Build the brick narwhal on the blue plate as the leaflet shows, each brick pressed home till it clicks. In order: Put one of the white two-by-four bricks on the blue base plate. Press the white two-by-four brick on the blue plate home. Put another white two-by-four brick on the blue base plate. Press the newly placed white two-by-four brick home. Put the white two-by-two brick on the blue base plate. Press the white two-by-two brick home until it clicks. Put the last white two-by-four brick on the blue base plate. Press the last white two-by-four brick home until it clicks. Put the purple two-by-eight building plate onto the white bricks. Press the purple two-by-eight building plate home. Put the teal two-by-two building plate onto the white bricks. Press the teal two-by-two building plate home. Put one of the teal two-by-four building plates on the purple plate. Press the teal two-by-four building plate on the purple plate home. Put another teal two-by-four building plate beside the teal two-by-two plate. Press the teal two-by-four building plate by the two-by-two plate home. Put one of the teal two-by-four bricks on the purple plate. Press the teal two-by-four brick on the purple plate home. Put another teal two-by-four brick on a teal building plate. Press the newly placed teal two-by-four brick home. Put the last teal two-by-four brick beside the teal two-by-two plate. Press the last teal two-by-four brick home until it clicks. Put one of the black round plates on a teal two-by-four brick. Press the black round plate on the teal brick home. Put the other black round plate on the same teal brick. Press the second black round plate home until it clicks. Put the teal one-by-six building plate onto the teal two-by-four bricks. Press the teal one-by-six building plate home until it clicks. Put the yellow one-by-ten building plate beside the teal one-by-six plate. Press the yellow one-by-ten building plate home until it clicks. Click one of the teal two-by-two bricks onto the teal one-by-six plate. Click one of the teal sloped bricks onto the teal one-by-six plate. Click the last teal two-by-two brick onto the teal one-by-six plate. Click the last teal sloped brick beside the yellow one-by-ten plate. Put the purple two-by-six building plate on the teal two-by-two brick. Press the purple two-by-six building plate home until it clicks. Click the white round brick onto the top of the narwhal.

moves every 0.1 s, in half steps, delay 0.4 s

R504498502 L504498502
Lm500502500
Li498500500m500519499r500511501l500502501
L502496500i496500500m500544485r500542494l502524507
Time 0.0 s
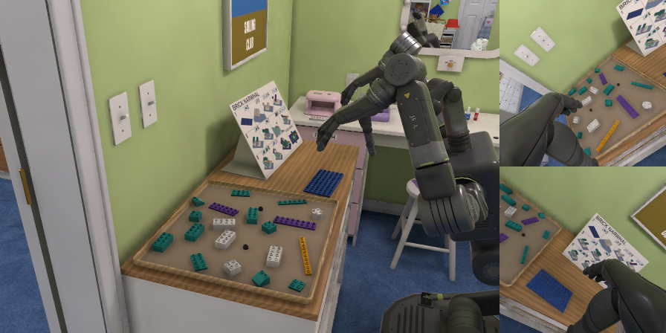C525 R589601579500600500407500537096t515488623i521606624m504606625r487607622l472604602e646583636 L556597482500600500593500463096t515512623i521394624m504394625r487393622l472396602e599612435

Li495500500m502555462r502563467l506554496
R502498500 Lm502541456r503551448l507561468
Li498500500m502517469l505539455
Ll501511465
Lm500501494l500500486
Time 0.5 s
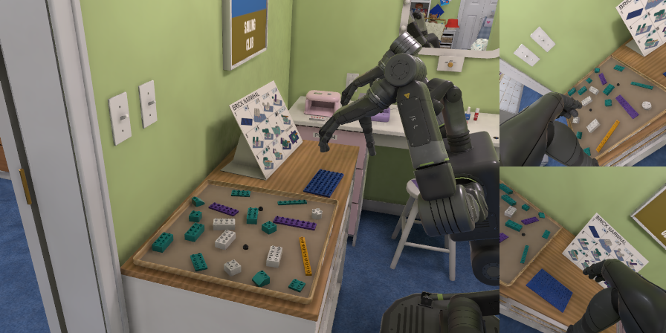C525 R589601579500600500407500537096t515488623i521606624m504606625r487607622l472604602e646583636 L556597482500600500593500463091t515512623i519394624m504416623r487410622l472402605e599613435

Lm500500496r500499495l501500495
R504494502 L504494502m500500497l501499496
R506484500500500502500e496494498 L506484500500500502500r500500498l501500498e502490498
R508474500e496484498 L508472500r500500499l500499499e504478498
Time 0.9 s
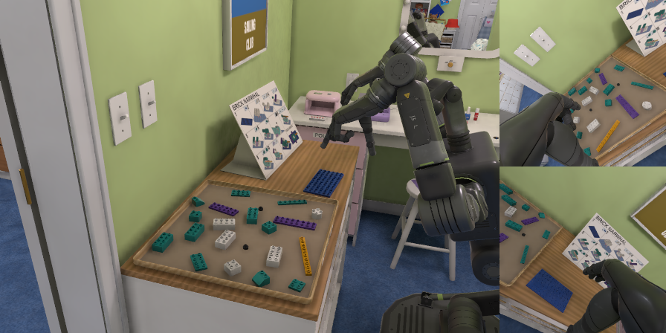C525 R589601579500600500407500537096t515488623i521606624m504606625r487607622l472604602e646582635 L556597482500600500593500463072t515512623i516395624m506456579r490461571l479462566e599612435

R510464500e498472496 L510464500e506468496
R508458500e502464496 L508458500e506462498
R504450500500500502500e504458492 L506450500500500502500e504456500
R502444500e506456490 L504442500e500452506
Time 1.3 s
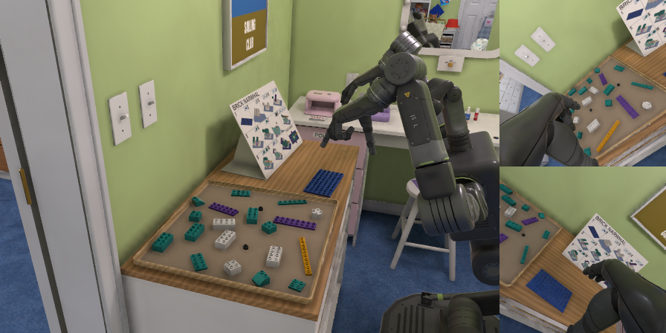C525 R589600579500600500407500537096t515488623i521606624m504606625r487607622l472604602e645582635 L556596482500600500593500463072t515512623i515394624m506456575r490460567l479461560e600612436

R502444500e506456488 L502444502e500452508
R504452502e508458492 L502450502e502454504
R502458502e508458494 L502456502e506458500
R502456502e510456494 L502456502e508458498
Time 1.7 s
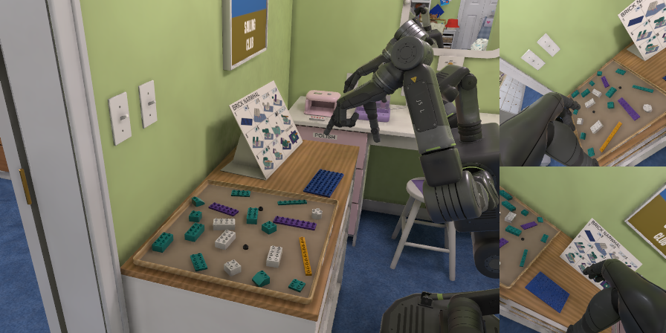C525 R591591578499600500407499537096t515488623i521606624m504606625r487607622l472604602e646575634 L558587482499600500593501463072t515512623i515394624m506456575r490460566l479461560e601603435

R502454502e510456492 L502454502e508456500
R502458502e508460494 L502456502e506458500
R502458502e508460494 L502456502e506458502
R502458502e508460494 L502458502e506460500
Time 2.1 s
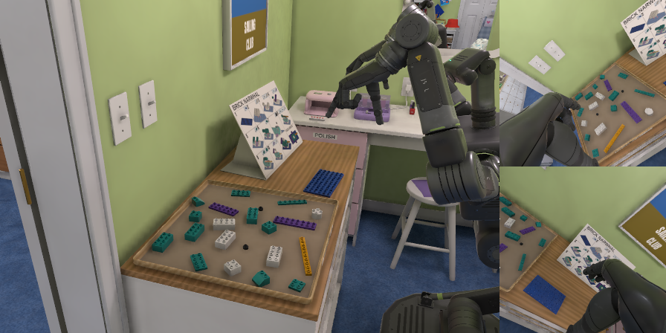C525 R591580578499600500407499537096t515488623i521606624m504606625r487607622l472604602e648565633 L558576482499600500593501463072t515512623i515394624m506456575r490460566l479461560e601593436

R502458502e508458492 L502456502e504460502
R502458502e508458494 L502456502e504460502
R502456502500500500500e508458492 L502456502500500500500e504458502
R502458502e506460494 L502458502e506460500
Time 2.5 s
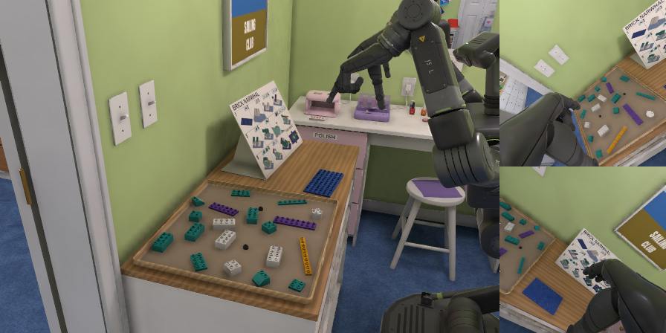C525 R591571578499600500407499537096t515488623i521606624m504606625r487607622l472604602e651556632 L557567482499600500593501463072t515512623i515394624m506456575r490460566l479461560e603583437

R502458502e506460494 L502458502e504460502
R502458502e506460494 L502458502e502460504
R502458502e506460492 L500458502e502460504
R502460502e504460494 L500458502500500500500e502460504
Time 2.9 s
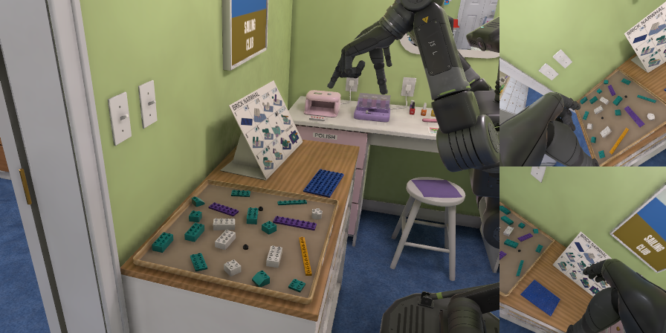C525 R590563578499600500407499537096t515488623i521606624m504606625r487607622l472604602e652548630 L557558482499600500593501463072t515512623i515394624m506456575r490460566l479461560e604575437

R500460502e504460494 L502458502e500460504
R500458502e504460494 L502458502e500462506
R502460504e502462494 L502460502e498464506
R502460504500500498500e502462496 L500460504e498464506
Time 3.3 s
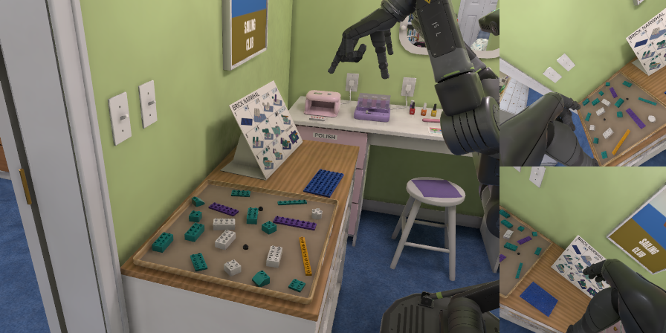C525 R590554578499600500407499537096t515488623i521606624m504606625r487607622l472604602e654539629 L557550482499600500593501463072t515512623i515394624m506456575r490460566l479461560e604566438

R500462502e502460496 L500460504500500500500e500462504
R500466502e500462498 L500464504e502464500
R500474502e500472502 L502474502e502472498
R502484502e498484500 L502482502498500500500e502482498
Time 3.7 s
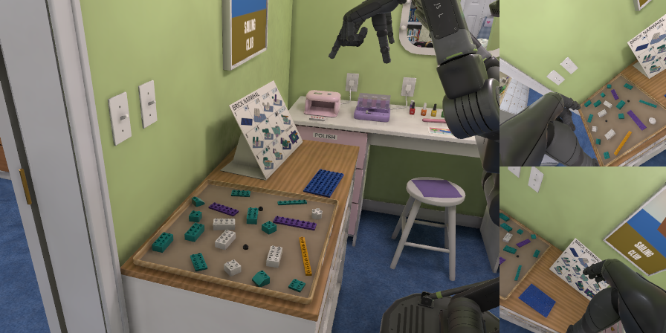C525 R590546579499600500407499537096t515488623i521606624m504606625r487607622l472604602e655531628 L557542482499600500593501463072t515512623i515394624m506456575r490460566l479461560e604558439

R502492502
hold
hold
hold
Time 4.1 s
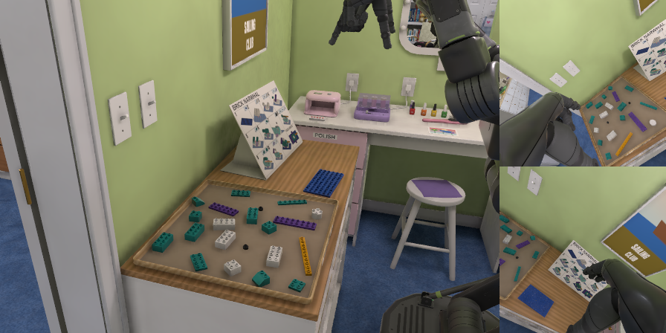C525 R589539579500600500407500537096t515488623i521606624m504606625r487607622l472604602e655523628 L556535482500600500593501463072t515512623i515394624m506456575r490460566l479461560e604551439

hold
R504498502 B500500499
B504503490
B512509474
B520515457
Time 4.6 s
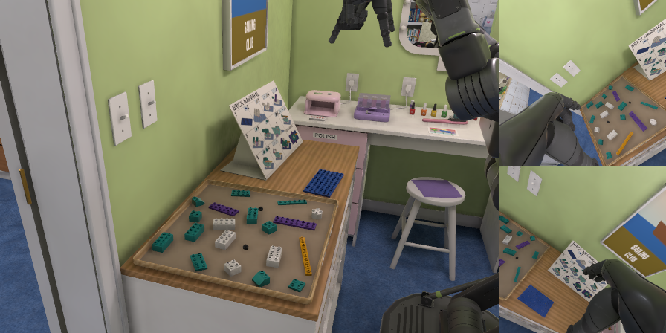C525 R589538579500600500407500537096t515488623i521606624m504606625r487607622l472604602e655523628 L556534482500600500593500463072t515512623i515394624m506456575r490460566l479461560e604550439

L486504501500500498500 B526518445
B529520438
L497500504 B529521437
B527519443
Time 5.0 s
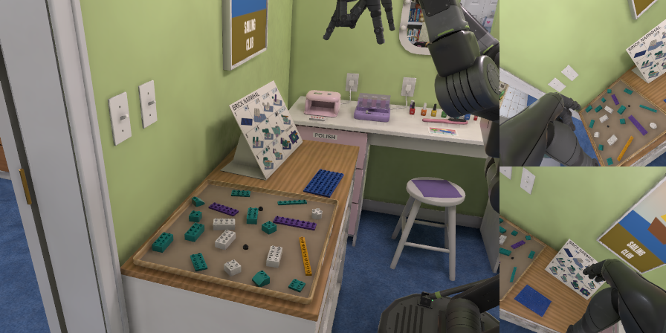C525 R590538583500600500409499542096t515488623i521606624m504606625r487607622l472604602e655523629 L551533488499600500591501458072t515512623i515394624m506456575r490460566l479461560e598550442

B521514455
B513509471
B505504488
hold
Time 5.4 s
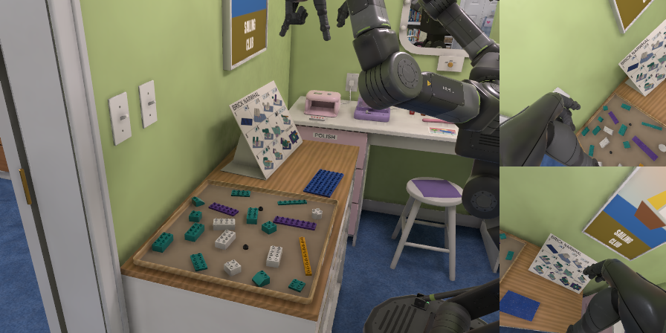C525 R582539598501600500418500557096t515488623i521606624m504606625r487607622l472604602e658523630 L527535512500600500582500442072t515512623i515394624m506456575r490460566l479461560e568550457

hold
hold
hold
hold
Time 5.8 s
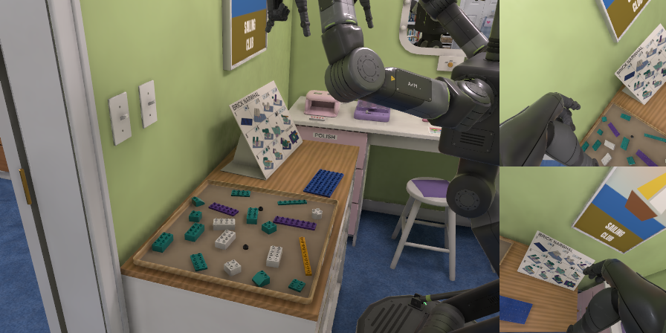C525 R582538605500600500423500563096t515488623i521606624m504606625r487607622l472604602e660523632 L521534523500600500577500437072t515512623i515394624m506456575r490460566l479461560e554550467

hold
hold
hold
hold
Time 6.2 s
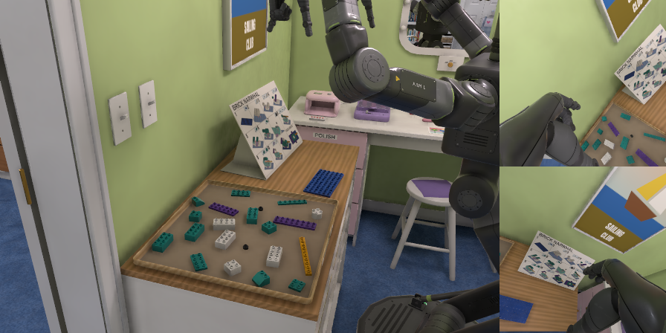C525 R582538604500600500422500563096t515488623i521606624m504606625r487607622l472604602e659523631 L521534522500600500577500437072t515512623i515394624m506456575r490460566l479461560e554550467

L502500499
L496518499500496500500t500494501i500505501e503512482
L487542498500494500500t500489501i500511501e506520467
L479564494500490500500t500492501i500508501e507534458
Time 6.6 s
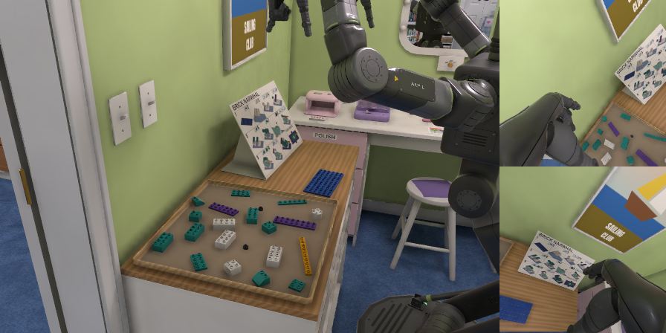C525 R582538604500600500422500563096t515488623i521606624m504606625r487607622l472604602e659523632 L521534522500600500577500437072t515512623i515394624m506456575r490460566l479461560e554550467

L475578494500488500500t500494500i500506500e507544458
L470592493500484500500t500496501i500505501m500500499l500500499
L466600492500484500500t500491501i500510501m500500497r500500498l500500498
L466604492500484500500t500499500i499500500m500501500r499500500l500500499
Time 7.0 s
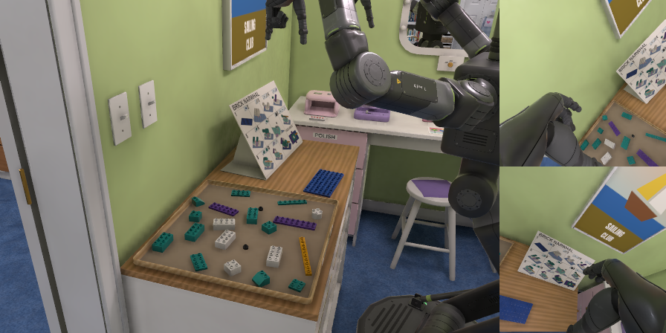C525 R582538604500600500422500563096t515488623i521606624m504606625r487607622l472604602e659523631 L519540522500600500579500439059t515504624i516403625m506456575r490460566l479461560e554552464

L466604492500484500500m500500501r500500501
L466604492500482500500r500500501l500500501
L466604492501482502500i500498500
L464606493501484502500
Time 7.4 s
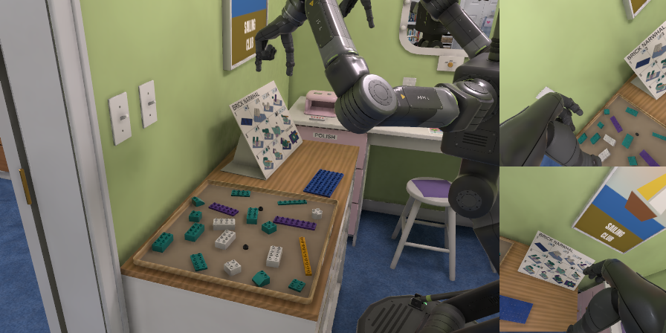C525 R582538604500600500422500563096t515488623i521606624m504606625r487607622l472604602e659523631 L511561520500600499586500448048t515497625i516411626m506456573r490460565l479461559e556562455

L464604493500484500500
L464604493500482500500
L466606492501482502500
L466604492501484502500
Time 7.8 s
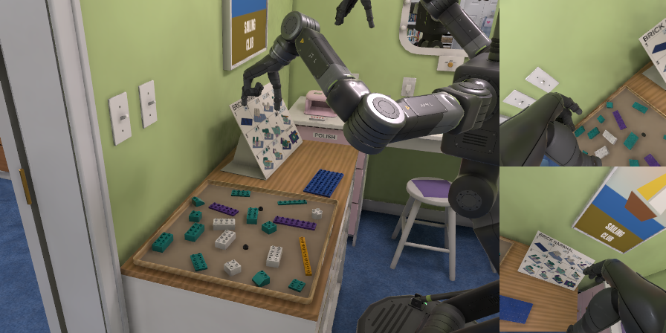C525 R582538604500600500422500563096t515488623i521606624m504606625r487607622l472604602e659523631 L503583518500600500591500460053t515500625i515406625m506456575r490460566l478461559e560569448

L463604491501484502500
L464604493501482502500
L466606492500482500500
L466604492500484500500e489518518
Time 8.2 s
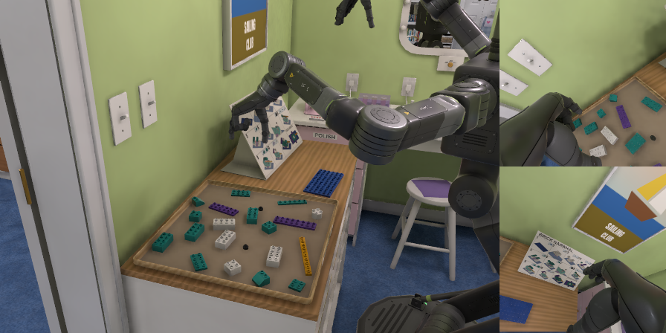C525 R582538604500600500422500563096t515488623i521606624m504606625r487607622l472604602e659523632 L495606516500600500596500471053t515500624i515406626m506456575r490460566l478461560e561574445

L467602494501484502500
L469598495501484502500
L475592495501484502500
L480578496501486502500
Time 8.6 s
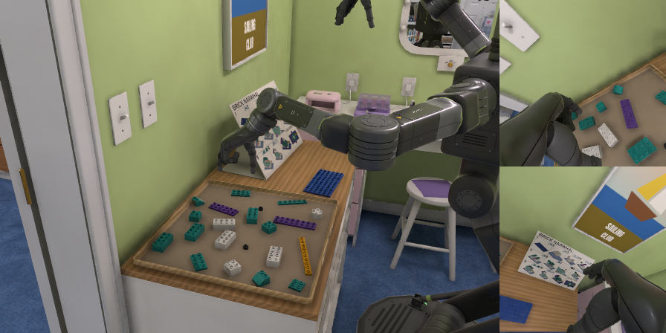C525 R582538604500600500422500563096t515488623i521606624m504606625r487607622l472604602e659523632 L487629514501600500599499483053t515500624i515406626m506456575r490460566l478461560e560579447

L486564496501490502500
L493548498501492502500
L497536499498494501500
L500516500
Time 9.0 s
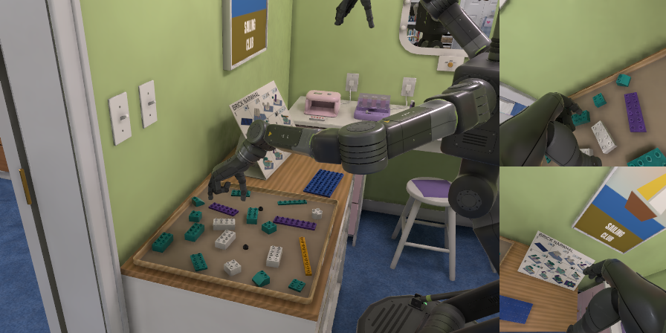C525 R582538604500600500422500563096t515488623i521606624m504606625r487607622l472604602e659523632 L481650513500600500600500494053t515500624i515406626m506456575r490460566l478461560e557584452

hold
hold
hold
L503498501
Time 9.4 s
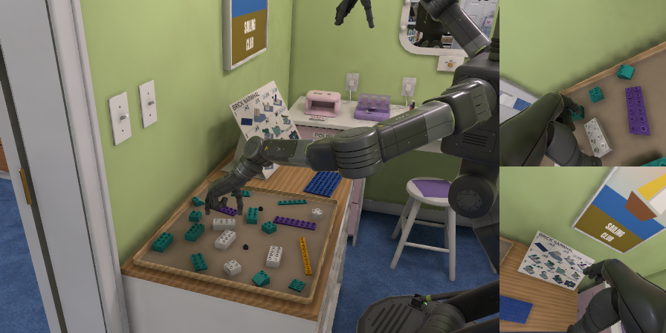C525 R582538604500600500422500563096t515488623i521606624m504606625r487607622l472604602e659523632 L479660513500600500600500499053t515500624i515406626m506456575r490460566l478461560e556589457

L503500501
L501510502501498502500
L496522501503496501500
L499530503
L501528502t500498500i500502500
L502524499t500495500i500504500e497504509
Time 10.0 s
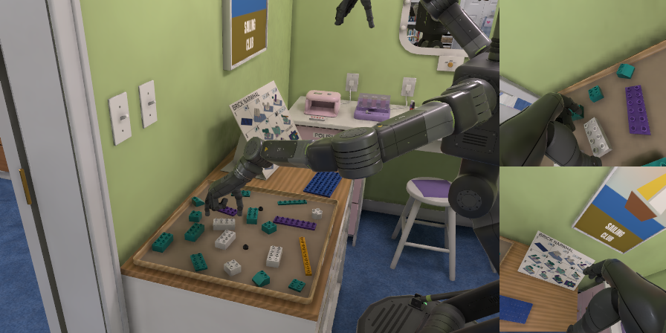C525 R582538604500600500422500563096t515488623i521606624m504606625r487607622l472604602e659523632 L479661512500600500600500500053t515500624i515406626m506456575r490460566l478461560e556589457

L502516499i500504500
Lt500496500i500504500
Lt500496500i500504500
Lt500496500i500504500
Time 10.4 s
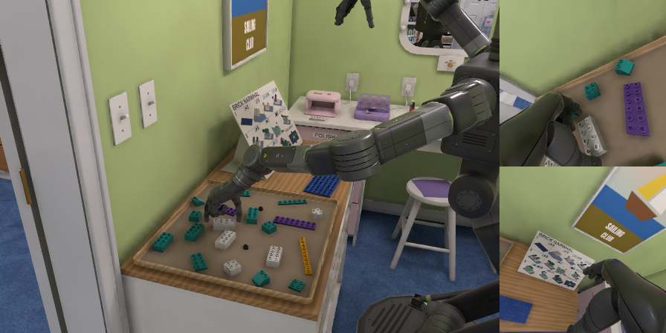C525 R582538604500600500422500563096t515488623i521606624m504606625r487607622l472604602e659523632 L478667513500600501600500501053t515499624i515407626m506456575r490460566l478461560e555592459

Lt500496500i500504500
Lt500496500i500504500
Lt500496500i500504500
Lt500496500i500504500m500500499
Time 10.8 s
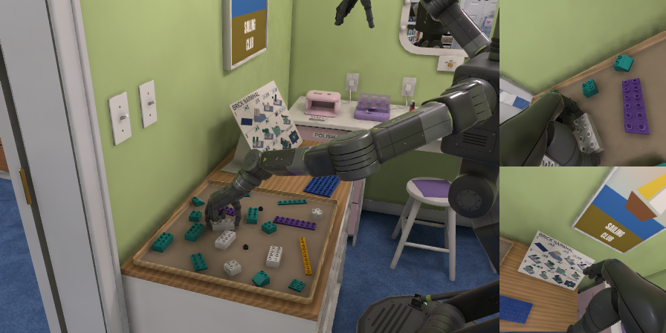C525 R582538604500600500422500563096t515488623i521606624m504606625r487607622l472604602e659523632 L478669513500600501600500501045t515494624i515412626m506456575r490460566l478461560e555592460

Lt500487499i501513499m500500497r500500497l500500498
Lt501478498i502522498l501500497
Lt501477497i502522497m500500497r500500497
Lt501475496i502524496m500500497r500500497l501499497
L503498501t502475496m500500497r500500497
L503488501m500500497r500500497l500500498
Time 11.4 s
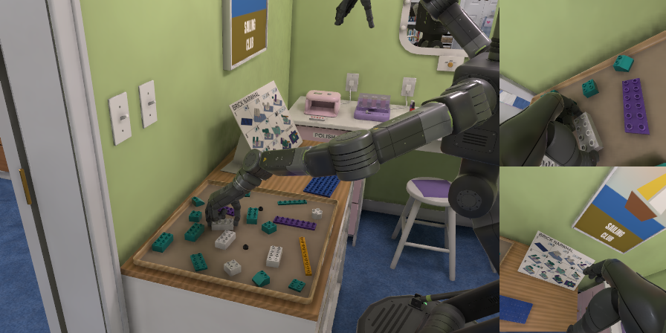C525 R582538604500600500422500563096t515488623i521606624m504606625r487607622l472604602e659523632 L478669513500600501600500501039t515490624i515416625m506456573r490460566l478461559e555592460

L503468501m500500497r500500497l500500498
L510452505500502500500
L527446519500504500500m500500497r500499497l500499498
L547452535500508500500
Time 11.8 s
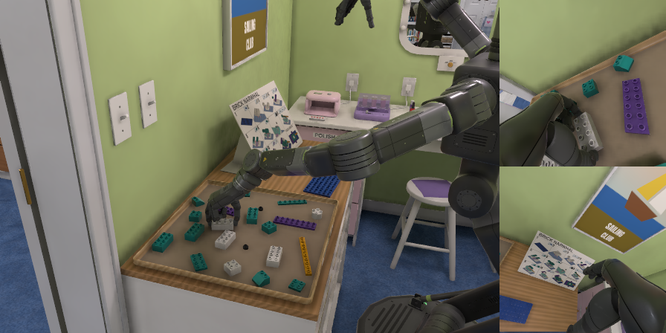C525 R582538604500600500422500563096t515488623i521606624m504606625r487607622l472604602e659523632 L478669513500600501600500501038t515489624i515417625m506456569r490460562l479460555e555592460

L569466555500510500500m500500497l500499498
L582482566498512501500m500499498r500499499
L588490570500512500500
L588494570499512498500e494502513
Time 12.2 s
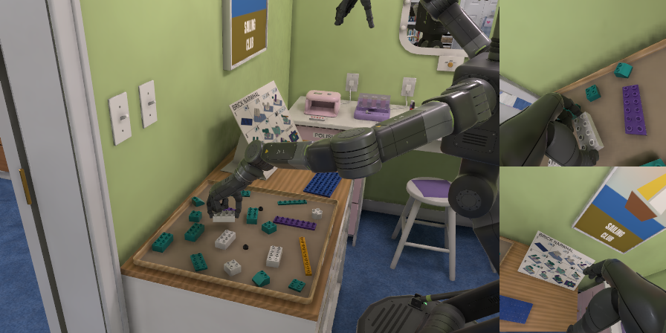C525 R582538604500600500422500563096t515488623i521606624m504606625r487607622l472604602e659523632 L480661514500600501600500500038t516489624i515417625m506456566r490460558l479460553e556589457

L587498568499514498500t501476497r499499499l500499500e490504522
L589498572500514500500e490510526
L591498571500512500500e490514533
L588498570500512500500
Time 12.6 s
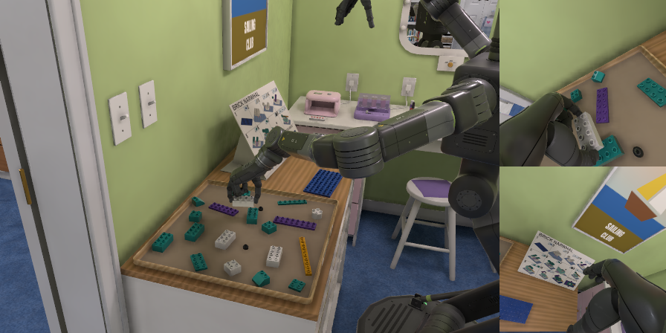C525 R582538604500600500422500563096t515488623i521606624m504606625r487607622l472604602e659523632 L496657527499600501600501492038t516489624i515417625m506455563r490459557l478459551e556589456

L588496570499514498500
L588498570499514498500
L587498568500512500500
L588498570500512500500e489520563
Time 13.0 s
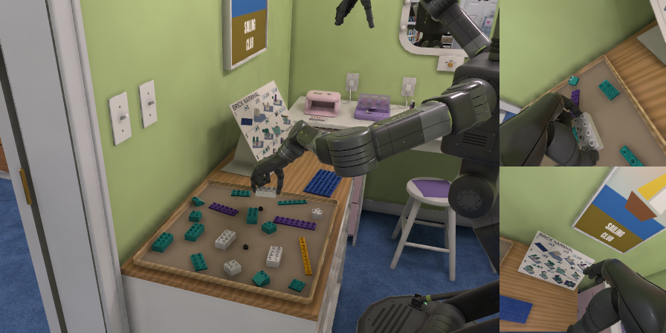C525 R582538604500600500422500563096t515488623i521606624m504606625r487607622l472604602e659523631 L513657542499600500599501483038t515490625i515417625m506455563r490458556l478458551e554591462

L588498570500512500500e491518568
L588498570500514500500e494522573
L587502568500512500500e500524576
L582506566500512500500
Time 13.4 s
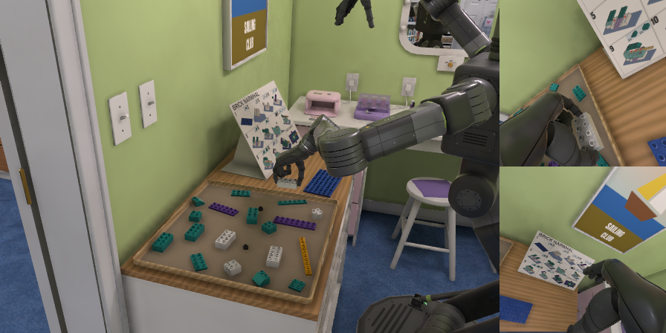C525 R582538604500600500422500563096t515488623i521606624m504606625r487607622l472604602e659523631 L531657557500600500596501474038t515490625i515417625m506455563r490458556l478458551e551596472

L577510561500512500500
L567518552500510500500
L555524541500508500500
L539528529500506500500e512518536
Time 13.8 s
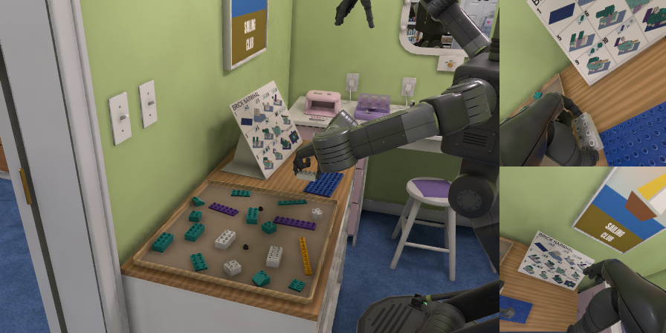C525 R582538604500600500422500563096t515488623i521606624m504606625r487607622l472604602e659523631 L549657572500600500594500465038t515490625i515417625m506455563r490458556l478458551e550600488

L523528518500506500500e507512521
L511522509e505508509
hold
L502500499
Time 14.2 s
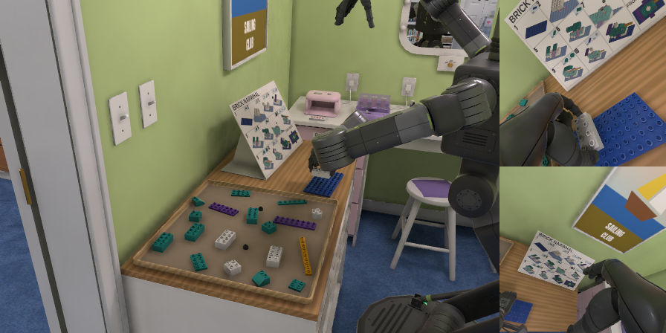C525 R582538604500600500422500563096t515488623i521606624m504606625r487607622l472604602e659523631 L563661584500600500591501458038t515490625i515417625m506455563r490458556l478458551e553606501

Lt500475496r500499500
hold
hold
hold
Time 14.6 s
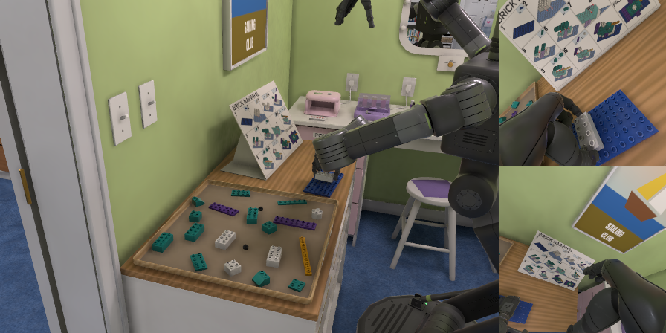C525 R582538604500600500422500563096t515488623i521606624m504606625r487607622l472604602e659523631 L566666586500600500590500456038t515490625i515417625m506455563r490458556l478458551e554608504

L504496499
hold
L502496499
hold
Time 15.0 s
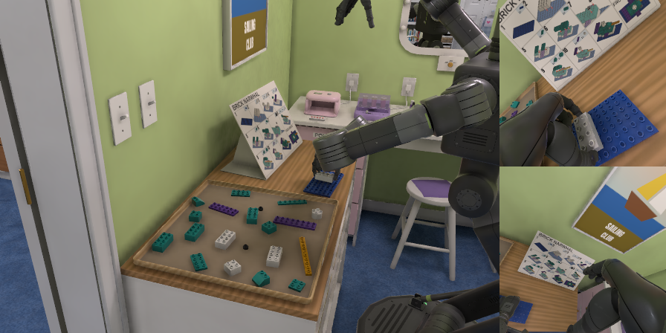C525 R582538604500600500422500563096t515488623i521606624m504606625r487607622l472604602e659523631 L566666586500600500590500456038t514489624i515417625m506455563r490457556l478458551e554608504

hold
L501506504501498497500
L501512508503496497500
L502512506503496497500
L503506501t503475496
L501502497
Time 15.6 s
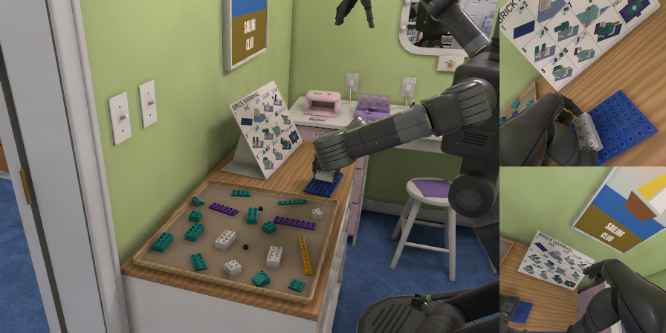C525 R582538604500600500422500563096t515488623i521606624m504606625r487607622l472604602e659523631 L566666586500600500590500456038t514489624i515417625m506455563r490457556l478458551e554608504

hold
L501500496
hold
L501500496
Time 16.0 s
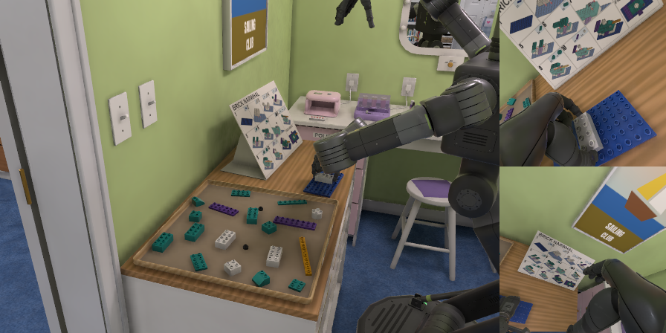C525 R582538604500600500422500563096t515488623i521606624m504606625r487607622l472604602e659523631 L566668588502600502591499458038t514489624i515417625m506455563r490457556l478458551e554609504

hold
hold
Lt500476496
hold
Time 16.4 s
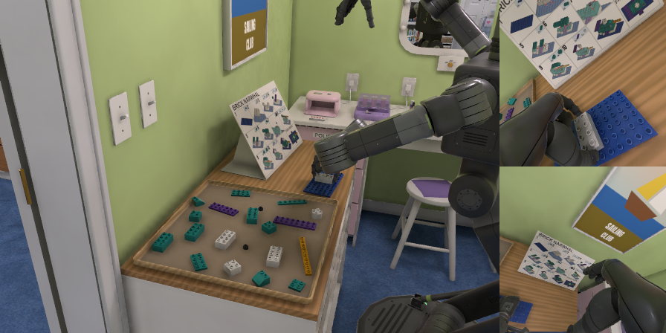C525 R582538604500600500422500563096t515488623i521606624m504606625r487607622l472604602e659523631 L566668587502600502591499458038t516489625i515417625m506455563r490457556l478458551e554609504

L504500499500504500500
L506500498500508500500
hold
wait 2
L502506499t501472495i504528495
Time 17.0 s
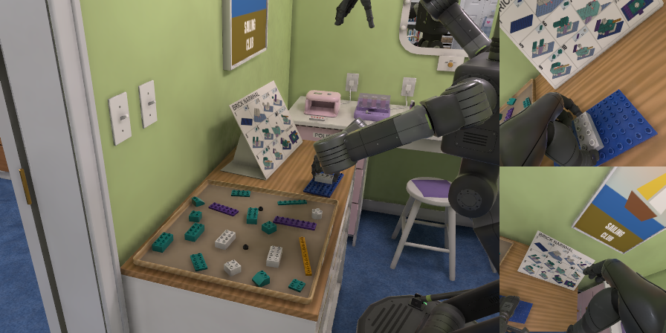C525 R582538604500600500422500563096t515488623i521606624m504606625r487607622l472604602e659523631 L566668587502600502590499457038t515489624i515417625m506455563r490457556l478458551e554609504

L502512499499500498500t501466493i504534493
L502518499499500496500t502465492i504535492
L502524499496500495500t502464492
hold
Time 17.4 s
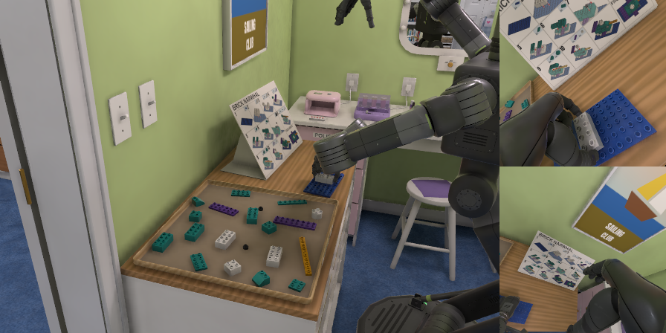C525 R582538604500600500422500563096t515488623i521606624m504606625r487607622l472604602e659523631 L566668587502600502589499455038t515489624i514417625m506455563r490457556l478458551e554609503

hold
hold
L503522497500502500500
L503522497501500502500
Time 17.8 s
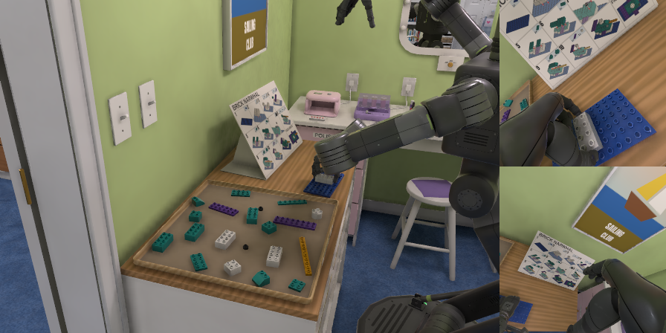C525 R582538604500600500422500563096t515488623i521606624m504606625r487607622l472604602e659523631 L566669587503600502589498455038t515489624i514417625m506455563r490457556l478458551e554610503

L503522497501500504500
L503522497
hold
L503522497499500503500
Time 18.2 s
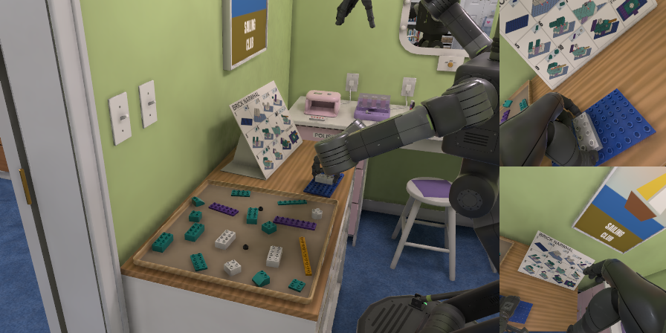C525 R582538604500600500422500563096t515488623i521606624m504606625r487607622l472604602e659523631 L566669587503600502589499455038t515489624i514418625m506455563r490457556l478458551e554610503

R499500503
hold
hold
L503512497
L503504497t502473496i503526496
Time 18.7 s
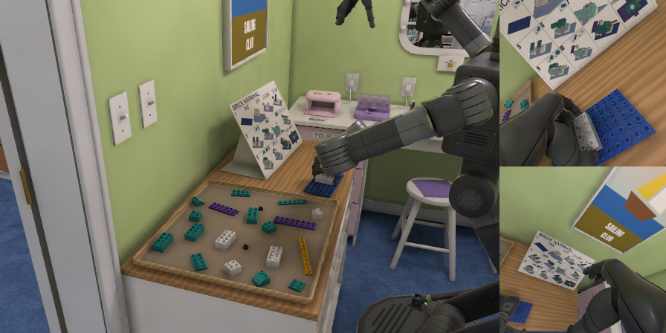C525 R582538604500600500422500563096t515488623i521606624m504606625r487607622l472604602e659523631 L566669587501600503589500455038t515489624i514417625m506455563r490457556l478458551e555610503

Lt500491500i501509500
L504504499t500501500i499500500
Lt500501500i500499500
Lt500502500i500499500
L501502497t500503500i500499500
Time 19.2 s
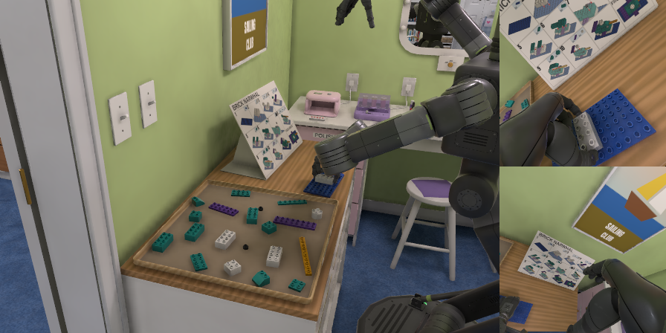C525 R582538604500600500422500563096t515488623i521606624m504606625r487607622l472604602e659523631 L566669587501600503589500455038t515489624i514417625m506455563r490457556l478458551e555610503

Lt500507500i500496500m500500502r500501501l500501501
Lt500509500i501493500m500501505r500502504l500500503
Lt500509500i501496500m500502507r500501503l500501504
Lt500503500i501499500m500501507r500501507l501502506
L502496499t500499500i500501500m500500506r500501505l501502504
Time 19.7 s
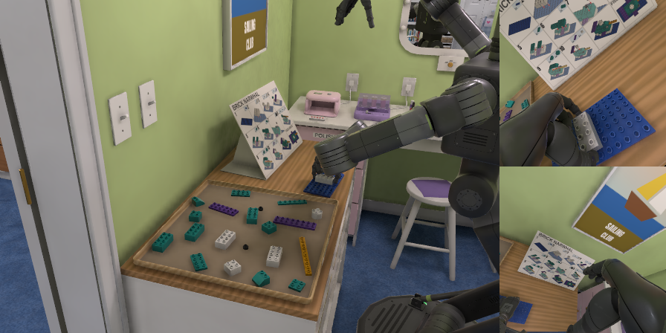C525 R582538604500600500422500563096t515488623i521606624m504606625r487607622l472604602e659523631 L566669587501600503589501455041t515491624i514414625m506455563r490457556l478458551e555610503

L502484499t500497500i500501500r500501505l500500502
L503472501r500500502l500500502e492484502
L501468502m500500501r500500502e490480503
L502470499t500497500i500504500l501501502
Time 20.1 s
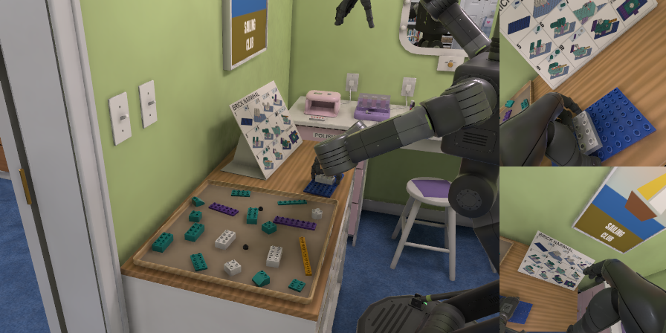C525 R582538604500600500422500563096t515488623i521606624m504606625r487607622l472604602e659523631 L566670587501600502589501455052t515500624i515409625m506457570r490459561l478459555e555611503

L502480499t500492500i500510500
L500490500t500488500i500513500
Lt500488500i500513500
L500496500t500489500i500512500
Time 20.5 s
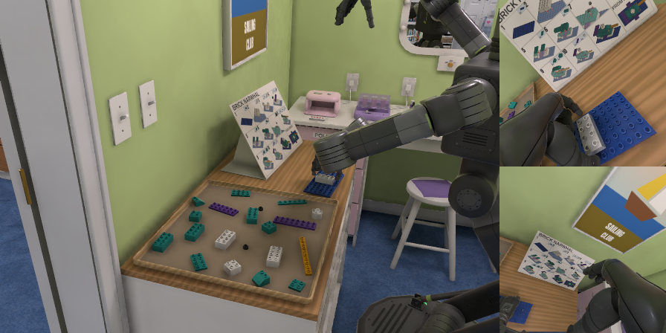C525 R582538604500600500422500563096t515488623i521606624m504606625r487607622l472604602e659523631 L566665587500600503589501455049t515497624i515410625m506456574r490460566l478460559e554608503

L501496502498500501500t500491500i500512500
Lt500492500i500511500
L501498502t500491500i500505500
L500498500t501500500i500501500
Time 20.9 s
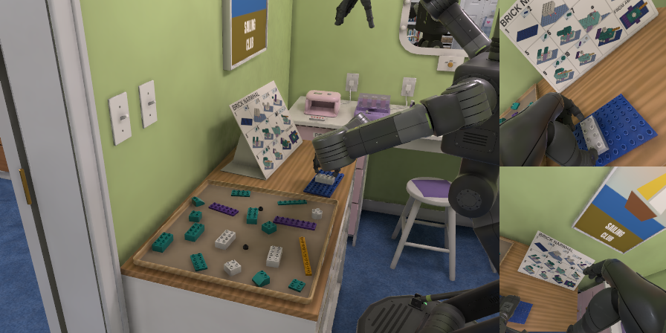C525 R582538604500600500422500563096t515488623i521606624m504606625r487607622l472604602e659523631 L566663587500600503589501455031t515486624i515423625m506456574r490460566l479461560e553607503

Lt501492498i501509498m500500499r500500498l500500499
L500498500498500501500t500499500i500502500m500500501r500500499
Lt500497500
L500498500i500499500m500500501r500500501
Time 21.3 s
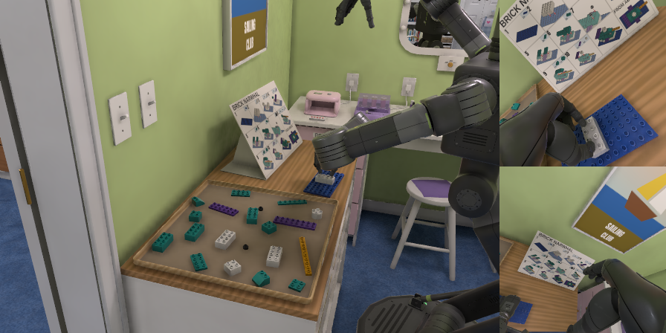C525 R582538604500600500422500563096t515488623i521606624m504606625r487607622l472604602e659523631 L566663587500600502589501455014t515475624i515435625m506457574r490460566l479461560e553607504

L500498500t501488497i502512496m500500497r500500499l500500499
Lt500499500i500499500m500500499r500500501l500500501
L500498500t500497499i500501500r500499500l501500500
L500500500498500501500t499504502i498492503r500500501l501500501
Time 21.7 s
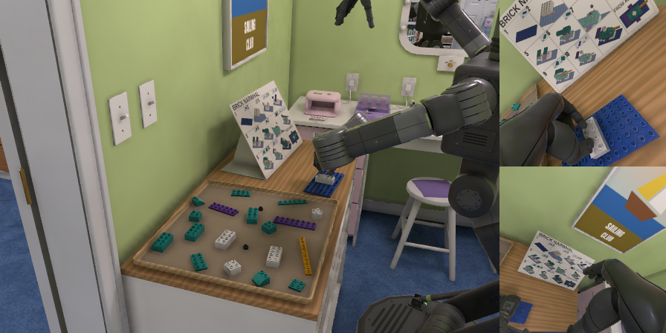C525 R582538604500600500422500563096t515488623i521606624m504606625r487607622l472604602e659523631 L565663587500600501589500455009t515472624i515438625m506457575r490460565l479461559e553607504

Li499496501m500500501
L502500499
L502506499t500501500
L502512499
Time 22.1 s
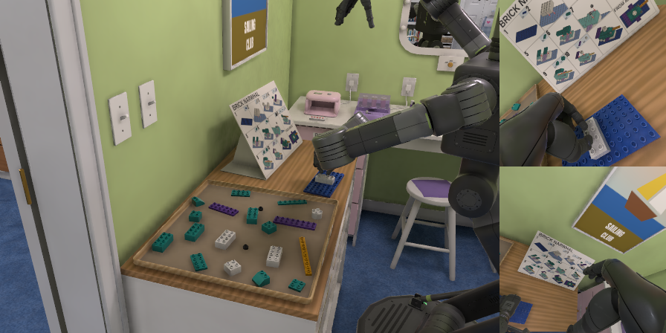C525 R582538604500600500422500563096t515488623i521606624m504606625r487607622l472604602e659523631 L565663587500600501589500455003t515467623i516441624m506457573r490460566l479461559e553607504

L502516499
L504522499
L504530499i499497501
L501532497i499496501
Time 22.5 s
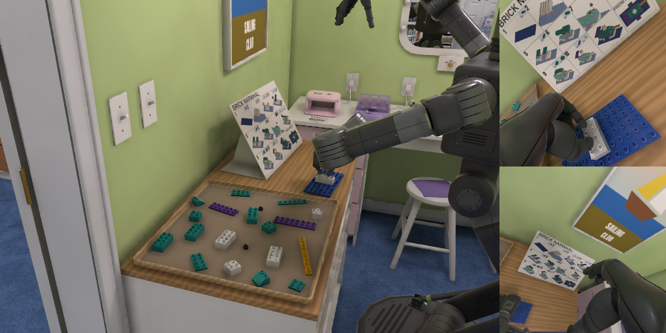C525 R582538604500600500422500563096t515488623i521606624m504606625r487607622l472604602e659523631 L565664587500600500589500455007t515469625i515437625m506456574r490460566l479461560e553607504

L501534496
Lt502501501i499495501
hold
Lt502499500i500500501
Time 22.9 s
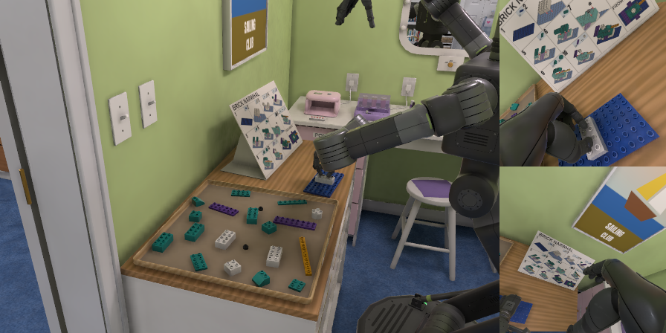C525 R582538604500600500422500563096t515488623i521606624m504606625r487607622l472604602e659523631 L565665588500600501589501455006t514469624i516439625m506456574r490460566l479461560e554608505

L499528498t502497500i500502500m500500499r500500499l500500499
L501516497t502498500i500501500
L501500497t501501500i499496500
L500482494498504501500t501509501i499489501m500500501r500500501l500500501e492484494
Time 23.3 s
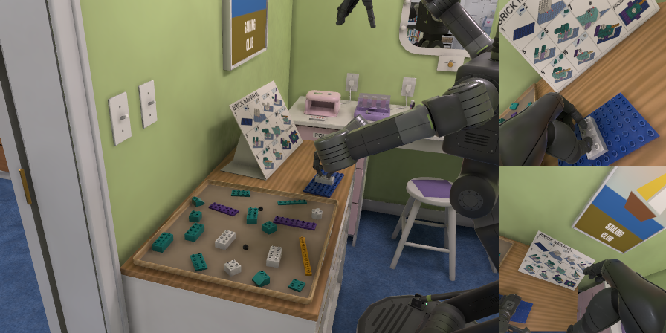C525 R583538604500600501422500563096t515488623i521606624m504606625r487607622l472604602e659523631 L565665587500600501589501455006t514469623i516439625m506456574r490460566l479461560e554608504

L495464485500508500500t500517501i499481501r500500501l500500501
L485458461500516500500t500520500i500480500
L473464435500524500500t500519500i500481500
L461474414500530500500t500517500i500484500
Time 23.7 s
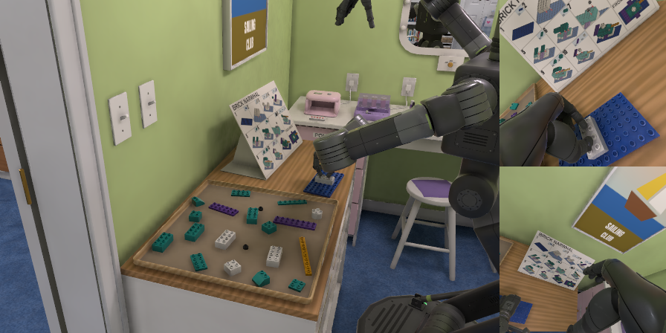C525 R582539604500600500422500563096t515488623i521606624m504606625r487607622l472604602e659523631 L565665587500600500589500455007t515469624i515438625m506456574r490460565l479461559e554608504

L456482403500532500500e496448365
L453490400500534500500t500505500e510444358
L452494398500534500500e526446359
L454498397500534500500e539446367
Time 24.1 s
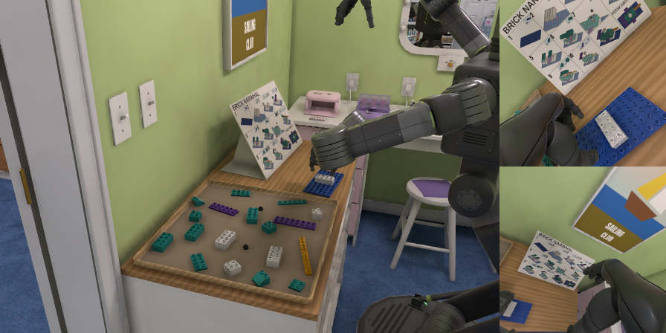C525 R582538604500600500422500563096t515488623i521606624m504606625r487607622l472604602e659523631 L561658577500600500582500443042t515492624i515414626m506456575r490460566l479461560e550602493

L454498399501534497500
L454498397499534498500
L454500399500534500500
L457498407500532500500
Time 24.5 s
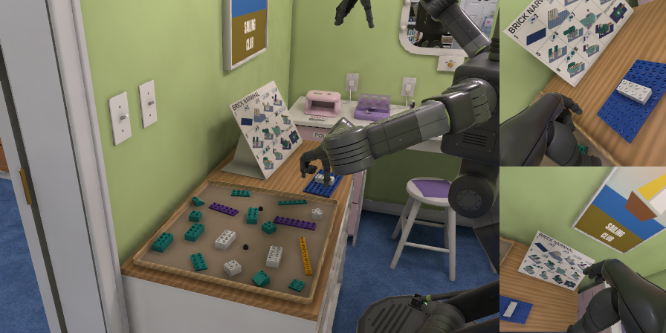C525 R582538604500600500422500563096t515488623i521606624m504606625r487607622l472604602e659523631 L550656556500600500566500425053t515500625i515406626m506456575r490460566l479461560e553591464

L457498413500530500500
L460498416500528500500
L459500414500528500500
L459498414500530500500
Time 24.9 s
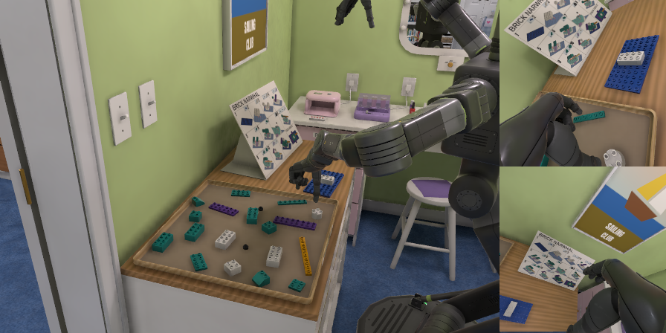C525 R582538604500600500422500563096t515488623i521606624m504606625r487607622l472604602e659523631 L541656534500600500545500411053t515500625i515406626m506456575r490460566l479461560e564581442

L458498409500532500500
L456498403500534500500
L453498402500536500500
L454500404500536500500
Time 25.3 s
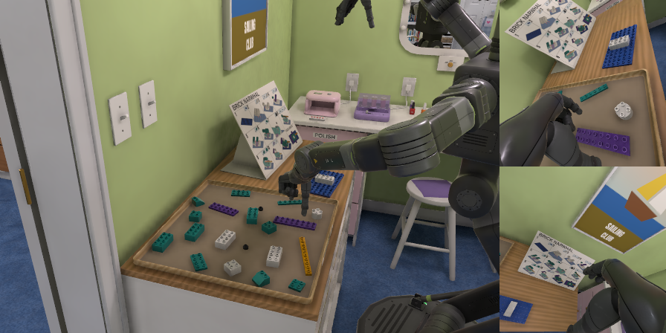C525 R582538604500600500422500563096t515488623i521606624m504606625r487607622l472604602e659523632 L532656515500600500527500404053t515500625i515406626m506456575r490460566l479461560e573576433

L458502411500534500500
L463506419500530500500
L467508431500524500500
L473512444498520501500
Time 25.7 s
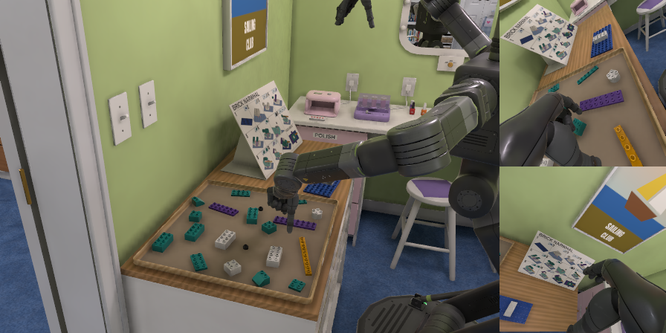C525 R582538604500600500422500563096t515488623i521606624m504606625r487607622l472604602e659523632 L522656494500600500503500400053t515500625i515406626m506456575r490460566l479461560e576574430

L483518461498516501500
L491518478498512501500
L497510490
hold
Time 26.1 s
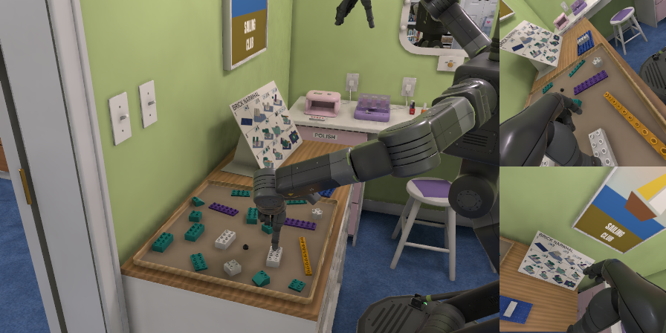C525 R582538604500600500422500563096t515488623i521606624m504606625r487607622l472604602e659523632 L515658478500600501483501401053t515500625i515406626m506456575r490460566l479461560e573576432

hold
hold
hold
L503516503500498500500
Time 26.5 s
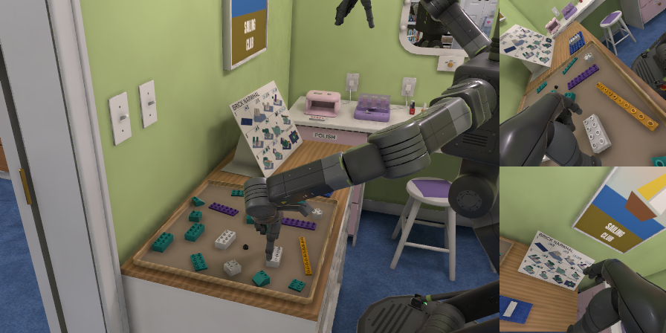C525 R582538604500600500422500563096t515488623i521606624m504606625r487607622l472604602e659523632 L513661473500600500476500403053t515500625i515406626m506456575r490460566l479461560e570578436

L506534506t500498500i500501500
L506538506500498500500t500496500i500503500
L505528503t500496500i500503500
L503514501t500496500i500503500
Lt500496500i500503500
Lt500496500i500503500
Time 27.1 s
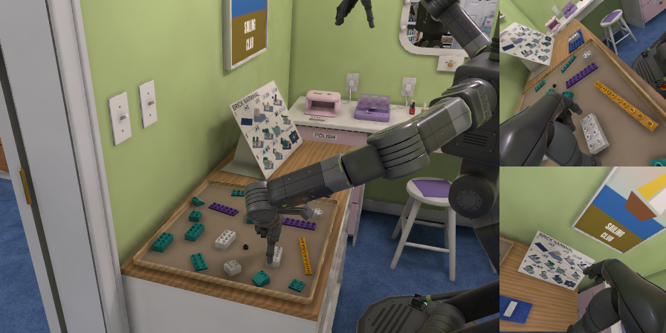C525 R582538604500600500422500563096t515488623i521606624m504606625r487607622l472604602e659523632 L513665474500600500477500403053t515499625i515407626m506456575r490460566l479461560e569579437

Lt500496500i500503500
Lt500496500i500504500
hold
Lt500497500i500504500
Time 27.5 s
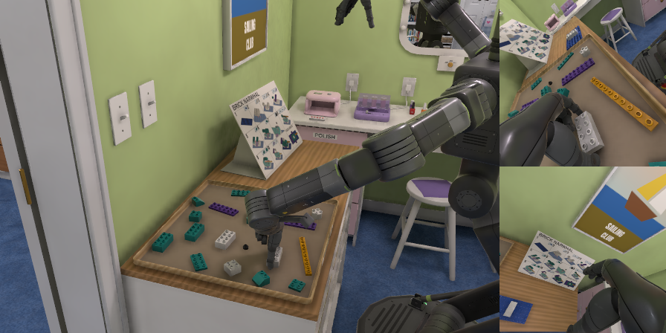C525 R582538604500600500422500563096t515488623i521606624m504606625r487607622l472604602e659523632 L514669474500600500477500403046t515495625i515410626m506456575r490460566l479461560e568581438

Lt500497500m500500499
Lt501487499i501512499m500500497r500500497l500500498
Lt502479497i502521498l501500497
L503494501t502477497i502522498m500500497r500500497
L503478501t501475496i502524497m500500497r500500497l501499497
L503460503501498502500m500500497r500500497
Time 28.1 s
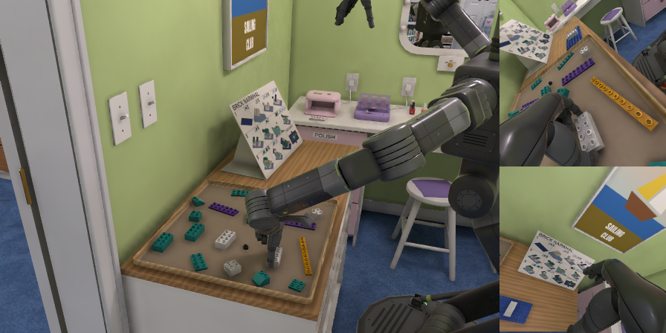C525 R582538604500600500422500563096t515488623i521606624m504606625r487607622l472604602e659523632 L514669474500600500477500403040t515491625i515415626m506456575r490460566l479461560e568581438

L510448518501492502500m500500497r500500497l500500498
L521448537500484500500m500500497r500500497l500500498
L532458567500474500500
L543476587500468500500t502476496m500500497r500499497l500499498
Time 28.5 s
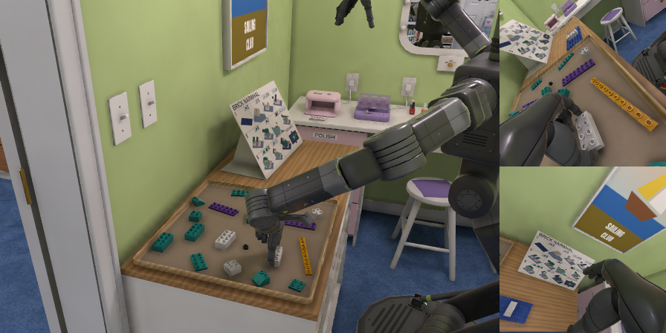C525 R582538604500600500422500563096t515488623i521606624m504606625r487607622l472604602e659523632 L514668474500600500477500403037t515488624i515416626m506456571r490460563l479461556e568580437

L547486598500464500500
L547492600499464498500m500500497l500499498
L548496602500464500500
L549498600500464500500m500499498r499499499l500499499
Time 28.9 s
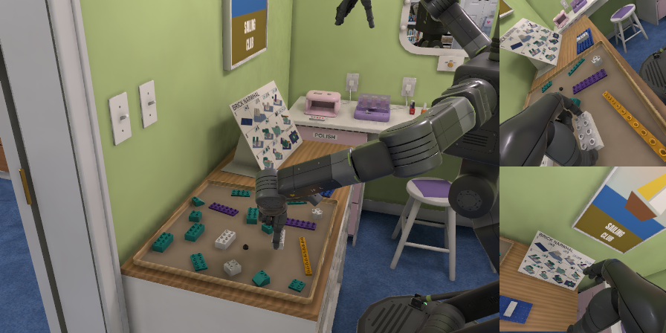C525 R582538604500600500422500563096t515488623i521606624m504606625r487607622l472604602e659523632 L517658482500600500488500401037t515488624i515416626m506456567r490460559l479460554e574575431

L547496594502466499500
L542496585502470499500
L539498582500470500500r500498499
L539498582500470500500
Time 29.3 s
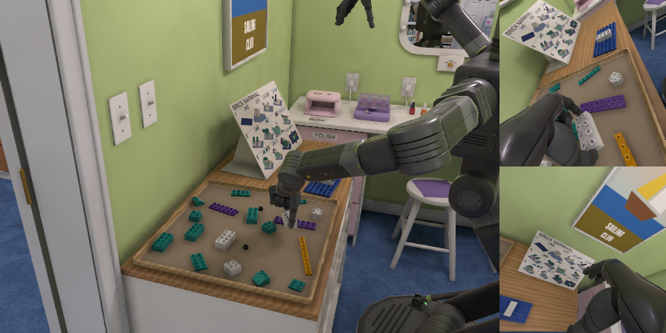C525 R582538604500600500422500563096t515488623i521606624m504606625r487607622l472604602e659523632 L526657502500600499514499401037t515488624i515416626m506456564r490459557l478459552e576574430

L541498586501468502500e458522545
L542498591501466502500
L545496599501464502500
L547498600500464500500
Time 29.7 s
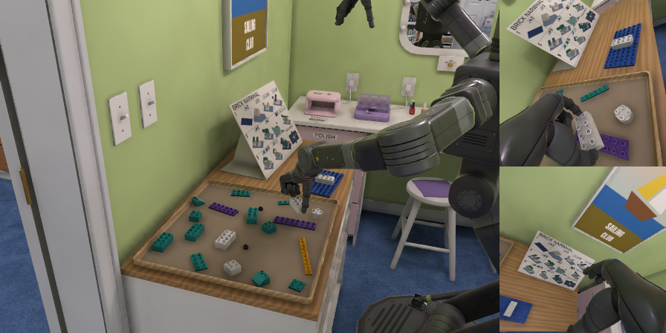C525 R582538604500600500422500563096t515488623i521606624m504606625r487607622l472604602e659523632 L535657521500600499536499407038t515488624i515416626m506455563r490458556l478458551e572577434

L548496602500462500500
L547498600501462502500e453548621
L546502596501464502500e462546630
L545502593500468500500
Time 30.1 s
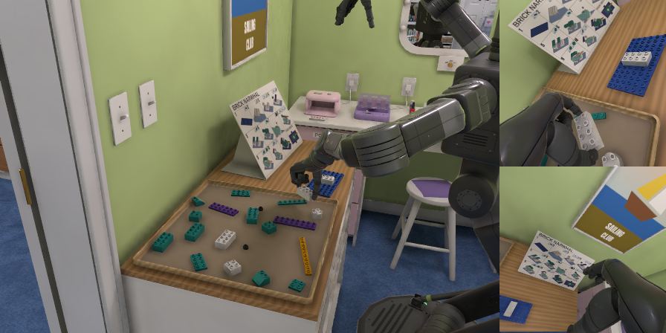C525 R582538604500600500422500563096t515488623i521606624m504606625r487607622l472604602e659523632 L544657540500600499557500418038t515488624i515416626m506455563r490457556l478458551e562583446

L541504581500470500500
L535508569500474500500
L529512556500478500500
L521516537501484502500
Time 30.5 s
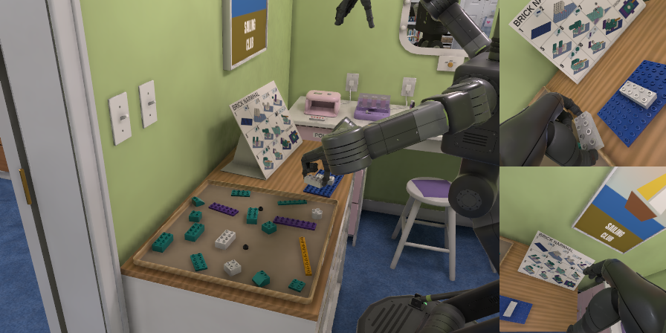C525 R582538604500600500422500563096t515488623i521606624m504606625r487607622l472604602e659523631 L553657561500600500576500436037t515488624i515416626m506455563r490457556l478458551e551593470

L514516525501490502500
L508510512
L505502503500498500500
hold
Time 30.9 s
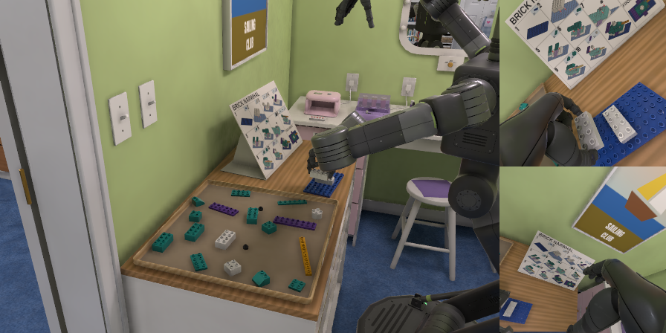C525 R582538604500600500422500563096t515488623i521606624m504606625r487607622l472604602e659523631 L560659577500600500587500451037t515488624i515416626m506455563r490457556l478458551e550602492

L502498499
L502500499
L504512494e501500496
L505524490502500499500e503506491
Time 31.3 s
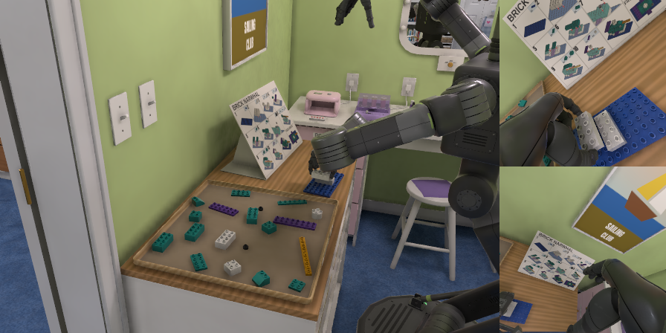C525 R582538604500600500422500563096t515488623i521606624m504606625r487607622l472604602e659523631 L561661580500600500590500456037t515488624i515416626m506455563r490457556l478458551e551605497

L503528491e503510491
L503524495
L504514499
L503508501t503476496
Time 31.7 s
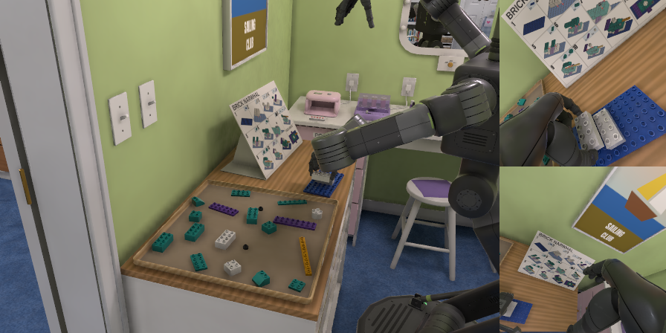C525 R582538604500600500422500563096t515488623i521606624m504606625r487607622l472604602e659523631 L562663579500600500590500456037t515488624i515416626m506455563r490457556l478458551e552605497

L503502503
L506502504
L506502504
L506502504
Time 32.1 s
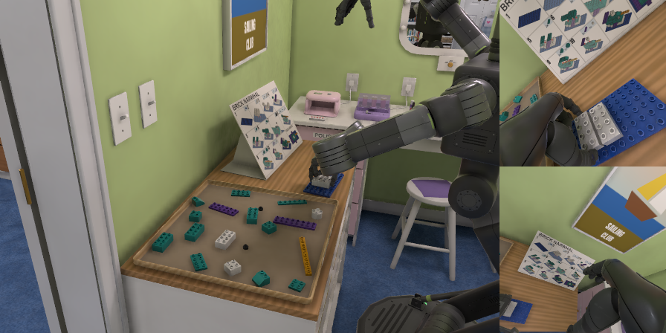C525 R582538604500600500422500563096t515488623i521606624m504606625r487607622l472604602e659523631 L562668578500600501590500456038t515488624i515416626m506455563r490457556l478458551e552607496

hold
hold
hold
L503506501t503468493i503533493
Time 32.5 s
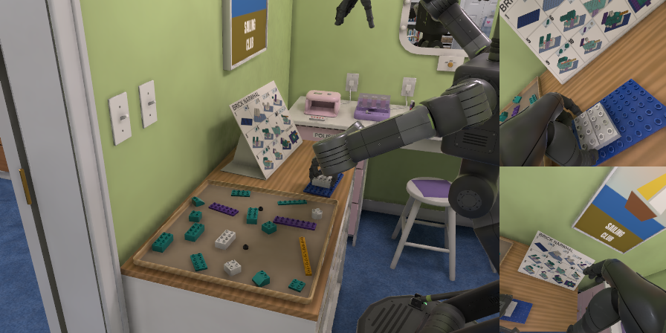C525 R582538604500600500422500563096t515488623i521606624m504606625r487607622l472604602e659523631 L562668579500600501590500456038t515488624i515416625m506455563r490457556l478458551e553607496

L503514501499500496500t503466492i503535492
L502518499t504465492i504535492
L502522499497500497500t504464492
L501522497497500497500
L504522499
L504520499
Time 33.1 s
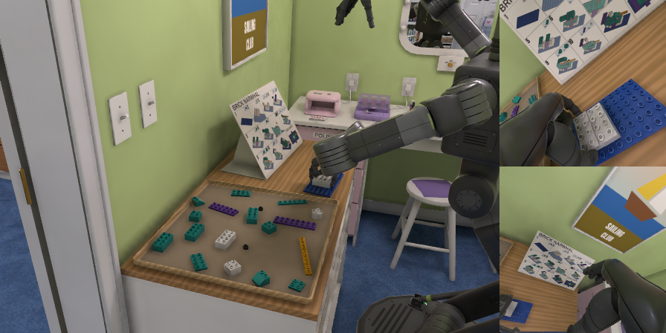C525 R582538604500600500422500563096t515488623i521606624m504606625r487607622l472604602e659523631 L562669580501600501590500456037t514489624i514417625m506455563r490457556l478458551e553608497

hold
hold
L504520499497500499500
L506520498501500502500
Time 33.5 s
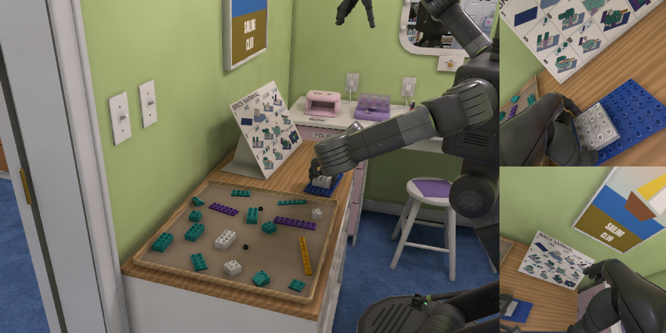C525 R582538604500600500422500563096t515488623i521606624m504606625r487607622l472604602e659523631 L562669580501600501590499456038t515489624i515417625m506455563r490457556l478458551e553608497

hold
L505522496501502502500
hold
L506522498499500503500
L504522499
hold
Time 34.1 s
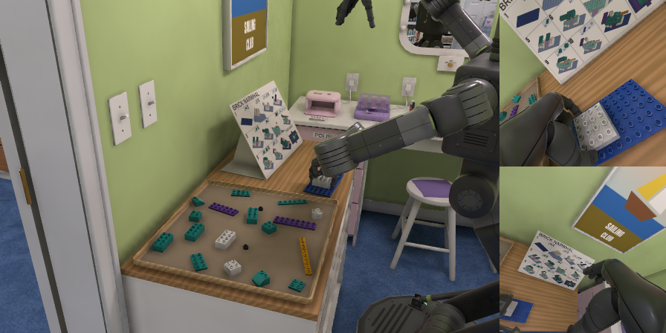C525 R582538604500600500422500563096t515488623i521606624m504606625r487607622l472604602e659523631 L562669580500600502590501457038t514489624i515417625m506455563r490457556l478458551e553608497

L503520497
L503512497
L504504499t502473495i502526496
L504502499t500491500i500509500
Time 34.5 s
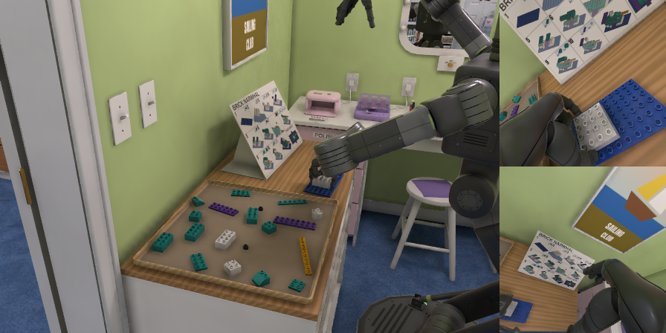C525 R582538604500600500422500563096t515488623i521606624m504606625r487607622l472604602e659523631 L562669580500600502590501457037t514489624i515417625m506455563r490457556l478458551e553608497

Lt500501500i500499500
Lt500501500
Lt500502500i500499500
Lt500502500i500499500
Lt500507500i500495500m500500502r500501501l500501501
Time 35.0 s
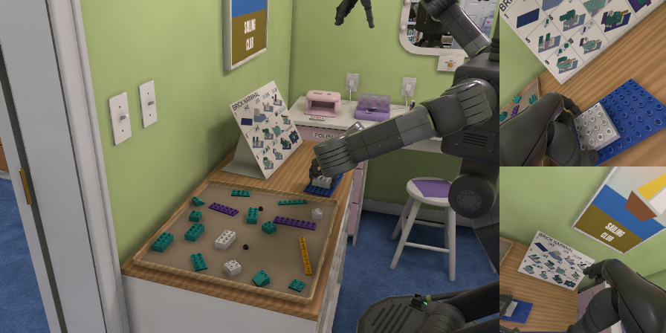C525 R582538604500600500422500563096t515488623i521606624m504606625r487607622l472604602e659523631 L562669580500600501590501456038t514489624i514416625m506455563r490457556l478458551e553608497

Lt500509500i500493500m500501506r500501502l500500503
Lt501509500i501496500m500502507r500502506l500501504
Lt501504500i501500500m500501507r500501504l501503504
L504496499t501499500m500500506r500501508l501502506
L504484499t500492501i500506501m500499503r500501504l501501504
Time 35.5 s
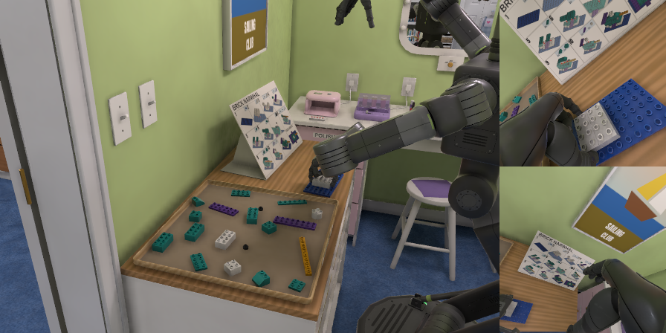C525 R582538604500600500422500563096t515488623i521606624m504606625r487607622l472604602e659523631 L562669580499600501590501456042t514492624i515413625m506455563r490457556l478458551e553608497

L502474499t500497500i500501500m500500503r500500504e494484502
L501468502l500500501
L503470501t500500499i500501500m500500501r500500501
L502480499t500494500i500508500
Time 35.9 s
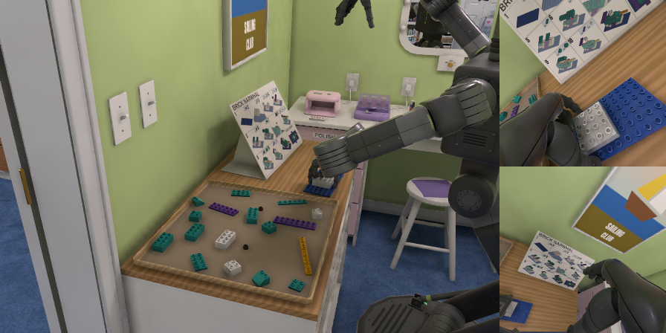C525 R582538604500600500422500563096t515488623i521606624m504606625r487607622l472604602e659523631 L563669580499600501590501456051t515499624i515409625m506457572r490459562l478461557e553609497

L502490499t500488500i500512500
Lt500488500i500511500
L502496499t500489500i500512500
L500496500t500491500i500512500
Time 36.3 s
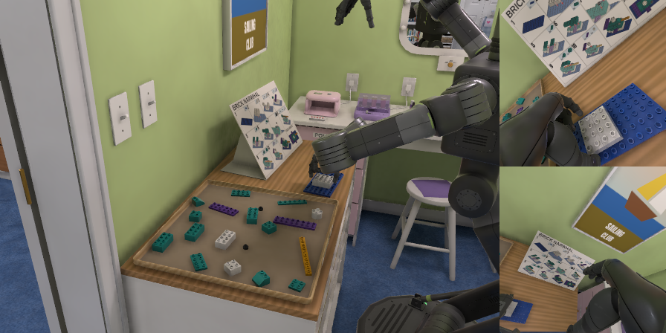C525 R582538604500600500422500563096t515488623i521606624m504606625r487607622l472604602e659523631 L563664580499600501590502456047t515496624i515411625m506457575r490460566l478461559e552606497

Lt500492500i500512500
L502498499497500499500t500491500i500506500
L502498499t500499500i500504499
Lt501488497i502514496m500500498r500500498l501500498
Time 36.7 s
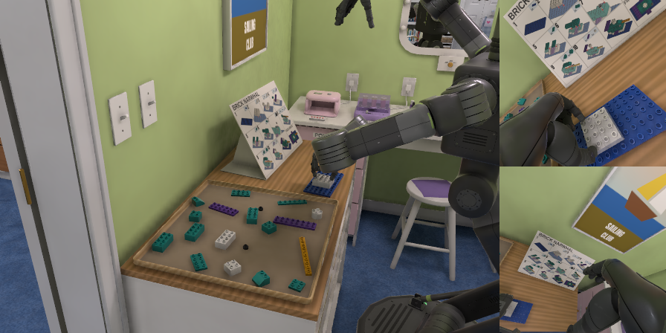C525 R582538604500600500422500563096t515488623i521606624m504606625r487607622l472604602e659523631 L563663580499600501590502456027t515483624i515425626m506457574r490460566l478461560e552605497

Lt500497500i500501500m499500500r499500500l501500500
L503498501t500494499i500504499m500500499r500500499
Lt501487496i501511496m500500498r500500498l500499498
L500498500t500501501i499498501m500500501r500500501l500500501
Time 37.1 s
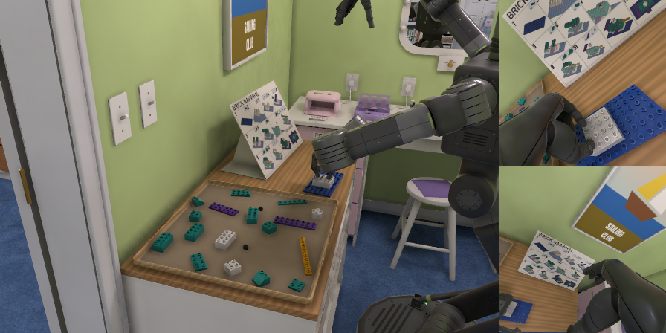C525 R582538604500600500422500563096t515488623i521606624m504606625r487607622l472604602e659523631 L562663580500600500590500456012t515474624i516436625m506457574r490460566l478461560e552605497

L500498500i499492503l500500501
Li498489503m500500502r500500502
L502500499498500501500
hold
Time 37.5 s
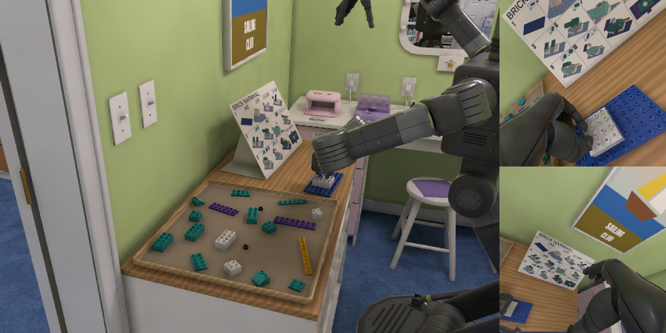C525 R582538604500600500422500563096t515488623i521606624m504606625r487607622l472604602e659523631 L562663580500600500590500456000t516465623i516445623m506456573r490460565l479461559e552605497

L503500501
L503504501
L502512499
L504518499
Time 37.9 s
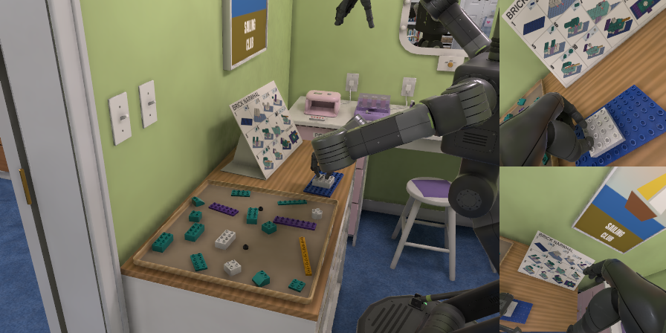C525 R582538604500600500422500563096t515488623i521606624m504606625r487607622l472604602e659523631 L562663580500600500590500456007t515469625i515438625m506456575r490460566l479461560e552605497

L504518499
L503524497
L501532497i500498500
L501532497
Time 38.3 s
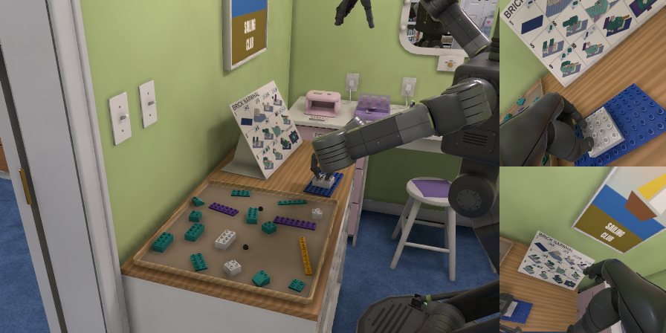C525 R582538604500600500422500563096t515488623i521606624m504606625r487607622l472604602e659523631 L562664580500600499590500456008t515470625i515437625m506456575r490460566l479461560e552606498

L501532496497500499500
hold
Lt502498500i500501500
L501528496t502496499i500503499m500500499r500500499l500500499
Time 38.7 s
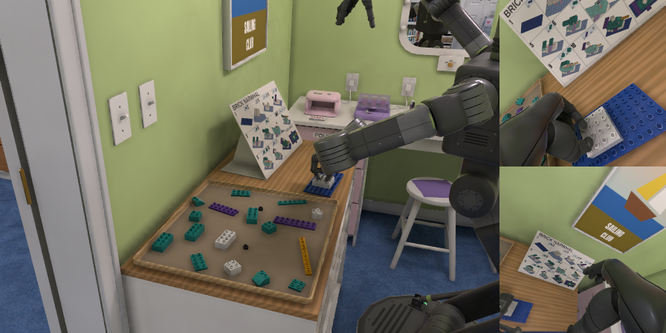C525 R583538604500600500422500563096t515488623i521606624m504606625r487607622l472604602e659523631 L562665580499600501590501456007t514469624i515438625m506456575r490460566l479461560e552607497

L501516496t502497500i500502500
L501502496t502502500i500498500e496494501
L498484494498498501500t501510501i499489501r500500501l501500501
L494468489501494502500t500517501i499482501m500500501
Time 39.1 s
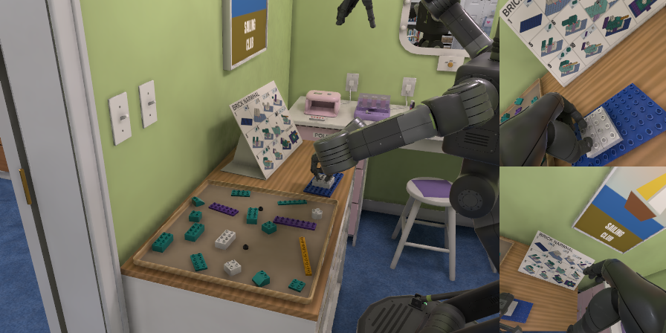C525 R583538604500600500422500563096t515488623i521606624m504606625r487607622l472604602e659523631 L562665580500600501590500456007t513469624i515438625m506456575r490460566l479461560e552607497

L482458470501490502500t500514500
L470462447500486500500t500507500i500493500
L455470426500482500500i500499500e493474428
L446482417500478500500e497470419
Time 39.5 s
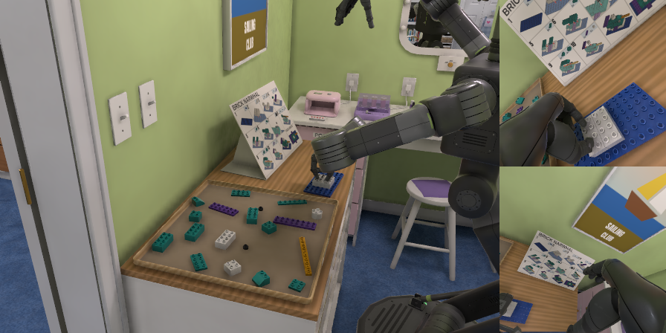C525 R582539605500600500422500563096t515488623i521606624m504606625r487607622l472604602e659523631 L562664579500600499590499457014t515474624i515432625m506456574r490460566l479461559e552605497

L439490410500476500500e502468415
L441494410500478500500
L441496410498478501500
L444496411498478501500
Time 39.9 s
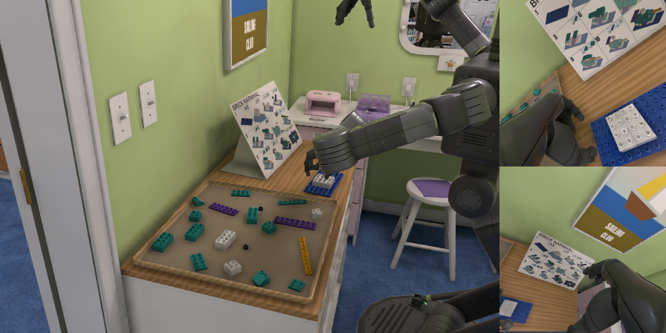C525 R582538604500600500422500563096t515488623i521606624m504606625r487607622l472604602e659523631 L554657567500600500595500467030t515484624i515422625m506456575r490460566l479461560e550601487

L444496411500476500500
L441496410500476500500
L441498410500478500500
L442498412500478500500
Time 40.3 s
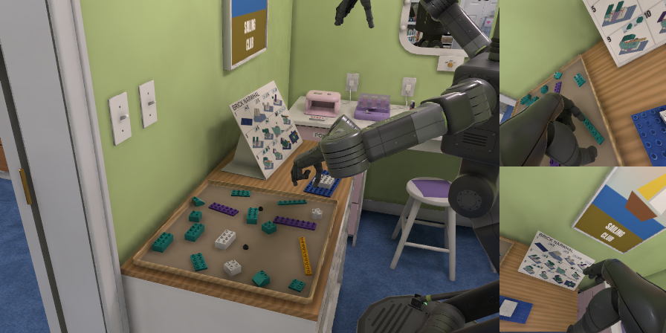C525 R582538604500600500422500563096t515488623i521606624m504606625r487607622l472604602e659523631 L541656548500600500599500484030t515484624i515422626m506456575r490460566l479461560e552595469

L441496410499478503500
L441498410499478503500
L442498412500478500500
L442496412500476500500
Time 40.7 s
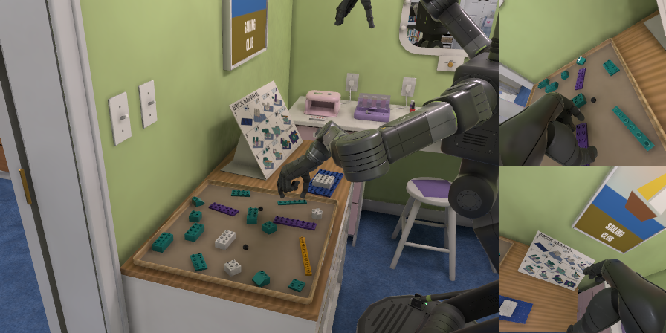C525 R582538604500600500422500563096t515488623i521606624m504606625r487607622l472604602e659523631 L529656529501600500600499500030t515484624i515422626m506456575r490460566l479461560e558589454

L444496411500476500500
L441496410498478501500
L442496412498478501500
L442498412501478502500
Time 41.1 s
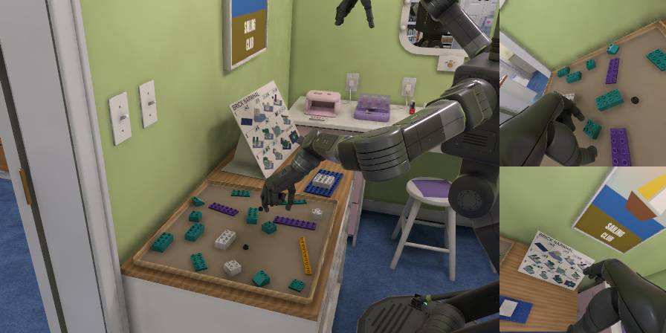C525 R582538604500600500422500563096t515488623i521606624m504606625r487607622l472604602e659523631 L516656510500600500599500517030t515484624i515422626m506456575r490460566l479461560e564584443

L442500414501478502500
L442500414500478500500
L447500421498480501500
L453502427499480503500
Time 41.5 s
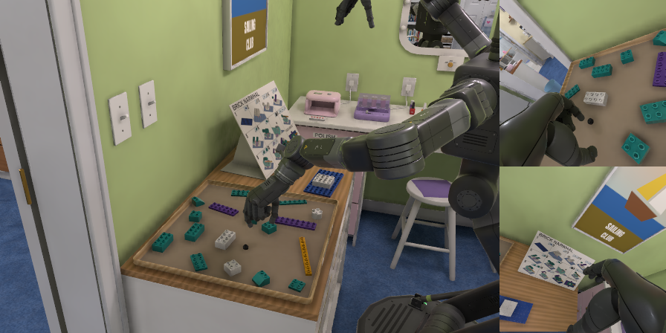C525 R582538604500600500422500563096t515488623i521606624m504606625r487607622l472604602e659523632 L504656490500600500594500533030t515484624i515422626m506456575r490460566l479461560e568580437

L461508439499484503500
L469512449500486500500
L478514465500490500500
L486514477499492503500
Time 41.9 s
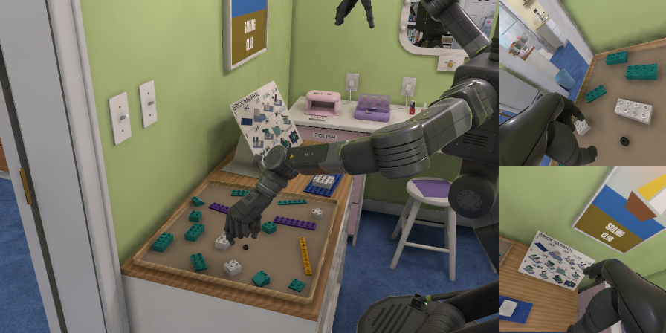C525 R582538604500600500422500563096t515488623i521606624m504606625r487607622l472604602e659523632 L492656472500600500588500547030t515484624i515422626m506456575r490460566l479461560e570578435

L494510489
L499502498500498500500
hold
hold
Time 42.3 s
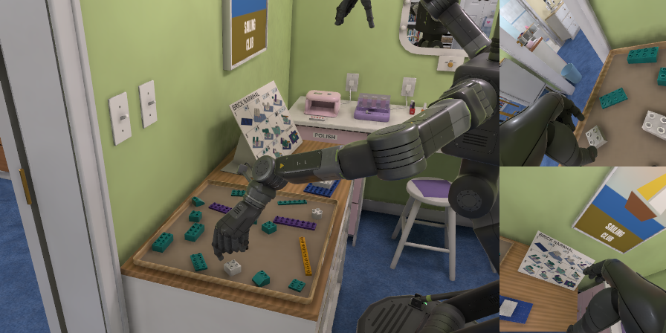C525 R582538604500600500422500563096t515488623i521606624m504606625r487607622l472604602e659523632 L486660462500600500584500555030t515484624i515422626m506456575r490460566l479461560e569580436

hold
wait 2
L503498503
hold
hold
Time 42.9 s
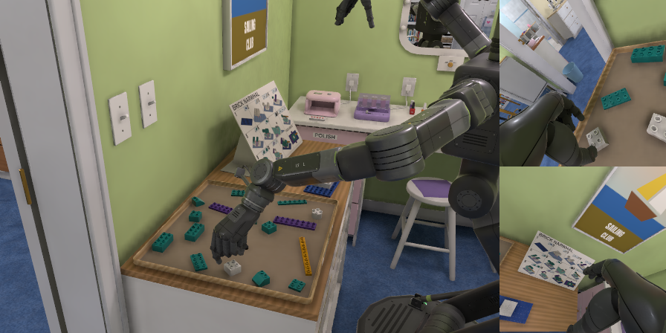C525 R582538604500600500422500563096t515488623i521606624m504606625r487607622l472604602e659523632 L485661461500600500583500556030t515484624i515422626m506456575r490460566l479461560e568580437

hold
L507508502
L511522503500498500500
L509530503
L505528503t500496500i500503500
L503522501t500494500i500505500
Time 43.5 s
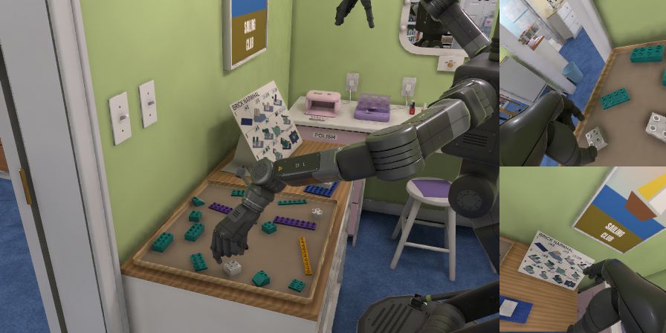C525 R582538604500600500422500563096t515488623i521606624m504606625r487607622l472604602e659523632 L485661462500600500583500556030t515484624i515422626m506456575r490460566l479461560e568580437

L503518501i500505500
Lt500495500i500506500
Lt500496500i500506500
Lt500496500i500506500
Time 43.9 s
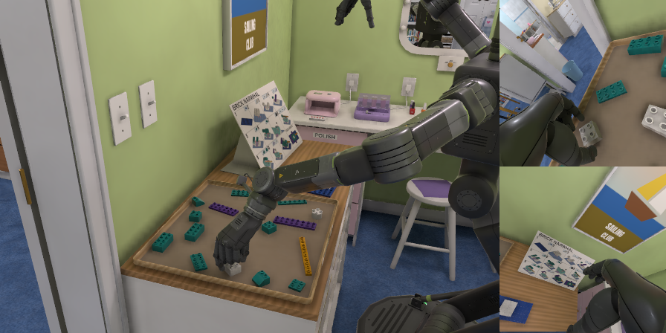C525 R582538604500600500422500563096t515488623i521606624m504606625r487607622l472604602e659523632 L487667462500600500582500557027t515482625i515424626m506456575r490460566l479461560e567582438

Lt500496500i500506500
Lt500499500i500502500
Lt500491498i501509498m500500498r500500499l500500499
Lt501483495i502517494m500500497r500500497l500500497
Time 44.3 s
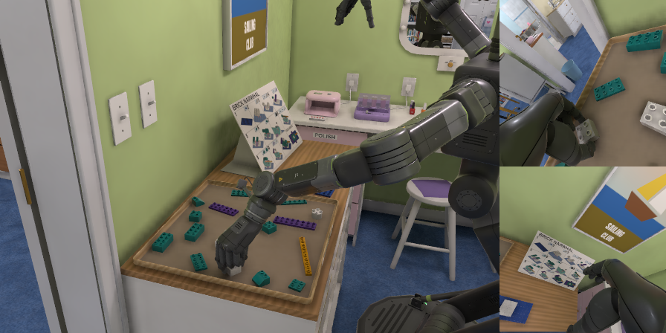C525 R582538604500600500422500563096t515488623i521606624m504606625r487607622l472604602e659523632 L487669462500600500582500557018t515477625i515431626m506456575r490460566l479461560e567583439

Lt502476493i504523492m500500497
Lm500500497r500500497l501500497
Lt502476493m500500497r500500497l501499497
L502494499m500500497r500500497
L502478499i502522492m500500497r500500497l500500498
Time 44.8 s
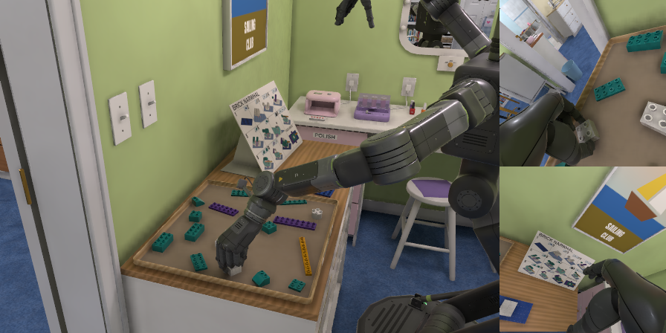C525 R582538604500600500422500563096t515488623i521606624m504606625r487607622l472604602e659523632 L487669462500600500582500557015t515475624i515433625m506456573r490460565l479461559e567583439

L504460505m500500497r500500497l500500498
L513446521500506500500
L528446539500512500500t504477493m500500497r500499497l500499498
L543460562500518500500
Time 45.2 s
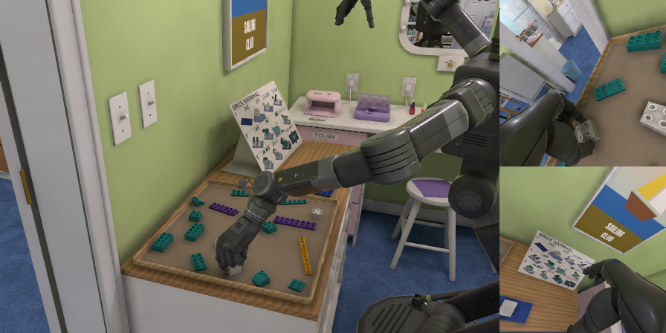C525 R582538604500600500422500563096t515488623i521606624m504606625r487607622l472604602e659523632 L487669462500600500582500557014t514474624i517434625m506456569r490460561l479460555e567583439

L556476583500522500500
L562488593500526500500m500499498r499499499l500499499
L565494595500526500500
L565496595500526500500
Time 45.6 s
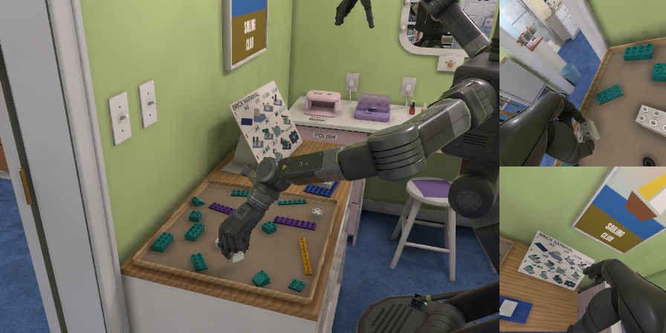C525 R582538604500600500422500563096t515488623i521606624m504606625r487607622l472604602e659523632 L489660466500600500585500553014t515474624i515434625m507456566r490460558l479460553e569579436

L565498597499526498500t502477493r500498499
L565500595499526498500
L565500595500526500500
L564498593500524500500
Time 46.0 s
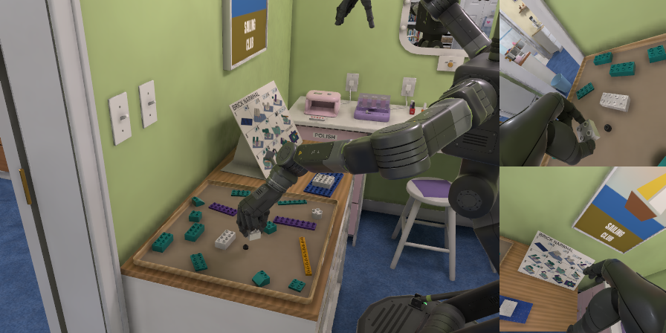C525 R582538604500600500422500563096t515488623i521606624m504606625r487607622l472604602e659523632 L501656484499600500593501538015t516474624i515434625m507455563r490458556l478459551e570579435

L564498593502524499500e474522538
L565498595502526499500
L565498595500526500500
L565498595499526498500
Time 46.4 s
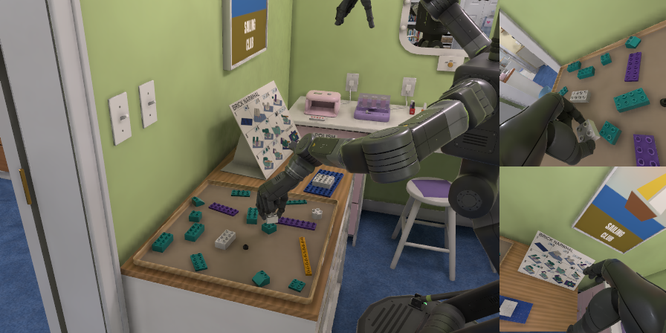C525 R582538604500600500422500563096t515488623i521606624m504606625r487607622l472604602e659523632 L514657505499600499598501520015t516474624i515434625m507455563r490457556l478458551e566583440

L565498595499526498500
L565498595500526500500
L564498593500526500500e477534573
L564500593500526500500e479530578
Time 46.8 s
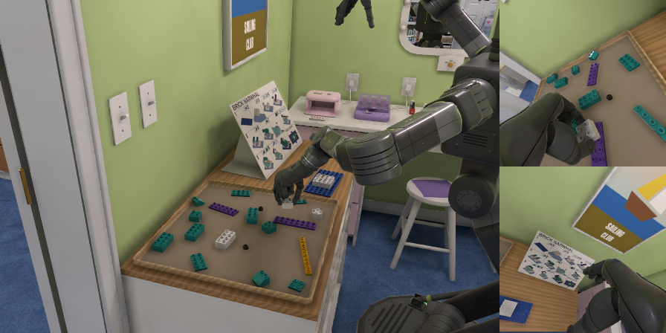C525 R582538604500600500422500563096t515488623i521606624m504606625r487607622l472604602e659523631 L527657524499600500600501501015t516474624i515434625m507455563r490457556l478458551e561589448

L564500593500524500500e482530581
L562504587500522500500t501477493
L556504581502522499500
L547508567500520500500
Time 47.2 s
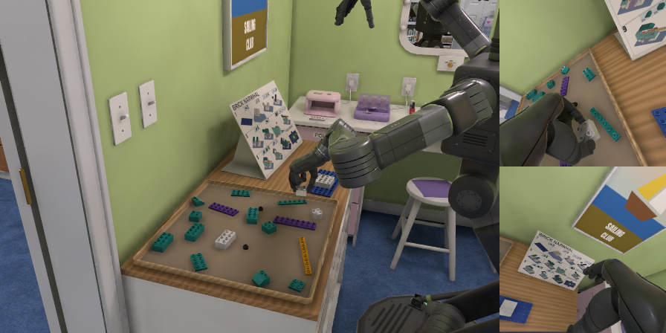C525 R582538604500600500422500563096t515488623i521606624m504606625r487607622l472604602e659523631 L540657545500600499598500482015t516474624i515434625m507455563r490457556l478458551e555597462

L539512555500516500500
L529516539500512500500
L521516525502508499500
L510510511502504499500
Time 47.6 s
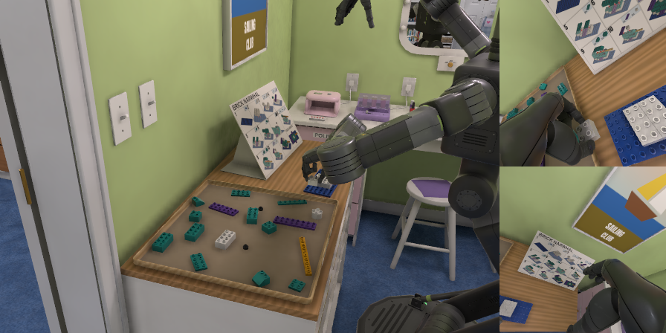C525 R582538604500600500422500563096t515488623i521606624m504606625r487607622l472604602e659523631 L552658563500600500594500466015t515474624i515434625m507455563r490457556l478458551e552604479

hold
hold
hold
hold
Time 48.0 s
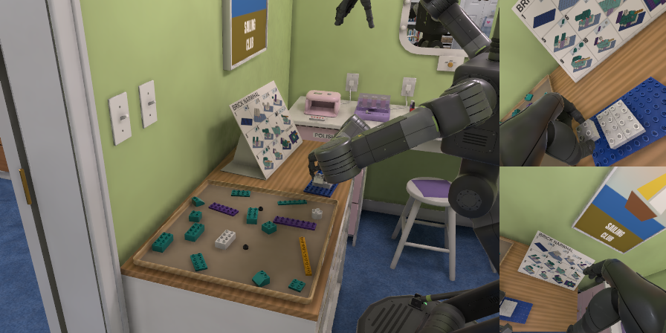C525 R582538604500600500422500563096t515488623i521606624m504606625r487607622l472604602e659523631 L558661572500600499590500457015t515474624i515434625m507455563r490457556l478458551e553608488

hold
L501498497
hold
L504498499
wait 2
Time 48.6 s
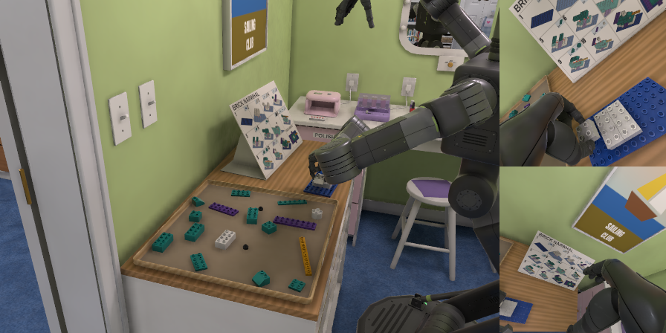C525 R582538604500600500422500563096t515488623i521606624m504606625r487607622l472604602e659523631 L558662573500600500590500457015t515474624i515434625m507455563r490457556l478458551e553608488

L502512499e499498503
L502524499498502501500
L501526497
L504520499
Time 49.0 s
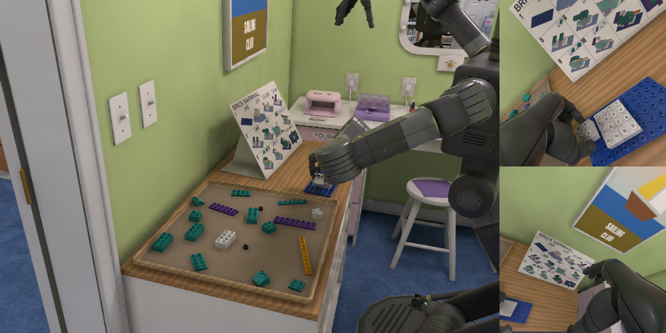C525 R582538604500600500422500563096t515488623i521606624m504606625r487607622l472604602e659523631 L559662572500600500590500457015t515474624i515434625m507455563r490457556l478458551e553608487

L504514499
L503508501
L503502503
hold
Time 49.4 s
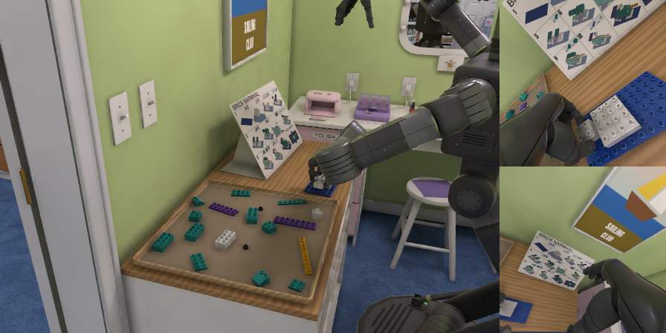C525 R582538604500600500422500563096t515488623i521606624m504606625r487607622l472604602e659523631 L558667572500600499590499456015t515474624i515434625m507455563r490457556l478458551e553609488

L504502505
L504502505
hold
L505500503
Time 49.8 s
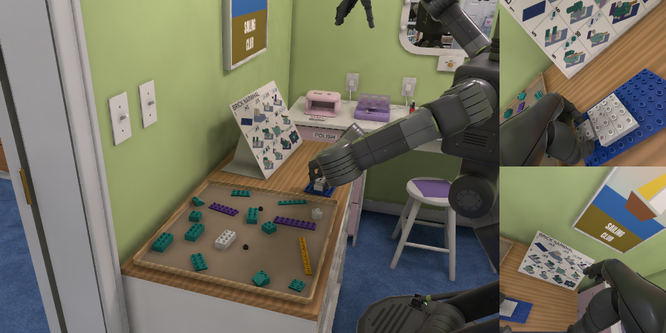C525 R582538604500600500422500563096t515488623i521606624m504606625r487607622l472604602e659523631 L559668572500600499590500456015t515474624i515434625m507455563r490457556l478458551e554610488

hold
hold
L503504501t503473491i504526491
L503510501t504467487i506531487
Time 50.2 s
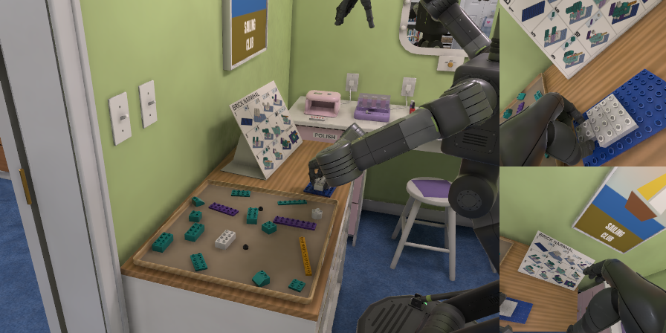C525 R582538604500600500422500563096t515488623i521606624m504606625r487607622l472604602e659523631 L559668573500600499590500456015t515474624i515434625m507455563r490457556l478458551e554610488

L502514499t504466487
L502518499i506531487
hold
Li506532486
hold
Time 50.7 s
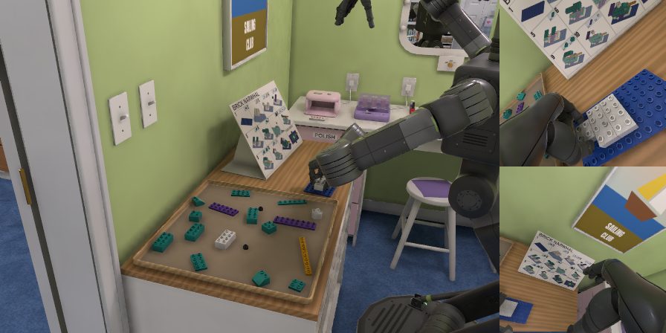C525 R582538604500600500422500563096t515488623i521606624m504606625r487607622l472604602e659523631 L559669573500600499590500456014t515474624i515434625m507455563r490457556l478458551e554610489

L502514499500500500500
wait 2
L502516499
L502518499
hold
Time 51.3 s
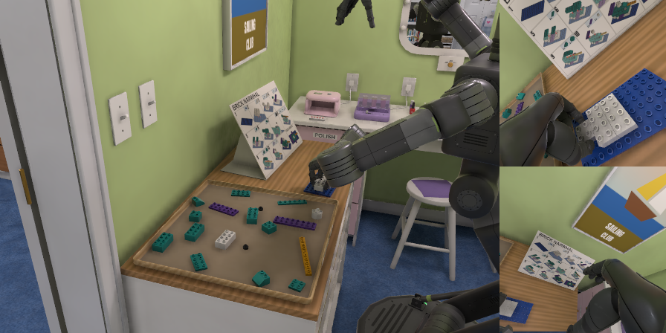C525 R582538604500600500422500563096t515488623i521606624m504606625r487607622l472604602e659523631 L559669573500600500590500456014t515474624i515434625m507455563r490457556l478458551e554611488

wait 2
L502510499
L502504499t503475492i504525491
L503502501t500491498i501509498
Lt500501500i500499500
Lt500501500
Lt500501500i500498500
Lt500502500i500498500
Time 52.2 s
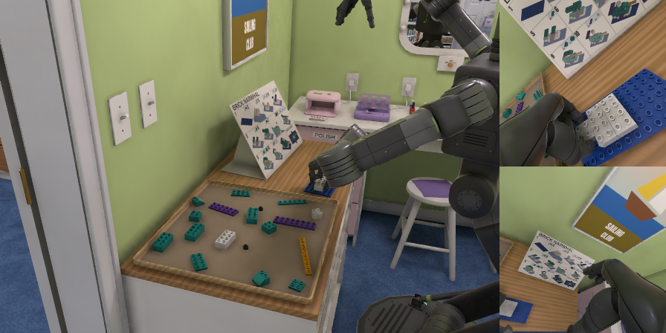C525 R582538604500600500422500563096t515488623i521606624m504606625r487607622l472604602e659523631 L559669573500600499590500456014t515474624i515434625m507455563r490457556l478458551e554611488

Lt501506500i501494500m500500502r500501501l500501501
Lt501507500i501493500m500501505r500501502l500500503
Li500493500m500502507r500502506l500501503
Lt501505500i500498500m500501507r500501504l501502506
L504498499t501502500i500501500m500500506r500503504
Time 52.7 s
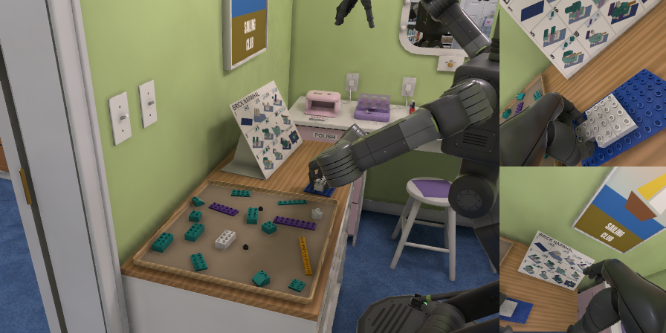C525 R582538604500600500422500563096t515488623i521606624m504606625r487607622l472604602e659523631 L559669573500600499590500456018t514476624i515431625m507455563r490457556l478458551e554611489

L502484499t500499500i500502500r500502503l500500503
L502472499t500498500r500501503l500500502
L502468499m500500501
L502470499t500498500i500502500r500499503
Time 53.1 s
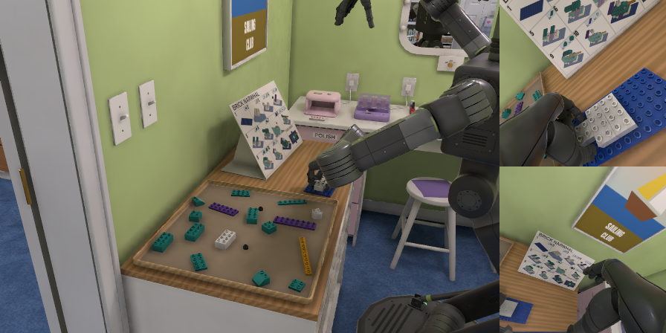C525 R582538604500600500422500563096t515488623i521606624m504606625r487607622l472604602e659523631 L559670573500600499590500456027t515482624i515424625m507457570r490459561l478460555e554611489

L503478501t500493500i500508500l501500501
L502488499t500489500i500511500
Lt500489500i500510500
Lt500497500i500505500
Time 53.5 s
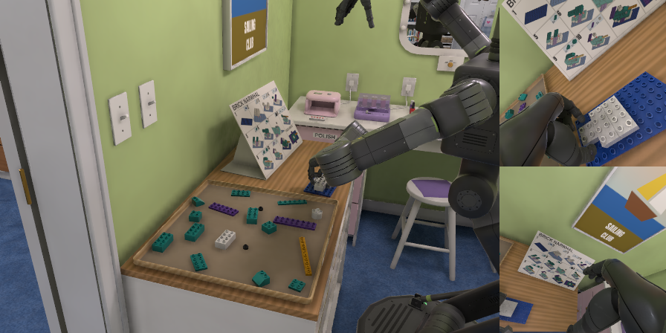C525 R582538604500600500422500563096t515488623i521606624m504606625r487607622l472604602e659523631 L559665573500600499590500456025t515481624i515426625m507456574r490461564l478461559e554610488

L504498499t500497500i500503500
Lt500500499
L501500497t500491498i501509497m500500499r500500498l500500498
L501502497501500502500t500498500i500501500m499500500r500500499l500501500e498494501
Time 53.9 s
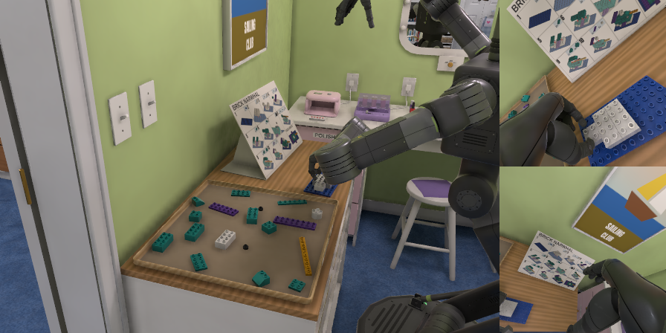C525 R582538604500600500422500563096t515488623i521606624m504606625r487607622l472604602e659523631 L559663573500600499590500456010t515472624i515436625m507457574r490460566l479461560e553609488

L502508499t500495499i501506498m500500499l500500499
L503512501t500503501i499495501m500500501r500500501l500500501
L504514499t500502501
L504516499i499494502
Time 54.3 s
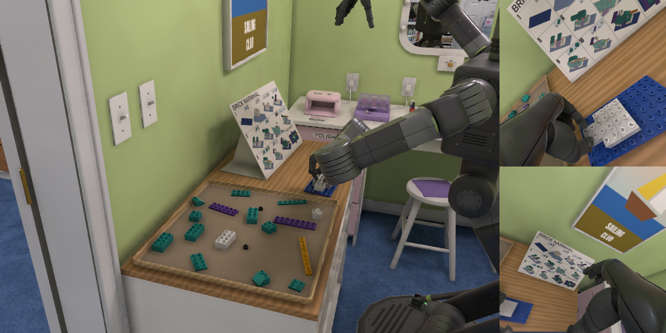C525 R582538604500600500422500563096t515488623i521606624m504606625r487607622l472604602e659523631 L559663573500600499590500456005t515469623i516440625m507457574r490460566l479461559e553609488

L502520499i499494502
L504526499i499493503
Li499491503
L506526498i498489504
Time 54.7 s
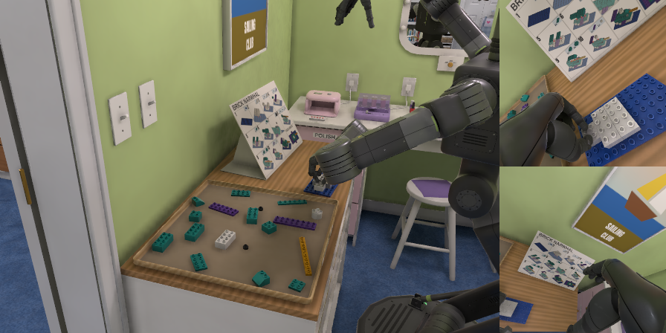C525 R582538604500600500422500563096t515488623i521606624m504606625r487607622l472604602e659523631 L559665573499600500590501456002t515467624i516443624m506457574r490460566l479461559e553609488

Lt500499500i498487504
Li498486504
L506528498i498484504
L506532498i497483504
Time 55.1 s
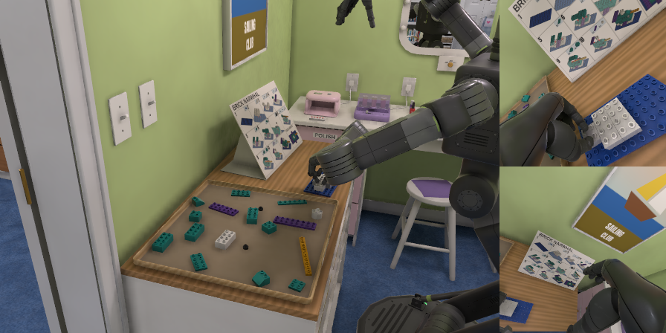C525 R582538604500600500422500563096t515488623i521606624m504606625r487607622l472604602e659523631 L559665573497600501590503456003t515469624i516445623m506457574r490460566l479461560e554609488

L506536498t499498500i497482504
Li497480504
Li497479504
Li497478504
L503536497i497477504
L497526497t502503500i499497500
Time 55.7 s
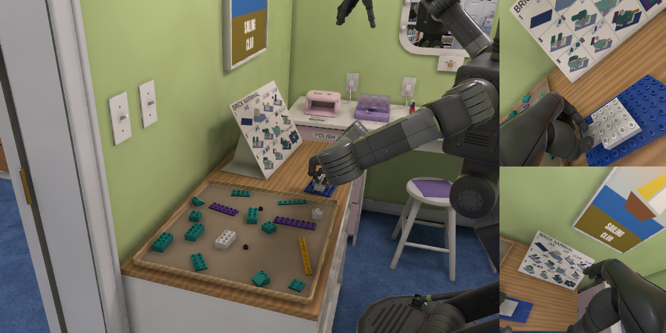C525 R583538604500600501422500563096t515488623i521606624m504606625r487607622l472604602e659523631 L559665573497600501590503457002t515468625i516445624m506457574r490460566l479461560e554609488

L496514495t503504500i501509498
L496500495t504505501i502512498
L496480495500496500500t503512501i501503498
L493462492500492500500t501519501i500493499
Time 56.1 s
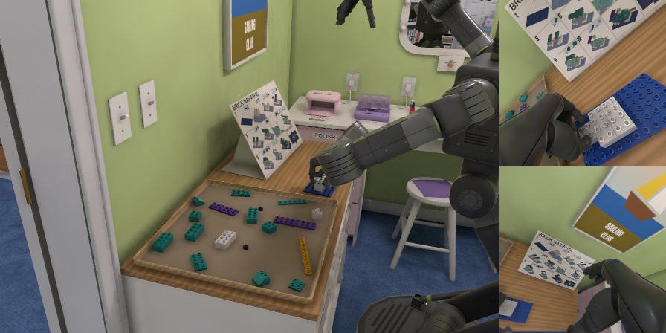C525 R583538604500600500422500563096t515488623i521606624m504606625r487607622l472604602e659523631 L560666573499600501590501456011t512466624i514423628m506456574r490460566l479461560e554610488

L475456475501480502500t500519500i500486500
L455462454501470502500t499517500i500483500e491474467
L438472434500462500500t499515500i500483500e495470451
L427480425500458500500t499511500i500487500e498474444
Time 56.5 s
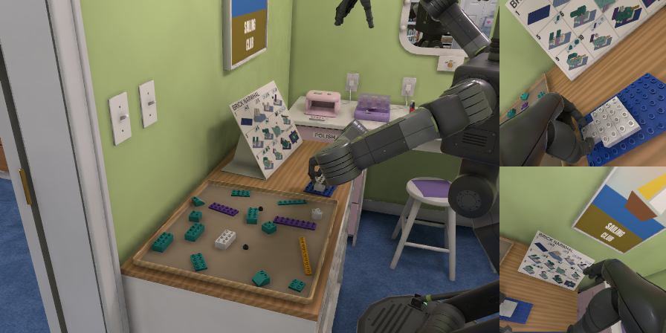C525 R581539604500600500422500563096t515488623i521606624m504606625r487607622l472604602e659523631 L559664572500600500591500458015t516474624i515432625m506457574r490460566l479461560e554609488

L422488422500456500500e502478442
L420494423500456500500e504480446
L420494421498456501500e506480454
L421496420498456501500e507482456
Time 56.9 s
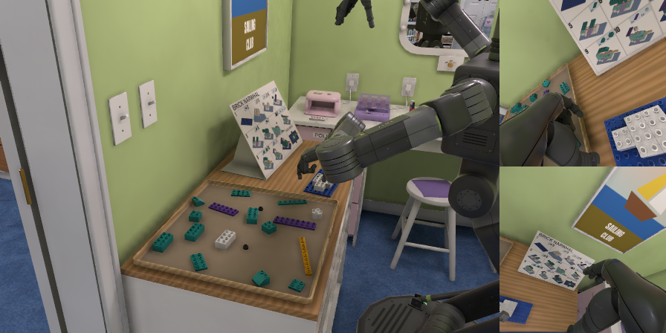C525 R582538604500600500422500563096t515488623i521606624m504606625r487607622l472604602e659523631 L548657561500600500598500480047t515495624i515411625m506457574r490460566l479461560e552604481

L422496422501458502500e508482461
L424498422501458502500e508484466
L422496422498456501500e506484473
L421498420498456501500e504488480
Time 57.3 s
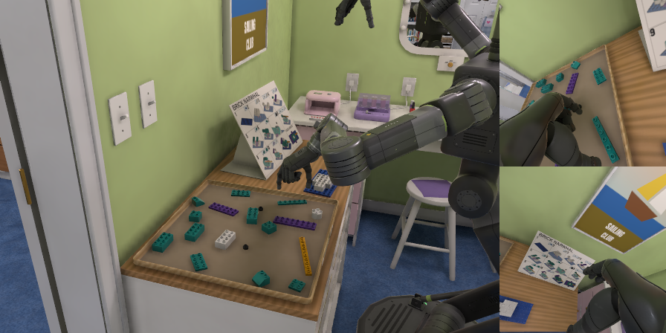C525 R582538604500600500422500563096t515488623i521606624m504606625r487607622l472604602e659523631 L531656544500600500599500512053t515500624i515407626m506457574r490460566l479461560e553600470

L422496422501456502500e503488484
L422496422501456502500
L422496422500456500500
L422498422498456501500
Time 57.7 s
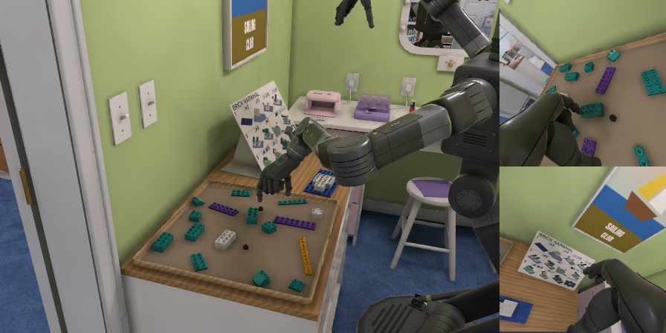C525 R582538604500600500422500563096t515488623i521606624m504606625r487607622l472604602e659523631 L514656527500600500591500542053t515500624i515406626m506457574r490460566l479461560e555596463

L428500427499460503500
L435504435501464502500
L444506445501468502500
L455510454499474503500
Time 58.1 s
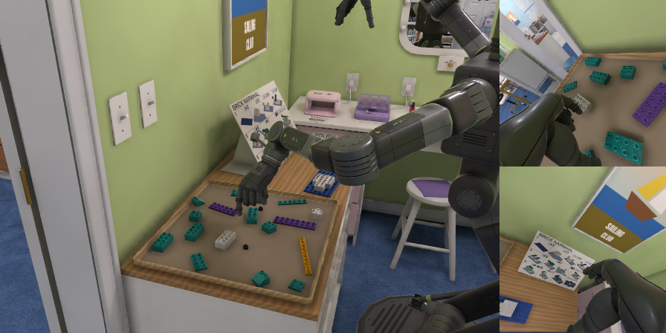C525 R582538604500600500422500563096t515488623i521606624m504606625r487607622l472604602e659523631 L497656510500600500572500569053t515500624i515406626m506457574r490460566l479461560e555594460

L469514468499480503500
L481516479498484501500
L491508492
L499500498
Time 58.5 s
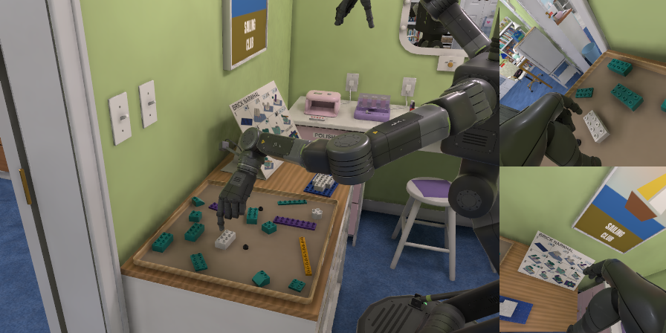C525 R582538604500600500422500563096t515488623i521606624m504606625r487607622l472604602e659523632 L484657497500600500552500585053t515500624i515406626m506457574r490460566l479461560e554595464

L502498499501500502500
L504498499
hold
L503498501
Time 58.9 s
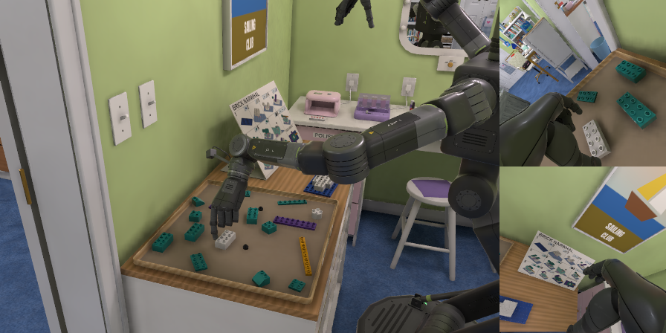C525 R582538604500600500422500563096t515488623i521606624m504606625r487607622l472604602e659523632 L480660493500600499544501590053t515500624i515406626m506457574r490460566l479461560e553597468

L507510502500498500500e499498503
L509522503
L509528503500498500500
L507530502t500496500i500502500
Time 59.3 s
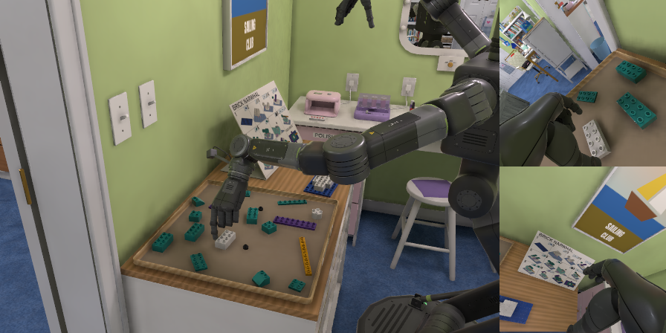C525 R582538604500600500422500563096t515488623i521606624m504606625r487607622l472604602e659523632 L480660493499600500544501590053t515500624i515406626m506457574r490460566l479461560e553597468

L503524501t500494500i500504500
L502516499t500494500i500504500
Lt500494500i500504500
L502500499t500495500i500504500
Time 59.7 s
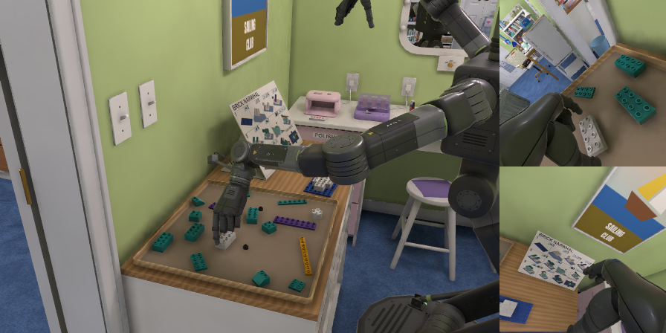C525 R582538604500600500422500563096t515488623i521606624m504606625r487607622l472604602e659523632 L481666493500600500543500590053t515500624i515407626m506457574r490460566l479461560e553598469

Lt500495500i500504500
Lt500496500i500504500
Lt500501500i500499500
Lt501492500i501508500m500500499r500500499l500500499
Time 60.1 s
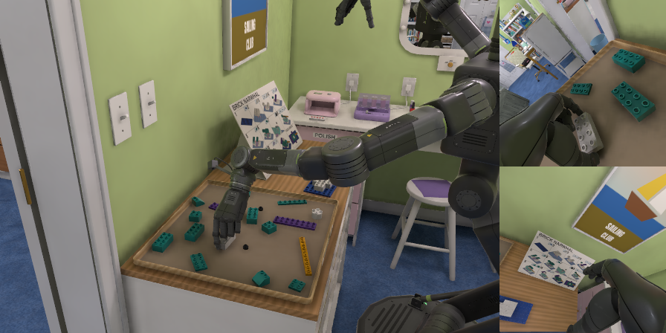C525 R582538604500600500422500563096t515488623i521606624m504606625r487607622l472604602e659523632 L481669493500600500543500590043t515492624i515412626m506457574r490460566l479461560e553600470

Lt501483499i501517499m500500497r500500497l501500497
Lt502476497i502524497
Lm500500497r500500497l501499497
Lt502476496i502524497m500500497r500500497l501500497
L504494501t501476496m500500497l500500498
L504478501m500500497r500500497l500500498
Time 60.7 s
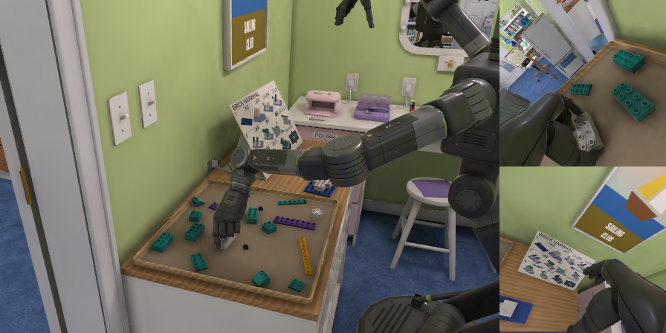C525 R582538604500600500422500563096t515488623i521606624m504606625r487607622l472604602e659523632 L481669493500600500543500590038t515489624i515415626m506456572r490460564l479461558e553600470

L505458503m500500497r500500497l500500498
L518446517500508500500
L535446535500518500500m500500497r500499498l500499498
L555458558500528500500
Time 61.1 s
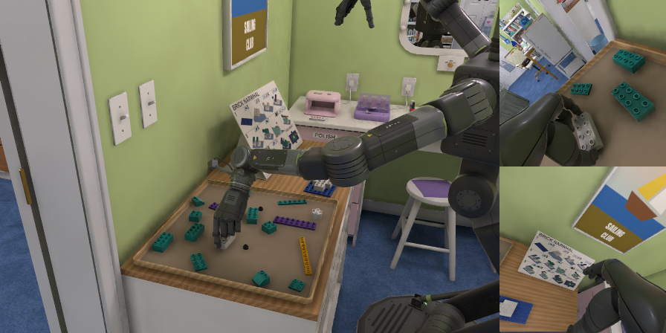C525 R582538604500600500422500563096t515488623i521606624m504606625r487607622l472604602e659523632 L481669493500600500543500590037t515488624i516416625m506456569r490460561l479461555e553600470

L570476574500536500500
L580488583499538498500m500499498r499499499l500499499e503496491
L580494585499538498500e500500500
L579496588501538497500e497504509
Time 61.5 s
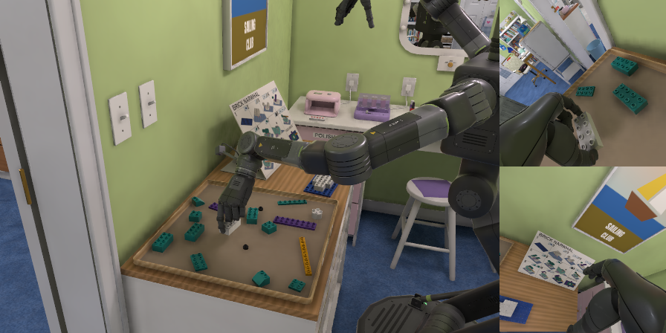C525 R582538604500600500422500563096t515488623i521606624m504606625r487607622l472604602e659523632 L486658498499600500550501586037t515488624i516416625m506456565r490460558l479460552e554597466

L579500586502538499500t502476496r500498499
L579498586500538500500
L580498585500538500500
L580498585499538498500
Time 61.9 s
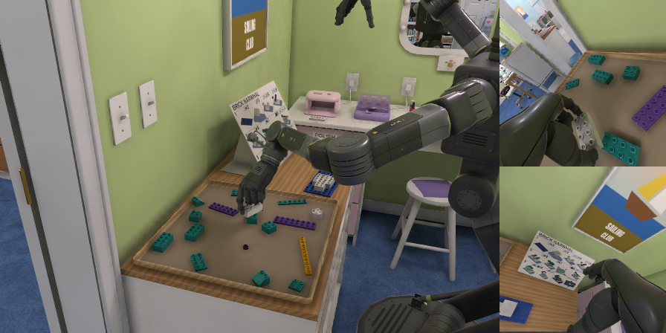C525 R582538604500600500422500563096t515488623i521606624m504606625r487607622l472604602e659523632 L501656516499600499572501569037t515488624i516416625m506455563r490459557l478459551e554596463

L580498585499538498500e492512540
L580498585500538500500
L578496584500538500500
L580498585500538500500
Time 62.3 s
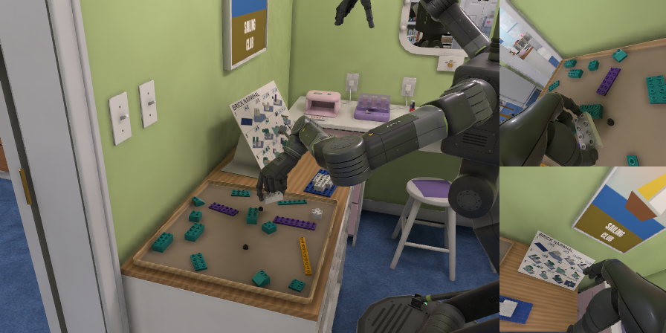C525 R582538604500600500422500563096t515488623i521606624m504606625r487607622l472604602e659523631 L517656534499600500588501547037t515488624i516415625m506455563r490457556l478459551e554599468

L578498584502538499500e498514559
L578498584502538499500e500512563
L579498586500538500500e501512569
L580498585500538500500e506514572
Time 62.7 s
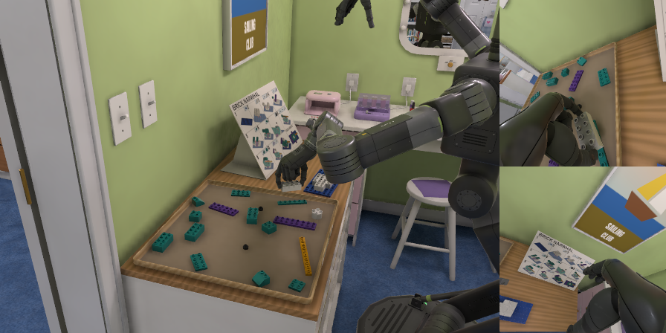C525 R582538604500600500422500563096t515488623i521606624m504606625r487607622l472604602e659523631 L533656553500600499598501520037t515488624i516416625m506455563r490457556l478459551e552602478

L577500582500538500500e508512571
L573502577500536500500e512512568
L567504571500532500500e514510563
L558506561502526499500e515508552
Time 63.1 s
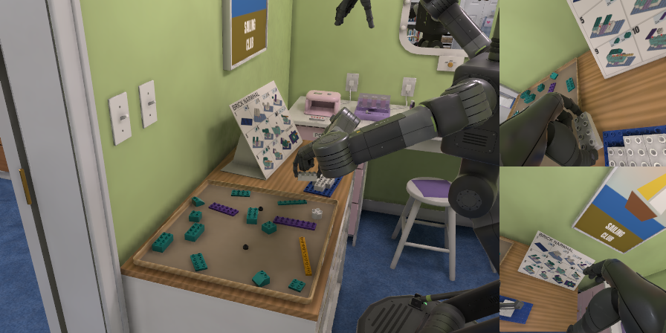C525 R582538604500600500422500563096t515488623i521606624m504606625r487607622l472604602e659523631 L549657571499600499600500493037t515488624i516416625m506455563r490457556l478459551e552606492

L548512552502522499500e514508542
L535516535500518500500
L524518522500514500500
L511512509
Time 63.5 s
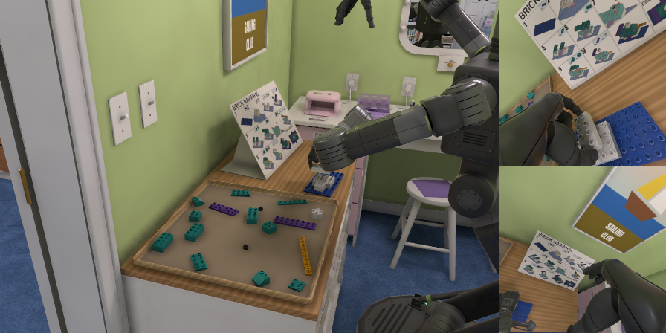C525 R582538604500600500422500563096t515488623i521606624m504606625r487607622l472604602e659523631 L564658587499600499595500468037t515488624i516416625m506455563r490457556l478459551e554608506

hold
L502498499
hold
L502500499
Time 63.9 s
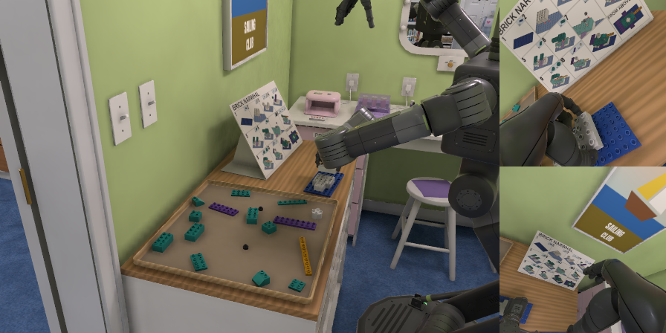C525 R582538604500600500422500563096t515488623i521606624m504606625r487607622l472604602e659523631 L570661594499600499590500457037t515488624i516416625m506455563r490457556l478459551e556610513

L500512500502502499500
L501524502504502499500
L502526499
L504522499
L502514499
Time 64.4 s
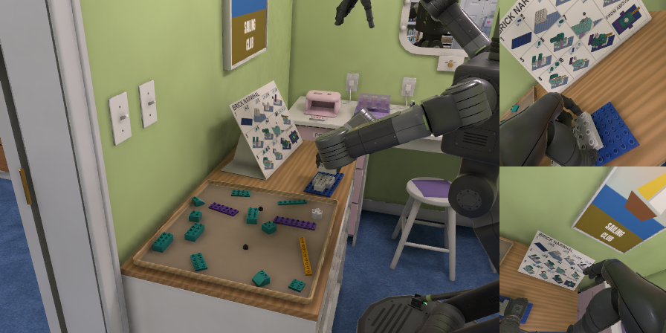C525 R582538604500600500422500563096t515488623i521606624m504606625r487607622l472604602e659523631 L570662595500600500590500457037t515488624i516416625m506455563r490457556l478459551e557610513

L502506499
L499502498
L499502496
L498502494
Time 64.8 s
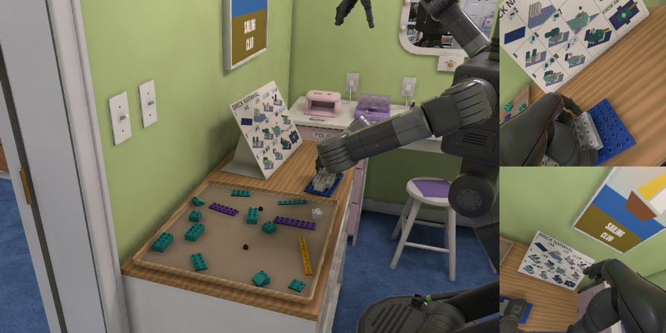C525 R582538604500600500422500563096t515488623i521606624m504606625r487607622l472604602e659523631 L570668595500600501590500456037t515488624i516416625m506455563r490457556l478459551e558613512

L498502492
hold
hold
hold
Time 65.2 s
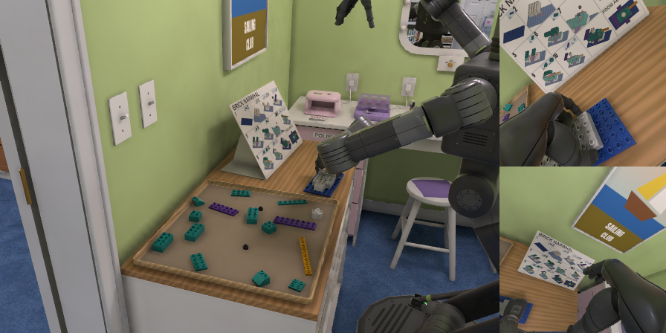C525 R582538604500600500422500563096t515488623i521606624m504606625r487607622l472604602e659523631 L570668595500600501590500456037t515488624i516416625m506455563r490457556l478459551e558613512

L501508497t502468493i502532494
L501516497499500498500t503466492i503534493
L501520497497500497500t503465492i503535493
L501524496496500495500
L501526496
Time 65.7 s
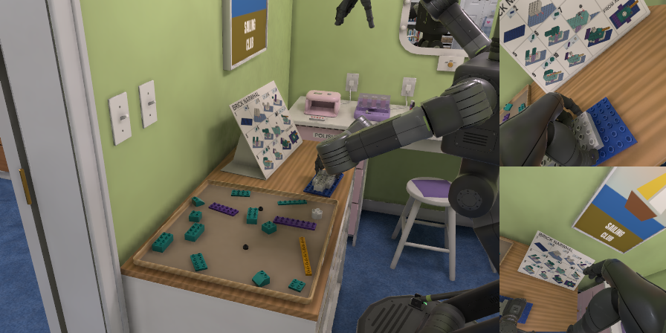C525 R582538604500600500422500563096t515488623i521606624m504606625r487607622l472604602e659523631 L570668594500600501590500456037t516488624i516416625m506455563r490457556l478459551e558613511

hold
L501522496
hold
hold
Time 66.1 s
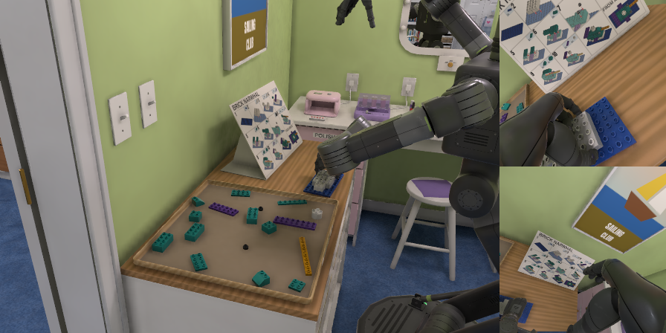C525 R582538604500600500422500563096t515488623i521606624m504606625r487607622l472604602e659523631 L570669594502600501590499456037t515488624i515416625m506455563r490457556l478459551e558614511

L501522496498500501500
L503522495499500503500
L503522495499500503500
L503524495499500503500
hold
L503524495499498503500
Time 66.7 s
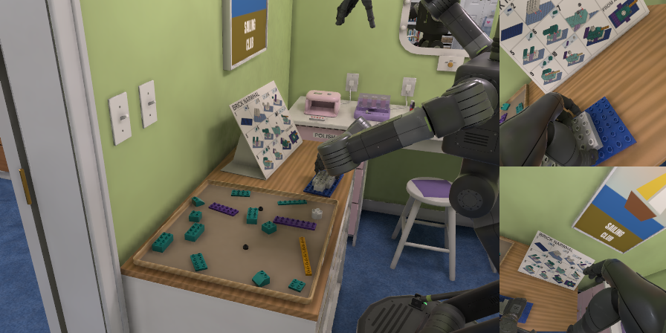C525 R582538604500600500422500563096t515488623i521606624m504606625r487607622l472604602e659523631 L570669594501600502590500456037t515488624i515416625m506455563r490457556l478459551e558614510

hold
hold
L501512496e498498501
L501504496t502473495i502527496
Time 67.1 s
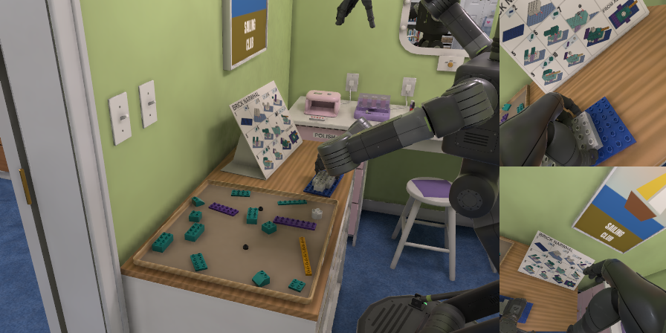C525 R582538604500600500422500563096t515488623i521606624m504606625r487607622l472604602e659523631 L570669594500600502590501456037t515488624i515416625m506455563r490457556l478459551e558614510

L501502496t500491500i500509500
Lt500501500i500499500
Lt500501500i500499500
Lt500501500i500498500
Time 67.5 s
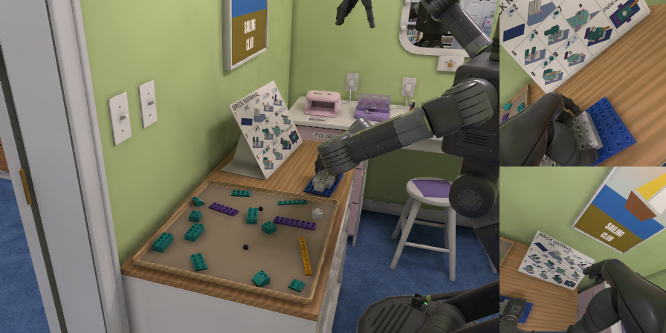C525 R582538604500600500422500563096t515488623i521606624m504606625r487607622l472604602e659523631 L570669594500600502590501456037t515487624i515416625m506455563r490457556l478459551e558614511

Lt500502500i500498500
Lt499507500i500495500m500500502r500501501l500501501
Lt499510500i500495500m500501506r500500503l501502503
Lt499510500i500498500r500501504l501502505
Lt500504500i500501500m500500506r500502507
L504496499t500499500i500501500m500500506r500502507l500500506
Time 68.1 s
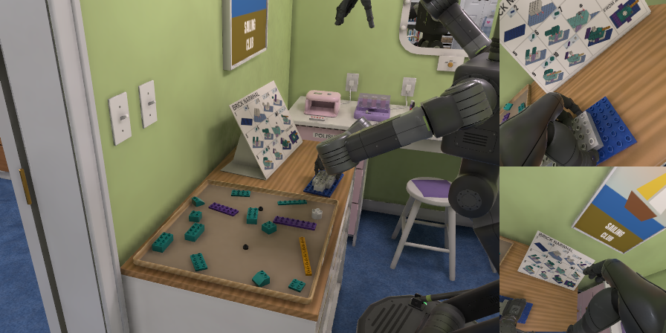C525 R582538604500600500422500563096t515488623i521606624m504606625r487607622l472604602e659523631 L570669594499600502590501456041t516490624i515412625m506455563r490457556l478459551e558613511

L504486499t501490501i501507501m500500504r500501504l500500503
L502474499t501484500i501514500m500500499r500499499l500499499
L500468500t501482500i501516500m500500497r500500497l501500497
L502470499t501484499i501515499m500500497r500500497l501499497
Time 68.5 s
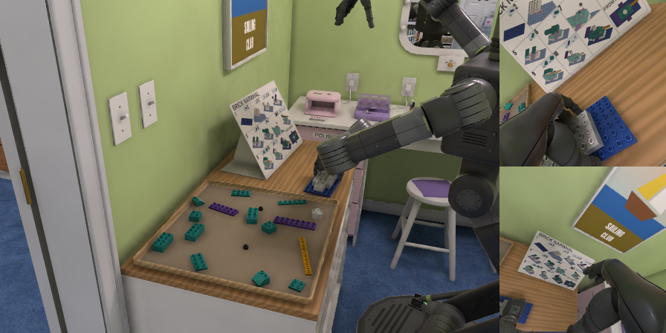C525 R582538604500600500422500563096t515488623i521606624m504606625r487607622l472604602e659523631 L569669594499600502590501456052t515500624i515409625m506456569r490459561l479461556e558613511

L500478500t502473496i502526496m500500497r500500497l501499498
Lt502468494i503531494m500500497r500500497l500500498
L503496501t502466492i503534492m500500497l500500498
L503496501t502466492i503535492m500500497r500499497l500500498
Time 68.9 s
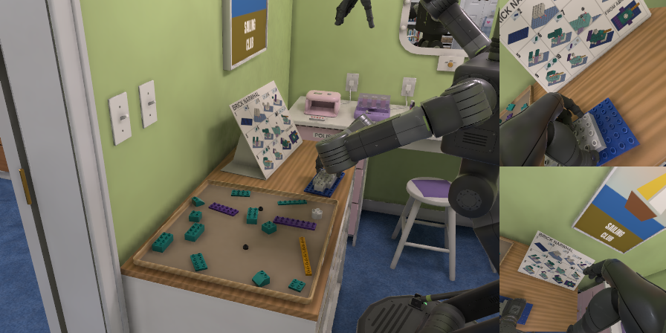C525 R582538604500600500422500563096t515488623i521606624m504606625r487607622l472604602e659523631 L570665594499600502590501456039t515490625i516416626m506456571r490459563l479460557e557612511

Li502535492m500500497r500499497l500499498
Lm500500497l500499498
L500498500497500499500
Lm500499498r499499499l500499499
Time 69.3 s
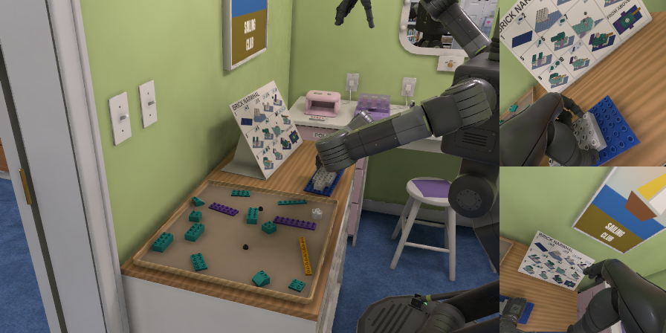C525 R582538604500600500422500563096t515488623i521606624m504606625r487607622l472604602e659523631 L570663594499600502590502456037t516488625i517416626m507456567r490460560l479460554e557611511

hold
L502496499
L503496501
hold
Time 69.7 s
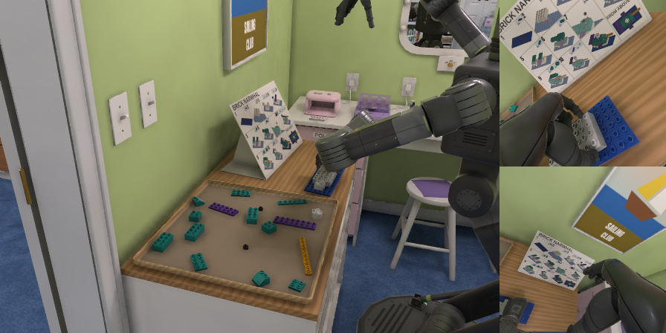C525 R582538604500600500422500563096t515488623i521606624m504606625r487607622l472604602e659523631 L570663594500600501590501456037t515489625i516417626m507456564r490459557l478459552e557611511

hold
L500498500
L500500500
hold
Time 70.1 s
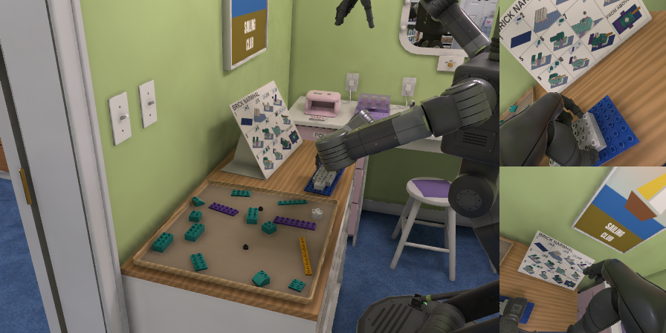C525 R582538604500600500422500563096t515488623i521606624m504606625r487607622l472604602e659523631 L569663594500600501590500456038t515489625i516417626m507455563r490458556l478458551e557611512

hold
L502500499
L502506499
L502512499
L502516499
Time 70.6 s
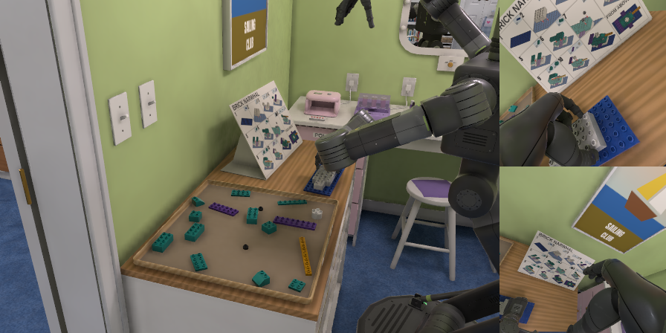C525 R582538604500600500422500563096t515488623i521606624m504606625r487607622l472604602e659523631 L569663594500600501590500456038t515489625i516417626m507455563r490458556l478458551e557611512

L502518499
L502520499
L502518499e500502500
L501514497
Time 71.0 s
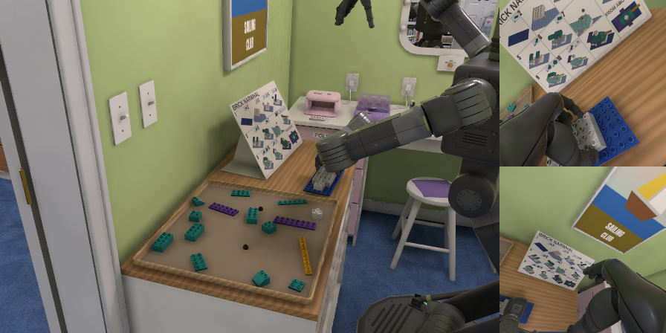C525 R582538604500600500422500563096t515488623i521606624m504606625r487607622l472604602e659523631 L569665594500600501590500456038t515489625i516417626m507455563r490458556l478458551e557612512

L501514497497500499500
hold
hold
L501506497
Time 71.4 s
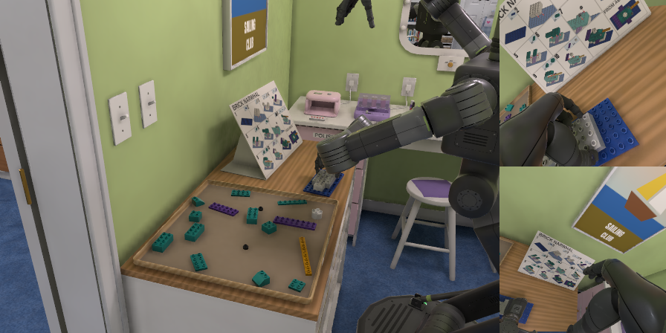C525 R582538604500600500422500563096t515488623i521606624m504606625r487607622l472604602e659523631 L569667595499600501590501456038t515489624i515417626m507455563r490458556l478458551e558613512

L501500497t502473496i502525496r500499499
Lt501491500i501509500r500499500
Lt500501500i500499500r500501500
Lt500501500r500501500
Lt500501500i500498500
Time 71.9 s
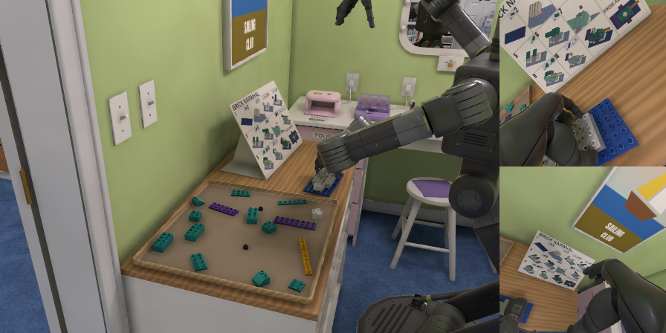C525 R582538604500600500422500563096t515488623i521606624m504606625r487607622l472604602e659523631 L569667595499600501590501456038t515489624i515417626m507455563r490458556l478458551e557613512

Lt500502500i500498500
L501498497t500506500i500495500m500500502r500500502l500501501
Li500494500m500501506r500501504l500500503
L502494499t500503500i500497500m500502507l500501504
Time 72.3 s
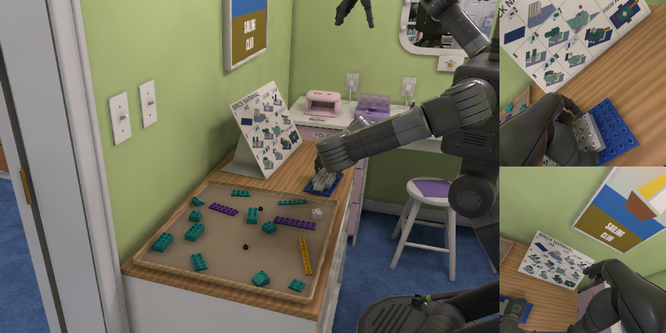C525 R582538604500600500422500563096t515488623i521606624m504606625r487607622l472604602e659523631 L569668595500600500590500456041t515491625i515415626m507455563r490458556l478458551e557613512

L502486499i500501500m500501507r500501506l501503504
L502478499t500499500m500500506l501502505
L502476499i500501500r500500504
L502480499r500500502
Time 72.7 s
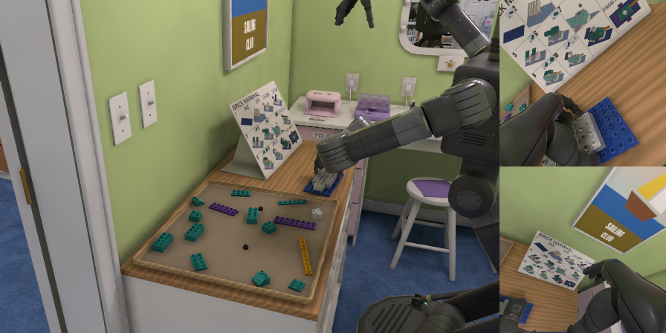C525 R582538604500600500422500563096t515488623i521606624m504606625r487607622l472604602e659523631 L569668594500600500590500456048t515496625i515410626m507456565r490459558l478459552e557613512

L502488499r500500502l500500502
L502494499
hold
Lt500498500i500502500
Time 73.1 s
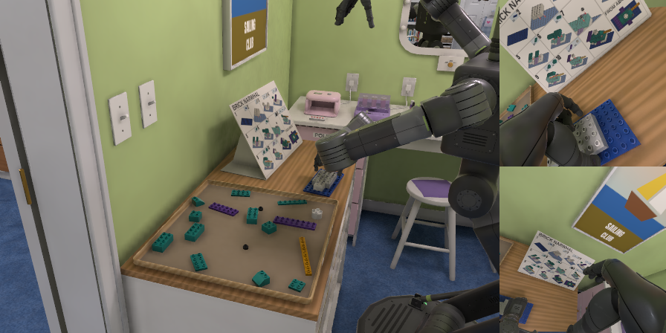C525 R582538604500600500422500563096t515488623i521606624m504606625r487607622l472604602e659523631 L569664594500600500590500456048t514497625i515411626m507457573r490460564l479461558e557611512

Lt500493500i500507500
Lt500489500i500511500
Lt500490500i500511500
Lt500490500i500511500
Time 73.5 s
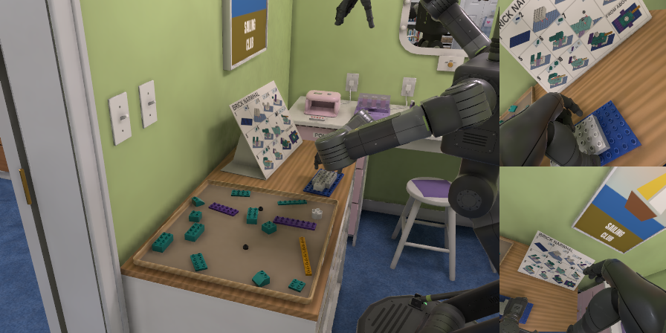C525 R582538604500600500422500563096t515488623i521606624m504606625r487607622l472604602e659523631 L569663594500600500590500456047t515496625i515411626m507457574r490460566l478461560e557611512

Lt500491500i500513500
Lt500491500i500513500
Lt500490500i500506500
Lt500489500i500506500
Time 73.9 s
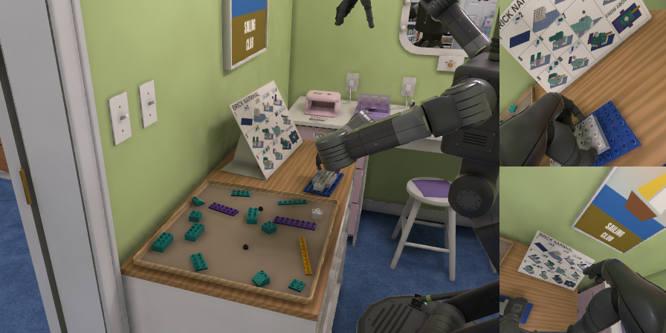C525 R582538604500600500422500563096t515488623i521606624m504606625r487607622l472604602e659523631 L569663594500600500590500456031t515486625i515423626m507457574r490460566l478461560e557611512

Lt501493498i501510497r500500499l501500499
Lt500499500i500503500r501500500l501500500
Lt500498499i500503499r501500500
Lt501487497i502510497m500500498r500500498l500500498
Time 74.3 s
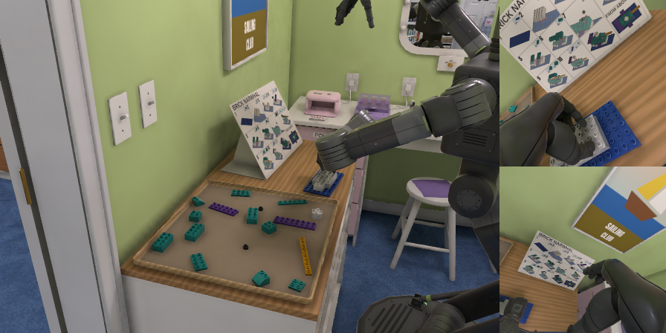C525 R582538604500600500422500563096t515488623i521606624m504606625r487607622l472604602e659523631 L569663594500600500590500456013t515474625i515435626m507457574r490460566l478461560e557611512

Lt500499500i500498500m500500501r499500500l499500500
Lt500499500i500501500m500500501l499500500
Lt500505502i499492502l500500501
Li499496501
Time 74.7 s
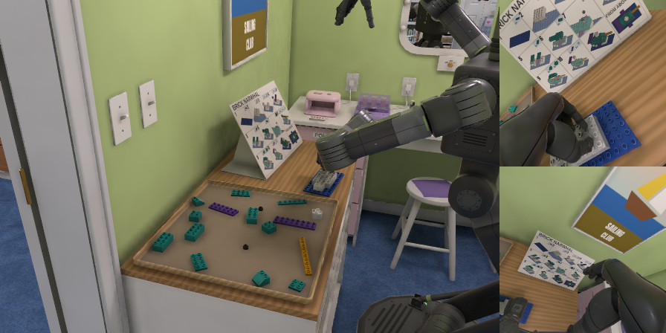C525 R582538604500600500422500563096t515488623i521606624m504606625r487607622l472604602e659523631 L569663594500600500590500456005t515469624i516441625m507457574r491460566l479461560e557611512

hold
Lt500501500
hold
L503504501
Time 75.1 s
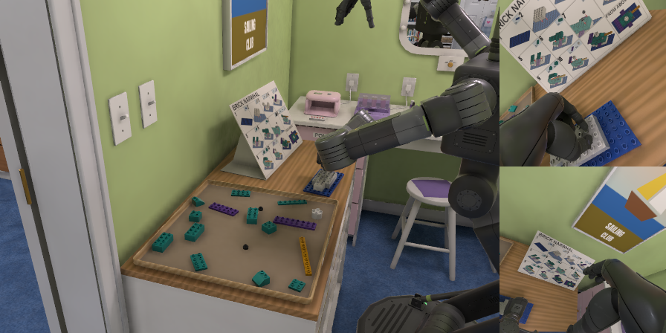C525 R582538604500600500422500563096t515488623i521606624m504606625r487607622l472604602e659523631 L569663594500600500590500456003t515467624i516441625m507456574r490460566l478461559e557611512

L503508503
L503510501
L502510499
L502514499
L502520499
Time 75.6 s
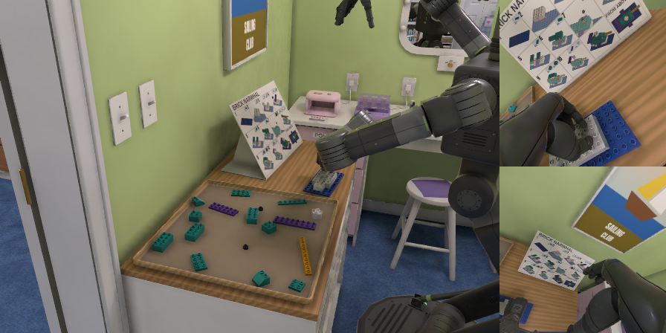C525 R582538604500600500422500563096t515488623i521606624m504606625r487607622l472604602e659523631 L569664595500600500590500456005t515468624i515439625m507456574r490460566l478461559e557611512

L501528497
L501532497
L501534496497500499500t501499500
Lt501495499i500504499m500500499r500500499l501500499
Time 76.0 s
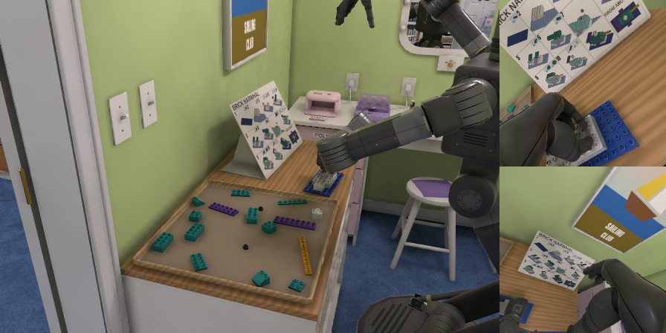C525 R582538604500600500422500563096t515488623i521606624m504606625r487607622l472604602e659523631 L570665595500600501590501456005t515468624i516440625m507456574r490460566l478461559e557612512

Lt502491498i501508498m500500497r500500497l501500497
Lt502488497i502510497
L501530496
L499518496t502492498i501505498
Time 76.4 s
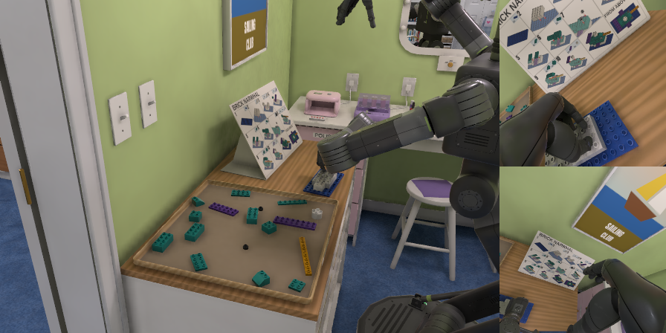C525 R583538604500600501422500563096t515488623i521606624m504606625r487607622l472604602e659523631 L570665595500600502590501456005t514468624i516440625m507456574r490460566l478461559e558613512

L501502496t501501501i500498501m500500501r500500502l500500502e496492501
L501488497t500505501i499494501m500500502
L501478497t500506501i499493501r500500502
L503480497t500505501m499500502r500500502l500500501
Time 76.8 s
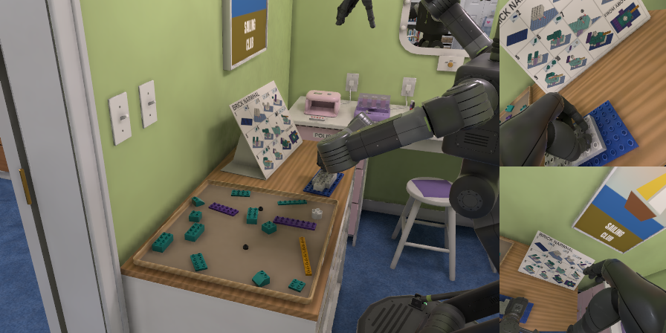C525 R582538604500600500422500563096t515488623i521606624m504606625r487607622l472604602e659523631 L569665595500600502590501456000t515464623i516443624m507456572r490460563l479461557e558613512

Ll500500501
L502496499
hold
hold
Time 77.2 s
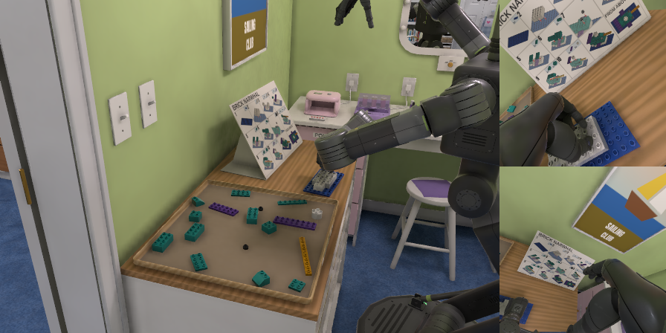C525 R582539605500600500422500563096t515488623i521606624m504606625r487607622l472604602e659523631 L569663595500600500590500456007t515469624i516437625m507456573r490460565l479461559e557611513

hold
Lt500501500i499498501
Lt500509502i499488503
Lt500524502i499473502
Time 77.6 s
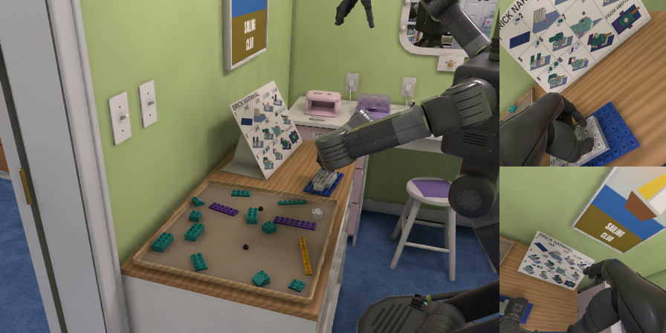C525 R582538604500600500422500563096t515488623i521606624m504606625r487607622l472604602e659523631 L569663595500600500590500456009t515471624i516436625m506456575r490460566l478461559e557611513

Lt500534500i500468499
Lt500531497i500472496
Lt500520496i501484496
hold
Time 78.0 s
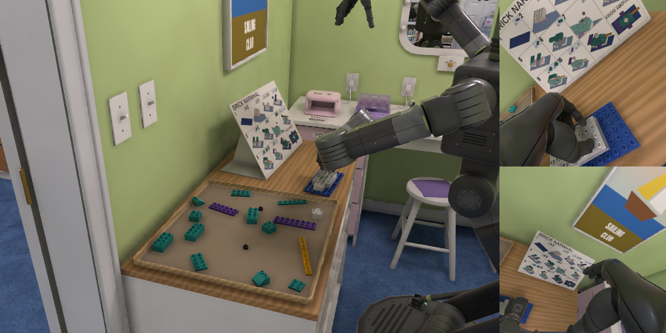C525 R582538604500600500422500563096t515488623i521606624m504606625r487607622l472604602e659523631 L569662595500600500590500456018t515476626i515428627m506456575r490460566l478461559e557610513

hold
hold
hold
hold
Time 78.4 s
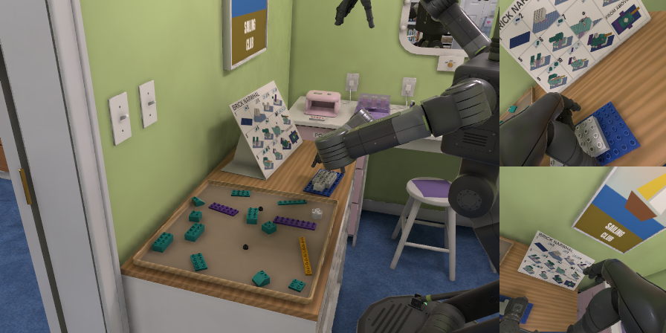C525 R582538604500600500422500563096t515488623i521606624m504606625r487607622l472604602e659523631 L569662595500600500590500456068t515510624i515397625m506456575r490460566l478461559e557610513

L496486487500510500500t500493502i499502501
L489476472500518500500t500488502i499507501
L476476451500528500500t500485500i499512500
L468484433500536500500t500488497i500512497
L458488417500544500500t500491492i500510491e476454373
L455490407500548500500t500490485i501511484e485444358
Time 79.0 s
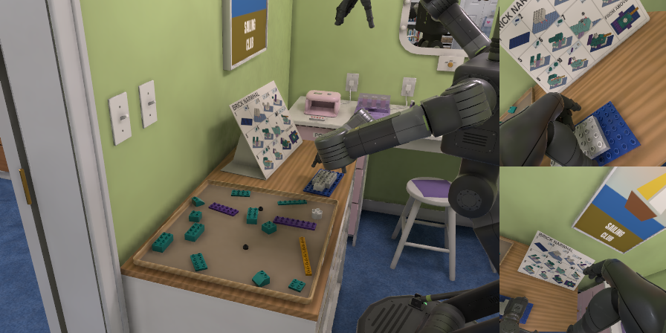C525 R582538605500600500422500563096t515488623i521606624m504606625r487607622l472604602e659523631 L569662594500600500589500454069t515511623i515398625m506456575r490460566l478461559e556610511

L453492402500550500500t501490486i502510486e501440355
L454496404499550498500t501493493i501504496
L452498404499552498500t500494497i500504499m501500498r500500499l501500499
L452498404500550500500t500500498i500500498m501500500r500499500l501500500
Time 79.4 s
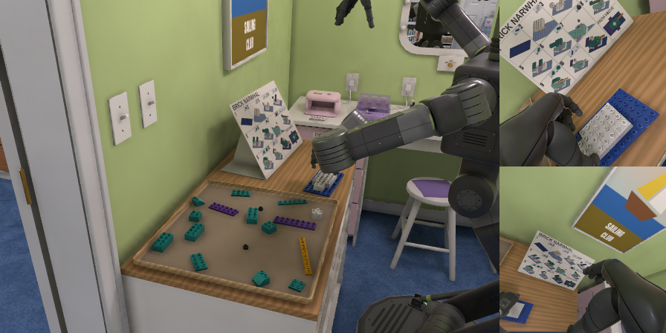C525 R582538604500600500422500563096t515488623i521606624m504606625r487607622l472604602e659523631 L563658581500600500575500433044t515494621i515414622m506456575r490460566l478461559e551603491

L457498413500546500500t500498498i500502497
L460498423500542500500t500500499i500499500
L461498426500540500500t500499499i500501499
L464500428500538500500i500501499
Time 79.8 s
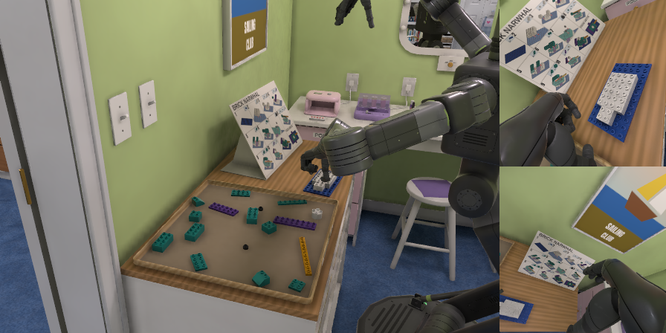C525 R582538604500600500422500563096t515488623i521606624m504606625r487607622l472604602e659523631 L553658560500600499545499411029t516483609i516423611m506456574r490460566l479461559e553590462

L464500428500540500500
L463502426499542498500
L463504426500542500500
L468508435502538499500
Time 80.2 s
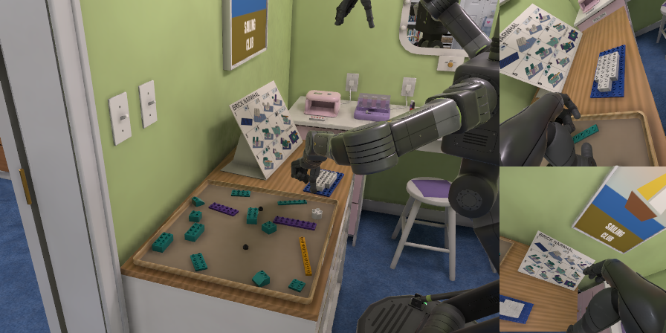C525 R582538604500600500422500563096t515488623i521606624m504606625r487607622l472604602e659523632 L544658542500600499516499401027t516482607i516424609m507456574r490459566l479461559e560582447

L474510445502532499500
L481514460500526500500
L488518475498520501500
L496514487498512501500
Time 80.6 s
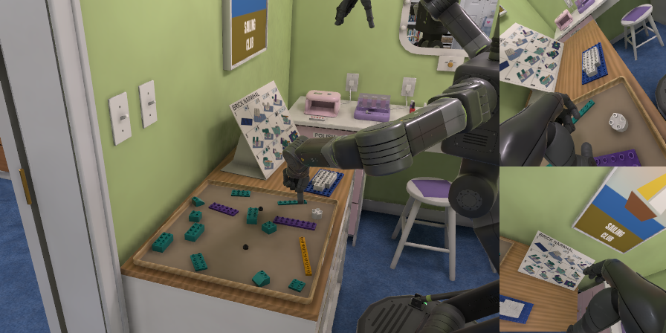C525 R582538604500600500422500563096t515488623i521606624m504606625r487607622l472604602e659523632 L536658526500600500487499401026t516482606i516425607m507456574r490459566l479461559e565580441

hold
hold
L504518505e492500509
L504538507500498500500
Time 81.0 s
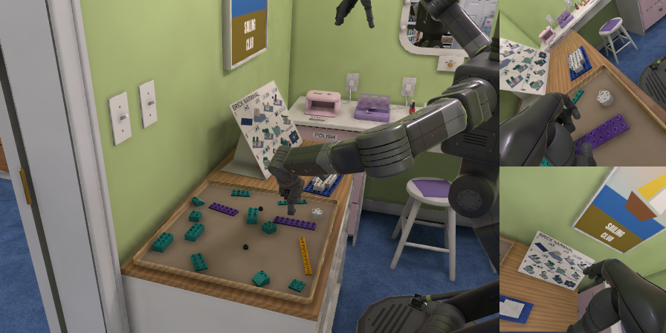C525 R582538604500600500422500563096t515488623i521606624m504606625r487607622l472604602e659523632 L531662517500600500468500405026t516482606i516425607m507456574r490459566l479461559e564581442

L502550506
L503550503
L503540501
L503526501
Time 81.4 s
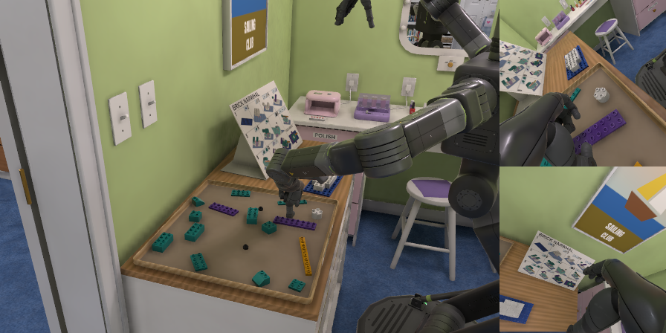C525 R582538604500600500422500563096t515488623i521606624m504606625r487607622l472604602e659523632 L531664517500600500466500406026t516482606i516425607m507456574r490459566l479461559e564581443

L502512499
Lt500498500i500502501
Lt500496500i500504501
hold
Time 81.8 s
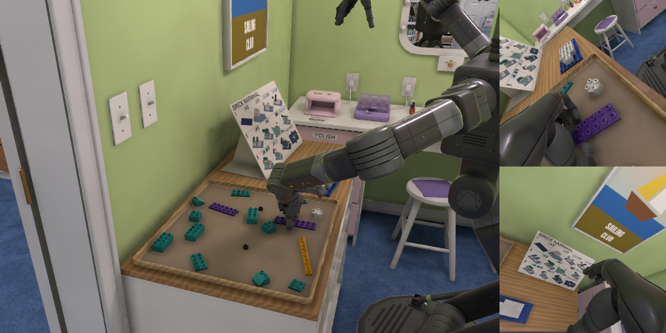C525 R582538604500600500422500563096t515488623i521606624m504606625r487607622l472604602e659523631 L531674518500600500467500406026t516482606i516425607m507456574r490459566l479461559e561585446

Lt501496500i501504501
Li501504501
Li501504501
Lt500503501i500504501
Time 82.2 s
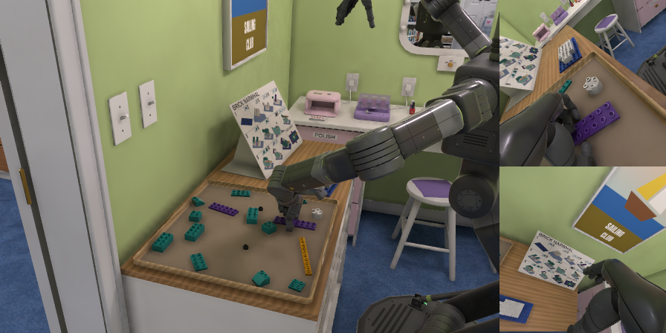C525 R582538604500600500422500563096t515488623i521606624m504606625r487607622l472604602e659523631 L531675518500600501467500406024t516481606i516426607m507456574r490459566l479461559e561585447

Li500504501
Li500504501
Li500504501
Li500504501
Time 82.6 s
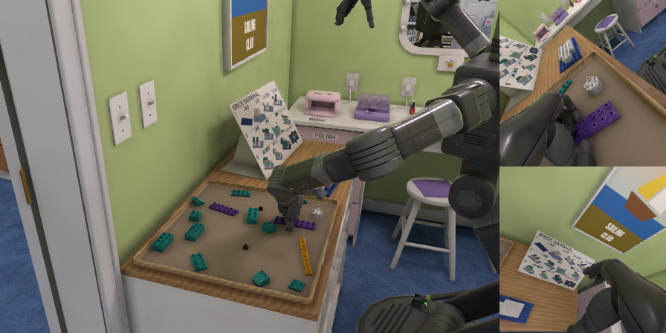C525 R582538604500600500422500563096t515488623i521606624m504606625r487607622l472604602e659523631 L531675518500600501467501406019t517477606i518431607m507456574r490459566l479461559e561585447

Lt500498500i500501500m500500499r500500499
Lt500494499i500503499m500500497r500500497l500500498
Lt501491498i501506497
Lt501493499m500500497r500500497l501500497
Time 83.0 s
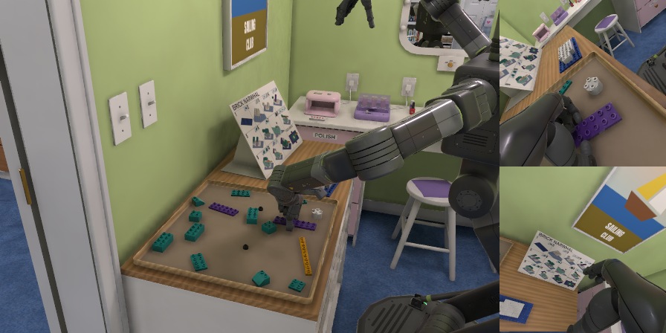C525 R582538604500600500422500563096t515488623i521606624m504606625r487607622l472604602e659523631 L531675518500600501467500406019t516479606i518435607m507456574r490459566l479461559e561585447

Lt501493498i502509497m500500497r500500497
Lm500500497l501500497
Lm500500497r500500497
hold
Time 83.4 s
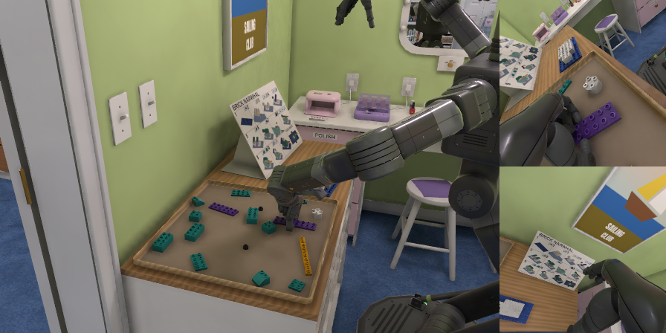C525 R582538604500600500422500563096t515488623i521606624m504606625r487607622l472604602e659523631 L531675518500600500467500406016t516476606i517433607m507456572r490459564l479461558e561585446

Li501510497m500500497r500500497l500500498
hold
Lm500500497r500499497l500499498
hold
Lm500499498l500499499
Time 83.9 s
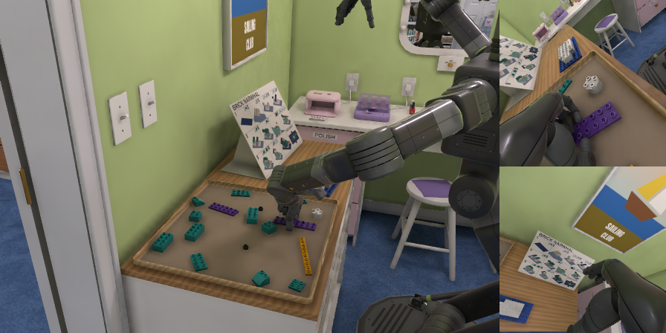C525 R582538604500600500422500563096t515488623i521606624m504606625r487607622l472604602e659523631 L531675517500600500467500406016t517476606i518433607m507456568r490460560l480461554e561585446

hold
L504504501m500499499r499499499l500499499
L504488501
L505468503
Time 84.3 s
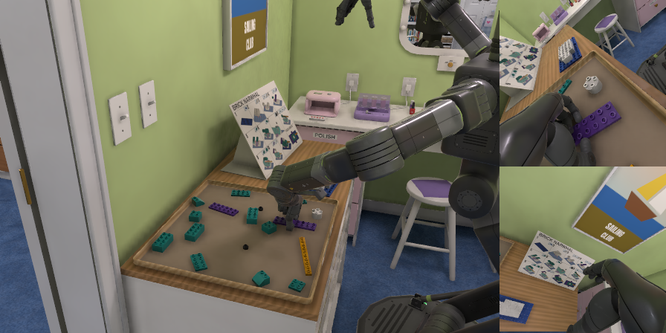C525 R582538604500600500422500563096t515488623i521606624m504606625r487607622l472604602e659523631 L531675517500600500467500406016t517476606i518433607m507456564r490459557l479460552e561585446

L509446514
L518440530500502500500
L532452559500504500500
L544470582498504501500
L551484597500504500500e471502545
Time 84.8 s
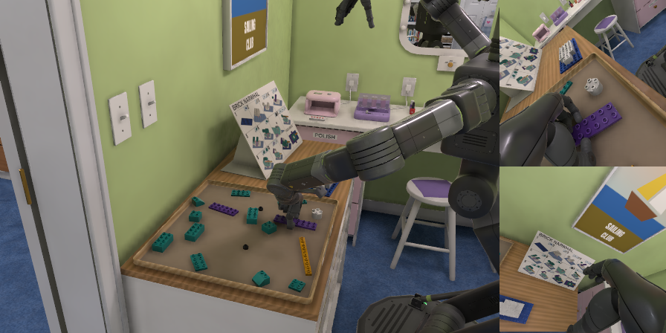C525 R582538604500600500422500563096t515488623i521606624m504606625r487607622l472604602e659523631 L531673518500600500467500406016t517476607i518434608m507455563r490458556l478459551e562584445

L551490597500506500500
L551494597500506500500
L553498596500504500500
L553498596500504500500
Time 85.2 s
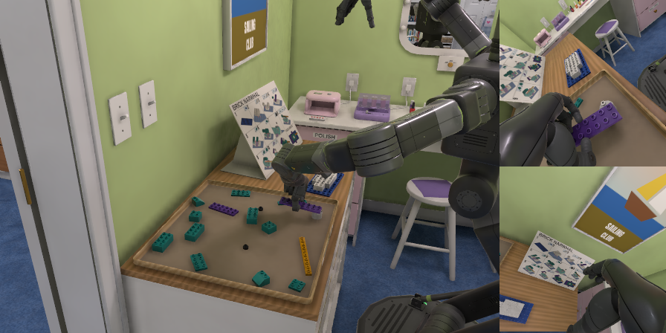C525 R582538604500600500422500563096t515488623i521606624m504606625r487607622l472604602e659523631 L537663529500600500465500406016t518475607i518434608m507455563r490458556l478459551e560583447

L553498596500504500500
L550498595500504500500e477506583
L549500593500506500500e480504587
L548502588e486506580
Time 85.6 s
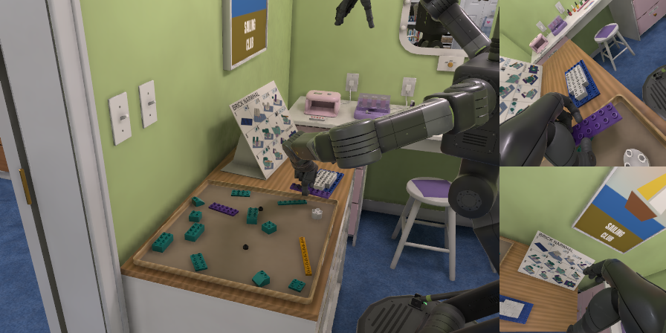C525 R582538604500600500422500563096t515488623i521606624m504606625r487607622l472604602e659523631 L547662549500600499462499408016t518475607i518433608m507455563r490458556l478459551e553585460

L544506578503504501500e492510578
L537506568503504501500
L530510553
L523516539500502500500
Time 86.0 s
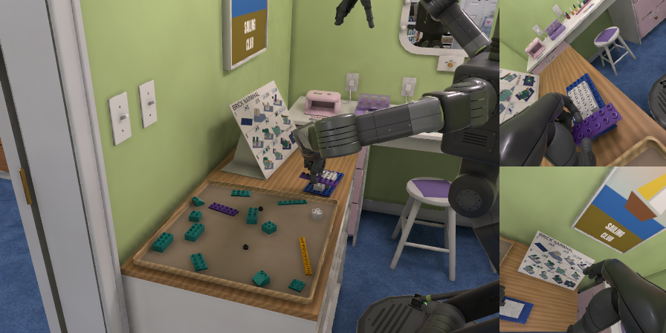C525 R582538604500600500422500563096t515488623i521606624m504606625r487607622l472604602e659523631 L557662570500600499458499409016t518475607i518433608m507455563r490458556l478459551e548587478

L514516525
L510510511
L505502503
hold
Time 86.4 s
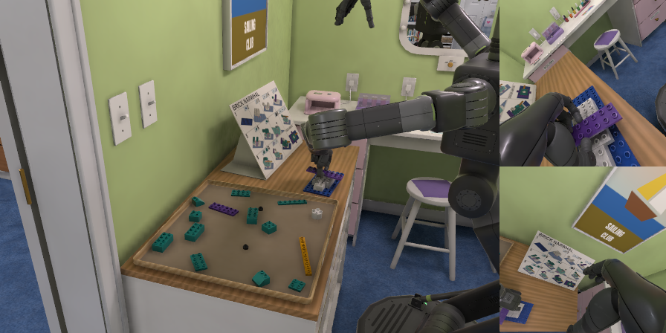C525 R582538604500600500422500563096t515488623i521606624m504606625r487607622l472604602e659523631 L564665585500600499456499410016t518475607i518433608m507455563r490458556l478459551e547589492

Lt498494497r500499500
L500500500
L497502505496502493500
L496504508491504486500
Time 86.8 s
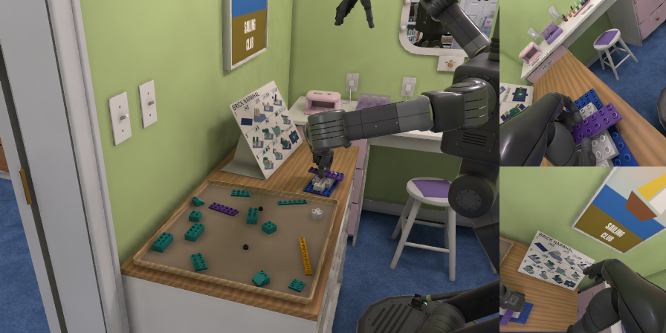C525 R582538604500600500422500563096t515488623i521606624m504606625r487607622l472604602e659523631 L566667588500600499456499410016t518475607i518433608m507455563r490458556l478459551e547591496

L498504507492504488500
L501502502
L502500499
L501500496
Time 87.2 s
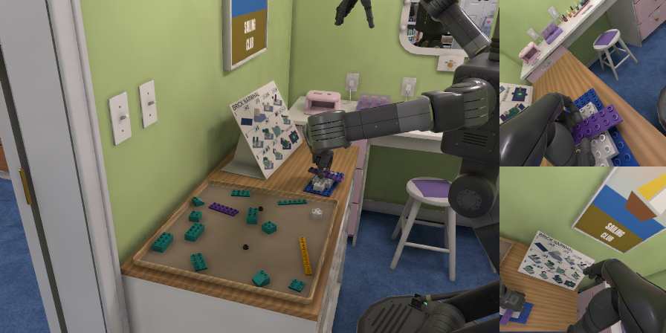C525 R582538604500600500422500563096t515488623i521606624m504606625r487607622l472604602e659523631 L566668588502600498455499411016t516475607i518433608m507455563r490457556l478459551e547591497

L500500494
hold
L499500498
hold
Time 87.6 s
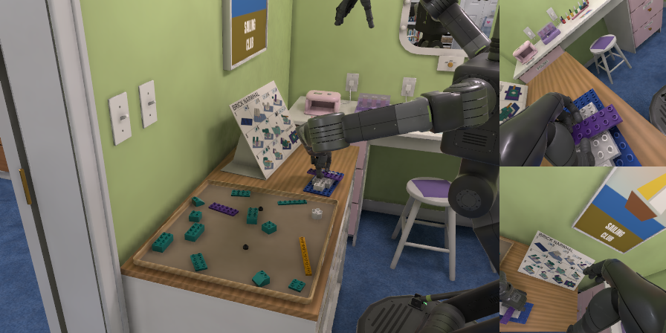C525 R582538604500600500422500563096t515488623i521606624m504606625r487607622l472604602e659523631 L565668589508600495453499412016t516475607i518433608m507455563r490457556l478459551e548593499

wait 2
L501500497500492500500
L503500495500486500500
hold
L503498497500496500500
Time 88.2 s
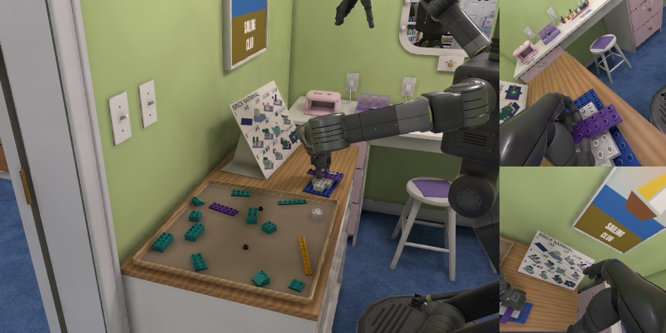C525 R582538604500600500422500563096t515488623i521606624m504606625r487607622l472604602e659523631 L565668588508600495453499412016t516475607i518433608m507455563r490457556l478459551e548593498

hold
hold
hold
Lt501496499i501508497
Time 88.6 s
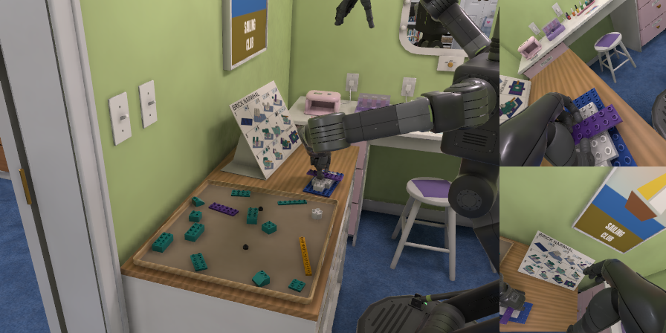C525 R582538604500600500422500563096t515488623i521606624m504606625r487607622l472604602e659523631 L565669588508600495459499409016t516475607i518433608m507455563r490457556l478459551e548593497

Lt500499499i500503499
Lt500501500i500499500
Lt500502500
Lt500502500i500498500
Lt500503500i500497500
Lt499505500i499493500m500501502r500501501l500501501
Lt500503500m500501505r500501504l501502503
Li499496499m500502507l500502505
Lt501500499i499498499m500501507r500501507
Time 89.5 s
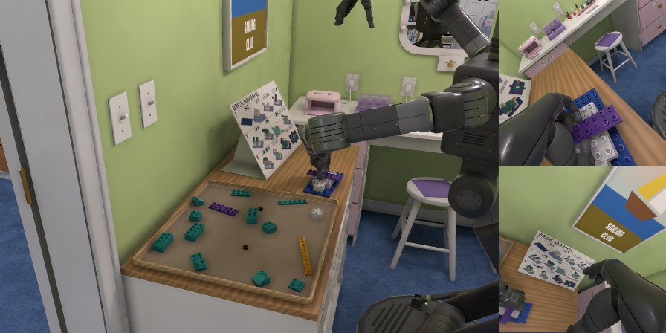C525 R582538604500600500422500563096t515488623i521606624m504606625r487607622l472604602e659523631 L565669588508600495459499409019t516477607i518432608m507455563r490457556l478459551e548593497

L502496499m499500506
L502488499i500501500r500501505l501500502
L502480499t500498500i500503500l501500504
L502482499503500503500t501492500i501508500m500500501
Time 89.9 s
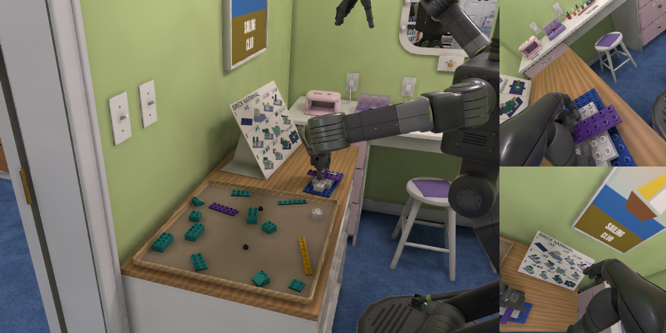C525 R582538604500600500422500563096t515488623i521606624m504606625r487607622l472604602e659523631 L565669588508600495459499409025t515481607i517425608m507457569r490459560l478461555e548593497

L502488499504500505500t501489500i501512500l500500502
L501494497504500507500t501491500
L501496497504500507500t501494500i501505500e497488499
L499498498504500507500t500505500i500501500
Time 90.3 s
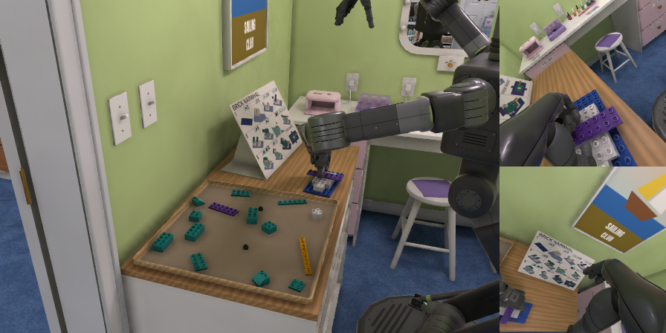C525 R582538604500600500422500563096t515488623i521606624m504606625r487607622l472604602e659523631 L565666587508600495459499409023t516480606i517427607m506456574r490460566l479461559e547592496

L501498497504500507500t500502499i501504499m500500498r500500498l500500498
L501500497t500501500i500501500m500500501r500499500l501500500
L502500499501500504500t500497500m500500501r500500501
Lt500496501r500500501l500500501
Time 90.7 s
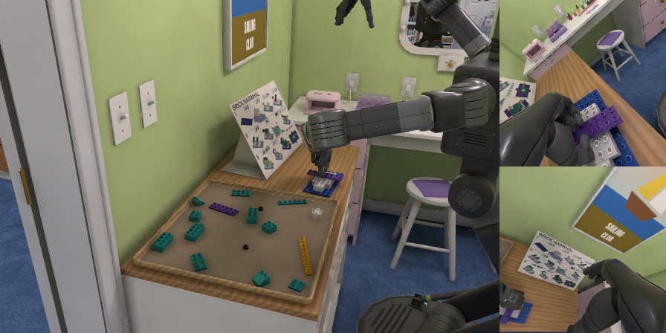C525 R582538604500600500422500563096t515488623i521606624m504606625r487607622l472604602e659523631 L565665587503600499459500409007t518469606i518437608m506457574r490460566l479461560e547590495

Lt500498499i500503499m500499500
Lt500499500i500500501
Lt500498499i500502499
Lt500499500i500499500
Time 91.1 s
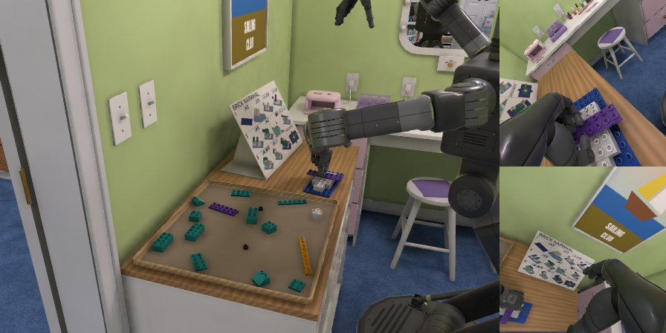C525 R582538604500600500422500563096t515488623i521606624m504606625r487607622l472604602e659523631 L564666587500600500459500409008t517471606i518438608m506457574r490460566l479461559e547589494

L502502499i500499500
L502506499
L502514499
L502520499
L502526499t500500501
L502532499
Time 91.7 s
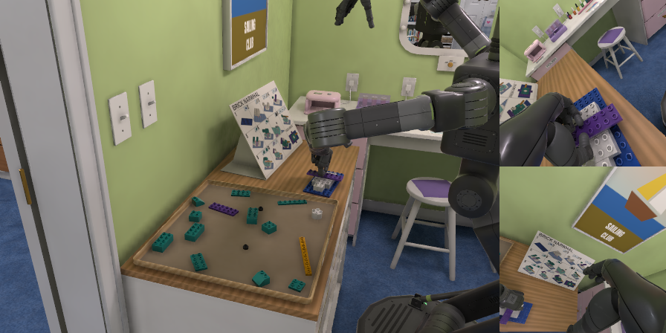C525 R582538604500600500422500563096t515488623i521606624m504606625r487607622l472604602e659523631 L564666587500600500459500409005t517468606i518438607m506456574r490460566l478461560e547589494

L504532499t500498500i500502500m500500499r500500499l501500499
Lt500497500i500503500m500500497r500500497l501500498
L502528499496500499500l501500497
L502526499m500500497r500500497
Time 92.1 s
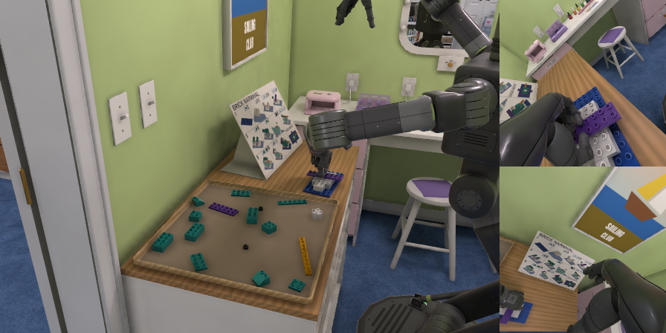C525 R582538604500600501422500563096t515488623i521606624m504606625r487607622l472604602e659523631 L564667587499600501459501409006t518468605i518438606m506456574r490460566l478461560e547590494

Li500502502m500500497l500499498
L501524497
L501512497t501499502i500500503m500501500l500499500
L502500499t500502502i499498503m500501503r500500502l500500502
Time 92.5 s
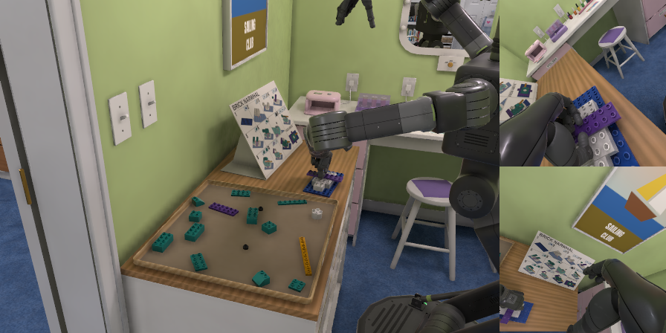C525 R582538603500600501422500563096t515488623i521606624m504606625r487607622l472604602e659523631 L564668587499600502460501409005t517467604i519439604m506456572r490460564l479461558e547591495

L502488499t500504502i499496503m500501504
L502476499r500500502
L502464499m500500502r500500502l500500502
L504460499m500499502
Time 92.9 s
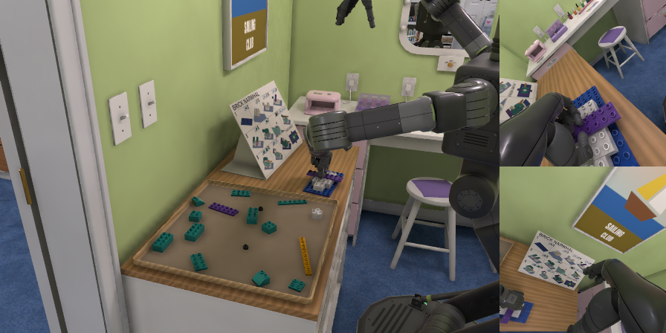C525 R582538604500600500422500563096t515488623i521606624m504606625r487607622l472604602e659523631 L564668587500600501460501409003t517466604i519439605m506456569r490460562l479460556e547591494

L504472499
Ll500501501
hold
hold
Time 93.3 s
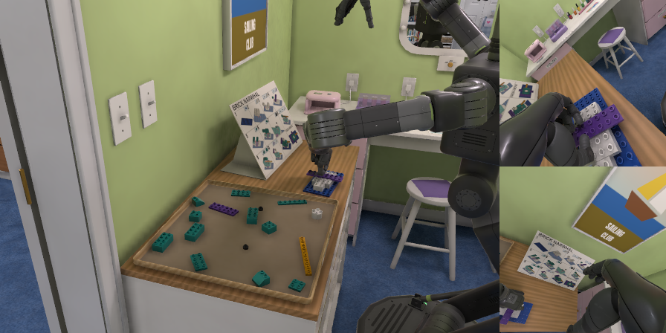C525 R582539605500600500422500563096t515488623i521606624m504606625r487607622l472604602e659523631 L564664587500600500459500409009t517470606i518436608m506457573r490460565l479460558e547589494

hold
hold
Lt501503505i499496506
Lt500514514i497484515
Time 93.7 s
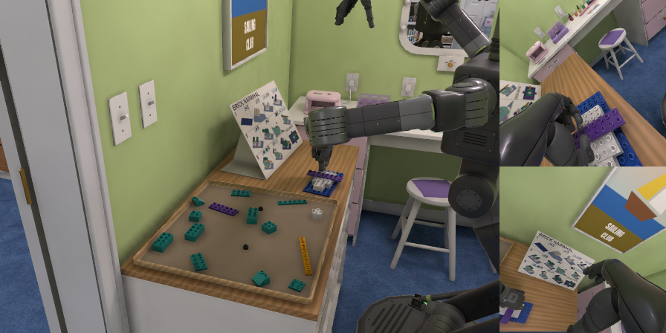C525 R582538604500600500422500563096t515488623i521606624m504606625r487607622l472604602e659523631 L564661587500600500460500409009t517470606i518435608m506456574r490460566l478461560e547587493

Lt500528518i497469516
Lt500532512i499466508
Lt498526503
Lt498514499i501491498
Lt498508498
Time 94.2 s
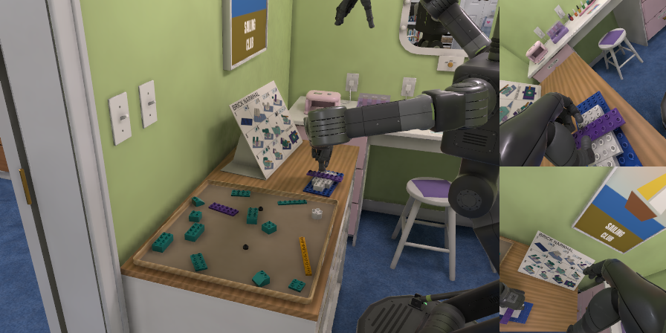C525 R582538604500600500422500563096t515488623i521606624m504606625r487607622l472604602e659523631 L564661587500600500460500409017t518475612i516429616m506456575r490460566l478461560e547587493

Lt499504499
Li500499500
hold
hold
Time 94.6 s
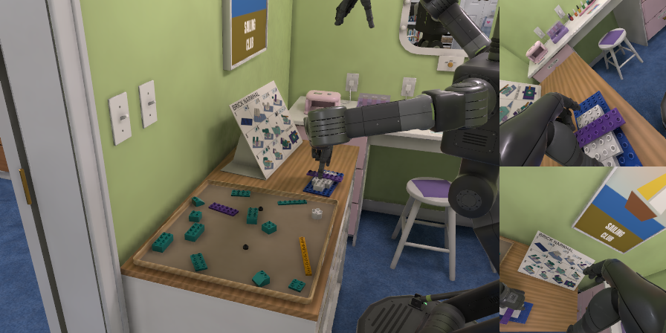C525 R582538604500600500422500563096t515488623i521606624m504606625r487607622l472604602e659523631 L564661587500600500460500409067t516508624i515396624m506456575r490460566l478461560e547587493

L498488486t500490502i500510502e498488488
L495476470t500485502i500512502e498482467
L488474449500502500500t500485501i500511501e500482448
L483482430t500489500i500510500
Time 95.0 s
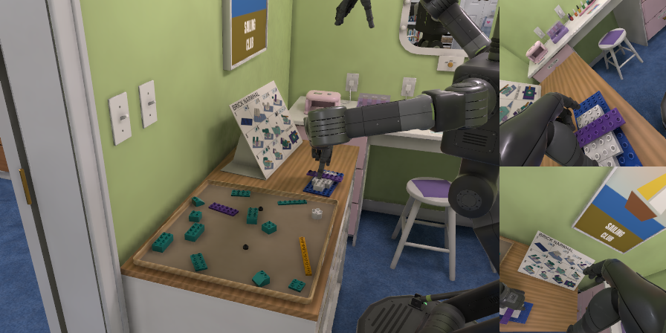C525 R582538604500600500422500563096t515488623i521606624m504606625r487607622l472604602e659523631 L564661587500600500460500409072t515512623i515394624m506456575r490460566l478461560e547587493

L475488411500502500500t500491500i500511500
L472490402500502500500t500488500i500511500
L470494396t500488500i500511500
L473496397500502500500t500490500i500511500
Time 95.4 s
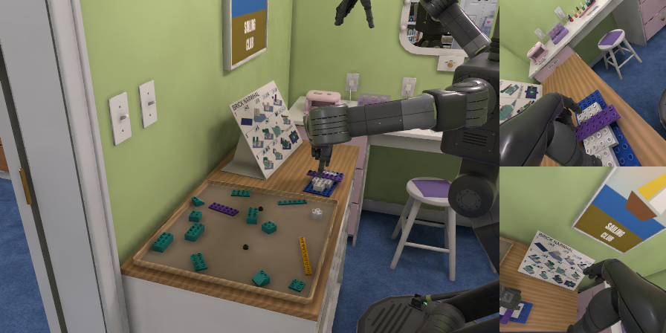C525 R582538604500600500422500563096t515488623i521606624m504606625r487607622l472604602e659523631 L563658581500600500459500409052t515499625i515406626m506456575r490460566l478461560e546584487

L473498397499504498500t500492500i500512500
L473498397t500491500i500513500e537482419
L473498397498502501500t500490500i500506500
L471498398498502501500t500496500i500506500
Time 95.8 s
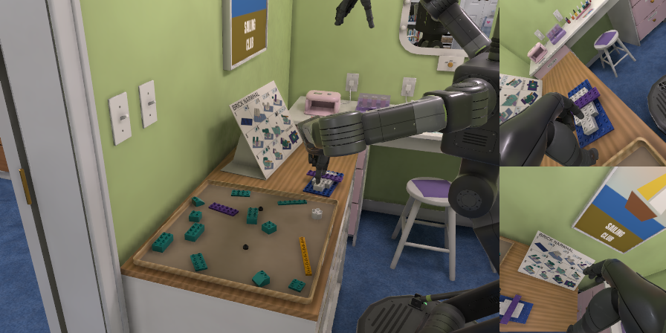C525 R582538604500600500422500563096t515488623i521606624m504606625r487607622l472604602e659523631 L557656561500600501458500409032t515486625i515420626m506456575r490460566l478461560e550583467

L473498397498504501500t500495500
L472498395t500497499i500506499m500500499l501500499
L470498396499502498500t500491498i501509498m500500497r500500498l501499498
L471500398499502498500t500499500i500499500m500501500r500500501l501500500
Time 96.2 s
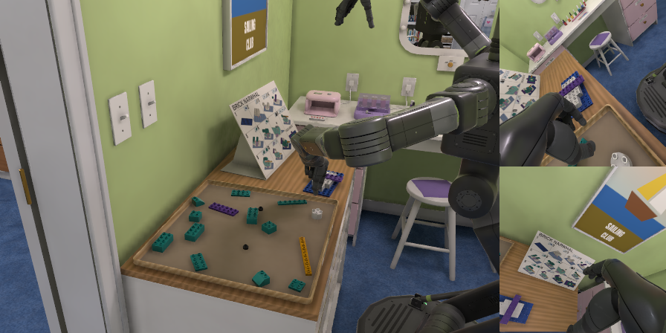C525 R582538604500600500422500563096t515488623i521606624m504606625r487607622l472604602e659523631 L551656539500600501456500410015t515475625i515434626m506456575r490460566l478461560e559580449

L471498398498504501500m500500501r500500501l500500501
L471498398498504501500i499495501l500500501
L471498398
L472498400500502500500
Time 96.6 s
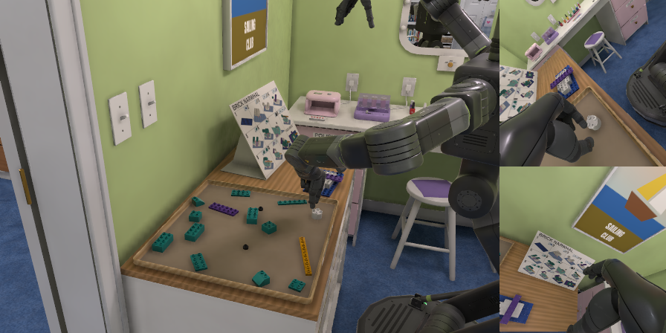C525 R582538604500600500422500563096t515488623i521606624m504606625r487607622l472604602e659523631 L545656517500600501455500411006t515469624i516440625m506456573r490460565l479461559e569577437

L471498398
L471500398498504501500
L472500400
L472502400497502499500
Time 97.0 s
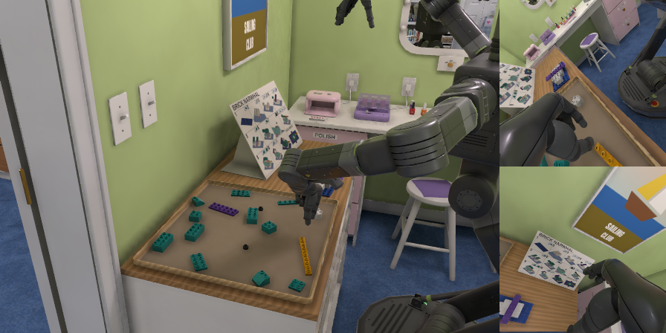C525 R582538604500600500422500563096t515488623i521606624m504606625r487607622l472604602e659523632 L539656495500600501453500412008t515470625i515437626m506456574r490460566l479461560e576575429

L473504406497502499500
L477506417
L480508431500502500500
L483512442
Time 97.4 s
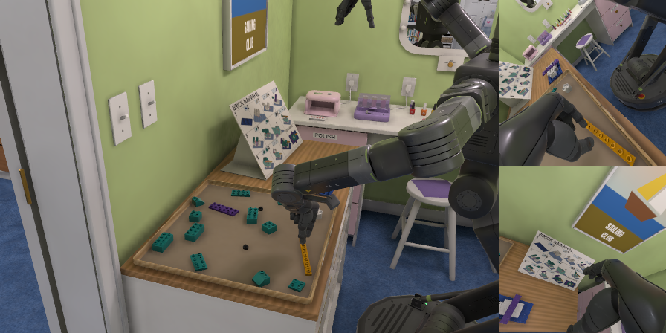C525 R582538604500600500422500563096t515488623i521606624m504606625r487607622l472604602e659523632 L533656473500600501451500413008t515470625i515437626m506456574r490460566l479461560e580573426

L489514459498502501500
L494516475
L496510489
hold
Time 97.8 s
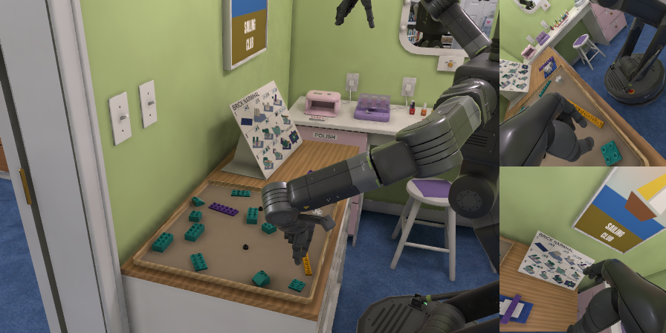C525 R582538604500600500422500563096t515488623i521606624m504606625r487607622l472604602e659523632 L528657454500600501450501413008t515470625i515437626m506456574r490460566l479461560e579574427

hold
hold
hold
hold
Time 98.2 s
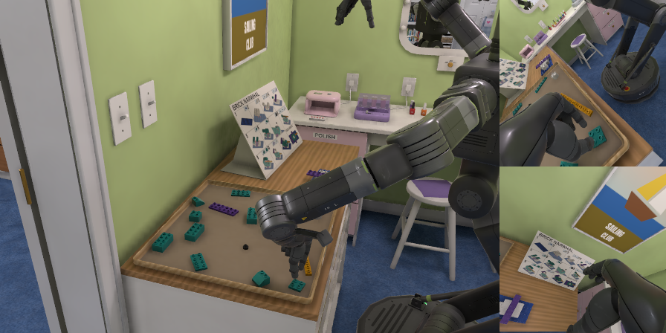C525 R582538604500600500422500563096t515488623i521606624m504606625r487607622l472604602e659523632 L526661448500600500449500414008t515470625i515437626m506456574r490460566l479461560e576575429

L501498504
hold
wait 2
L501512502
L501524502
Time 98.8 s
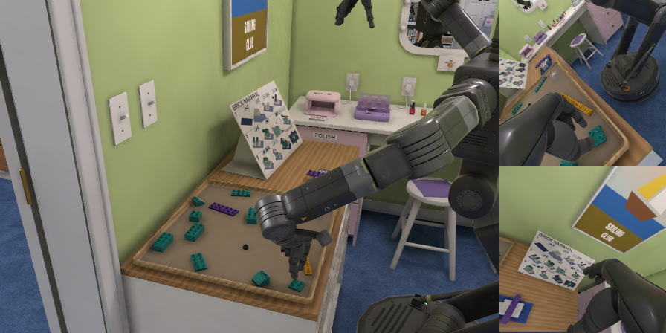C525 R582538604500600500422500563096t515488623i521606624m504606625r487607622l472604602e659523632 L526661448500600500449500414008t515470625i515437626m506456574r490460566l479461560e576575429

L501530502
L501528502
L501522502
L503514501
L503506501
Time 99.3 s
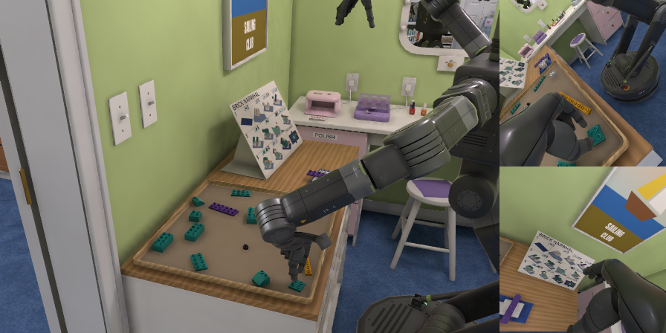C525 R582538604500600500422500563096t515488623i521606624m504606625r487607622l472604602e659523632 L526664448500600500449500414008t515470625i515437626m506456574r490460566l479461560e575576431

L501500504
L498498507
L497498511
L495500516
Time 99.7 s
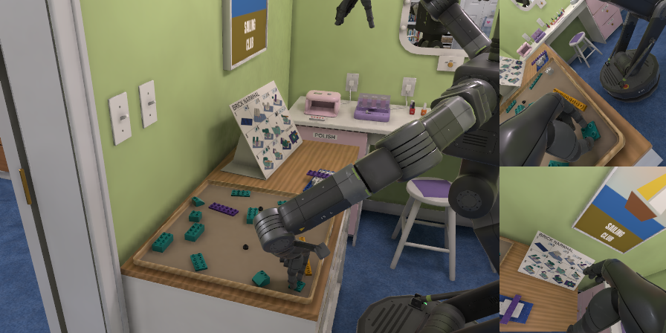C525 R582538604500600500422500563096t515488623i521606624m504606625r487607622l472604602e659523632 L526669448500600500449500414008t515470625i515437626m506456574r490460566l479461560e573578433

L492500521
L489498531t499499499i500499500
L488498535
L488500533
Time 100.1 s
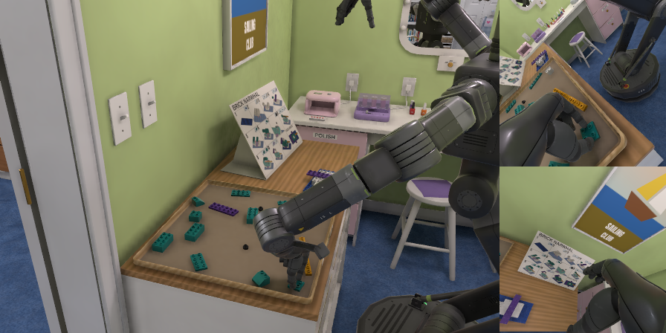C525 R582538604500600500422500563096t515488623i521606624m504606625r487607622l472604602e659523632 L525669449500600500449500414008t515470625i515437626m506456574r490460566l479461560e572578433

L491498524
L496498514
L500498506
hold
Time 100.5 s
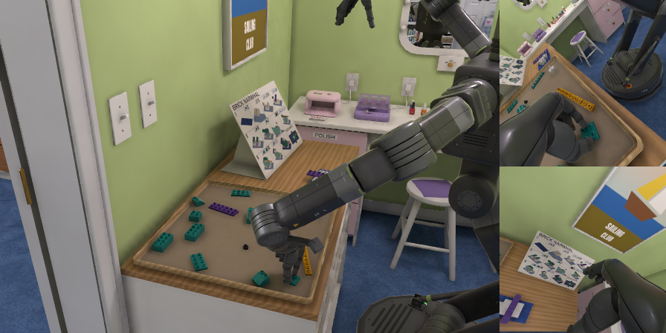C525 R582538604500600500422500563096t515488623i521606624m504606625r487607622l472604602e659523632 L523669454500600500449500414008t515470624i515437625m506456574r490460566l479461560e571579435

hold
Li499498500
L501488502t500499501
L503470501
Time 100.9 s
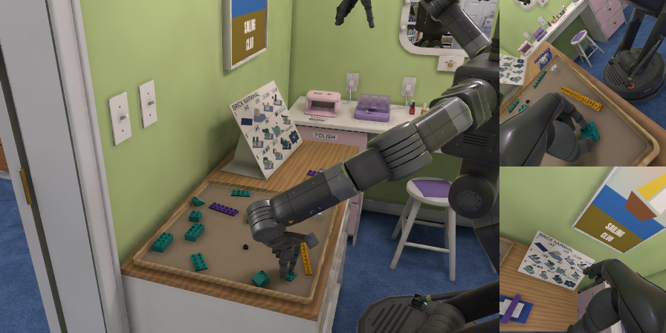C525 R582538604500600500422500563096t515488623i521606624m504606625r487607622l472604602e659523632 L522669458500600500449500414008t515470624i516437625m506456574r490460566l479461560e570579436

L503464501i499500500
Lt500501500i500501500
hold
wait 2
Li500498501
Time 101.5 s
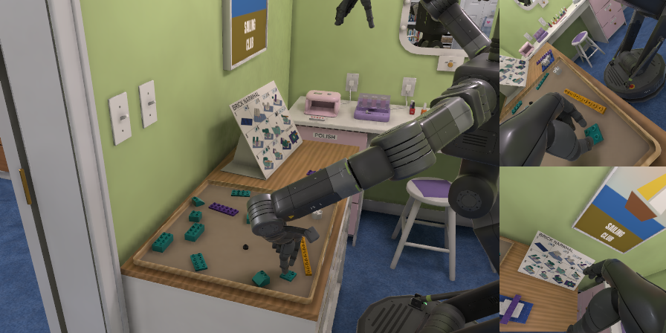C525 R582538604500600500422500563096t515488623i521606624m504606625r487607622l472604602e659523632 L522665458500600500449500414008t515469625i515436625m506456574r490460566l479461560e571578434

Lt500510501i499488502
Lt500525502i499473502
Lt501532500i499471500
Lt501531497i501473496
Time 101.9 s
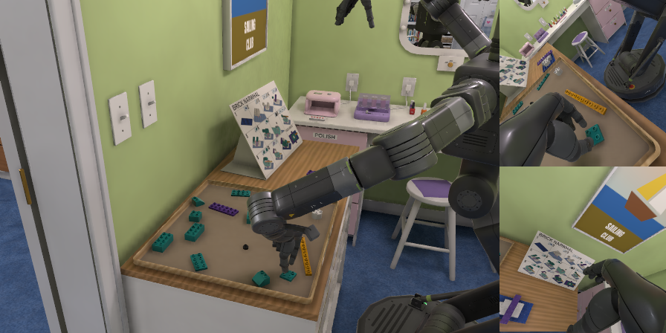C525 R582538604500600500422500563096t515488623i521606624m504606625r487607622l472604602e659523632 L522664458500600500449500414009t515470625i515437625m506456574r490460566l479461560e571578434

Li501483496
Lt500511497
Lt500504499
hold
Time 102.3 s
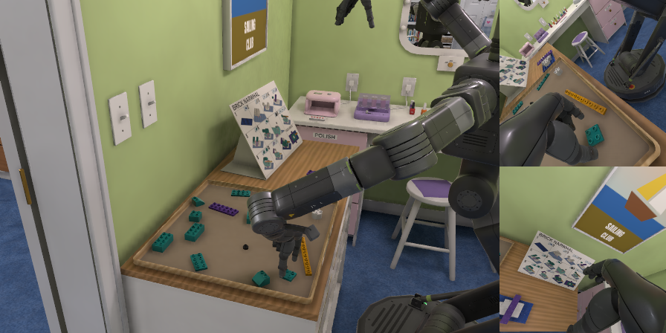C525 R582538604500600500422500563096t515488623i521606624m504606625r487607622l472604602e659523632 L522664458500600500449500414043t515492627i514412628m506456574r490460566l479461560e571578434

hold
hold
L499490503t500493501i500503501
L499484503t500487501i500508501
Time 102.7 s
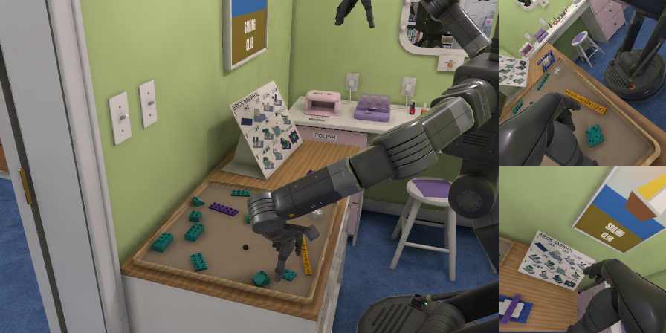C525 R582538604500600500422500563096t515488623i521606624m504606625r487607622l472604602e659523632 L522664458500600500449500414071t515512623i515395624m506456574r490460566l479461560e571578434

L499486503t500486500i500511501
L501494502500502500500t500488495i500512499
Lt500488488i500513491
Lt500488484i500514484
Lt501490487i501511484
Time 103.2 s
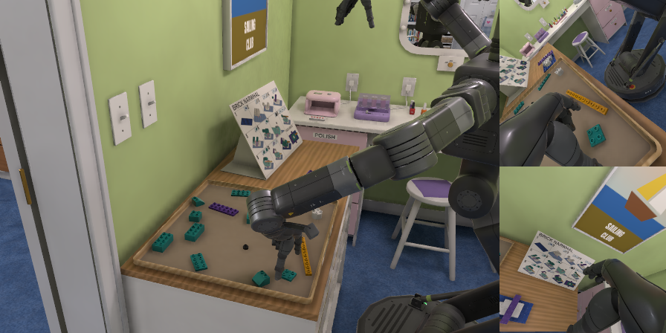C525 R582538604500600500422500563096t515488623i521606624m504606625r487607622l472604602e659523632 L521663458500600500449500414063t515505624i515399625m506456574r490460566l479461560e572577434

Lt500495493i500503493
L503496501t500497497i501503497
Lt500497499i501503498m500500499r500500499
L502512499500502500500t500499500i500502499m500501500r499500500
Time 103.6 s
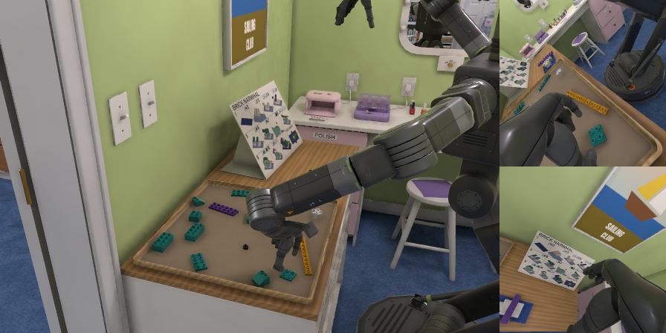C525 R582538604500600500422500563096t515488623i521606624m504606625r487607622l472604602e659523632 L521662458500600500448500414036t516488613i515418617m506456574r490460566l479461560e572578434

L500532500500504500500t500497500i500501500
L500546500500506500500t500500501
L500550500t500501500
L503540501m500499500r501500500
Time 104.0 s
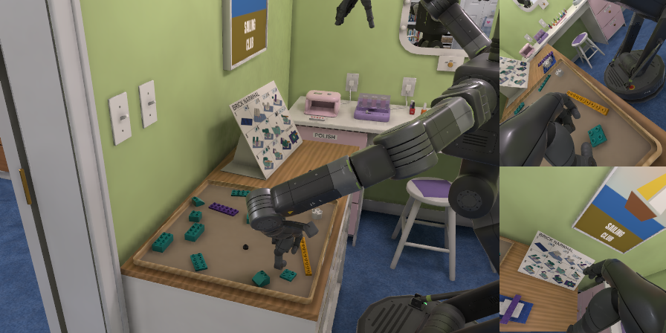C525 R582538604500600500422500563096t515488623i521606624m504606625r487607622l472604602e659523632 L521663458500600500448500414026t516481606i517425607m506456574r490460566l479461560e572577434

L503528501
L503516501
hold
Lt500497500i500503501
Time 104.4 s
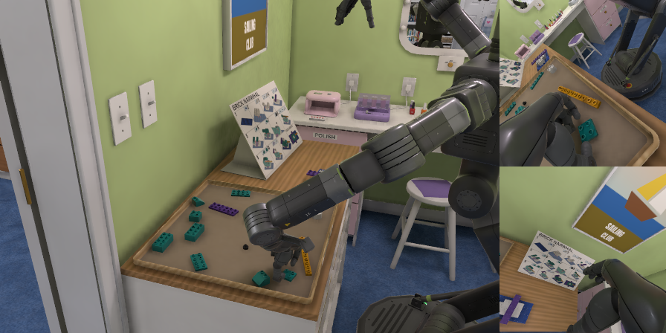C525 R582538604500600500422500563096t515488623i521606624m504606625r487607622l472604602e659523632 L521673458501600500446501416025t516481607i516425607m506457574r490460566l479461560e568581438

Lt501496500i501504501
Lt501496500
L502502499498500501500i501504501
Lt500498501i500504501
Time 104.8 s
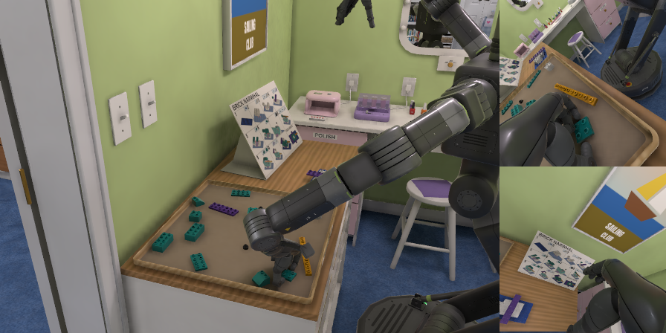C525 R582538604500600500422500563096t515488623i521606624m504606625r487607622l472604602e659523632 L521675458500600500446500416026t516482606i516425607m506456574r491460566l479461560e566583440

Li500504501
Lt500503500i500504501
Li500504501
Li500504501
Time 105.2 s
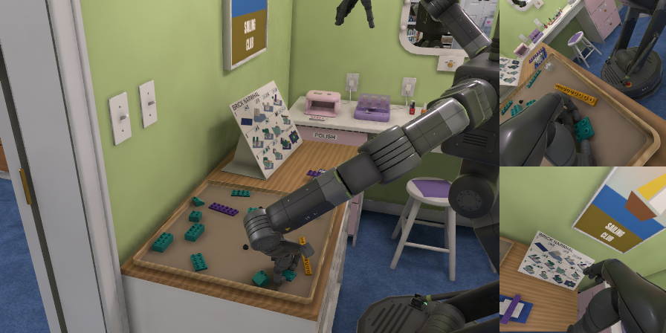C525 R582538604500600500422500563096t515488623i521606624m504606625r487607622l472604602e659523631 L521675458500600500446500416020t517478606i517429607m506456574r491460566l479461560e566583440

Li500504501
Li501504501
Li501504501
Lt500498500i500501500
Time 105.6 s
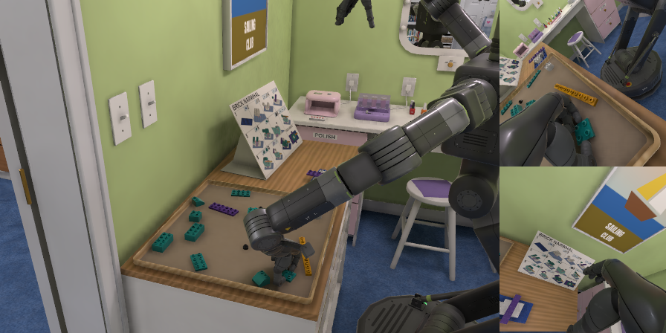C525 R582538604500600500422500563096t515488623i521606624m504606625r487607622l472604602e659523631 L521675458500600500446500416020t517480606i517434607m506456574r491460566l479461560e566583439

Lt500494499i500503498m500500497r500500498l500500498
Lt500491498i500506497r500500497
Li501507497m500500497l501500497
Lt500495498m500500497r500500497
Lm500500497r500500497l501499497
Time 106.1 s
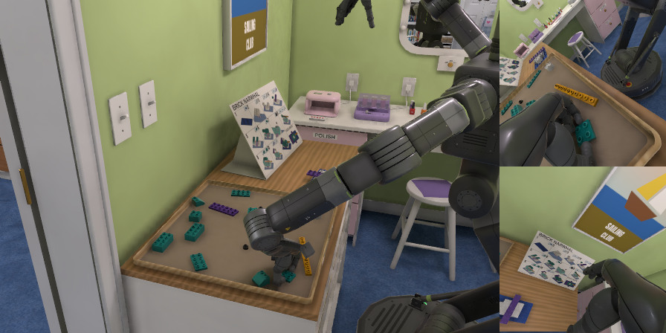C525 R582538604500600500422500563096t515488623i521606624m504606625r487607622l472604602e659523631 L521675458500600500446500416019t517481606i518437607m506456574r491460566l479461560e566583440

Lm500500497
Lm500500497r499500497l500500498
Lm500500497l500500498
Lm500500497r500499497l500500498
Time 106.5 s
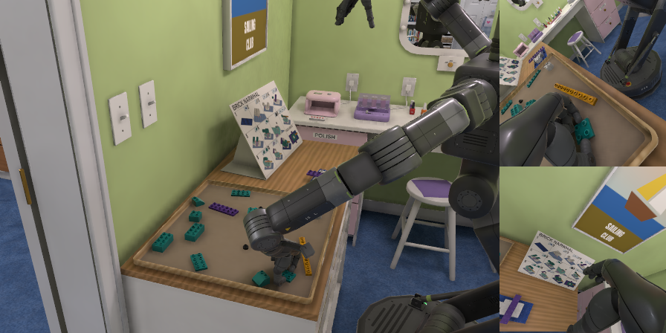C525 R582538604500600500422500563096t515488623i521606624m504606625r487607622l472604602e659523631 L521675457500600500446500416016t516477607i517434607m506456571r491460563l479461557e567583439

hold
Lm500500497r500499498l500499498
hold
hold
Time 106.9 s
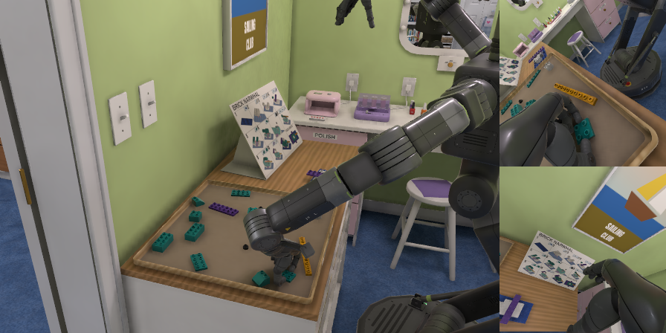C525 R582538604500600500422500563096t515488623i521606624m504606625r487607622l472604602e659523632 L521675457500600500446500416016t516477607i517434607m506456567r490460559l479460554e567583439

Lm500499499r500499499l500499499
hold
hold
Lr499498500
hold
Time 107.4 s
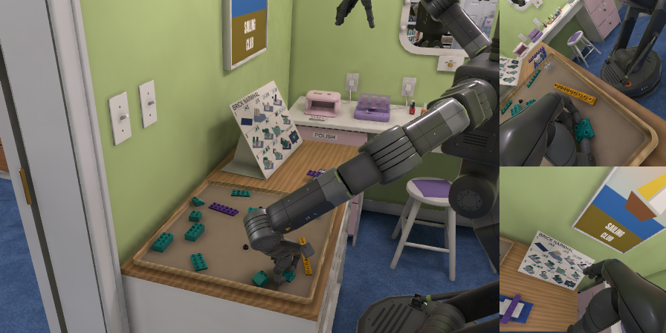C525 R582538604500600500422500563096t515488623i521606624m504606625r487607622l472604602e659523632 L521675457500600500446500416016t516477607i517434607m506456563r490459557l478459551e567583439

hold
L503484503
L504462505500502500500
L507440516500508500500
L514434537500516500500
L524446568500526500500
L533466594500534500500
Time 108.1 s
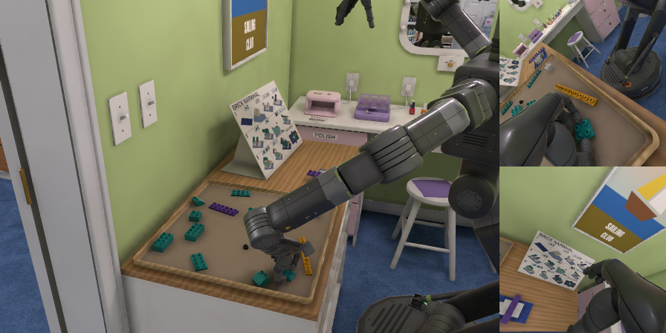C525 R582538604500600500422500563096t515488623i521606624m504606625r487607622l472604602e659523632 L521673458500600500446500416017t517476607i517434608m506455562r490457556l478458551e567583439

L537482608500538500500
L539490612499540498500
L538496610499540498500
L539496612500538500500e462510546
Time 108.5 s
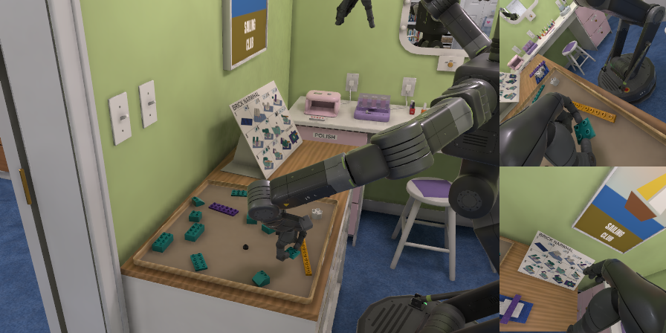C525 R582538604500600500422500563096t515488623i521606624m504606625r487607622l472604602e659523632 L524662468499600500434500425017t517476607i517434608m506455562r490457556l478458551e570578435

L540498609502538499500e460508553
L540496609502538499500
L540498609500538500500
L538498610500538500500
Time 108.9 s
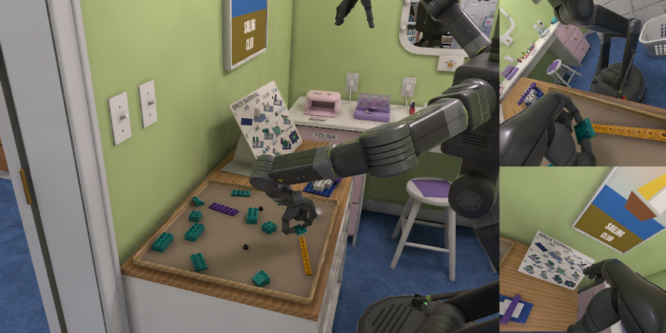C525 R582538604500600500422500563096t515488623i521606624m504606625r487607622l472604602e659523632 L532661491500600499415500447017t517476607i517434608m506455562r490457556l478458551e566580440

L540498609500538500500
L540498609500538500500
L540498609500538500500e469512605
L539498607502538499500e475508611
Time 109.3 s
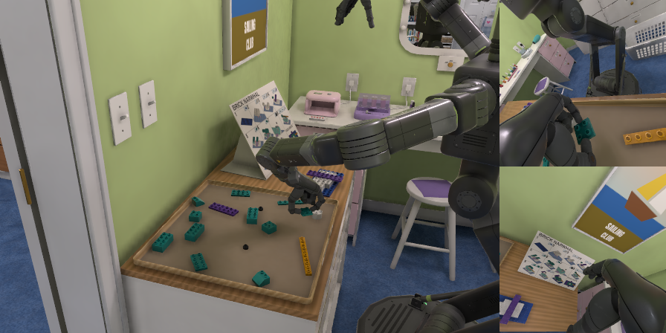C525 R582538604500600500422500563096t515488623i521606624m504606625r487607622l472604602e659523631 L539661514500600500404500472017t517476607i517434608m506455562r490457556l478458551e557582452

L539498607502538499500
L541500607501538502500
L539502601501536502500
L535504594501534502500
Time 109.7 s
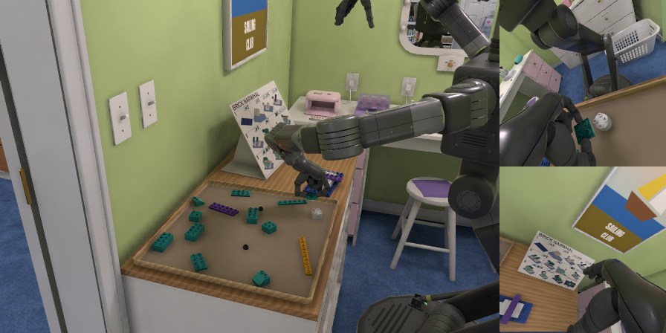C525 R582538604500600500422500563096t515488623i521606624m504606625r487607622l472604602e659523631 L547661537500600500400500500017t517476607i517434608m506455562r490457556l478458551e549586472

L530508579500528500500e514508601
L525510563500524500500
L517514545501518502500
L512518530501514502500
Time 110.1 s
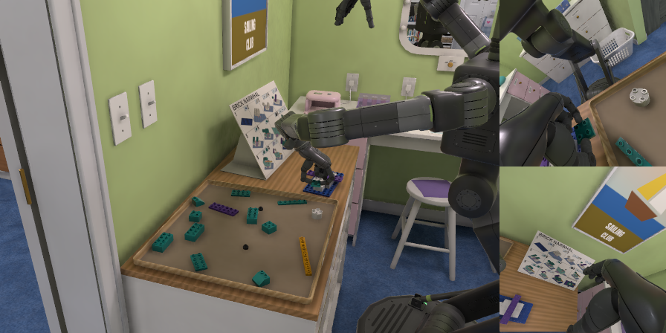C525 R582538604500600500422500563096t515488623i521606624m504606625r487607622l472604602e659523631 L554661559500600500404500527017t517476607i517434608m506455562r490457556l478458551e547589497

L506512513
hold
L502498499
hold
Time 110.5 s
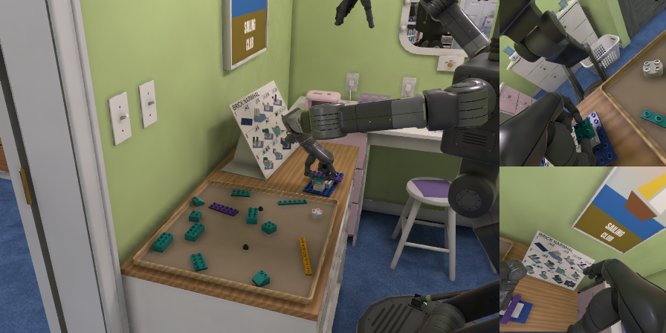C525 R582538604500600500422500563096t515488623i521606624m504606625r487607622l472604602e659523631 L558664572500600500409500542017t517476607i517434608m506455562r490457556l478458551e550591514

hold
hold
hold
L503498497
hold
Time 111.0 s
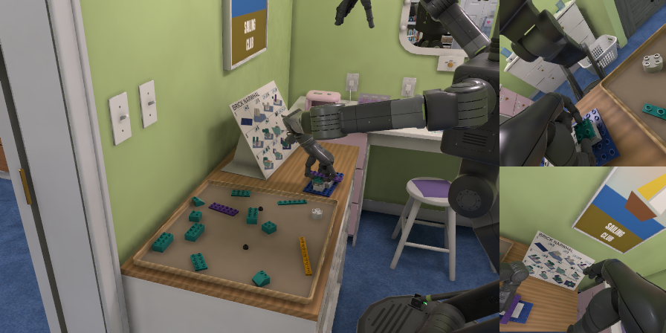C525 R582538604500600500422500563096t515488623i521606624m504606625r487607622l472604602e659523631 L559666573499600500410499544017t517476607i517434608m506455562r490457556l478458551e551592517

hold
hold
L506504506492502502500
L509508510487502506500
L509510510489502506500
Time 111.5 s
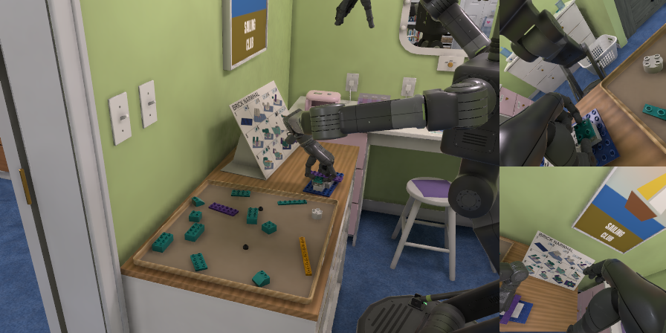C525 R582538604500600500422500563096t515488623i521606624m504606625r487607622l472604602e659523631 L559666573499600500410499544017t517476607i517434608m506455562r490457556l478458551e551592517

L503510503
L502508499
L501506497
L501502497
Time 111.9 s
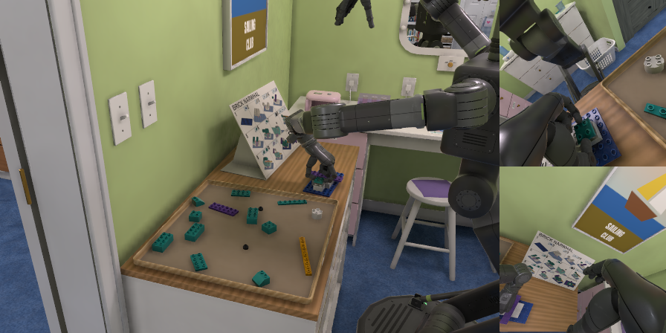C525 R582538604500600500422500563096t515488623i521606624m504606625r487607622l472604602e659523631 L559667574497600494411500545017t517476607i517434608m506455562r490457556l478458551e552593520

Lt498496497
L499500496
L499500496
hold
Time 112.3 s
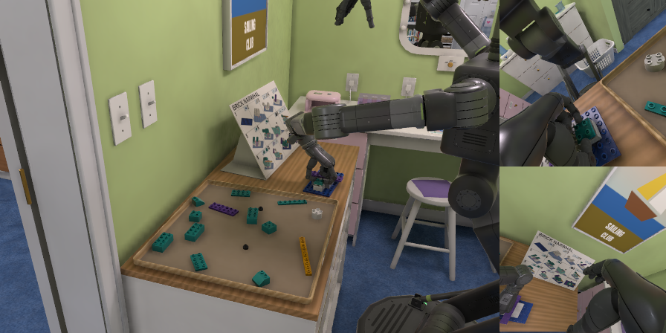C525 R582538604500600500422500563096t515488623i521606624m504606625r487607622l472604602e659523631 L560669574497600493411500545017t517476607i517434608m506455562r490457556l478458551e553594522

L501500497
hold
hold
L501498497
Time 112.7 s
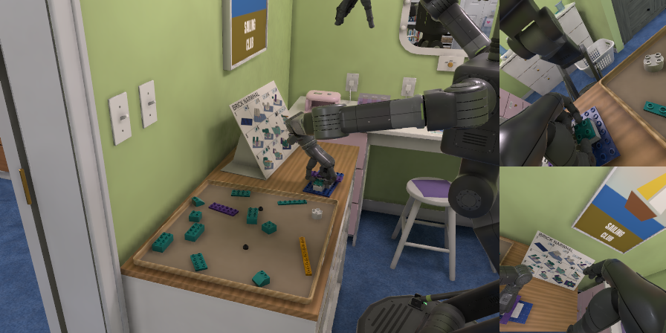C525 R582538604500600500422500563096t515488623i521606624m504606625r487607622l472604602e659523631 L559669573497600493411500545017t517476607i517434608m506455562r490457556l478458551e553594522

Lt499497499i502507497
Lt500499499i501503499
Lt500501500i500499500
Lt500502500
Lt499503500i499498500
Lt499503500i499497500
Lt499505500i499493500m500501502r500501501l500501501
Lt500502500m500501506r500500503
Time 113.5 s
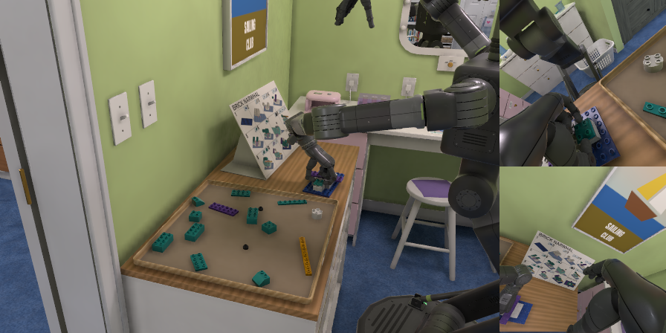C525 R582538604500600500422500563096t515488623i521606624m504606625r487607622l472604602e659523631 L559669573496600493411500545018t517477607i518433608m506455562r490457556l478458551e553594521

Lr500501504l501502505
Lm500500506r500501503l501501503
L502496499t500499500m500500506r500502506l501501506
L502484499m500500505
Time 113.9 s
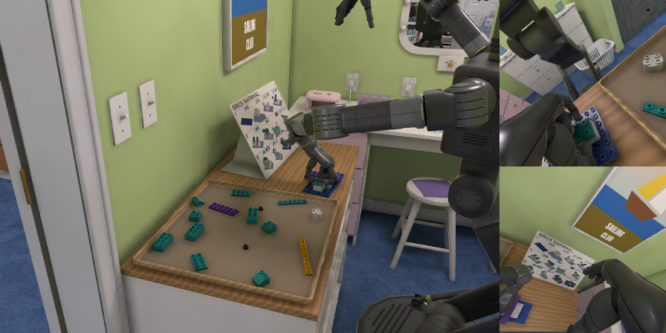C525 R582538604500600500422500563096t515488623i521606624m504606625r487607622l472604602e659523631 L559669573497600493411500545025t516481607i517428608m506456563r490457557l478459551e553594521

L502474499t500497500i500503500m500500504r500501505l500501504
L500478500502500499500t501492500i501509500
L501490502504500499500t502489500i502512500
L499496503505500496500i501505500
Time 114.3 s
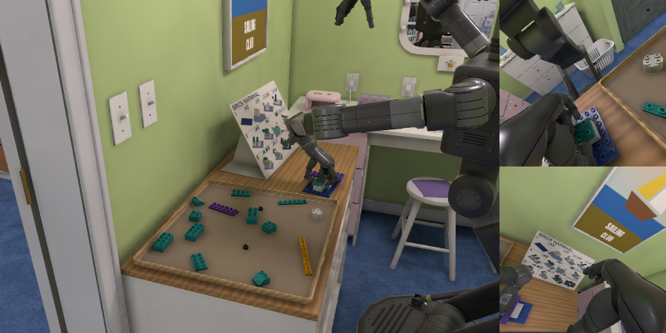C525 R582538604500600500422500563096t515488623i521606624m504606625r487607622l472604602e659523631 L559669573497600493411500545025t516481607i516426608m506456572r490459563l479461557e553594521

L499496503505500496500i500502500
L500498500505500496500t499504499i500502499m500500499r500500499
L500500500505500496500i500503500m499500500r501500500
L500500500506500498500t500499500r501500500
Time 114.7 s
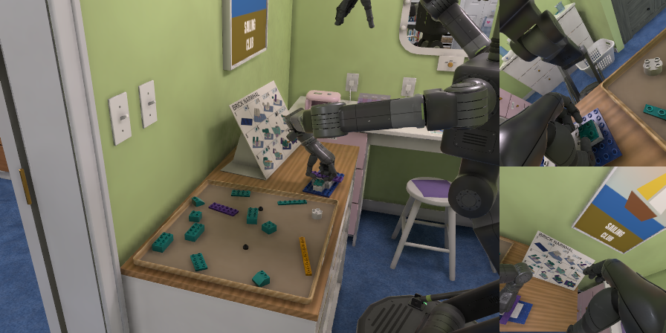C525 R582538604500600500422500563096t515488623i521606624m504606625r487607622l472604602e659523631 L559665574497600495411500545011t517472607i518435608m506456574r490460566l478461559e552592520

L501500502504500499500t501497500r500500501
Lt501496500r499500500
Lt500500499i500502499m501500500
Lt500497499i501505498m501500498r500500498l501499499
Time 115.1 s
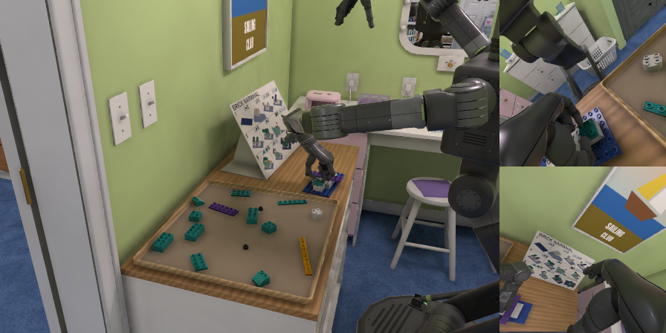C525 R582538604500600500422500563096t515488623i521606624m504606625r487607622l472604602e659523631 L558665574500600499411501545012t517474606i518437608m506456574r490460566l478461559e552593519

Lt500499500i500501500m501500500r501500500l501500500
Lt500497499i500502499m500500499r500500499l500500499
L503502497t500499501i500498501m500500501r500500501l500500501
L503506497
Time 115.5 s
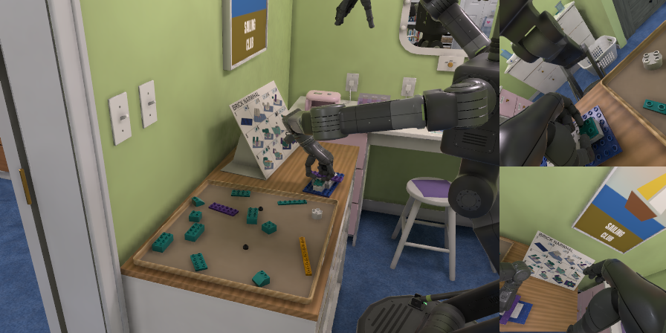C525 R582538604500600500422500563096t515488623i521606624m504606625r487607622l472604602e659523631 L558666574500600500411500545008t518470606i518438608m506456574r490460566l478461559e552593519

L501510497i500498501e501500504
L502512499t500501500
L502518499i499499500
L501522497
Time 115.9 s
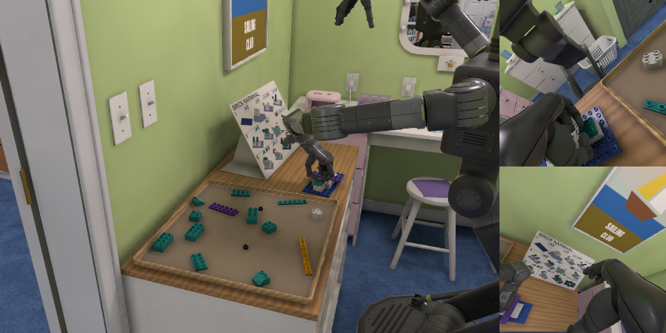C525 R582538604500600500422500563096t515488623i521606624m504606625r487607622l472604602e659523631 L559666574500600500411500545004t518467606i518440607m507457573r490460566l479461559e552593519

L501520497i499499502
L501518497499498503500i499498502
Lt501499501i500500501m500500499r500500499l500500499
Lt501496500i500503500m500500497r500500497l500500497
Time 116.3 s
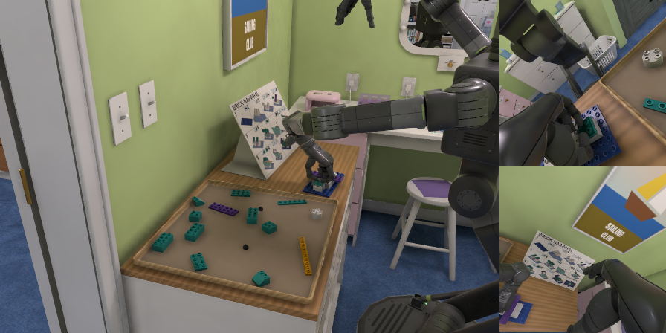C525 R582538604500600500422500563096t515488623i521606624m504606625r487607622l472604602e659523631 L559668574501600500411500545004t517467605i518439606m507456574r490460566l479461560e552594519

L502514499m500500498r500500498l501500498
L500506500500500500500t501499501i500502501
L500496500t500505503i499497502m500500501r500500501l500500501
L500480500t499512503i498489503m499500502r500500502l500500502
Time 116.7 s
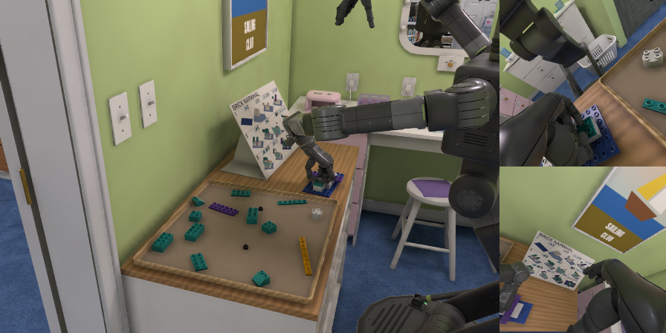C525 R582538604500600500422500563096t515488623i521606624m504606625r487607622l472604602e659523631 L559668574500600500410500544003t517466604i518439605m507456573r490460566l479461559e552594519

L499462496500498500500t498517503i498483502
L489450485500482500500t499512502i499488501m500500502
L477450468500462500500t499507500e478474438
L462464454500448500500i500499500e478478419
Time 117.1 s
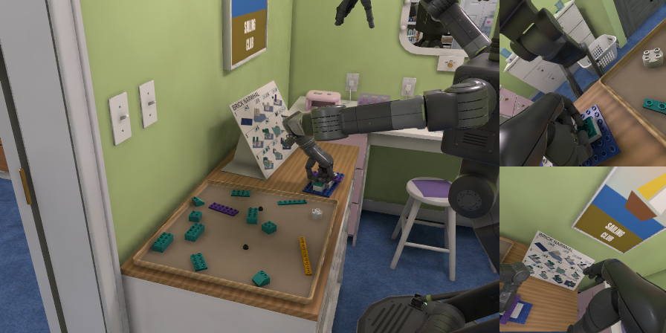C525 R582539604500600500422500563096t515488623i521606624m504606625r487607622l472604602e659523631 L559668574500600500410500545003t518466605i518439606m507457572r490460565l479461558e552594519

L450480445500440500500e482486411
L445490442500436500500e488492405
L447492441500438500500e494492405
L447494441500438500500e501494407
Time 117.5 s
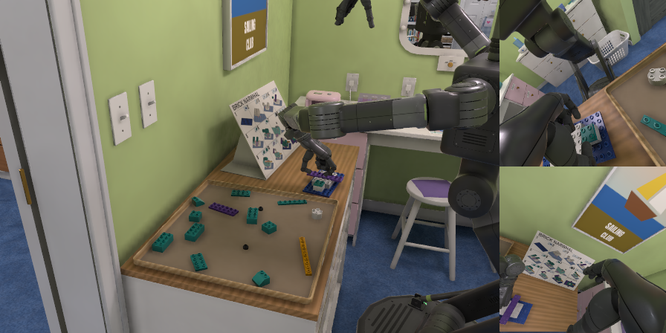C525 R582538604500600500422500563096t515488623i521606624m504606625r487607622l472604602e659523631 L555658570500600500404500528025t516481607i517425608m506457574r490460566l479461559e549590512

L449496441500438500500e506492410
L449496441500436500500
L447498441500436500500
L447498441500438500500
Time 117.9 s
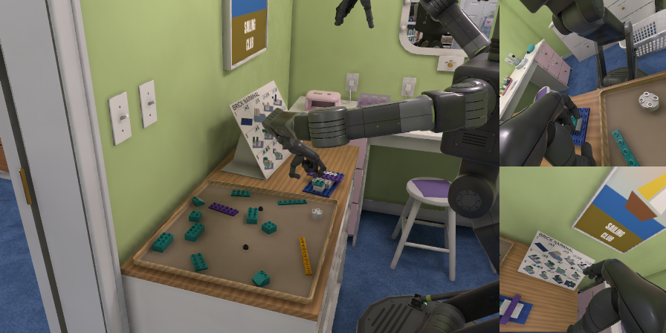C525 R582539604500600500422500563096t515488623i521606624m504606625r487607622l472604602e659523631 L543657557500600500402500482026t516481606i517425608m507457574r490460566l479461559e546587492

L447498441501438502500
L447498441501438502500
L447496441501438502500
L447496441500436500500e525484441
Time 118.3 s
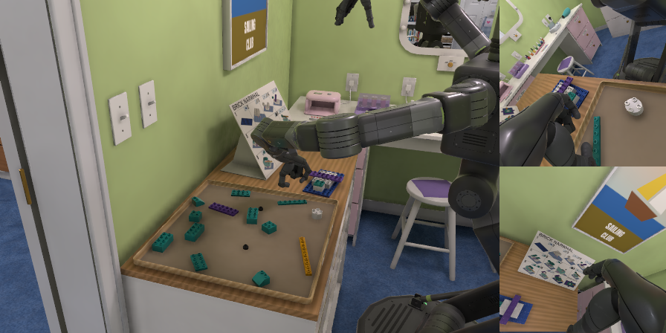C525 R582538604500600500422500563096t515488623i521606624m504606625r487607622l472604602e659523631 L532656545500600500420500440026t516481606i517425608m507457574r490460566l479461559e549586474

L447498441500438500500e525482448
L447498441501438502500
L450496443501438502500
L449496441500436500500
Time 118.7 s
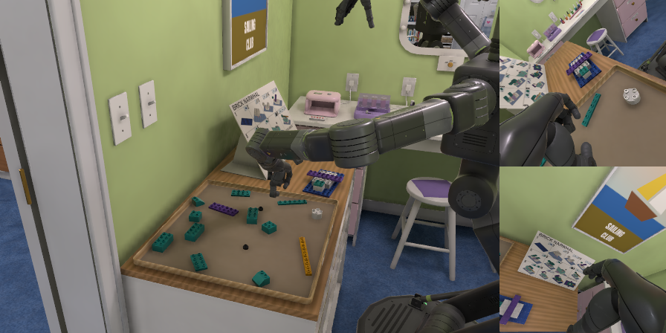C525 R582538604500600500422500563096t515488623i521606624m504606625r487607622l472604602e659523631 L520656532500600500455500410026t516482606i517425608m507457574r490460566l479461559e554584459

L447498441500436500500
L447498441501438502500
L448496443499438503500
L447496441498438501500
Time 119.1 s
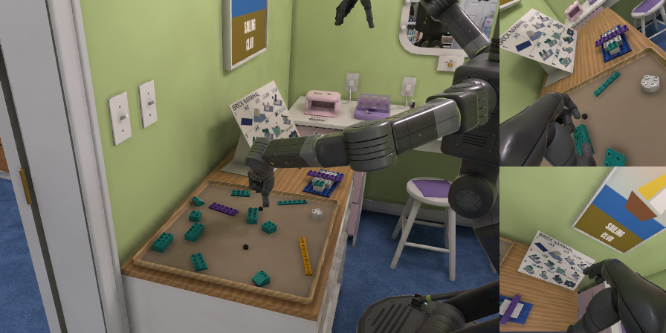C525 R582538604500600500422500563096t515488623i521606624m504606625r487607622l472604602e659523631 L509656519500600500500500400026t516482606i517425608m507457574r490460566l479461559e559581448

L447496441500436500500
L448498443501436502500
L447498441499436503500
L447498441498438501500
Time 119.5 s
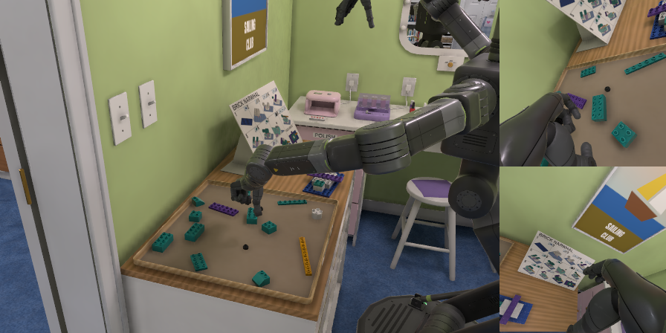C525 R582538604500600500422500563096t515488623i521606624m504606625r487607622l472604602e659523632 L498656506500600500545500411026t516482606i517425608m507457574r490460566l479461559e564579442

L446496444500438500500
L447498446501436502500
L446500444499434503500e483498520
L447502441498436501500
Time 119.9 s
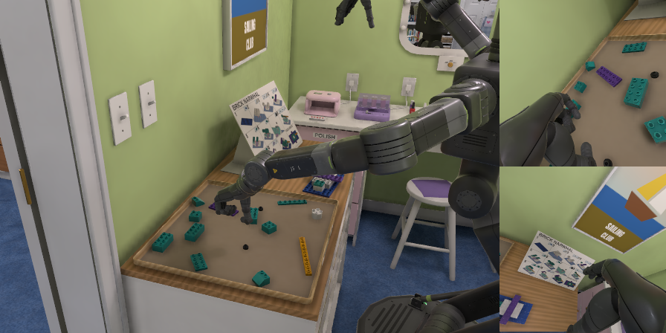C525 R582538604500600500422500563096t515488623i521606624m504606625r487607622l472604602e659523632 L486656493500600500580500440026t516482606i517425608m507457574r490460566l479461559e566579440

L446504444500438500500
L454512450498442501500
L461514458498450501500
L473518469498460501500
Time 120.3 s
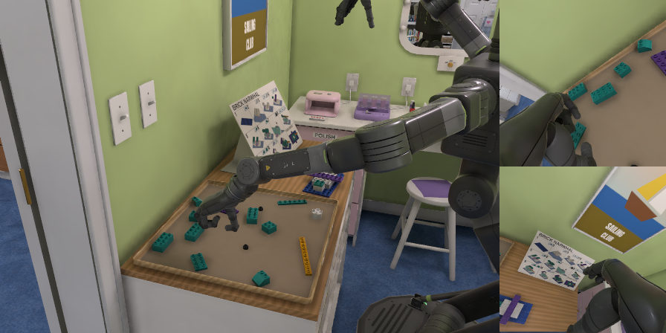C525 R582538604500600500422500563096t515488623i521606624m504606625r487607622l472604602e659523632 L475657481500600500598500482026t516482606i517425608m507457574r490460566l479461559e564579442

L483518480498470501500
L496512493498482501500
hold
hold
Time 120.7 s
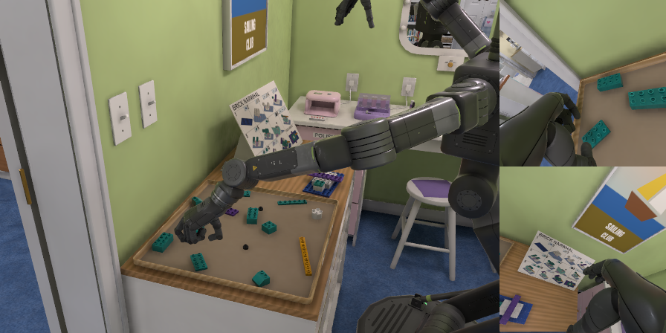C525 R582538604500600500422500563096t515488623i521606624m504606625r487607622l472604602e659523632 L465660471500600500598500521026t516482606i517425608m507457574r490460566l479461559e559581449

L502496499
L502496499
L503500501
L508518504
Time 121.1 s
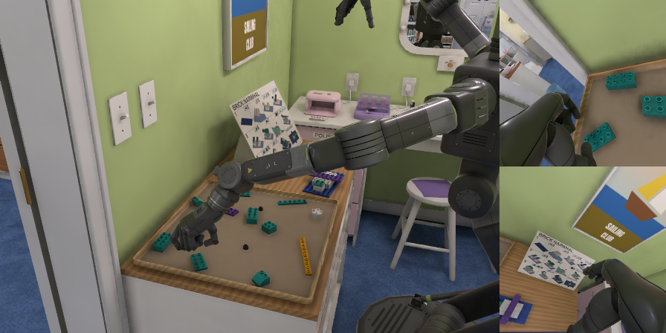C525 R582538604500600500422500563096t515488623i521606624m504606625r487607622l472604602e659523632 L463662469500600500595500532026t516482606i517425608m507457574r490460566l479461559e556583454

L509536503502498499500
L509548503
L505546503500498500500e491518524
L503538501
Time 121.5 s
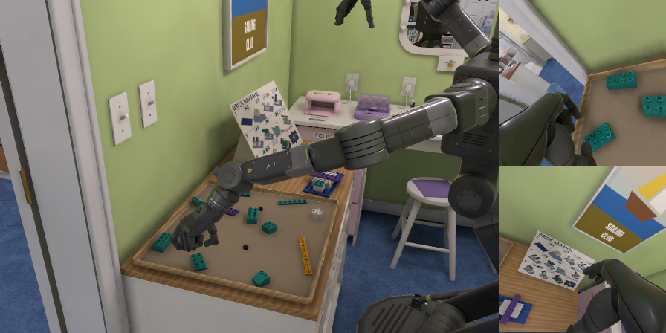C525 R582538604500600500422500563096t515488623i521606624m504606625r487607622l472604602e659523632 L463663469500600500595500532026t516482606i517425608m507457574r490460566l479461559e556583454

L503524501
L504512501
L504502501
Lt501500500
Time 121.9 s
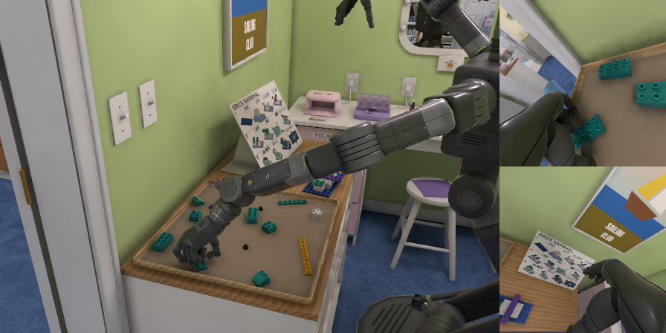C525 R582539604500600500422500563096t515488623i521606624m504606625r487607622l472604602e659523632 L465673469501600500594499533026t516482606i517425608m507457574r490460566l479461559e555587457

L504502501500500500500t501498500i500502501
Lt501496500i500504501
hold
L504502501t500497500i500504501
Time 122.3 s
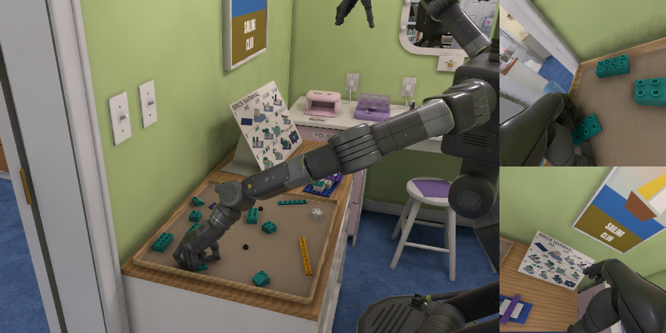C525 R582538604500600500422500563096t515488623i521606624m504606625r487607622l472604602e659523631 L464675469500600500594500533026t516481606i517425607m507457574r490460566l479461559e554588459

Li500504501
Li500504501
Lt500504501i501504501
Li501504501
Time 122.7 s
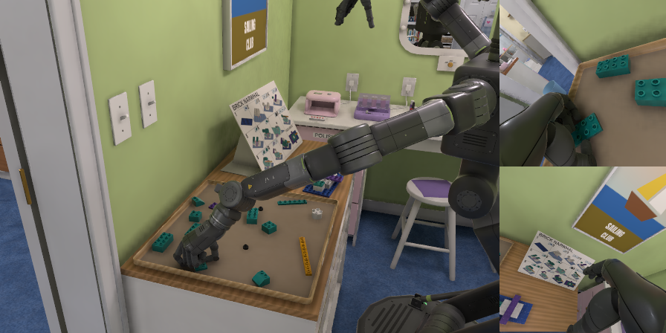C525 R582538604500600500422500563096t515488623i521606624m504606625r487607622l472604602e659523631 L464675469499600500594500533021t517478606i517428607m507457574r490460566l479461559e554588459

Li501504501
Lt500502500i500504500
Li500504500
Li499500500
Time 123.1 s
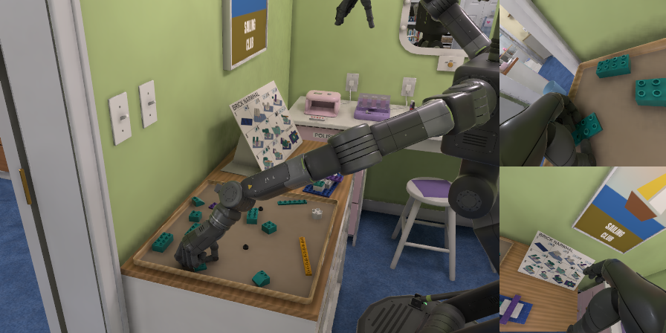C525 R582538604500600500422500563096t515488623i521606624m504606625r487607622l472604602e659523631 L464675469499600500594500533019t517478606i517432607m507457574r490460566l479461559e554588459

Lt500497500i500502500m500500499r500500499l500500499
Lt501493499i501505498m500500497r500500497l500500497
Lt500491498i501507497
Lt500493498m500500497r500500497l501500497
Lt500495498m500500497r500500497l501499498
Lm500500497l501499498
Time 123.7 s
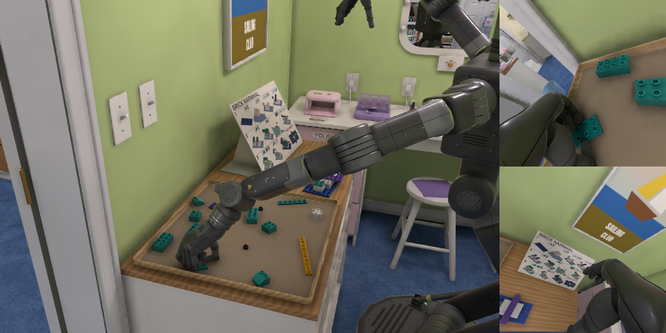C525 R582538604500600500422500563096t515488623i521606624m504606625r487607622l472604602e659523631 L464675469500600500594500533018t516479606i518436607m507457574r490460565l479461559e554588459

Lm500500497r500500497l500500498
hold
Lm500500497r500500497l500500498
hold
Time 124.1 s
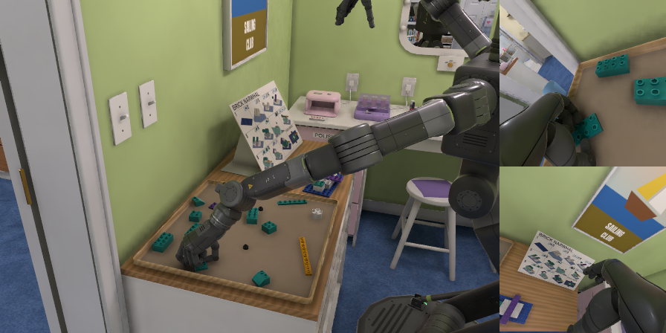C525 R582538604500600500422500563096t515488623i521606624m504606625r487607622l472604602e659523631 L465675469500600500594500533016t517476607i517434607m507456570r490460561l479460555e554588459

Lm500500497r499499498l500499498
hold
hold
L502484499m500499498r500499499l500499499
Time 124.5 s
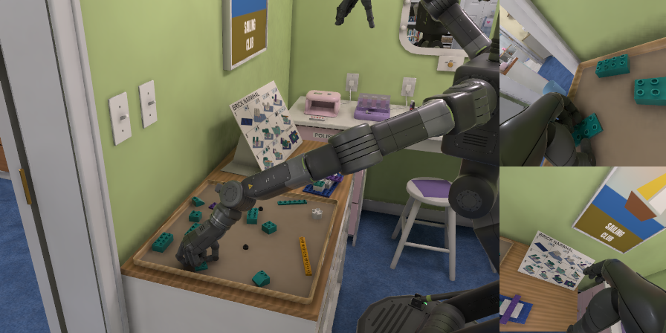C525 R582538604500600500422500563096t515488623i521606624m504606625r487607622l472604602e659523631 L465675469500600500594500533016t517476607i517434607m507456566r491460558l479460553e554588459

L503462501
L510440511500498500500
L525432525500496500500t499496497i502510496r500498499
L549444547500494500500
L568464566500492500500
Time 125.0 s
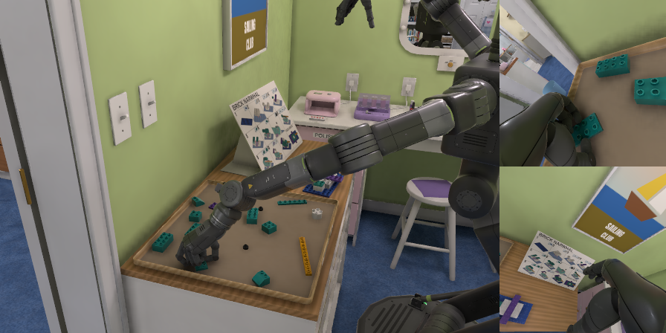C525 R582538604500600500422500563096t515488623i521606624m504606625r487607622l472604602e659523631 L465674469500600500594500533016t517476607i517434608m507456564r490459557l478459551e555588458

L576480578500492500500
L579490581500492500500e503490495
L580494583499490498500e493492511
L577496582499490498500
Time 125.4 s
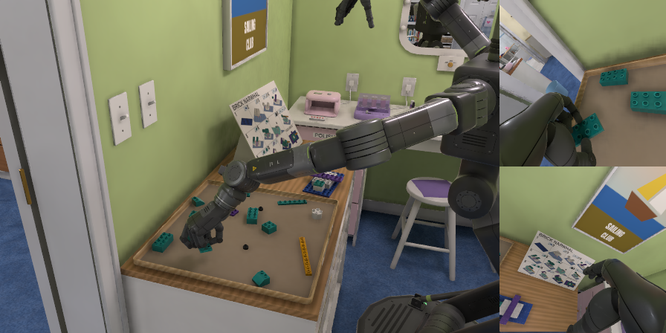C525 R582538604500600500422500563096t515488623i521606624m504606625r487607622l472604602e659523632 L469663475500600500593500536016t517476607i518434608m507455563r490457556l478458551e558582451

L580498583501492497500
L582500583501492497500
L579500581499490498500
L579500581499490498500e477504545
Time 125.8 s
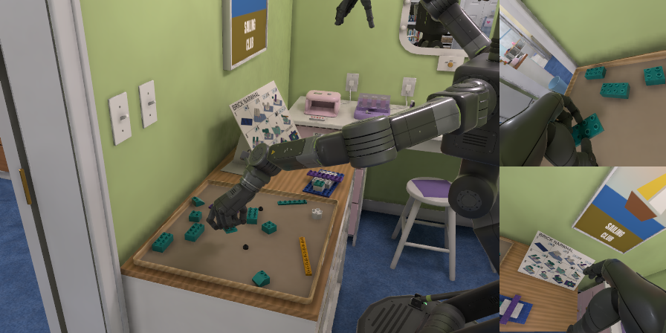C525 R582538604500600500422500563096t515488623i521606624m504606625r487607622l472604602e659523632 L485660491499600500591501542016t517476607i518434608m507455562r490457556l478458551e559579449

L580498583500492500500
L577498582500492500500
L579498581499490498500
L577498580499490498500
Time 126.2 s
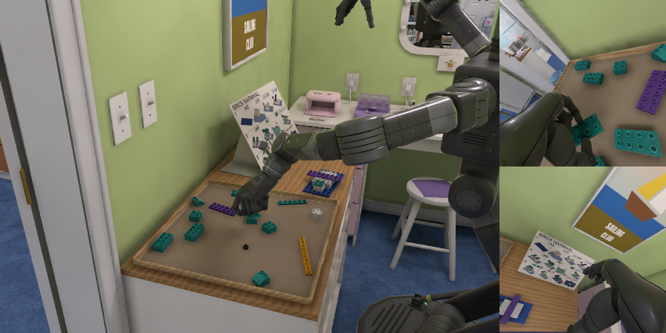C525 R582538604500600500422500563096t515488623i521606624m504606625r487607622l472604602e659523632 L501660509500600500588500548016t517476607i518434608m507455562r490457556l478458551e556581455

L579498581500492500500e482514580
L579498581500492500500e485514583
L579498581500492500500e489516590
L579498581499490498500e495520594
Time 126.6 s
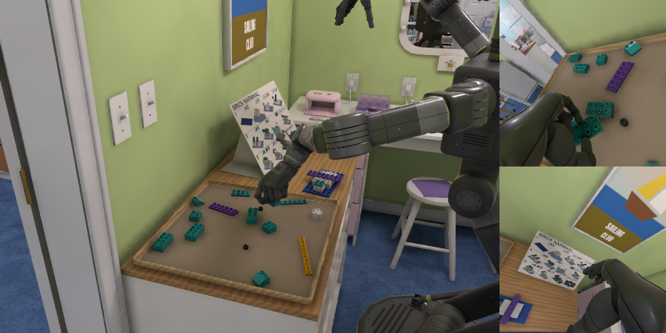C525 R582538604500600500422500563096t515488623i521606624m504606625r487607622l472604602e659523631 L516660526500600501584500554016t517476607i518434608m507455562r490457556l478458551e550583467

L577498580499490498500e501522594
L576500578500492500500t498496497e509526592
L573502575500492500500e515524590
L566506567500492500500e518522582
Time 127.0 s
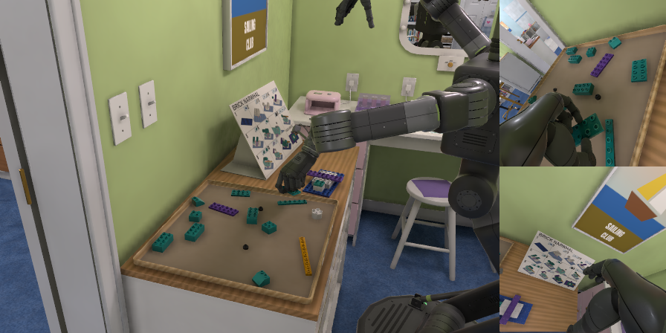C525 R582539604500600500422500563096t515488623i521606624m504606625r487607622l472604602e659523631 L532660544499600501581500559016t517476607i518434608m507455562r490457556l478458551e547587485

L557510557502494499500e520524569
L547510546502496499500e517510560
L534514533499496498500e514496550
L521516520e511498534
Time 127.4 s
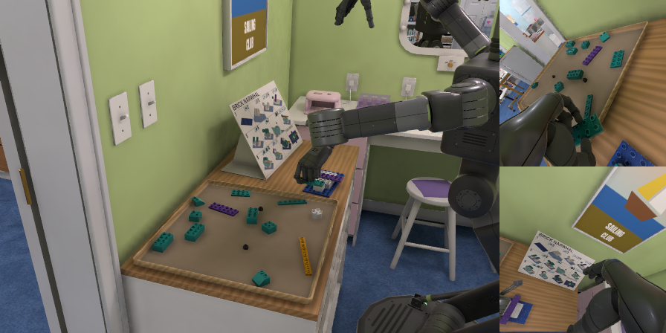C525 R582538604500600500422500563096t515488623i521606624m504606625r487607622l472604602e659523631 L548660560499600500577500564016t517476607i518434608m507455562r490457556l478458551e548592504

L512510511502498499500e506500517
L505504503e502502506
hold
hold
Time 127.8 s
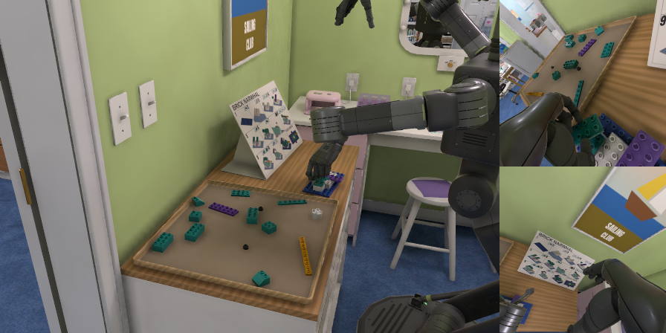C525 R582538604500600500422500563096t515488623i521606624m504606625r487607622l472604602e659523631 L557663571500600500574500567016t516476607i518434608m507455562r490457556l478458551e552594518

hold
hold
L503502497504496507500
L505506496509494514500
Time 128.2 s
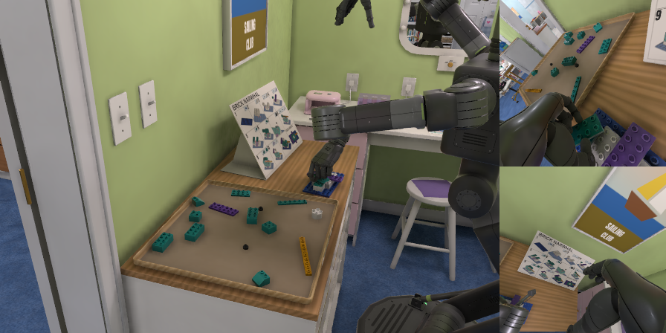C525 R582538604500600500422500563096t515488623i521606624m504606625r487607622l472604602e659523631 L559665572500600501573499568016t516476607i518434608m507455562r490457556l478458551e552594520

L503508497508494512500
L504508499
hold
L502500499t499497498i501507497
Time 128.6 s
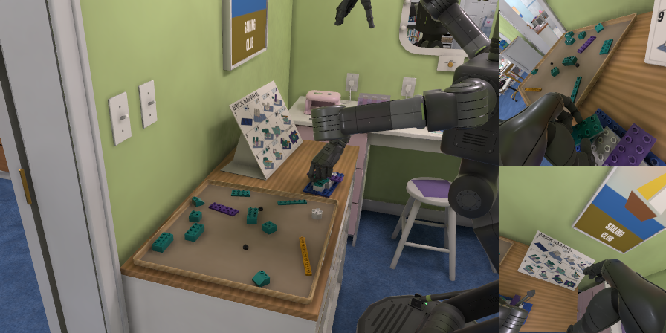C525 R582538604500600500422500563096t515488623i521606624m504606625r487607622l472604602e659523631 L559665572497600503572500569016t516476607i518434608m507455562r490457556l478458551e552594519

Lt499499499i500503499
Lt500501500i500499500
Lt500502500
Lt500503500i500498500
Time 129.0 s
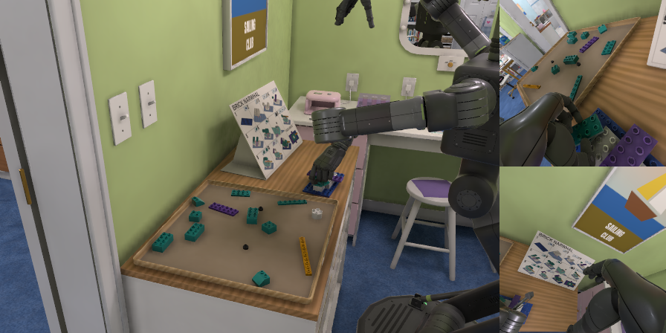C525 R582538604500600500422500563096t515488623i521606624m504606625r487607622l472604602e659523631 L559667572493600505571501570016t516476607i518434608m507455562r490457556l478458551e553596519

Lt500503500i500497500
Lt499505500i499493500m500500502r500501501l500501501
Lt500503500m500501506r500501502
Lt500501500r500502506l501502505
Lm500500506r500501504l501501504
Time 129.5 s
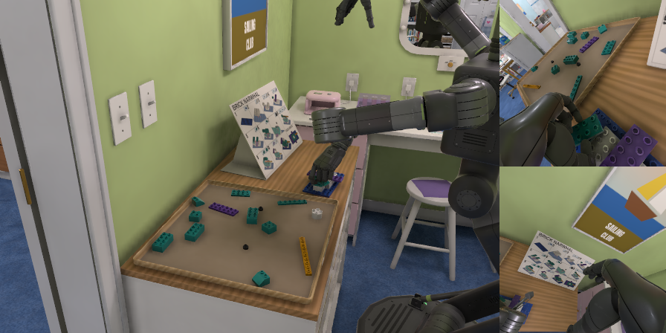C525 R582538604500600500422500563096t515488623i521606624m504606625r487607622l472604602e659523631 L559667572493600505571501570019t516478607i518432608m507455562r490457556l478458551e553596519

L502496499m500500506r500503504
L502486499r500501505l500500502
L502474499m500500503
L501470502497500497500l500500502
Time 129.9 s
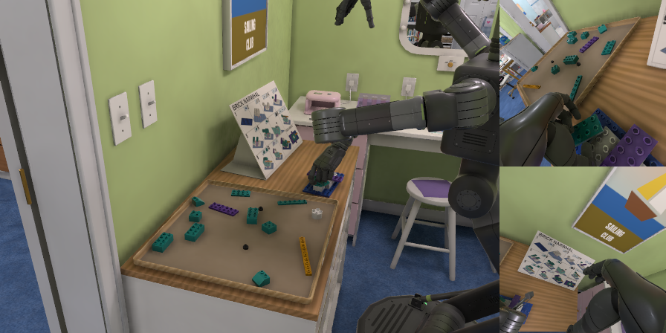C525 R582538604500600500422500563096t515488623i521606624m504606625r487607622l472604602e659523631 L559667572493600505571501570025t516481607i517425608m507456568r490459560l478460554e553596519

L501472504493500492500l500500502
L501474504493500492500r500500501e499478509
L501476504494506494500t500503500i499497499l500500502e497468511
L501484502494530496500t499508506i498492506e491450505
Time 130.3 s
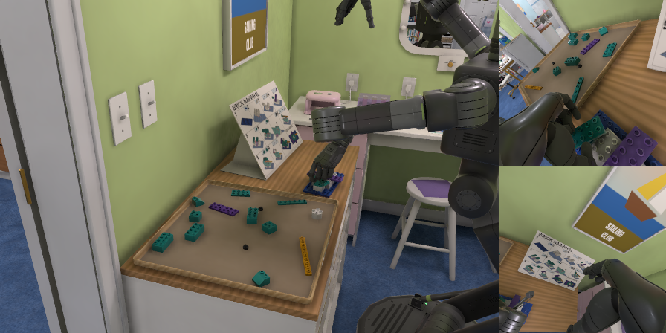C525 R582538604500600500422500563096t515488623i521606624m504606625r487607622l472604602e659523631 L559664572494600505571501570025t516481607i517425608m507456573r490460565l478460557e552595519

L502494499497556499500t499511513i498487515l501500501e489454493
L501498497498570501500t499514516i499488516
L501498497500574500500
L502498499500574500500t501507505i501496503
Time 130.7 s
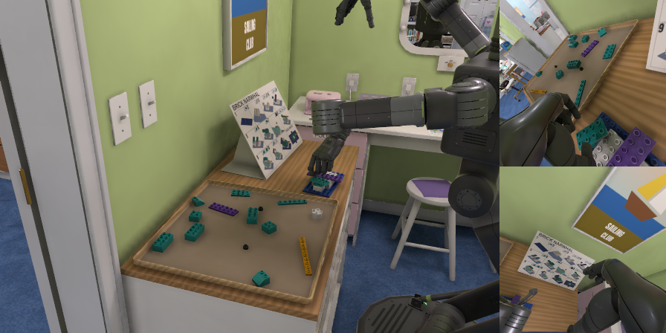C525 R582538604500600500422500563096t515488623i521606624m504606625r487607622l472604602e659523631 L559659573499600501574500568028t516483607i516424608m507456574r490460566l478461559e552590520

L502496499500574500500
L502498499500572500500t500501500
L502498499500572500500
L502498499499572498500e488474439
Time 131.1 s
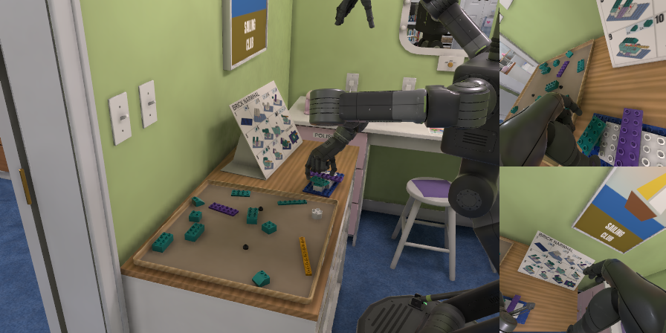C525 R582538604500600500422500563096t515488623i521606624m504606625r487607622l472604602e659523631 L559659573500600500597501523050t515498624i515409625m507456574r490460566l479460560e549583516

L502496499499572498500
L502498499502572499500e495474439
L502498499502568499500
L502496499500544500500
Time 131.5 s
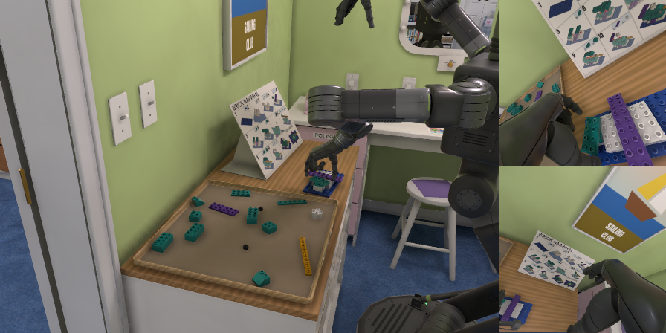C525 R582538604500600500422500563096t515488623i521606624m504606625r487607622l472604602e659523631 L559659573499600499596500470052t515499624i515407625m507456574r490460566l479460560e546578505

hold
hold
hold
L502514499502500499500
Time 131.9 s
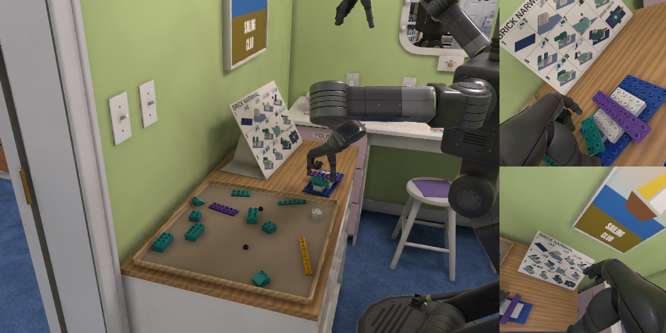C525 R582538604500600500422500563096t515488623i521606624m504606625r487607622l472604602e659523631 L559659572500600499570500428052t515499624i515407625m507456574r490460566l479460560e545573493

L502528499t500497500i500503499
L501530497502498499500t500495496i500506495
L500520500t500494495i500507493
L502510499t500495493i500505492
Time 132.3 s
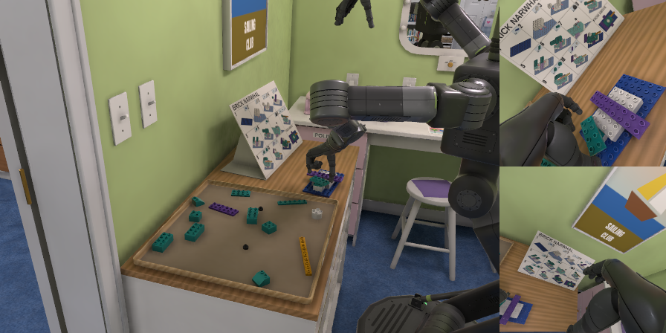C525 R582538604500600500422500563096t515488623i521606624m504606625r487607622l472604602e659523631 L558659573500600500568500426052t515499624i515407625m507456574r490460566l479460560e546572492

Lt500497494i500504492
Lt500495492i500503494
Lt500493500i500505502r500500499l500500499
Lt500488501i501510503m500500497r500500497l500500497
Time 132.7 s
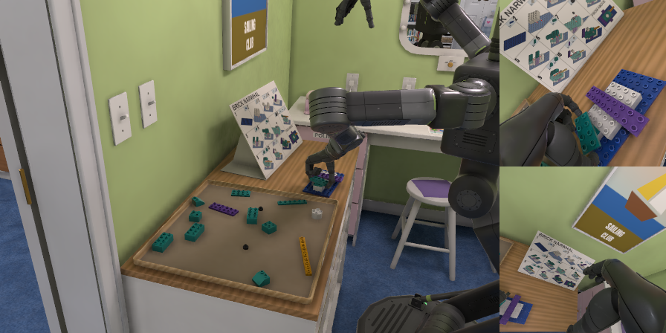C525 R582538604500600500422500563096t515488623i521606624m504606625r487607622l472604602e659523631 L558665572500600501568500427042t515493620i515415619m507456574r490460566l479460560e546577492

Lt501485502i502517501
Lm500500497r500500497l501500497
L503498501t501485497i502517496m500500497r500500497
Lt501484497m500500497r500500497l501499498
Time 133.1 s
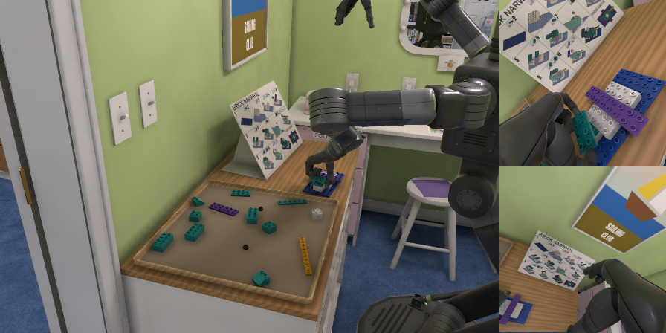C525 R582538604500600500422500563096t515488623i521606624m504606625r487607622l472604602e659523631 L558665572500600501568500427039t515490615i515415616m507456574r490460566l479460559e546577492

Lm500500497r500500497l500500498
L503494501i501515497m500500497r500500497l500500498
L504482505500496500500
L508468512500490500500m500500497r500499498l500499498e499480517
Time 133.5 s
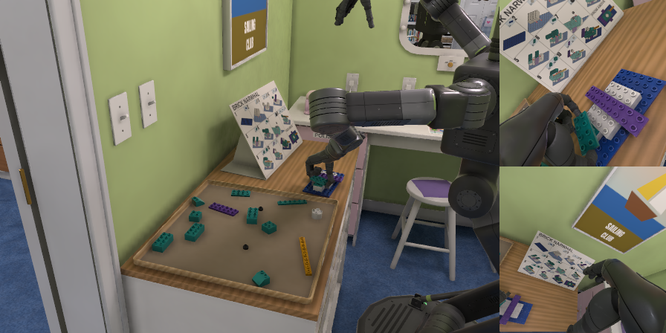C525 R582538604500600500422500563096t515488623i521606624m504606625r487607622l472604602e659523631 L558665572500600501568500427038t515490617i516418617m507456569r490460562l479460556e546577492

L519468534500484500500
L530476553498478501500
L535486569498474501500m500499498r499499499l500499499
L538496570500472500500e520514601
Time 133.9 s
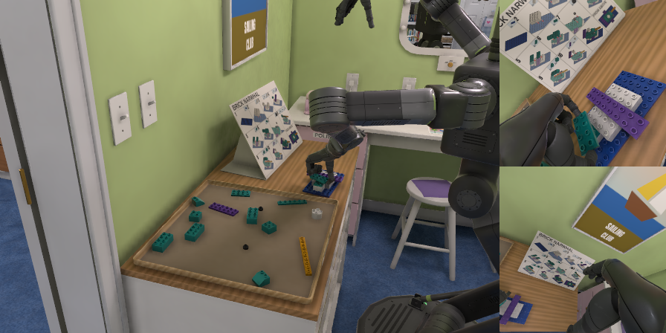C525 R582538604500600500422500563096t515488623i521606624m504606625r487607622l472604602e659523631 L558663573500600501570500428038t515490616i515418617m507456566r491460559l479460553e546577492

L534508560500474500500
L528514548501480502500r500499499
L518520530501484502500
L509522516500488500500
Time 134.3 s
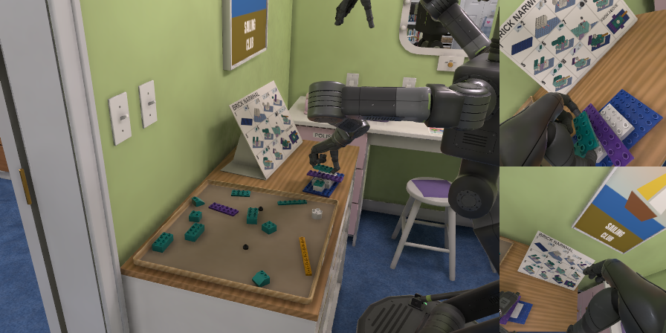C525 R582538604500600500422500563096t515488623i521606624m504606625r487607622l472604602e659523631 L564659585500600500581500441039t515490616i515418617m507455563r490459557l479459552e546576506

L504514505
hold
hold
hold
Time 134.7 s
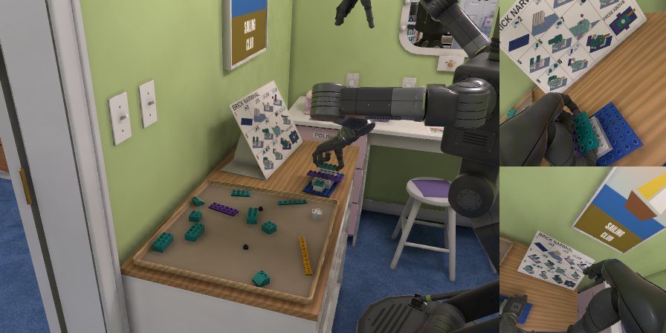C525 R582538605500600500422500563096t515488623i521606624m504606625r487607622l472604602e659523631 L569663594500600500588500453039t515490616i515418617m507455563r490458556l478458551e551581521

L504506499497500505500
L506512500494500506500
L506514500494500506500
L504510501497500503500
L502508499
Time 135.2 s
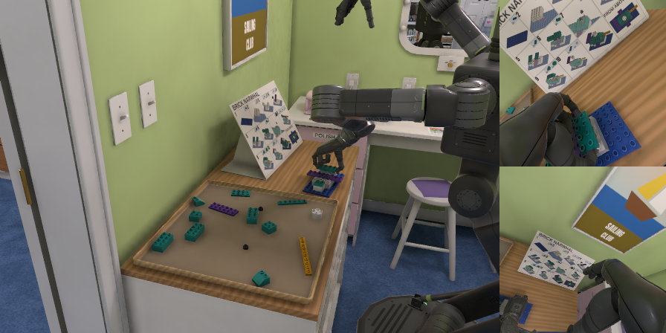C525 R582538604500600500422500563096t515488623i521606624m504606625r487607622l472604602e659523631 L569664594500600500589500454039t515490616i515418617m507455563r490458556l478458551e551582523

L501506497
L499502496
L498500494
L498500494e497492497
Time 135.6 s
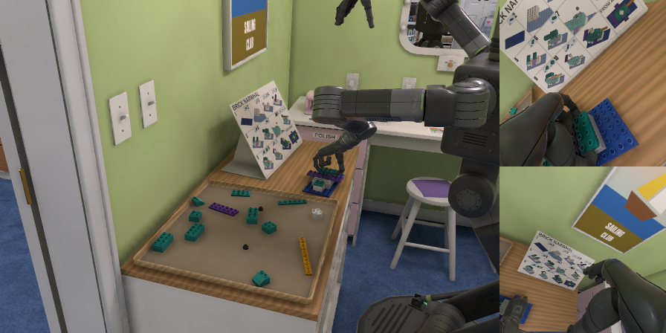C525 R582538605500600500422500563096t515488623i521606624m504606625r487607622l472604602e659523631 L569667594497600496589501454039t515490616i515418617m507455563r490458556l478458551e553584526

L500500494
hold
hold
hold
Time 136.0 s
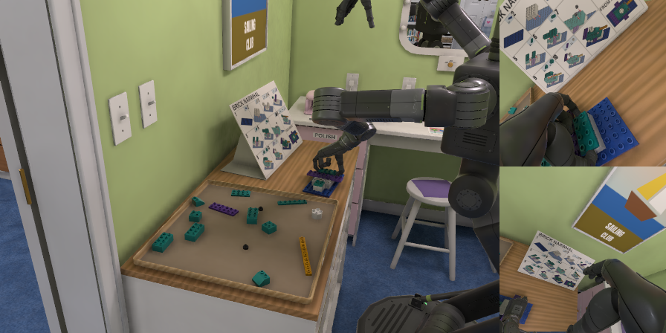C525 R582538604500600500422500563096t515488623i521606624m504606625r487607622l472604602e659523631 L569668594497600496589501454039t515490616i515418617m507455563r490458556l478458551e553585526

hold
Lt500488499i502512498r500499499
Lt500496500i501504500r500499500
Lt500500501i500500501r500501500
L500498500t500501503i499499503r500501500
Lt500502504i500499504
Lt500502505i500498505
Lt500503505i500499505
Lt501501504i500498504
Lt501501502i500498502m500501505r500501504l500501503
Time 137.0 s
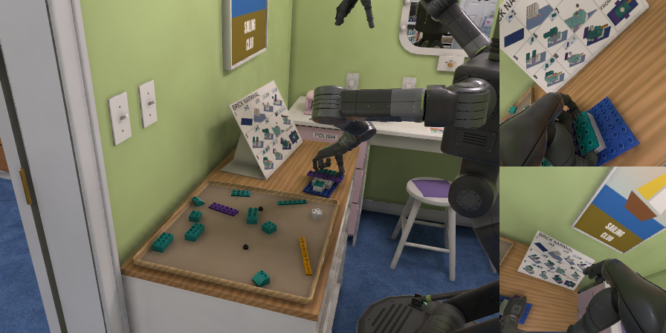C525 R582538604500600500422500563096t515488623i521606624m504606625r487607622l472604602e659523631 L569668593497600496589501454042t515492617i515416618m507455563r490459556l478458551e553584526

Li500497501m500502507
L502496499t499501500m500501509r500501507l501502506
L502488499
L501482497t499500499i500502496m500499505r500500505l500501505
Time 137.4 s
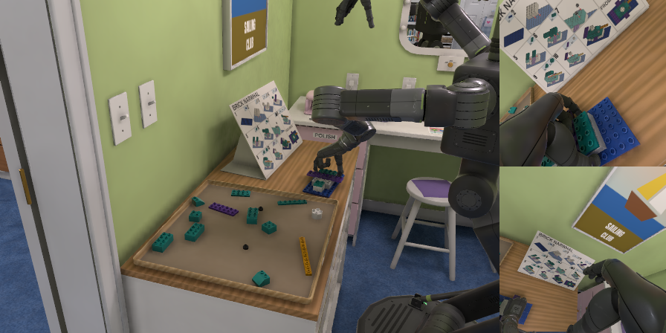C525 R582538604500600500422500563096t515488623i521606624m504606625r487607622l472604602e659523631 L569668593497600496589501454046t515496624i515413624m507455563r490459556l478458551e553584525

L501484497t500495493i500508487
L503492497501500497500t501489485i501511483
L503496497503500497500t501490485i501506490
Lt500497498i501502500m500500499l501500499
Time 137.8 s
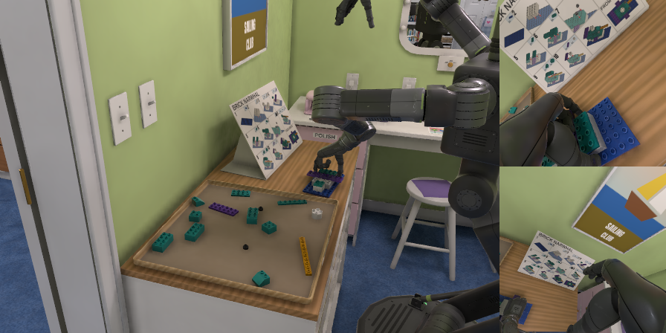C525 R582538604500600500422500563096t515488623i521606624m504606625r487607622l472604602e659523631 L569667593497600496589501454047t515496624i515410625m507457572r490460563l479461557e552583525

L501498497502500499500t500493498i501507497m500500497r500500497l501500497
L501498497503500497500t500499496i500501496m499500500r500500501l501500500
L503498495t500498497i499500500r500500501
Lt500502497i500496500l500500502
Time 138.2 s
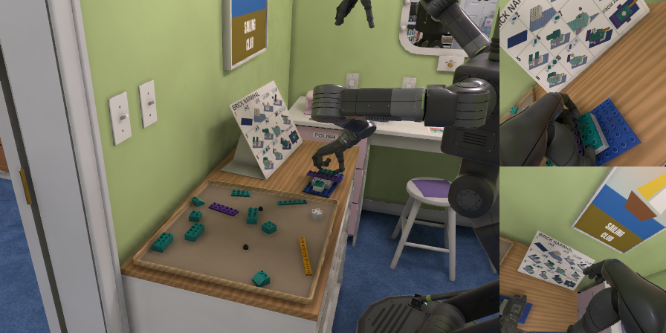C525 R582538604500600500422500563096t515488623i521606624m504606625r487607622l472604602e659523631 L569665593498600498589501454031t516486611i516422610m507456574r490460566l478461560e552582524

L501500497502500499500m500500501
L502502499t500501498
Li500500499
hold
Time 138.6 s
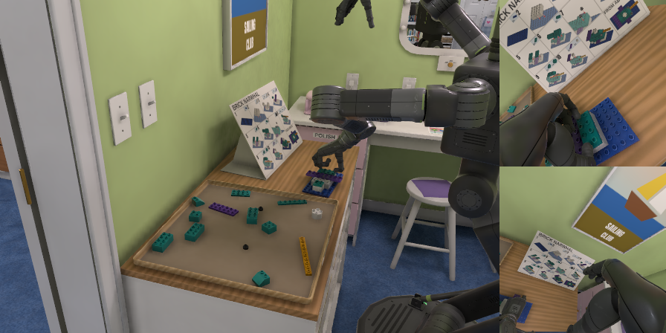C525 R582538604500600500422500563096t515488623i521606624m504606625r487607622l472604602e659523631 L569665592500600499589500455027t516483608i516424608m506456574r490460566l479461559e551583522

hold
L498500501
L494506502
L496512501
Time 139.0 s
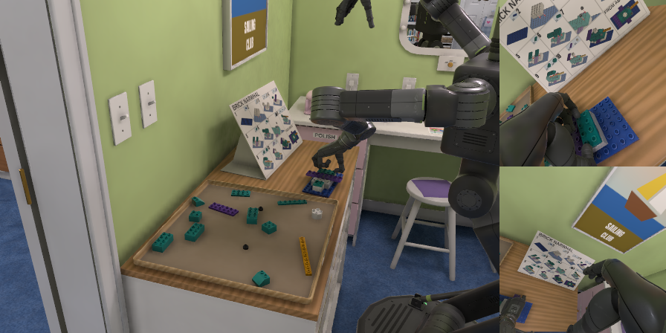C525 R582538604500600500422500563096t515488623i521606624m504606625r487607622l472604602e659523631 L569666592500600500589500455029t516484607i516423608m506456575r490460566l479461560e551583522

L500518500
L499526498
L501528497
L501528497
Li499498503
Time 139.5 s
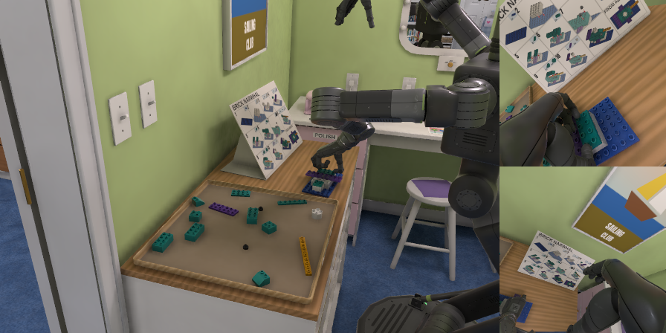C525 R582538604500600500422500563096t515488623i521606624m504606625r487607622l472604602e659523631 L568666593500600500589500454029t516484607i516423607m506456575r490460566l479461560e551584522

L499526496i499498504
Lt502500500e504508507
Li499498505
Li499497505
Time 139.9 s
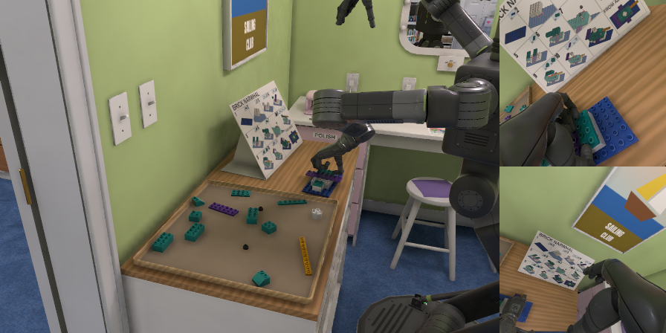C525 R583538604500600500422500563096t515488623i521606624m504606625r487607622l472604602e659523631 L568668593499600501589501454029t515484607i516423605m506456575r490460566l479461560e551585522

hold
L499528496498500501500t503499500i499496506
L499528496499500503500
L498528494501498502500
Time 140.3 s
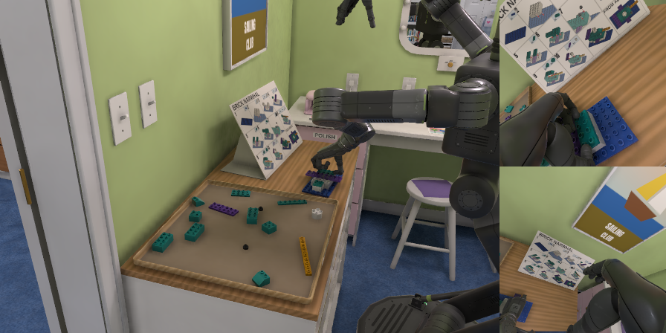C525 R583538604500600500422500563096t515488623i521606624m504606625r487607622l472604602e659523631 L568668593499600501589502454029t515484607i516423605m506456575r490460566l479461560e552584523

L498530494501498502500i499495505
hold
Lt503500500
hold
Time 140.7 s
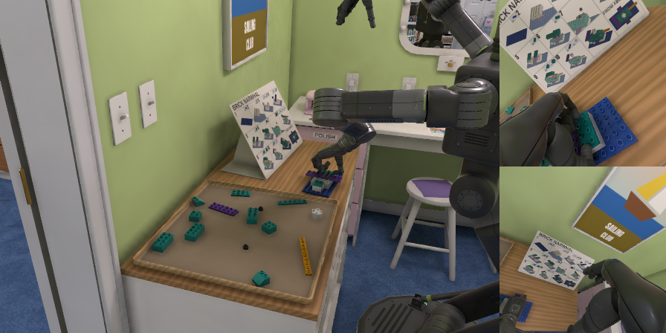C525 R583538604500600500422500563096t515488623i521606624m504606625r487607622l472604602e659523631 L569668593497600502589504454029t515484607i516424607m506456575r490460566l479461560e552585523

hold
L496516495t503504503i498492507
L496502495t503505503i498491507
L496488495i497490507
L496480495t499502501i498490505
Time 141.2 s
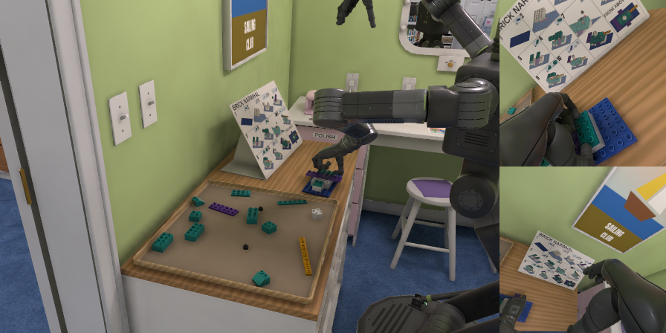C525 R583538604500600500422500563096t515488623i521606624m504606625r487607622l472604602e659523631 L569668593495600503589506454028t515483607i516423607m506456575r490460566l479461560e552585523

L499470498t498499500i499495501e497478499
L502462499500500500500i501503497e498474501
L504472499t498499500i501506496e497482499
Lt499500500
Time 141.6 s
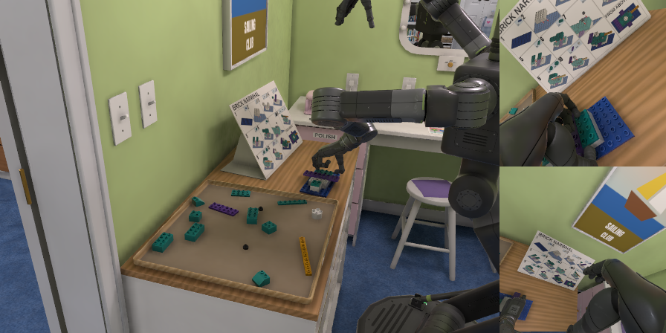C525 R582538605500600500422500563096t515488623i521606624m504606625r487607622l472604602e659523631 L568666593495600502589505454037t518488609i514415614m506456575r490460566l479461560e551584523

Li500503498
Li500502499
Li500501499
hold
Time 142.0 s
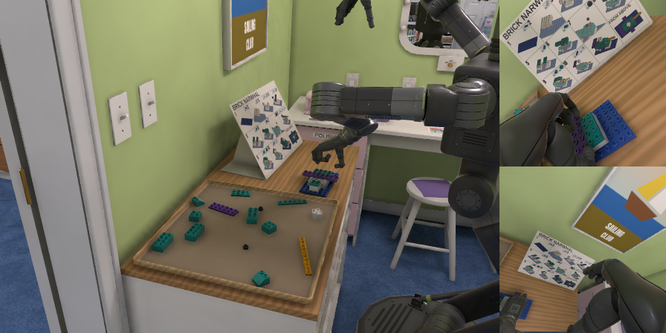C525 R582538604500600500422500563096t515488623i521606624m504606625r487607622l472604602e659523631 L568660593495600502589505454034t516486610i515418611m506456575r490460566l479461560e551580522

Lt500500501i500499502
Lt501504507i499493509
Lt501512513i499484514
Lt501520512i500479510
Lt498520506i501485504
Lt501513501i501494501
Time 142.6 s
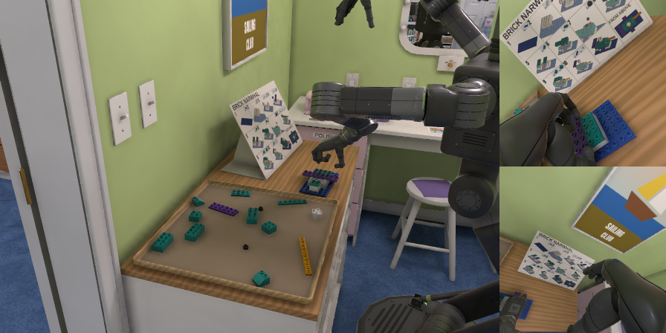C525 R582538604500600500422500563096t515488623i521606624m504606625r487607622l472604602e659523631 L568660593496600502589505455034t515487610i515420610m506456575r490460566l479461560e551580522

Lt499506500i500497500
Li500499500
Lt499501500
L494492496t499490502i500505502
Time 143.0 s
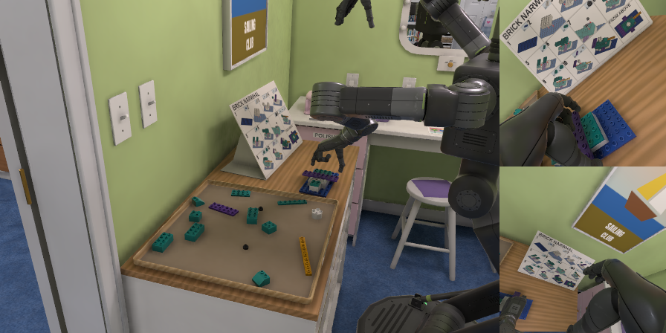C525 R582538604500600500422500563096t515488623i521606624m504606625r487607622l472604602e659523631 L568660593496600502589505455064t516506624i515397624m506456575r490460566l479461560e551580522

L480480492500496500500t500486502i500511502
L456476483500492500500i500511501
L432478474499490498500t500490500i500512500
L414484467499488498500t500492499i500510499e483480442
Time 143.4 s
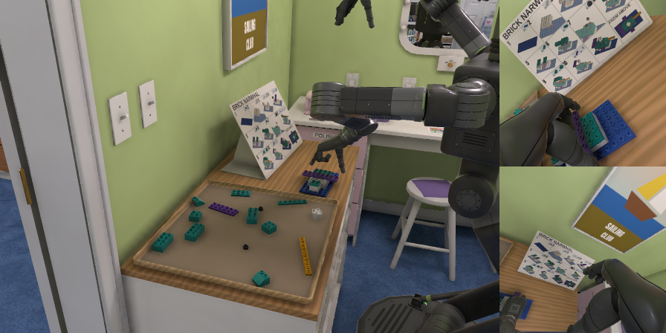C525 R582538604500600500422500563096t515488623i521606624m504606625r487607622l472604602e659523631 L568660593496600502589505455071t515512623i515395624m506456575r490460566l479461560e551580522

L400488463499486498500t500492499i500511500e485480440
L394492459499486498500t500490500i500512500e488486437
L394496459499486498500t500489500i500513500e491494440
L394496459500486500500t500489500i500512500e494492449
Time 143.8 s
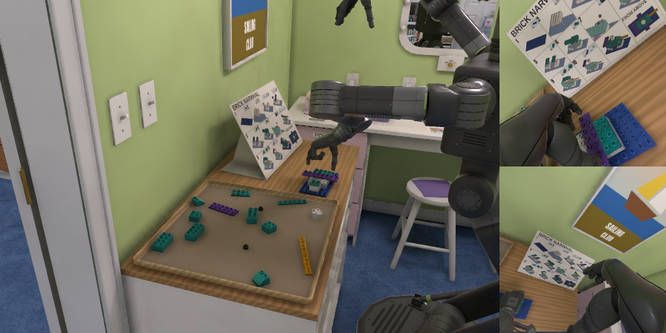C525 R582538605500600500422500563096t515488623i521606624m504606625r487607622l472604602e659523631 L560657589496600502591504459050t515497625i515408626m506456575r490460566l479461560e548577515

L392500459500484500500t500491500i500512500e496496461
L392498459499484498500t500491500i500510500e497500465
L393498461499486498500t500491500i500505500e499498471
L397500462500486500500t500499499i500503499
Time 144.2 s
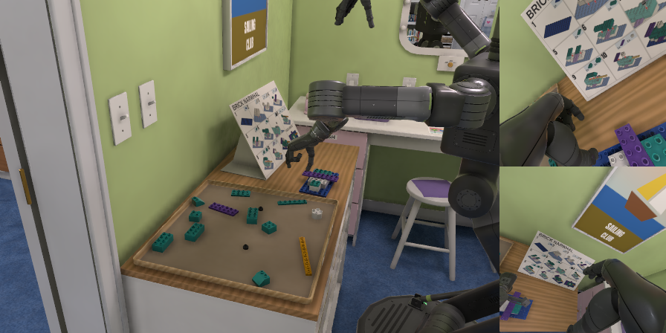C525 R582538604500600500422500563096t515488623i521606624m504606625r487607622l472604602e659523631 L538655581498600501595502468031t515486625i515423625m506456575r490460566l479461560e546574502

L404502464500486500500t500493498i501510498m500500498r500500498l500500498
L418506468500488500500t500497500i500501500m500501500r499500500l500501500
L430508472500490500500t500494499i500504499m500500499r500500499l500500499
L447514479500492500500t500502501i500496501m500500501r500500501l500500501
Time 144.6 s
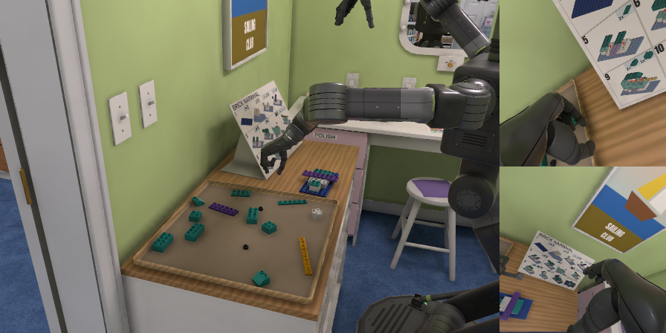C525 R582538604500600500422500563096t515488623i521606624m504606625r487607622l472604602e659523631 L515656572499600500598501479013t515474625i515435626m506456574r490460566l479461560e545574495

L464518486500494500500t500501500i500499500
L483514493501496502500t501495499i501505499m500500499r500500499l500500499e500506513
L495506497501498502500t500500501i499498501m500501500r500500501l501500500
Lm500500501
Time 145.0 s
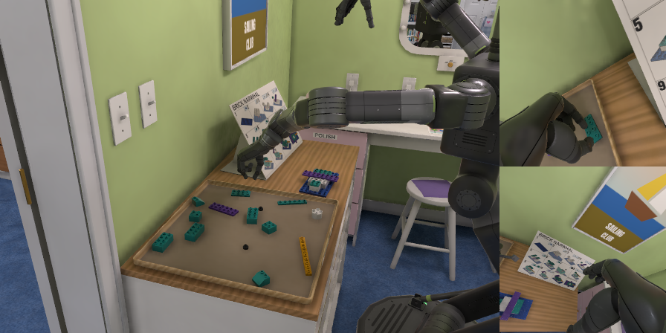C525 R582538604500600500422500563096t515488623i521606624m504606625r487607622l472604602e659523631 L496658565500600500599500487006t515469624i516440625m506457574r490460565l479461559e545576493

Lt499503501i499495501m500500501r500500501l500500501
hold
L503504501
L502518506498498501500
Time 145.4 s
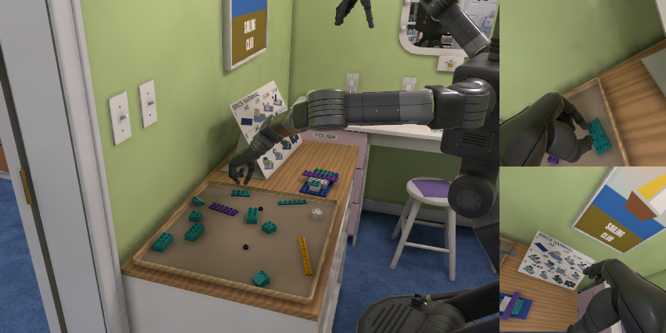C525 R582538604500600500422500563096t515488623i521606624m504606625r487607622l472604602e659523631 L491661563500600500600500490003t516467623i516442624m506457573r490460565l479461559e546578495

L500526506498496501500
L501528504
L503524501
L502518499501500502500
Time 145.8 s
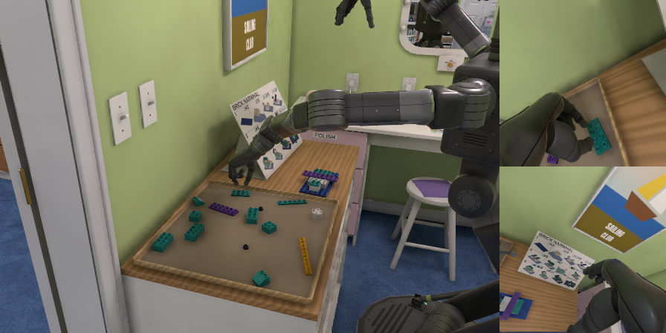C525 R582538604500600500422500563096t515488623i521606624m504606625r487607622l472604602e659523631 L491662563500600500600500491008t515470624i515437625m506456575r490460566l479461560e546578495

L502510499
L503502497
L503502495
L502502493
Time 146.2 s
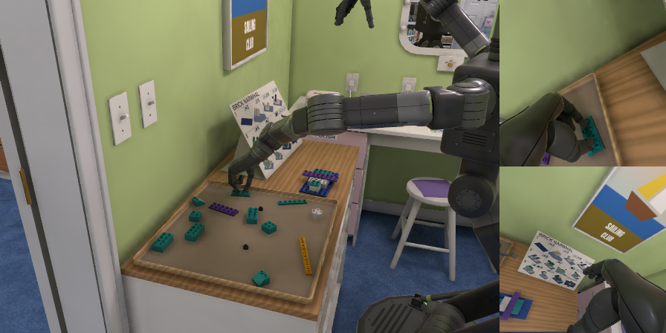C525 R582538604500600500422500563096t515488623i521606624m504606625r487607622l472604602e659523631 L491668564500600499600500492008t515470624i515437625m506456575r490460566l479461560e546582498

L502502487
L503502478
L503502470
L502502461
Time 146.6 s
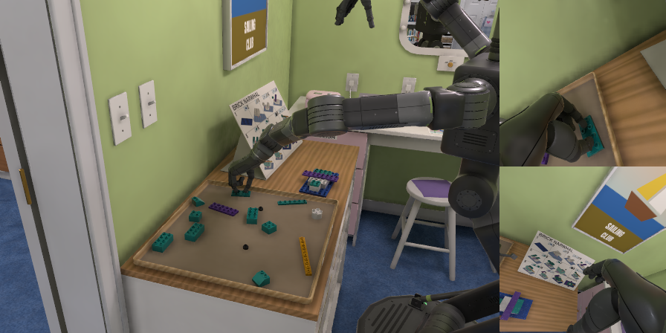C525 R582538604500600500422500563096t515488623i521606624m504606625r487607622l472604602e659523631 L491669563500600500600500492008t515470624i515437625m506456575r490460566l479461560e546583498

L502502461i499499500
L503502465
L503502478
L503502489i499499500
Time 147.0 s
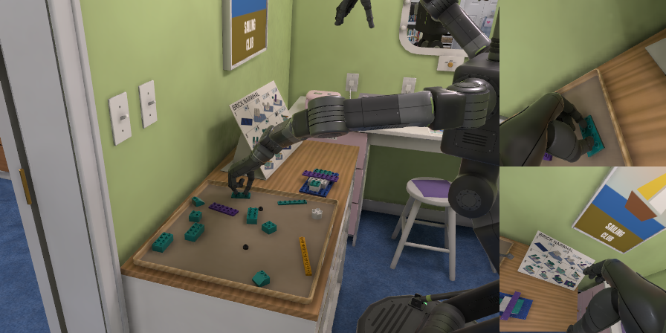C525 R582538604500600500422500563096t515488623i521606624m504606625r487607622l472604602e659523631 L491669559500600500600501492007t516469624i515437625m506456575r490460566l479461560e546582495

Lt498501500
hold
Li500498500
L503492497e499490503
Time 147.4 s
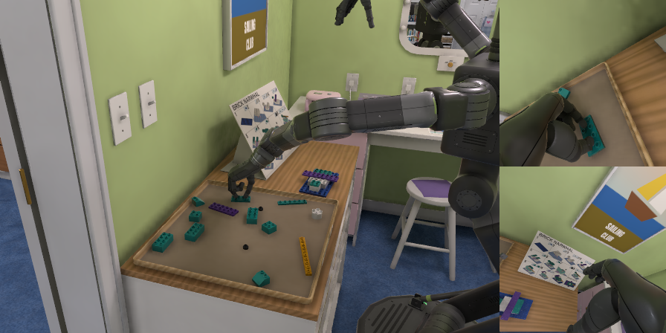C525 R582538604500600500422500563096t515488623i521606624m504606625r487607622l472604602e659523631 L491669554499600500600501492007t516469624i515437625m506456575r490460566l479461560e546582489

L503472497i499498501
L504464499i499499501
L504476499t501500500i500501500
hold
hold
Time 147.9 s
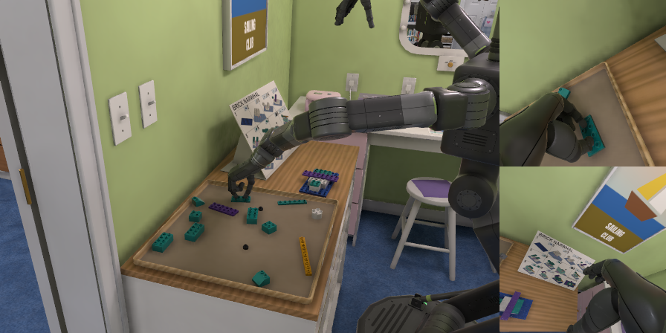C525 R582538604500600500422500563096t515488623i521606624m504606625r487607622l472604602e659523631 L491669553500600500600500492008t515469624i515436625m506456575r490460566l479461560e546581489

hold
Lt500501500i500498500
Lt500510502i499488502
Lt500525502i499476502
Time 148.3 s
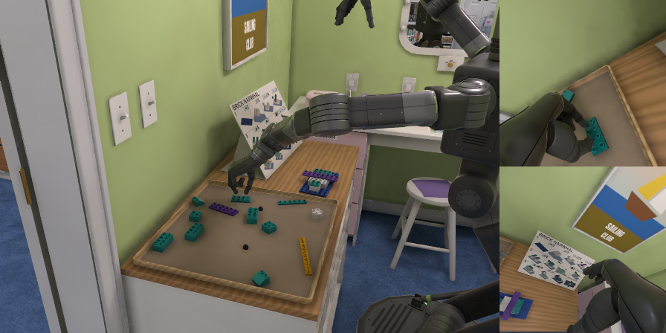C525 R582538604500600500422500563096t515488623i521606624m504606625r487607622l472604602e659523631 L491664553500600500600500492008t515470624i515437625m506457575r490460566l479461560e546578488

Lt500532501i499465499
Lt500531497i500473497
Lt500520496i501482496
hold
hold
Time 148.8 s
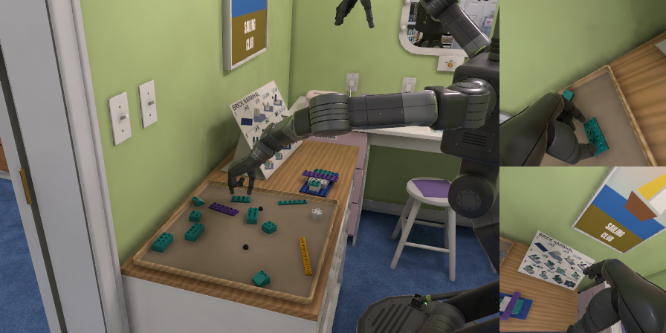C525 R582538604500600500422500563096t515488623i521606624m504606625r487607622l472604602e659523631 L491664553500600500600500492033t515486627i514419628m506457575r490460566l479461560e546578488

hold
hold
hold
hold
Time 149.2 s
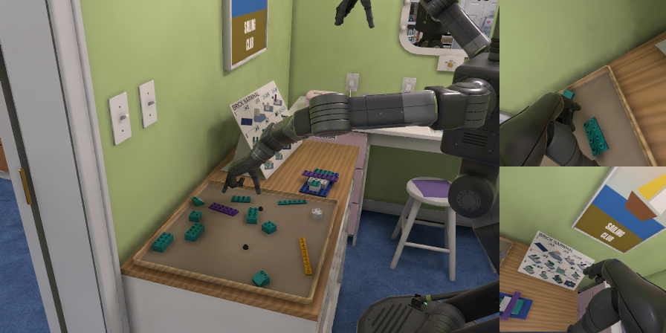C525 R582538604500600500422500563096t515488623i521606624m504606625r487607622l472604602e659523631 L491664553500600500600500492070t515511623i515396624m506457575r490460566l479461560e546578488

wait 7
L503494501500526500500t500496501i500501500
L503494501500550500500t500487502i500507501
L502492499500560500500t500485500i500511501
L504492499502562499500t500485495i500509500e502486474
L504492499502560499500t500488488
L502492499500558500500t501488484i500507490
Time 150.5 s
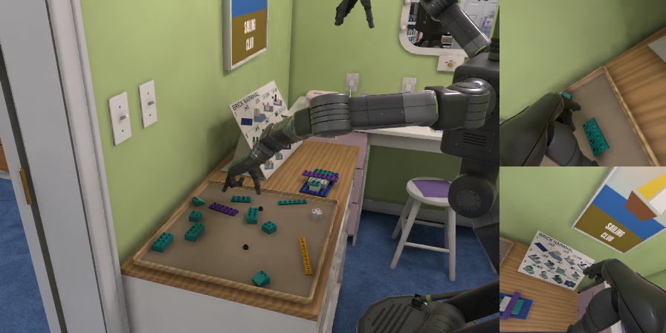C525 R582538604500600500422500563096t515488623i521606624m504606625r487607622l472604602e659523631 L491664553500600499598500480067t515510623i515398625m506457575r490460566l479461560e546578486

L503492501500554500500t501490487i500510485
L503492501501550502500t501494493i501510483
L504494501501548502500t500497498i500504492e506544479
L506494500500552500500i501503496
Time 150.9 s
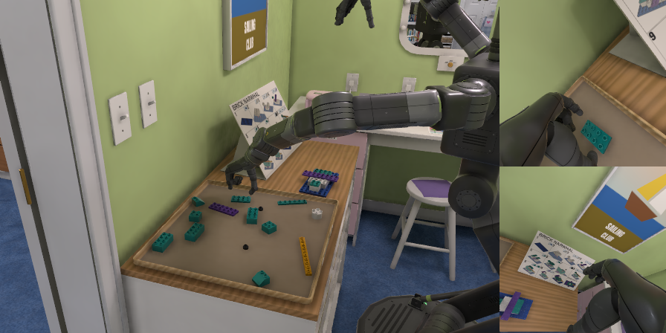C525 R582538604500600500422500563096t515488623i521606624m504606625r487607622l472604602e659523631 L491663553500600500581500441041t515490616i515410626m506457575r490460566l479461560e547576481

L508496498500556500500t500498500i500501500
L506496500500560500500t500499500i500501499
L507498502500562500500t500498500i500502499
L507498502500562500500t501495499i501505498m500500497r500500498l500500498
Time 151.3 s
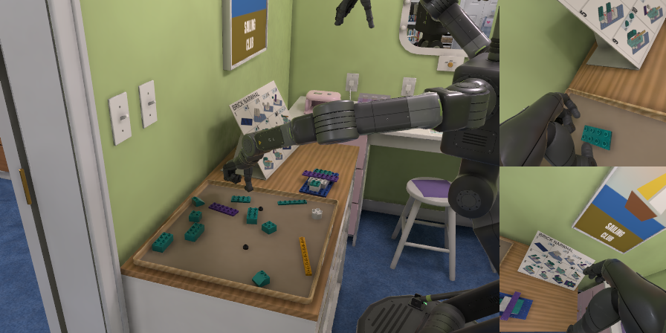C525 R582539604500600500422500563096t515488623i521606624m504606625r487607622l472604602e659523631 L491662553500600500554500416028t516482607i516422609m506457575r490460566l479461560e547580478

L506500500500558500500t500501500i500501500m500500499r499500500l501500500
L506498500500538500500m500500501r499500500
Lr500500501l500500501
Lm500500501
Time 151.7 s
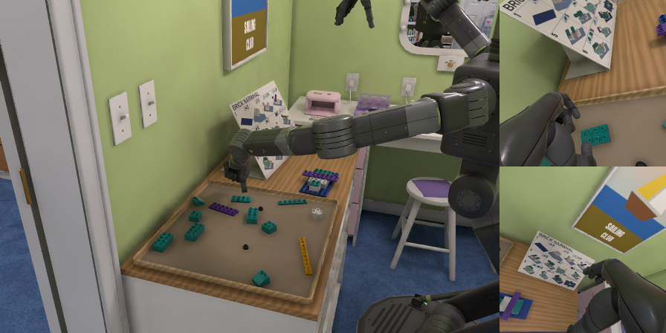C525 R582538604500600500422500563096t515488623i521606624m504606625r487607622l472604602e659523631 L492662553500600500514500401025t516480607i516424608m506457574r490460566l478461560e548589480

hold
L502500499
L502518499
L502538499501502502500
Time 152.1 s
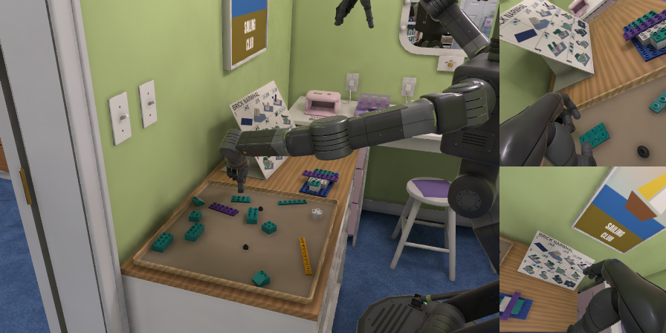C525 R582538604500600500422500563096t515488623i521606624m504606625r487607622l472604602e659523631 L492662553500600500492500400025t516481607i516425608m506457575r490460566l479461560e548592487

L503548501
L502548499
L504538499
L504526499
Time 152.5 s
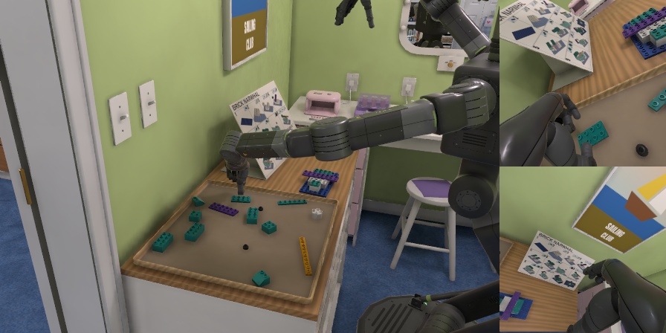C525 R582538604500600500422500563096t515488623i521606624m504606625r487607622l472604602e659523631 L492665553500600500492500400026t516481607i516425608m506457575r490460566l478461560e548593488

L503512501
hold
Lt501495500i501504501
hold
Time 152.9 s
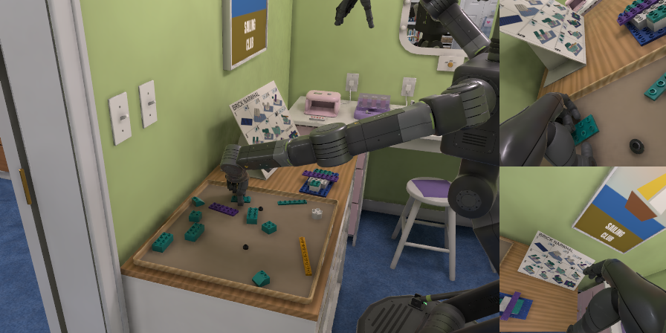C525 R582538604500600500422500563096t515488623i521606624m504606625r487607622l472604602e659523631 L492675553500600500491500400026t516481607i516425608m506457575r490460566l478461560e549599493

Li500505501
L503504497i500505500
hold
Lt500500501i501504501
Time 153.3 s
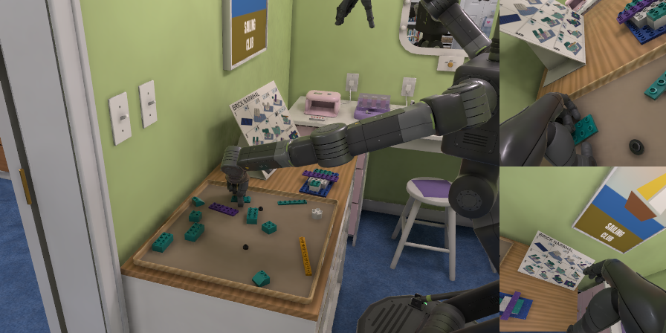C525 R582538604500600500422500563096t515488623i521606624m504606625r487607622l472604602e659523631 L492675553500600501491501400023t517480606i517426607m506457575r490460566l478461560e550600494

Lt499504501i500504501
Lt500501501i500500501
Lt500497499i500501499m500500499r500500499l501500499
Lt500493498i500504498m500500497r500500497l501500497
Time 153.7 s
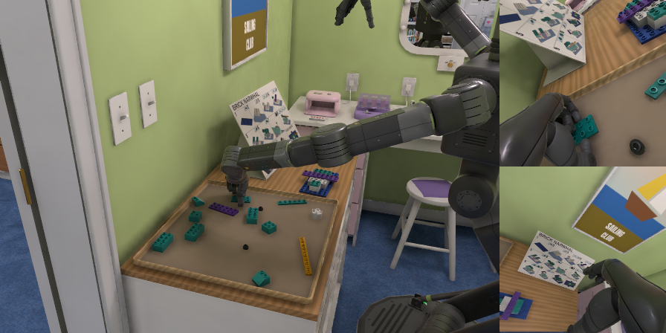C525 R582538604500600500422500563096t515488623i521606624m504606625r487607622l472604602e659523631 L492675553500600501491501400018t517477606i517431607m506457574r490460566l478461560e550600495

Lt500491498i501507498
Lt500494499m500500497r500500497l501500497
Lt500492498i501509498m500500497r500500497l501500497
Lt501492498m500500497r500500497
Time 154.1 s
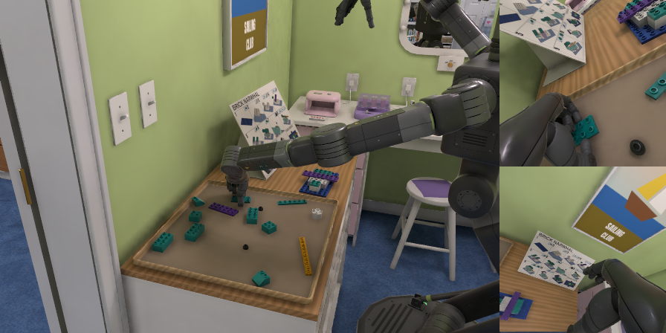C525 R582538604500600500422500563096t515488623i521606624m504606625r487607622l472604602e659523631 L492675553500600500491500400016t517476606i517433607m506457574r490460566l479461559e550600495

Lm500500497r500500497l500500498
Lm500500497r500500497l500500498
hold
Lm500500497r500499498l500499498
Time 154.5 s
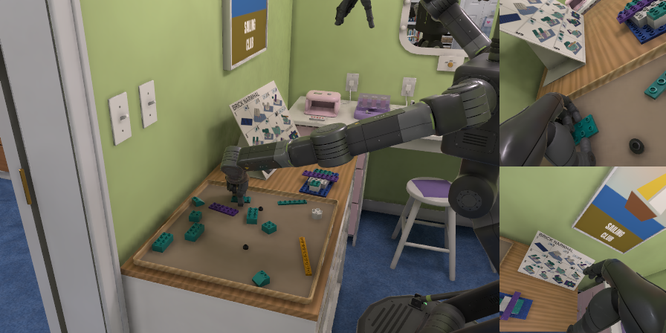C525 R582538604500600500422500563096t515488623i521606624m504606625r487607622l472604602e659523631 L492675553499600500491500400015t517475606i517433607m506457570r490460562l479461555e550600494

hold
hold
L504484499m500499498r499499499l500499499
L506462500
L516440505
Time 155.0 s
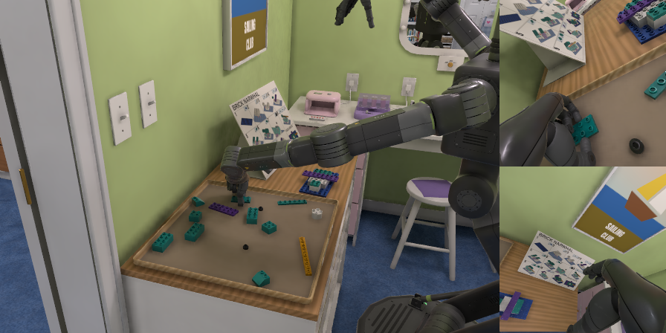C525 R582538604500600500422500563096t515488623i521606624m504606625r487607622l472604602e659523631 L492675553499600501491500400015t517475606i517433607m506456566r490460558l479461553e550600494

L535432510m500499499r500499499l500499499e490454444
L566444516e495454434
L594462524e500464437
L610480527499502498500r500498499e505474446
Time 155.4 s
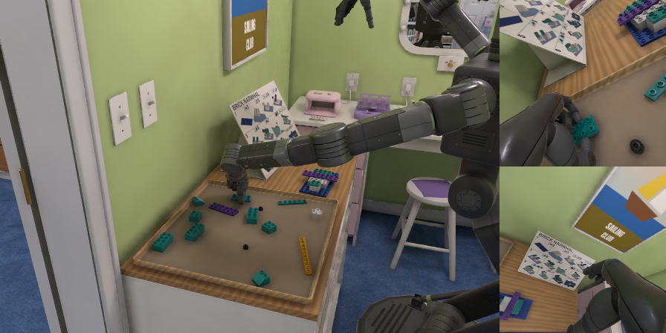C525 R581539604500600500422500563096t515488623i521606624m504606625r487607622l472604602e659523631 L492672553500600500491500400016t518475607i517433608m506456563r490459557l478459551e549598492

L612488529e505482463
L613494530e504484473
L611496531e500482487
L612498529
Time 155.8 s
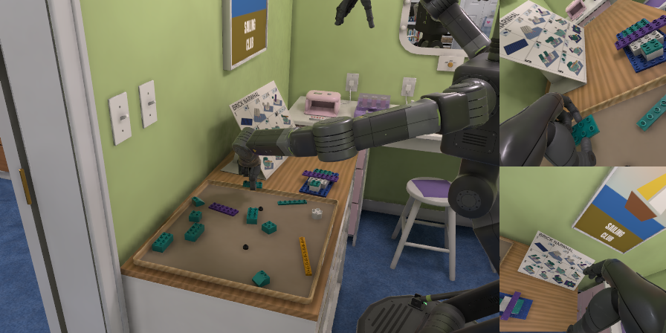C525 R582538604500600500422500563096t515488623i521606624m504606625r487607622l472604602e659523631 L504662556499600500491500400016t518475607i517433608m506455562r490458556l478458551e548589478

L610500527
L604502527500502500500
L595504526
L581508522
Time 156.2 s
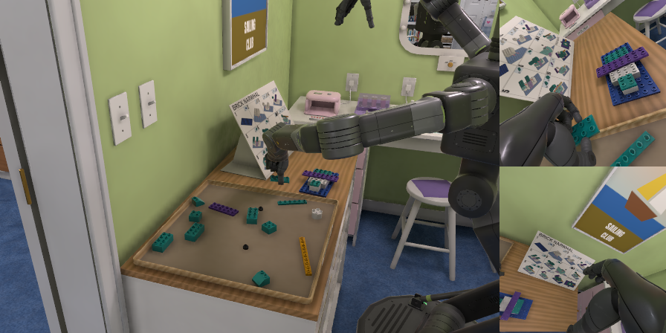C525 R582538604500600500422500563096t515488623i521606624m504606625r487607622l472604602e659523631 L527660563500600500491500400016t518475607i517433608m506455562r490457555l478458550e549585472

L564512517
L548516512
L532518507
L518510505
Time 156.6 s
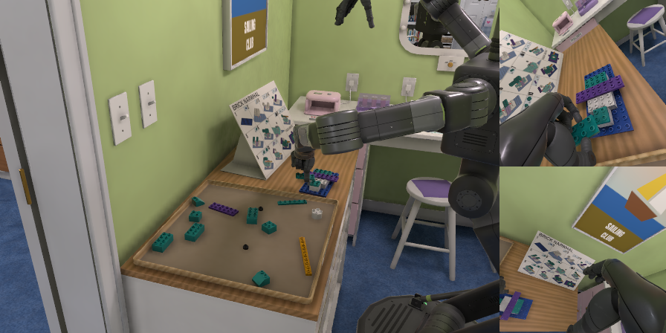C525 R582538604500600500422500563096t515488623i521606624m504606625r487607622l472604602e659523631 L548661569499600500489499401016t518475607i517433608m506455562r490457555l478458550e549584474

hold
hold
L502498499
L500498500499500498500
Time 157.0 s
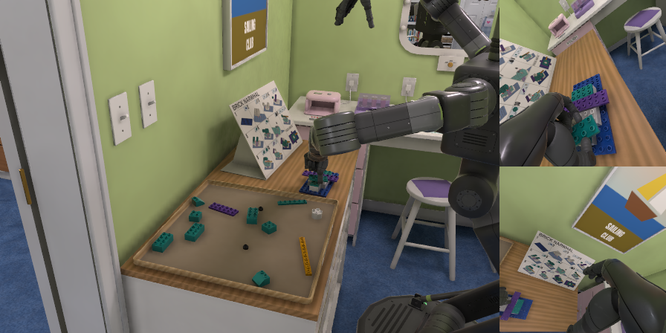C525 R582538604500600500422500563096t515488623i521606624m504606625r487607622l472604602e659523631 L559665572499600500490500401016t518475607i517433608m506455562r490457555l478458550e548586477

L490500503499500492500e497492505
L481502506499498485500e497492509
L483506506498498488500
L492508502498498494500
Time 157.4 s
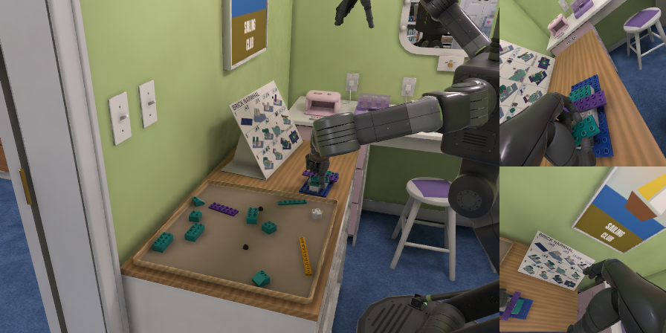C525 R582538604500600500422500563096t515488623i521606624m504606625r487607622l472604602e659523631 L559665572500600500490500401016t518475607i517433608m506455562r490457555l478458550e548587477

hold
Lt499494498i501507497
Lt500498499i501502499
Lt500501500i500499500
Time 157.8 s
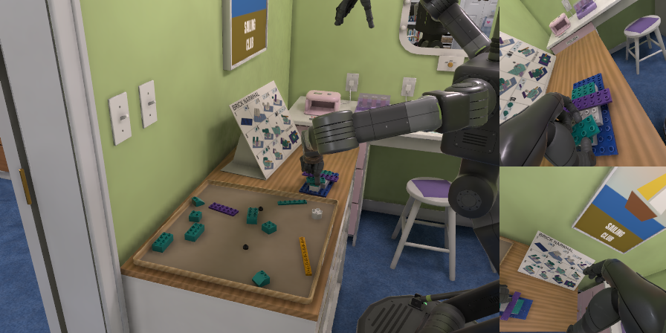C525 R582538604500600500422500563096t515488623i521606624m504606625r487607622l472604602e659523631 L556667573508600499490500400016t518475607i517433608m506455562r490457555l478458550e548586479

Lt500502500
Lt500503500i500498500
Lt500503500i500497500
Lt499505500i499494500m500501502r500501501l500501501
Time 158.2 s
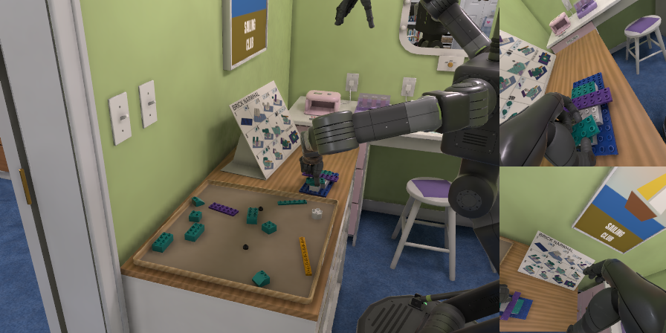C525 R582538604500600500422500563096t515488623i521606624m504606625r487607622l472604602e659523631 L556667573508600499491500400016t517475607i517433608m506455562r490457555l478458550e548586479

Lt499503500m500501505r500501502l500501503
Lm500501506r500502506l501503504
Lm500500506r500501504l501502506
L503494501m500500506r500502506l501501503
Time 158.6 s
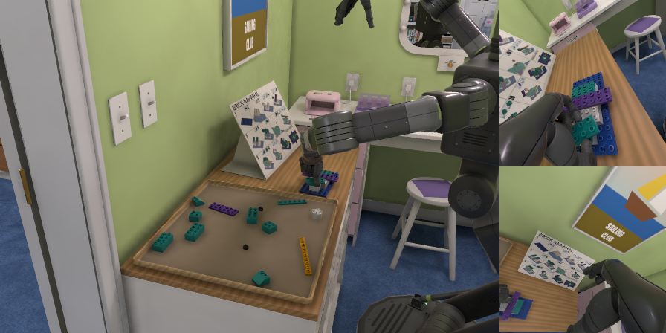C525 R582538604500600500422500563096t515488623i521606624m504606625r487607622l472604602e659523631 L556667573508600499491499400021t518478607i517430608m506455562r490457555l478458550e548586479

L503484501m500501505r500501505l500500502
L502474499l500500502
L500470500501500504500m500500502
L500470500503500510500r500500501
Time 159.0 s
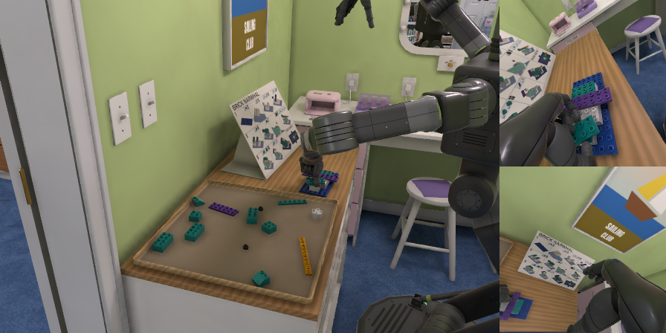C525 R582538604500600500422500563096t515488623i521606624m504606625r487607622l472604602e659523631 L556667573508600499491499400025t517481607i516426608m506456570r490459561l479461556e548586479

L497474499502500512500l501500502
L497480499501496510500t500503500i500497500
L499488498500476506500t499508506i499492506
L504494499499452503500t499512513i499487515
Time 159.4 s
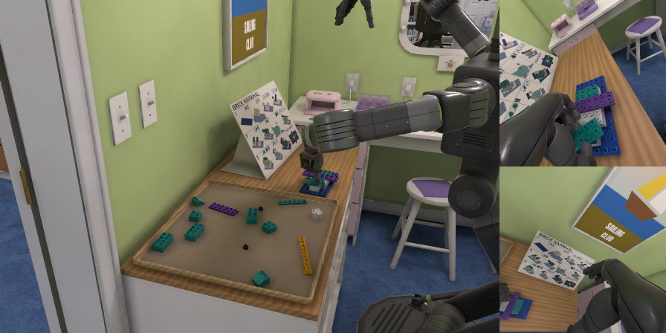C525 R582538604500600500422500563096t515488623i521606624m504606625r487607622l472604602e659523631 L556662573506600499491500400025t517481607i516425608m506457574r490460565l478461558e548585478

L504498501498438501500t498514516i499488516
L503496501500430500500t500510511
L503496501501428502500i500495503
L503496501501426502500t502501501
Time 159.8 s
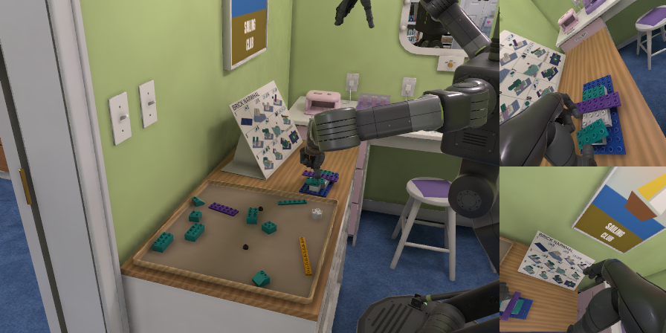C525 R582538604500600500422500563096t515488623i521606624m504606625r487607622l472604602e659523631 L555659572500600500502500400033t516486610i516420612m506456574r490460566l479461560e548583476

L503498503500426500500t501502500i500498500
L503498501500426500500t499502500
L503498501500428500500e502528556
L504500501498428501500
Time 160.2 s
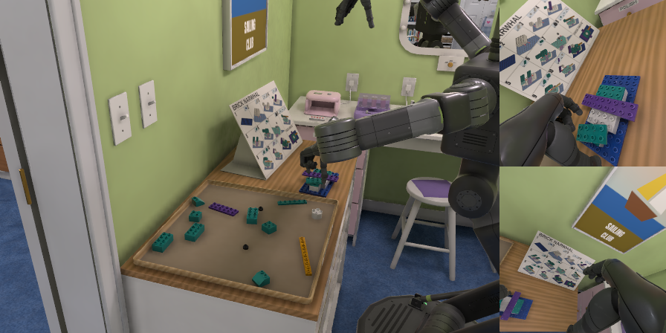C525 R582538604500600500422500563096t515488623i521606624m504606625r487607622l472604602e659523631 L555659572500600500550500414051t516498624i515408625m506456574r490460566l479461560e549590476

L503500501498428501500
L504500501498428501500
L504498501498448501500e508518550
hold
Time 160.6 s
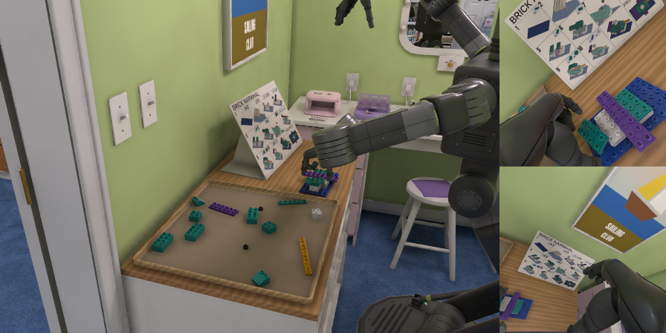C525 R582538604500600500422500563096t515488623i521606624m504606625r487607622l472604602e659523631 L555659573501600501587500451053t515500624i515407625m506456574r490460566l479461560e549597485

hold
L501498497498500501500
hold
hold
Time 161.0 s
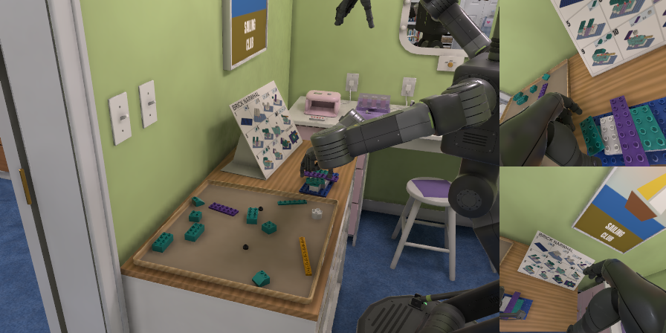C525 R582538604500600500422500563096t515488623i521606624m504606625r487607622l472604602e659523631 L555659573500600501600500492053t515500624i515407625m506456574r490460566l479461560e551603497

L502510499
L502522499t500499500i500501500
L502528499t500496499i500505497
L502524499t500495498
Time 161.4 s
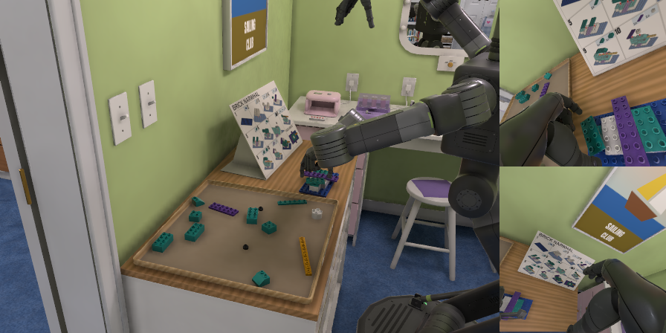C525 R582538604500600500422500563096t515488623i521606624m504606625r487607622l472604602e659523631 L555659572500600500600500492053t515500624i515407625m506456574r490460566l479461560e551602498

L502516499t500495495i500506492
L502504499t500495493i500505492
Lt500497494i500504493
Lt500495491i500504492
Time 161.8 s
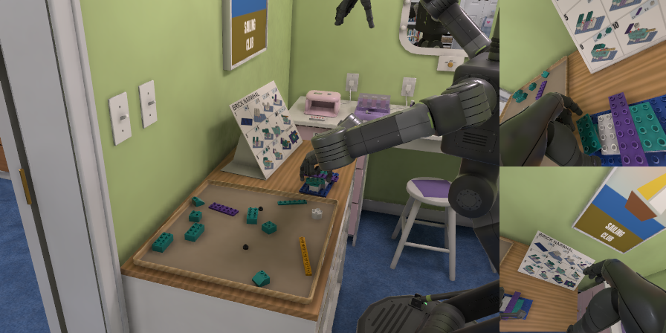C525 R582538604500600500422500563096t515488623i521606624m504606625r487607622l472604602e659523631 L555664572500600500600500492049t515497624i515411624m506456574r490460566l479461560e551604497

Lt500495500i501504501m500500499
Lt500489501i501510502m500500497r500500497l500500498
Lt501484502i502516502
Lm500500497r500500497l501500497
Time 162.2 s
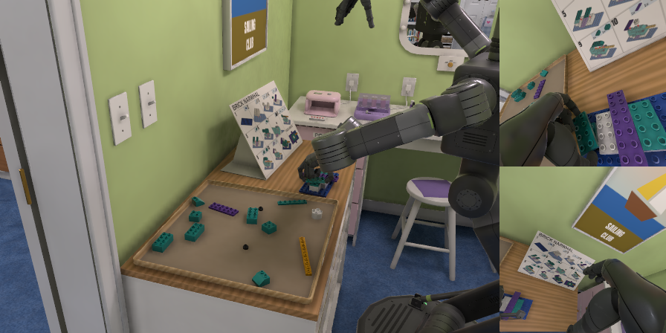C525 R582538604500600500422500563096t515488623i521606624m504606625r487607622l472604602e659523631 L555665572500600500600500492041t515492617i515416615m506456574r490460566l479461560e552605497

Lt501484497i502516496m500500497r500500497l501499497
Lm500500497r500500497
Lm500500497r500500497l500500498
L504488505500506500500m500500497r500500497l500500498
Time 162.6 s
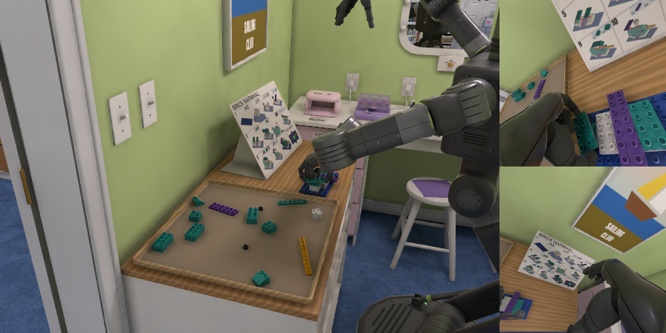C525 R582538604500600500422500563096t515488623i521606624m504606625r487607622l472604602e659523631 L555665572500600500600500492038t515490617i515417617m506456572r490460563l479461558e552605497

L508478510500516500500
L513478521500528500500m500500497r500499498l500499498
L517490532500538500500e494484508
L517504532500538500500m500500497r499499498l500499498
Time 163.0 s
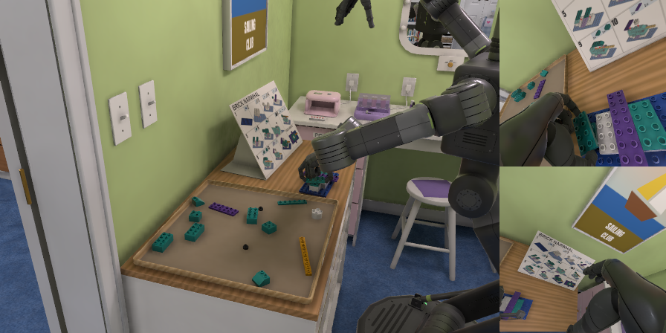C525 R582538604500600500422500563096t515488623i521606624m504606625r487607622l472604602e659523631 L555665572500600500600500492038t515491617i515418616m506456568r490460560l479461555e552605497

L512512523500532500500
L508512510500520500500
L505504503m500499499r500498499l500499499
hold
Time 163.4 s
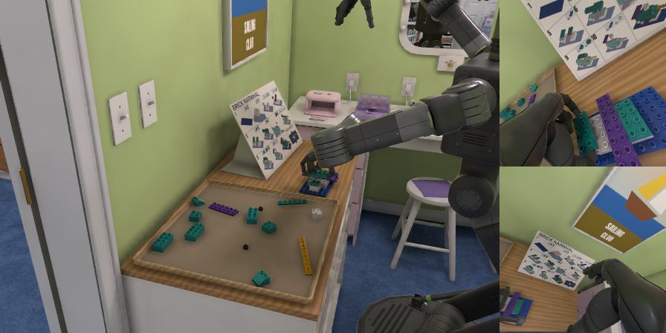C525 R582538604500600500422500563096t515488623i521606624m504606625r487607622l472604602e659523631 L557662578500600500595500470038t515491616i515418616m506456565r491459558l479460552e551602498

hold
L502504499494498506500
L502512499489498510500
L503514501490498508500
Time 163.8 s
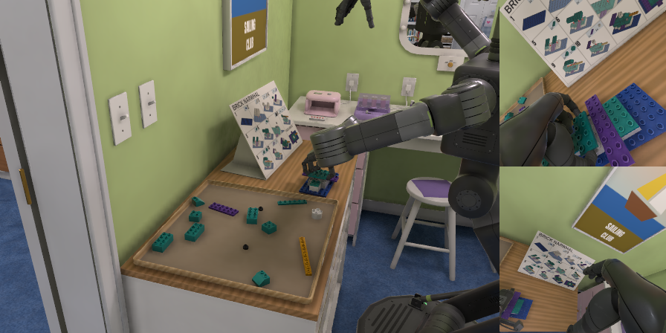C525 R582538604500600500422500563096t515488623i521606624m504606625r487607622l472604602e659523631 L558664580500600499591499459039t515491616i516418616m506456563r490458556l478459551e551602498

L502512499
L502508499
L502504499
L503502501
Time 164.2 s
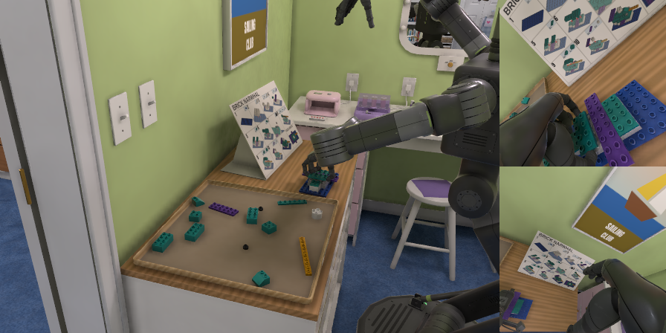C525 R582538604500600500422500563096t515488623i521606624m504606625r487607622l472604602e659523631 L558666580496600494591501460039t515491616i516418616m506455562r490457556l478458551e551603500

hold
L503502503
L504502505
L503500503t503483499
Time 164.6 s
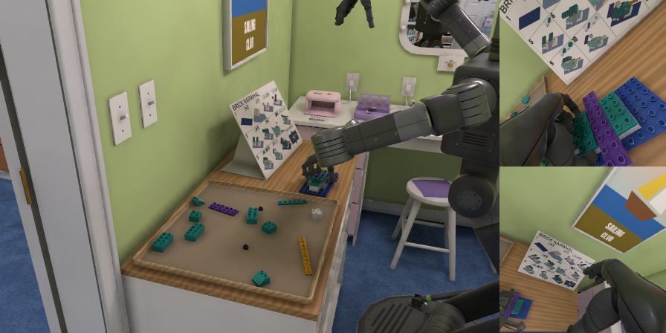C525 R582538604500600500422500563096t515488623i521606624m504606625r487607622l472604602e659523631 L558668580496600493592501460039t515491616i515418616m506455562r490457556l478458551e552604502

hold
hold
hold
Lt502487499i501511498
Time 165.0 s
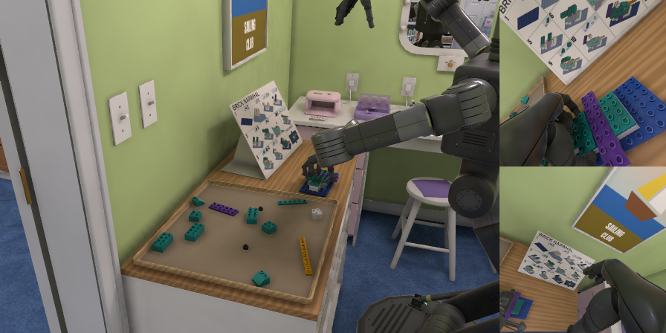C525 R582538604500600500422500563096t515488623i521606624m504606625r487607622l472604602e659523631 L558668580496600493592501460039t515491616i515418616m506455562r490457556l478458551e552604502

Lt500496500i500504500
Lt500500501i500500501
Lt500501503i500499503
L502498499t500502504i500499504
Lt500502505i500498505
Lt500503505i500497506
Lt502501504i500497505m500501503r500501502l500501501
Lt502501502i500498503m500501507r500503503l501502505
Lt501501500i500499501m500501509r500502506l500501504
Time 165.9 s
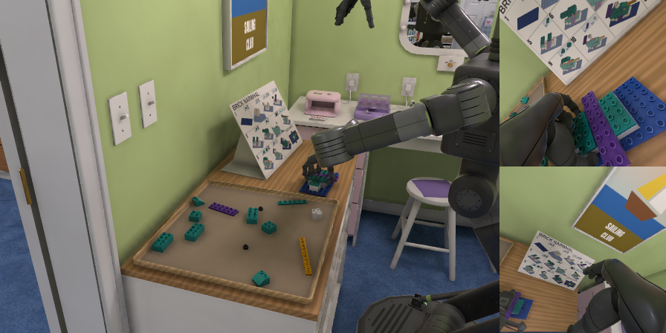C525 R582538604500600500422500563096t515488623i521606624m504606625r487607622l472604602e659523631 L558668580496600493592501460043t515493620i515415619m506455562r490457556l478458551e552604502

L502496499t499501500i500499500m500501507r500501504l501502504
L502488499i500499500m500500505l500501504
L502480499t499499499i500502496m500500503r500500505l501501505
L502482499502500499500t500495493i500508487
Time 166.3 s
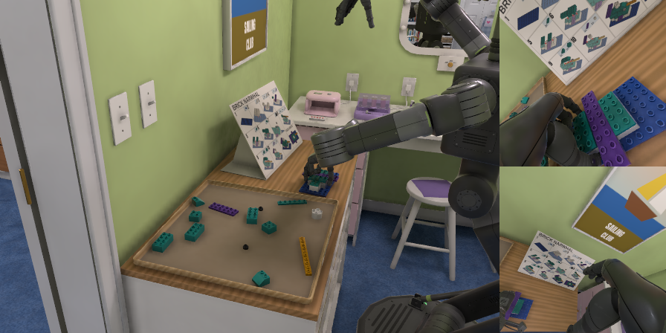C525 R582538604500600500422500563096t515488623i521606624m504606625r487607622l472604602e659523631 L558668580496600493592501460046t516495625i515411625m506456567r490459558l478460554e552604502

L502490499503500497500t501489485i501511483
L501494497503500497500t500490484i500505490
L501496496504500499500t500497495i501502494
L503498497506500498500t499497500i501504498m500500499r500500499l500500499
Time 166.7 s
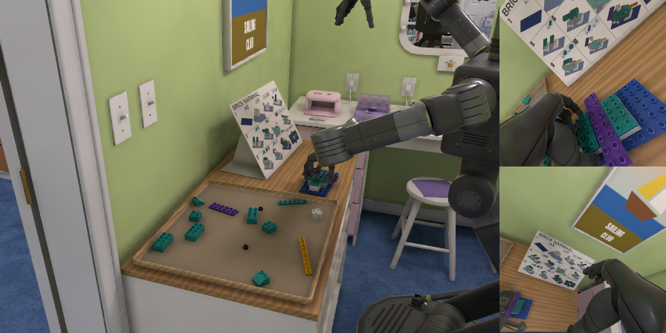C525 R582538604500600500422500563096t515488623i521606624m504606625r487607622l472604602e659523631 L558666580496600493592501460045t515495624i515413623m506457574r490460564l479461559e551604502

L503498497505500496500t500499497i500501498m500499500r500500501e496494489
L501498497505500496500t500497497i500502499r500500499
L501498497t501493496i501506498m500500497r500500497l500499498
L501500497502502499500t500500498i500499500m500501500r499500500l500500501
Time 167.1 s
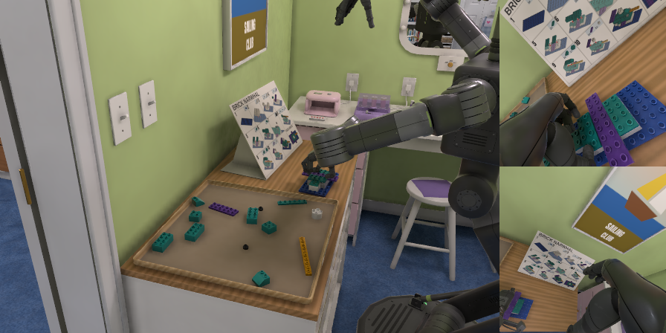C525 R582538604500600500422500563096t515488623i521606624m504606625r487607622l472604602e659523631 L558665580497600496592501460031t516486611i516422608m506457574r490460566l479461560e551603500

L502500499t500502499r500500501l500500501
L502500499502500499500m500500502r500500502
hold
hold
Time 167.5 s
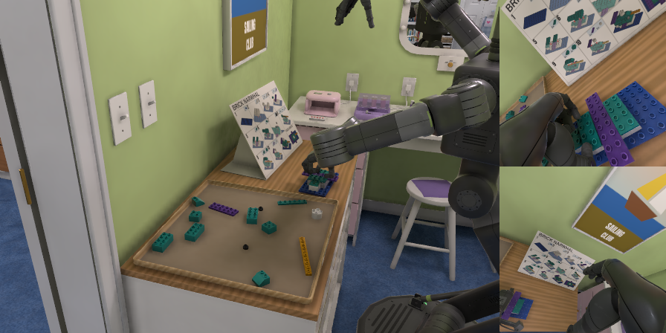C525 R582538604500600500422500563096t515488623i521606624m504606625r487607622l472604602e659523631 L558665580499600499592500460023t516480607i517427606m506456572r490460564l478461558e551603498

L502498499
hold
L502502499
L500508500
L500514500498500501500
L502518499
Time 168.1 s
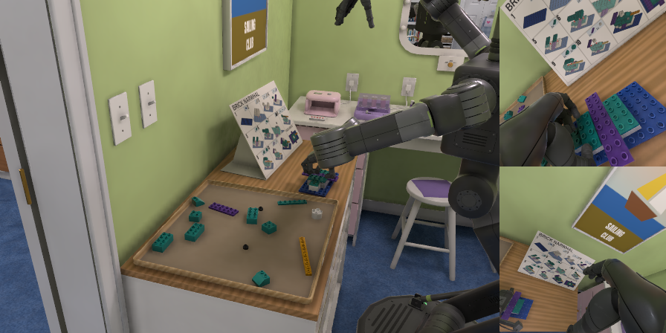C525 R582538604500600500422500563096t515488623i521606624m504606625r487607622l472604602e659523631 L558665580500600500592500460029t516484607i516423607m506457574r490460566l478461560e551603497

L502526499
L502532499i500499501
Lt502501500i500499502
hold
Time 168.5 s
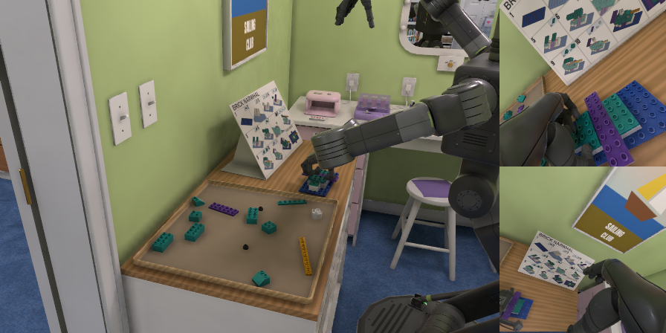C525 R582538604500600500422500563096t515488623i521606624m504606625r487607622l472604602e659523631 L558667580500600500592500460029t515484607i516423607m506457574r490460566l478461560e551603498

L499530496t503502501
hold
Lt504502501
L499532496497500497500i499499503
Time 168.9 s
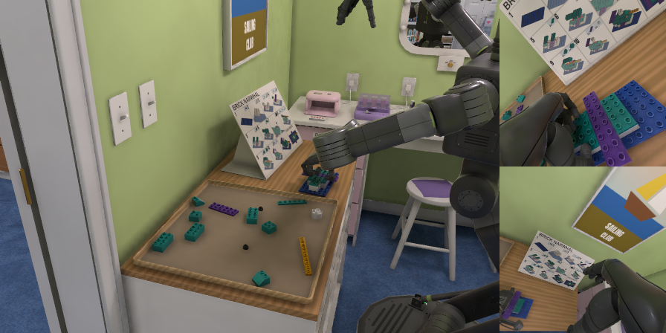C525 R583538604500600501422500563096t515488623i521606624m504606625r487607622l472604602e659523631 L558667580499600500592501460028t514483606i516422606m506457574r490460566l478461560e551604498

L499532496496500495500
L499532496496498493500t504503501
L499534496496498493500t505503501
hold
Lt506502500i499498503
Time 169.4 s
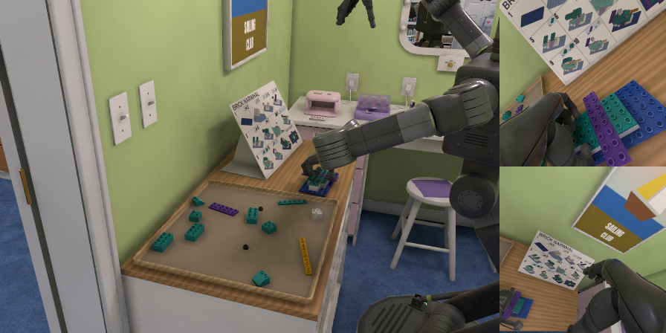C525 R583538604500600500422500563096t515488623i521606624m504606625r487607622l472604602e659523631 L558667580500600500591500460028t514483606i516422607m506457574r490460566l478461560e551604498

Li499497504
hold
L503530495t506505502i498494506
L503518495t506505503i498492507
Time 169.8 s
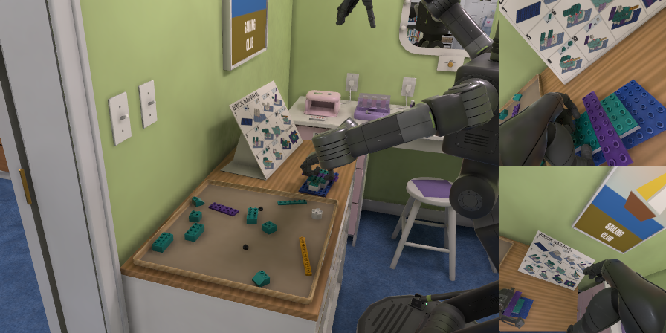C525 R583538604500600500422500563096t515488623i521606624m504606625r487607622l472604602e659523631 L558667580504600499591496460029t514484607i516424606m506457574r490460566l478461560e551604498

L503504495t506506503i498491507
L503492495t499501501i498490507e496490501
L501482496t496498500i498489505
L499472496t495497500
L502464499i501502498
L504474501i501506496
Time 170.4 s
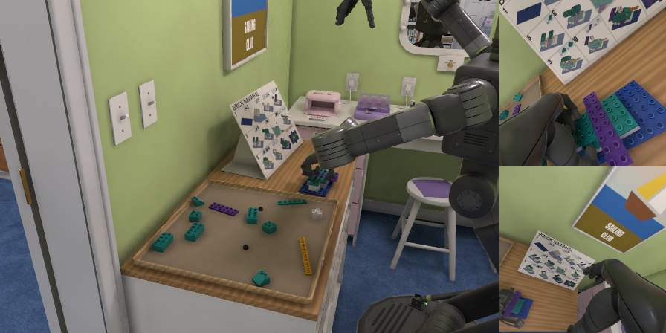C525 R582538604500600500422500563096t515488623i521606624m504606625r487607622l472604602e659523631 L558667580504600499591496460033t520489609i516424609m506457574r490460566l478461560e551604498

L504488501
Lt500500499
hold
hold
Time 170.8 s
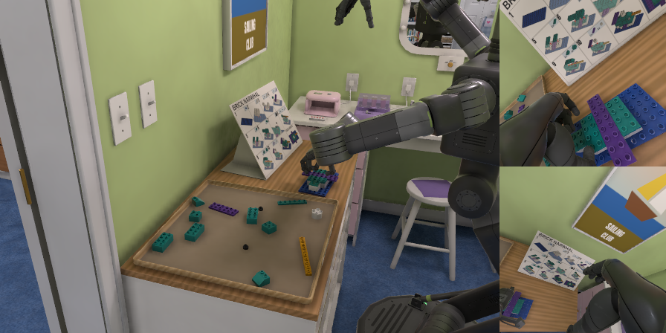C525 R582538604500600500422500563096t515488623i521606624m504606625r487607622l472604602e659523631 L558662580504600498592495460036t516487610i514414614m506457574r490460566l478461560e550601497

Lt500502504i499498505
Lt501508511i499490512
Lt499516514i499481513
Lt499522510i501482508
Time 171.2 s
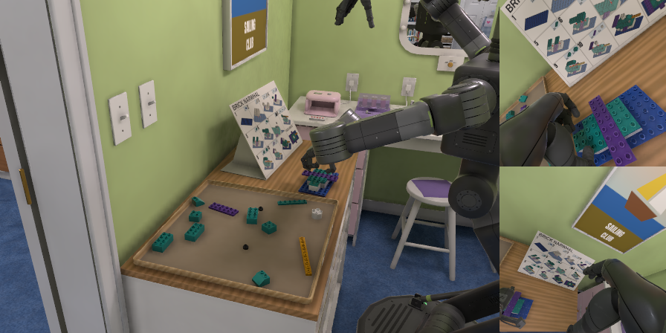C525 R582538604500600500422500563096t515488623i521606624m504606625r487607622l472604602e659523631 L558660580504600498592495460033t515486609i515419610m506457574r490460566l478461560e550600498

Lt500517503i502487501
Lt501508500
Lt500504499
Li500499500
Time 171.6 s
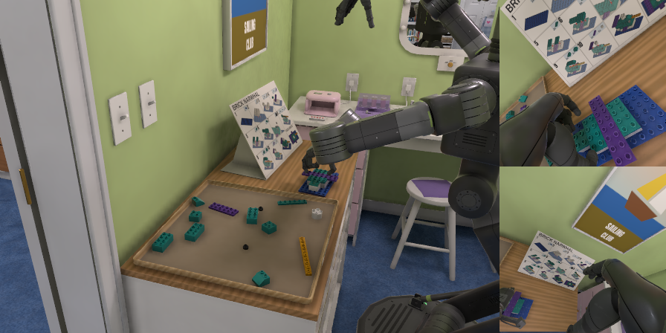C525 R582538604500600500422500563096t515488623i521606624m504606625r487607622l472604602e659523631 L558660580504600498592495460048t516495620i514407622m506457574r490460566l478461560e550600498

hold
hold
hold
L490488489500508500500t500490502i500505502
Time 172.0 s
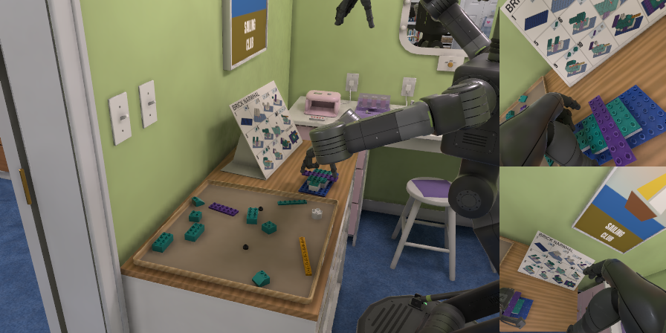C525 R582538604500600500422500563096t515488623i521606624m504606625r487607622l472604602e659523631 L558660580505600498592495460070t516511623i516395623m506457574r490460566l478461560e550600498

L477476476500518500500i500511502
L458474461501528502500t500491501i500511501
L443482447501536502500t500495500i500505500e496460404
L430488434501542502500t500499500e504454389
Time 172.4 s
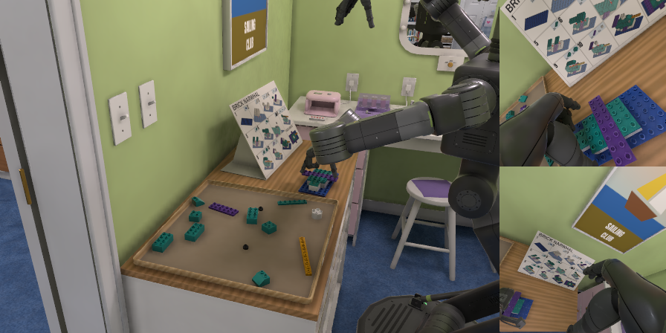C525 R582538604500600500422500563096t515488623i521606624m504606625r487607622l472604602e659523631 L558660580505600498592495460072t515513623i515394624m506457574r490460566l478461560e550600498

L421490427502546499500t500491501i500508501m500500499r500500499l501500499e513454386
L418496424502548499500t500499500i500501500m500500501r500500501l501500500e522460392
L418496424503550501500m500500501r500500501e525464410
L424496428503546501500r500500501e523468434
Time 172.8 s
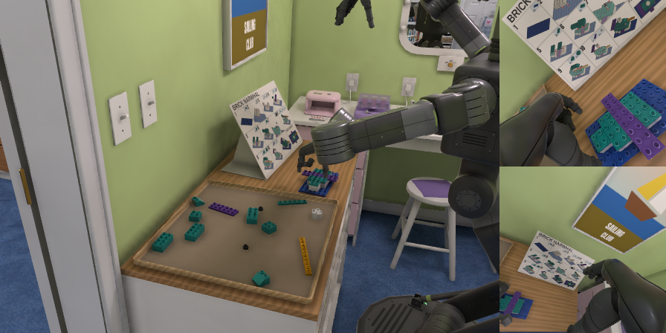C525 R582538604500600500422500563096t515488623i521606624m504606625r487607622l472604602e659523631 L550657572503600497583496444055t515502624i516406625m506457574r490460566l478461560e549594483

L430496434503542501500e518472452
L434498439503540501500m500500499e513480468
L434498439501540502500
L436500441501538502500
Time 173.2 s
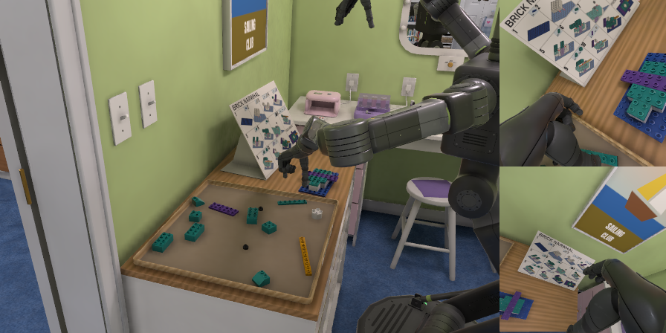C525 R582538604500600500422500563096t515488623i521606624m504606625r487607622l472604602e659523631 L533656556502600497558496419051t515499625i515408626m506457575r490460566l479461560e553585462

L436502439502540499500
L436504439502540499500
L443506449503538501500
L455510458503532501500
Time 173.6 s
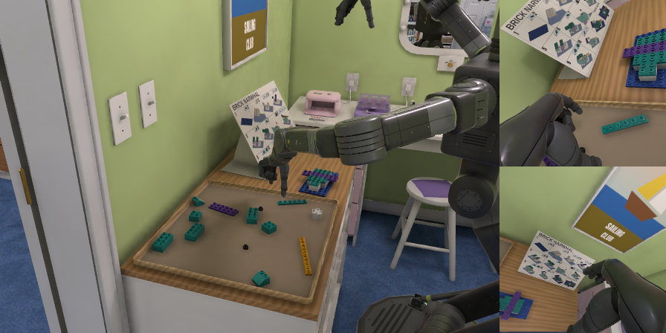C525 R582538604500600500422500563096t515488623i521606624m504606625r487607622l472604602e659523631 L518656542501600498532498405053t515500624i515406625m506456574r490460566l479461560e556581454

L469516470502524499500
L481518481500518500500
L492512490
hold
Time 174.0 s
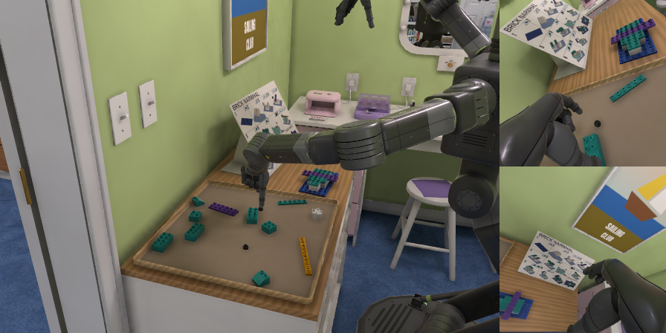C525 R582538604500600500422500563096t515488623i521606624m504606625r487607622l472604602e659523631 L504657530500600499506499400053t515500624i515406625m506457574r490460566l479461560e556584455

hold
hold
L506516500
L509534501501502502500t500497500i500503500
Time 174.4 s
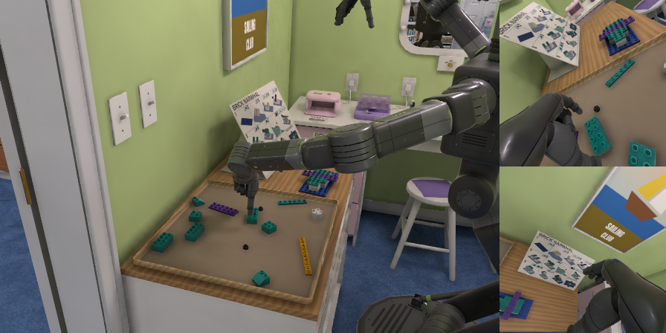C525 R582538604500600500422500563096t515488623i521606624m504606625r487607622l472604602e659523632 L499661525501600500492500400053t515500624i515406625m506457574r490460566l479461560e554588460

L507538502t500495500i500505500
L504528501i500505500
L504514499t500495500i500505500
Lt500496500i500505500
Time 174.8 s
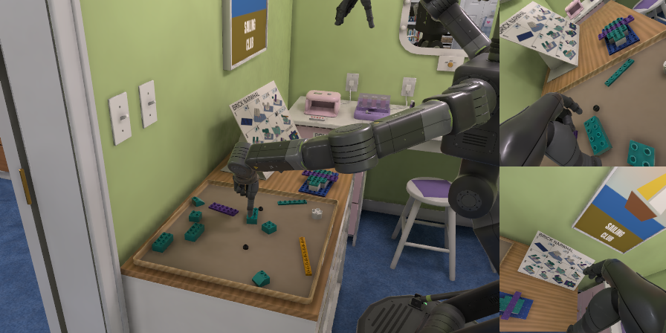C525 R582538604500600500422500563096t515488623i521606624m504606625r487607622l472604602e659523631 L499662525500600500492500400053t515500624i515406625m506457574r490460566l479461560e554588460

Lt500496500i500505500
Lt500496500i500505500
Lt500496500i500505500
Lt500496500i500505500r500500499
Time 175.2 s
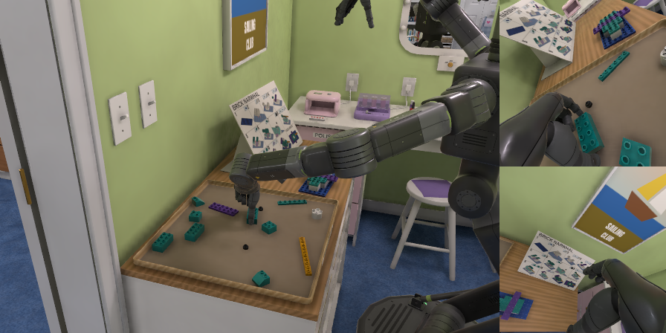C525 R582538604500600500422500563096t515488623i521606624m504606625r487607622l472604602e659523631 L500669525500600500491500400046t515495624i516412625m506457574r490460566l479461560e554591461

Lt501487499i501513499m500500497r500500497l500500498
Lt501478498i501522497l500500497
Lt501477498i501523497m500500497r500500497l501500497
Lt501475497i502525496m500500497r500500497l501499497
L503494501m500500497r500500497
L503480501m500500497r500500497l500500498
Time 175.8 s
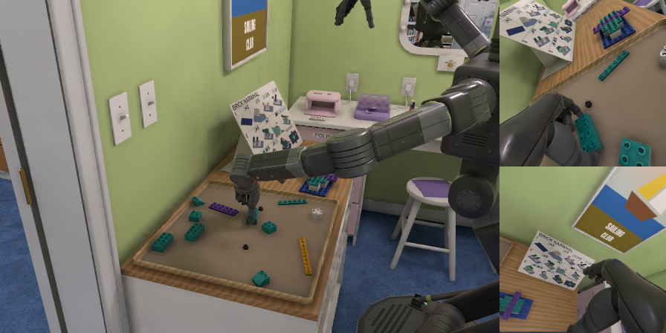C525 R582538604500600500422500563096t515488623i521606624m504606625r487607622l472604602e659523631 L500669525500600500491500400039t515491624i515417625m506456573r490460565l479461559e554591461

L503460503500498500500m500500497r500500497l500500498e501476489
L512444511500490500500
L524438522500482500500m500500497r500499497l500499498
L547452541498472501500
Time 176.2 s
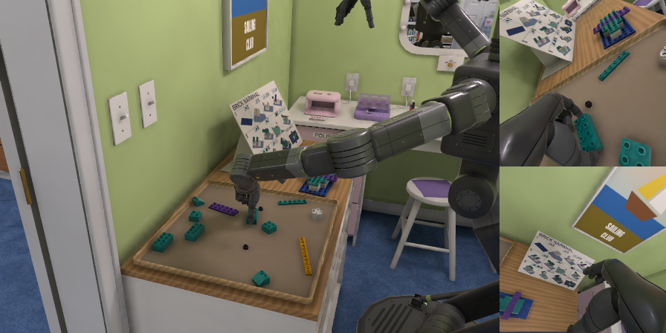C525 R582538604500600500422500563096t515488623i521606624m504606625r487607622l472604602e659523631 L500669525500600500491500400038t515491625i515418625m506456569r490460561l479460555e554591461

L564468561498464501500
L574480573500462500500m500499498r499499499l500499499
L574486571502462499500
L571492569502462499500
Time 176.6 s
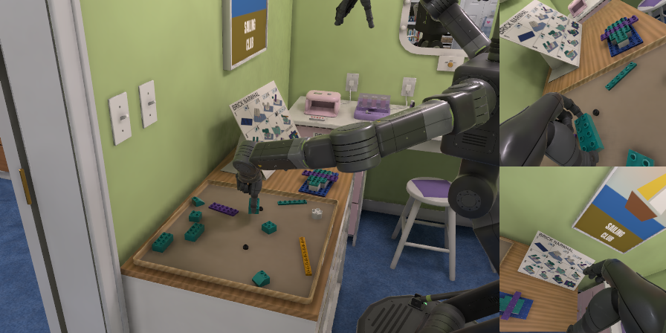C525 R582538604500600500422500563096t515488623i521606624m504606625r487607622l472604602e659523631 L502659527500600500498500400038t514491625i515418625m506456566r490460558l479460553e555585457

L569496568502464499500r500498499
L571498569500464500500
L574498573500460500500
L575498574501458502500
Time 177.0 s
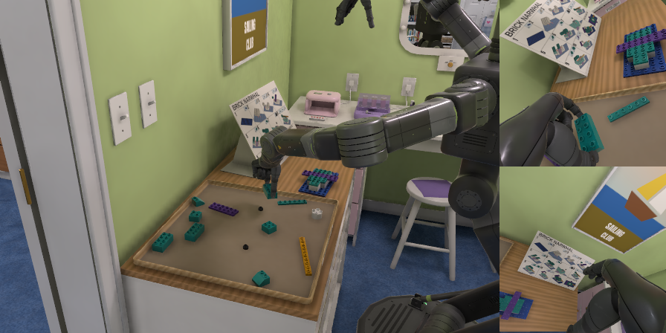C525 R582538604500600500422500563096t515488623i521606624m504606625r487607622l472604602e659523631 L516654541499600499524499403039t514491625i515418625m506456563r490459557l478459552e556581454

L575498576501458502500
L575498576501458502500
L577500576500458500500
L574502573500460500500
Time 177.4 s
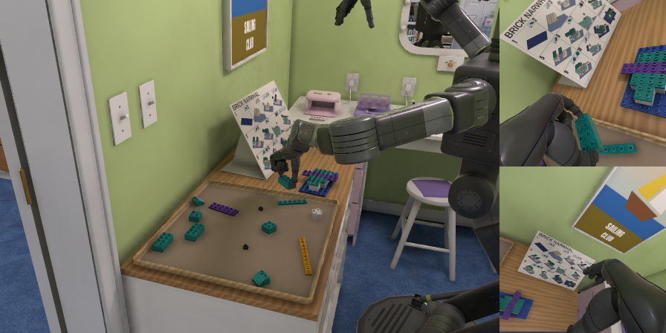C525 R582538604500600500422500563096t515488623i521606624m504606625r487607622l472604602e659523631 L530654556500600499549499413039t514491625i515418625m506455563r490457556l478459551e553583460

L568504566500464500500
L558506555501468502500e504526597
L551508547501474502500
L539512536500480500500
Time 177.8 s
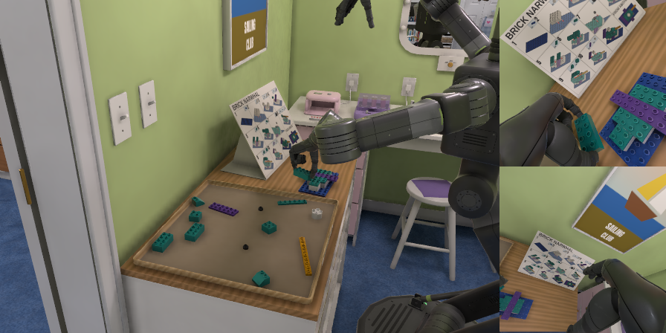C525 R582538604500600500422500563096t515488623i521606624m504606625r487607622l472604602e659523631 L546655572499600499573500431039t514491625i515418625m506455563r490457556l478459551e549591478

L527518525500484500500
L515516514500488500500
hold
hold
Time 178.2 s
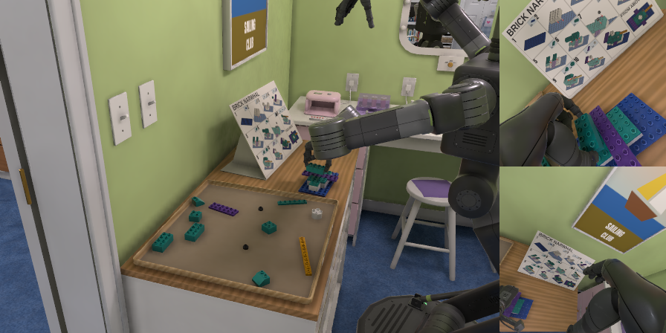C525 R582538604500600500422500563096t515488623i521606624m504606625r487607622l472604602e659523631 L558656584499600500587501450039t514491625i515418625m506455563r490457556l478459551e549598499

hold
hold
L502504499
L503508501502500499500
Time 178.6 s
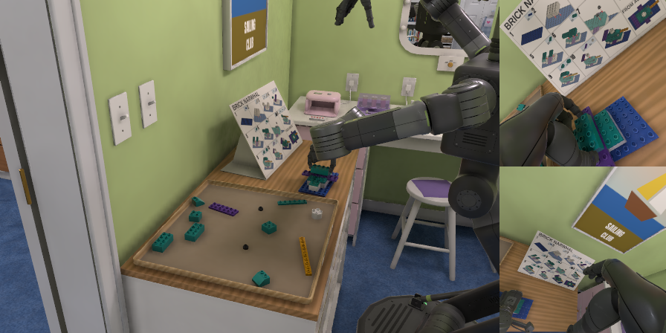C525 R582538604500600500422500563096t515488623i521606624m504606625r487607622l472604602e659523631 L561659588500600500591500458039t514491625i515418625m506455563r490457556l478459551e551601506

L503510501
L502506499502498499500t503475496
L501502497
L501500496
L499500496
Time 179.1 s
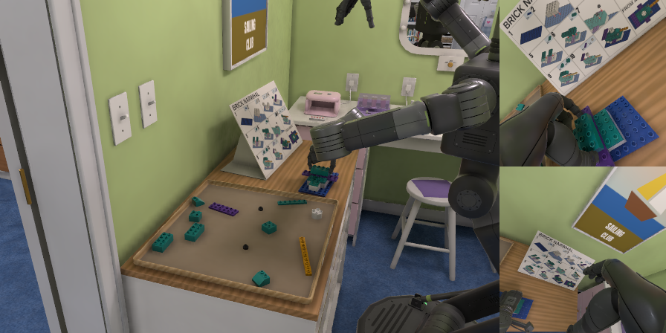C525 R582538604500600500422500563096t515488623i521606624m504606625r487607622l472604602e659523631 L561660588500600500591500458039t514491625i515418625m506455563r490457556l478459551e551602506

L499500496
hold
L501500497
hold
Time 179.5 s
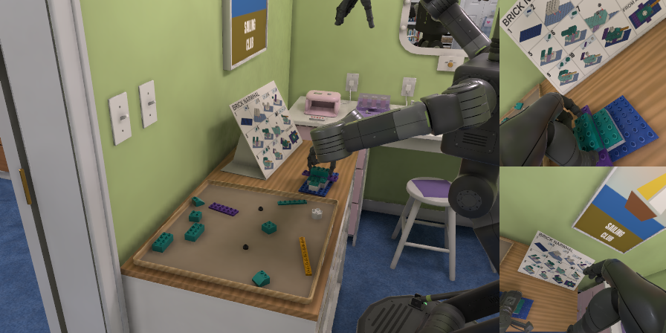C525 R582538604500600500422500563096t515488623i521606624m504606625r487607622l472604602e659523631 L561661588500600501591500458038t515490624i515418625m506455563r490457556l478459551e551602505

hold
Lt503467494i503533493
Lt502474496i502526495
Lt500491500i500509500
Lt500501500i500499500
Lt500501500i500499500
Lt500502500i500498500
Lt500502500i500498500
Lt500505500i500495500m500500502r500501501l500501501
Li500495500m500501506r500500503l500501504
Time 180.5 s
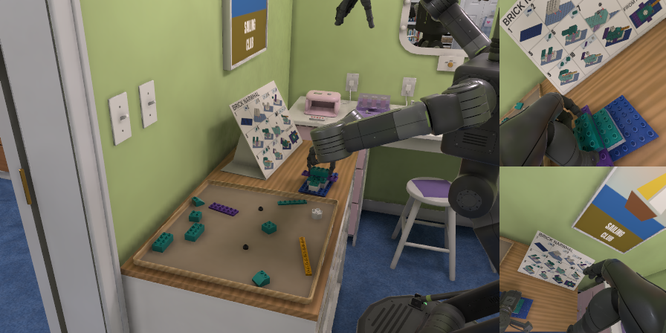C525 R582538604500600500422500563096t515488623i521606624m504606625r487607622l472604602e659523631 L561661588500600501591500458040t515491624i515417625m506455563r490457556l478459551e551602505

Lt500503500r500501504l500501503
Lm500500506r500503504l501502504
L502496499m500500506r500502505l501502503
L502488499t500499500r500501505l501501503
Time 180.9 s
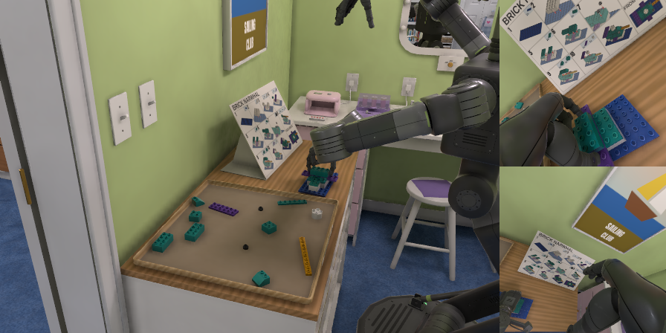C525 R582538604500600500422500563096t515488623i521606624m504606625r487607622l472604602e659523631 L561662587500600501591500458045t516494624i515413625m506455563r490457556l478459552e551603505

L502478499
L503472501m500500501r500500502l500500502
L503474501t500497500i500503500r500500502l500500502
L502484499t500492500i500508500r500500501
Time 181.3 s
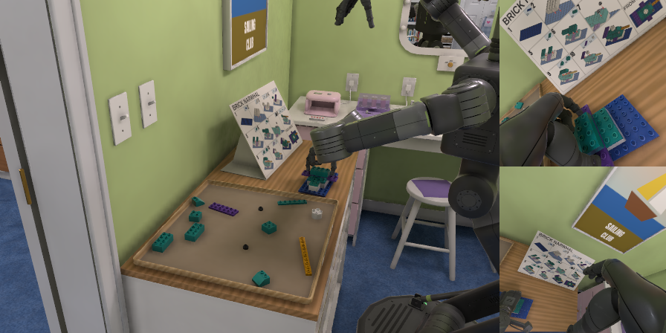C525 R582538604500600500422500563096t515488623i521606624m504606625r487607622l472604602e659523631 L561662587500600501591500458049t515497624i515410625m506456571r490460562l479461556e551602505

L502492499t500488500i500512500
Lt500489500i500512500
Lt500489500i500512500
Lt500491500i500512500
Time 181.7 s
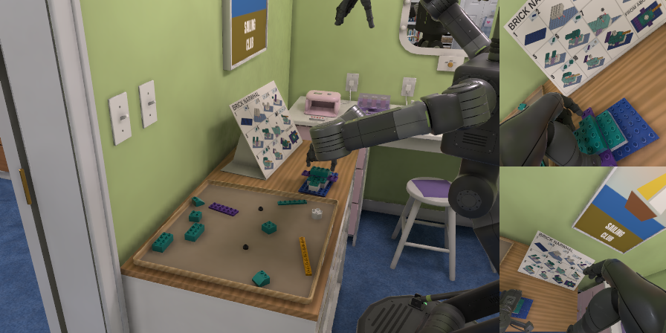C525 R582538604500600500422500563096t515488623i521606624m504606625r487607622l472604602e659523631 L561657588500600501591500458047t515496624i515410625m506456574r490460565l479461559e551601505

L502496499t500491500i500512500
L502496499498500501500t500491500i500506500
Lt500501500
Lt500492498i501511497m500500499r500500499l500499499
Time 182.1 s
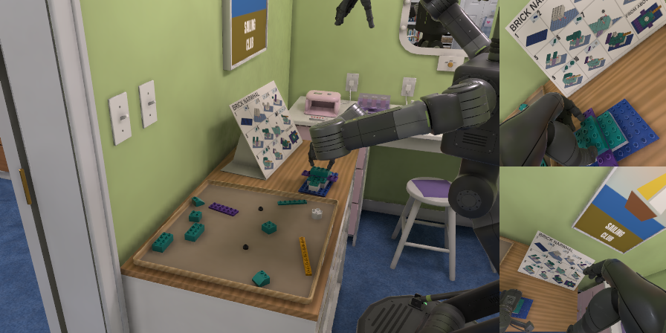C525 R582538604500600500422500563096t515488623i521606624m504606625r487607622l472604602e659523631 L561656588500600501591500458027t516483624i515425626m506456574r490460566l479461560e551600505

Lt500498500i500502500m500500501r499500500l500499500
Lt500496500m500500501r500500501
Lt500497500i500501500m500500501r500500501
L504498501t501487497i502512496m500500497r500500497l501500498
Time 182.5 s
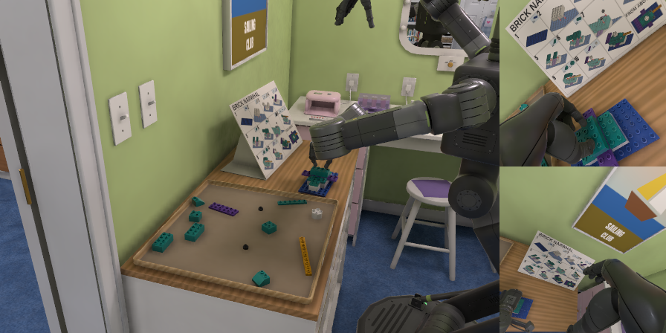C525 R582538604500600500422500563096t515488623i521606624m504606625r487607622l472604602e659523631 L561656588500600500591500458013t515474625i515435626m506456574r490460566l479461560e551600505

Lt500499500i500498500m500500499r500500499l501501500
Lt499503501m500500501
Lm500500502r500500502
L502500499i499497501r500500501
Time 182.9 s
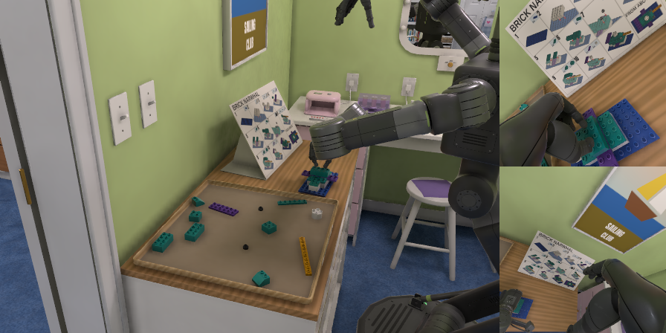C525 R582538604500600500422500563096t515488623i521606624m504606625r487607622l472604602e659523631 L561656588500600500591500458008t515470624i516438625m506456575r490460566l478460560e551600505

Lt500501500
hold
L502500499
L502506499
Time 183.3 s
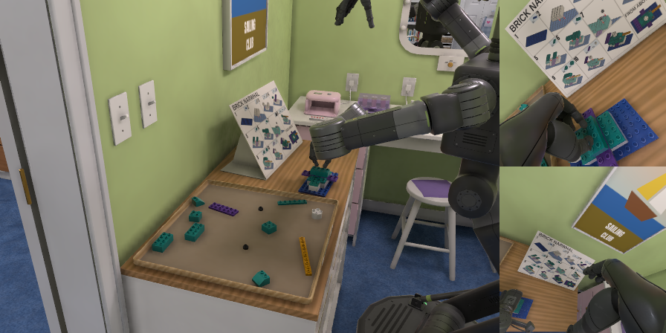C525 R582538604500600500422500563096t515488623i521606624m504606625r487607622l472604602e659523631 L561656588500600500591500458007t515469624i516437625m506456574r490460566l479461559e551600505

L502512499
L502516499e501502502
L502520499
L503528497
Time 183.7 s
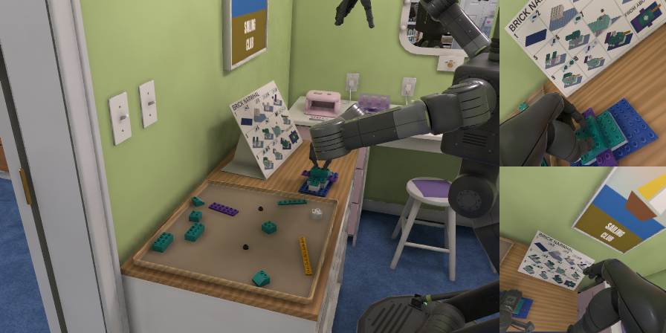C525 R582538604500600500422500563096t515488623i521606624m504606625r487607622l472604602e659523631 L561657588500600500591500458008t515470624i515437626m506456575r490460566l479461560e551601505

L503534495
Lt500501501
L503532495i500498500
hold
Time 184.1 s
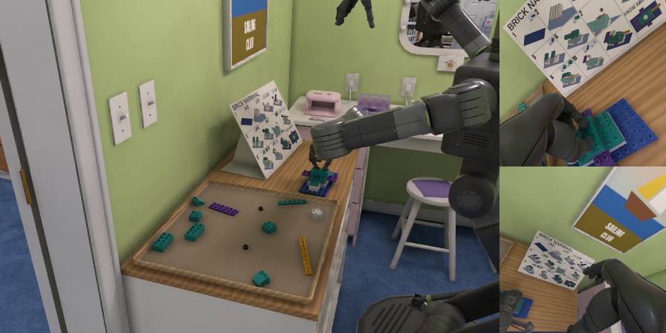C525 R582538604500600500422500563096t515488623i521606624m504606625r487607622l472604602e659523631 L561658588499600501591501458007t515469624i515438625m506456575r490460566l479461560e551601506

L501532496
Lt501503501
L501536496t501499500i500501500m500500499
L501540496t501494499i501506499m500500497r500499498l500499498
Lt502490498i502509498r500500497l501500497
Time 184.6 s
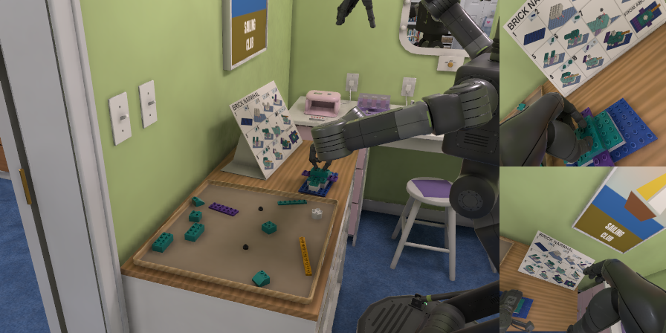C525 R583538604500600501422500563096t515488623i521606624m504606625r487607622l472604602e659523631 L561659588500600502591501458006t514468624i515437625m506456575r490460566l479461560e551601506

L501540496i502509497m500500497r500500497l501500497
Lt502493499i501505499m500500497r500500497l501500497
L499538496496500501500t502492498i500505498m500500497r500500497
Li500505499l500500498
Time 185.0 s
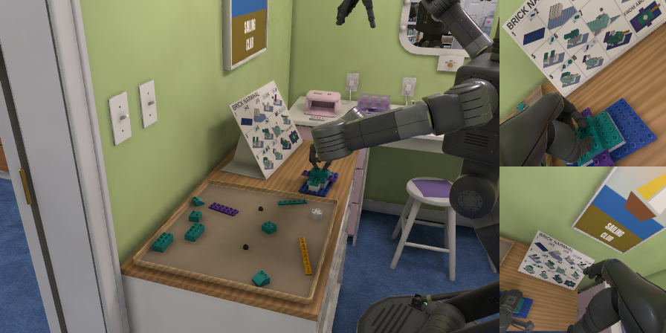C525 R583538604500600501422500563096t515488623i521606624m504606625r487607622l472604602e659523631 L561659588500600502591501458006t514468624i515438625m506456574r490460566l479461559e551602506

L499530496t502495499i500502499m500501500r499500500l501500500
L500520494t502500501i500497501m500500502r500500502l500500502
L501512496t501504501i499494501m500499503r500501503
L501500496t501507502i499492502m500500502r500500502
L501482496498498501500t501515501i499485501m500500502r500500502l500500502
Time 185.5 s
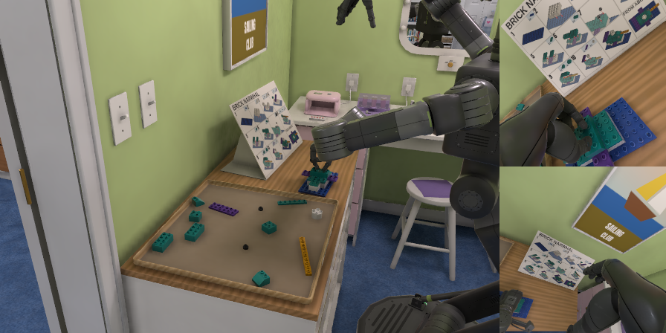C525 R583538604500600501422500563096t515488623i521606624m504606625r487607622l472604602e659523631 L562659588500600501591501458004t513468623i516440624m507456569r490460561l479461555e551602506

L498464492498494501500t501522501i499478501m499500502e494480502
L485448480501484502500t501528499i500475499r500500502l500500502e491472490
L471442461501478502500t500519499i500483499m500500502r500499501e487470473
L451450440500472500500t499512500i500489500r500499501l500500501e486474452
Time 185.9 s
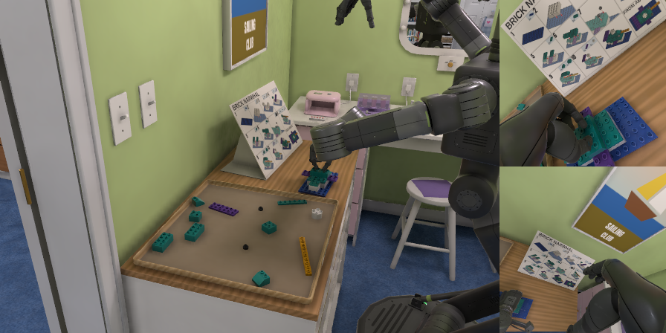C525 R582538604500600500422500563096t515488623i521606624m504606625r487607622l472604602e659523631 L561659588500600500591500458007t515469624i516437624m507456572r490461563l479461557e551602506

L437464424500468500500t499504501i500496501e489478434
L431478417500468500500e493482427
L430486415500468500500e499486425
L430494415500466500500e502488428
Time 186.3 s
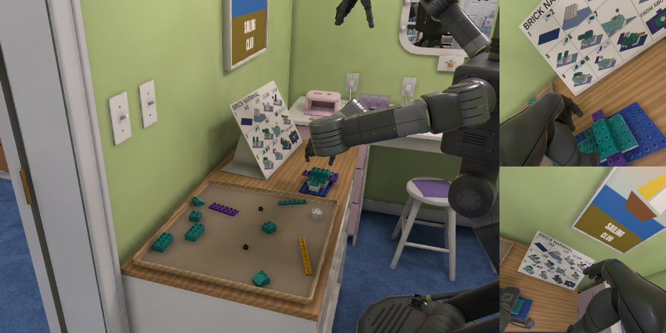C525 R582538604500600500422500563096t515488623i521606624m504606625r487607622l472604602e659523631 L558650584499600500594501467048t516496624i515411625m506456574r490460566l479461559e549597503

L431496417498466501500e505486431
L430500415498468501500e508486434
L431500417500468500500
L437502422500470500500
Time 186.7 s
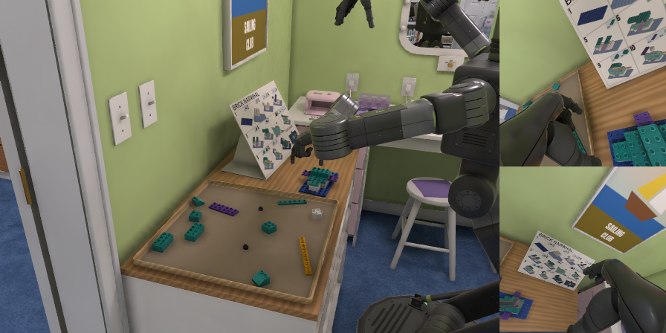C525 R582538604500600500422500563096t515488623i521606624m504606625r487607622l472604602e659523631 L544645567500600500600500490054t515500625i515406626m506456575r490460566l479461559e548593488

L441504429498472501500
L451508440498476501500
L461510452501480502500
L474514466501484502500
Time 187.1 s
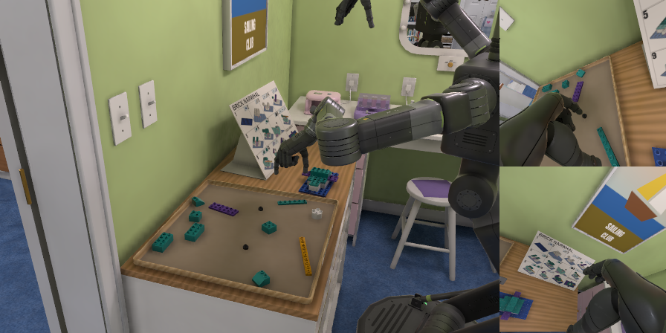C525 R582538604500600500422500563096t515488623i521606624m504606625r487607622l472604602e659523631 L529645549500600500599500514054t515500625i515406626m506456575r490460566l479461559e550590473

L482516476500488500500
L492510488
hold
L503498501
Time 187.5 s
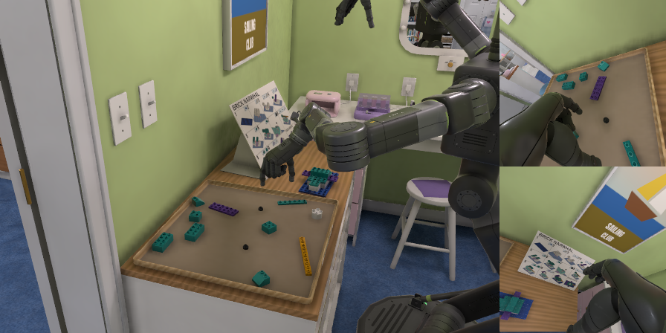C525 R582538604500600500422500563096t515488623i521606624m504606625r487607622l472604602e659523631 L518647535500600500595500531054t515500625i515406626m506456575r490460566l479461559e552589465

hold
hold
hold
B503504500
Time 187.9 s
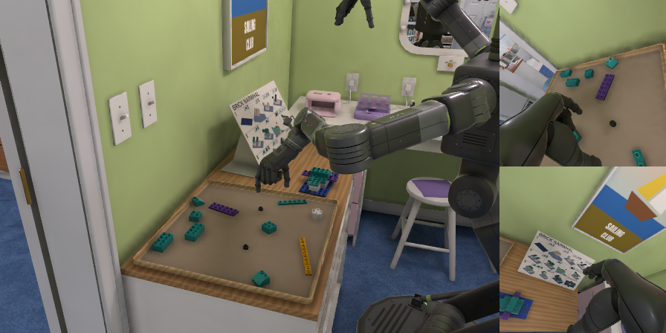C525 R582538604500600500422500563096t515488623i521606624m504606625r487607622l472604602e659523631 L515649532500600500593500536054t515500625i515406626m506456575r490460566l479461559e553590464

B509514501
B517525502
L492504496500498500500 B521531503
B520529503
B512518502
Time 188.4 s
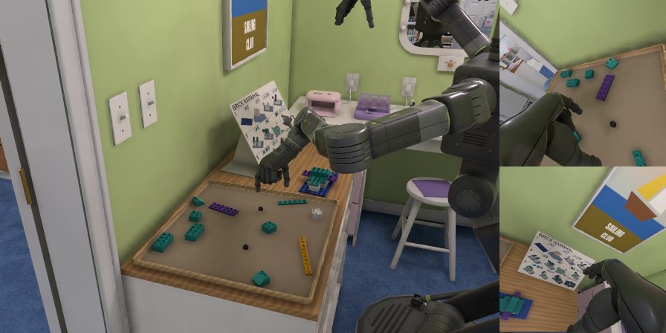C525 R581538604500600500422500563096t515488623i521606624m504606625r487607622l472604602e659523631 L515649532500600500593500536054t515500625i515406626m506456575r490460566l479461559e552590464

hold
hold
hold
hold
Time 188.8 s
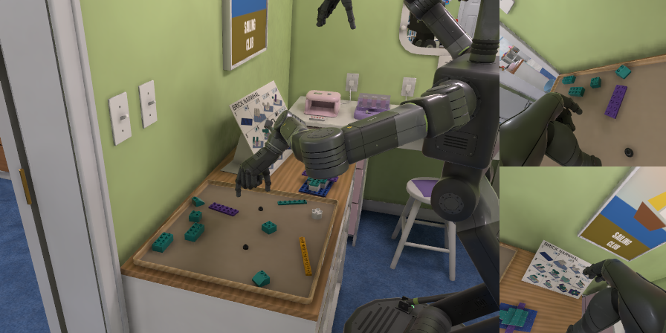C525 R563539598501600501422500562096t515488623i521606624m504606625r487607622l472604602e644523627 L498650526500600500592500538054t515500625i515406626m506456575r490460566l479461559e539590459

hold
hold
hold
hold
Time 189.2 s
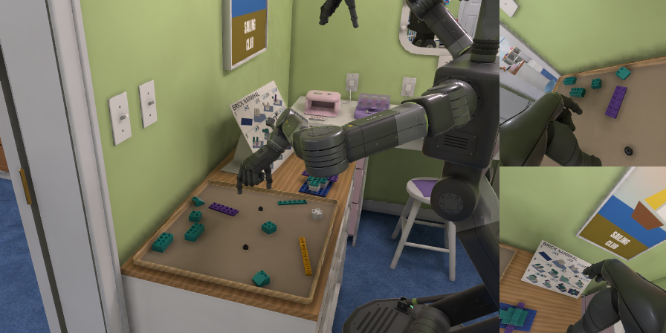C525 R568538600499600500422499563096t515488623i521606624m504606625r487607622l472604602e644523627 L502648527499600500593501538054t515500625i515406626m506456575r490460566l479461559e537590459

hold
hold
L487494492500492500500
L467494481500484500500
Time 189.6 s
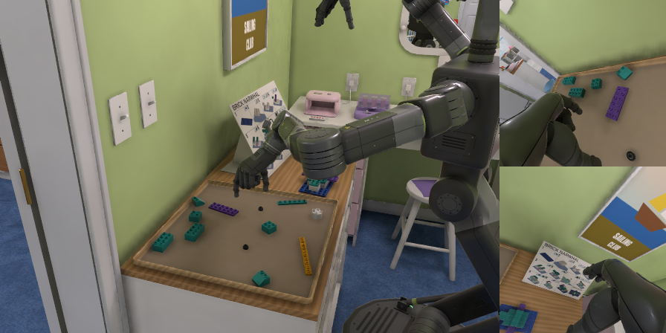C525 R564539598501600500422500562096t515488623i521606624m504606625r487607622l472604602e642523626 L499650526500600500592500538054t515500625i515406626m506456575r490460566l479461559e537590458

L449494470500474500500
L436494464500468500500
L424494459500462500500
L417496455500458500500
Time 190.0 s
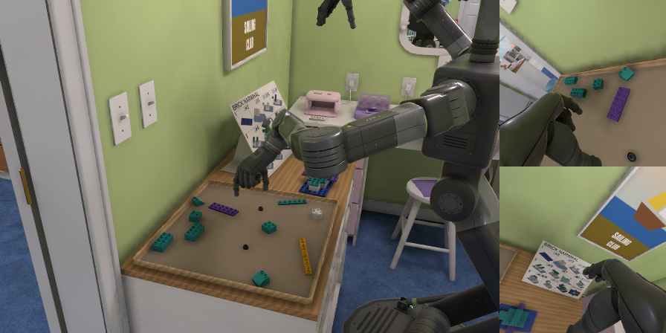C525 R566538599500600500422500562096t515488623i521606624m504606625r487607622l472604602e643523627 L498649525500600500591500541054t515500625i515406626m506456575r490460566l479461559e537590459

L413500450501456502500
L412504448499456503500e488500542
L418512454499458503500e487502552
L429522462501462502500
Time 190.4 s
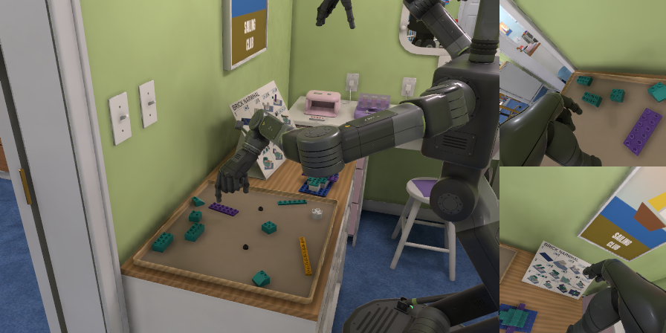C525 R565538599500600500422500562096t515488623i521606624m504606625r487607622l472604602e643523627 L483648517501600500578499562054t515500625i515407626m506456575r490460566l479461559e537590461

L449532472499468503500
L466538479499474503500
L484536488499480503500
L494530494499484503500
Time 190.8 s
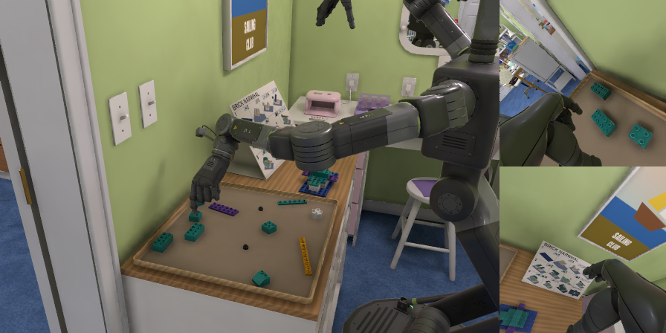C525 R565538599500600500422500562096t515488623i521606624m504606625r487607622l472604602e643523627 L465651506501600500555499583054t515500625i515406626m506456575r490460566l479461559e534590469

L500518500
hold
L502496499500500500500
hold
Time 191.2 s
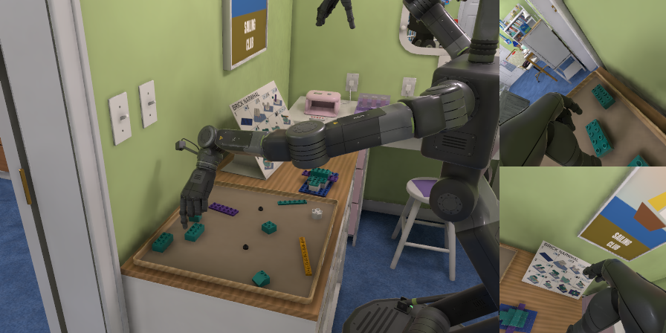C525 R565538599500600500422500562096t515488623i521606624m504606625r487607622l472604602e643523627 L458659502500600500539500592054t515500625i515406626m506456575r490460566l479461559e533594481

hold
hold
hold
L503510503501498502500
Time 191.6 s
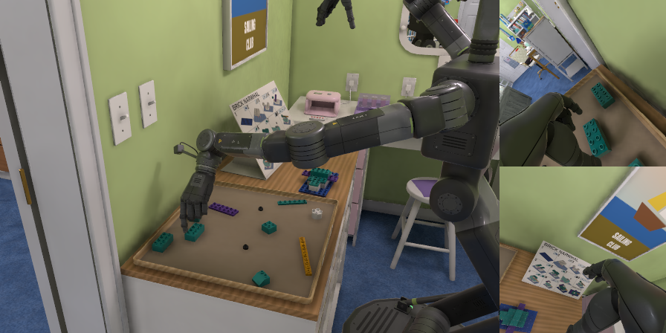C525 R565538599500600500422500562096t515488623i521606624m504606625r487607622l472604602e643523627 L458661502500600500537500593054t515500625i515406626m506456575r490460566l479461559e533595484

L504522505501496502500
L505528503
L504526501500498500500i500501500
L504522499t500498500i500503500
L503514501i500503500
L502506499i500503500
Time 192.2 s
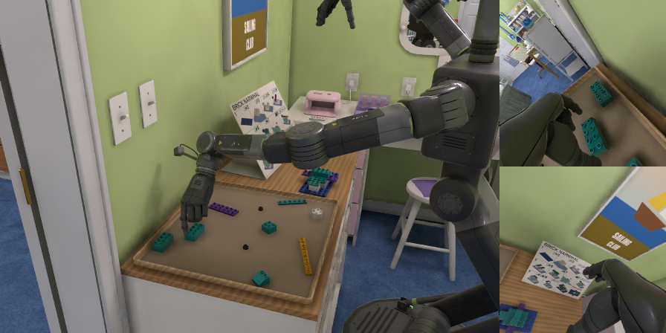C525 R565538599500600500422500562096t515488623i521606624m504606625r487607622l472604602e643523627 L458663503500600500536500593054t515500625i515406626m506456575r490460566l479461559e533597485

Lt500498500i500503500
Li500503500
Li500503500
Lt500498500i500503500
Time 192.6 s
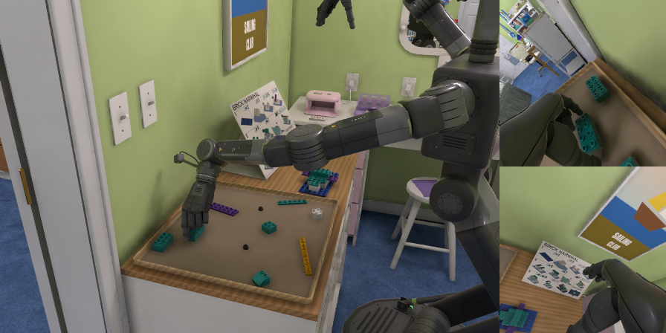C525 R565538599500600500422500562096t515488623i521606624m504606625r487607622l472604602e643523627 L458668503500600500535500594051t515499625i515409626m506456575r490460566l479461559e534599488

Li500503500
Li500504500
Lt500498500i500504500
Li500504500
Li500504500
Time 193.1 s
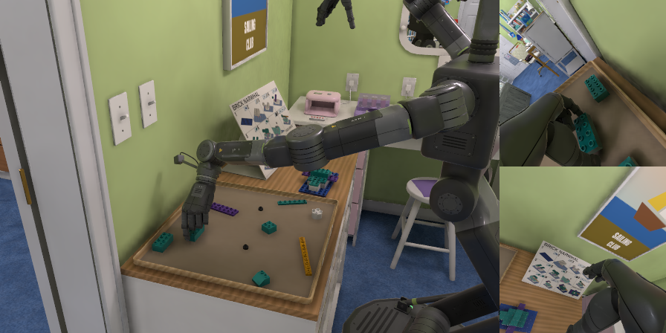C525 R565538599500600500422500562096t515488623i521606624m504606625r487607622l472604602e643523627 L458669503500600500535500594046t515496625i515414626m506456575r490460566l479461559e534599488

L503492501t500503500i500500499
L503476501t501493500i501507499m500500498r500500499l500500499
L504458501500504500500t501483499i501515498m500500497r500500497l501500497
L507442502500518500500t501476498i502522497m500500497
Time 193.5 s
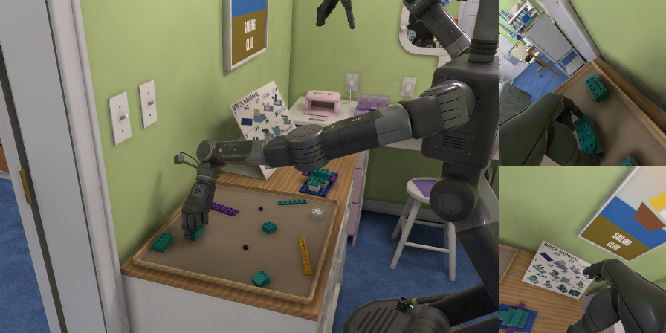C525 R565538599500600500422500562096t515488623i521606624m504606625r487607622l472604602e643523627 L458669503500600500535500594043t515495625i515418626m506456575r490460566l479461559e534599488

L515436508500536500500m500500497r500500497l501499497e496466428
L529442520500552500500t501477497i503525495m500500497r500500497l501500498
L541454531500560500500i502525495m500500497l500500498
L550470539500564500500m500500497r500500497l500500498
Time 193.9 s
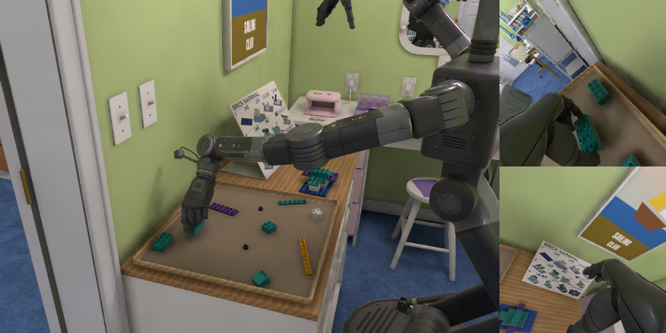C525 R565538599500600500422500562096t515488623i521606624m504606625r487607622l472604602e643523627 L458663503500600500537500593040t515493625i515420625m506456572r490460564l479461558e534598486

L554478544500564500500m500500497l500500498
L556484545502564499500m500500497r500499497l500499498
L556486545502566499500
L556490543500566500500t501476498i503523496m500500497r500499498l500499498
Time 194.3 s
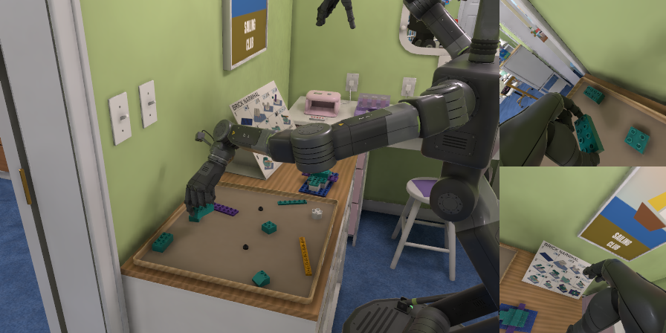C525 R566538598500600500422500562096t515488623i521606624m504606625r487607622l472604602e643523627 L464653508499600500569501572040t515493624i515421625m506456569r490460561l479460555e534592470

L556494543500566500500e512484465
L556496545499564498500
L554496546501564497500m500499499r499499499l500499499
L556498545502564499500
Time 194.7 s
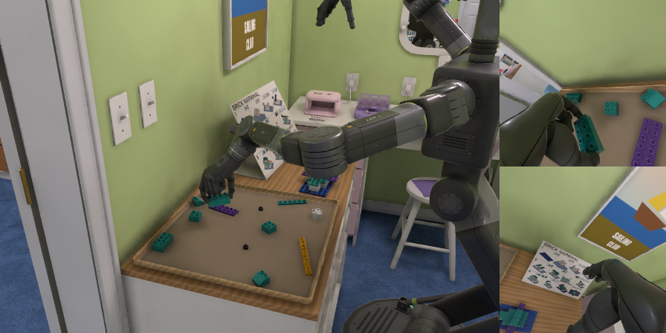C525 R565538599500600500422500562096t515488623i521606624m504606625r487607622l472604602e643523627 L475650517499600500595501532040t515493624i514421625m507456565r490459558l479459552e538589458

L556498543500564500500
L556498543500564500500
L554496544502564499500
L554496544502564499500
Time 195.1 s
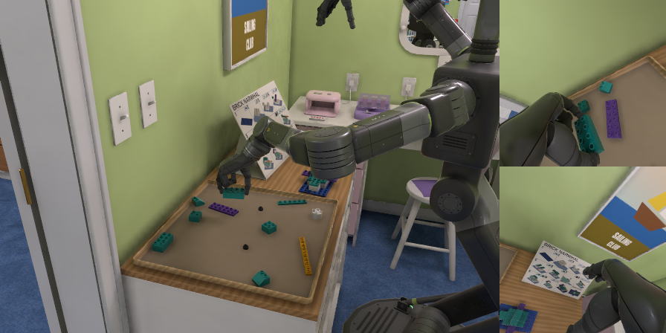C525 R565538599500600500422500562096t515488623i521606624m504606625r487607622l472604602e643523627 L486650527500600500599500485040t515493624i515421625m507455563r490458557l478459551e540587451

L554498546500564500500
L554498544500564500500
L554496544500564500500e492494513
L556496545500566500500e489494518
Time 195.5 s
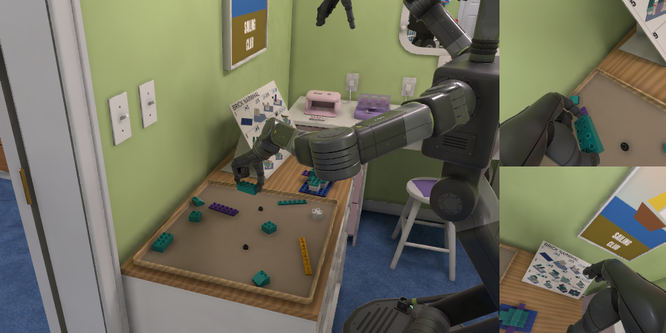C525 R565538599500600500422500562096t515488623i521606624m504606625r487607622l472604602e643523627 L498650536500600500581500442040t515493624i515421625m506455563r490458556l478458551e542586448

L556498545500566500500
L556498545500566500500
L554498544500564500500
L554498544500564500500
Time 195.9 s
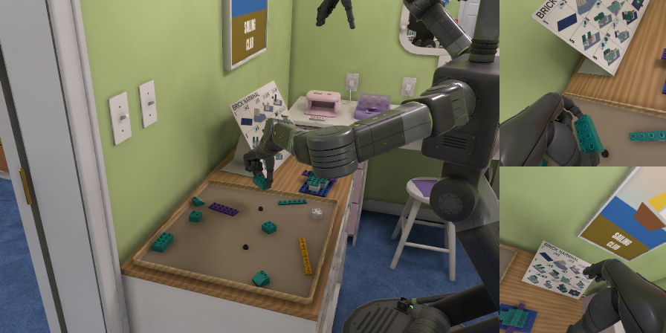C525 R565538599500600500422500562096t515488623i521606624m504606625r487607622l472604602e643523627 L509650546499600500546500411040t515493624i515421625m506455563r490458556l478458551e541586450

L556498545500566500500
L558498545500566500500
L556496545500566500500
L556498543500566500500e487512571
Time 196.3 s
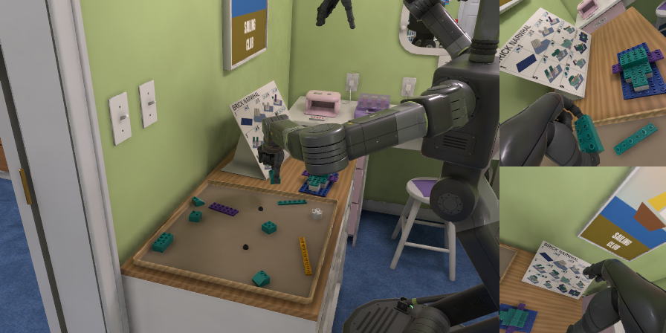C525 R565538599500600500422500562096t515488623i521606624m504606625r487607622l472604602e643523627 L520650556499600500501500400040t515493624i515421625m506455563r490458556l478458551e538587457

L554498544500564500500e489510577
L554498546500564500500e493510584
L556498543500564500500
L556496543500566500500
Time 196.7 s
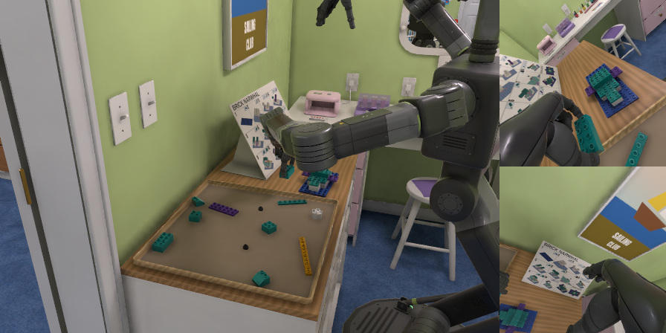C525 R565538599500600500422500562096t515488623i521606624m504606625r487607622l472604602e643523627 L531650565500600500454500411040t515493624i515421625m506455563r490458556l478458551e534591469

L556498545500566500500
L556500545500564500500
L554500544499562503500
L556502545499564503500e527496605
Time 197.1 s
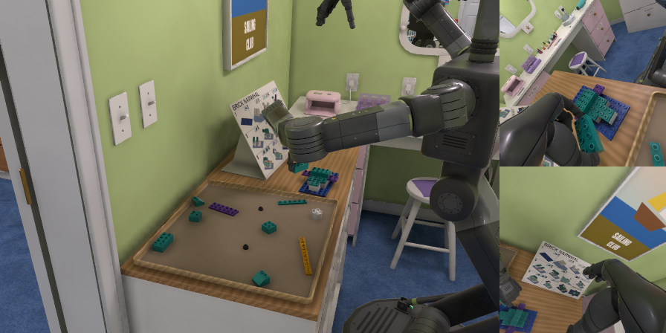C525 R565538599500600500422500562096t515488623i521606624m504606625r487607622l472604602e643523626 L542650575500600500419500442040t515493624i515421625m506455563r490458556l478458551e532593486

L554504546500564500500e533494605
L553508542500562500500e540496601
L549510537498558501500
L536514528501548502500
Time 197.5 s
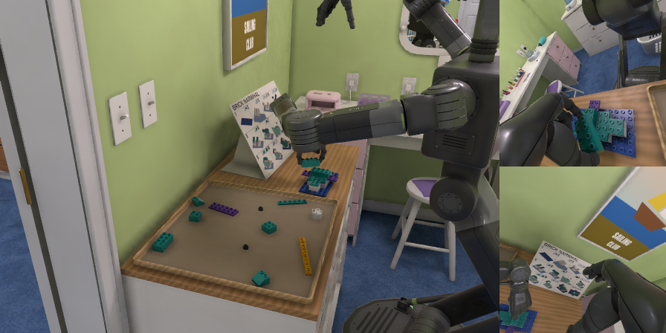C525 R565538599500600500422500562096t515488623i521606624m504606625r487607622l472604602e643523626 L553650584500600500401500486040t515493624i515421625m506455563r490458556l478458551e535595506

L524518517501536502500
L513512507500520500500
hold
hold
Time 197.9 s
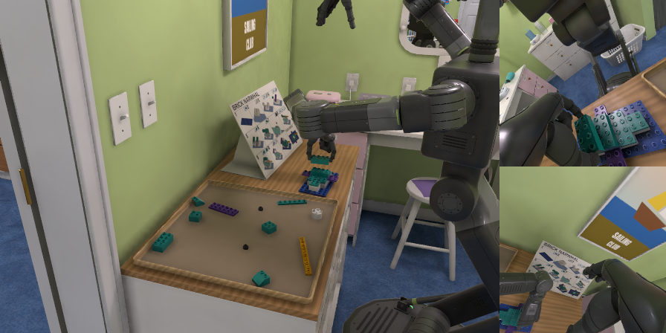C525 R566538599500600500422500562096t515488623i521606624m504606625r487607622l472604602e643523626 L563653593500600500404500529040t515493624i515421625m506455563r490458556l478458551e543594527

hold
hold
L502498499
L502506499502500499500
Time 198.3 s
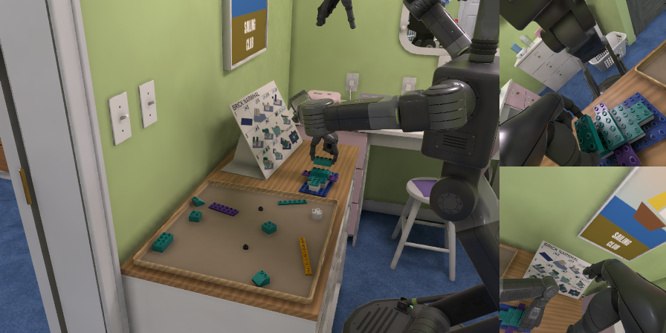C525 R566538599500600500422500562096t515488623i521606624m504606625r487607622l472604602e643523626 L565655595500600500409500542040t515493624i515421625m506455563r490458556l478458551e547595534

L503520497506500498500
L503528495
L503526497
L502518499
L502510499
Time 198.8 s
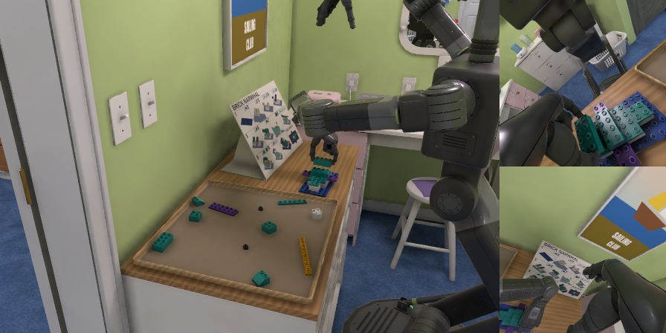C525 R566538599500600500422500562096t515488623i521606624m504606625r487607622l472604602e643523626 L566656595500600501409500541040t515493624i515421625m506455563r490458556l478458551e547595534

L501504497
L500502494
L498502492
L498502492
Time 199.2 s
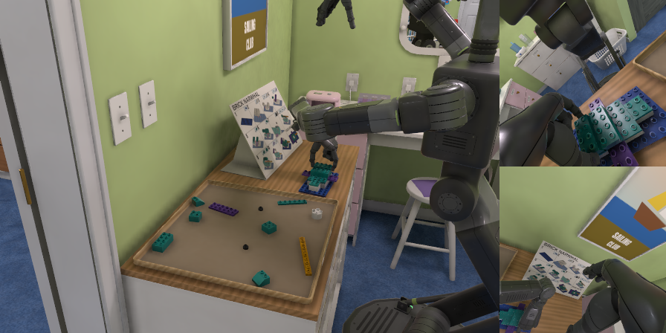C525 R566538599500600500422500562096t515488623i521606624m504606625r487607622l472604602e643523626 L566661595501600502409500541040t515493624i515421625m506455563r490458556l478458551e548599533

hold
hold
Lt503471497i503528494r500499500
L501498496t502475498i502524495
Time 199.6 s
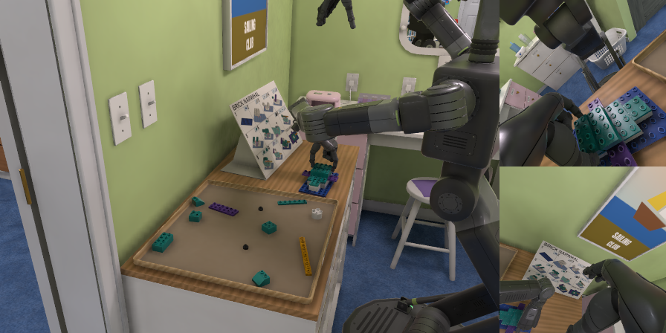C525 R566538599500600500422500562096t515488623i521606624m504606625r487607622l472604602e643523626 L566661594501600502409500541040t514493624i515421625m506455563r490458556l478458551e548599533

Lt501491500i501508499
Lt500501500i500499500r500501500
R501498497 Lt500501500i500498500
Lt500502500i500498500
Lt500502500i500498500
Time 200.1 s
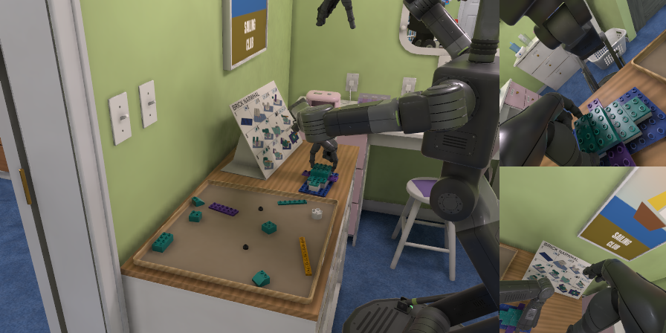C525 R566538599500600500422500562096t515488623i521606624m504606625r487607622l472604602e643523626 L566662594501600502409500541040t514494624i514421625m506455563r490457556l478458551e547599532

Lt500505500i500493500m500501502r500500501l500501501
Lt500504500i500492500m500501505r500502503l501503503
Lt501501500m500502507r500501506l500501504
Lt501497500m500501507l500501503
L500496500m500500506r500500503l500500505
L500488500r500500502
L502478499r500500502l501500504
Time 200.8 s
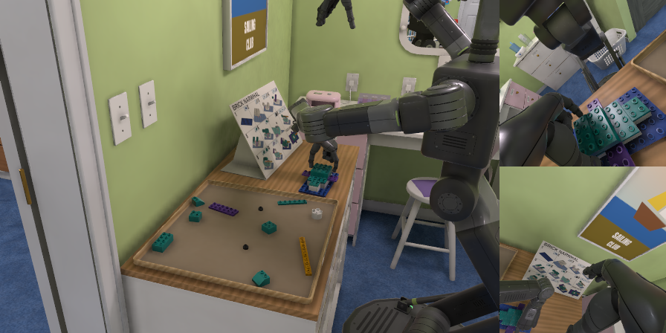C525 R566538599500600500422500562096t515488623i521606624m504606625r487607622l472604602e643523626 L565662594501600502409500541050t514500624i514412625m506456565r490459557l478460552e547599532

L501472497m500500501r500500502
L501474497t500497500i501504500r500500503
L502484499t500491500i501509500r500500502e496484501
L502492499t500488500i500513500e499490503
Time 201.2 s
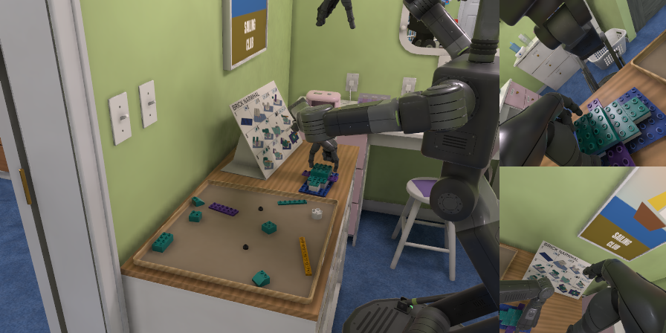C525 R566538599500600500422500562096t515488623i521606624m504606625r487607622l472604602e643523626 L565661594501600502409500541049t515497624i514410625m506457573r490460563l478461557e547599532

L500496500t500489500i500513500
L500498500t500490500i500512500
Lt500491500i500512500
Lt500491500i500510500
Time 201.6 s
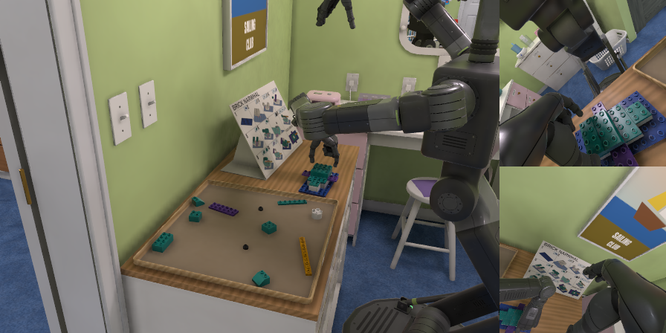C525 R566538599500600500422500562096t515488623i521606624m504606625r487607622l472604602e643523626 L565656594501600502409500541043t515494624i515414625m506457574r490460566l479461559e546596532

L500496500498500501500t500491500i500505500
Lt500499500i500503500
Lt501488497i502514496m500500498r500500498l500500499
L500498500t500497500i500502500m500500501r500500501l500501500
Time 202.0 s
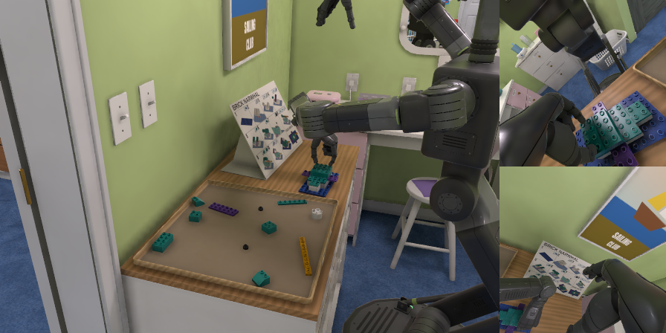C525 R566538599500600500422500562096t515488623i521606624m504606625r487607622l472604602e643523626 L565656594501600502409500541022t515481624i515430625m507457574r490460566l479461559e546596532

Lt501493499i501505499m499500500r500500499
L500498500499500503500t501486496i502511496m500500498r500499498l500500498
Lt500501500i500498500m500500501r500500501l500499500
L501498502i498492502m500500501r500500501l500500501
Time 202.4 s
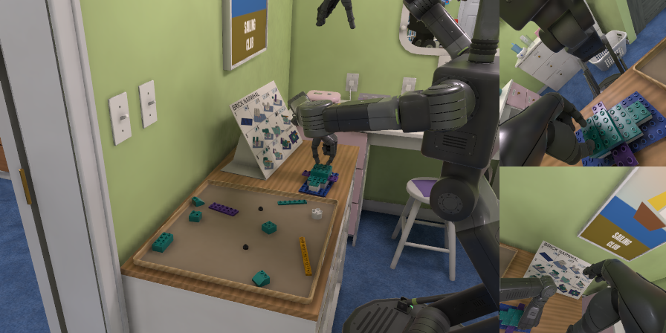C525 R566538599500600500422500562096t515488623i521606624m504606625r487607622l472604602e643523626 L565656594501600501409500541010t515473624i516439625m507457574r490460566l479461559e546596533

hold
Lt499503501
L502500499
hold
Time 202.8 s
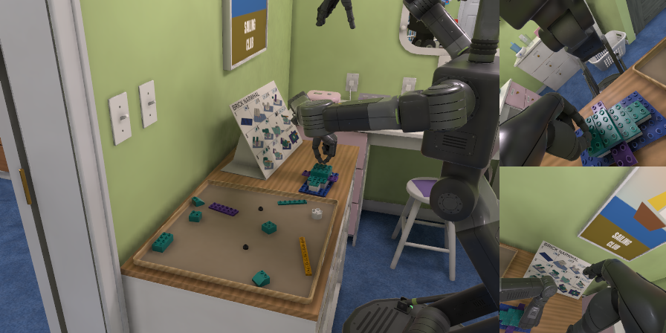C525 R566538599500600500422500562096t515488623i521606624m504606625r487607622l472604602e643523626 L565656594500600501409499541000t516462622i517448622m506457573r490459564l478461558e547595533

hold
L501500497
L501506497
L501512497
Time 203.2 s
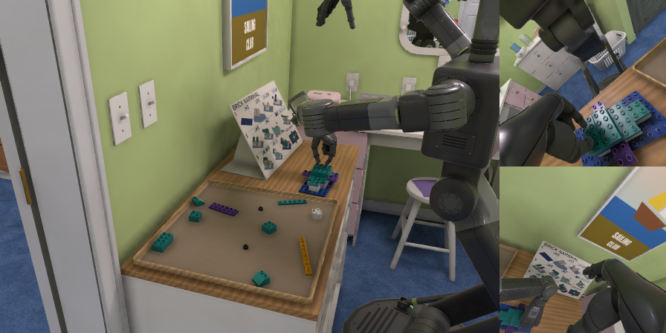C525 R566538599500600500422500562096t515488623i521606624m504606625r487607622l472604602e643523626 L564656595500600501409499541007t515470624i515438625m506457574r490460566l478461560e547595534

L502518499
L500520500
L499526498t500502501
L499532498498498501500i500498501
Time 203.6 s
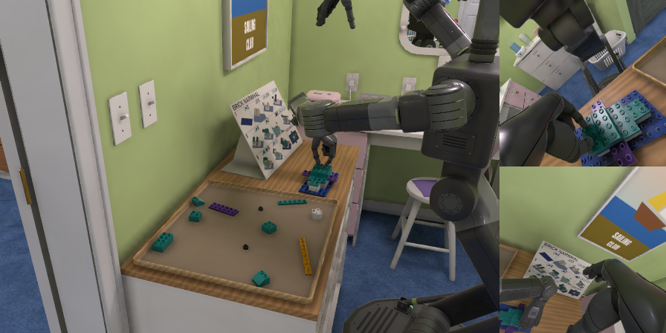C525 R566538599500600500422500562096t515488623i521606624m504606625r487607622l472604602e643523626 L564657595500600500409499541007t515469624i515438625m506457574r490460566l478461560e547596534

L497530499
hold
L497530499i499497501
L497530499500500500500i499496501
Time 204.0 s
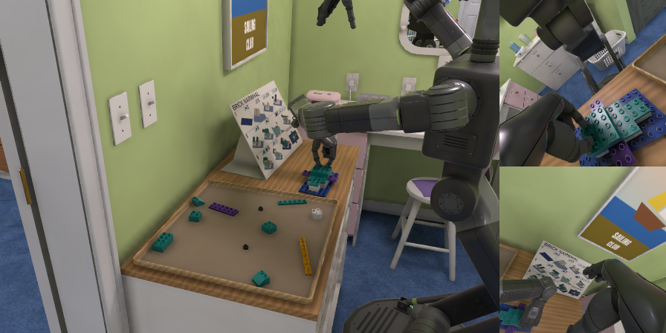C525 R566538599500600500422500562096t515488623i521606624m504606625r487607622l472604602e643523626 L565659595500600501409500541006t515469624i515439625m506457574r490460566l478461560e548597534

hold
L497528499t499505501i498493501
L499514498t499506501i498492501
L497498499498498501500t499508501i498491501
L494482494498490501500t500515501i499484501
L486468488498478501500t500523500i499478500
L470466472496460501500t501526499i500477499e462484445
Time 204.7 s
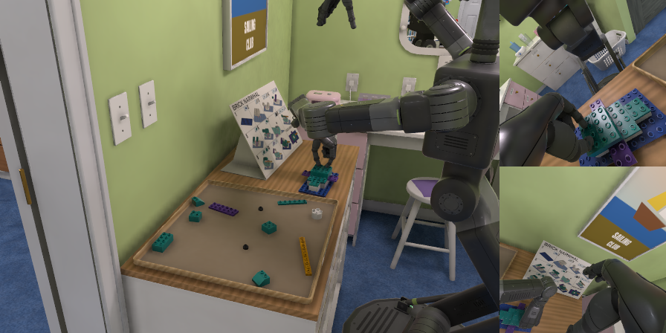C525 R566538598500600500422500562096t515488623i521606624m504606625r487607622l472604602e643523626 L565659595500600500409500541006t515469624i516438625m506457574r490460566l478461560e548597535

L455474458494446502500t500516499i500486499e454486427
L446484450492438501500t500511500i501491500e456494415
L444490449492436501500e461498412
L443494451493436498500t500502500e468498412
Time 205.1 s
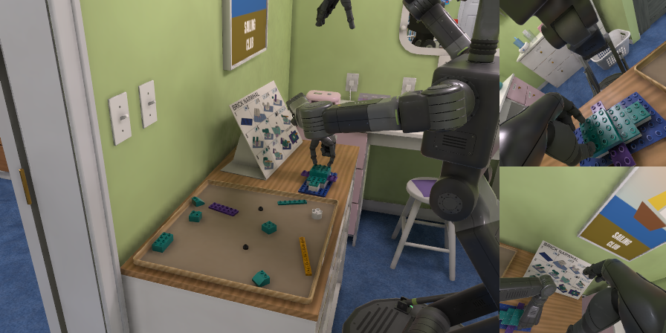C525 R565539600500600500422500562096t515488623i521606624m504606625r487607622l472604602e643523626 L563656594499600499406500534027t515482625i514423626m506457574r490460566l478461560e546596532

L443496453493438498500
L443496451493438498500
L444496450492436496500
L444498450494436495500
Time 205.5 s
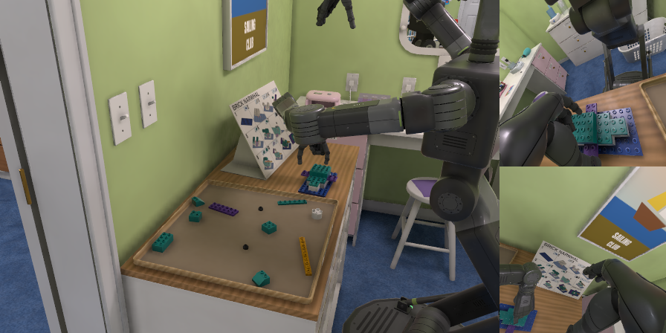C525 R566538599500600500422500562096t515488623i521606624m504606625r487607622l472604602e643523626 L552652584500600493400499492053t515500624i515406625m506457574r490460566l478461560e537594514

L442500449494436495500
L442498449494438495500e498488421
L443498451494438494500e502488426
L443498451496436493500e506488425
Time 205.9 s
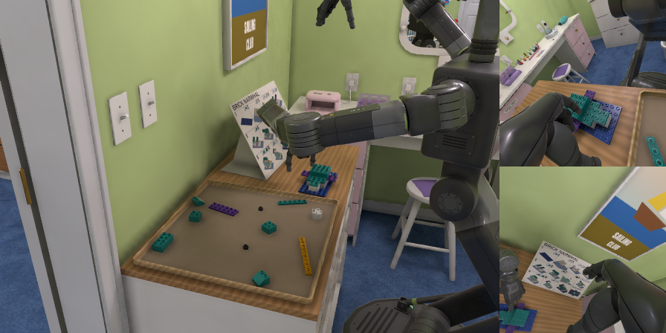C525 R565538599500600500422500562096t515488623i521606624m504606625r487607622l472604602e643523626 L540652574506599489414500448053t515500624i515406625m506457574r490460566l478461560e533594496

L444498450498438492500e510488426
L444498449498438492500
L444498449498438492500
L444498449500436494500
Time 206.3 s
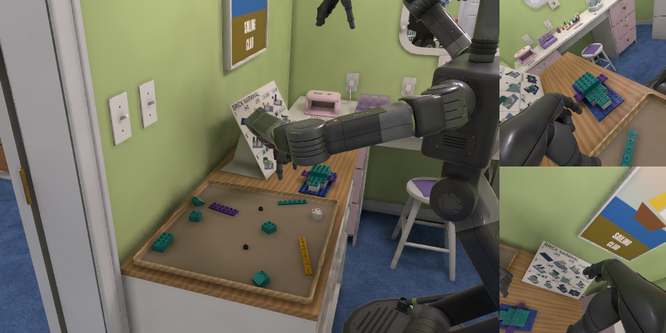C525 R565538599500600500422500562096t515488623i521606624m504606625r487607622l472604602e643523626 L528652563515598490447500415053t515500624i515406625m506457574r490460566l478461560e533592478

L444498449502436493500
L443498447502436493500
L446496448502438493500
L446498448502438493500
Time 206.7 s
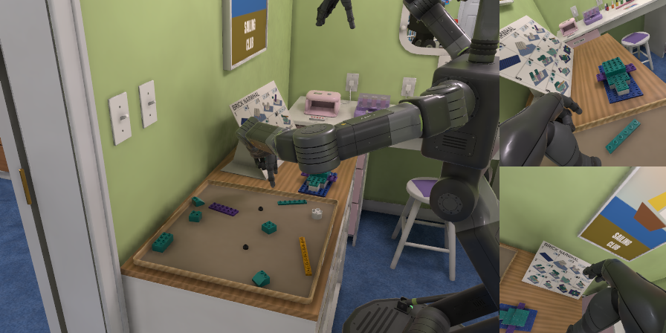C525 R565538599500600500422500562096t515488623i521606624m504606625r487607622l472604602e643523626 L516652552525597497491500400053t515500624i515406625m506457574r490460566l478461560e536590463

L446498448504436492500
L446498448506436494500e518476463
L448498447506438494500e517478467
L448496447506438494500
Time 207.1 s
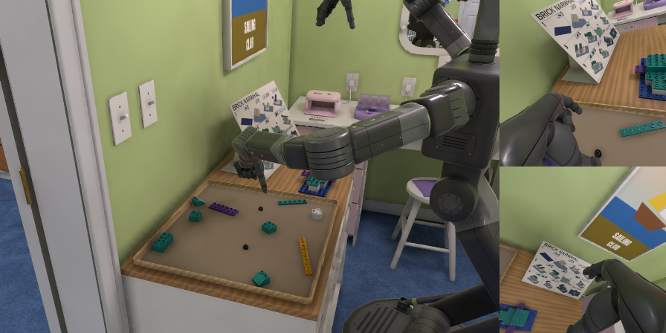C525 R565538599500600500422500562096t515488623i521606624m504606625r487607622l472604602e643523627 L504652541528595511536500407053t515500624i515406625m506457574r490460566l478461560e540587451

L450500447505436496500
L448498449508436498500
L449498451508436498500
L448498449508436498500
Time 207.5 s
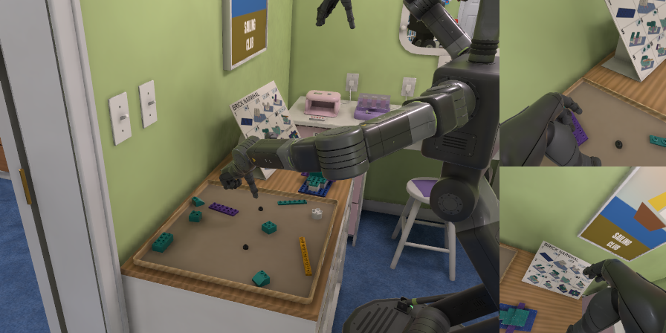C525 R565538599500600500422500562096t515488623i521606624m504606625r487607622l472604602e643523627 L492651530524593527574501433053t515500624i515406625m506457574r490460566l478461560e545583443

L448496449508436499500
L448496449508434499500
L449498451509434501500
L447500452509434501500
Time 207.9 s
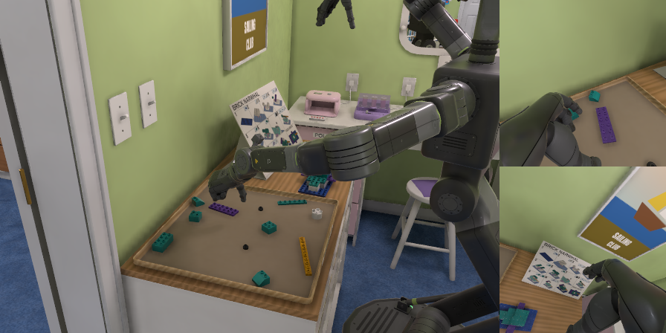C525 R565538599500600500422500562096t515488623i521606624m504606625r487607622l472604602e643523627 L480652520511591540596500473053t515500624i515406625m506457574r490460566l478461560e548581438

L449500453508436504500
L449502453508436504500
L449504453506434505500
L450508455506434506500e474518544
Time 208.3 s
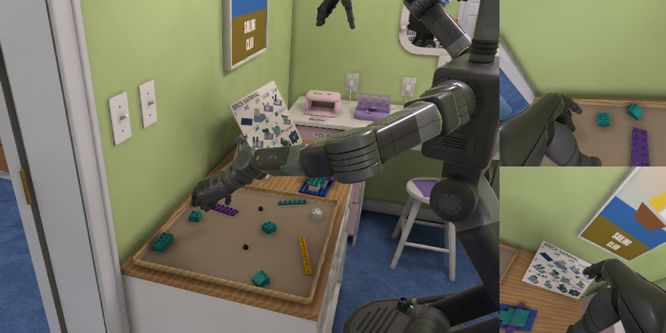C525 R565538599500600500422500562096t515488623i521606624m504606625r487607622l472604602e643523627 L469652509491588546598500519053t515500624i515406625m506457574r490460566l478461560e548582437

L451512457506436506500
L454518462504440507500
L463526468504446505500
L477528480502456506500
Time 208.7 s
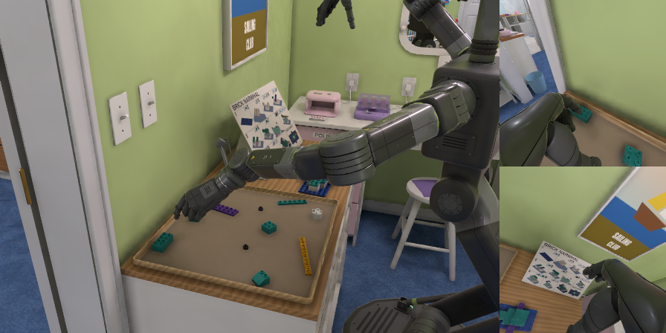C525 R565538599500600500422500562096t515488623i521606624m504606625r487607622l472604602e643523627 L457652498468585542579500561053t515500624i515406625m506457574r490460566l478461560e546586442

L491526490501466504500
L499516496501480502500
hold
hold
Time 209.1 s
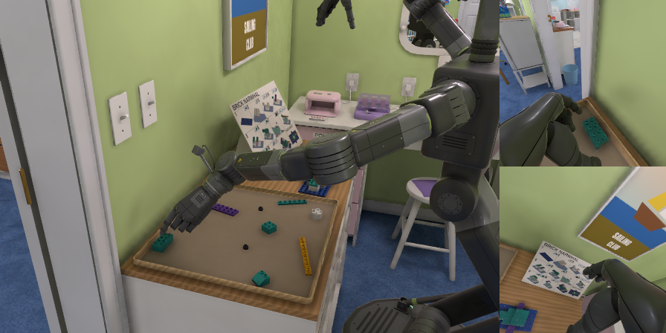C525 R565538599500600500422500562096t515488623i521606624m504606625r487607622l472604602e643523627 L446657489449582527546500589053t515500624i515406625m506457574r490460566l478461560e540591453

hold
L484498509
L469502514498502501500
L471520515
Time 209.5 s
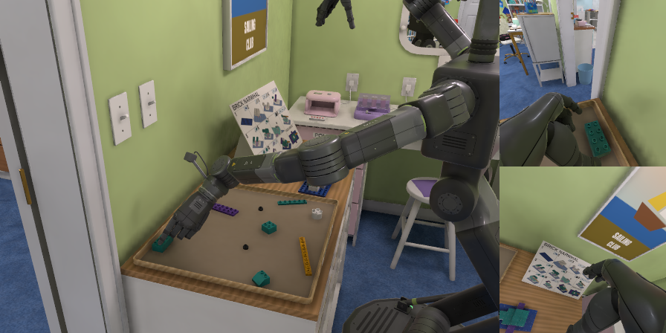C525 R565539599500600500422500562096t515488623i521606624m504606625r487607622l472604602e643523627 L444661487444581518531500595053t515500624i515406625m506457574r490460566l478461560e538595459

L486534509t500496500i500504500
L497536503t500494500i500506500
L502524499t500494500i500506500
L504512499t501494500i500506500
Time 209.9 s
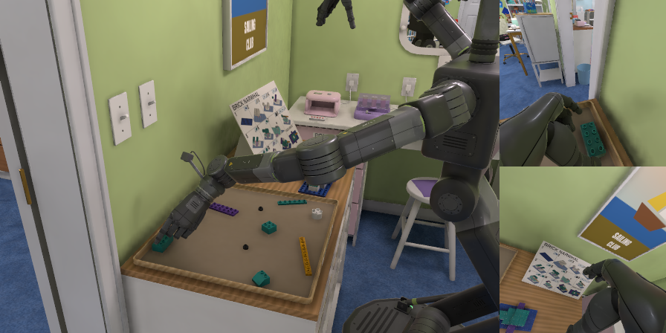C525 R565538599500600500422500562096t515488623i521606624m504606625r487607622l472604602e643523627 L441661489444581519532500595053t515500624i515406625m506457574r490460566l478461560e537596463

Lt500494500i500506500
Lt500495500i500506500
Lt500499500i500502500
Lt501491500i501510500m500500499r500500499l501500499
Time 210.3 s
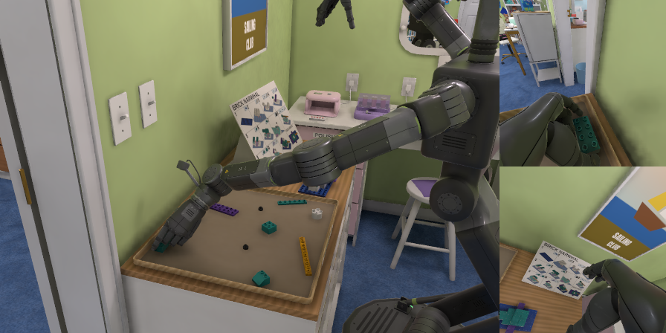C525 R565539599500600500422500562096t515488623i521606624m504606625r487607622l472604602e643523627 L438668490444581518532500595045t515495624i515412625m506457574r490460566l478461560e537600469

Lt501482499i501518499m500500497r500500497l501500497
Lt502475497i502524497
Lm500500497r500500497l501500497
Lt501475496i502524496m500500497r500500497l501499497
Lm500500497
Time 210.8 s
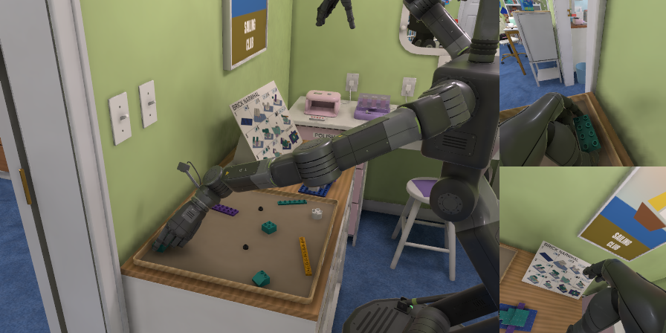C525 R565538599500600500422500562096t515488623i521606624m504606625r487607622l472604602e643523627 L438669490444581518532501595040t515491624i515416625m506457574r490460566l479461560e537601470

L504494499m500500497r500500497l500500498
L506486498m500500497r500500497l500500498
L509478495
L517480486m500500497r500499498l500499498
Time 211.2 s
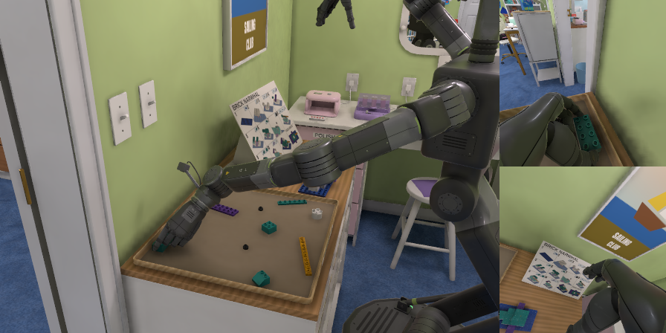C525 R565538599500600500422500562096t515488623i521606624m504606625r487607622l472604602e643523627 L438669490444581518532501595038t515490624i515417625m506457570r490460562l479461556e537601470

L524490478e507482462
L524500478
L518504484m500499498r499499499l500499499
L510510493
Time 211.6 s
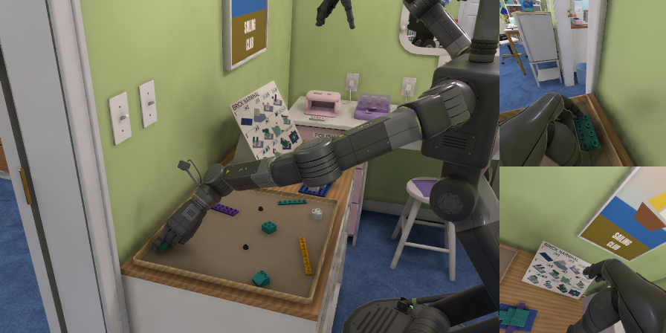C525 R565539599500600500422500562096t515488623i521606624m504606625r487607622l472604602e643523627 L439667489444581518532501595038t515490624i515417625m506457566r491460558l479460553e537599468

L503510497
L502506499r500499499
hold
hold
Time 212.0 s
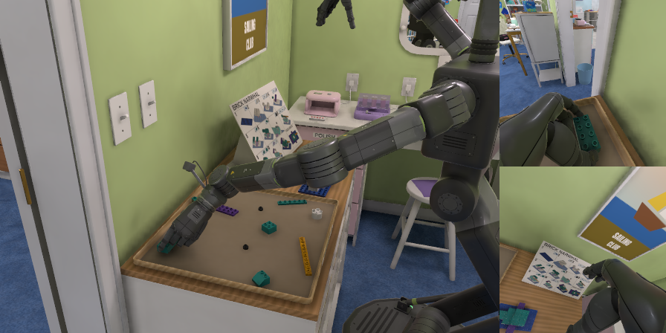C525 R565538599500600500422500562096t515488623i521606624m504606625r487607622l472604602e643523627 L443667485444581518532501595038t515490624i515417625m506456564r490459557l479459552e538597461

hold
hold
Lt502482498i501518498r500499500
Lt500494500i500506500r500499500
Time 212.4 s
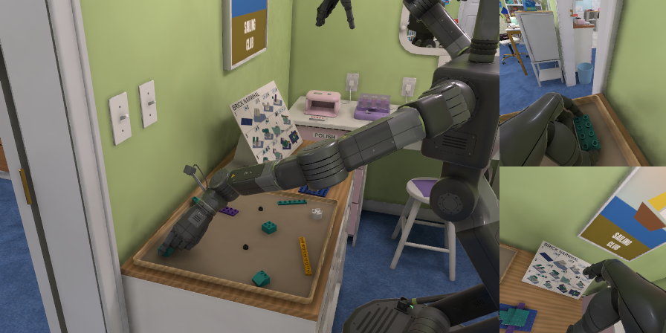C525 R565539599500600500422500562096t515488623i521606624m504606625r487607622l472604602e643523627 L443669485444581518532501595038t515490624i515417625m506455563r490458556l478459551e539598462

Lt500501500i500499500r500501500
Lr500501500
Lt500501500i501498500
Lt500502500i500498500
Lt500506500i500495500m500500502r500500501l500501501
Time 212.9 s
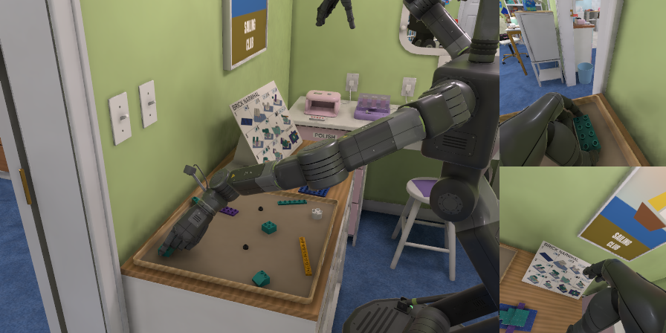C525 R565538599500600500422500562096t515488623i521606624m504606625r487607622l472604602e643523627 L443669485444581518532501595039t515491624i515417625m506455563r490457556l478459551e539598461

Lt500505500i500495500m500501506r500502503l501502503
Lt500503500i500497500r500501506l500501505
Lm500500506l500501504
L503494501t500497500i500503500m500500507r500500507l500500506
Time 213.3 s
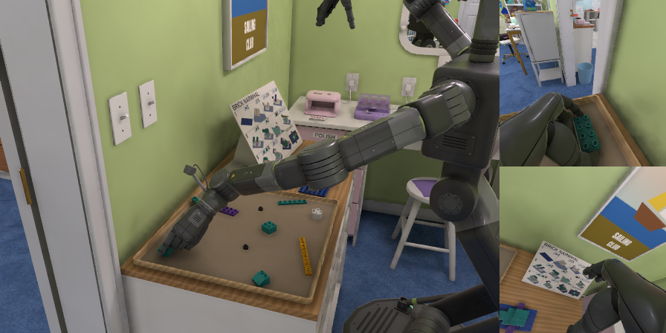C525 R565538599500600500422500562096t515488623i521606624m504606625r487607622l472604602e643523627 L443669485444581518532501595043t515493624i515414625m506455563r490458556l478459551e539598461

L503480501t500491500i500508500
L502464499500502500500t500488500i500512500m500500503r500500503
L501464497498516494500t500497500i500503500
L499472498494532489500t501490499i501510499m500500498r500500498l501500498
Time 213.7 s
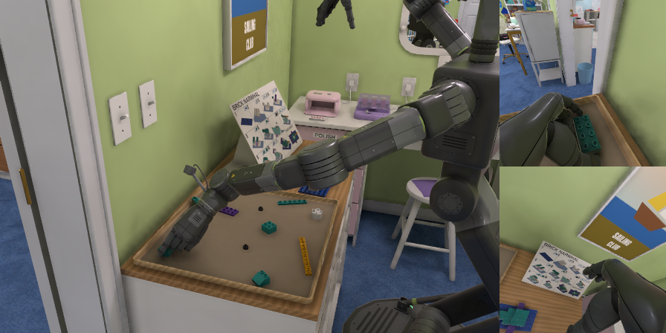C525 R565538599500600500422500562096t515488623i521606624m504606625r487607622l472604602e643523627 L443669485444581518532501595049t515497624i515410625m506456570r490459562l478461556e539598461

L499482498491544484500t500498500i500503500m500499500r499500500l501500500
L499488498488552483500t500497500m500500501
L498490501488554483500t500495500i500506500m500501500r500500501l500501500
L497490499486556483500t500499500i500499500m500501500l500501500
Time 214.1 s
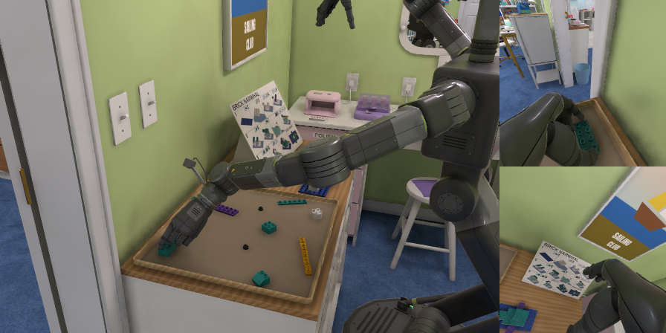C525 R565538599500600500422500562096t515488623i521606624m504606625r487607622l472604602e643523627 L443663485448583522539501592035t515488624i515419626m506456574r490460566l478461560e539595458

L498488501483556485500t500501500
L499490503481556487500e496484501
L499490503480556490500l500499500
L499490503479556492500m500499500
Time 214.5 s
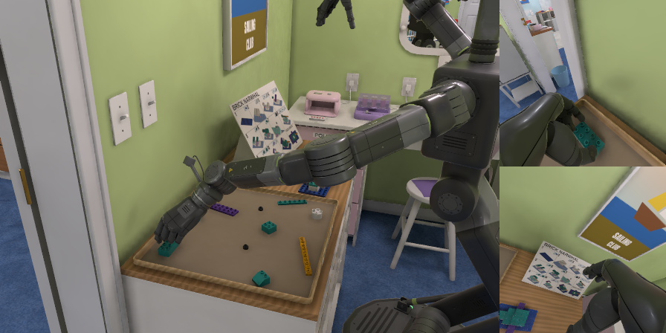C525 R565538599500600500422500562096t515488623i521606624m504606625r487607622l472604602e643523627 L443662485469590530570500572025t515482624i516426625m506457574r490460566l479461559e541591452

L500492506477558495500
L500492506478556497500
L502494506477556499500
L502496508477556501500
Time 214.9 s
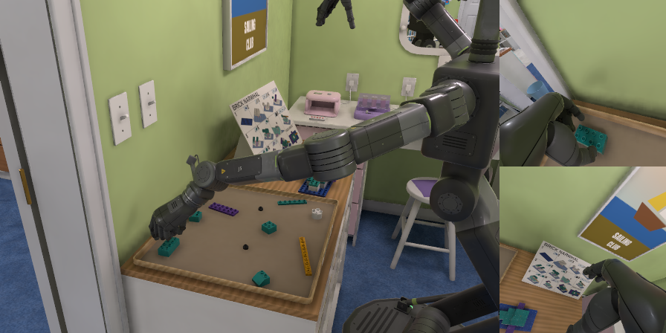C525 R565538599500600500422500562096t515488623i521606624m504606625r487607622l472604602e643523627 L443661485489596526592500538029t515484624i515422625m506457574r490460566l479461559e540588452

L503498510478556503500
L504500507478554505500
L505498503487534504500
L504498501494514502500
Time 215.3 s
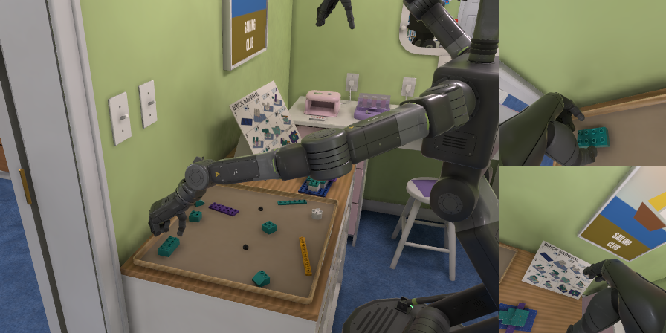C525 R565539599500600500422500562096t515488623i521606624m504606625r487607622l472604602e643523627 L443660486500599512600501498030t515484624i515422625m506456574r490460566l478461559e539589455

hold
hold
hold
hold
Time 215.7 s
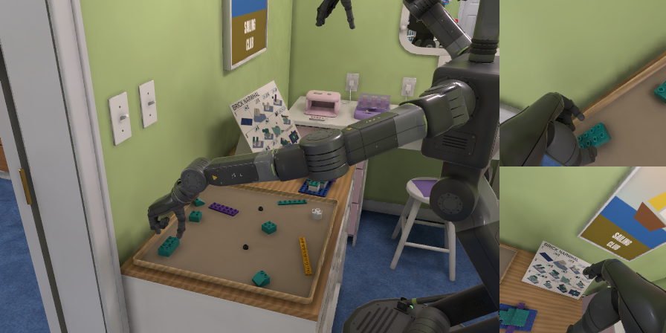C525 R565539599500600500422500562096t515488623i521606624m504606625r487607622l472604602e643523627 L443661487500600500595501468030t515484624i515422625m506456574r490460566l478461559e538591457

hold
L504494499
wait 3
L504510501
L505522503
L503528501499502498500
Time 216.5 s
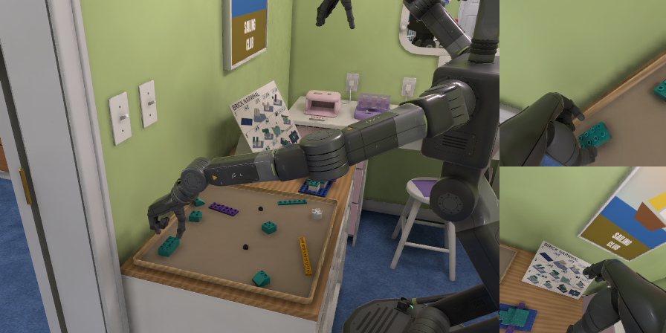C525 R565538599500600500422500562096t515488623i521606624m504606625r487607622l472604602e643523627 L443660486500600500595500468030t515484624i515422625m506456574r490460566l478461559e538591457

L503526501t500497500i500503500
L503522501500500500500t500495500i500505500
L504516501
Lt500496500i500505500
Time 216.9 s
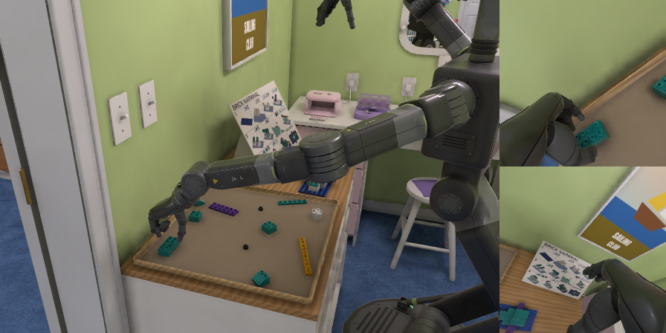C525 R565538599500600500422500562096t515488623i521606624m504606625r487607622l472604602e643523627 L443664486500600500595500468030t515484624i515422625m506456574r490460566l478461559e538592458

Lt500496500i500505500
Li500505500
L502496499t500496500i500505500
Lt500496500i500505500
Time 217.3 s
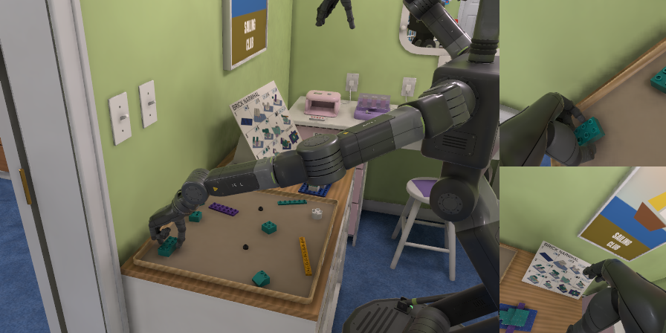C525 R565539599500600500422500562096t515488623i521606624m504606625r487607622l472604602e643523627 L443669486501600500595499467023t515480624i515427625m506456574r490460566l478461559e538595461

Lt500501500i500501500
Lt501492498i501508498m500500499r500500499l500500499
Lt501483496i502516495m500500497r500500497l500500497
Lt502477493i503522492l501500497
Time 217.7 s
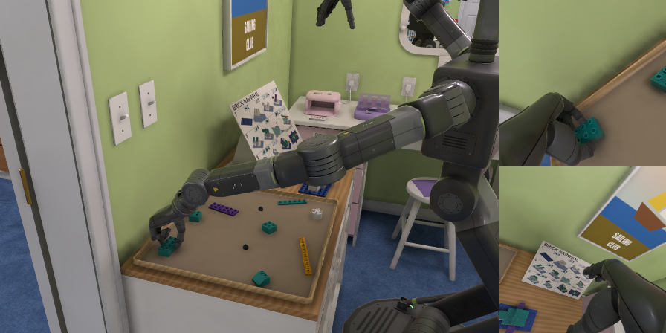C525 R565538599500600500422500562096t515488623i521606624m504606625r487607622l472604602e643523627 L443669486500600500595500468017t515476624i516432626m506456574r490460566l478461559e538595462

Lm500500497r500500497
L504492501t502478494i503522493m500500497r500500497l501499498
L504478501m500500497l501499498
L504458501m500500497r500500497l500500498
L511438507t502478493m500500497r500500497l500500498
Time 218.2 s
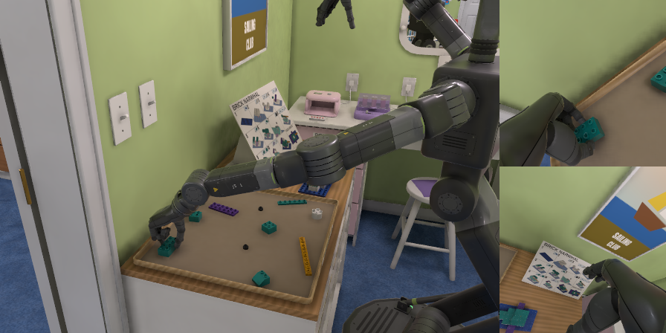C525 R565538599500600500422500562096t515488623i521606624m504606625r487607622l472604602e643523627 L443669486500600500595500468015t515475624i516434625m506456572r490460564l478461557e538595462

L521428514500502500500e508454458
L546434534m500500497r500499497l500499498
L569448552500502500500
L583466564
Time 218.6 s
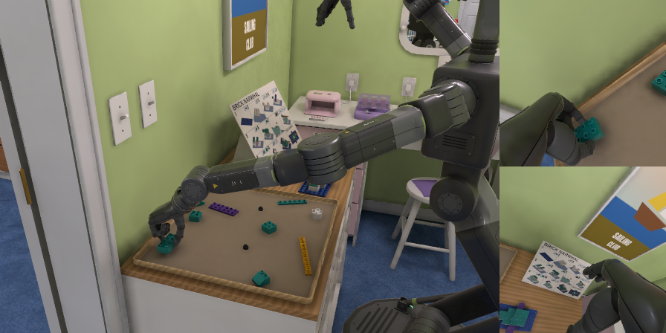C525 R565539599500600500422500562096t515488623i521606624m504606625r487607622l472604602e643523627 L443665486500600500595500468014t515474624i516434625m506456568r490460561l479460555e538593459

L586478567500502500500i503522492m500499498r499499499l500499499
L589488568
L587494569501502497500
L589498570501504497500r500498499
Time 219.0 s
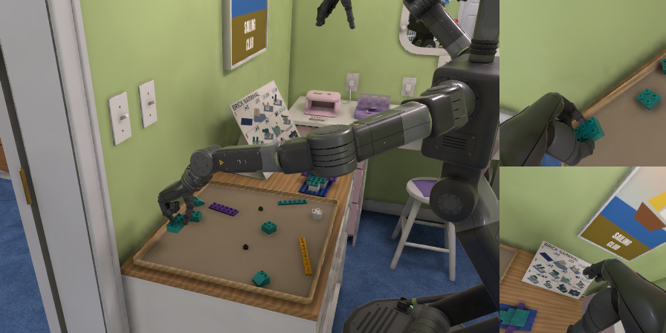C525 R565538599500600500422500562096t515488623i521606624m504606625r487607622l472604602e643523627 L451652493500600500594500467014t515474624i516434625m506456564r490459557l479459552e541584449

L589498568
L588498566
L589498568500502500500e492500513
L587498569500504500500
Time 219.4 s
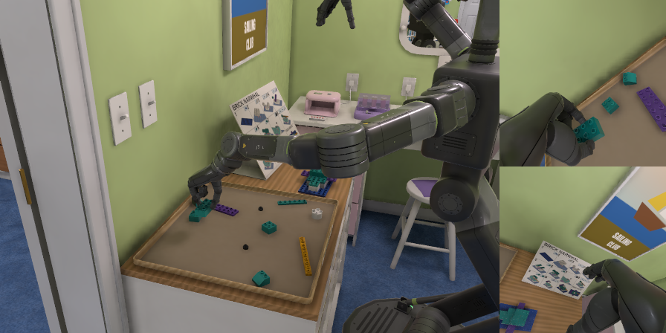C525 R565538599500600500422500562096t515488623i521606624m504606625r487607622l472604602e643523627 L469650507500600500594500466015t515474624i516434625m506455563r490458556l478458551e544582443

L587496569
L589498568499502498500
L586498567499502498500
L586498567
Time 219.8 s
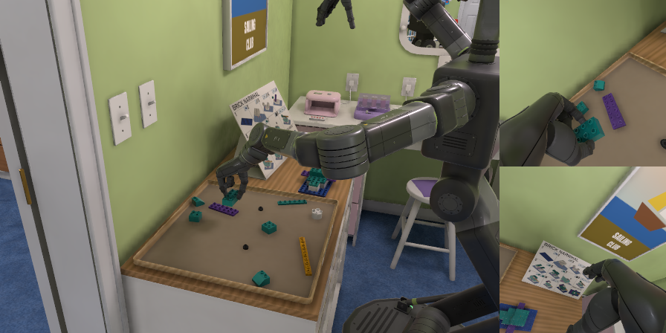C525 R565538599500600500422500562096t515488623i521606624m504606625r487607622l472604602e643523627 L487650522500600500593500464015t515474624i516434625m506455563r490457556l478458551e544583444

L589498568500502500500
L589498568500504500500e478518564
L589498568e478516570
L589498568e480520578
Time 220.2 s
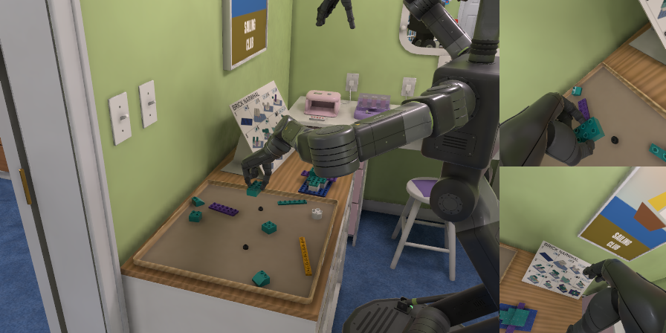C525 R565538599500600500422500562096t515488623i521606624m504606625r487607622l472604602e643523627 L505650536500600500593500462015t515474624i516434625m506455563r490457556l478458551e541585450

L588498566500502500500e485526585
L589500568e489528592
L586502565500502500500e496528594
L580502561499504498500t503478493e503526589
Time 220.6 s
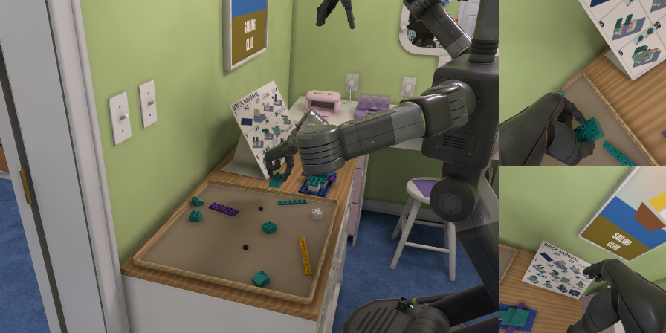C525 R565538599500600500422500562096t515488623i521606624m504606625r487607622l472604602e643523626 L523650551500600500592500461015t515474624i516434625m506455563r490457556l478458551e536590463

L574504554e508524584
L563508547500502500500e511522574
L550512539
L536516526
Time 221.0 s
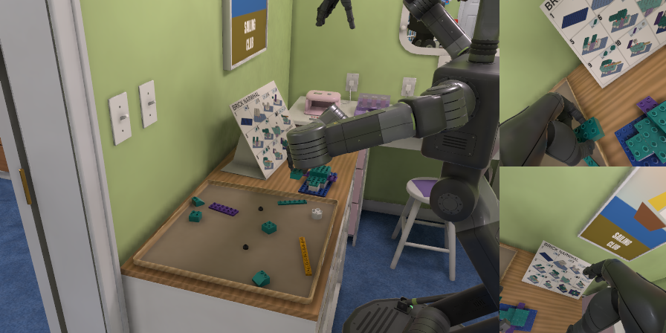C525 R565538599500600500422500562096t515488623i521606624m504606625r487607622l472604602e643523626 L540650565500600500591500460015t515474624i516434625m506455563r490457556l478458551e533595482

L524516517
L513510508
hold
hold
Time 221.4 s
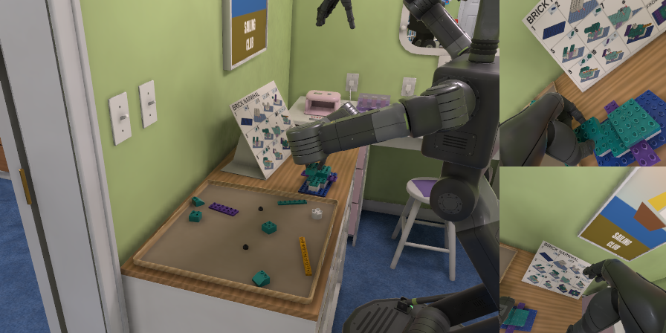C525 R565538599500600500422500562096t515488623i521606624m504606625r487607622l472604602e643523626 L553652576500600500591500458015t516474624i516434625m506455563r490457556l478458551e535600498

hold
L502498499
hold
L500500500
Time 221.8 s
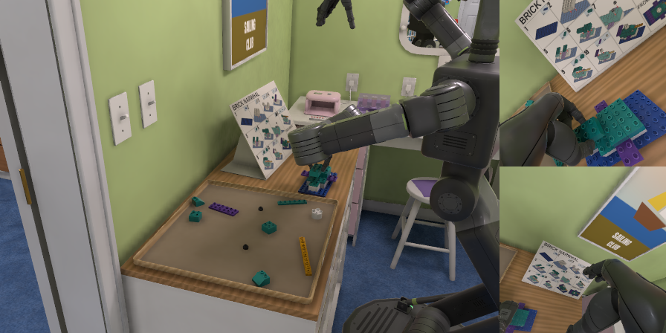C525 R565538599500600500422500562096t515488623i521606624m504606625r487607622l472604602e643523626 L556655578500600500591500458015t516474624i516434625m506455563r490457556l478458551e536602501

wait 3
L502510493499496503500
L501524489499492503500
L502526493499494503500
L501522497
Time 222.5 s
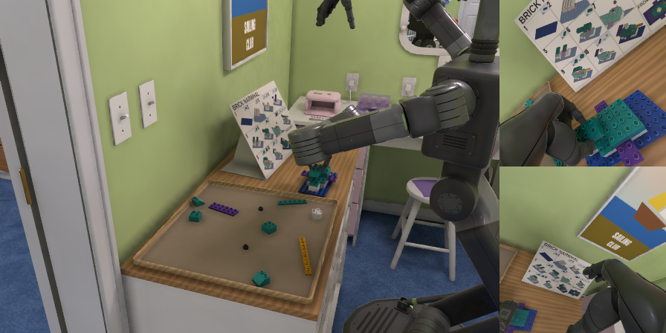C525 R565538599500600500422500562096t515488623i521606624m504606625r487607622l472604602e643523626 L556655578500600500591500458015t516474624i516434625m506455563r490457556l478458551e536603501

L502514499
L502508499
L503504501
L503502503
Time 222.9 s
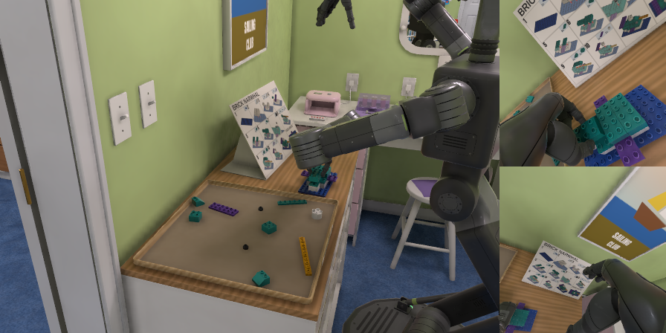C525 R565538599500600500422500562096t515488623i521606624m504606625r487607622l472604602e643523626 L556660577499600499592501461015t516474624i516434625m506455563r490457556l478458551e537605501

L504502505
hold
L503500503
hold
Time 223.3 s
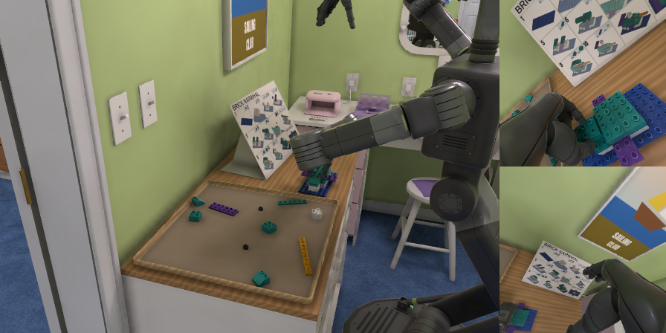C525 R566538599500600500422500562096t515488623i521606624m504606625r487607622l472604602e643523626 L556661577499600499592501461015t515474624i516434625m506455563r490457556l478458551e538606501

hold
hold
Lt504470489i504529488
Lt504476492i503524491
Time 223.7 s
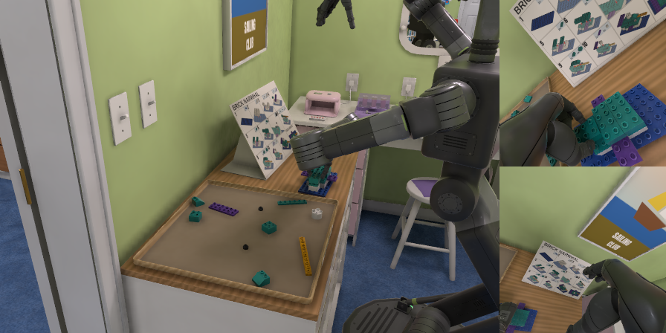C525 R565538599500600500422500562096t515488623i521606624m504606625r487607622l472604602e643523626 L556661578499600499592501461015t516474624i516434625m506455563r490457556l478458551e538606502

Lt501492498i501508498
Lt500501500i501499500
Lt500501500i501498500
Lt500502500i501498500
Lt500502500i500498500
Lt500505500i500495500m500501502r500501501l500501501
Lt500504500i499496500m500501506r500501502l500500503
Lt500502500i499497500r500502506l500501504
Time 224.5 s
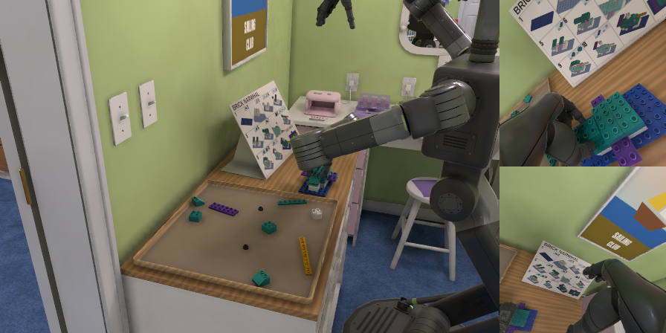C525 R565538599500600500422500562096t515488623i521606624m504606625r487607622l472604602e643523626 L556662578499600499592501461018t515476624i516432625m506455563r490457556l478458551e538606502

Lm500500506r500501504l501503504
L502494499m500500506r500503504l501502505
L502486499i500499500r500502504
L502478499m500500503e494486502
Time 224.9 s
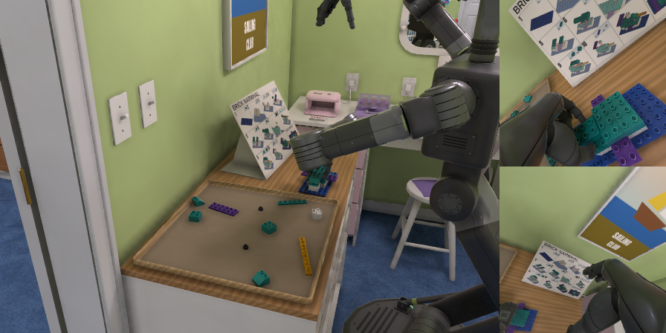C525 R565539599500600500422500562096t515488623i521606624m504606625r487607622l472604602e643523626 L556662578499600499592501461024t515481624i516427625m506456566r490458557l478459553e538606502

L502474499l500500502e494484502
L502474499t500498500i500503500m500500501r500499502e494486502
L501482497t500492500i500508500
L501490496t500489500i500512500
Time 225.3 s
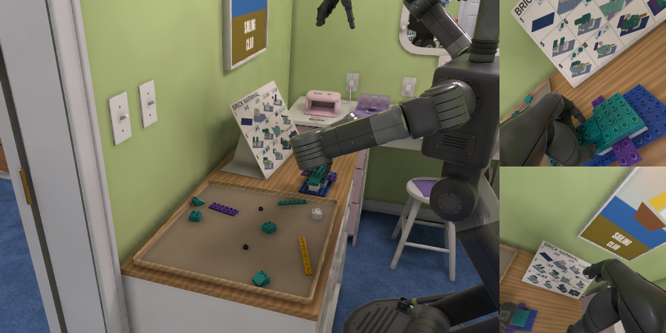C525 R565538599500600500422500562096t515488623i521606624m504606625r487607622l472604602e643523626 L556660578499600499592501461024t515480624i515426625m506456573r490461564l479461558e538606502

L498494494t500493500i500507500
L498496494502500499500t501493499i501508498m500500499r500500499l501500499
L501498496t500501500i500502500m499500500r500500501l501500500
L501500496t500498500r500500501
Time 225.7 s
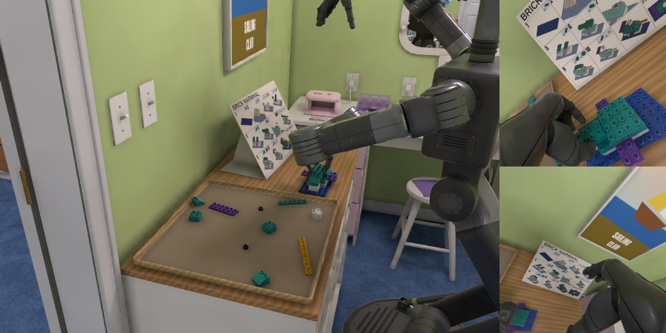C525 R565539599500600500422500562096t515488623i521606624m504606625r487607622l472604602e643523626 L556656578499600499592501461017t515476624i515431625m506456574r490460566l478461560e537603502

Lt500497499i500503499r500499500
L501502497t501483495i502516494m501500498r500500497l500500498
L502508499t500501500i499500500m501500500r500500499l500500499
L502512499t500495499i501505499m500500499r500500499l500500499
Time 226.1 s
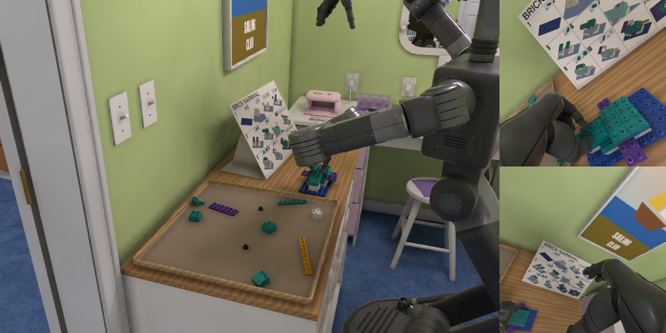C525 R565538599500600500422500562096t515488623i521606624m504606625r487607622l472604602e643523626 L556656577499600500592501461007t516470624i516438625m506456574r490460566l479461560e537603501

L504516499t499507503i498491503m500500502r500500502l500500501
L504520499t500501501i500499501m500500501r500500501
L503528497t501496499i501504499m500500497r500499498l500499498
L501536497t501496499r500500497l501500497
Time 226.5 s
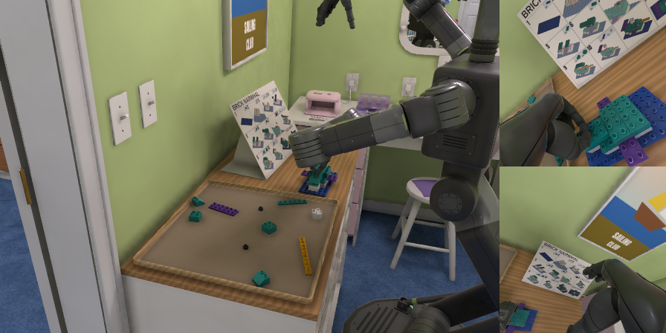C525 R565538599500600500422500562096t515488623i521606624m504606625r487607622l472604602e643523626 L556657577499600500592501461000t516463622i516445623m507456573r490460565l479461559e537604500

L502534499t500498500i500503499r500500497l501500497
L501532497497500497500t500500501i500501500m500500497r500500497l500500498
Lt500501501i500499500m500500497r500500497l500500498
Lt501502501m500500497r500499498l500499498
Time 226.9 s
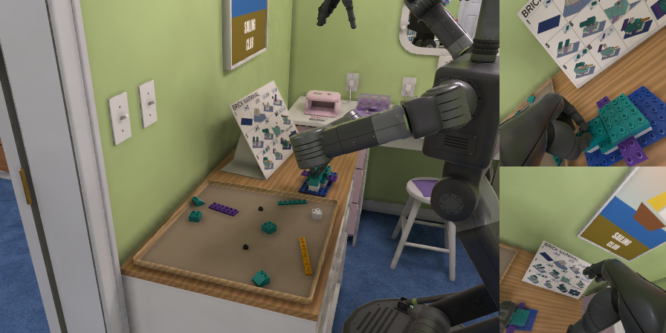C525 R566538598500600500422500562096t515488623i521606624m504606625r487607622l472604602e642523626 L556658577499600501592502462000t515462622i516444624m506456572r490459564l479460558e537605500

L501530497t501503501
L501516497t500504502i499497501m500500501r499499501l500500501
L501502497t500507502i499495501m500501503r499500503l500501503
L501490497t500508503i499493502m500500505r500500504l500501504e496490501
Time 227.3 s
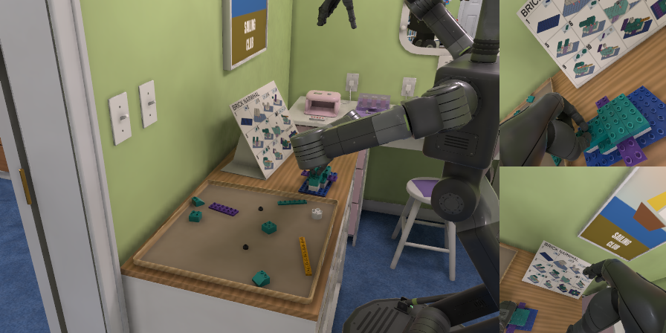C525 R566538598500600501422500562096t515488623i521606624m504606625r487607622l472604602e643523626 L556658577499600501592501462000t515462622i516444624m506456568r490460561l479460555e537605500

L501480497t500509502i499493501m500500505r500499503l500501504
L502480499m500500502r500500502l500500502
L504490499i500499500m500500502r500500502l500500501
hold
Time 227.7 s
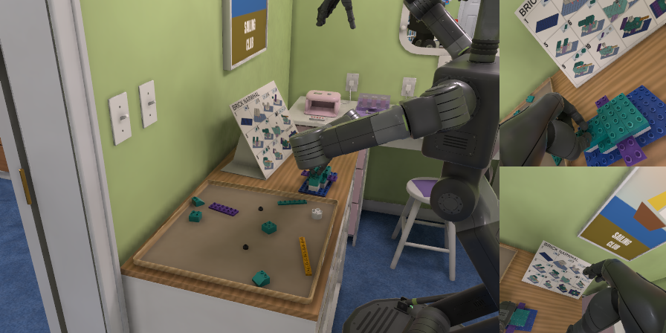C525 R566539599500600500422500562096t515488623i521606624m504606625r487607622l472604602e643523626 L556658577500600500592500461001t515464623i516441624m506457570r490459562l479460556e537605500

L502498499r500501501
hold
Lt500504501i499494501
Lt500516502i499480502
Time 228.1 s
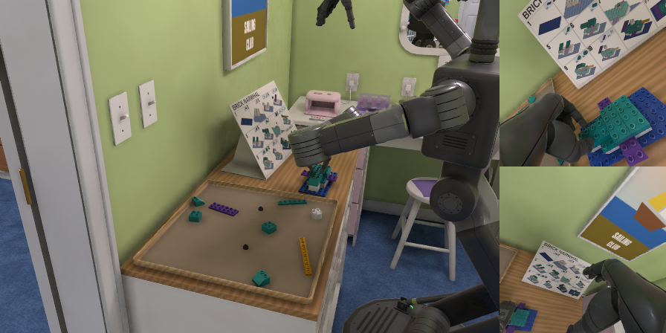C525 R566538599500600500422500562096t515488623i521606624m504606625r487607622l472604602e643523626 L556656577500600500592500462010t515471624i515436625m507456574r490459565l478461559e536603500

Lt500530501i499471501
Lt500532499i500470498
Lt500526496i501477496
Lt500514497
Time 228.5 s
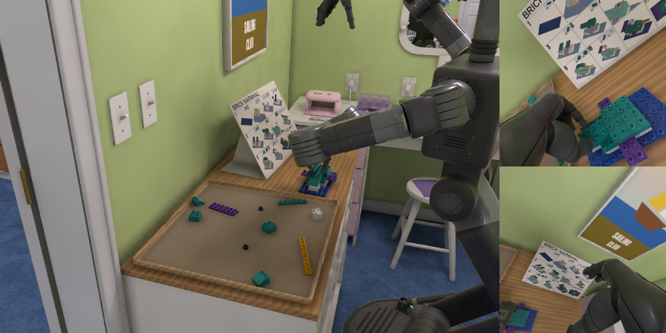C525 R565538599500600500422500562096t515488623i521606624m504606625r487607622l472604602e643523626 L556656577500600500592500461014t515473625i515432626m507456574r490460566l478461559e536603500

hold
Li500499500
hold
hold
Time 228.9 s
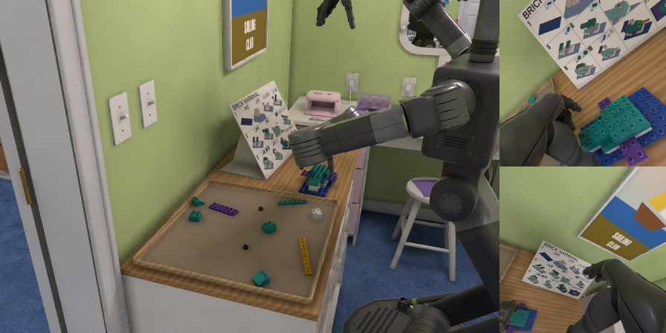C525 R565538599500600500422500562096t515488623i521606624m504606625r487607622l472604602e643523626 L556656577500600500592500462066t515508624i515397624m507456574r490460566l478461559e536603500

L494488487500498500500t500496501i500510502
L483478474500496500500t500490501i500511501
L468476453500494500500t500488501i500511501
L459482435500494500500t500489499i500511494
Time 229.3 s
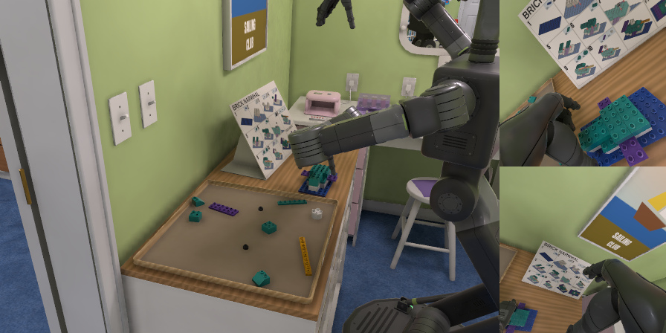C525 R565538599500600500422500562096t515488623i521606624m504606625r487607622l472604602e643523626 L556656577500600500592500462071t515512623i515394624m507456574r490460566l478461559e536603500

L448486422500492500500t500490494i500513487e489472407
L441490414500492500500t500488487i501513483e496466394
L438494409500490500500t501488484i501510488e504466387
L438498409500490500500t501490488i501510495e512466387
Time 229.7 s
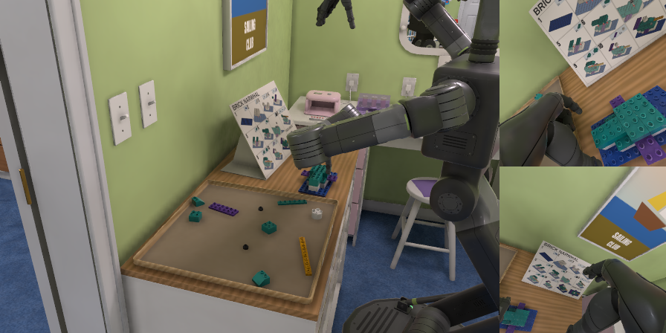C525 R566538599500600500422500562096t515488623i521606624m504606625r487607622l472604602e643523626 L551652570500600500593500464054t515501624i515407625m507456574r490460566l478461559e535601494

L439498408500490500500t501488494i501510499
L437498409500492500500t501490498i501505500
L439498408500492500500t500496499i500503500
L438498411500490500500i500501500
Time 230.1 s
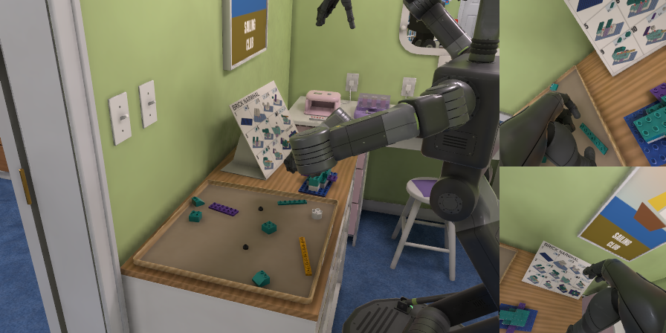C525 R565538599500600500422500562096t515488623i521606624m504606625r487607622l472604602e643523626 L539651551500600500596500471030t516486610i516424608m507456574r490460566l478461559e534595473

L438496411499490503500t500501500
L438496411499490503500t501497500
L438498411500490500500t500500499i500502500
L438500411500490500500t500497498i501505498m500500498r500500498l501500499
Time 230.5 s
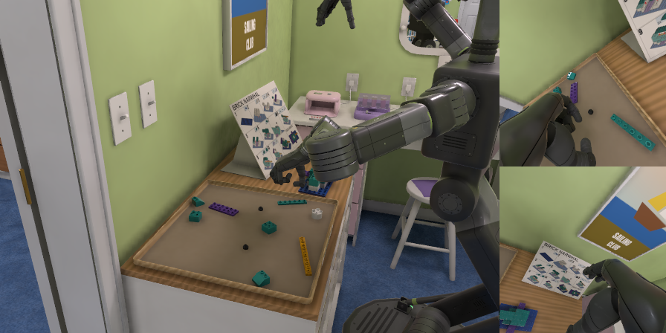C525 R565538599500600500422500562096t515488623i521606624m504606625r487607622l472604602e643523626 L525651531500600501597500477017t517476607i517432608m507456574r490460566l478461559e541588450

L440502410500492500500t500499500i500501500m499500500r500499500l501500500
L440506410500492500500t500496500i500502499m500500499r500500499l501500500
L443512419501492502500t500500501i499497501m500500501r500500501l500500501
L450520428501492502500
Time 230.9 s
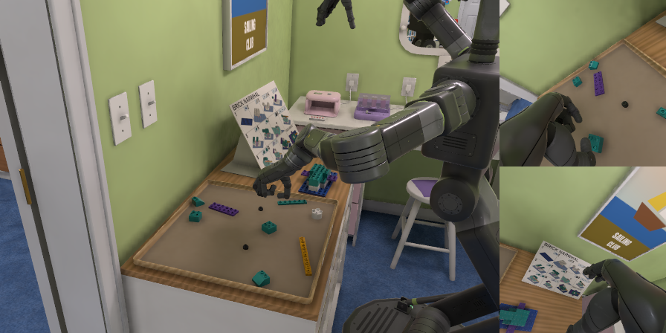C525 R565538599500600500422500562096t515488623i521606624m504606625r487607622l472604602e643523627 L512651512500600500599500484015t517475606i517433608m507456574r490460566l478461559e551581435

L460530441500492500500
L472536457500494500500
L484536476500496500500
L493530490498496501500
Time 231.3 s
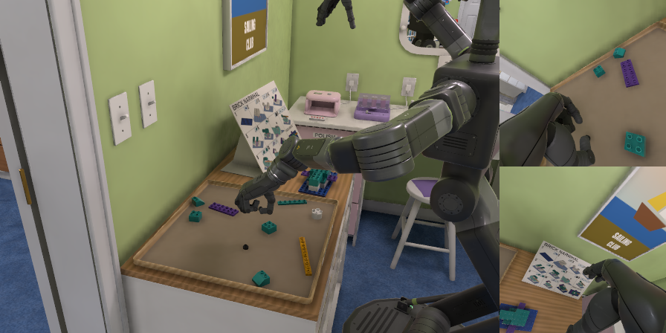C525 R566538598500600500422500562096t515488623i521606624m504606625r487607622l472604602e643523627 L500653494500600500599500489012t517473606i517434607m506456574r490460566l479461559e558575426

L497516499
L500504500
L503498501501500502500
hold
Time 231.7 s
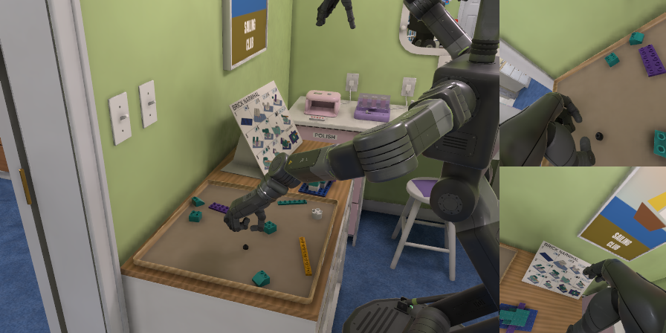C525 R566538598500600500422500562096t515488623i521606624m504606625r487607622l472604602e643523627 L494661485500600501600500493014t517474606i517433608m506456574r490460566l479461560e559575426

hold
hold
hold
hold
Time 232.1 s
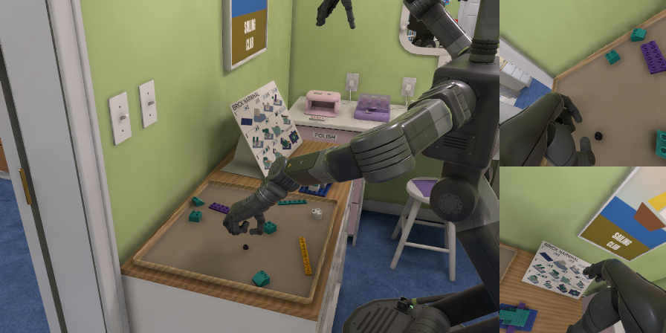C525 R566538599500600500422500562096t515488623i521606624m504606625r487607622l472604602e643523627 L494662485500600500600500494014t517474606i517433608m506456574r490460566l479461560e558576426

hold
L501496502
hold
L501498502
hold
L503510503
L506528506
L508544506
L505550503499500498500
L501542502
L501534502
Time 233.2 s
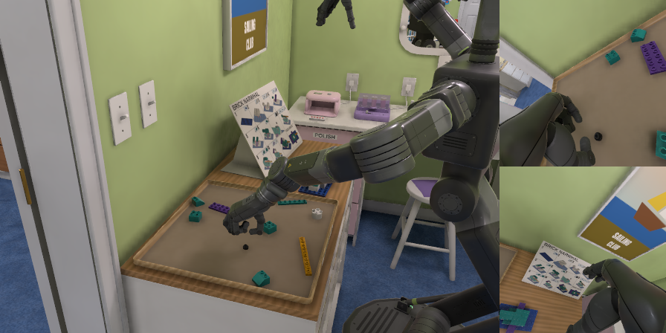C525 R566538599500600500422500562096t515488623i521606624m504606625r487607622l472604602e643523627 L494663486500600500600500494014t517474606i517433608m506456574r490460566l479461560e558576427

L503520501
hold
L504504501
hold
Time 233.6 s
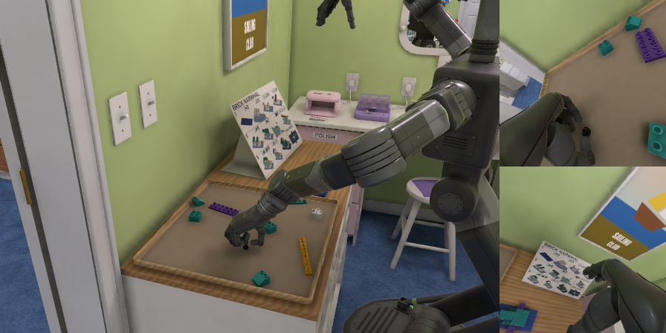C525 R565538599500600500422500562096t515488623i521606624m504606625r487607622l472604602e643523627 L495673486501600500600499494014t517474606i517433608m506456574r490460566l479461560e555580430

Lt501495500i501504501
hold
Li500504501
Li500504501
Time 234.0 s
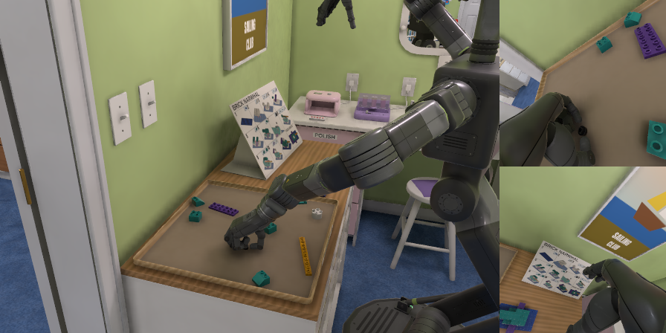C525 R566538599500600500422500562096t515488623i521606624m504606625r487607622l472604602e643523627 L495675486500600500600500494014t517474606i517433607m506456574r490460566l479461560e554581431

Li500504501
Lt500498501i500504501
Lt500497501i501504501
Lt500497500i501504501
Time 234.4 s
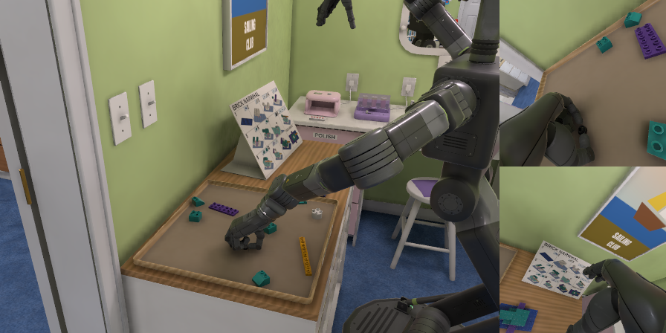C525 R566538599500600500422500562096t515488623i521606624m504606625r487607622l472604602e643523627 L494675486500600500600500494008t518469606i518436607m506456574r490460566l479461560e554581431

Lt500500499i500501500
Lt500497498i500503498m500500498r500500498l500500499
Lt501494497i501506497m500500497r500500497l501500497
Lt501493497i501507497m500500497
Lt501492497m500500497r500500497l501499497
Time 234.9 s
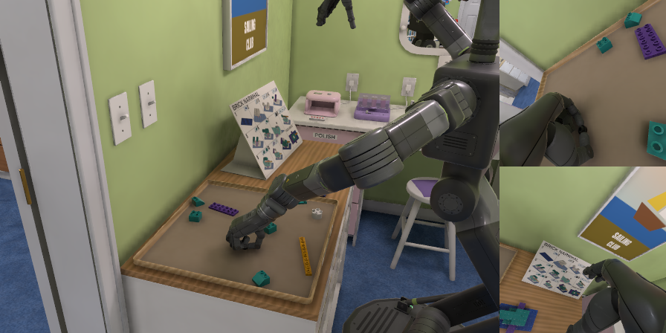C525 R566538599500600500422500562096t515488623i521606624m504606625r487607622l472604602e643523627 L494675486500600501600500494004t518467607i519440608m506456574r490460566l479461560e554581431

Li501508497m500500497r500500497
Lm500500497l500500498
Lm500500497r500500497l500500498
hold
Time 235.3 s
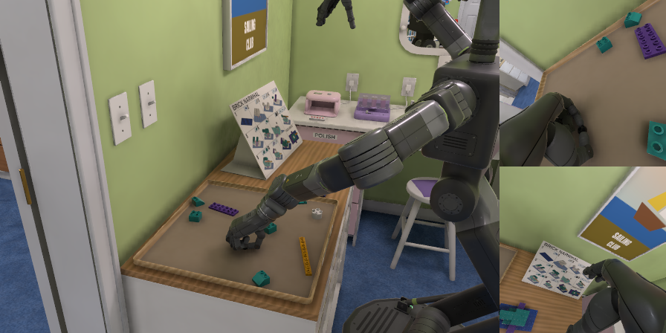C525 R566538599500600500422500562096t515488623i521606624m504606625r487607622l472604602e643523627 L494675486500600501600500494003t518467606i518440607m506456571r490460563l479461557e554581431

Lm500500497r500499497l500499498
hold
Lm500500497l500499498
Lm500499498r500499498
hold
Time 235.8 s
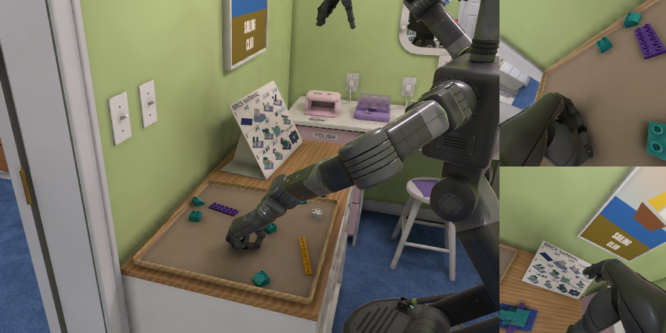C525 R566538599500600500422500562096t515488623i521606624m504606625r487607622l472604602e643523627 L494675486500600501600500494003t518466606i518440607m506456567r490460559l479460554e554581431

hold
L504484499r499498499l500499499
L504462501
L507434508
L515422522500498500500
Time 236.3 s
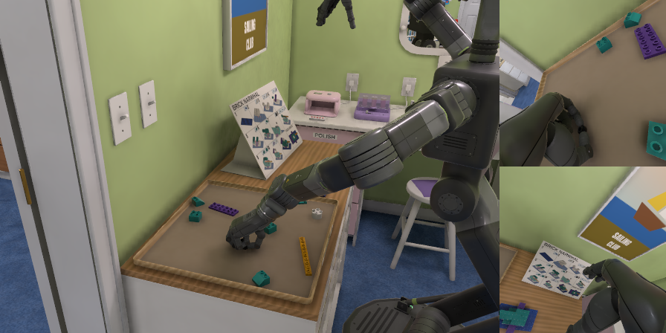C525 R566538599500600500422500562096t515488623i521606624m504606625r487607622l472604602e643523627 L494675486500600501600500494003t518466606i518440607m506455563r490458556l478459552e554581431

L530426549
L545446576500496500500
L555466594498496501500
L556480598498496501500e456524547
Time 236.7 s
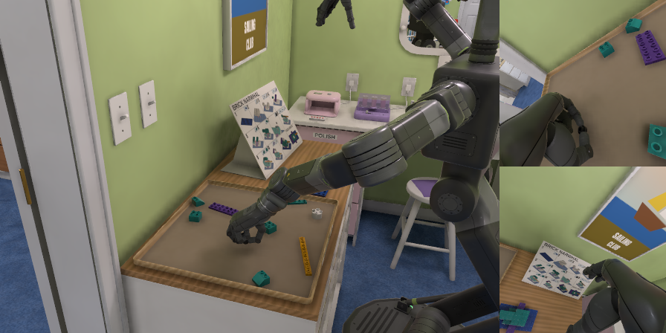C525 R565538598500600500422500562096t515488623i521606624m504606625r487607622l472604602e643523627 L495669487500600500600500494003t518466606i518440607m506455563r490457556l478458551e556578428

L559490601500496500500
L559492601500496500500
L561500598499496498500
L561498600499496498500
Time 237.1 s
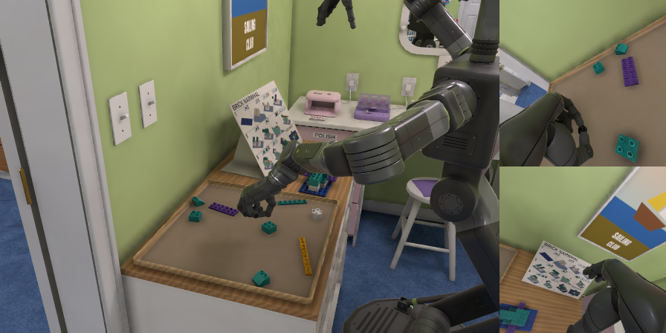C525 R566538599500600500422500562096t515488623i521606624m504606625r487607622l472604602e643523627 L503657501500600500600500497003t518466606i518440607m506455563r490457556l478458551e554579431

L560498598500496500500e458536599
L561498600500496500500e463534608
L559498601500496500500e473538613
L559498599500496500500e482536617
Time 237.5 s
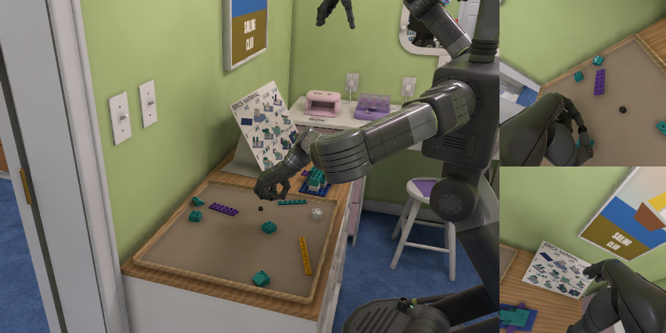C525 R565538599500600500422500562096t515488623i521606624m504606625r487607622l472604602e643523627 L515655522500600500600500500003t518466606i518440607m506455563r490457556l478458551e543586445

L560498598500496500500e492532620
L560498598500496500500e501528621
L563498600500496500500e510528623
L561498598500496500500e518524618
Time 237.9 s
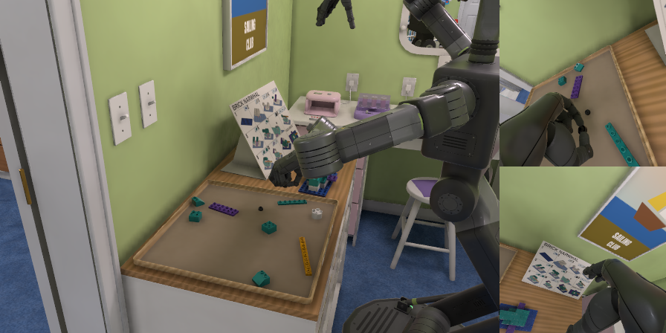C525 R565538599500600500422500562096t515488623i521606624m504606625r487607622l472604602e643523626 L527655543500600500600500503003t518466606i518440607m506455563r490457556l478458551e535594468

L562498598500496500500e527516617
L562498596500496500500e529492619
L557502589e527468613
L550504585500496500500e531458605
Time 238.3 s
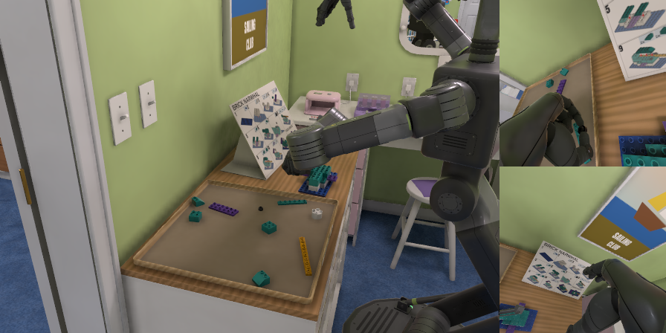C525 R565539599500600500422500562096t515488623i521606624m504606625r487607622l472604602e642523626 L539656564500600500600500506003t518466606i518440607m506455563r490457556l478458551e535601493

L541508571e535474585
L537510557500498500500e536496562
L527514540e530510541
L519518526e521512527
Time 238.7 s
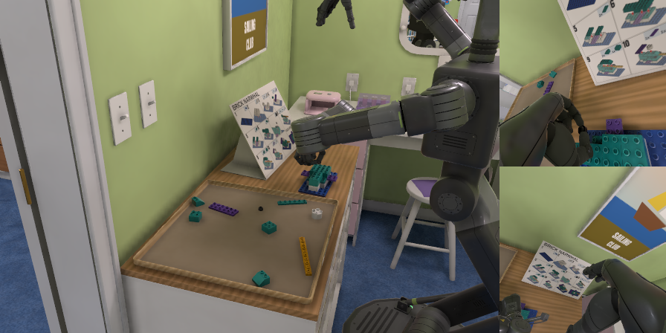C525 R565538599500600500422500562096t515488623i521606624m504606625r487607622l472604602e643523626 L551656585500600500600500509003t518466606i518440607m506455563r490457556l478458551e540599518

L507512510503498501500
hold
L499498498
hold
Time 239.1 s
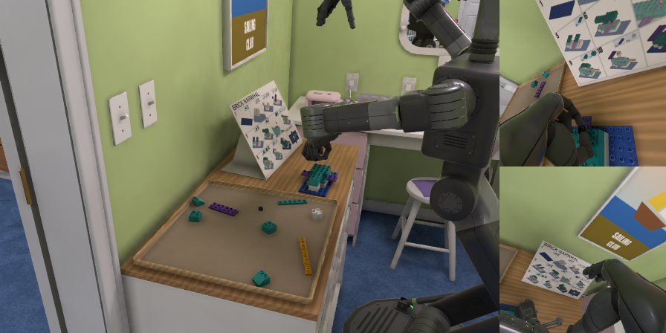C525 R566538599500600500422500562096t515488623i521606624m504606625r487607622l472604602e643523626 L559659598500600499599500511003t518466606i518440607m506455563r490457556l478458551e547597532

hold
L499504496
L498512492
L498514494
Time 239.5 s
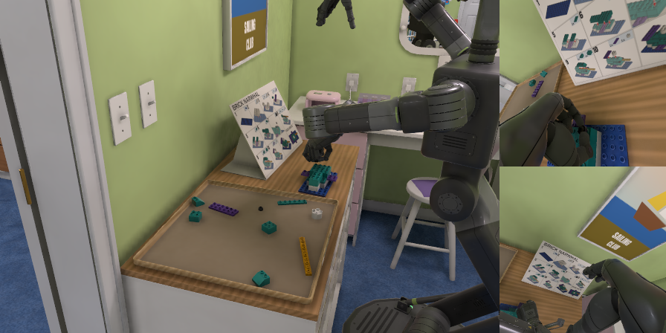C525 R566538599500600500422500562096t515488623i521606624m504606625r487607622l472604602e643523626 L559660599500600500599500512003t518466606i518440607m506455563r490457556l478458551e548598534

L501510497
L503504501
L505504503499502498500
L506504505
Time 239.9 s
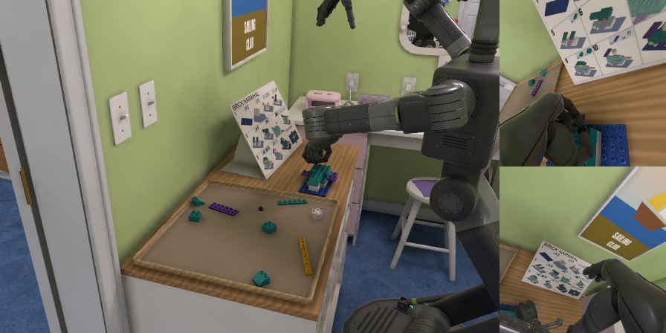C525 R566538599500600500422500562096t515488623i521606624m504606625r487607622l472604602e643523626 L559662599500600500599500512003t518466606i518440607m506455563r490457556l478458551e548599533

L506504505
L502502499
L501500496
L500500494
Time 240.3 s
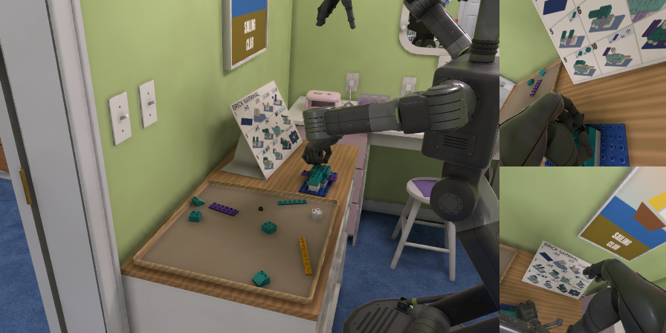C525 R566538599500600500422500562096t515488623i521606624m504606625r487607622l472604602e643523626 L559663599500600500599500511003t517466605i518440607m506455563r490457556l478458551e548599533

L498500494
hold
L501500497
hold
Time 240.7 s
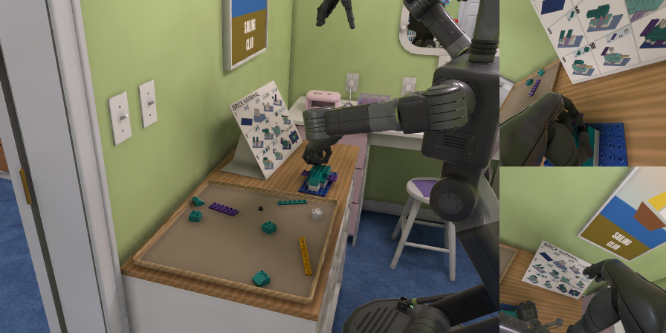C525 R566539599500600500422500562096t515488623i521606624m504606625r487607622l472604602e642523626 L559663599501600500599499511003t518466606i518440607m506455563r490457556l478458551e549600534

hold
L502506499t500490496i502511494
L502514499
Lt501490496i503512493
L501512497
hold
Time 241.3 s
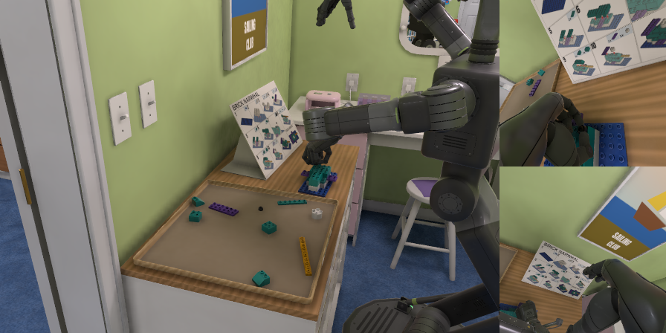C525 R566538599500600500422500562096t515488623i521606624m504606625r487607622l472604602e643523626 L559663599501600500599499511003t518466606i518440607m506455563r490457556l478458551e548600533

Lt501490496i500510495
Lt501493498i499504500
Li499505499
Lt499503503i498498504m500501511r500503511l501503509
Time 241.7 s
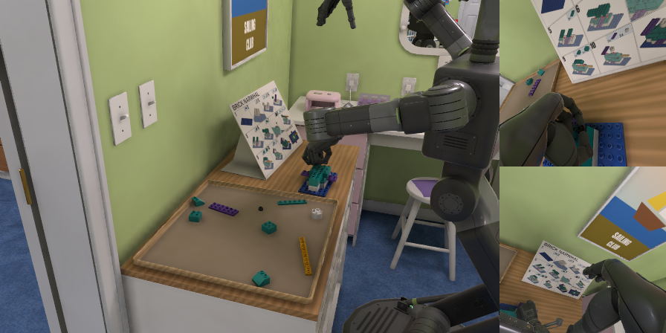C525 R566538599500600500422500562096t515488623i521606624m504606625r487607622l472604602e642523626 L559664599501600500599499511001t518465605i521443606m506455563r490457556l478458551e549600533

Lt500499503i500501503
L501498497t500498502
Lt500499500i500500501r500500502
R501498497 L501498497t500496498i500504498m500500499r500500498l500500498
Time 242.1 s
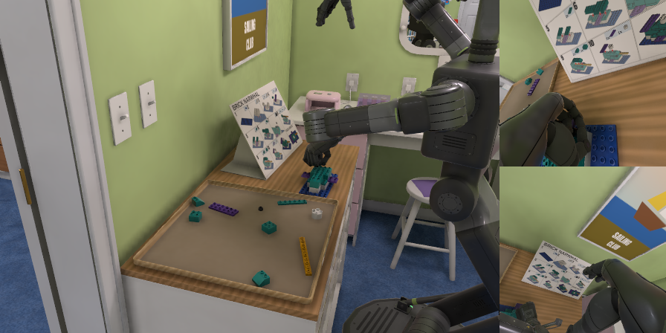C525 R566539599500600500422500562096t515488623i521606624m504606625r487607622l472604602e643523626 L559665599501600500599499511000t518459604i520448605m506455563r490457556l478458551e549601533

L499490498t500497498i500503498m500500497r500500497
L500482500r500500497l501500497
L502482499m500500497r500500497l501499498
Lr500499498
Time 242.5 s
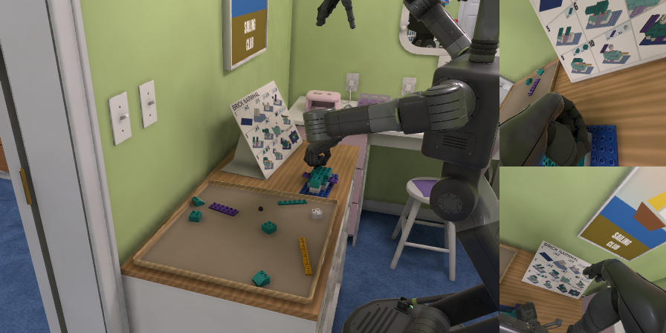C525 R566538599500600500422500562096t515488623i521606624m504606625r487607622l472604602e643523626 L559665599501600500599499511000t517460607i519447608m507457573r490460566l479461559e549601533

Lr500499498l500499499
Ll500500499
L502492499t501498499
L502480499i501502499
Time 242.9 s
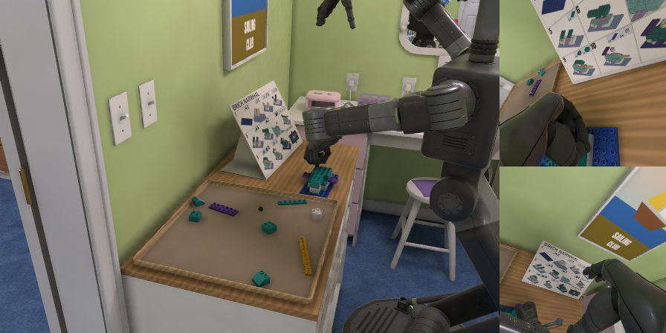C525 R566538599500600500422500562096t515488623i521606624m504606625r487607622l472604602e643523626 L559663599501600500599499511000t517459606i519448608m507457570r490460563l479461556e548600533

L500474500501500502500
L499484498t500499499i500501499
L501494497i500501499
hold
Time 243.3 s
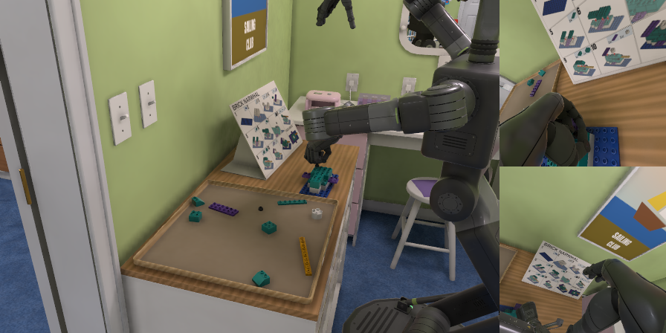C525 R566538599500600500422500562096t515488623i521606624m504606625r487607622l472604602e643523626 L559662599501600500599499511000t517459606i519448608m507457569r490459561l479460555e548600533

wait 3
L502500499
hold
hold
Li500502499
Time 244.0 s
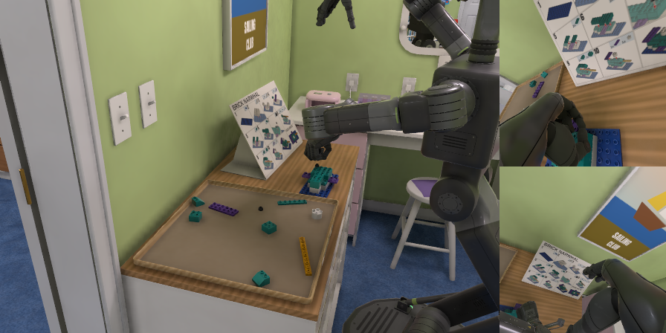C525 R566538599500600500422500562096t515488623i521606624m504606625r487607622l472604602e643523626 L559659599500600500599500511000t517460606i519448607m507457569r490459561l479460555e548598533

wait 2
L501498491
L503496482
L503496478502500499500
L504498480
L502502487
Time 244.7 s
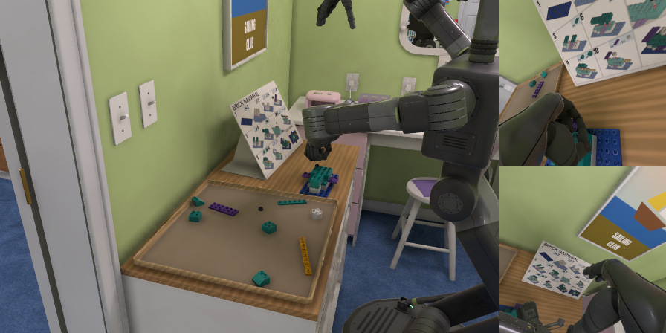C525 R566538599500600500422500562096t515488623i521606624m504606625r487607622l472604602e643523626 L559659599500600500599500511000t517460606i519448607m507457569r490459561l479460555e548598534

L502506493
L501510497
L502510499
L502508499
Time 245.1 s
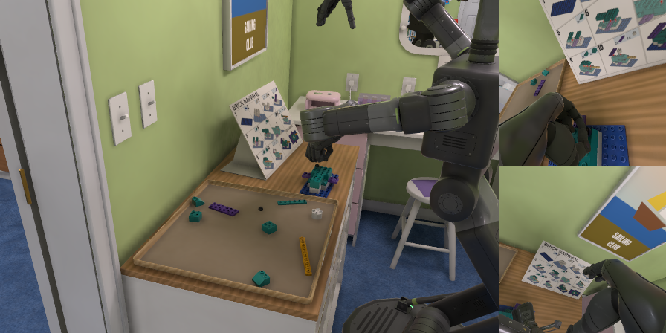C525 R566538599500600500422500562096t515488623i521606624m504606625r487607622l472604602e643523626 L560659595500600501599500511000t517460606i519448607m507457569r490459561l479460555e546599531

L501510497t501492496i501507497
L501510497t503486491i503512492m500499499r500499499l500500499
Lt503482489i503516490m500500497r500499498l500499498
Lr500499497
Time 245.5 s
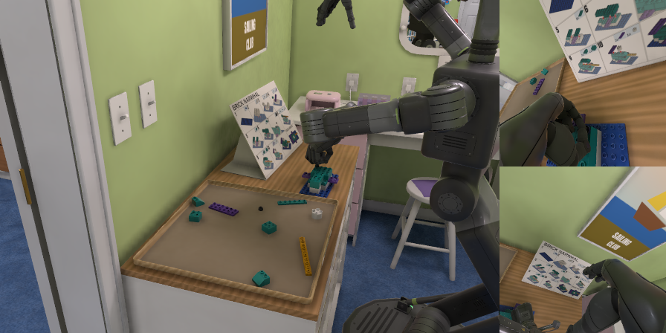C525 R566538599500600500422500562096t515488623i521606624m504606625r487607622l472604602e643523626 L560661595500600501599500511000t517460606i519448607m507457569r490459561l479460555e546600530

Lm500500497l500499498
Lr500499497l500499498
L502504499m500499498
L502498499i503515490
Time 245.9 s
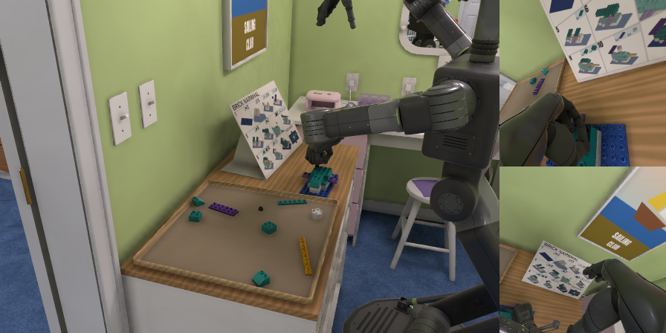C525 R566538599500600500422500562096t515488623i521606624m504606625r487607622l472604602e643523626 L560661595500600501599500511000t517459605i520449606m507456567r490458559l478459554e547600530

L502482499t502489493i502509493m500500501r500500501l501501501
L501464497t501501498i500496498m500500506r500500504l501502504e492476502
L486452483t500511501i498485501m500501509r500501506l500501505e479452492
L470452463500498500500t500515501i498485501m499499505r500501504l500501504e464432474
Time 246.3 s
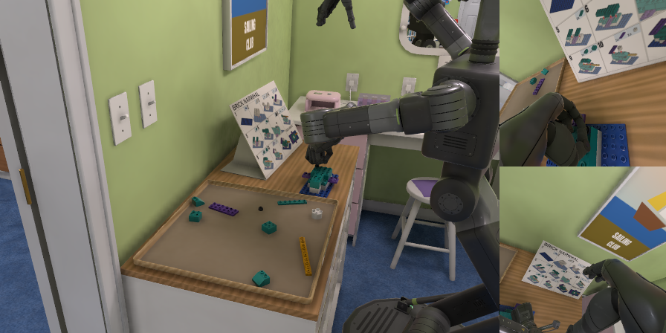C525 R566538599500600500422500562096t515488623i521606624m504606625r487607622l472604602e642523626 L560661595500600501599500511000t517459606i520449607m507456564r490457556l478458551e546600530

L448464443t500512503i498489502m499499503r500501503e456434449
L433478429500496500500t500507501m500500503r500500502l500500502e456456428
L427488420t500502500m500500502r500500502e456472409
L426494419500496500500r500500502l500500502
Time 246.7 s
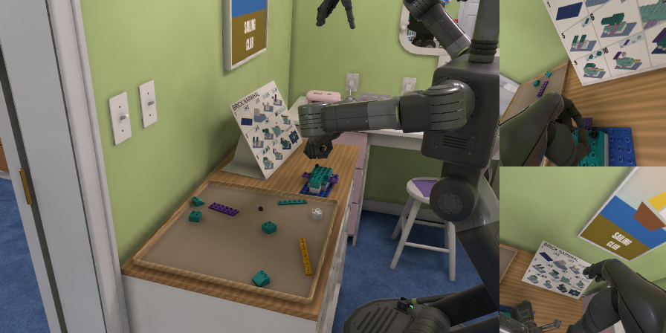C525 R566538599500600500422500562096t515488623i521606624m504606625r487607622l472604602e643523626 L558654593500600501599500511001t518464605i519440607m507456571r490458561l478460555e544595530

L425496421m500500501
L424498419498496501500r500501501
L427498420r500501501e484484404
L427500420500496500500l501501501e491482406
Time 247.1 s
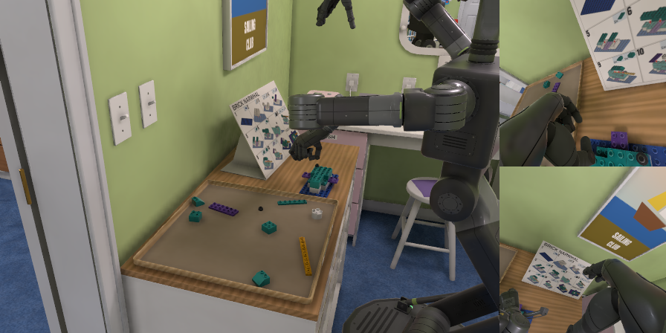C525 R566538599500600500422500562096t515488623i521606624m504606625r487607622l472604602e643523626 L544650578500600501599500513014t517473607i517433608m506456573r490458564l478460558e535585515

L427504422500496500500
L428508424500496500500
L433516429
L440522435500496500500
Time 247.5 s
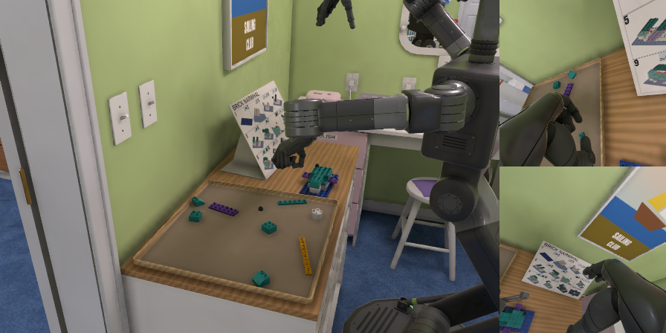C525 R565538599500600500422500562096t515488623i521606624m504606625r487607622l472604602e643523626 L528650561500600501599500516013t517473607i517433608m506456574r490459565l478460559e531582494

L455530449
L468536464
L481534481499498503500
L491530490
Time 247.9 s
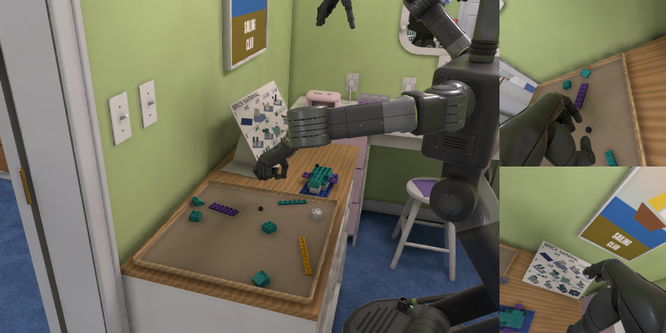C525 R565538598500600500422500562096t515488623i521606624m504606625r487607622l472604602e643523626 L513653545501600501598499518013t517473607i517433608m506456574r490460566l479461560e531581475

L499518498
hold
hold
hold
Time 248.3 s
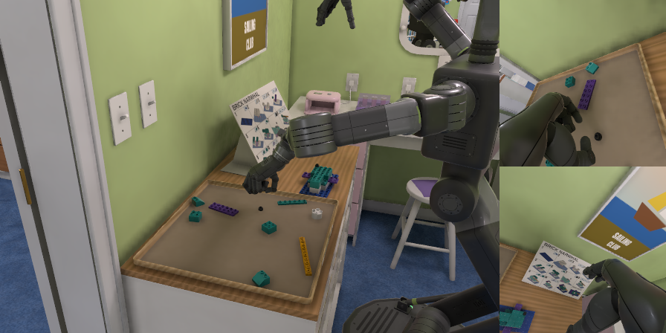C525 R565538599500600500422500562096t515488623i521606624m504606625r487607622l472604602e643523626 L507661538500600500598500520013t517473607i517433608m506456574r490460566l479461560e533584469

hold
hold
hold
L503496501
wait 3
L504518501
L506538500
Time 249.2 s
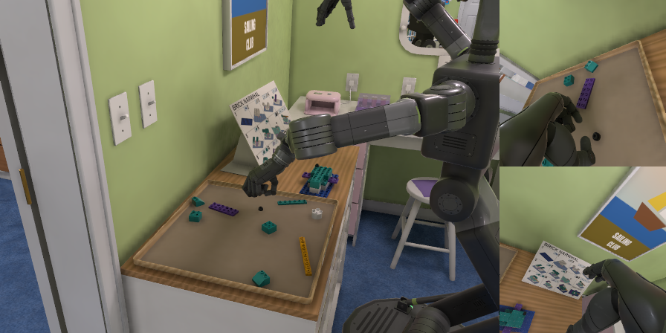C525 R565538599500600500422500562096t515488623i521606624m504606625r487607622l472604602e643523626 L506662538500600500598500520013t517473607i517433608m506456574r490460566l479461560e533585469

L506550498
L502548499
L503538501e500514513
L503526501e499508511
L503510501
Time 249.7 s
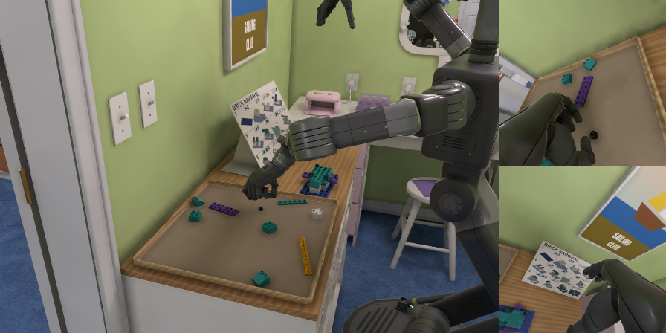C525 R565538599500600500422500562096t515488623i521606624m504606625r487607622l472604602e643523626 L507667538500600500598500520013t517473607i517433608m506456574r490460566l479461560e533587470

hold
Lt500497500i500502500
Lt500495500i500504501
hold
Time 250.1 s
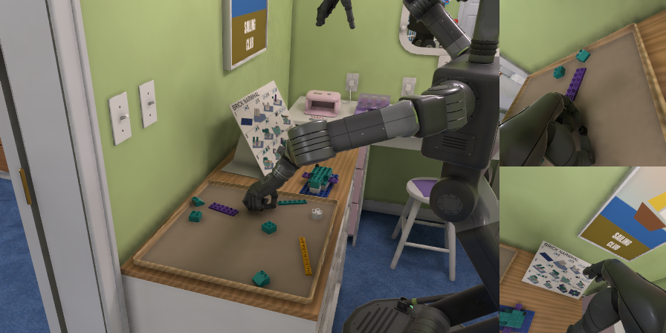C525 R565538599500600500422500562096t515488623i521606624m504606625r487607622l472604602e643523626 L507675538500600500598500520013t517473606i517433607m506456574r490460566l479461560e533590473

Li500504501
Li500504500
Lt500499500i500504500
Lt500498500i500504500
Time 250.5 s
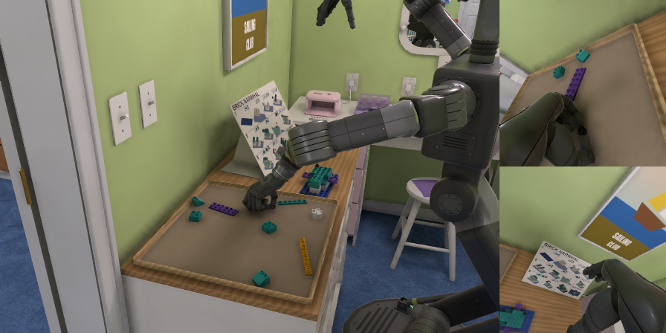C525 R565538598500600500422500562096t515488623i521606624m504606625r487607622l472604602e642523626 L507675538500600500598500520010t517471606i518435607m506456574r490460566l479461560e533590473

Lt500497500i500504501
Lt500500499i500501500
L506504498t501497498i501504498m500500497r500500498l500499498
Lt501493496i501507496r500500497l501500497
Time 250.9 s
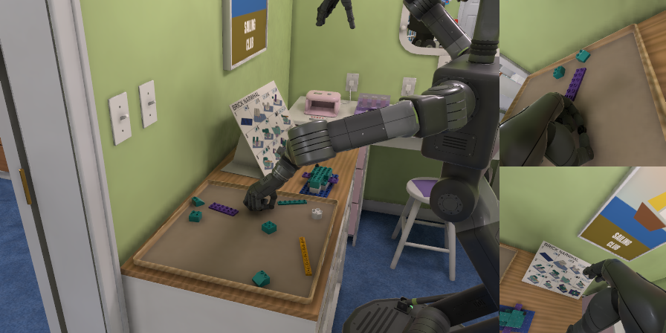C525 R565538599500600500422500562096t515488623i521606624m504606625r487607622l472604602e643523626 L506675538499600500598500520005t517468606i518439607m506456574r490460566l479461560e533590473

Lm500500497l501500497
Lt500492497i501507497m500500497r500500497l501500497
Li501508497m500500497r500500497
Lm500500497l500500498
Lm500500497r500500497l500500498
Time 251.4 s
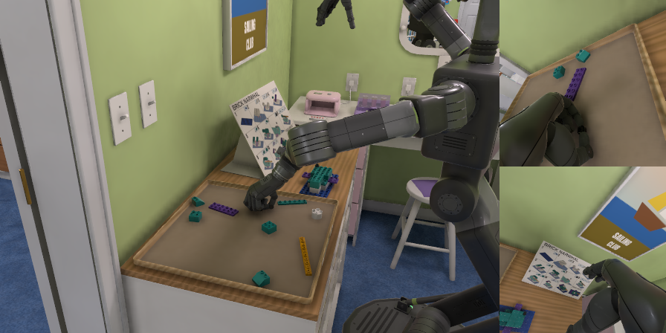C525 R565538599500600500422500562096t515488623i521606624m504606625r487607622l472604602e642523626 L506675538499600500598501520003t518467605i518440607m506456572r490460563l479461557e533590472

hold
Lm500500497r500499497l500499498
hold
Lm500500497l500499498
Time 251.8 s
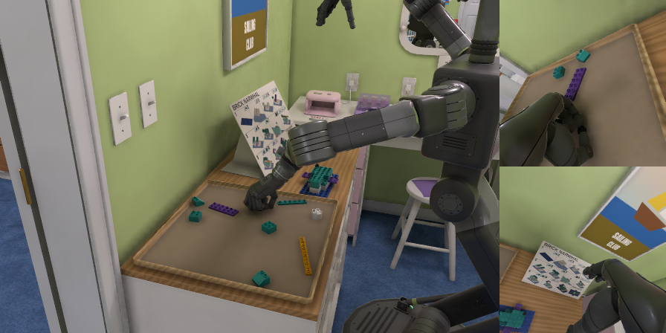C525 R565538599500600500422500562096t515488623i521606624m504606625r487607622l472604602e643523626 L506675538499600500598501520003t518466606i518440607m506456568r490460560l479461555e533590473

Lm500499498r499499499l500499499
hold
hold
L506484498r500499499l500499499
L506462500
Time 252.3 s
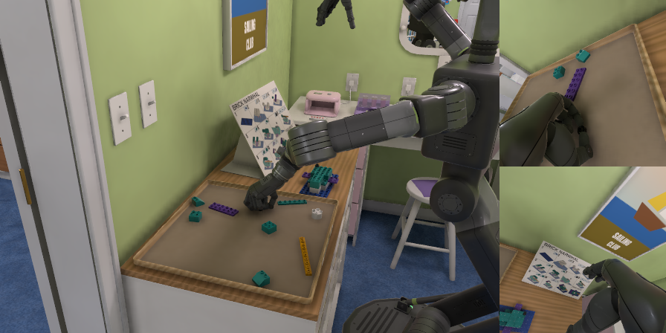C525 R565538599500600500422500562096t515488623i521606624m504606625r487607622l472604602e642523626 L506675538499600500598501520003t518466606i518440607m506456564r491459557l479460552e533590473

L503436503
L508420504500498500500
L518408511500496500500e496462495
L533406523500494500500e493462513
L550416539e491470532
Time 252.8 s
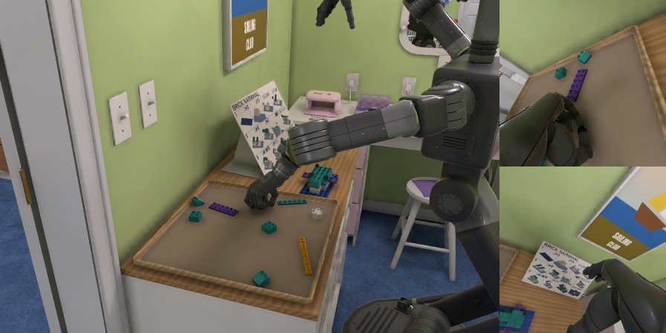C525 R565538599500600500422500562096t515488623i521606624m504606625r487607622l472604602e642523626 L507672538500600500598500520004t517467606i518440608m506455563r490458556l478458551e533589471

L567432552499496498500
L578452561499494498500
L582468566498494501500
L587484569498494501500e497504597
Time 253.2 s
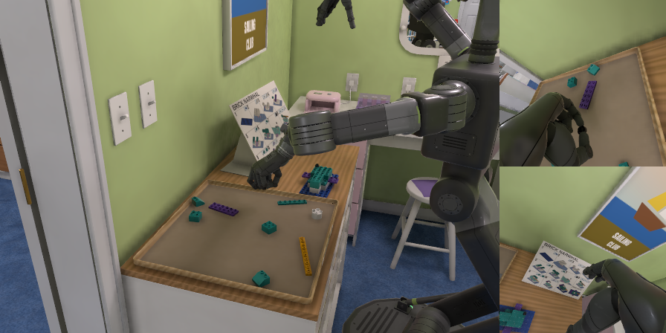C525 R565538598500600500422500562096t515488623i521606624m504606625r487607622l472604602e643523626 L510654540500600501597500523004t517467606i518440608m506455563r490458556l478458551e533582470

L587492569e503492602
L587496569500496500500e512476612
L588496566500494500500e520456615
L588498566500494500500e532448620
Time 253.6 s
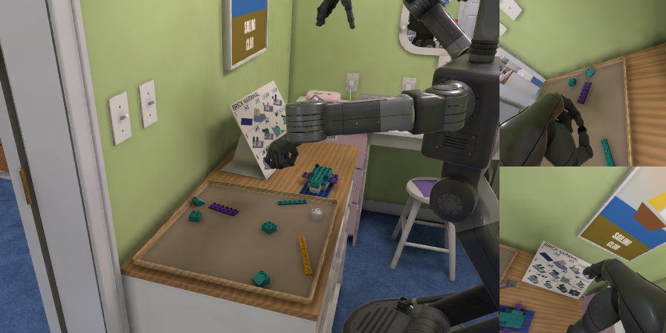C525 R565538599500600500422500562096t515488623i521606624m504606625r487607622l472604602e643523626 L525644552500600500596500526004t517467606i518440608m506455563r490458556l478458551e530580484

L586502567499494498500e540464613
L584508568499496498500e548480606
L583516564500496500500e555494602
L573526557500496500500e552512584
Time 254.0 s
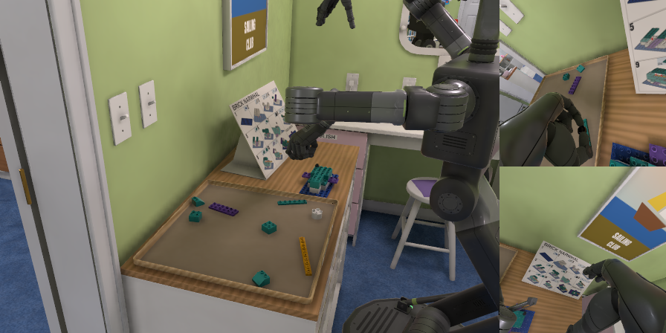C525 R565538599500600500422500562096t515488623i521606624m504606625r487607622l472604602e643523626 L542643567500600500596500530004t517467606i518440608m506455563r490458556l478458551e532575507

L563536547500496500500e546530565
L546544534502496499500e538538549
L530546522502496499500
L516544512
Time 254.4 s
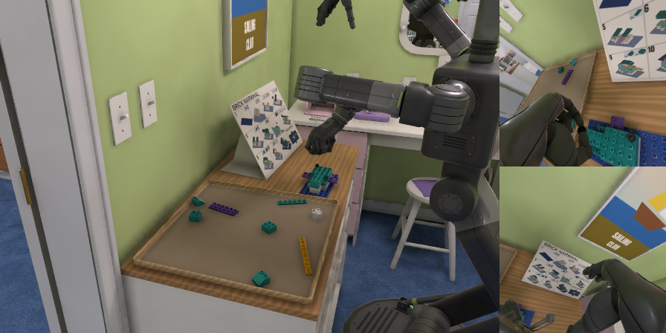C525 R566538599500600500422500562096t515488623i521606624m504606625r487607622l472604602e643523626 L560645582500600500594500533004t517467606i518440608m506455563r490458556l478458551e542570531

L508534504
L502518499
L501506497500500500500
hold
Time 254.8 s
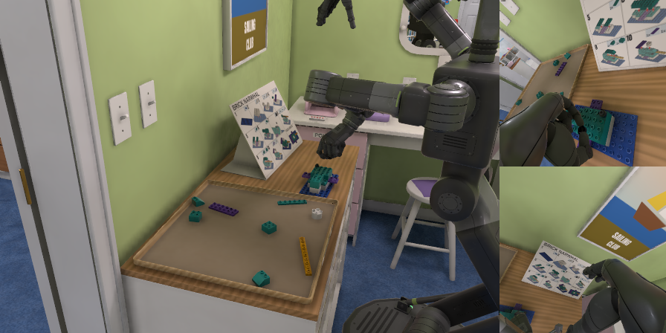C525 R566538599500600500422500562096t515488623i521606624m504606625r487607622l472604602e643523626 L570654590500600500593500536004t517467606i518440608m506455563r490458556l478458551e550577542

hold
hold
hold
hold
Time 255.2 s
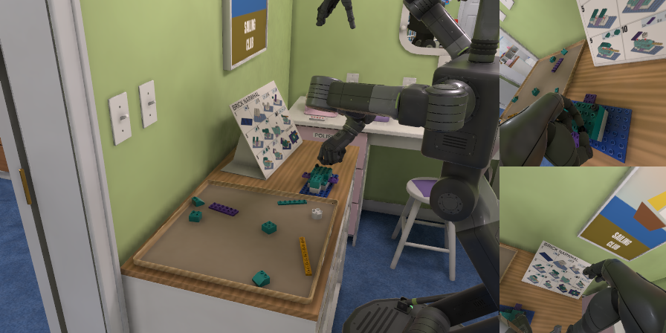C525 R566538599500600500422500562096t515488623i521606624m504606625r487607622l472604602e643523626 L571659591500600500593500537004t517467606i518440608m506455563r490458556l478458551e551581543

L499498496
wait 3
L501504497499500504500
L501512497497500509500e511518509
L501514497
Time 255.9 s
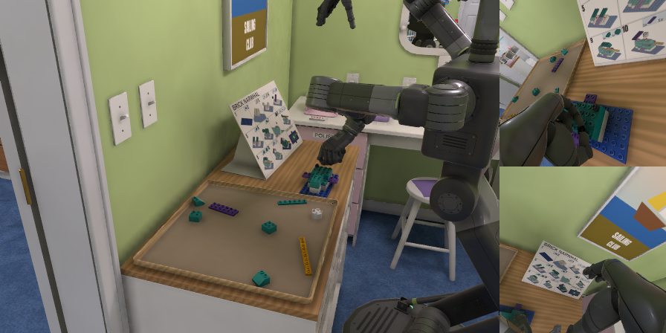C525 R566538599500600500422500562096t515488623i521606624m504606625r487607622l472604602e643523626 L571659590500600500593500537004t517467606i518440608m506455563r490458556l478458551e551581543

L500512500
L499510498
L501508497
L502504499
L503504503e502518499
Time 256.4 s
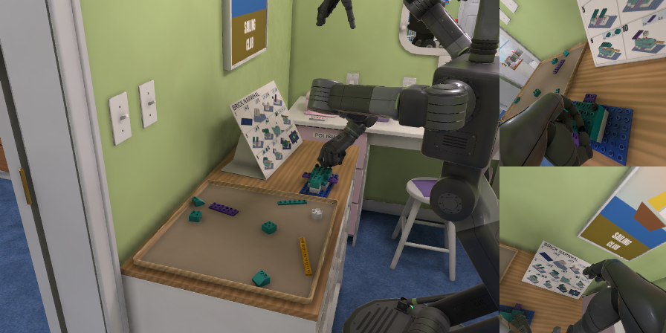C525 R566538599500600500422500562096t515488623i521606624m504606625r487607622l472604602e643523626 L570661590496600498593504537004t517467606i518440608m506455563r490458556l478458551e553583544

L504502505i502509496r500499500e501524497
L505502503e501520497
L502502499500500500500e501512497
L501502496
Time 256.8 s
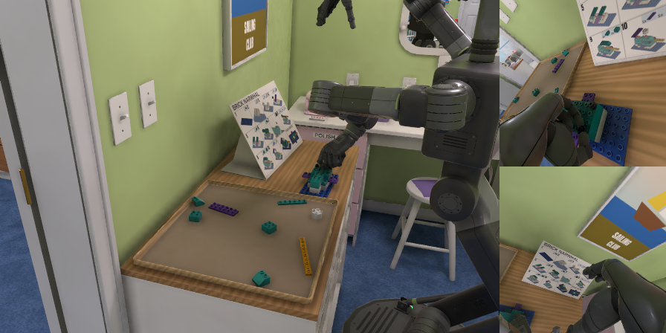C525 R566538599500600500422500562096t515488623i521606624m504606625r487607622l472604602e643523626 L570663590496600498593505537003t517466605i518441607m506455563r490458556l478458551e553584544

L500502494
L499502492
L500502494
L501502497
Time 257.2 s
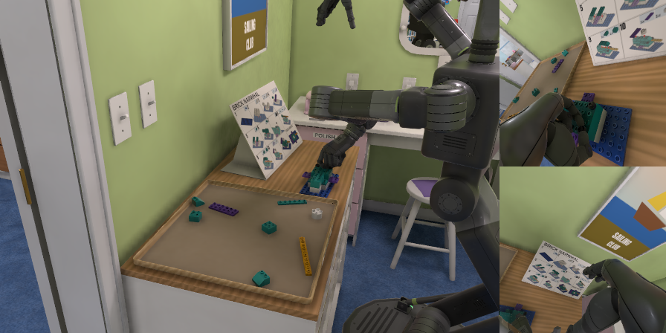C525 R566538599500600500422500562096t515488623i521606624m504606625r487607622l472604602e642523626 L571663591495600498593505537002t518465605i519441608m506455563r490457556l478458551e553588544

hold
Lt501494499i501509495
hold
hold
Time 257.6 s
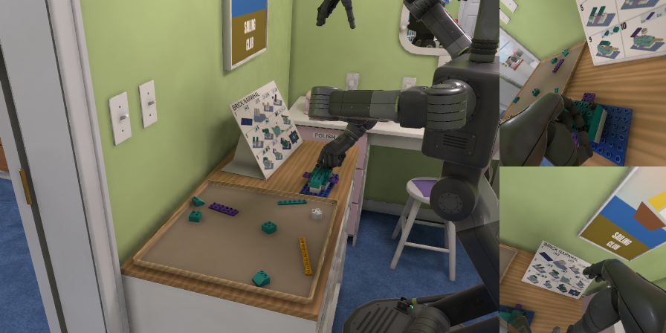C525 R566538599500600500422500562096t515488623i521606624m504606625r487607622l472604602e643523626 L571663591495600498593505537002t518466605i519441608m506455563r490457556l478458551e553588543

L501506497
L501510497
Lt500493498
hold
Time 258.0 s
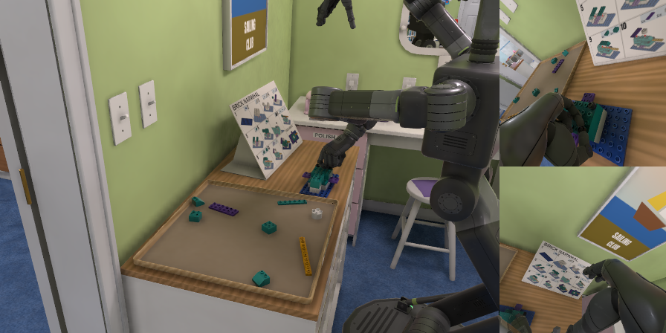C525 R566538599500600500422500562096t515488623i521606624m504606625r487607622l472604602e643523626 L570663591495600498593505537002t518466606i518441608m506455563r490457556l478458551e553588544

hold
L501504497
L501500497t500494498i501507496
Lt500498500i500502499
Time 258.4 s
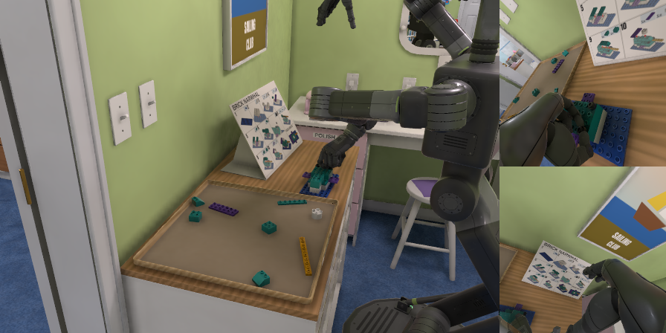C525 R566538599500600500422500562096t515488623i521606624m504606625r487607622l472604602e643523626 L570663591495600498593505537003t518466606i518442607m506455563r490457556l478458551e553588543

L501500497t500501500i500499500
Lt500502500
Lt500503501i500498500
Lt500503501i499497500
Lt500503500
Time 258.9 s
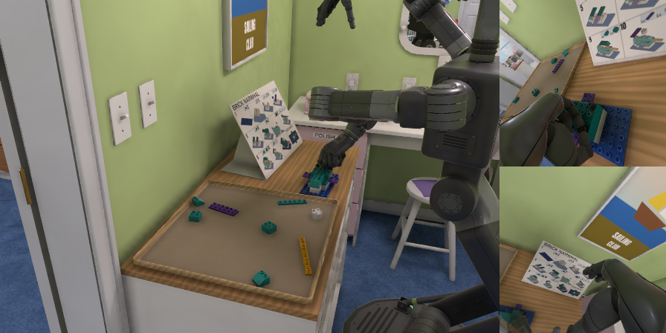C525 R566538599500600500422500562096t515488623i521606624m504606625r487607622l472604602e643523626 L571663591496600498593505537003t518466606i518441607m506455563r490457556l478458551e553588543

Lt500501499i499496500
hold
L499490498
L499482498i499498501
L501478497i500499501m500501502r500501502l500501501
L501480497t499498501i500501501m500501511r500503510l501503509
L503486497501500497500t499496501i500504501
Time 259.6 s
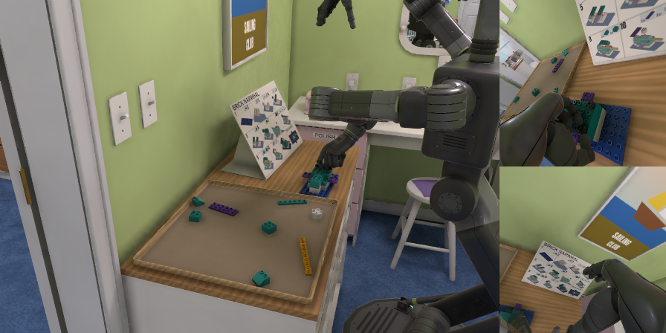C525 R566538599500600500422500562096t515488623i521606624m504606625r487607622l472604602e643523626 L571663591496600498593505537009t518470606i518437606m506455563r490457556l478458551e553588543

L503492497
L504496499503500495500t500497500i501505500
L504496499503500495500t500498500i501506500
L503500497t500498500
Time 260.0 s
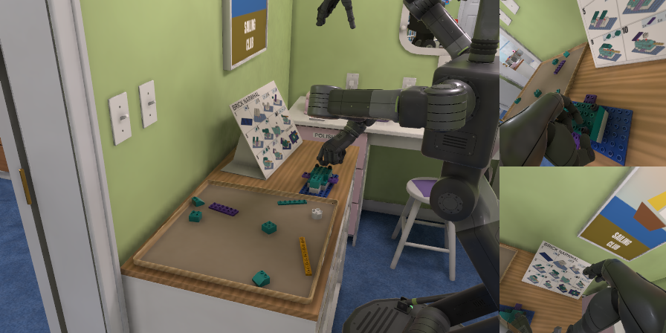C525 R566538599500600500422500562096t515488623i521606624m504606625r487607622l472604602e643523626 L570660591496600498593505537009t518470606i518436607m507456567r490459559l478460553e552586543

L503502497501500497500t500498500i500505500
Lt500498500i500505499
Lt500498500i500505499
Lt500497500
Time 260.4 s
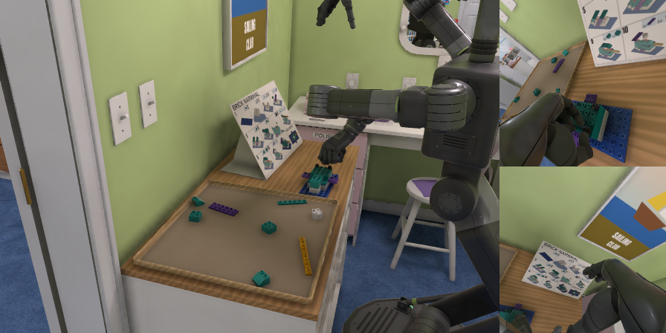C525 R566538599500600500422500562096t515488623i521606624m504606625r487607622l472604602e643523626 L571659590499600499593501537002t517466606i518442608m507456574r490460566l479461559e551586542

Lt500496500
Lt500496500
L499502498t500495500
L499506496t501498499i501503499
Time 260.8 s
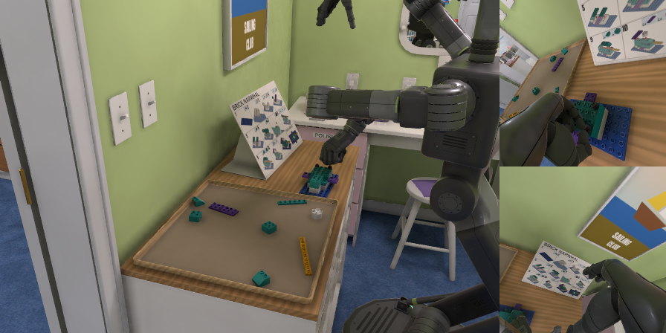C525 R566538599500600500422500562096t515488623i521606624m504606625r487607622l472604602e643523626 L572659590500600500593500537000t517463606i519448608m507456574r490460566l479461560e551586541

L499508496t501498498i501503498m500500497r500500498l500499498
L499510496r500500497l500500497
L501512497m500500497r500500497
L502514499i500502500m500500497r500500497l500500498
L504514499r500499498l500499498
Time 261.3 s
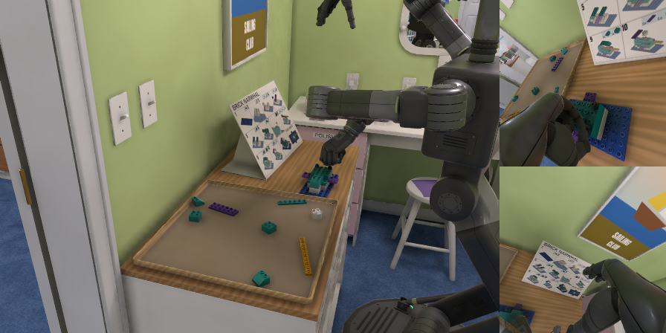C525 R566538599500600500422500562096t515488623i521606624m504606625r487607622l472604602e643523626 L571660590500600500593500537000t517460607i519448608m507456574r490460566l479461560e551587541

hold
Lt500495498i500503500
Lt501492496i501506498m500500499r500499499
Lt501490495i501508497m500500497r500499497l500499498
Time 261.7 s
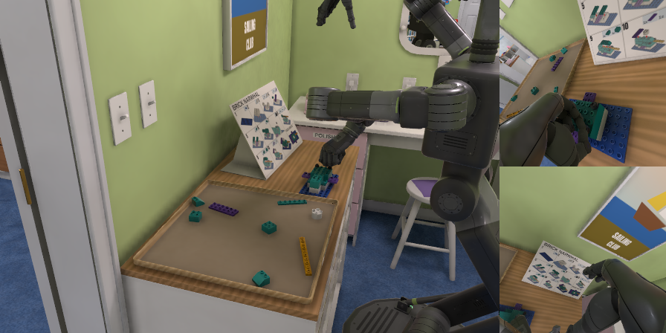C525 R566538599500600500422500562096t515488623i521606624m504606625r487607622l472604602e643523626 L571661590499600500593500537000t518461606i520449606m507456570r490460562l479461556e551587541

L499504498l501499498
L499496498m500500498l500500498
L499480498t501495497i500503498m500500501r500501501l501501501e496482499
L499460496500502500500t500504501i498493500m500501505r500501505
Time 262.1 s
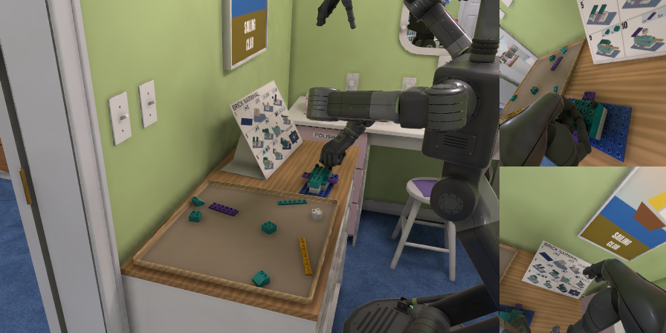C525 R566538599500600500422500562096t515488623i521606624m504606625r487607622l472604602e643523626 L571661590500600500593500537000t518461606i521450606m507456568r490459561l478460555e551588541

L493440490500514500500t500510500i498485501m500501507r500501504l500501506
L481432481500528500500t500510500i498485501m500500506l500501505
L455438464500542500500t500508501i498490501r500500502
L433452448500550500500t500504500e436438405
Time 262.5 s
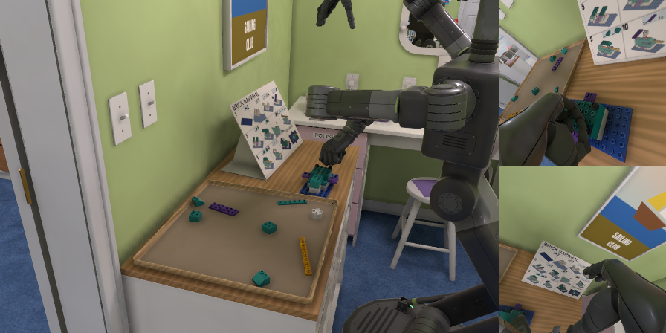C525 R566539599500600500422500562096t515488623i521606624m504606625r487607622l472604602e643523626 L571659590500600500593500537000t517460606i520450607m507456567r490459559l479460554e551587541

L419468436500552500500t500502500m500500501r500500502l500500501e438446383
L416480432500554500500r500500502e445458366
L416488432500554500500e456468354
L418494432500554500500e467476343
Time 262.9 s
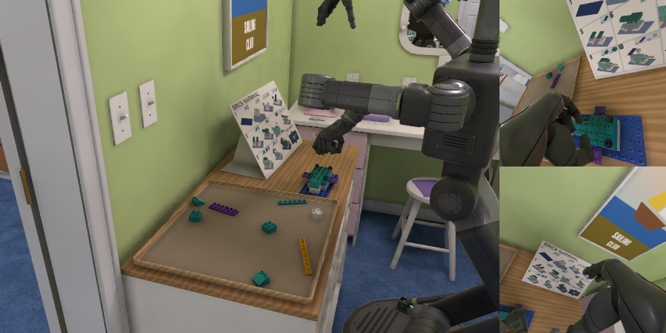C525 R566538599500600500422500562096t515488623i521606624m504606625r487607622l472604602e643523626 L564646585500600500599500514010t517471606i518435608m507456573r490459564l479461559e544577534

L418498434500554500500e483484342
L418500434500554500500e500494341
L416494434500554500500e516494344
L420498433500552500500e526510357
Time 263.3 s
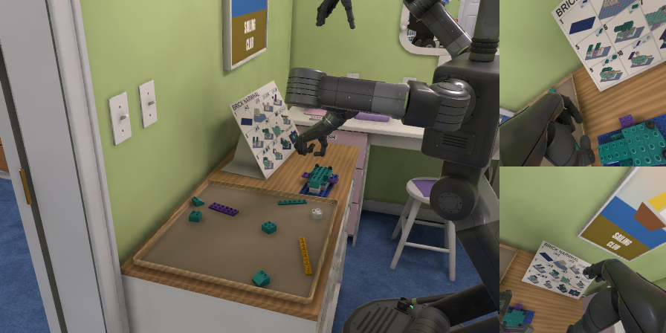C525 R565538599500600500422500562096t515488623i521606624m504606625r487607622l472604602e643523627 L546643571500600500597500475011t518472606i517434608m507457574r490460566l478461560e532567506

L421498431500554500500e535522373
L431498434500554500500
L480506458501554502500e527520433
L534512489503554501500
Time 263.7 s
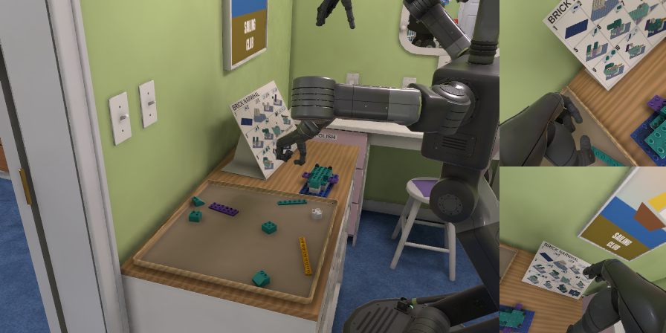C525 R565539598500600500422500562096t515488623i521606624m504606625r487607622l472604602e643523626 L529643556501600500580499439011t518472606i517434608m507457574r490459566l478461560e532564473

L556538505501550502500
L545558511501546502500e493524513
L530568507500538500500e490528520
L514560506500532500500e490522520
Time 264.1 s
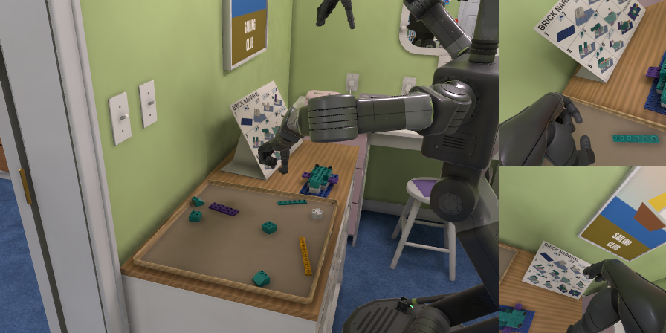C525 R565538598500600500422500562096t515488623i521606624m504606625r487607622l472604602e643523627 L520644545501600500551500414011t517472606i517434608m507457574r490459566l478461560e539568451

L507548502500526500500e493524517
L504534501500518500500
L504518501500510500500
L503504501
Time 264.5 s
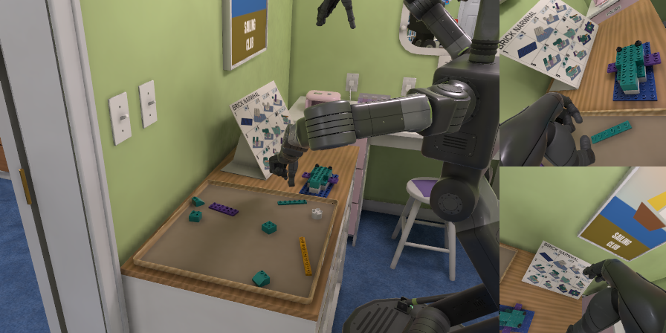C525 R566538599500600500422500562096t515488623i521606624m504606625r487607622l472604602e643523627 L528656547500600500522500402011t518472606i517434608m507457574r490459566l478461560e538573453

hold
L502498499
hold
hold
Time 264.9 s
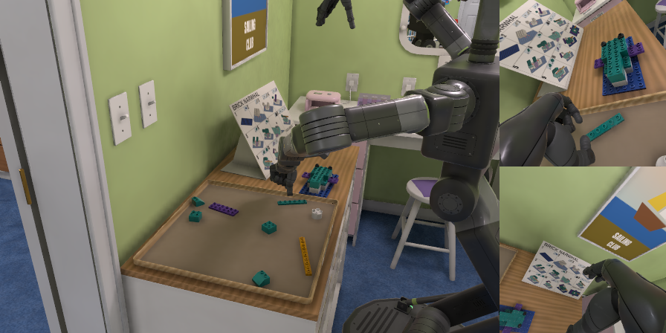C525 R565538599500600500422500562096t515488623i521606624m504606625r487607622l472604602e643523626 L528662547500600500510500401011t517472606i517434608m507457574r490459566l478461560e537576456

L504498501
L507498502
hold
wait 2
L503496501500520500500t500495500i501505500
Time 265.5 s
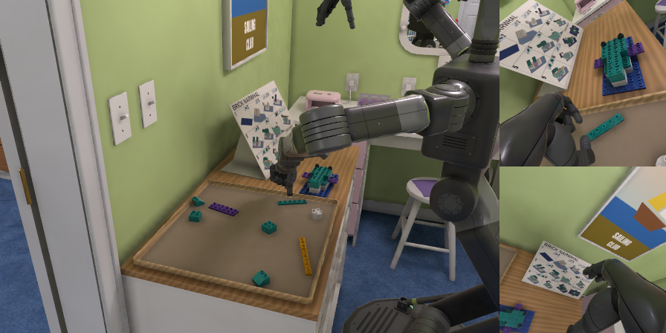C525 R565538599500600500422500562096t515488623i521606624m504606625r487607622l472604602e643523626 L528663547500600500510500401011t517472606i517434608m507457574r490459566l478461560e537576456

L503494501500540500500e497502505
L501492504500550500500i501505500
L504494505500556500500i500505500
L506492506501562502500t500499500i500505500
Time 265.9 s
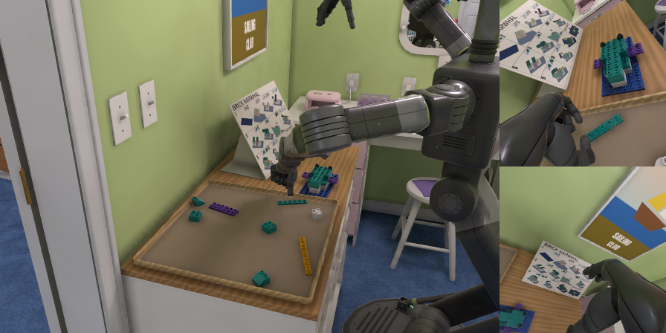C525 R565538599500600500422500562096t515488623i521606624m504606625r487607622l472604602e643523626 L529663547500600500510500401011t517472606i517434608m507457574r490459566l478461560e537576456

L508494506500562500500t500498500i500505500
L507496508500562500500t500497500i501505500
L507498508502562499500t500497500i501505499
L507498508500562500500t500497500i501505499
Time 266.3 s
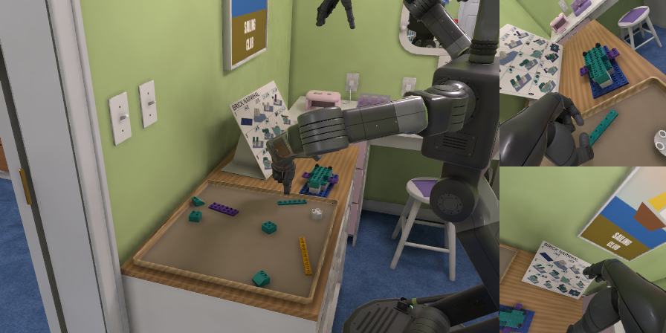C525 R565538599500600500422500562096t515488623i521606624m504606625r487607622l472604602e643523626 L529662548500600500477500403004t518467606i518440608m507457574r490459566l478461560e536578458

L506498506500562500500t500497500
L506498506500560500500t500497500e490506556
L506500506501560502500t500496500e490502562
L504500507501562502500t500495500
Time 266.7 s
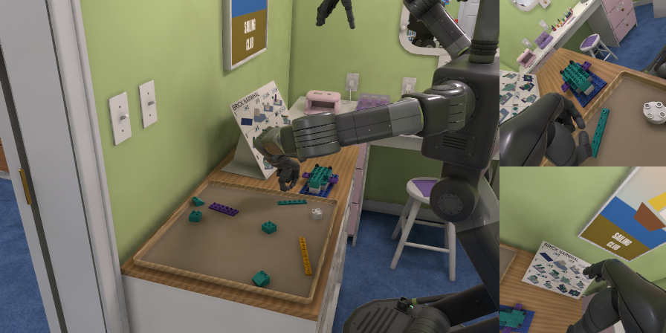C525 R565538599500600500422500562096t515488623i521606624m504606625r487607622l472604602e643523626 L530661549500600500437500423000t518464606i519446608m507457574r490459566l478461560e534583466

L504502505498560501500t500500499
L505504503498548501500t500498498i500503498m500500499r500500499l500500499
Lm500500497r500500497l501500497
Li500503499
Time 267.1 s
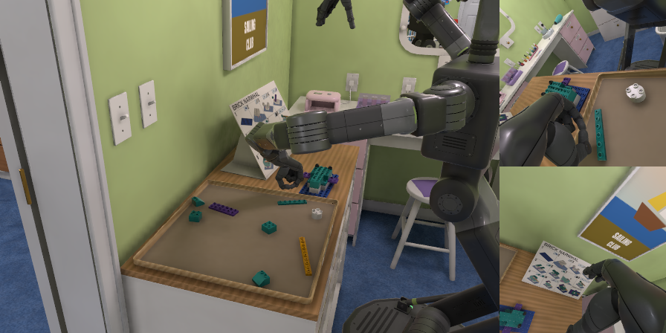C525 R565538599500600500422500562096t515488623i521606624m504606625r487607622l472604602e643523626 L531662551500600501409501458000t517461607i520449608m507457574r490459566l478461560e532585477

L502498499500500500500m500500497r500500497l501500497
Lm500500497l500499498
Lr499499498
L503506501l500499499
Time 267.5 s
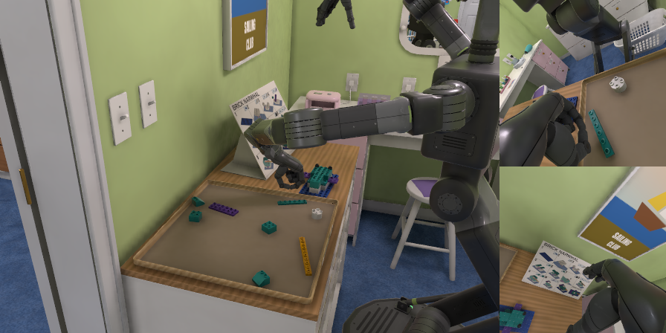C525 R565538599500600500422500562096t515488623i521606624m504606625r487607622l472604602e643523626 L531663551500600500401500489000t517461606i519449607m507457573r490459565l479461559e531586486

L502524499
L502538499498498501500i500501499m500500499
L500540500e503516516
L503534501
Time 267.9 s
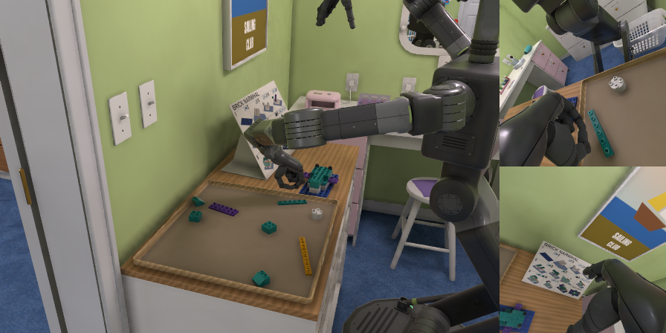C525 R565538598500600500422500562096t515488623i521606624m504606625r487607622l472604602e643523626 L531663551500600500401500490000t517461606i519450608m507456569r490459561l479460556e531586486

L503526501
L502516499
L501504497
L501500496
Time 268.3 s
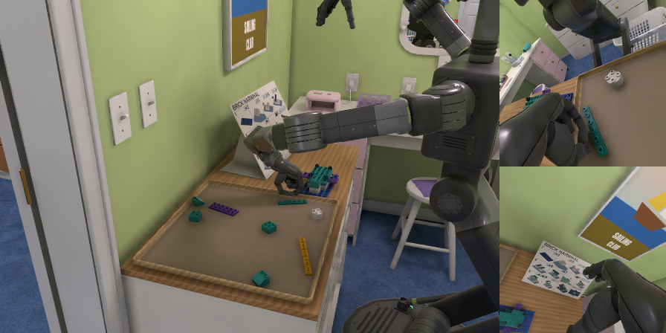C525 R565538599500600500422500562096t515488623i521606624m504606625r487607622l472604602e643523626 L531670551500600499401500489000t517461606i519449608m507456568r490459561l479460555e532590489

L499500492
L498500486
L493500479t500499499
L492500475
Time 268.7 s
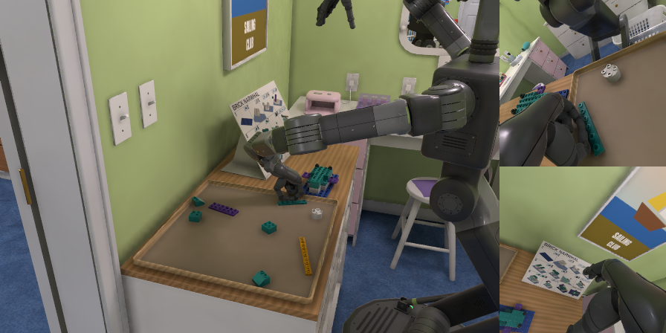C525 R566538599500600500422500562096t515488623i521606624m504606625r487607622l472604602e643523626 L531673551500600500401500489000t517461606i519449607m507456568r490459561l479460555e532591490

L492500473
L493500479
hold
L501500496t501498499
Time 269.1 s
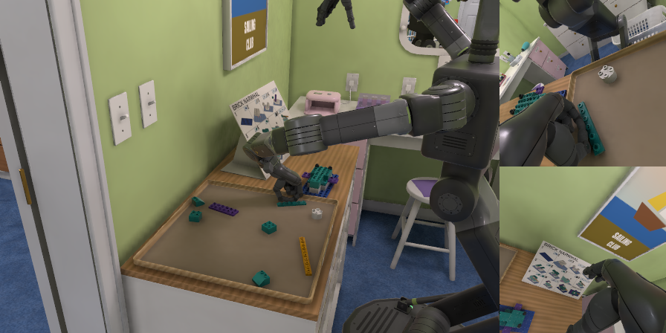C525 R565538599500600500422500562096t515488623i521606624m504606625r487607622l472604602e643523626 L530673549500600500401500489000t517461606i519449607m507456568r490459561l479460555e532591488

hold
hold
hold
L501480497
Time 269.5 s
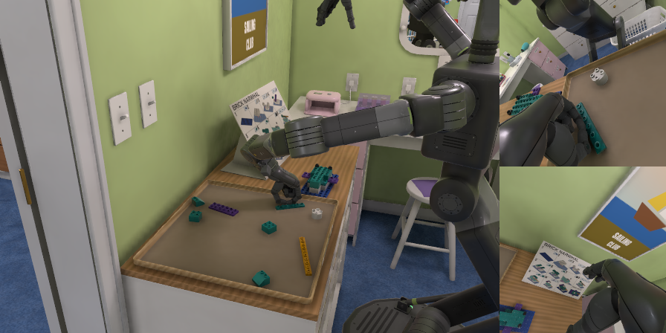C525 R565538598500600500422500562096t515488623i521606624m504606625r487607622l472604602e643523626 L528673545500600500401500489000t517461606i519449607m507456568r490459561l479460555e532591485

L501460497501498502500
L503450501501486502500t500502500i500496500m499500501r500500501l500500501e497470476
L504456501500470500500t500508501i499488501m499500502r500500502l500500502e498472467
L504468501500452500500t500511501i498484501m499499504l500500503
L504480499500440500500t500511501i498487501r500500502l500500502
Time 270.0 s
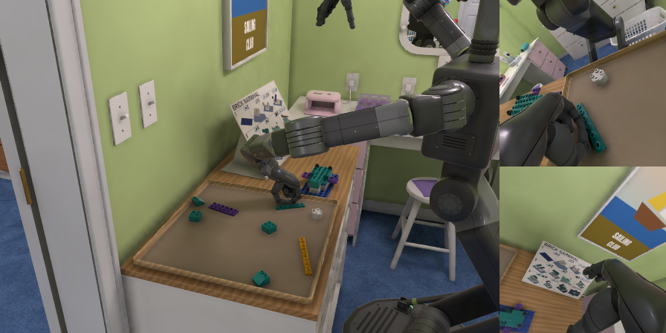C525 R565538599500600500422500562096t515488623i521606624m504606625r487607622l472604602e643523626 L528673545500600499401500489000t517461606i519449607m507456568r490459561l479460555e532591484

L506484498500436500500i499493500m500500502r500500502
L508486498502434499500t500503500m500500502r500500502l500500501
L511486496502434499500i500500499r500500502e514482439
L513490496500434500500m500500502l501501501
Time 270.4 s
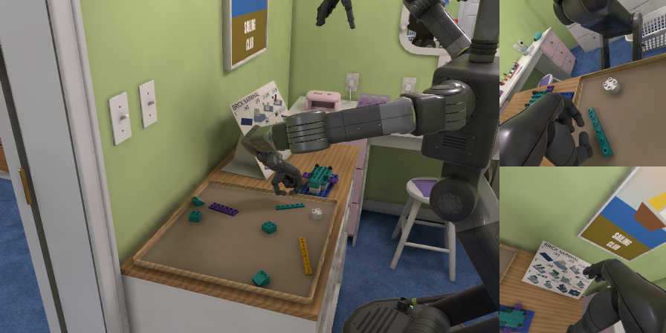C525 R565538599500600500422500562096t515488623i521606624m504606625r487607622l472604602e643523626 L528664545500600500405499469005t517468606i518439608m506456570r490459562l478460557e532585477

L513492496500436500500t500499500r500501501
L515498493501436502500
L515498493501436502500
L515500493500436500500
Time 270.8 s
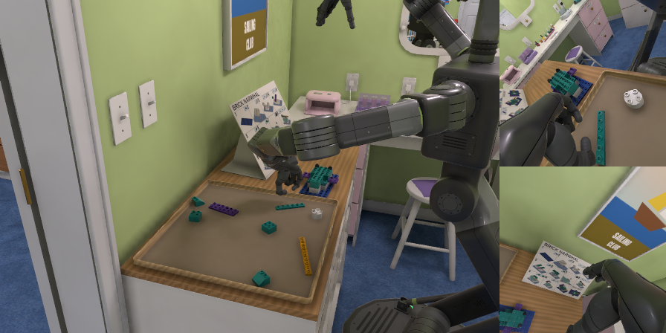C525 R565538598500600500422500562096t515488623i521606624m504606625r487607622l472604602e643523626 L529662544500600500430500428015t517474607i517432608m506456573r490459565l478460559e535583464

L513502496500440500500
L510504499500444500500
L506504500502458499500e510514480
L503502501502478499500
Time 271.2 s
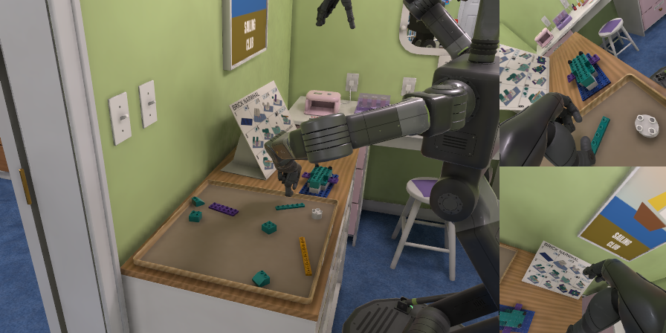C525 R565538599500600500422500562096t515488623i521606624m504606625r487607622l472604602e643523627 L532661543499600499470499405014t518473607i517432607m506456574r490460566l479461559e538580453

L502500499
hold
hold
L503518501499488503500
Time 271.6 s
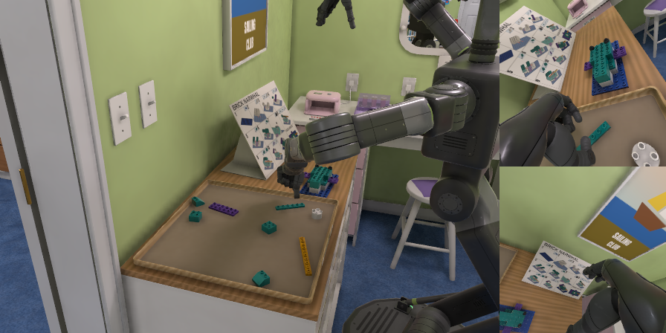C525 R566538599500600500422500562096t515488623i521606624m504606625r487607622l472604602e643523626 L534662542500600500508500400014t518473607i517432607m506456574r490460566l479461559e540579449

L504538501499478503500
L506550500500482500500
L503548501
L502540499
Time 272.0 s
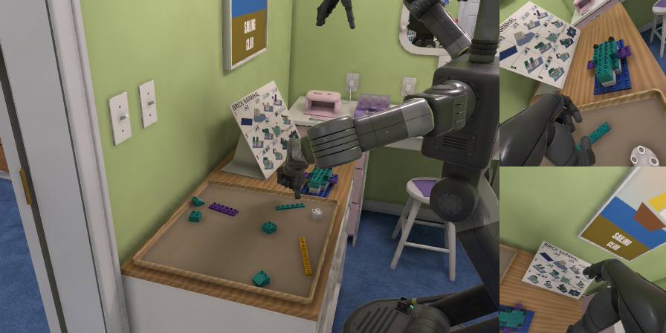C525 R565538598500600500422500562096t515488623i521606624m504606625r487607622l472604602e643523626 L534662542500600500511500401014t518473607i517432607m506456574r490460566l479461559e541580448

L502526499
L502514499
hold
Lt500496500i500504501
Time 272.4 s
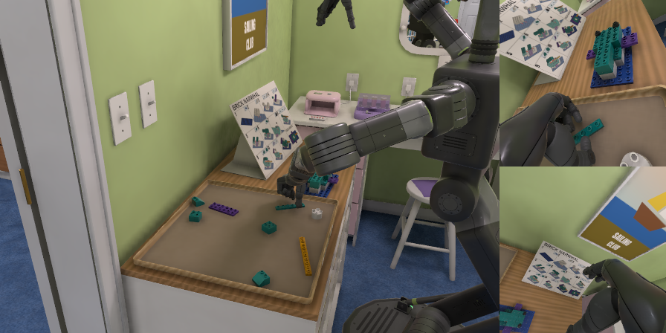C525 R566538599500600500422500562096t515488623i521606624m504606625r487607622l472604602e643523626 L534672542500600500522500403014t518473607i517432607m506456574r490460566l479461559e540585451

hold
hold
Lt500497500i500504501
Li500504501
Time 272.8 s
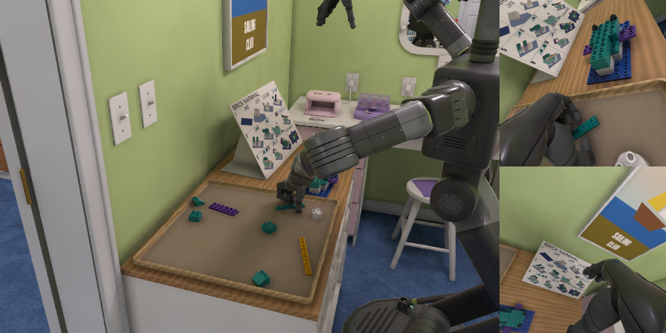C525 R566538598500600500422500562096t515488623i521606624m504606625r487607622l472604602e643523626 L534675543500600500522500402014t517473606i517433607m506456574r490460566l479461559e540587452

Li500504501
Lt500498500i500504500
L503504495498498501500t500497500i500504500
Lt500498500i500500501
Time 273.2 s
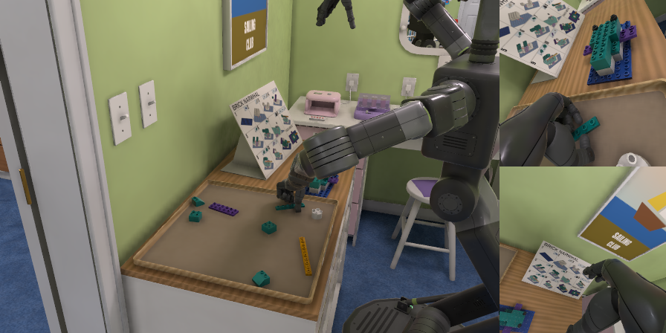C525 R566538599500600500422500562096t515488623i521606624m504606625r487607622l472604602e643523626 L534675543500600500522500402008t517469606i518436607m506456574r490460566l479461559e540587452

Lt500499499i500502499m500500499
Lt501496498i501505498m500500497r500500497l500500498
Lt501494496i501508496
Lt501494497i501507497m500500497r500500497l501500497
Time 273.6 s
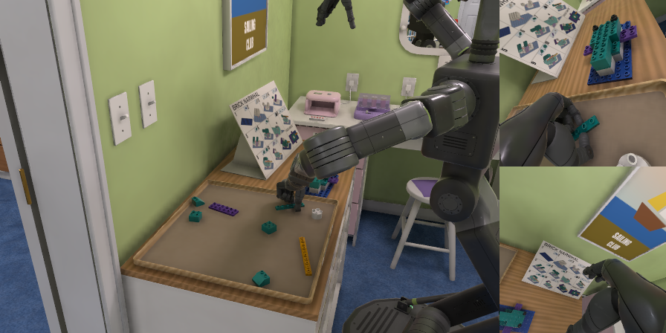C525 R566538599500600500422500562096t515488623i521606624m504606625r487607622l472604602e643523626 L534675543499600500523501403004t517467606i518439607m506456574r490460566l479461559e540587452

Lt501493497i502508497m500500497r500500497
Lm500500497l501499498
Lm500500497r500500497l500499498
Lm500500497l500500498
Li500508497m500500497r500499497l500500498
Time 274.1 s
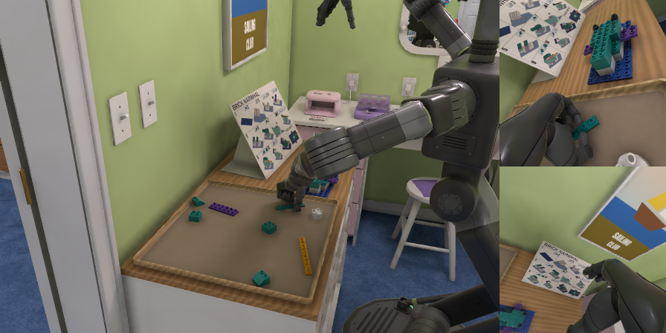C525 R566538599500600500422500562096t515488623i521606624m504606625r487607622l472604602e643523626 L534675543499600500523500403004t518466605i518440606m506456571r490460563l479461557e540587451

hold
Lm500500497r500499498l500499498
L501504497
Lm500499498r500499498
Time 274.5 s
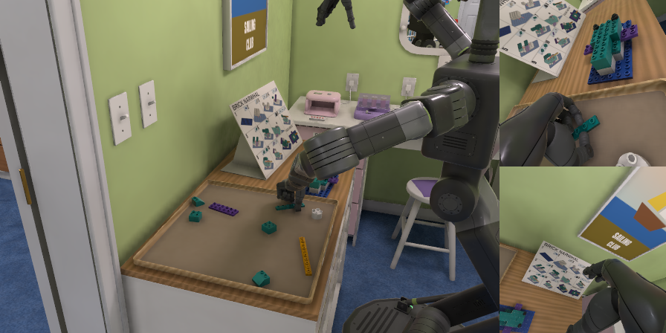C525 R565538598500600500422500562096t515488623i521606624m504606625r487607622l472604602e643523626 L534675543499600500523500403003t518466606i519440607m506456567r490460560l479460554e540587451

hold
L501494497r500499499l500499499
L501474497
L503448503500496500500
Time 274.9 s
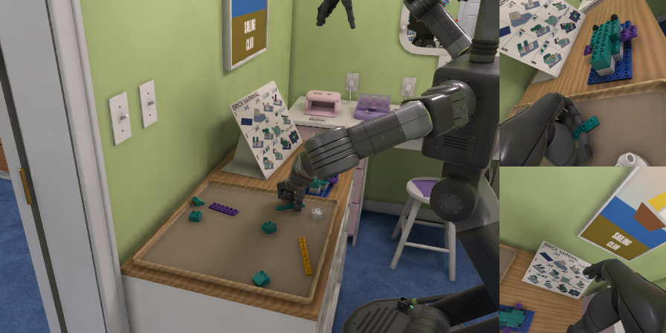C525 R566538599500600500422500562096t515488623i521606624m504606625r487607622l472604602e643523626 L534675543499600500523500403004t518467606i518440607m506456564r490459557l478459552e540587451

L507426508500486500500
L520422525498474501500e497484503
L540430552498462501500e480498538
L556448577500454500500
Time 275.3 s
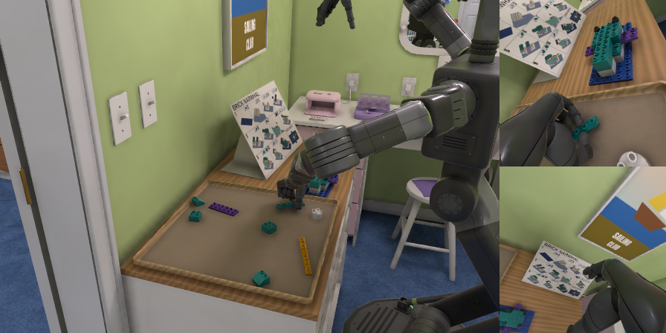C525 R565538599500600500422500562096t515488623i521606624m504606625r487607622l472604602e643523626 L534672542500600500523500403004t518467606i518440607m506455563r490458556l478458551e540586451

L561468588500450500500
L565484593500450500500
L567494592500450500500e481546657
L566500588501452502500e496544659
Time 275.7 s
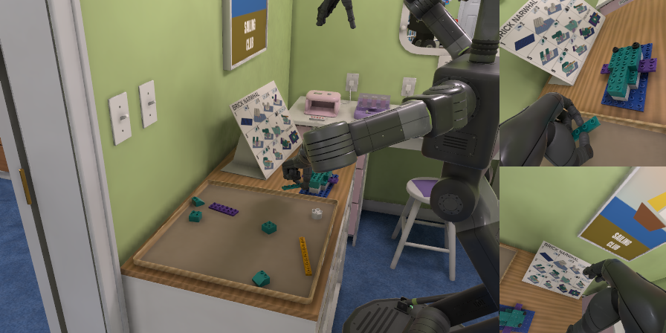C525 R566538598500600500422500562096t515488623i521606624m504606625r487607622l472604602e643523626 L539657550500600499543500410004t518467606i518440607m506455563r490458556l478458551e539584452

L559502582499456503500e514542649
L554506571498462501500e526540628
L546510559500468500500e531534605
L535516544500474500500e529528577
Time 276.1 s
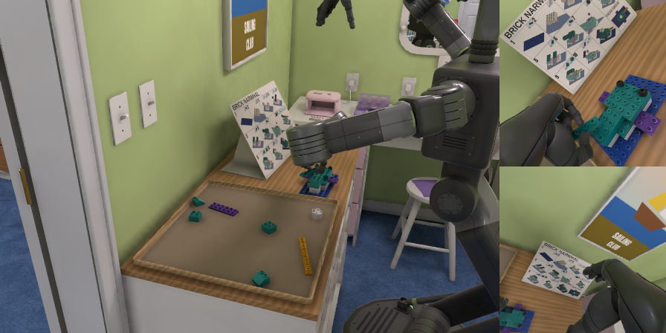C525 R565538599500600500422500562096t515488623i521606624m504606625r487607622l472604602e643523626 L552655569500600500573500431004t518467606i518440607m506455563r490458556l478458551e533593479

L524520530501480502500
L514516517501488502500
L506508505500494500500
hold
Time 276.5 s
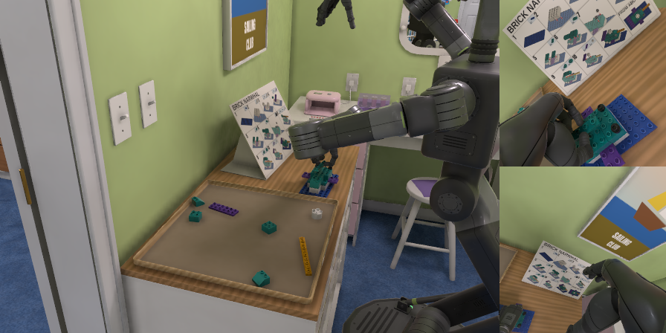C525 R566538599500600500422500562096t515488623i521606624m504606625r487607622l472604602e643523626 L562657583500600500588500453004t518467606i518440608m506455563r490458556l478458551e537601506

hold
hold
L502498499
hold
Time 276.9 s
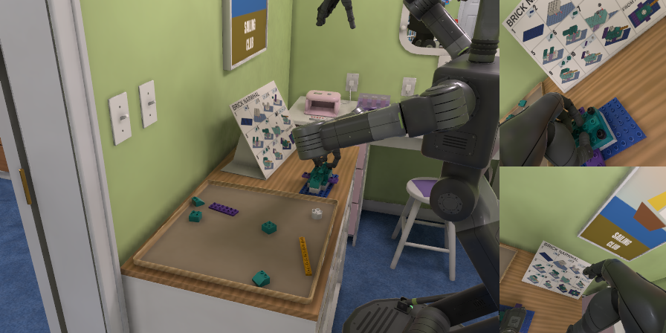C525 R566538599500600500422500562096t515488623i521606624m504606625r487607622l472604602e643523626 L564660587500600499592500460004t518467606i518440608m506455563r490458556l478458551e540604514

L499502498507504496500
L497506497512508492500
L497508497
L499508498503504497500
L500508500
L500506500
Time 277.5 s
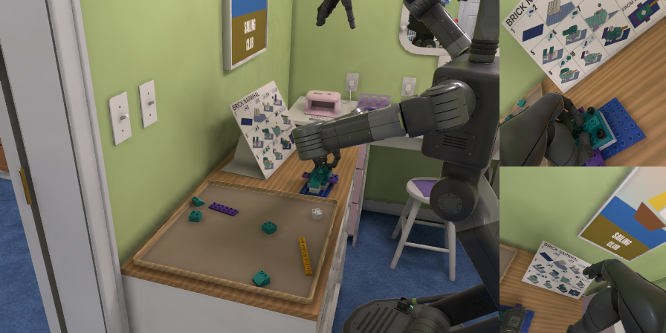C525 R566538599500600500422500562096t515488623i521606624m504606625r487607622l472604602e643523626 L564660587501600501591499459004t518467606i518440608m506455563r490458556l478458551e540605512

L504502499
L508500498
L510500497
L508500498
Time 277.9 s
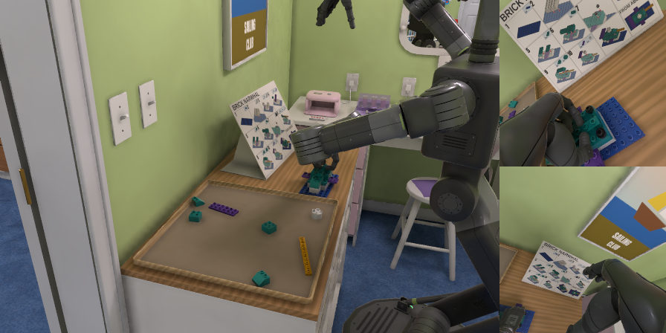C525 R566538599500600500422500562096t515488623i521606624m504606625r487607622l472604602e643523626 L564662586504600505590498456004t518467606i518440608m506455563r490458556l478458551e539606508

hold
hold
hold
Lt500494497i501506497r500499500
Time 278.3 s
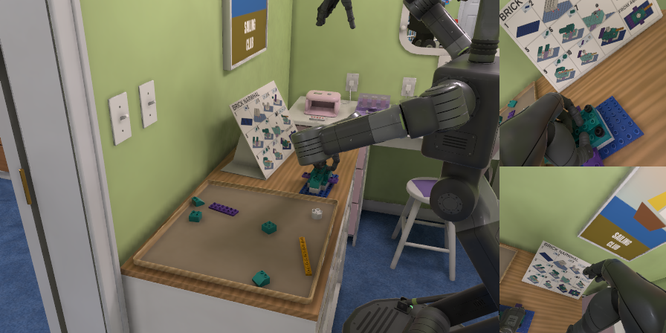C525 R566538599500600500422500562096t515488623i521606624m504606625r487607622l472604602e643523626 L564662586504600505590498456004t518467606i518440608m506455563r490458556l478458551e539606508

Lt500498499i500502499
Lt500501500i500499500r500501500
Lt500502500r500501500
Lt500503501i500498500
Lt500503501i499497500
Lt500504500i499494500
Lt500504501
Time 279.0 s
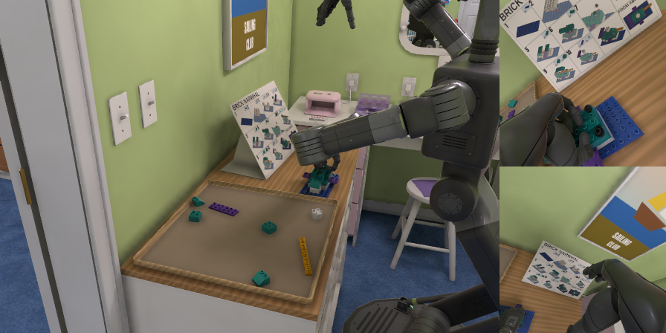C525 R566538599500600500422500562096t515488623i521606624m504606625r487607622l472604602e643523626 L565662586504600505590498456004t518467606i518440607m506455563r490457556l478458551e539606509

Lt500503500i499495501
Lt500501500
L501496497t500500499
L501492497
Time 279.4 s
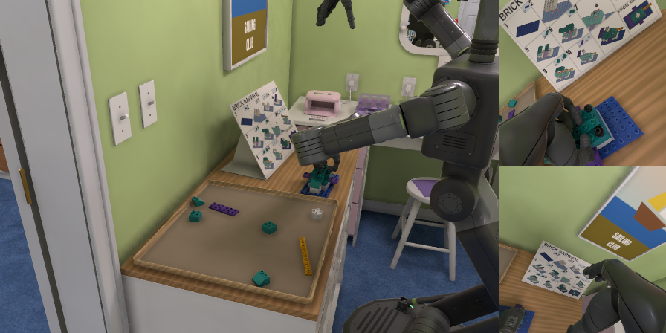C525 R566538599500600500422500562096t515488623i521606624m504606625r487607622l472604602e643523626 L565662586504600505590498456009t518470606i518437607m506455563r490458556l478458551e539606509

L502486499i500500501
L502482499i500501500m500501503r500501502l500501502
L502482499t499498501i500503500m500501511r500502510l501503509
L501486496499500503500t500495501i501505500m500501511
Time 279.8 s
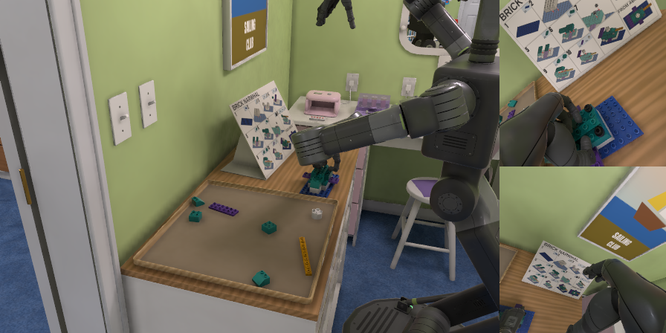C525 R566538599500600500422500562096t515488623i521606624m504606625r487607622l472604602e643523626 L565662586504600505590498456014t518473606i517432608m506455563r490458556l478458551e539606508

L499492490497500503500t500496500i501505500
L498494488497500503500t500497500i501505500
L496496489497500503500i501505500
L496498489495500504500t499499500i500505500
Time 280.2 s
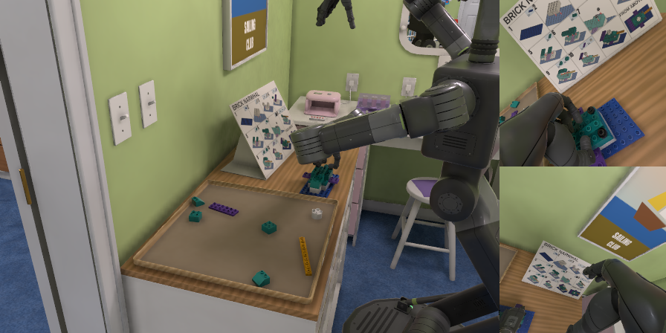C525 R566538599500600500422500562096t515488623i521606624m504606625r487607622l472604602e643523626 L565659586504600505590498456011t518472606i517434608m506457570r491460562l479461556e539605509

L496500489495500504500t500498500i500505500
L499500492497500503500t500497500i500505500
L500500494499500503500t500496500i501505500e499494503
Li501505499
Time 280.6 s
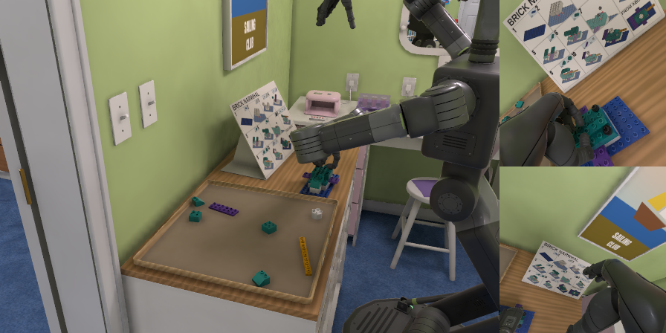C525 R566538599500600500422500562096t515488623i521606624m504606625r487607622l472604602e643523626 L564659584502600502590499456004t518468607i519440608m506456574r491460566l479461560e539604508

Lt500497499
Lt500497500
Lt500497500
L502500499t500496500
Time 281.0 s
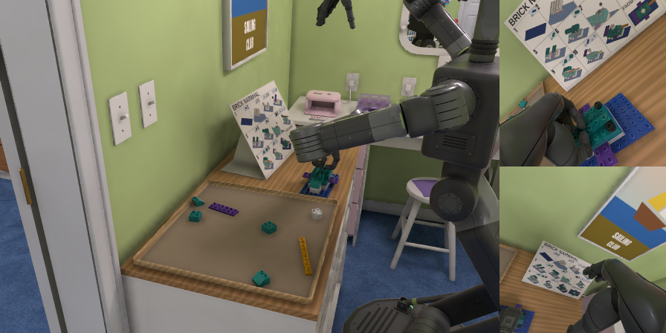C525 R566538599500600500422500562096t515488623i521606624m504606625r487607622l472604602e643523626 L563659582500600500590500456000t517464607i519446608m506456574r491460566l479461560e538604508

L502502499t500495500
L502506499t500498499i500502499l500500499
L502512499i500504498m500500497r500499498l500500498
L502516499t501499498r500500497l500500497
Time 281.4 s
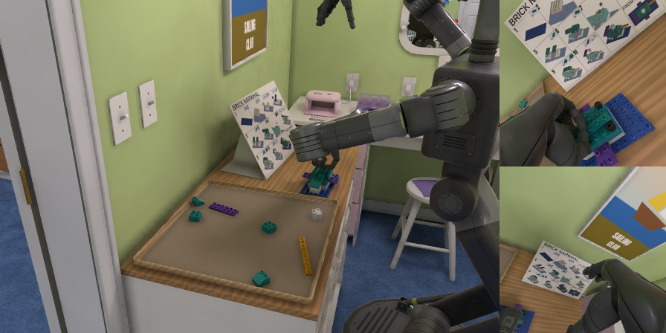C525 R566538599500600500422500562096t515488623i521606624m504606625r487607622l472604602e643523626 L563659582500600500590500456000t517461607i519448608m506456574r491460566l479461560e538603508

L504522499t501495497i501506498m500500497
L504528499t501492496i501508497m500500497r500500497l501499497
L504526499t501491497m500500497r500500497
L506522498497500499500t501492497m500500497l501499498
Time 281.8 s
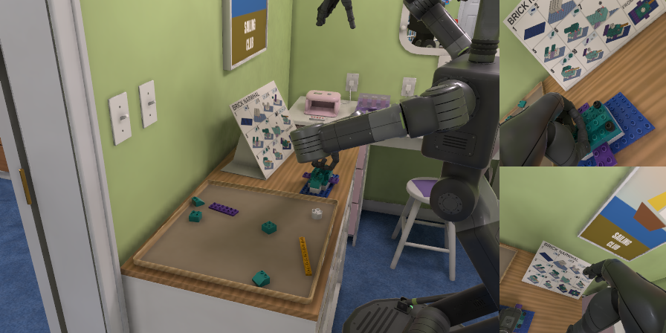C525 R566538599500600500422500562096t515488623i521606624m504606625r487607622l472604602e643523626 L563660582500600500590500456000t517460606i519449607m506456573r491460565l479461558e538604508

Lm500500497r500500497l500500498
Lm500500497l500500498
L506518498m500500497r499500497l500500498
L506510498m500500497r499499498l500499498
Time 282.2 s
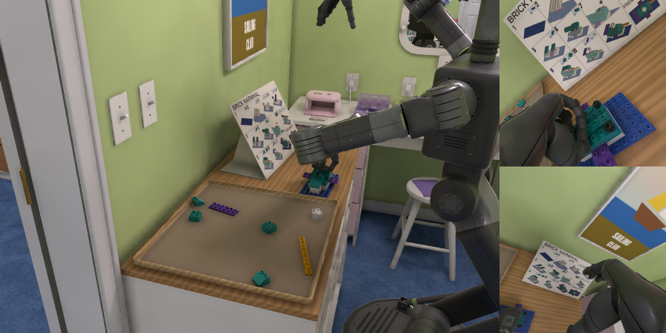C525 R566538598500600500422500562096t515488623i521606624m504606625r487607622l472604602e642523626 L562661582499600502590501457000t517460604i522451605m506456569r491460561l479460555e539605507

L506498498
L506482498m500499498r500499499
L505464494498502501500r500499499l500499499e492478502
L497450476500508500500i498505497r500499499e483466480
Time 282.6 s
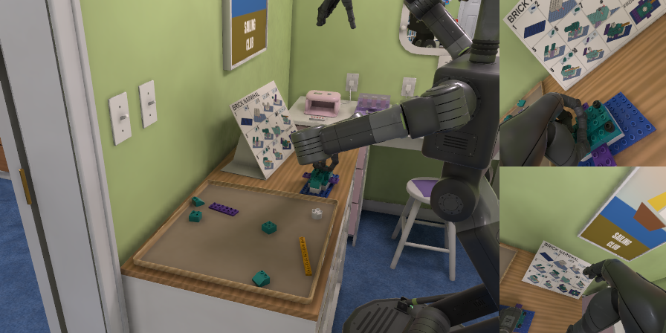C525 R566538598500600500422500562096t515488623i521606624m504606625r487607622l472604602e642523626 L562661582500600501590501457000t517460604i522451605m506456565r490460558l479460553e539605508

L489450453500516500500t502491496r500499499e475464447
L480466424500522500500r500498499e473466408
L476480405500526500500i497504497e477464375
L475488395500528500500t501493496
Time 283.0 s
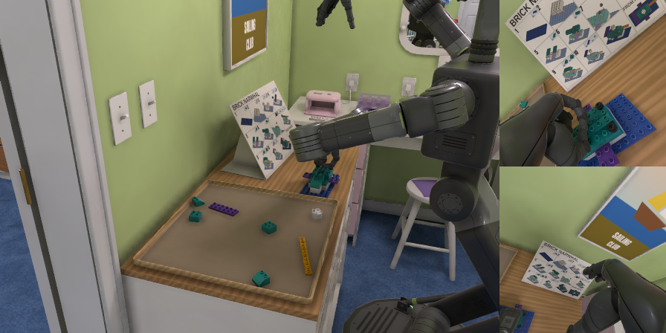C525 R565538599500600500422500562096t515488623i521606624m504606625r487607622l472604602e643523626 L563657582500600500590500456000t517460606i522451607m506455563r490459557l478459551e538603508

L474492393500530500500t502493496m500500501r500500501
L474498393500530500500t502496498i500504498m500499498r499499498l500499499
L475498395500530500500t501499499i500501499m501500500r499500500l500500501
L475498395500530500500m500501502r500501502l501501502
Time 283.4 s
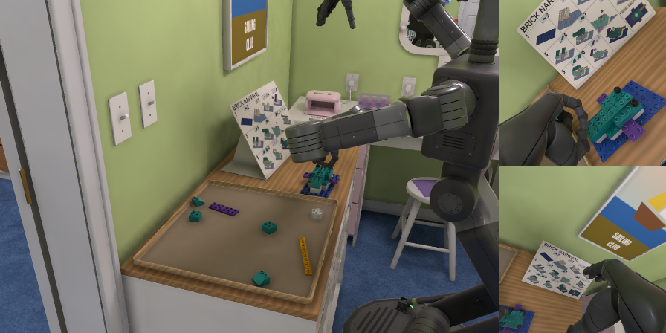C525 R566538599500600500422500562096t515488623i521606624m504606625r487607622l472604602e643523626 L559650565500600500581500441000t517459606i522450607m506455563r490457556l478458551e533596490

L474498393500530500500i500501499m500501504r500502504l501501503
L475498395499530498500m500501504l501501503
L475498395499530498500m500500503r500501502
L473498395500530500500r500500501
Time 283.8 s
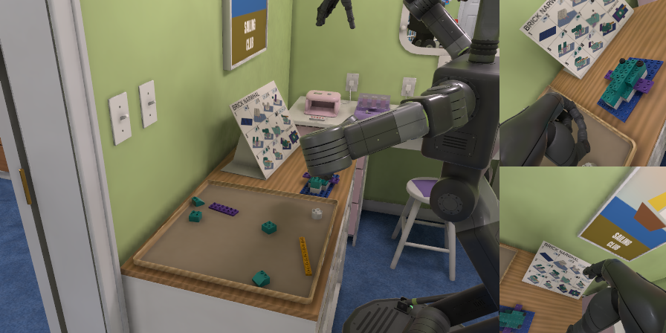C525 R565538598500600500422500562096t515488623i521606624m504606625r487607622l472604602e643523626 L553650542500600500566500425000t517460606i520449608m507455562r489457556l478458551e538588456

L474498397500528500500i500501499r500500501
L475498407500526500500m500500501
L476500417500524500500e563458467
L478502423500524500500t501499499e546464481
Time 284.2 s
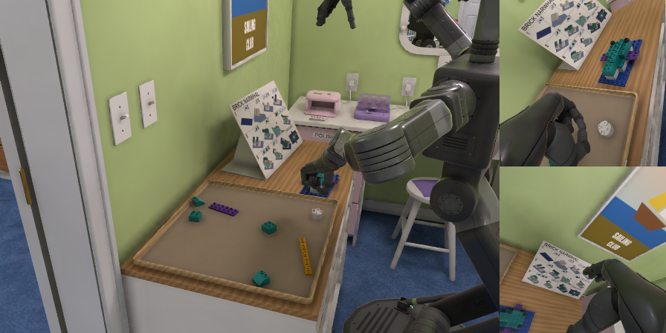C525 R566538598500600500422500562096t515488623i521606624m504606625r487607622l472604602e643523626 L548650519500600500548500412000t517460606i520449608m507456567r490459560l479459554e558576427

L478504425498524501500e538472486
L480506424498522501500
L481510426500524500500
L482518424502524499500
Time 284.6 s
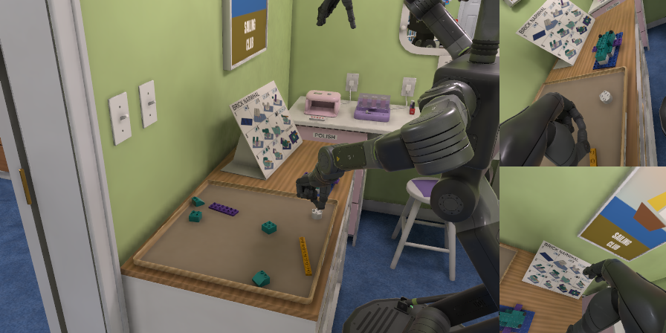C525 R566538598500600500422500562096t515488623i521606624m504606625r487607622l472604602e643523627 L543650500500600500531500405000t517460606i520448607m507456568r490459560l479460554e576566415

L483528432500524500500
L488536447500520500500
L492538467500516500500
L495534485498512501500
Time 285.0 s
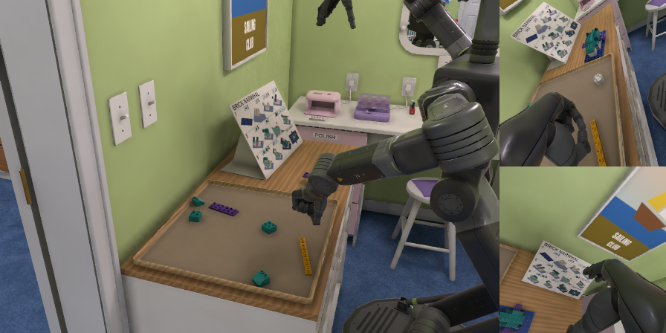C525 R566538598500600500422500562096t515488623i521606624m504606625r487607622l472604602e643523626 L539652483500600500515500401000t517460606i520448607m507456568r490459560l479460554e585563412

L498524494498510501500
hold
L501500502
Lt500498499
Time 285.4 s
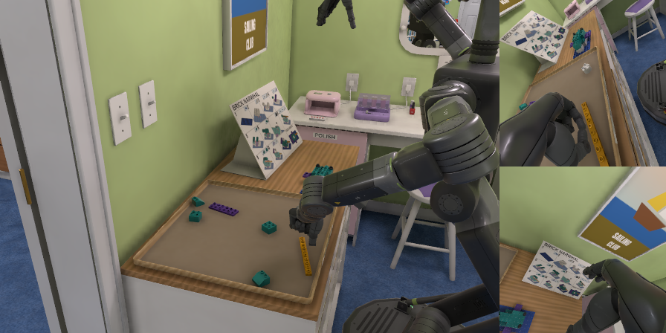C525 R566538598500600500422500562096t515488623i521606624m504606625r487607622l472604602e643523627 L536660473500600501503501400000t517460606i520448607m507456568r490459560l479460554e586567411

hold
hold
Lt501498499
L499498504
hold
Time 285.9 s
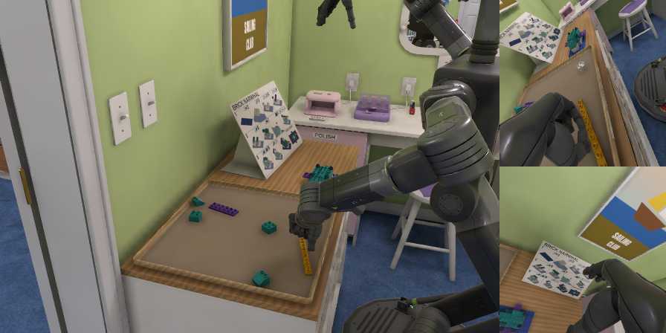C525 R566538598500600500422500562096t515488623i521606624m504606625r487607622l472604602e643523627 L536662472500600500499500400000t517460606i520448607m507456568r490459560l479460554e583569412

hold
L500498506
L500498521
L503500535499500498500
L504516539
L502532533
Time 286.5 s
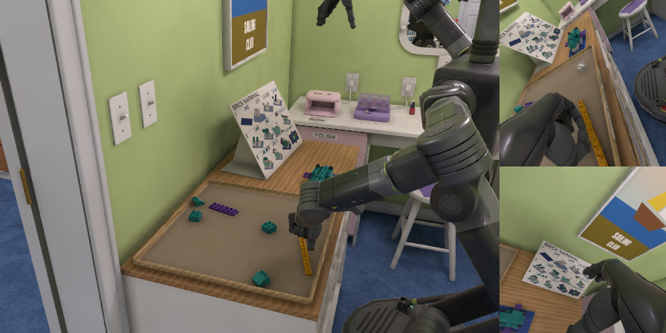C525 R566538598500600500422500562096t515488623i521606624m504606625r487607622l472604602e643523627 L536662472500600500499500400000t517460606i520448607m507456568r490459560l479460554e583569412

L502540518
L501540508
L501532502
L501522502
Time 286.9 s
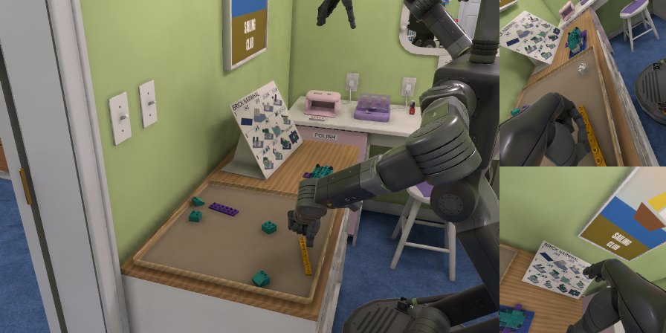C525 R566538598500600500422500562096t515488623i521606624m504606625r487607622l472604602e643523627 L536665479501600500499500400000t517460606i520448607m507456568r490459560l479460554e579569414

L500510500
L499502503i500502499
L497498505
L494498506
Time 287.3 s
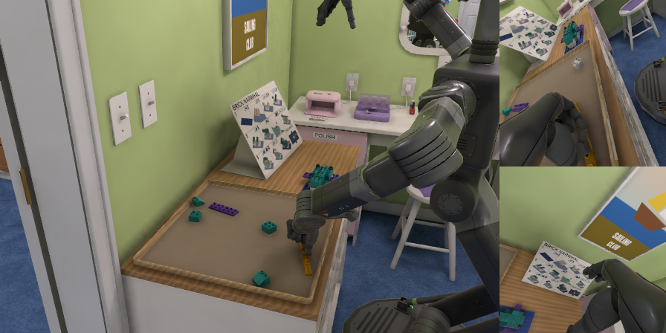C525 R566538598500600500422500562096t515488623i521606624m504606625r487607622l472604602e643523627 L536673480501600500499500400000t517460606i520448607m507456568r490459560l479460554e573572416

L486500509t501495498i501504498l500500501
L478498511t502490495i502509495l501500500
L475498512t502488493i502511493m500500498r500499498l500500498
L476498512t502486492i502513492m500500497
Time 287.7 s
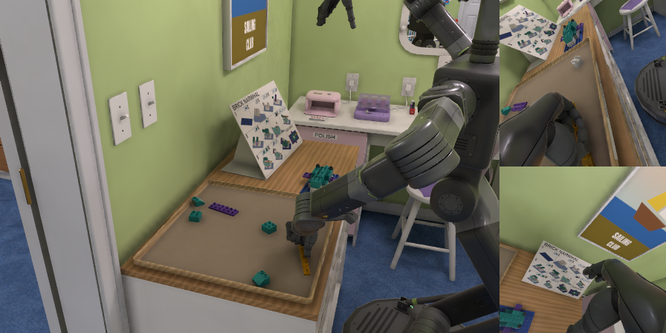C525 R566538598500600500422500562096t515488623i521606624m504606625r487607622l472604602e643523627 L536674481500600500499500400000t517460606i519449607m507456568r490459560l479460554e572573417

L485498507t502487493i502512493r500499497
Lt502486492i502512492m500500497r500499497l500499498
Lt503484490i503514490m500499498
L501500502t503483489i503515489m500499498
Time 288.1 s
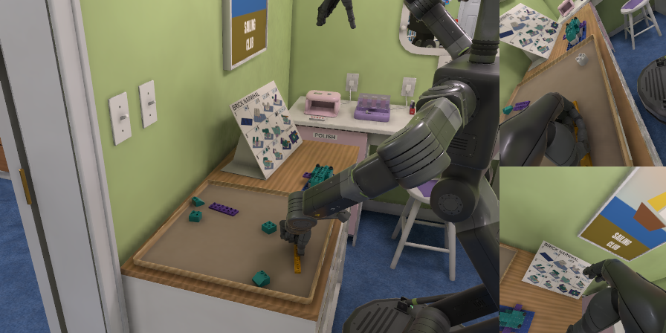C525 R566538598500600500422500562096t515488623i521606624m504606625r487607622l472604602e643523627 L531674482501600500499500400000t517459606i520449607m507456567r490458559l479459554e569574419

L501496502t503482488i503516488
L501480502
L501462502t503483488i503515488
L501454502500514500500t502490492i502507493m500501502r500501502l500500501
L503458501500530500500t501504499i500493499m500501506r500504504l501502503
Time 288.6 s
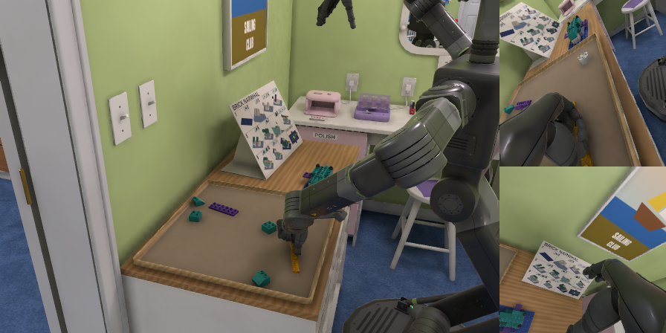C525 R566538598500600500422500562096t515488623i521606624m504606625r487607622l472604602e643523627 L530674483500600500499500400000t517459606i519450607m507455563r490457556l478459551e568574419

L501470502500548500500t500513499i498483501m500501510r500502508l501502507
L499482503500560500500t500516502i498482502r500501507
L498486507499566498500i498488502m499500505
L498488507499564498500r500500502l500500502
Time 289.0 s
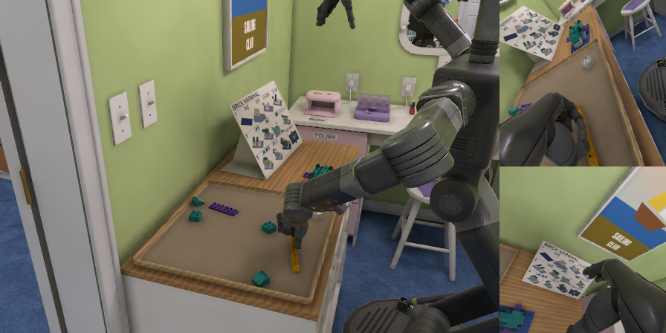C525 R566538598500600500422500562096t515488623i521606624m504606625r487607622l472604602e643523627 L530668483500600500496500400000t517459606i519450607m507455563r490457557l478459551e571573418

L499488509500564500500i500500499m500500501
L499490509500566500500i500501500r500500501
L499494511498566501500t500499500i500501500
L497496511498564501500
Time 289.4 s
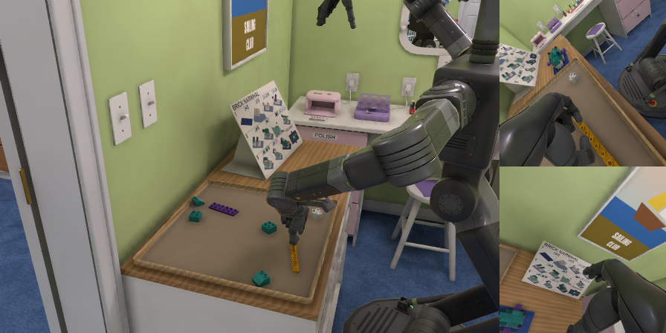C525 R566538598500600500422500562096t515488623i521606624m504606625r487607622l472604602e643523627 L530663483500600500457500410014t517473606i517432608m506456573r490460565l479461558e566574421

L497498511499564498500i500501500
L497500511499564498500
L499504511498564501500e462506546
L499504509498560501500e470502539
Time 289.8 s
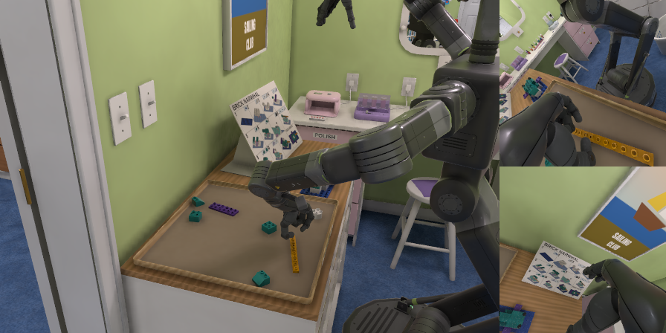C525 R566538598500600500422500562096t515488623i521606624m504606625r487607622l472604602e643523627 L529661485500600500420500440015t517475607i517432608m506456574r490460566l478461559e557577428

L500502506500538500500e479498528
L503500501500514500500
hold
L502498499
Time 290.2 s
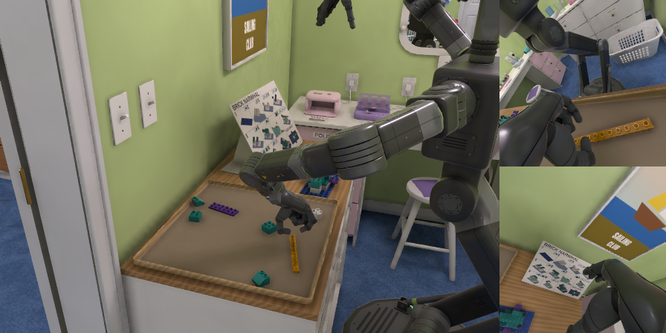C525 R565538598500600500422500562096t515488623i521606624m504606625r487607622l472604602e643523627 L528662487501600500401501483014t517474607i517433608m506456574r490460566l478461559e548579437

hold
L503498501500500500500
L503508501500502500500
L502528499500506500500
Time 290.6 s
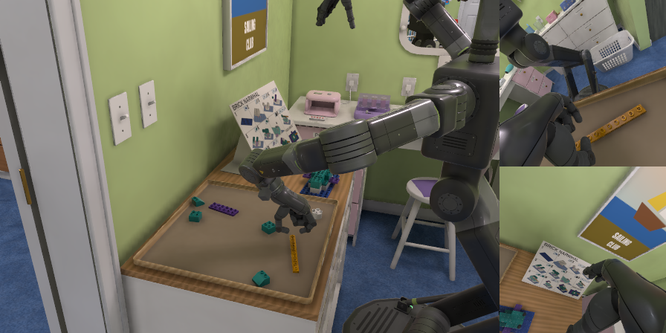C525 R565538599500600500422500562096t515488623i521606624m504606625r487607622l472604602e643523627 L528662487500600500400500500014t517474607i517433608m506456574r490460566l478461559e546579440

L500544500500506500500
L500550500501504502500
L503544501
L502532499
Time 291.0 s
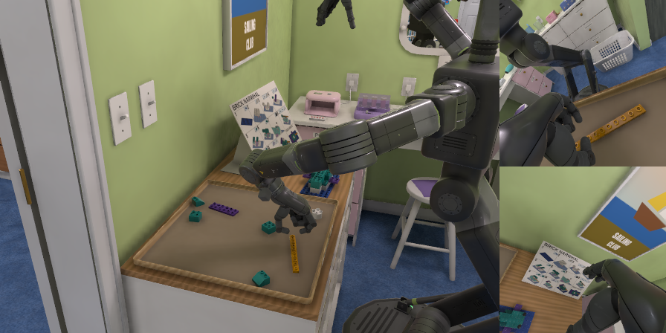C525 R566538598500600500422500562096t515488623i521606624m504606625r487607622l472604602e643523627 L528663487500600500400500501014t517474607i517433608m506456574r490460566l478461559e546579441

L503518501
hold
L502504499
Lt500496500i500504501
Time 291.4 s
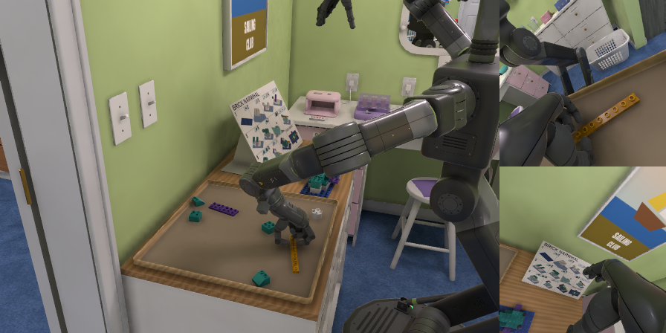C525 R565538599500600500422500562096t515488623i521606624m504606625r487607622l472604602e643523627 L528673487500600500400500504014t517474607i517433608m506456574r490460566l478461559e543582444

hold
Lt500496500
Lt500497500i500504501
Li500504501
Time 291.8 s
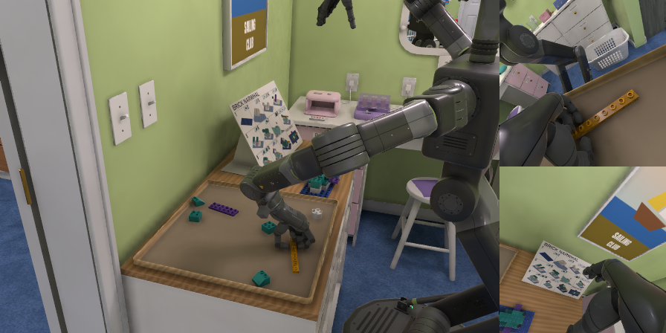C525 R566538598500600500422500562096t515488623i521606624m504606625r487607622l472604602e643523627 L528675487500600500400500504014t517474606i517433607m506456574r490460566l478461559e543583445

Lt500498500i500504501
Lt500497500i500504501
Li500504501
Lt500501500i500500501
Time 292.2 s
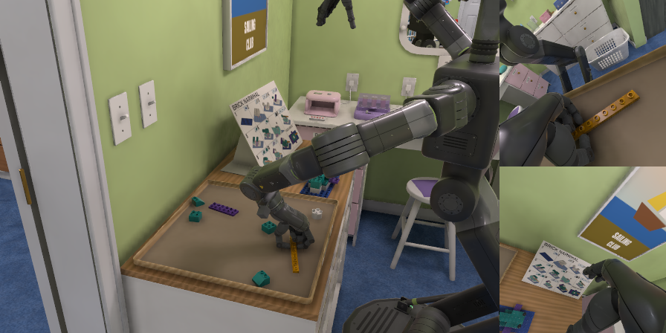C525 R566538598500600500422500562096t515488623i521606624m504606625r487607622l472604602e643523626 L528675487500600500400500504007t517469606i518437607m506456574r490460566l478461559e543583445

Lt501499499i501502499m500500499r500500499
Lt501495497i501505497m500500497r500500497l500500497
Lt501492497i501507497l501500497
Lm500500497r500500497
Li501507498m500500497r500500497l501499498
Li501508498m500500497l501499498
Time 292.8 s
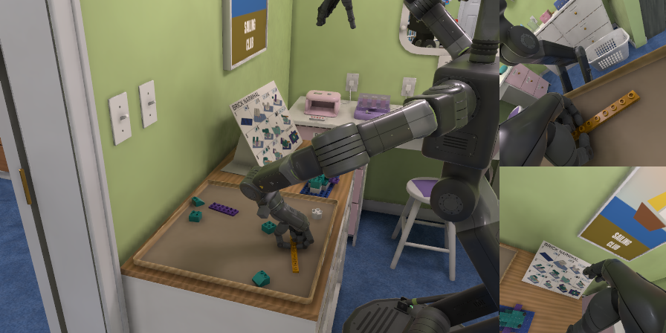C525 R566538598500600500422500562096t515488623i521606624m504606625r487607622l472604602e643523626 L528675487500600500400500504004t517468606i519440607m506456573r490460565l478461559e543583445

Lt501493497m500500497r500500497l500500498
Lm500500497r500500497l500500498
hold
Lm500500497r500499497l500499498
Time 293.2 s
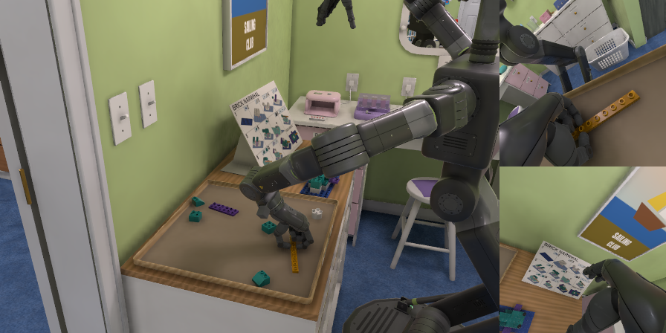C525 R566538598500600500422500562096t515488623i521606624m504606625r487607622l472604602e643523626 L528675487500600500400500504003t517467606i518440606m507456569r490460561l479460555e543583445

hold
hold
L500484500m500499498r499499499l500499499
L501460502
L505434509500502500500
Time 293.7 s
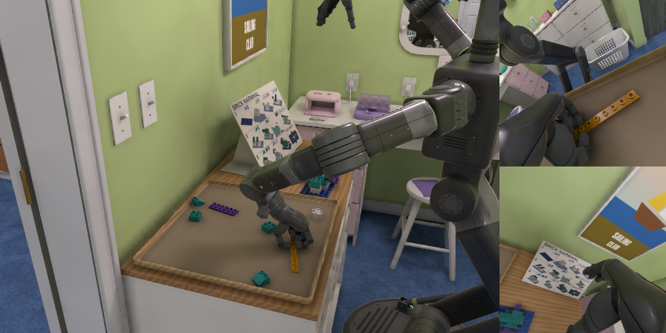C525 R566538598500600500422500562096t515488623i521606624m504606625r487607622l472604602e643523626 L528675487500600500400500504003t517467606i518440607m507456566r490460558l479460553e543583445

L509420522500504500500r500498499
L521426552500506500500
L530442581498510501500
L538462599497510499500e468494552
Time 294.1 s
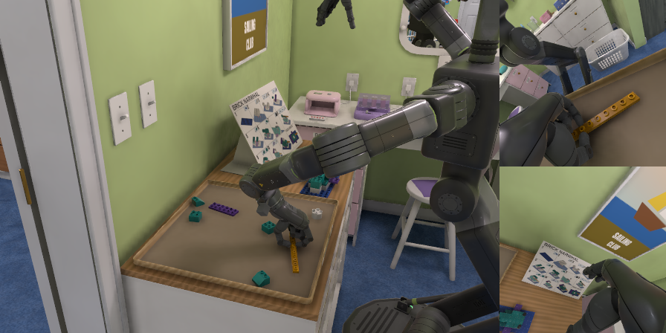C525 R565538598500600500422500562096t515488623i521606624m504606625r487607622l472604602e643523626 L528672487500600500400500504004t518467606i518440608m507455563r490458556l478458551e544582444

L538476606499510498500
L541488609500510500500
L541494609500510500500
L543496608502510499500
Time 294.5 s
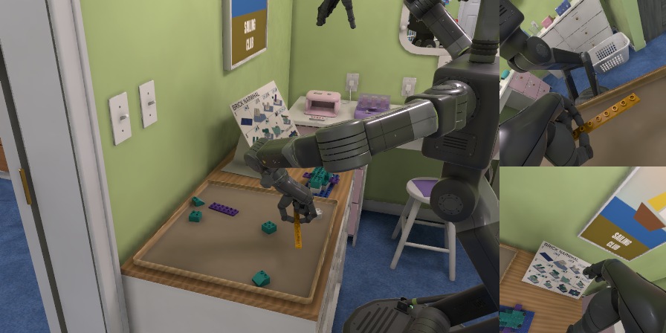C525 R566538598500600500422500562096t515488623i521606624m504606625r487607622l472604602e643523627 L531657497500600500400500509004t518467606i518440608m507455563r490457556l478458551e543579444

L542496606502510499500e475504594
L540498607500510500500
L541498609500510500500
L543498608502510499500
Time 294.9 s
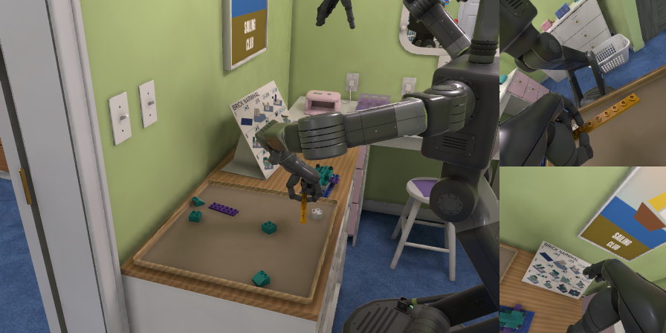C525 R565538599500600500422500562096t515488623i521606624m504606625r487607622l472604602e643523626 L539654520500600499401500516004t518467606i518440608m507455563r490457556l478458551e535580460

L543498608503510501500e502508606
L540498607501510502500e510504612
L540496607501510502500e519508614
L542498606502510499500e528514609
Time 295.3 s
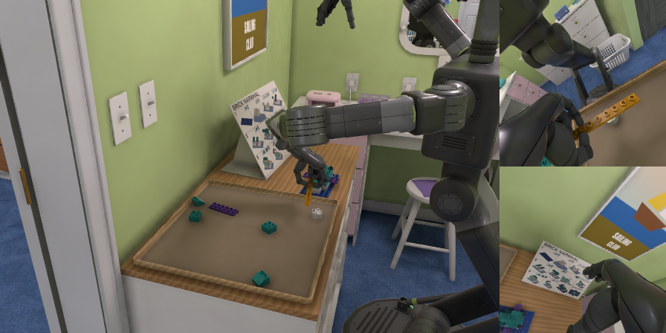C525 R565538599500600500422500562096t515488623i521606624m504606625r487607622l472604602e643523626 L547654543500600499403501523004t518467606i518441608m507455563r490457556l478458551e531582482

L542500606502510499500e536512608
L538502601503508501500e543510604
L535506590501508502500e549512596
L530508576501508502500e550512585
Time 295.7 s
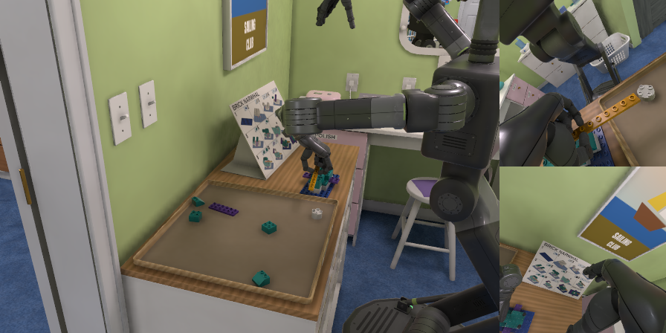C525 R565538599500600500422500562096t515488623i521606624m504606625r487607622l472604602e643523626 L554654566500600499405500531004t518467606i518441608m507455563r490457556l478458551e532584505

L526512561500506500500e548514571
L518516545503504501500
L511516528503504501500i501508495
L506512513
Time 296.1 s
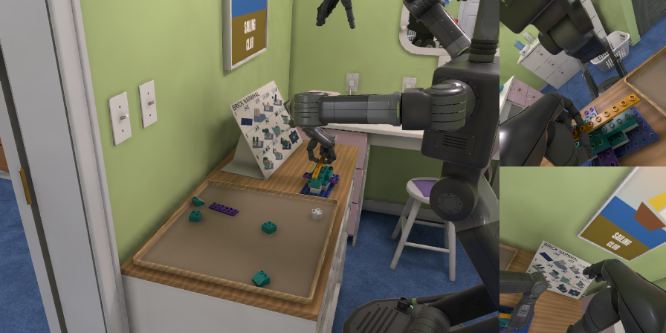C525 R566538599500600500422500562096t515488623i521606624m504606625r487607622l472604602e643523626 L562655587500600499407501537004t518467606i518441608m507455563r490457556l478458551e541587527

hold
hold
hold
hold
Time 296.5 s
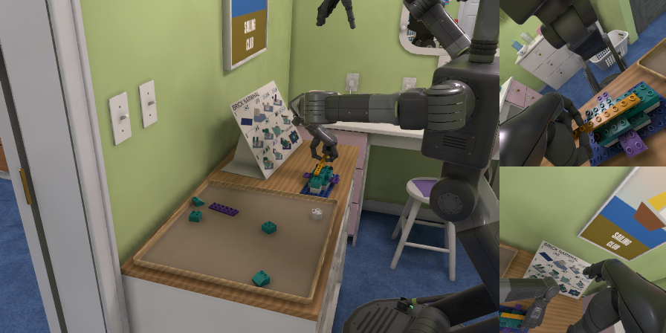C525 R566538599500600500422500562096t515488623i521606624m504606625r487607622l472604602e643523626 L566659598500600499408500540004t518467606i518441608m507455563r490457556l478458551e549590539

hold
L501498496
hold
hold
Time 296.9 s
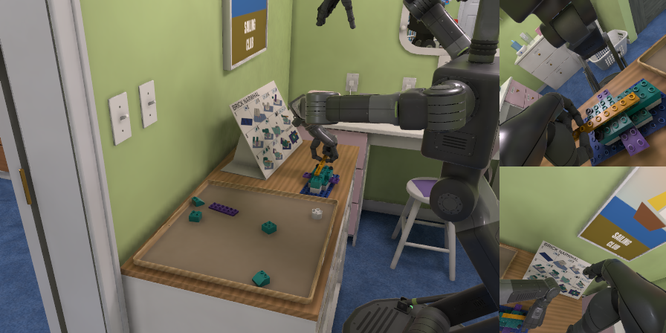C525 R566538599500600500422500562096t515488623i521606624m504606625r487607622l472604602e643523626 L566659598500600500409500541004t518467606i518441607m507455563r490457556l478458551e550590540

hold
L501498497500500515500
L504500499503502529500
L504504499503502530500
L504508499502502525500
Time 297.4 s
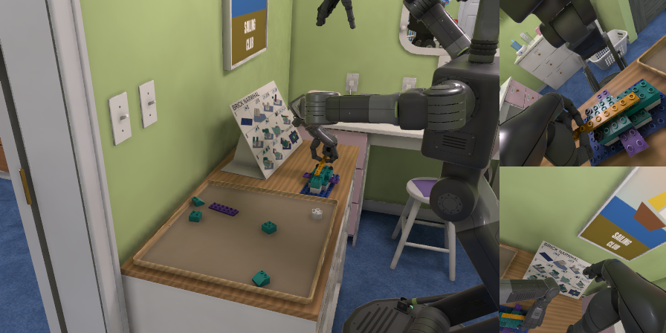C525 R566538599500600500422500562096t515488623i521606624m504606625r487607622l472604602e643523626 L566659598500600500409500541004t518467606i518441607m507455563r490457556l478458551e550590539

L504508499
L502506499499500504500
L501502497
L503498497
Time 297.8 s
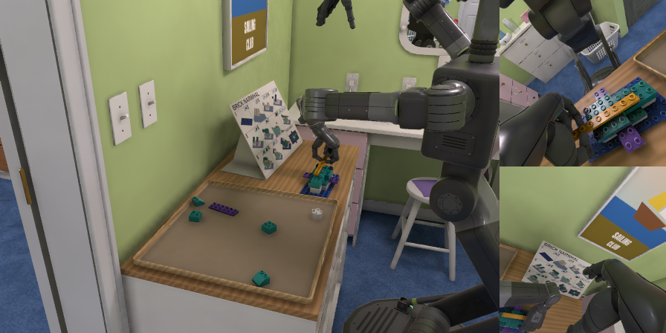C525 R566538599500600500422500562096t515488623i521606624m504606625r487607622l472604602e643523626 L565660598485599501410486541004t518467606i518441607m507455563r490457556l478458551e549587539

L505498496
hold
L503498497497502490500
L499498498492502482500
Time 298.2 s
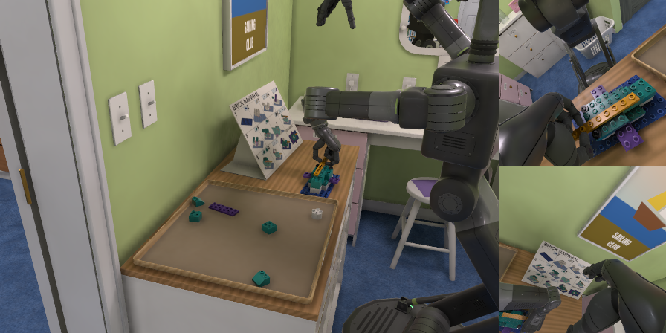C525 R566538599500600500422500562096t515488623i521606624m504606625r487607622l472604602e643523626 L566662598479598500411480542004t518467606i518441607m507455563r490457556l478458551e549587540

L499500498488502476500
L500500500489500478500
L500500500493500485500
hold
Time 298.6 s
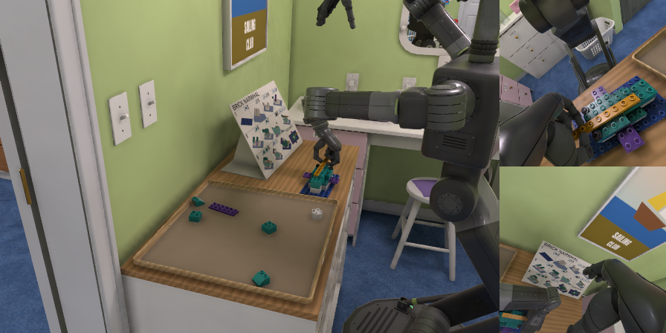C525 R566538599500600500422500562096t515488623i521606624m504606625r487607622l472604602e643523626 L566662598481598500411483542004t518467606i518441607m507455563r490457556l478458551e549587540

L501498497
hold
Lt499495498i501506497
Lt500498499i501502499
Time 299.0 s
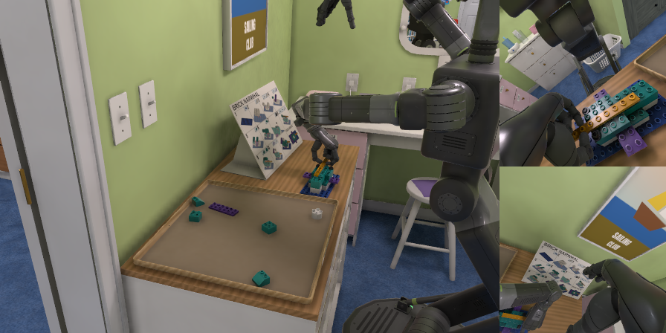C525 R566538599500600500422500562096t515488623i521606624m504606625r487607622l472604602e643523626 L566662598496600493410499543004t518467606i518441607m507455563r490457556l478458551e553592543

Lt500501500i500499500
Lt500502500
Lt500503500i499498500
Lt500503500i499497500
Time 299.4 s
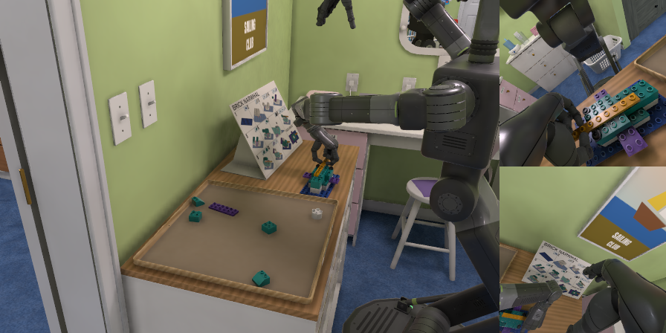C525 R566538599500600500422500562096t515488623i521606624m504606625r487607622l472604602e643523626 L566662598496600493410500544004t518467606i518441607m507455563r490457556l478458551e554592543

Lt500504500i499495500m500501502r500501502l500501501
Lm500501506r500502504l501502503
Li500497500r500503505l501502506
Lm500500506r500501506l500500504
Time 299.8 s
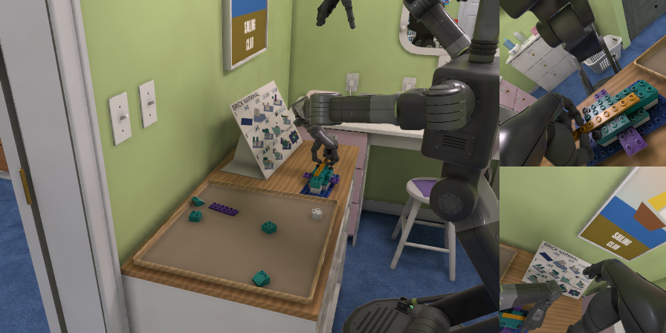C525 R566538599500600500422500562096t515488623i521606624m504606625r487607622l472604602e643523626 L566662598496600493410499543006t518469606i518439608m507455563r490457556l478458551e554592543

L501496497i500499500m500500506l500500502
L501486497r500499503l500500502
L499478496t500497500i500503500m500500503r500501503l501501503e493482498
L493480483504500499500t500495500i501505500
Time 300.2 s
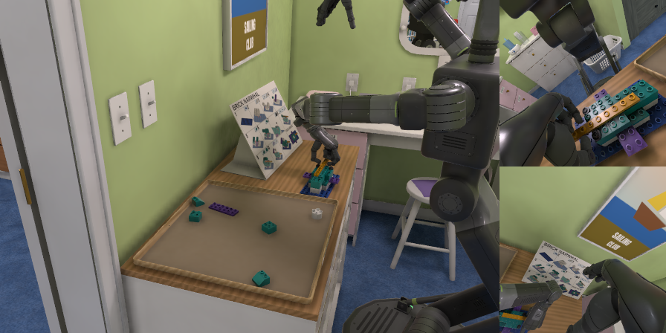C525 R566538599500600500422500562096t515488623i521606624m504606625r487607622l472604602e643523626 L566662598496600493410499543012t518473606i517435608m507456567r490459559l479460554e554592543

L487488471506500498500
L482494462505500496500t500497500i501505500
L482496462505500496500t500498500i500505500
L482498462505500496500i500505500
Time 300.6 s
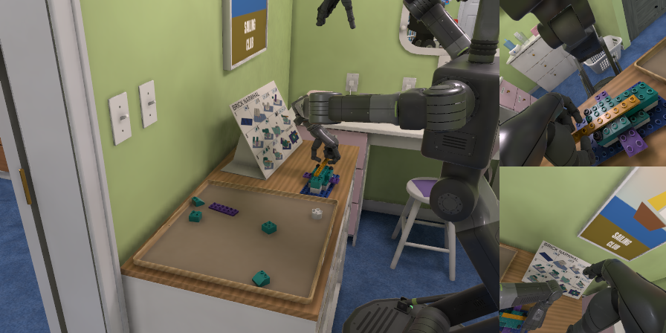C525 R566538599500600500422500562096t515488623i521606624m504606625r487607622l472604602e643523626 L566660598496600493410499543012t518472606i517434608m507456573r490459564l478460558e553590543

L482500464506500498500t500498500i500505500
L487500473504500499500t500497500i501505500
L495500483t500496500i501505500
L498500492t500496500
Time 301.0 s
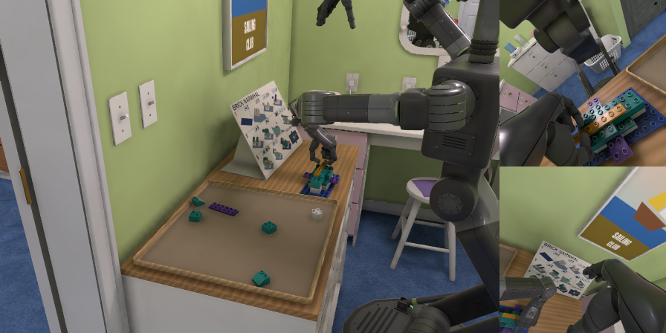C525 R566538599500600500422500562096t515488623i521606624m504606625r487607622l472604602e643523626 L563659591498600497410499544004t518468607i519441608m507456574r490460566l479461559e546589534

Lt500497500i500502500
Lt500497500
L503498497502500499500t500496500
Lt500495500
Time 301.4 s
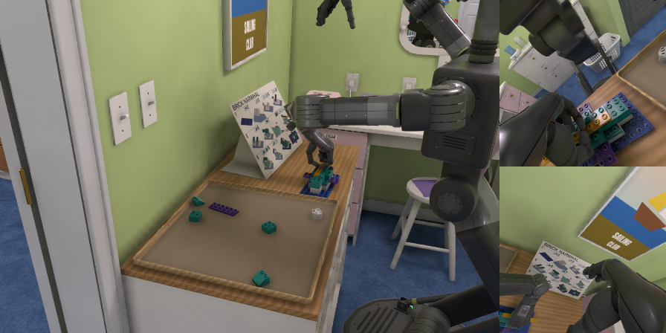C525 R566538599500600500422500562096t515488623i521606624m504606625r487607622l472604602e643523626 L560659585499600500410499543000t518464607i519447608m507456574r490460566l479461559e541589527

L502498499500500500500t500499499i500502499
Lt500498498i500504498m500500498r500499498l500500498
Lm500500497r500500497
Li501503498m500500497r500500497l500500497
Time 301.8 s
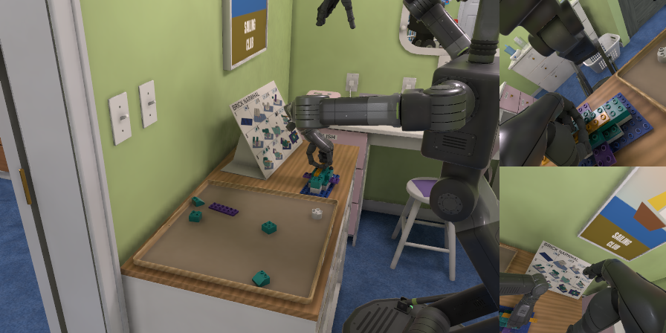C525 R566538599500600500422500562096t515488623i521606624m504606625r487607622l472604602e643523626 L560659585499600500410499544000t518461607i519448608m507456574r490460566l479461559e541589527

L499502498499500498500m500500497r500500497l500499498
L500506500r500499498
L502512499m500500498l500499499e504502507
L502516499r500499499
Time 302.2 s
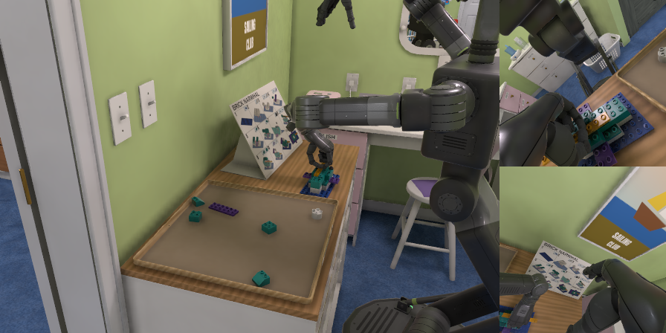C525 R566538599500600500422500562096t515488623i521606624m504606625r487607622l472604602e643523626 L560659585499600500410499544000t517460607i519449608m507456572r490460564l479461558e541589527

L500522500i500501500
L500528500
L499524498t500498499
hold
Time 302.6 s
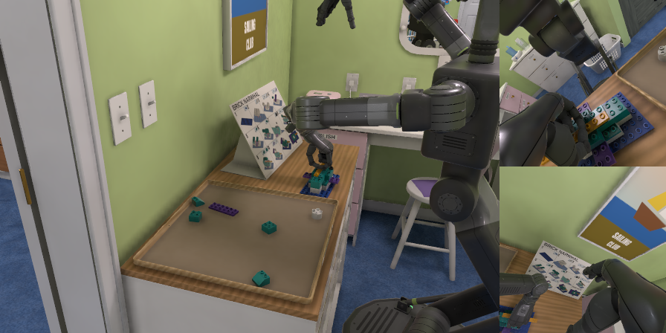C525 R566538599500600500422500562096t515488623i521606624m504606625r487607622l472604602e643523626 L560660585500600500410500544000t517460606i520449607m507456569r490459561l478460556e542589527

Lt500498500
hold
L499522498
L499526498
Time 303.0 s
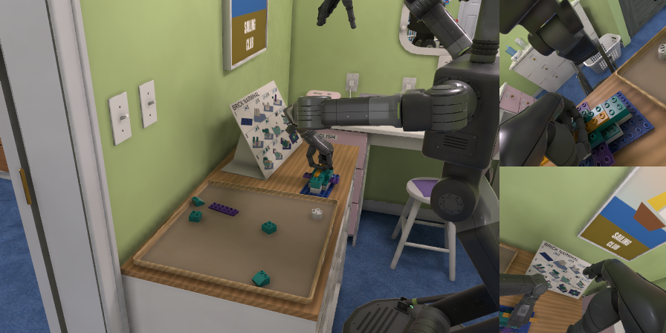C525 R566538598500600500422500562096t515488623i521606624m504606625r487607622l472604602e642523626 L560661585500600500410500544000t518461605i520449605m507456568r490459561l478460555e542590528

L499530498
hold
Lt500498501i499500503
Lt500495500i500503502
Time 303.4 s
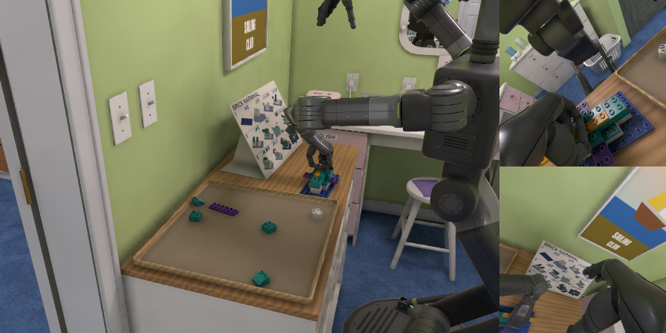C525 R566538599500600500422500562096t515488623i521606624m504606625r487607622l472604602e642523626 L560662585500600500410501544000t518461605i520450604m507456568r490459561l478460555e542590528

Lt501491498i501506500m500500498r500499498l501500498
L497526499t501491497i501507500m500500497r500500497l501499498
L497514497t500490497r500499497
L497502497m500500497r500499497l500499498
L500488500m500499498
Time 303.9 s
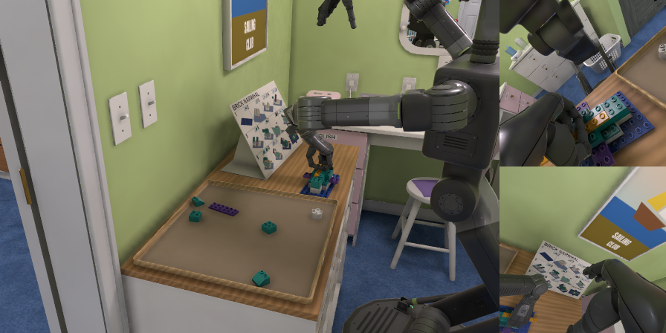C525 R566538598500600500422500562096t515488623i521606624m504606625r487607622l472604602e642523626 L560662585500600499410500544000t518462604i520450603m507456568r490459561l478460555e542590528

L500476500m500499498r499499498l500500498
L504470499l500500499
Lt501491495
hold
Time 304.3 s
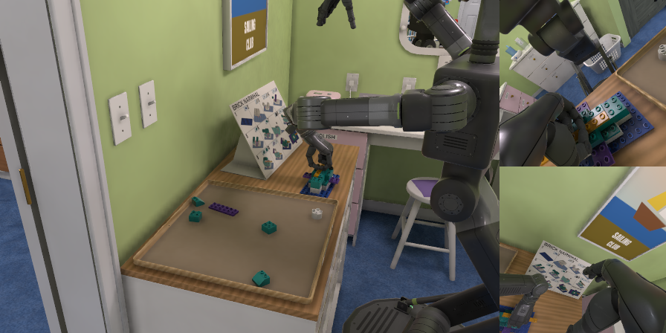C525 R566538599500600500422500562096t515488623i521606624m504606625r487607622l472604602e642523626 L560661585500600499410501543000t518461606i520450606m507456565r490458558l479459553e542590528

hold
Lt500495497i501504498m500499498r500499498l500499499
R502498499 L502498499t500497498i500502499m500500498
Lt500502504i498494508m500500499
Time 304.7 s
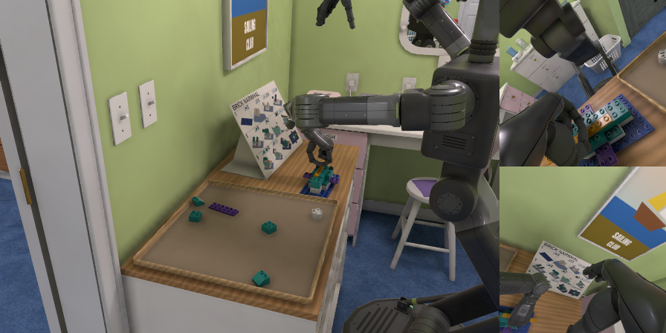C525 R566538599500600500422500562096t515488623i521606624m504606625r487607622l472604602e643523626 L560657585500600500410500544000t518460606i519450607m507455563r490457556l478458551e541588527

Lt499517515i496474518m500501504r500501502l500501500
Lt498538518i496453517m500503506r500501504l501502502
Lt497547511i498456507m499501507r500503506l501503506
Lt499534502i500472499m499500506r500502506l501503506
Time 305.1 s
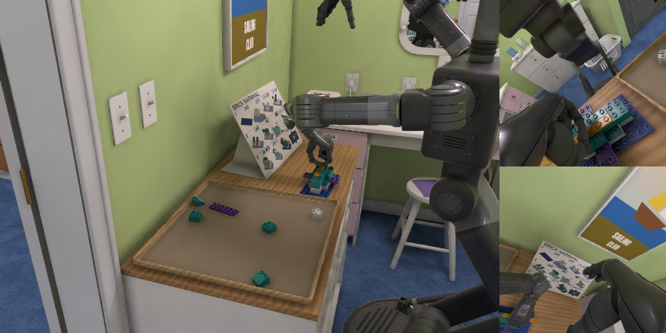C525 R566538599500600500422500562096t515488623i521606624m504606625r487607622l472604602e643523626 L560657585500600500410500544000t517460606i520450607m507455562r490456555l478457550e541588527

Lt500517498i501488497m500500506l501501506
Lt500506499i500493498m500500505
Lr500500502l500499503
Lr500500502l500500502
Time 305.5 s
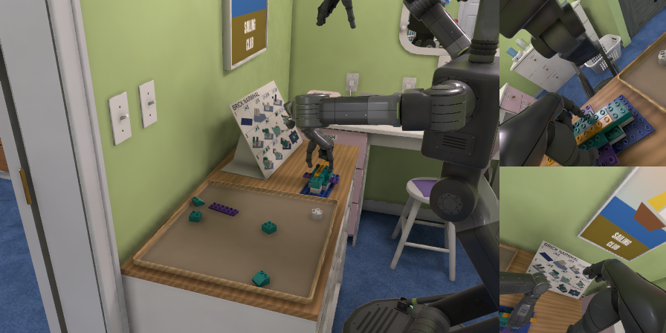C525 R566538599500600500422500562096t515488623i521606624m504606625r487607622l472604602e643523626 L560657585500600500410500544048t516495625i515406627m507457567r490458558l478460553e541588527

L498494494500498500500t500492501i500504501r500500503
L491484484500492500500t500486502i500510502
L482478468500484500500t500484501i500512501
L469478447500476500500t500487500i500514500
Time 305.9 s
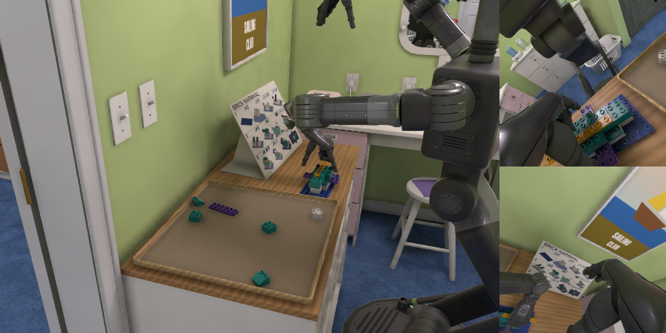C525 R566538599500600500422500562096t515488623i521606624m504606625r487607622l472604602e643523626 L560657585500600500410500544071t515512623i515395624m506457574r490459563l479461558e541588527

L456482428500470500500t500490500i500511500e462486407
L446488414500466500500t500493500i500512500e466484391
L441492405500462500500t500493500i500506500e472488379
L440494404500460500500i500505500e481492380
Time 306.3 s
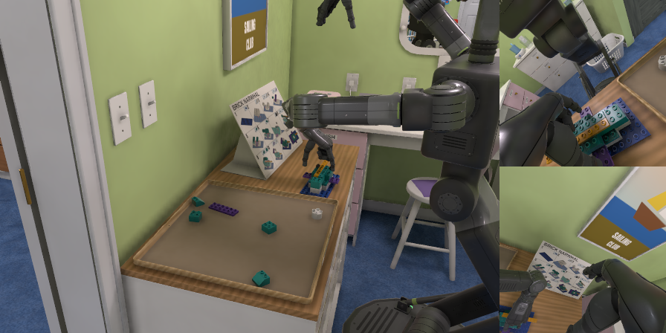C525 R566538599500600500422500562096t515488623i521606624m504606625r487607622l472604602e643523626 L558655582500600500408500538054t515500625i515404626m506457574r490459566l478461560e538587522

L440496404500460500500i500504500e490490383
L441498405500460500500t500497500
L441498405500460500500i500504500
L440500404499460498500t500501500i500501500
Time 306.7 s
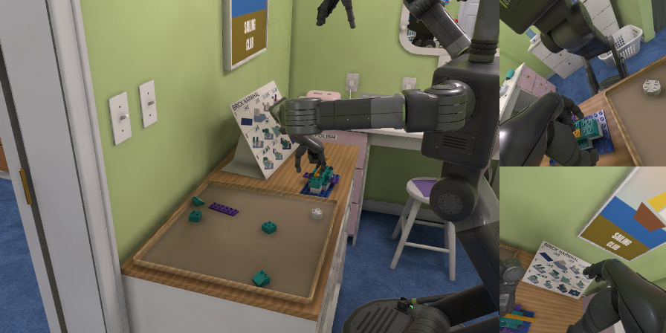C525 R566538599500600500422500562096t515488623i521606624m504606625r487607622l472604602e643523626 L547652565500600500401500515036t515488625i515418625m506457574r490459566l478461560e531584500

L441498405500462500500t500499500e520488405
L441502405498460501500
L442504409498462501500t500499500
L446508414500464500500
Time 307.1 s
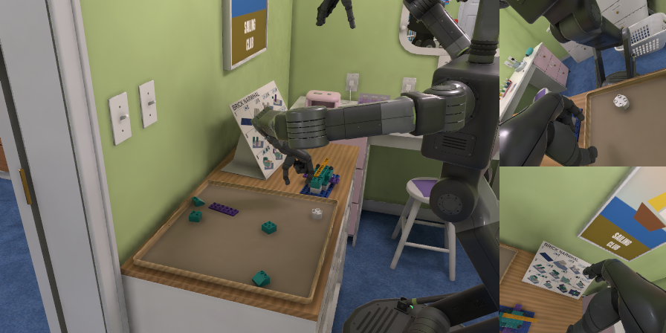C525 R565538598500600500422500562096t515488623i521606624m504606625r487607622l472604602e643523626 L535652545500600500401500485030t515484624i515423625m506457574r490459566l478461560e532582475

L452512423500468500500
L461520435498472501500
L472524452498478501500
L483526472501482502500
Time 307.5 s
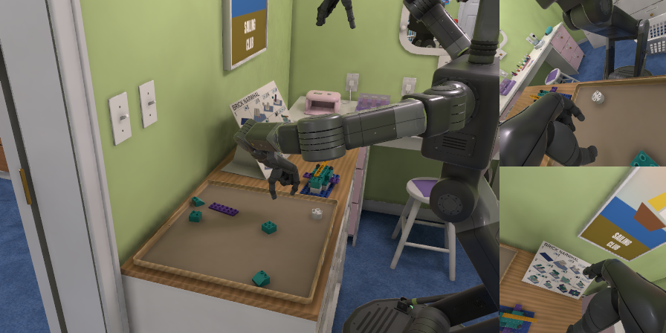C525 R566538598500600500422500562096t515488623i521606624m504606625r487607622l472604602e643523626 L522653524500600500409500458029t515484624i515423625m506457574r490459566l478461560e537581457

L491524486501488502500
L498514494500494500500
hold
hold
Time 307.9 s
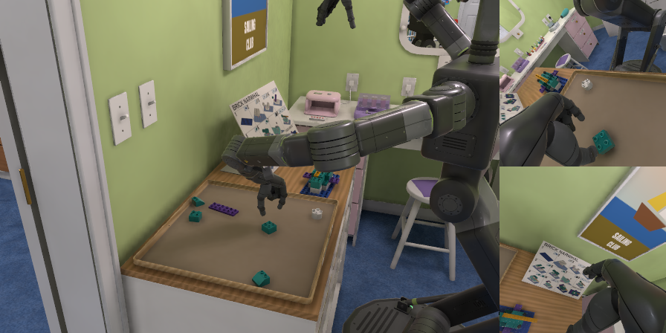C525 R566538598500600500422500562096t515488623i521606624m504606625r487607622l472604602e643523626 L513657510500600500420500440029t515484624i515423625m506457574r490459566l478461560e541582448

hold
hold
hold
L503496503
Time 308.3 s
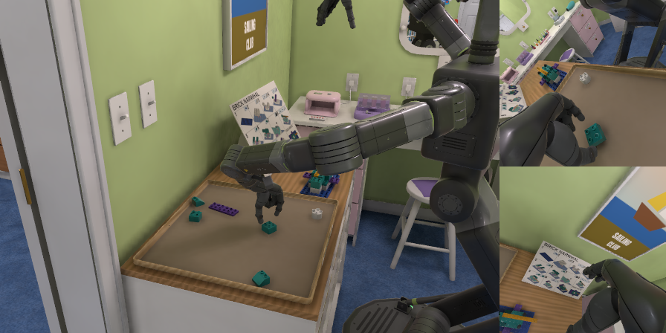C525 R566538599500600500422500562096t515488623i521606624m504606625r487607622l472604602e643523626 L512661508500600500424500435029t515484624i515423625m506457574r490459566l478461560e542583447

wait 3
L503518501e495500510
L502536499t500497500i500503500
L502538499499500503500t500495500i500505500
L504530501
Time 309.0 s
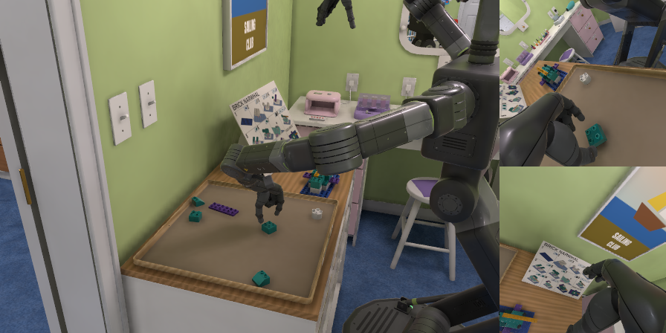C525 R566538599500600500422500562096t515488623i521606624m504606625r487607622l472604602e643523626 L512661509500600500424500435029t515484624i515423625m506457574r490459566l478461560e542583447

L504516501t500495500i500505500
L502504499t500496500i500505500
Lt500496500i500505500
Lt500496500i500505500
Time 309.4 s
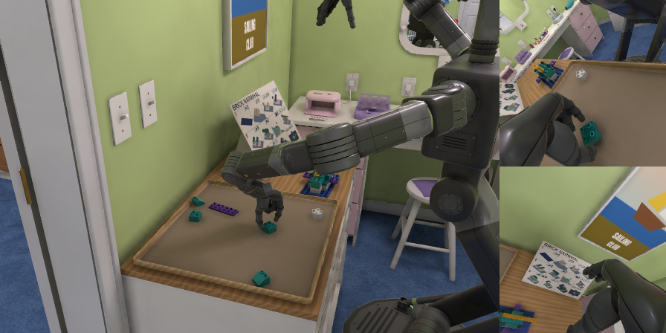C525 R566538599500600500422500562096t515488623i521606624m504606625r487607622l472604602e643523626 L512667509500600500424500435026t515482625i515425625m506457574r490459566l478461560e541584450

Lt500495500i500505500
Lt500496499i500504499
Lt501487497i502512497m500500498r500500498l501500498
Lt502479493i503520493m500500497r500500497l501500497
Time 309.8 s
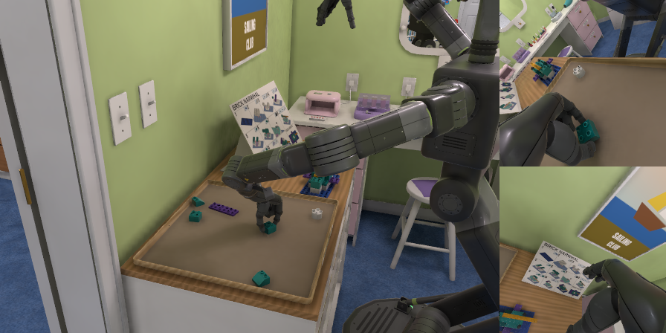C525 R566538599500600500422500562096t515488623i521606624m504606625r487607622l472604602e643523626 L512669508500600500424499435018t515477625i515431625m506457574r490459566l478461560e540585450

Lt502478493i503522492m500500497
Lt502477493i503523492m500500497r500500497l501500497
L503494501m500500497r500500497
L503478501m500500497l500500498
L504460501m500500497r500500497l500500498
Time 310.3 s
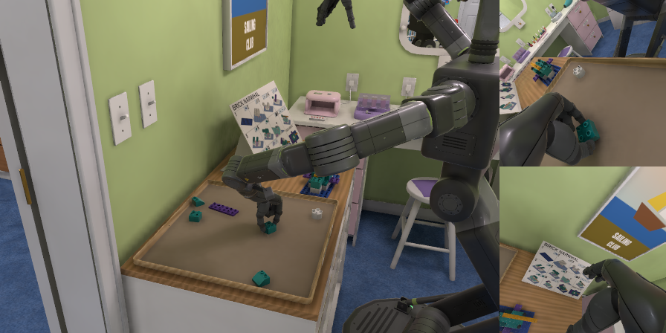C525 R566538599500600500422500562096t515488623i521606624m504606625r487607622l472604602e643523626 L512669508500600500424499435014t516474624i516433625m506457572r490459564l479461558e540585450

L508440504500508500500
L513428515500520500500m500500497r500499497l500499498
L529430539500530500500
L547442563500538500500e481484533
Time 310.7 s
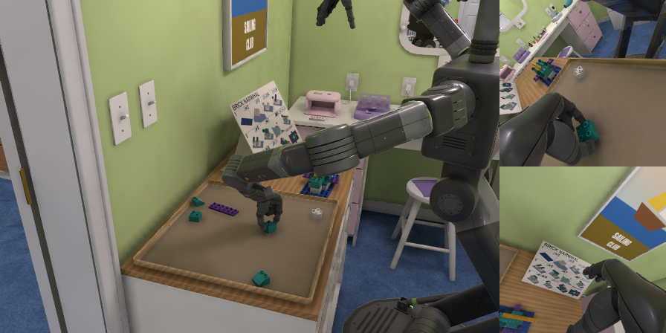C525 R565538599500600500422500562096t515488623i521606624m504606625r487607622l472604602e643523626 L512668509500600500424499435014t515474624i516433625m506457569r490460561l479461555e541584450

L561460579499542498500m500499498r500499499l500499498
L563474585500542500500
L565486586500542500500
L567492586499544498500m500499499r499499499l500499499e474502584
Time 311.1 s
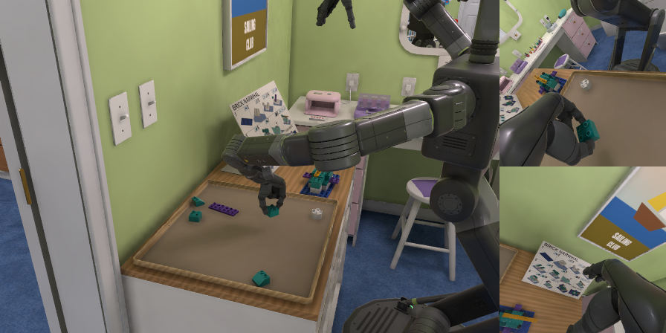C525 R566538598500600500422500562096t515488623i521606624m504606625r487607622l472604602e643523626 L515654512499600500416499445014t515474624i516434625m506457565r490459558l479460553e541581449

L567496586499544498500e476502596
L565498586500542500500e482504596
L566500588500542500500e488508602
L565500584500540500500e495508604
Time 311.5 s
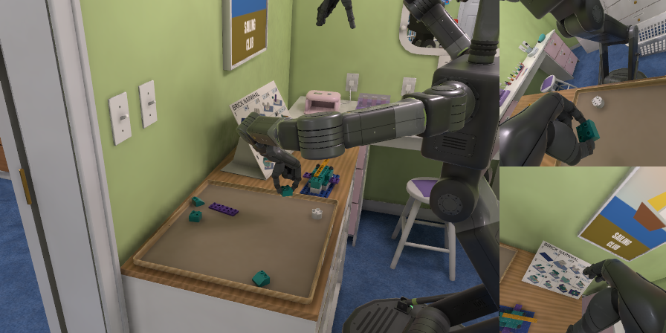C525 R566538599500600500422500562096t515488623i521606624m504606625r487607622l472604602e643523626 L527648530499600500404499473014t515474624i516433625m506456563r490458557l478459551e535580461

L561502579502538499500e502508600
L554506571503534501500
L548508558501530502500
L538512549500524500500
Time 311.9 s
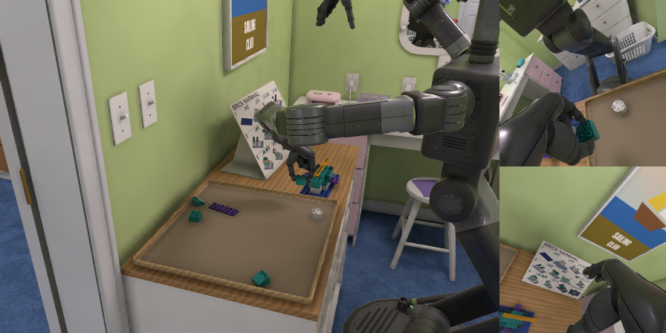C525 R565538599500600500422500562096t515488623i521606624m504606625r487607622l472604602e643523626 L540649548500600500400500505015t515474624i516434625m506455563r490457556l478458550e531581482

L528516535500520500500
L519516521500514500500
L509510510502508499500
hold
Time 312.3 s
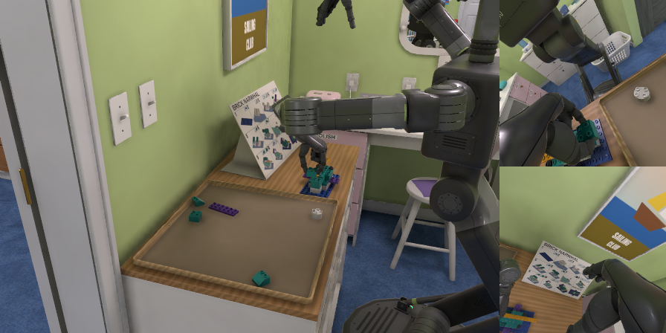C525 R566538599500600500422500562096t515488623i521606624m504606625r487607622l472604602e643523626 L551650564499600500405499530015t515474624i516433625m506455563r489457556l478458550e532583501

Lt503477493r500499500
hold
hold
hold
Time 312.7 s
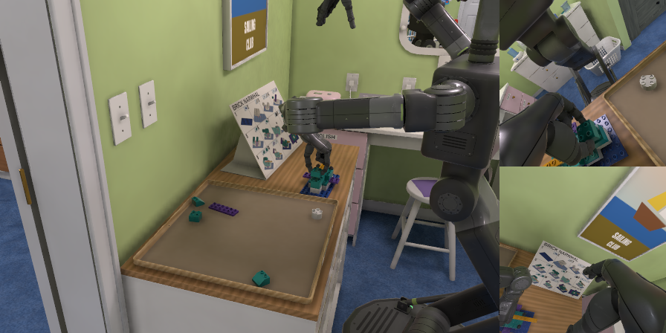C525 R566538599500600500422500562096t515488623i521606624m504606625r487607622l472604602e643523626 L555653569500600500409500541015t515474624i516433625m506455563r489457556l478458550e534586509

hold
L501498497
hold
hold
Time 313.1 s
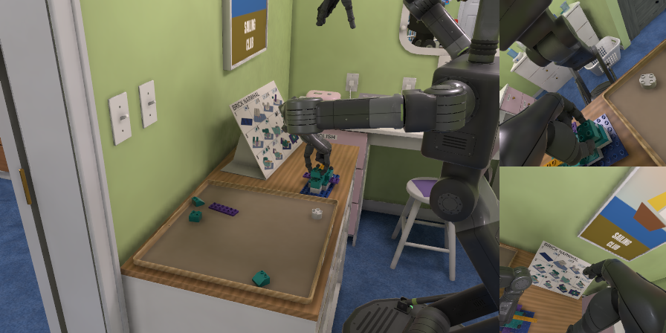C525 R566538599500600500422500562096t515488623i521606624m504606625r487607622l472604602e643523626 L555653569500600501409500541015t516474624i516434625m506455563r490457556l478458550e534586509

hold
L504508499499498503500
L503516497499496503500
L503516497500498500500
L502508499
L503502501
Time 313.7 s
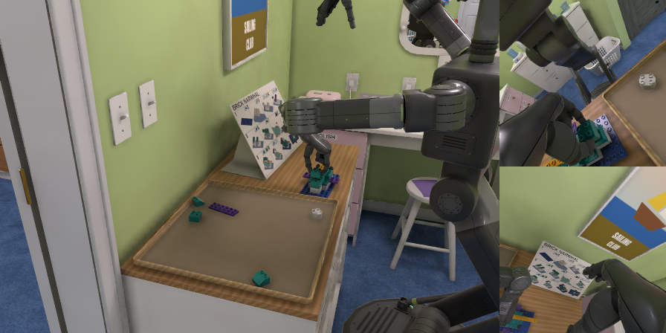C525 R566538599500600500422500562096t515488623i521606624m504606625r487607622l472604602e643523626 L555654569500600501409500541015t516474624i516434625m506455563r490457556l478458550e534586509

L506500505e501492508
L506500505t504477493e501494508
L504500505
hold
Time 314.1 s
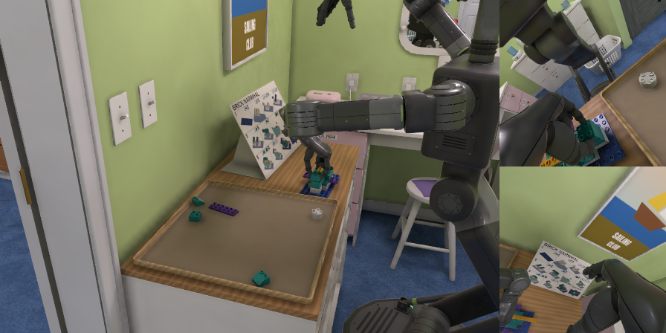C525 R566538599500600500422500562096t515488623i521606624m504606625r487607622l472604602e643523626 L555657569500600500408500539015t516474624i516434625m506455563r490457556l478458550e534587509

hold
hold
L502504499t504469489i504530488
L502510499t504467488i504531487
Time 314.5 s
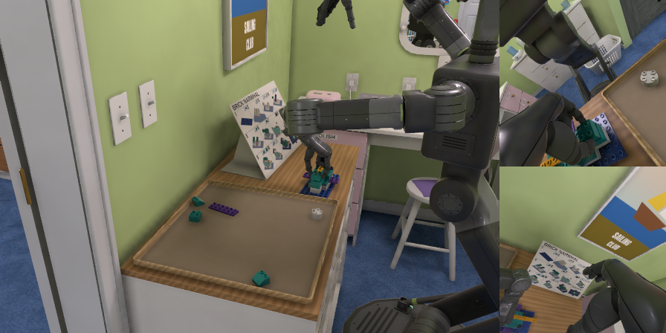C525 R566538599500600500422500562096t515488623i521606624m504606625r487607622l472604602e643523626 L556657570500600500408500539015t517474624i517433625m506455563r490457556l478458550e534587510

L502514499t504467487i505531487
L502516499
L502514499
hold
hold
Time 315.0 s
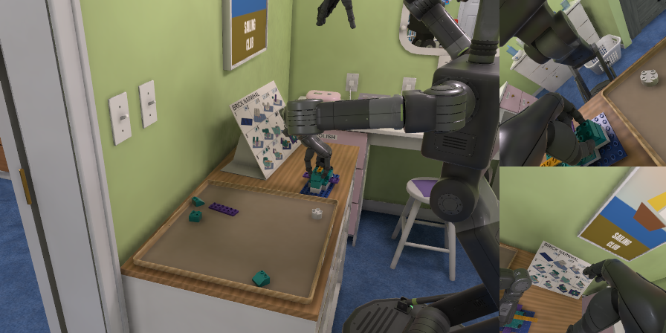C525 R566538599500600500422500562096t515488623i521606624m504606625r487607622l472604602e643523626 L556657570500600500408500540014t516474624i515434625m506455563r490457556l478458550e534587510

L504506499
L504502499t503475492i503525491
L502500499t501491498i501509498
Lt500501500i500499500
Li501499500
Lt500501500i500499500
Lt500502500i500498500
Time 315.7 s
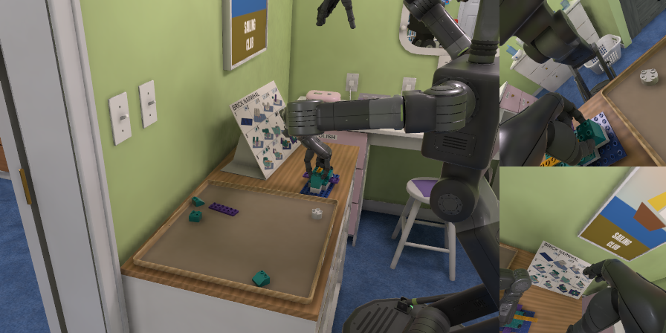C525 R566538599500600500422500562096t515488623i521606624m504606625r487607622l472604602e642523626 L556658570500600500408500540014t516474624i516434625m506455563r490457556l478458550e534587510

Lt500506500i500495500m500501502r500501501l500501501
Li500494500m500501505r500500503l501503503
Lt499503500i499497500m500500506r500501504l500501504
Lm500500506r501503505l501502504
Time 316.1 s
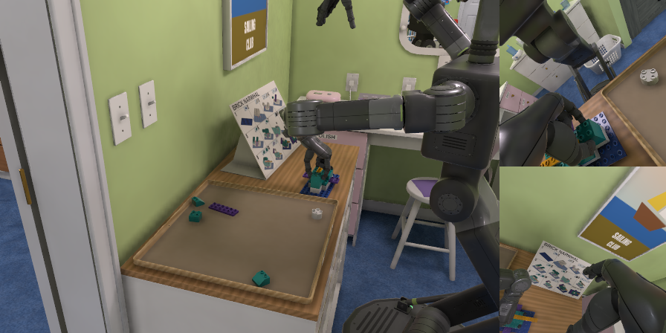C525 R566538599500600500422500562096t515488623i521606624m504606625r487607622l472604602e643523626 L556658570500600500408500540018t516476624i516431625m506455563r490457556l478458550e534588510

L502496499t499502500i499498500m500500506r500502506l501501505
L502478499t500503500i500497500m500501505r500500504
L501460496500496500500t500503500i500497500r500499503l500499503
L493452477500482500500r500500502l500500502
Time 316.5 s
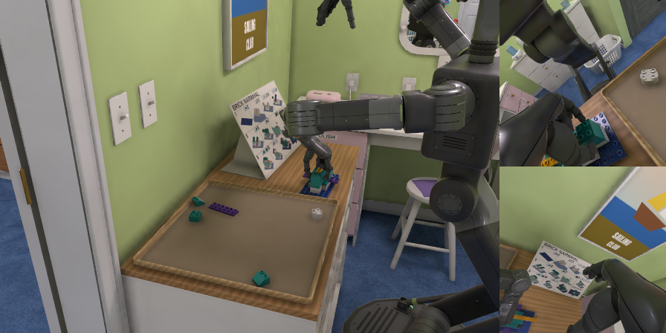C525 R566538599500600500422500562096t515488623i521606624m504606625r487607622l472604602e643523626 L556658570500600500408500539025t516481624i516426625m506456567r490457559l478460553e534588510

L480454452500466500500e480472424
L467466422500452500500r500501501e480474385
L459478404500444500500e489482359
L457490396500440500500e502492355
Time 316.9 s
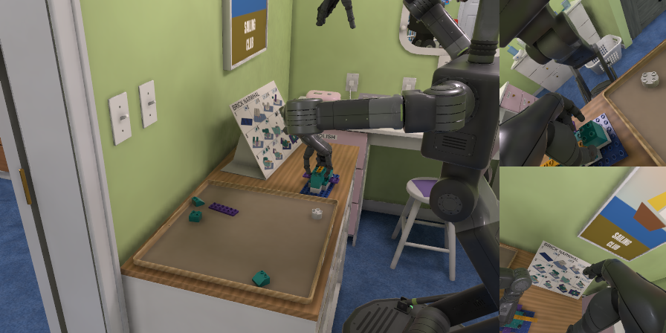C525 R566538599500600500422500562096t515488623i521606624m504606625r487607622l472604602e643523626 L556654569500600500408500539028t515483624i515423625m506457573r490459564l479461558e534586509

L455492397500440500500e516490352
L455496399500440500500e530490356
L458496400500440500500e541488365
L457498398500440500500
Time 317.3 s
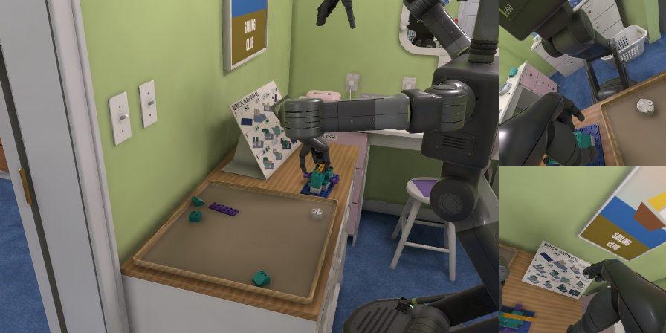C525 R566538599500600500422500562096t515488623i521606624m504606625r487607622l472604602e643523626 L549647555499600500400499508029t515484624i515423625m506457574r490460566l478461559e530581487

L457498396500440500500
L457498398500440500500
L455496399500440500500
L455496399500440500500
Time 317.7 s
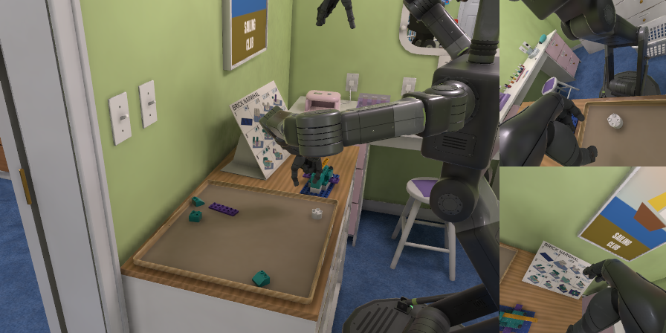C525 R565538598500600500422500562096t515488623i521606624m504606625r487607622l472604602e643523626 L540647533499600500407499464029t515484624i515423625m506457574r490460566l478461559e537579457

L455498399498440501500
L456498401498440501500
L456498401500440500500
L455496399500440500500
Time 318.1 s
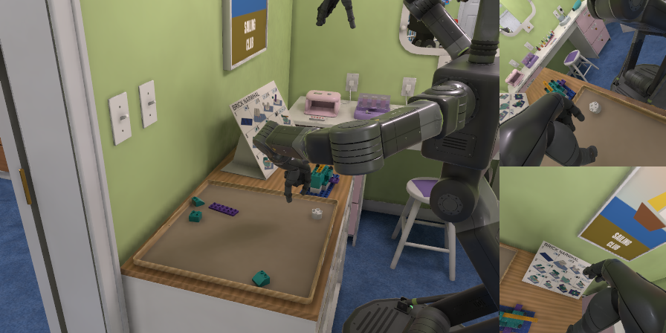C525 R566538598500600500422500562096t515488623i521606624m504606625r487607622l472604602e643523626 L530646511499600500431500427029t515484624i515423625m506457574r490460566l478461559e551577434

L455500399500442500500e559496462
L455504399500440500500
L456510401500440500500
L461518410498444501500
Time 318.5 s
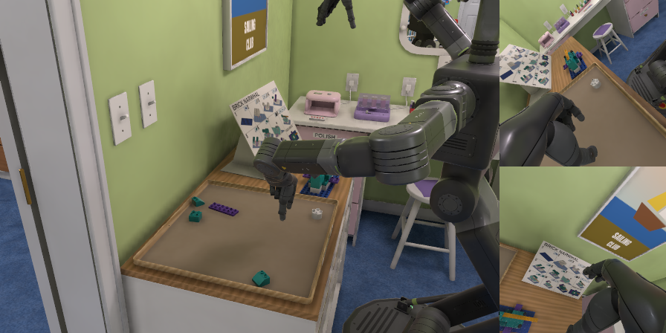C525 R566538598500600500422500562096t515488623i521606624m504606625r487607622l472604602e643523626 L521646489499600500470500405029t515484624i515423625m506457574r490460566l478461559e566574420

L465526423499450503500
L472536439499456503500
L480542458500464500500
L488540476500472500500
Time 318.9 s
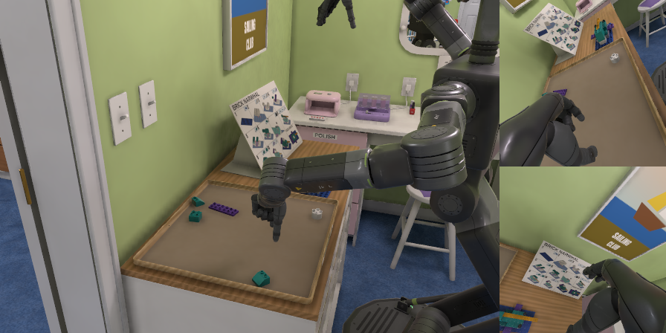C525 R566538598500600500422500562096t515488623i521606624m504606625r487607622l472604602e643523626 L512648467500600500514500401029t515484624i515423625m506457574r490460566l479461559e578573414

L493532492498478501500
L499518498
hold
L501498502501500502500
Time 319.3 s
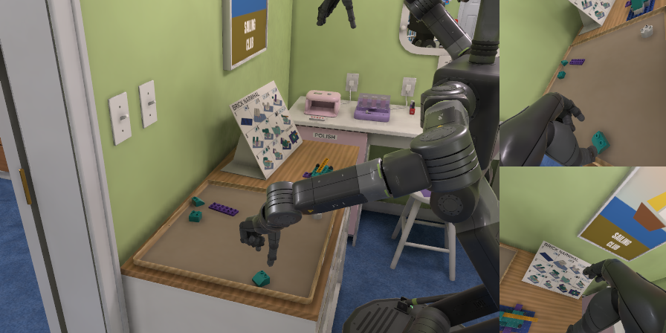C525 R566538598500600500422500562096t515488623i521606624m504606625r487607622l472604602e643523626 L506655453500600500545500411029t515484624i515423625m506457574r490460566l478461559e581573413

hold
L501498502
hold
hold
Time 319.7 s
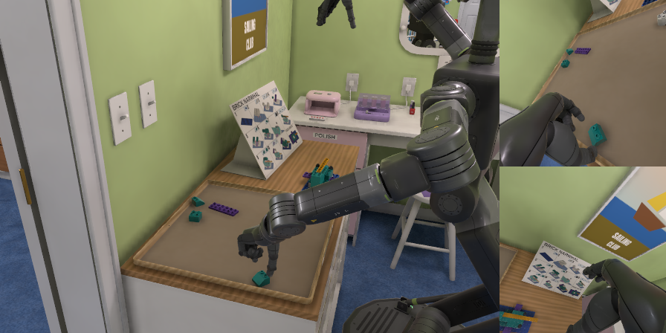C525 R566538598500600500422500562096t515488623i521606624m504606625r487607622l472604602e643523626 L505660452500600500553500416029t515484624i515423625m506457574r490460566l479461559e580573413

L501498504
L500498506
hold
hold
hold
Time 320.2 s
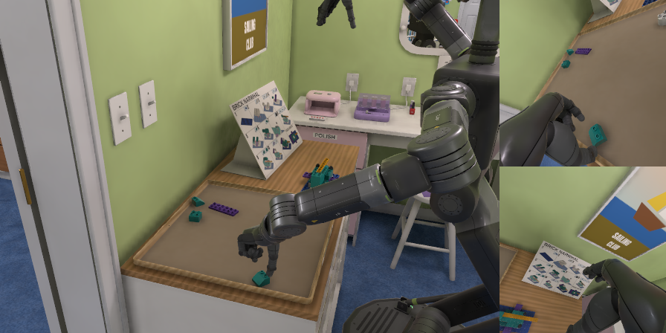C525 R566538598500600500422500562096t515488623i521606624m504606625r487607622l472604602e643523626 L505660452499600500554500416029t515484624i515423625m506457574r490460566l479461559e580573413

L503510501499502498500
L503524501
L501532502
L501532502t500497500i500503500
L502526499t500495500i500505500
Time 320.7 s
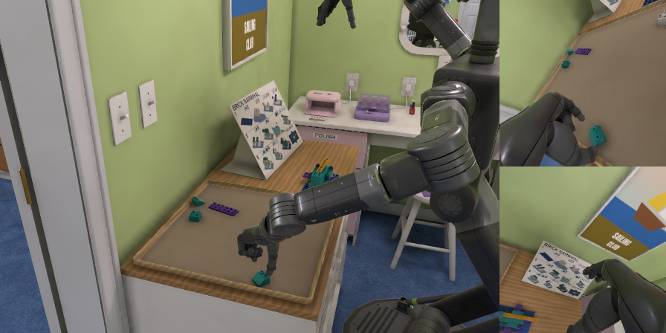C525 R566538598500600500422500562096t515488623i521606624m504606625r487607622l472604602e643523626 L505660452499600500554500416029t515484624i515423625m506457574r490460566l479461559e580573413

L501518502i500505500
Lt500496500i500505500
L503500501t500496500i500505500
Lt500496500i500505500
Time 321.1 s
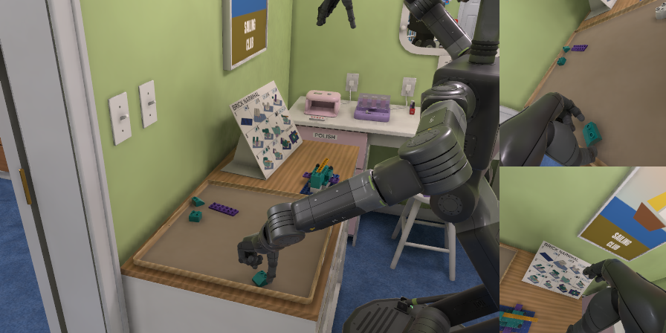C525 R566538598500600500422500562096t515488623i521606624m504606625r487607622l472604602e643523626 L505666452500600500553500415029t515484624i515423625m506457574r490460566l479461559e577575414

Lt500496500i500505500
L501498502t500496500i500505500
Lt500497499i501504499
Lt501488497i502512496m500500498r500500498l500499498
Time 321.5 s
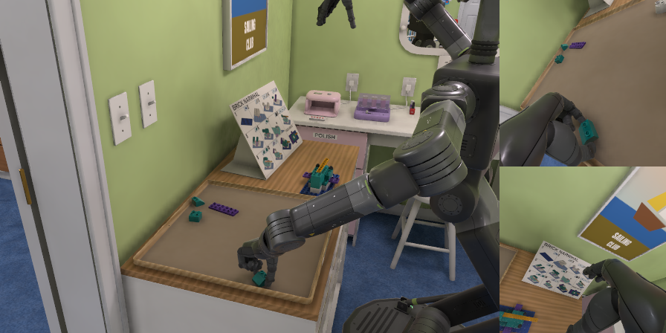C525 R566538598500600500422500562096t515488623i521606624m504606625r487607622l472604602e643523626 L505669452500600500553500415020t515478624i515430625m506457574r490460566l479461559e576576415

Lt501480494i503520493m500500497r500500497l501500497
Lt502477494i503521493m500500497r500500497l501499497
Lt502478493i503521493m500500497r500500497l501499497
L501494502m500500497r500500497
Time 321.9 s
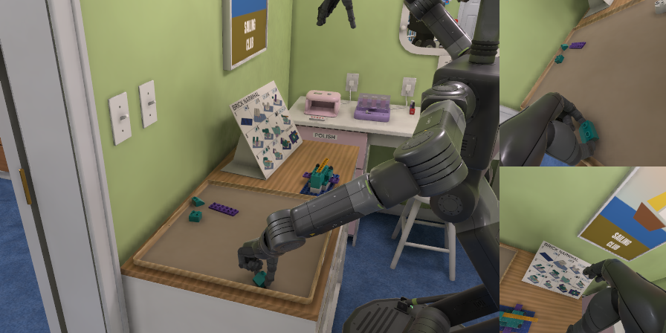C525 R566538598500600500422500562096t515488623i521606624m504606625r487607622l472604602e643523626 L505669452500600500553500415016t516476624i516433626m506457574r490460566l478461559e576576415

L501478502m500500497r500500497l500500498
L501458504t502479494m500500497r500500497l500500498
L504436507500498500500
L508420518500494500500m500500497r500499497l500499498
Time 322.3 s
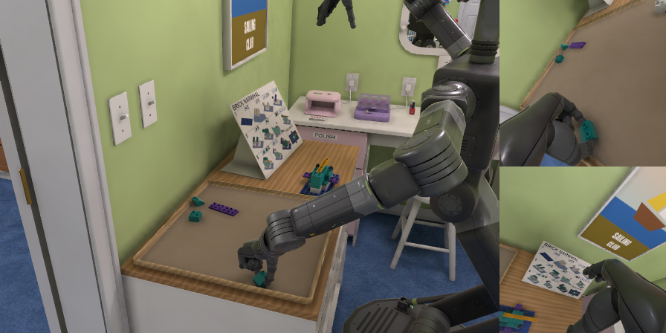C525 R566538598500600500422500562096t515488623i521606624m504606625r487607622l472604602e643523626 L505669452500600500553500415014t516474624i516434625m506456570r490460562l479460555e576576415

L520420542500490500500
L531430570500488500500e525468492
L539450590499488498500m500499498r499499499l500499499
L542466600500486500500
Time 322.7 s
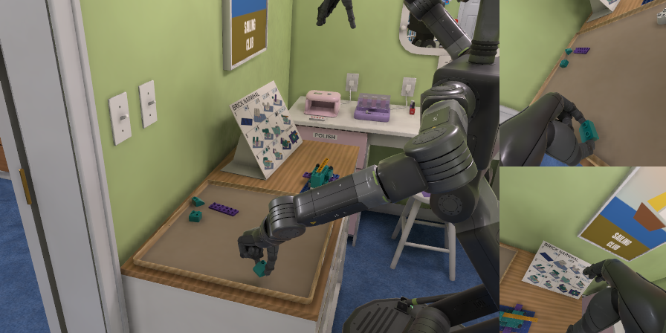C525 R566538598500600500422500562096t515488623i521606624m504606625r487607622l472604602e643523626 L505660453500600500554500416014t516474624i516434625m506456566r490460559l479460553e579573413

L545482601500486500500
L545490601502486499500m500499499r500499499e473484515
L545498603501488497500e466508513
L546498605502486499500e461528515
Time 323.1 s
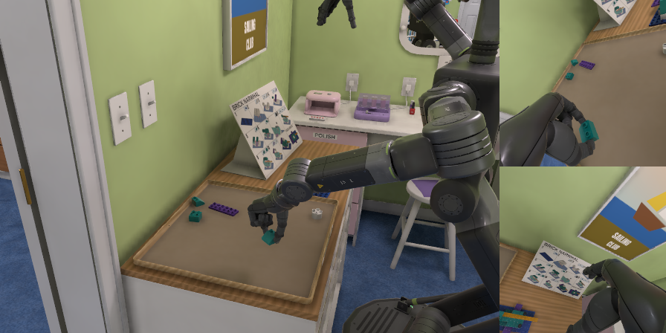C525 R566538598500600500422500562096t515488623i521606624m504606625r487607622l472604602e643523626 L512647468500600499561499420014t515474624i516434625m506456564r490459557l478459552e584566412

L543498604500486500500
L543498604500486500500
L546498605500486500500
L545498603501486502500
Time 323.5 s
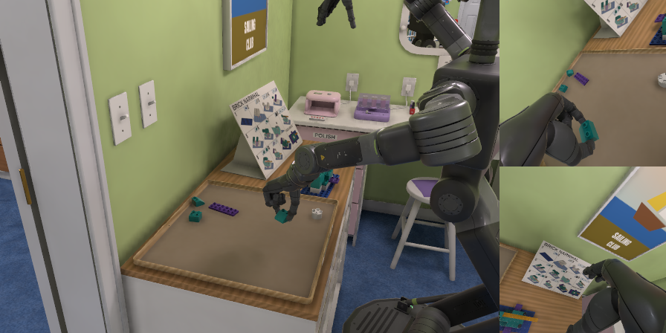C525 R566538598500600500422500562096t515488623i521606624m504606625r487607622l472604602e643523626 L521646489501600499568499426015t515474624i516434625m506455562r490458556l478458551e579562414

L546498605501486502500t503478494r500499500
L545498603500486500500
L546498605500486500500
L546498605500486500500e418556620
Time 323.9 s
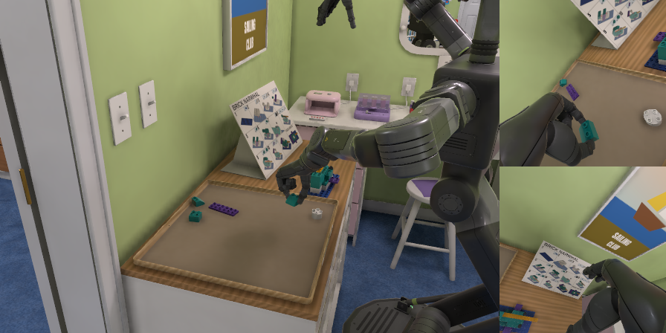C525 R566538598500600500422500562096t515488623i521606624m504606625r487607622l472604602e643523626 L530645511501600500575499433015t515474624i516434625m506455562r490458556l478458551e567571420

L547500603500486500500
L547498603500486500500
L549500602500488500500
L547500603500488500500e474540649
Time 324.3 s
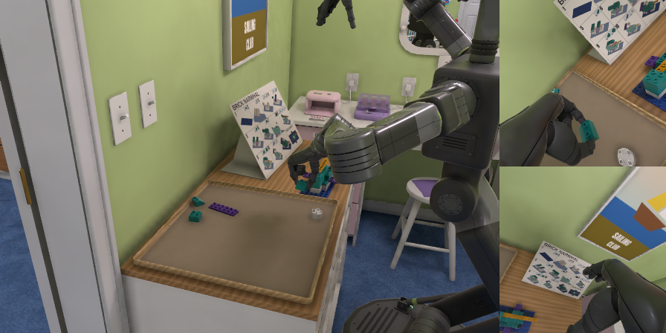C525 R566538598500600501422500562096t515488623i521606624m504606625r487607622l472604602e643523626 L539645533500600500581500441015t516474624i516434625m506455562r490457556l478458551e548583438

L545502595500488500500e489532638
L540504588498488501500e500528626
L536508575501490502500e510526604
L530512562501492502500e513522582
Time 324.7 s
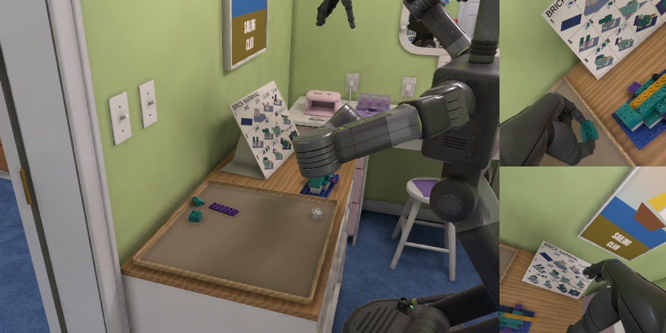C525 R566538599500600500422500562096t515488623i521606624m504606625r487607622l472604602e643523626 L548646555501600500586500449015t516474624i516434625m506455562r490457556l478458551e535594467

L522516543500494500500e514518557
L515518529500496500500
L509512514
hold
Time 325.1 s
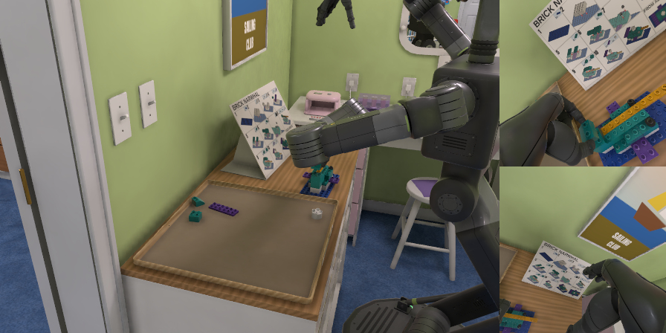C525 R566538599500600500422500562096t515488623i521606624m504606625r487607622l472604602e642523626 L555647572500600500590500457015t516474624i516434625m506455562r490457556l478458551e534600493

hold
hold
hold
L502498499
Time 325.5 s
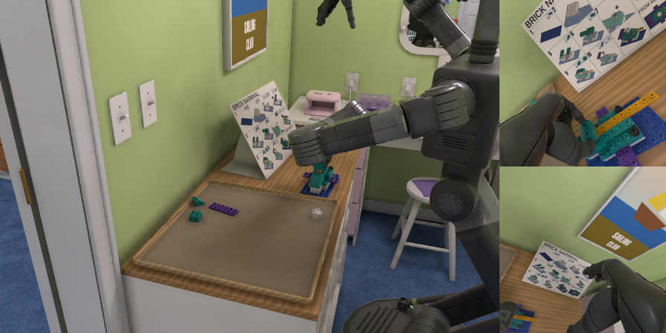C525 R566538599500600500422500562096t515488623i521606624m504606625r487607622l472604602e643523626 L558651578500600500591500459015t516474624i516434625m506455562r490457556l478458551e536603502

L503498497t504478493i502521493
L503498495500498500500
hold
hold
Lt500479493
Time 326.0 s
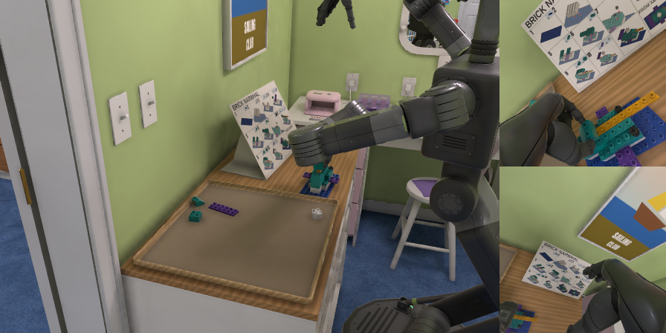C525 R566538599500600500422500562096t515488623i521606624m504606625r487607622l472604602e643523626 L558651578500600500591500459015t516474624i516434625m506455562r490457556l478458551e536603502

L503498501500502500500
L504504501496510501500
L506512500492518502500
L506516500494516502500
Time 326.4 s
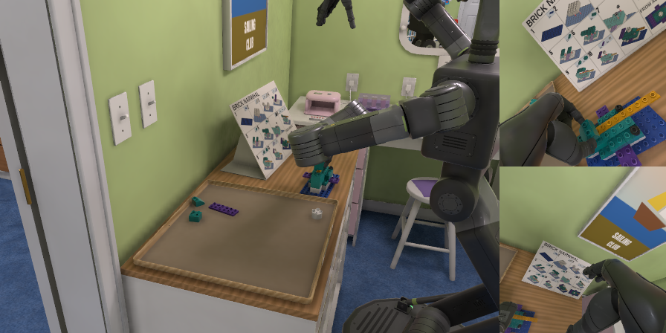C525 R566538599500600500422500562096t515488623i521606624m504606625r487607622l472604602e643523626 L558651577500600500592500460015t519474624i515434625m506455562r490457556l478458551e536603501

L504516501t499479494
L504514499
L502508499
L501504497
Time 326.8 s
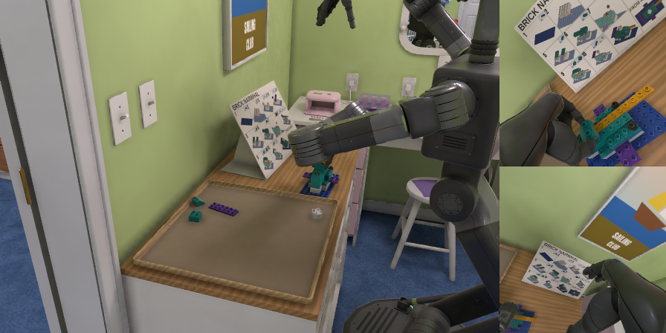C525 R566538599500600500422500562096t515488623i521606624m504606625r487607622l472604602e643523626 L558653577499600497588499452015t518474624i515434625m506455562r490457556l478458551e536603501

L501500496
L500500494
L500500494
hold
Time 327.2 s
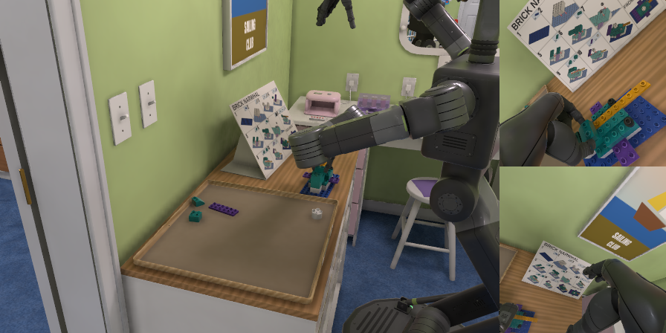C525 R566538599500600500422500562096t515488623i521606624m504606625r487607622l472604602e643523626 L558655577499600496587499451015t517474624i515434625m506455562r490457556l478458551e537604501

hold
L501500497t499479494i504522493
hold
Lt499476492i504525491
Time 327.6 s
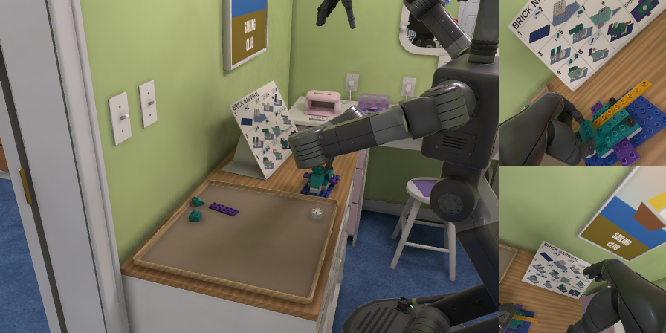C525 R566538599500600500422500562096t515488623i521606624m504606625r487607622l472604602e643523626 L558655577499600497587499451015t518474624i515434625m506455562r490457556l478458551e537604500

L502504499t500470489i505531487
L502510499t500469488
L501514497t500467487i506532486
L501518497
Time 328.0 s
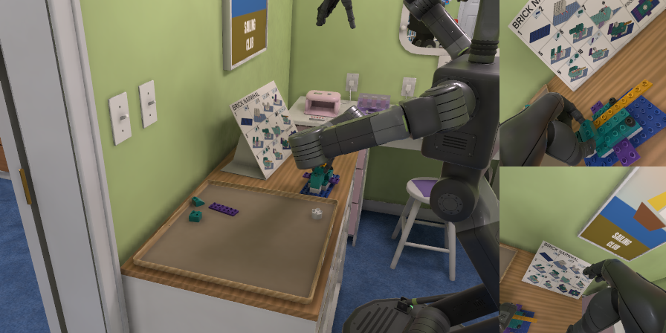C525 R566538599500600500422500562096t515488623i521606624m504606625r487607622l472604602e643523626 L558655576499600497587499451015t518474624i516434625m506455562r490457556l478458551e537604500

hold
hold
hold
L499508498
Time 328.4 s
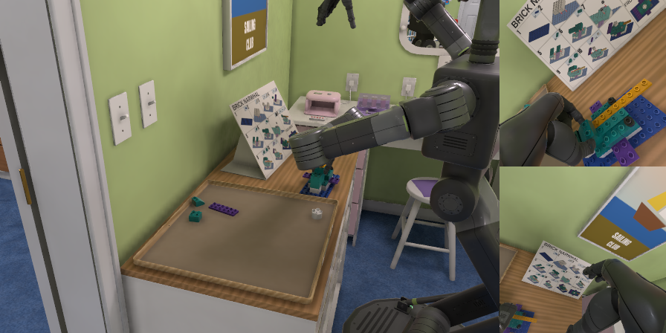C525 R566538599500600500422500562096t515488623i521606624m504606625r487607622l472604602e643523626 L558656576499600497587499451014t517474624i515434625m506455562r490457556l478458551e537605500

L499502498t499475492i504525491
Lt499491498i501509498
Lt500501500i500499500
Lt500501500
Lt500501500i500498500
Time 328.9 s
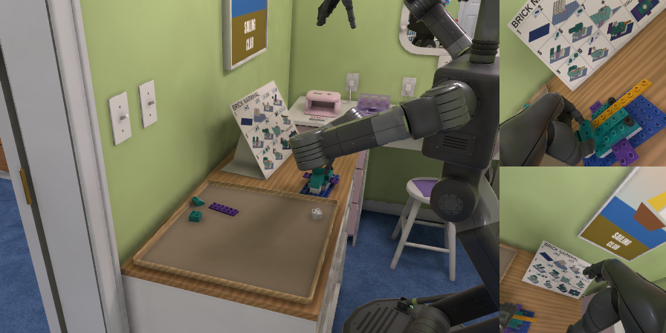C525 R566538599500600500422500562096t515488623i521606624m504606625r487607622l472604602e643523626 L558656576499600497587499451014t517474624i515434625m506455562r490457556l478458551e537605499

Lt500501500i500498500
L502498499t499505500i500495500m500501502r500501501l500501501
Lt498505500i500495500m500501505r500500503l500500503
Lm500501506r500502506l500501504
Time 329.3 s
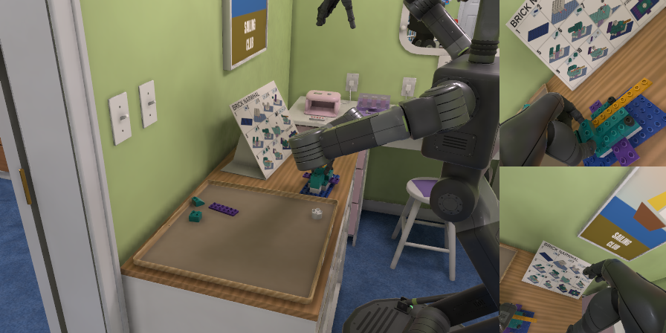C525 R566538599500600500422500562096t515488623i521606624m504606625r487607622l472604602e643523626 L558657576499600496587499451018t517476624i515432625m506455562r490457556l478458551e537605499

Lt498501500m500500506r500501503l501503504
L502494499t499502500i500497500m500500506r500503504l501502504
L502478499t499503500i500496500m500501505r500502503l501501504e495484504
L499460498r500501503
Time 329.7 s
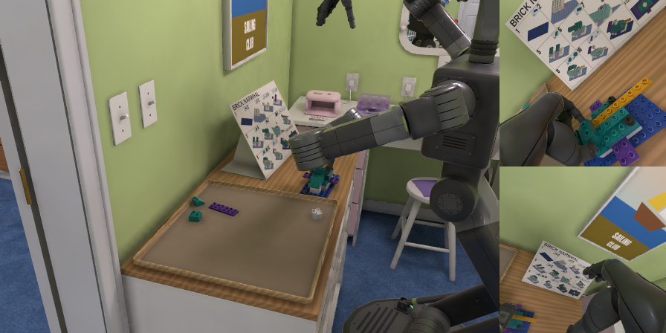C525 R566538599500600500422500562096t515488623i521606624m504606625r487607622l472604602e643523626 L558657576499600496587499451024t516481624i515427625m506456566r490458558l478459553e537605499

L480450490500498500500m500500502r500500502
L457452478500496500500l500500501
L430466464500494500500r500499502
L412480454500492500500e485466419
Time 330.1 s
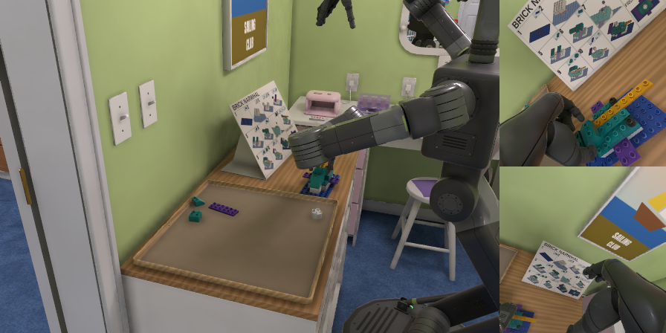C525 R566538599500600500422500562096t515488623i521606624m504606625r487607622l472604602e643523626 L558654576499600497587499451028t515483624i515423625m506457573r490461564l479461558e536604500

L400488450502492499500
L400492450502492499500
L400496450500492500500
L405498450500492500500
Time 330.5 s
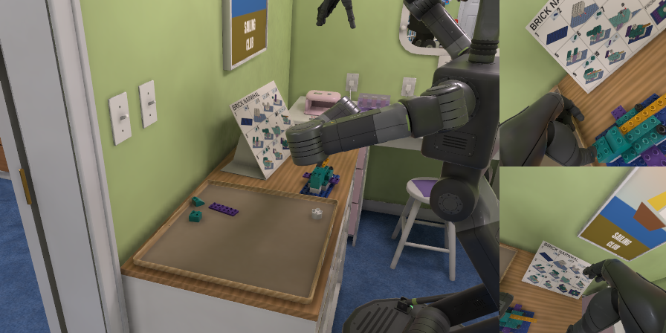C525 R566538599500600500422500562096t515488623i521606624m504606625r487607622l472604602e643523626 L547646571499600496589499454030t515484624i515422625m506456574r490460566l479461560e534598492

L403496451503492501500
L402496449503492501500e509478449
L403496451501492502500
L403496451501492502500
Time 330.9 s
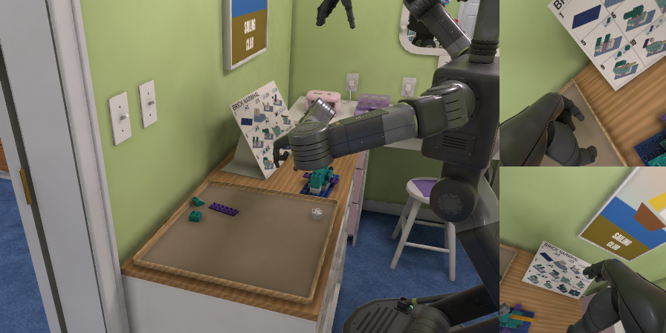C525 R565538598500600500422500562096t515488623i521606624m504606625r487607622l472604602e643523626 L526645560501600497591498459030t515484624i515422625m506456574r490459566l479461560e533593475

L402498449501492502500
L403498451503492501500
L403498451503490501500
L403498451501490502500e501492496
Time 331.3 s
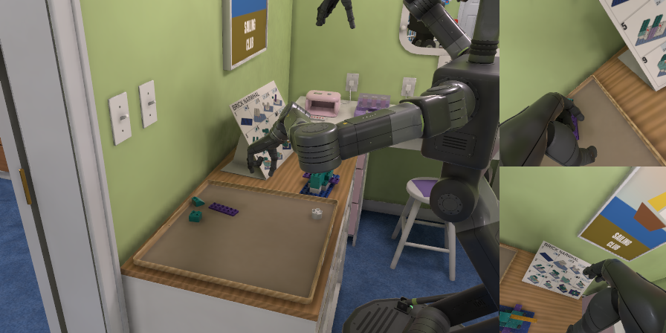C525 R565538598500600500422500562096t515488623i521606624m504606625r487607622l472604602e643523626 L504645549500600498593499464030t515484624i515422625m506456574r490459566l479461560e535589463

L403504451501492502500e497490503
L405510452501492502500e497500509
L415522458501492502500e497510516
L427532462503494501500
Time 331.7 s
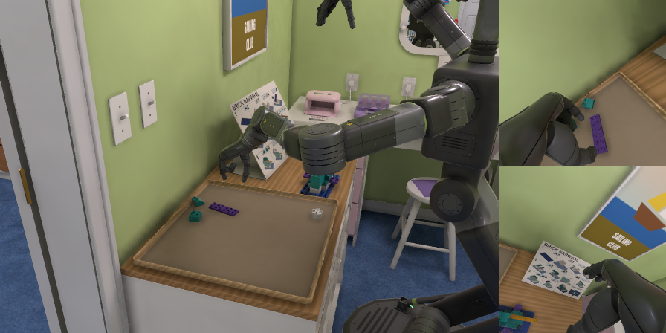C525 R565538598500600500422500562096t515488623i521606624m504606625r487607622l472604602e643523626 L483646538500600499596499471030t515484624i515422625m506456574r490459566l479461560e537588458

L445542471501494502500
L464546480501494502500
L482542491
L495534497501498502500
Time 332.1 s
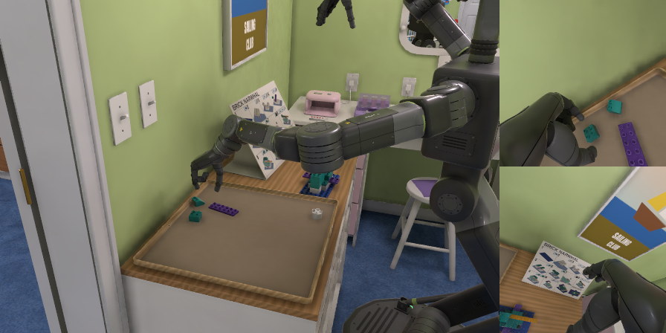C525 R565538599500600500422500562096t515488623i521606624m504606625r487607622l472604602e643523626 L464649528500600499597500476030t515484624i515422625m506456574r490459566l479461560e536587460

L501518502
hold
hold
hold
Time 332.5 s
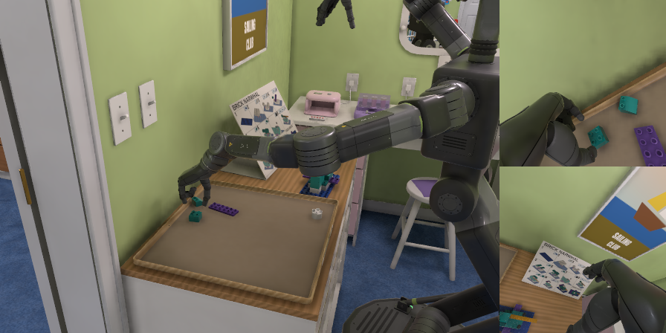C525 R565538599500600500422500562096t515488623i521606624m504606625r487607622l472604602e643523627 L456659524500600500598500479030t515484624i515422625m506456574r490459566l479461560e536591464

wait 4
L506516498500498500500
L506534498t500497500i500503500
L506538498499500498500t500495500i500505500
L504530499
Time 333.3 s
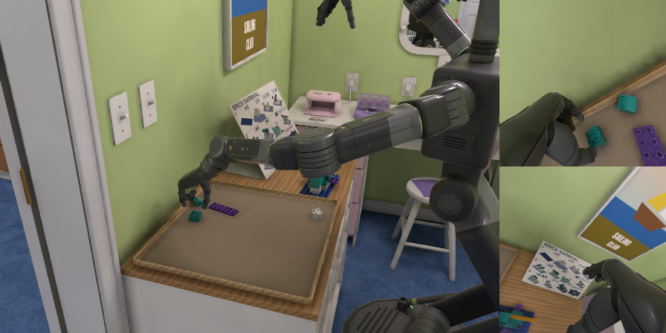C525 R565538599500600500422500562096t515488623i521606624m504606625r487607622l472604602e643523626 L456661524500600500598500479030t515484624i515422625m506456574r490459566l479461560e536593465

L503514501t500496500i500505500
Lt500496500i500505500
Lt500496500i500505500
Lt500496500i500505500
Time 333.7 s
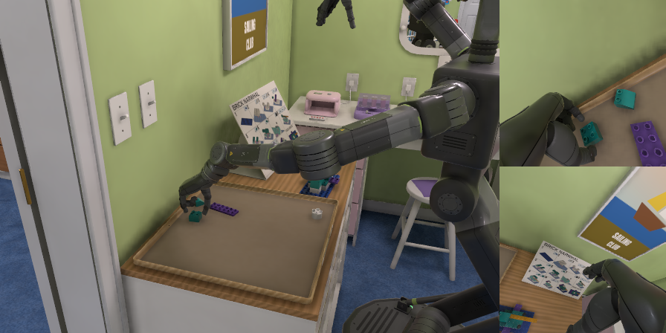C525 R566538599500600500422500562096t515488623i521606624m504606625r487607622l472604602e643523626 L457666524500600500598500480026t515482624i515425625m506456574r490459566l479461560e536595467

Lt500496500i500505500
Lt501500500i500501500
Lt501492498i502508498m500500499r500500499l500500499
Lt502483495i503516495m500500497r500500497l501500497
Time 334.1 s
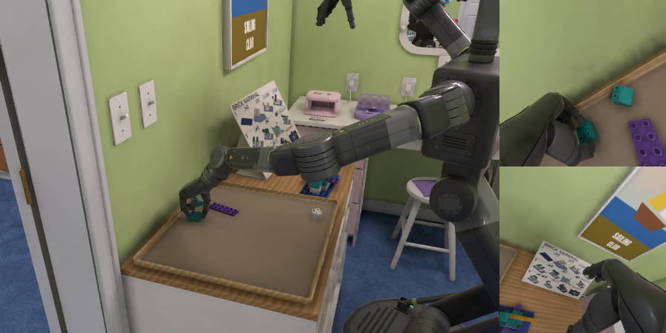C525 R565538599500600500422500562096t515488623i521606624m504606625r487607622l472604602e643523626 L457669524501600500598499480019t515477624i515430625m507456574r490459566l479461560e536596467

Lt501477493i503522492
Lm500500497r500500497l501499497
L502494499i503522493m500500497r500500497l501500497
L502478499t502478493m500500497r500500497l500500498
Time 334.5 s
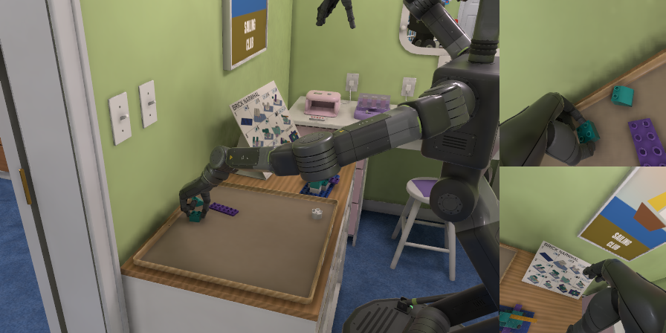C525 R566538599500600500422500562096t515488623i521606624m504606625r487607622l472604602e643523626 L457669524501600500598499480016t515476624i515432625m507456574r490459566l479461560e536596467

L504458501m500500497r500500497l500500498
L508434504
L515420508500502500500t502479494m500500497r500499497l500499498e499466477
L535418518500504500500e498462475
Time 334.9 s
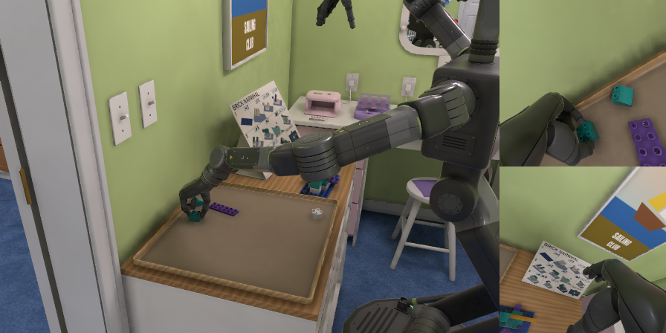C525 R565538599500600500422500562096t515488623i521606624m504606625r487607622l472604602e643523626 L457669524501600500598499480014t515474624i515434625m507456570r490460562l479461556e536596467

L560424531500506500500m500500497r500499498l500499498
L578442542500506500500
L592460551500506500500m500499498r499499498l500499499
L597476555499506498500
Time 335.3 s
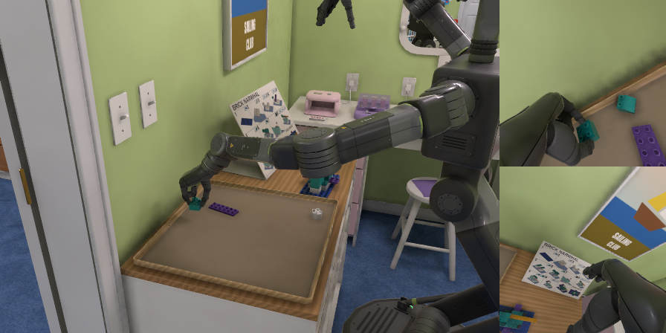C525 R565538599500600500422500562096t515488623i521606624m504606625r487607622l472604602e643523626 L458657524500600500598500479014t515474624i515433625m507456567r490460559l479460553e536591464

L597486553499504498500
L599494555499504498500
L601498554500506500500e493500519
L602498556500506500500e492506528
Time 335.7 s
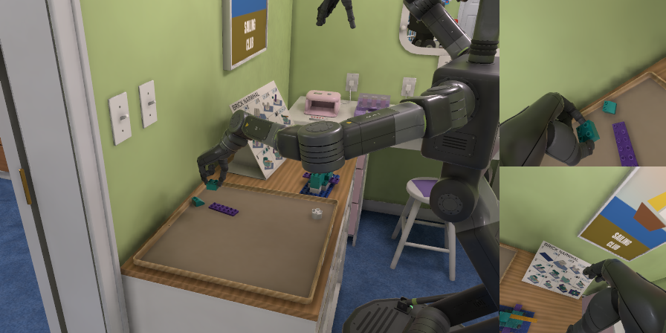C525 R566538599500600500422500562096t515488623i521606624m504606625r487607622l472604602e643523626 L472645533500600500597500475014t515474624i515433625m507456564r490458557l478459552e537586459

L599496555500506500500e492510534
L599498555499506498500e490512541
L599498555499506498500
L599498555499506498500
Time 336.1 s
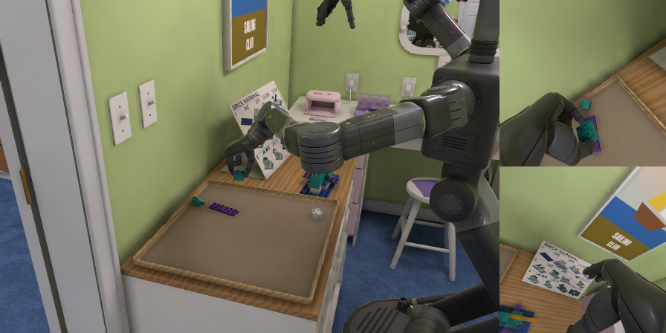C525 R565538599500600500422500562096t515488623i521606624m504606625r487607622l472604602e643523626 L493643544500600500596500472015t515474624i515433625m507455563r490458556l478459551e536587461

L599498555500506500500
L599498555498506501500
L599498553498506501500e498514578
L599500553500506500500e501512582
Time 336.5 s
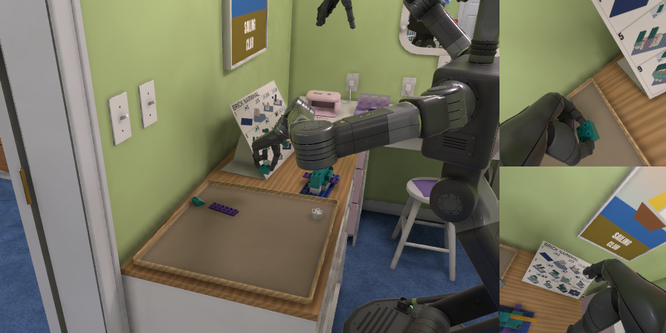C525 R566538599500600500422500562096t515488623i521606624m504606625r487607622l472604602e643523626 L513643556500600500595500468015t515474624i515433625m507455563r490458556l478459551e534590469

L597500553t503478494r500499500
L593502550499504498500
L583504545499506498500
L568510537
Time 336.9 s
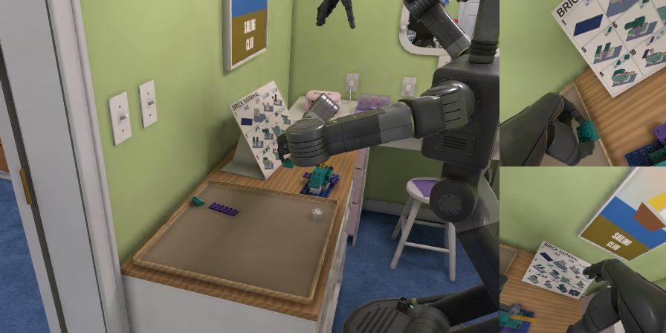C525 R566538599500600500422500562096t515488623i521606624m504606625r487607622l472604602e643523626 L533643568500600499593500464015t515474624i515434625m507455563r490458556l478459551e533594483

L558512530500504500500e518514555
L542514520e515510539
L528516514500502500500e510510524
L514512506
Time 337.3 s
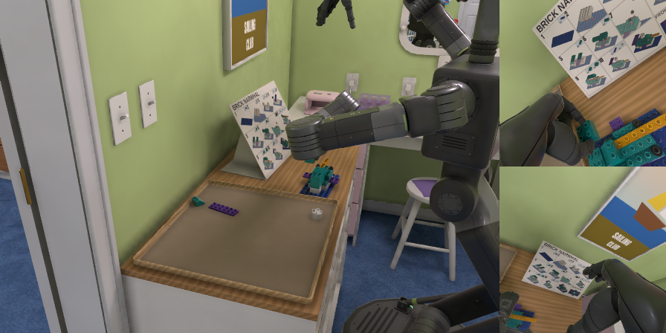C525 R566538599500600500422500562096t515488623i521606624m504606625r487607622l472604602e643523626 L552644579500600500592499461015t515474624i515433625m507455563r490457556l478459551e534598501

hold
hold
hold
hold
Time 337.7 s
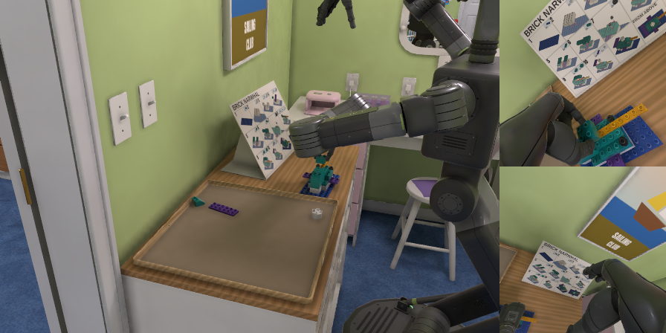C525 R566538599500600500422500562096t515488623i521606624m504606625r487607622l472604602e643523626 L561647584500600499591499459015t515474624i515433625m507455563r490457556l478459551e537601510

hold
L499500498
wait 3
L504512499501502502500
L506526498
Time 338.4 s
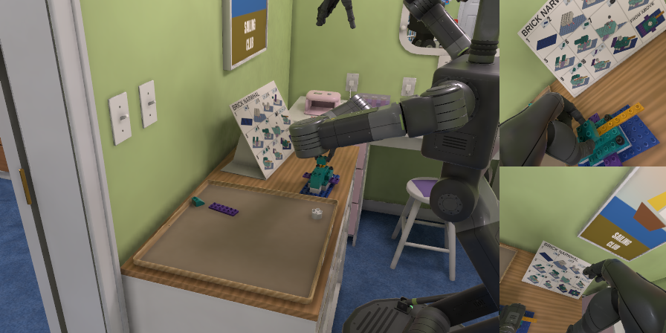C525 R566538599500600500422500562096t515488623i521606624m504606625r487607622l472604602e643523626 L561648584501600499591499459015t515474624i515433625m507455563r490457556l478459551e538601510

L506528498501502502500
L504522499
L502514499
L502508499
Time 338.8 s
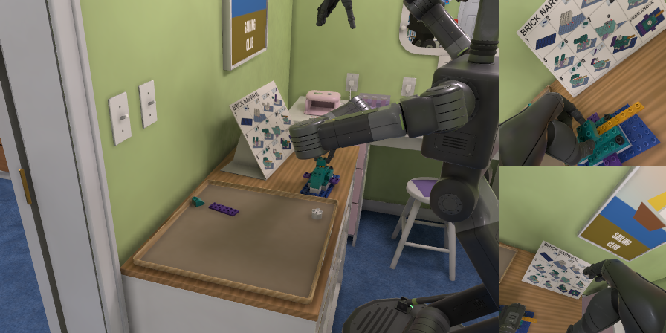C525 R566538599500600500422500562096t515488623i521606624m504606625r487607622l472604602e643523626 L561650584500600499591500458015t515474624i515433625m507455563r490457556l478459551e538602510

L499502498
L498502494
hold
L500502494
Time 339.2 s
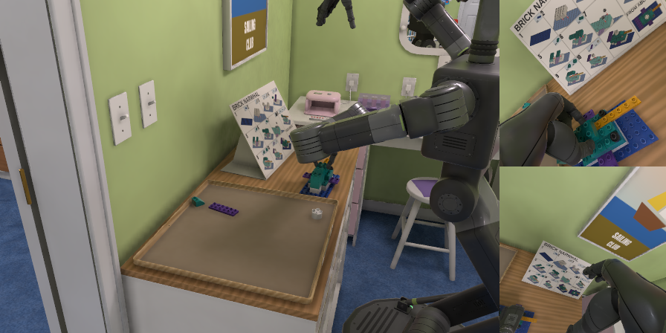C525 R566538599500600500422500562096t515488623i521606624m504606625r487607622l472604602e643523626 L562655584499600500591500458015t515474624i515434625m507455563r490457556l478459551e539605509

hold
hold
hold
L501506496t503470489i505529488
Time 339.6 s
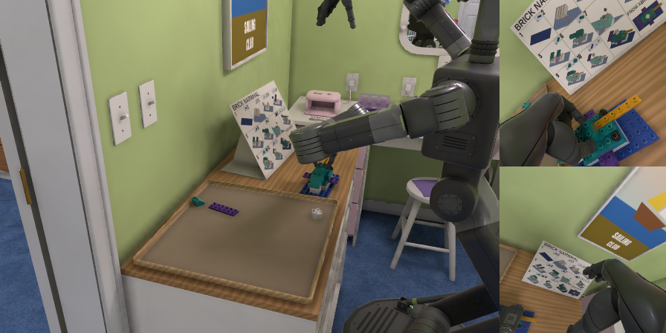C525 R566538599500600500422500562096t515488623i521606624m504606625r487607622l472604602e643523626 L561655583500600500591500458015t516474624i515434625m507455563r490457556l478459551e538605508

L501512496t503468488i505531487
L501516496
L501518496i506531487
hold
hold
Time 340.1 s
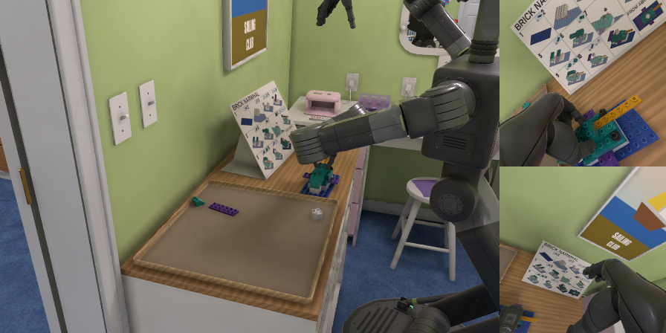C525 R566538599500600500422500562096t515488623i521606624m504606625r487607622l472604602e643523626 L561655583499600500591501458014t516474624i515434625m507455563r490457556l478459551e538605508

L499514496
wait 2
L501508496
L501504496t502475492i504524491
L501502496t500492498i501509498
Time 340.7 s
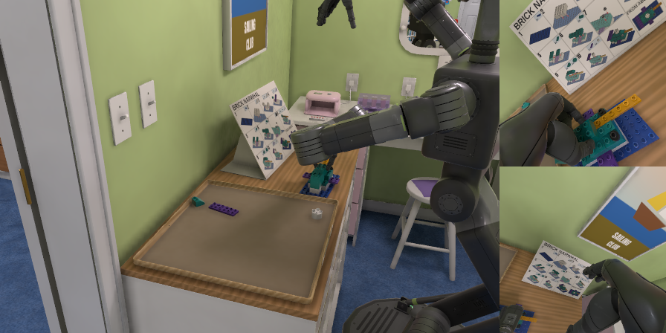C525 R566538599500600500422500562096t515488623i521606624m504606625r487607622l472604602e643523626 L561656583499600501590501457014t516474624i515434625m507455563r490457556l478459551e539605508

Lt500501500i500499500
Lt500501500i500499500
Lt500501500i500498500
Lt500502500i500499500
Lt500506500i500495500m500500502r500501501l500501501
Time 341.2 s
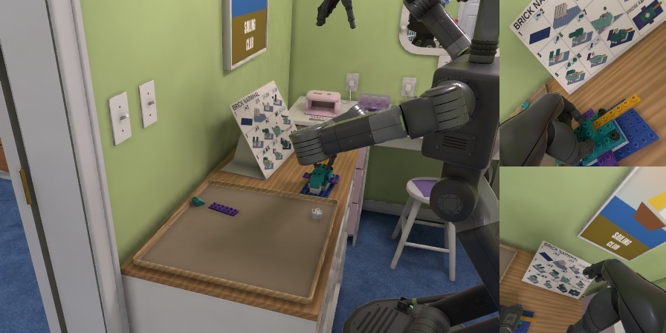C525 R566538599500600500422500562096t515488623i521606624m504606625r487607622l472604602e643523626 L561656583500600500591500458015t516474624i515433625m507455563r490457556l478459551e539605508

Li500495500m500501505r500502504l500501504
L502498499t499503500m500500506r500501503l500501503
Li500499500m500500506r500501507l501501506
L502496499m499500505
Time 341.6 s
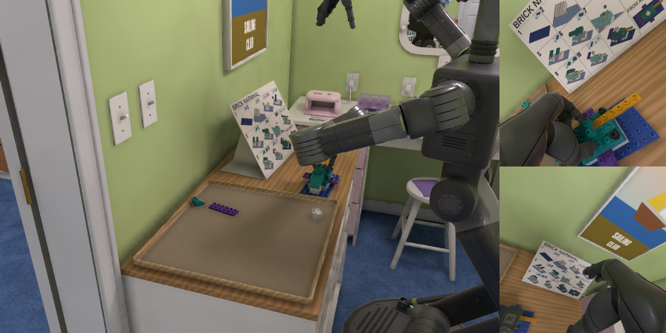C525 R566538599500600500422500562096t515488623i521606624m504606625r487607622l472604602e643523626 L561656583499600500591500458019t516477624i515430625m507455563r490457556l478459551e539606508

L502486499m499501504l501501504e497488503
L502474499m500501503r500500502
L502464499
L502464499r500500501
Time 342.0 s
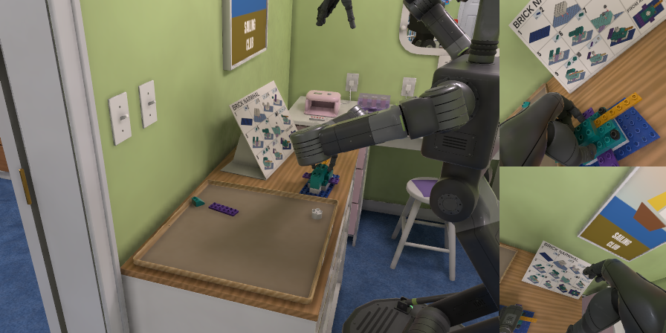C525 R566538599500600500422500562096t515488623i521606624m504606625r487607622l472604602e643523626 L561656583499600500591500458025t515481624i515426625m507456570r490459562l478460557e539606508

L500476500
hold
L502498499
hold
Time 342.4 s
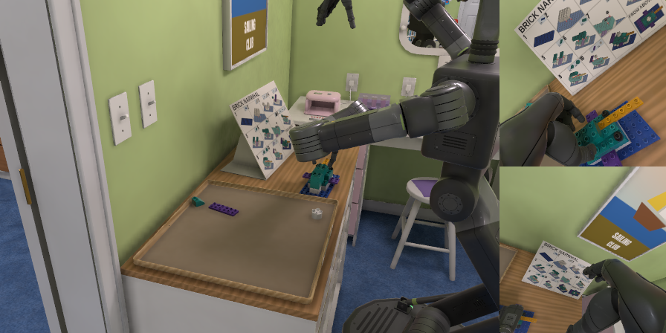C525 R566538599500600500422500562096t515488623i521606624m504606625r487607622l472604602e643523626 L561651583499600500591500458024t515481624i515426625m506457574r490460565l479461559e538603508

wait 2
Lt505498501i500496500m500500501
Lt529483498i500480499m499500514r500501507l500500502
Lt549463486i504454490m497471546r499493532l500501513
Lt547444468i509446481m497419544r494453553l493479540
Lt520437456i510455475m499398514r494408533l483437537
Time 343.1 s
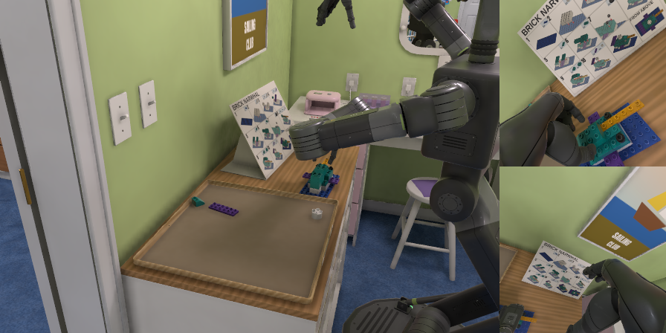C525 R566538599500600500422500562096t515488623i521606624m504606625r487607622l472604602e643523626 L561649583499600500591500458024t515481624i515426625m507457574r490460566l479461559e538602508

Lt492449462i508477482m501424486r494409501l481423514
Lt486471477i504490490m501467482r497446482l487441489
Lt495492493i502498498m500493495r499483488l496477487
Lt497503505i502506506m500519511r500506504l499495497
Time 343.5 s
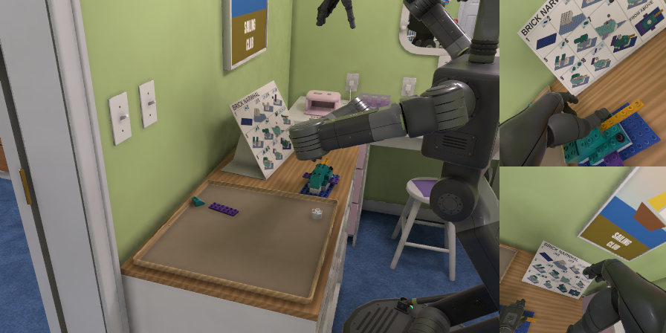C525 R566538599500600500422500562096t515488623i521606624m504606625r487607622l472604602e643523626 L561649583499600500591500458032t570437604i520374613m503405627r488436614l477454590e538602509

Lt493511514i502519516m500576515r503554517l503522512
Lt483517517i502524518m501603476r506594491l512564507
Lt477518514i502519512m501579442r506586452l517578473
Lt481512506r503545444l513552452
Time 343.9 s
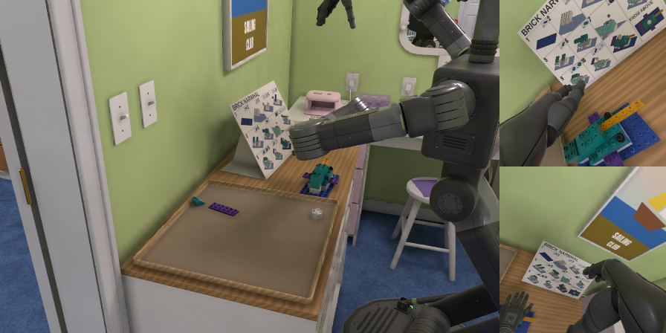C525 R566538599500600500422500562096t515488623i521606624m504606625r487607622l472604602e643523626 L561649583499600500591500458028t561399575i526359599m504352608r483361604l460383591e538602509

Lt488504501i500508504l508517461
Lt497503500m500500493
Lr500499494l501499495
L494492495r500499495
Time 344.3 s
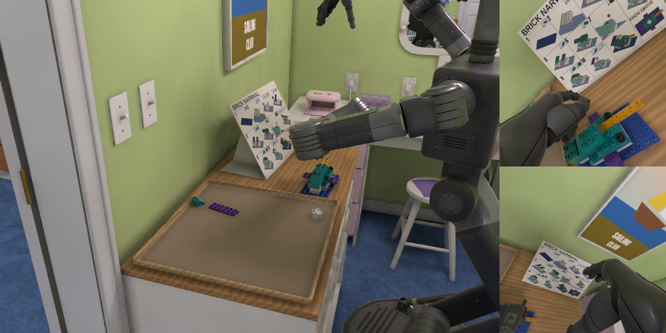C525 R566538599500600500422500562096t515488623i521606624m504606625r487607622l472604602e643523626 L561649583499600500591500458000t540417594i529384618m505460578r489462582l473459584e538602508

L482480489500502500500r500499497
L460474479500506500500t499501500r500500498l500500499
L437478467500508500500r500500499e476470430
L419486456500508500500e477468409
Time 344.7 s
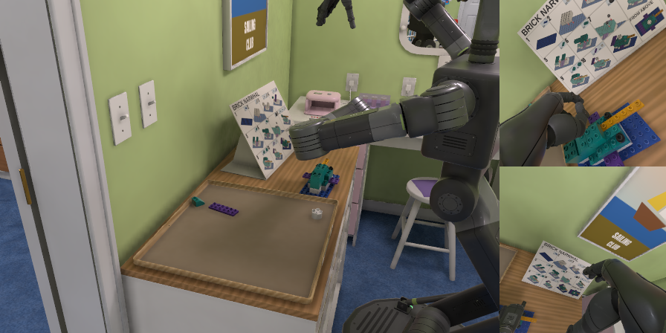C525 R566538599500600500422500562096t515488623i521606624m504606625r487607622l472604602e643523626 L561649583499600500591500458000t533421594i529390621m505460564r490463561l478463556e538602509

L407490450502510499500e484468396
L401492447502512499500e491470392
L399494446500512500500e500474399
L398496448500510500500e505472408
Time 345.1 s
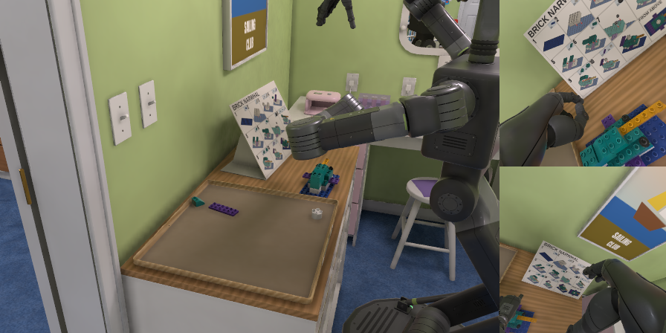C525 R566538599500600500422500562096t515488623i521606624m504606625r487607622l472604602e643523626 L551645578499600500589500454000t533422594i529390621m505460564r490462559l478463555e534598500

L398498448501510502500
L400498450501512502500
L400496448500512500500
L400496448500510500500
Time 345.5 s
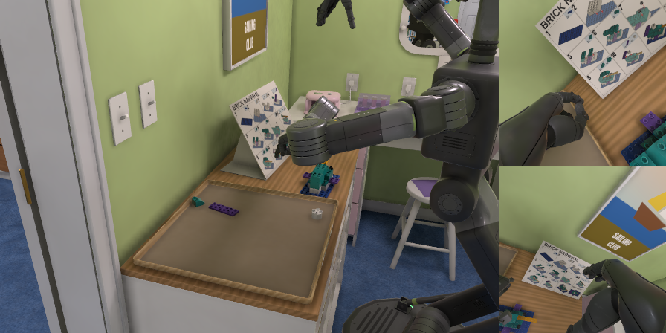C525 R565538598500600500422500562096t515488623i521606624m504606625r487607622l472604602e643523626 L530644566500600500585500447000t533422594i529390621m505460564r490462559l478463555e533592478

L400496448501510502500
L402498449501510502500
L399498446500512500500
L400502448500512500500e503492491
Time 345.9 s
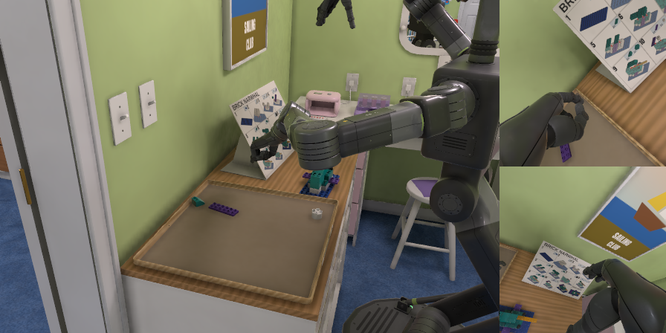C525 R565538599500600500422500562096t515488623i521606624m504606625r487607622l472604602e643523626 L508644555500600500580500440000t533422594i529390621m505460564r490462559l478463555e535587463

L400508448501512502500e500494500
L405518452501510502500
L415530456501510502500
L432540465501510502500
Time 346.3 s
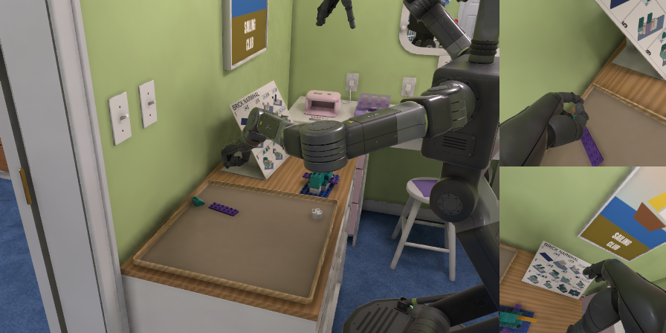C525 R566538599500600500422500562096t515488623i521606624m504606625r487607622l472604602e643523626 L487645544500600500575500434000t533422594i529390621m505460564r490462559l478463555e537585457

L454546475501508502500
L474548485499506503500
L487542493499504503500
L497528497500504500500
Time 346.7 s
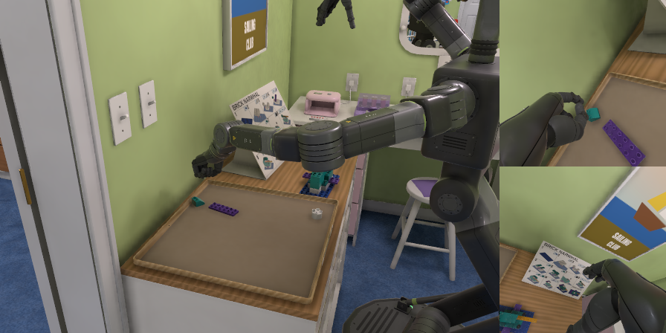C525 R565538599500600500422500562096t515488623i521606624m504606625r487607622l472604602e643523626 L467650533500600500570500428000t533422594i529390621m505460564r490462559l478463555e536586459

L502510499500502500500
hold
hold
hold
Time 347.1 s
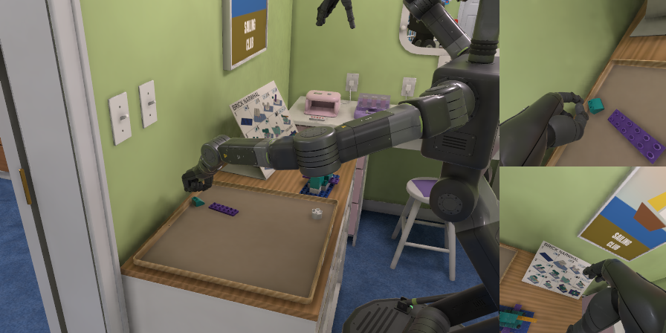C525 R565538599500600500422500562096t515488623i521606624m504606625r487607622l472604602e643523627 L461660531500600500566500425000t533422594i529390621m505460564r490462559l478463555e536592464

hold
hold
L503494501
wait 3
L501514504
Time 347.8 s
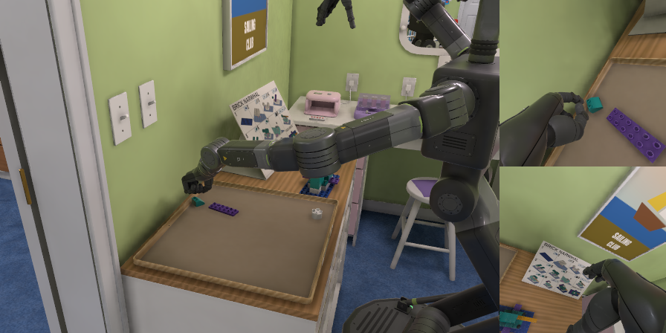C525 R565538599500600500422500562096t515488623i521606624m504606625r487607622l472604602e643523626 L461661530500600500566500425000t533422594i529390621m505460564r490462559l478463555e536592465

L497528505
L499530504
L501522502
L502510499
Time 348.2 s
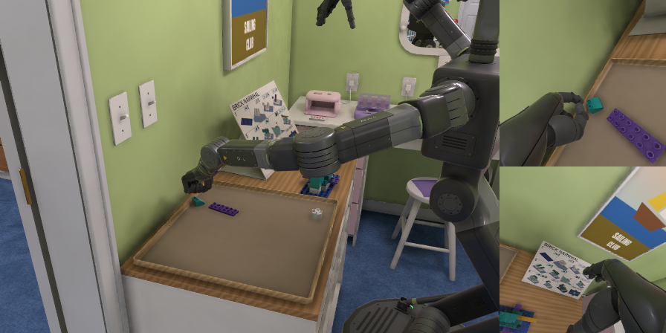C525 R566538599500600500422500562096t515488623i521606624m504606625r487607622l472604602e643523626 L461661531500600500566500425000t533422594i529390621m505460564r490462559l478463555e536592465

hold
L506502500
L505500503
L508500504i500502501
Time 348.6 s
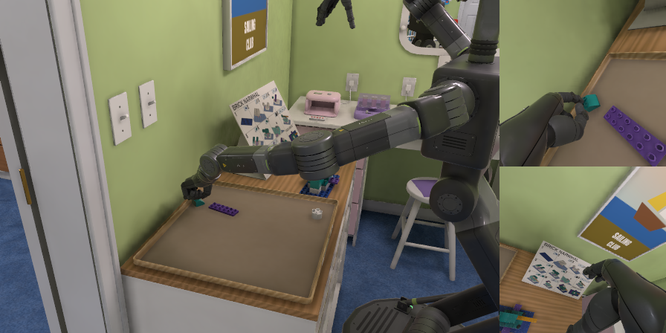C525 R565538599500600500422500562096t515488623i521606624m504606625r487607622l472604602e643523626 L460666531500600500566500425000t533422594i529389621m505460564r490462559l478463555e536596468

L511500507i500503501
L519500515
L526500523e497490499
L537500532
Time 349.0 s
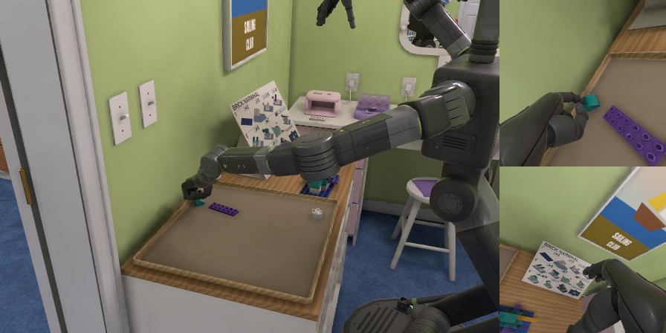C525 R566538598500600500422500562096t515488623i521606624m504606625r487607622l472604602e643523626 L461666531500600501566501425000t533422594i529389621m505460564r490462559l478463555e536596468

L542500539i501503501
L539500536
L532500528i501504501
L519502515
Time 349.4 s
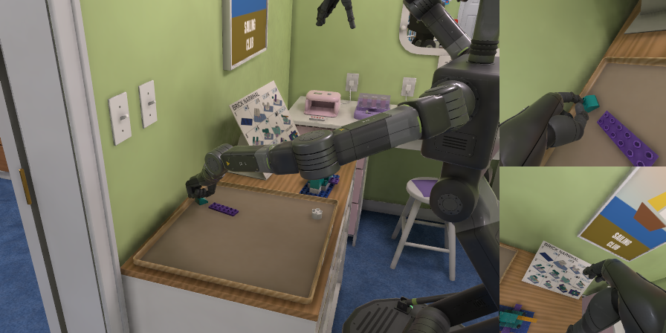C525 R566538599500600500422500562096t515488623i521606624m504606625r487607622l472604602e643523626 L464666535499600501566501425000t533422594i528389621m505460564r490462559l478463555e536595467

L510502505
hold
hold
L506486500
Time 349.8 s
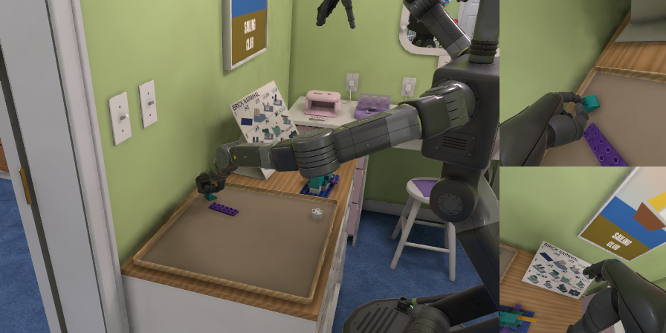C525 R566538599500600500422500562096t515488623i521606624m504606625r487607622l472604602e643523626 L471666542499600501566501425000t533422594i529390621m505460564r490462559l478463555e535594467

L506472500
L504474501i500500501
Li500498500
hold
L502496499i500499499
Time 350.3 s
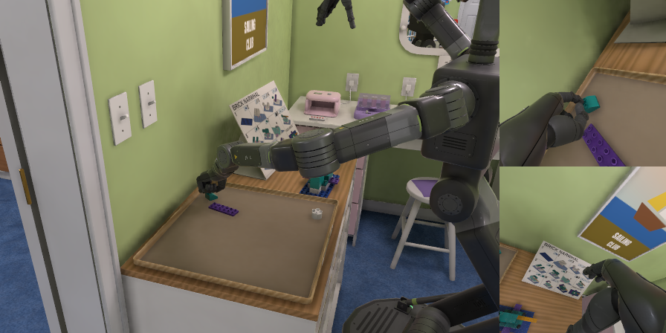C525 R565538599500600500422500562096t515488623i521606624m504606625r487607622l472604602e643523626 L471666542500600501566501425000t533422594i529392622m505460564r490462559l478463555e535593467

hold
Lt500506508i498500500m500500501
L503496501t497527524i493501502m501499503r500500501
Lt490564532i489503502m501498507r500500502l501500501
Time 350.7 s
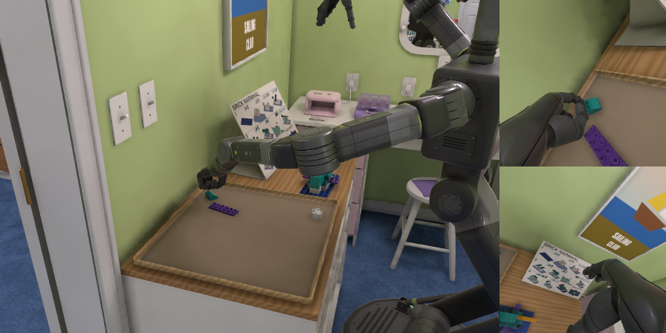C525 R566538599500600500422500562096t515488623i521606624m504606625r487607622l472604602e643523626 L471663542500600500566500425000t533422594i529391622m505460564r490462559l478463555e535592466

Lt487574522i490504502m501499506r500499505l501500502
Lt487558507i493503501m500497507l501499504
Lt490535495
hold
Lr500499501
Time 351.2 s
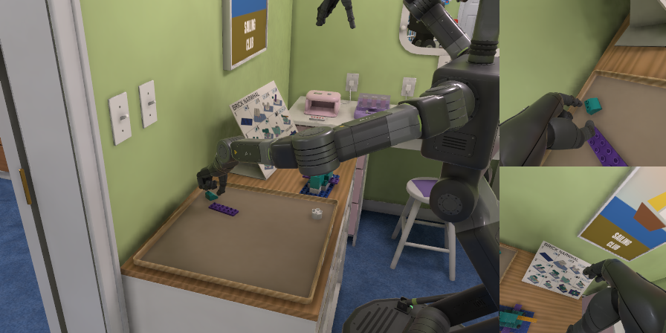C525 R566538599500600500422500562096t515488623i521606624m504606625r487607622l472604602e643523626 L471663542500600500566500425022t527463625i520392623m506459569r490462560l478463555e535592466

Lr500499501l500499501
Lt500501500r500499501
Lr500499501
L503492501t500489502i499504501r500499501
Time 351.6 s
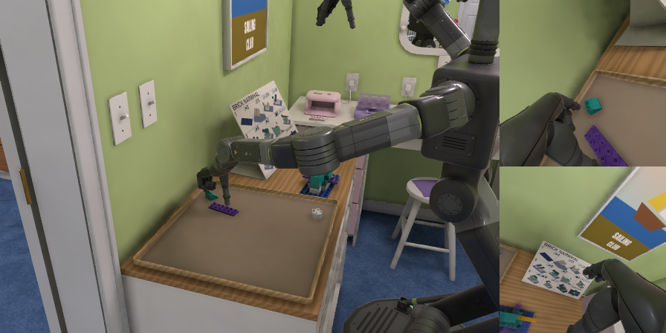C525 R565538599500600500422500562096t515488623i521606624m504606625r487607622l472604602e643523626 L471663542500600500566500425069t515510623i516395624m506456574r490461564l479462559e535592466

L500476506500504500500t500483502i499509502
L497464518501508502500t500484501i500512501
L490466541501510502500t500488500i500508499
L485478559498512501500t500489500
L484490564500512500500t500493500i500506499
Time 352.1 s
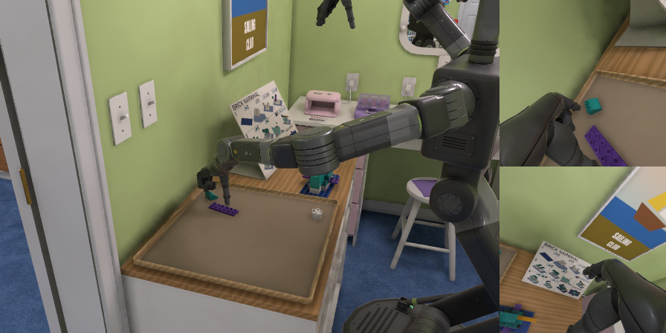C525 R565538599500600500422500562096t515488623i521606624m504606625r487607622l472604602e643523626 L471662542500600500566500425064t515507624i515399625m506456574r490460566l478461560e535592466

L487506552500510500500t500494500i500511500
L492516534500508500500i500511500
L497520518t500497500i500505500
Lt501500500i500502500
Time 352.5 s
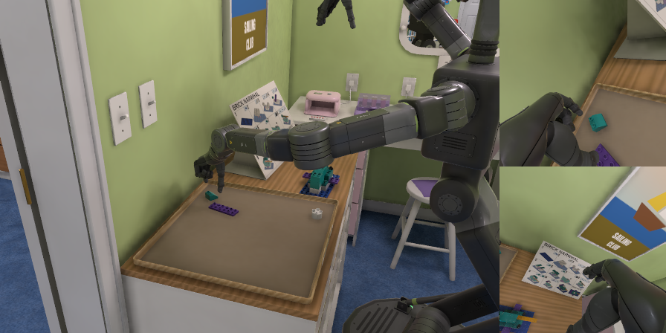C525 R566538599500600500422500562096t515488623i521606624m504606625r487607622l472604602e643523626 L468657551500600500560500420041t515489625i515410625m506456574r490460566l478461560e533592473

L501500502501500502500t501492499i501509499m500500499r500500499l501500499
Lt500499500i500502500m500500501r500500501l501500500
Lr500500501
L504500501m500500501r500500501
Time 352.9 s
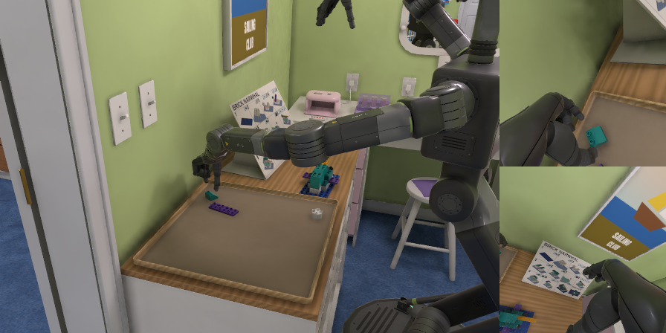C525 R565538599500600500422500562096t515488623i521606624m504606625r487607622l472604602e643523626 L466661558500600500556500417031t515485624i515421625m506456574r490460566l478461560e533595484

L503512497500498500500
L503524495500496500500e502506506
L501530497
L502528499t500495500i500504500
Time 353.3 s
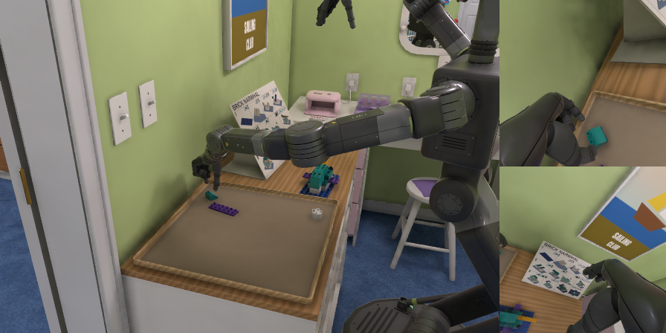C525 R566538599500600500422500562096t515488623i521606624m504606625r487607622l472604602e643523626 L466661558500600500556500417028t515483624i515423625m506456575r490460566l479461560e533595484

L504524499t500494500i500505500
L504514499t500494500
Lt500495500i500505500
L503500501t500496500i500504500
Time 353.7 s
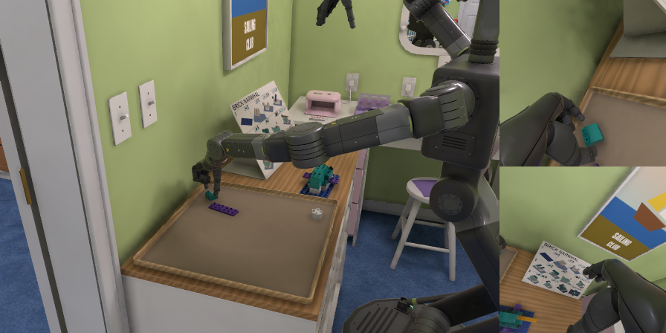C525 R566538598500600500422500562096t515488623i521606624m504606625r487607622l472604602e643523626 L466666557500600500557500418029t515484624i515423625m506456575r490460566l479461560e533596485

Lt500496500i500505500
Lt500495500i500505500
Lt500499500i500501500
Lt501491498i501509498m500500498r500500498l500500499
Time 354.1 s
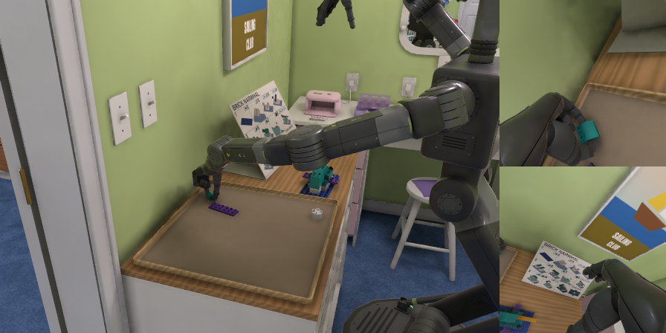C525 R565538599500600500422500562096t515488623i521606624m504606625r487607622l472604602e643523626 L466669557500600500557500418019t515477625i515429625m506456575r490460566l479461560e534599486

Lt501482495i502517495m500500497r500500497l500500497
Lt502477493i503522493m500500497
Lm500500497r500500497l501500497
Lt502477493i503523493m500500497r500500497
L504490499m500500497l501499498
L504474499m500500497r500500497l500500498
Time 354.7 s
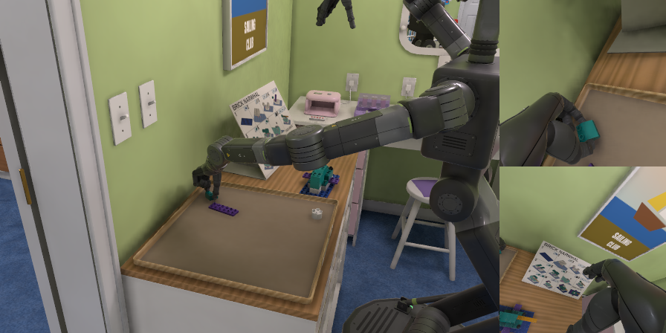C525 R565538599500600500422500562096t515488623i521606624m504606625r487607622l472604602e643523626 L466669557500600500557500418014t515474624i515432625m506456573r490460565l479461558e534599487

L504454501
L507434502500496500500m500500497r500499497l500500498
L516422505500492500500
L540420513500490500500m500500497r500499498l500499498e492452463
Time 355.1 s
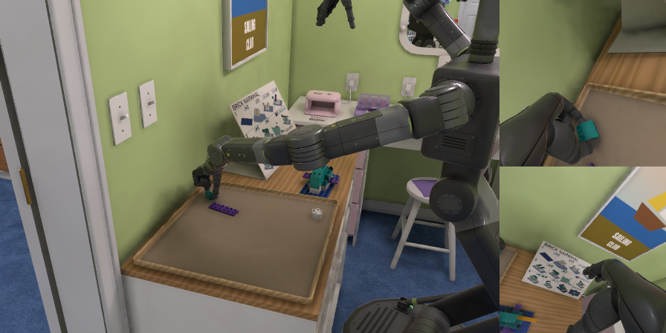C525 R565538599500600500422500562096t515488623i521606624m504606625r487607622l472604602e643523626 L466668557500600500557500418014t515473624i515433625m506456569r490460561l479460555e534598486

L565426519500488500500
L586444525499486498500m500499498r499499498l500499499
L598460530499486498500
L603476533500486500500
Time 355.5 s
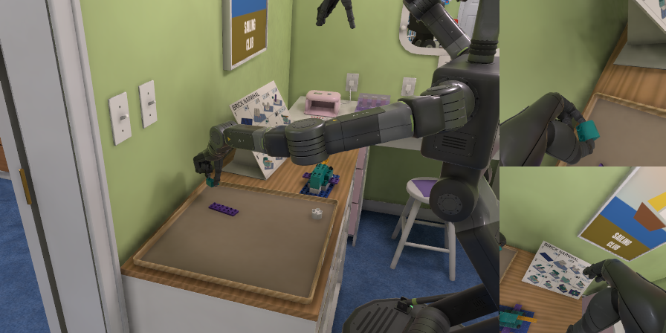C525 R565538599500600500422500562096t515488623i521606624m504606625r487607622l472604602e643523626 L468655558500600500560500420014t515473624i515433625m506456566r490459558l479460553e532592481

L603488533500484500500r500498499l500499499
L605494534499484498500
L607496533499486498500e497502524
L605498534499486498500e496502528
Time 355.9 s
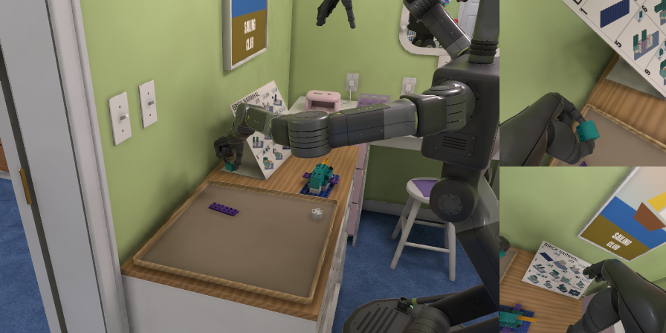C525 R566538599500600500422500562096t515488623i521606624m504606625r487607622l472604602e643523626 L486645564499600500568500426014t515473624i515433625m506455563r490458556l478459552e532585474

L605498534500486500500
L605500534500486500500
L605498532499486498500
L605498532499486498500
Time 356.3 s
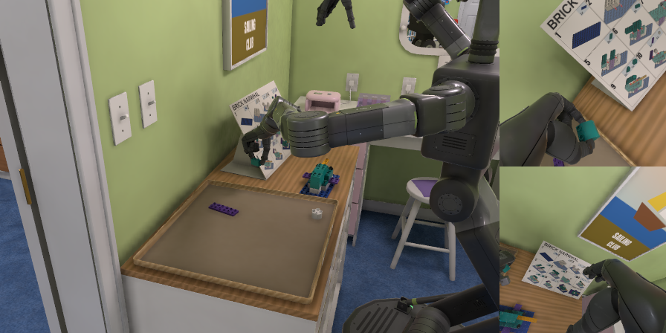C525 R565538599500600500422500562096t515488623i521606624m504606625r487607622l472604602e643523626 L507644571499600500575500434014t515473624i515433625m506455563r490457555l478458551e532585475

L605498532498486501500e505514576
L603500533498486501500e510514585
L601502533500486500500e515514586
L593506529500488500500
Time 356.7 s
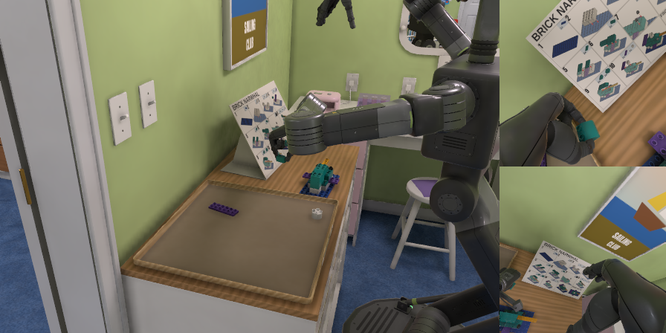C525 R566538599500600500422500562096t515488623i521606624m504606625r487607622l472604602e643523626 L529644578500600500582500442014t515473624i515433625m506455563r490457555l478458551e531588484

L583506524500490500500
L572508521499492498500
L558512517497492499500
L540516513498494501500
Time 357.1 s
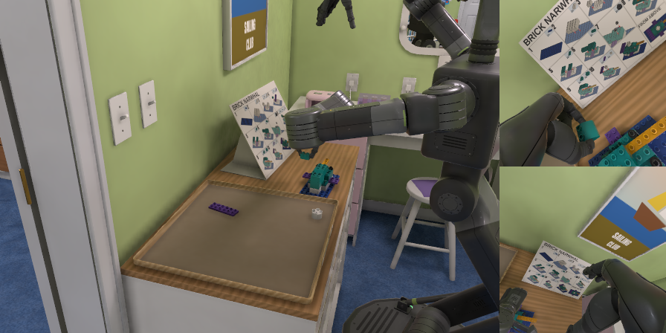C525 R566538599500600500422500562096t515488623i521606624m504606625r487607622l472604602e643523626 L550645585500600500587500451014t515473624i515433625m506455563r490457555l478458551e533591501

L523516507500496500500
L511510501
hold
hold
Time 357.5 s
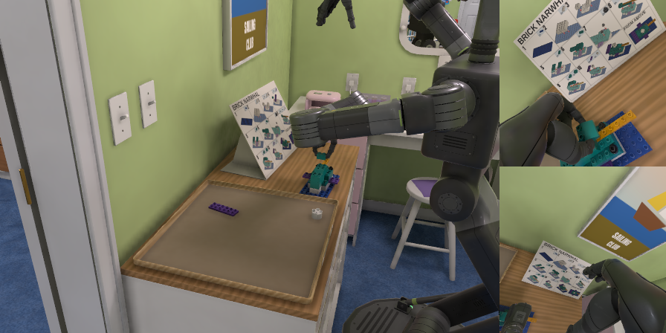C525 R566538599500600500422500562096t515488623i521606624m504606625r487607622l472604602e643523626 L563647590500600499590500457014t515473624i515433625m506455563r490457555l478458551e538596515

hold
Lt501477492i504523492
hold
hold
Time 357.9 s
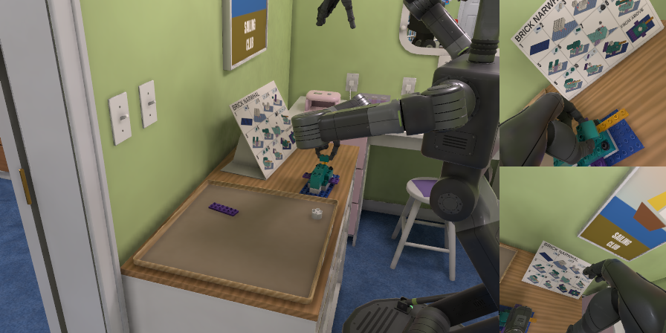C525 R566538599500600500422500562096t515488623i521606624m504606625r487607622l472604602e643523626 L565649590500600499591500458014t515473624i515433625m506455563r490457555l478458551e539598517

hold
L502512499501496504500
L502526499502494506500e507510508
L502528499
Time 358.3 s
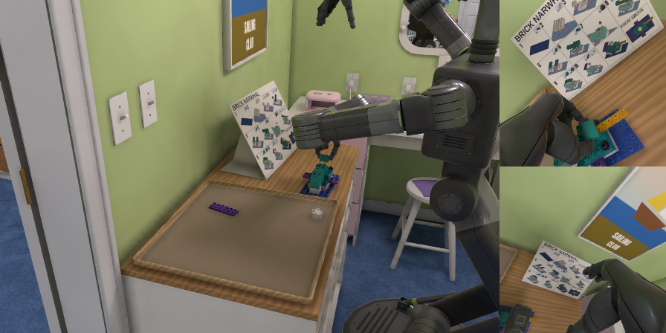C525 R566538599500600500422500562096t515488623i521606624m504606625r487607622l472604602e643523626 L565649590500600499591499458014t514473624i516433625m506455563r490457555l478458551e539598517

L500520500
L502514499
L502508499
L501502497
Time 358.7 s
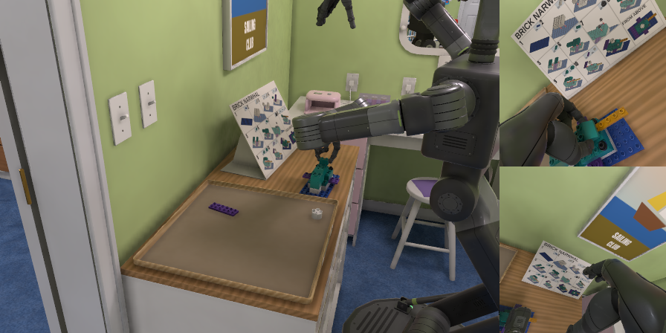C525 R566538599500600500422500562096t515488623i521606624m504606625r487607622l472604602e643523626 L565653590498600500592502460014t514473624i516432625m506455563r490457555l478458551e540599518

L500500494
L499500492
Lt503478493
L499500496
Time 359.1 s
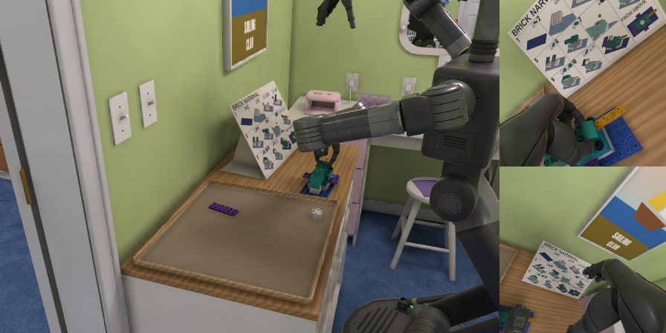C525 R566538599500600500422500562096t515488623i521606624m504606625r487607622l472604602e643523626 L565655590498600500592502460014t514473624i516433625m506455563r490457555l478458551e541601518

hold
hold
hold
L501506497t503474491i504526490
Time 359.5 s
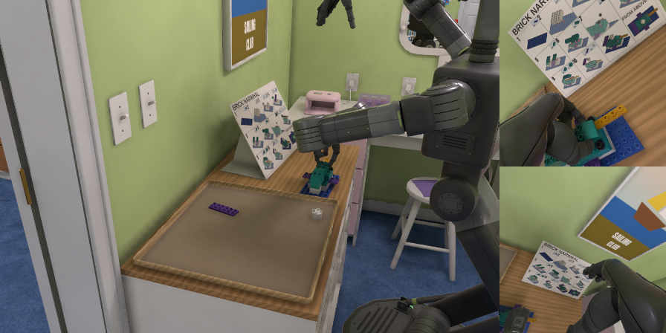C525 R566538599500600500422500562096t515488623i521606624m504606625r487607622l472604602e643523626 L565655590498600500592502460014t515473624i516433625m506455563r490457555l478458551e540601517

L501510497t504468488i505531487
L501514497t504467487i504532486
L501518497
L501516497
hold
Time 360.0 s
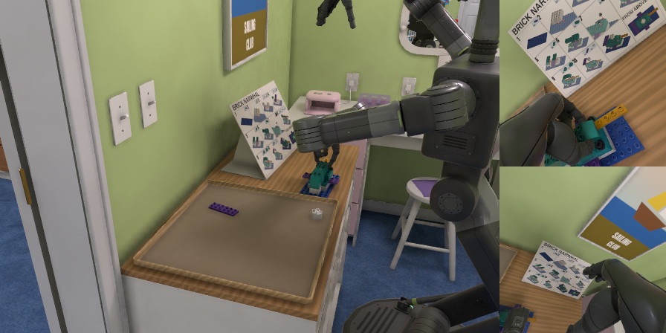C525 R566538599500600500422500562096t515488623i521606624m504606625r487607622l472604602e643523626 L565656589498600500592502460014t515473624i516433625m506455563r490457555l478458551e540601517

hold
hold
L501508497
L501502497t503475492i503525491
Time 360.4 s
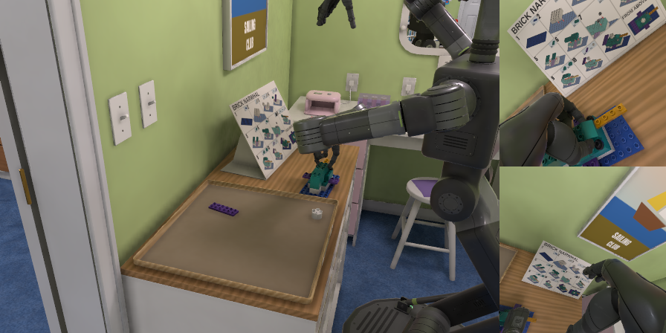C525 R566538599500600500422500562096t515488623i521606624m504606625r487607622l472604602e643523626 L565657589498600501592502460013t515473624i516433625m506455563r490457555l478458551e540602517

Lt501491498i501509498
L502502499t500501500i500499500
Lt500501500i500499500
Lt500501500i500499500
Lt500502500i500498500
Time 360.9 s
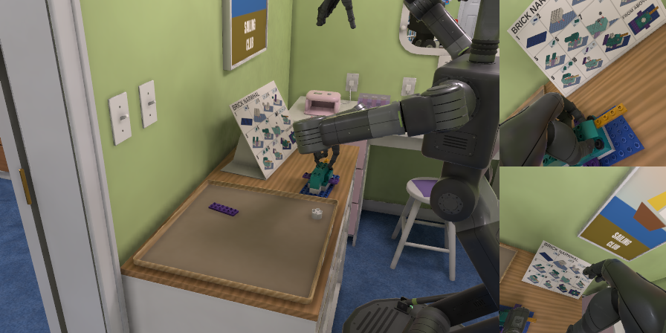C525 R566538599500600500422500562096t515488623i521606624m504606625r487607622l472604602e643523626 L565656589498600500592502460014t516473624i517433625m506455563r490457555l478458551e540602517

Lt500506500i500495500m500500502r500501501l500501501
Lt500507500i500494500m500501505r500501502
Lt500507500i499497500m500500506r500502506l501502505
Lt500503500i499500500m500500506r500501504l501501504
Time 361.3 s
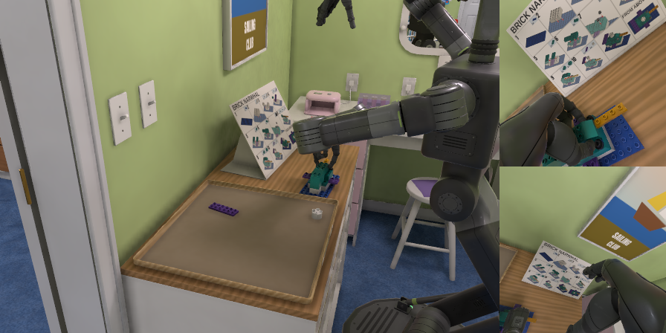C525 R566538599500600500422500562096t515488623i521606624m504606625r487607622l472604602e643523626 L565657589498600500592502460017t515475624i516430626m506455563r490457555l478458551e540602517

L501496497t500499500m500500506r500502507l501501506
L501484497r500501505
L500470500r500501504l500501504
L500462500m500500501r500500502e494478506
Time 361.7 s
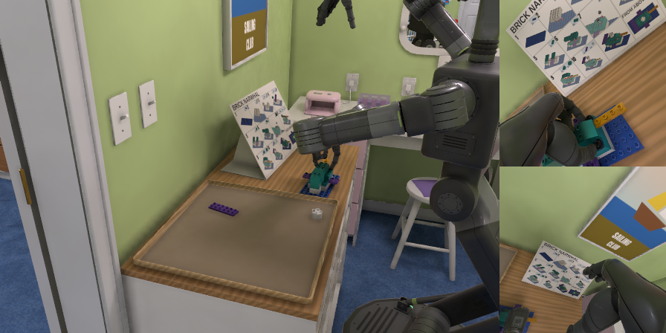C525 R566538599500600500422500562096t515488623i521606624m504606625r487607622l472604602e643523626 L565657589498600500592502460027t515482624i516425626m506456569r490459559l478460554e541602517

L502464499e494478506
L502476499
hold
hold
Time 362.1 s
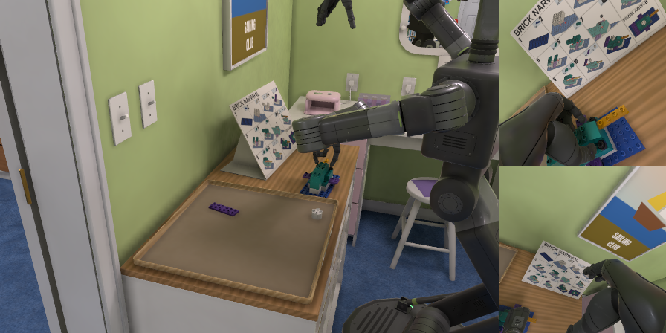C525 R566538599500600500422500562096t515488623i521606624m504606625r487607622l472604602e643523626 L565653589498600500592502460024t515481624i515426626m506456573r490460565l479461559e540601517

L502498499
hold
Lt499503501i499495501
Lt499513502i499485502
Lt500523501i500475500
Lt501525498i501475497
Lt501519496
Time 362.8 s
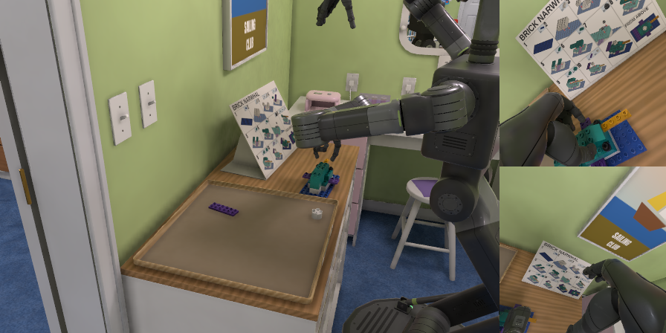C525 R566538599500600500422500562096t515488623i521606624m504606625r487607622l472604602e643523626 L565649589498600500592502460024t515481624i515426626m506456574r490460566l478461560e539598518

hold
Lt500505499i500498499
hold
hold
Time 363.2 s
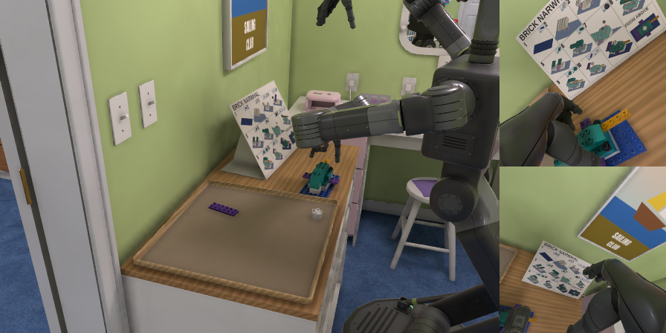C525 R566538599500600500422500562096t515488623i521606624m504606625r487607622l472604602e643523626 L565649589498600500592502460058t515502626i515401626m506456574r490460566l478461560e539598518

hold
hold
hold
hold
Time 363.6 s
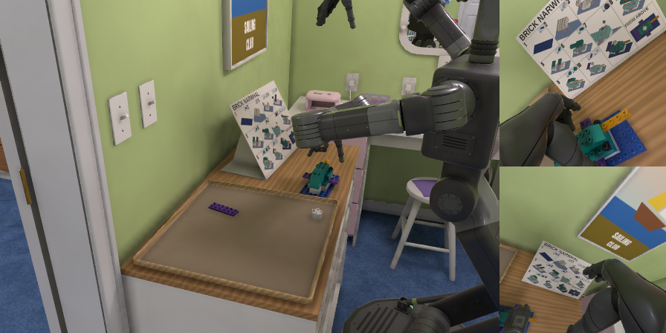C525 R566538599500600500422500562096t515488623i521606624m504606625r487607622l472604602e643523626 L565649589498600500592502460071t515513623i516397625m506456574r490460566l478461560e539598518

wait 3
L489486491500492500500t500492501i500503500
L474476483500484500500t500486501i500509500
L454476473500478500500t500485500i500510500
L434484464500472500500t500488495i500507498
L417488457500466500500t500488488i500507490e480488450
L408492449500462500500t500489484i500511483e480486443
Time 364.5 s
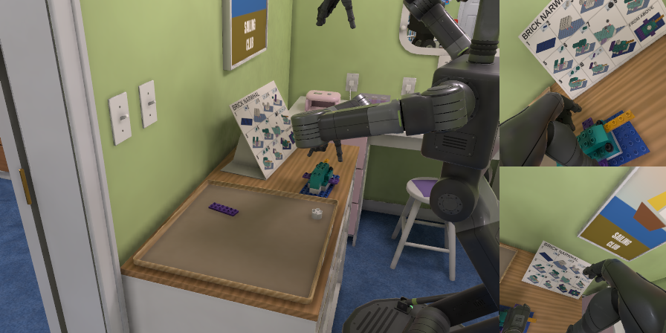C525 R566538599500600500422500562096t515488623i521606624m504606625r487607622l472604602e643523626 L563648588498600500593502464064t515508624i516402626m506456574r490460566l478461560e539598517

L406492448500462500500t501490487i501510484e484488444
L406496448500462500500t500495493i500503492e487492445
L404496449500462500500t500497498i500503498e491492451
L405498450500462500500t500497499i500504498r500500499l501500499e492494456
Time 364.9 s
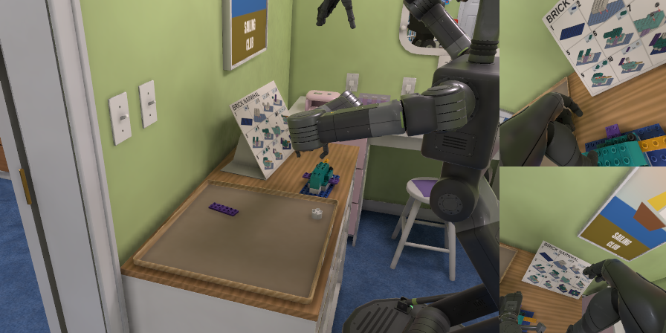C525 R566538599500600500422500562096t515488623i521606624m504606625r487607622l472604602e643523626 L548645580498600500599502485039t516489616i516415620m506456574r490460566l478461560e536596509

L405498450500460500500t500499500i500501499r499500500l501500500e494492462
L407498450501460502500i500501500r500500501e496494468
L404496449501460502500r500500501e497492471
L406498448500460500500e497494478
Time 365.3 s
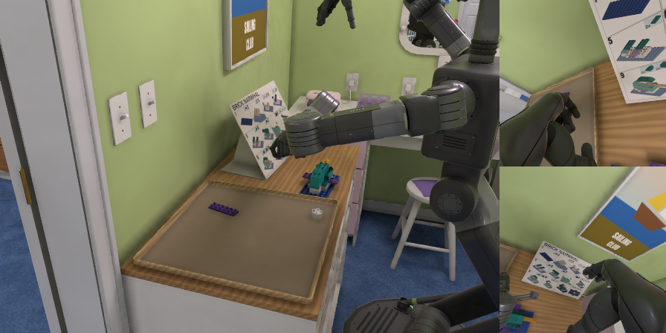C525 R566538599500600500422500562096t515488623i521606624m504606625r487607622l472604602e643523626 L527644569499600499599501513028t516482607i516423608m506456574r490460566l478461560e533594498

L406498448500462500500e498494486
L407502450501462502500e499496492
L407508452501462502500e501498502
L412520452500462500500
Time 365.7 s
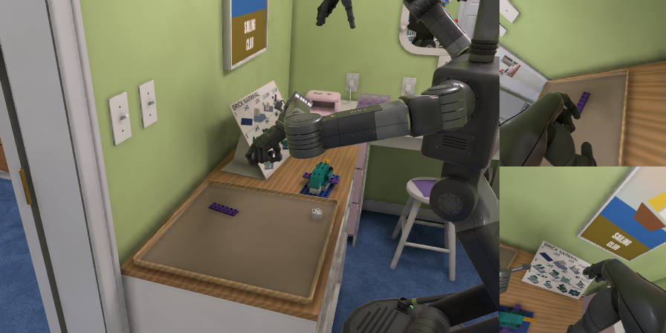C525 R566538599500600500422500562096t515488623i521606624m504606625r487607622l472604602e643523626 L507645558500600500591500541026t516481607i516425608m506456574r490460566l479461560e532592490

L422532458500464500500
L434542464501466502500
L457548476501472502500
L474552485499478503500
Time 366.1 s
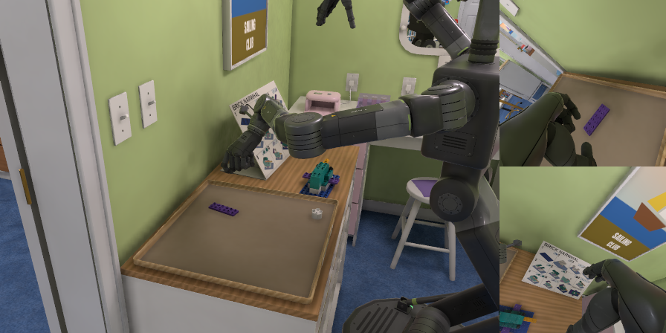C525 R565538598500600500422500562096t515488623i521606624m504606625r487607622l472604602e643523626 L487646547500600500576500565026t516481607i516425608m506456574r490460566l479461560e532591489

L487544493499482503500
L497534497501486502500
L500518500
hold
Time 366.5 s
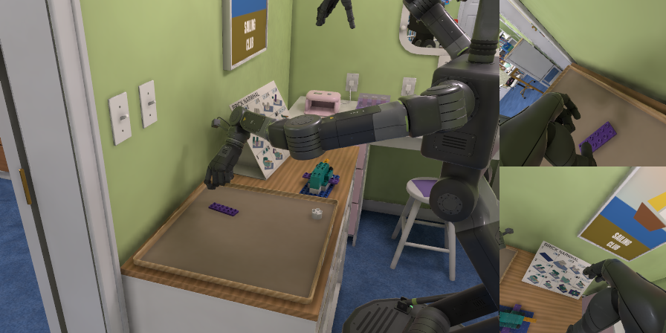C525 R565538599500600500422500562096t515488623i521606624m504606625r487607622l472604602e643523626 L474656540501600500559499581026t516481607i516425608m506456574r490460566l479461560e533595494

hold
L504498501
hold
hold
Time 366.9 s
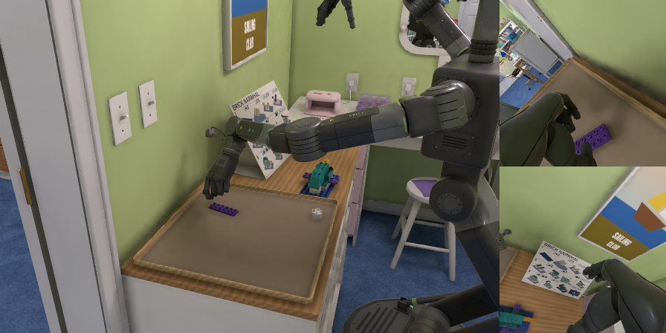C525 R566538599500600500422500562096t515488623i521606624m504606625r487607622l472604602e643523626 L472662539500600500552500585026t516481607i516425608m506456574r490460566l479461560e534598499

L504496501
hold
L503496501
hold
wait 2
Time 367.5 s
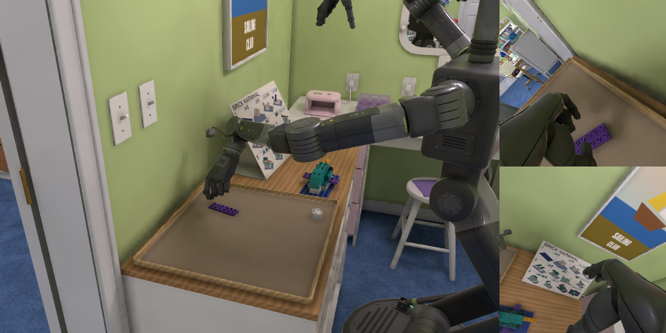C525 R565538599500600500422500562096t515488623i521606624m504606625r487607622l472604602e643523626 L473663539500600500553500585026t516481607i516425608m506456574r490460566l479461560e534598499

L503516503
L504538505498500501500
L504550505
L503546501
L502536499
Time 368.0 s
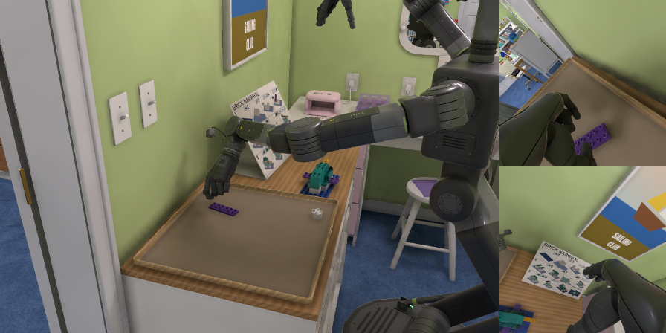C525 R565538599500600500422500562096t515488623i521606624m504606625r487607622l472604602e643523626 L473662539500600500553500585026t516481607i516425608m506456574r490460566l479461560e534598500

L502526499
L502510499
L504502501
hold
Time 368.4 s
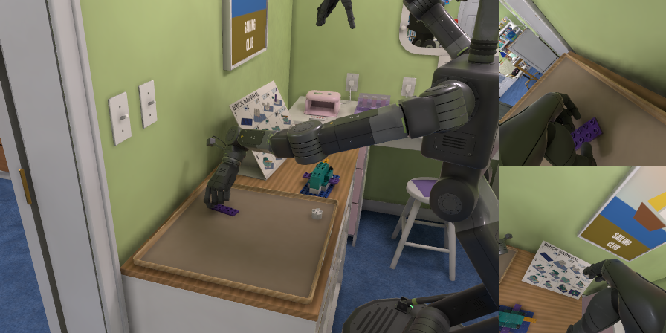C525 R565538599500600500422500562096t515488623i521606624m504606625r487607622l472604602e643523626 L473672540500600499553500585026t516481607i516425608m506456574r490460566l479461560e537603504

Lt500497500i500502501
Lt501495500i501505501
hold
Li501505500
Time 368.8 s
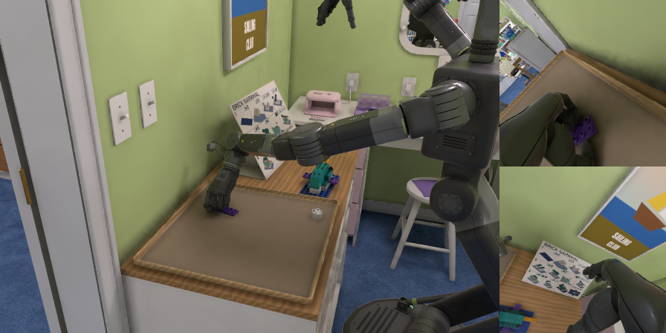C525 R566538598500600500422500562096t515488623i521606624m504606625r487607622l472604602e643523626 L473675540500600500553501585025t516481606i516425607m506456574r490460566l479461560e538604506

Li500505500
hold
L504502501t500497501i500504501
Lt500499500i500501500r500500499
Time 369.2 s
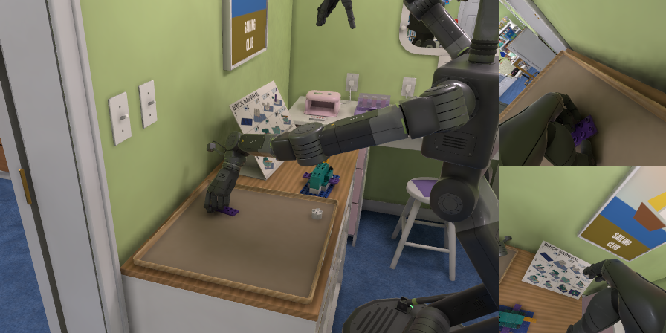C525 R566538599500600500422500562096t515488623i521606624m504606625r487607622l472604602e643523626 L473675540499600500553501585020t517478606i517429607m506456574r490460566l479461560e538604506

Lt500496499i500504499m500500498r500500497l500500498
Lt500493497i501507497m500500497
Lm500500497r500500497l501500497
Lt501492498i502509497m500500497r500500497l501499497
Lm500500497r500500497
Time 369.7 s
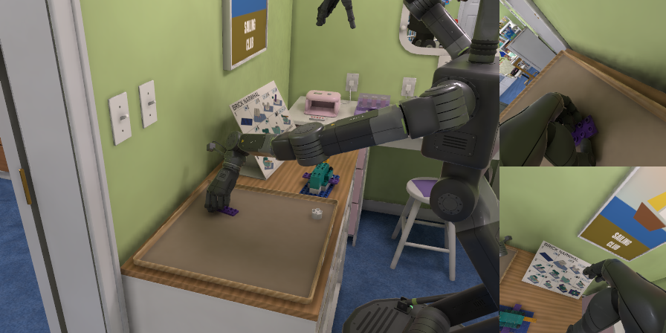C525 R566538599500600500422500562096t515488623i521606624m504606625r487607622l472604602e643523626 L473675540500600500553500585017t517476606i517433607m506456574r490460566l479461560e538604506

Lm500500497r500500497l500500498
Lm500500497r500500497l500500498
hold
Lm500500497r500499497l500499498
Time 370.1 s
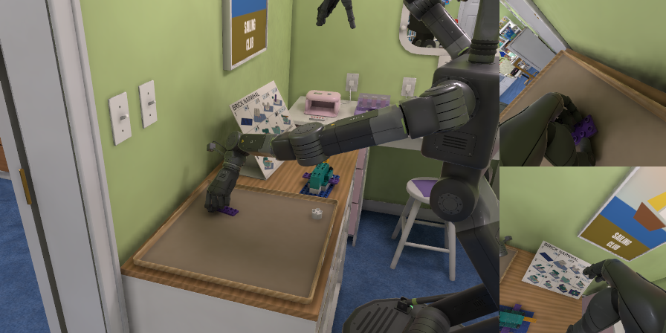C525 R566538599500600500422500562096t515488623i521606624m504606625r487607622l472604602e643523626 L473675540500600500553500585016t517475606i518433607m506456570r490460562l479461556e538604506

hold
Lm500500497l500499498
hold
Lm500499498r499499499l500499499
L504500499
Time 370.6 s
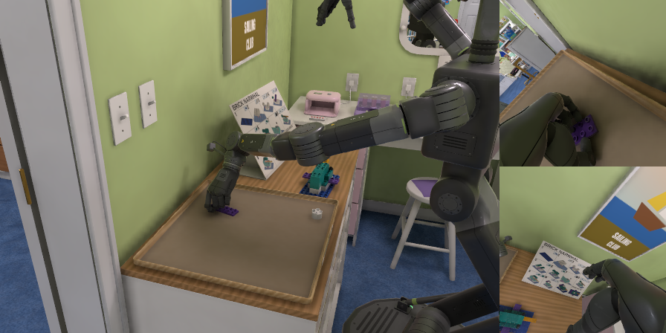C525 R566538599500600500422500562096t515488623i521606624m504606625r487607622l472604602e643523626 L473675540500600500553500585015t517475606i518433607m506456566r490460558l479460553e538604506

L504484499e493486492
L502462499500502500500r500498499
L503438501500514500500
L509426501500530500500
L522426503500546500500
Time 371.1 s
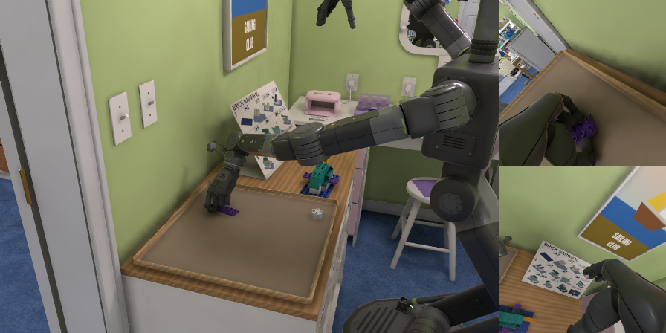C525 R566538599500600500422500562096t515488623i521606624m504606625r487607622l472604602e643523626 L473675540500600500553500585016t517475606i518433607m506455562r490459556l478459551e538604506

L536434507500558500500
L550446513500564500500
L558456517499564498500e496472428
L565468521499564498500
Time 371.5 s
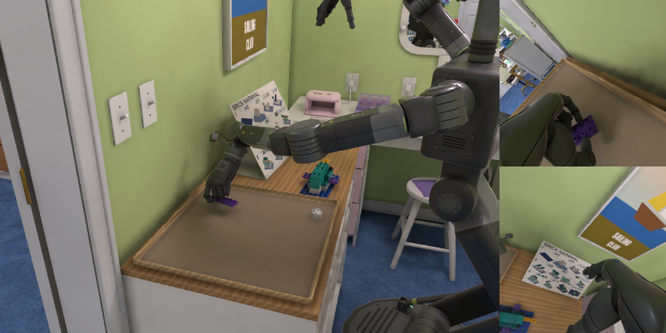C525 R565538599500600500422500562096t515488623i521606624m504606625r487607622l472604602e643523626 L473665540500600500561500579016t517475607i518433607m506455562r490457556l478459551e534599497

L570476522499564498500
L572482521502564499500
L573488519502562499500
L573492519499562498500
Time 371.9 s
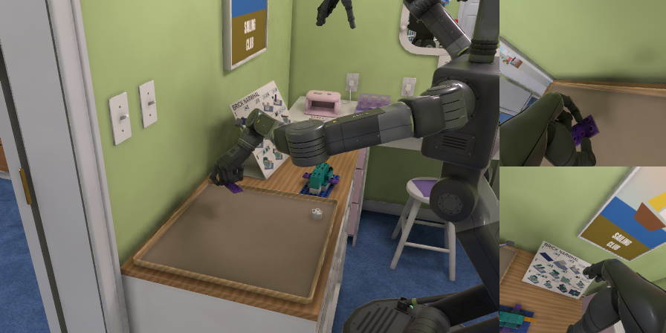C525 R566538598500600500422500562096t515488623i521606624m504606625r487607622l472604602e643523626 L482653543499600500589501545016t517475607i518433607m506455562r490457556l478459551e533593481

L574496521499564498500e508486464
L574498521499564498500
L574496521502564499500
L574498521502564499500
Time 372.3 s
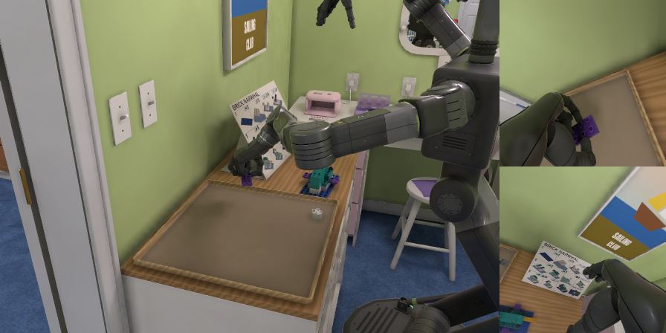C525 R566538599500600500422500562096t515488623i521606624m504606625r487607622l472604602e643523626 L497650547499600500600501500016t517475607i518433607m506455562r490457556l478459551e534590469

L574498521500564500500
L574498521499562498500
L574498523501562497500
L572498521501564497500e499488496
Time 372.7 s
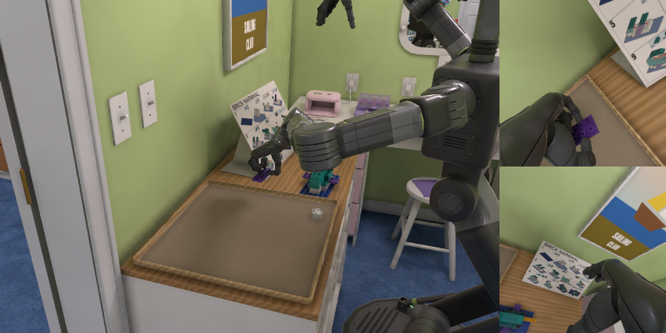C525 R566538599500600500422500562096t515488623i521606624m504606625r487607622l472604602e643523626 L512649552500600500589500455016t517475607i518433607m506455562r490457556l478459551e536588462

L574500521500564500500
L572498521500564500500
L572500521500564500500
L572502521500564500500
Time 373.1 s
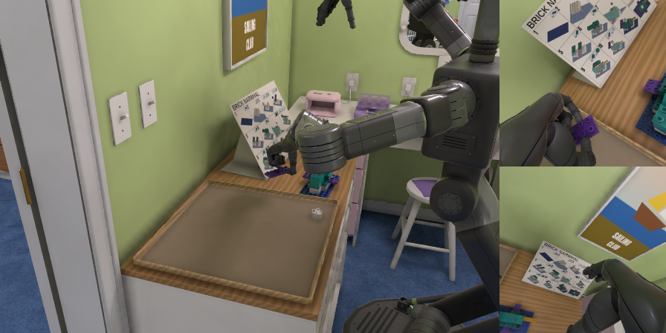C525 R566538599500600500422500562096t515488623i521606624m504606625r487607622l472604602e643523626 L527649557500600500559500420016t517475607i518433607m506455562r490457556l478459551e537588459

L572504521499564498500
L567508519499560498500
L560510517500554500500e491500537
L546516513500544500500e492502534
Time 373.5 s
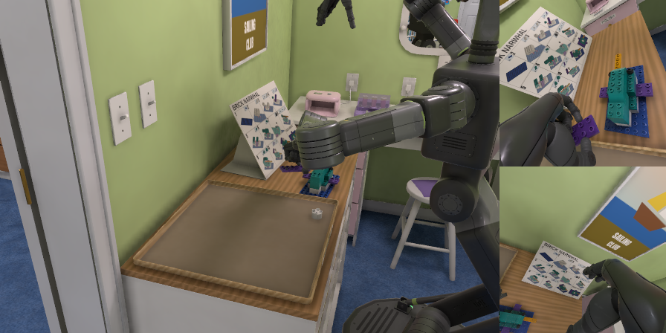C525 R566538599500600500422500562096t515488623i521606624m504606625r487607622l472604602e643523626 L542650561500600499516500401016t517475607i518433607m506455562r490457556l478459551e536586461

L530518509500532500500
L518512505500518500500
hold
hold
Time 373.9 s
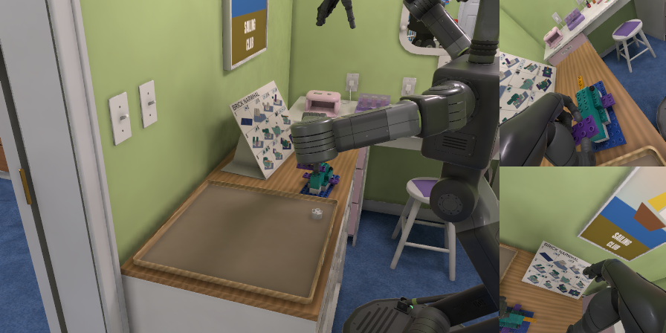C525 R566538599500600500422500562096t515488623i521606624m504606625r487607622l472604602e643523626 L556652565500600499473499404016t517475607i518433607m506455562r490457556l478459551e533586469

hold
L501504497496500495500
L501510497493500490500
L502512499
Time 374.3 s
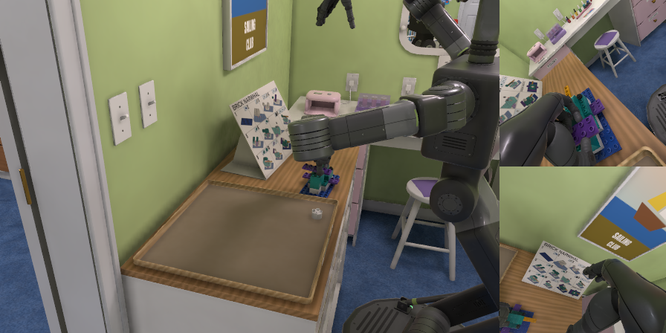C525 R565538599500600500422500562096t515488623i521606624m504606625r487607622l472604602e642523626 L560654567500600499459499409016t517475607i518433607m506455562r490457556l478459551e533587472

L502510499
hold
L502500499
hold
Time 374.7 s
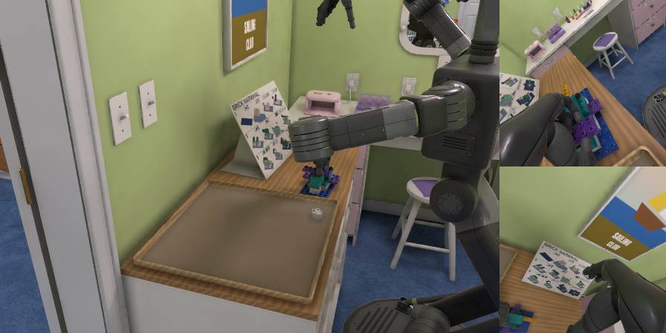C525 R566538599500600500422500562096t515488623i521606624m504606625r487607622l472604602e643523626 L559656566504600496459498409016t517475607i518433607m506455562r490457556l478459551e533588473

hold
Lt500494497i500507498
Lt500498499i500502499
Lt500501500i500499500
Lt500502500
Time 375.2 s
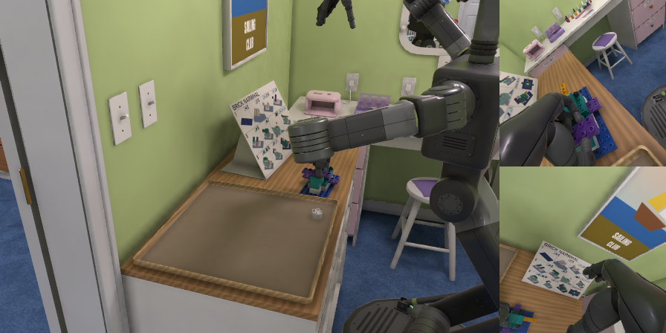C525 R566538599500600500422500562096t515488623i521606624m504606625r487607622l472604602e643523626 L559657566504600496459498409016t517475607i518433607m506455562r490457556l478459551e533589473

Lt499503500i500498500
Lt500503500i500497500
Lt499505500i499495500m500501502r500501501l500501501
Lt499503500m500501506r500501502l500501504
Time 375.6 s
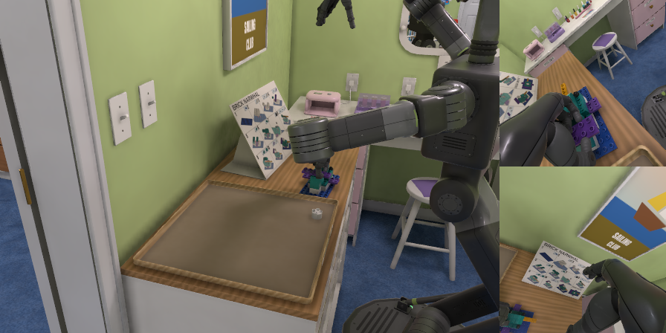C525 R565538599500600500422500562096t515488623i521606624m504606625r487607622l472604602e643523626 L559657566504600496459498409017t517475607i518432608m506455562r490457556l478459551e533589473

Li499497500r500502506l500501503
Lm500500506r500501504l501501506
L503496501m500500506r500503504
L502486499r500502503l501501504
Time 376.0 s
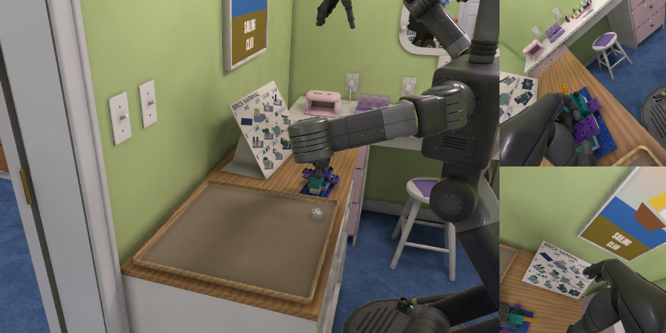C525 R565538599500600500422500562096t515488623i521606624m504606625r487607622l472604602e643523626 L559657566504600496459498409023t517480607i517428608m506456563r490458556l478459552e533589473

L502478499t501498500i500503500m500500504r500500505
L500480500t501496500i500505500
L497490503501500502500
L493496504503500501500t501496500i501505500
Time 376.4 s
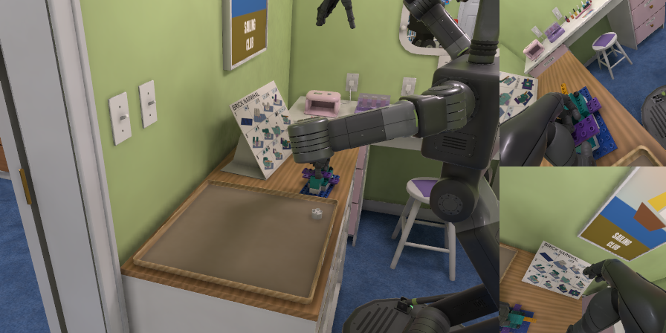C525 R565538599500600500422500562096t515488623i521606624m504606625r487607622l472604602e642523626 L559657566504600496459498409024t516481607i517426608m506456572r490460562l479461558e533589473

L493496504503500501500i500505500
L493496504503500503500t500497500i500505500
L495496504t500498500i501505500
L494498502t500497500i501505500
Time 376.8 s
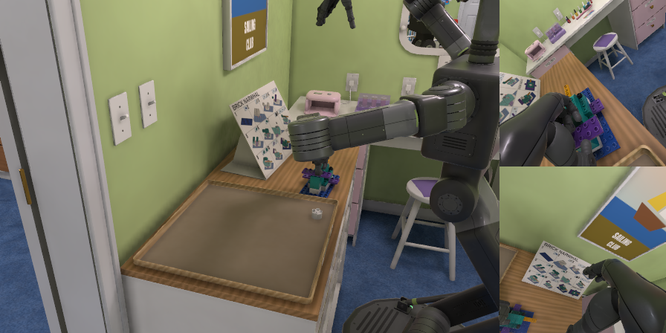C525 R566538599500600500422500562096t515488623i521606624m504606625r487607622l472604602e643523626 L558654566504600497459498409019t517477607i517431608m506456575r490460566l479461559e533587473

L492498502501500502500t500497500i500505500
L493498504501500504500t500496500i500505500
L495498504503500503500t500496500i500505500
L495500504t501496500i501505500
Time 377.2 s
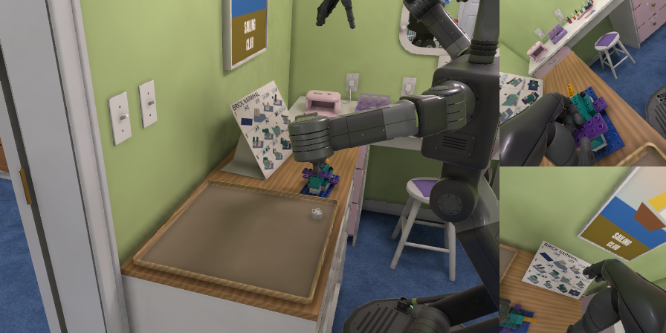C525 R565538599500600500422500562096t515488623i521606624m504606625r487607622l472604602e643523626 L556654567502600498459499409012t517474607i518437608m506456575r490460566l479461559e533587473

L494500502501500502500t501496500i501505500
Lt500496499i501505499
L501500502t499496499i500504499
L503500501t500496500
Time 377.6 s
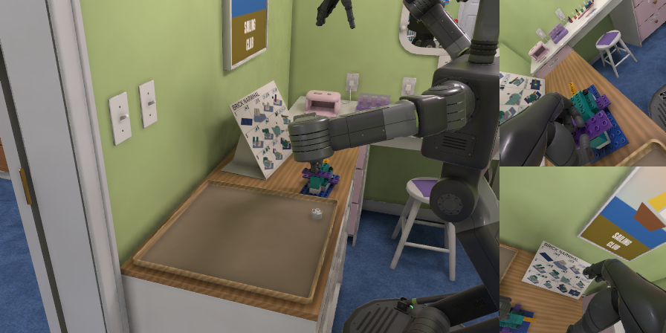C525 R565538599500600500422500562096t515488623i521606624m504606625r487607622l472604602e643523626 L554654568501600500459500409004t517469607i518443608m506456575r490460566l479461559e533588473

Lt500497500
Lt500497500i500501500
Lt500496499
Lt500495500
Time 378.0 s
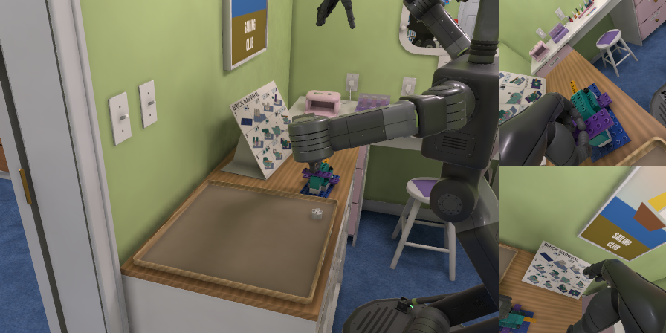C525 R565538599500600500422500562096t515488623i521606624m504606625r487607622l472604602e643523626 L553654568500600500459500409000t517464606i519448607m506456575r490460566l479461559e533588473

L504500499t500500499
L504504499501500502500t501498499i501503499m500500498r500500498l500500499
L504508499m500500497r500500497l500499498
L502512499m500500497r500500497l501500497
L502516499t500496498i500504498m500500497r500500497l500499498
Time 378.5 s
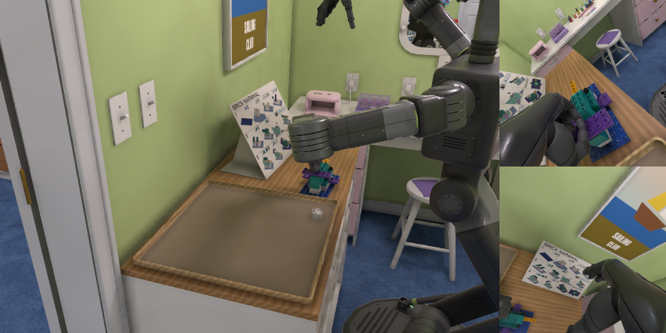C525 R565538599500600500422500562096t515488623i521606624m504606625r487607622l472604602e643523626 L553654568500600500459500409000t517460607i519448608m506456575r490460566l479461559e533588473

L504520501t501493497i501506496m500500497r500500497l500500498
L504516501t501492496i501508495m500500497r500500497l500500498
Lm500500497r500500497l501499498
L506514498m500500497r500500497l501499498
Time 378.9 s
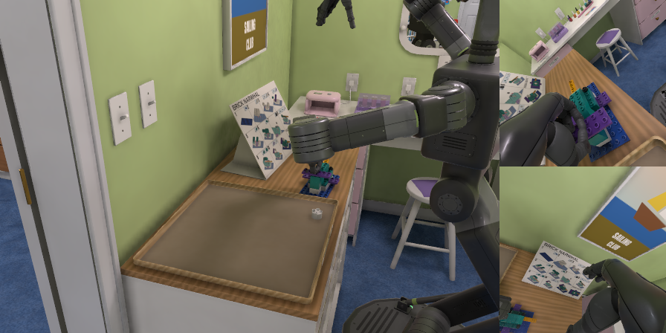C525 R566538598500600500422500562096t515488623i521606624m504606625r487607622l472604602e642523626 L553656568499600500459500409000t518460606i520449608m506456572r490460564l479460557e533588473

Lm500500497l500499498
Lm500500497r500499498l500500498
L505508496m500500497l500499498
L505500496m500499498r500499499
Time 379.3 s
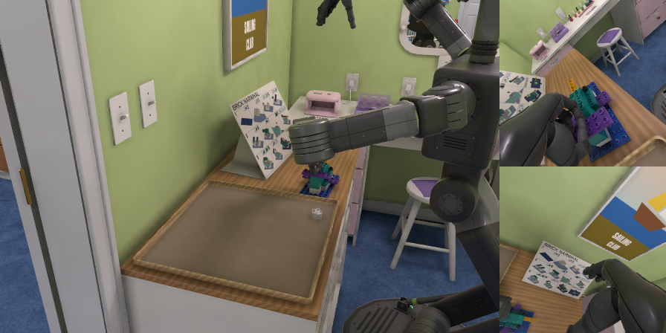C525 R566538598500600500422500562096t515488623i521606624m504606625r487607622l472604602e642523626 L553657568499600501459500409000t518460604i521450606m506456568r490460560l479460555e533589473

L506488498t501493498i500506497r499499499e499490496
L504474499t500496499i499504498r499498499e497482499
L503462501m500500502r500499501l500501501
L504462499t500496498
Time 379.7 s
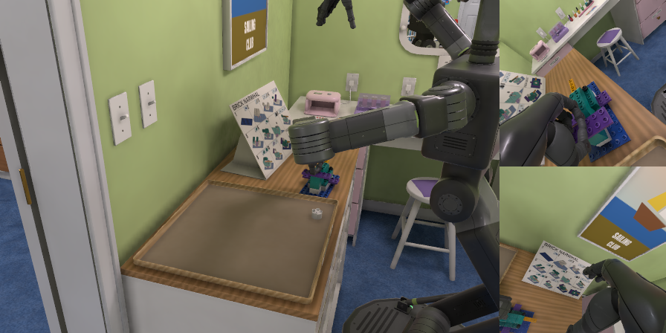C525 R566538598500600500422500562096t515488623i521606624m504606625r487607622l472604602e643523626 L553657568499600501459500409000t518460604i521450607m507456564r490459558l479459552e533589473

L504472499t501495498i501506497
Lt501494497i501506496
Li501507496
Lt501493496i500507495m500500499r500500499l500499500
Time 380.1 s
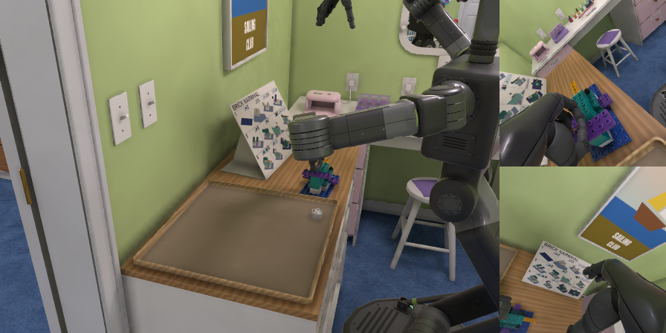C525 R565538599500600500422500562096t515488623i521606624m504606625r487607622l472604602e643523626 L554652568500600500459500409000t517459605i520449608m506455564r490458557l478459552e533586472

Lt501495498i501505497m500500498r500500498l500499499
L503498501t501499502i499500503
Lt501513513i496485514m500501502r499500500
Lt499535519i496457518m500500506r500501502l501500501
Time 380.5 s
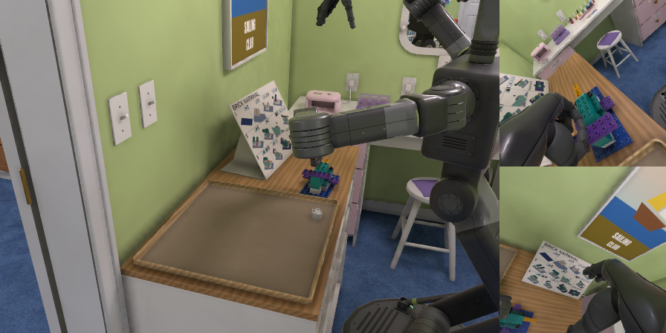C525 R566538599500600500422500562096t515488623i521606624m504606625r487607622l472604602e643523626 L554649568500600500459500409000t517459605i519449608m507455565r490458558l478459552e533585472

Lt498546514i496451511m500499507r500502506l501502505
Lt499536505m500500506r500501505l501502507
Lt499519499m500501505l500501504
Lt499509498i500494498r500500502l500500502
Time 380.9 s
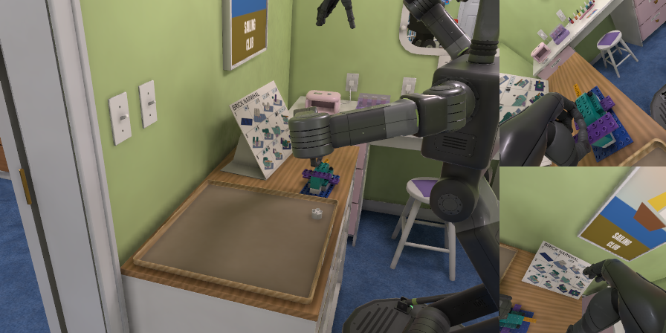C525 R565538599500600500422500562096t515488623i521606624m504606625r487607622l472604602e643523626 L554649568500600500459500409000t517462610i519446613m507456564r490458556l478458551e532585472

Lr500500502l500500502
Lr500500502
Li500499500r500500502
Lr500500502
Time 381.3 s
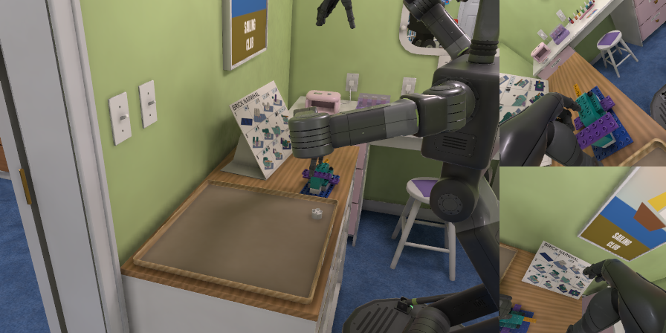C525 R565538599500600500422500562096t515488623i521606624m504606625r487607622l472604602e643523626 L554649568500600500459500409065t516508624i515398625m507456572r490459562l479460557e532585472

L503494495t500491501i500512502
L501482485t500486501
L499474469500498500500t500485501i500511501
L496476449t500487500i500509500
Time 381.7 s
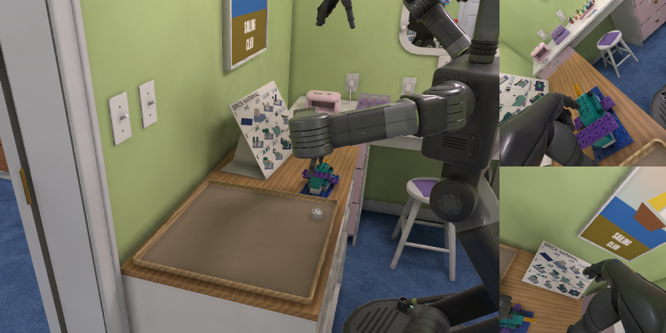C525 R565538599500600500422500562096t515488623i521606624m504606625r487607622l472604602e643523626 L554649568500600500459500409071t515512623i515394623m507456574r490459565l478460559e532585472

L494484428500496500500t500487500i500512500
L493490412500494500500t500493500i500511500
L492498402t500495500i500505500
L492506402499496498500t500497500i500505500
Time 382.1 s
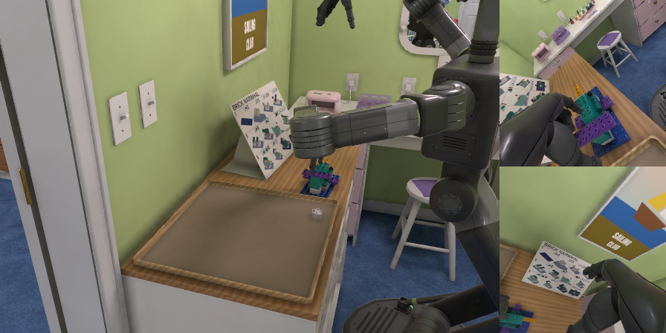C525 R565538599500600500422500562096t515488623i521606624m504606625r487607622l472604602e643523626 L553646565500600500459500409052t515499624i515406626m507456574r490459566l478460559e533584468

L494518409499496498500t500497500
L495534424500496500500t500501500i499500500
L496548442500496500500t500496500i500505500
L497552465t500499500i500501500
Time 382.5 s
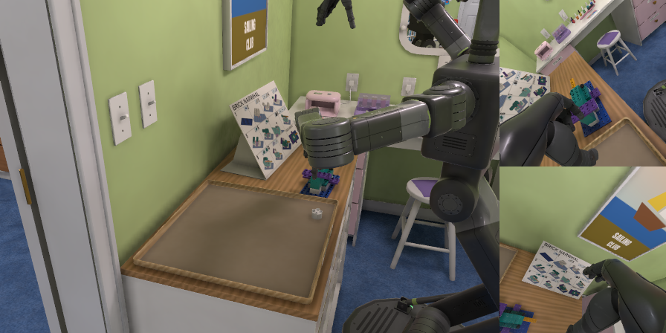C525 R565538598500600500422500562096t515488623i521606624m504606625r487607622l472604602e643523626 L551645547499600500462500408035t515488624i515419626m507456574r490459566l478460559e540581450

L498550482498498501500t500497500i500504500
L499540492498498501500t500499500i500499500
L501528497t500499500
L502512499t500501500
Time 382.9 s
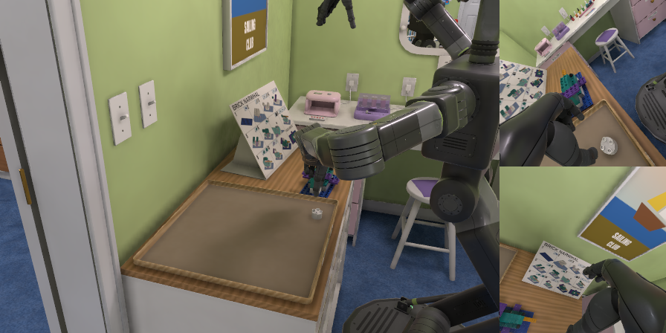C525 R566538598500600500422500562096t515488623i521606624m504606625r487607622l472604602e643523626 L550651530500600501465501406032t515486624i515421626m507456574r490459566l478460559e550580436

hold
hold
L501516502
L501534502t500497500i500503500
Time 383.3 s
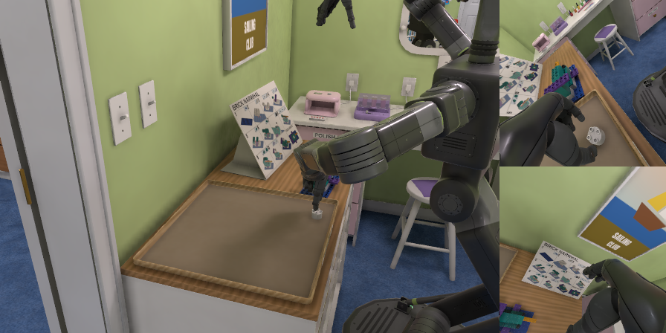C525 R566538599500600500422500562096t515488623i521606624m504606625r487607622l472604602e643523626 L550660527500600500466500406028t515484624i515423626m507456574r490459566l478460559e550582436

L500538500t500495500i500505500e490506514
L500530500500498500500t500495500i500506500
L501516502t500495500i500506500
Lt500496500i500506500
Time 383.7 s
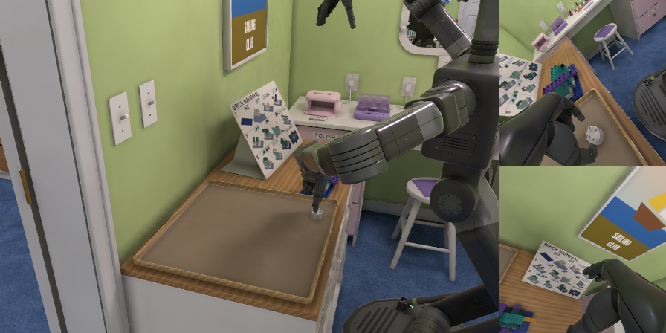C525 R566538598500600500422500562096t515488623i521606624m504606625r487607622l472604602e643523626 L550662527500600500466500406030t515484624i515423626m507456574r490459566l478460559e549582436

Lt500496500i500506500
Lt500496500i500506500
Lt500499500i500502500
Lt500491498i501510497m500500499r500500499l501500499
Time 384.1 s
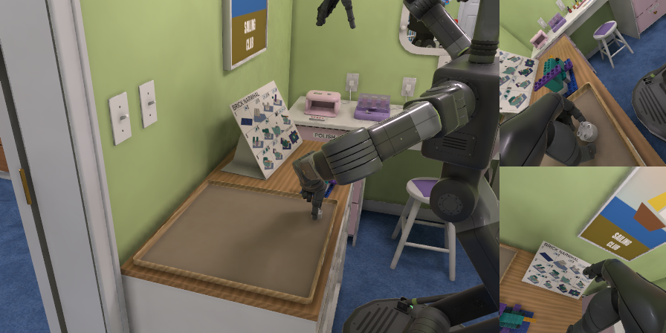C525 R566538598500600500422500562096t515488623i521606624m504606625r487607622l472604602e643523626 L550669527500600500467500406021t515479624i515429626m507456574r490459566l478460559e548583439

Lt501482495i502518494m500500497r500500497l501500497
Lt502476493i504522492
Lt502477493m500500497r500500497
Lt502476493i504523492m500500497r500500497l500500498
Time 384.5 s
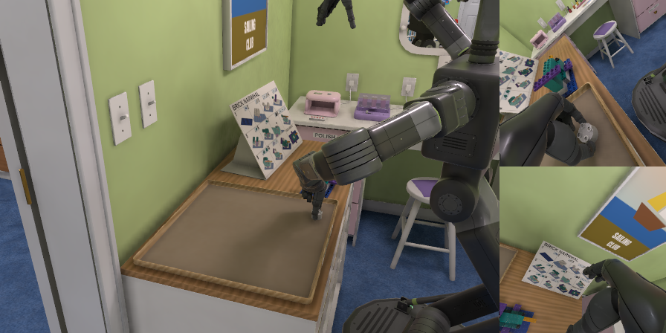C525 R566538598500600500422500562096t515488623i521606624m504606625r487607622l472604602e643523626 L550669527500600500467500406017t515477625i515433626m507456574r490459566l478460559e548583439

L503494501t502477493m500500497l500500498
L503480501m500500497r500500497l500500498
L501460502t503477493m500500497l500499498
L501440504500494500500m500500497r500499497l500499498
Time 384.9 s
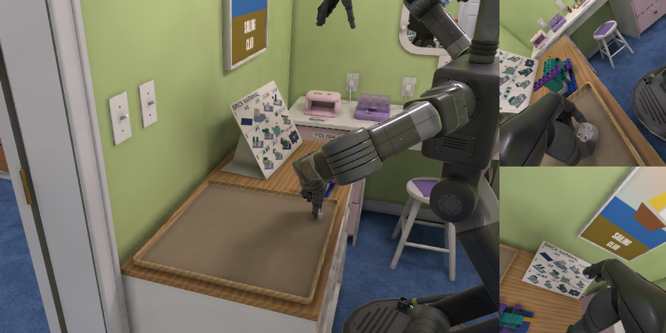C525 R566538598500600500422500562096t515488623i521606624m504606625r487607622l472604602e643523626 L550669527500600500467500406014t515475624i517435626m507456570r490459562l479460556e548583439

L505428509500488500500
L509420529500478500500m500499497r500499498l500499498
L512422553500472500500
L518436576500470500500
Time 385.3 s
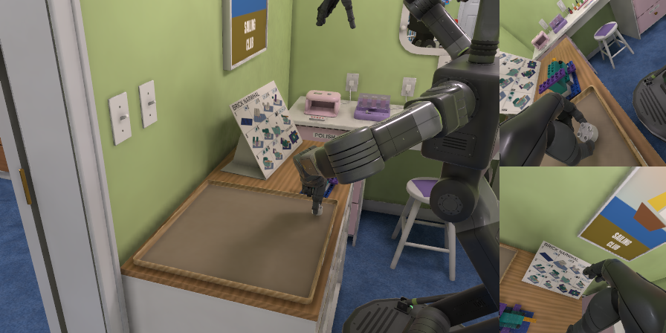C525 R566538598500600500422500562096t515488623i521606624m504606625r487607622l472604602e643523626 L550663528500600500467500406014t515475624i517435626m507456566r490459559l479460554e549582437

L521456592500470500500t503477493r499499499
L524474602500468500500
L524486603500468500500e447518603
L525494605500468500500e451518616
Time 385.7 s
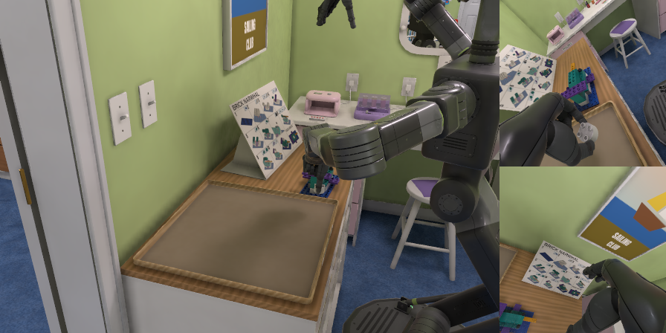C525 R566538598500600500422500562096t515488623i521606624m504606625r487607622l472604602e643523626 L551648535500600501483500401015t515475624i517435626m507455563r490458557l478459552e549579436

L524498602500468500500e462526619
L523502593500470500500e475532613
L522504583502474499500e488532602
L519508572503478501500t504477493r500499499l500500499e494524588
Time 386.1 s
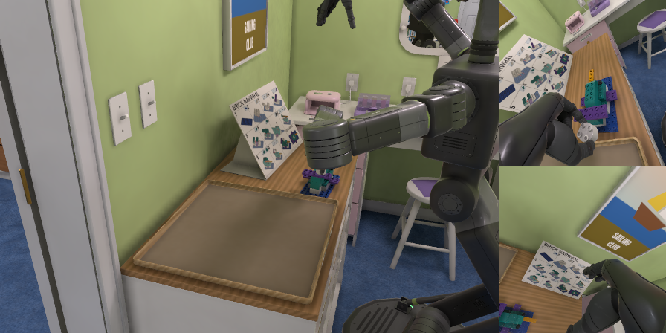C525 R566538599500600500422500562096t515488623i521606624m504606625r487607622l472604602e643523626 L555643556500600500505500400015t515475624i517435626m507455563r490458556l478458551e538583454

L516512558501482502500
L511516541501486502500
L508518525500488500500
L506512511
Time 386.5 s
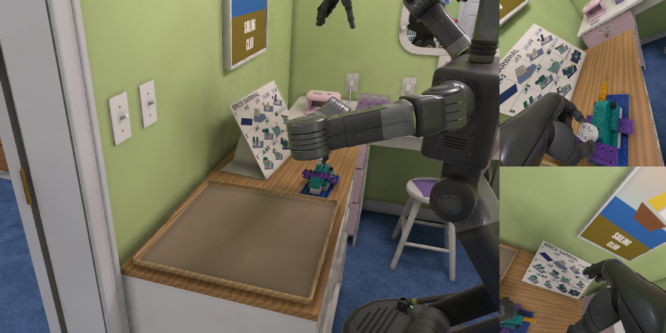C525 R565538599500600500422500562096t515488623i521606624m504606625r487607622l472604602e643523626 L559644575500600500525500403015t515475624i517435626m507455563r490458556l478458551e532588477

hold
hold
hold
hold
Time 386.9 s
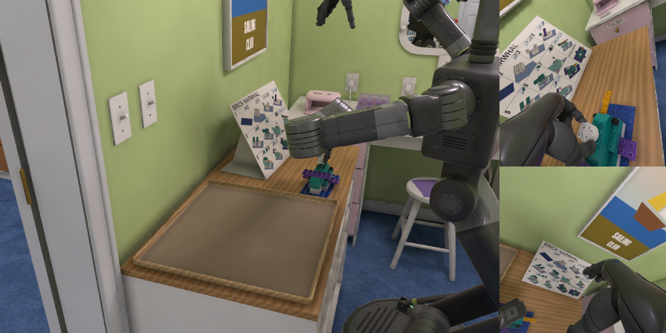C525 R566538599500600500422500562096t515488623i521606624m504606625r487607622l472604602e643523626 L561648583500600500535500406015t517475624i517435626m507455563r490457556l478458551e532593490

L504506499501500502500
L505512496501500504500
L505510496
L503506497
L501504497
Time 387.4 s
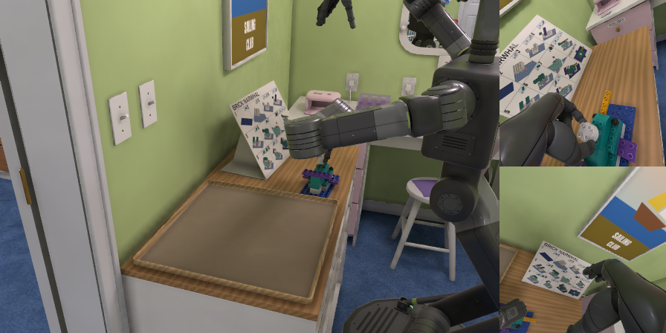C525 R566538599500600500422500562096t515488623i521606624m504606625r487607622l472604602e643523626 L561648583500600500535500406015t517475624i517435626m507455563r490457556l478458551e532593490

L499502498
L499500498
L501500496
hold
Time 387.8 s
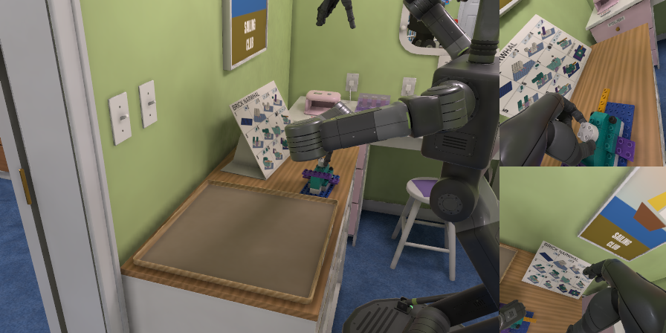C525 R566538599500600500422500562096t515488623i521606624m504606625r487607622l472604602e643523626 L561650583498600501535501406015t517475624i517435626m507455563r490457556l478458551e533595490

L501500497
hold
hold
L501504497t503469489i504531487
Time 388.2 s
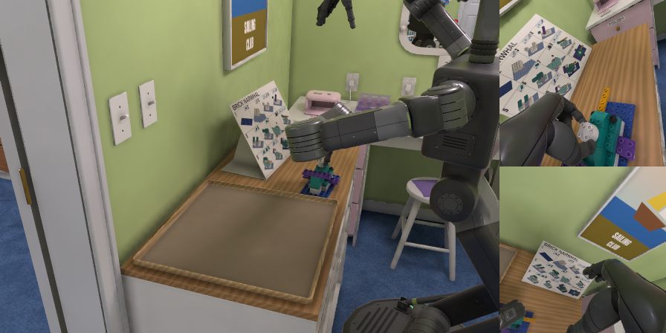C525 R566538599500600500422500562096t515488623i521606624m504606625r487607622l472604602e643523626 L561650582498600501535501406015t517475624i517435626m507455563r490457556l478458551e533595489

L501510497t503467488i505532485
L501514497i505533485
L501518497
L501516497
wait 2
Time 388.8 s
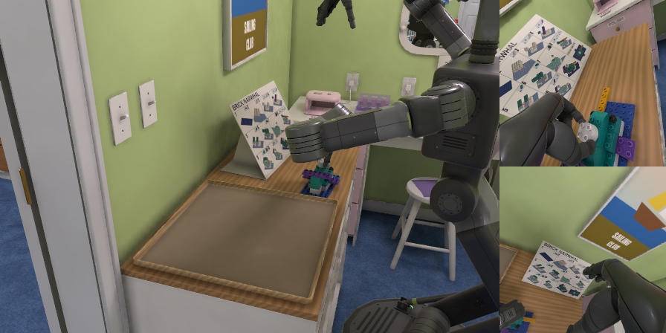C525 R566538599500600500422500562096t515488623i521606624m504606625r487607622l472604602e643523626 L561651582498600501535502406014t516475624i515435625m507455563r490457556l478458551e533595489

L499508498
L499504498t502474492i504525491
L499502498t500491498i501509498
Lt500501500i500499500
Lt500501500i500499500
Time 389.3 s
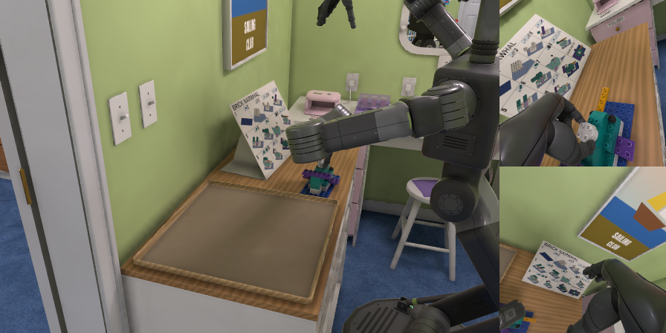C525 R566538598500600500422500562096t515488623i521606624m504606625r487607622l472604602e643523626 L561651582498600501535502406014t516475624i515435625m507455563r490457556l478458551e533596489

Lt500502500i500499500
Lt500502500i500499500
Lt499505500i500494500m500500502r500501501l500501501
Lt499505500i501493500m500501506r500501502l501503503
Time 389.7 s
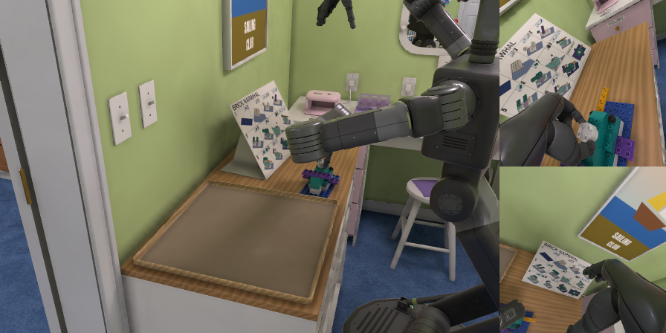C525 R566538599500600500422500562096t515488623i521606624m504606625r487607622l472604602e643523626 L561651582498600501535501406017t516477624i515433625m507455563r490457556l478458551e533596489

Lt499502500i500495500r500502506l500501504
Lm500500506r500501504l501501503
L504496499t500501500i500498500m499500506r500503504l501500505
L504480499t499507500i500492500r500502504
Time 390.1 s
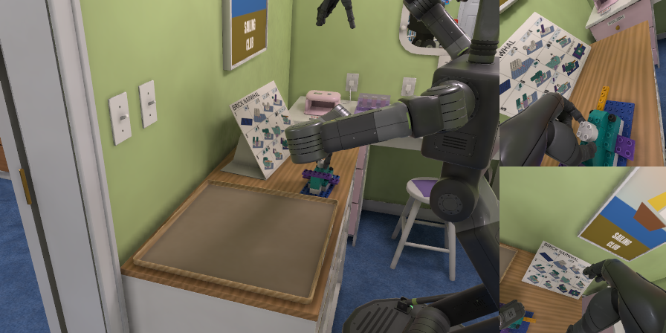C525 R566538599500600500422500562096t515488623i521606624m504606625r487607622l472604602e643523626 L561652582498600501535501406023t516480624i515429626m507455564r490458556l478459551e533596489

L502462499t499512500i500487500l501500504
L502440499t500516500i500484500m500500501l500500502
L501428497t500518500i500483500r500499501e492458502
L499420492499500498500t500518499i500484499r500499501e492452494
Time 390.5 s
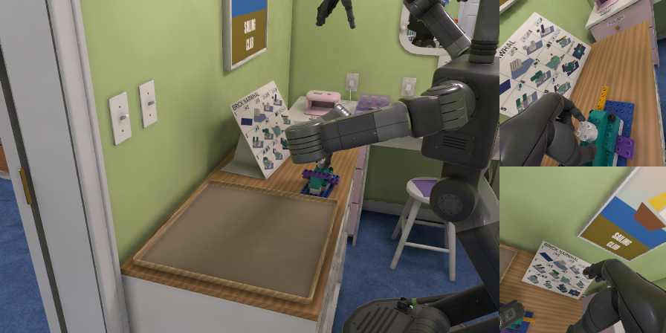C525 R566538599500600500422500562096t515488623i521606624m504606625r487607622l472604602e643523626 L561652582498600501535501406026t516482624i515425626m506456572r490460562l479461556e533596489

L495424483t500514498i500487498r500499501e492452482
L492448469r500499501
L487476460
L489498464499500498500
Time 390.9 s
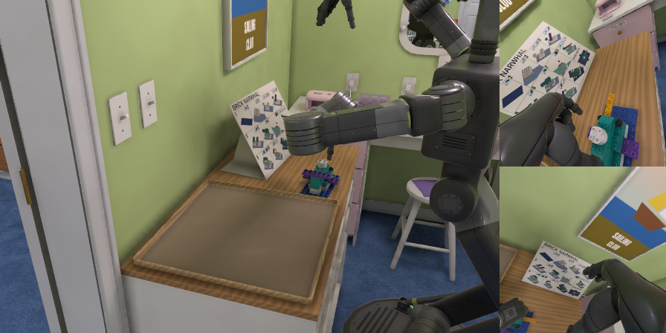C525 R566538599500600500422500562096t515488623i521606624m504606625r487607622l472604602e643523626 L561639582498600501535501406056t515502625i515404626m506456574r490461565l478461559e532590489

L494510475
L498510488
hold
hold
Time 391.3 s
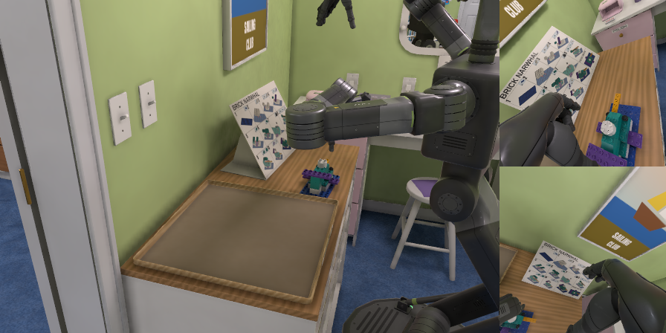C525 R566538599500600500422500562096t515488623i521606624m504606625r487607622l472604602e643523626 L558630575499600501535501406071t515512623i515396624m506456574r490460566l478461559e531583482

hold
hold
hold
hold
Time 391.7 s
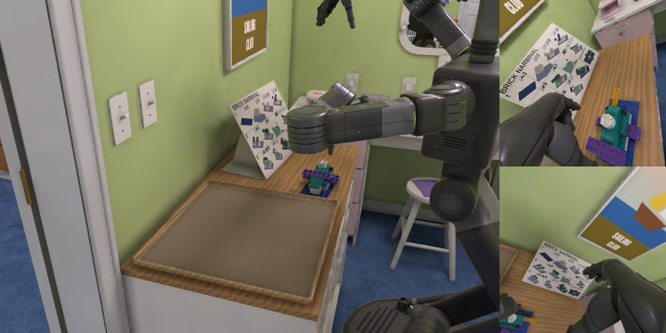C525 R565538599500600500422500562096t515488623i521606624m504606625r487607622l472604602e643523626 L557632573500600501535501406071t515512623i515396624m506456574r490460566l478461559e531584478

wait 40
L500494479500504500500
L496488455500508500500
L492484429500514500500
L489480413500518500500
L487478406500518500500
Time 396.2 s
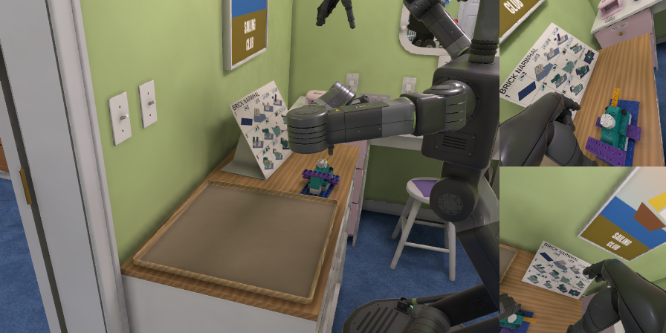C525 R566538599500600500422500562096t515488623i521606624m504606625r487607622l472604602e643523626 L558632572500600500535500406071t515512623i515396624m506456574r490460566l478461559e531584478

L489478405500518500500
L492480414500518500500
L492482427498516501500
L493486444498512501500
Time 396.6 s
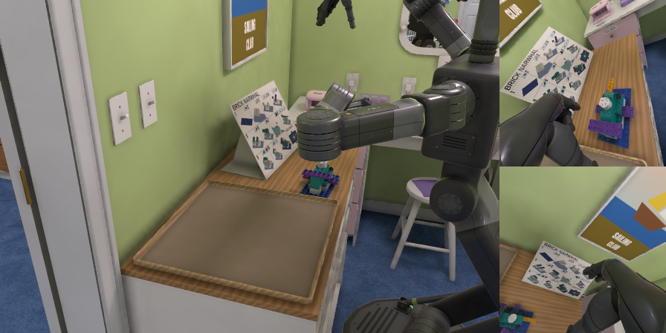C525 R566538598500600500422500562096t515488623i521606624m504606625r487607622l472604602e643523626 L555629557500600501525501403071t515512623i515396624m506456574r490460566l478461559e535581461

L494490456499510498500
L498494475
hold
L501498502498500501500
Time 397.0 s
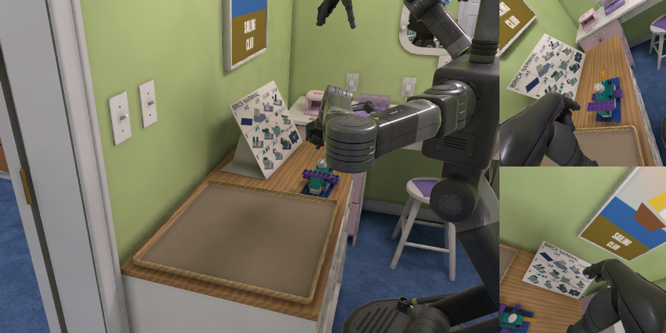C525 R566538598500600500422500562096t515488623i521606624m504606625r487607622l472604602e643523626 L553625539499600501513501401071t515512623i515396624m506456574r490460566l478461559e547577439

hold
hold
hold
hold
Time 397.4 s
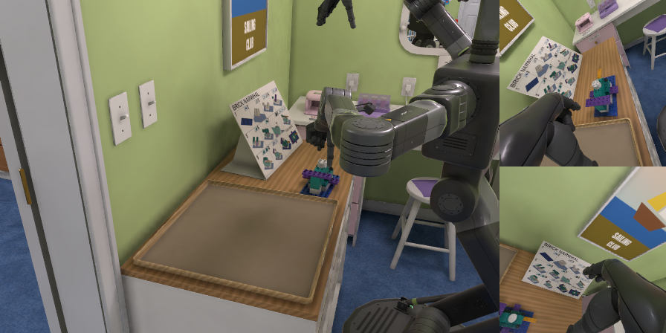C525 R566538598500600500422500562096t515488623i521606624m504606625r487607622l472604602e643523626 L553624535500600501510501400071t515512623i515396624m506456574r490460566l478461559e552575432

L501500502
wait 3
L502498499
hold
hold
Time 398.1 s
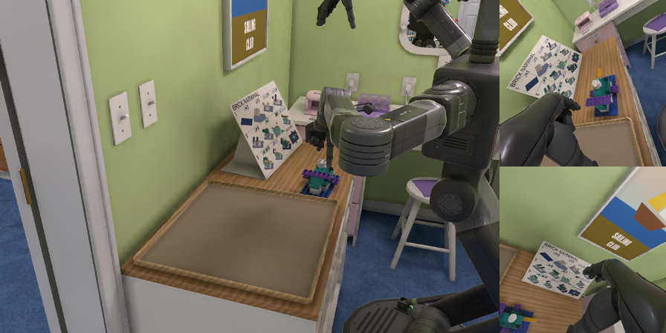C525 R566538598500600500422500562096t515488623i521606624m504606625r487607622l472604602e643523626 L553624535500600500510500400071t515512623i515396624m506456574r490460566l478461559e552576433

hold
hold
hold
hold
hold
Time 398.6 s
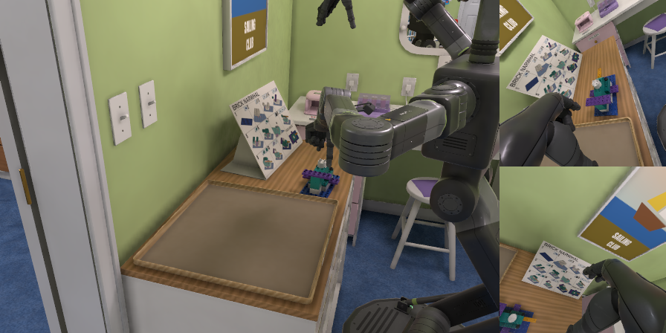C525 R566538598500600500422500562096t515488623i521606624m504606625r487607622l472604602e643523626 L553624535500600500510500400071t515512623i515396624m506456574r490460566l478461559e552575433

hold
hold
hold
hold
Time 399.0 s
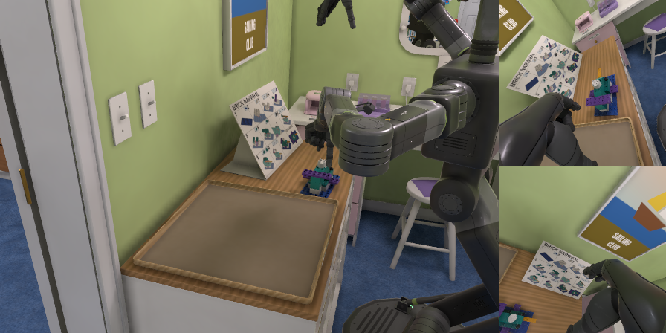C525 R566538598500600500422500562096t515488623i521606624m504606625r487607622l472604602e643523626 L553624535500600500510500400071t515512623i515396624m506456574r490460566l478461559e552575433

hold
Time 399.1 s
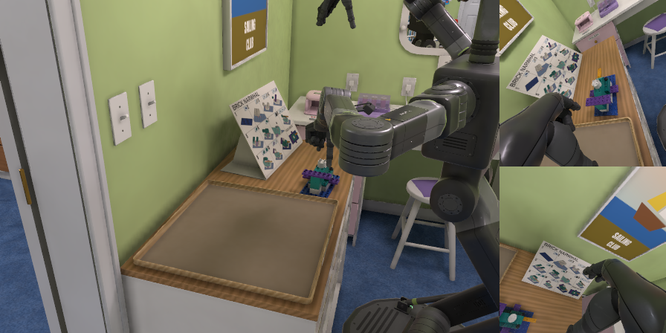C525 R566538598500600500422500562096t515488623i521606624m504606625r487607622l472604602e643523626 L553624535500600500510500400071t515512623i515396624m506456574r490460566l478461559e552575433

hold
hold
hold
hold
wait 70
done
